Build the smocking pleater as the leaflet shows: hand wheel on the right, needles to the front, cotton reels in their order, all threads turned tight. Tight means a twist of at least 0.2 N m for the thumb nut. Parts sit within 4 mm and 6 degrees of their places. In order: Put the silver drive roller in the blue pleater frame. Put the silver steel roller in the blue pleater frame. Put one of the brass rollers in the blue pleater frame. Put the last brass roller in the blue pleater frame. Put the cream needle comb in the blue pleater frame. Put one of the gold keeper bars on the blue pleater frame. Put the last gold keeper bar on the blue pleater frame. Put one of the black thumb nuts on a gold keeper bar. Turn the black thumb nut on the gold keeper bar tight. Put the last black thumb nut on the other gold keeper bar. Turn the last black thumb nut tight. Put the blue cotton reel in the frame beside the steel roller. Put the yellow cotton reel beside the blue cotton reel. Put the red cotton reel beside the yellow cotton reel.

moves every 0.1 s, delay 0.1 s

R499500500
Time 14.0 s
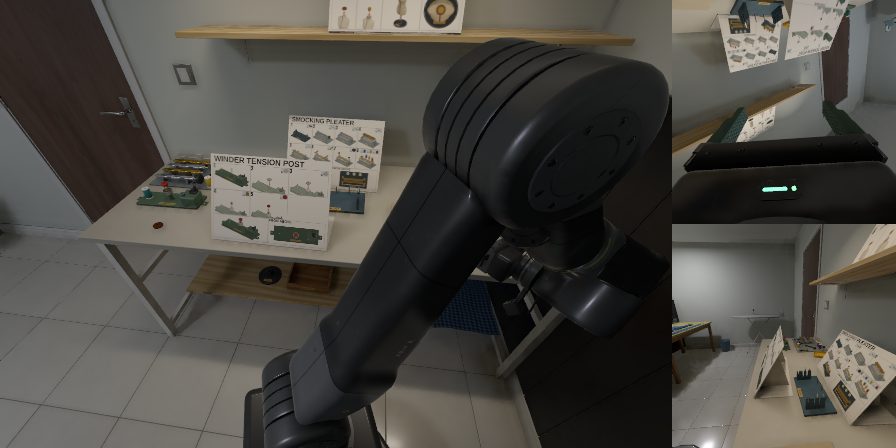C541 R564594355447507584416487448110e531520294

R499497500
R499490500e500491500
R498482500e501482500
R498480500e502478501
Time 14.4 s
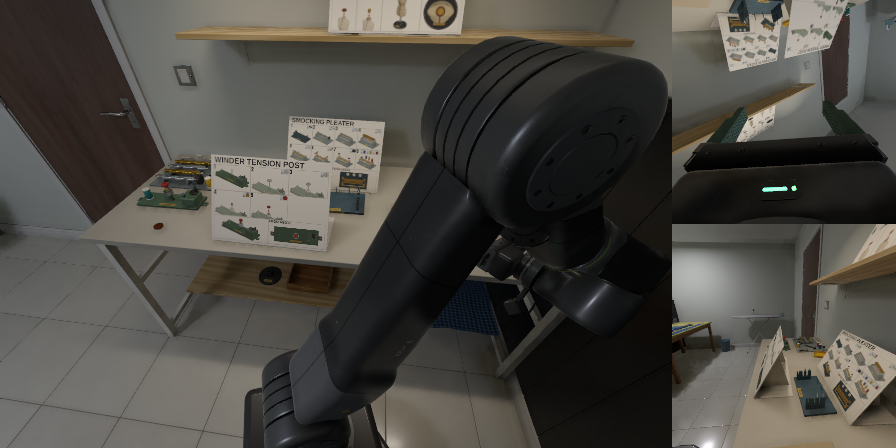C541 R564593355447507584416487448110e531521294

R499485500e502484501
R499492500e501492500
hold
hold
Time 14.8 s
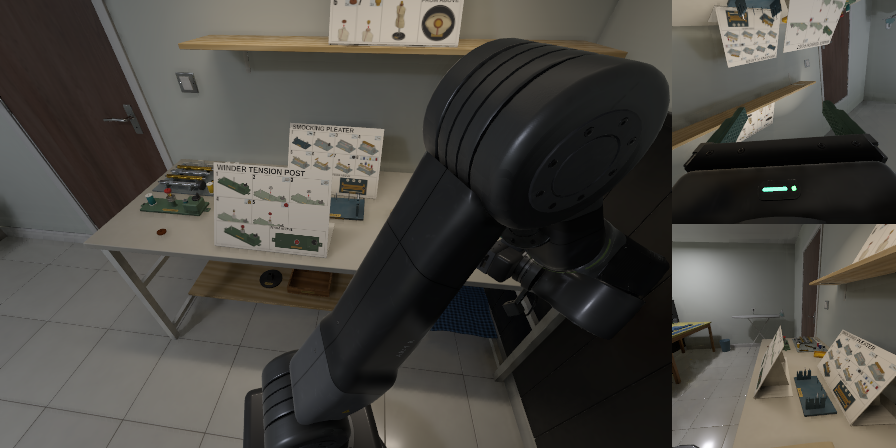C541 R564594355447507584416487448110e531520294

hold
R499499501 B502502499
B506507497
B511512495
B516518494
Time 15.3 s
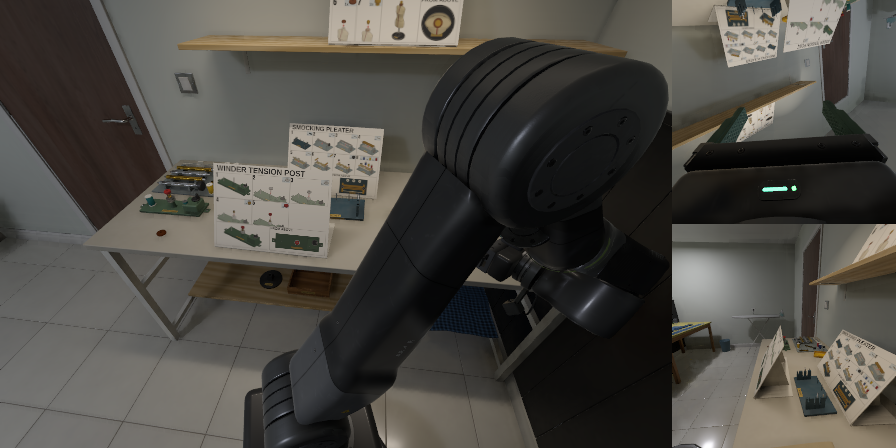C541 R563594355447507584416487448110e531520294

B520523492
B524527490
B528531487
B532536486
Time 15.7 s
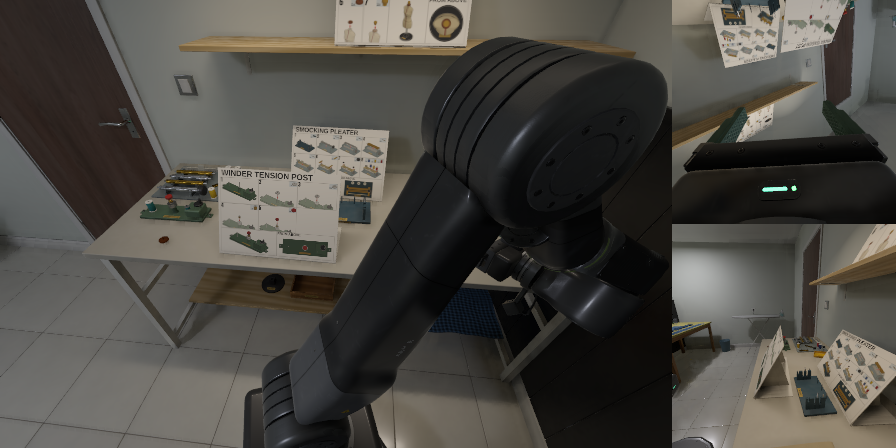C541 R563594355447507584416487448110e533520293

B536540485
B539543483
B542546482
B544549481
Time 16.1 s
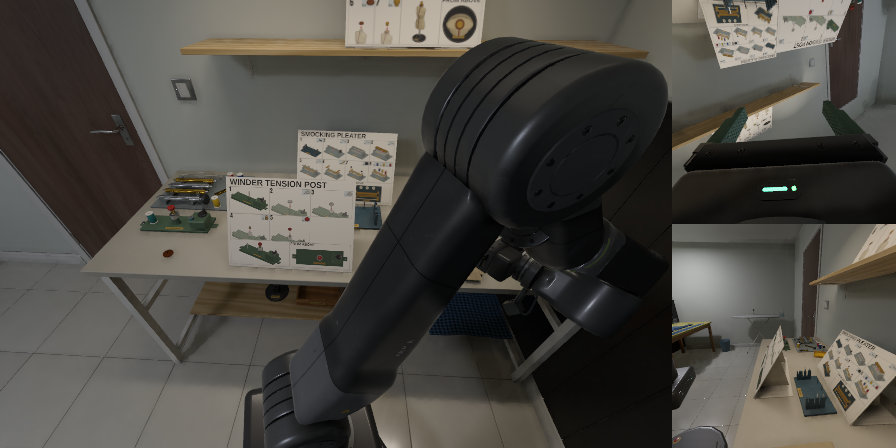C541 R563594355447507584416487448110e534520293

B546551480
B547553480
B549554479
B549554479
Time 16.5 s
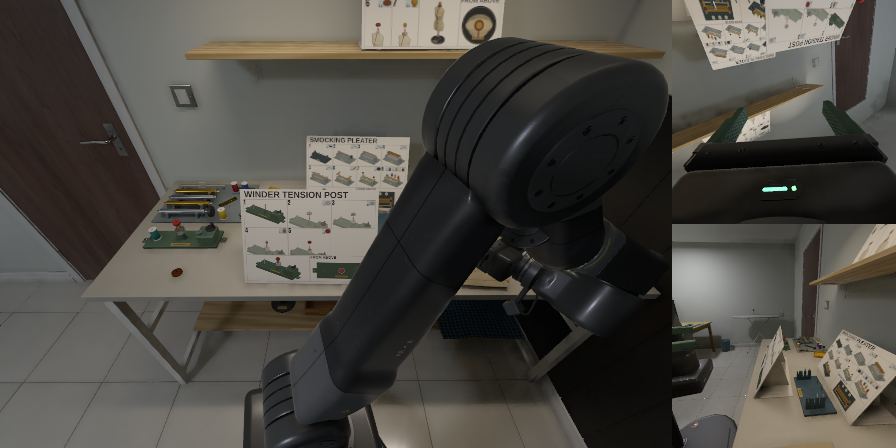C541 R564594355447507584416487448110e534520293

B549554479
B549554479
B549553479
B547551480
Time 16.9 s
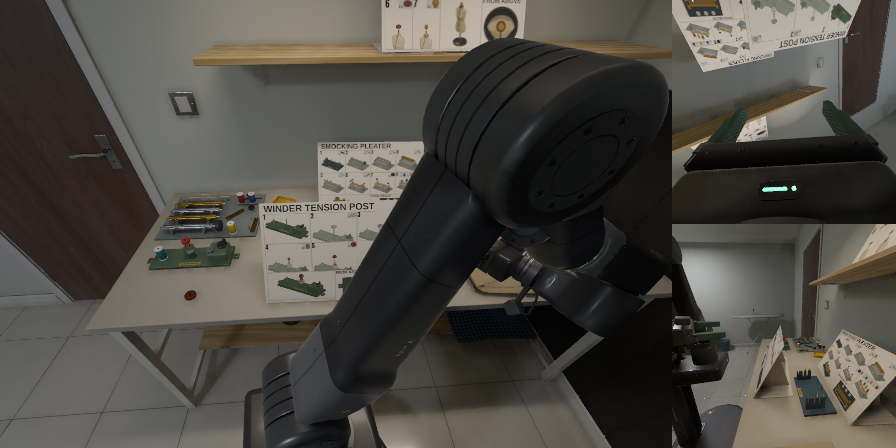C541 R564594355447507584416487448110e535520293

B545550481
B543548482
B540545483
B537541484
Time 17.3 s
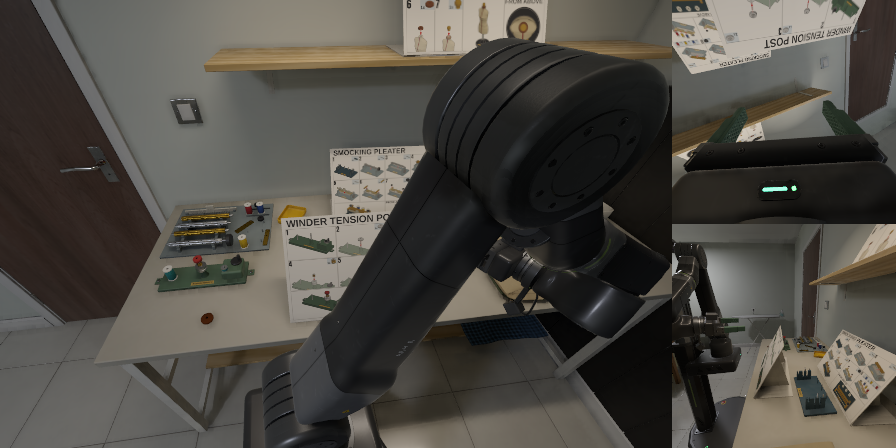C541 R564594355447507584416487448110e534520293

B534537485
B530533487
B526529489
B522525491
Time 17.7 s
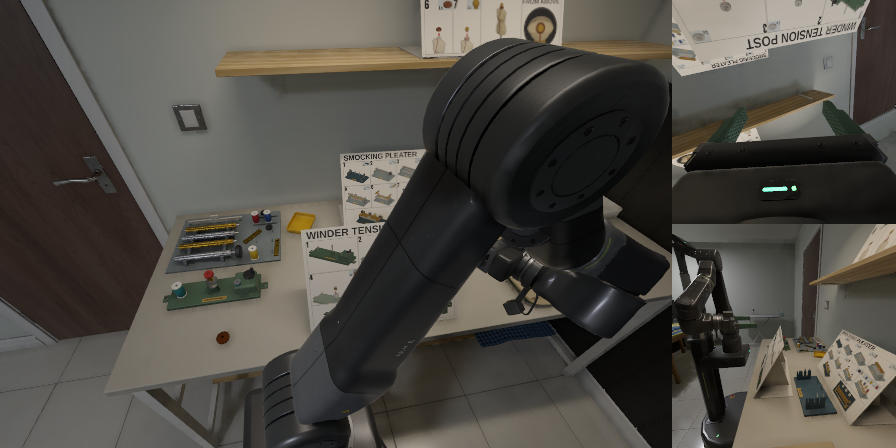C541 R564594355447507584416487448110e534520293

B517520492
B512514494
B508509496
hold
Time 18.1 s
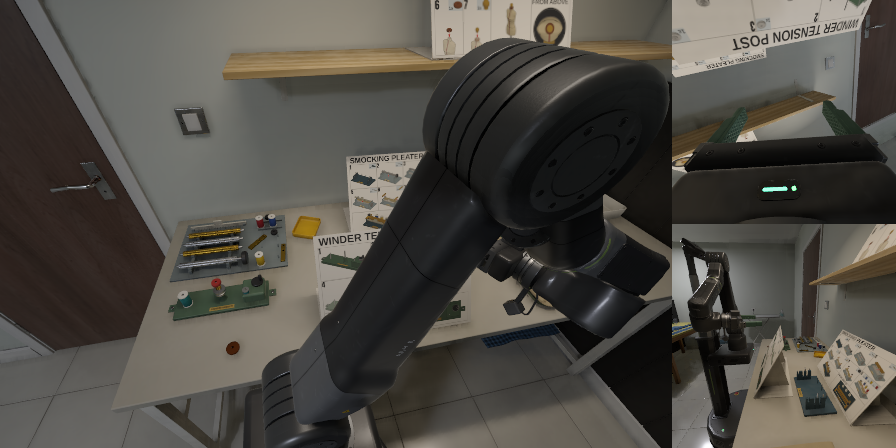C541 R564594355447507584416487448110e532520294

hold
hold
hold
hold
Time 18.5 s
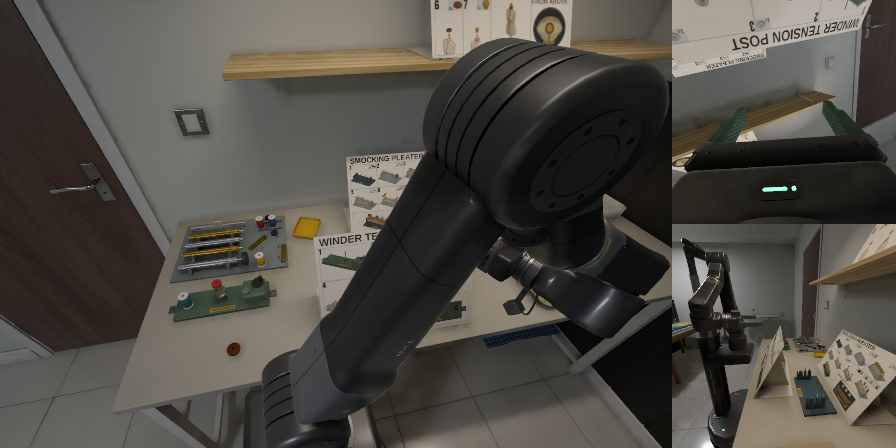C541 R564594355447507584416487448110e531520294

R489499506499500497500
R479499514499500493500
R466498522498499489500
R457498527497499486497
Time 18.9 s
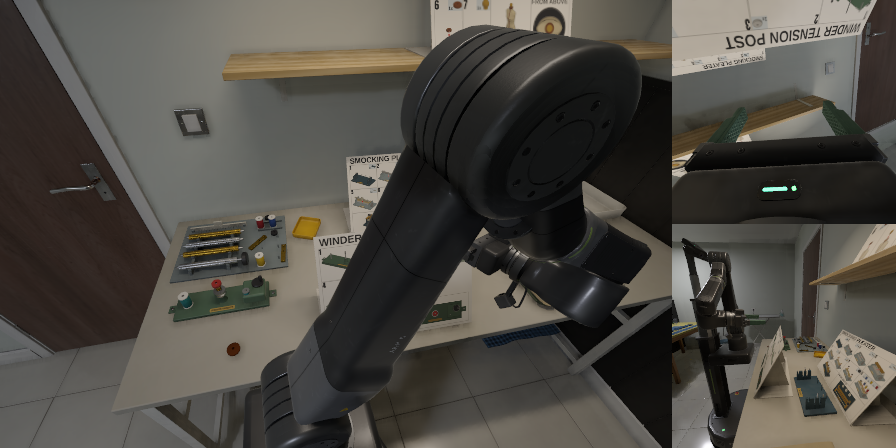C541 R558594359447511584415492448110e527519295

R450499530496498484500
R445500531496498483493
R443501531496497482500
R442502529496497482494
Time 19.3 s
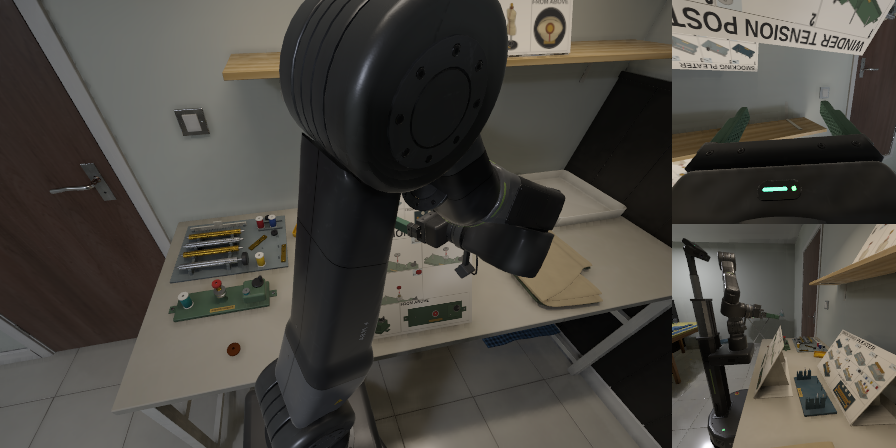C541 R537593372449528581417509445103e507513294

R441504526496496483500
R440505524496496483493
R440505523496495483500
R440506522496495484491
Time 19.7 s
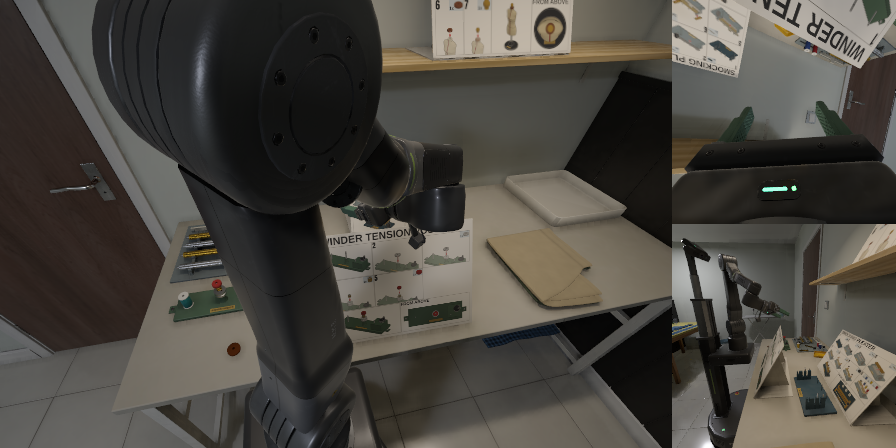C541 R512595384454546576425526439090e490511285

R441508520495495485500
R441509518495494485489
R441510516495493485500
R440512515495493486489
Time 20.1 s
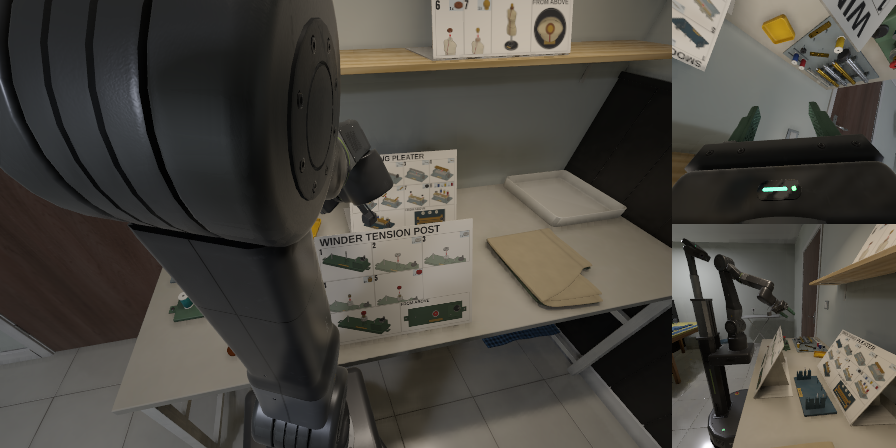C541 R487599393460561569438537431070e487511278

R438513514496494486500
R437513512496493486490
R436515510495492487500
R437518509494492487492
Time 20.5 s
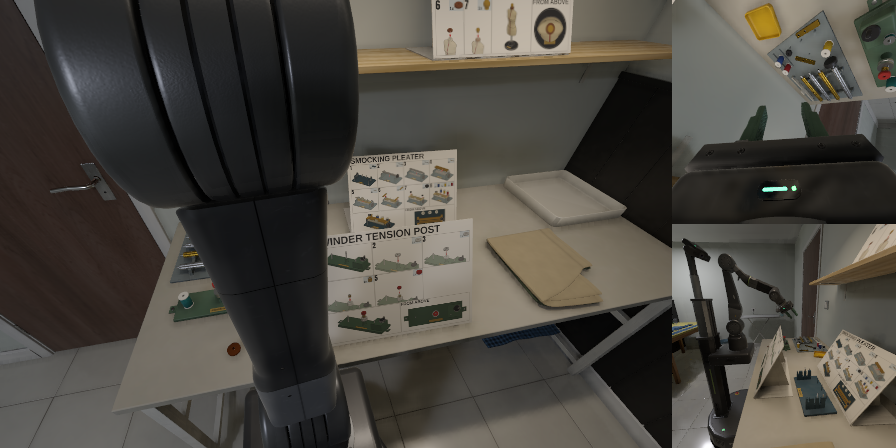C541 R460605398467573560454543422049e489511284

R438521507494491487500
R440523505494491487495
R441526502493490487500
R442529500493490487500
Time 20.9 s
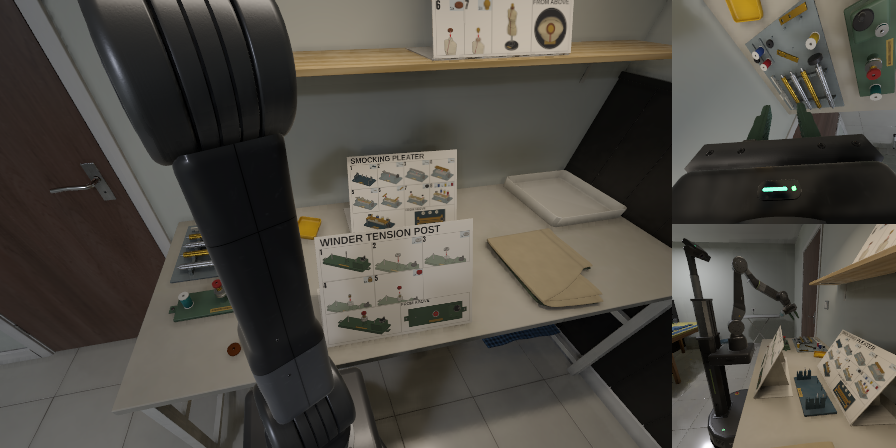C541 R434614401476584549474543413036e479512299

R444532498492489487500
R445534496492489487500
R448536494492488488500
R451539492491488489497
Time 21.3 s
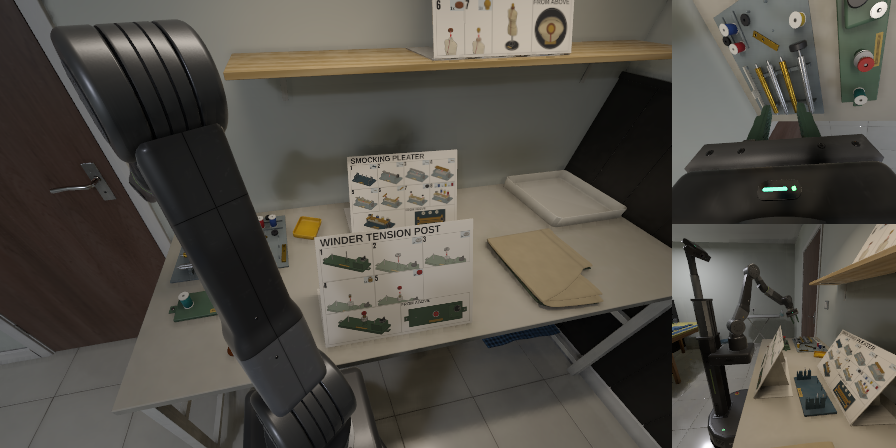C541 R410628400487593535496535406036e461519314

R458545494492490491500
R465552496493492493500
R475555498495494495497
R484554500497496497500
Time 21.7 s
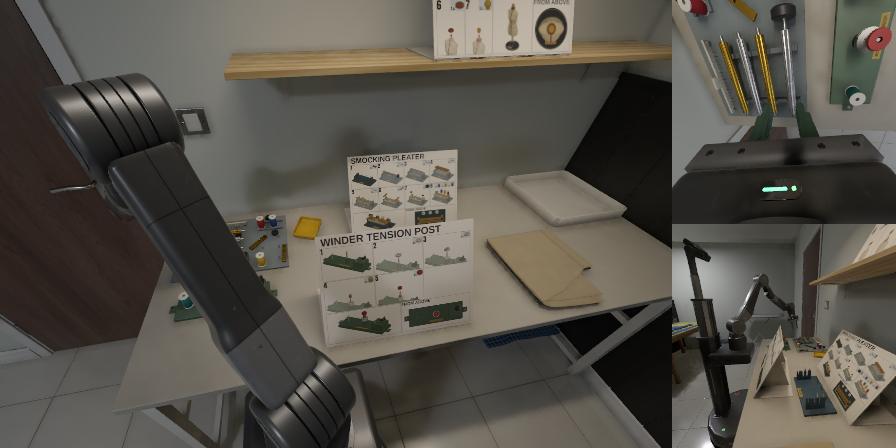C541 R393649398495597523514523404033e441532325

R493544501499498499500
R498532501500499500500
R501516501
R501505500
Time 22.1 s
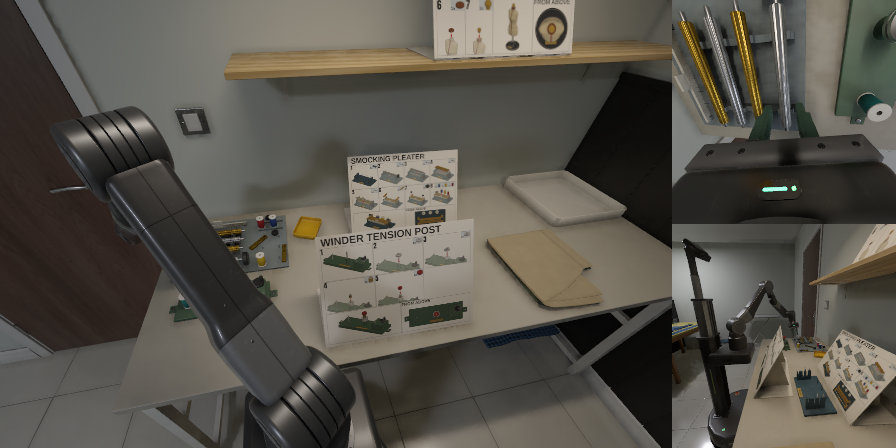C541 R389666399497598521517521404033e430543333

hold
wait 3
R502498499
hold
hold
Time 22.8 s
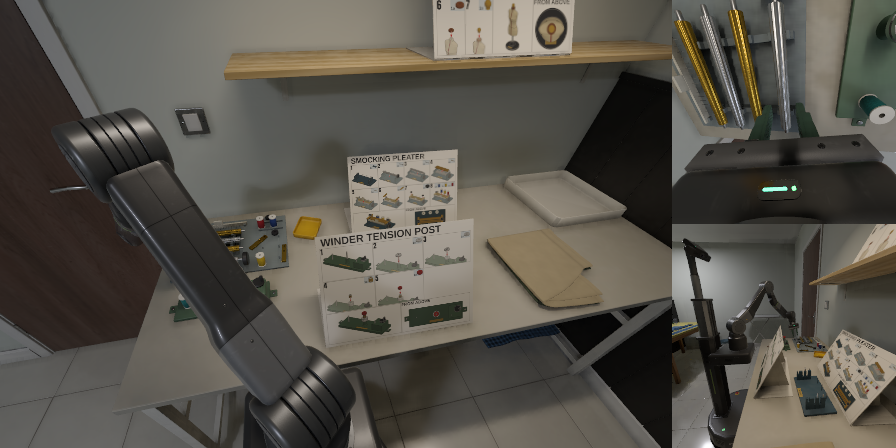C541 R390667399497598521517521404033e430544334

hold
R504508502
R506518505
R505524506
R501521505
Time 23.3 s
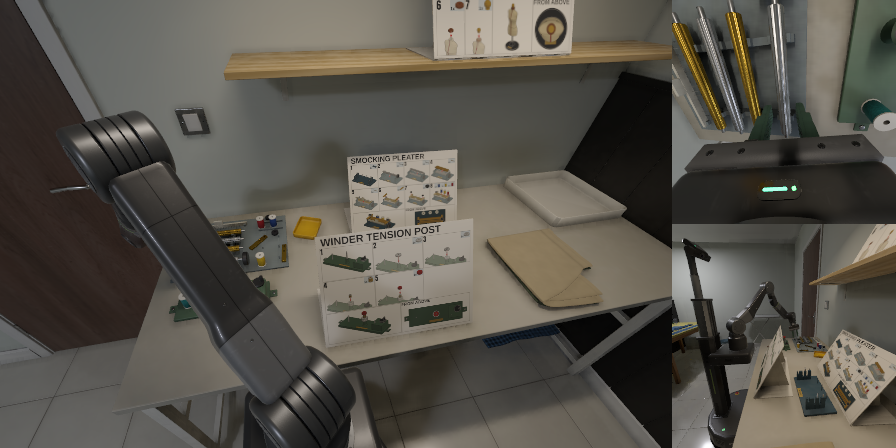C541 R391670400497598521517521404033e429546336

R500513502
hold
hold
R501499499500501500467
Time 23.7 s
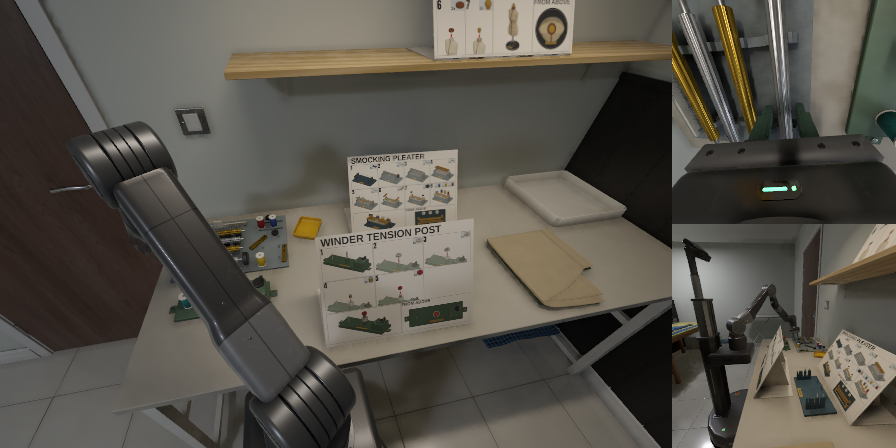C541 R391677401497598521517521404033e427550338

hold
hold
hold
hold
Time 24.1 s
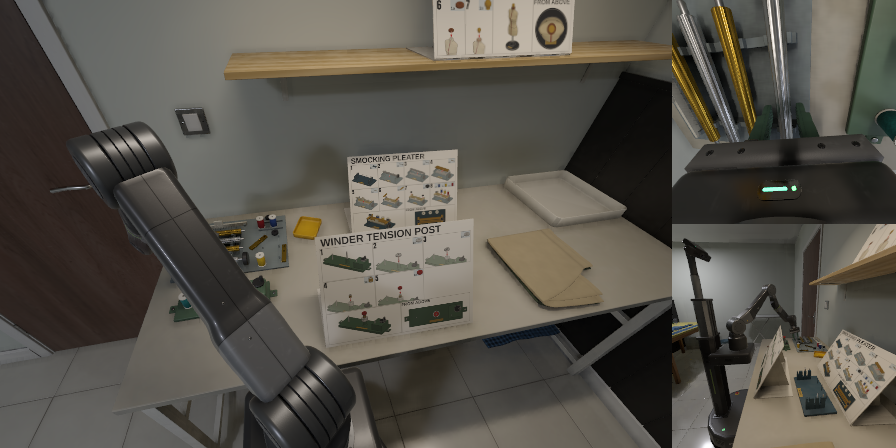C541 R391677401497598521516521404025e427550338

hold
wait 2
R502486500
R504473500
R513459503502499501500
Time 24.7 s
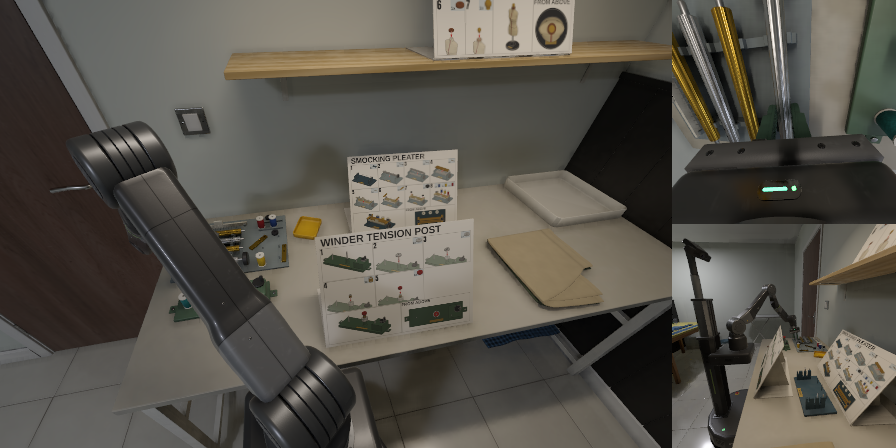C541 R391675401497598520516521403020e428549338

R525454506504499502500
R542462511506499503500
R556473513508500502500
R563483515508500502500
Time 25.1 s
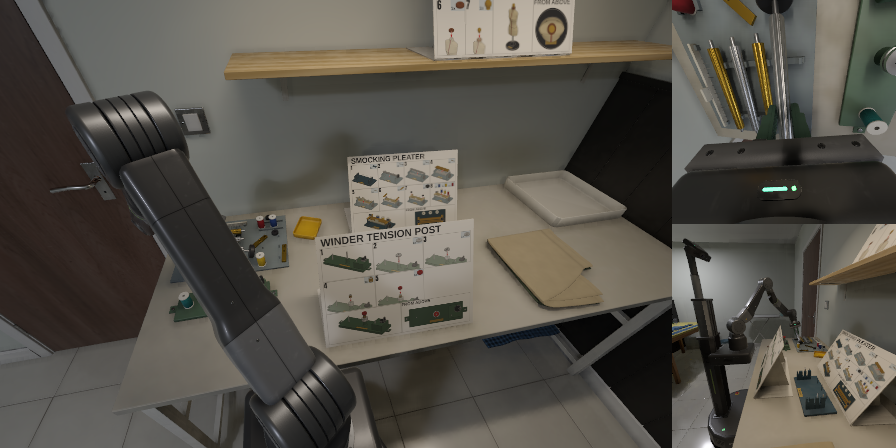C541 R401659404493596525516526405020e439537333

R564487514507500502500
R565490513507500501500
R565490512507500499500
R565490511506501498500
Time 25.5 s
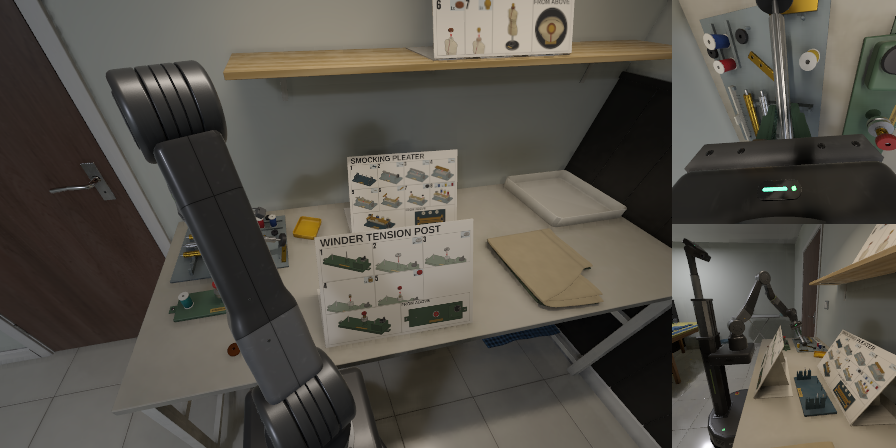C541 R428654410489593536515537408020e455529333

R566491511505501498500
R567492510504501497500
R567492510503501496500
R567493508503501495500
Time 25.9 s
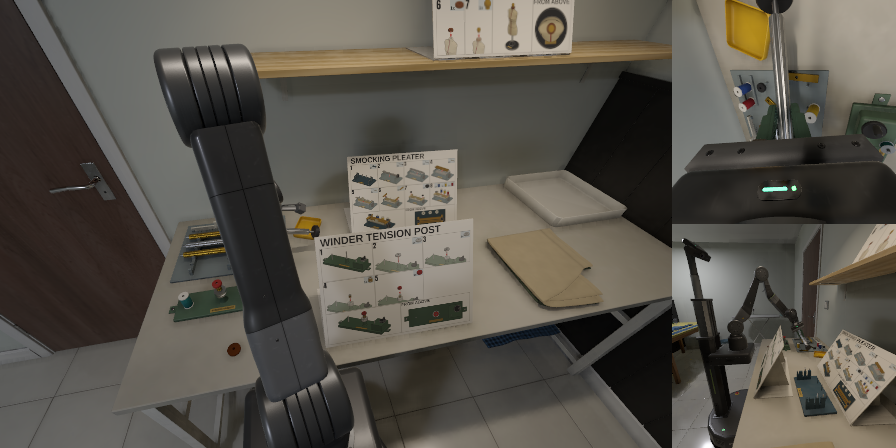C541 R456651415491590542516543411020e468525333

R567493508502501494500
R568493507501502493500
R568493506501502493500
R568494504500501493500
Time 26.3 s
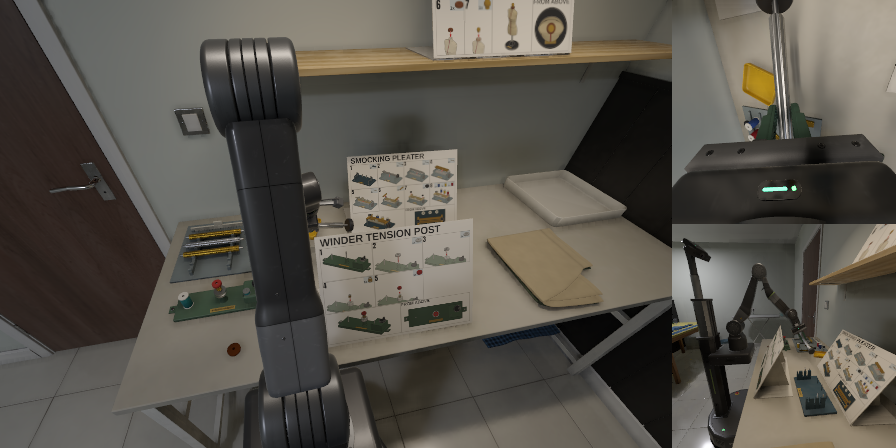C541 R484649418498589545517544412020e480524334

R568494504498501494500
R568495503496501495500
R567496501494501495500
R567496500493501496500
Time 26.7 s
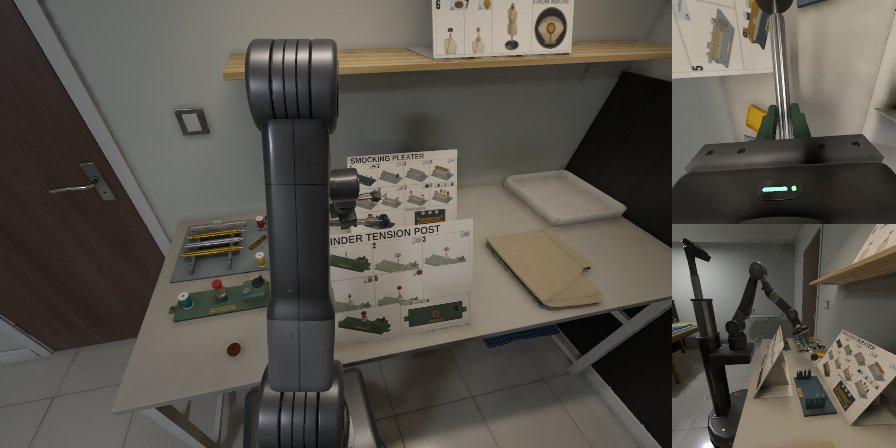C541 R513647419504591542519540411020e491525336

R567496499491500498500
R567496497489500499500
R566496496488500500500
R565497495486500501500
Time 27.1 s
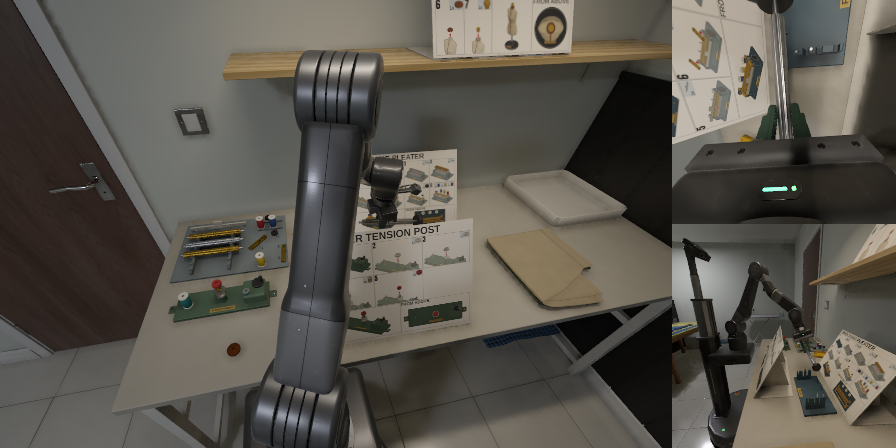C541 R541647418506596529520527406020e504529341

R563498494485500502500
R558504494485500502500
R550510494488500501500
R531518496492499500500
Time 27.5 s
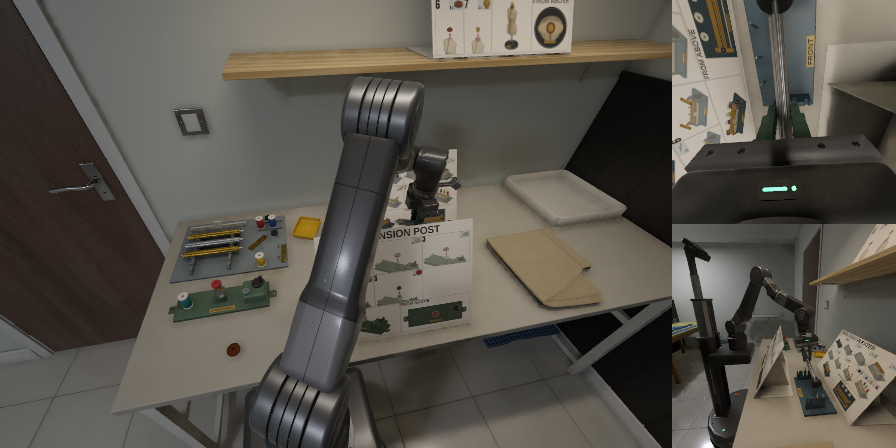C541 R568647416501600507519507402020e519539349

R516522498
R513520500
hold
hold
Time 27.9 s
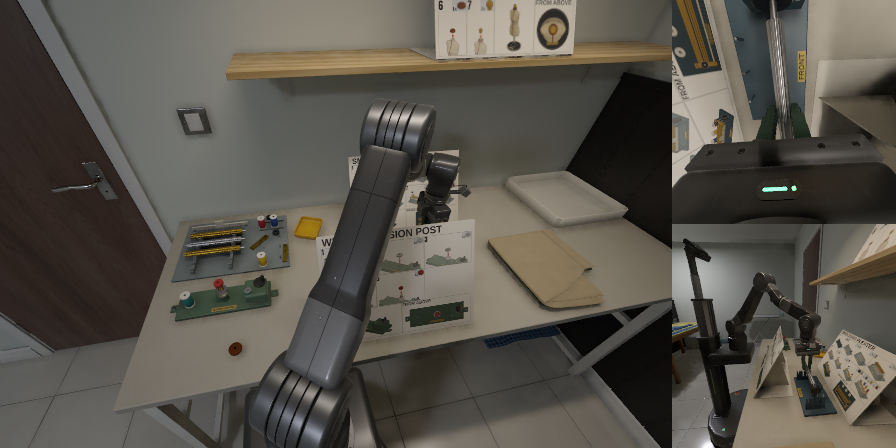C541 R575655415499600500521500402020e527547355

hold
R513499501501503492500
R516498503502503487500
R516497503502503485500
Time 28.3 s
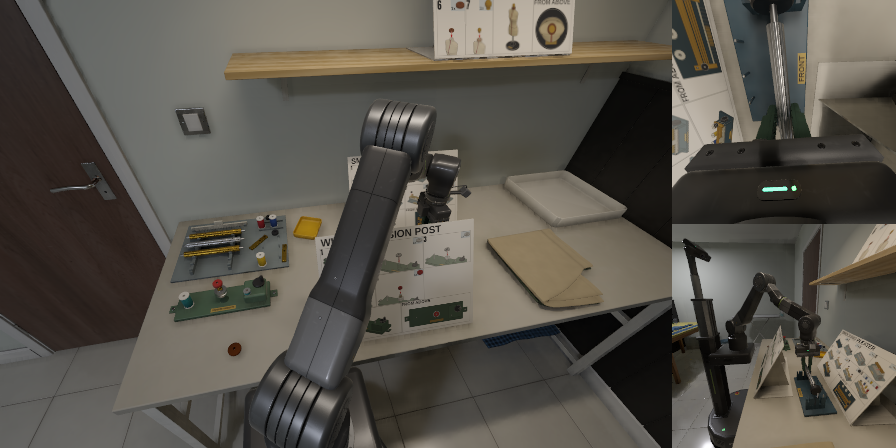C541 R576655415501600501521501402020e526546354

R516497504503503486500
R512499502503502491500
R510499501502502494500
hold
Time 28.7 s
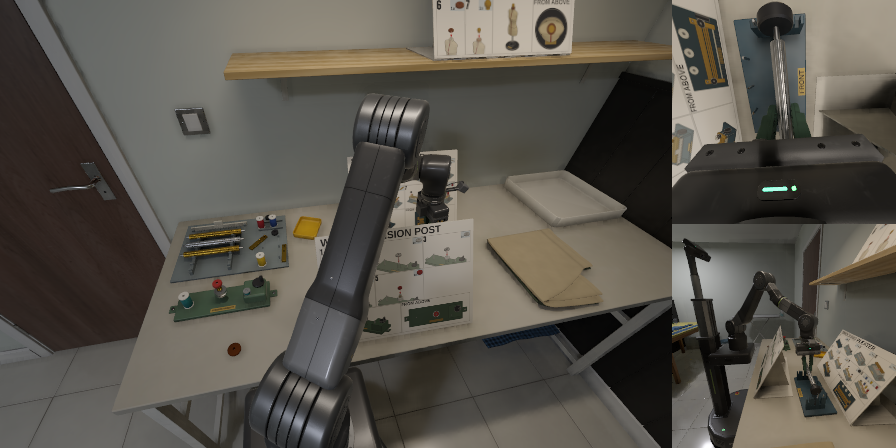C541 R579654416515599503520500402020e523544354

hold
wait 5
R509504499500502497500
R511508499500503497500
R511518500500503497500
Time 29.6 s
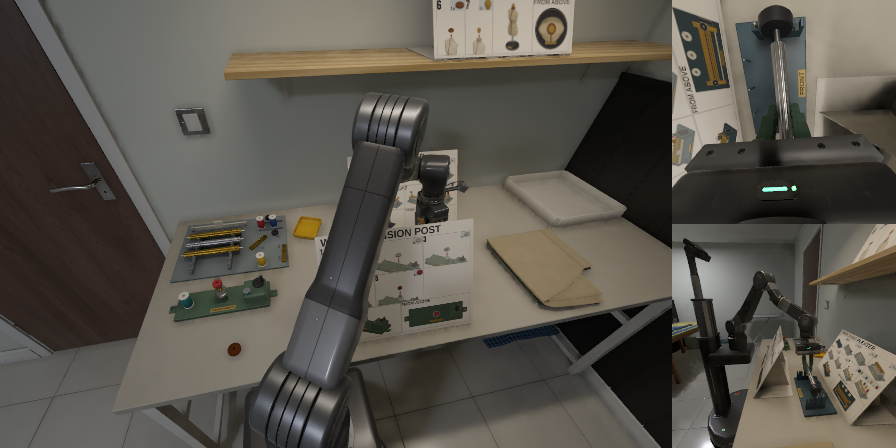C541 R579654416516599504520500402020e523544354

R511525500
R510523499
R508514499
R507510500
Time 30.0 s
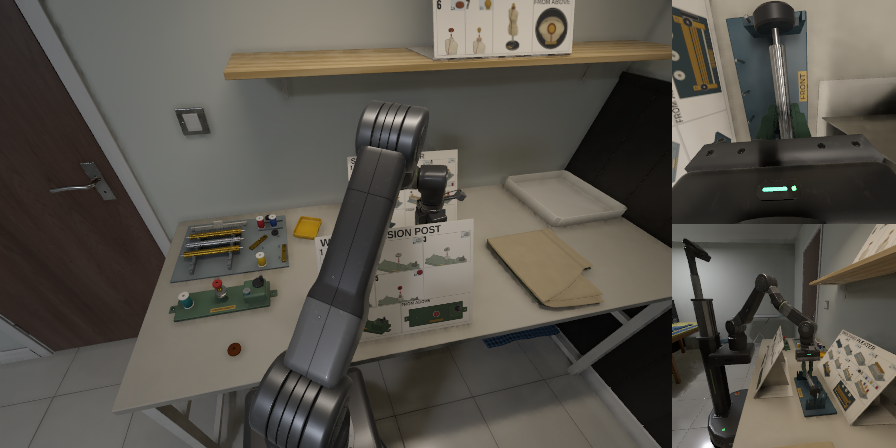C541 R580662416516599503520499402020e525548357

R506512500
R506518500
R505523500
R504526500
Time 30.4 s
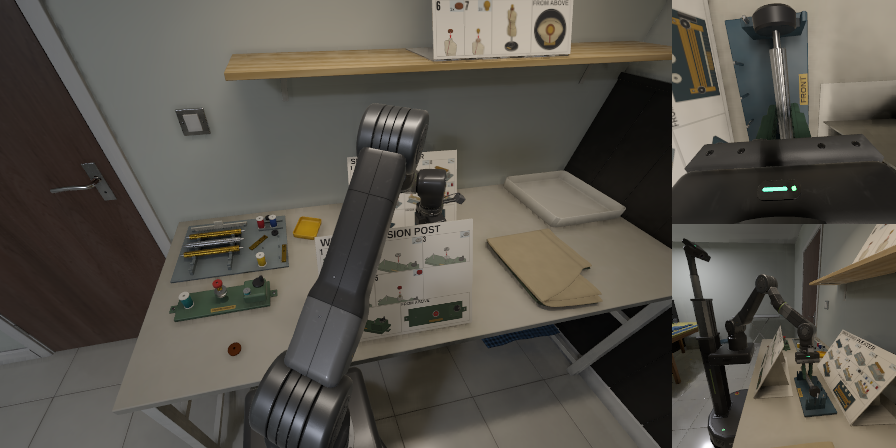C541 R581664417518598504519500402020e525550359

R503527500
R501524500
R501521500
R501521500
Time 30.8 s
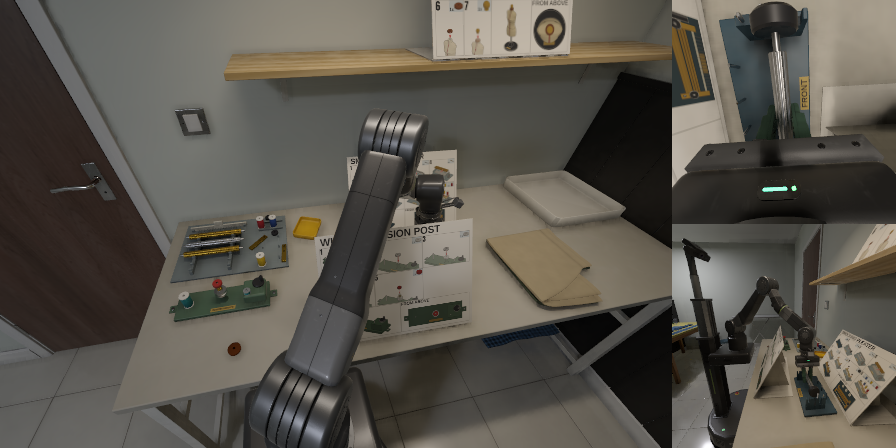C541 R581669417519598504519500402020e526552361

R501504501
hold
hold
R500489501
R500480501
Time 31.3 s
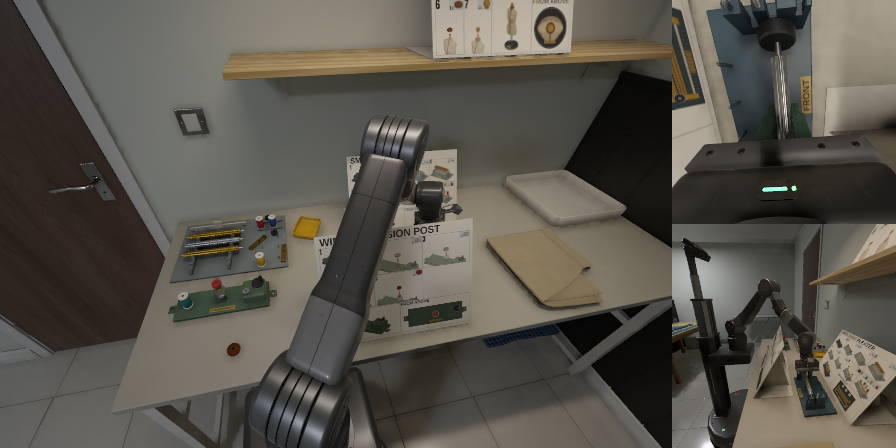C541 R581674416518598503519500402020e527555361

R500472501
R500470501
R499471500
R498472500
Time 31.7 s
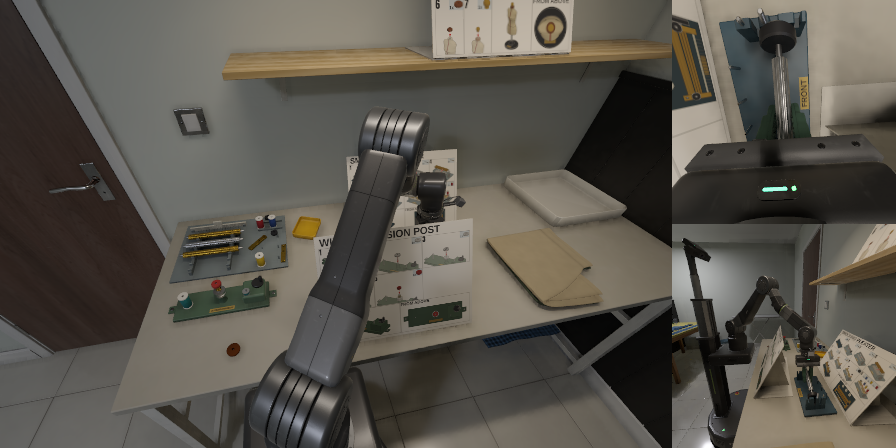C541 R581666416518598503518500402020e525550358

R499474499
R499476499
R499485499
hold
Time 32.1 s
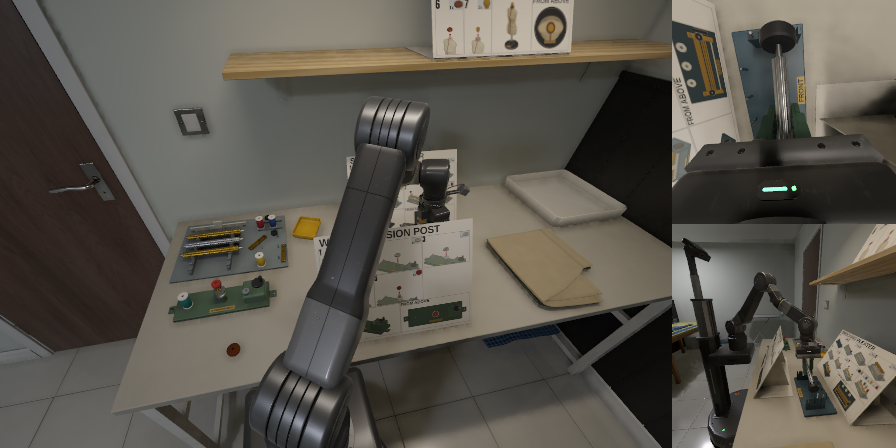C541 R581656416519598503518500402020e523545354

R499498499
hold
hold
hold
R498498498
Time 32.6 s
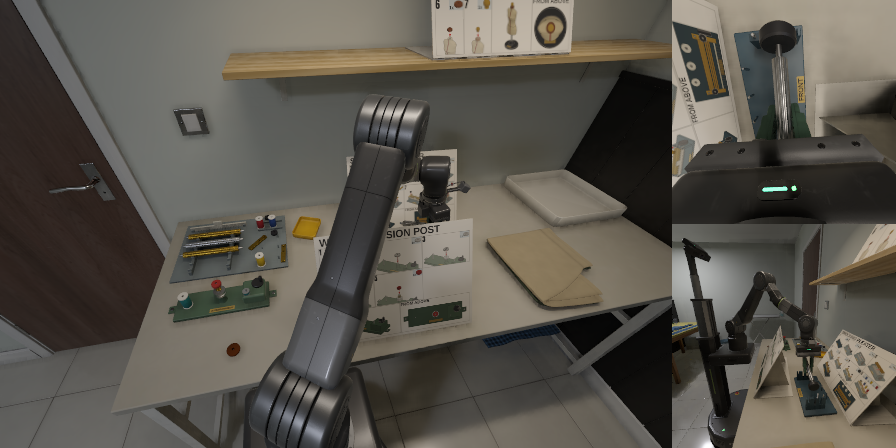C541 R581654416519598503518500402020e523545354

hold
hold
hold
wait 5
R504500500500500494500
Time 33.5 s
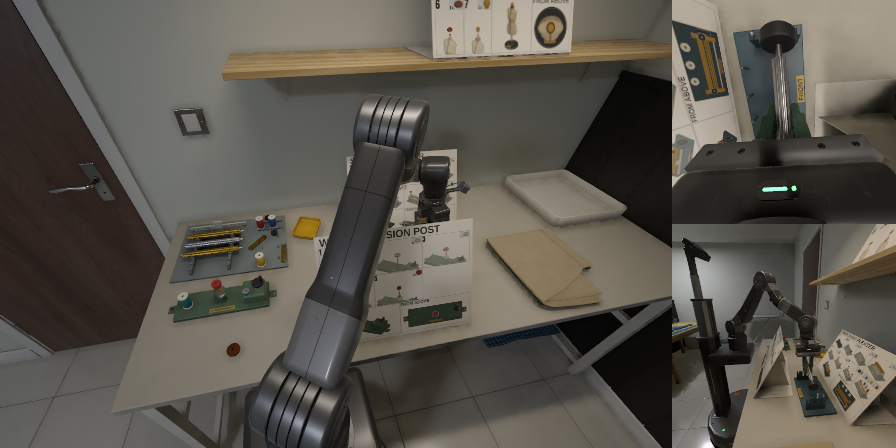C541 R580655416519598503518500402020e522545354

R511502501499499489500
R515505501498499487500
R517507501497499486500
R515508502498498486500
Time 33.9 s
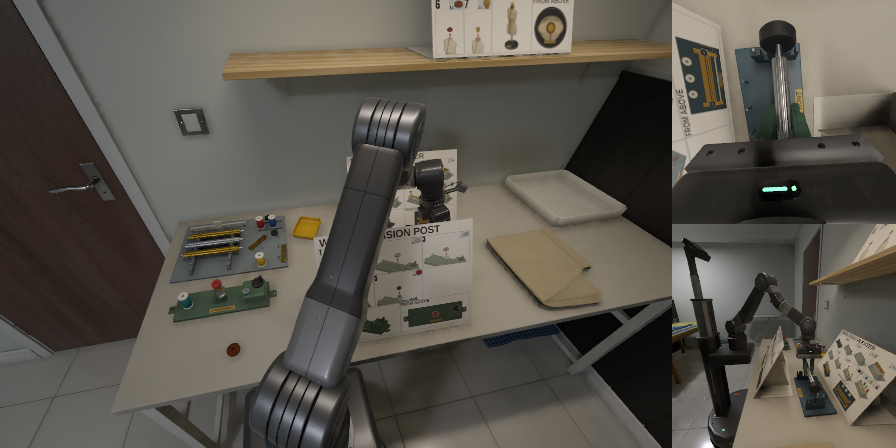C541 R586657416533595501518495402020e522546356

R511507502499498489500
R505503501499499493500
hold
hold
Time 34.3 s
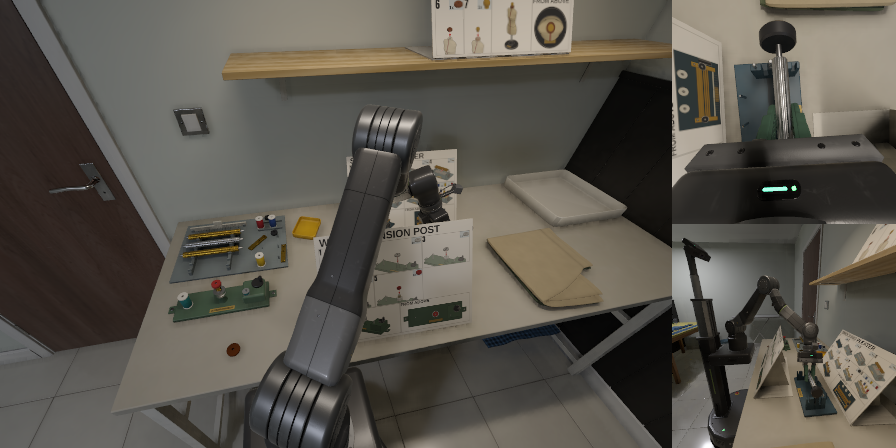C541 R590660417545589499519489402020e522550359

hold
hold
R500498499
R501498499
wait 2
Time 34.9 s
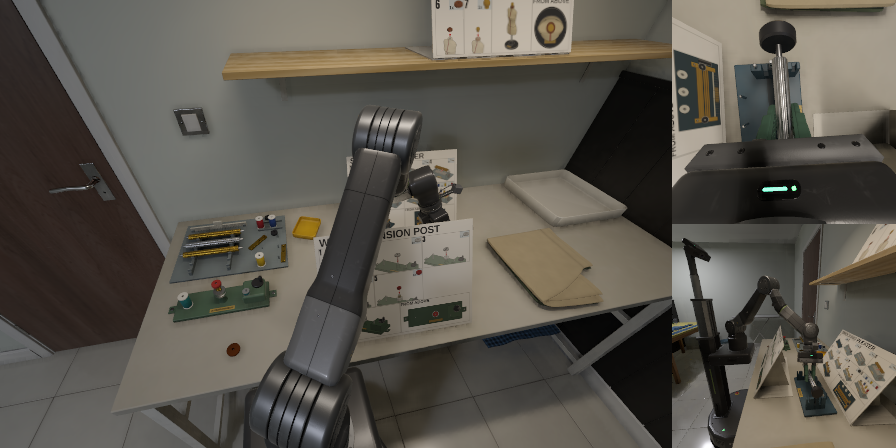C541 R590660418545589499519489402020e523551359

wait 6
R499500499
R498505499500500501500
R498514498
R499520498
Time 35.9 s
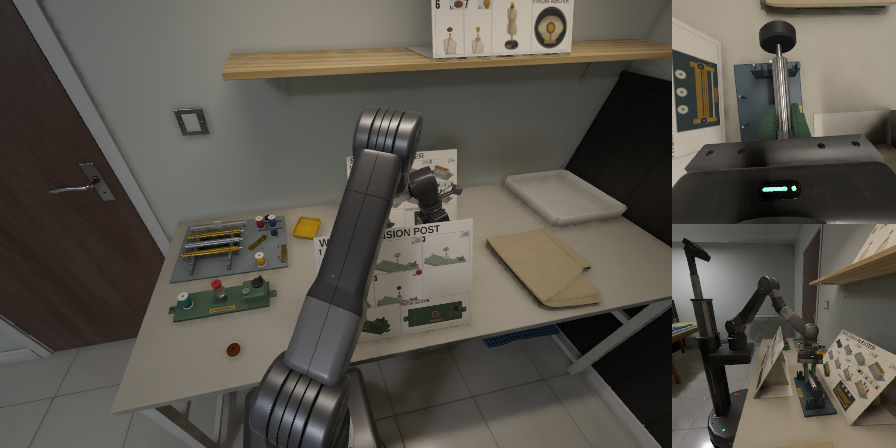C541 R590662418544590499519490402020e523551360

R499518498
R499510500501500499500
R498508499
R498510499
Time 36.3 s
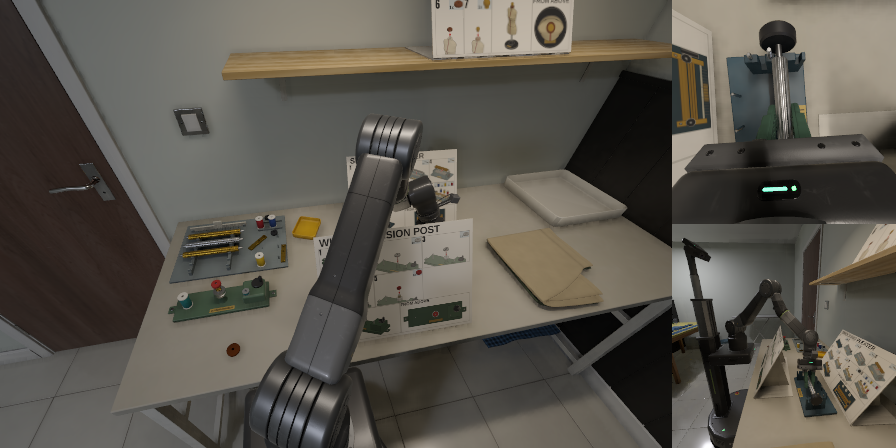C541 R590669417544590499519490402020e524555362

R499512499
R499512499
R499511498
R499508498
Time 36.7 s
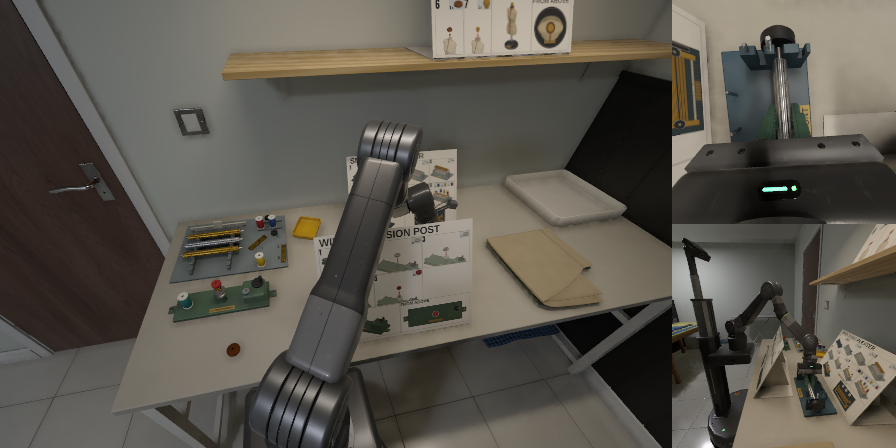C541 R590675418544590500519490402020e525559364

R499505499
R499504499
hold
hold
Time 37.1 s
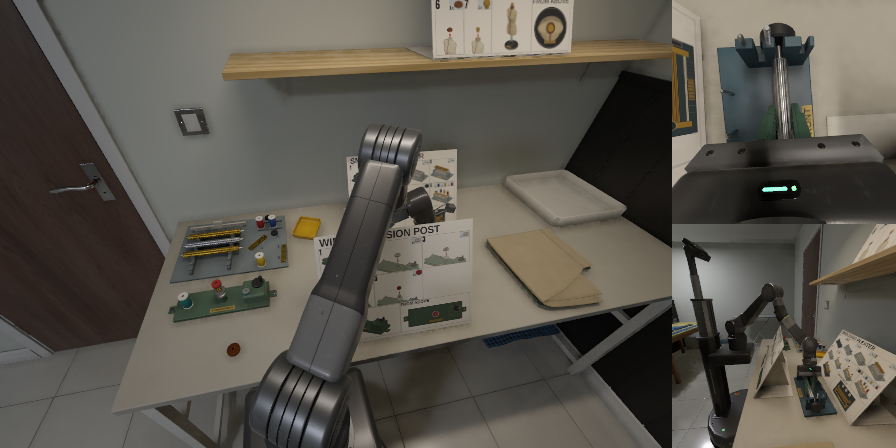C541 R590678418545589500519490402020e526560366

hold
R499499499500500500500
R499501499500500499510
R499501499500500499508
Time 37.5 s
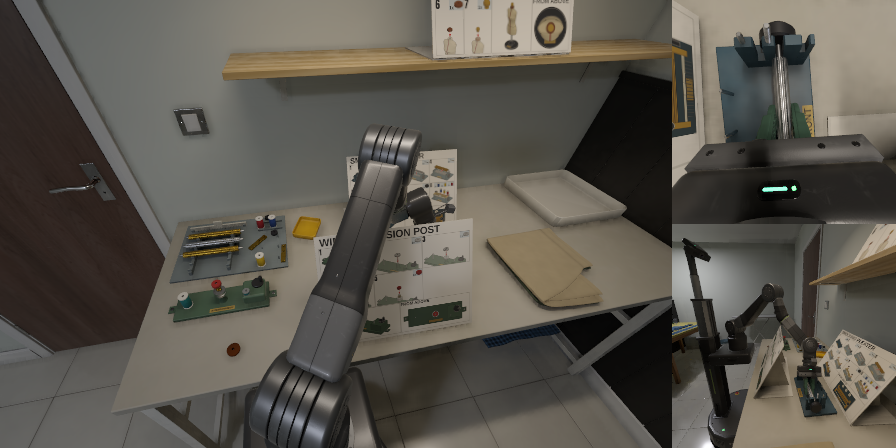C541 R590678418546589500519490402020e526561366

hold
hold
hold
hold
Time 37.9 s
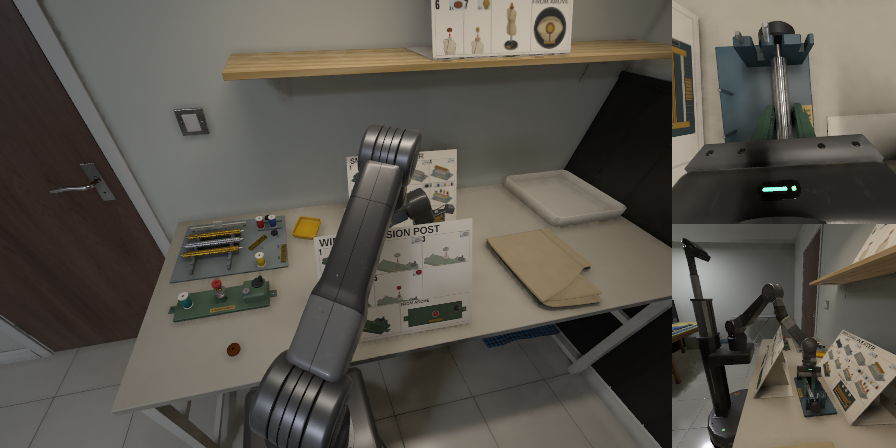C541 R590679418546589500519490402027e526561366

R499498499
R495489499
R491475499
R489458499501500500500
R486448500502500501500
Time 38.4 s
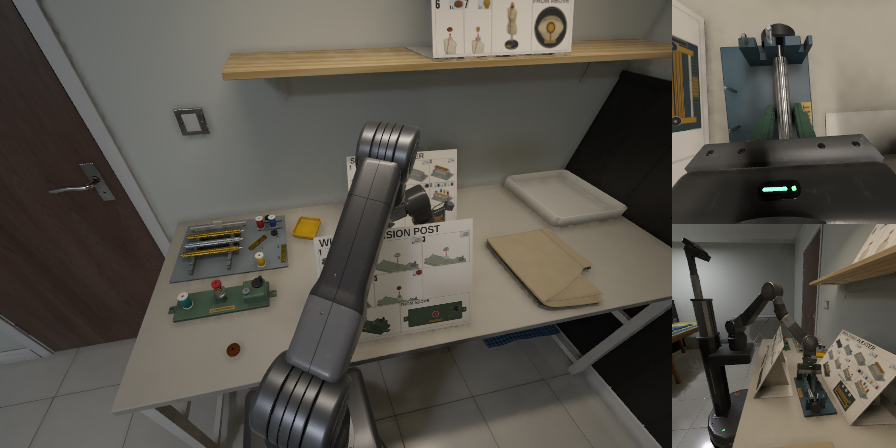C541 R588674418546589500519490402028e524557364

R471451503506499505500
R454461506510498508500
R441477507513497510500
R433491508514497511500
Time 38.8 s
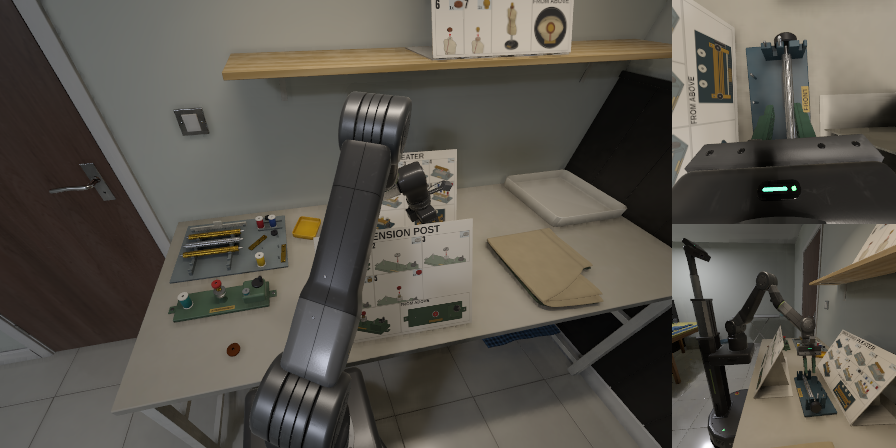C541 R576654419541591508521500402028e515542355

R430498508513498512500
R430499507512498512500
R430499506511498511500
R430499505510497510500
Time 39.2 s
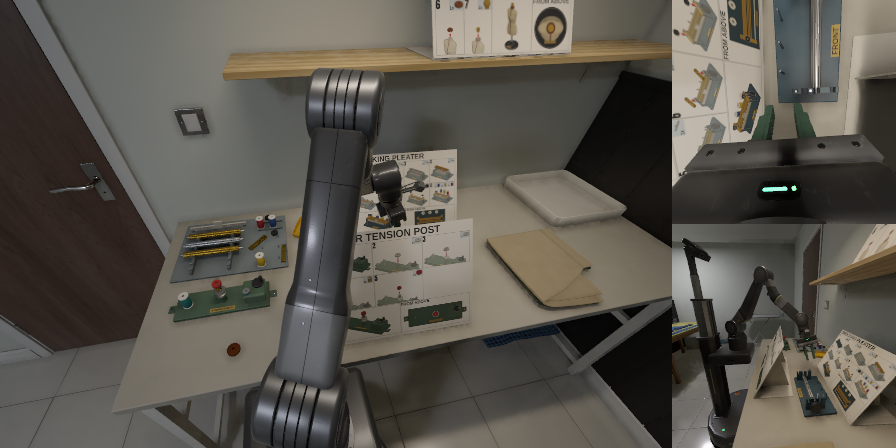C541 R548652423525593527522522405028e503534348

R430499504509498510500
R430499502508498510500
R430500501506498509500
R430501500504498508500
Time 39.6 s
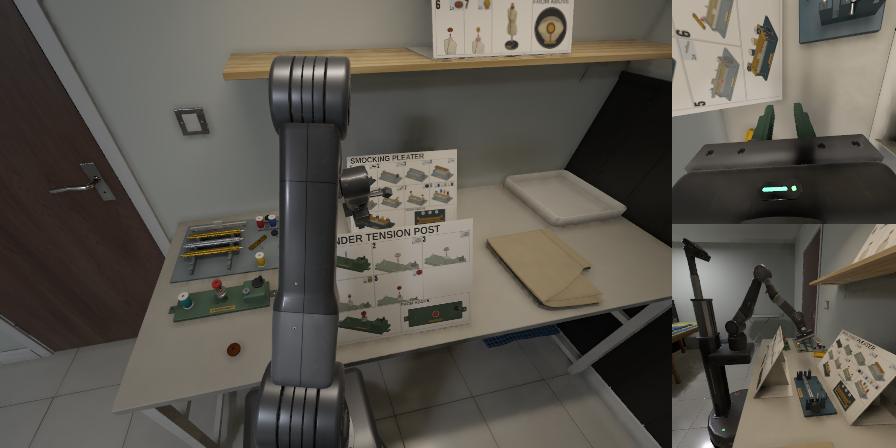C541 R518652426512591540521538410028e492530344

R430501500503498508500
R431501499502499508500
R431501497501499508500
R431502497500499507500
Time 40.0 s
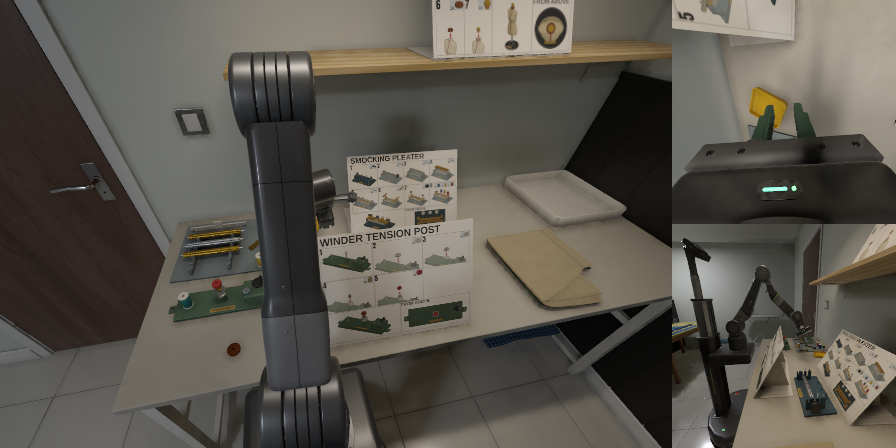C541 R489652426501589545518544412028e481528342

R431502497500499506500
R431503496500499505500
R432503494500499504500
R433503493500499504500
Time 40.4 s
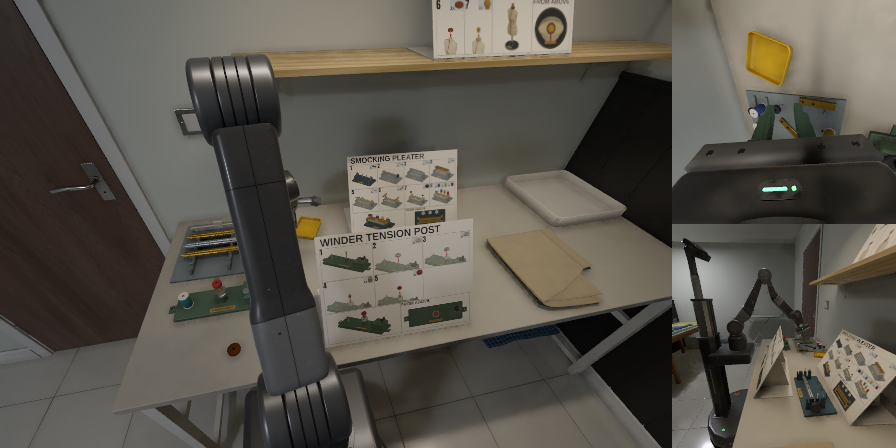C541 R460653426493589545516546412028e468530340

R433503493500500503500
R434504492499500502500
R434505491499500501500
R435504491500500500500
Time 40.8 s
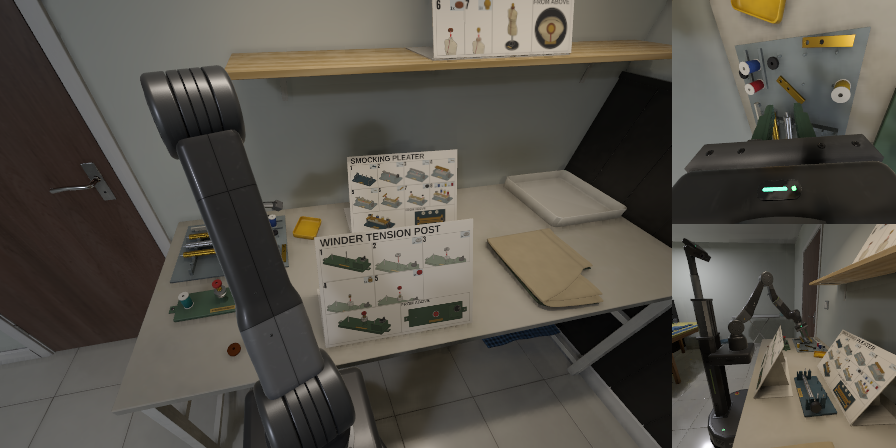C541 R431654423490589544514545412028e455533339

R435504490500501499500
R436505489499501499500
R441510492500500499500
R449515497500500499500
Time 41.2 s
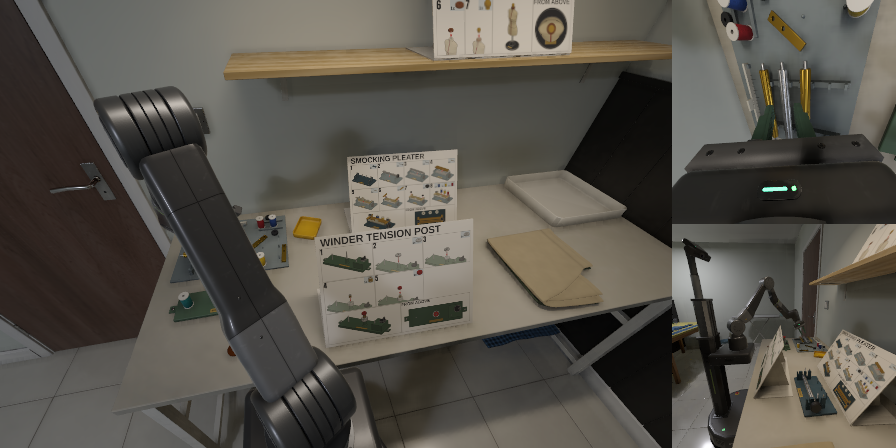C541 R403657419492590544514544411028e440539337

R467521504500500499500
R485522508
R497514506
hold
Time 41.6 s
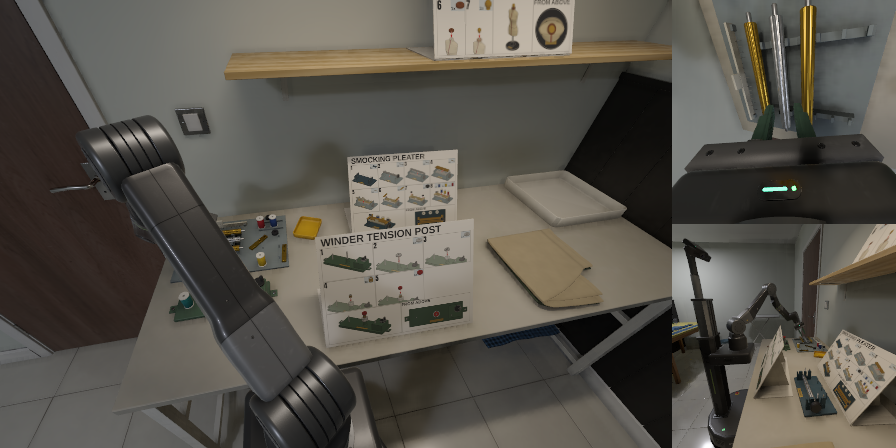C541 R388665420494590543514544411028e429549340

hold
hold
hold
R502499500
R502499501
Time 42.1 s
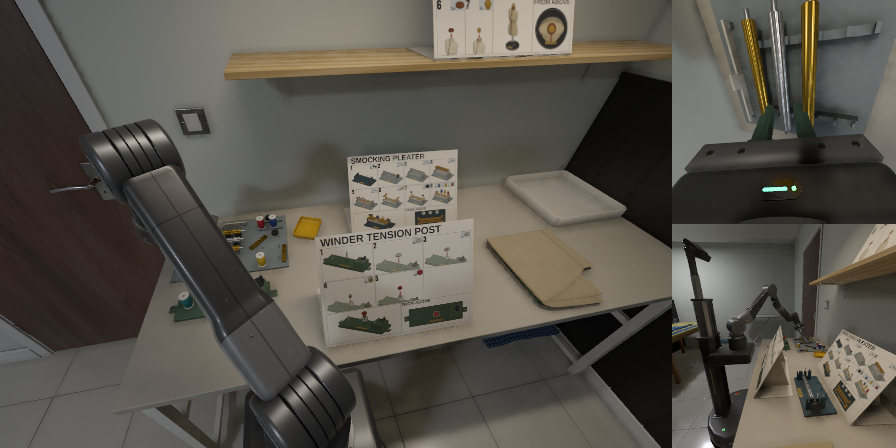C541 R387666421493590544514544411028e429550341

hold
hold
hold
R500508504
R500518508
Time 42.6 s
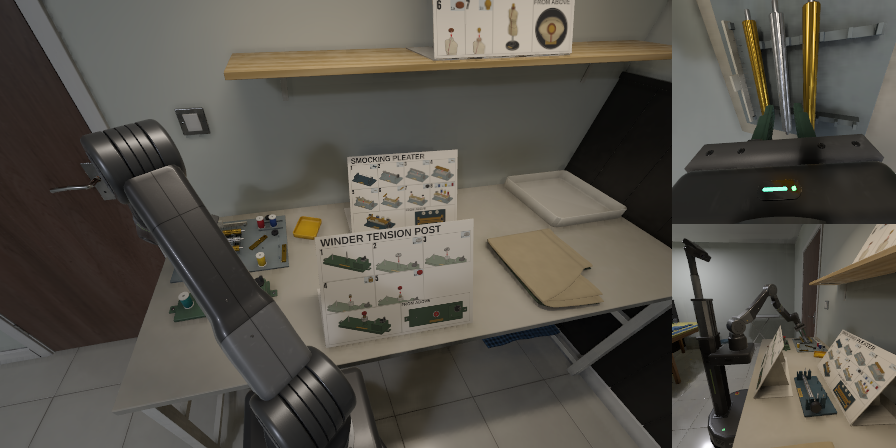C541 R388666421493590544514544411028e429550341

R500523511
R499521510
R499512505
R500503501
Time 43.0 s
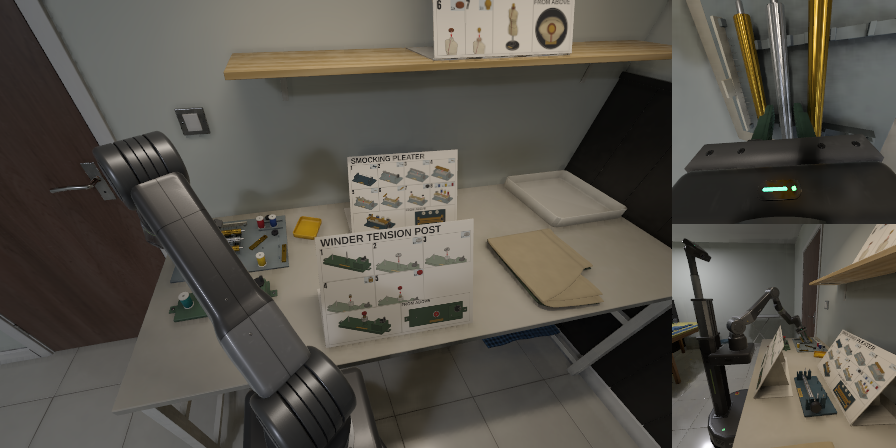C541 R387675426493590543514544411028e426557346

hold
R501499499500500500472
hold
hold
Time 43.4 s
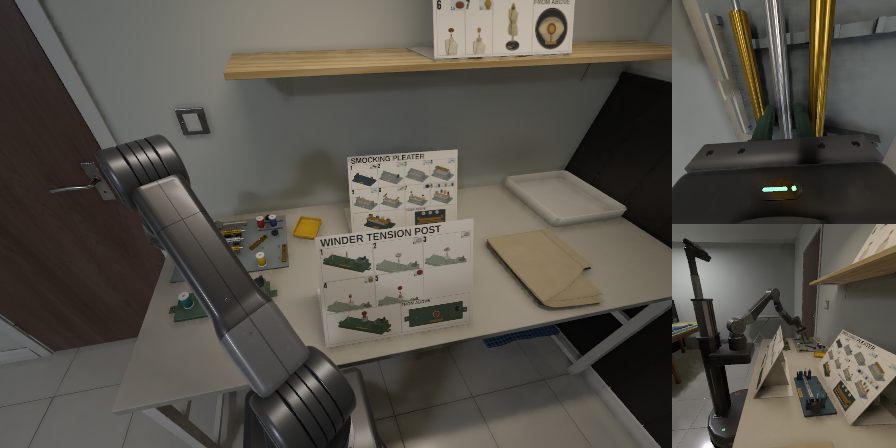C541 R387676426493590543514544411028e426558346

hold
hold
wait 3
R502486500
R504472500
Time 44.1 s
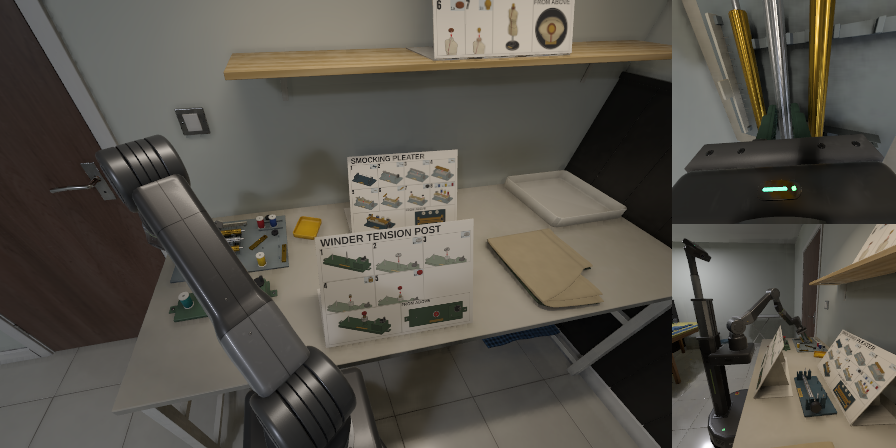C541 R387676426493590543514544411020e426558346

R514458502
R528453503501500501500
R546462506501500502500
R559477507501499502500
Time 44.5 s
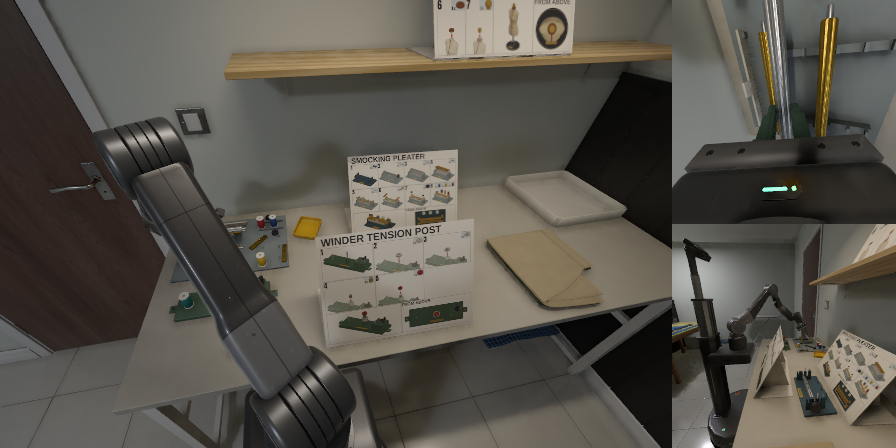C541 R393662427492590544514544411020e433548342

R565487508
R566490508
R566491507
R567492506
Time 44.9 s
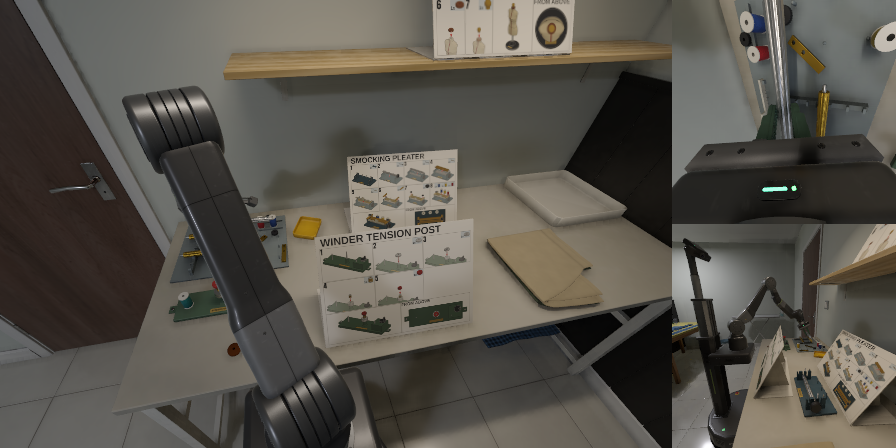C541 R419655430490589544514545412020e448538343

R568492506501500499500
R568492505501500498500
R568492504501501497500
R568493503500501496500
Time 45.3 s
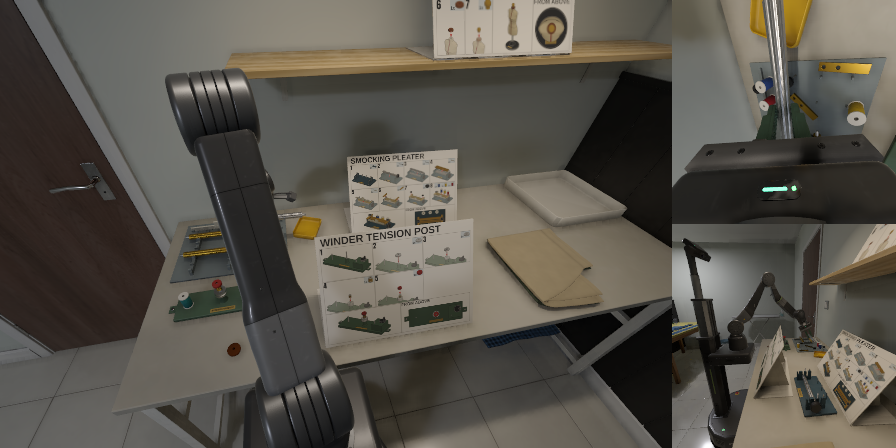C541 R447653433490589545515546412020e463533344

R568494502500501495500
R568494502501501494500
R568494501500501494500
R568494500499501494500
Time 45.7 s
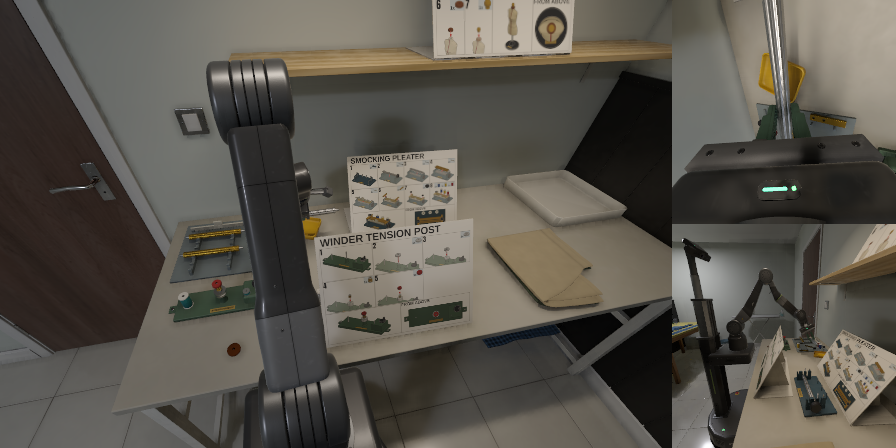C541 R476650434496589545516545412020e476531344

R569495499497501494500
R569496497494501494500
R568496496491501495500
R568496495488502495500
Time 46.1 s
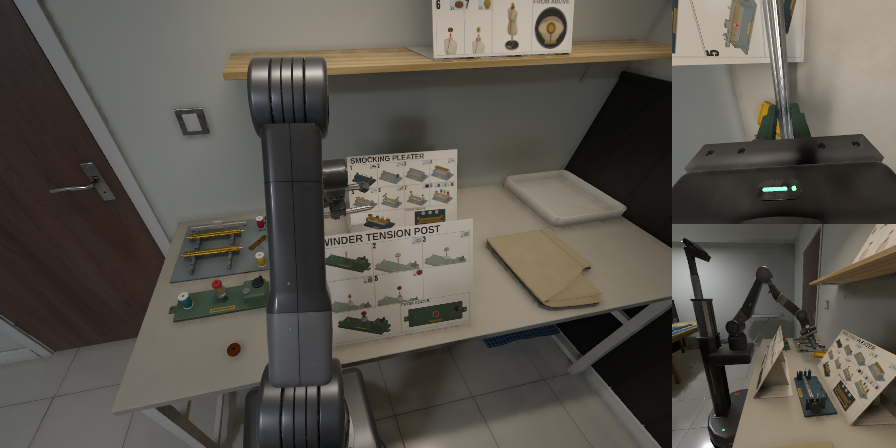C541 R506649433503591541519539410020e488531345

R568497493485501496500
R567497491481501497500
R567497489477501497500
R567497487474501497500
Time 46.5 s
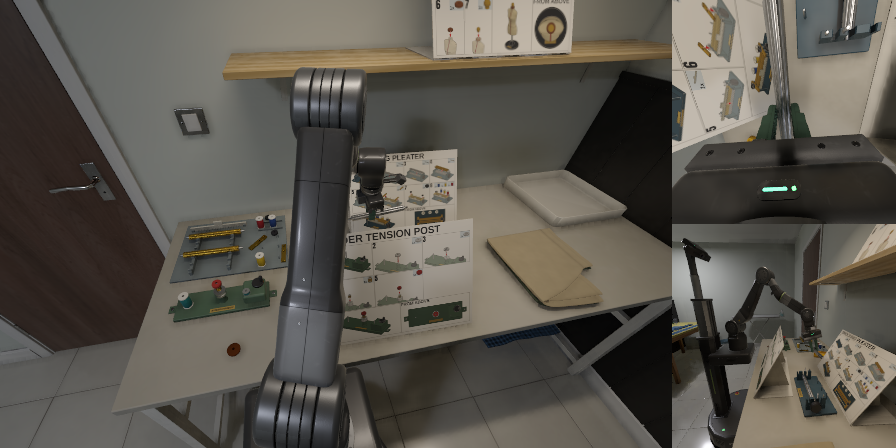C541 R534649430508598520519518403020e501535351

R567498485471501498500
R565498485469501499500
R557503486471501499500
R546509488476501499500
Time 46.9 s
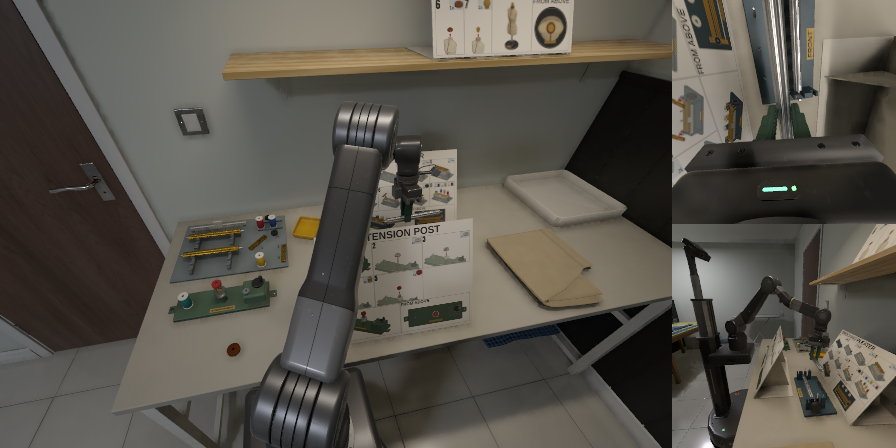C541 R563648424509597478518477404020e516553364

R528517492485501499500
R512521496493500498500
R502514498498500498500
R499504499
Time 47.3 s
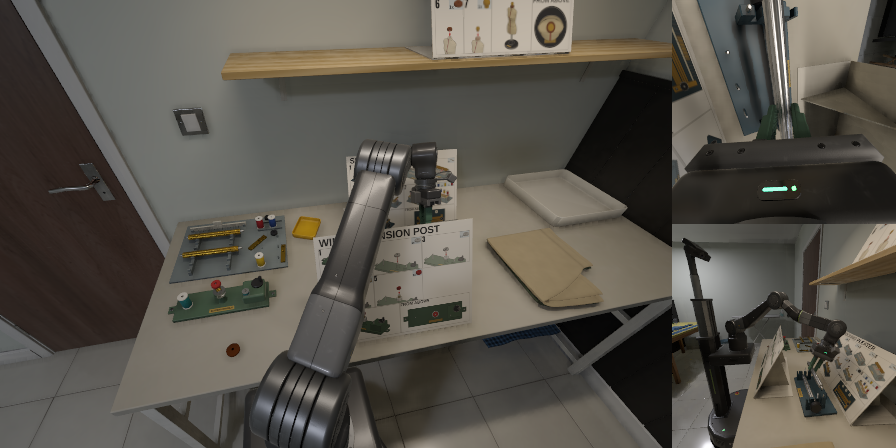C541 R576656421508589456517455412020e524572373

hold
hold
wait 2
R498497499
R497497499
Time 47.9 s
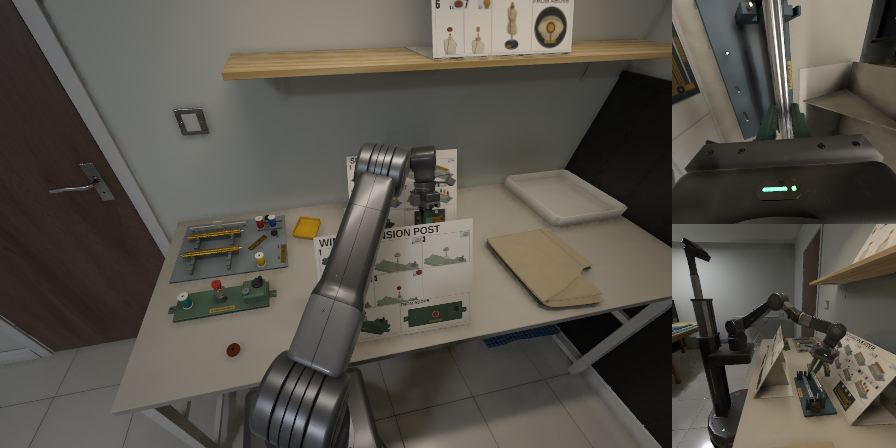C541 R577657421509589456517455412020e525573373

hold
hold
hold
R499501498
R499505498
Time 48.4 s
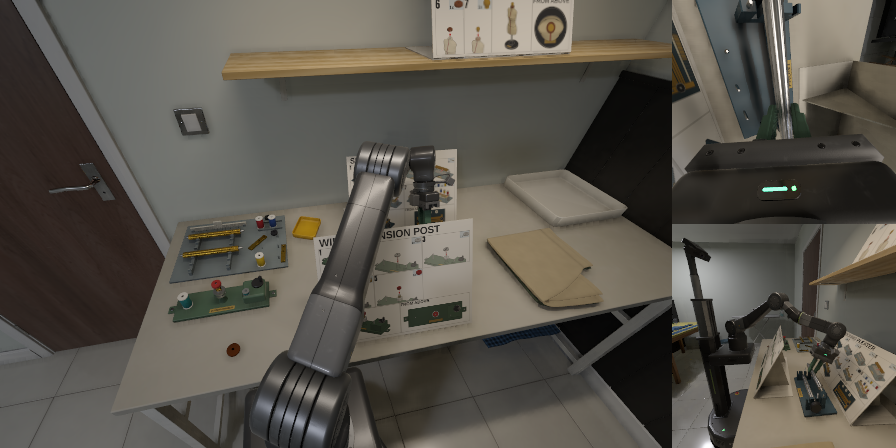C541 R576657421509589456517455412020e524572373

R499513499
R500518499
R500516499
R499510499
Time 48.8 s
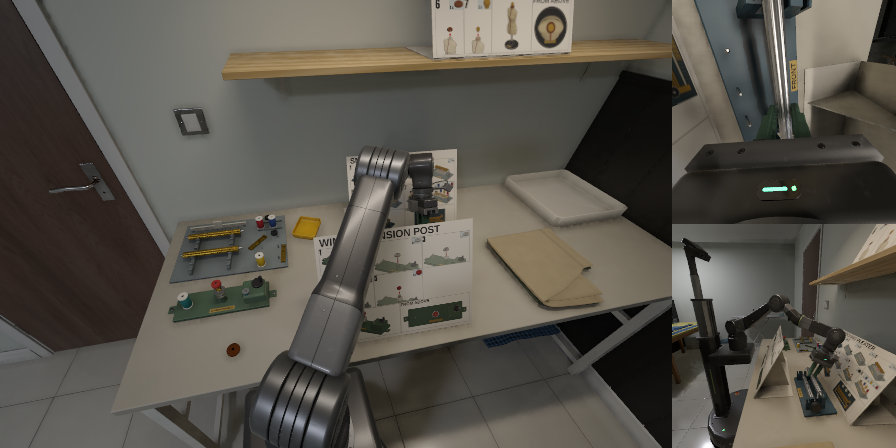C541 R576664420509589456517455412020e525575374

R499509499
R499510499
R499511499
R499512500
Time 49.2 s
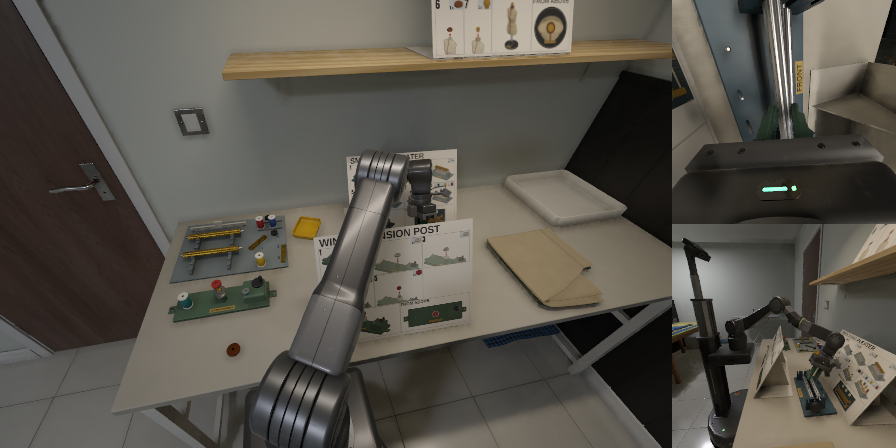C541 R576669421509589456518455413020e525578376

R499511500
R499506500
R499501500
R499499500
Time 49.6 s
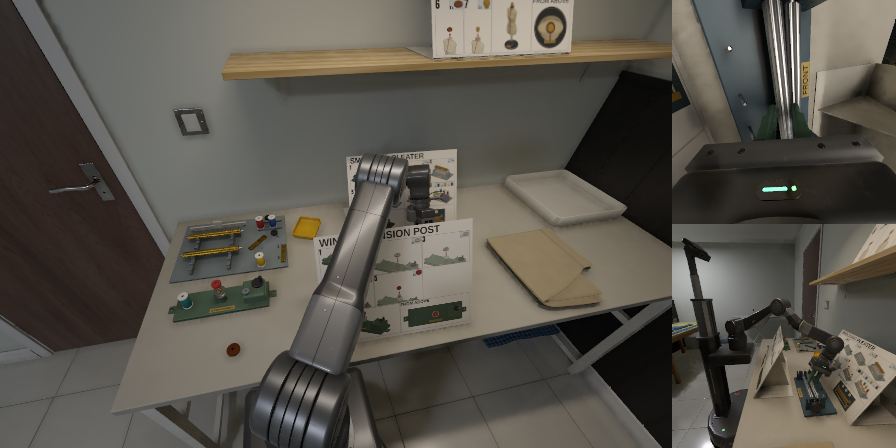C541 R576673420509589455518454413020e526580377

hold
hold
R499500500500501500510
R499500500500501500504
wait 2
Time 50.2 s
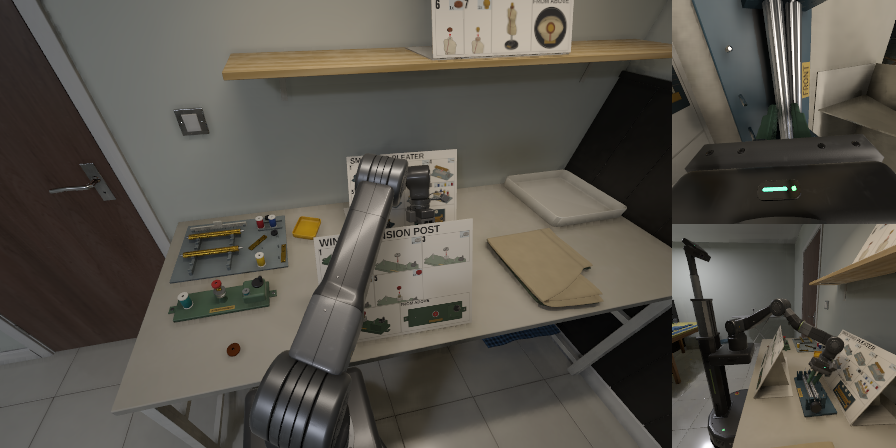C541 R576674420509589455517454413020e526581377

hold
hold
R499492501
R498481505
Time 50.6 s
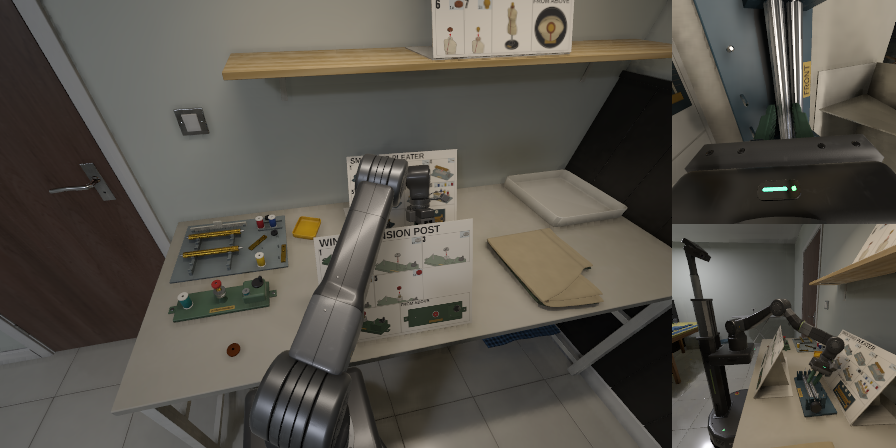C541 R576674421509589455517454413024e526581377

R494466507502500500500
R490452506505500500500
R475454506512500500500
R454471510522499500500
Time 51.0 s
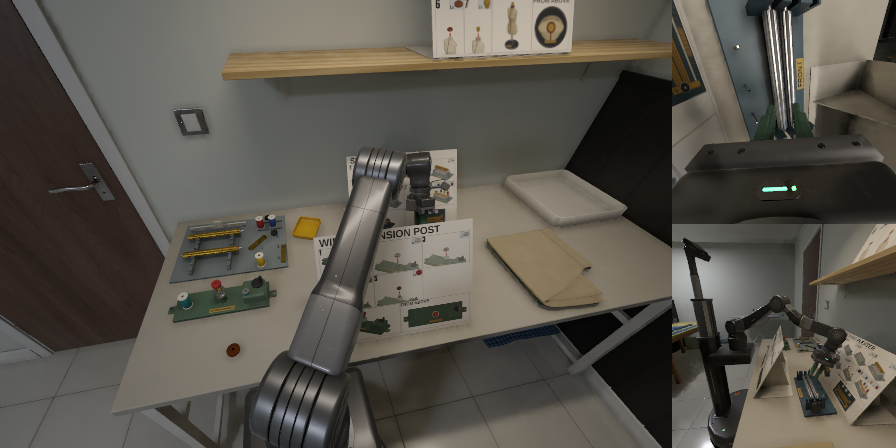C541 R574661423509590458517457411024e523574374

R438487513528499500500
R432494513530499501500
R432497512528499501500
R432498511526499502500
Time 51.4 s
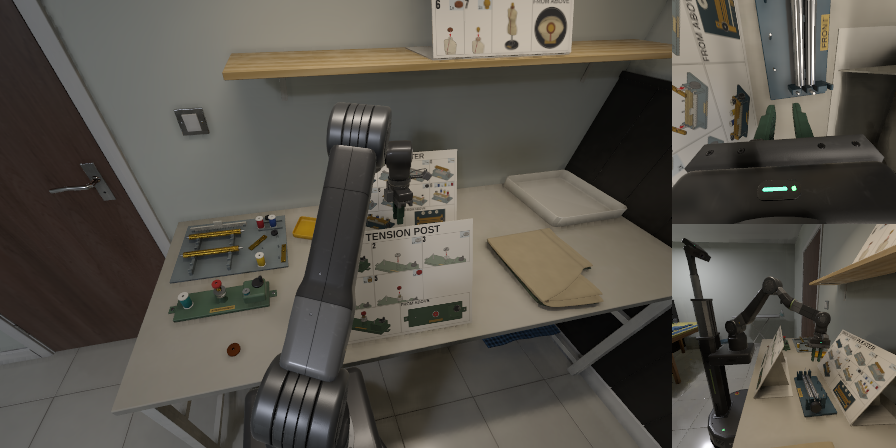C541 R551653429510599494518492402024e509548361

R431498510522499503503
R431498508519500503500
R431498506516500503500
R431498504514499504500
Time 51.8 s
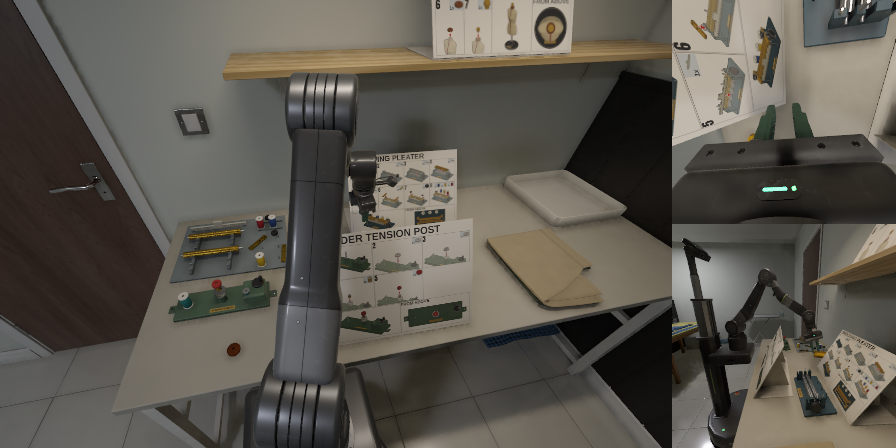C541 R522652434507596527518525405024e495536352

R431499503511499505500
R431500502508499505500
R431501501505499505504
R430501499503499506500
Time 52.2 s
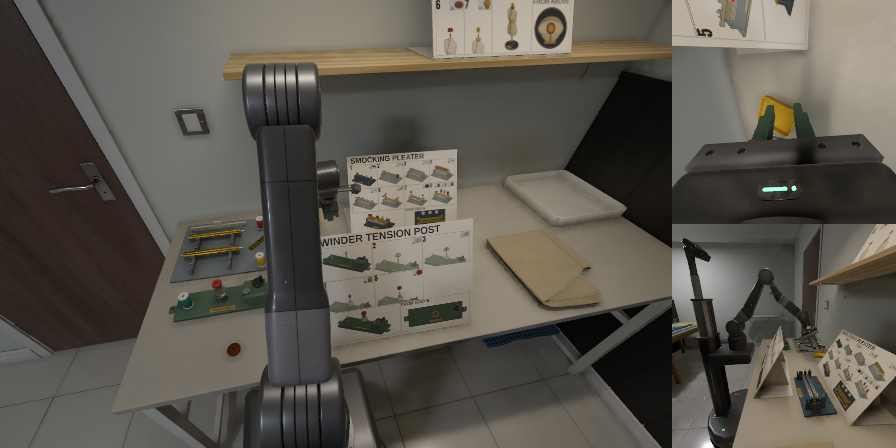C541 R492652436501590543517542411027e482532348

R430501498502499506500
R431501498501498506500
R432502497500498505500
R432502495499499504500
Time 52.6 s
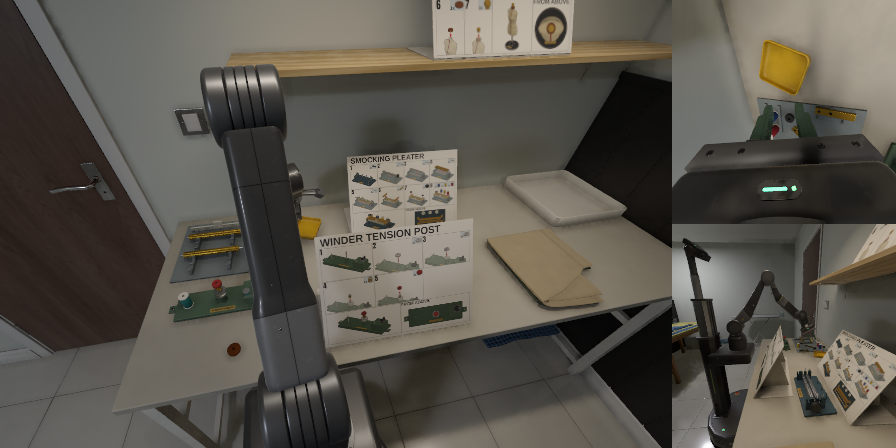C541 R463653436493589546515546412031e469533346

R432502494499500503503
R433503493
R434504492
R433504492
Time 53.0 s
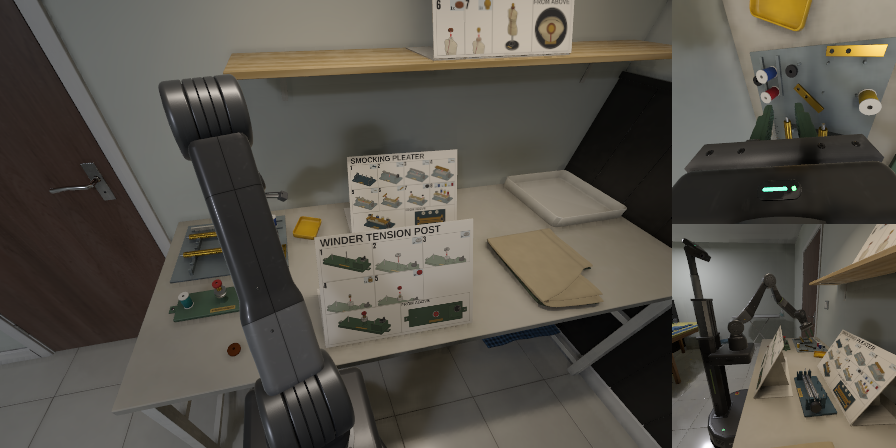C541 R433654434490589544513545412031e456537345

R434504491499500500500
R435504490499501499500
R438507491500501498500
R442513494500500498500
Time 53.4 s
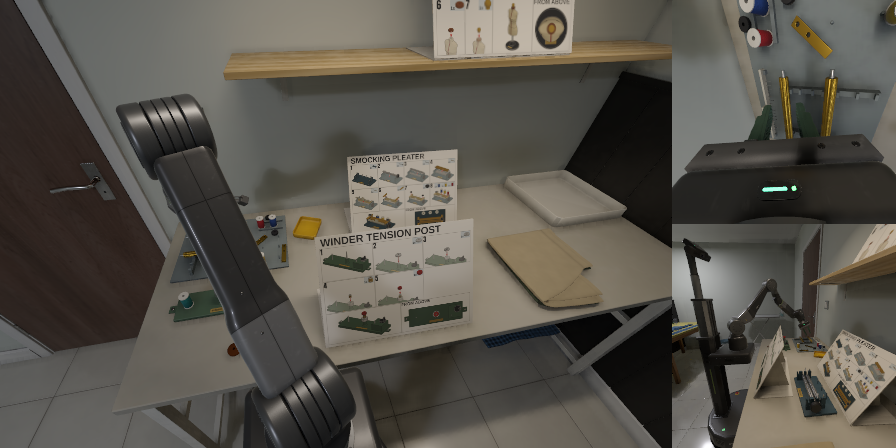C541 R405656431491590544513544411034e441543343

R456518500500500499500
R476522506
R492519507
R499509504
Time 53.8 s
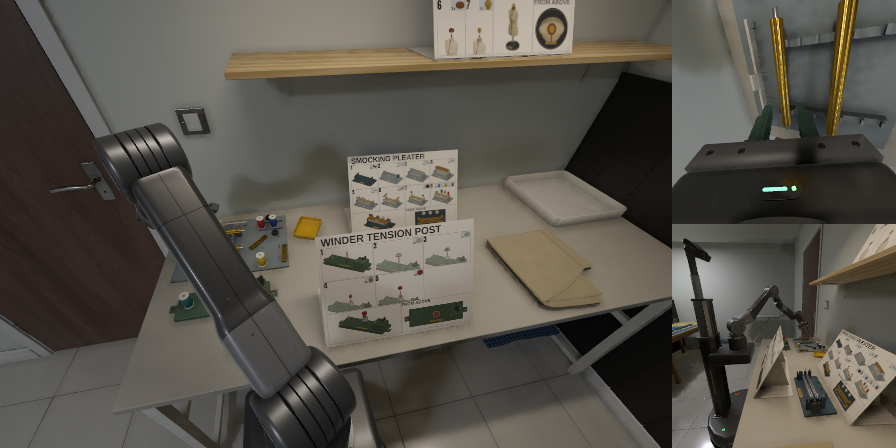C541 R386664431494590543514544411034e429554345

hold
hold
hold
hold
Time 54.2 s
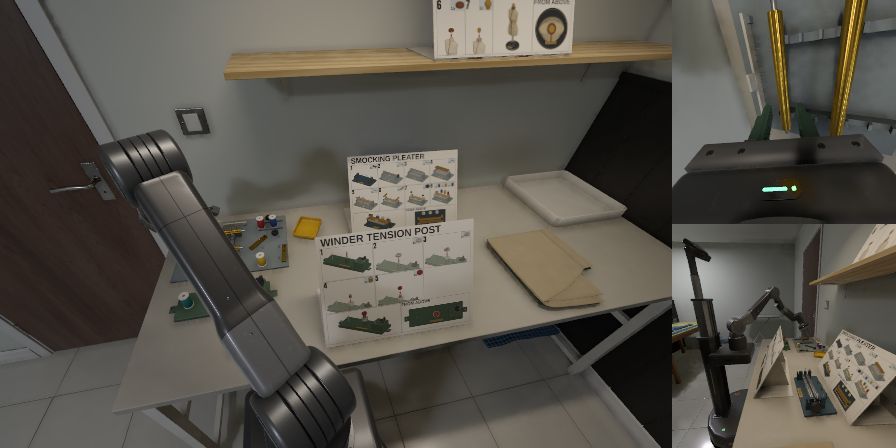C541 R385666432493590544514544411034e428556346

hold
R503499500
hold
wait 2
R501508504
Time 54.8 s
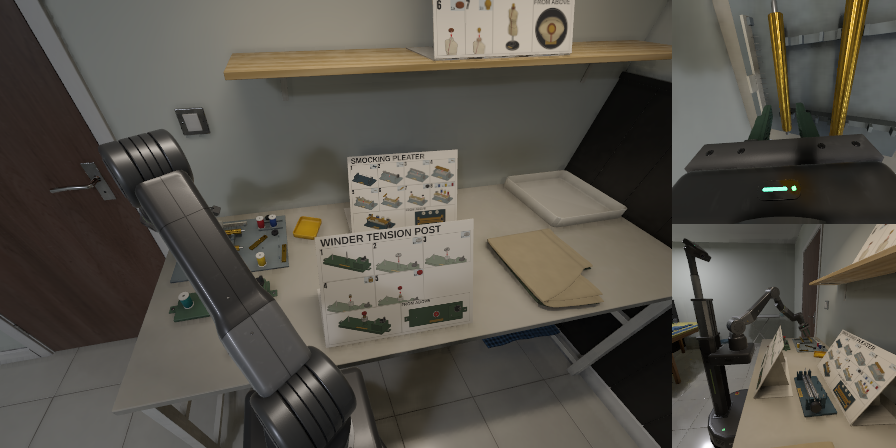C541 R386666432493590544514544411034e428556346

R500518509
R500524511
R499521510
R500512505
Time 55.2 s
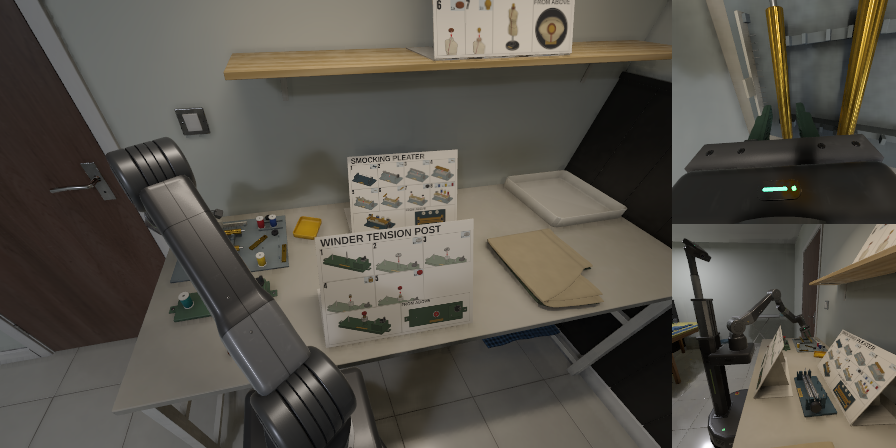C541 R385673435493590543514544411034e426561350

R501503501
hold
R501499499500500500466
hold
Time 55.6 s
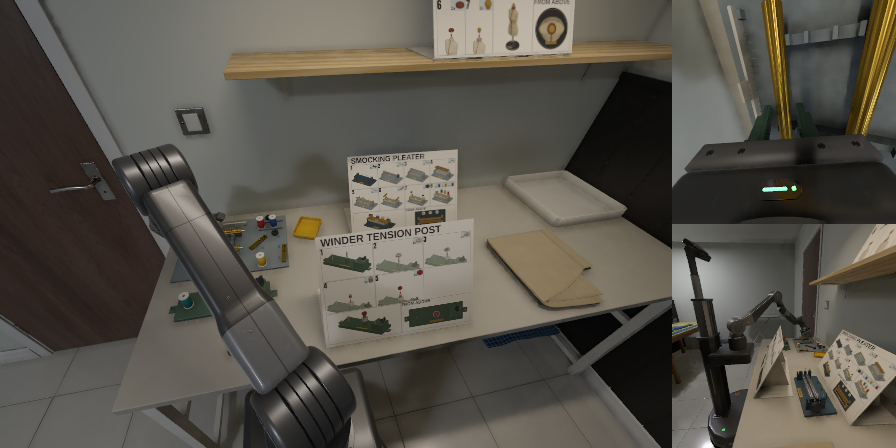C541 R385676437493590544514544411034e426564351

hold
hold
hold
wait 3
R502486500
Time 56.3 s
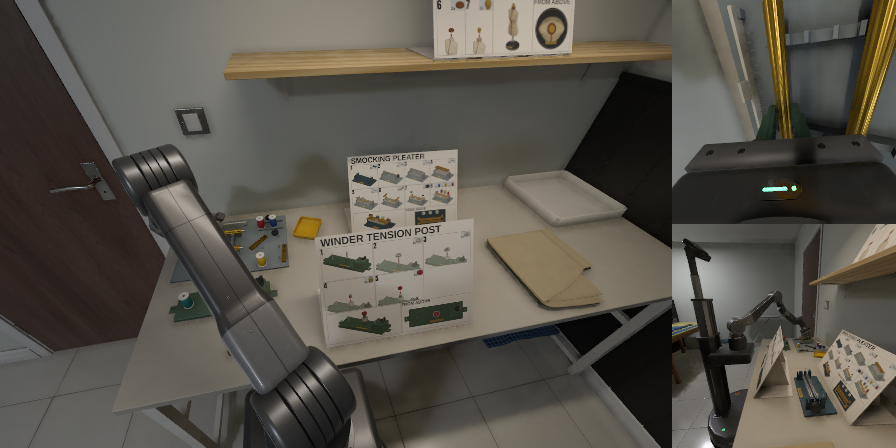C541 R385676437493590544514544411020e425564351

R504472500
R515457500
R529452500501499501500
R547461501501499502500
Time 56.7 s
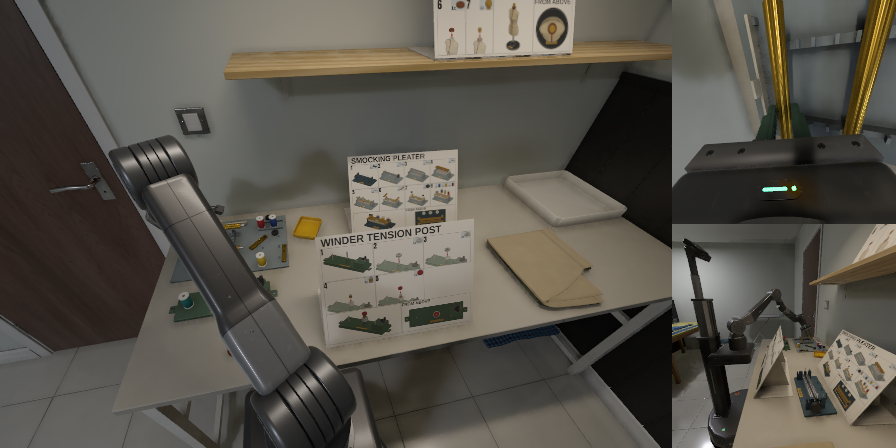C541 R388667437493590543514544411020e429558349

R560477501
R567488502500500501500
R567490501
R568490500501499500500
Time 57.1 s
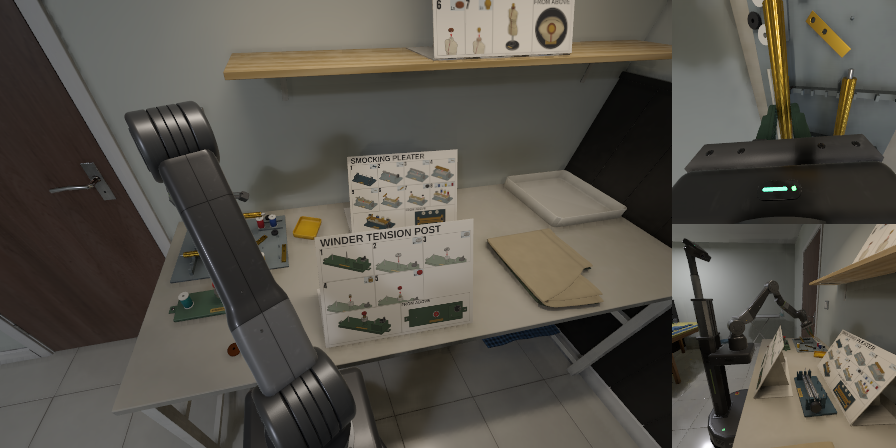C541 R411656438490589544514545412020e444544347

R568491499
R569492498501500498500
R569492498501501497500
R569492497500501497500
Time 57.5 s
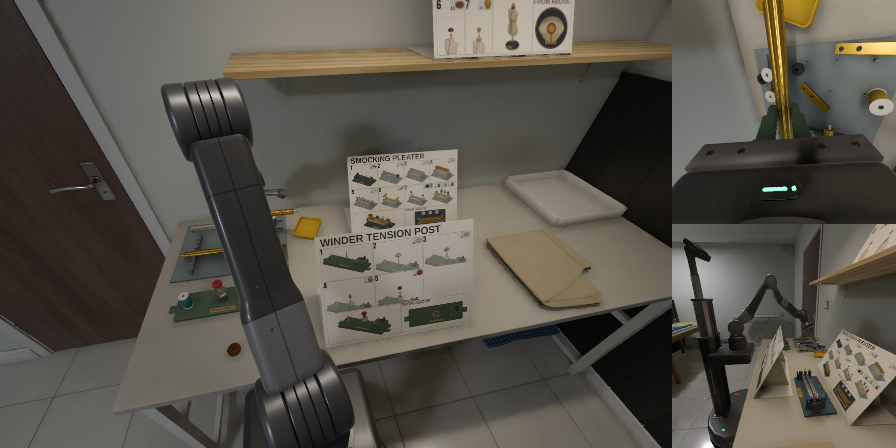C541 R440653437490589545515546412020e459537346

R568493497500501496500
R569494496501501495500
R569494495501501494500
R569493494500501494500
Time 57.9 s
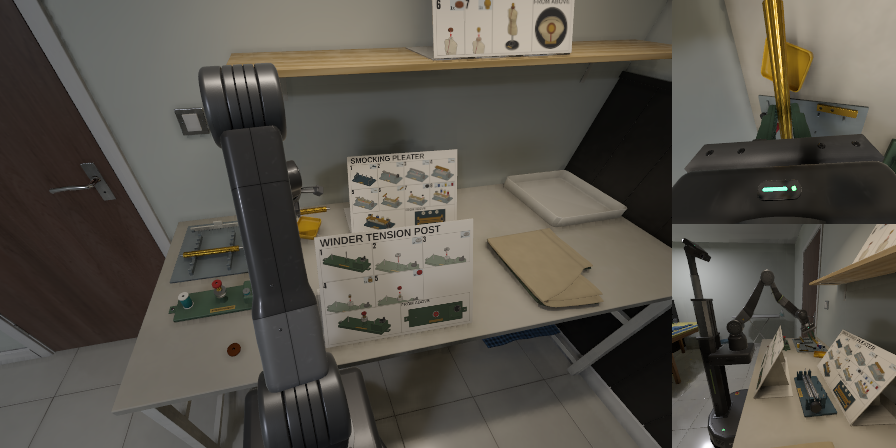C541 R469651436495589545516546412020e472532345

R568494493500502494500
R569495493499502494500
R569495492498501495500
R568495491496500496500
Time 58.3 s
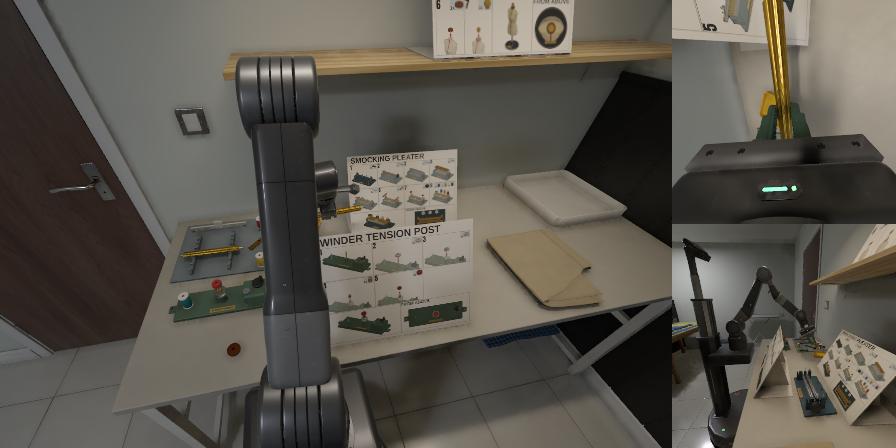C541 R498649433502589545518544412020e485530344

R568496490495500497500
R567497488494501498500
R567497487492501499500
R566496485490500500500
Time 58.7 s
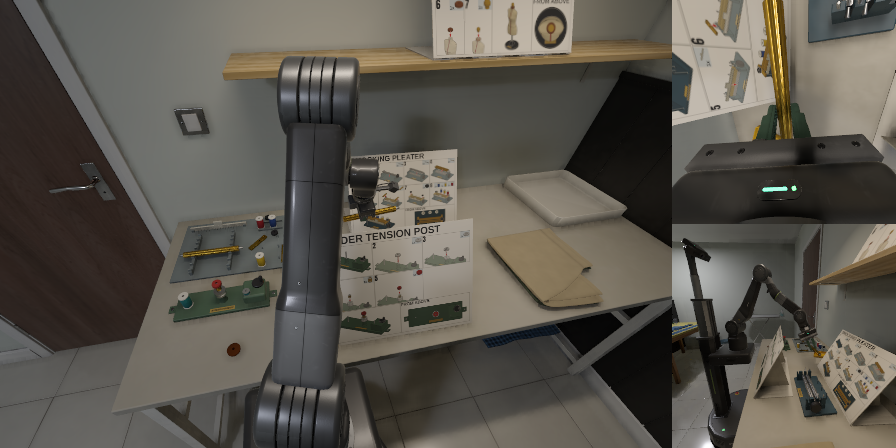C541 R527648429506592538519537409020e498530344

R566497484489500501500
R565498483488500502500
R564499482487499502500
R559504483488499502500
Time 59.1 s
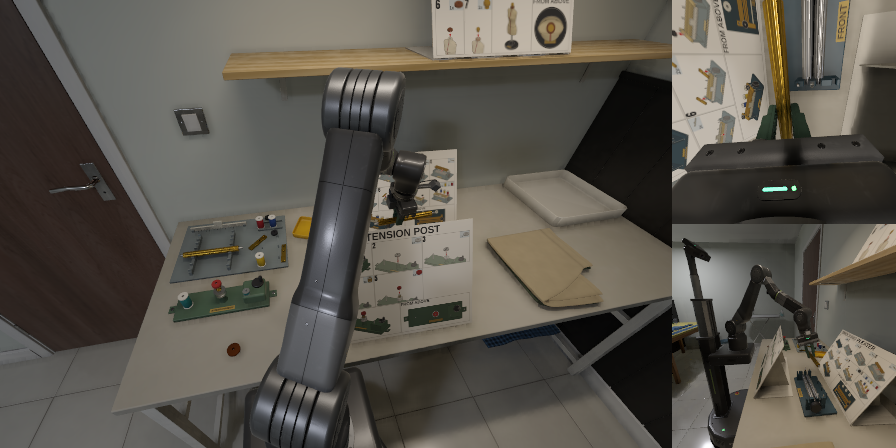C541 R556648422503597523518522404020e513535347

R551510485490500502500
R532518490493500501500
R514522495
R502515498499500499500
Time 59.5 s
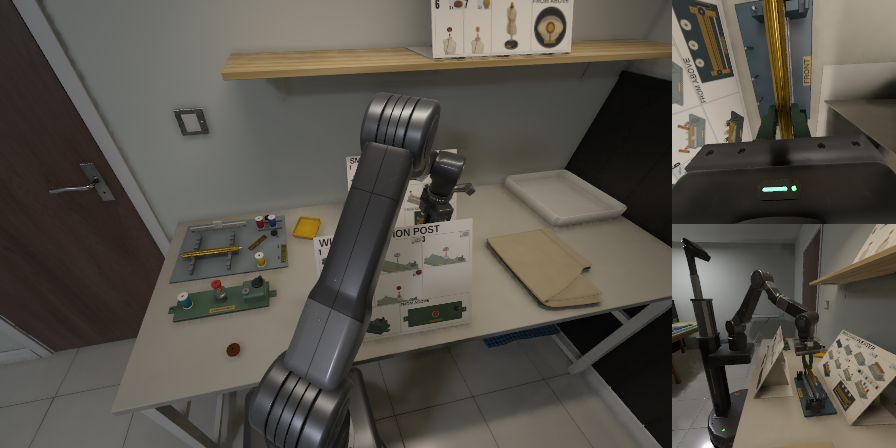C541 R577653416498600508519508402020e526545352

R500504499
hold
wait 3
R498498498
hold
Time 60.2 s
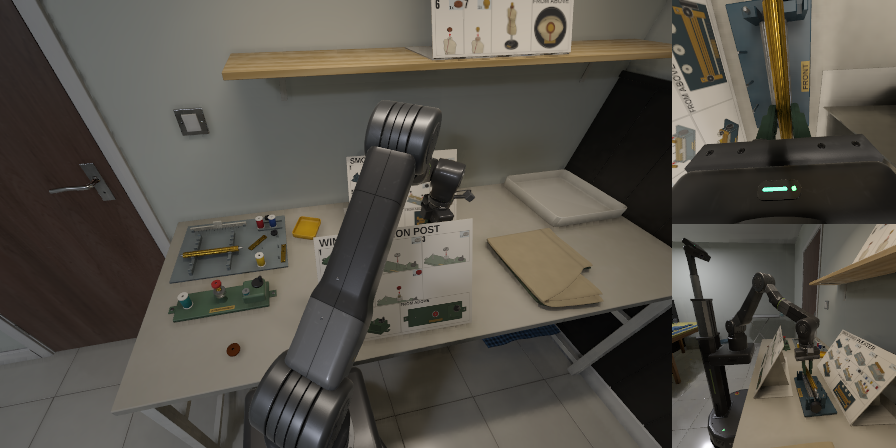C541 R578658416499600507519507402020e527547354

R498497499
hold
hold
R499501499
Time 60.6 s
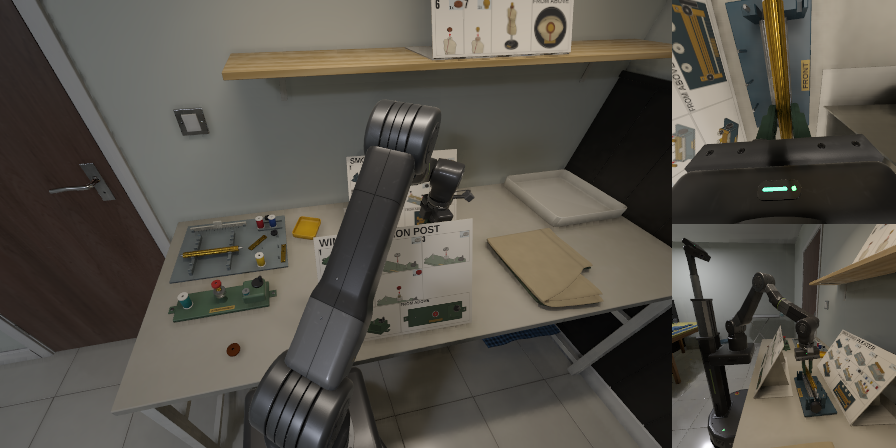C541 R577657416499600507519507402020e527547354

R499505499
R499512499
R500517499501500499500
R500515499
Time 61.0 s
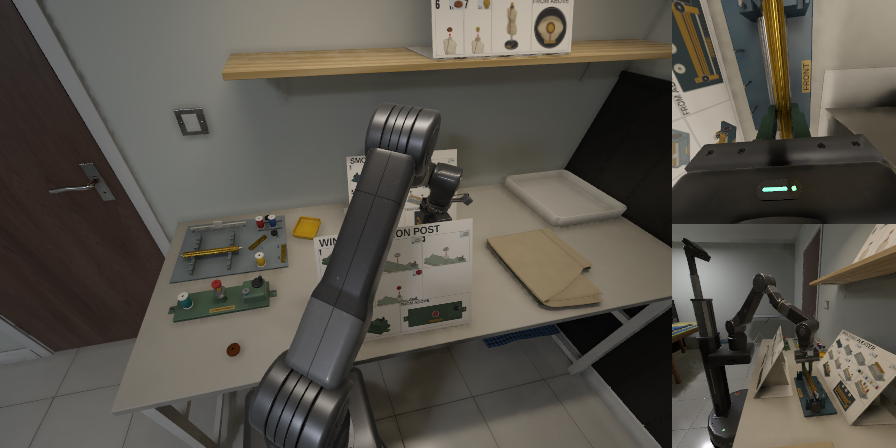C541 R577662416499600507519507402020e528548355

R500510499
R499508499
R499509499
R499506499
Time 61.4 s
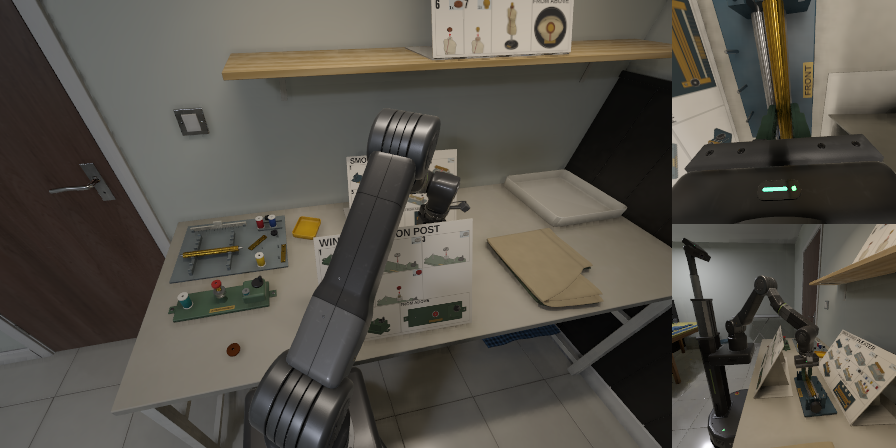C541 R577668416499600507518507402020e529551357

R499503499
R499500499
R500499499
hold
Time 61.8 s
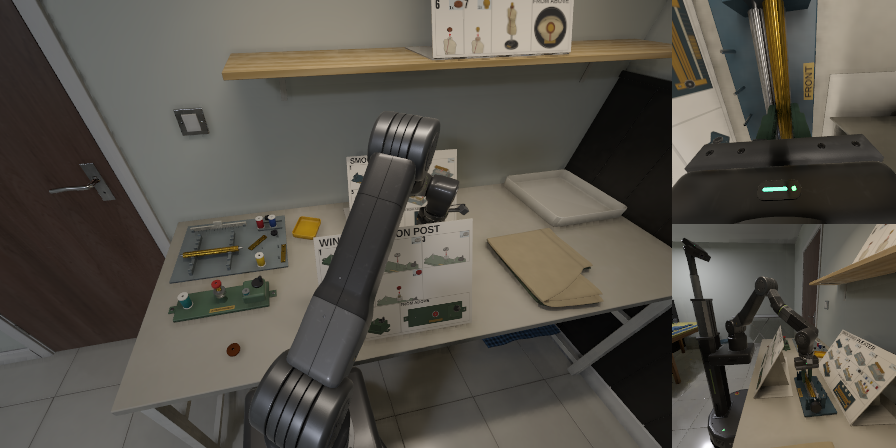C541 R577670416500600507519507402020e529553358

hold
R499499499500500500510
R499499499500500500505
hold
R499499499
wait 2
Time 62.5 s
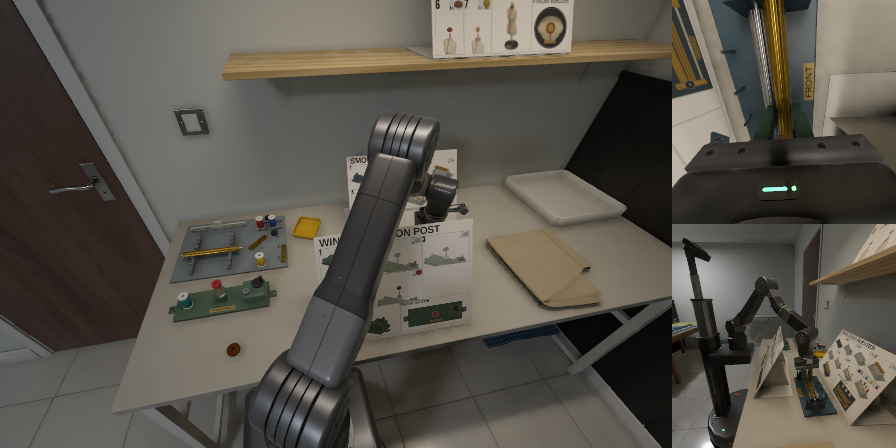C541 R577670416500600507519507402025e529553358

R499493498
R499480498
R494467499501500500500
R485458503503500499500
R468464509507500498500
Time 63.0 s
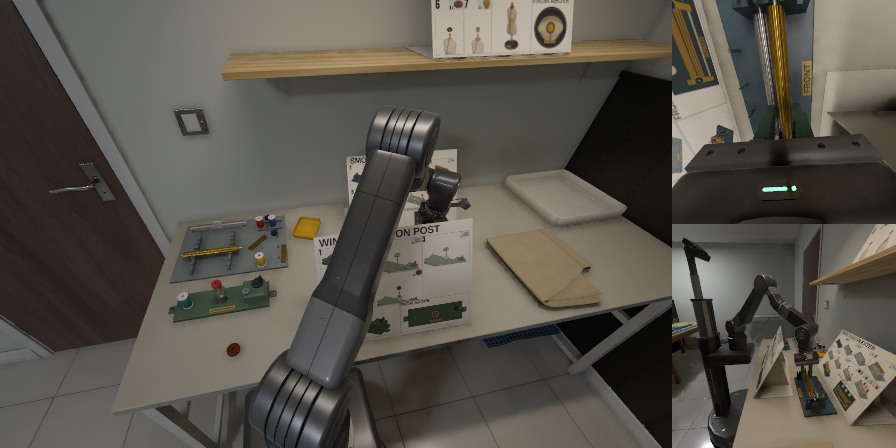C541 R576663416500600508519508402025e527548355

R450480516511500497500
R438493518512501497500
R434497517512501497500
R434497515511500498500
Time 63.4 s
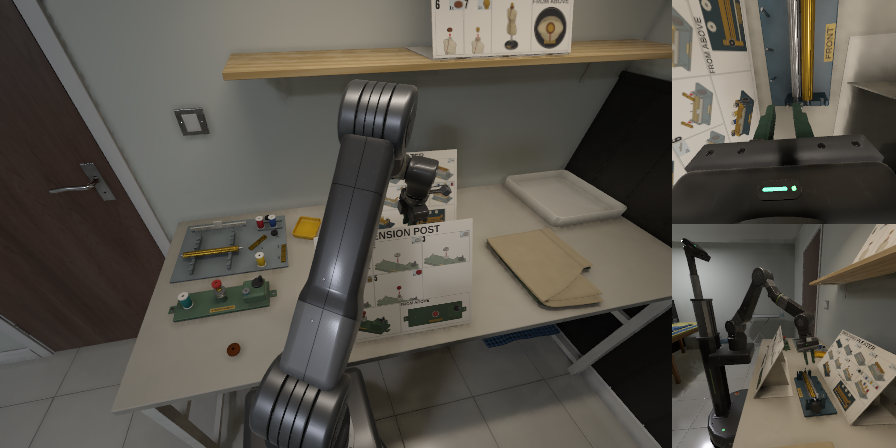C541 R558653422504598521519520404025e514538350

R433497513510500500500
R432498510509500501503
R432498508508499501500
R432498506507499502500
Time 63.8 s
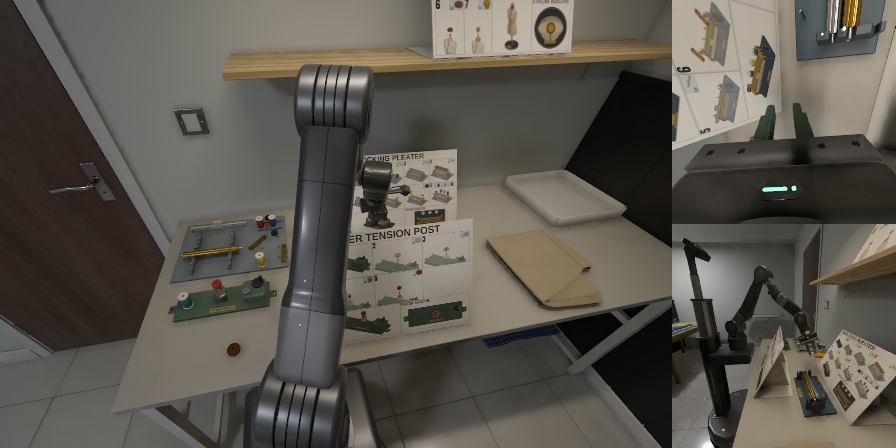C541 R529652429505593535518534408025e499532347

R432498504506500503500
R432500502505500503500
R431500500503499504500
R431500498502498505503
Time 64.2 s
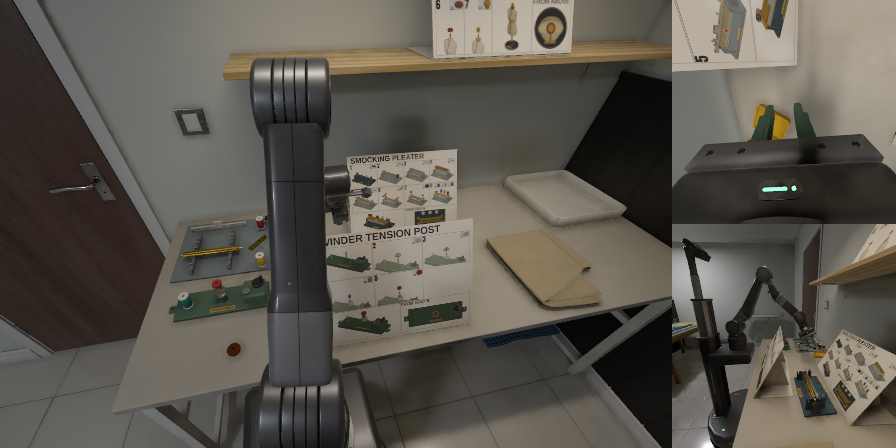C541 R500652431503590543518542411028e485531345

R431500496501499506500
R431501494500499506500
R432501493500499506500
R433502491500499505500
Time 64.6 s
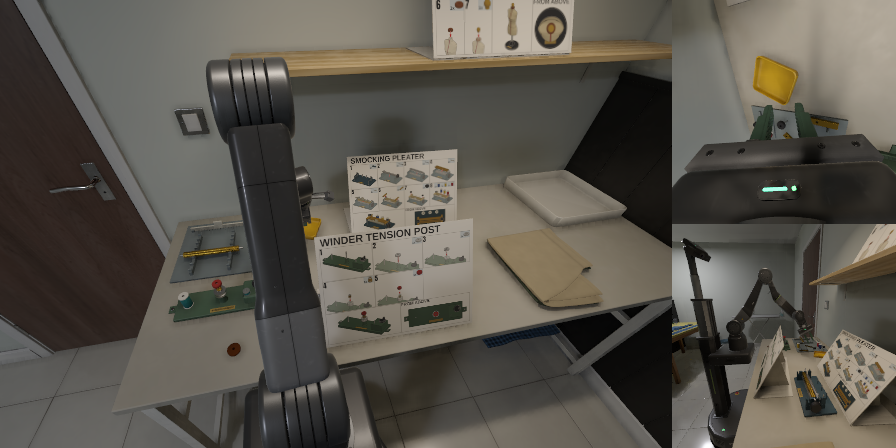C541 R470652430495589545516545412031e473531343

R433502488500499504500
R433503484500499503503
R434503482500499503500
R436503480
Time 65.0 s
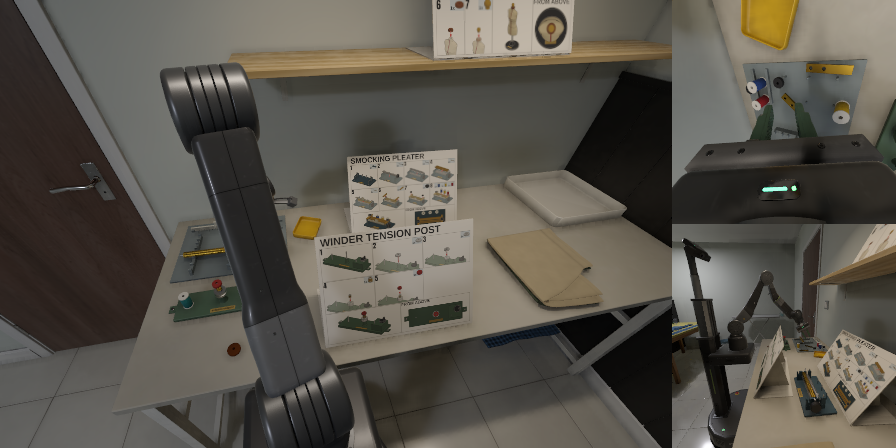C541 R441654426490589545514546412031e460532341

R437503477499500500500
R439504474
R440505473500500499500
R442507475500501498500
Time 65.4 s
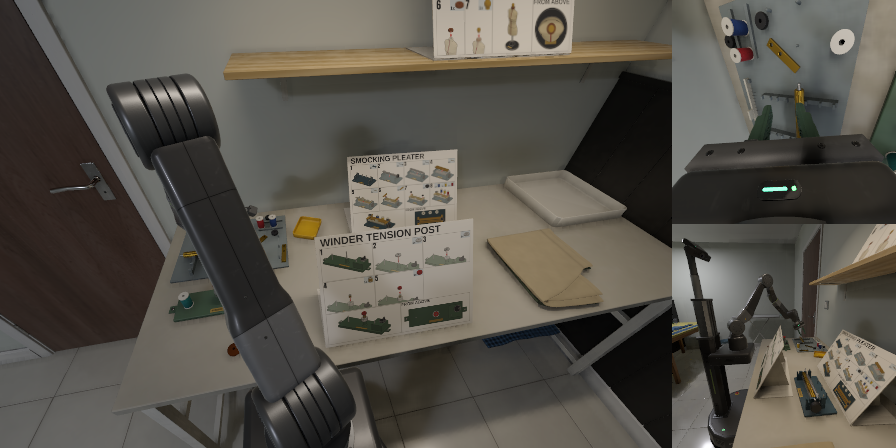C541 R414655417490589544514545412034e447535336

R446513478500501497500
R458518487
R477523499
R492519505
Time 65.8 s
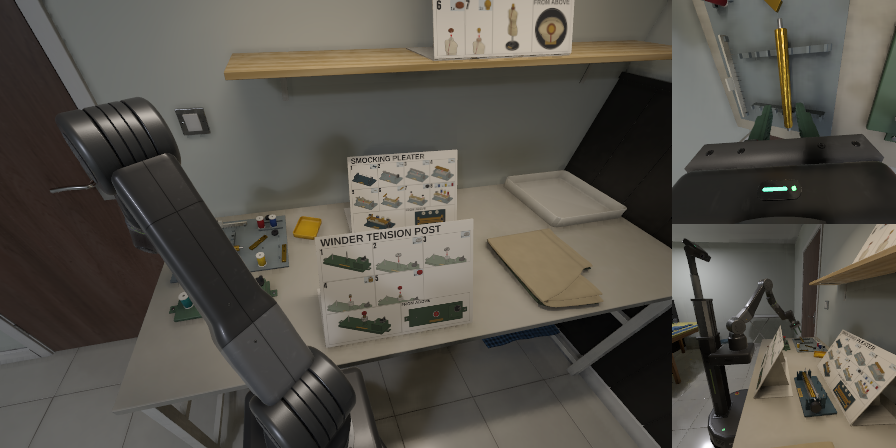C541 R391661408493590544515544412034e433541333

R499509504
hold
R502498499
R502499499499500500500
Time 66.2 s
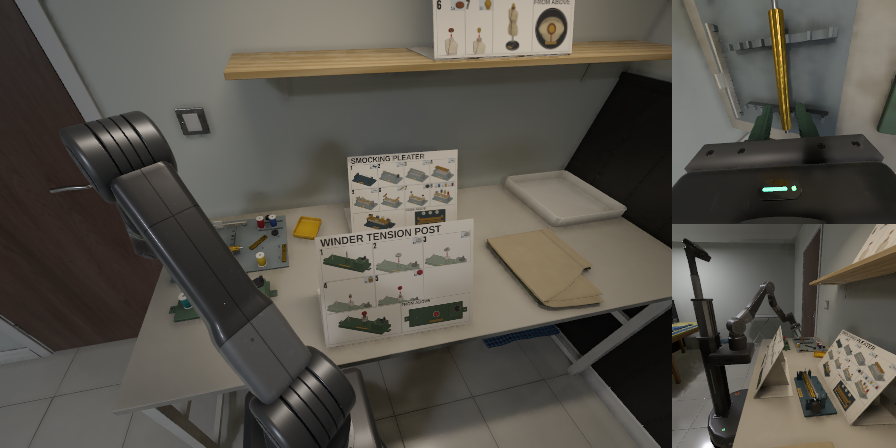C541 R389666410493590544515544412034e429546335

hold
R501499500500500500500
R501499499
R501500500
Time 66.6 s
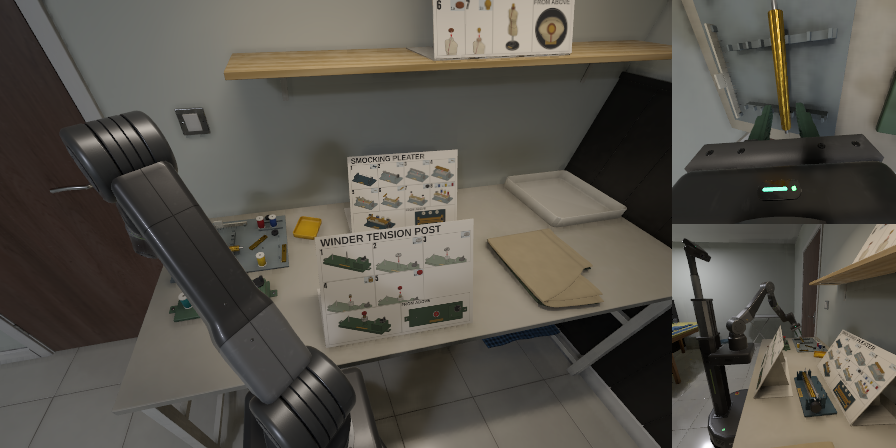C541 R389666410493590543515544411034e430545335

R502508505
R503518510
R503523512
R501521510
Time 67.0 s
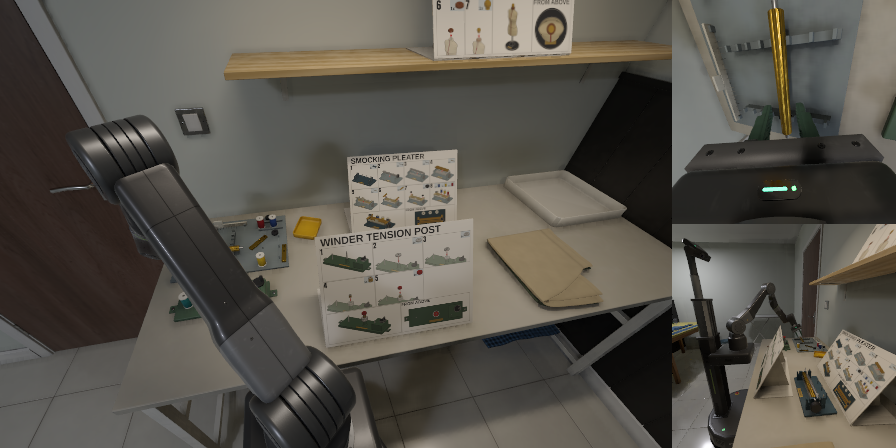C541 R389670412493590543515544411034e428548338

R500512505
hold
R501499500
R501499500500500500466
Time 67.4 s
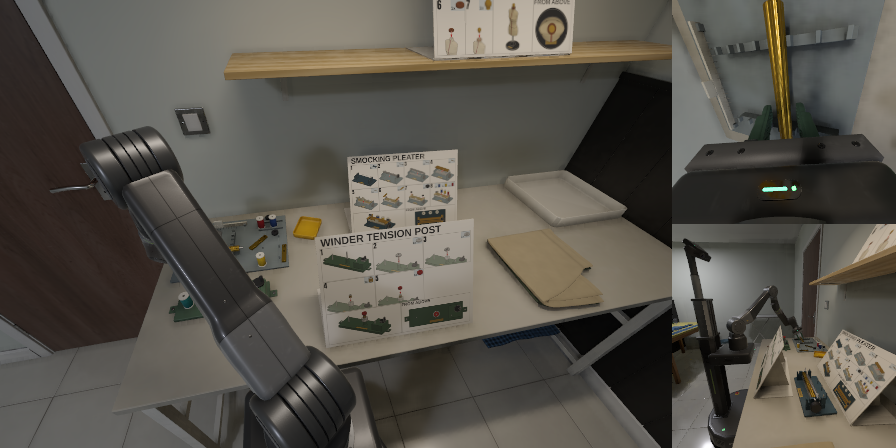C541 R389676415493590543515544411034e427553342

hold
hold
hold
hold
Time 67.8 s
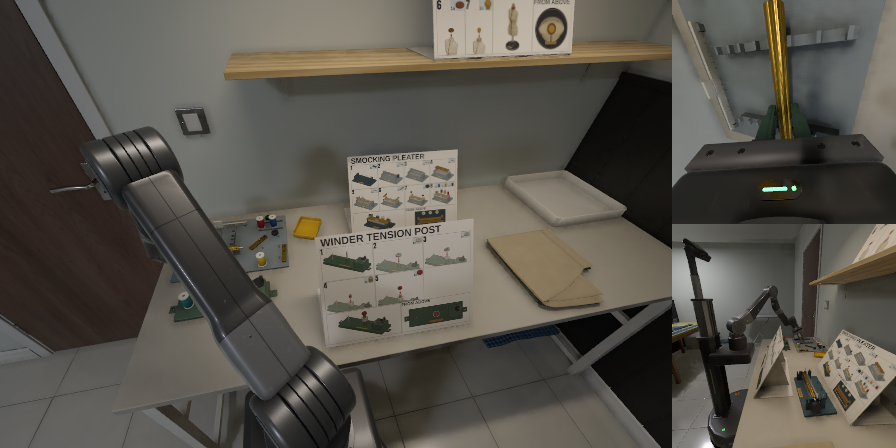C541 R389676415493590543515544411020e426553342

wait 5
R502498499
R503498499
hold
hold
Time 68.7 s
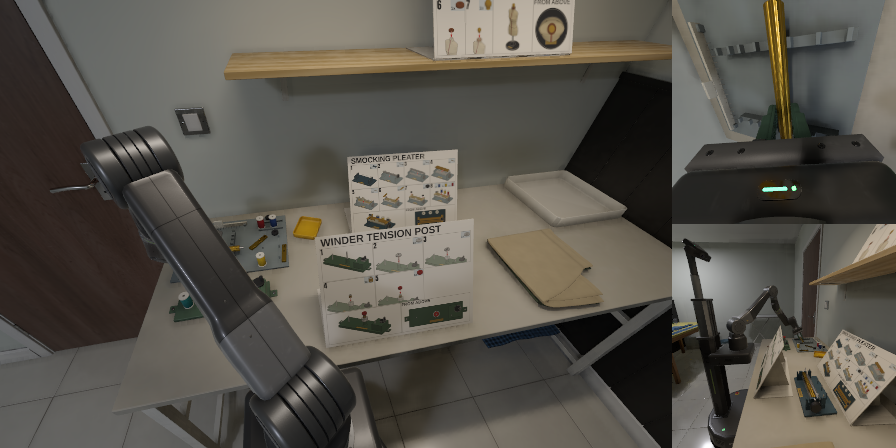C541 R390676415493590543515544411020e427553342

hold
R501486500
R504472500
R514459502501500501500
R527454504
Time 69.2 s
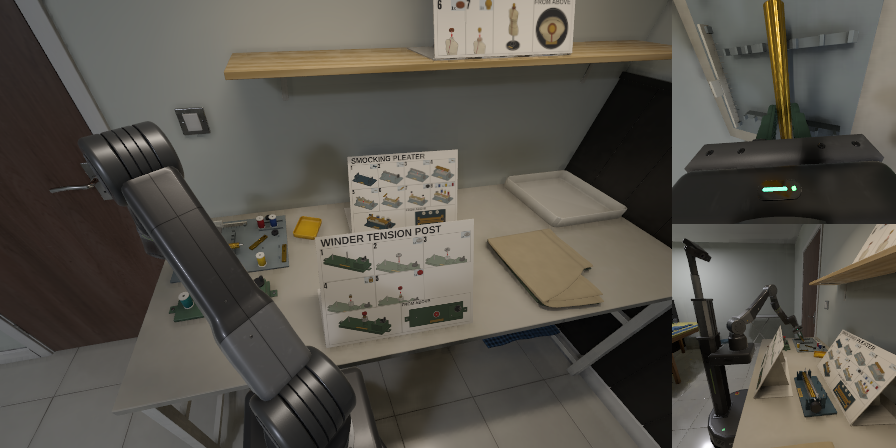C541 R390671415493590543515543411020e429550340

R544463508500500501500
R556476511500499502500
R564487513
R565490512501500501500
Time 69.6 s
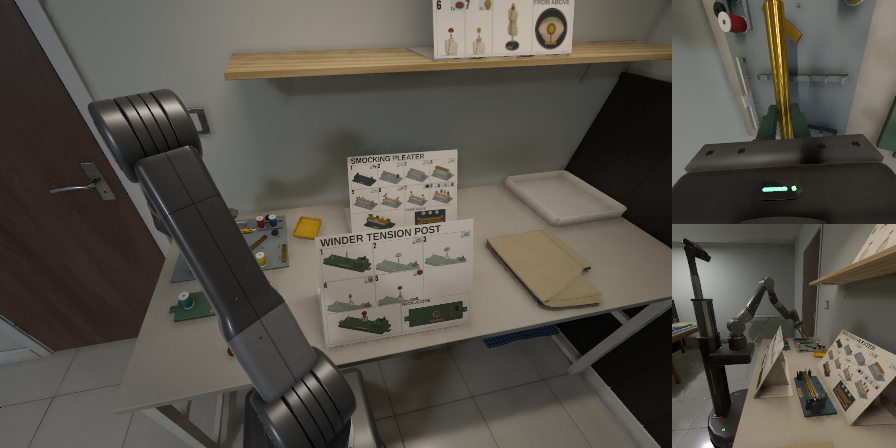C541 R407657419490590543514544411020e442538337

R566491510501500500500
R566491509501500499500
R566492509501500498500
R567493509501501497500
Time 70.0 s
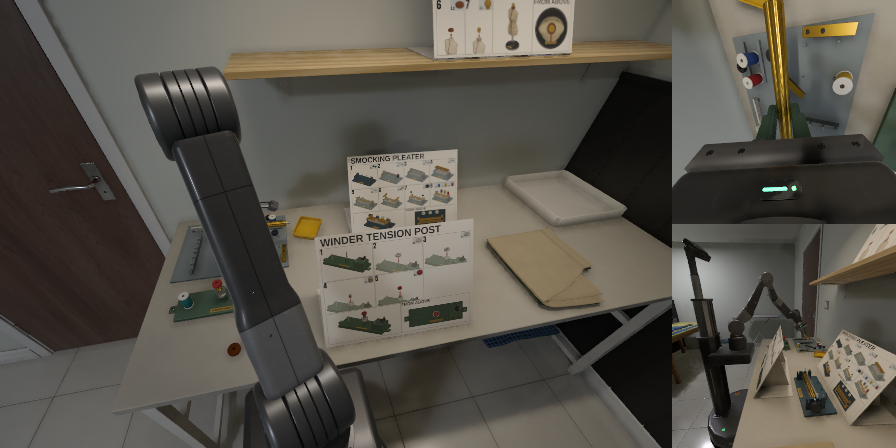C541 R435654423489589544514545412020e457532339

R567493508501501497500
R567493507500501496500
R567493507500501495500
R567493506501501495500
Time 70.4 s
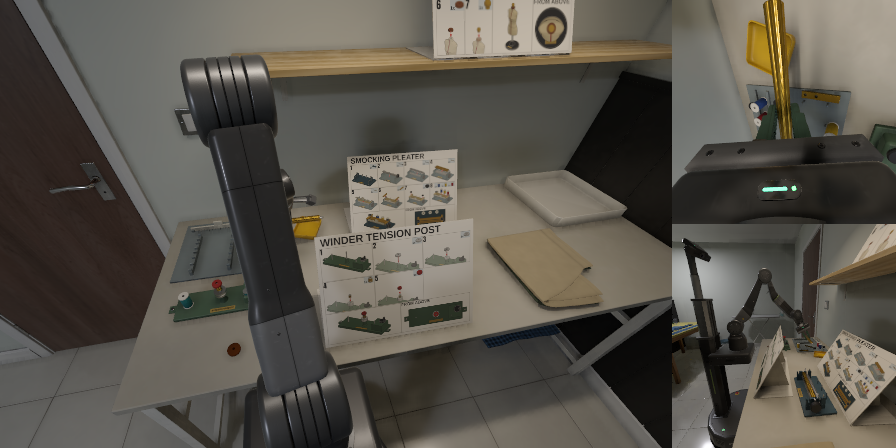C541 R463652427493589545515545412020e470529340

R568494504500501494500
R568495503499501493500
R568495503497501494500
R568495502494501494500
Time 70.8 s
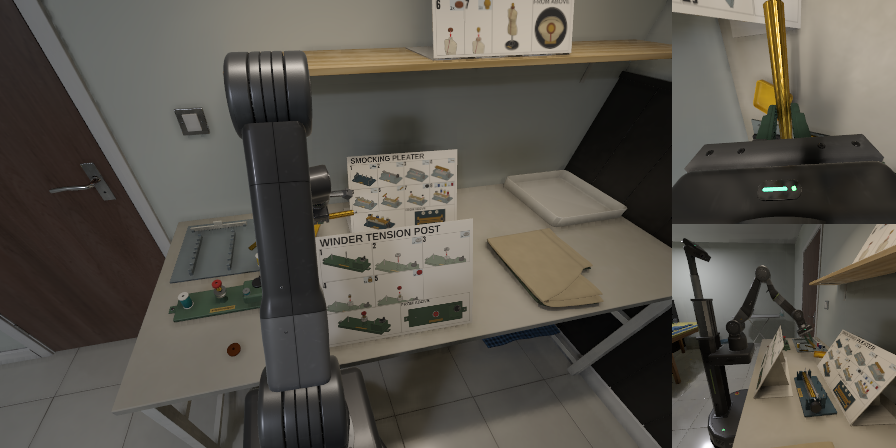C541 R492650429500590544518544412020e482528342

R568496500491502495500
R568497498489502495500
R567497497485501496500
R567497495481501497500
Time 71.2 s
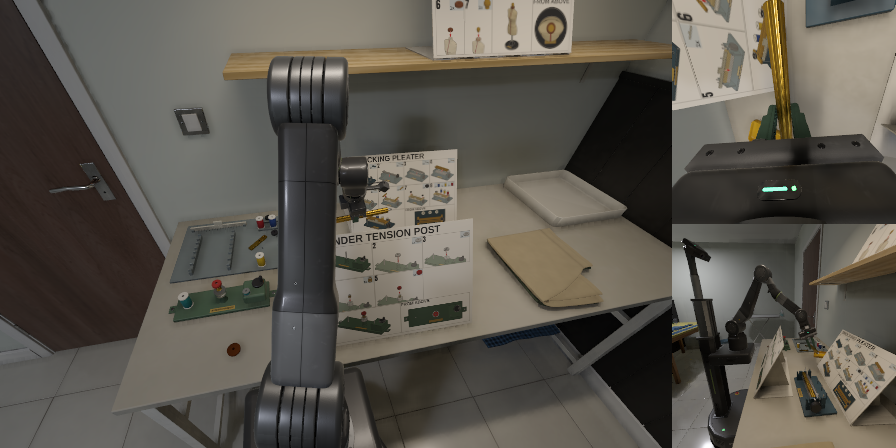C541 R521649429507594533519531407020e495531345

R567498493477501497500
R567498491474501498500
R566497489471501498500
R564498488469501499500
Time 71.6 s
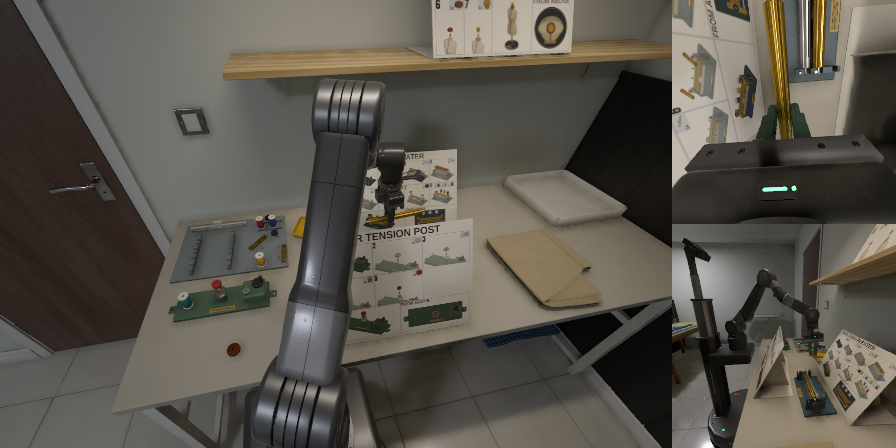C541 R550649426509600501518499402020e508541355

R557503489471501499500
R546509491476501499500
R528517494485501499500
R511521497493500499500
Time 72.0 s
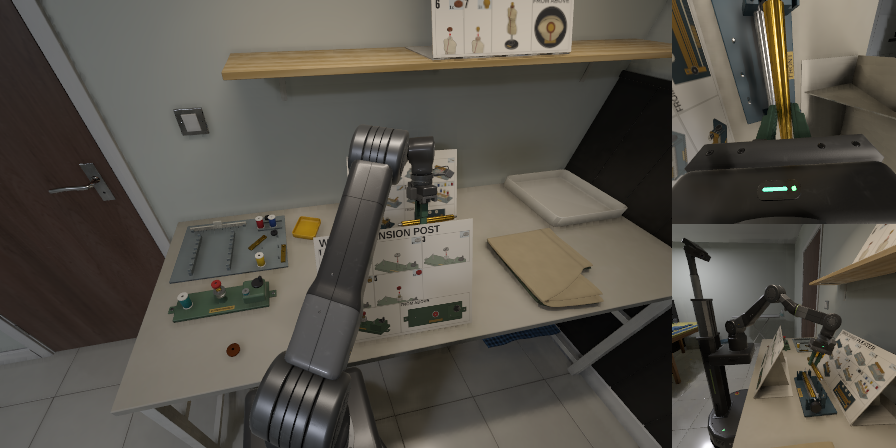C541 R574651421508592461517460410020e523565370

R502514498
hold
hold
hold
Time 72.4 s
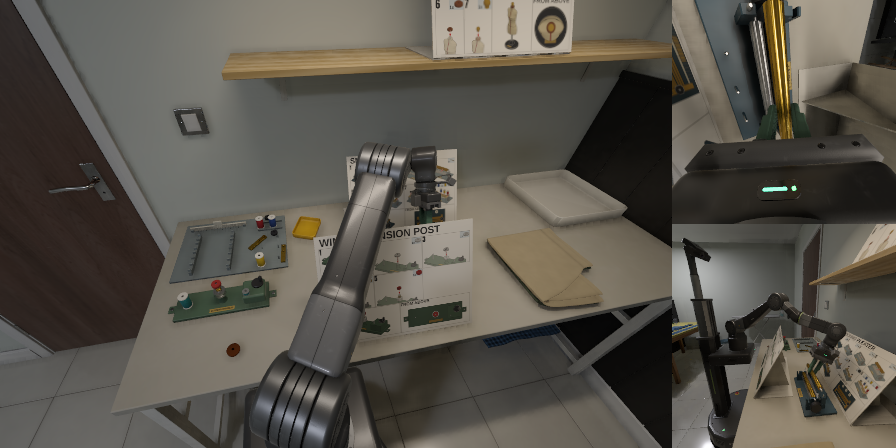C541 R577657420509589456517455413020e525573373

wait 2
R498498499
hold
R498498499
hold
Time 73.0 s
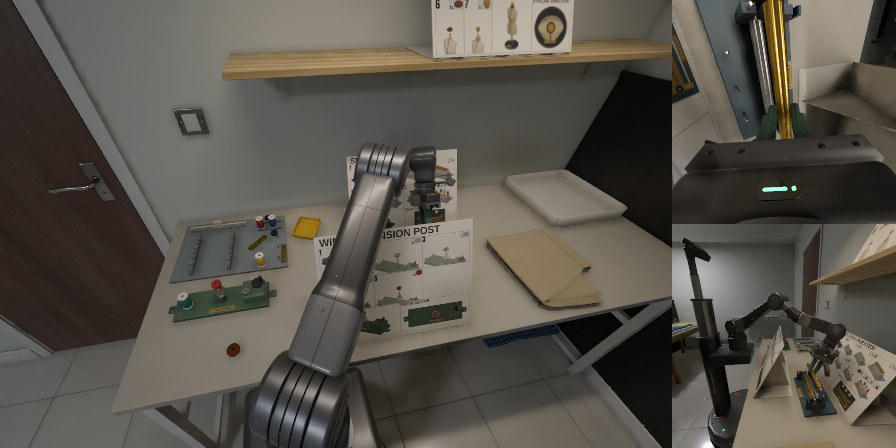C541 R576657420509589456517455412020e525573373

hold
R499501499
R499505499
R499512499
R499516499
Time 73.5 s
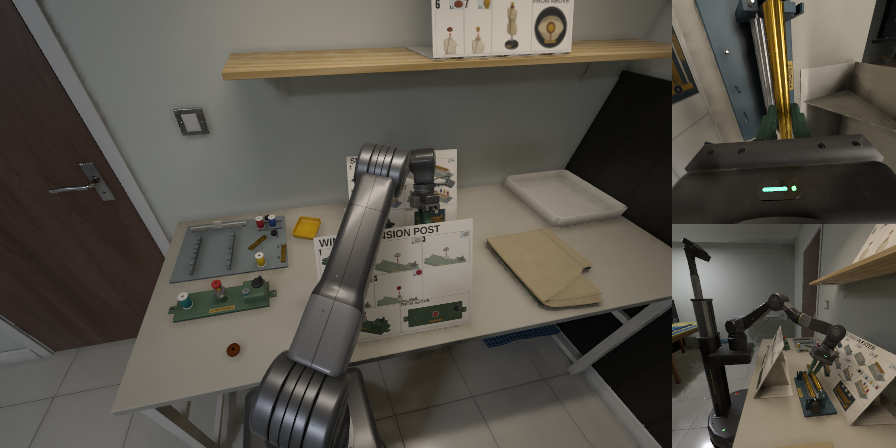C541 R576660421509589456517455412020e525573374

R499515499
R500510499
R500507499
R499506499
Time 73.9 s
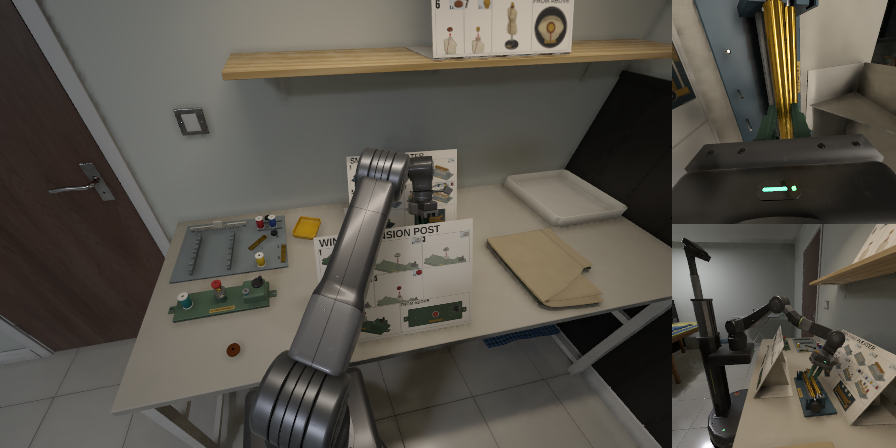C541 R576666420508589455517455413020e525577375

R499504499
R499501499
R499500500500501499500
R499499500
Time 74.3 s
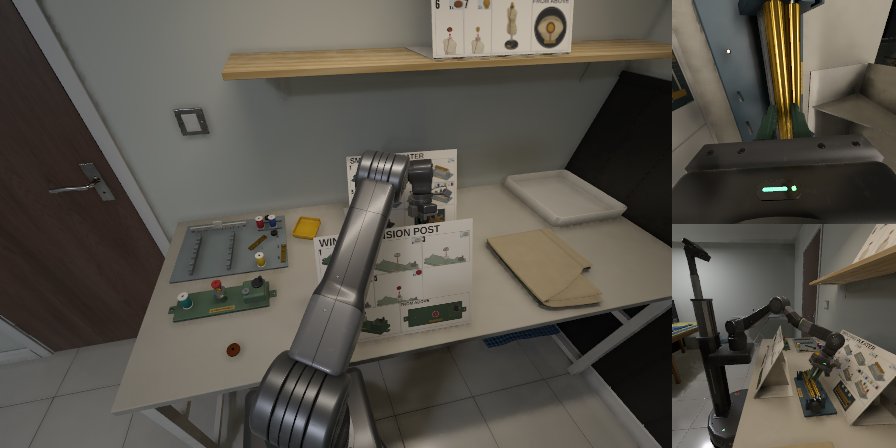C541 R576668420508589455518455413020e526578376

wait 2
R499500500501501500510
R499500500501501500505
hold
R499500500500501499500
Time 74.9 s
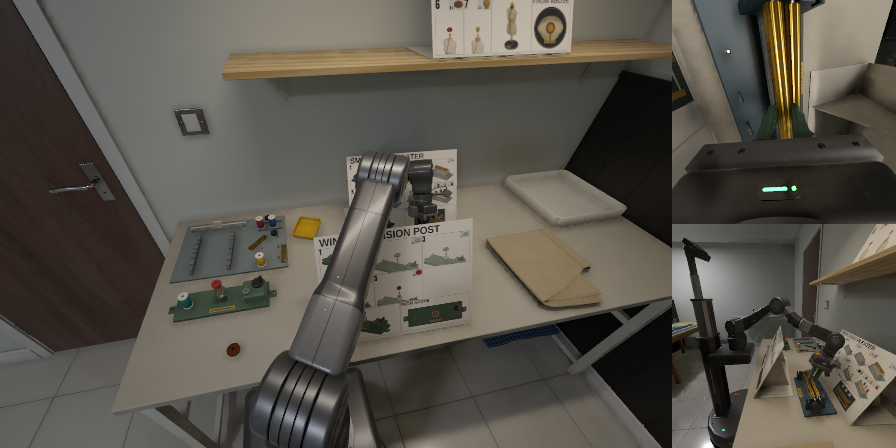C541 R577668421508589455518455413020e526578376

hold
R499499498
hold
hold
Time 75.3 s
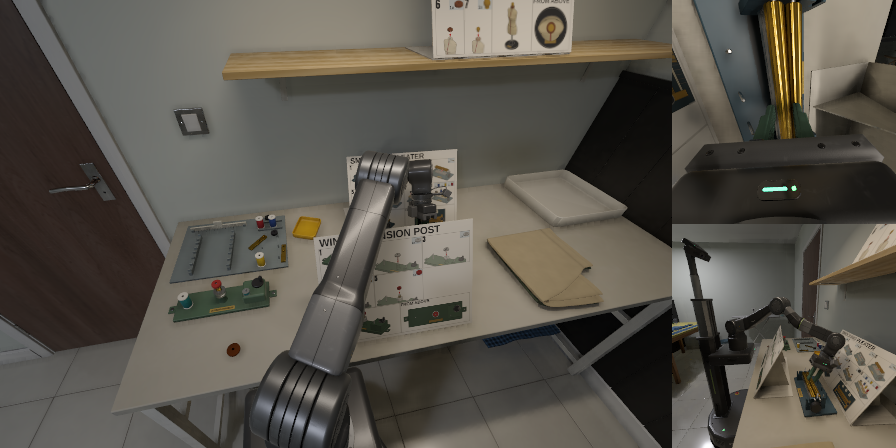C541 R576669421508589455517454413025e526579376

R499493501
R498482506
R496466508502500500500
R492452506503500500500
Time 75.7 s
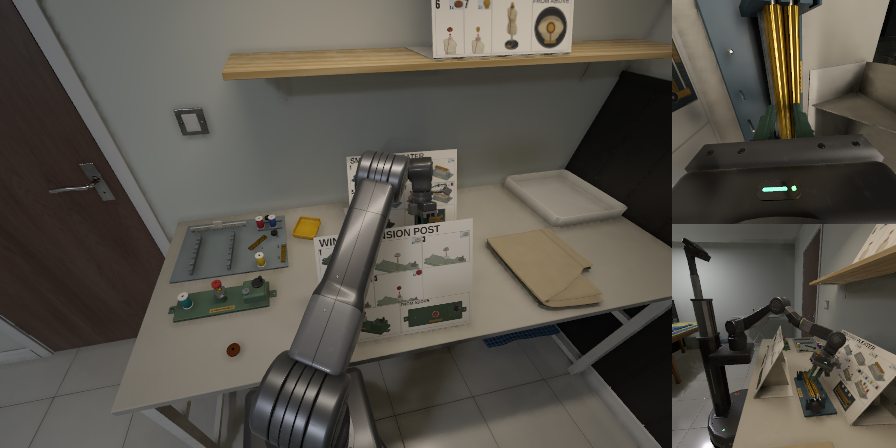C541 R576665422508589455517454413025e525578376

R480450509510499500500
R460462516520499500500
R445475522528499499500
R438485524531499500500
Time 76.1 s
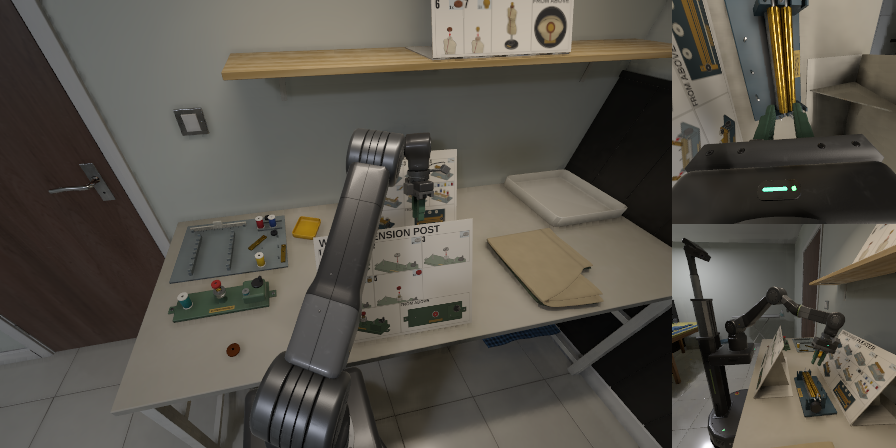C541 R567648427509595470517469407025e518561369

R436490524530499501500
R435492523527499501500
R434492522524499502500
R433493520520499503500
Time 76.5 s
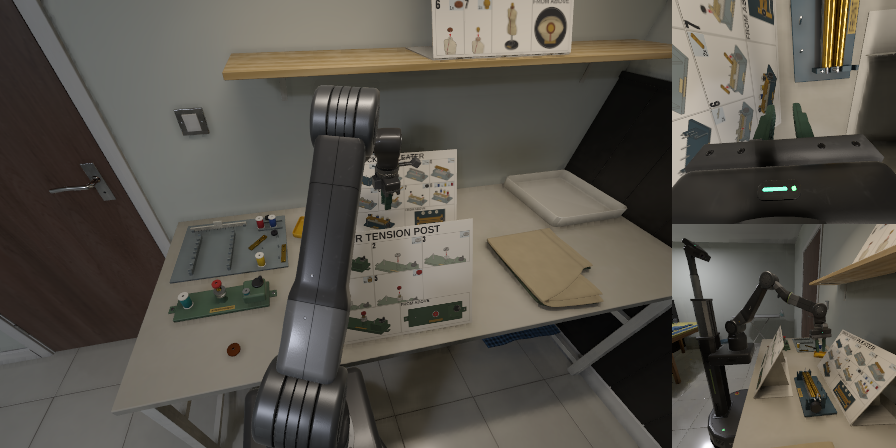C541 R541642438510599512519510402025e503540356

R433494518517500503500
R433496516514500503500
R433497514511499504500
R433497513508499505500
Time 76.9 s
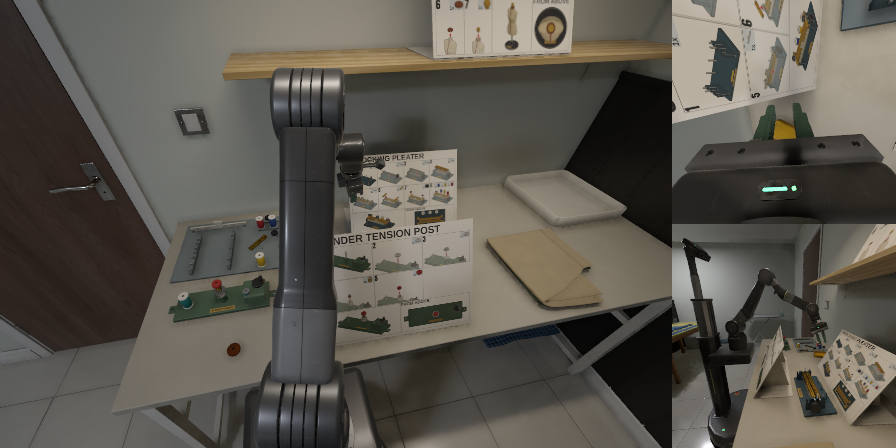C541 R512640447506593537518535408025e491534350

R432498512506499505500
R432500510504499505500
R432501509501499506500
R433502508499498506500
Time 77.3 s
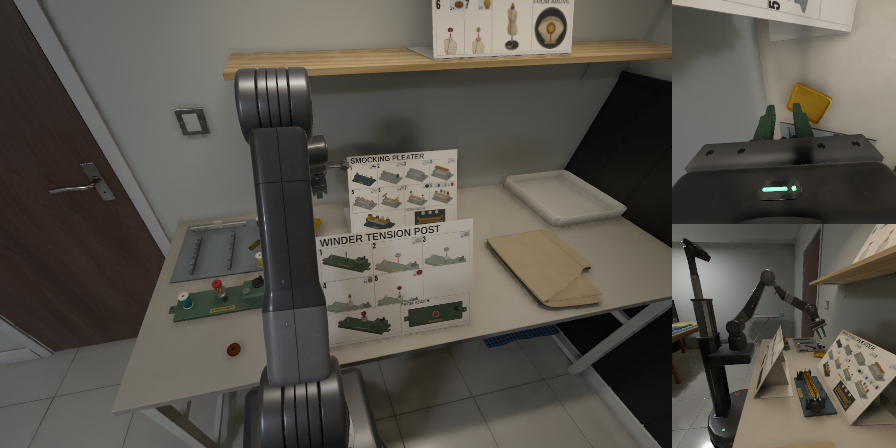C541 R484640452499589545517545412025e479534350

R433504506496498507500
R432505504494498508500
R432507503491498508500
R432508501489498509500
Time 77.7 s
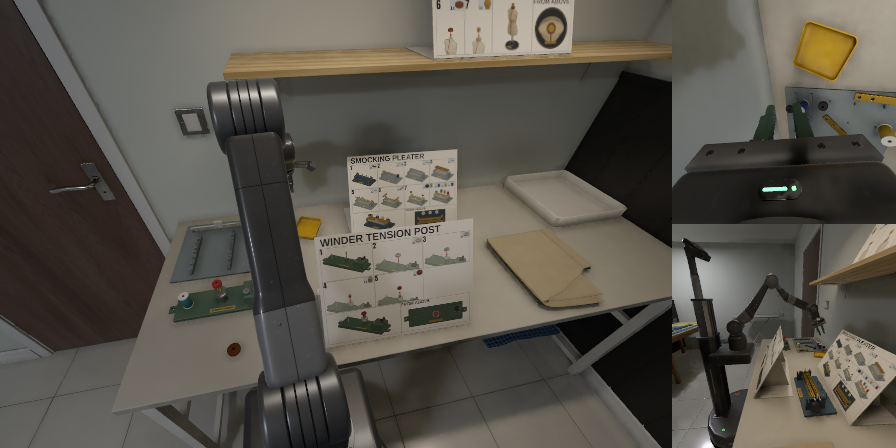C541 R454642456490591541514542410025e468539353

R431510499486497510500
R432511497484497511500
R433513496482497511500
R433515496481496511500
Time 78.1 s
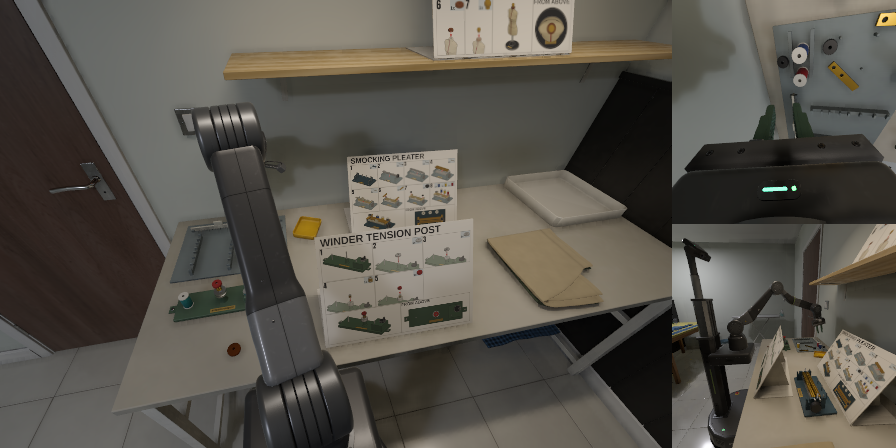C541 R425646456476595522513525404025e456551361

R439522496483496510500
R451532495487498509500
R466536496491499506500
R481533497
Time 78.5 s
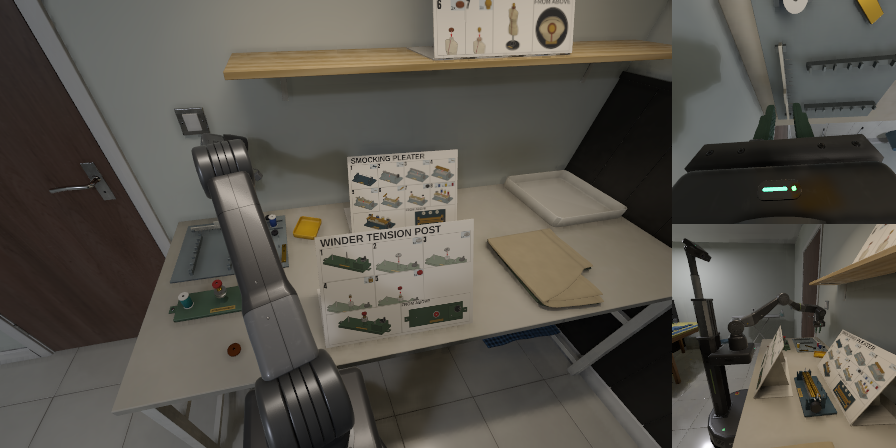C541 R399656454462593498515503401025e446572370

R492523498
R498509499500500501500
hold
hold
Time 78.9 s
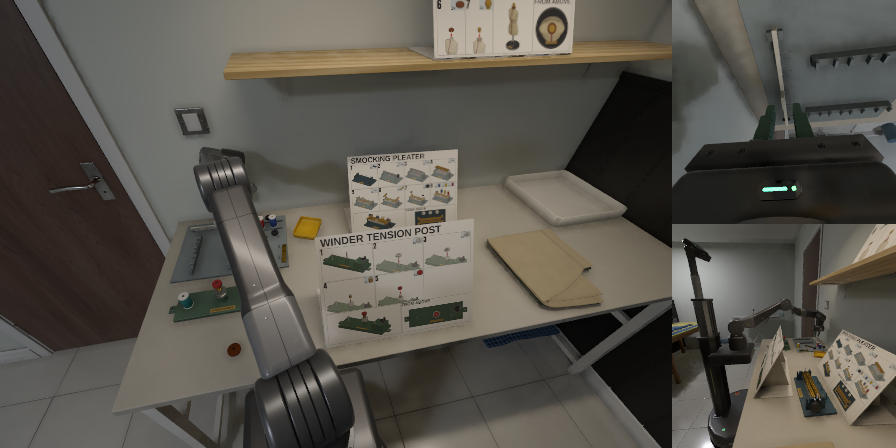C541 R393666454460592494516500401025e443581373

hold
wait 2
R503499499
hold
R502499499
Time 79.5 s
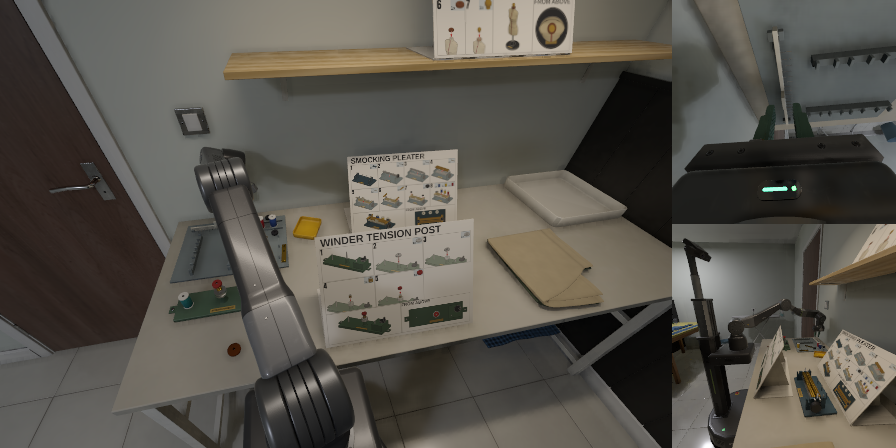C541 R393666454460591494516500401025e443581373

hold
hold
R496509499
R492519498500499500500
R490524497
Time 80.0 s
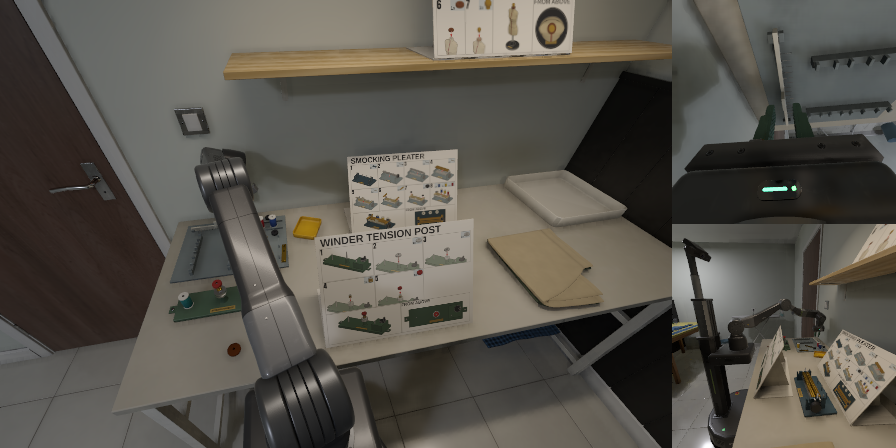C541 R393667454460591494515500401025e443582374

R490520498
R494513498
hold
hold
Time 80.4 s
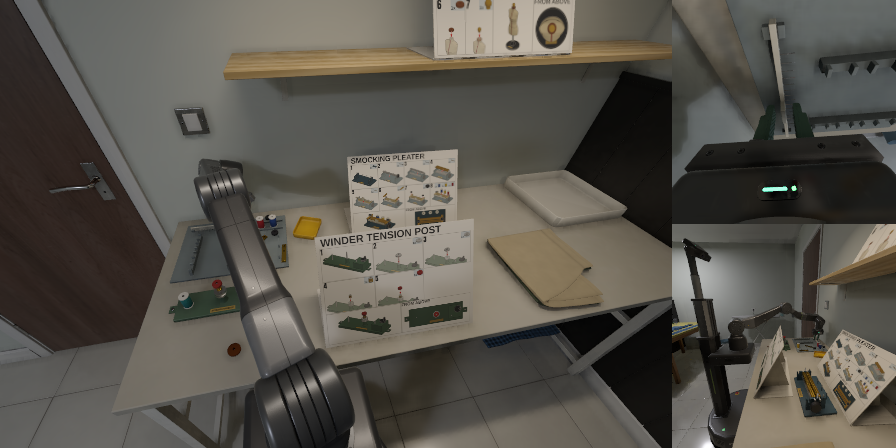C541 R389677453460592493516500401025e440589374

R502498499500500500475
hold
R501499499
hold
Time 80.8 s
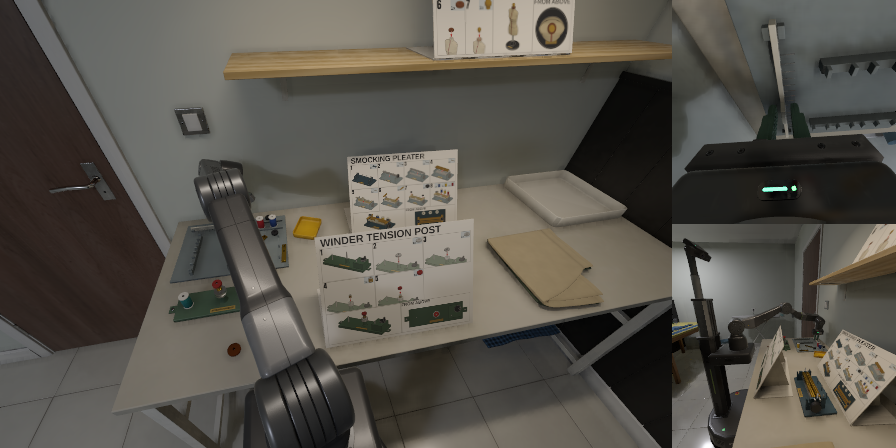C541 R389676453460592493516500401008e440588374

hold
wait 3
R501486499
R503472499501500500500
R511456498503501499500
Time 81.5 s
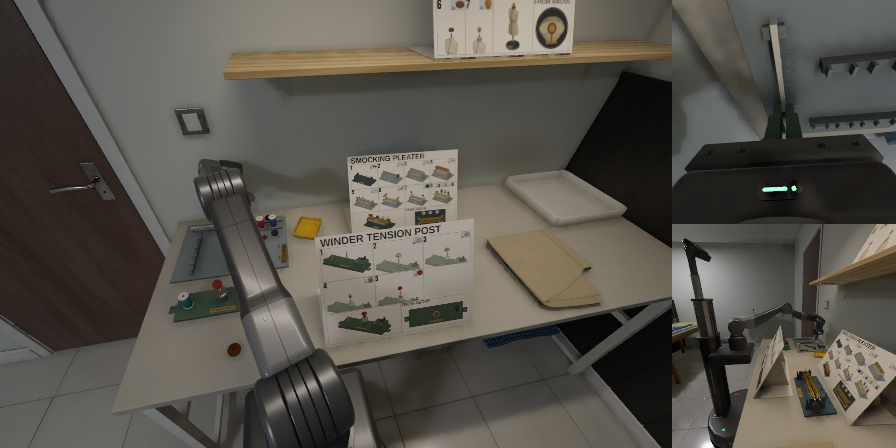C541 R389675453460592493517500401005e440587374

R522450495505501498500
R539454493509501495500
R554465490512502493500
R562475488514503492500
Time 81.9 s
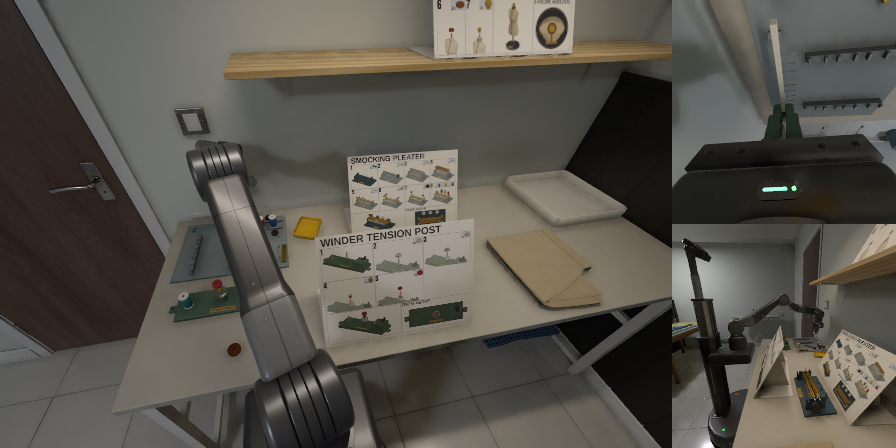C541 R398656452464593501515507401005e446568367

R566481487515503491500
R568485488514502491500
R568486488512502491500
R569487489510502491500
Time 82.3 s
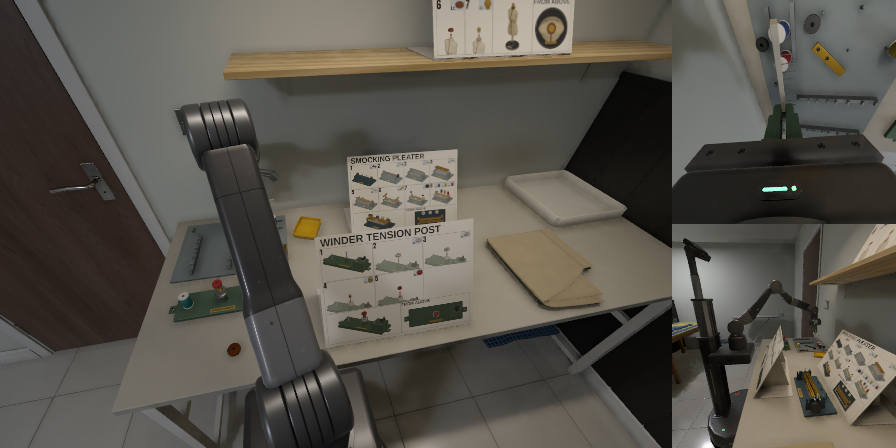C541 R425647447475594522514526404005e457545355

R569489489509502491500
R569490490508502492500
R569492490506502493500
R569493490504502493500
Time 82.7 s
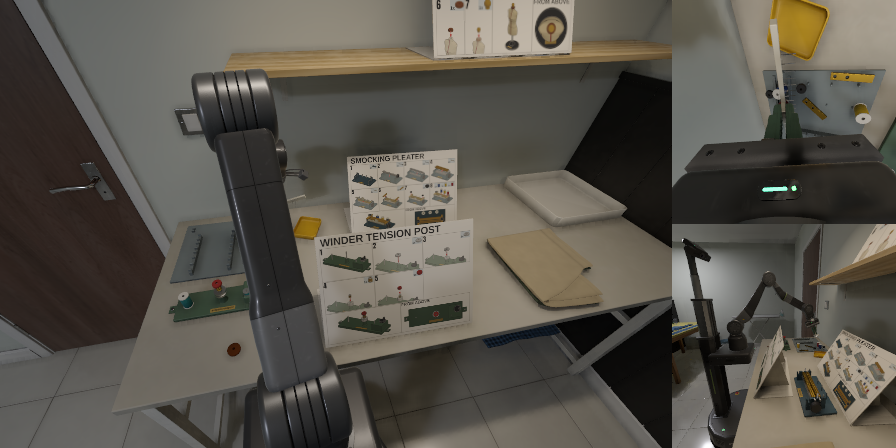C541 R455643442487593536515537408005e469534346

R569494490503501493500
R569496491502501493500
R569497492500501494500
R569498492498501494500
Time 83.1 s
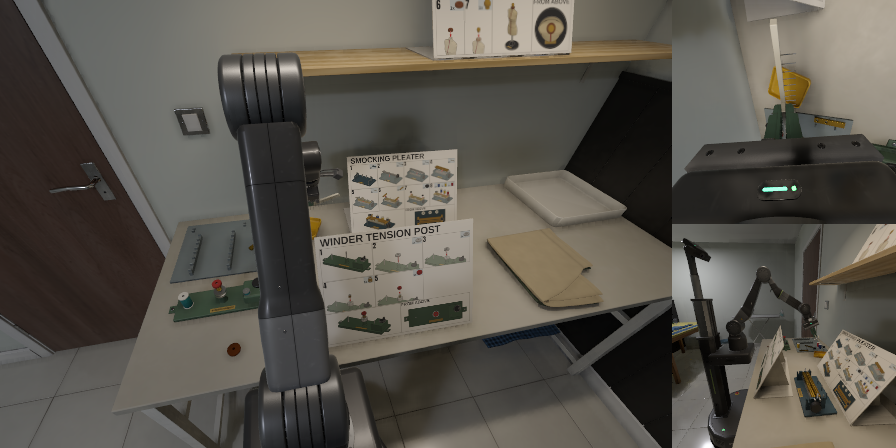C541 R484640438497591540517540410005e480529342

R569499492497501495500
R569500491496501496500
R568500490494500498500
R566501488493500501500
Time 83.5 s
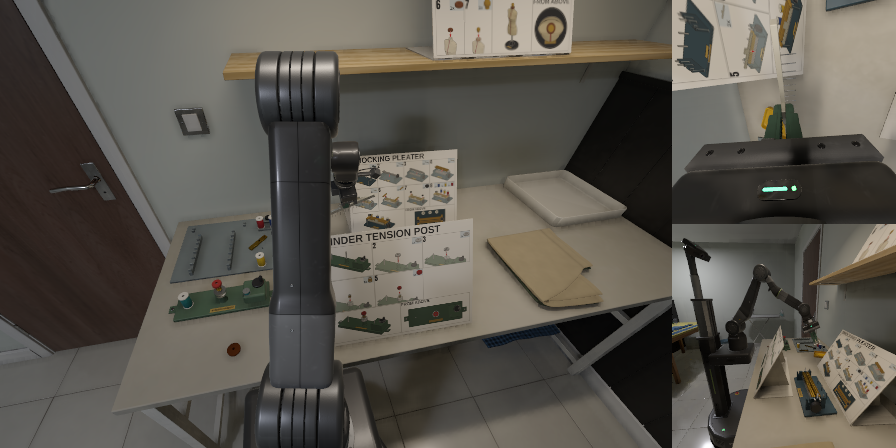C541 R513640434503593537519535408005e492529342

R565502487492500504500
R565502485491499507500
R564502483489498509500
R563502482488498512500
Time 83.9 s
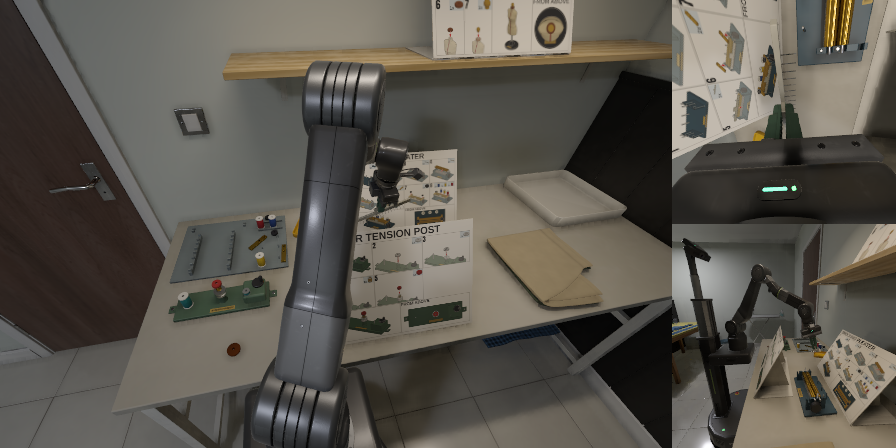C541 R542641429497597525518525405005e507533346

R561502482487498514500
R561502481487498515500
R559503479487498515500
R552510478488498514500
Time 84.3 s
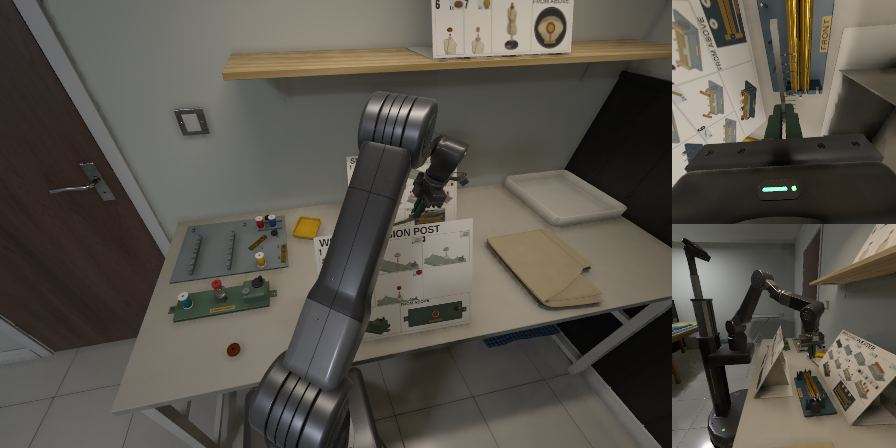C541 R569642421477597507517511402005e527546352

R541518478490498512500
R522525481494499507500
R506525485
R498514492499500500500
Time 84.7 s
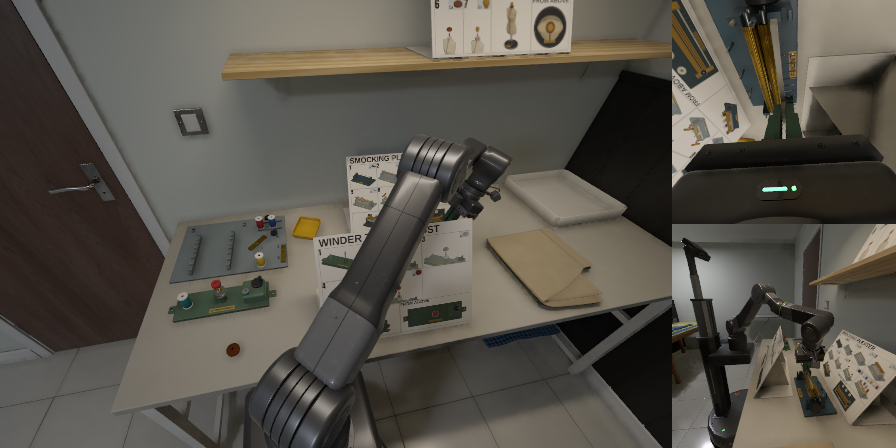C541 R586650412461592493519500402005e544563357

R498504497
hold
hold
hold
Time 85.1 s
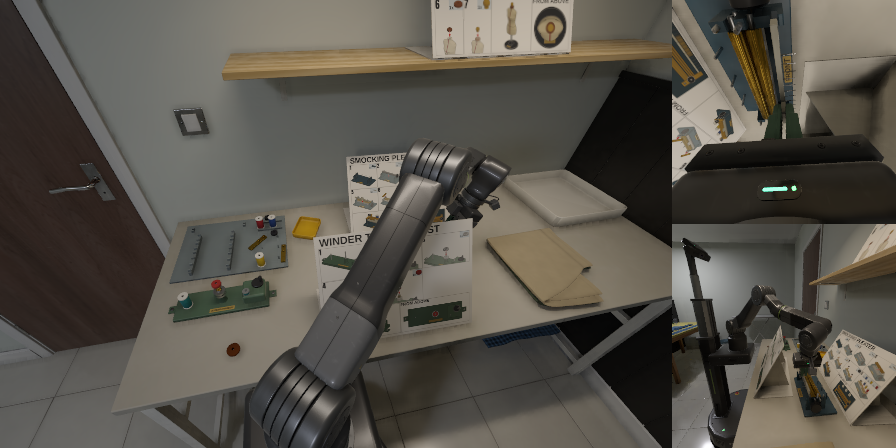C541 R586654411461592492519499402005e545564357

hold
R498499499
R497498499
hold
R499499498
hold
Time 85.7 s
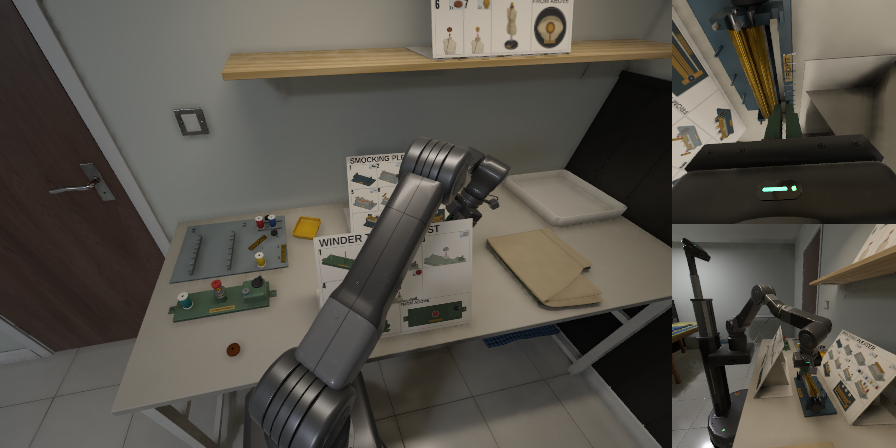C541 R585653411461592492519500402005e544564357

hold
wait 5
R500502499
R500506499
R500513499
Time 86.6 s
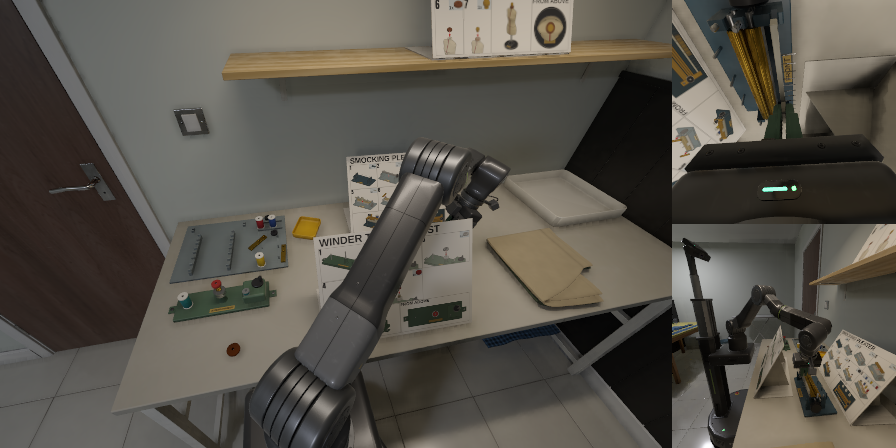C541 R586655410461592492519499402005e545564357

R499518499501499500500
R499516499
R499511499
R499508499
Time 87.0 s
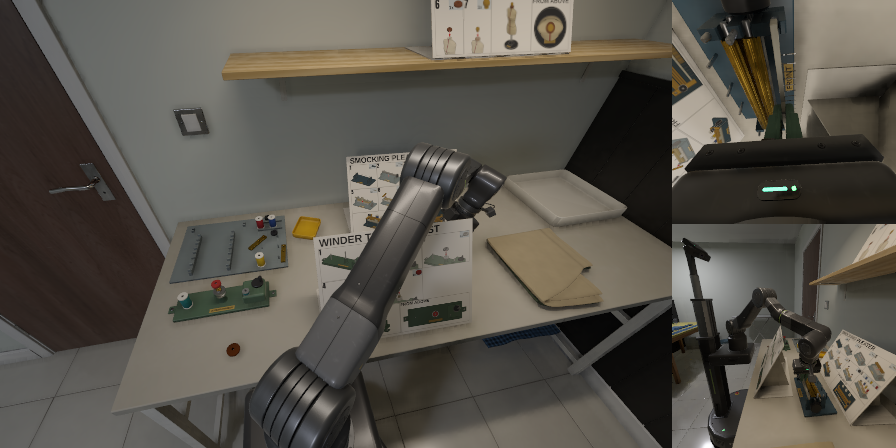C541 R586661410461592492520500402005e546567358

R499508499
R500507499
R500504499
hold
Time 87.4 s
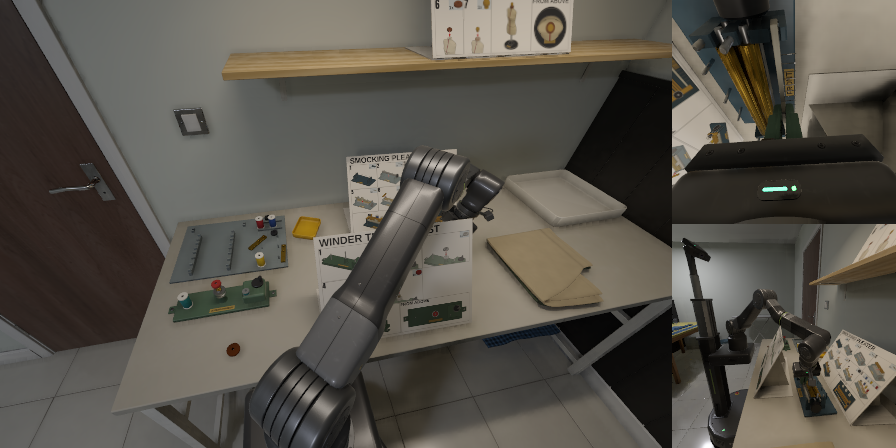C541 R586665410461592492520500402005e546569359

hold
R499499499500500500511
hold
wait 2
R500497499
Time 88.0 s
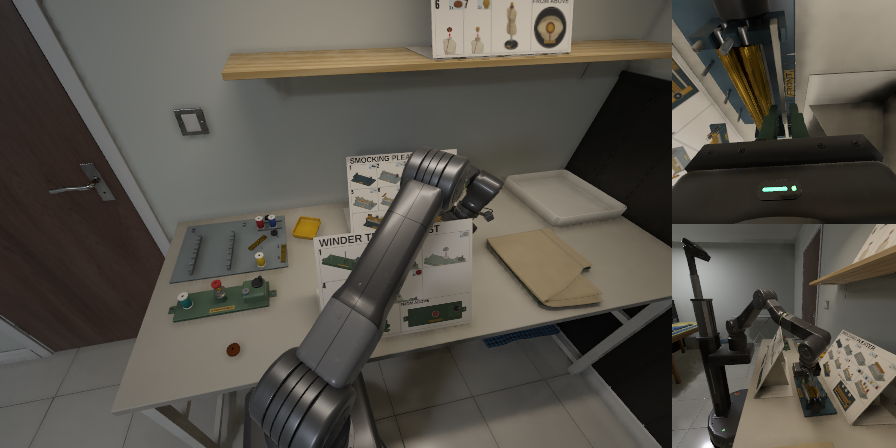C541 R586665410461592492520500402016e546569359

R503487499
R506474501
R502459506503499498500
R494452513507496494500
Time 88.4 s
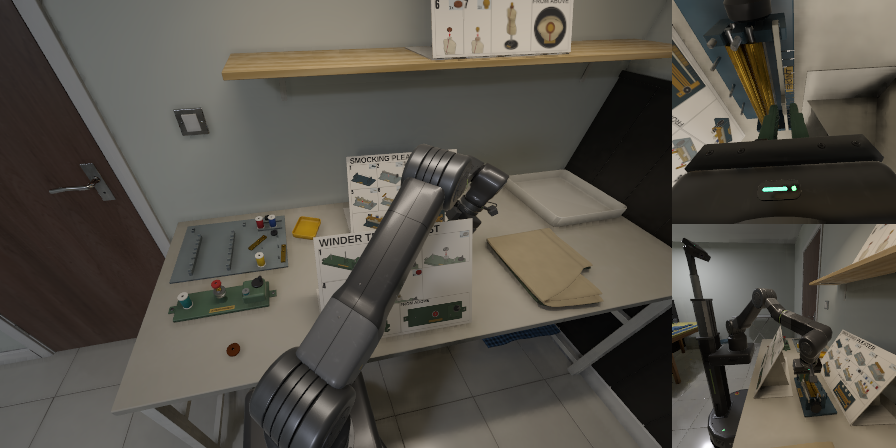C541 R587658411461592493520500402016e546568358

R480461527513491486500
R468477541519486480500
R458486547521483477500
R453488544519482477503
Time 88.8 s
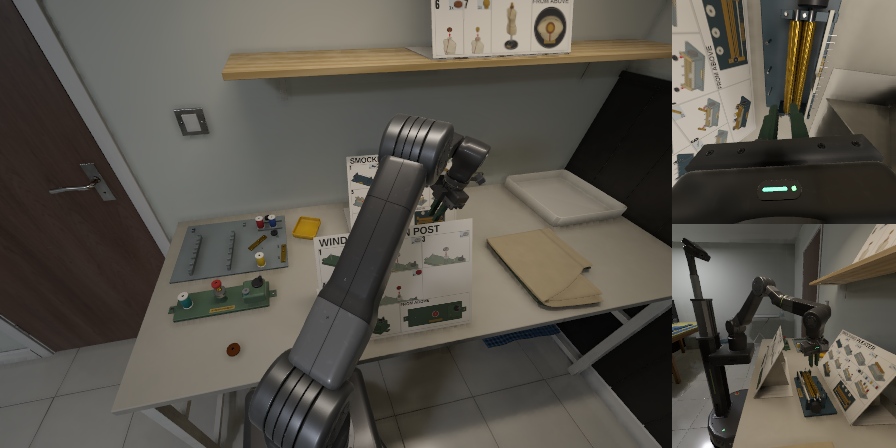C541 R578644425482598509536515408016e534553355

R447490538516481479500
R443492533513480482506
R439494526510481486500
R435495520507482489509
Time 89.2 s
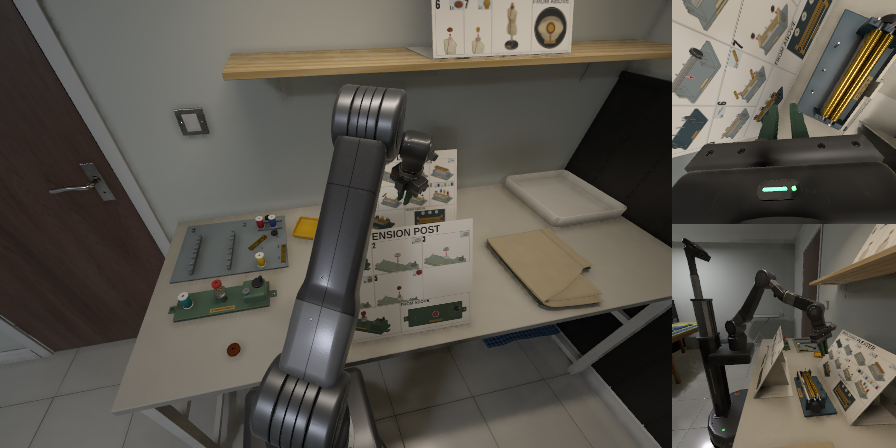C541 R556640441505596528565518426021e514541354

R433497514505482491500
R432498509503482494504
R431500503501483496500
R431501498500483497500
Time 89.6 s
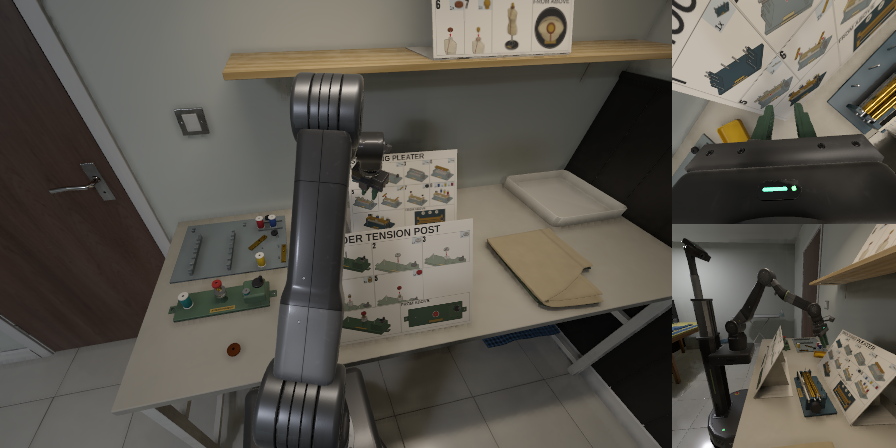C541 R527640447508593536584513447029e499536352

R431503491499483498500
R433505484498483498503
R435507476497483497500
R438509470497483497500
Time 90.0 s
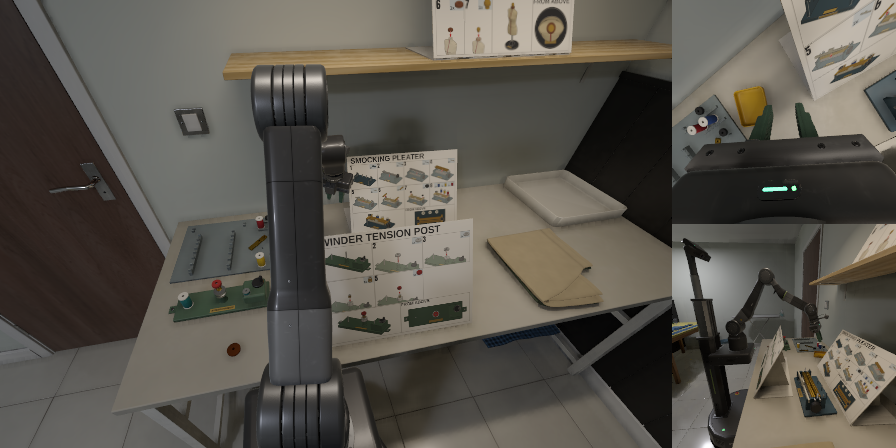C541 R498641443503594535595508470032e486533349

R442510464496484498500
R445511459495484498500
R447513456495485497500
R450516457495485497500
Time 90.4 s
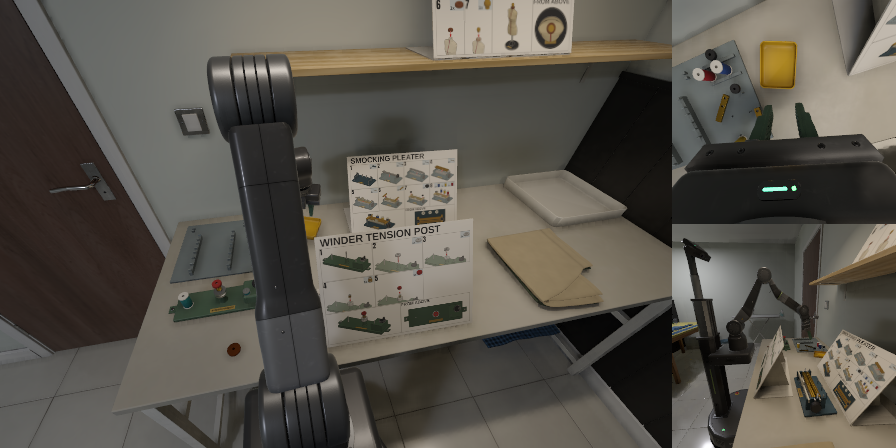C541 R473646428499595530600503493032e475529342

R458528466496487499500
R468539477497490500500
R481540488498495500500
R492531497499498500500
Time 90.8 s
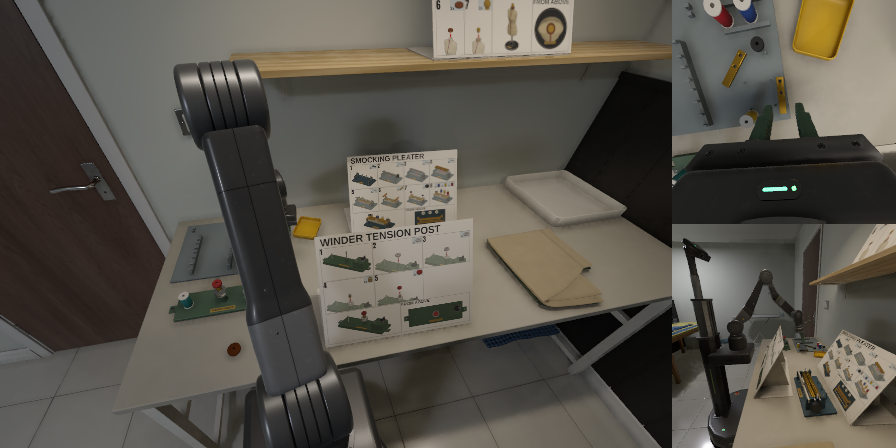C541 R457660416497597524599500510032e466531341

R499517500
hold
hold
hold
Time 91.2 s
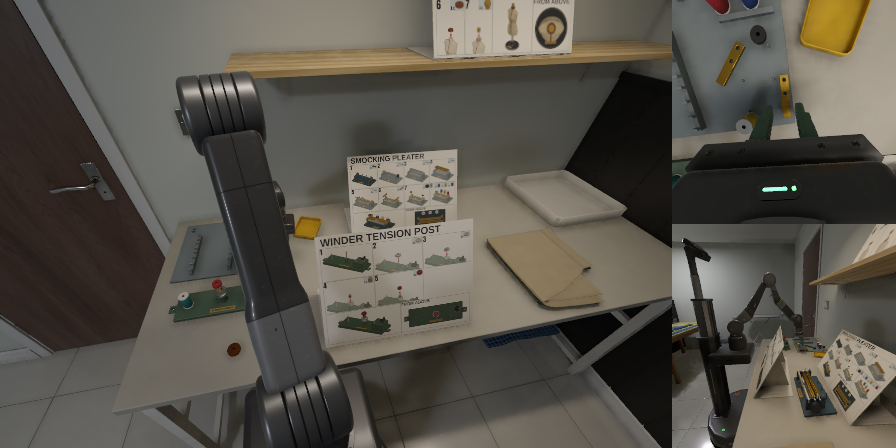C541 R455666415497597524599500511032e463535346

hold
hold
R501500500
hold
R501500499
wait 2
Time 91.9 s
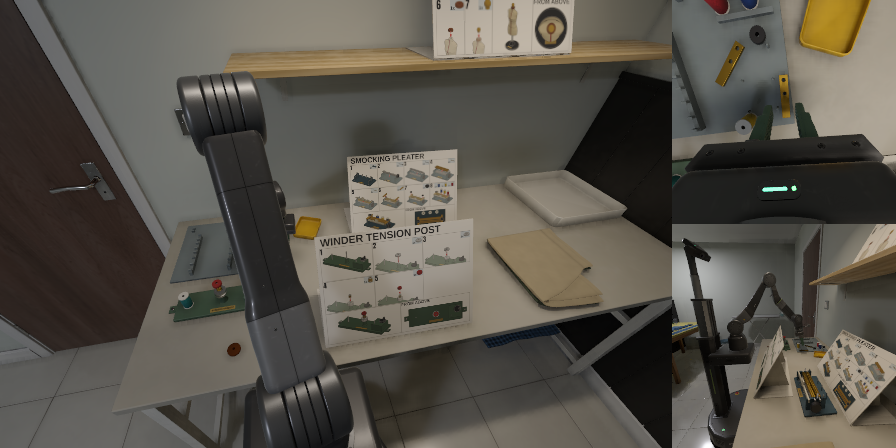C541 R456666416497597524599500511032e463535346

hold
R500509502
R500519505
R500524506
R500522506
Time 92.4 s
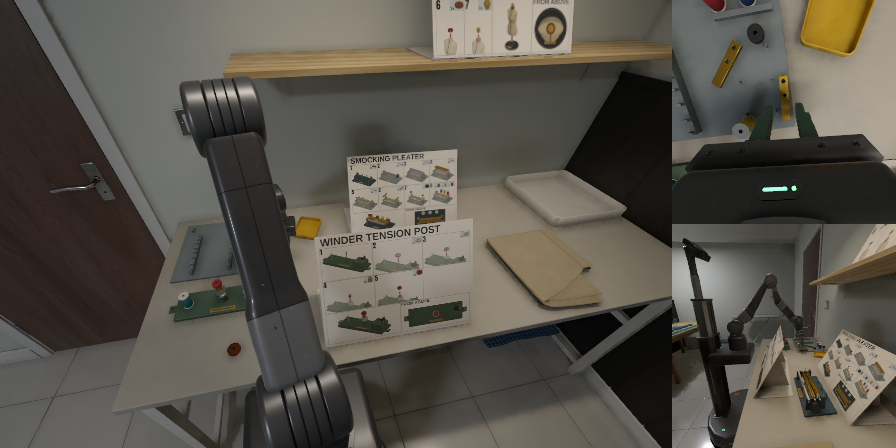C541 R456670417497597524599500511032e462538350

R500517504
R500513502
R500509501
R500505501
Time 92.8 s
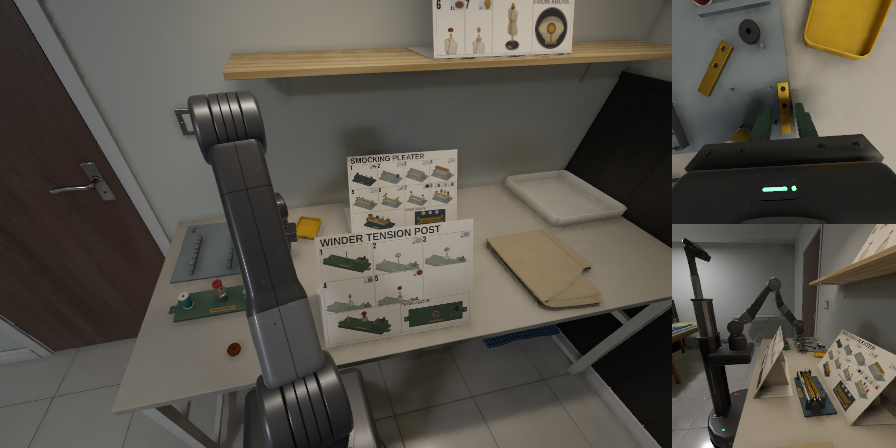C541 R456679419497597524599500511032e460544355

R500503500
R500502500
hold
hold
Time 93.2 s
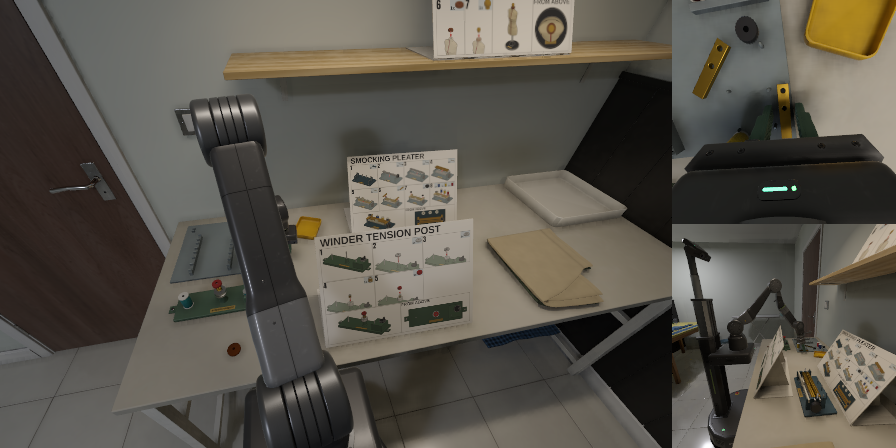C541 R455681419497597524599500511032e459545357

R501499499500500500468
hold
hold
hold
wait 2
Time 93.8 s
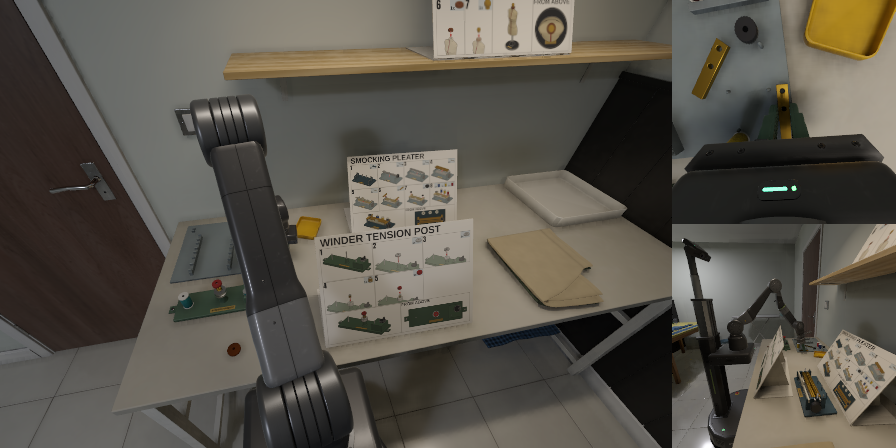C541 R456681419497597524599500511016e459545357

hold
hold
R500487499
R501473500
R505458500501500500500
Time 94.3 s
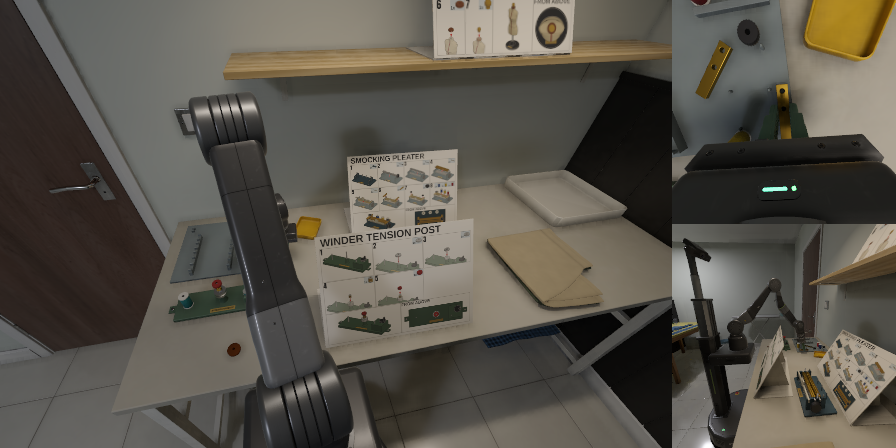C541 R456677419497597524599500511015e460544355

R510447501502500500500
R518441503503500499500
R526442506504500498500
R536447508505500498500
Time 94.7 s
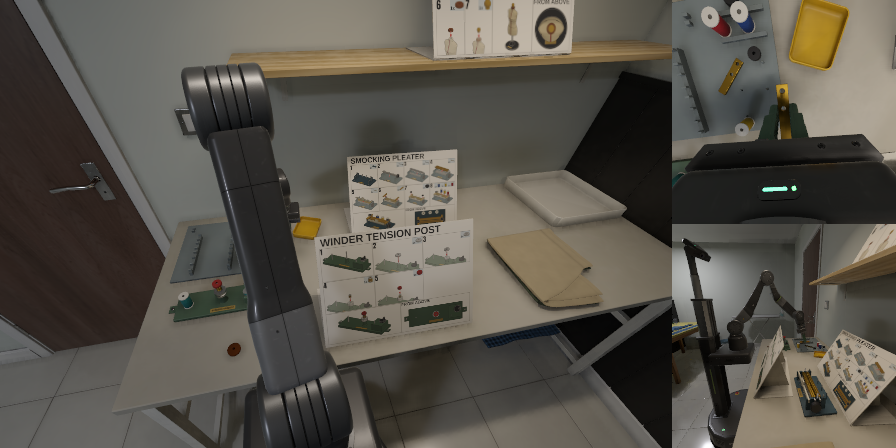C541 R461655421498596527599499511015e467532344

R544452510506500498500
R551459511507500498500
R556466512508500497500
R559471511508500496500
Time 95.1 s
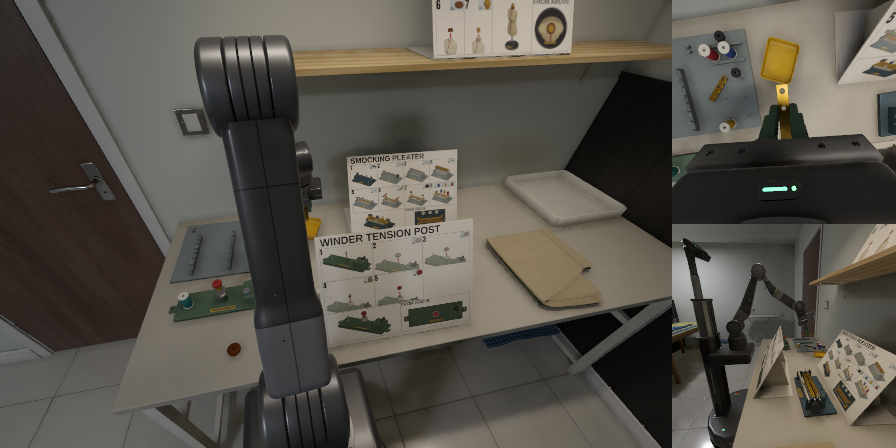C541 R481636425500593536599495511015e477524333

R561474510507500496500
R563478508505500495500
R564482506503500495500
R564486504502500495500
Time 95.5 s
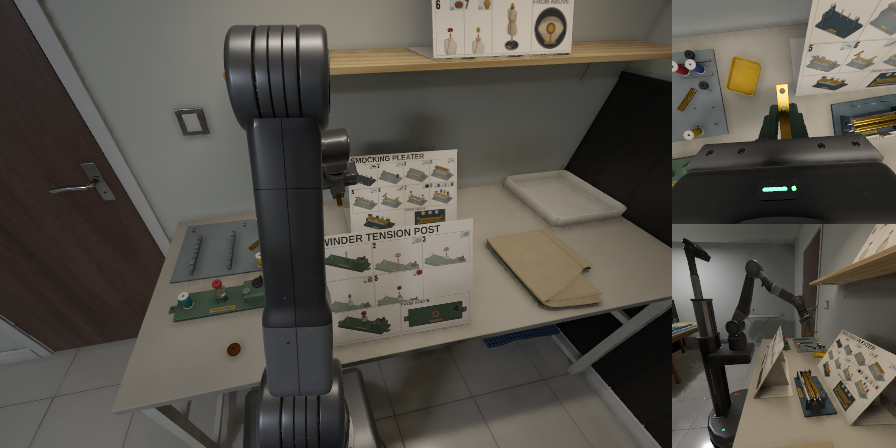C541 R507626429506590544599488511015e487521329

R565489502501500495500
R566491501499501494500
R566492500498501494500
R566493499498500495500
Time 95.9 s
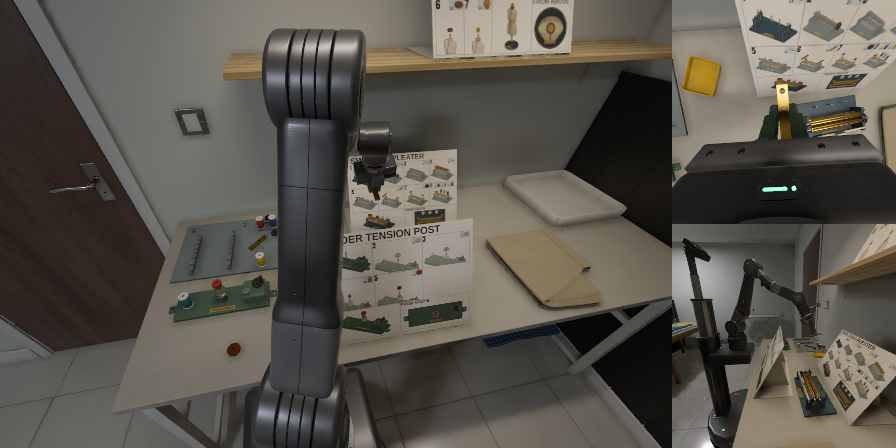C541 R535621430512589544598481511015e496522330

R566496498498500496500
R565499497497500498500
R564503496496500500500
R563507495494499502500
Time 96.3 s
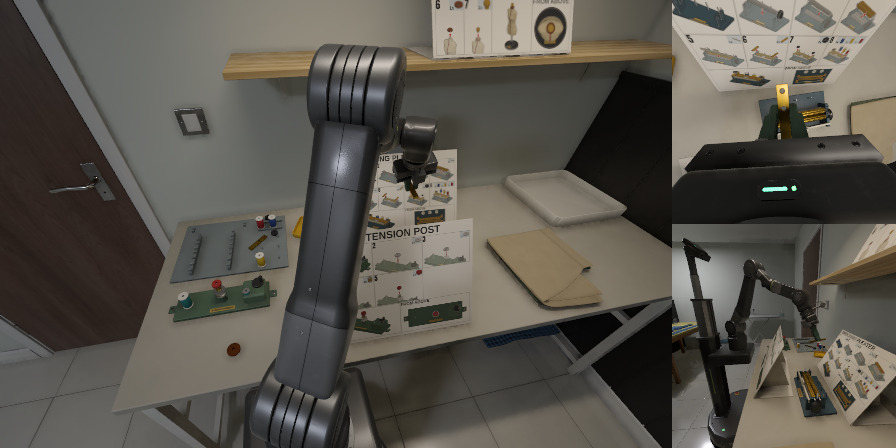C541 R564620429515590540597478512015e507526335

R562510493494499505500
R560514492493498507500
R558518490493498509500
R551529491493498509500
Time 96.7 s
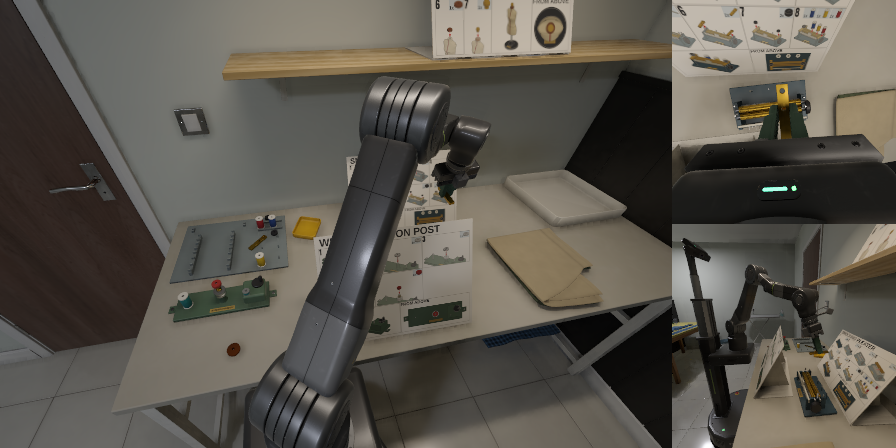C541 R590626427507595531598488516015e524536343

R544539492494498508500
R529548494496499505500
R516551496498500502500
R505543498
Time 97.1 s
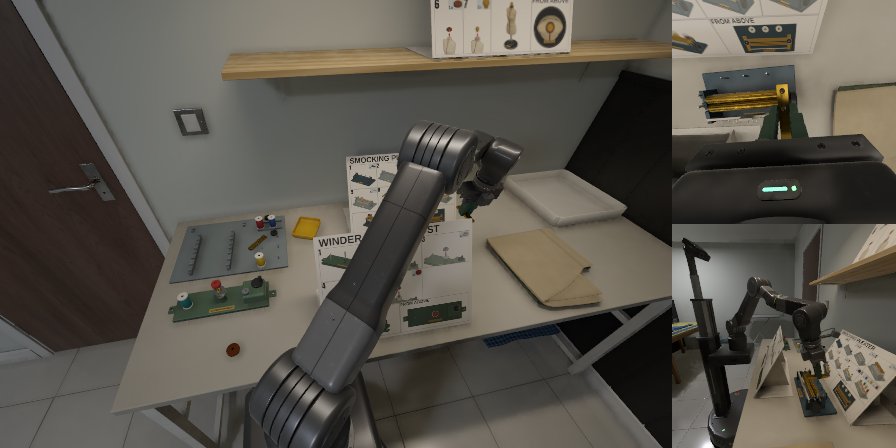C541 R606644424496597523598500519015e541554351

R501531498500500500500
R499515498
hold
hold
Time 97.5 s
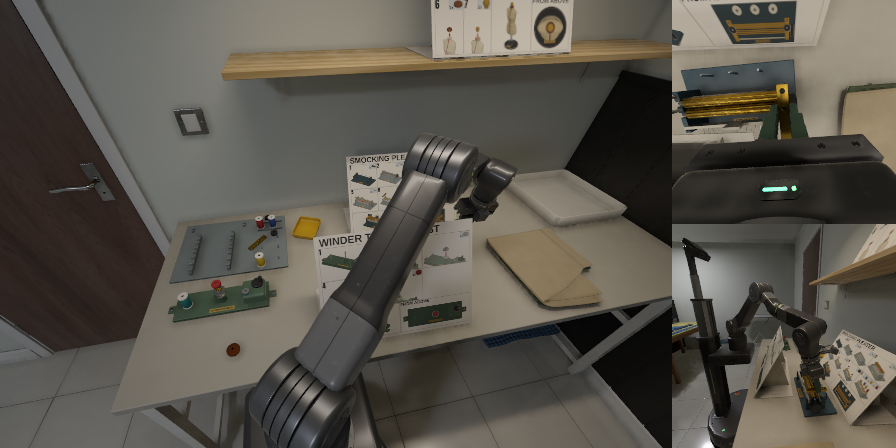C541 R607656423495597523598500519015e545561354

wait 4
R498498499
hold
hold
hold
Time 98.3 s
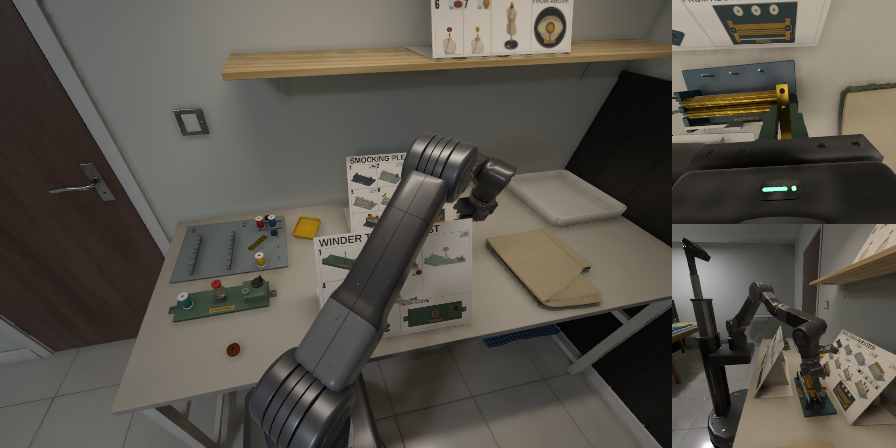C541 R607656424495597523598500519015e545561354

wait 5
R499502499
R499505500501499500500
R499507500
R499507499
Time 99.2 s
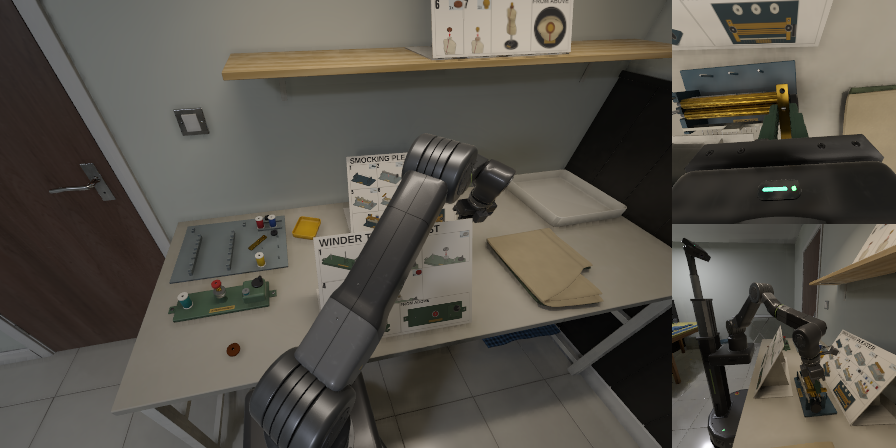C541 R607658424495597524598500520015e545561355

R499507499
R499508499
R499510499
R499511499
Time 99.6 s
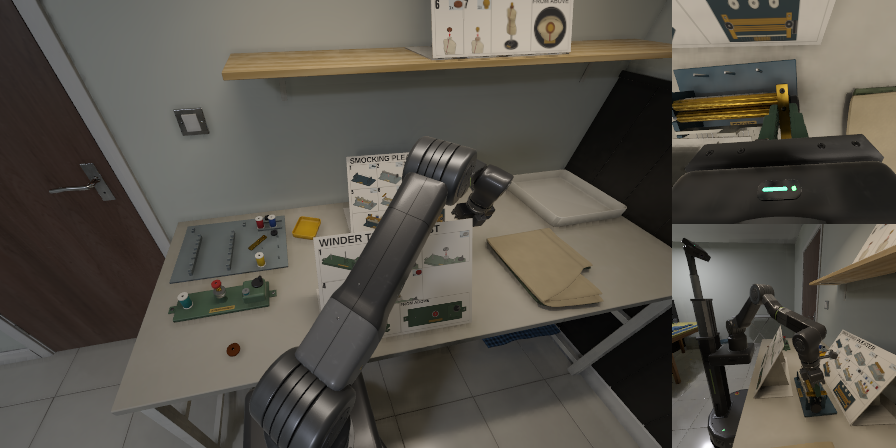C541 R607662424495597524598500520015e546563355

R499508499
R499505499
hold
R500500499
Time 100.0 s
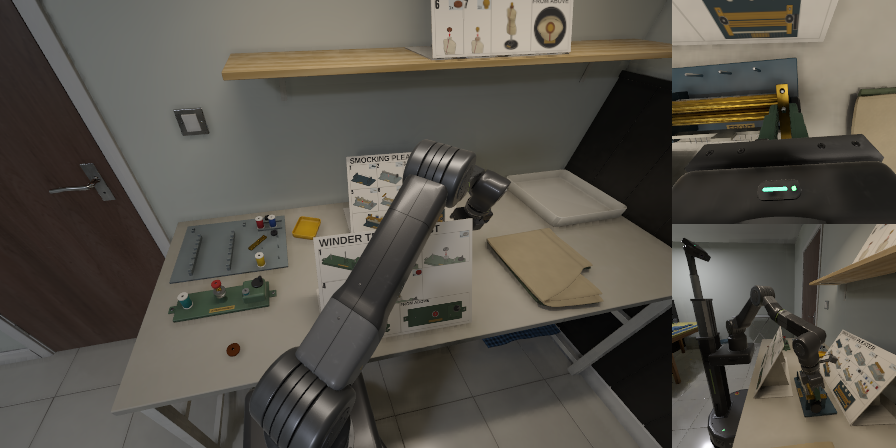C541 R607665424495597524598500520015e546565356

hold
hold
hold
R499500499500500500510
R499500499500500500509
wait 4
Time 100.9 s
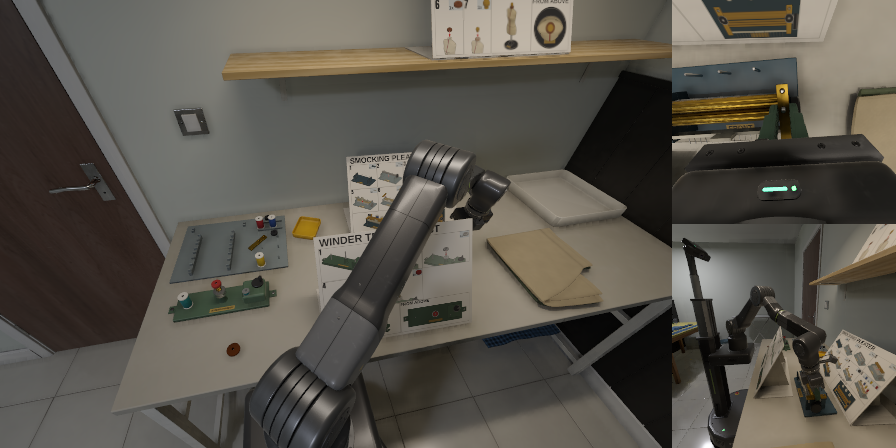C541 R607665424495597524598500520023e547565356

hold
hold
R499492497
R500480495
R499465495
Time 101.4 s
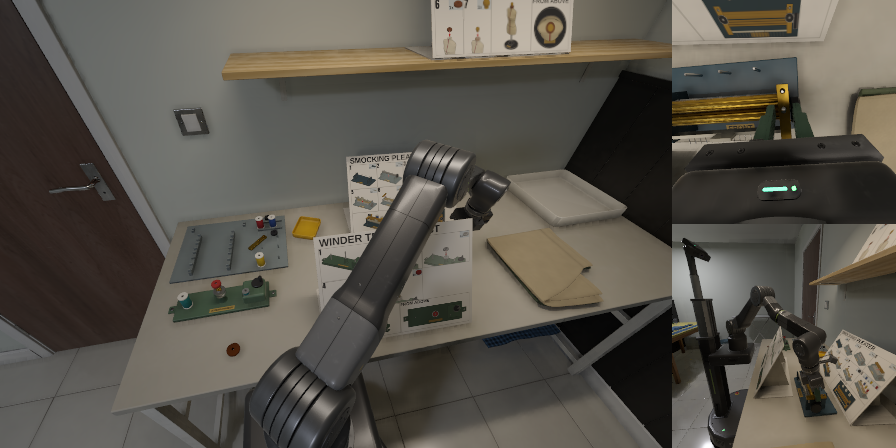C541 R607665424495597523598500520024e546565356

R496451497500501500500
R487444501502502499500
R473445505504504497500
R459454509505506496500
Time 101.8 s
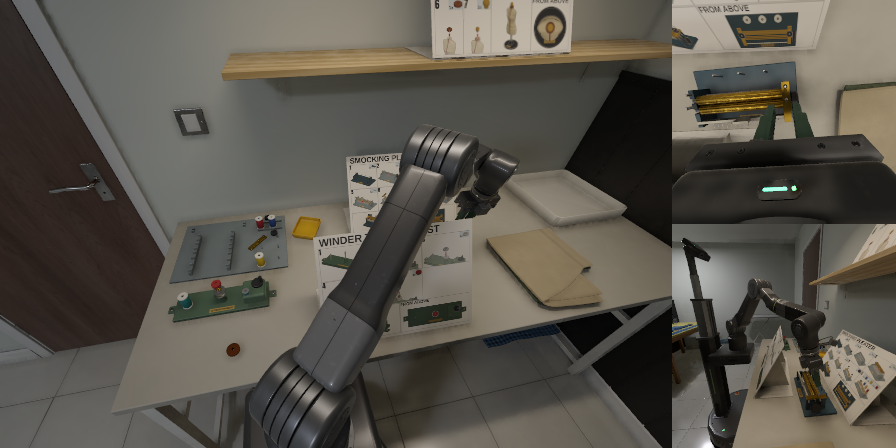C541 R605646423496597525598499518024e541554351

R448465513506508495500
R442475514506509495500
R439479513507509496500
R438482512507508497500
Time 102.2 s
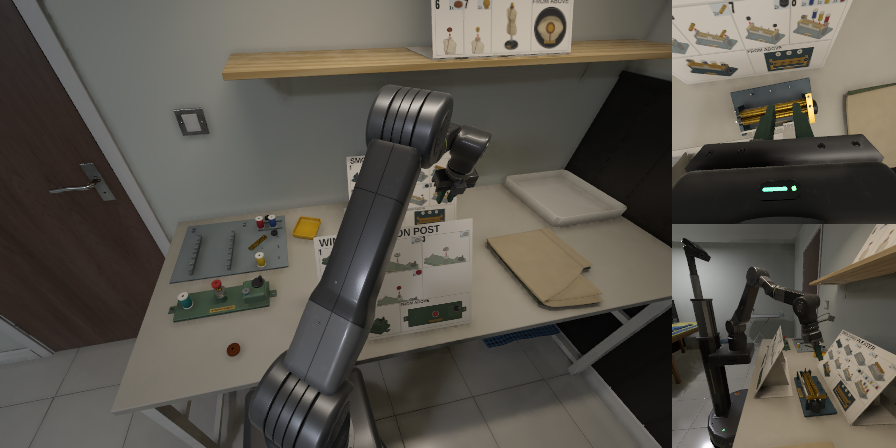C541 R584630429506594533599491507024e524538345

R437484511506507499500
R436487510506507501503
R435489510505507502500
R434492508504507503500
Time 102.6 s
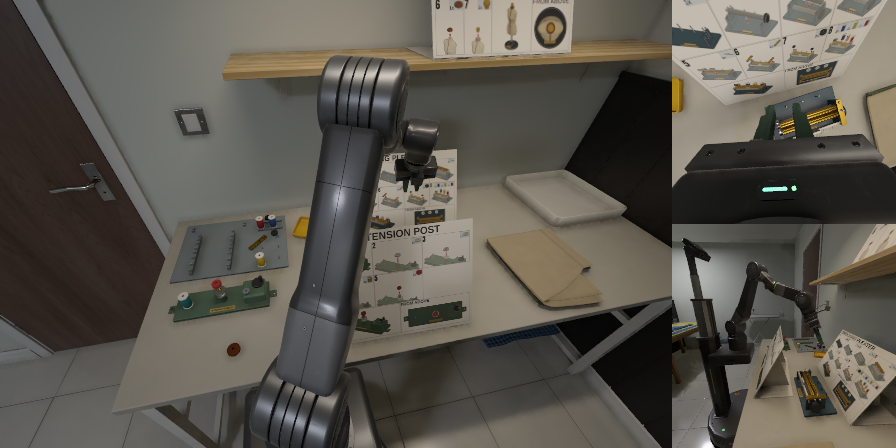C541 R558624434512591540599489494024e508529339

R433494508504507505500
R433496506504507507500
R433498505503506508500
R432500504501505509503
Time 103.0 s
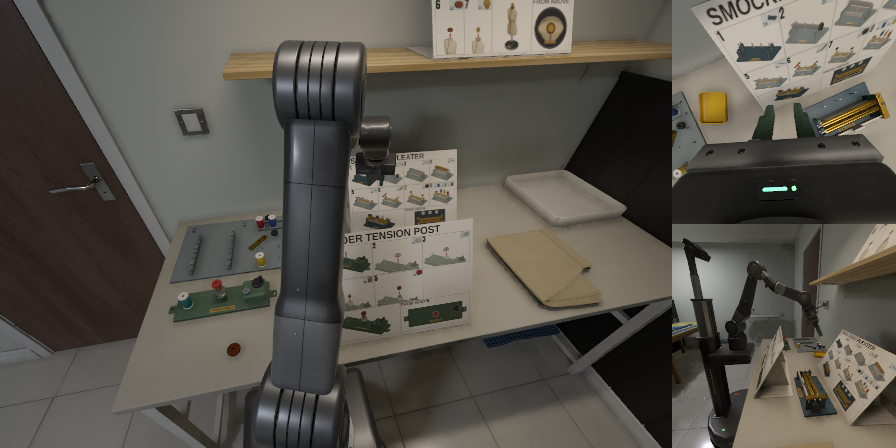C541 R530621438511589544598496483027e496525336

R432502504500506509500
R433505502498506508500
R433508501496506507500
R434510499494506507500
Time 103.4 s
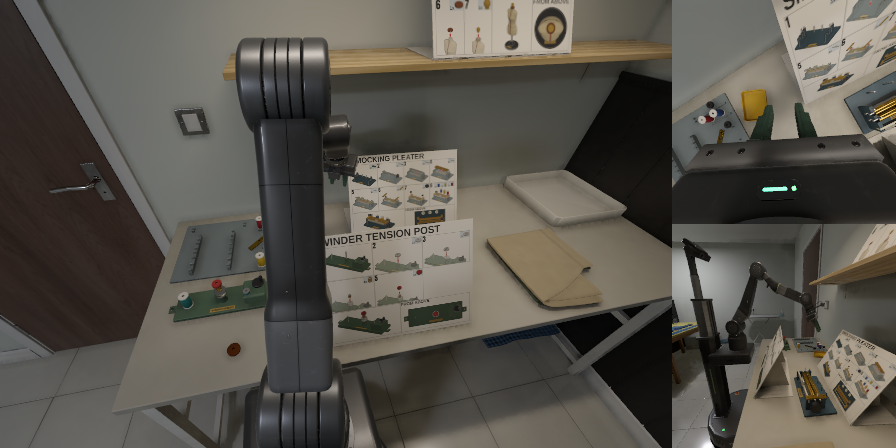C541 R501623441504590544596508474030e486524335

R434512498493507506500
R435514496491507505500
R436516495489507504500
R437520494486507503500
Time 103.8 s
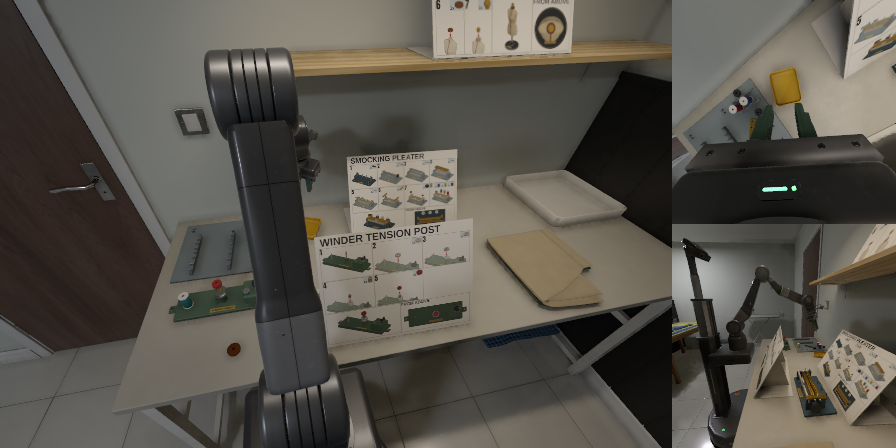C541 R472628440501594534592512463030e475528340

R438523493485507502500
R443530492485507502500
R450538492487506501500
R461547494489505501500
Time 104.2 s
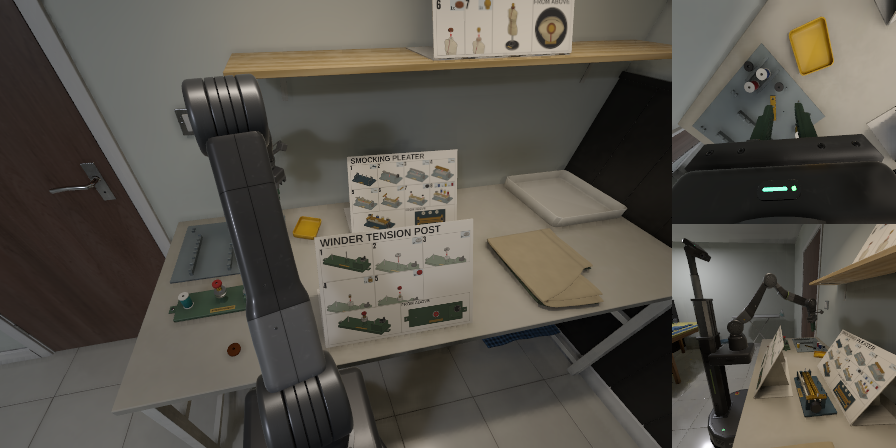C541 R446638438500599513587506451030e462538349

R473552495493503501500
R486549497496502501500
R494538498
R499524499
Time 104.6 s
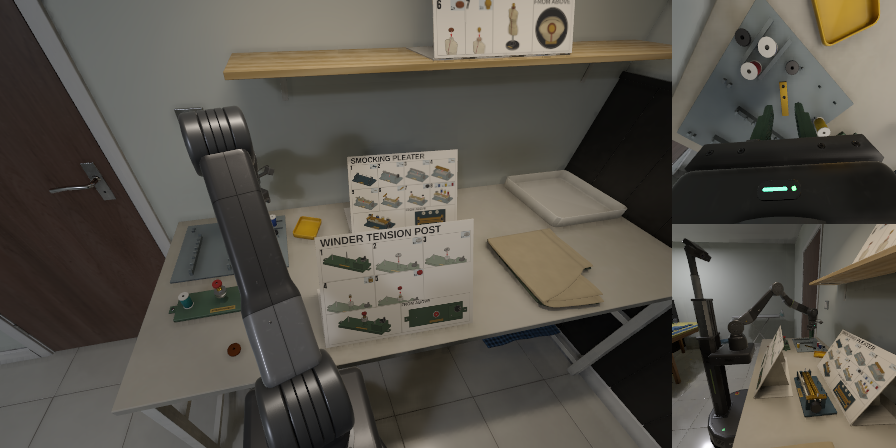C541 R433660436500600501584500446030e452552359

R500510499500500500500
R501501499
hold
hold
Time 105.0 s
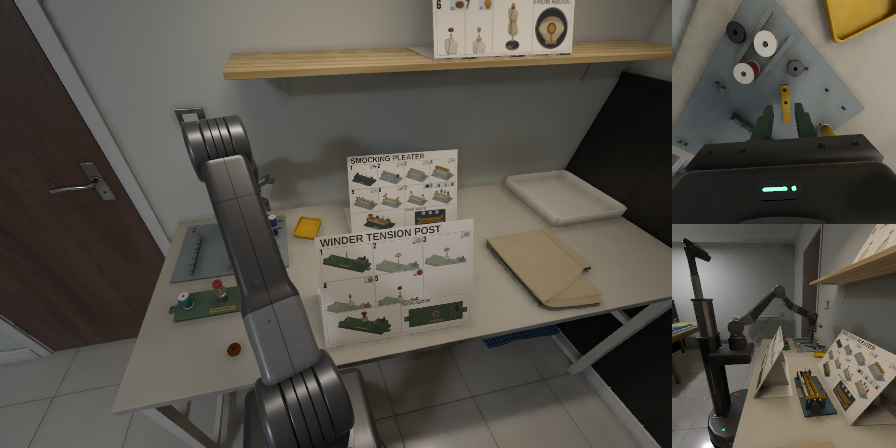C541 R433666436500600500584500446030e451555361

hold
hold
R502499500
hold
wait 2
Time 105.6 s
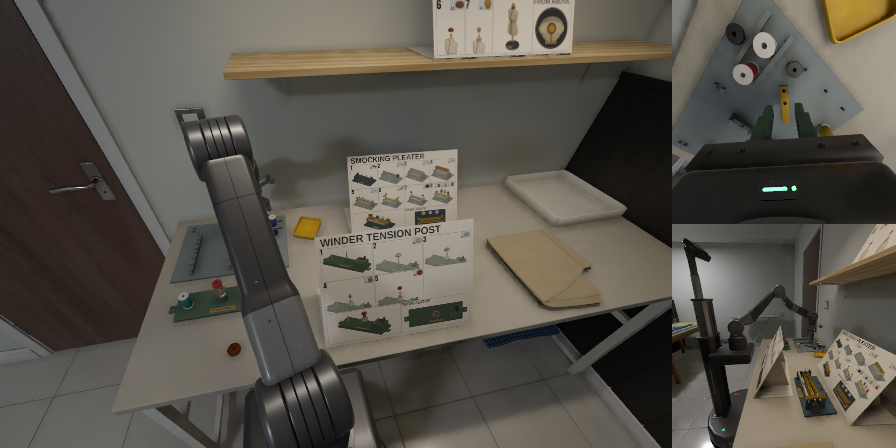C541 R433666436500600500584500446030e451555362

R501510499
R502520498500501500500
R502525499
R501522499
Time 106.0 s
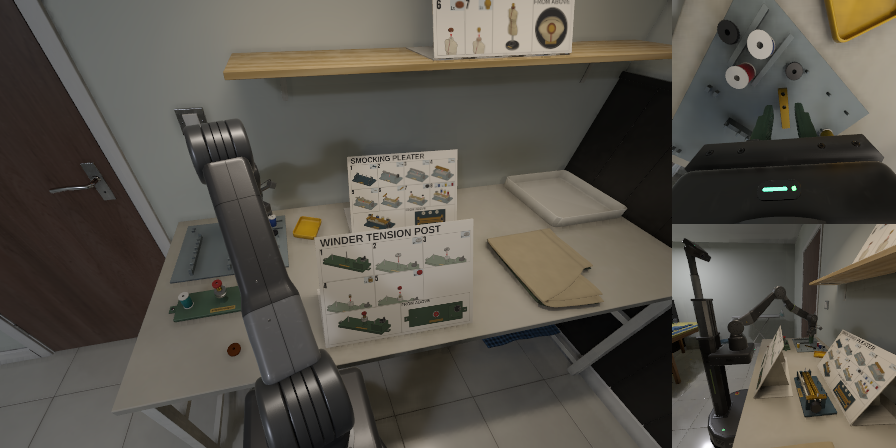C541 R433672436500600500584500445030e451557363

R500519499
R500513499
R501509499
R501506499
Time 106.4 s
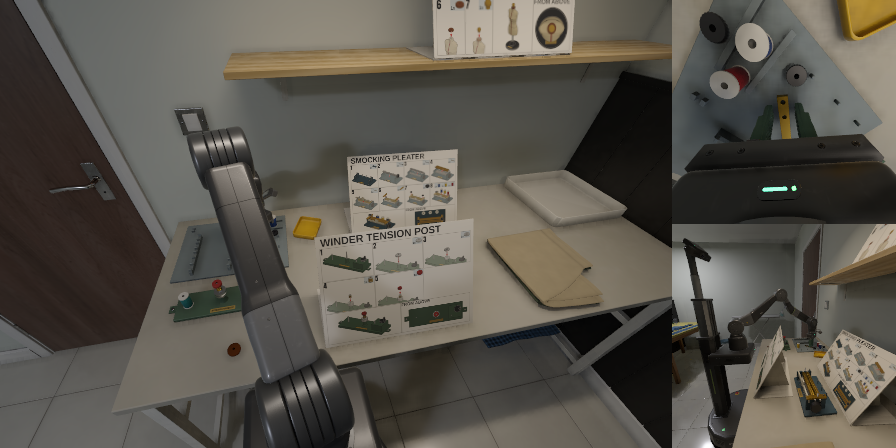C541 R433680436500600500584500445030e449562366

R501503499
R500502499
R500501500500500500470
hold
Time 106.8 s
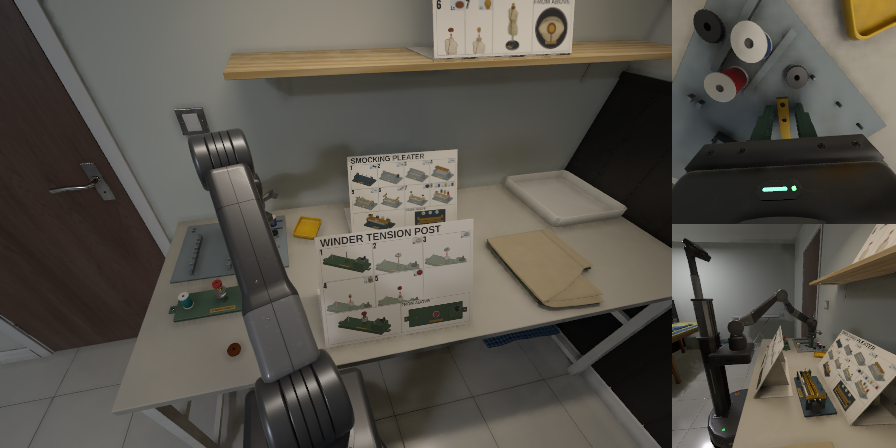C541 R433681436500600500584500445030e449563366

R501499499
hold
hold
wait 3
R501487499
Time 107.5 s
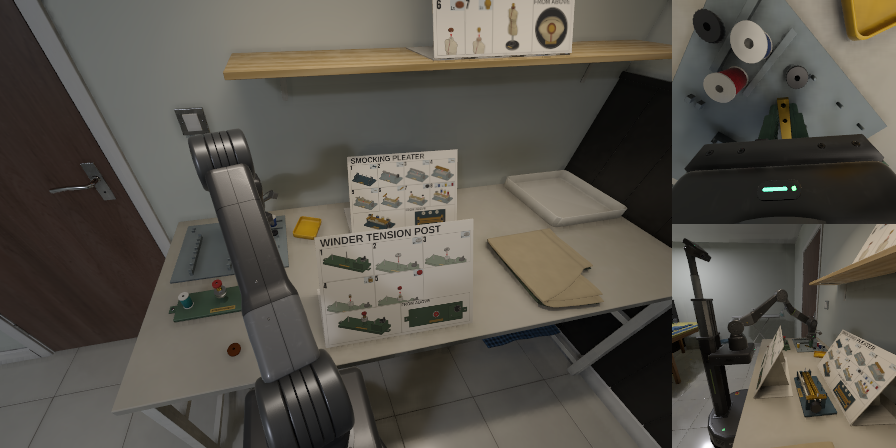C541 R433681436500600500584500445015e449563366

R503473500501499501500
R511459501504498501500
R523454503508496501500
R540460506515493501500
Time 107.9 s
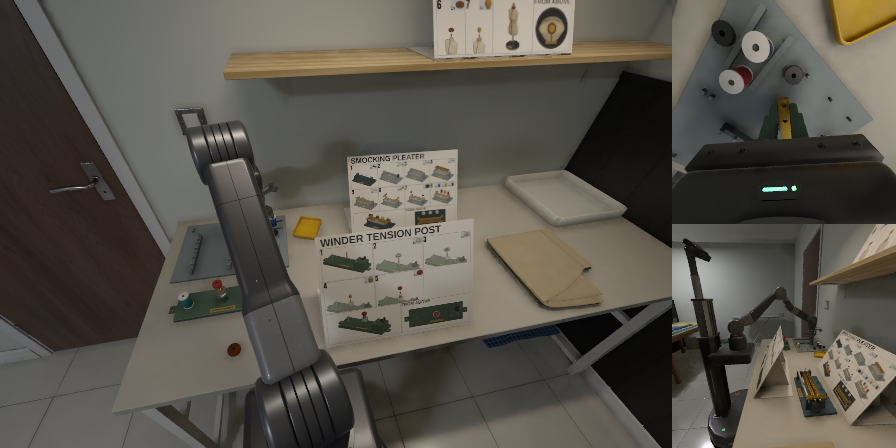C541 R435672436499600503584502446015e452556363

R555472508520490501500
R563481507520489499500
R565484505518490497500
R565486502515490496500
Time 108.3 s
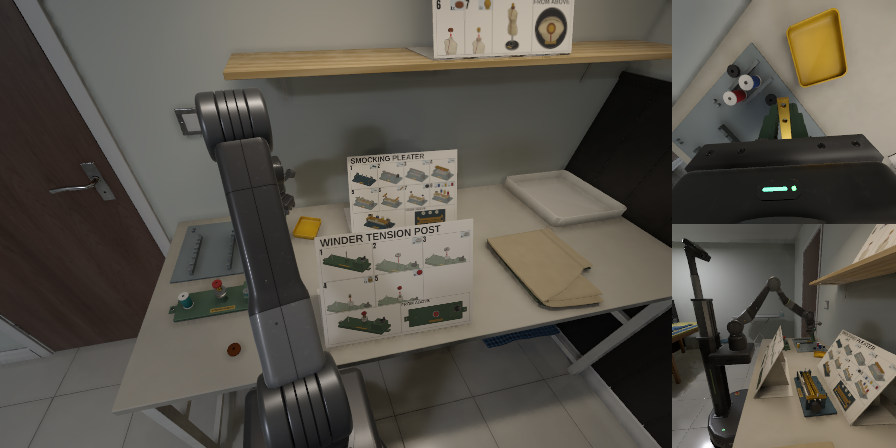C541 R456659439497596528591514460015e465541354

R565487499512490494500
R566489497508491492500
R566489495505491491500
R566490493502491490500
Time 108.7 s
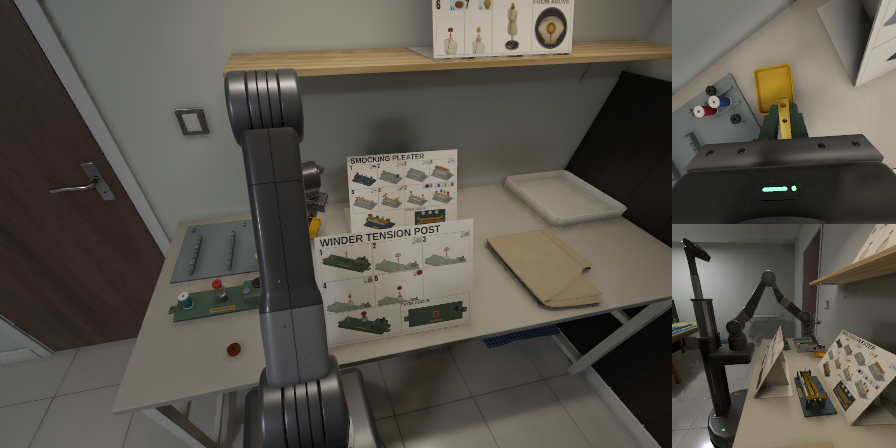C541 R484653440499590544596512477015e478534350

R566491491499492490500
R565493488496492491500
R565493485492491492500
R564493483489491494500
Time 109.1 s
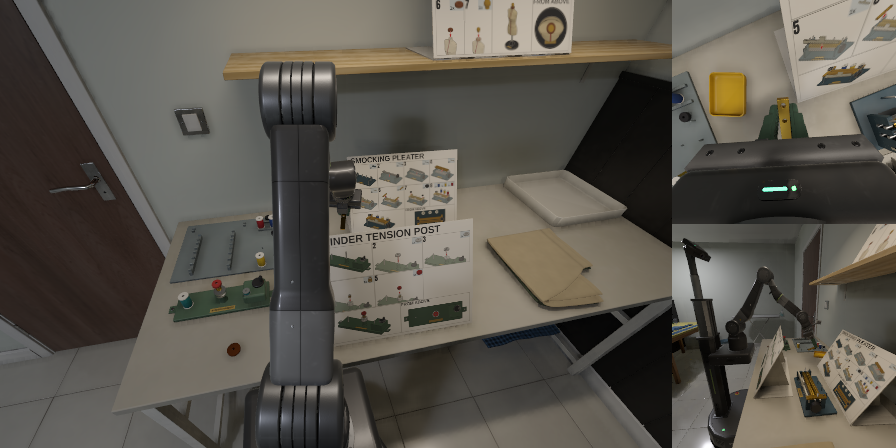C541 R512650436505590544599499490015e491532347

R564494480485490497500
R562496477481490499500
R560497476479490501500
R553503476480490502500
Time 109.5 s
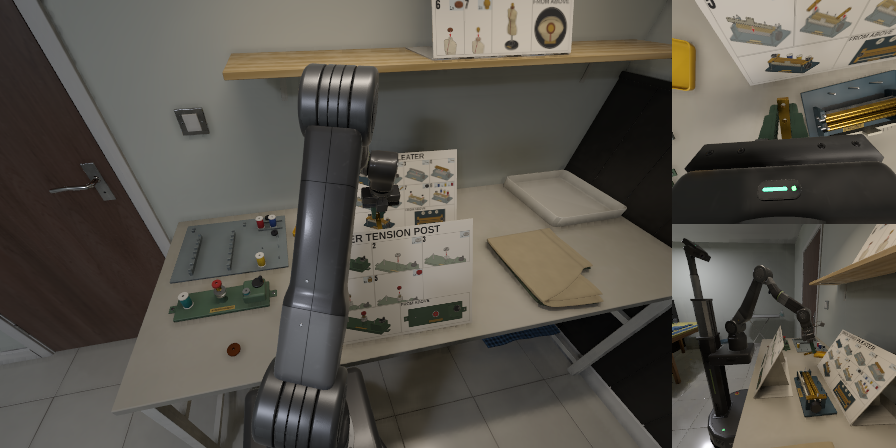C541 R540648427505597525600494506015e504534347

R544510479482491503500
R527519487488495502500
R511523494495498500500
R501515497
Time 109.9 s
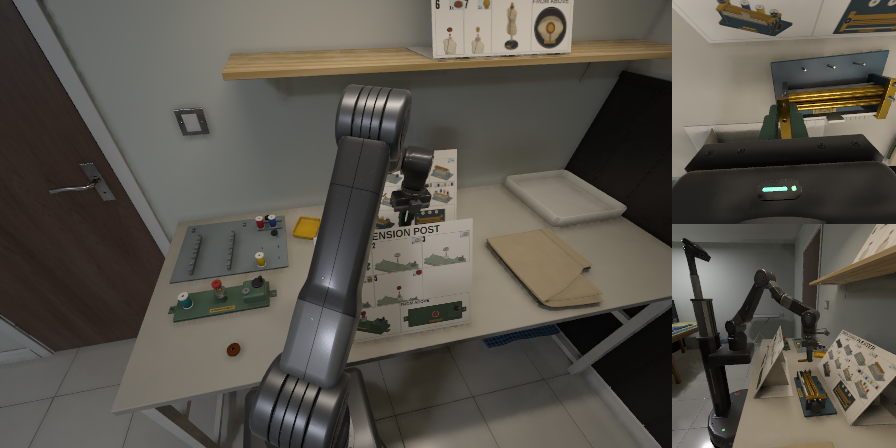C541 R558652419499600501598501519015e516542354

R499504498
R499499499500500500500
hold
hold
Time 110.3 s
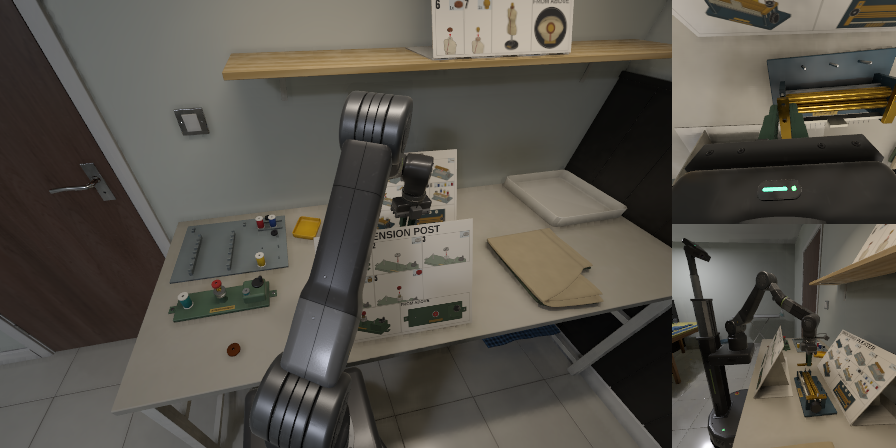C541 R559656419500600500598500519015e517544356

hold
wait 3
R499502498
R499505498
R499507498
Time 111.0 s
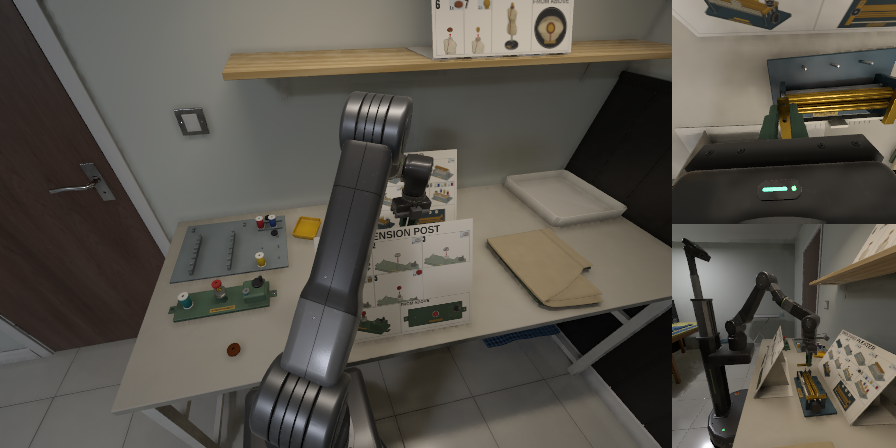C541 R559657419500600500598500519015e517544356

R499507499
R499508499
R499508499
R499509499
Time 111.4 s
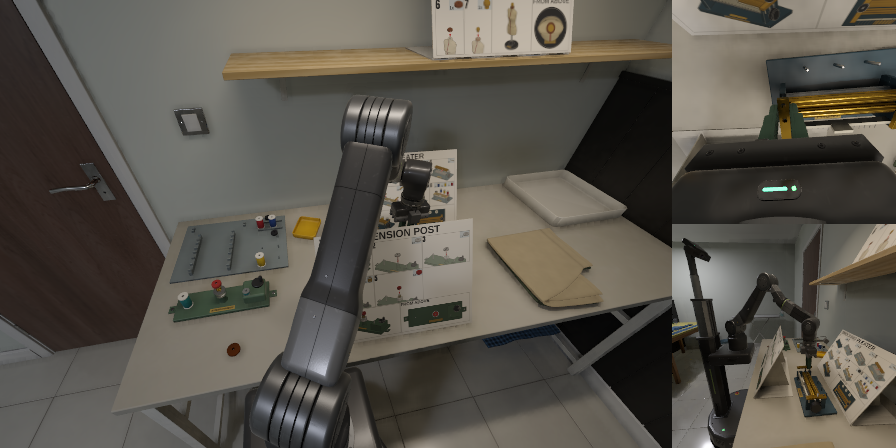C541 R559661419500600500598500519015e517546357

R500511499
R500509499
R500505499
R500501499
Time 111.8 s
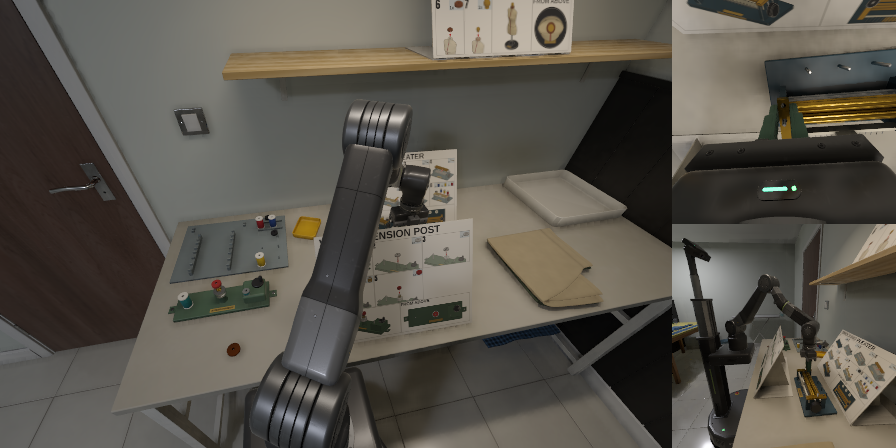C541 R559666419499600500598501519015e518548359

R500500499
hold
hold
R499500499500500500510
R499500499500500500509
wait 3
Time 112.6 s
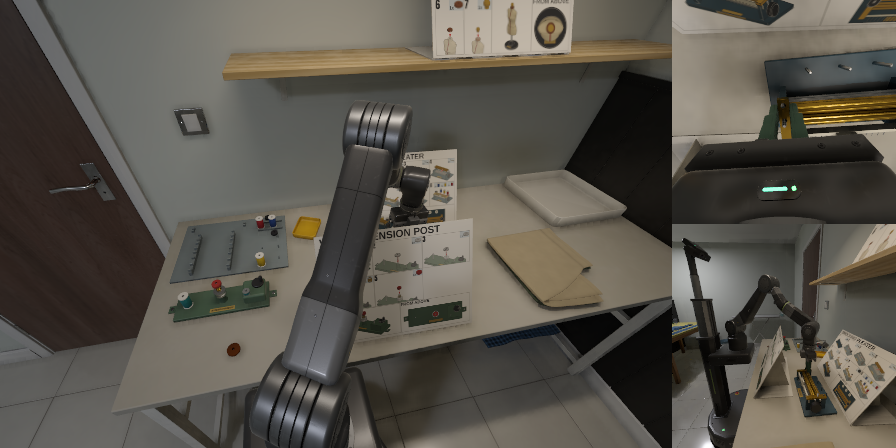C541 R559666419499600500598501519021e518548359

hold
R500492499
R500480499
R493470504503500499500
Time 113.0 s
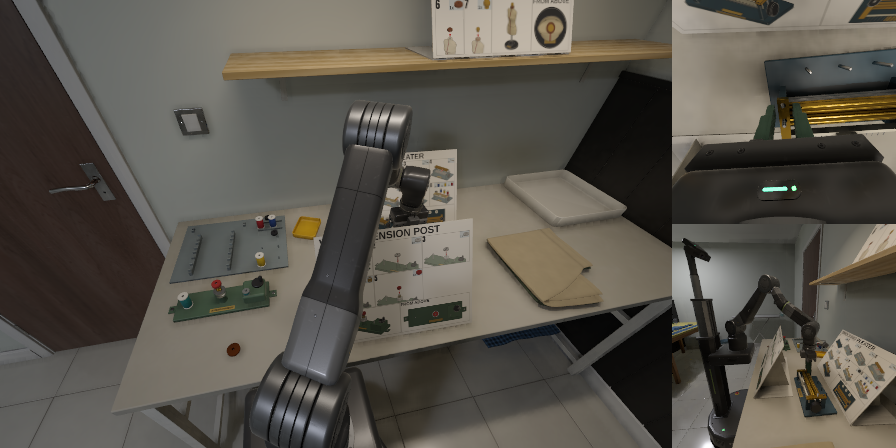C541 R559665418499600500598501519024e518548359

R481469514508499498500
R466475526514497496500
R453486534518495495500
R443492535519494495503
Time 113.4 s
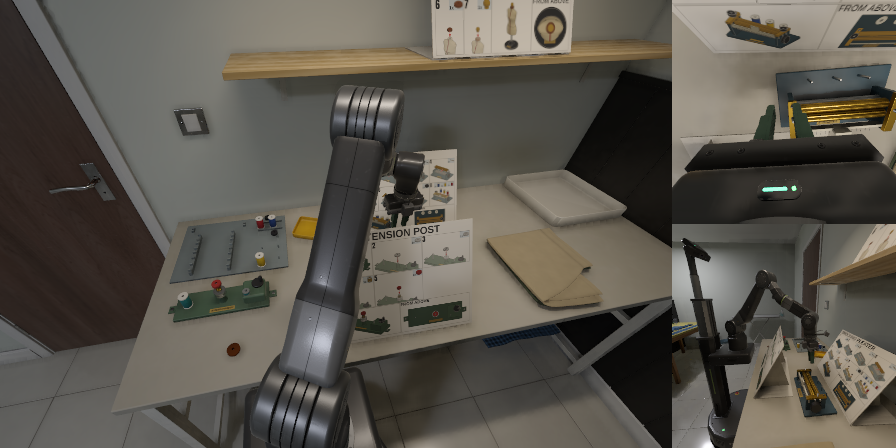C541 R551654425502599511598495521024e511541354

R438495530518494496500
R435495522516494497506
R433497513512494498500
R431498503509494500505
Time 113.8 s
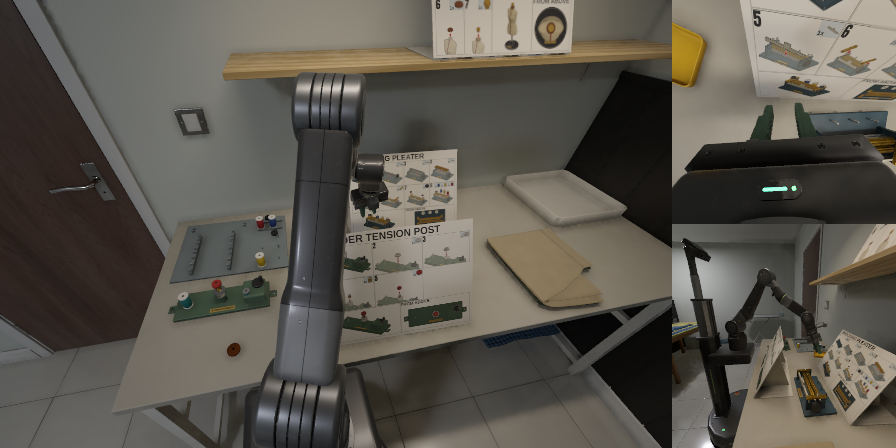C541 R526651438507593536595483526030e497536352

R430499495506494502500
R431499491502494502505
R431501491498494502500
R431503494493493502500
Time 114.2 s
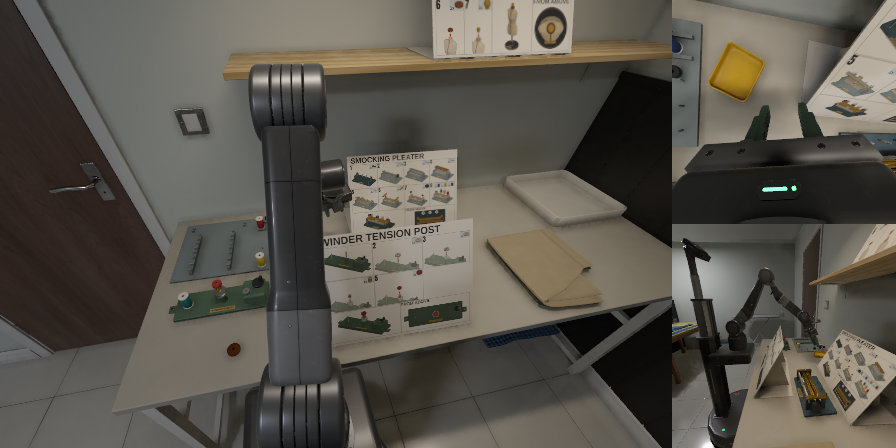C541 R497651438503589545593481533040e484533348

R432505499488494501500
R433506505483494499500
R434507510479495498500
R440511512479495498500
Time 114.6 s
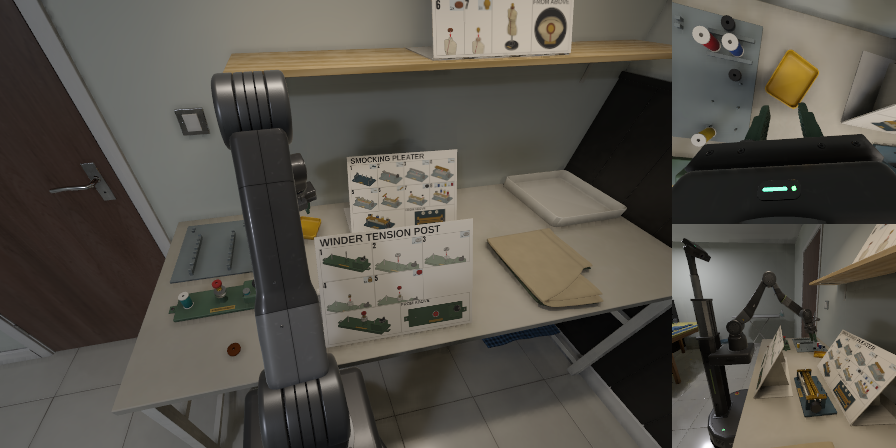C541 R468653438499595530589488543040e470537351

R448518511480495499500
R462523507485497500500
R481527503492499500500
R495522500
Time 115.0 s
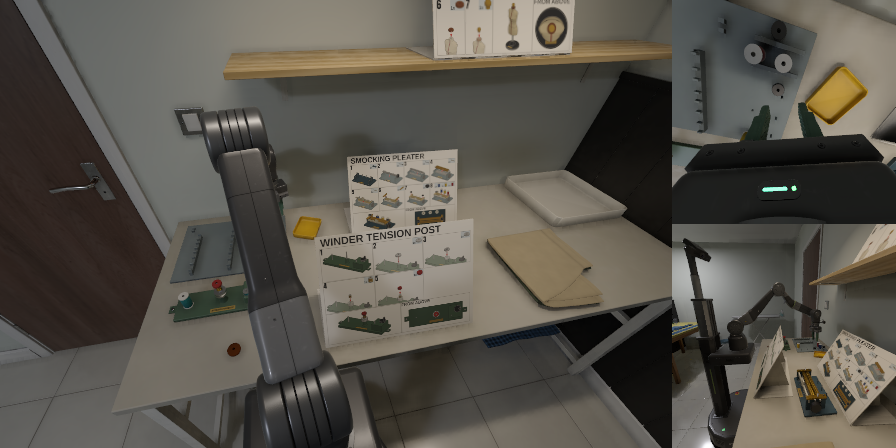C541 R446660443500600502586499551040e458554363

R500510499
hold
hold
hold
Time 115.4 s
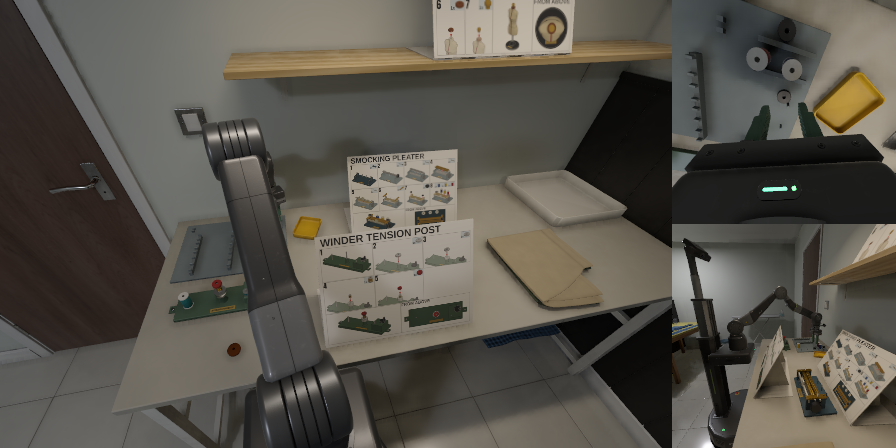C541 R444666443500600500586500551040e457558366

R501509499
R501518499
R501523499
R501522500
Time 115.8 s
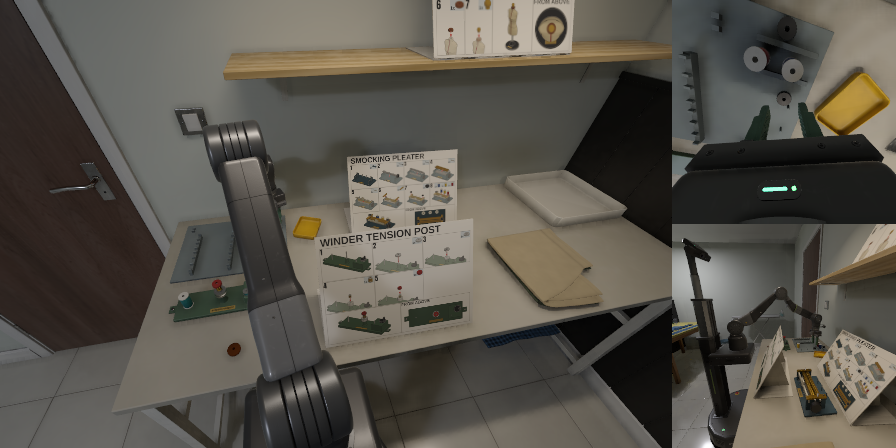C541 R444670443500600500586500551040e456560367

R501522499
R500519499
R500511499
hold
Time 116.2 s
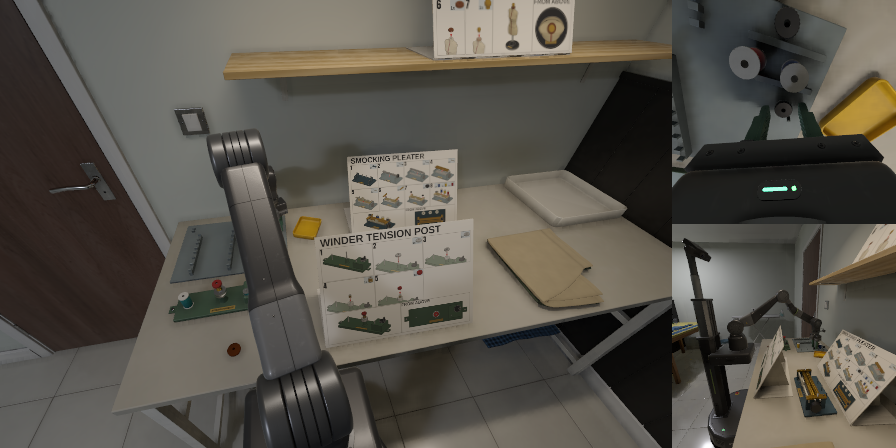C541 R444680443500600500586500551040e455565370

hold
R501499499500499500460
hold
hold
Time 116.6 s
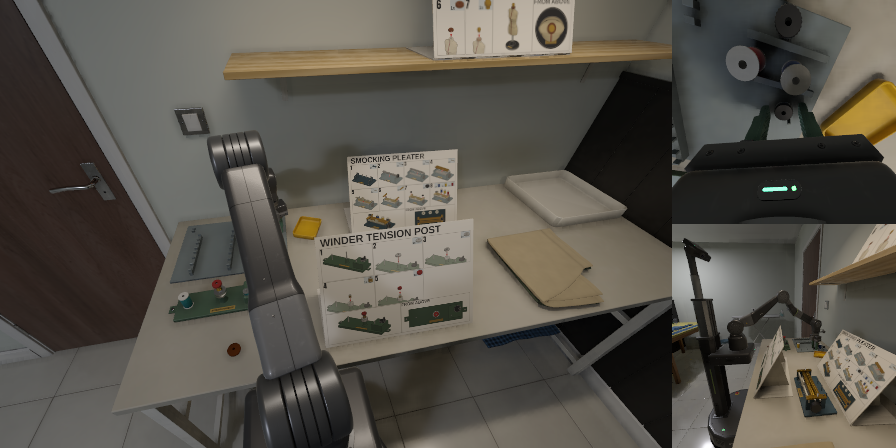C541 R444681443500600500586500552040e455565370

hold
hold
hold
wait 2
R500487499
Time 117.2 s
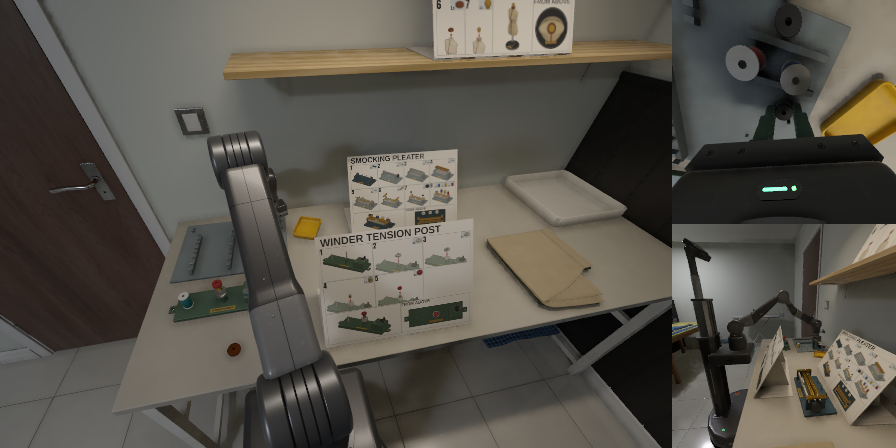C541 R444681443500600500586500552025e455565370

R502474500501500501500
R511461500503497500500
R522457501506494499500
R539463504510489499500
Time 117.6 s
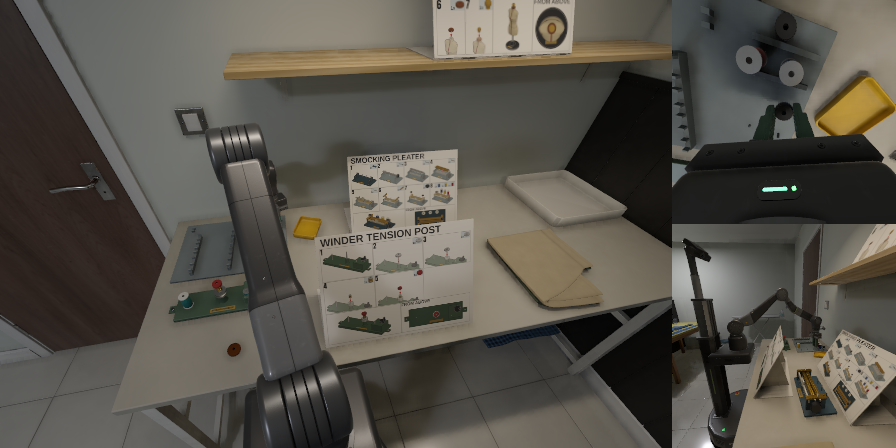C541 R446671443500600502585499553025e457559367

R554475505514485498500
R562484505516483497500
R564487504515483495500
R564489503513483493500
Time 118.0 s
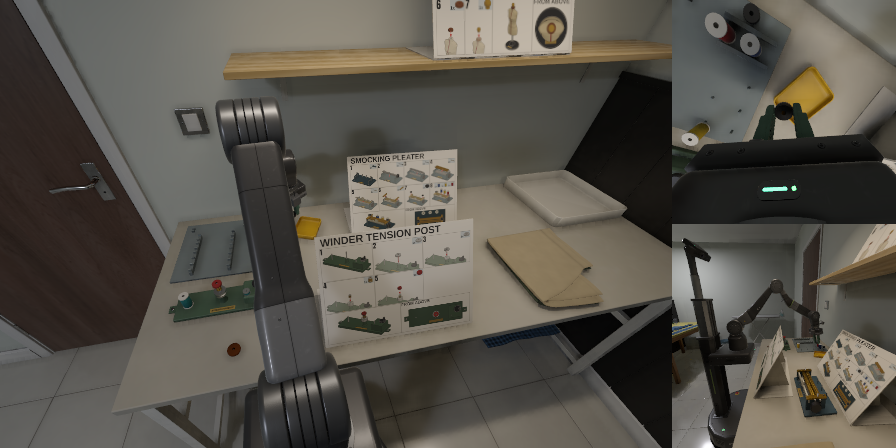C541 R466659445500598521572486568025e469546360

R564490502511483492500
R564490500509484491500
R564490498508484490500
R564491497506485489500
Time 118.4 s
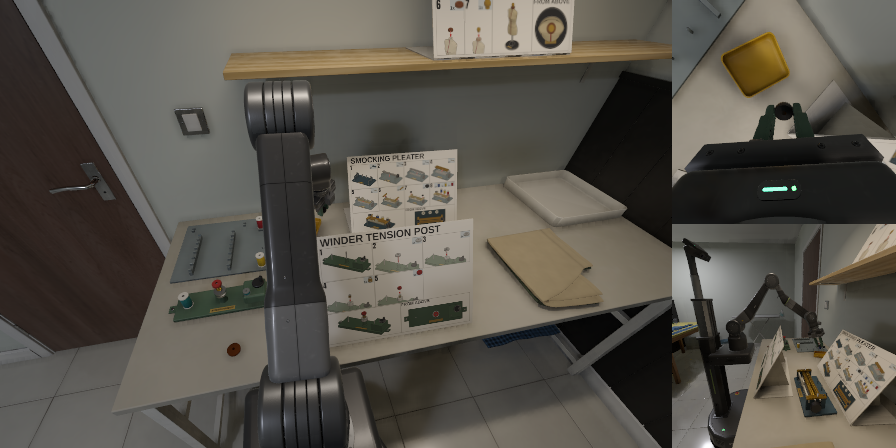C541 R494655446503593537551467579025e482539356

R564491496504485489500
R564492495501485488500
R564492494500485488500
R564492493498486488500
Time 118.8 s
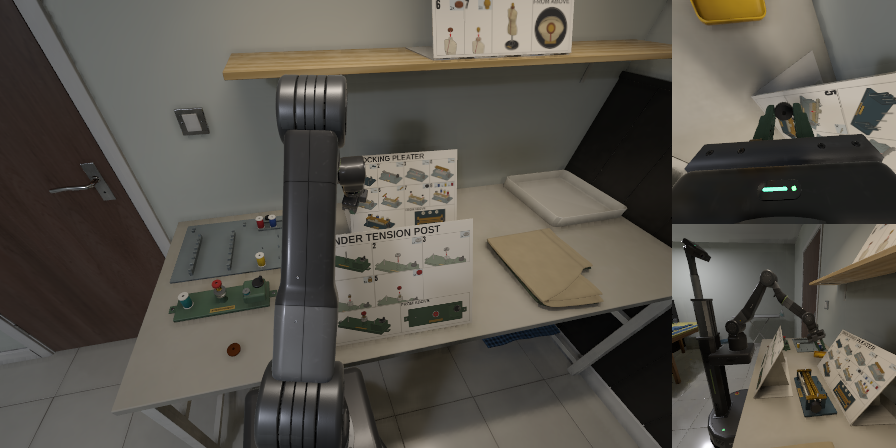C541 R521652445509590544525456586025e494537354

R564493490496486488500
R564494489494485489500
R563495488492485490500
R562495487490484492500
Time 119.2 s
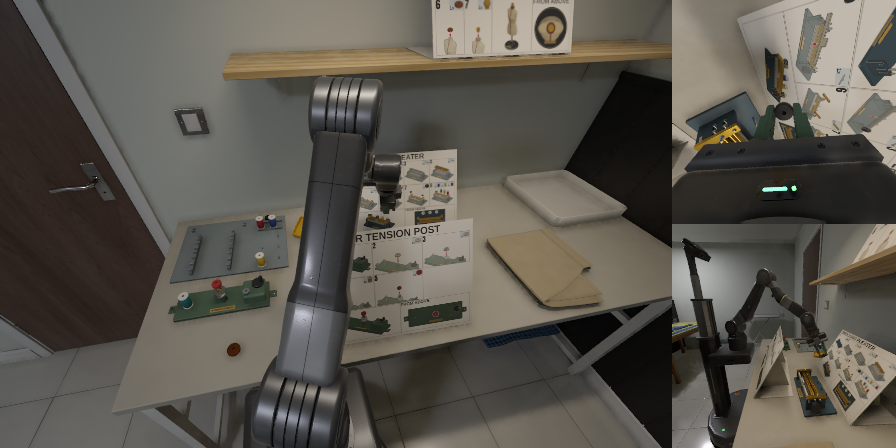C541 R549649441514590541498458591025e507538353

R562495485488484495500
R561496483486483497500
R560496482485482499500
R560497480483482502500
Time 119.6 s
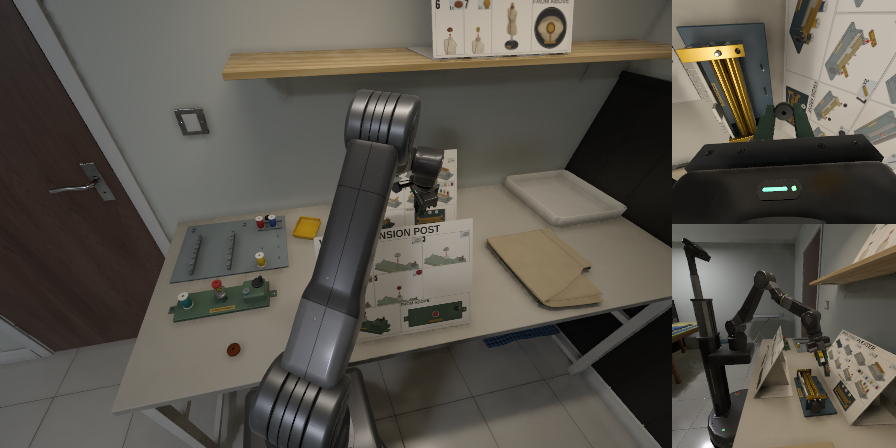C541 R576648435513595529473476593025e521544354

R558498479483482504500
R551504481485484504500
R541511484487487504500
R525519490492492503500
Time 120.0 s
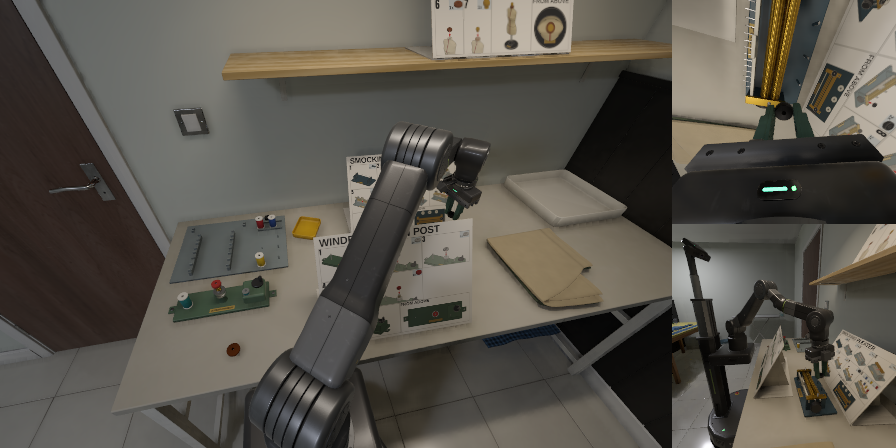C541 R600648427503600507450495586025e537560359

R510522495497496501500
R501514498
hold
hold
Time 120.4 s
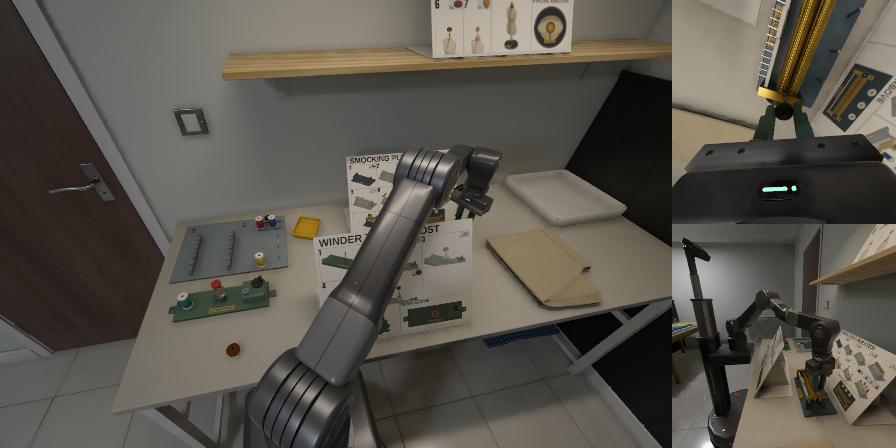C541 R607656424500600500443500582025e543570362

hold
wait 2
R498499498
hold
hold
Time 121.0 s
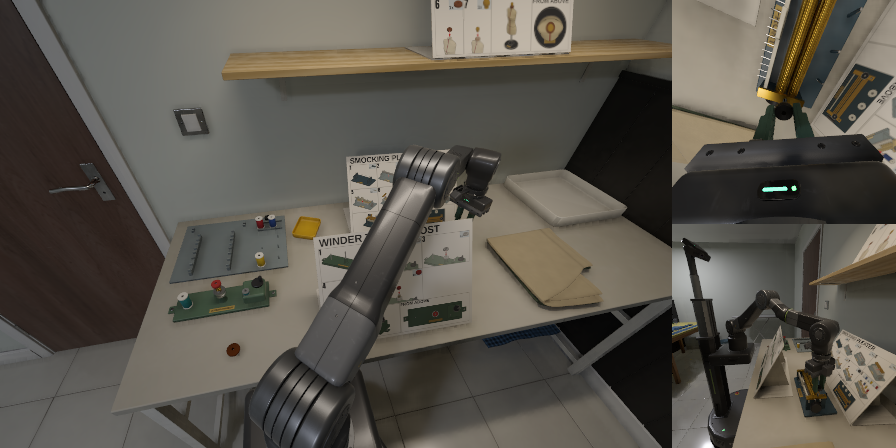C541 R607656424500600500443500582025e543570362

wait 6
R499501499
R499504500
R499507500
R499507499
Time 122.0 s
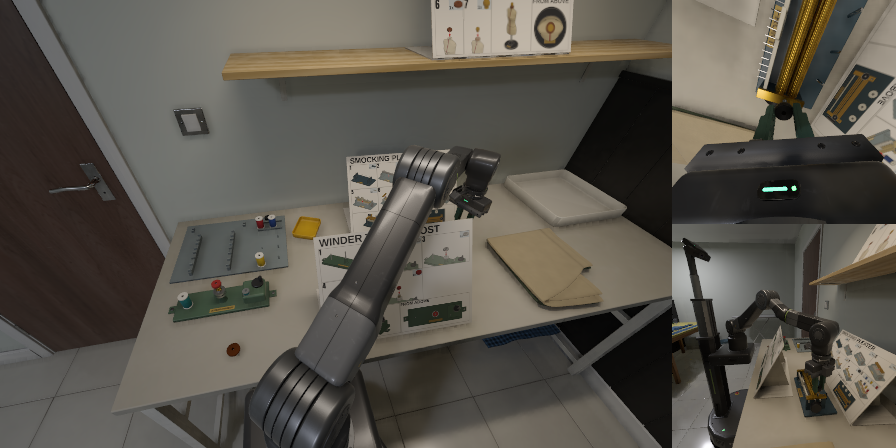C541 R607657424500600500443500582025e543570362

R499507499
R499507499
R499507499
R499505498
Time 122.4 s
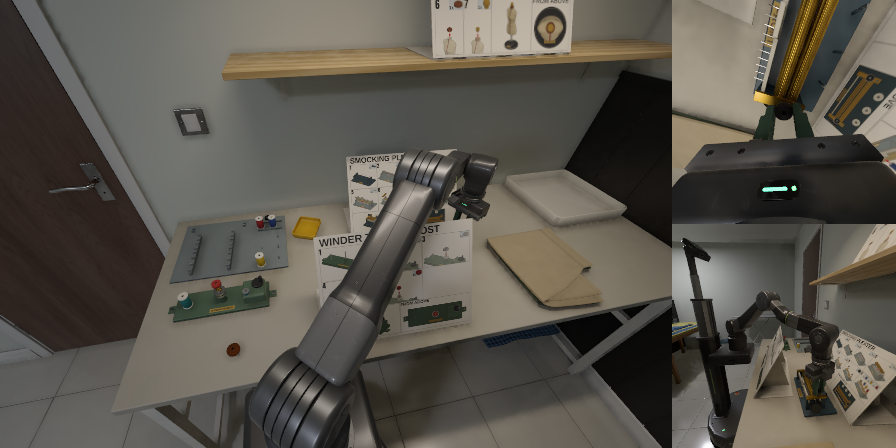C541 R607660425501600500443500582025e544572363

R499503499
R499501499
hold
hold
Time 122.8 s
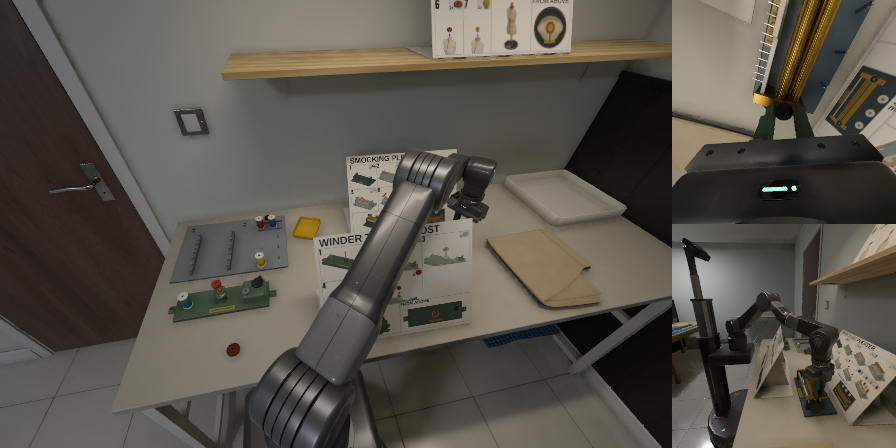C541 R607662425501600500443500582025e544572363

R499500499500525500500
R499500498500550500500
R499500498500559500500
R499500498500560500500
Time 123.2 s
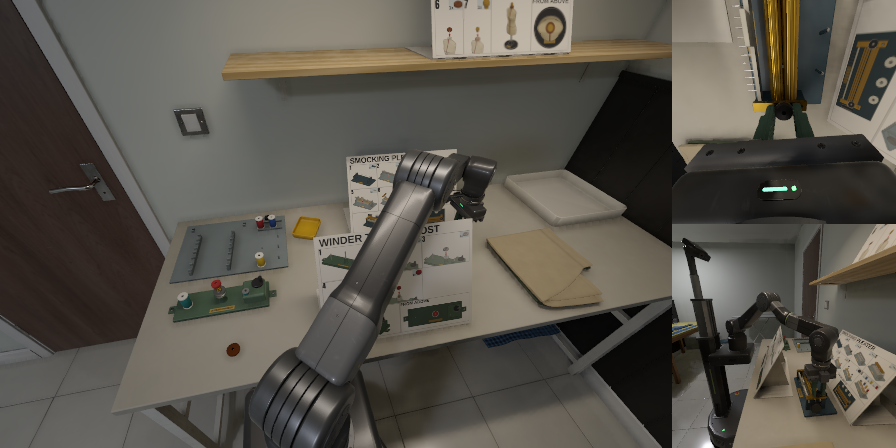C541 R607662424501600500486500599025e544573363

R499500498500561500500
R499500498500561500500
R499500499500560500500
R498500499500560500500
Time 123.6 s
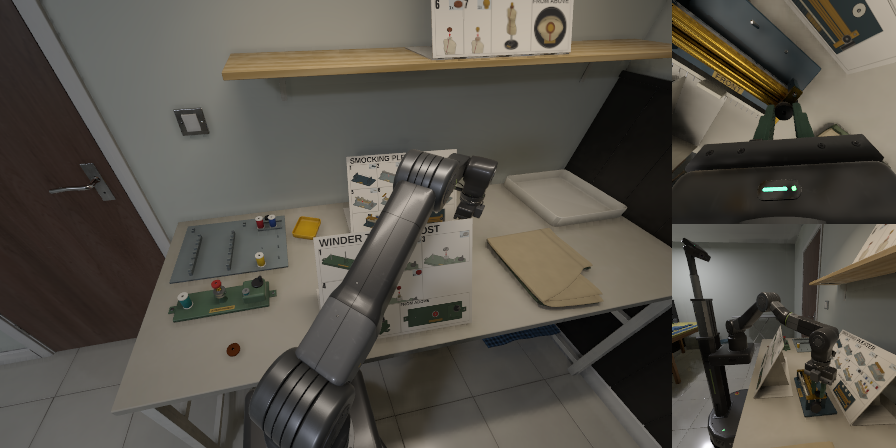C541 R607662424500600500568500573025e544573363

R498500499500560500500
R498500499500560500500
R498500499500561499500
R499500499500561499500
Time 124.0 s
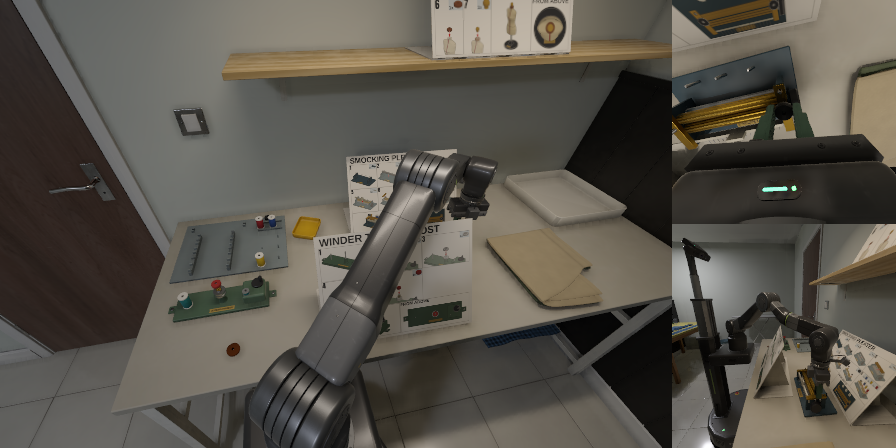C541 R607662424500600500600500493025e544573363

R499500499500560500500
R499500499500560500500
R499500499500560500500
R499500499500560500500
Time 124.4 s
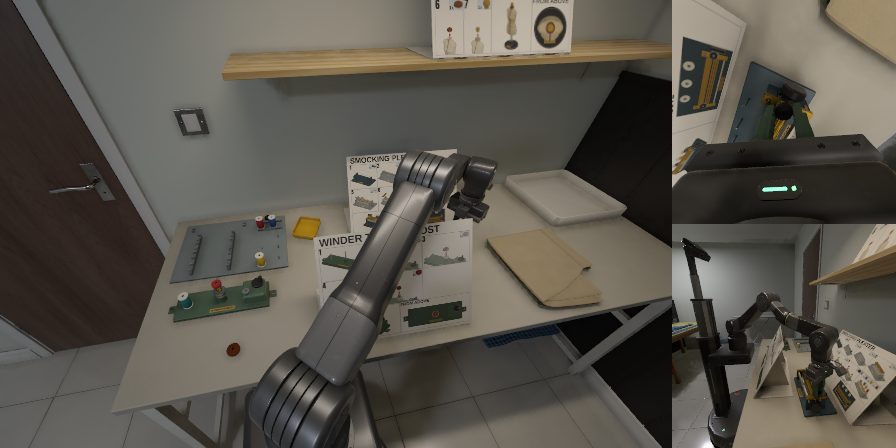C541 R607662424500600500557500418025e544573363

R499500499500560499500
R499500499500561499500
R499500499500561500500
R499500499500560500500
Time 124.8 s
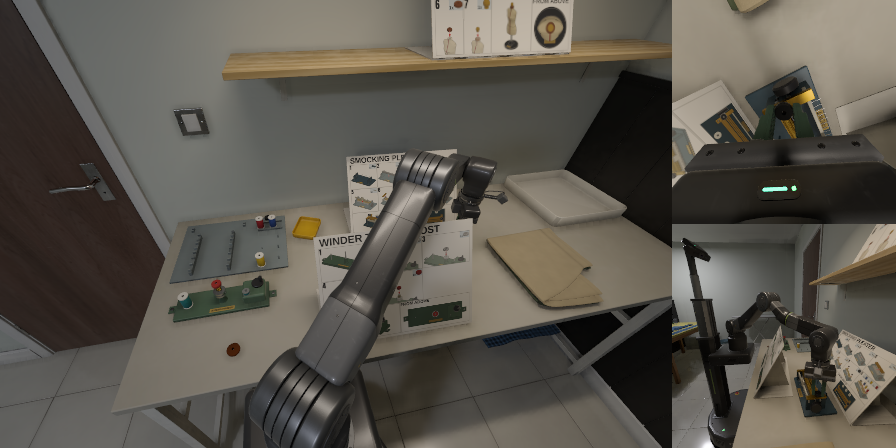C541 R607662424500600500471500404025e544572363

R499500499500560500500
R499500499500560500500
R499500499500560500500
R499500499500556500510
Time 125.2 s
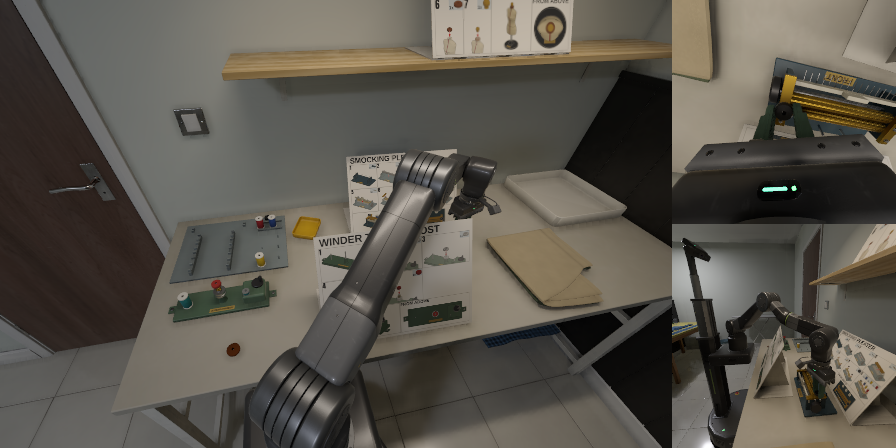C541 R607662425500600500407500462025e544572363

R499500499500536500509
hold
R499500499500502500500
hold
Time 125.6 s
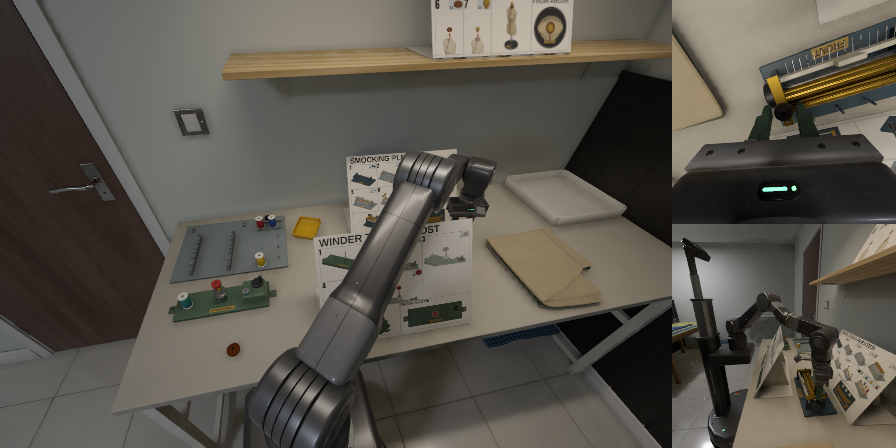C541 R607663425500600500400500504034e544573363

hold
R499498499500475500500
R499498499500450500500
R499498498500440500500
R500498498500440500500
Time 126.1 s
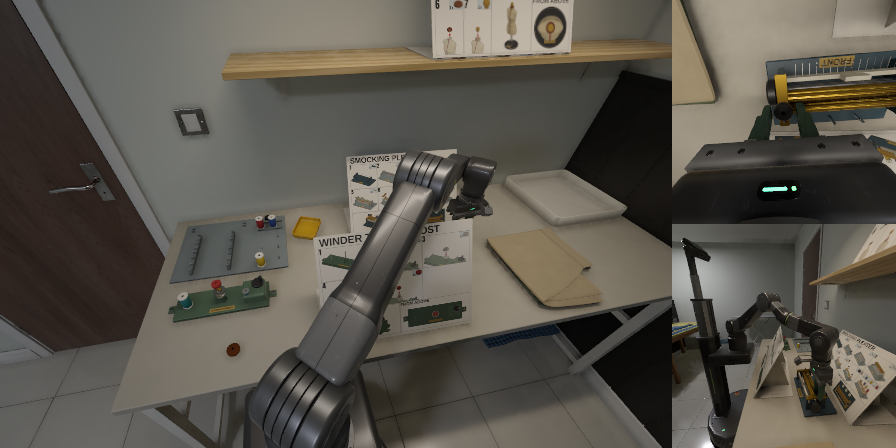C541 R606663425500600500405500469034e544573363

R500497499500440500500
R499498499500440500500
R499498499500440500500
R499499498500440501500
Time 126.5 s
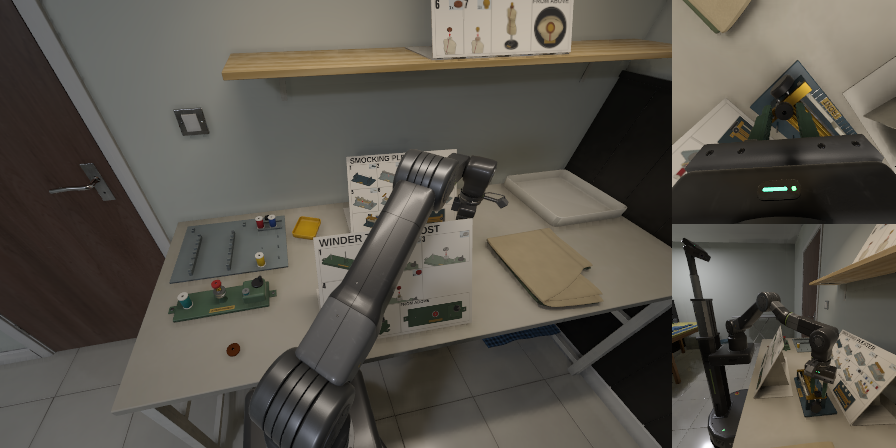C541 R607662424500600500464500407034e544572363

R499499498500440501500
R499499499500440500500
R499499499500440500500
R499499499500440500500
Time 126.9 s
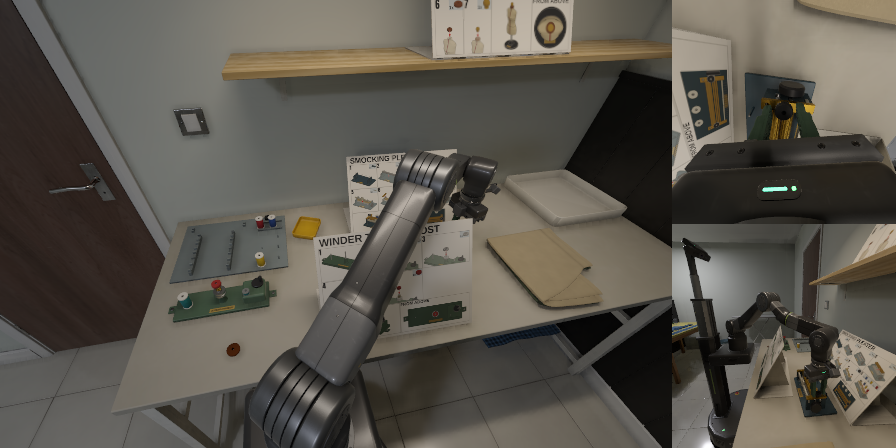C541 R607662424500600500550500413034e544572363

R500499499500440500500
R500498499500439500500
R499499499500439500500
R499499499500440500500
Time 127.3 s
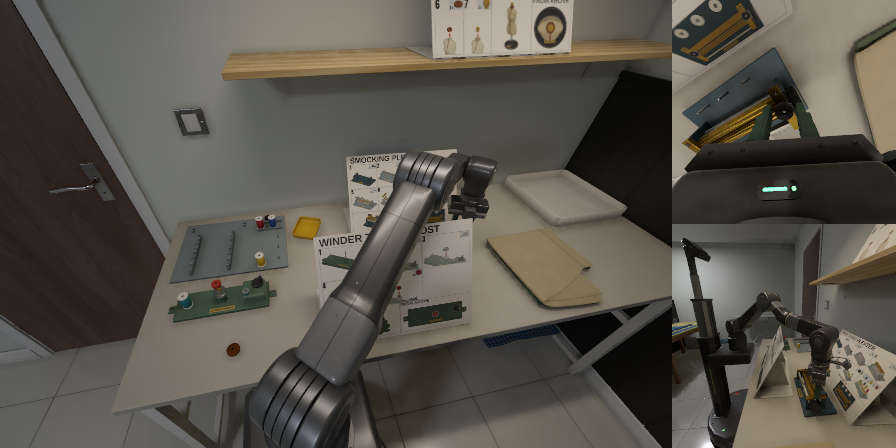C541 R607662424500600500599500485034e544573363

R499499499500440500500
R499499499500440500500
R499499498500440500500
R499499498500440500500
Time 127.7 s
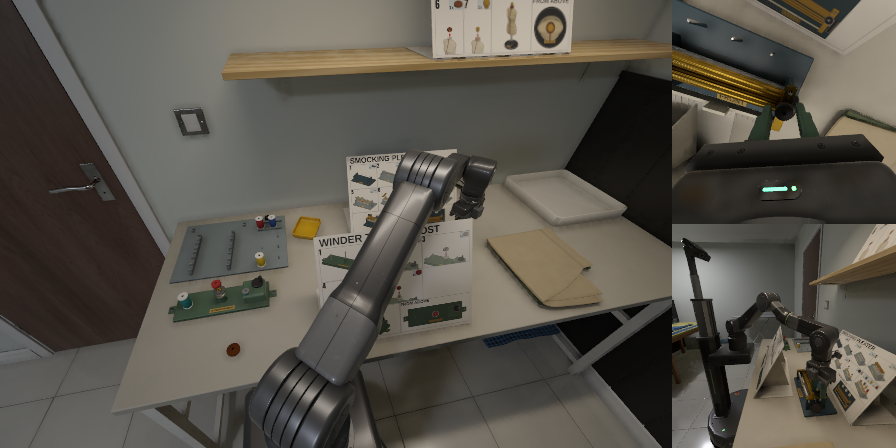C541 R607662424500600500573500568034e544573363

R500498499500440501500
R500499499500440501500
R499499499501440500500
R499498499501444500466
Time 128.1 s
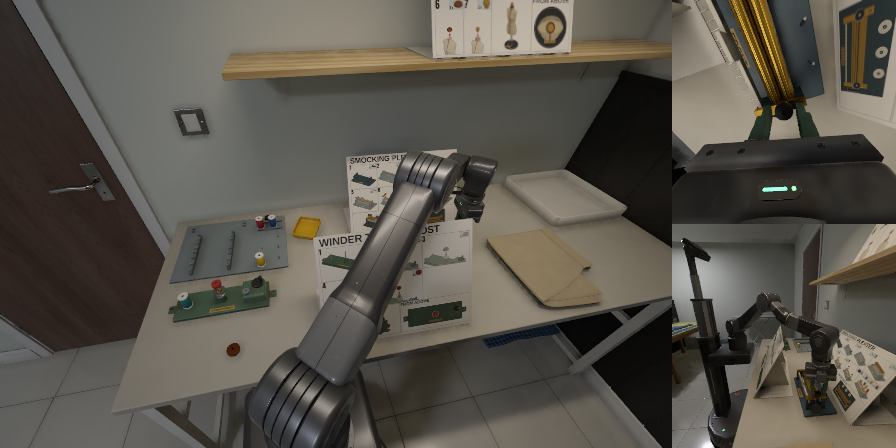C541 R607662424499600499493501600034e544573363

R499498499500464500500
hold
hold
hold
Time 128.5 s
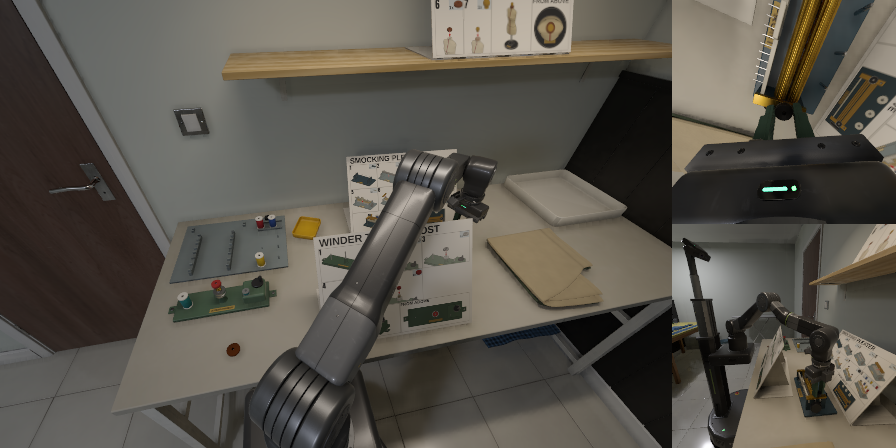C541 R607662424500600499443500582025e544573363

hold
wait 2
R499499499500524500500
R499499499500549500500
R499499499500560499500
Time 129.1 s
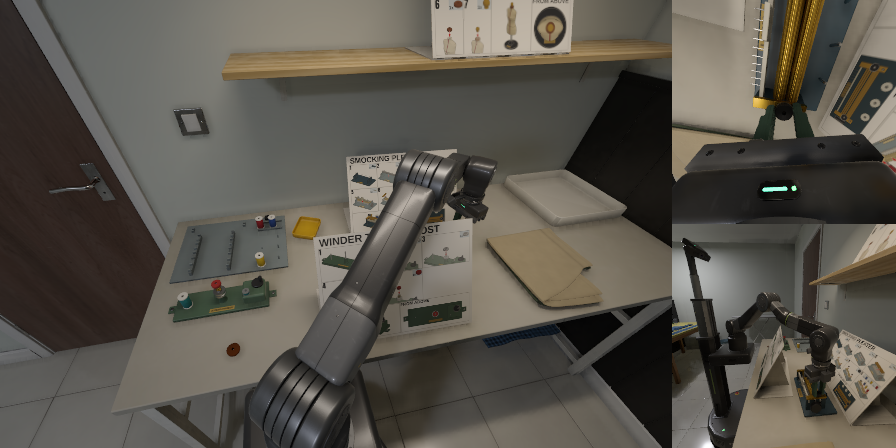C541 R607662424500600500464500593025e544573363

R499499499500560499500
R499499499500560500500
R499499499500560500500
R499499499500560499500
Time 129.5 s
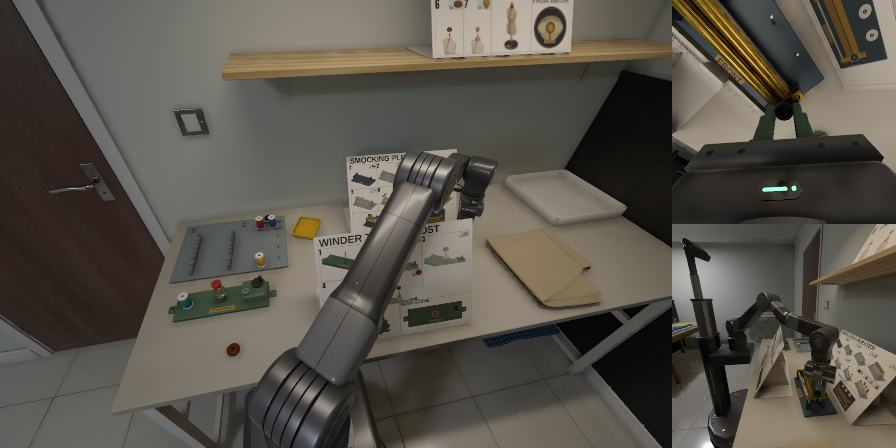C541 R607662424500600500550500586025e544573363

R499499499500560500500
R499499499500561500500
R499499499500561500500
R499499499500560500500
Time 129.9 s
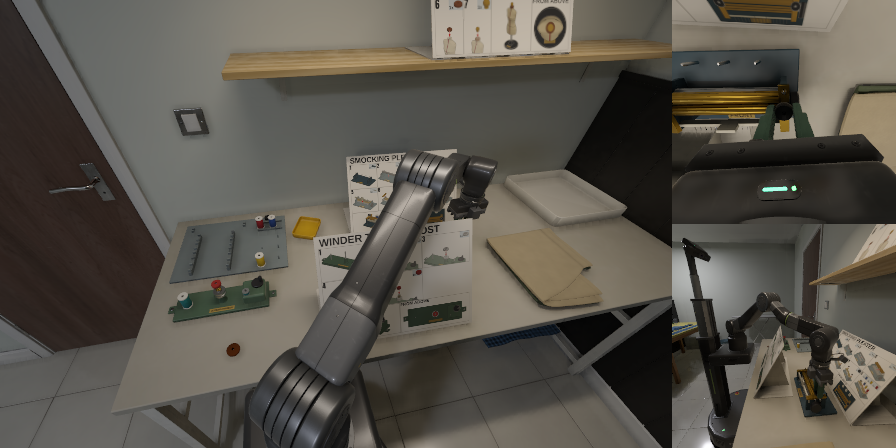C541 R607662424500600500599500515025e544573363

R499499499500560499500
R499499499500560499500
R499499499500560500500
R499499499500560500500
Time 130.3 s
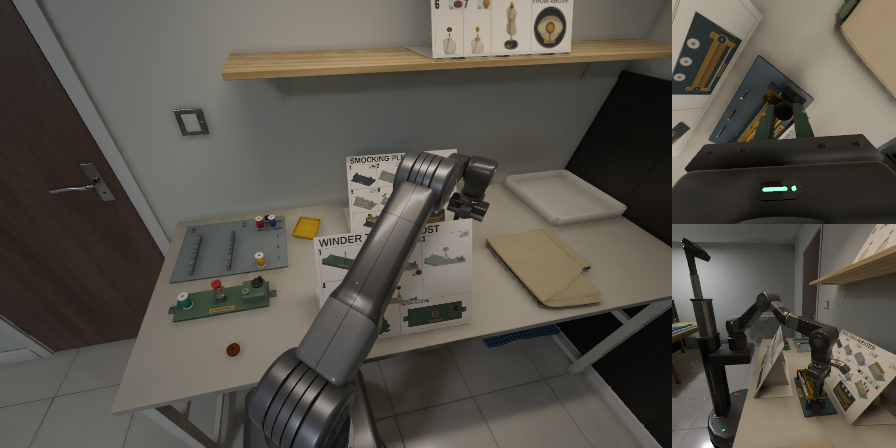C541 R607662424500600500574500432025e544572363

R499499499500560500500
R499499499500560500500
R499499499500561500500
R499499499500561500500
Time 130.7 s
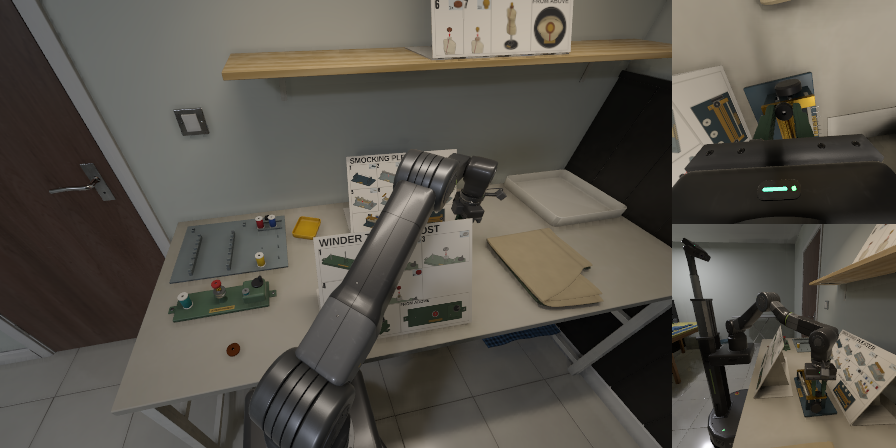C541 R607662424500600500494500400025e544572363

R499499499500560500500
R498499499499560500500
R499499499499560500500
R499499499500560500500
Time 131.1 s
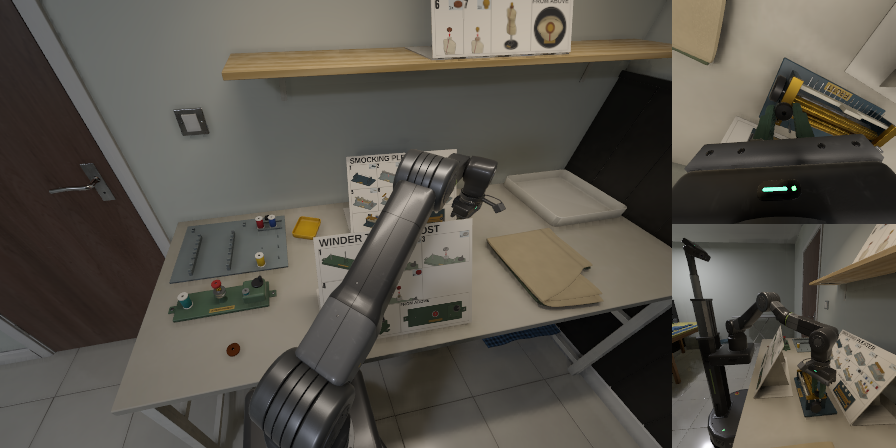C541 R607662424500600500418500443025e544572363

R499499499500556500510
R499499499500536500509
hold
hold
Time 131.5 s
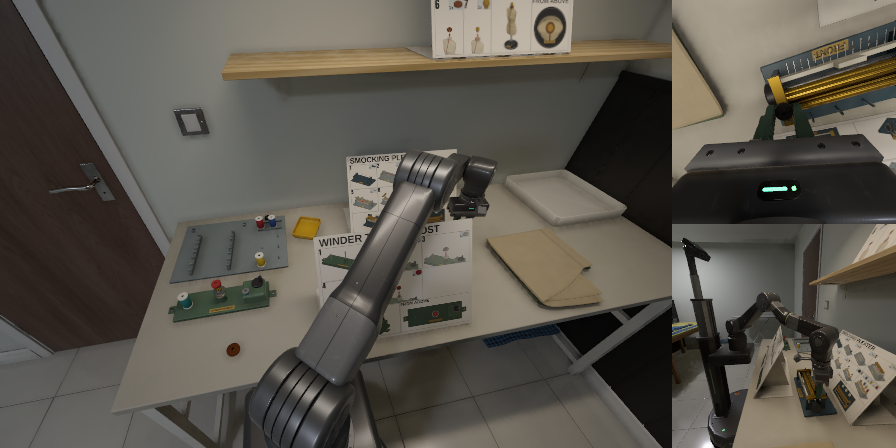C541 R607662424500600500400500504031e544573363

R499499499
hold
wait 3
R499499499500476500500
R499499499500451500500
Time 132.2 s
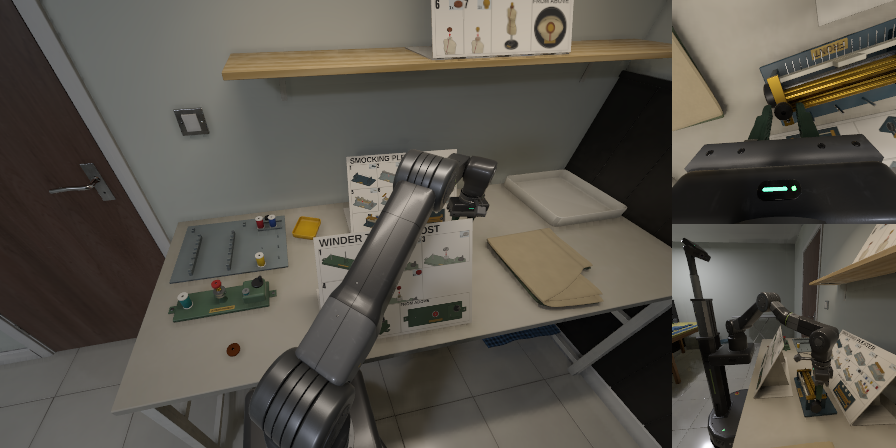C541 R607662424500600500400500504034e544573363

R499499499500441500500
R500498499500440500500
R500498499500439500500
R499499498500440500500
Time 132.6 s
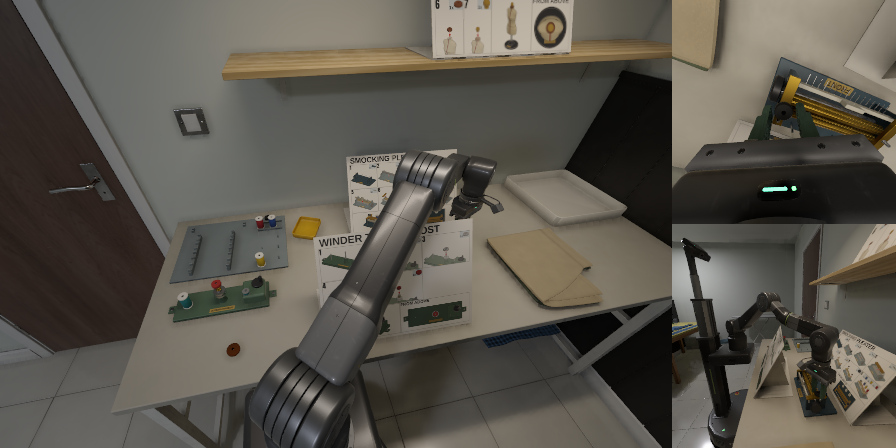C541 R607662424500600500427500431034e544573363

R499499498500440501500
R499499499500440501500
R500499499500440500500
R499499499500440500500
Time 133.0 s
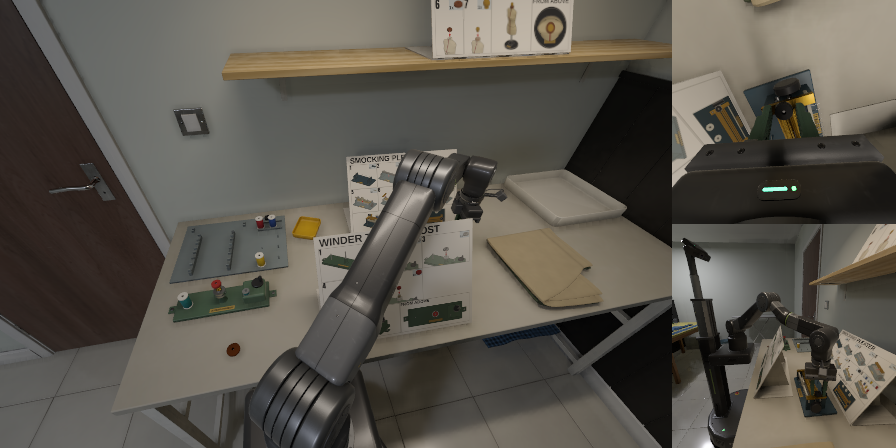C541 R607662424500600500508500400034e544573363

R499499499500440500500
R499499499500440501500
R499499499500440501500
R499499499500439500500
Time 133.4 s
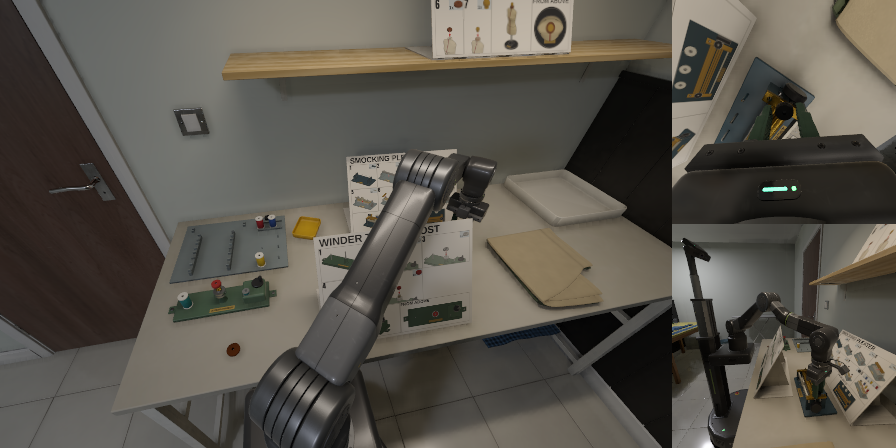C541 R607662424500600500583500444034e544573363

R499499499501439500500
R499498499500440500500
R500499498500440500500
R499499499500440500500
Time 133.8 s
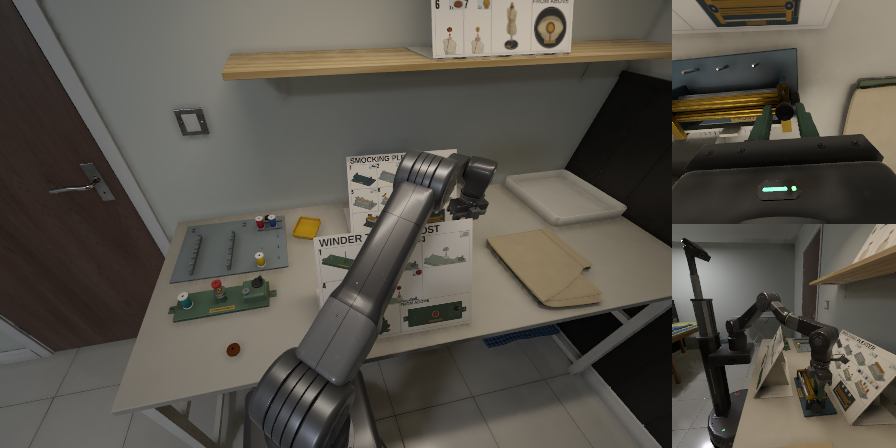C541 R607662424500600500596500529034e544573363

R499499499500440500500
R499498499500440500500
R500499499500440500500
R500499499500440500500
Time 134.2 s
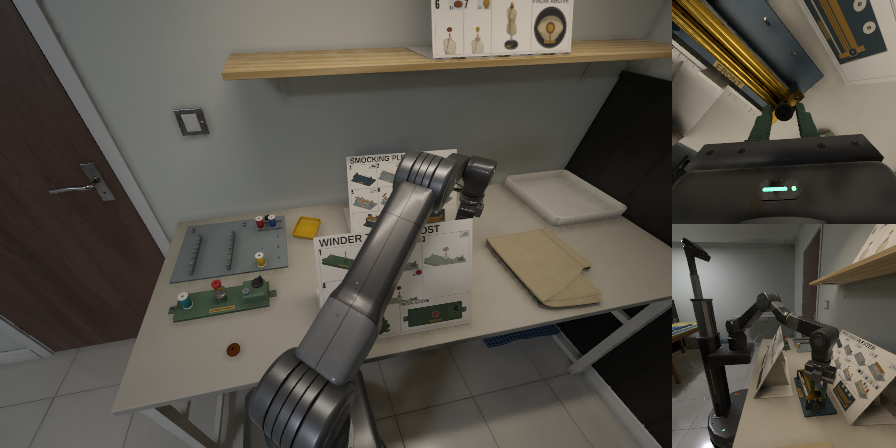C541 R606662424500600500537500593034e544573363

R499499498500440501500
R499498498501444501466
R500499499501464500500
R499499499
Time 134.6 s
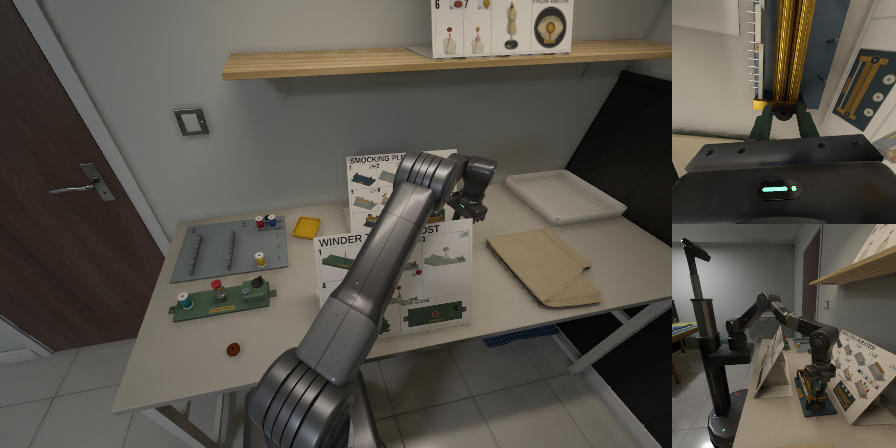C541 R607662424500600500453500588034e544573363

hold
R499499499500500500500
hold
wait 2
R499499499500525500500
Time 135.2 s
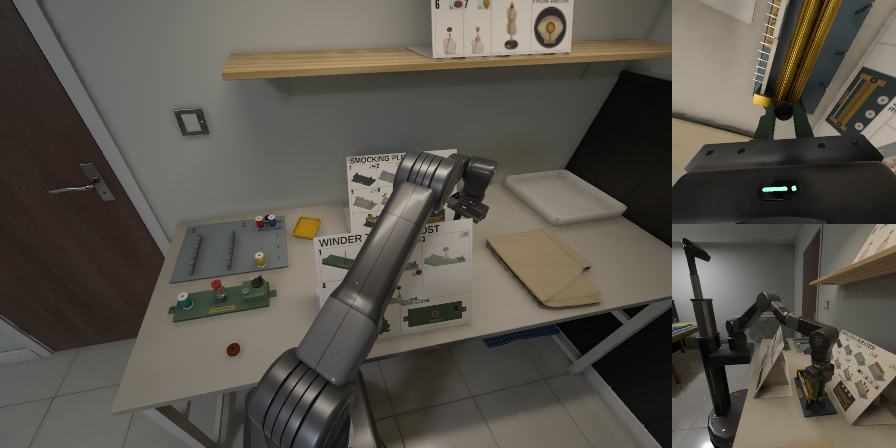C541 R607662424500600500443500582025e544573363

R499499499500550500500
R499499499500560500500
R499499499500560500500
R499499499500560500500
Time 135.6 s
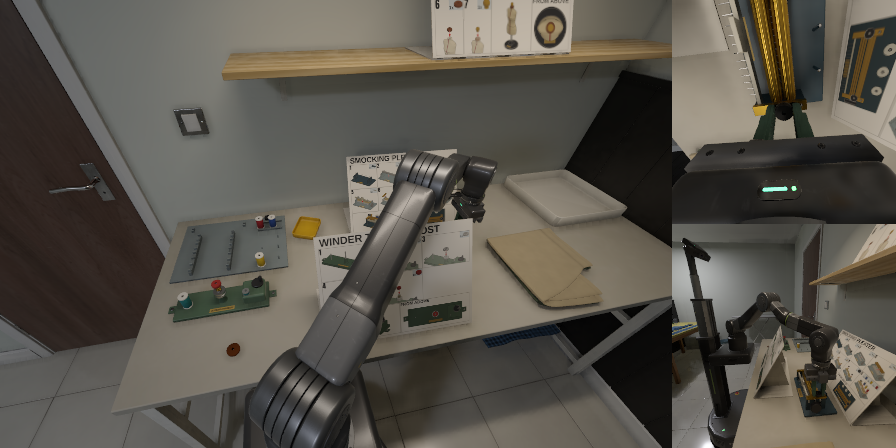C541 R607662424500600500497500600025e544573363

R499499499500560500500
R499499499500560500500
R499499499500560500500
R499499499500560500500
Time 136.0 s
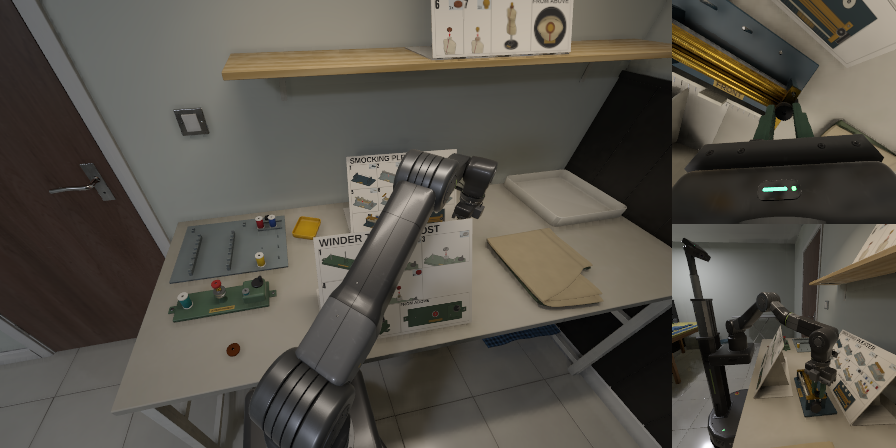C541 R607662424500600500576500565025e544573363

R499499499500560499500
R499499499499560499500
R499499499499560500500
R499499499500561500500
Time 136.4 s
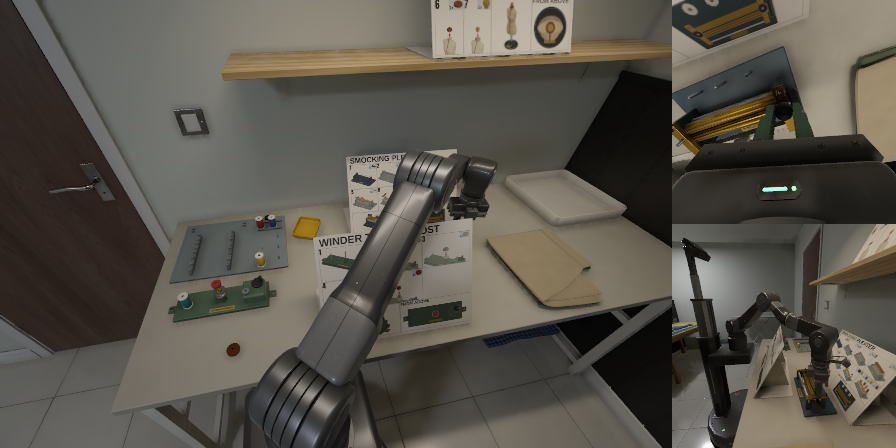C541 R607663424500600500598500482025e544573363

R499499499500561499500
R499499499500560499500
R499499499500560499500
R499499499500560500500
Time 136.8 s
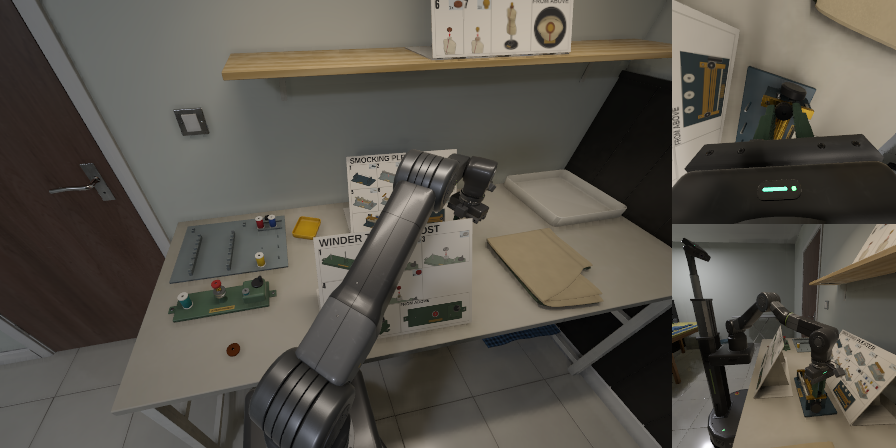C541 R607663424500600500547500412025e544573363

R499499499500560500500
R499499499500560500500
R499499499500560500500
R499499499500561500500
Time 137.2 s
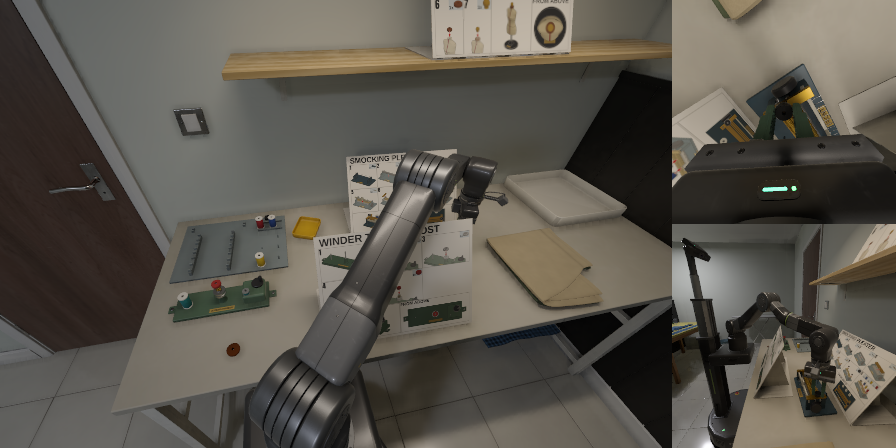C541 R607663424500600500461500408025e544573363

R499499499500561500500
R499499499500560499500
R499499499500556499510
R499499499500535500500
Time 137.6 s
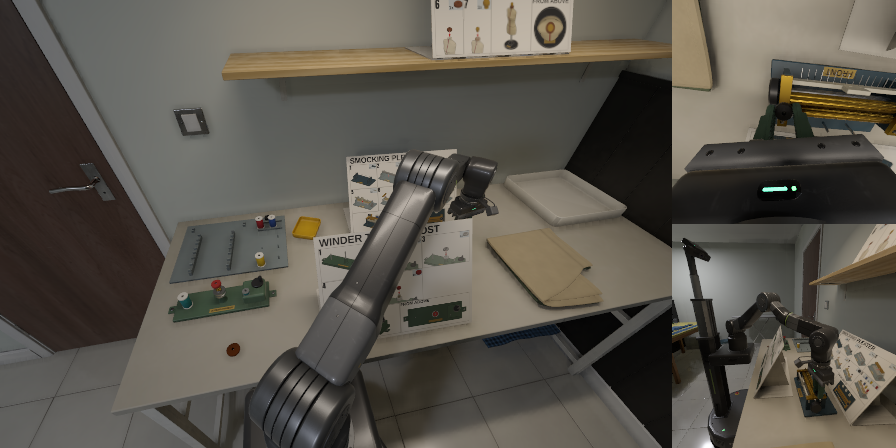C541 R607663424500600500404500473025e544573363

R499499499500513500500
hold
hold
hold
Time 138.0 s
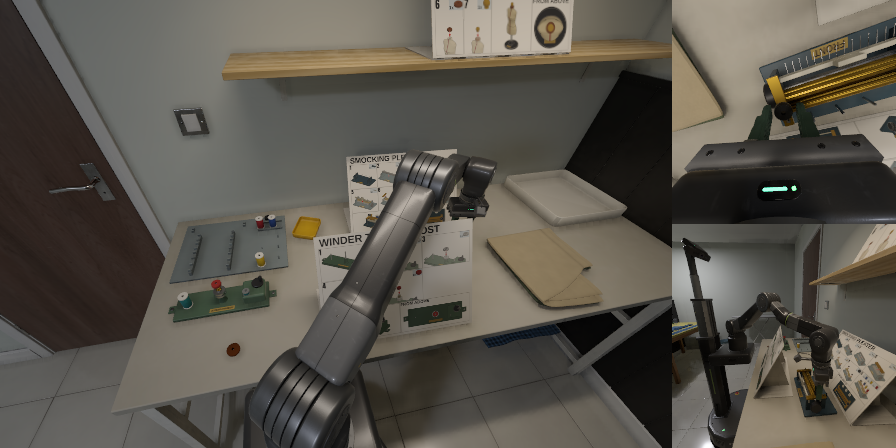C541 R607663424500600500400500504035e544573363

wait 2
R499498499500475500500
R499498499500451500500
R499499499500441500500
R499499499500440500500
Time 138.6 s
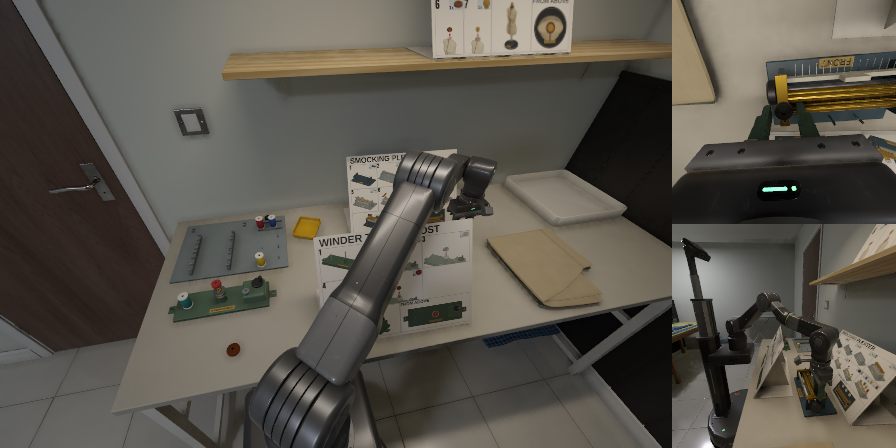C541 R607663424500600500405500469035e544573363

R499499499500439500500
R500499499500440500500
R500499498500440501500
R499499498500440501500
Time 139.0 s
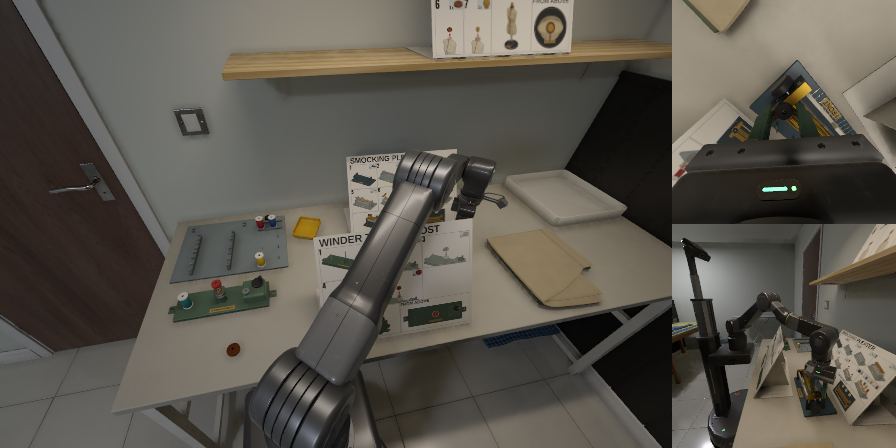C541 R607663425500600500464500407035e544573363

R499499499501440500500
R499498499501440500500
R499498499500440500500
R499499499500440500500
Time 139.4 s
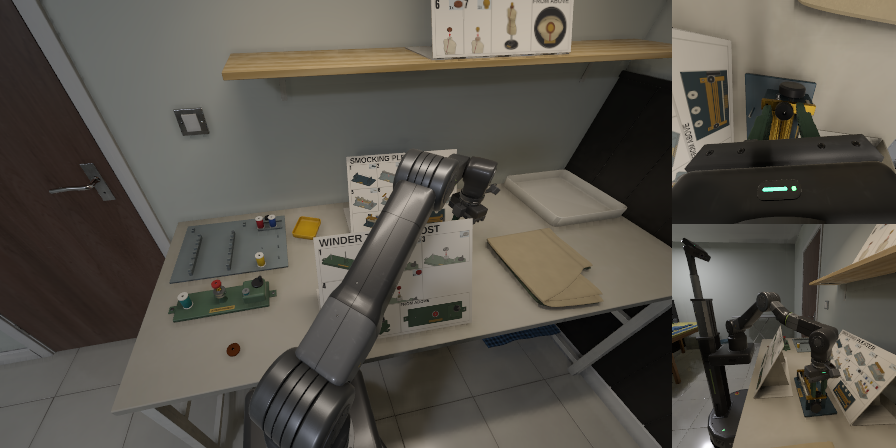C541 R607663424500600500550500414035e544572363

R499500499500439500500
R500499499500440500500
R500499499500440500500
R499499499500440500500
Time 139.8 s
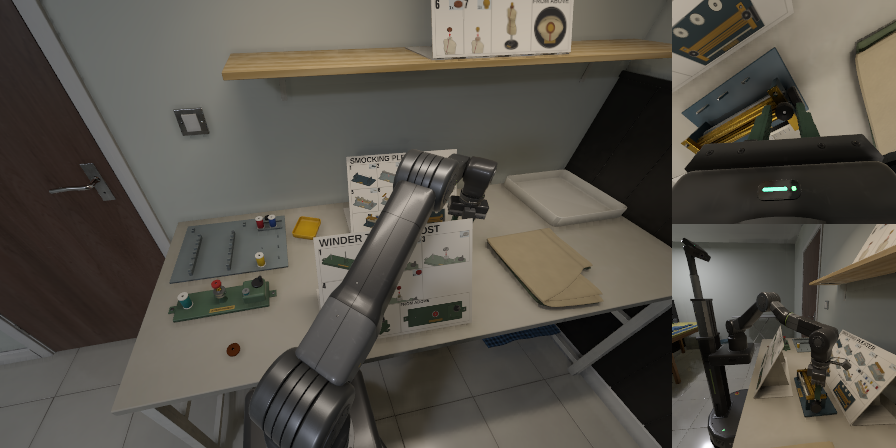C541 R607663424500600500599500485035e544573363

R499499498500440500500
R499498499500440500500
R499498499500440500500
R499499499500440500500
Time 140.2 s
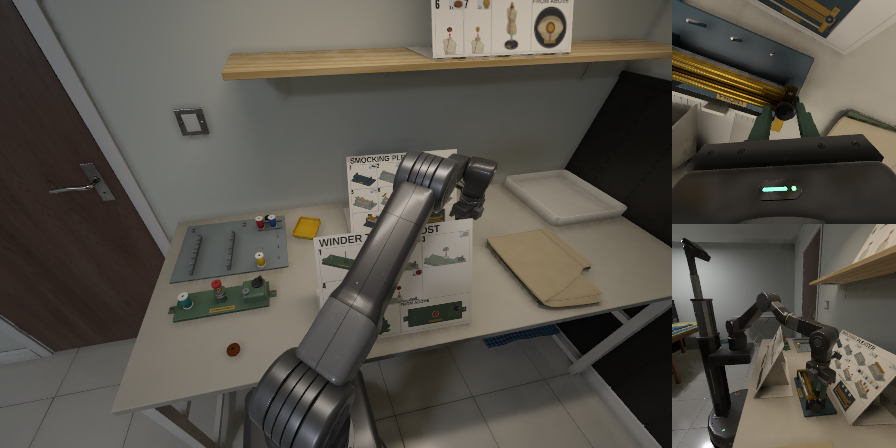C541 R607663424500600500574500568035e544573363

R499499499500439500500
R499499499500439500500
R499499499501440500500
R500498498501444500466
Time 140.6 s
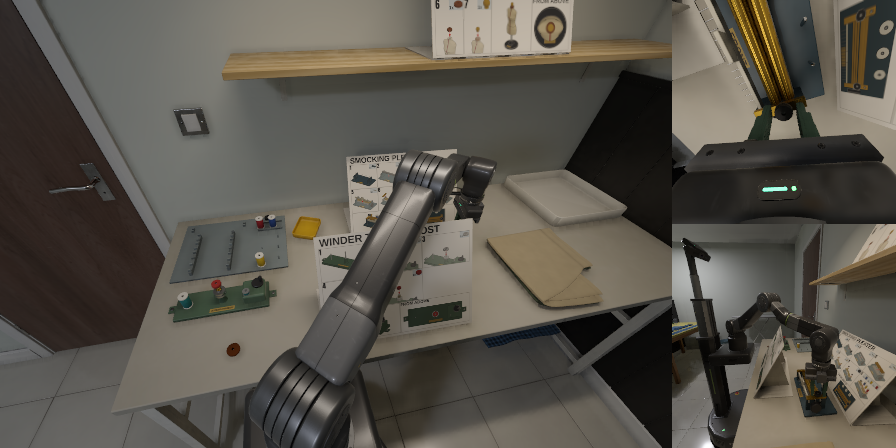C541 R606663424500600499493501600035e544573363

R500498498500465500500
R499499499500487500500
hold
hold
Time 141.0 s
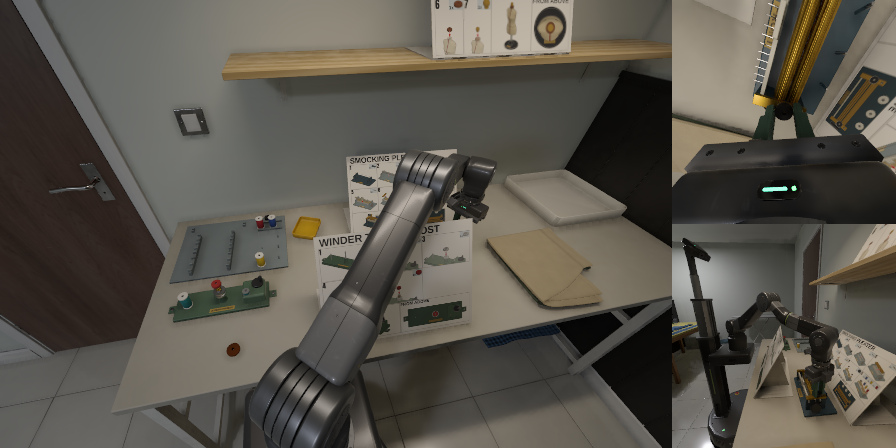C541 R607662424500600500443500582025e544573363

hold
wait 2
R499499499500525500500
R499499499500550500500
R499499499500560500500
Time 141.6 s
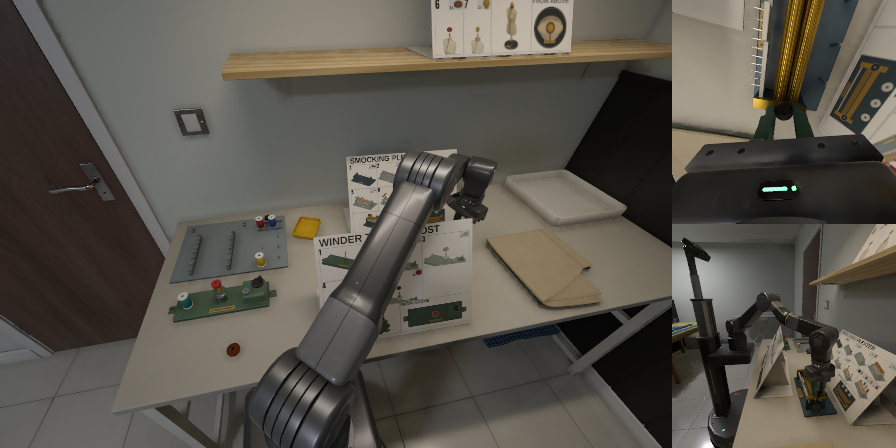C541 R607662424500600500465500594025e544572363

R499499499500560500500
R499499499500560500500
R499499499500560500500
R499499499500560500500
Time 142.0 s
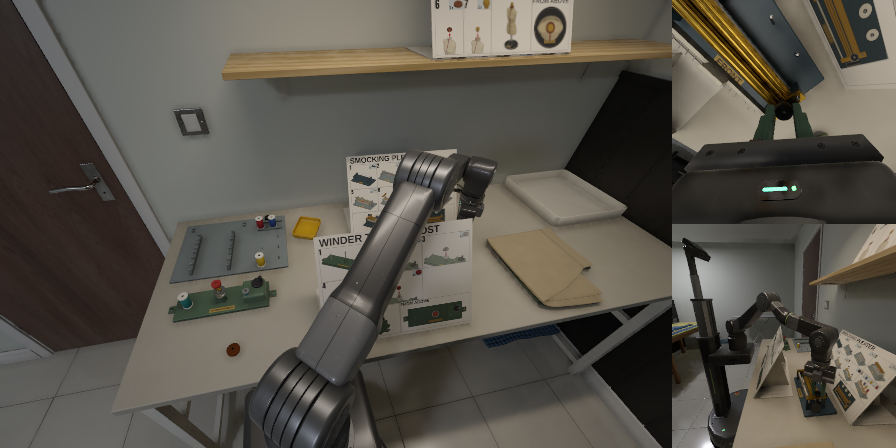C541 R607662424500600500550500586025e544573363

R499499499500560500500
R499499499500560500500
R499499499500560500500
R499499498500560500500
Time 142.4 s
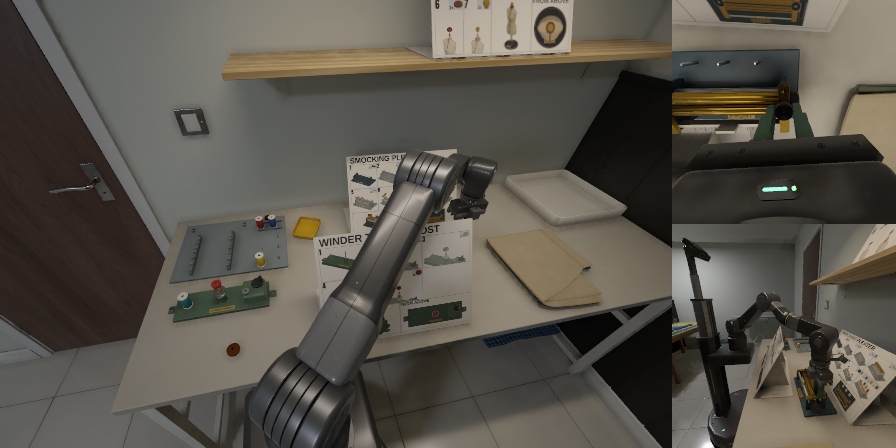C541 R607663424500600500599500515025e544573363

R499499498500560500500
R499499498499561500500
R499499499499561500500
R499499499500560500500
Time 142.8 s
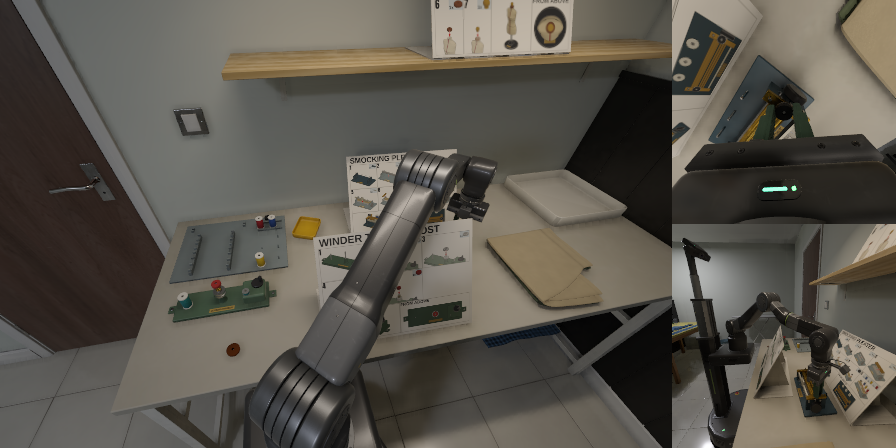C541 R607663424500600500573500432025e544573363

R499499499500560499500
R499499499500560499500
R498499499500560500500
R498499499500560500500
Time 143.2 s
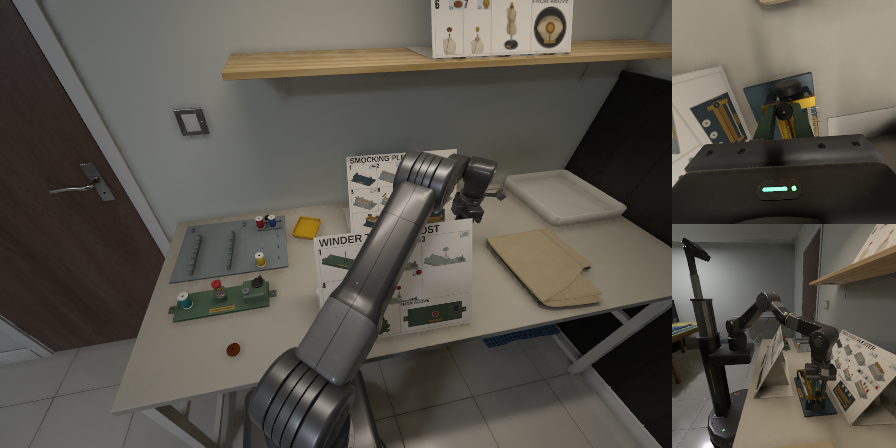C541 R607663424500600500493500400025e544573363

R498499499500560500500
R499499499500560500500
R499499499500561500500
R499499499500561500500
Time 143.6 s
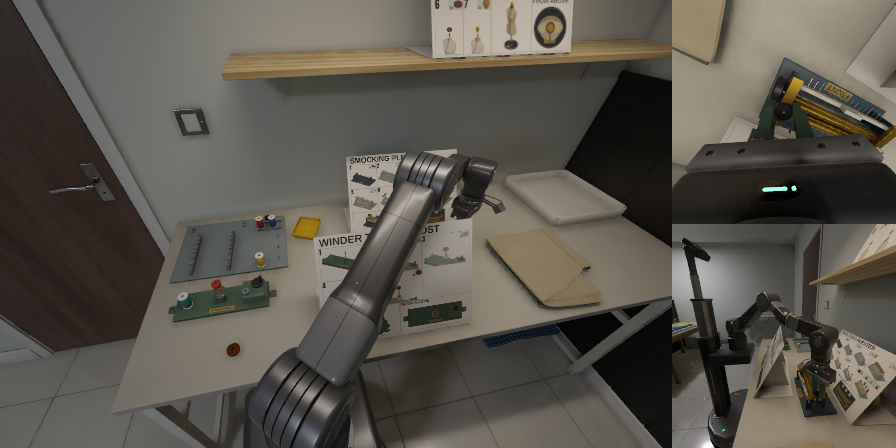C541 R607663424500600500418500442025e544572363

R499499499500556500510
R499499499500535500500
R499499499500513500500
hold
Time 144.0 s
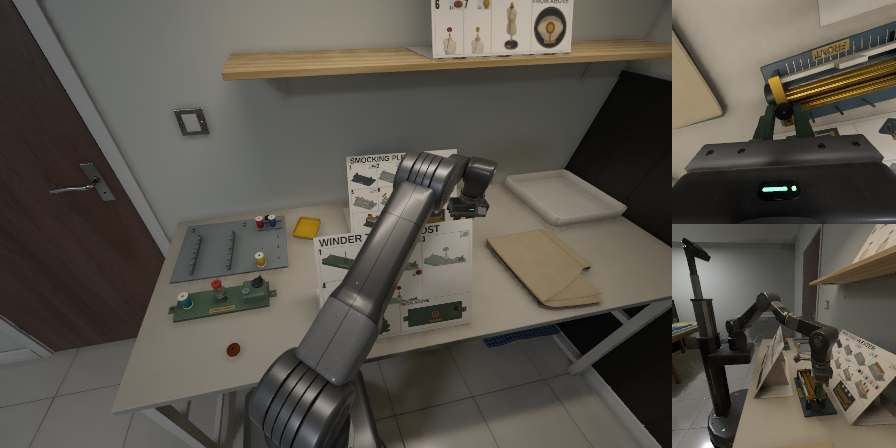C541 R607663424500600500400500504034e544572363

R499499499
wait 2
R499499499500475500500
R499499499500450500500
R500499499500441500500
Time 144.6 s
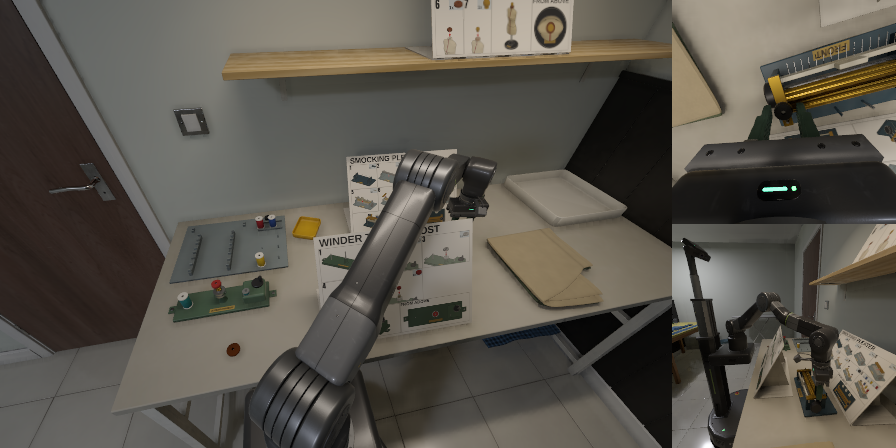C541 R607663424500600500400500490035e544573363

R500499498500440500500
R499499498500440500500
R499498499500440500500
R499499499500440500500
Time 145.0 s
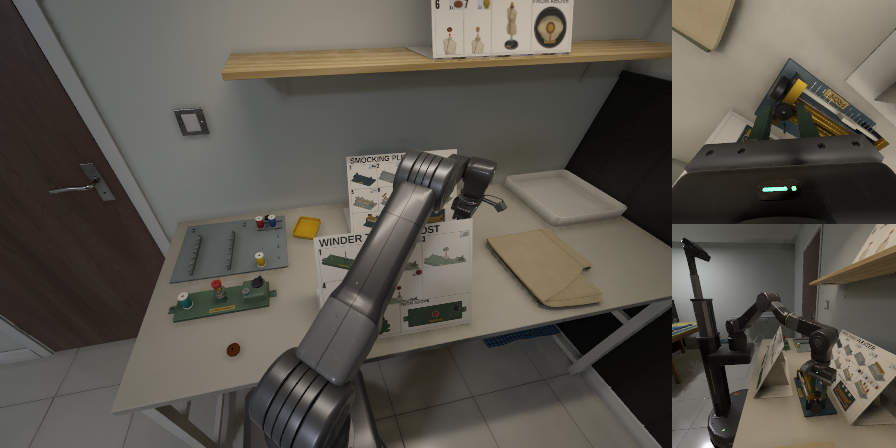C541 R607663424500600500444500417035e544572363

R499499499500440500500
R499499499500440501500
R499499499500440501500
R500499499500440500500
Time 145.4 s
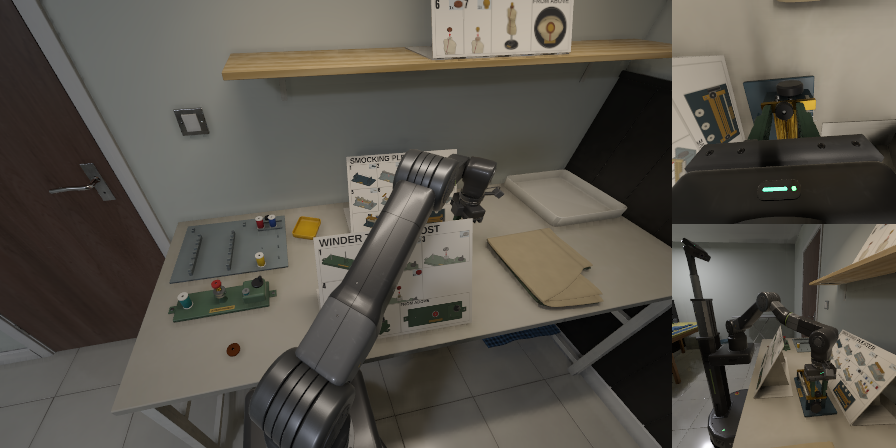C541 R606663424500600500530500405035e544573363

R500498499500440500500
R499498499500439500500
R499499499500439500500
R499499499500440500500
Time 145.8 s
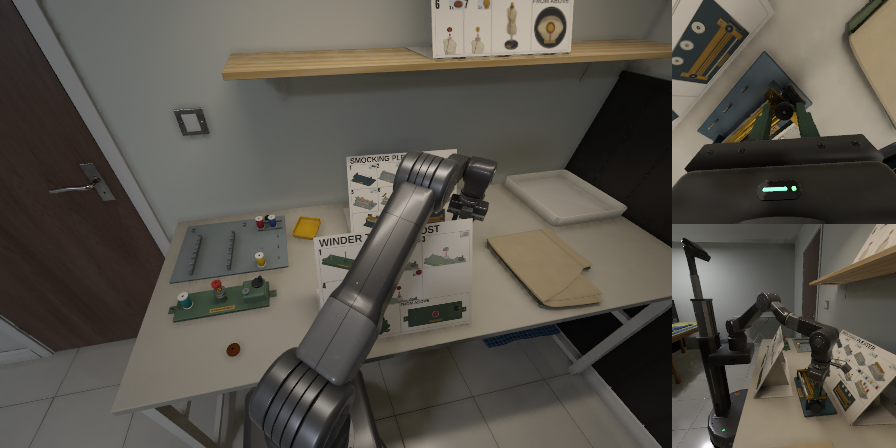C541 R607663424500600500593500464035e544573363

R499499499500440500500
R499499498500440500500
R499499498500440500500
R500499499500440500500
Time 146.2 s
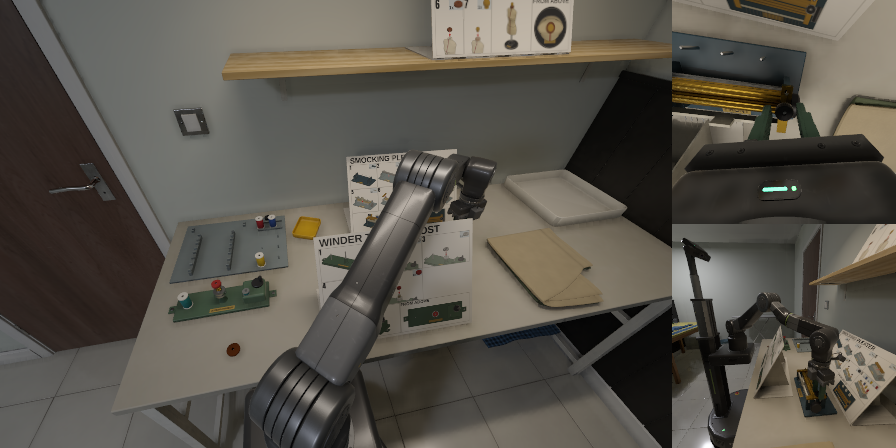C541 R606663424500600500587500550035e544573363

R500499499500440501500
R499499499500440501500
R499498499501440500500
R499498499501440500500
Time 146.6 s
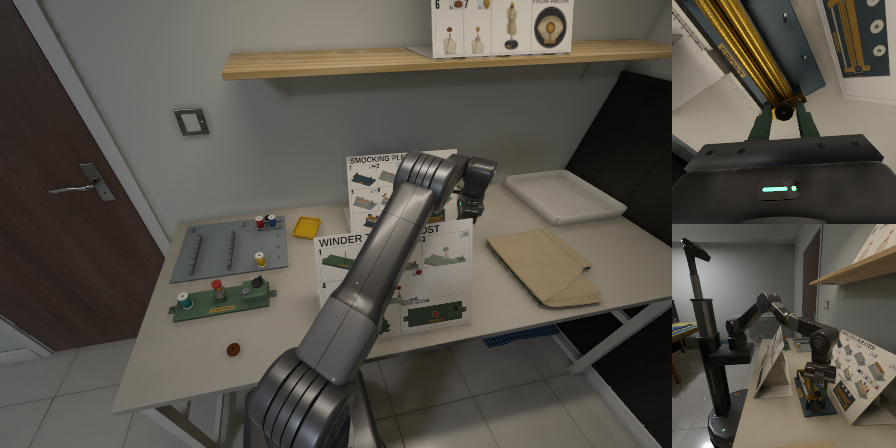C541 R607663424499600499516501599035e544573363

R499498499500444500466
R499500499500464500500
hold
hold
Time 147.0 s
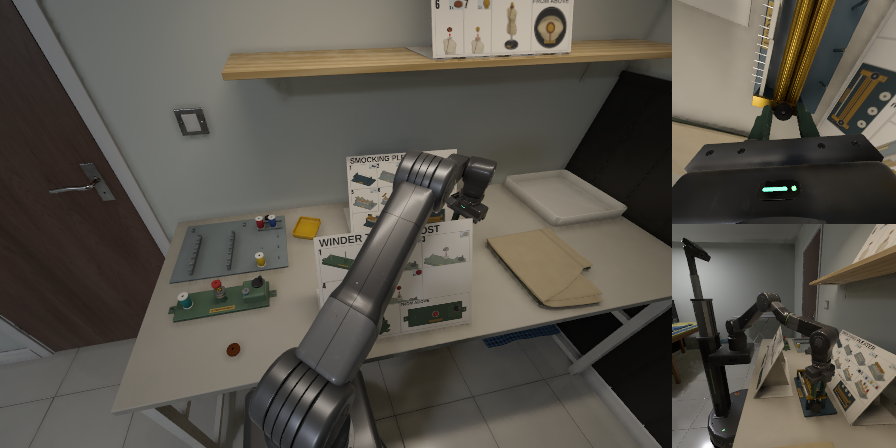C541 R606663424500600500444500583035e544573363

hold
hold
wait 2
R499498499500524500500
R499498499500549500500
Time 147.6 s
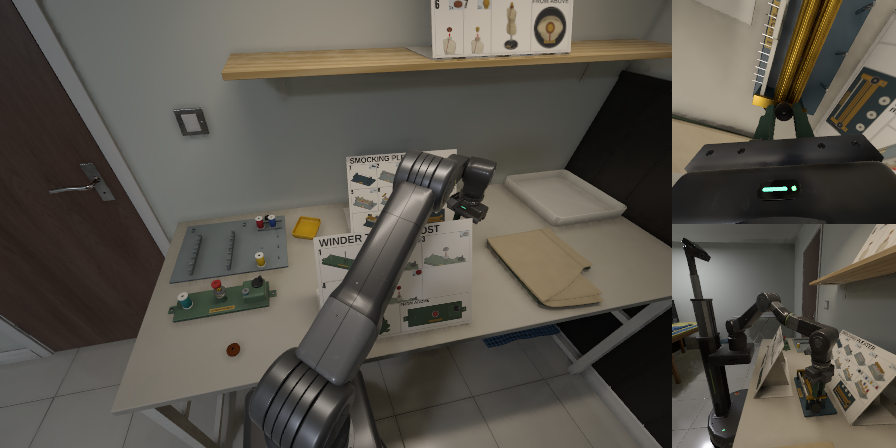C541 R606663424500600499443500582025e544573363

R499498499500559500500
R499498499500560499500
R499498499500560499500
R499498499500559500500
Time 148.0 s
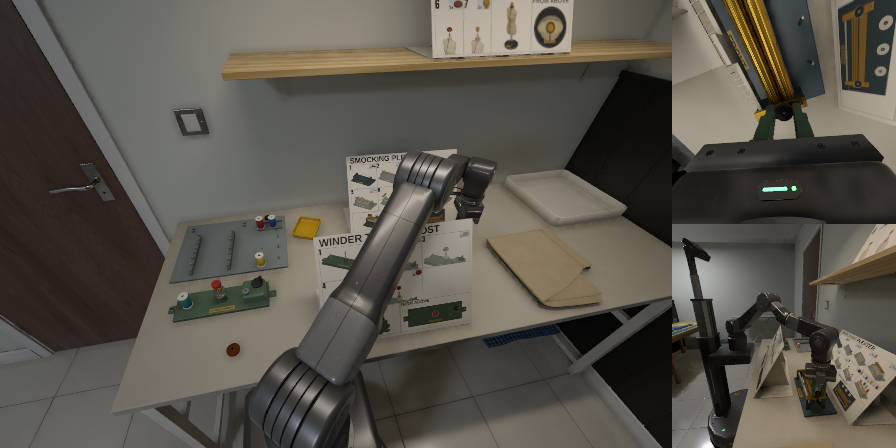C541 R606663424500600500519500598025e544573363

R499498499500559500500
R499498499500560500500
R499498499500560500500
R499498498500560499500
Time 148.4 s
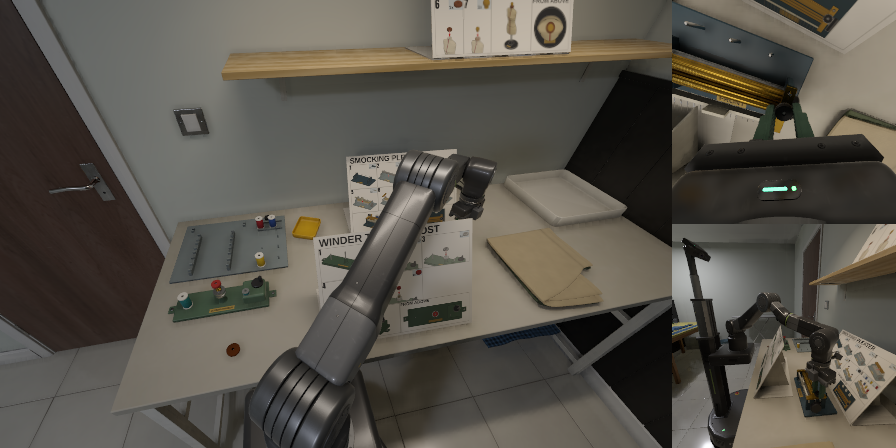C541 R606663424500600500588500548025e544573363

R499498498500560499500
R499498498500560500500
R499498498500560500500
R499498498500559500500
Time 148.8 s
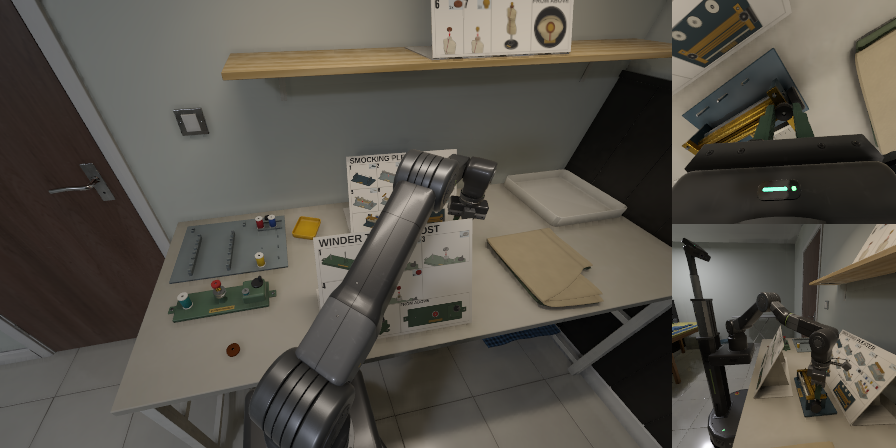C541 R607663424500600500592500462025e544573363

R498498498500559500500
R498498499500560500500
R498498499500560500500
R498498499500560500500
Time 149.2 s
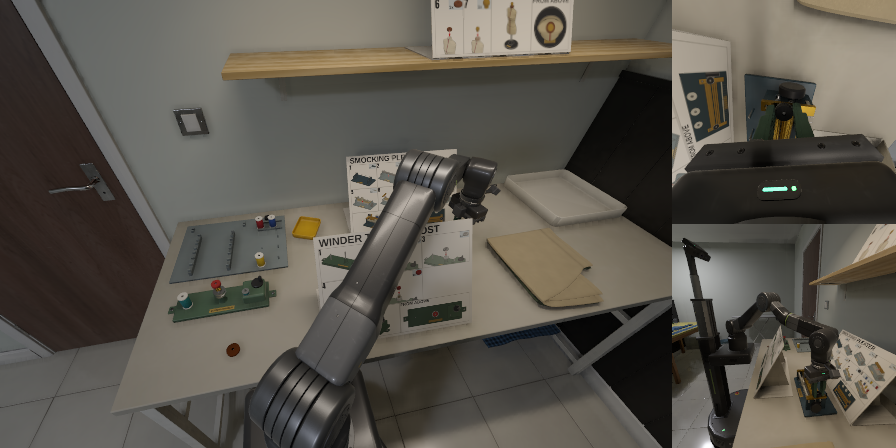C541 R607663424500600500529500404025e544573363

R498498499500560500500
R498498499500560500500
R499498499500560500500
R500498498500556500500
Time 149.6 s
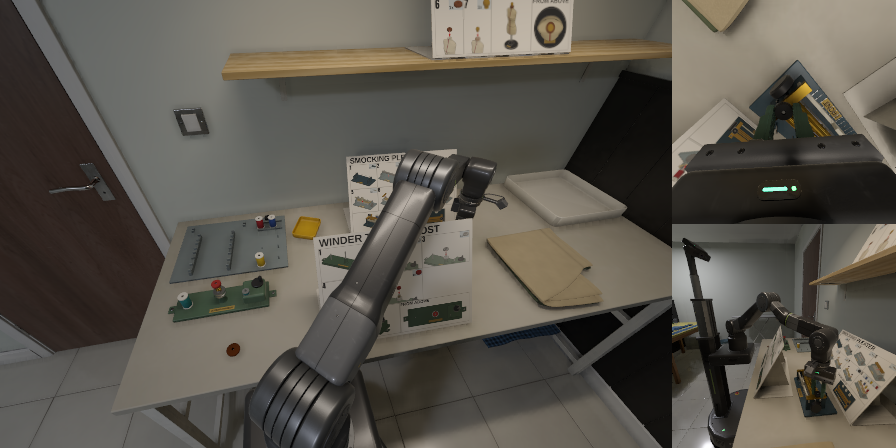C541 R606663424500600500445500417025e544573363

R500498498500536500500
R499498498500515500500
hold
hold
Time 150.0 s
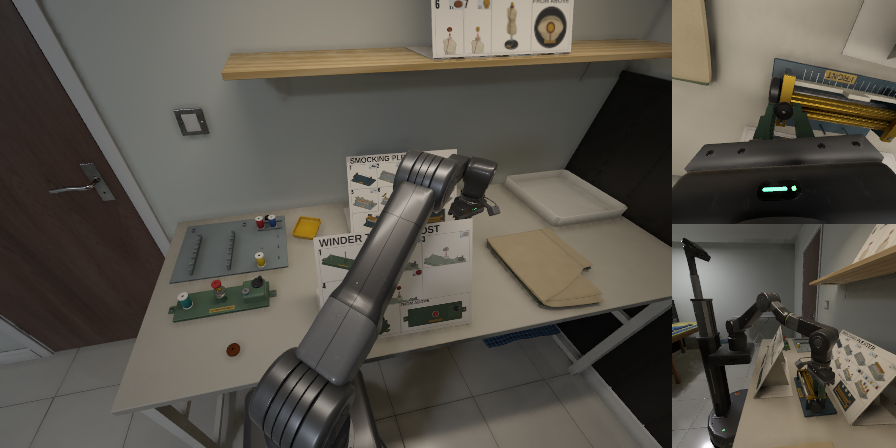C541 R607663424500600500410500456025e544573363

R499499498500500500510
R499499498500500500509
hold
hold
R500497499
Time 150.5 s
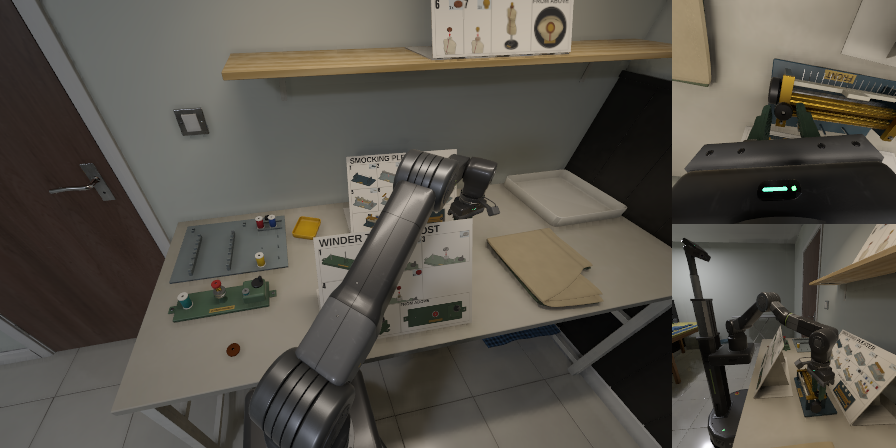C541 R607663424500600500410500457035e544573363

R499486499
R497474500500499499500
R486469501503494498500
R471473503506487497500
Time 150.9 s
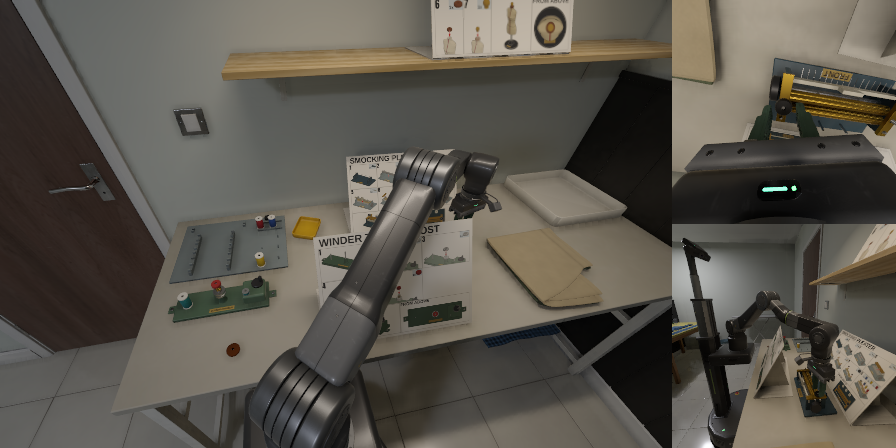C541 R606658424500600500410500456034e543570362

R453482506510478494500
R440492509513472491500
R434496510513469490500
R433497510511468489500
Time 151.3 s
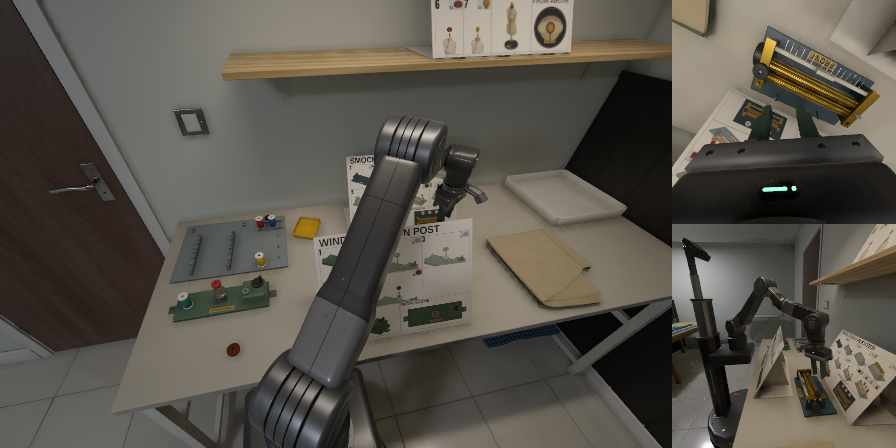C541 R588650428507599515427515433034e530551356

R433497511509469488500
R433498511507469488503
R432498511506469488500
R432499512505469488500
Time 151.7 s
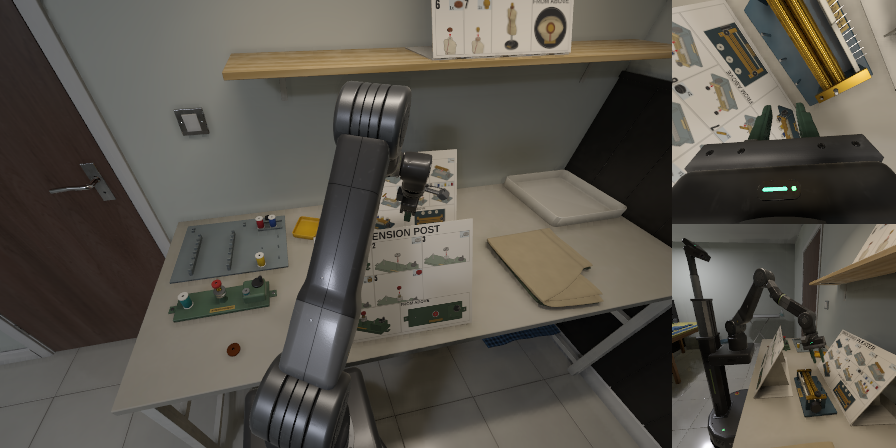C541 R560650433513594533469535411034e513539351

R432499513503469489500
R432500513502469489505
R432501514501468489500
R432501514500468489500
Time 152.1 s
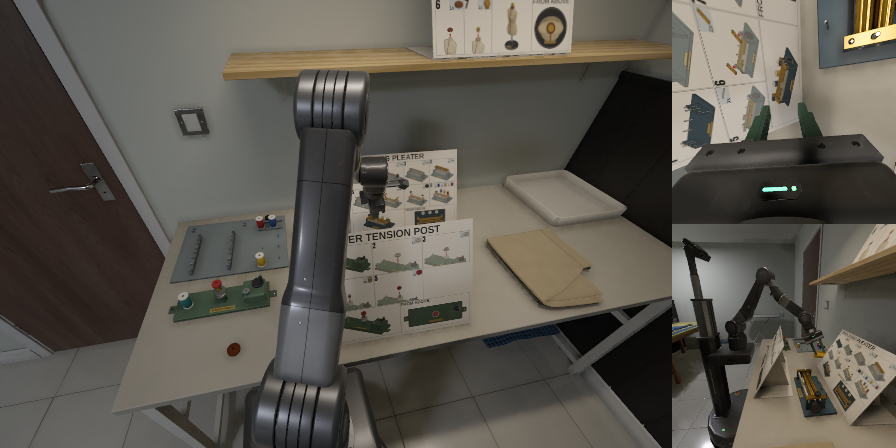C541 R531650439511590543519541411039e499535350

R432501514498469490500
R432502515497469490500
R433503516496469490500
R434503517494469490503
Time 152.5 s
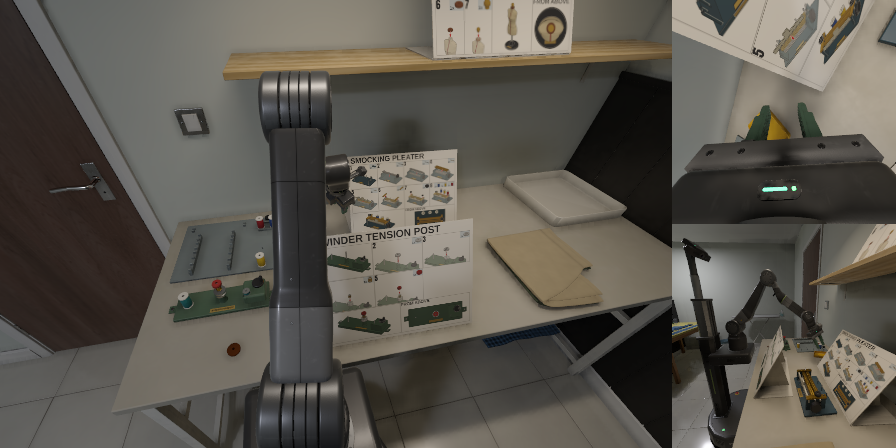C541 R502651446505589545563532429039e486536353

R434504517492469490500
R434505517490469491500
R435505518487470491500
R436505518486470492500
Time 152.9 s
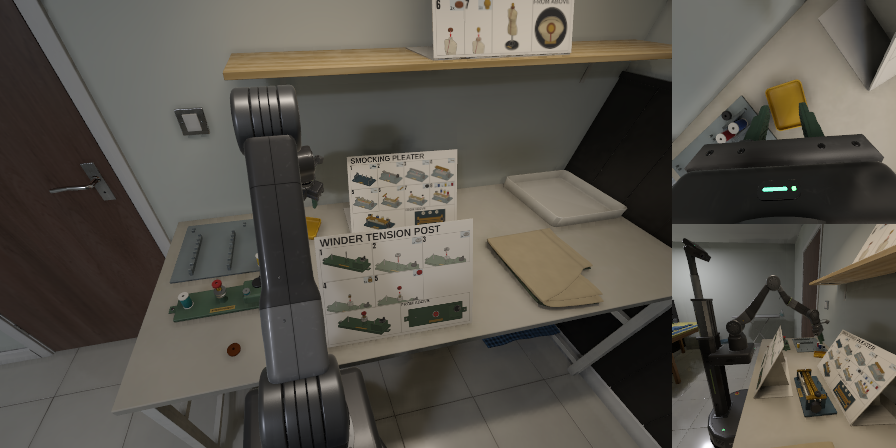C541 R474653454500594535592513464042e473543359

R437506518485469493500
R439507518484470495500
R446511516485473497500
R456516513488478498500
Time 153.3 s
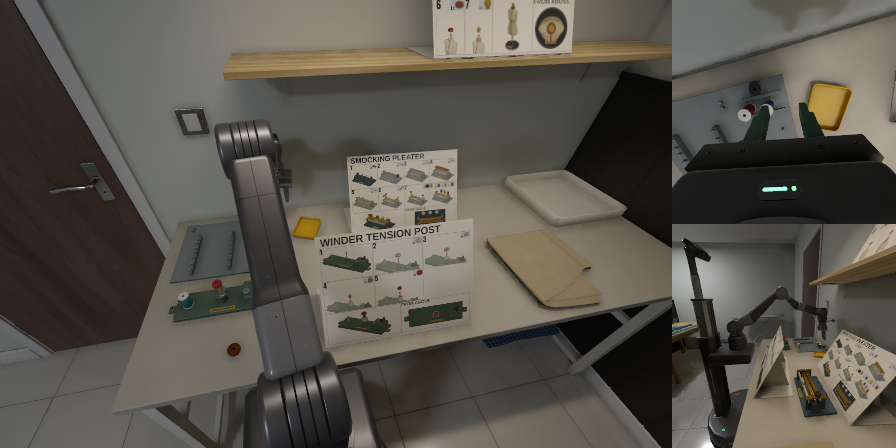C541 R447656462500599512600499507042e459562370

R474522507493487500500
R489525503497494500500
R499515501
hold
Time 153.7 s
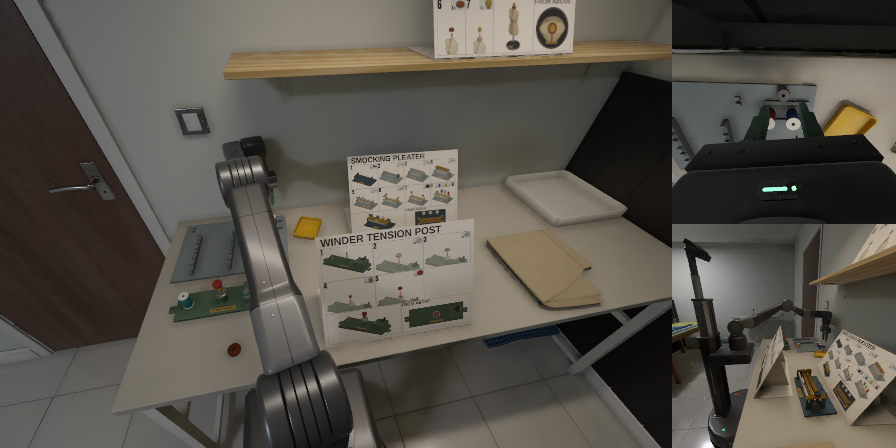C541 R434665466500600500596500529042e451583378

hold
R501499499
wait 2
R501499499
R502499499
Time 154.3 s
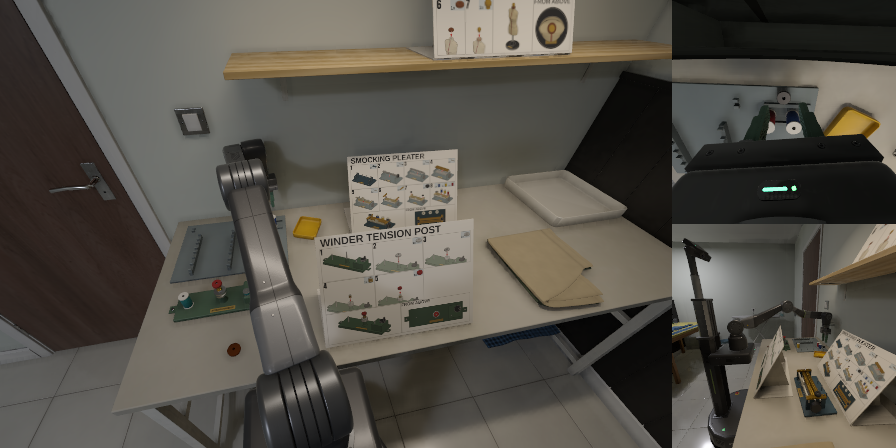C541 R434666466500600500596500529042e451584378

hold
hold
hold
R501507499
R500516499
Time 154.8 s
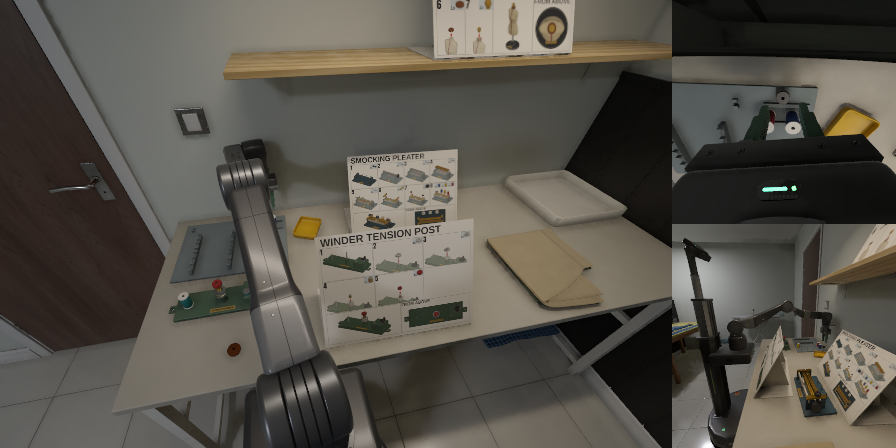C541 R434666466500600500596500529042e451584378

R500521498
R500521498
R501520499
R501518499
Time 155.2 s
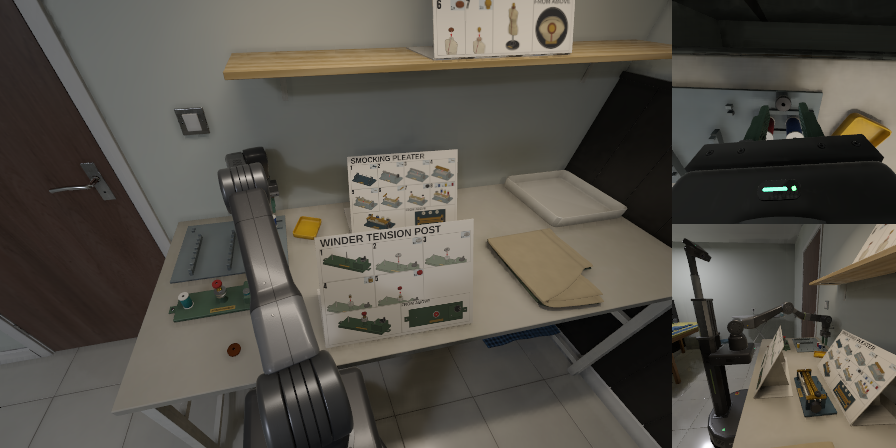C541 R434674466500600500596500529042e451588379

R501511499
hold
hold
R500498499500500501460
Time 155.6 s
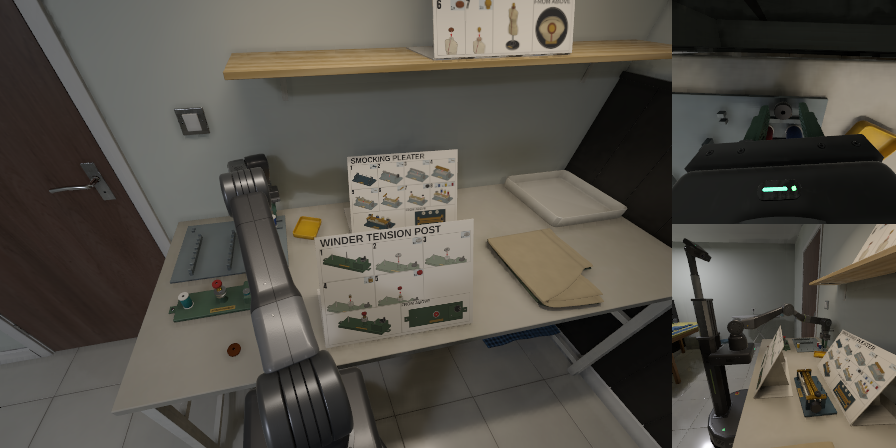C541 R434680466500600500596500529042e451590380

R500499499500500501460
R501499499500500500460
hold
hold
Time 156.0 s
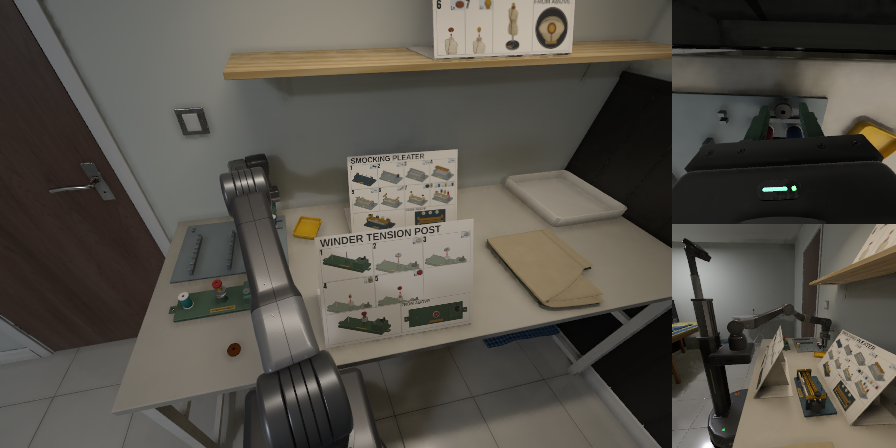C541 R434680466500600500596500529038e451590380

R500499499500500500473
hold
hold
R501499499
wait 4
R501487499
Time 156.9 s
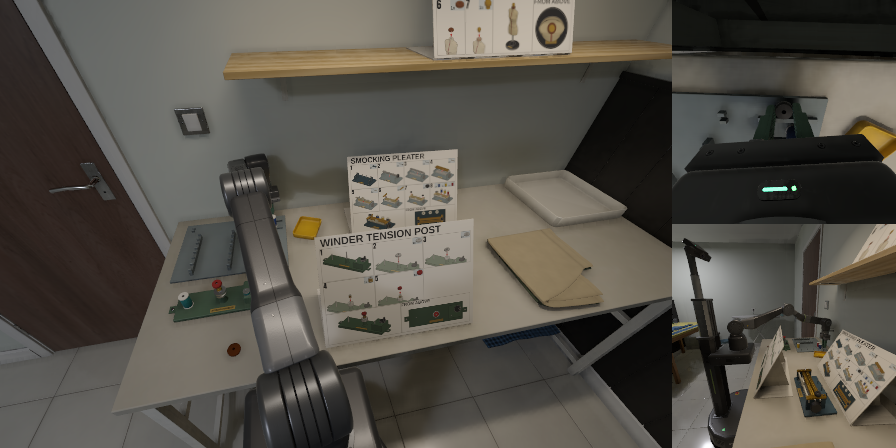C541 R434680466500600500596500529025e451590380

R502474499501499500500
R509460498504495501500
R519456497507491501500
R536461496513484500500
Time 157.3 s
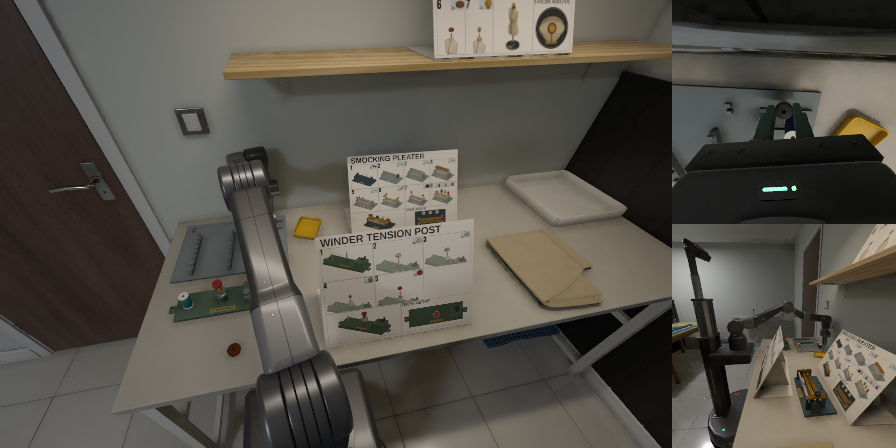C541 R436670466500600502595500532025e452582377

R549473494517477498500
R557481491518473496500
R559485489518472493500
R561487486516473491500
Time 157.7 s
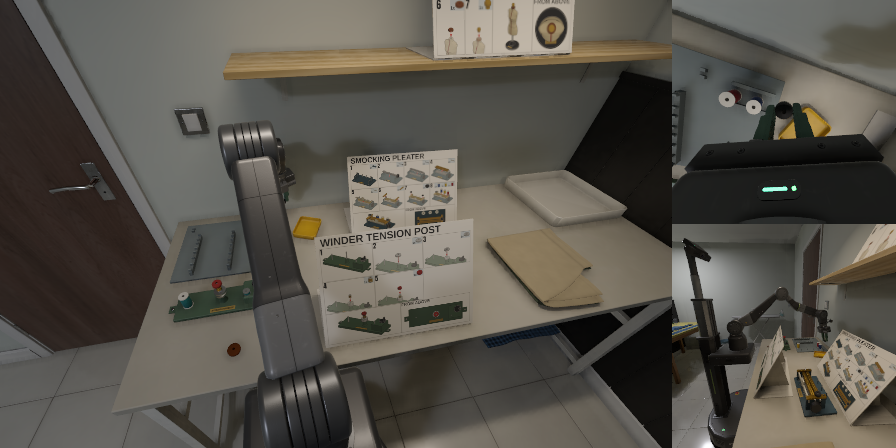C541 R454657464498597524580488558025e463557368

R562487484513473489500
R562488483510474486500
R562489481507475485500
R561490479504476484500
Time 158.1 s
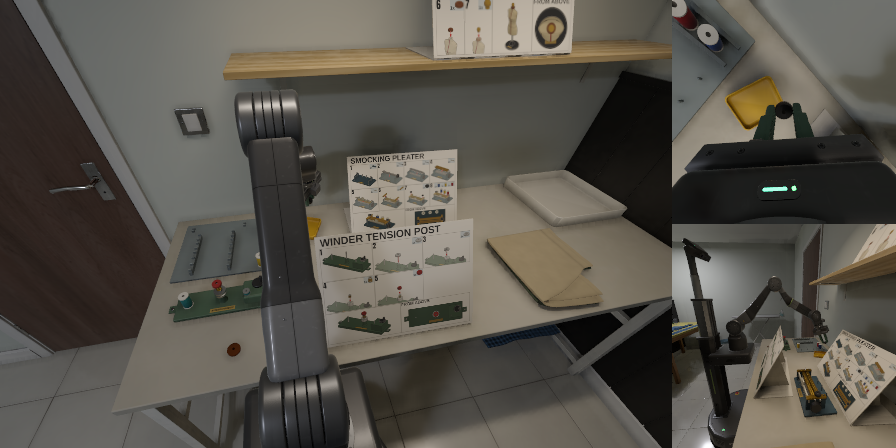C541 R480652457499591542548463580025e476543359

R562491477501476483500
R561492476498476483500
R561492474495476484500
R559493471492476486500
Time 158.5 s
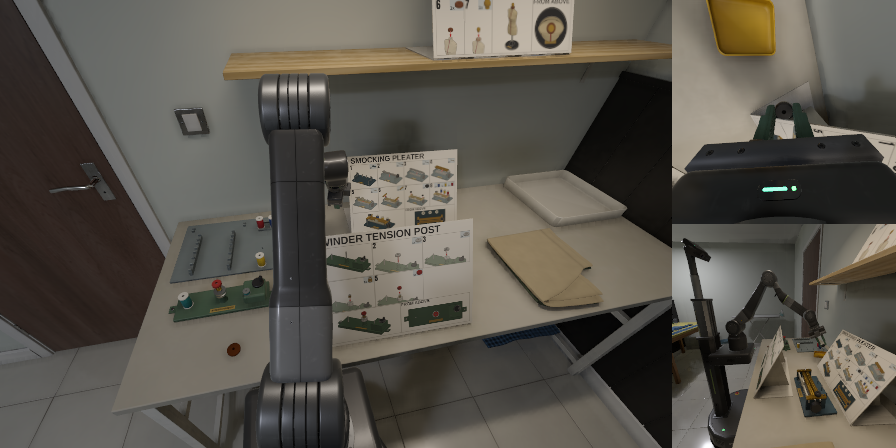C541 R507649448505589545507454589025e488536353

R558495469489475487500
R557495467486474490500
R556496465483474492500
R555496463481474495500
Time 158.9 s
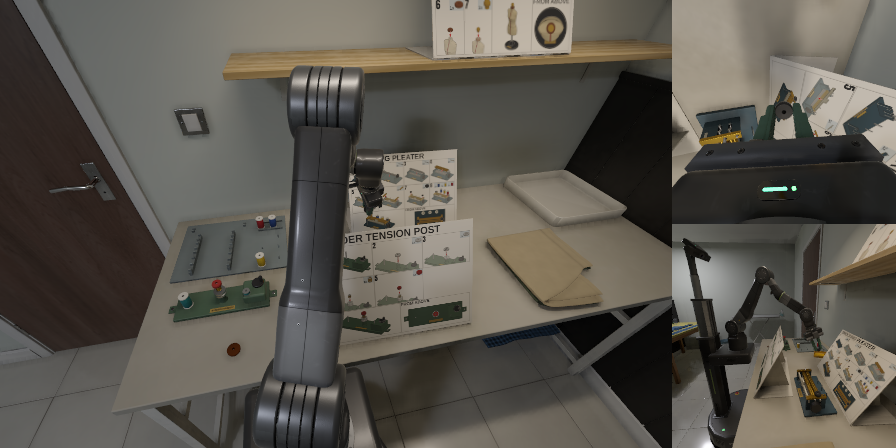C541 R532646435506594533466471589025e500534348

R551498463480474498500
R545504467482477500500
R536511472485481501500
R521519483490488501500
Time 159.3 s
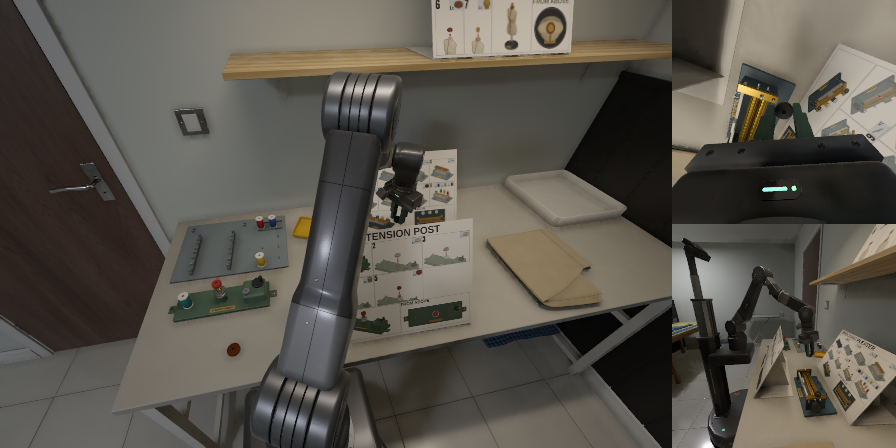C541 R554646420502600509434495575025e512537349

R508522492
R501515497499499500500
R500505498
hold
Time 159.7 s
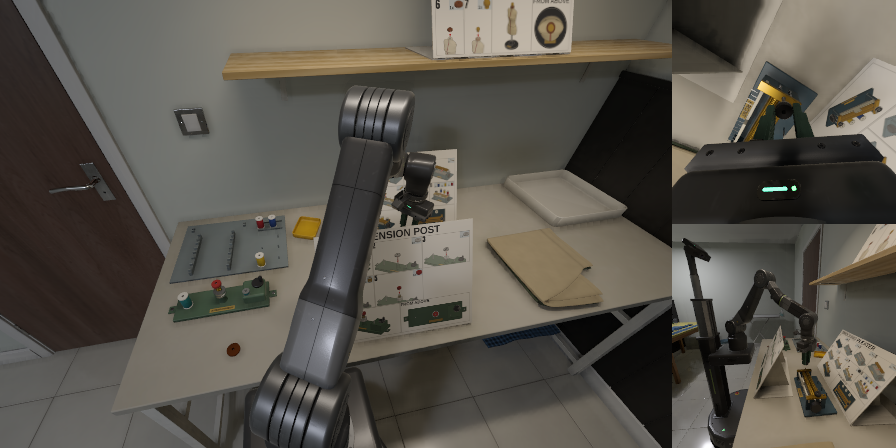C541 R560654415500600500426500568025e517542353

hold
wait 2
R498499499
hold
R498499499
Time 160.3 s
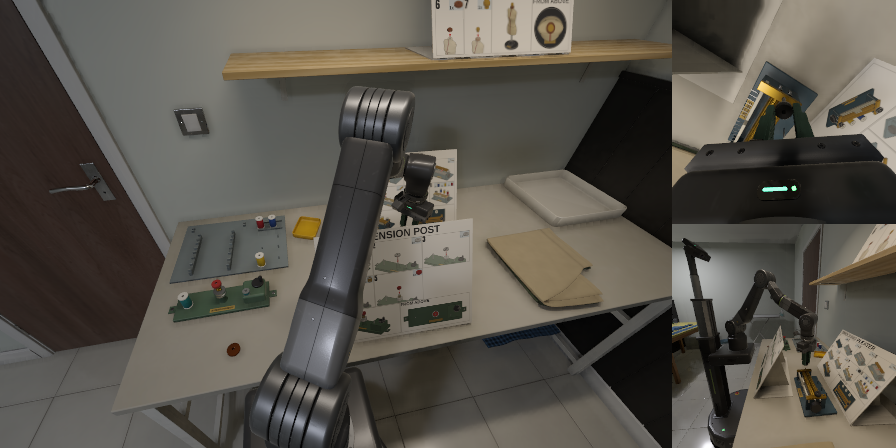C541 R559655415500600500426500568025e517542353

hold
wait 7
R499502498
R499505497
R499506498
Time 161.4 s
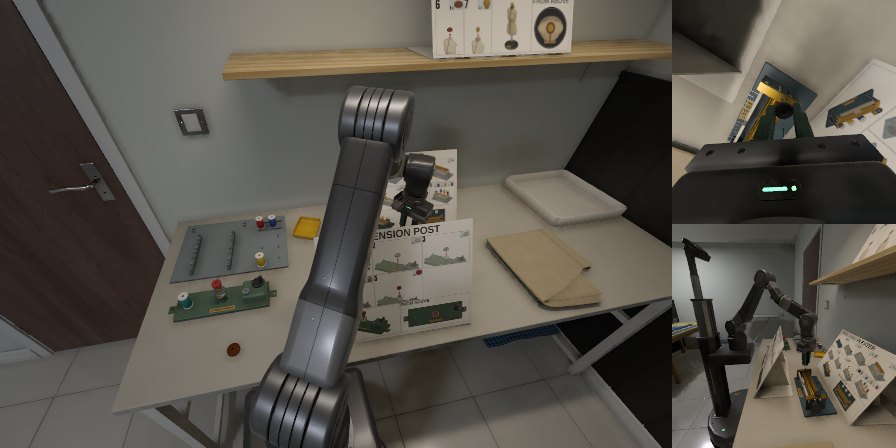C541 R559655415500600500426500568025e517542353

R500507499
R500508499
R499508499
R499506499
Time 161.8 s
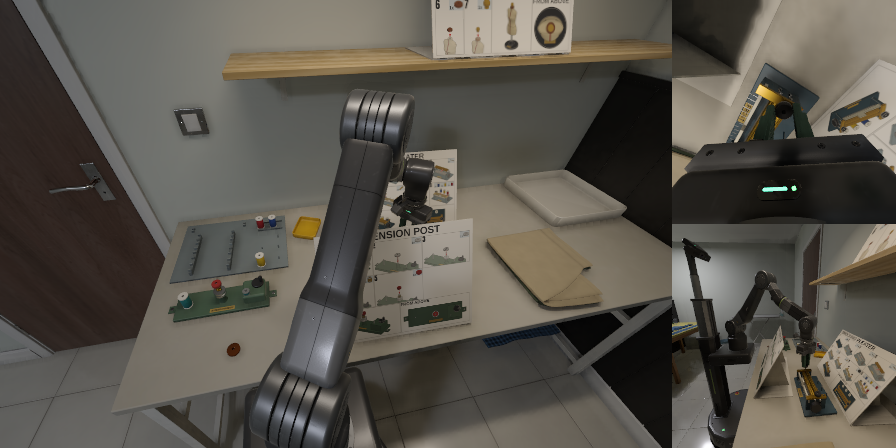C541 R559659415500600500426500568025e517543355

R499505499
R499503499
R499501499
hold
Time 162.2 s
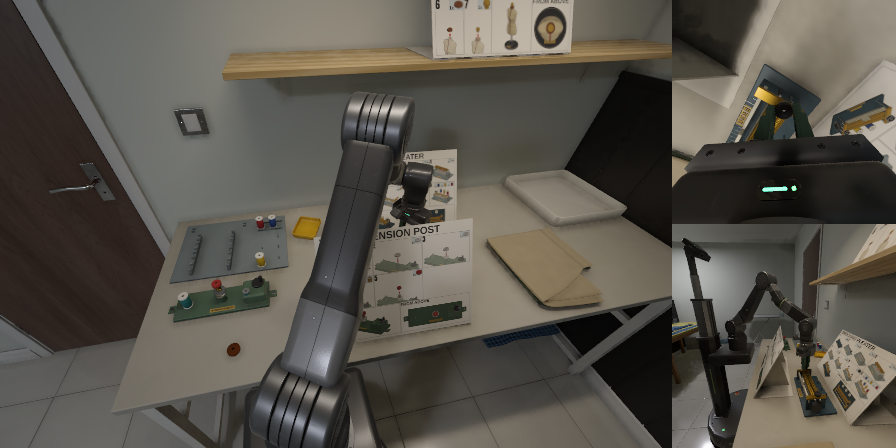C541 R559661415500600500426500568025e518544356

hold
R499500499500525500500
R499500499500549500500
R499500499500559500500
R499500499500561500500
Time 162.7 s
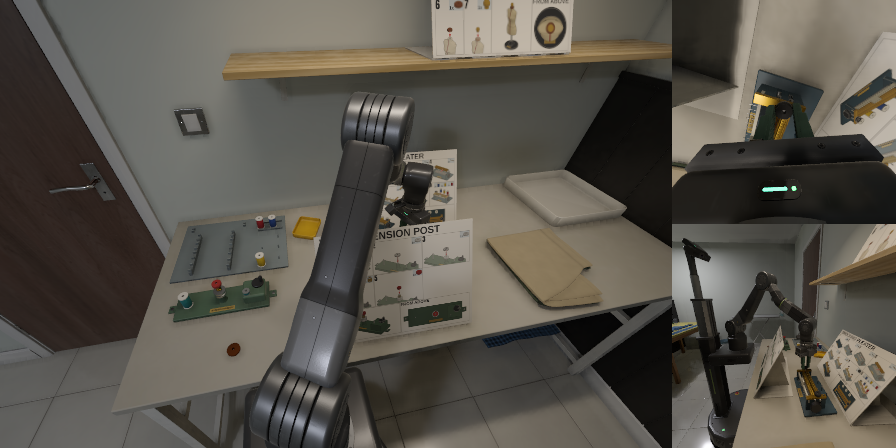C541 R559661415500600500454500589025e518544356

R499500499500561500500
R499500499500560499500
R499500499500560499500
R499500499500560500500
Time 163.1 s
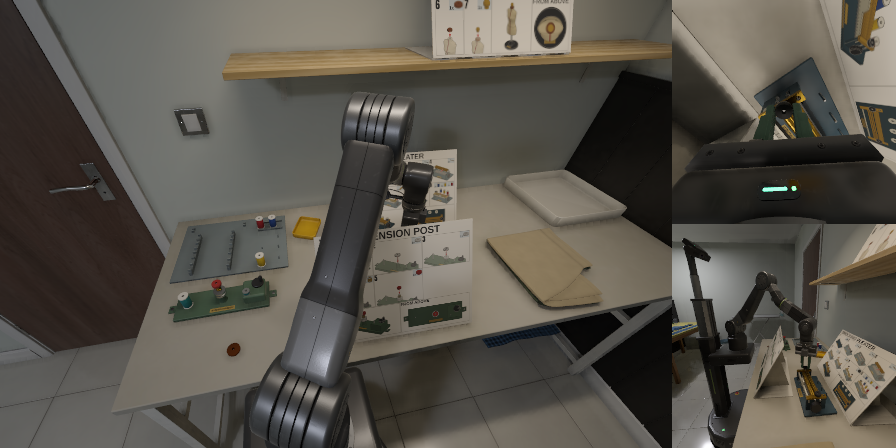C541 R559661415500600500540500592025e518544356

R499500499500560500500
R499500499500561500500
R499500499500561500500
R499500499500560499500
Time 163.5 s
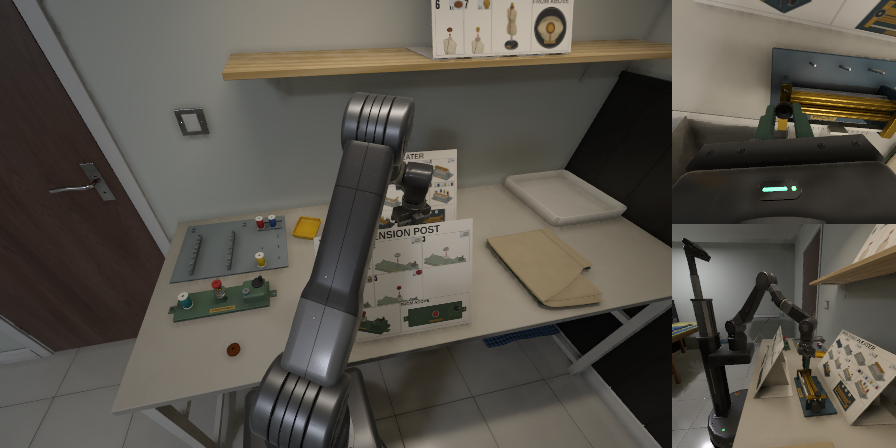C541 R559661415500600500597500526025e518545356

R499500499500560499500
R499500499500560500500
R499500499500560500500
R499500499500560499500
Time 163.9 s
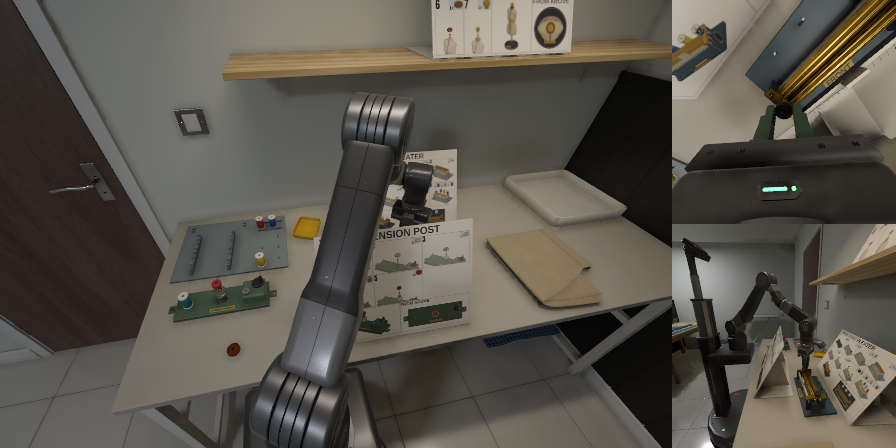C541 R559661415500600500581500441025e518545356

R499500499500560499500
R499500499500560500500
R499500499500561500500
R499500499500561500500
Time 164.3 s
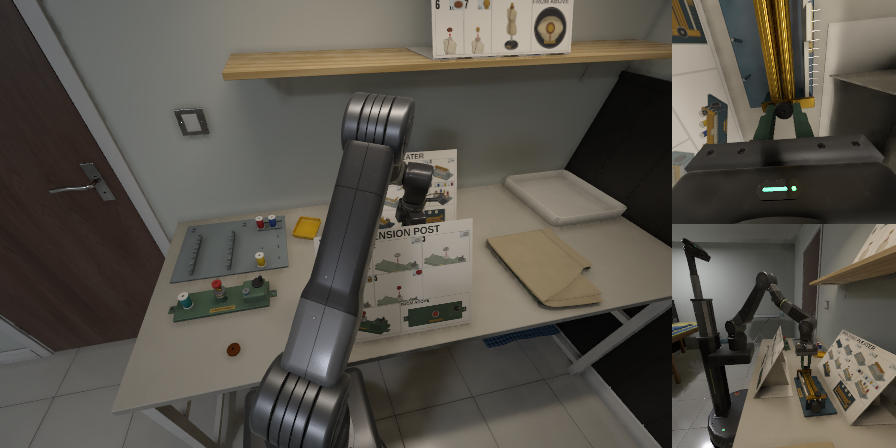C541 R559661415500600500505500400025e518545356

R499500499500560500500
R499500499500560500500
R499500499500560500500
R499500499500556500510
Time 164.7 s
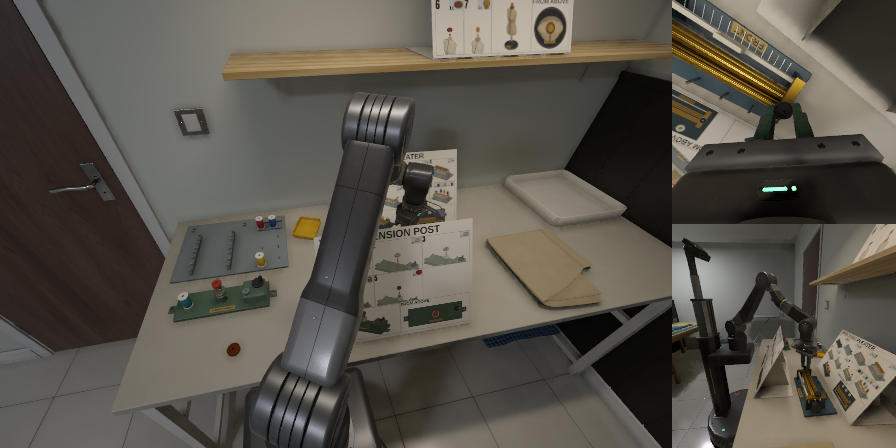C541 R559661415500600500425500434025e518545356

R499500499500536500500
hold
R499500499500502500500
hold
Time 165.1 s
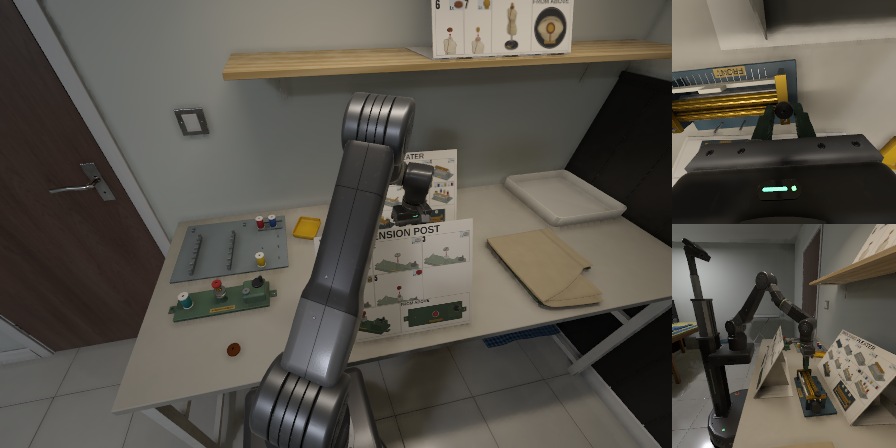C541 R559661415500600500402500482035e518545356

hold
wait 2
R499500499500475500500
R499500499500450500500
R499500499500441500500
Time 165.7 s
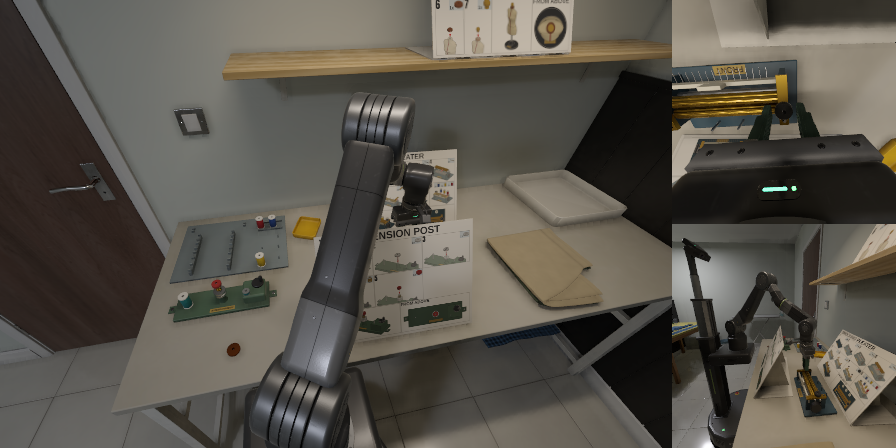C541 R559662415500600500405500469035e518545356

R500499499501440500500
R500500499501440500500
R499500499500440500500
R499500499500440500500
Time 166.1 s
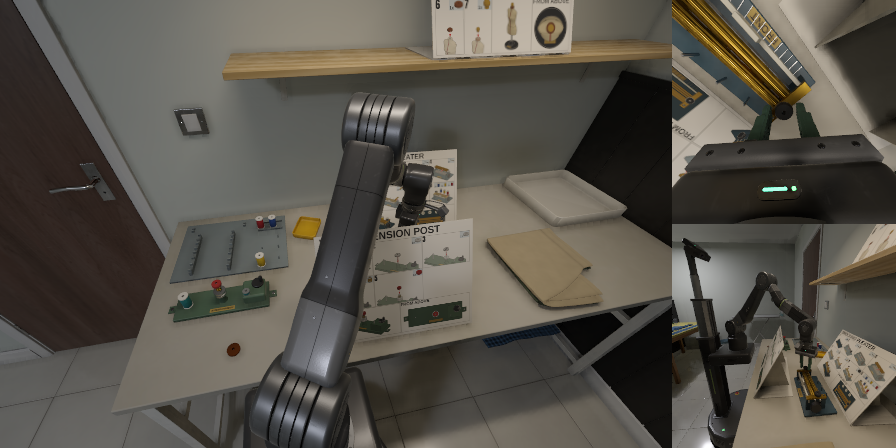C541 R559662415500600500464500407035e518545356

R499499499500440500500
R500499499500440500500
R499499499500439500500
R499499499500440500500
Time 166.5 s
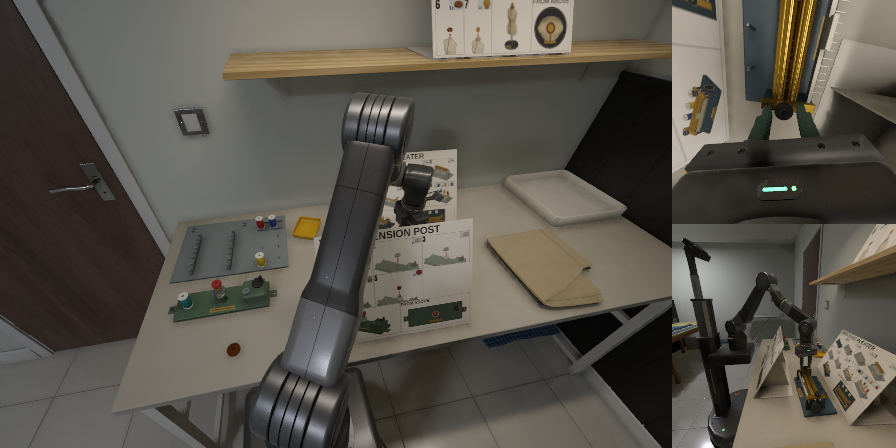C541 R559662415500600500550500414035e518545356

R499499499500440500500
R500499499500440500500
R500499499500440500500
R499499499500440500500
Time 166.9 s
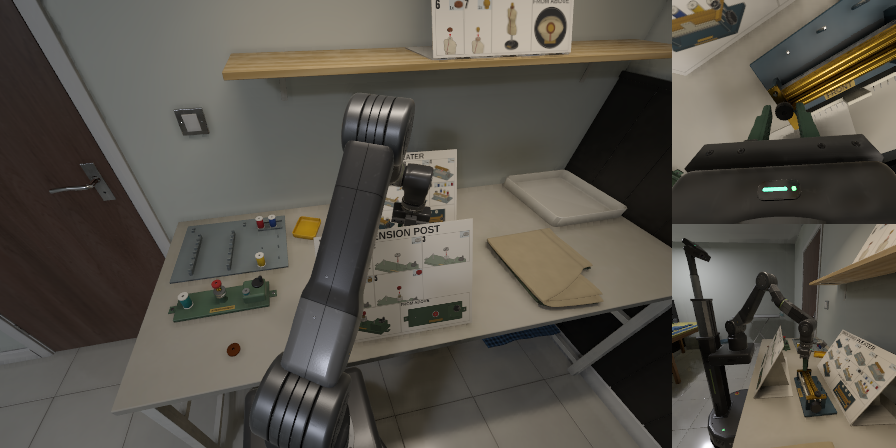C541 R559662415500600500599500485035e518545356

R499499499500440500500
R499499499500440500500
R500499499500440500500
R499499499500439500500
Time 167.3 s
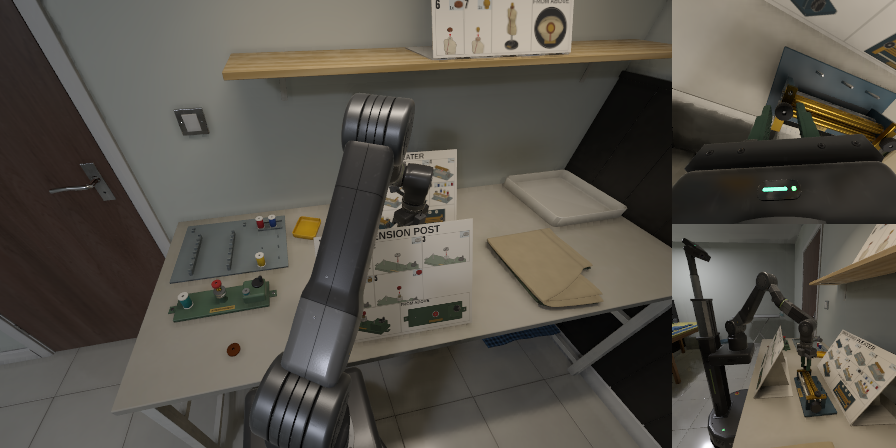C541 R559662415500600500574500568035e518545356

R499499499500439500500
R499499499500440500500
R500499499501440500500
R500499499501440500500
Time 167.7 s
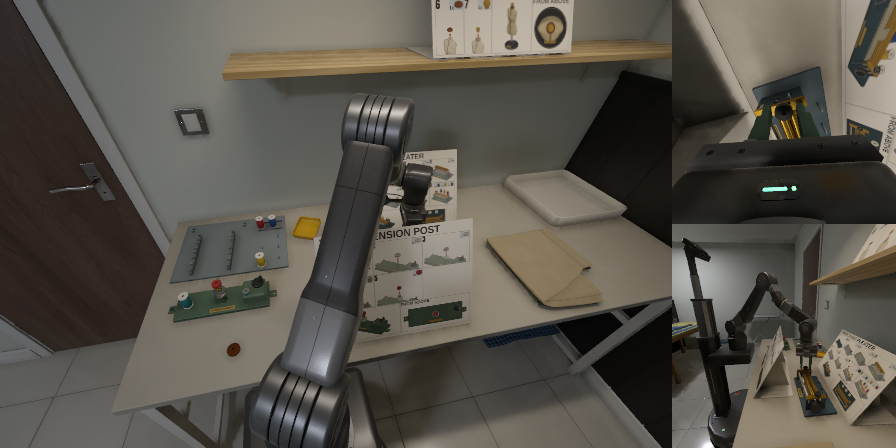C541 R559662415500600499493501600035e518545356

R499498498500444500466
R499499499500465500500
R499499499500487500500
hold
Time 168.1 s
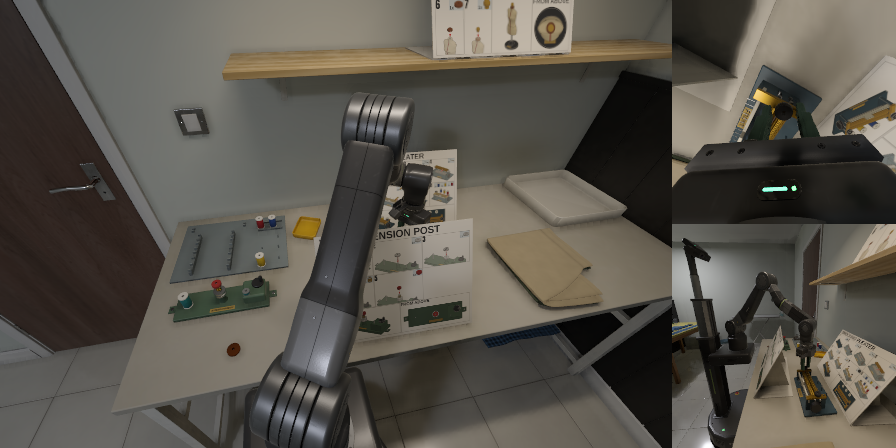C541 R559662415500600500427500569035e518545356

hold
hold
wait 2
R499499499500525500500
R499499499500550500500
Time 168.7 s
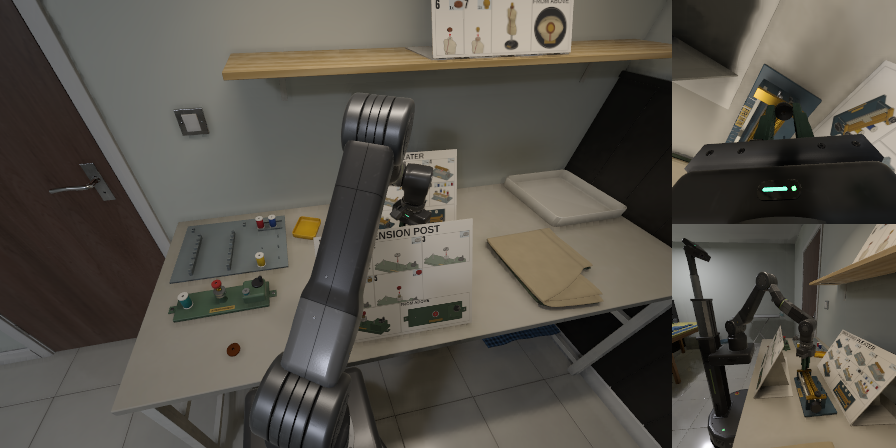C541 R559662415500600500426500567025e518545356

R499499499500559500500
R499499499500560500500
R499499499500560499500
R499499499500560499500
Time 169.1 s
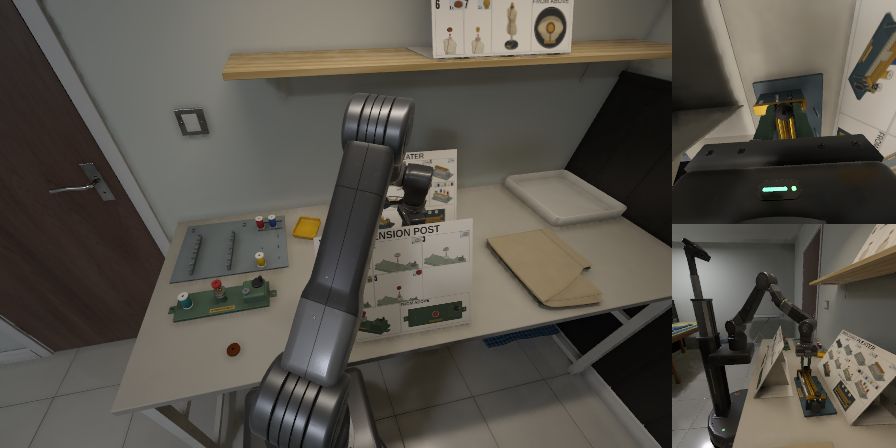C541 R559662415500600500497500600025e518545356

R499499499500560500500
R499499499500560500500
R499499499500560500500
R499499499500560500500
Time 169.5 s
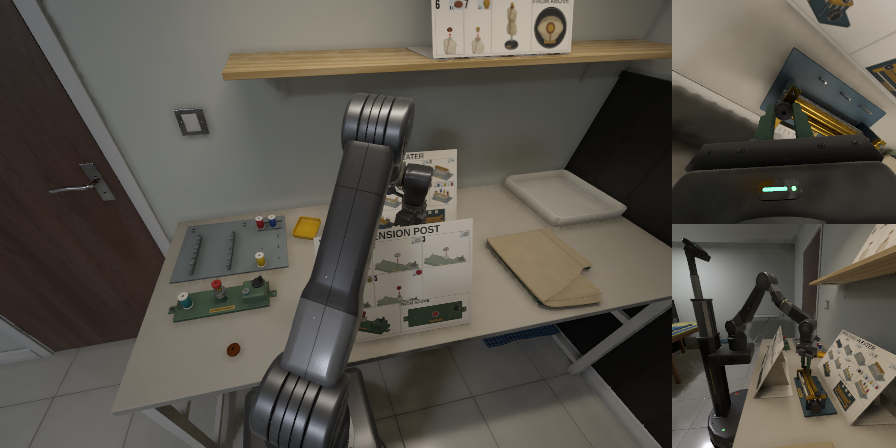C541 R559662415500600500576500565025e518545356

R499499499500561500500
R499499499500561500500
R499499499500560500500
R499499499500560500500
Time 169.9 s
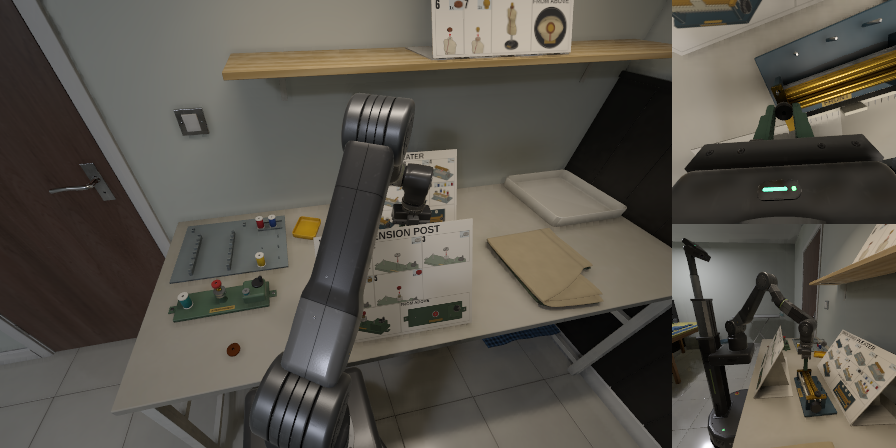C541 R559662415500600500598500481025e518545356

R499499499500560500500
R499499499500560500500
R499499499500560500500
R499499499500561500500
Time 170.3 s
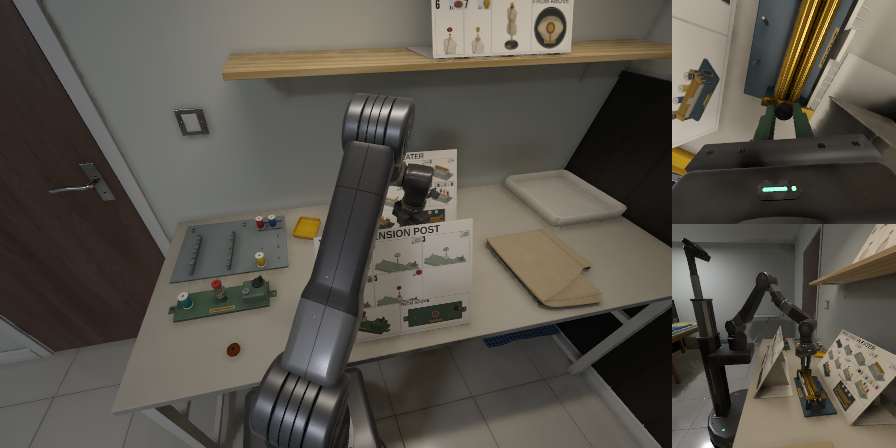C541 R559662415500600500548500412025e518545356

R499499499500561499500
R499499499500560499500
R499499499500560500500
R499499499500560500500
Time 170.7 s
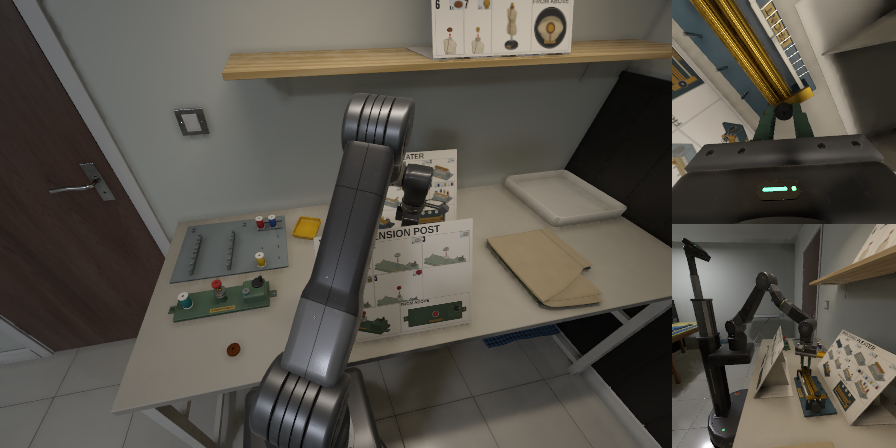C541 R559662415500600500461500408025e518545356

R499499499500560500500
R499499499500556500510
R499499499500536500500
hold
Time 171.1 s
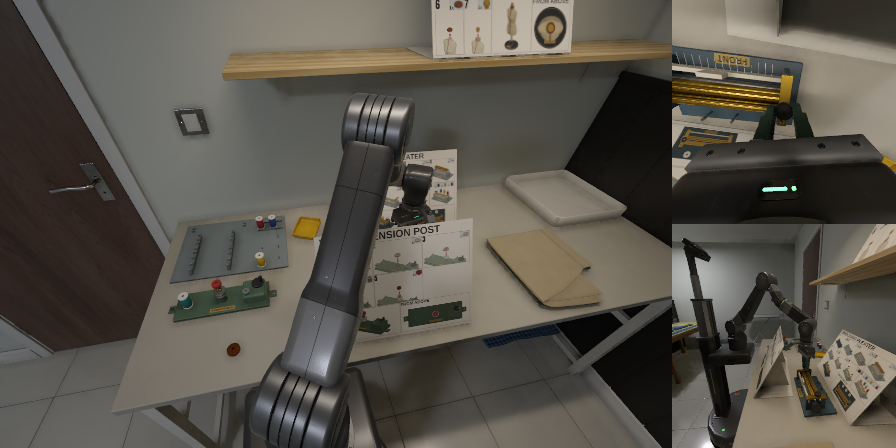C541 R559662415500600500404500470025e518545356

R499499499500502500500
hold
hold
R500499499500475500500
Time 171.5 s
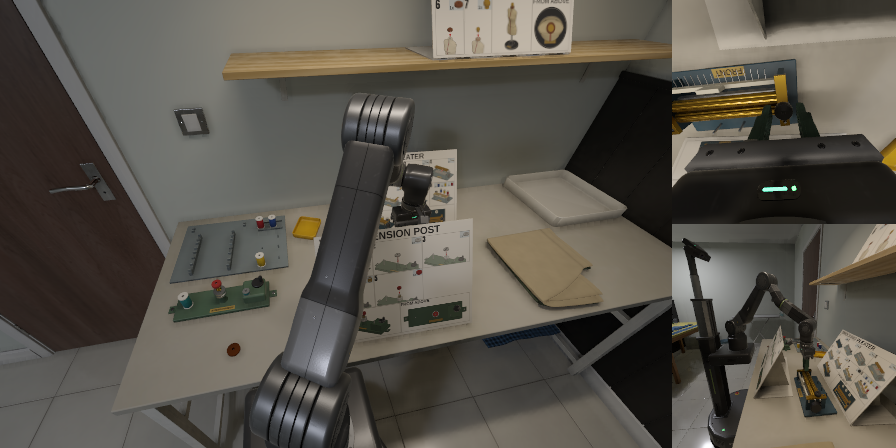C541 R559662415500600500402500482035e518545356

R499499499500450500500
R499499499500440500500
R499499499500440500500
R500499499500440500500
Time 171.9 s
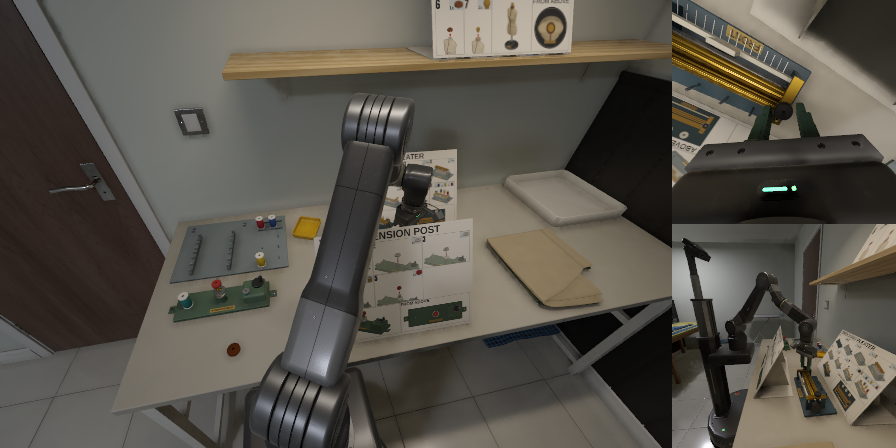C541 R559662415500600500436500423035e518545356

R500499499500440501500
R499499499500440501500
R499499499500440500500
R499499499500440500500
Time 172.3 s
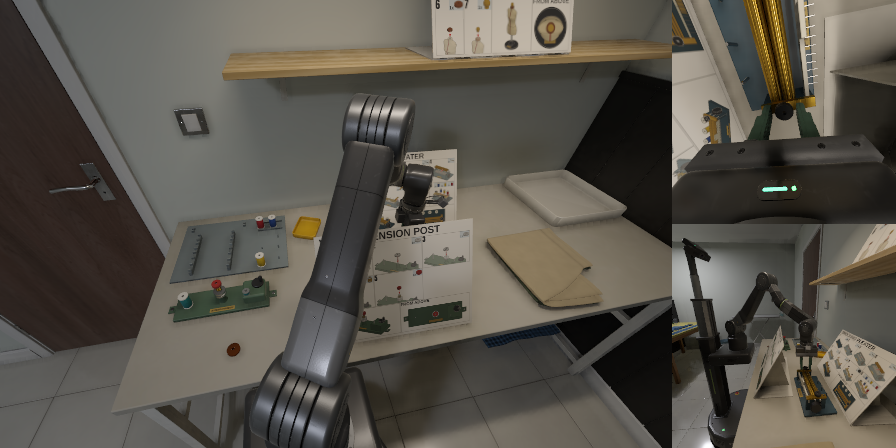C541 R559662415499600500519500402035e518545356

R499499499500440500500
R500499499500440500500
R500499499500440500500
R499499499500440500500
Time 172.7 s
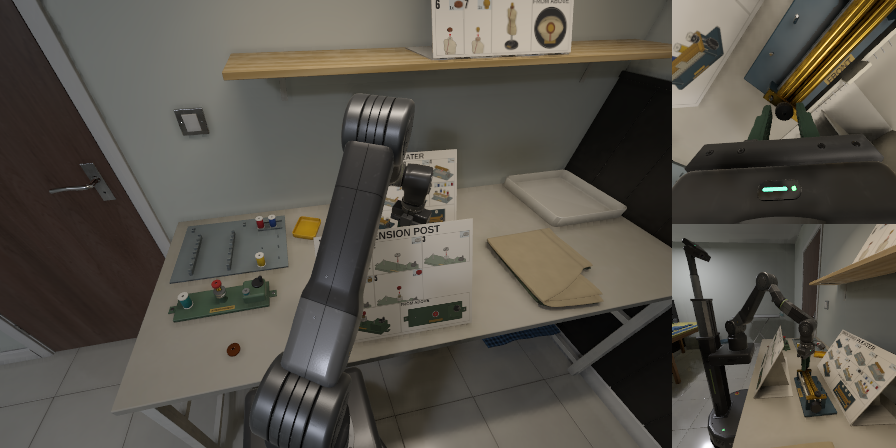C541 R559662415500600500588500453035e518545356

R499499498500439500500
R499499499500439500500
R500499499500440500500
R499499499500440500500
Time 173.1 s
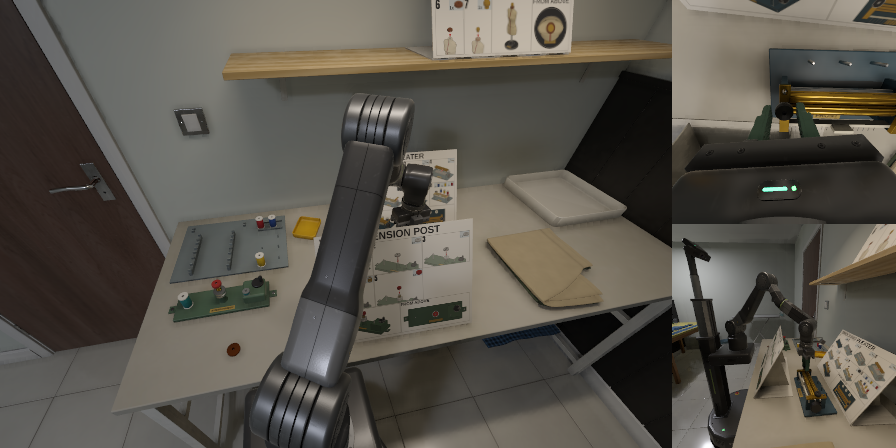C541 R559662415500600500592500540035e518545356

R499499499500440500500
R499499499500440500500
R500499499500440500500
R500499499500440500500
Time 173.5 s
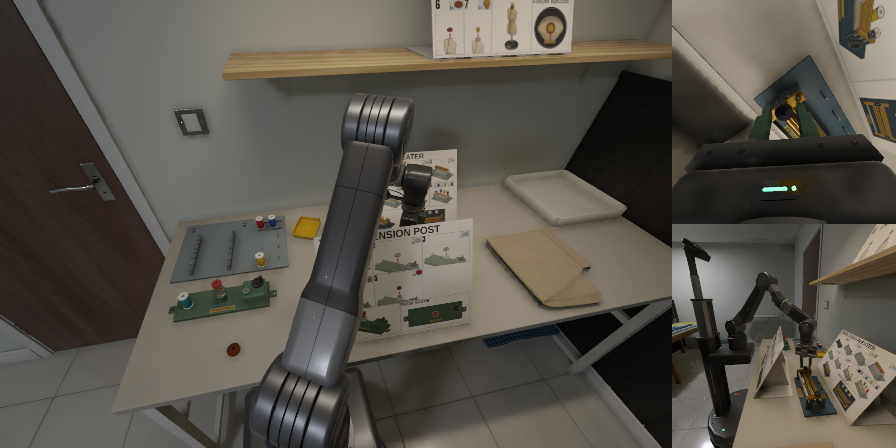C541 R559662415500600500526500596035e518545356

R499499499500440501500
R499499499500440501500
R500499499500444500466
R500499499501464500500
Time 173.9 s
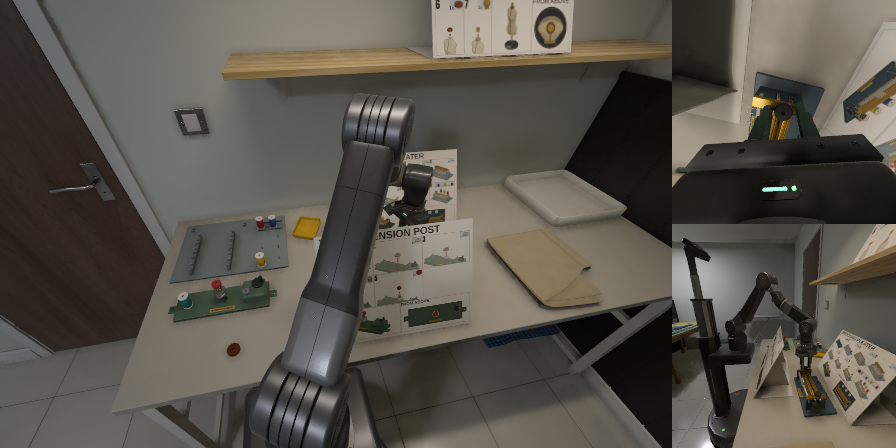C541 R559662415500600500442500581035e518545356

hold
hold
hold
R499498499500500500500
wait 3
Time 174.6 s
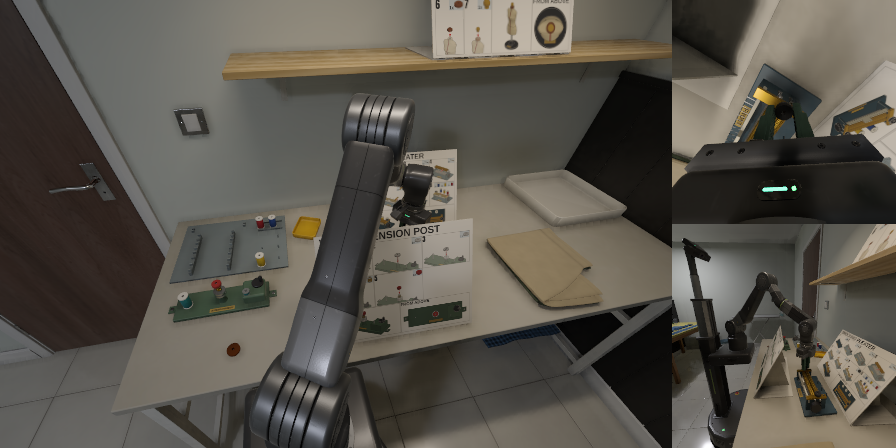C541 R559662415500600500426500567025e518545356

hold
hold
R499497498
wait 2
R499497498500525500500
R499498498500550500500
R498498498500560499500
R498498499500561499500
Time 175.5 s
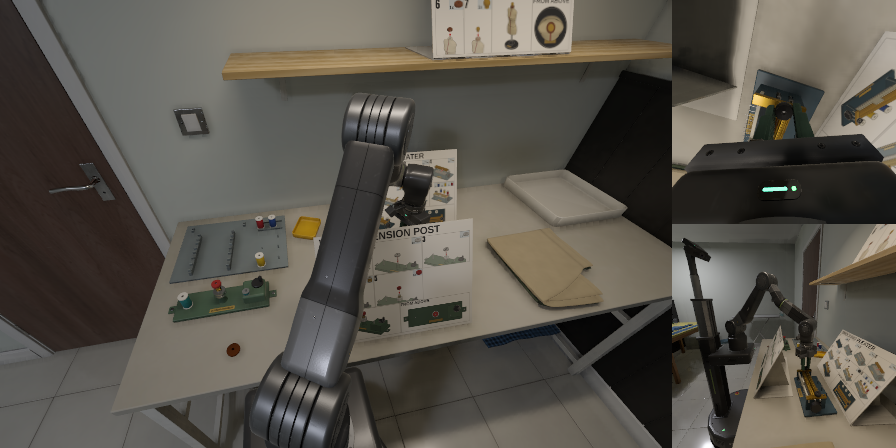C541 R559663415500600500454500589025e518545356

R498498499500561500500
R498498499500561500500
R499498499500561500500
R499498499500560500500
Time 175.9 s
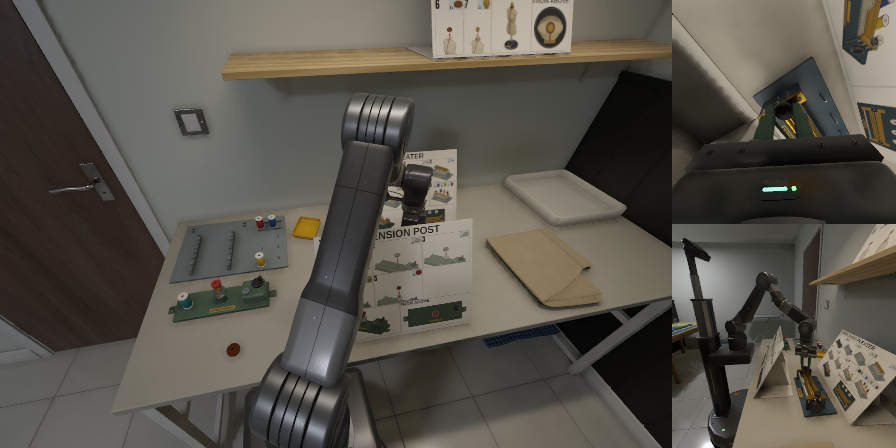C541 R559663415501600500540500592025e518545356

R499498499500560500500
R499498499500561500500
R499498499500561500500
R499498499500560500500
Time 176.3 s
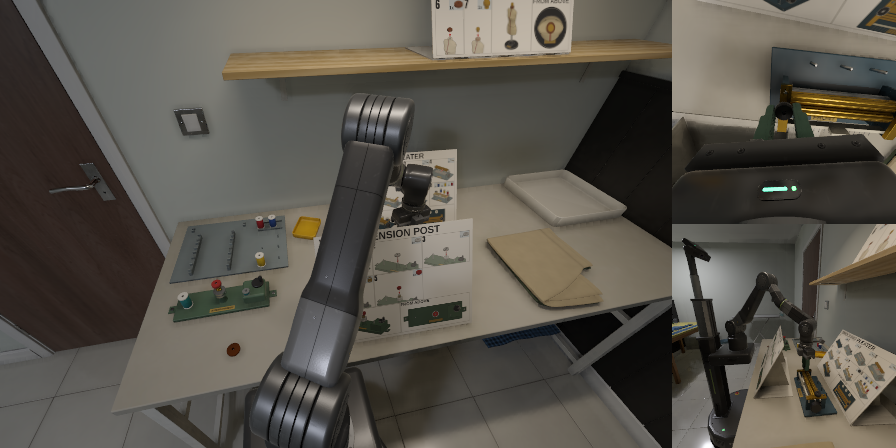C541 R559663415500600500597500526025e518545356

R499498499500560500500
R499498499500560500500
R499498499500560500500
R499498499500560500500
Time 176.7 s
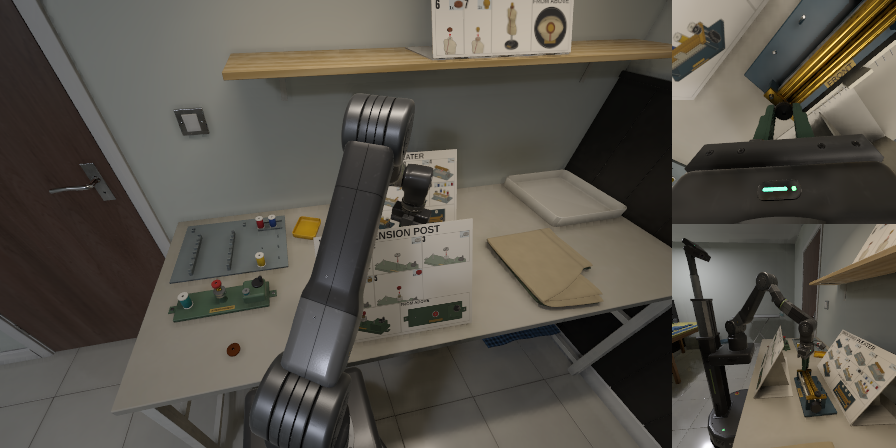C541 R559663415500600500581500441025e518545356

R499498499500560499500
R499498499500561499500
R499498499500561500500
R499498499500560500500
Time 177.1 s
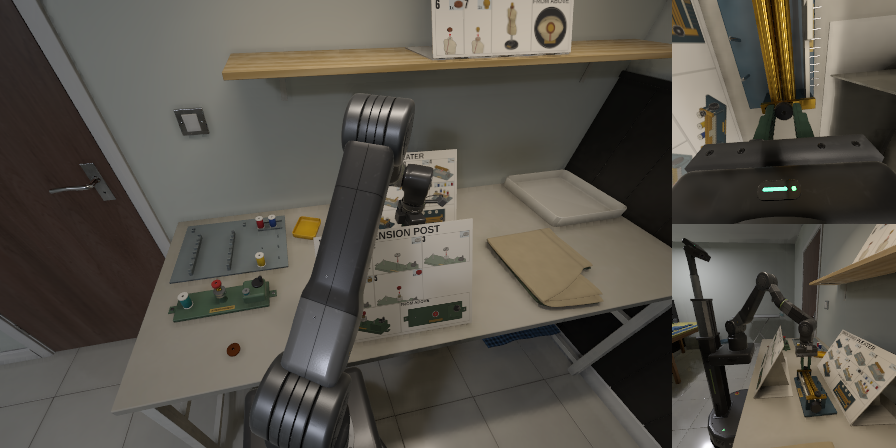C541 R559663415500600500504500400025e518545356

R499498499500560500500
R499498499500560500500
R499498498500560499500
R499498498500556499510
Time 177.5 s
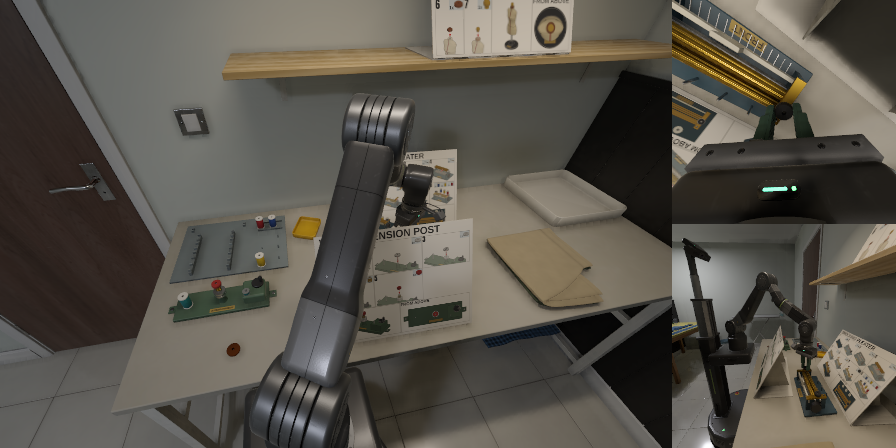C541 R559663415500600500425500434025e518545356

R499498498500536500500
hold
R499498498500502500500
R499498499
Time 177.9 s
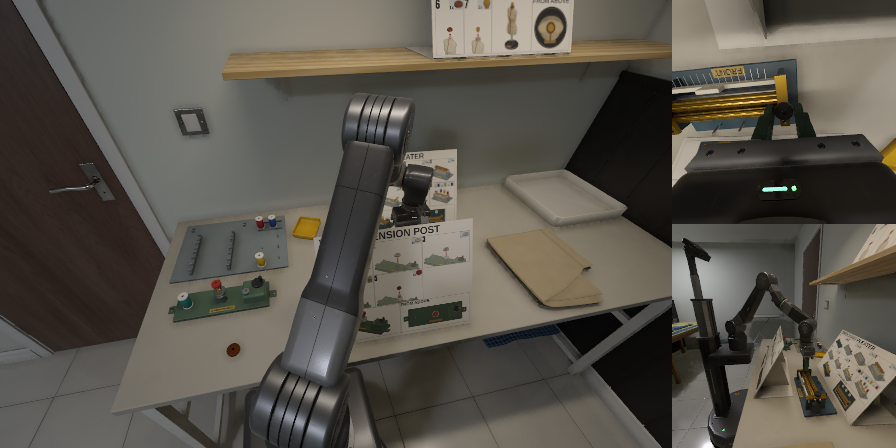C541 R559663415500600500402500482035e518545356

hold
hold
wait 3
R500500499
hold
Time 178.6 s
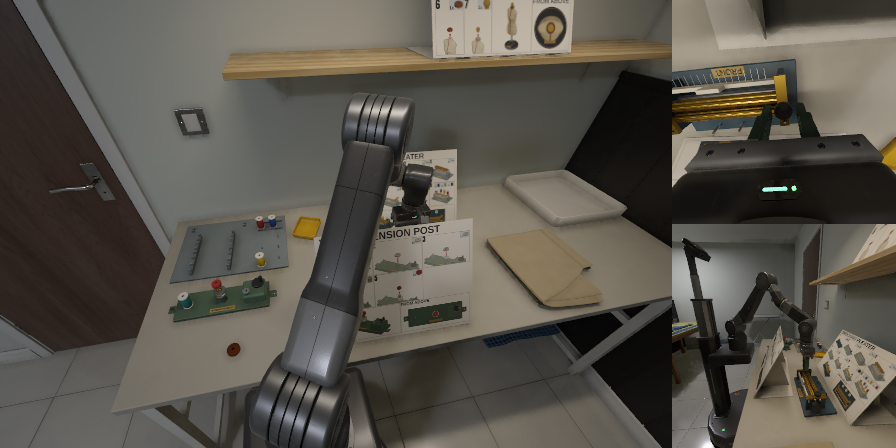C541 R559662415500600500402500482035e518545356

hold
hold
R499499499500475500500
R499499499500450500500
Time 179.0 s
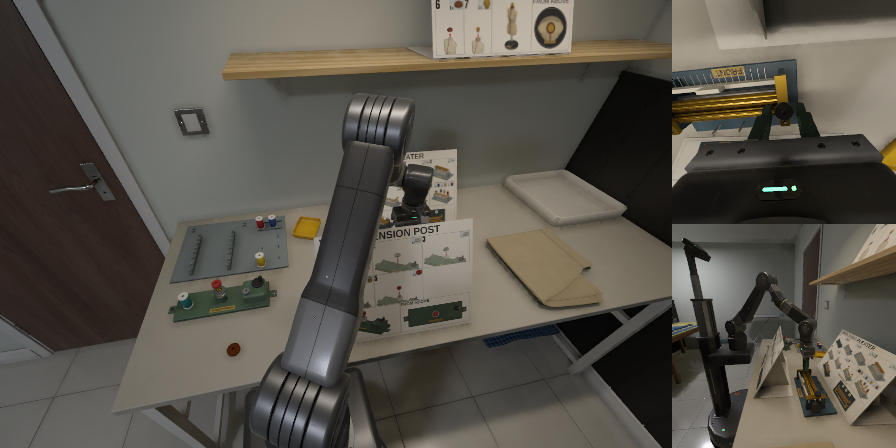C541 R559663415500600500402500478035e518545356

R499499499500441500500
R499499498500440500500
R500499498500440500500
R500499499500440500500
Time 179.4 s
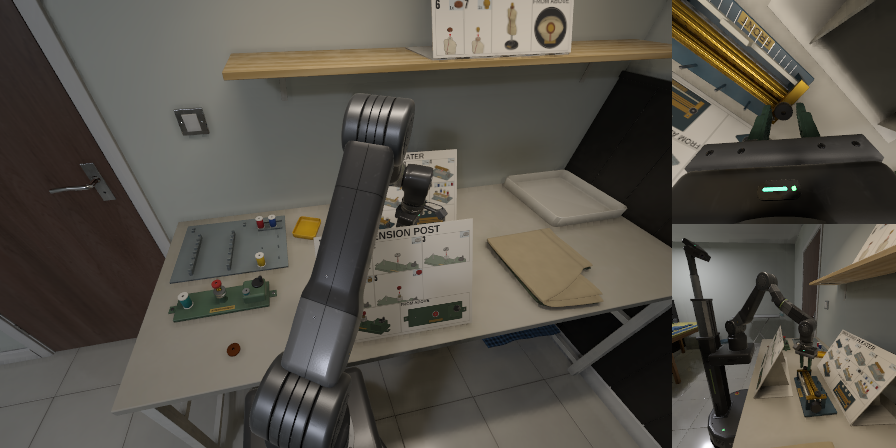C541 R559663415500600500454500411035e518545356

R499499499500440500500
R499499499500440500500
R499499499500440501500
R500499499500440501500
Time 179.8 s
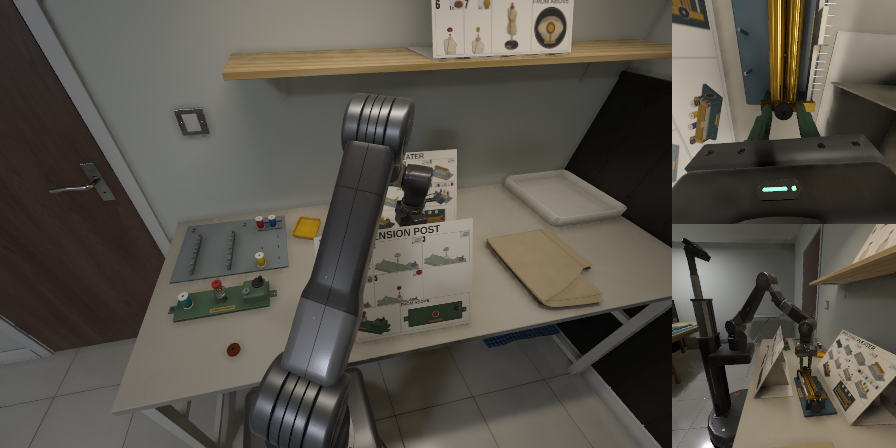C541 R559663415500600500540500409035e518545356

R500499499500440500500
R499499499500440500500
R499499499500439500500
R499499499500439500500
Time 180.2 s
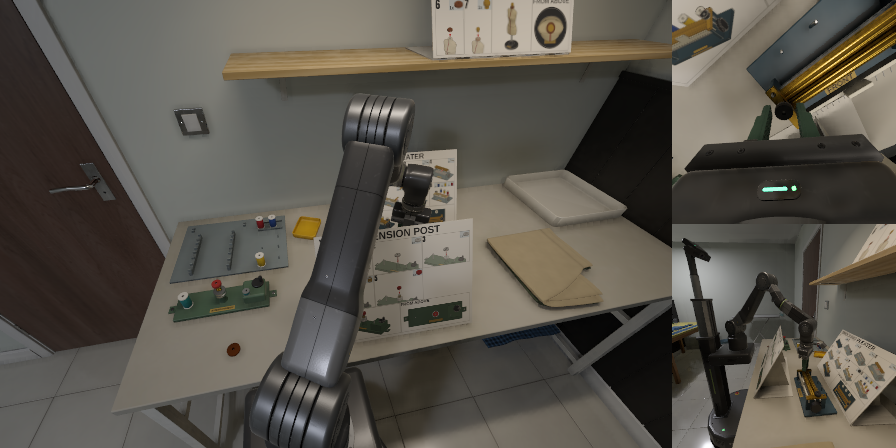C541 R559663415500600500597500474035e518545356

R499499499500440500500
R499499499500440500500
R500499499500440500500
R500499499500440500500
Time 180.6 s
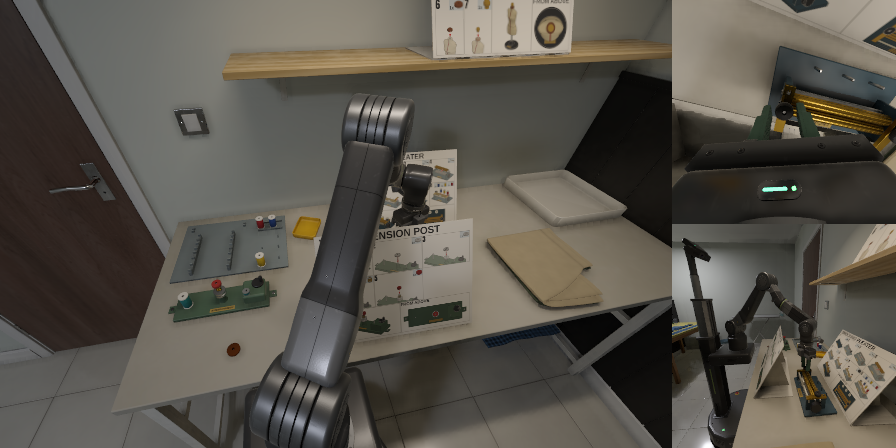C541 R559663415500600499580500559035e518545356

R499499499500440500500
R499499499500440500500
R499499499500440501500
R500499499500440501500
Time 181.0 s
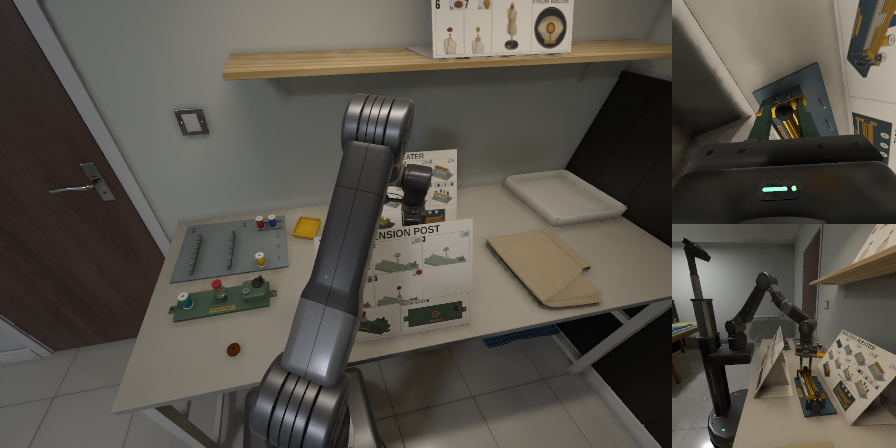C541 R559663415500600500504500600035e518545356

R500499499501440500500
R499499499501444500465
R499498499500464500500
hold
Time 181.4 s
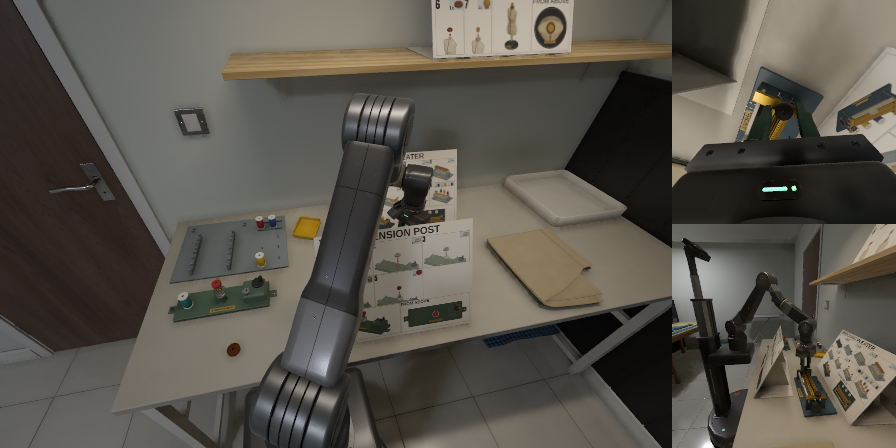C541 R559663415500600500429500571035e518545356

hold
hold
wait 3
R499500499500524500500
R499500498500549500500
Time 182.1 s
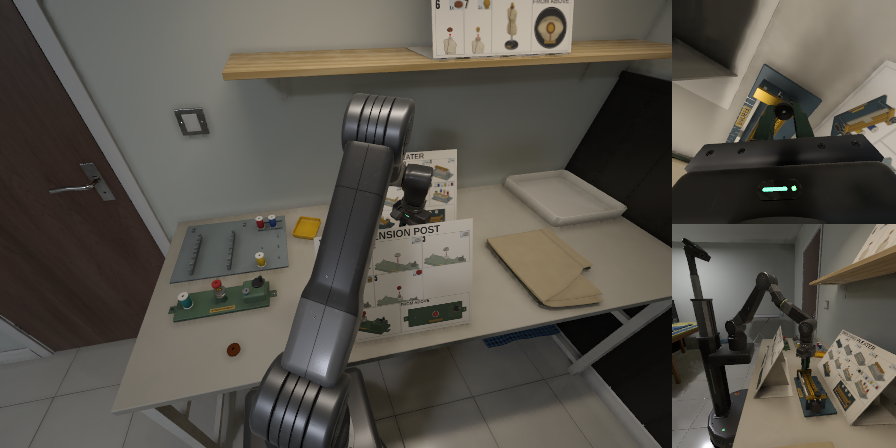C541 R559662415500600500426500568025e518545356

R499500498500560500500
R499500499500560500500
R499500499500560499500
R499500499500560499500
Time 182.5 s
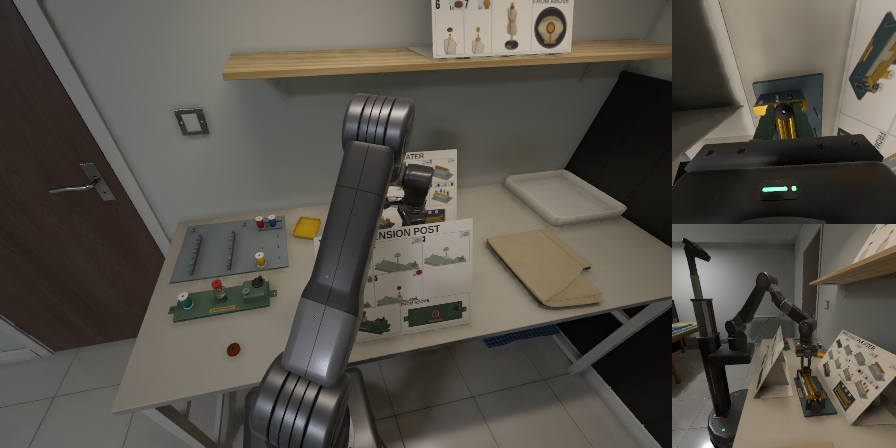C541 R559663415500600500497500600025e518545356

R499500499500560500500
R499500499500561500500
R499500499500561500500
R499500499500560500500
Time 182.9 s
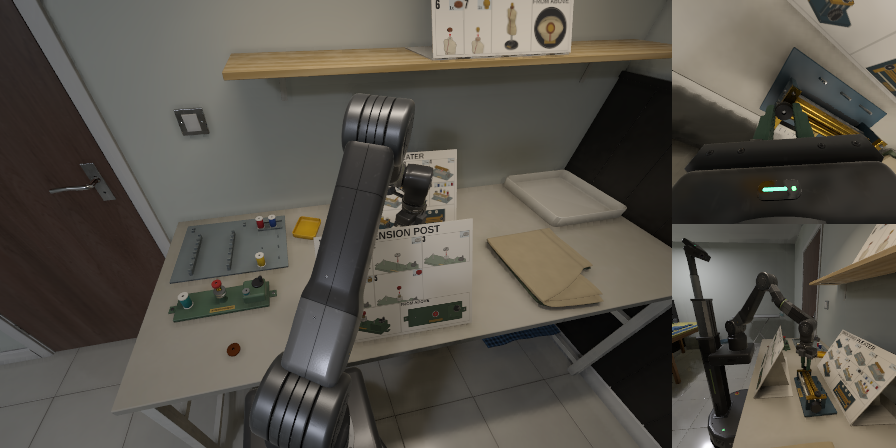C541 R559663415500600500576500565025e518545356

R499500499500560499500
R499500499500560499500
R499500499500560500500
R499500499500560500500
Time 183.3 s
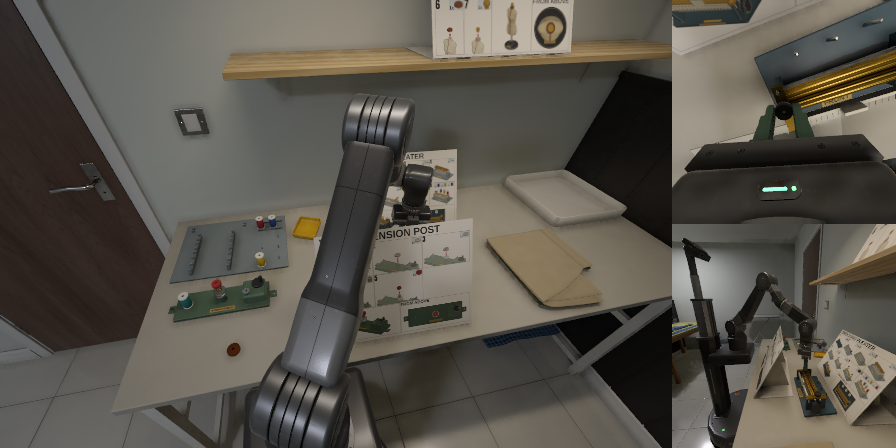C541 R559663415500600500598500482025e518545356

R499500499500560499500
R499500499500561499500
R499500499500561500500
R499500499500560500500
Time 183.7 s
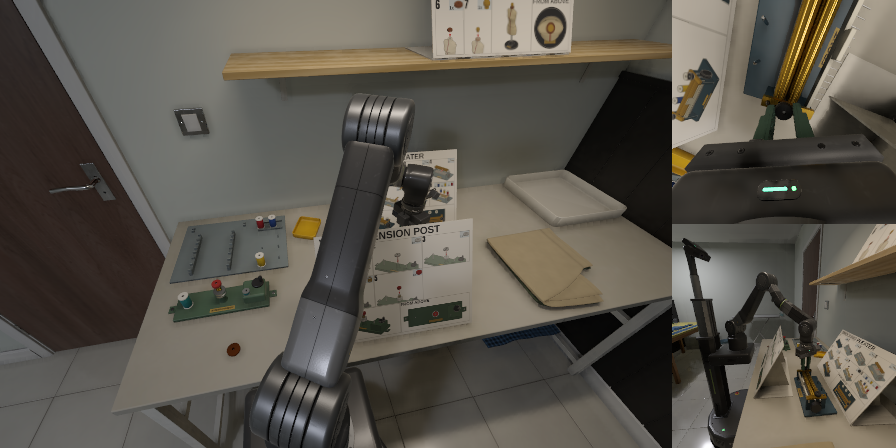C541 R559663415500600500547500412025e518545356

R499500499500560500500
R499500499500560500500
R499500499500560500500
R499500499500560500500
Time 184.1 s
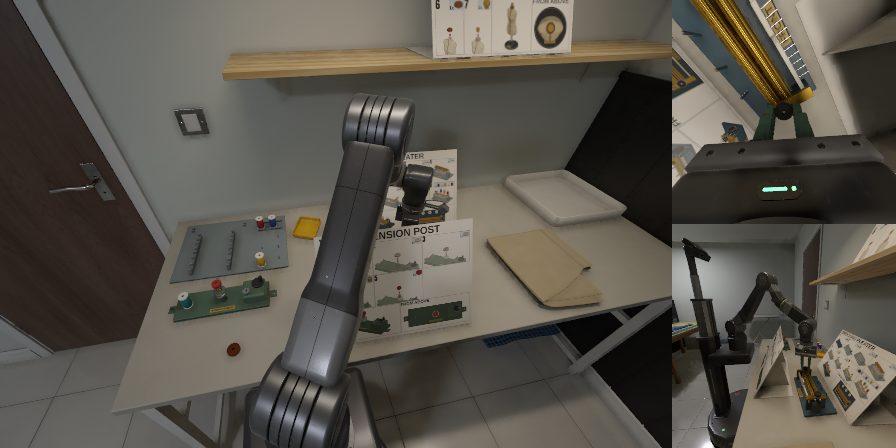C541 R559663415500600500461500408025e518545356

R499500499500561500500
R499500499500557500510
R499500498500535500509
R499500498500513500500
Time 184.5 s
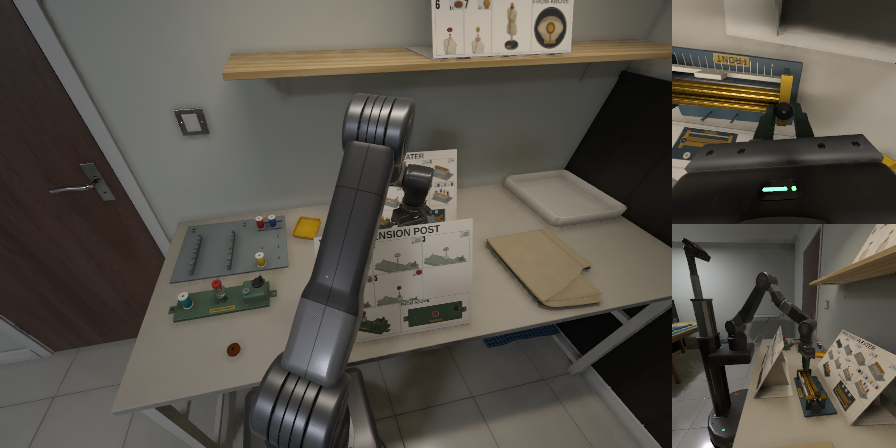C541 R559663415500600501404500471025e518545356

hold
hold
R500498499
hold
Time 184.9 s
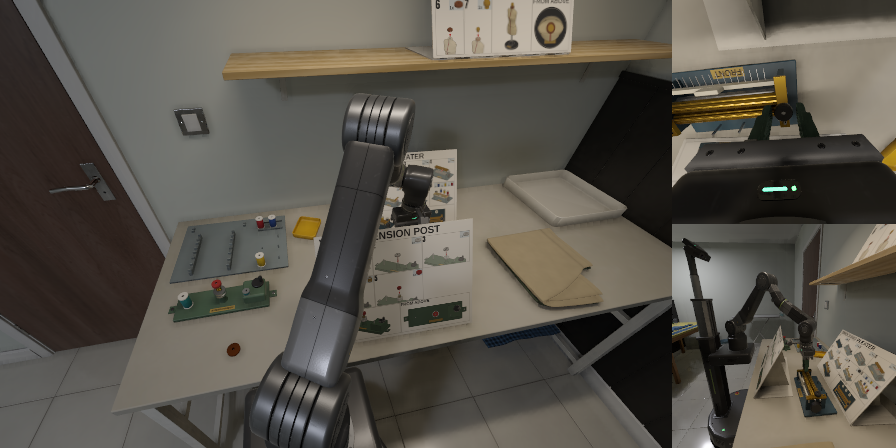C541 R559663415500600500402500482034e518545356

hold
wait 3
R499499499500475500500
R499499499500450500500
R499499499500441500500
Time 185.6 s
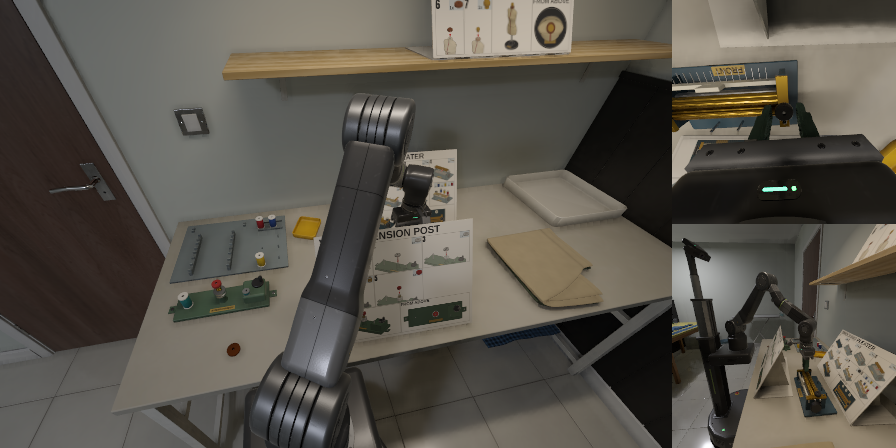C541 R559663415500600500405500469034e518545356

R499499499500440500500
R499499499500440500500
R500499499500440500500
R500499499500440500500
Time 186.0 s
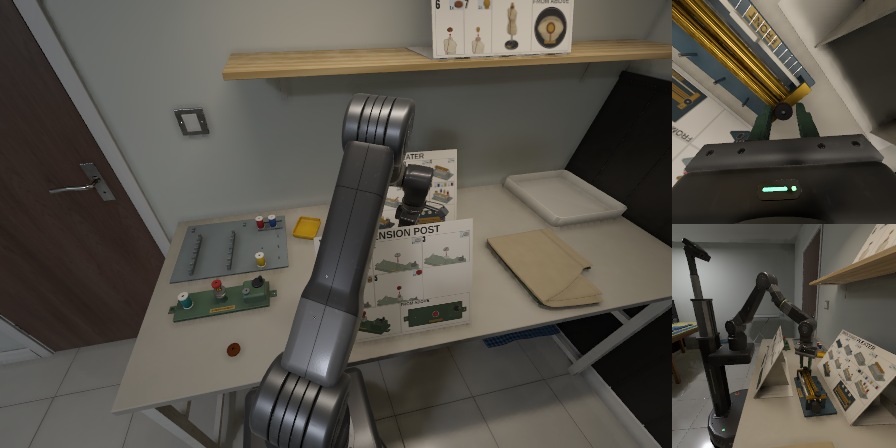C541 R559663415500600500464500407034e518545356

R499499499500440500500
R499499499500440500500
R499499499500439500500
R500499499500439500500
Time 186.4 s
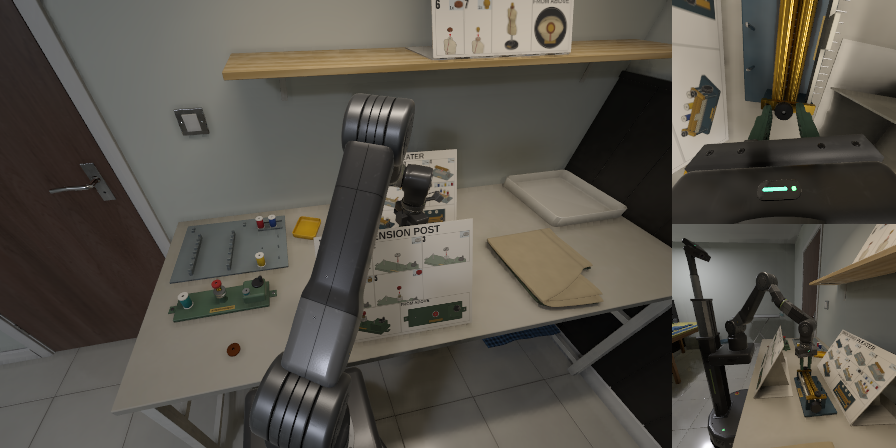C541 R559663415500600500550500413034e518545356

R499499499500440500500
R499499499500440500500
R499499499500440500500
R500499499500440500500
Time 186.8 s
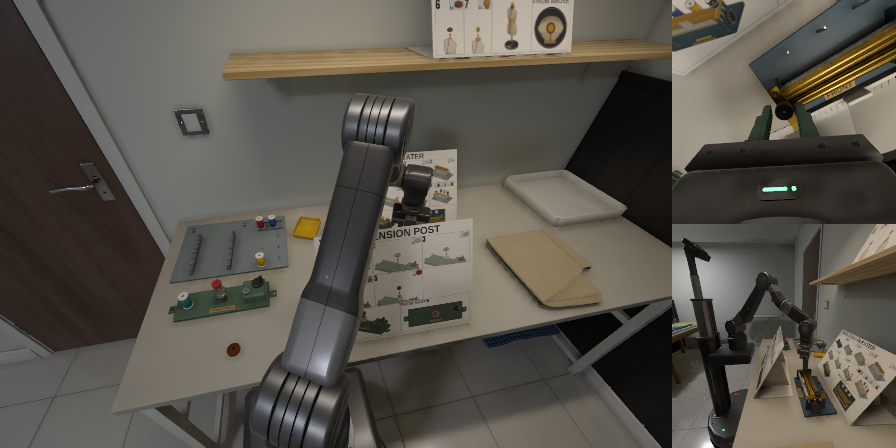C541 R559663415500600500599500485034e518545356

R500499499500440500500
R499499499500440500500
R499499499500440500500
R499499499500440500500
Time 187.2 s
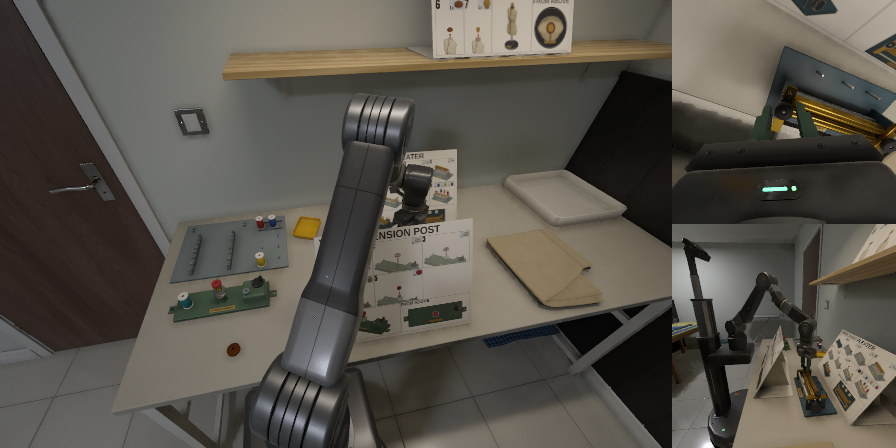C541 R559663415500600500573500568034e518545356

R500499499500440500500
R500499499500440500500
R499499499500440500500
R499499499500440500500
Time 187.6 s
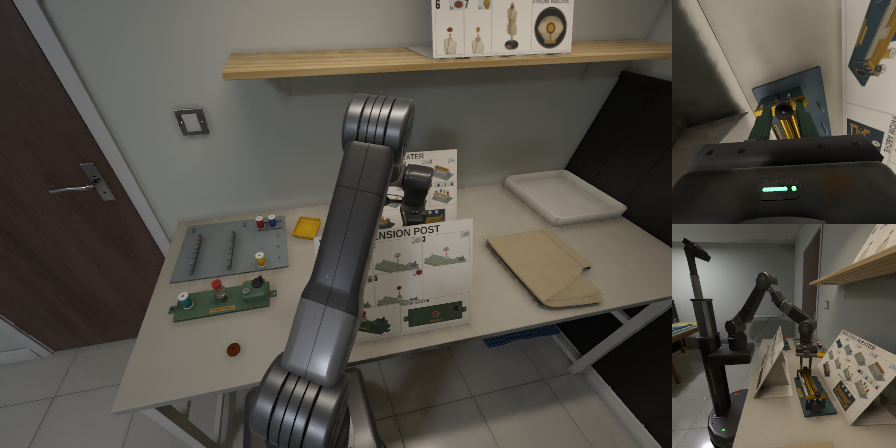C541 R559663415500600500493500600034e518545356

R499499499500444500466
R500499498500464500500
hold
R499499499
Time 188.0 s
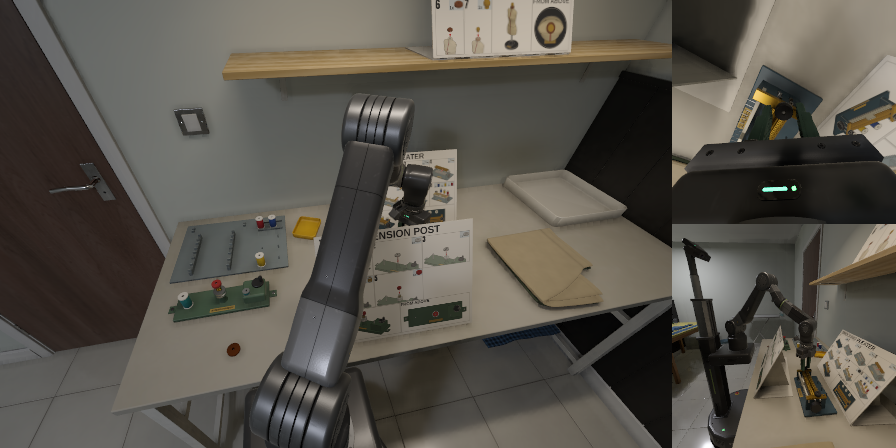C541 R559663415500600500427500569034e518545356

hold
hold
hold
hold
R499499499500524500500
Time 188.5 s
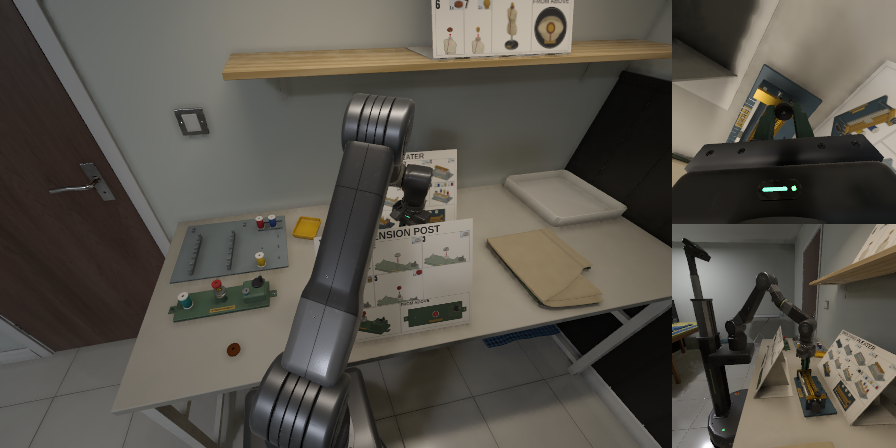C541 R559663415500600500426500568025e518545356

R499499499500549500500
R500499499500559500500
R500499499500559500500
R500499499500560499500
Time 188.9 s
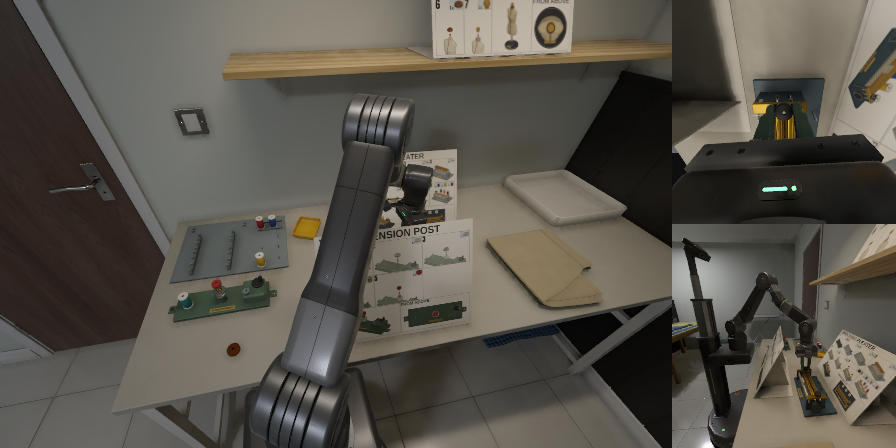C541 R559663415500600500485500599025e518545356

R499499499500560499500
R499499499500559499500
R499499499500559500500
R499499498500560500500
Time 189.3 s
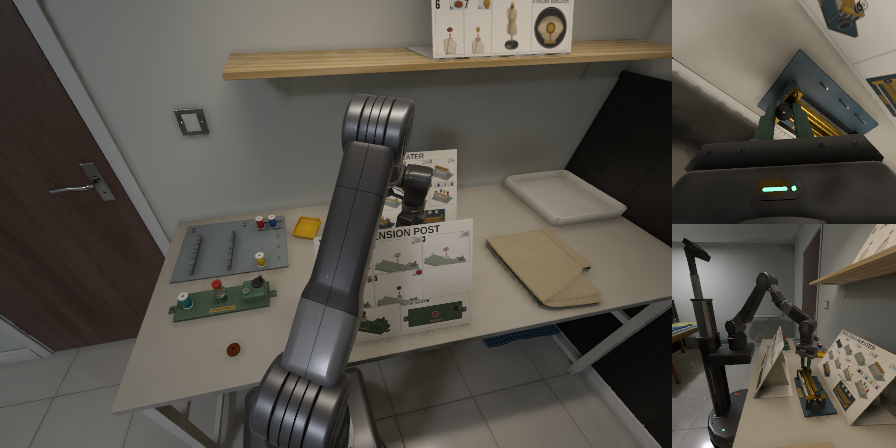C541 R559663415500600500567500574025e518545356

R499499498500560499500
R499499498500560499500
R499499498500560499500
R499499498500560500500
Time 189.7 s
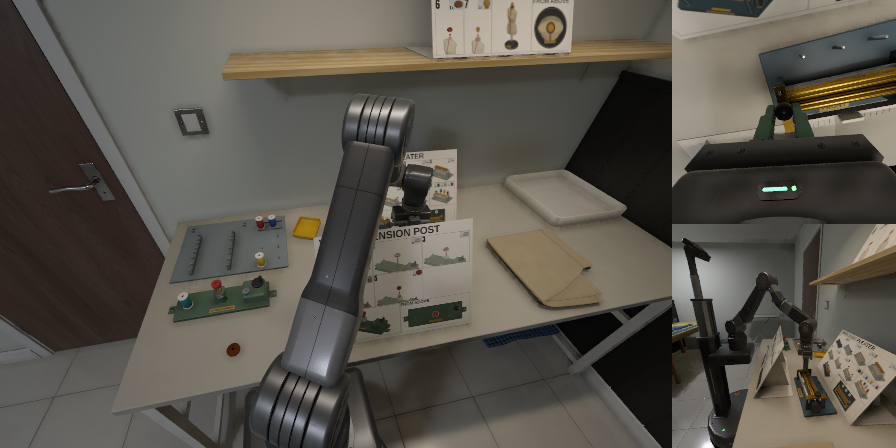C541 R559663415500600500600500495025e518545356

R499499498500560500500
R499499498500560499500
R499499498500559499500
R499499498500559500500
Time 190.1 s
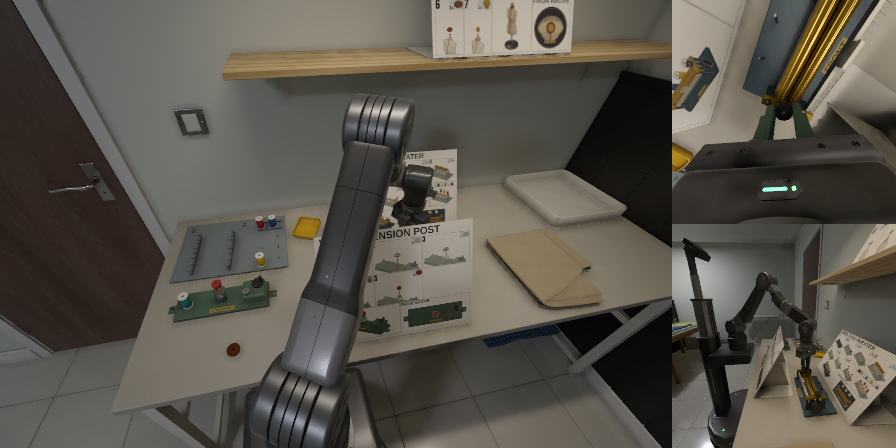C541 R559663415500600500559500419025e518545356

R499499499500560500500
R499499499500560500500
R499499499500560500500
R499499499500561500500
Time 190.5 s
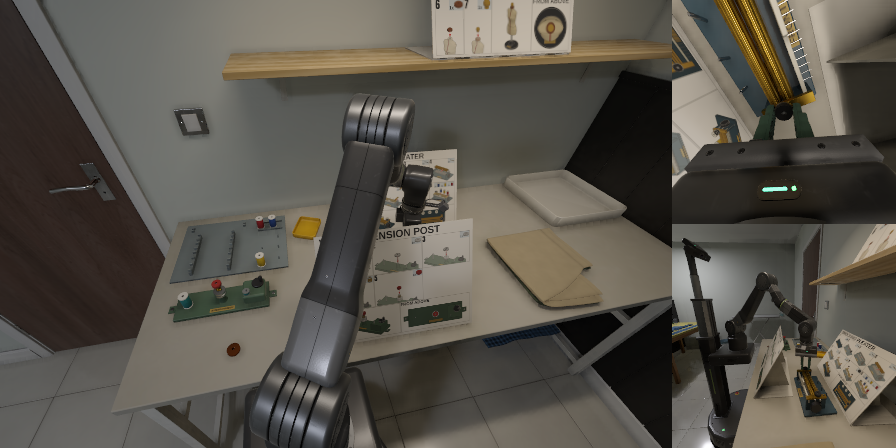C541 R559663415500600500476500403025e518545356

R499499499500557500500
R499499498500536500500
R499499498500514500500
hold
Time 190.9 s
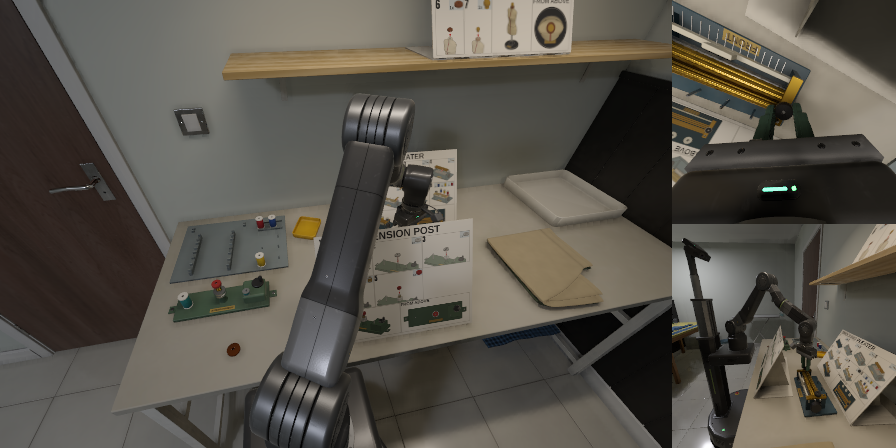C541 R559663415500600500423500437025e518545356

hold
R499499498500501500510
hold
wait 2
R500499499
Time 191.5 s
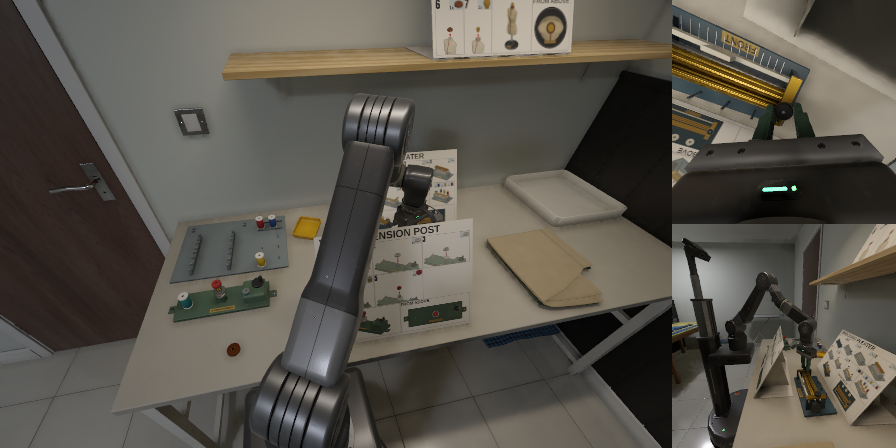C541 R559663415500600500422500437035e518545356

hold
R500497499
R499486499
R497475500501499500500
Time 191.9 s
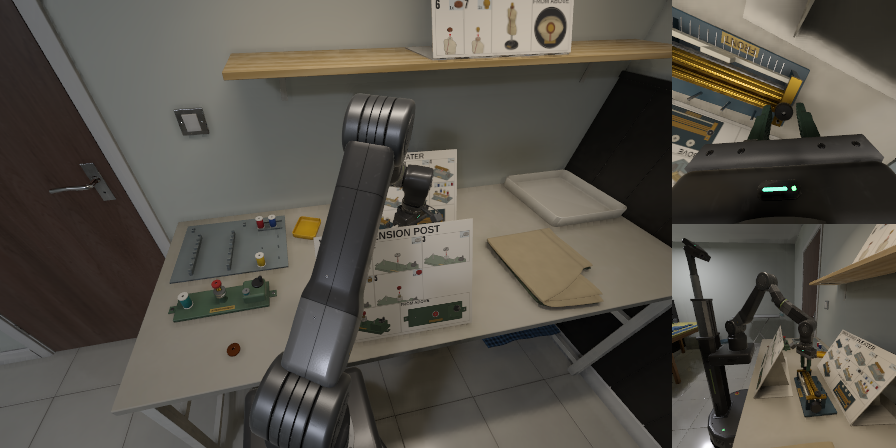C541 R559663415500600500422500438035e518545356

R487471506504495499500
R475473513509490497500
R458482521514484495500
R445492527518479493500
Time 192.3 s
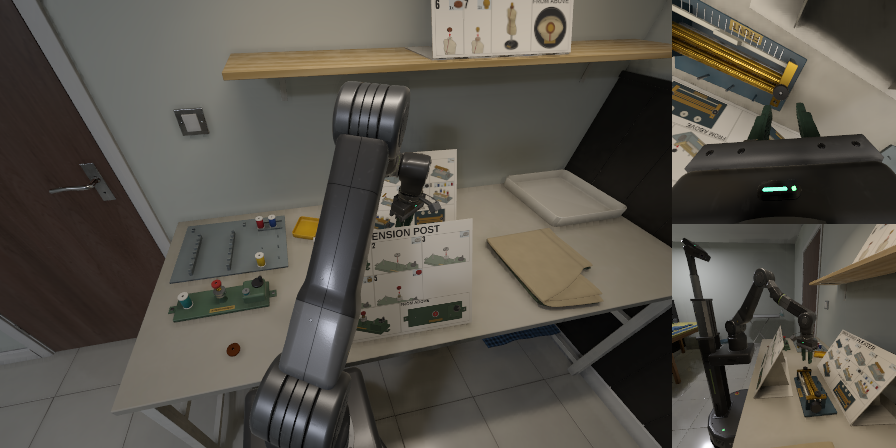C541 R554652418501600507427506432035e513538351

R439498529518476492500
R438499528516476492503
R437499526513477492500
R435500523510477492505
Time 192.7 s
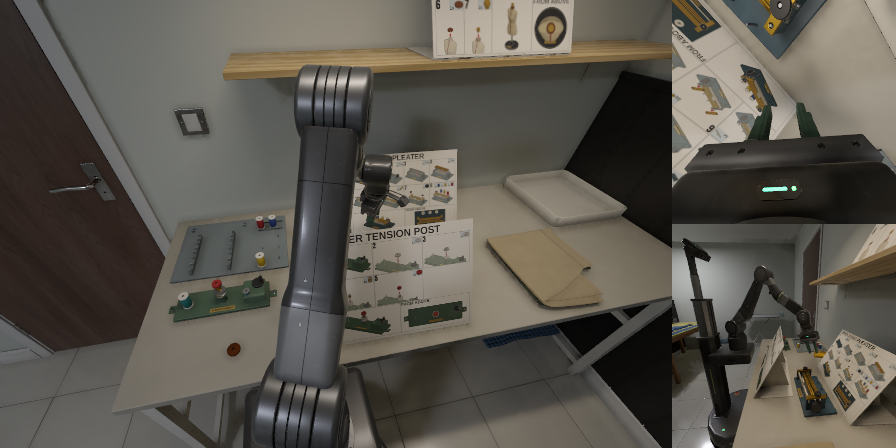C541 R530650430506595532454531417035e499533348

R434500521508477492500
R434502519506477493503
R434503518503478494500
R434503516501478494500
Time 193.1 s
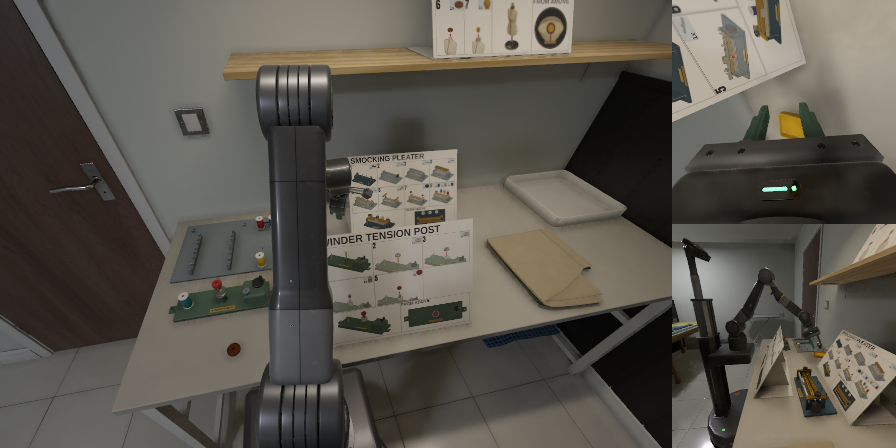C541 R502651440504589545489545411043e486534349

R434503514500478492500
R435505511499478489503
R435506509498479484500
R436507507496480480500
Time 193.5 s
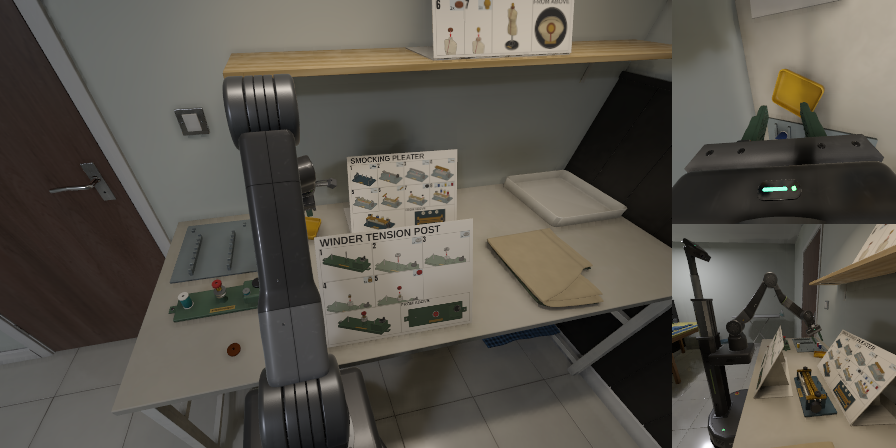C541 R474653447501589545523544413046e473538353

R437508505494480476500
R441509503492481474500
R449512504491484475500
R461516505492487478500
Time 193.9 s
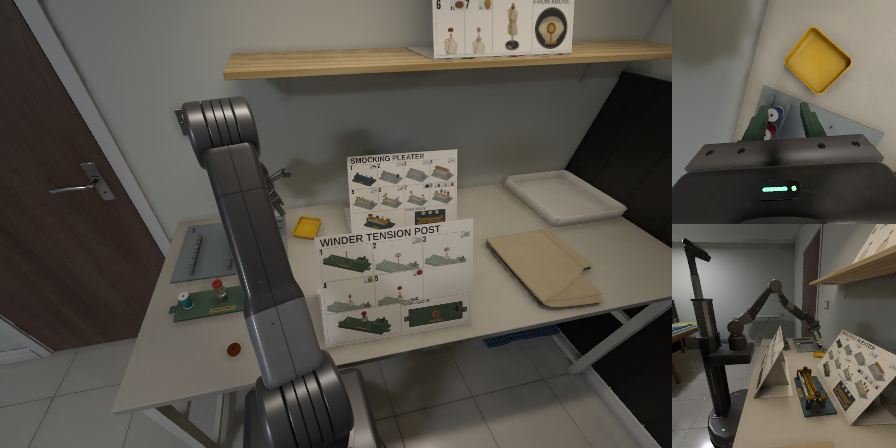C541 R447656450519590539560521422046e454548356

R481521507495492486500
R498522508498497494500
R505514506
hold
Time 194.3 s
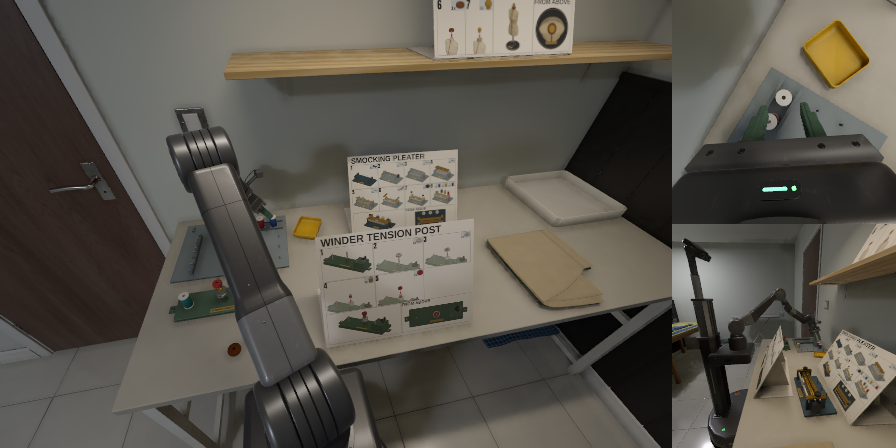C541 R438665453535587535571499430046e443561362

hold
hold
hold
hold
R502499500
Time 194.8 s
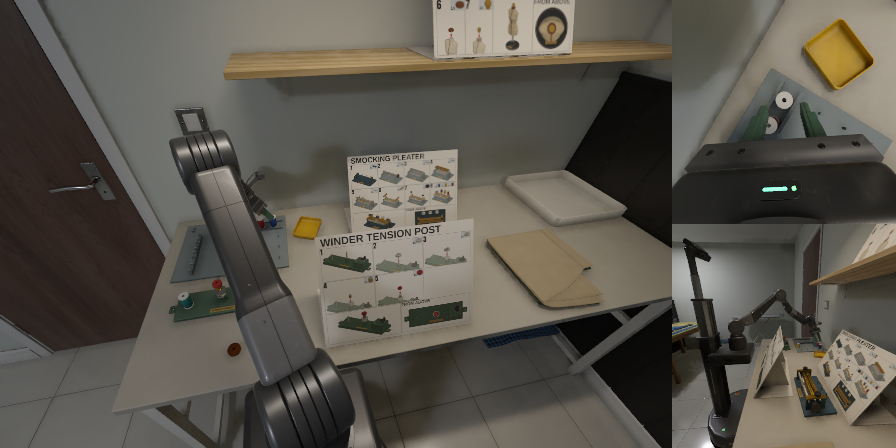C541 R438666453535587535571500430046e443562363

hold
R502499500
hold
R501499499
hold
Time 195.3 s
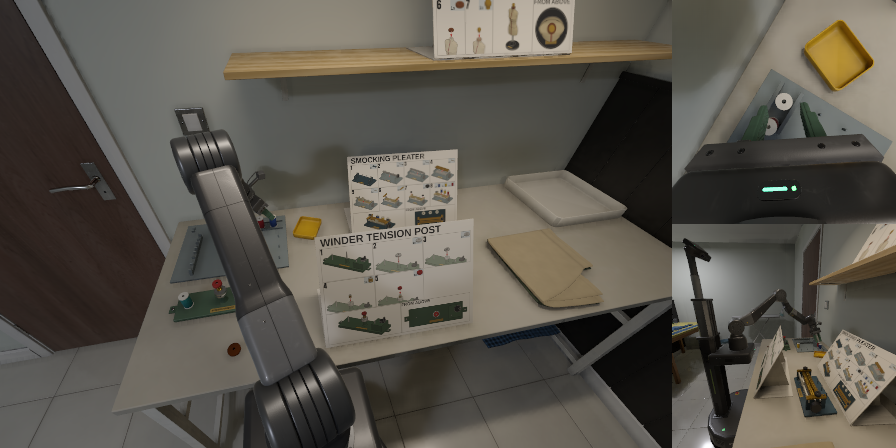C541 R438666454535587535571500430046e443562363

R503504501
R506512504
R509518507
R509520508
R507515506
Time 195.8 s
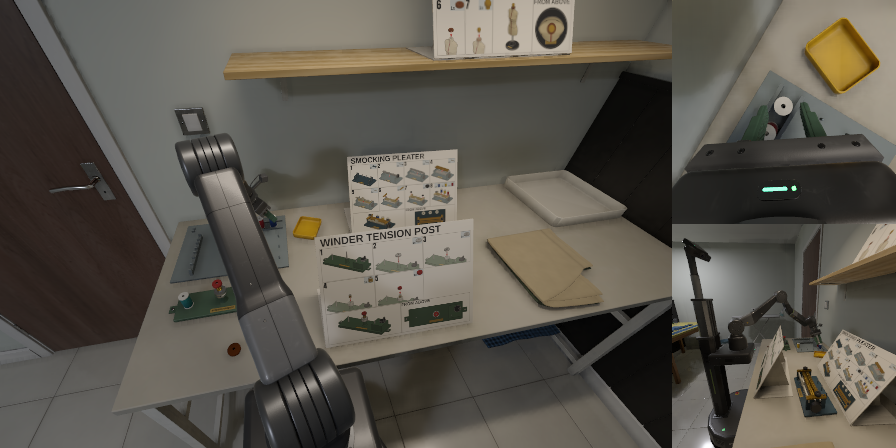C541 R440671456535587535571500430046e444565365

R504507502
hold
R501499499
R501499499500500500460
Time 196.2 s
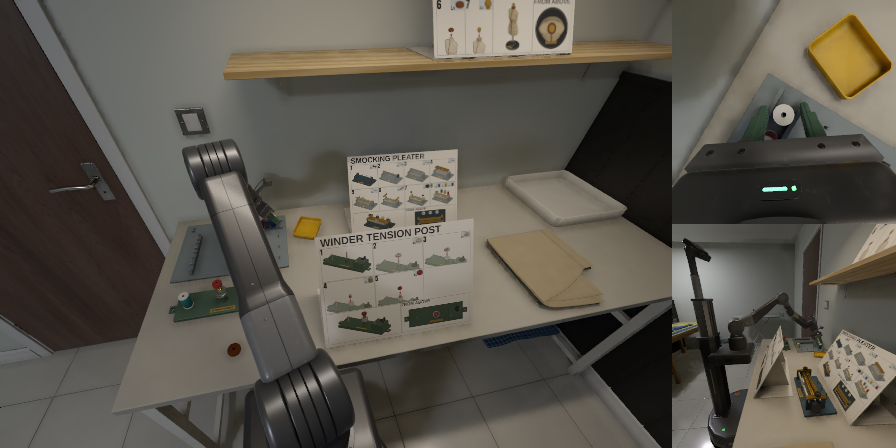C541 R442675457535587535571500430046e444568367

R501499499500500500460
R500499499500500500460
hold
hold
R501500500500500500473
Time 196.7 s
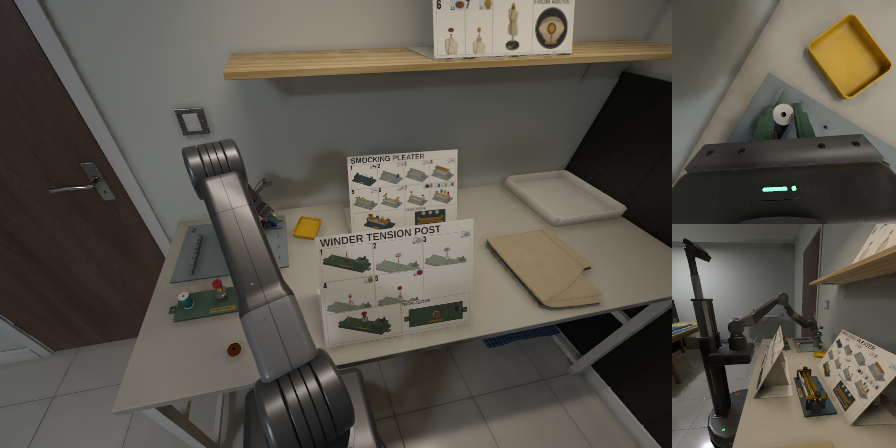C541 R442675457535587535571500430027e444569367

hold
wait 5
R501488499
R502474499501500501500
R507458499501500503500
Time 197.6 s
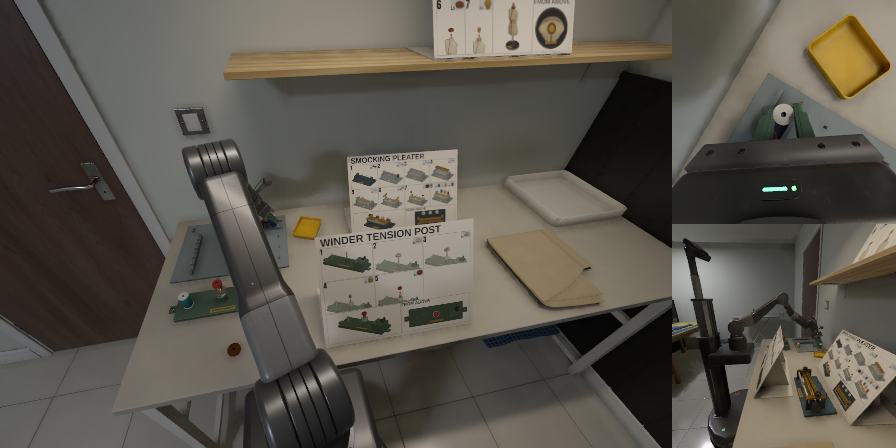C541 R442674457535587535571499430026e444568367

R514450499501500505500
R526448500503501509500
R537453501504502513500
R548463501505502516500
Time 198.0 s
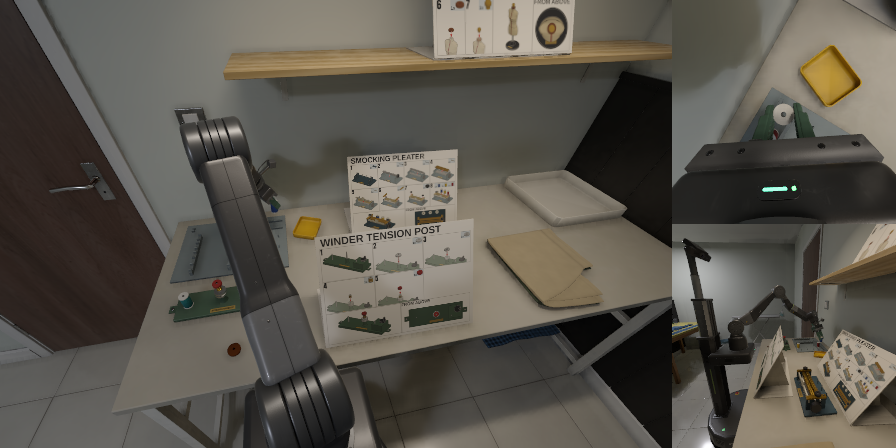C541 R448654457528588537571507430026e452553361

R554472501505502518500
R559479499505503516500
R561482497504504513500
R561484495503505509500
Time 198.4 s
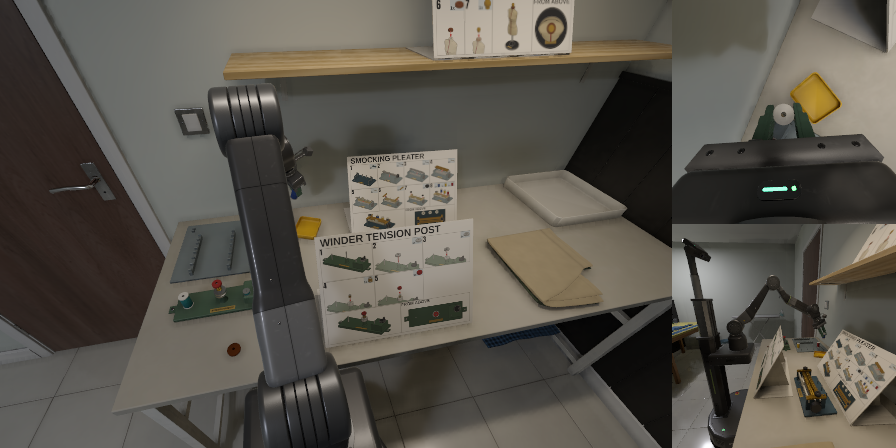C541 R470641458508590543564529429026e470540354

R562486493502506506500
R563489490501507502500
R565492488500507499500
R565493487499507497500
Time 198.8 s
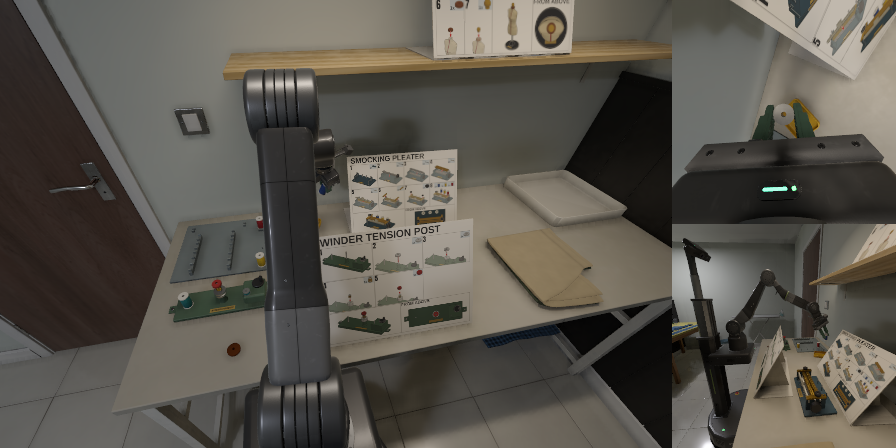C541 R496636455502589546555538425026e484534350

R565494486498508496500
R565497483496509494500
R565499481494510492500
R565501479493510490500
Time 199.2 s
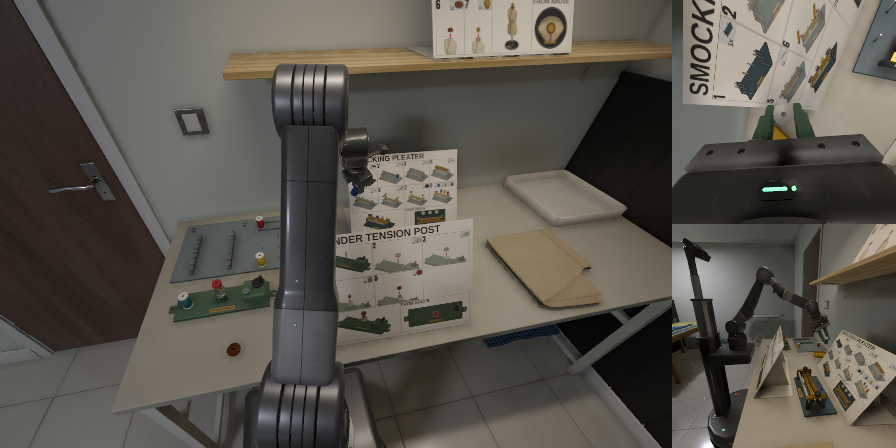C541 R525634449512590543547532418026e494533348

R565503477491510489500
R564507475490511487500
R561511474489511485500
R549524478491509487500
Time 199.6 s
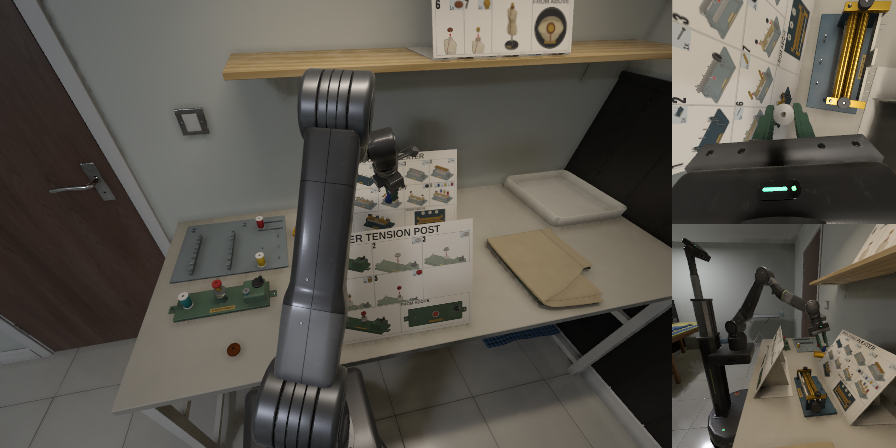C541 R552636439531591528538515409026e503535350

R534535484494507490500
R518537491496504494500
R506529496498501497500
R500516498
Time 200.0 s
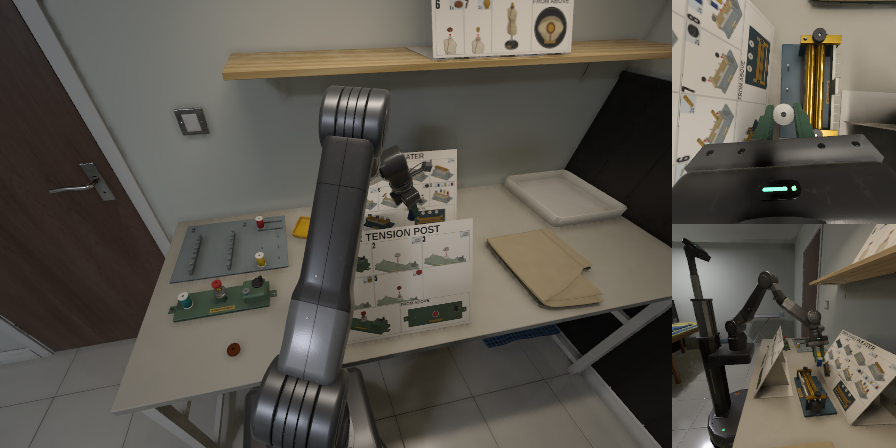C541 R568649432546588514529500404026e509543357

hold
hold
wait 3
R498499499
hold
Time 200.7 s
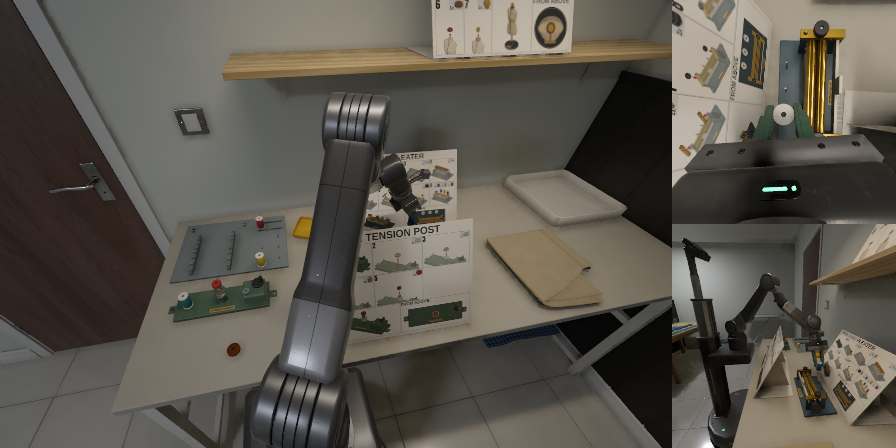C541 R569653432547587514529499404026e510545359

R498499499
hold
hold
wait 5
R500501499501500500500
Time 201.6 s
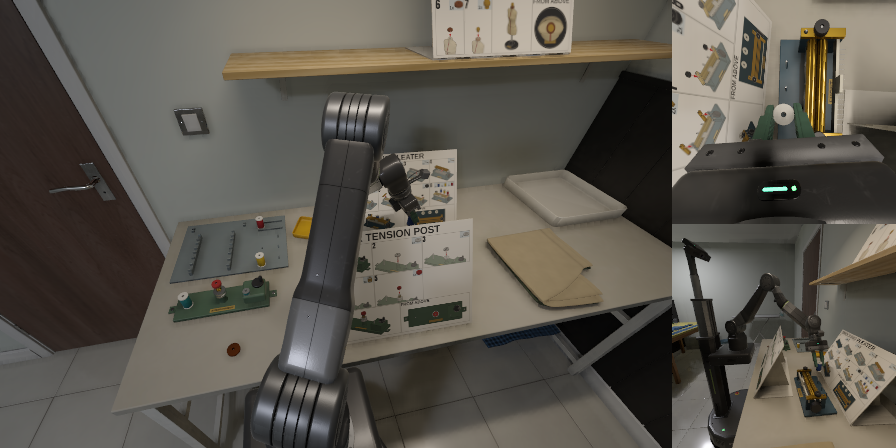C541 R568653432547587514529499404026e509545359

R500506500
R500515500
R499522500
R499522499
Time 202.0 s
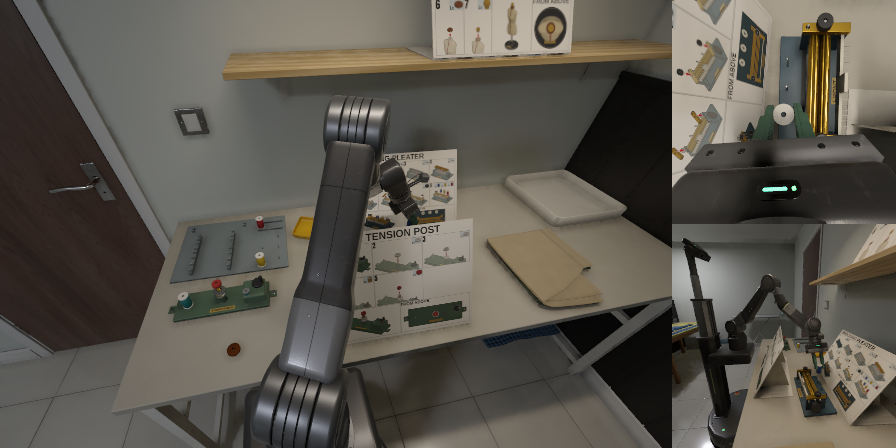C541 R569658432547587514529500404026e510547361

R499518498
R499515498
R499513499
R500512499
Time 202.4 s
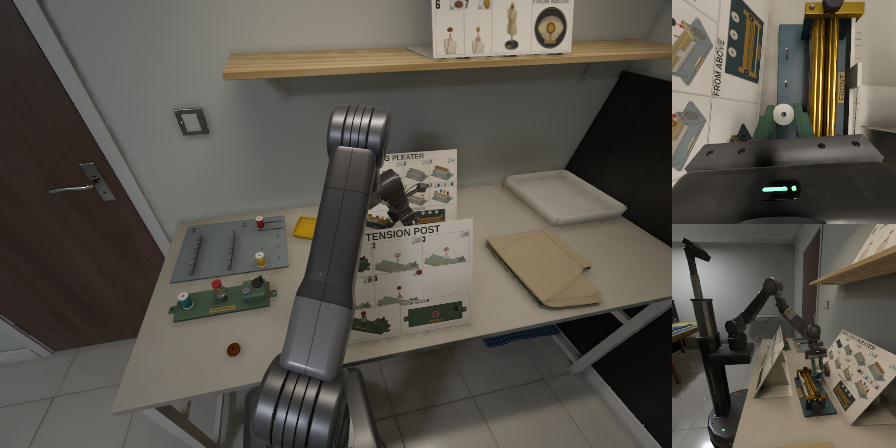C541 R568666432547587514529500404026e511551364

R500513499
R499513499
R499511499
R500508499
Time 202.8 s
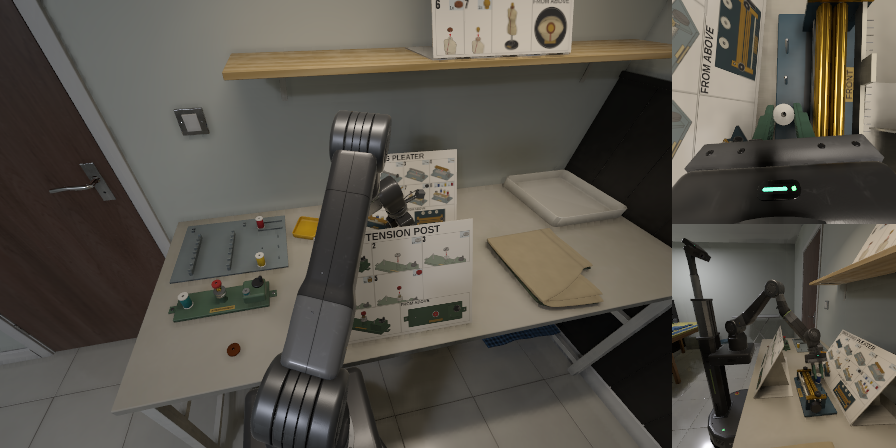C541 R568672432547587514529500404026e512555366

R500504499
R499501499
R499500499
hold
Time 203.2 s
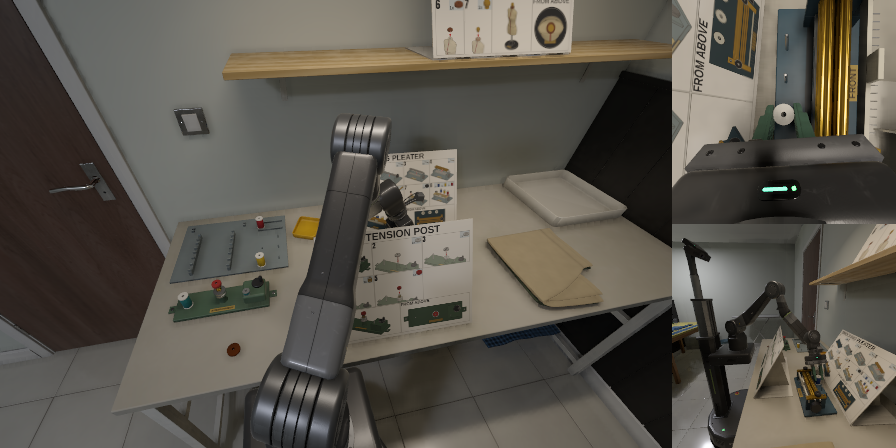C541 R568674432547587515529500404026e513556368

R500500499
hold
hold
R500500499500500499510
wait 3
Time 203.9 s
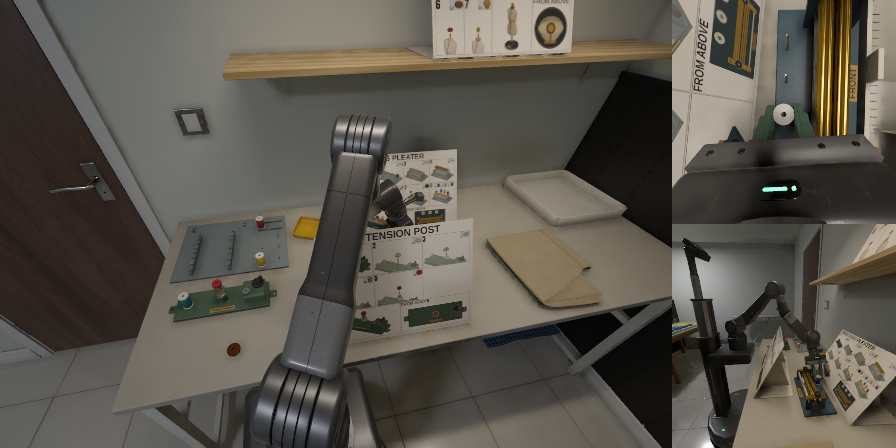C541 R569674432547587515529500404026e513556368

hold
R499499499
R496492498
R492481497
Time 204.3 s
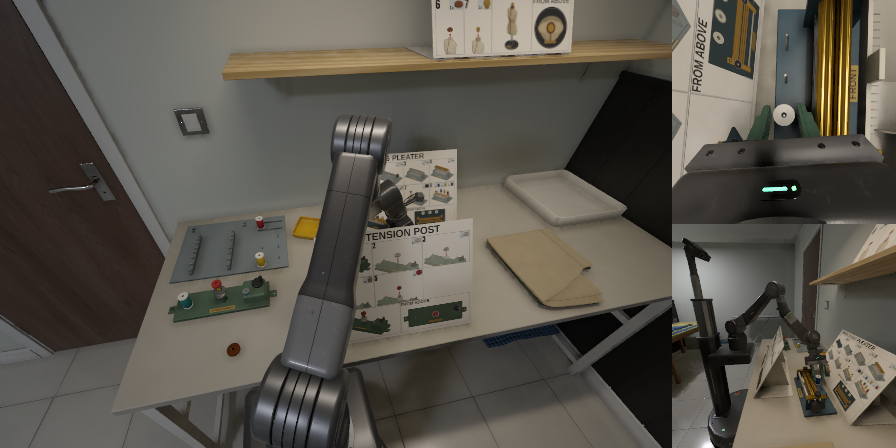C541 R569674432547587515529500404036e513556368

R490465496
R492451497500499501500
R490440498500496502500
R484436499500492503500
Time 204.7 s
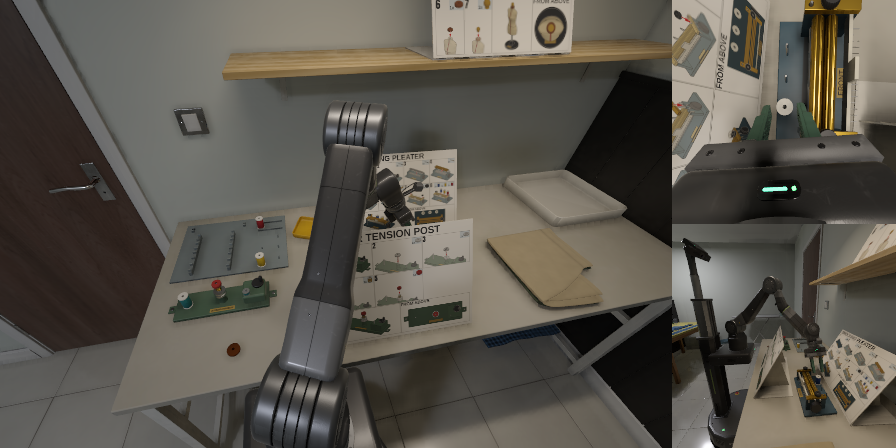C541 R565661431547587515530500405036e509548361

R473439499500486505500
R461446499501479506500
R452456499502473506500
R446467499504470506500
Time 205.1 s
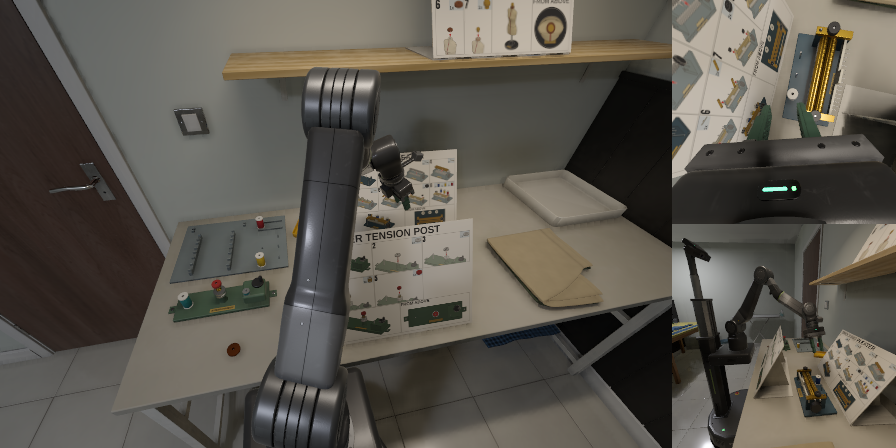C541 R555635431537590525549504413036e502532346

R442476497504469505500
R440482494503468502500
R437488490502468498504
R434493487501468495500
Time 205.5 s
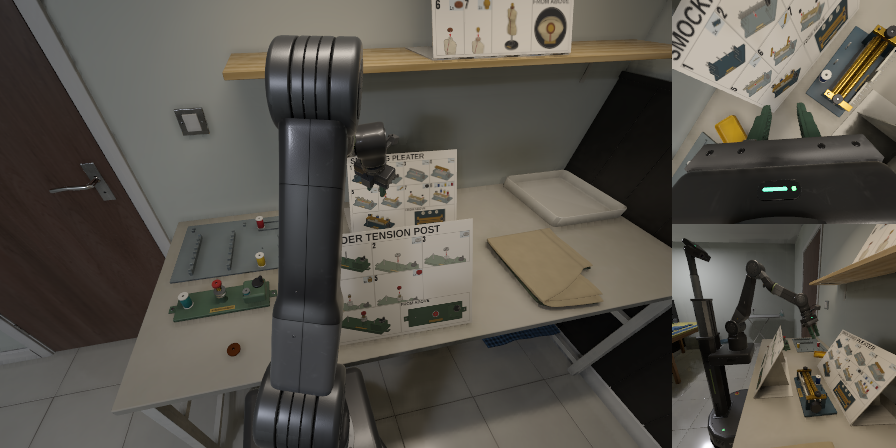C541 R531624431516589542582511444036e495523332

R432498485499468493506
R432502483499468492500
R432506481498468492500
R433509479498467494500
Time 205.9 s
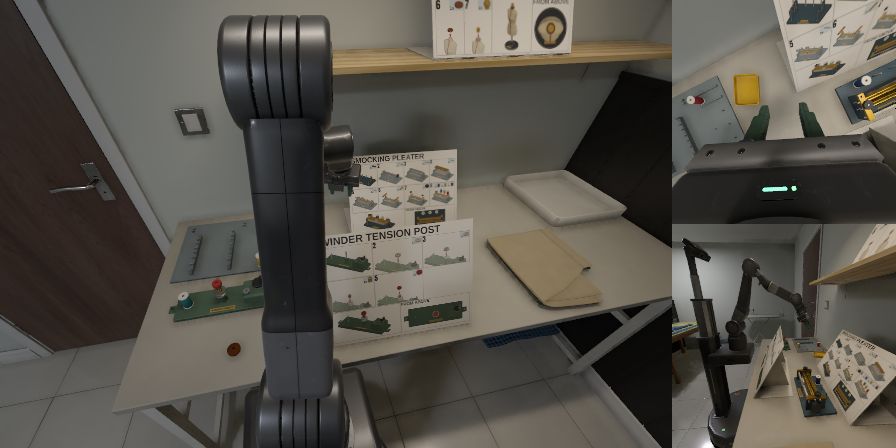C541 R502622425504589546599502487042e487518323

R434514477497467495504
R435519475497468497500
R437524473497468499500
R439527472497468502500
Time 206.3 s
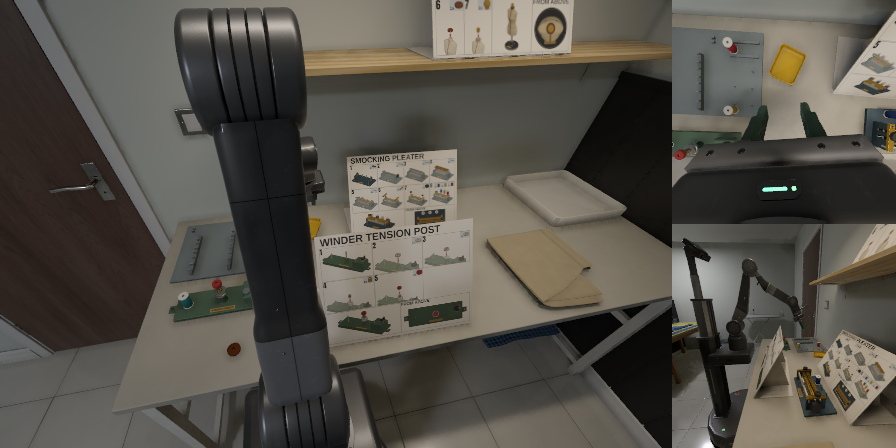C541 R474628416490590542594494535046e480517319

R443534473497470503500
R449543477498474504500
R459551484498480504500
R471555492499487503500
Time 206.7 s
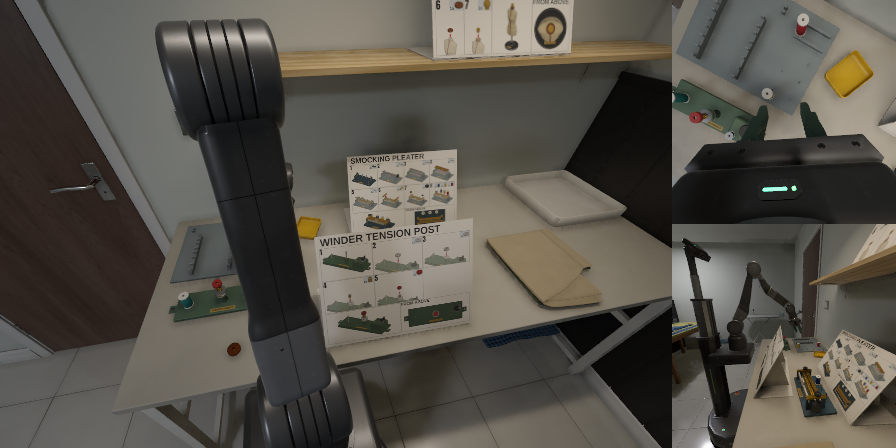C541 R450642406472591531571498571046e473520325

R482551497500493502500
R490542500500497501500
R496526501
R499511500
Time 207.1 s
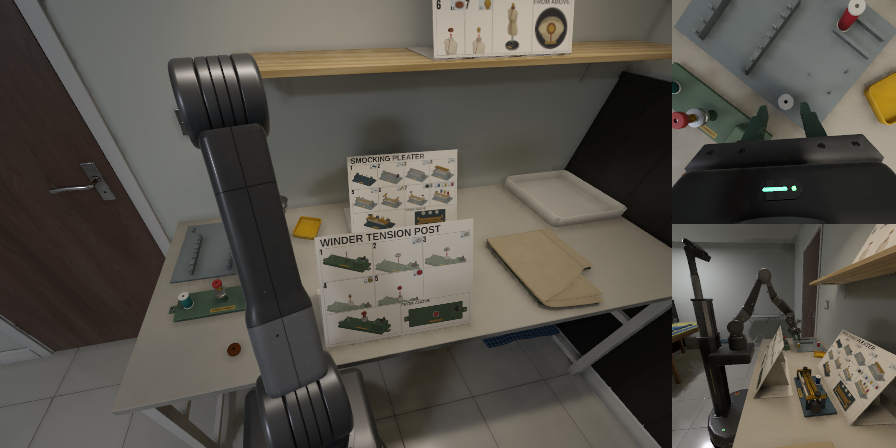C541 R440663404466590526561500579046e466530340

hold
hold
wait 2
R501500499
R502500499
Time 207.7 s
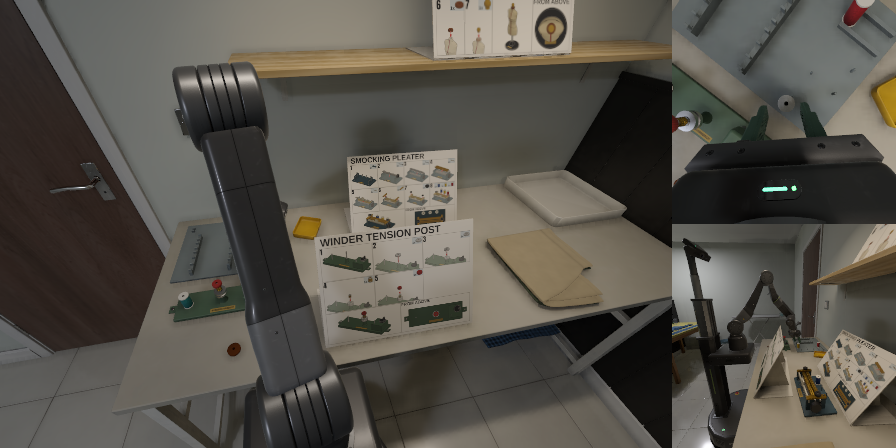C541 R440666404466590526561500579046e465532342

hold
hold
hold
R499508502
R497517505
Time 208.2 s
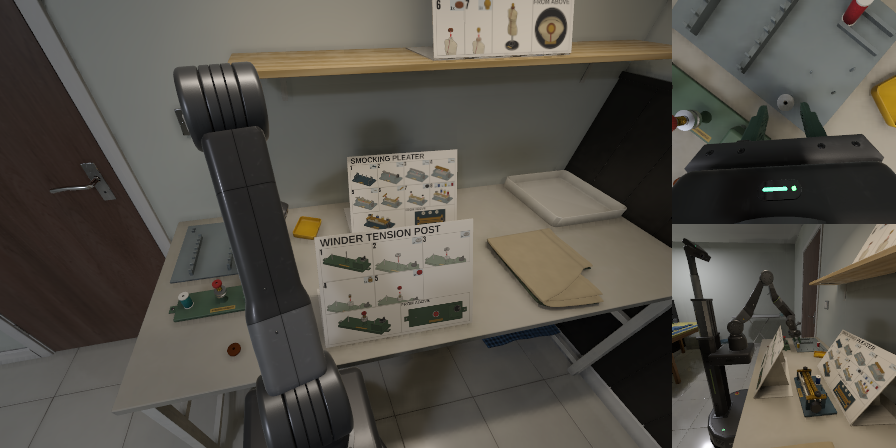C541 R440666404466590526561500579046e465532342

R495521507
R494519505
R496511502
R499503500
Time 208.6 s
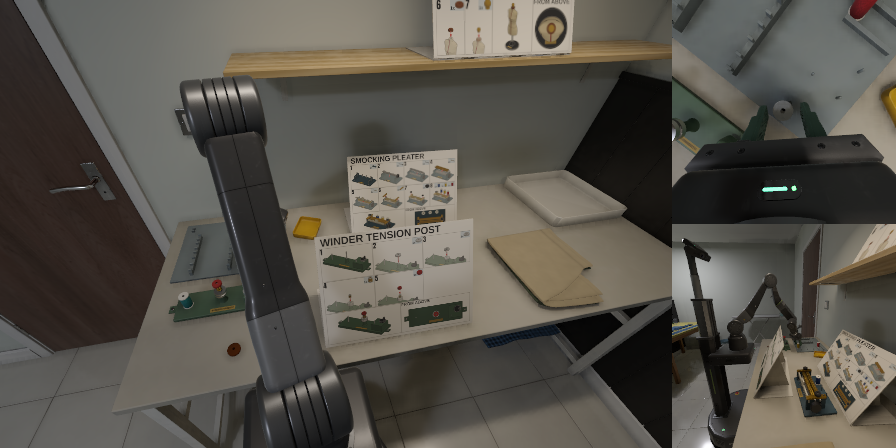C541 R438674407466590526561500579046e462538349

hold
R501499499500500500460
R501499500500500500460
R500499500500500500460
hold
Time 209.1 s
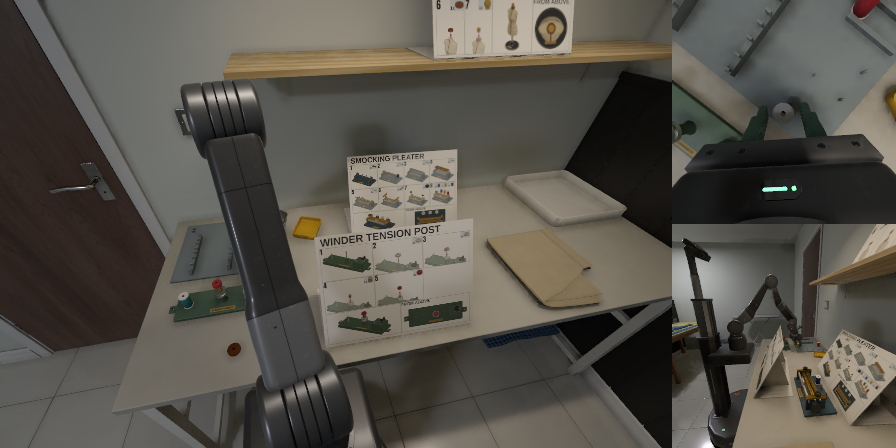C541 R438675407466590526561500579046e462538350

R500500499500500500460
R501500499500500500473
hold
hold
hold
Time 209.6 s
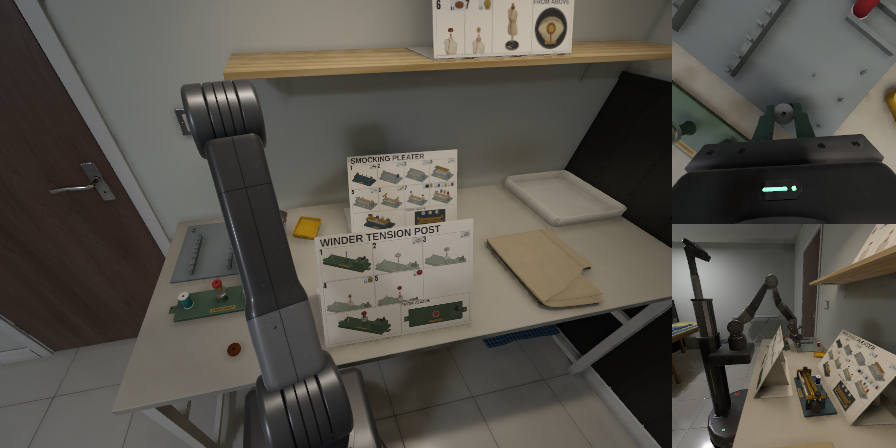C541 R438675407466590526561500579027e462538350

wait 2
R501487499
R503474500500501500500
R511461503501503499500
R522456508501507497500
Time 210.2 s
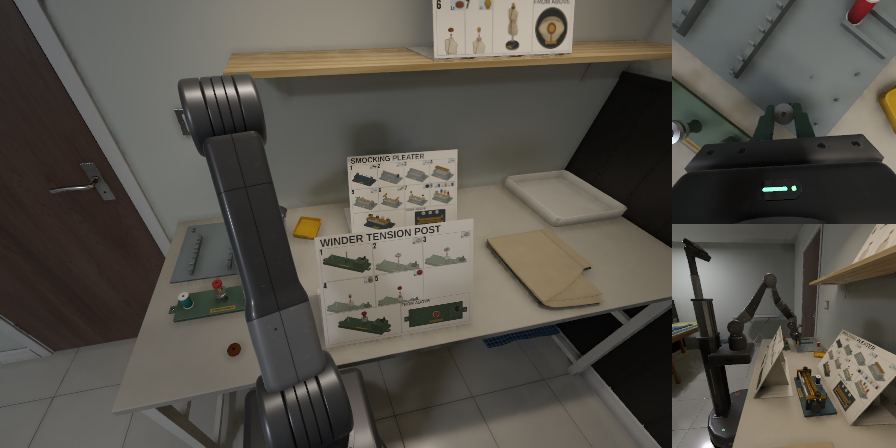C541 R439670407466590526561500579027e463535346

R539462515502512495500
R554474521503517493500
R563483524504520494500
R565487523504520494500
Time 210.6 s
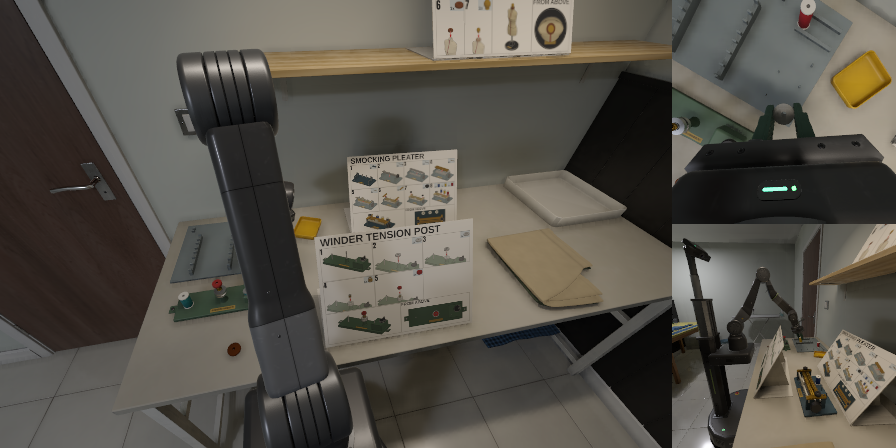C541 R454655413477591533573494568027e470527337

R565489522504520495500
R565490520504520497500
R566491518504520498500
R567492517503519499500
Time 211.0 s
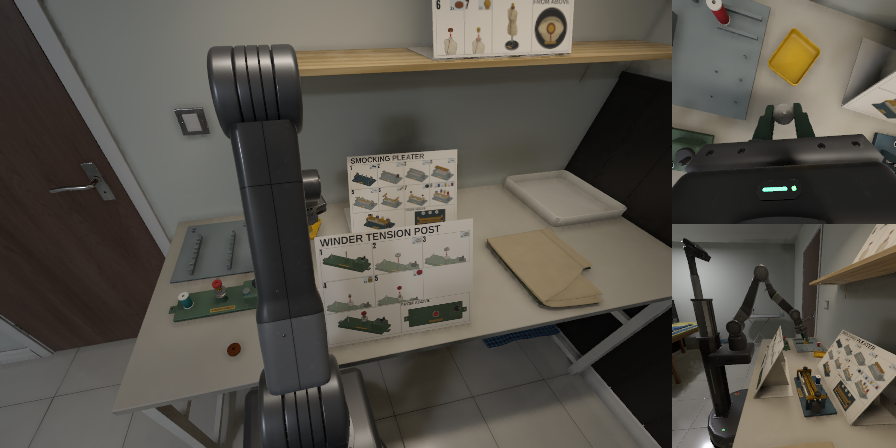C541 R481650423493590542589487544027e479526338

R567493515502519500500
R567494514502519500500
R567495512502519501500
R567496511501518502500
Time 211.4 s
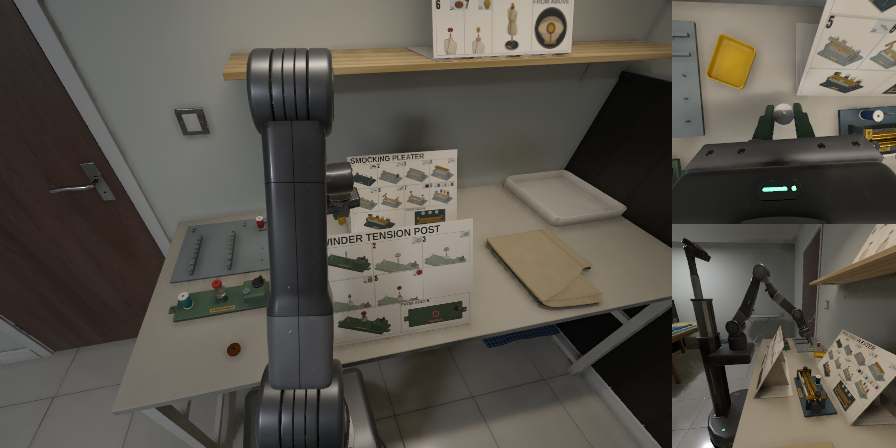C541 R510647429505589545597486517027e489528341

R567496509501518503500
R566496508501519503500
R566496506501520504500
R566497505501519504500
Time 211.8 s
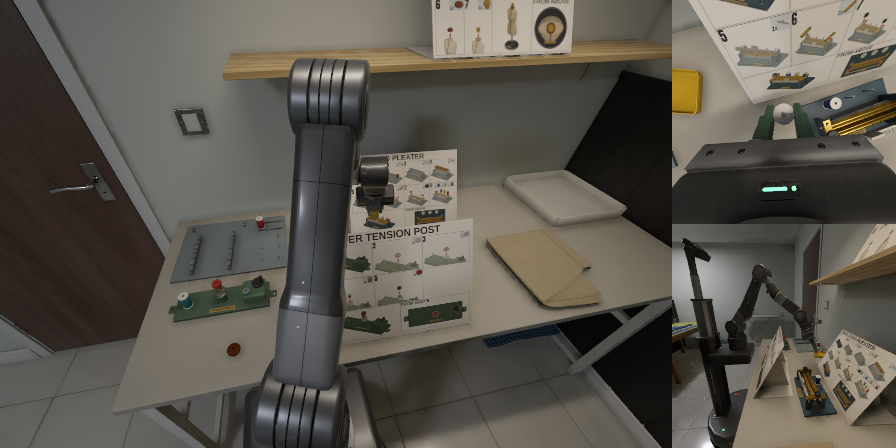C541 R538645433514589544599490490027e501531345

R567497503501519504500
R565498502500520504500
R558504501500518504500
R549511500501515503500
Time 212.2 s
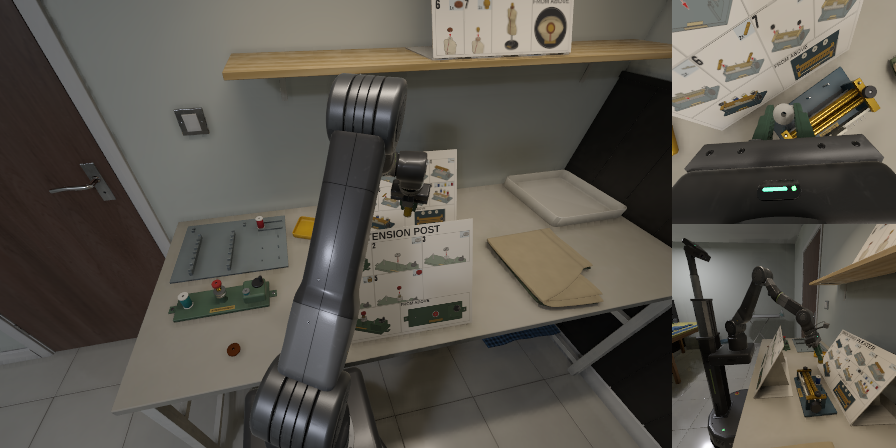C541 R567644435519590539592497462027e514537349

R530519499501510502500
R513522499
R502514500500501499500
R499504499
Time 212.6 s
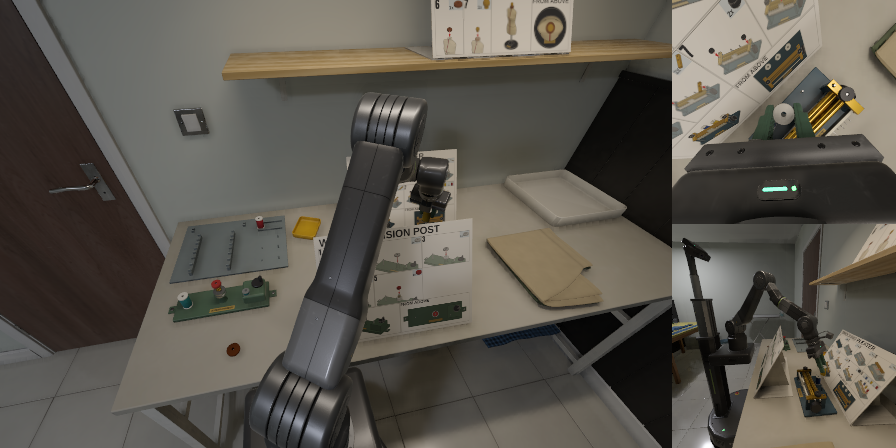C541 R581652435522590537585501448027e522545354

hold
hold
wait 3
R498499499
hold
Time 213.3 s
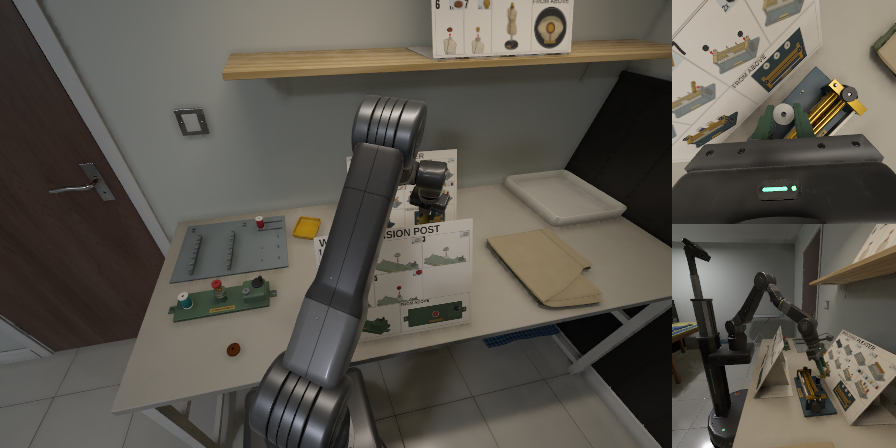C541 R581653435523590537585500448027e522545355

hold
hold
R500501499
R500506499
R500515499
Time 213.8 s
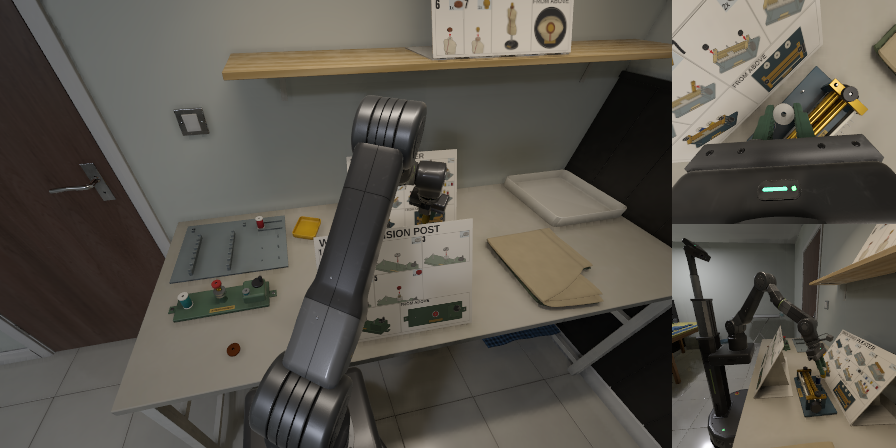C541 R581654435523590537585500448027e522546355

R499522499
R499522499
R499517499
R499514498
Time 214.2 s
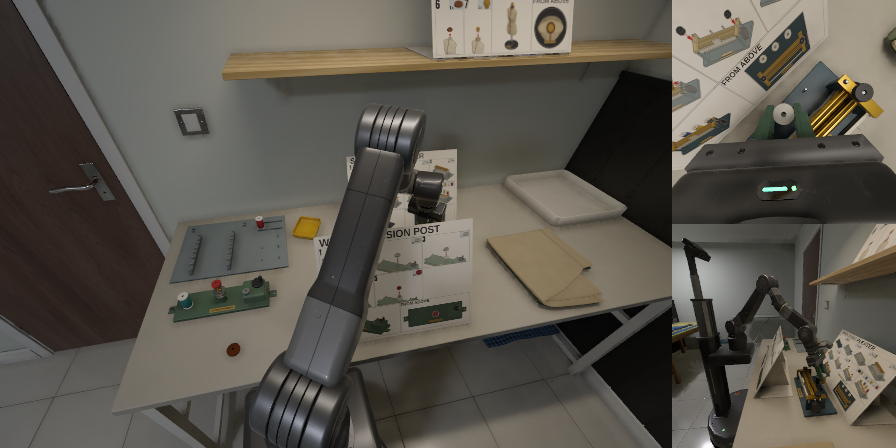C541 R581663435523590536585500448027e523550358

R499513498
R499512499
R499513499
R499513499
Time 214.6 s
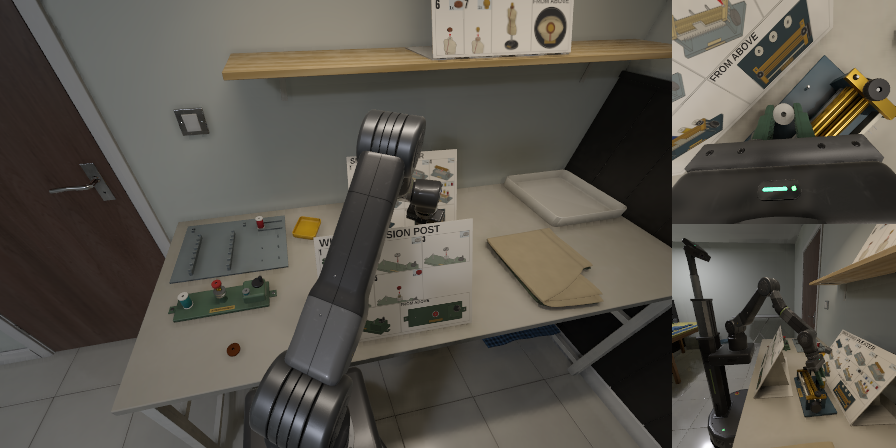C541 R581669435523590537585500448027e525553360

R500511499
R500508499
R500504499
R499501499
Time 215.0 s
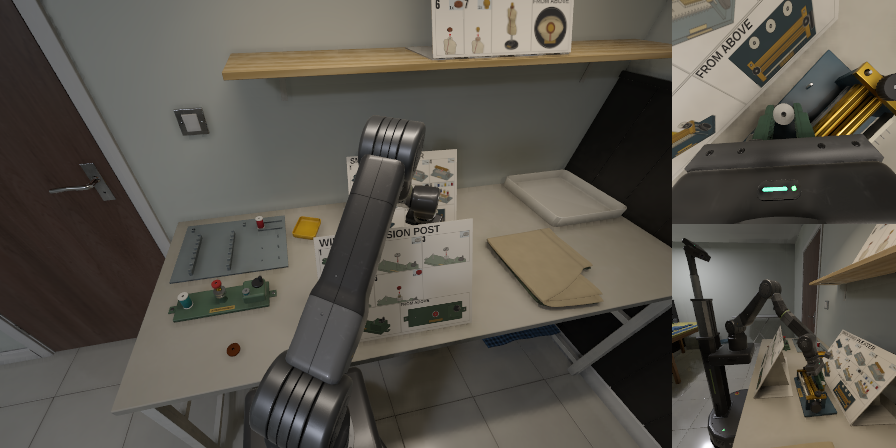C541 R581674435523590536585500448027e526556362

hold
hold
R499500499500500500510
hold
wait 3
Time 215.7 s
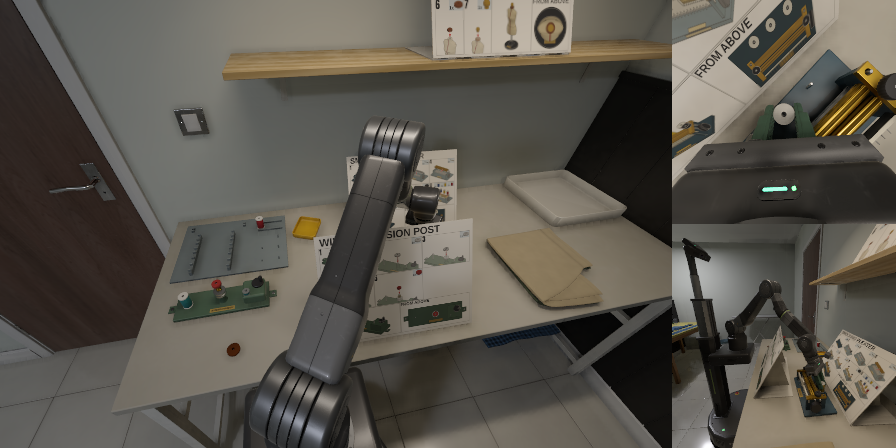C541 R581674435523590537585500448036e526556363

hold
R498492497
R496481494
R492466493
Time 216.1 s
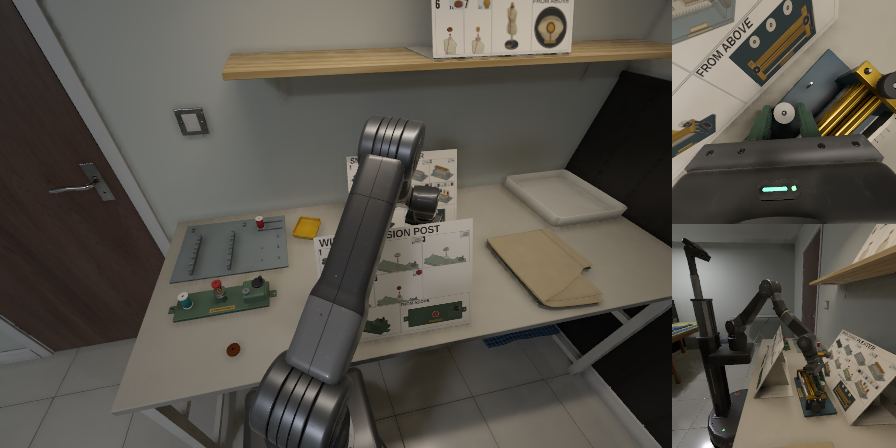C541 R580672435523590537585500448037e525555362

R488452497500498500500
R474453504501495500500
R454468511501492500500
R438485514501489500500
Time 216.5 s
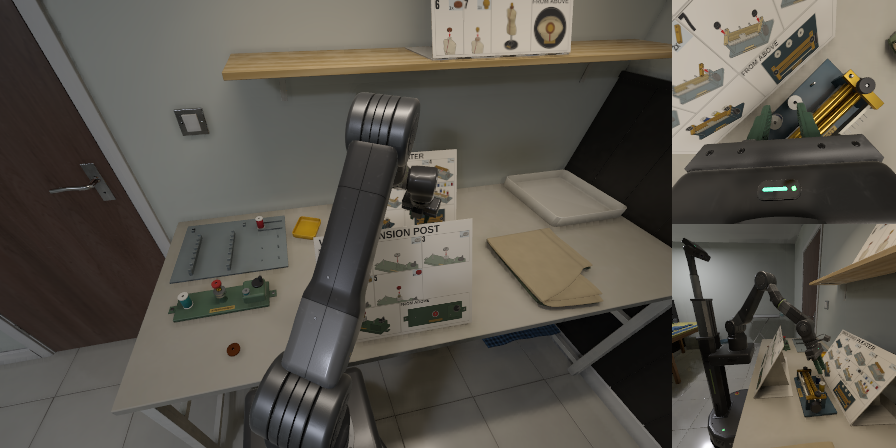C541 R572655435521590539588500452037e519544355

R433493515501488499500
R432497513501488499500
R431498512501488500500
R431499511501488500503
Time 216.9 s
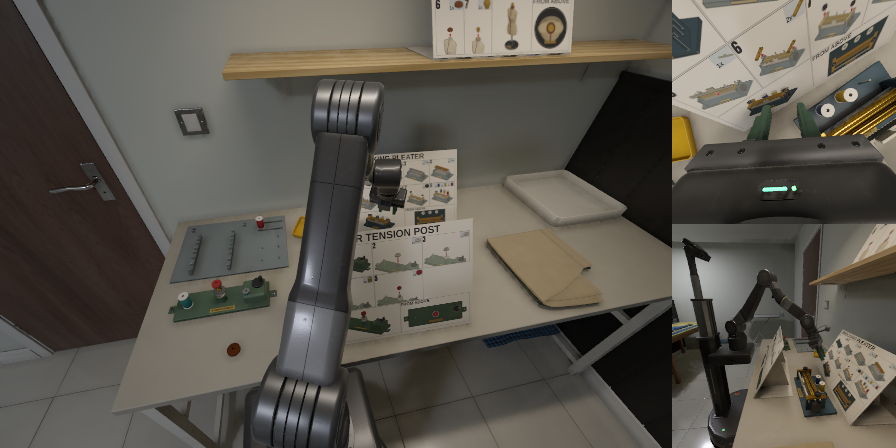C541 R544652442515589543595499468037e506539354

R431500510501488500500
R431500508501488500505
R431500506500489501500
R430501505500489501507
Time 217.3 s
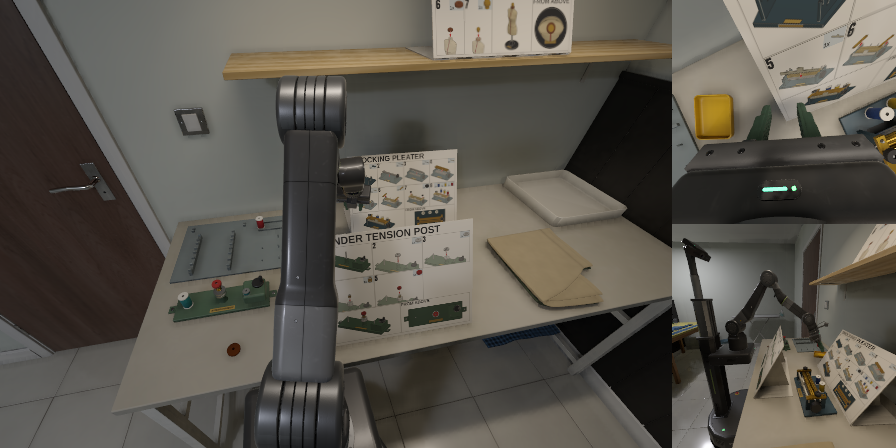C541 R514652447508589546599499485041e493538354

R430502504501488501500
R430503503501488501500
R431503501501488501500
R431503499500488500500
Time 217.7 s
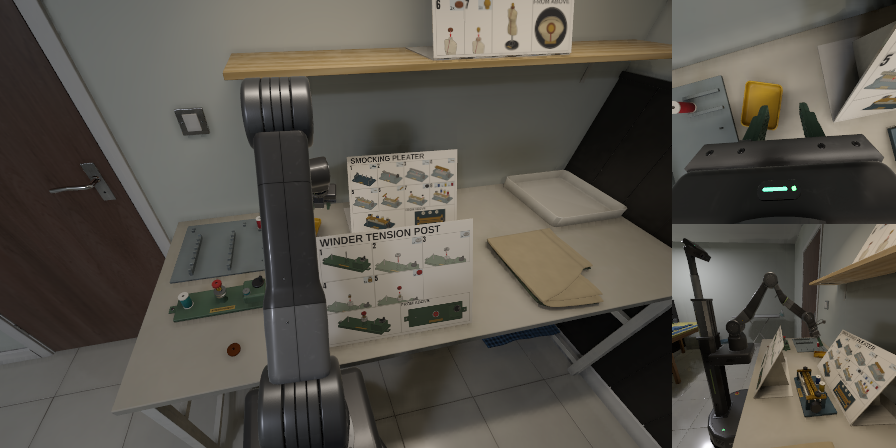C541 R484654449499588547600500502044e480538354

R431503497501488500500
R431504496501488501503
R431506495501488501500
R434509496501488501500
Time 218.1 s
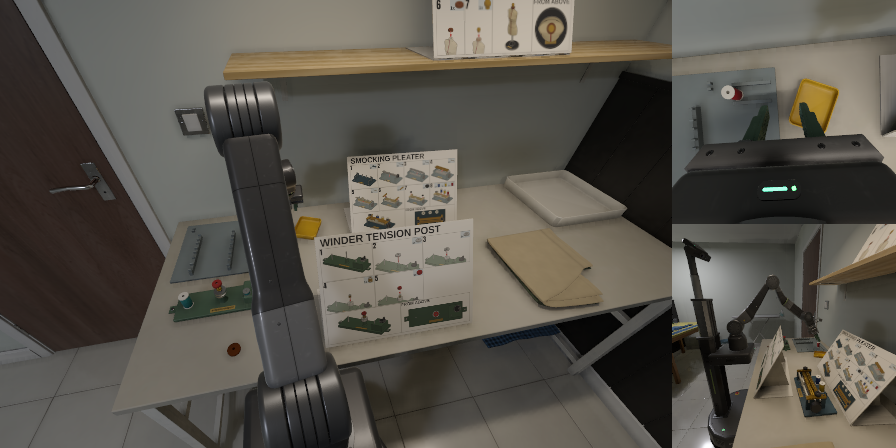C541 R455655448491588547598500519044e467540354

R439513498502489501500
R454518503502492501500
R474522508
R490519508500499500500
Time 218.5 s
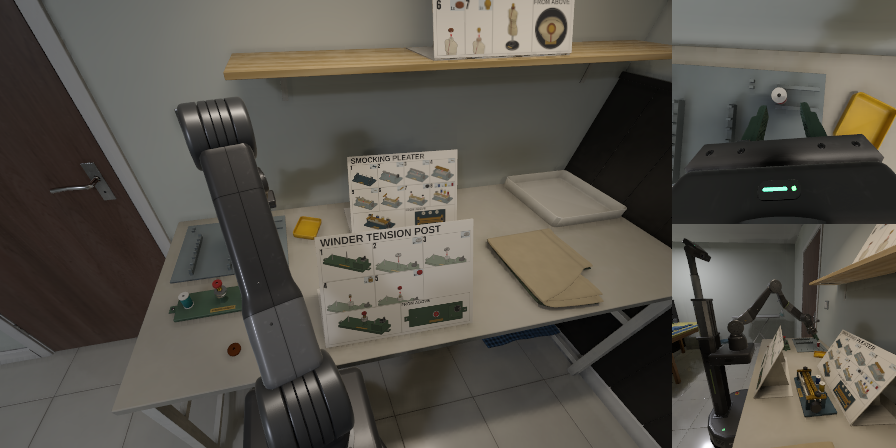C541 R432662449484587547595500533047e455546355

R497509504
hold
hold
hold
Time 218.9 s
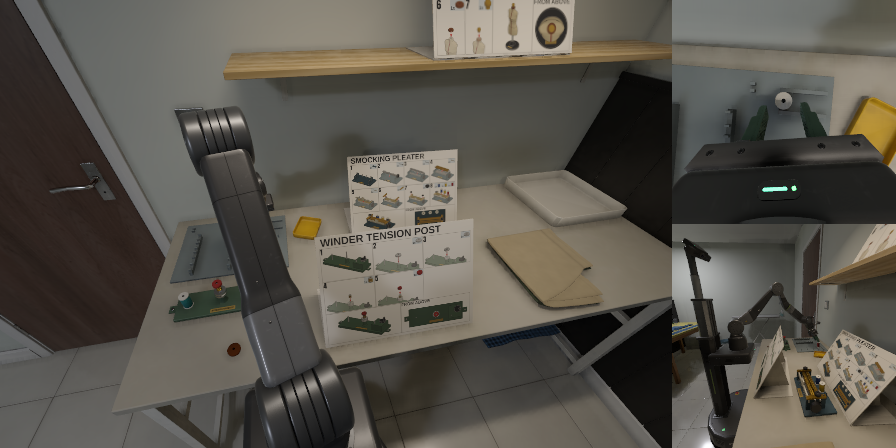C541 R430666451484587546594500533047e453551359

hold
hold
R502499500
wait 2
R501499499
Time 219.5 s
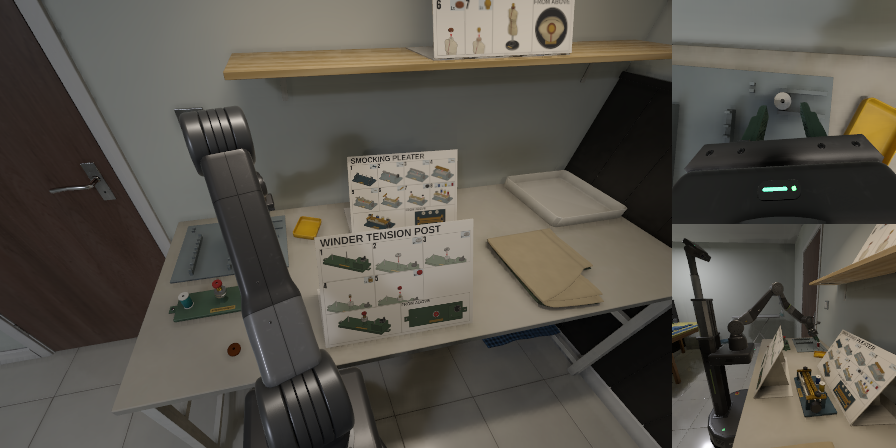C541 R431666451484587546594500533047e453550359

hold
R501500500
R499508504
R497516508
R496520510
R497518510
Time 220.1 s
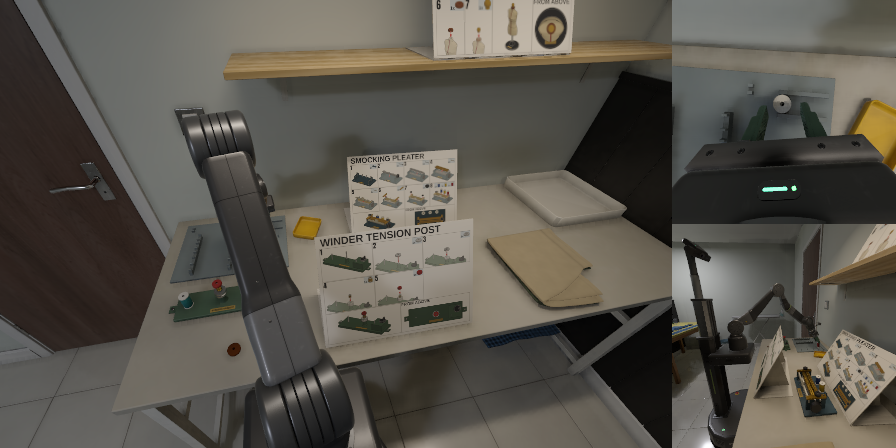C541 R430670453484587546594500533047e452554361

R498511505
R500503501
hold
R501499499500500500460
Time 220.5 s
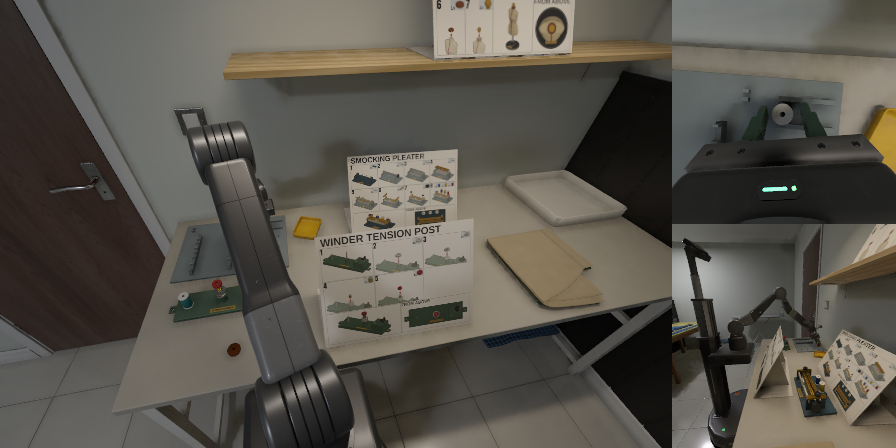C541 R429675456484587546594500533047e451559364

R500499499500500500460
R500499499500500500460
hold
hold
R501499499500500500474
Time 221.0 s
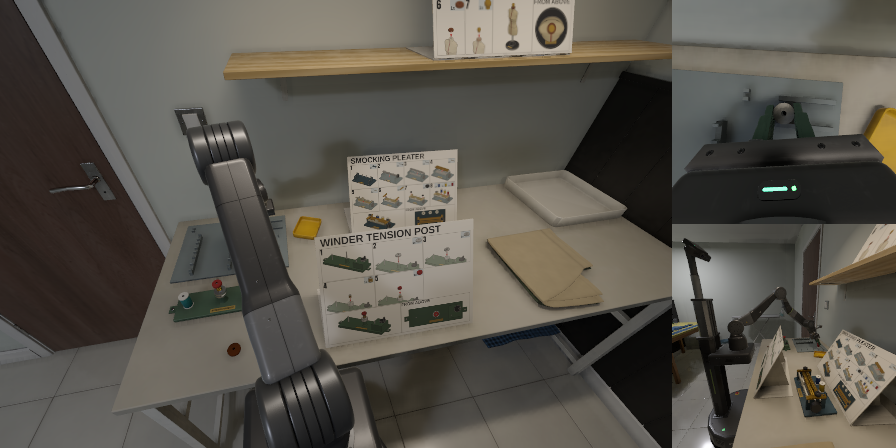C541 R429675456484587546594500533026e451558364

hold
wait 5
R501487500
R502472499
R509456497
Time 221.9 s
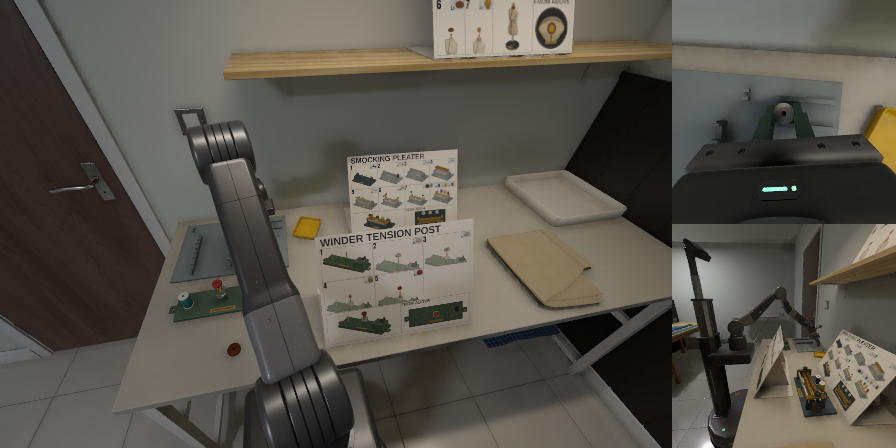C541 R429673455484587546594500533026e451557363

R518449495500500499500
R533450492500500497500
R547457489500500496500
R557468486500500495500
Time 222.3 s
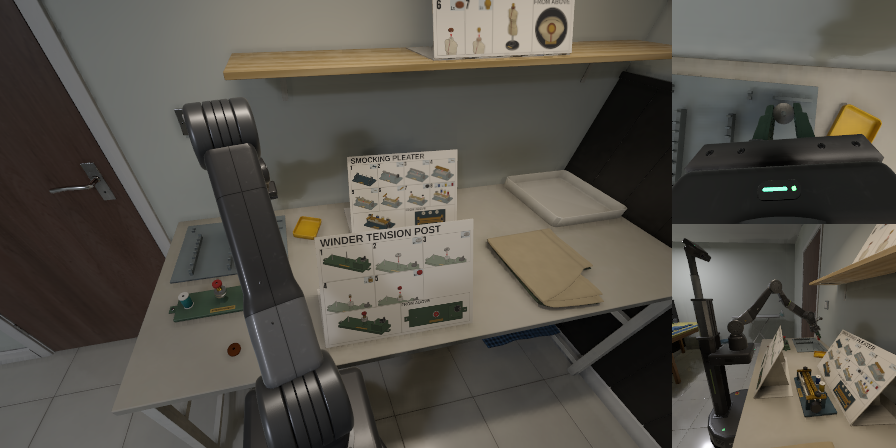C541 R437654454486587547594498533026e458545355

R563477485500501494500
R565483485500501494500
R566485486500500494500
R567487487500500494500
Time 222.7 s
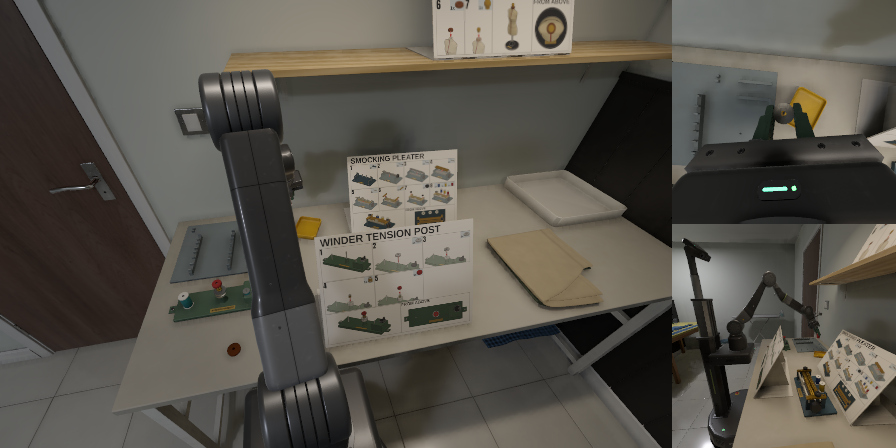C541 R462643448492588547594491532026e471534347

R567488488499501494500
R567489489499501493500
R567490490499500493500
R568491491499500493500
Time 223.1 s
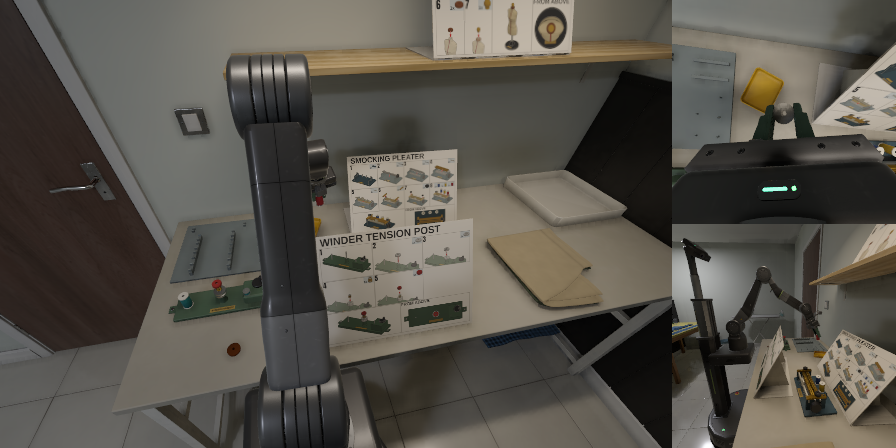C541 R491638443500589546593483532026e482529343

R568492492500501494500
R568493493500501495500
R568495494499500496500
R567497495499499498500
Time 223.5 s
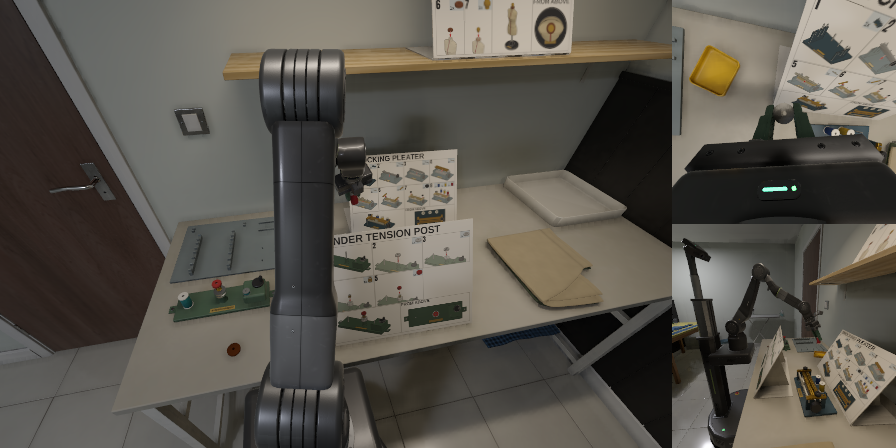C541 R520634439508589545591476532026e493528341

R566498496499499500500
R566499497500498502500
R565501498500498505500
R564502499500497508500
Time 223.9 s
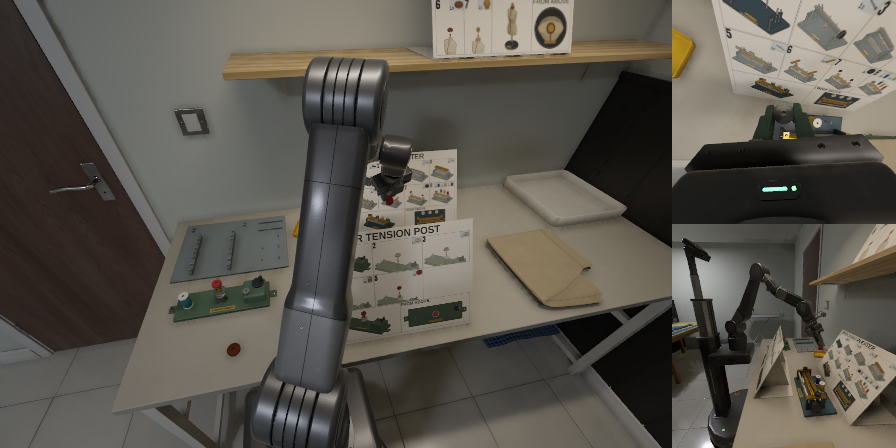C541 R549634437507589544591476535026e507531343

R563503500500497510500
R563505501500496511500
R560509501500496512500
R550522501501497511500
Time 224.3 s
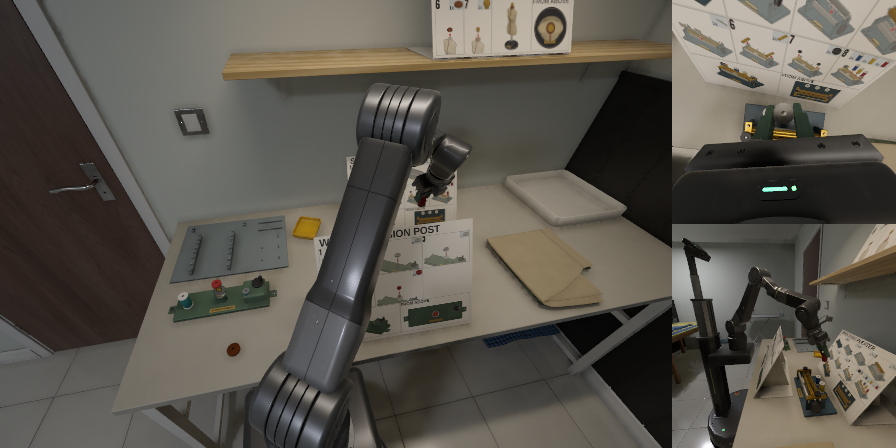C541 R576636438492589544591489539026e526541348

R538534501501498508500
R521536500501499504500
R508529499
R500516498
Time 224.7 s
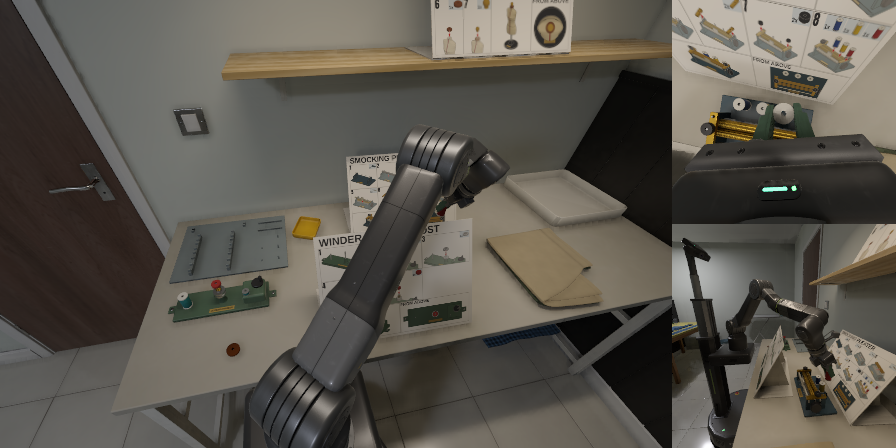C541 R593649438479587544590500543026e542558354

R499505499500500500500
hold
hold
hold
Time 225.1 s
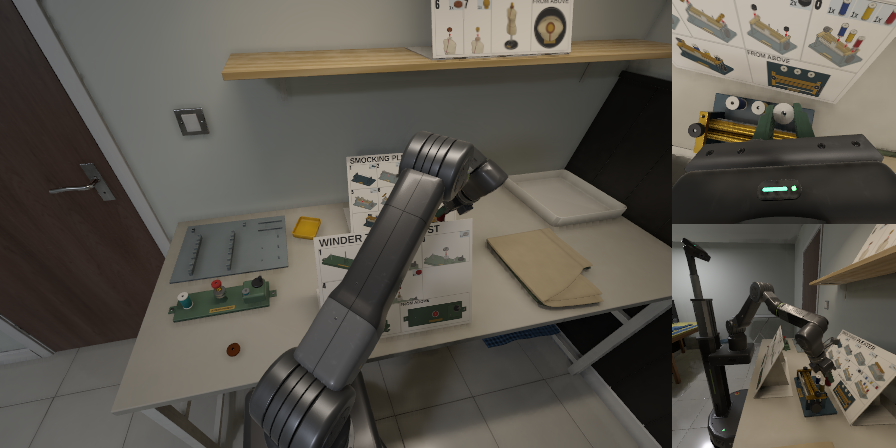C541 R594653438479587544590500543026e544560355

hold
R498499498
R497498498
hold
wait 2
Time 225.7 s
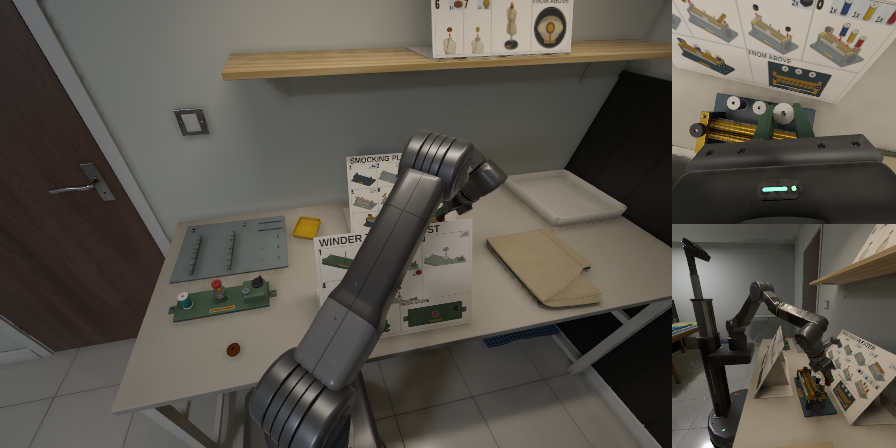C541 R593653438479587544590500543026e543560355

R499502499
R499506500
R499515500
R499522499
R499522499
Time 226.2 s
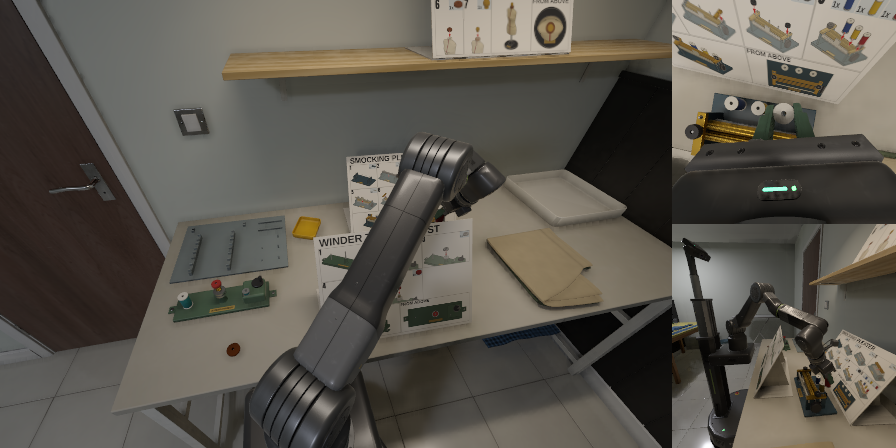C541 R593656438479587544590500543026e544562356

R500518499
R499515499
R499513499
R499512498
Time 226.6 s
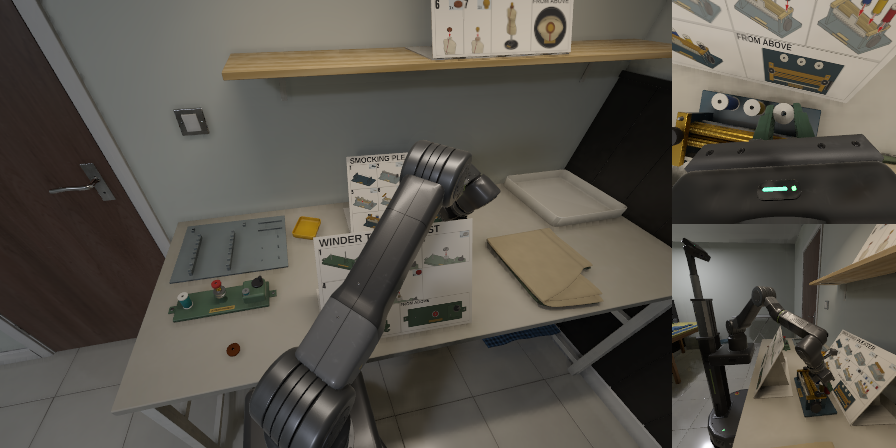C541 R593665438479587544590500543026e545566358

R500513498
R500512499
R499511499
R499507499
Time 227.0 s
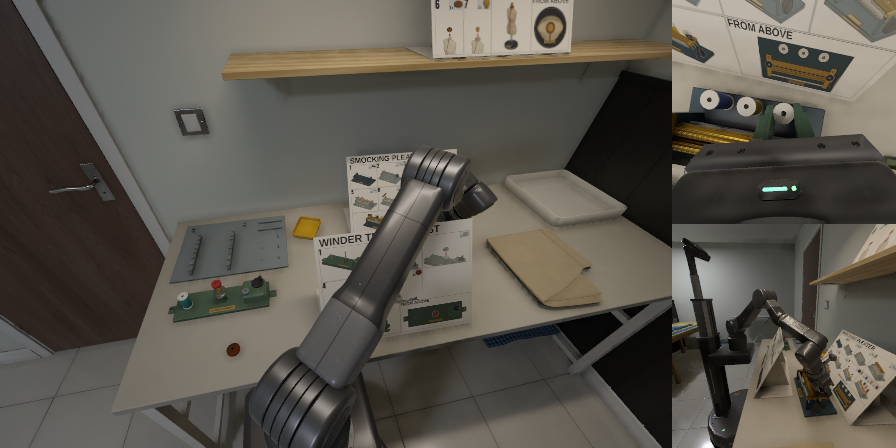C541 R593671438479587544590500543026e547569359

R499504499
R499501499
R499500499
hold
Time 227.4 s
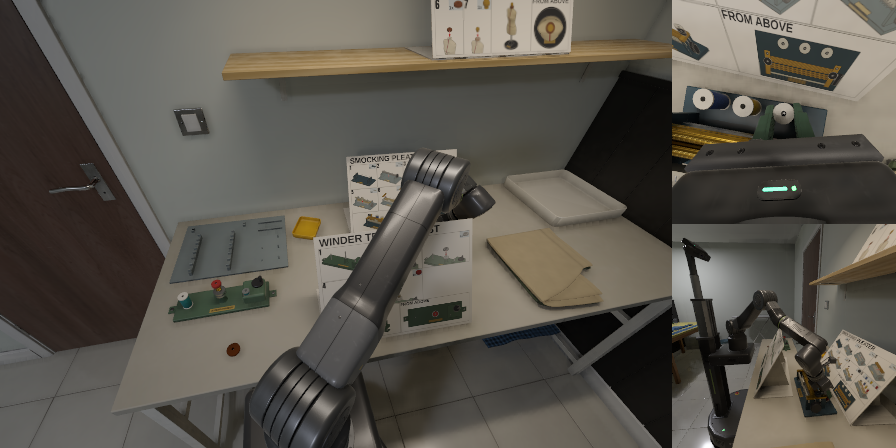C541 R593674438479587544590500543026e547570360

hold
R499501499500500500510
hold
hold
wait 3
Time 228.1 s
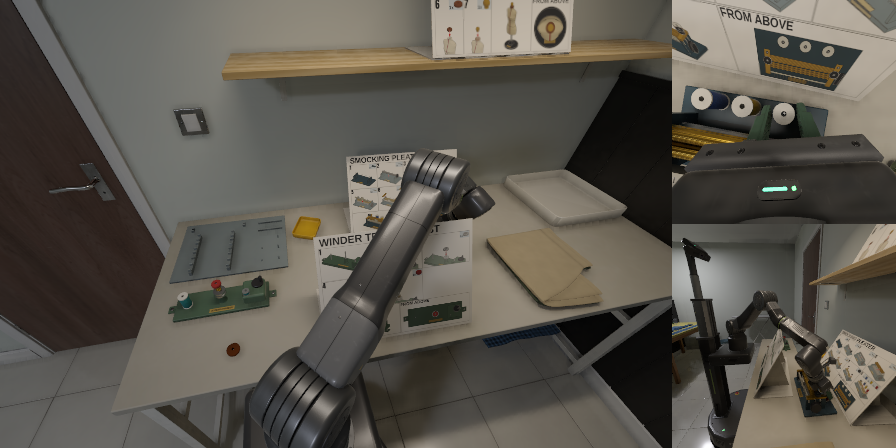C541 R593674438479587544590500543036e547571360

R501491497
R503481492
R503469490500500500503
R500459491
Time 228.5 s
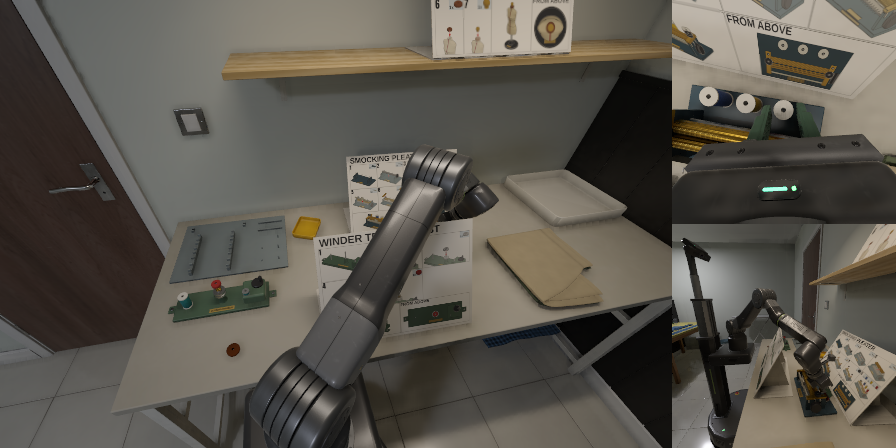C541 R594669436479587544590500543036e547568358

R495453490500500500516
R490453484
R488459481500500500521
R488467482
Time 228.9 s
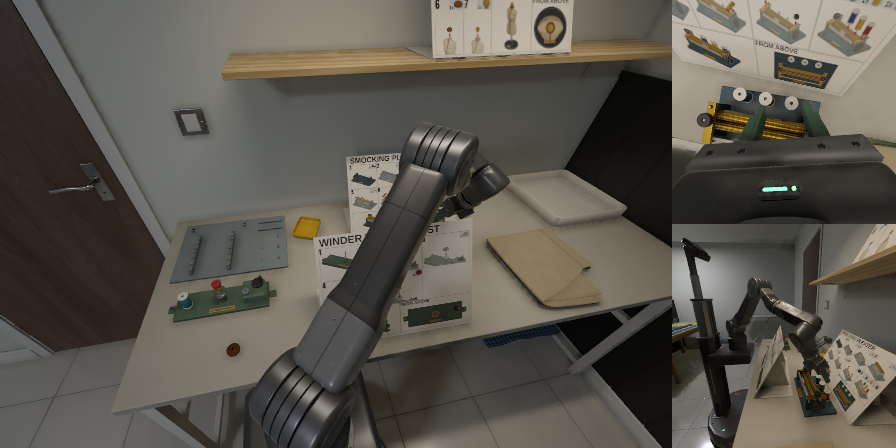C541 R591650431479587544591500542060e543556352

R491479488
R496490494
hold
hold
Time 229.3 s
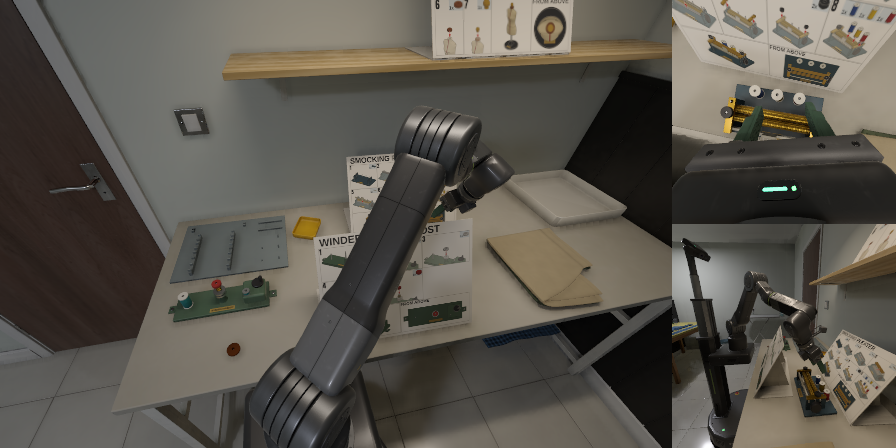C541 R589643427479587544591500542060e539547346

hold
hold
hold
hold
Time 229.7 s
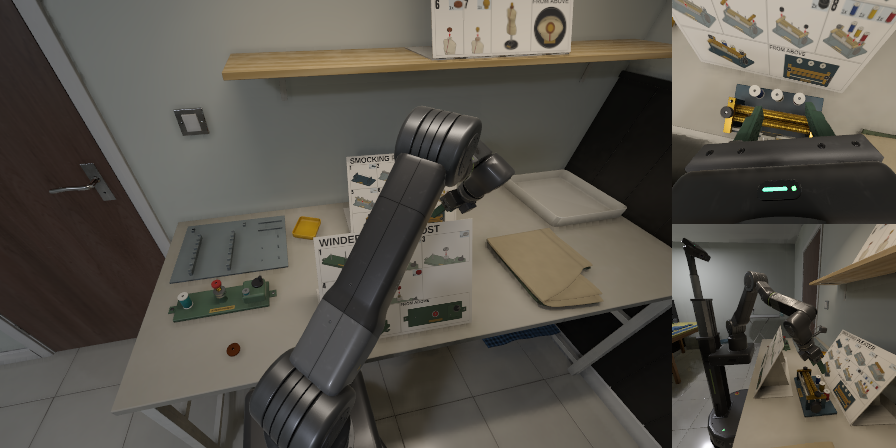C541 R589643427479587544590500543060e539547346

hold
hold
hold
hold
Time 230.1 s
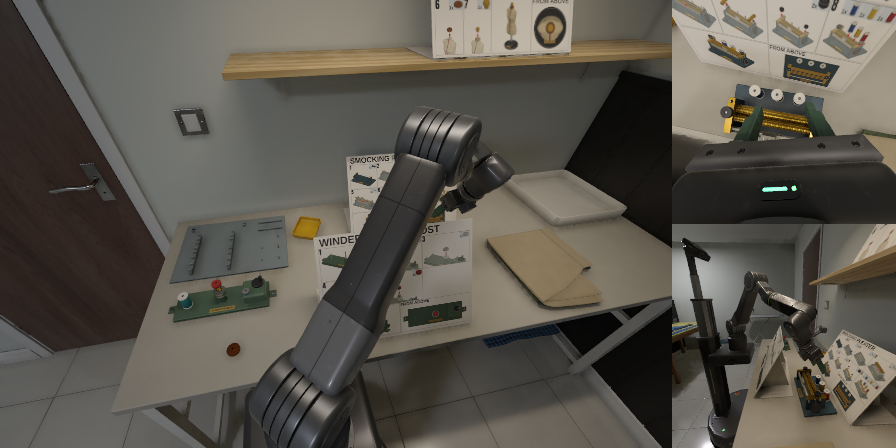C541 R589643427479587544590500543060e539547346

done
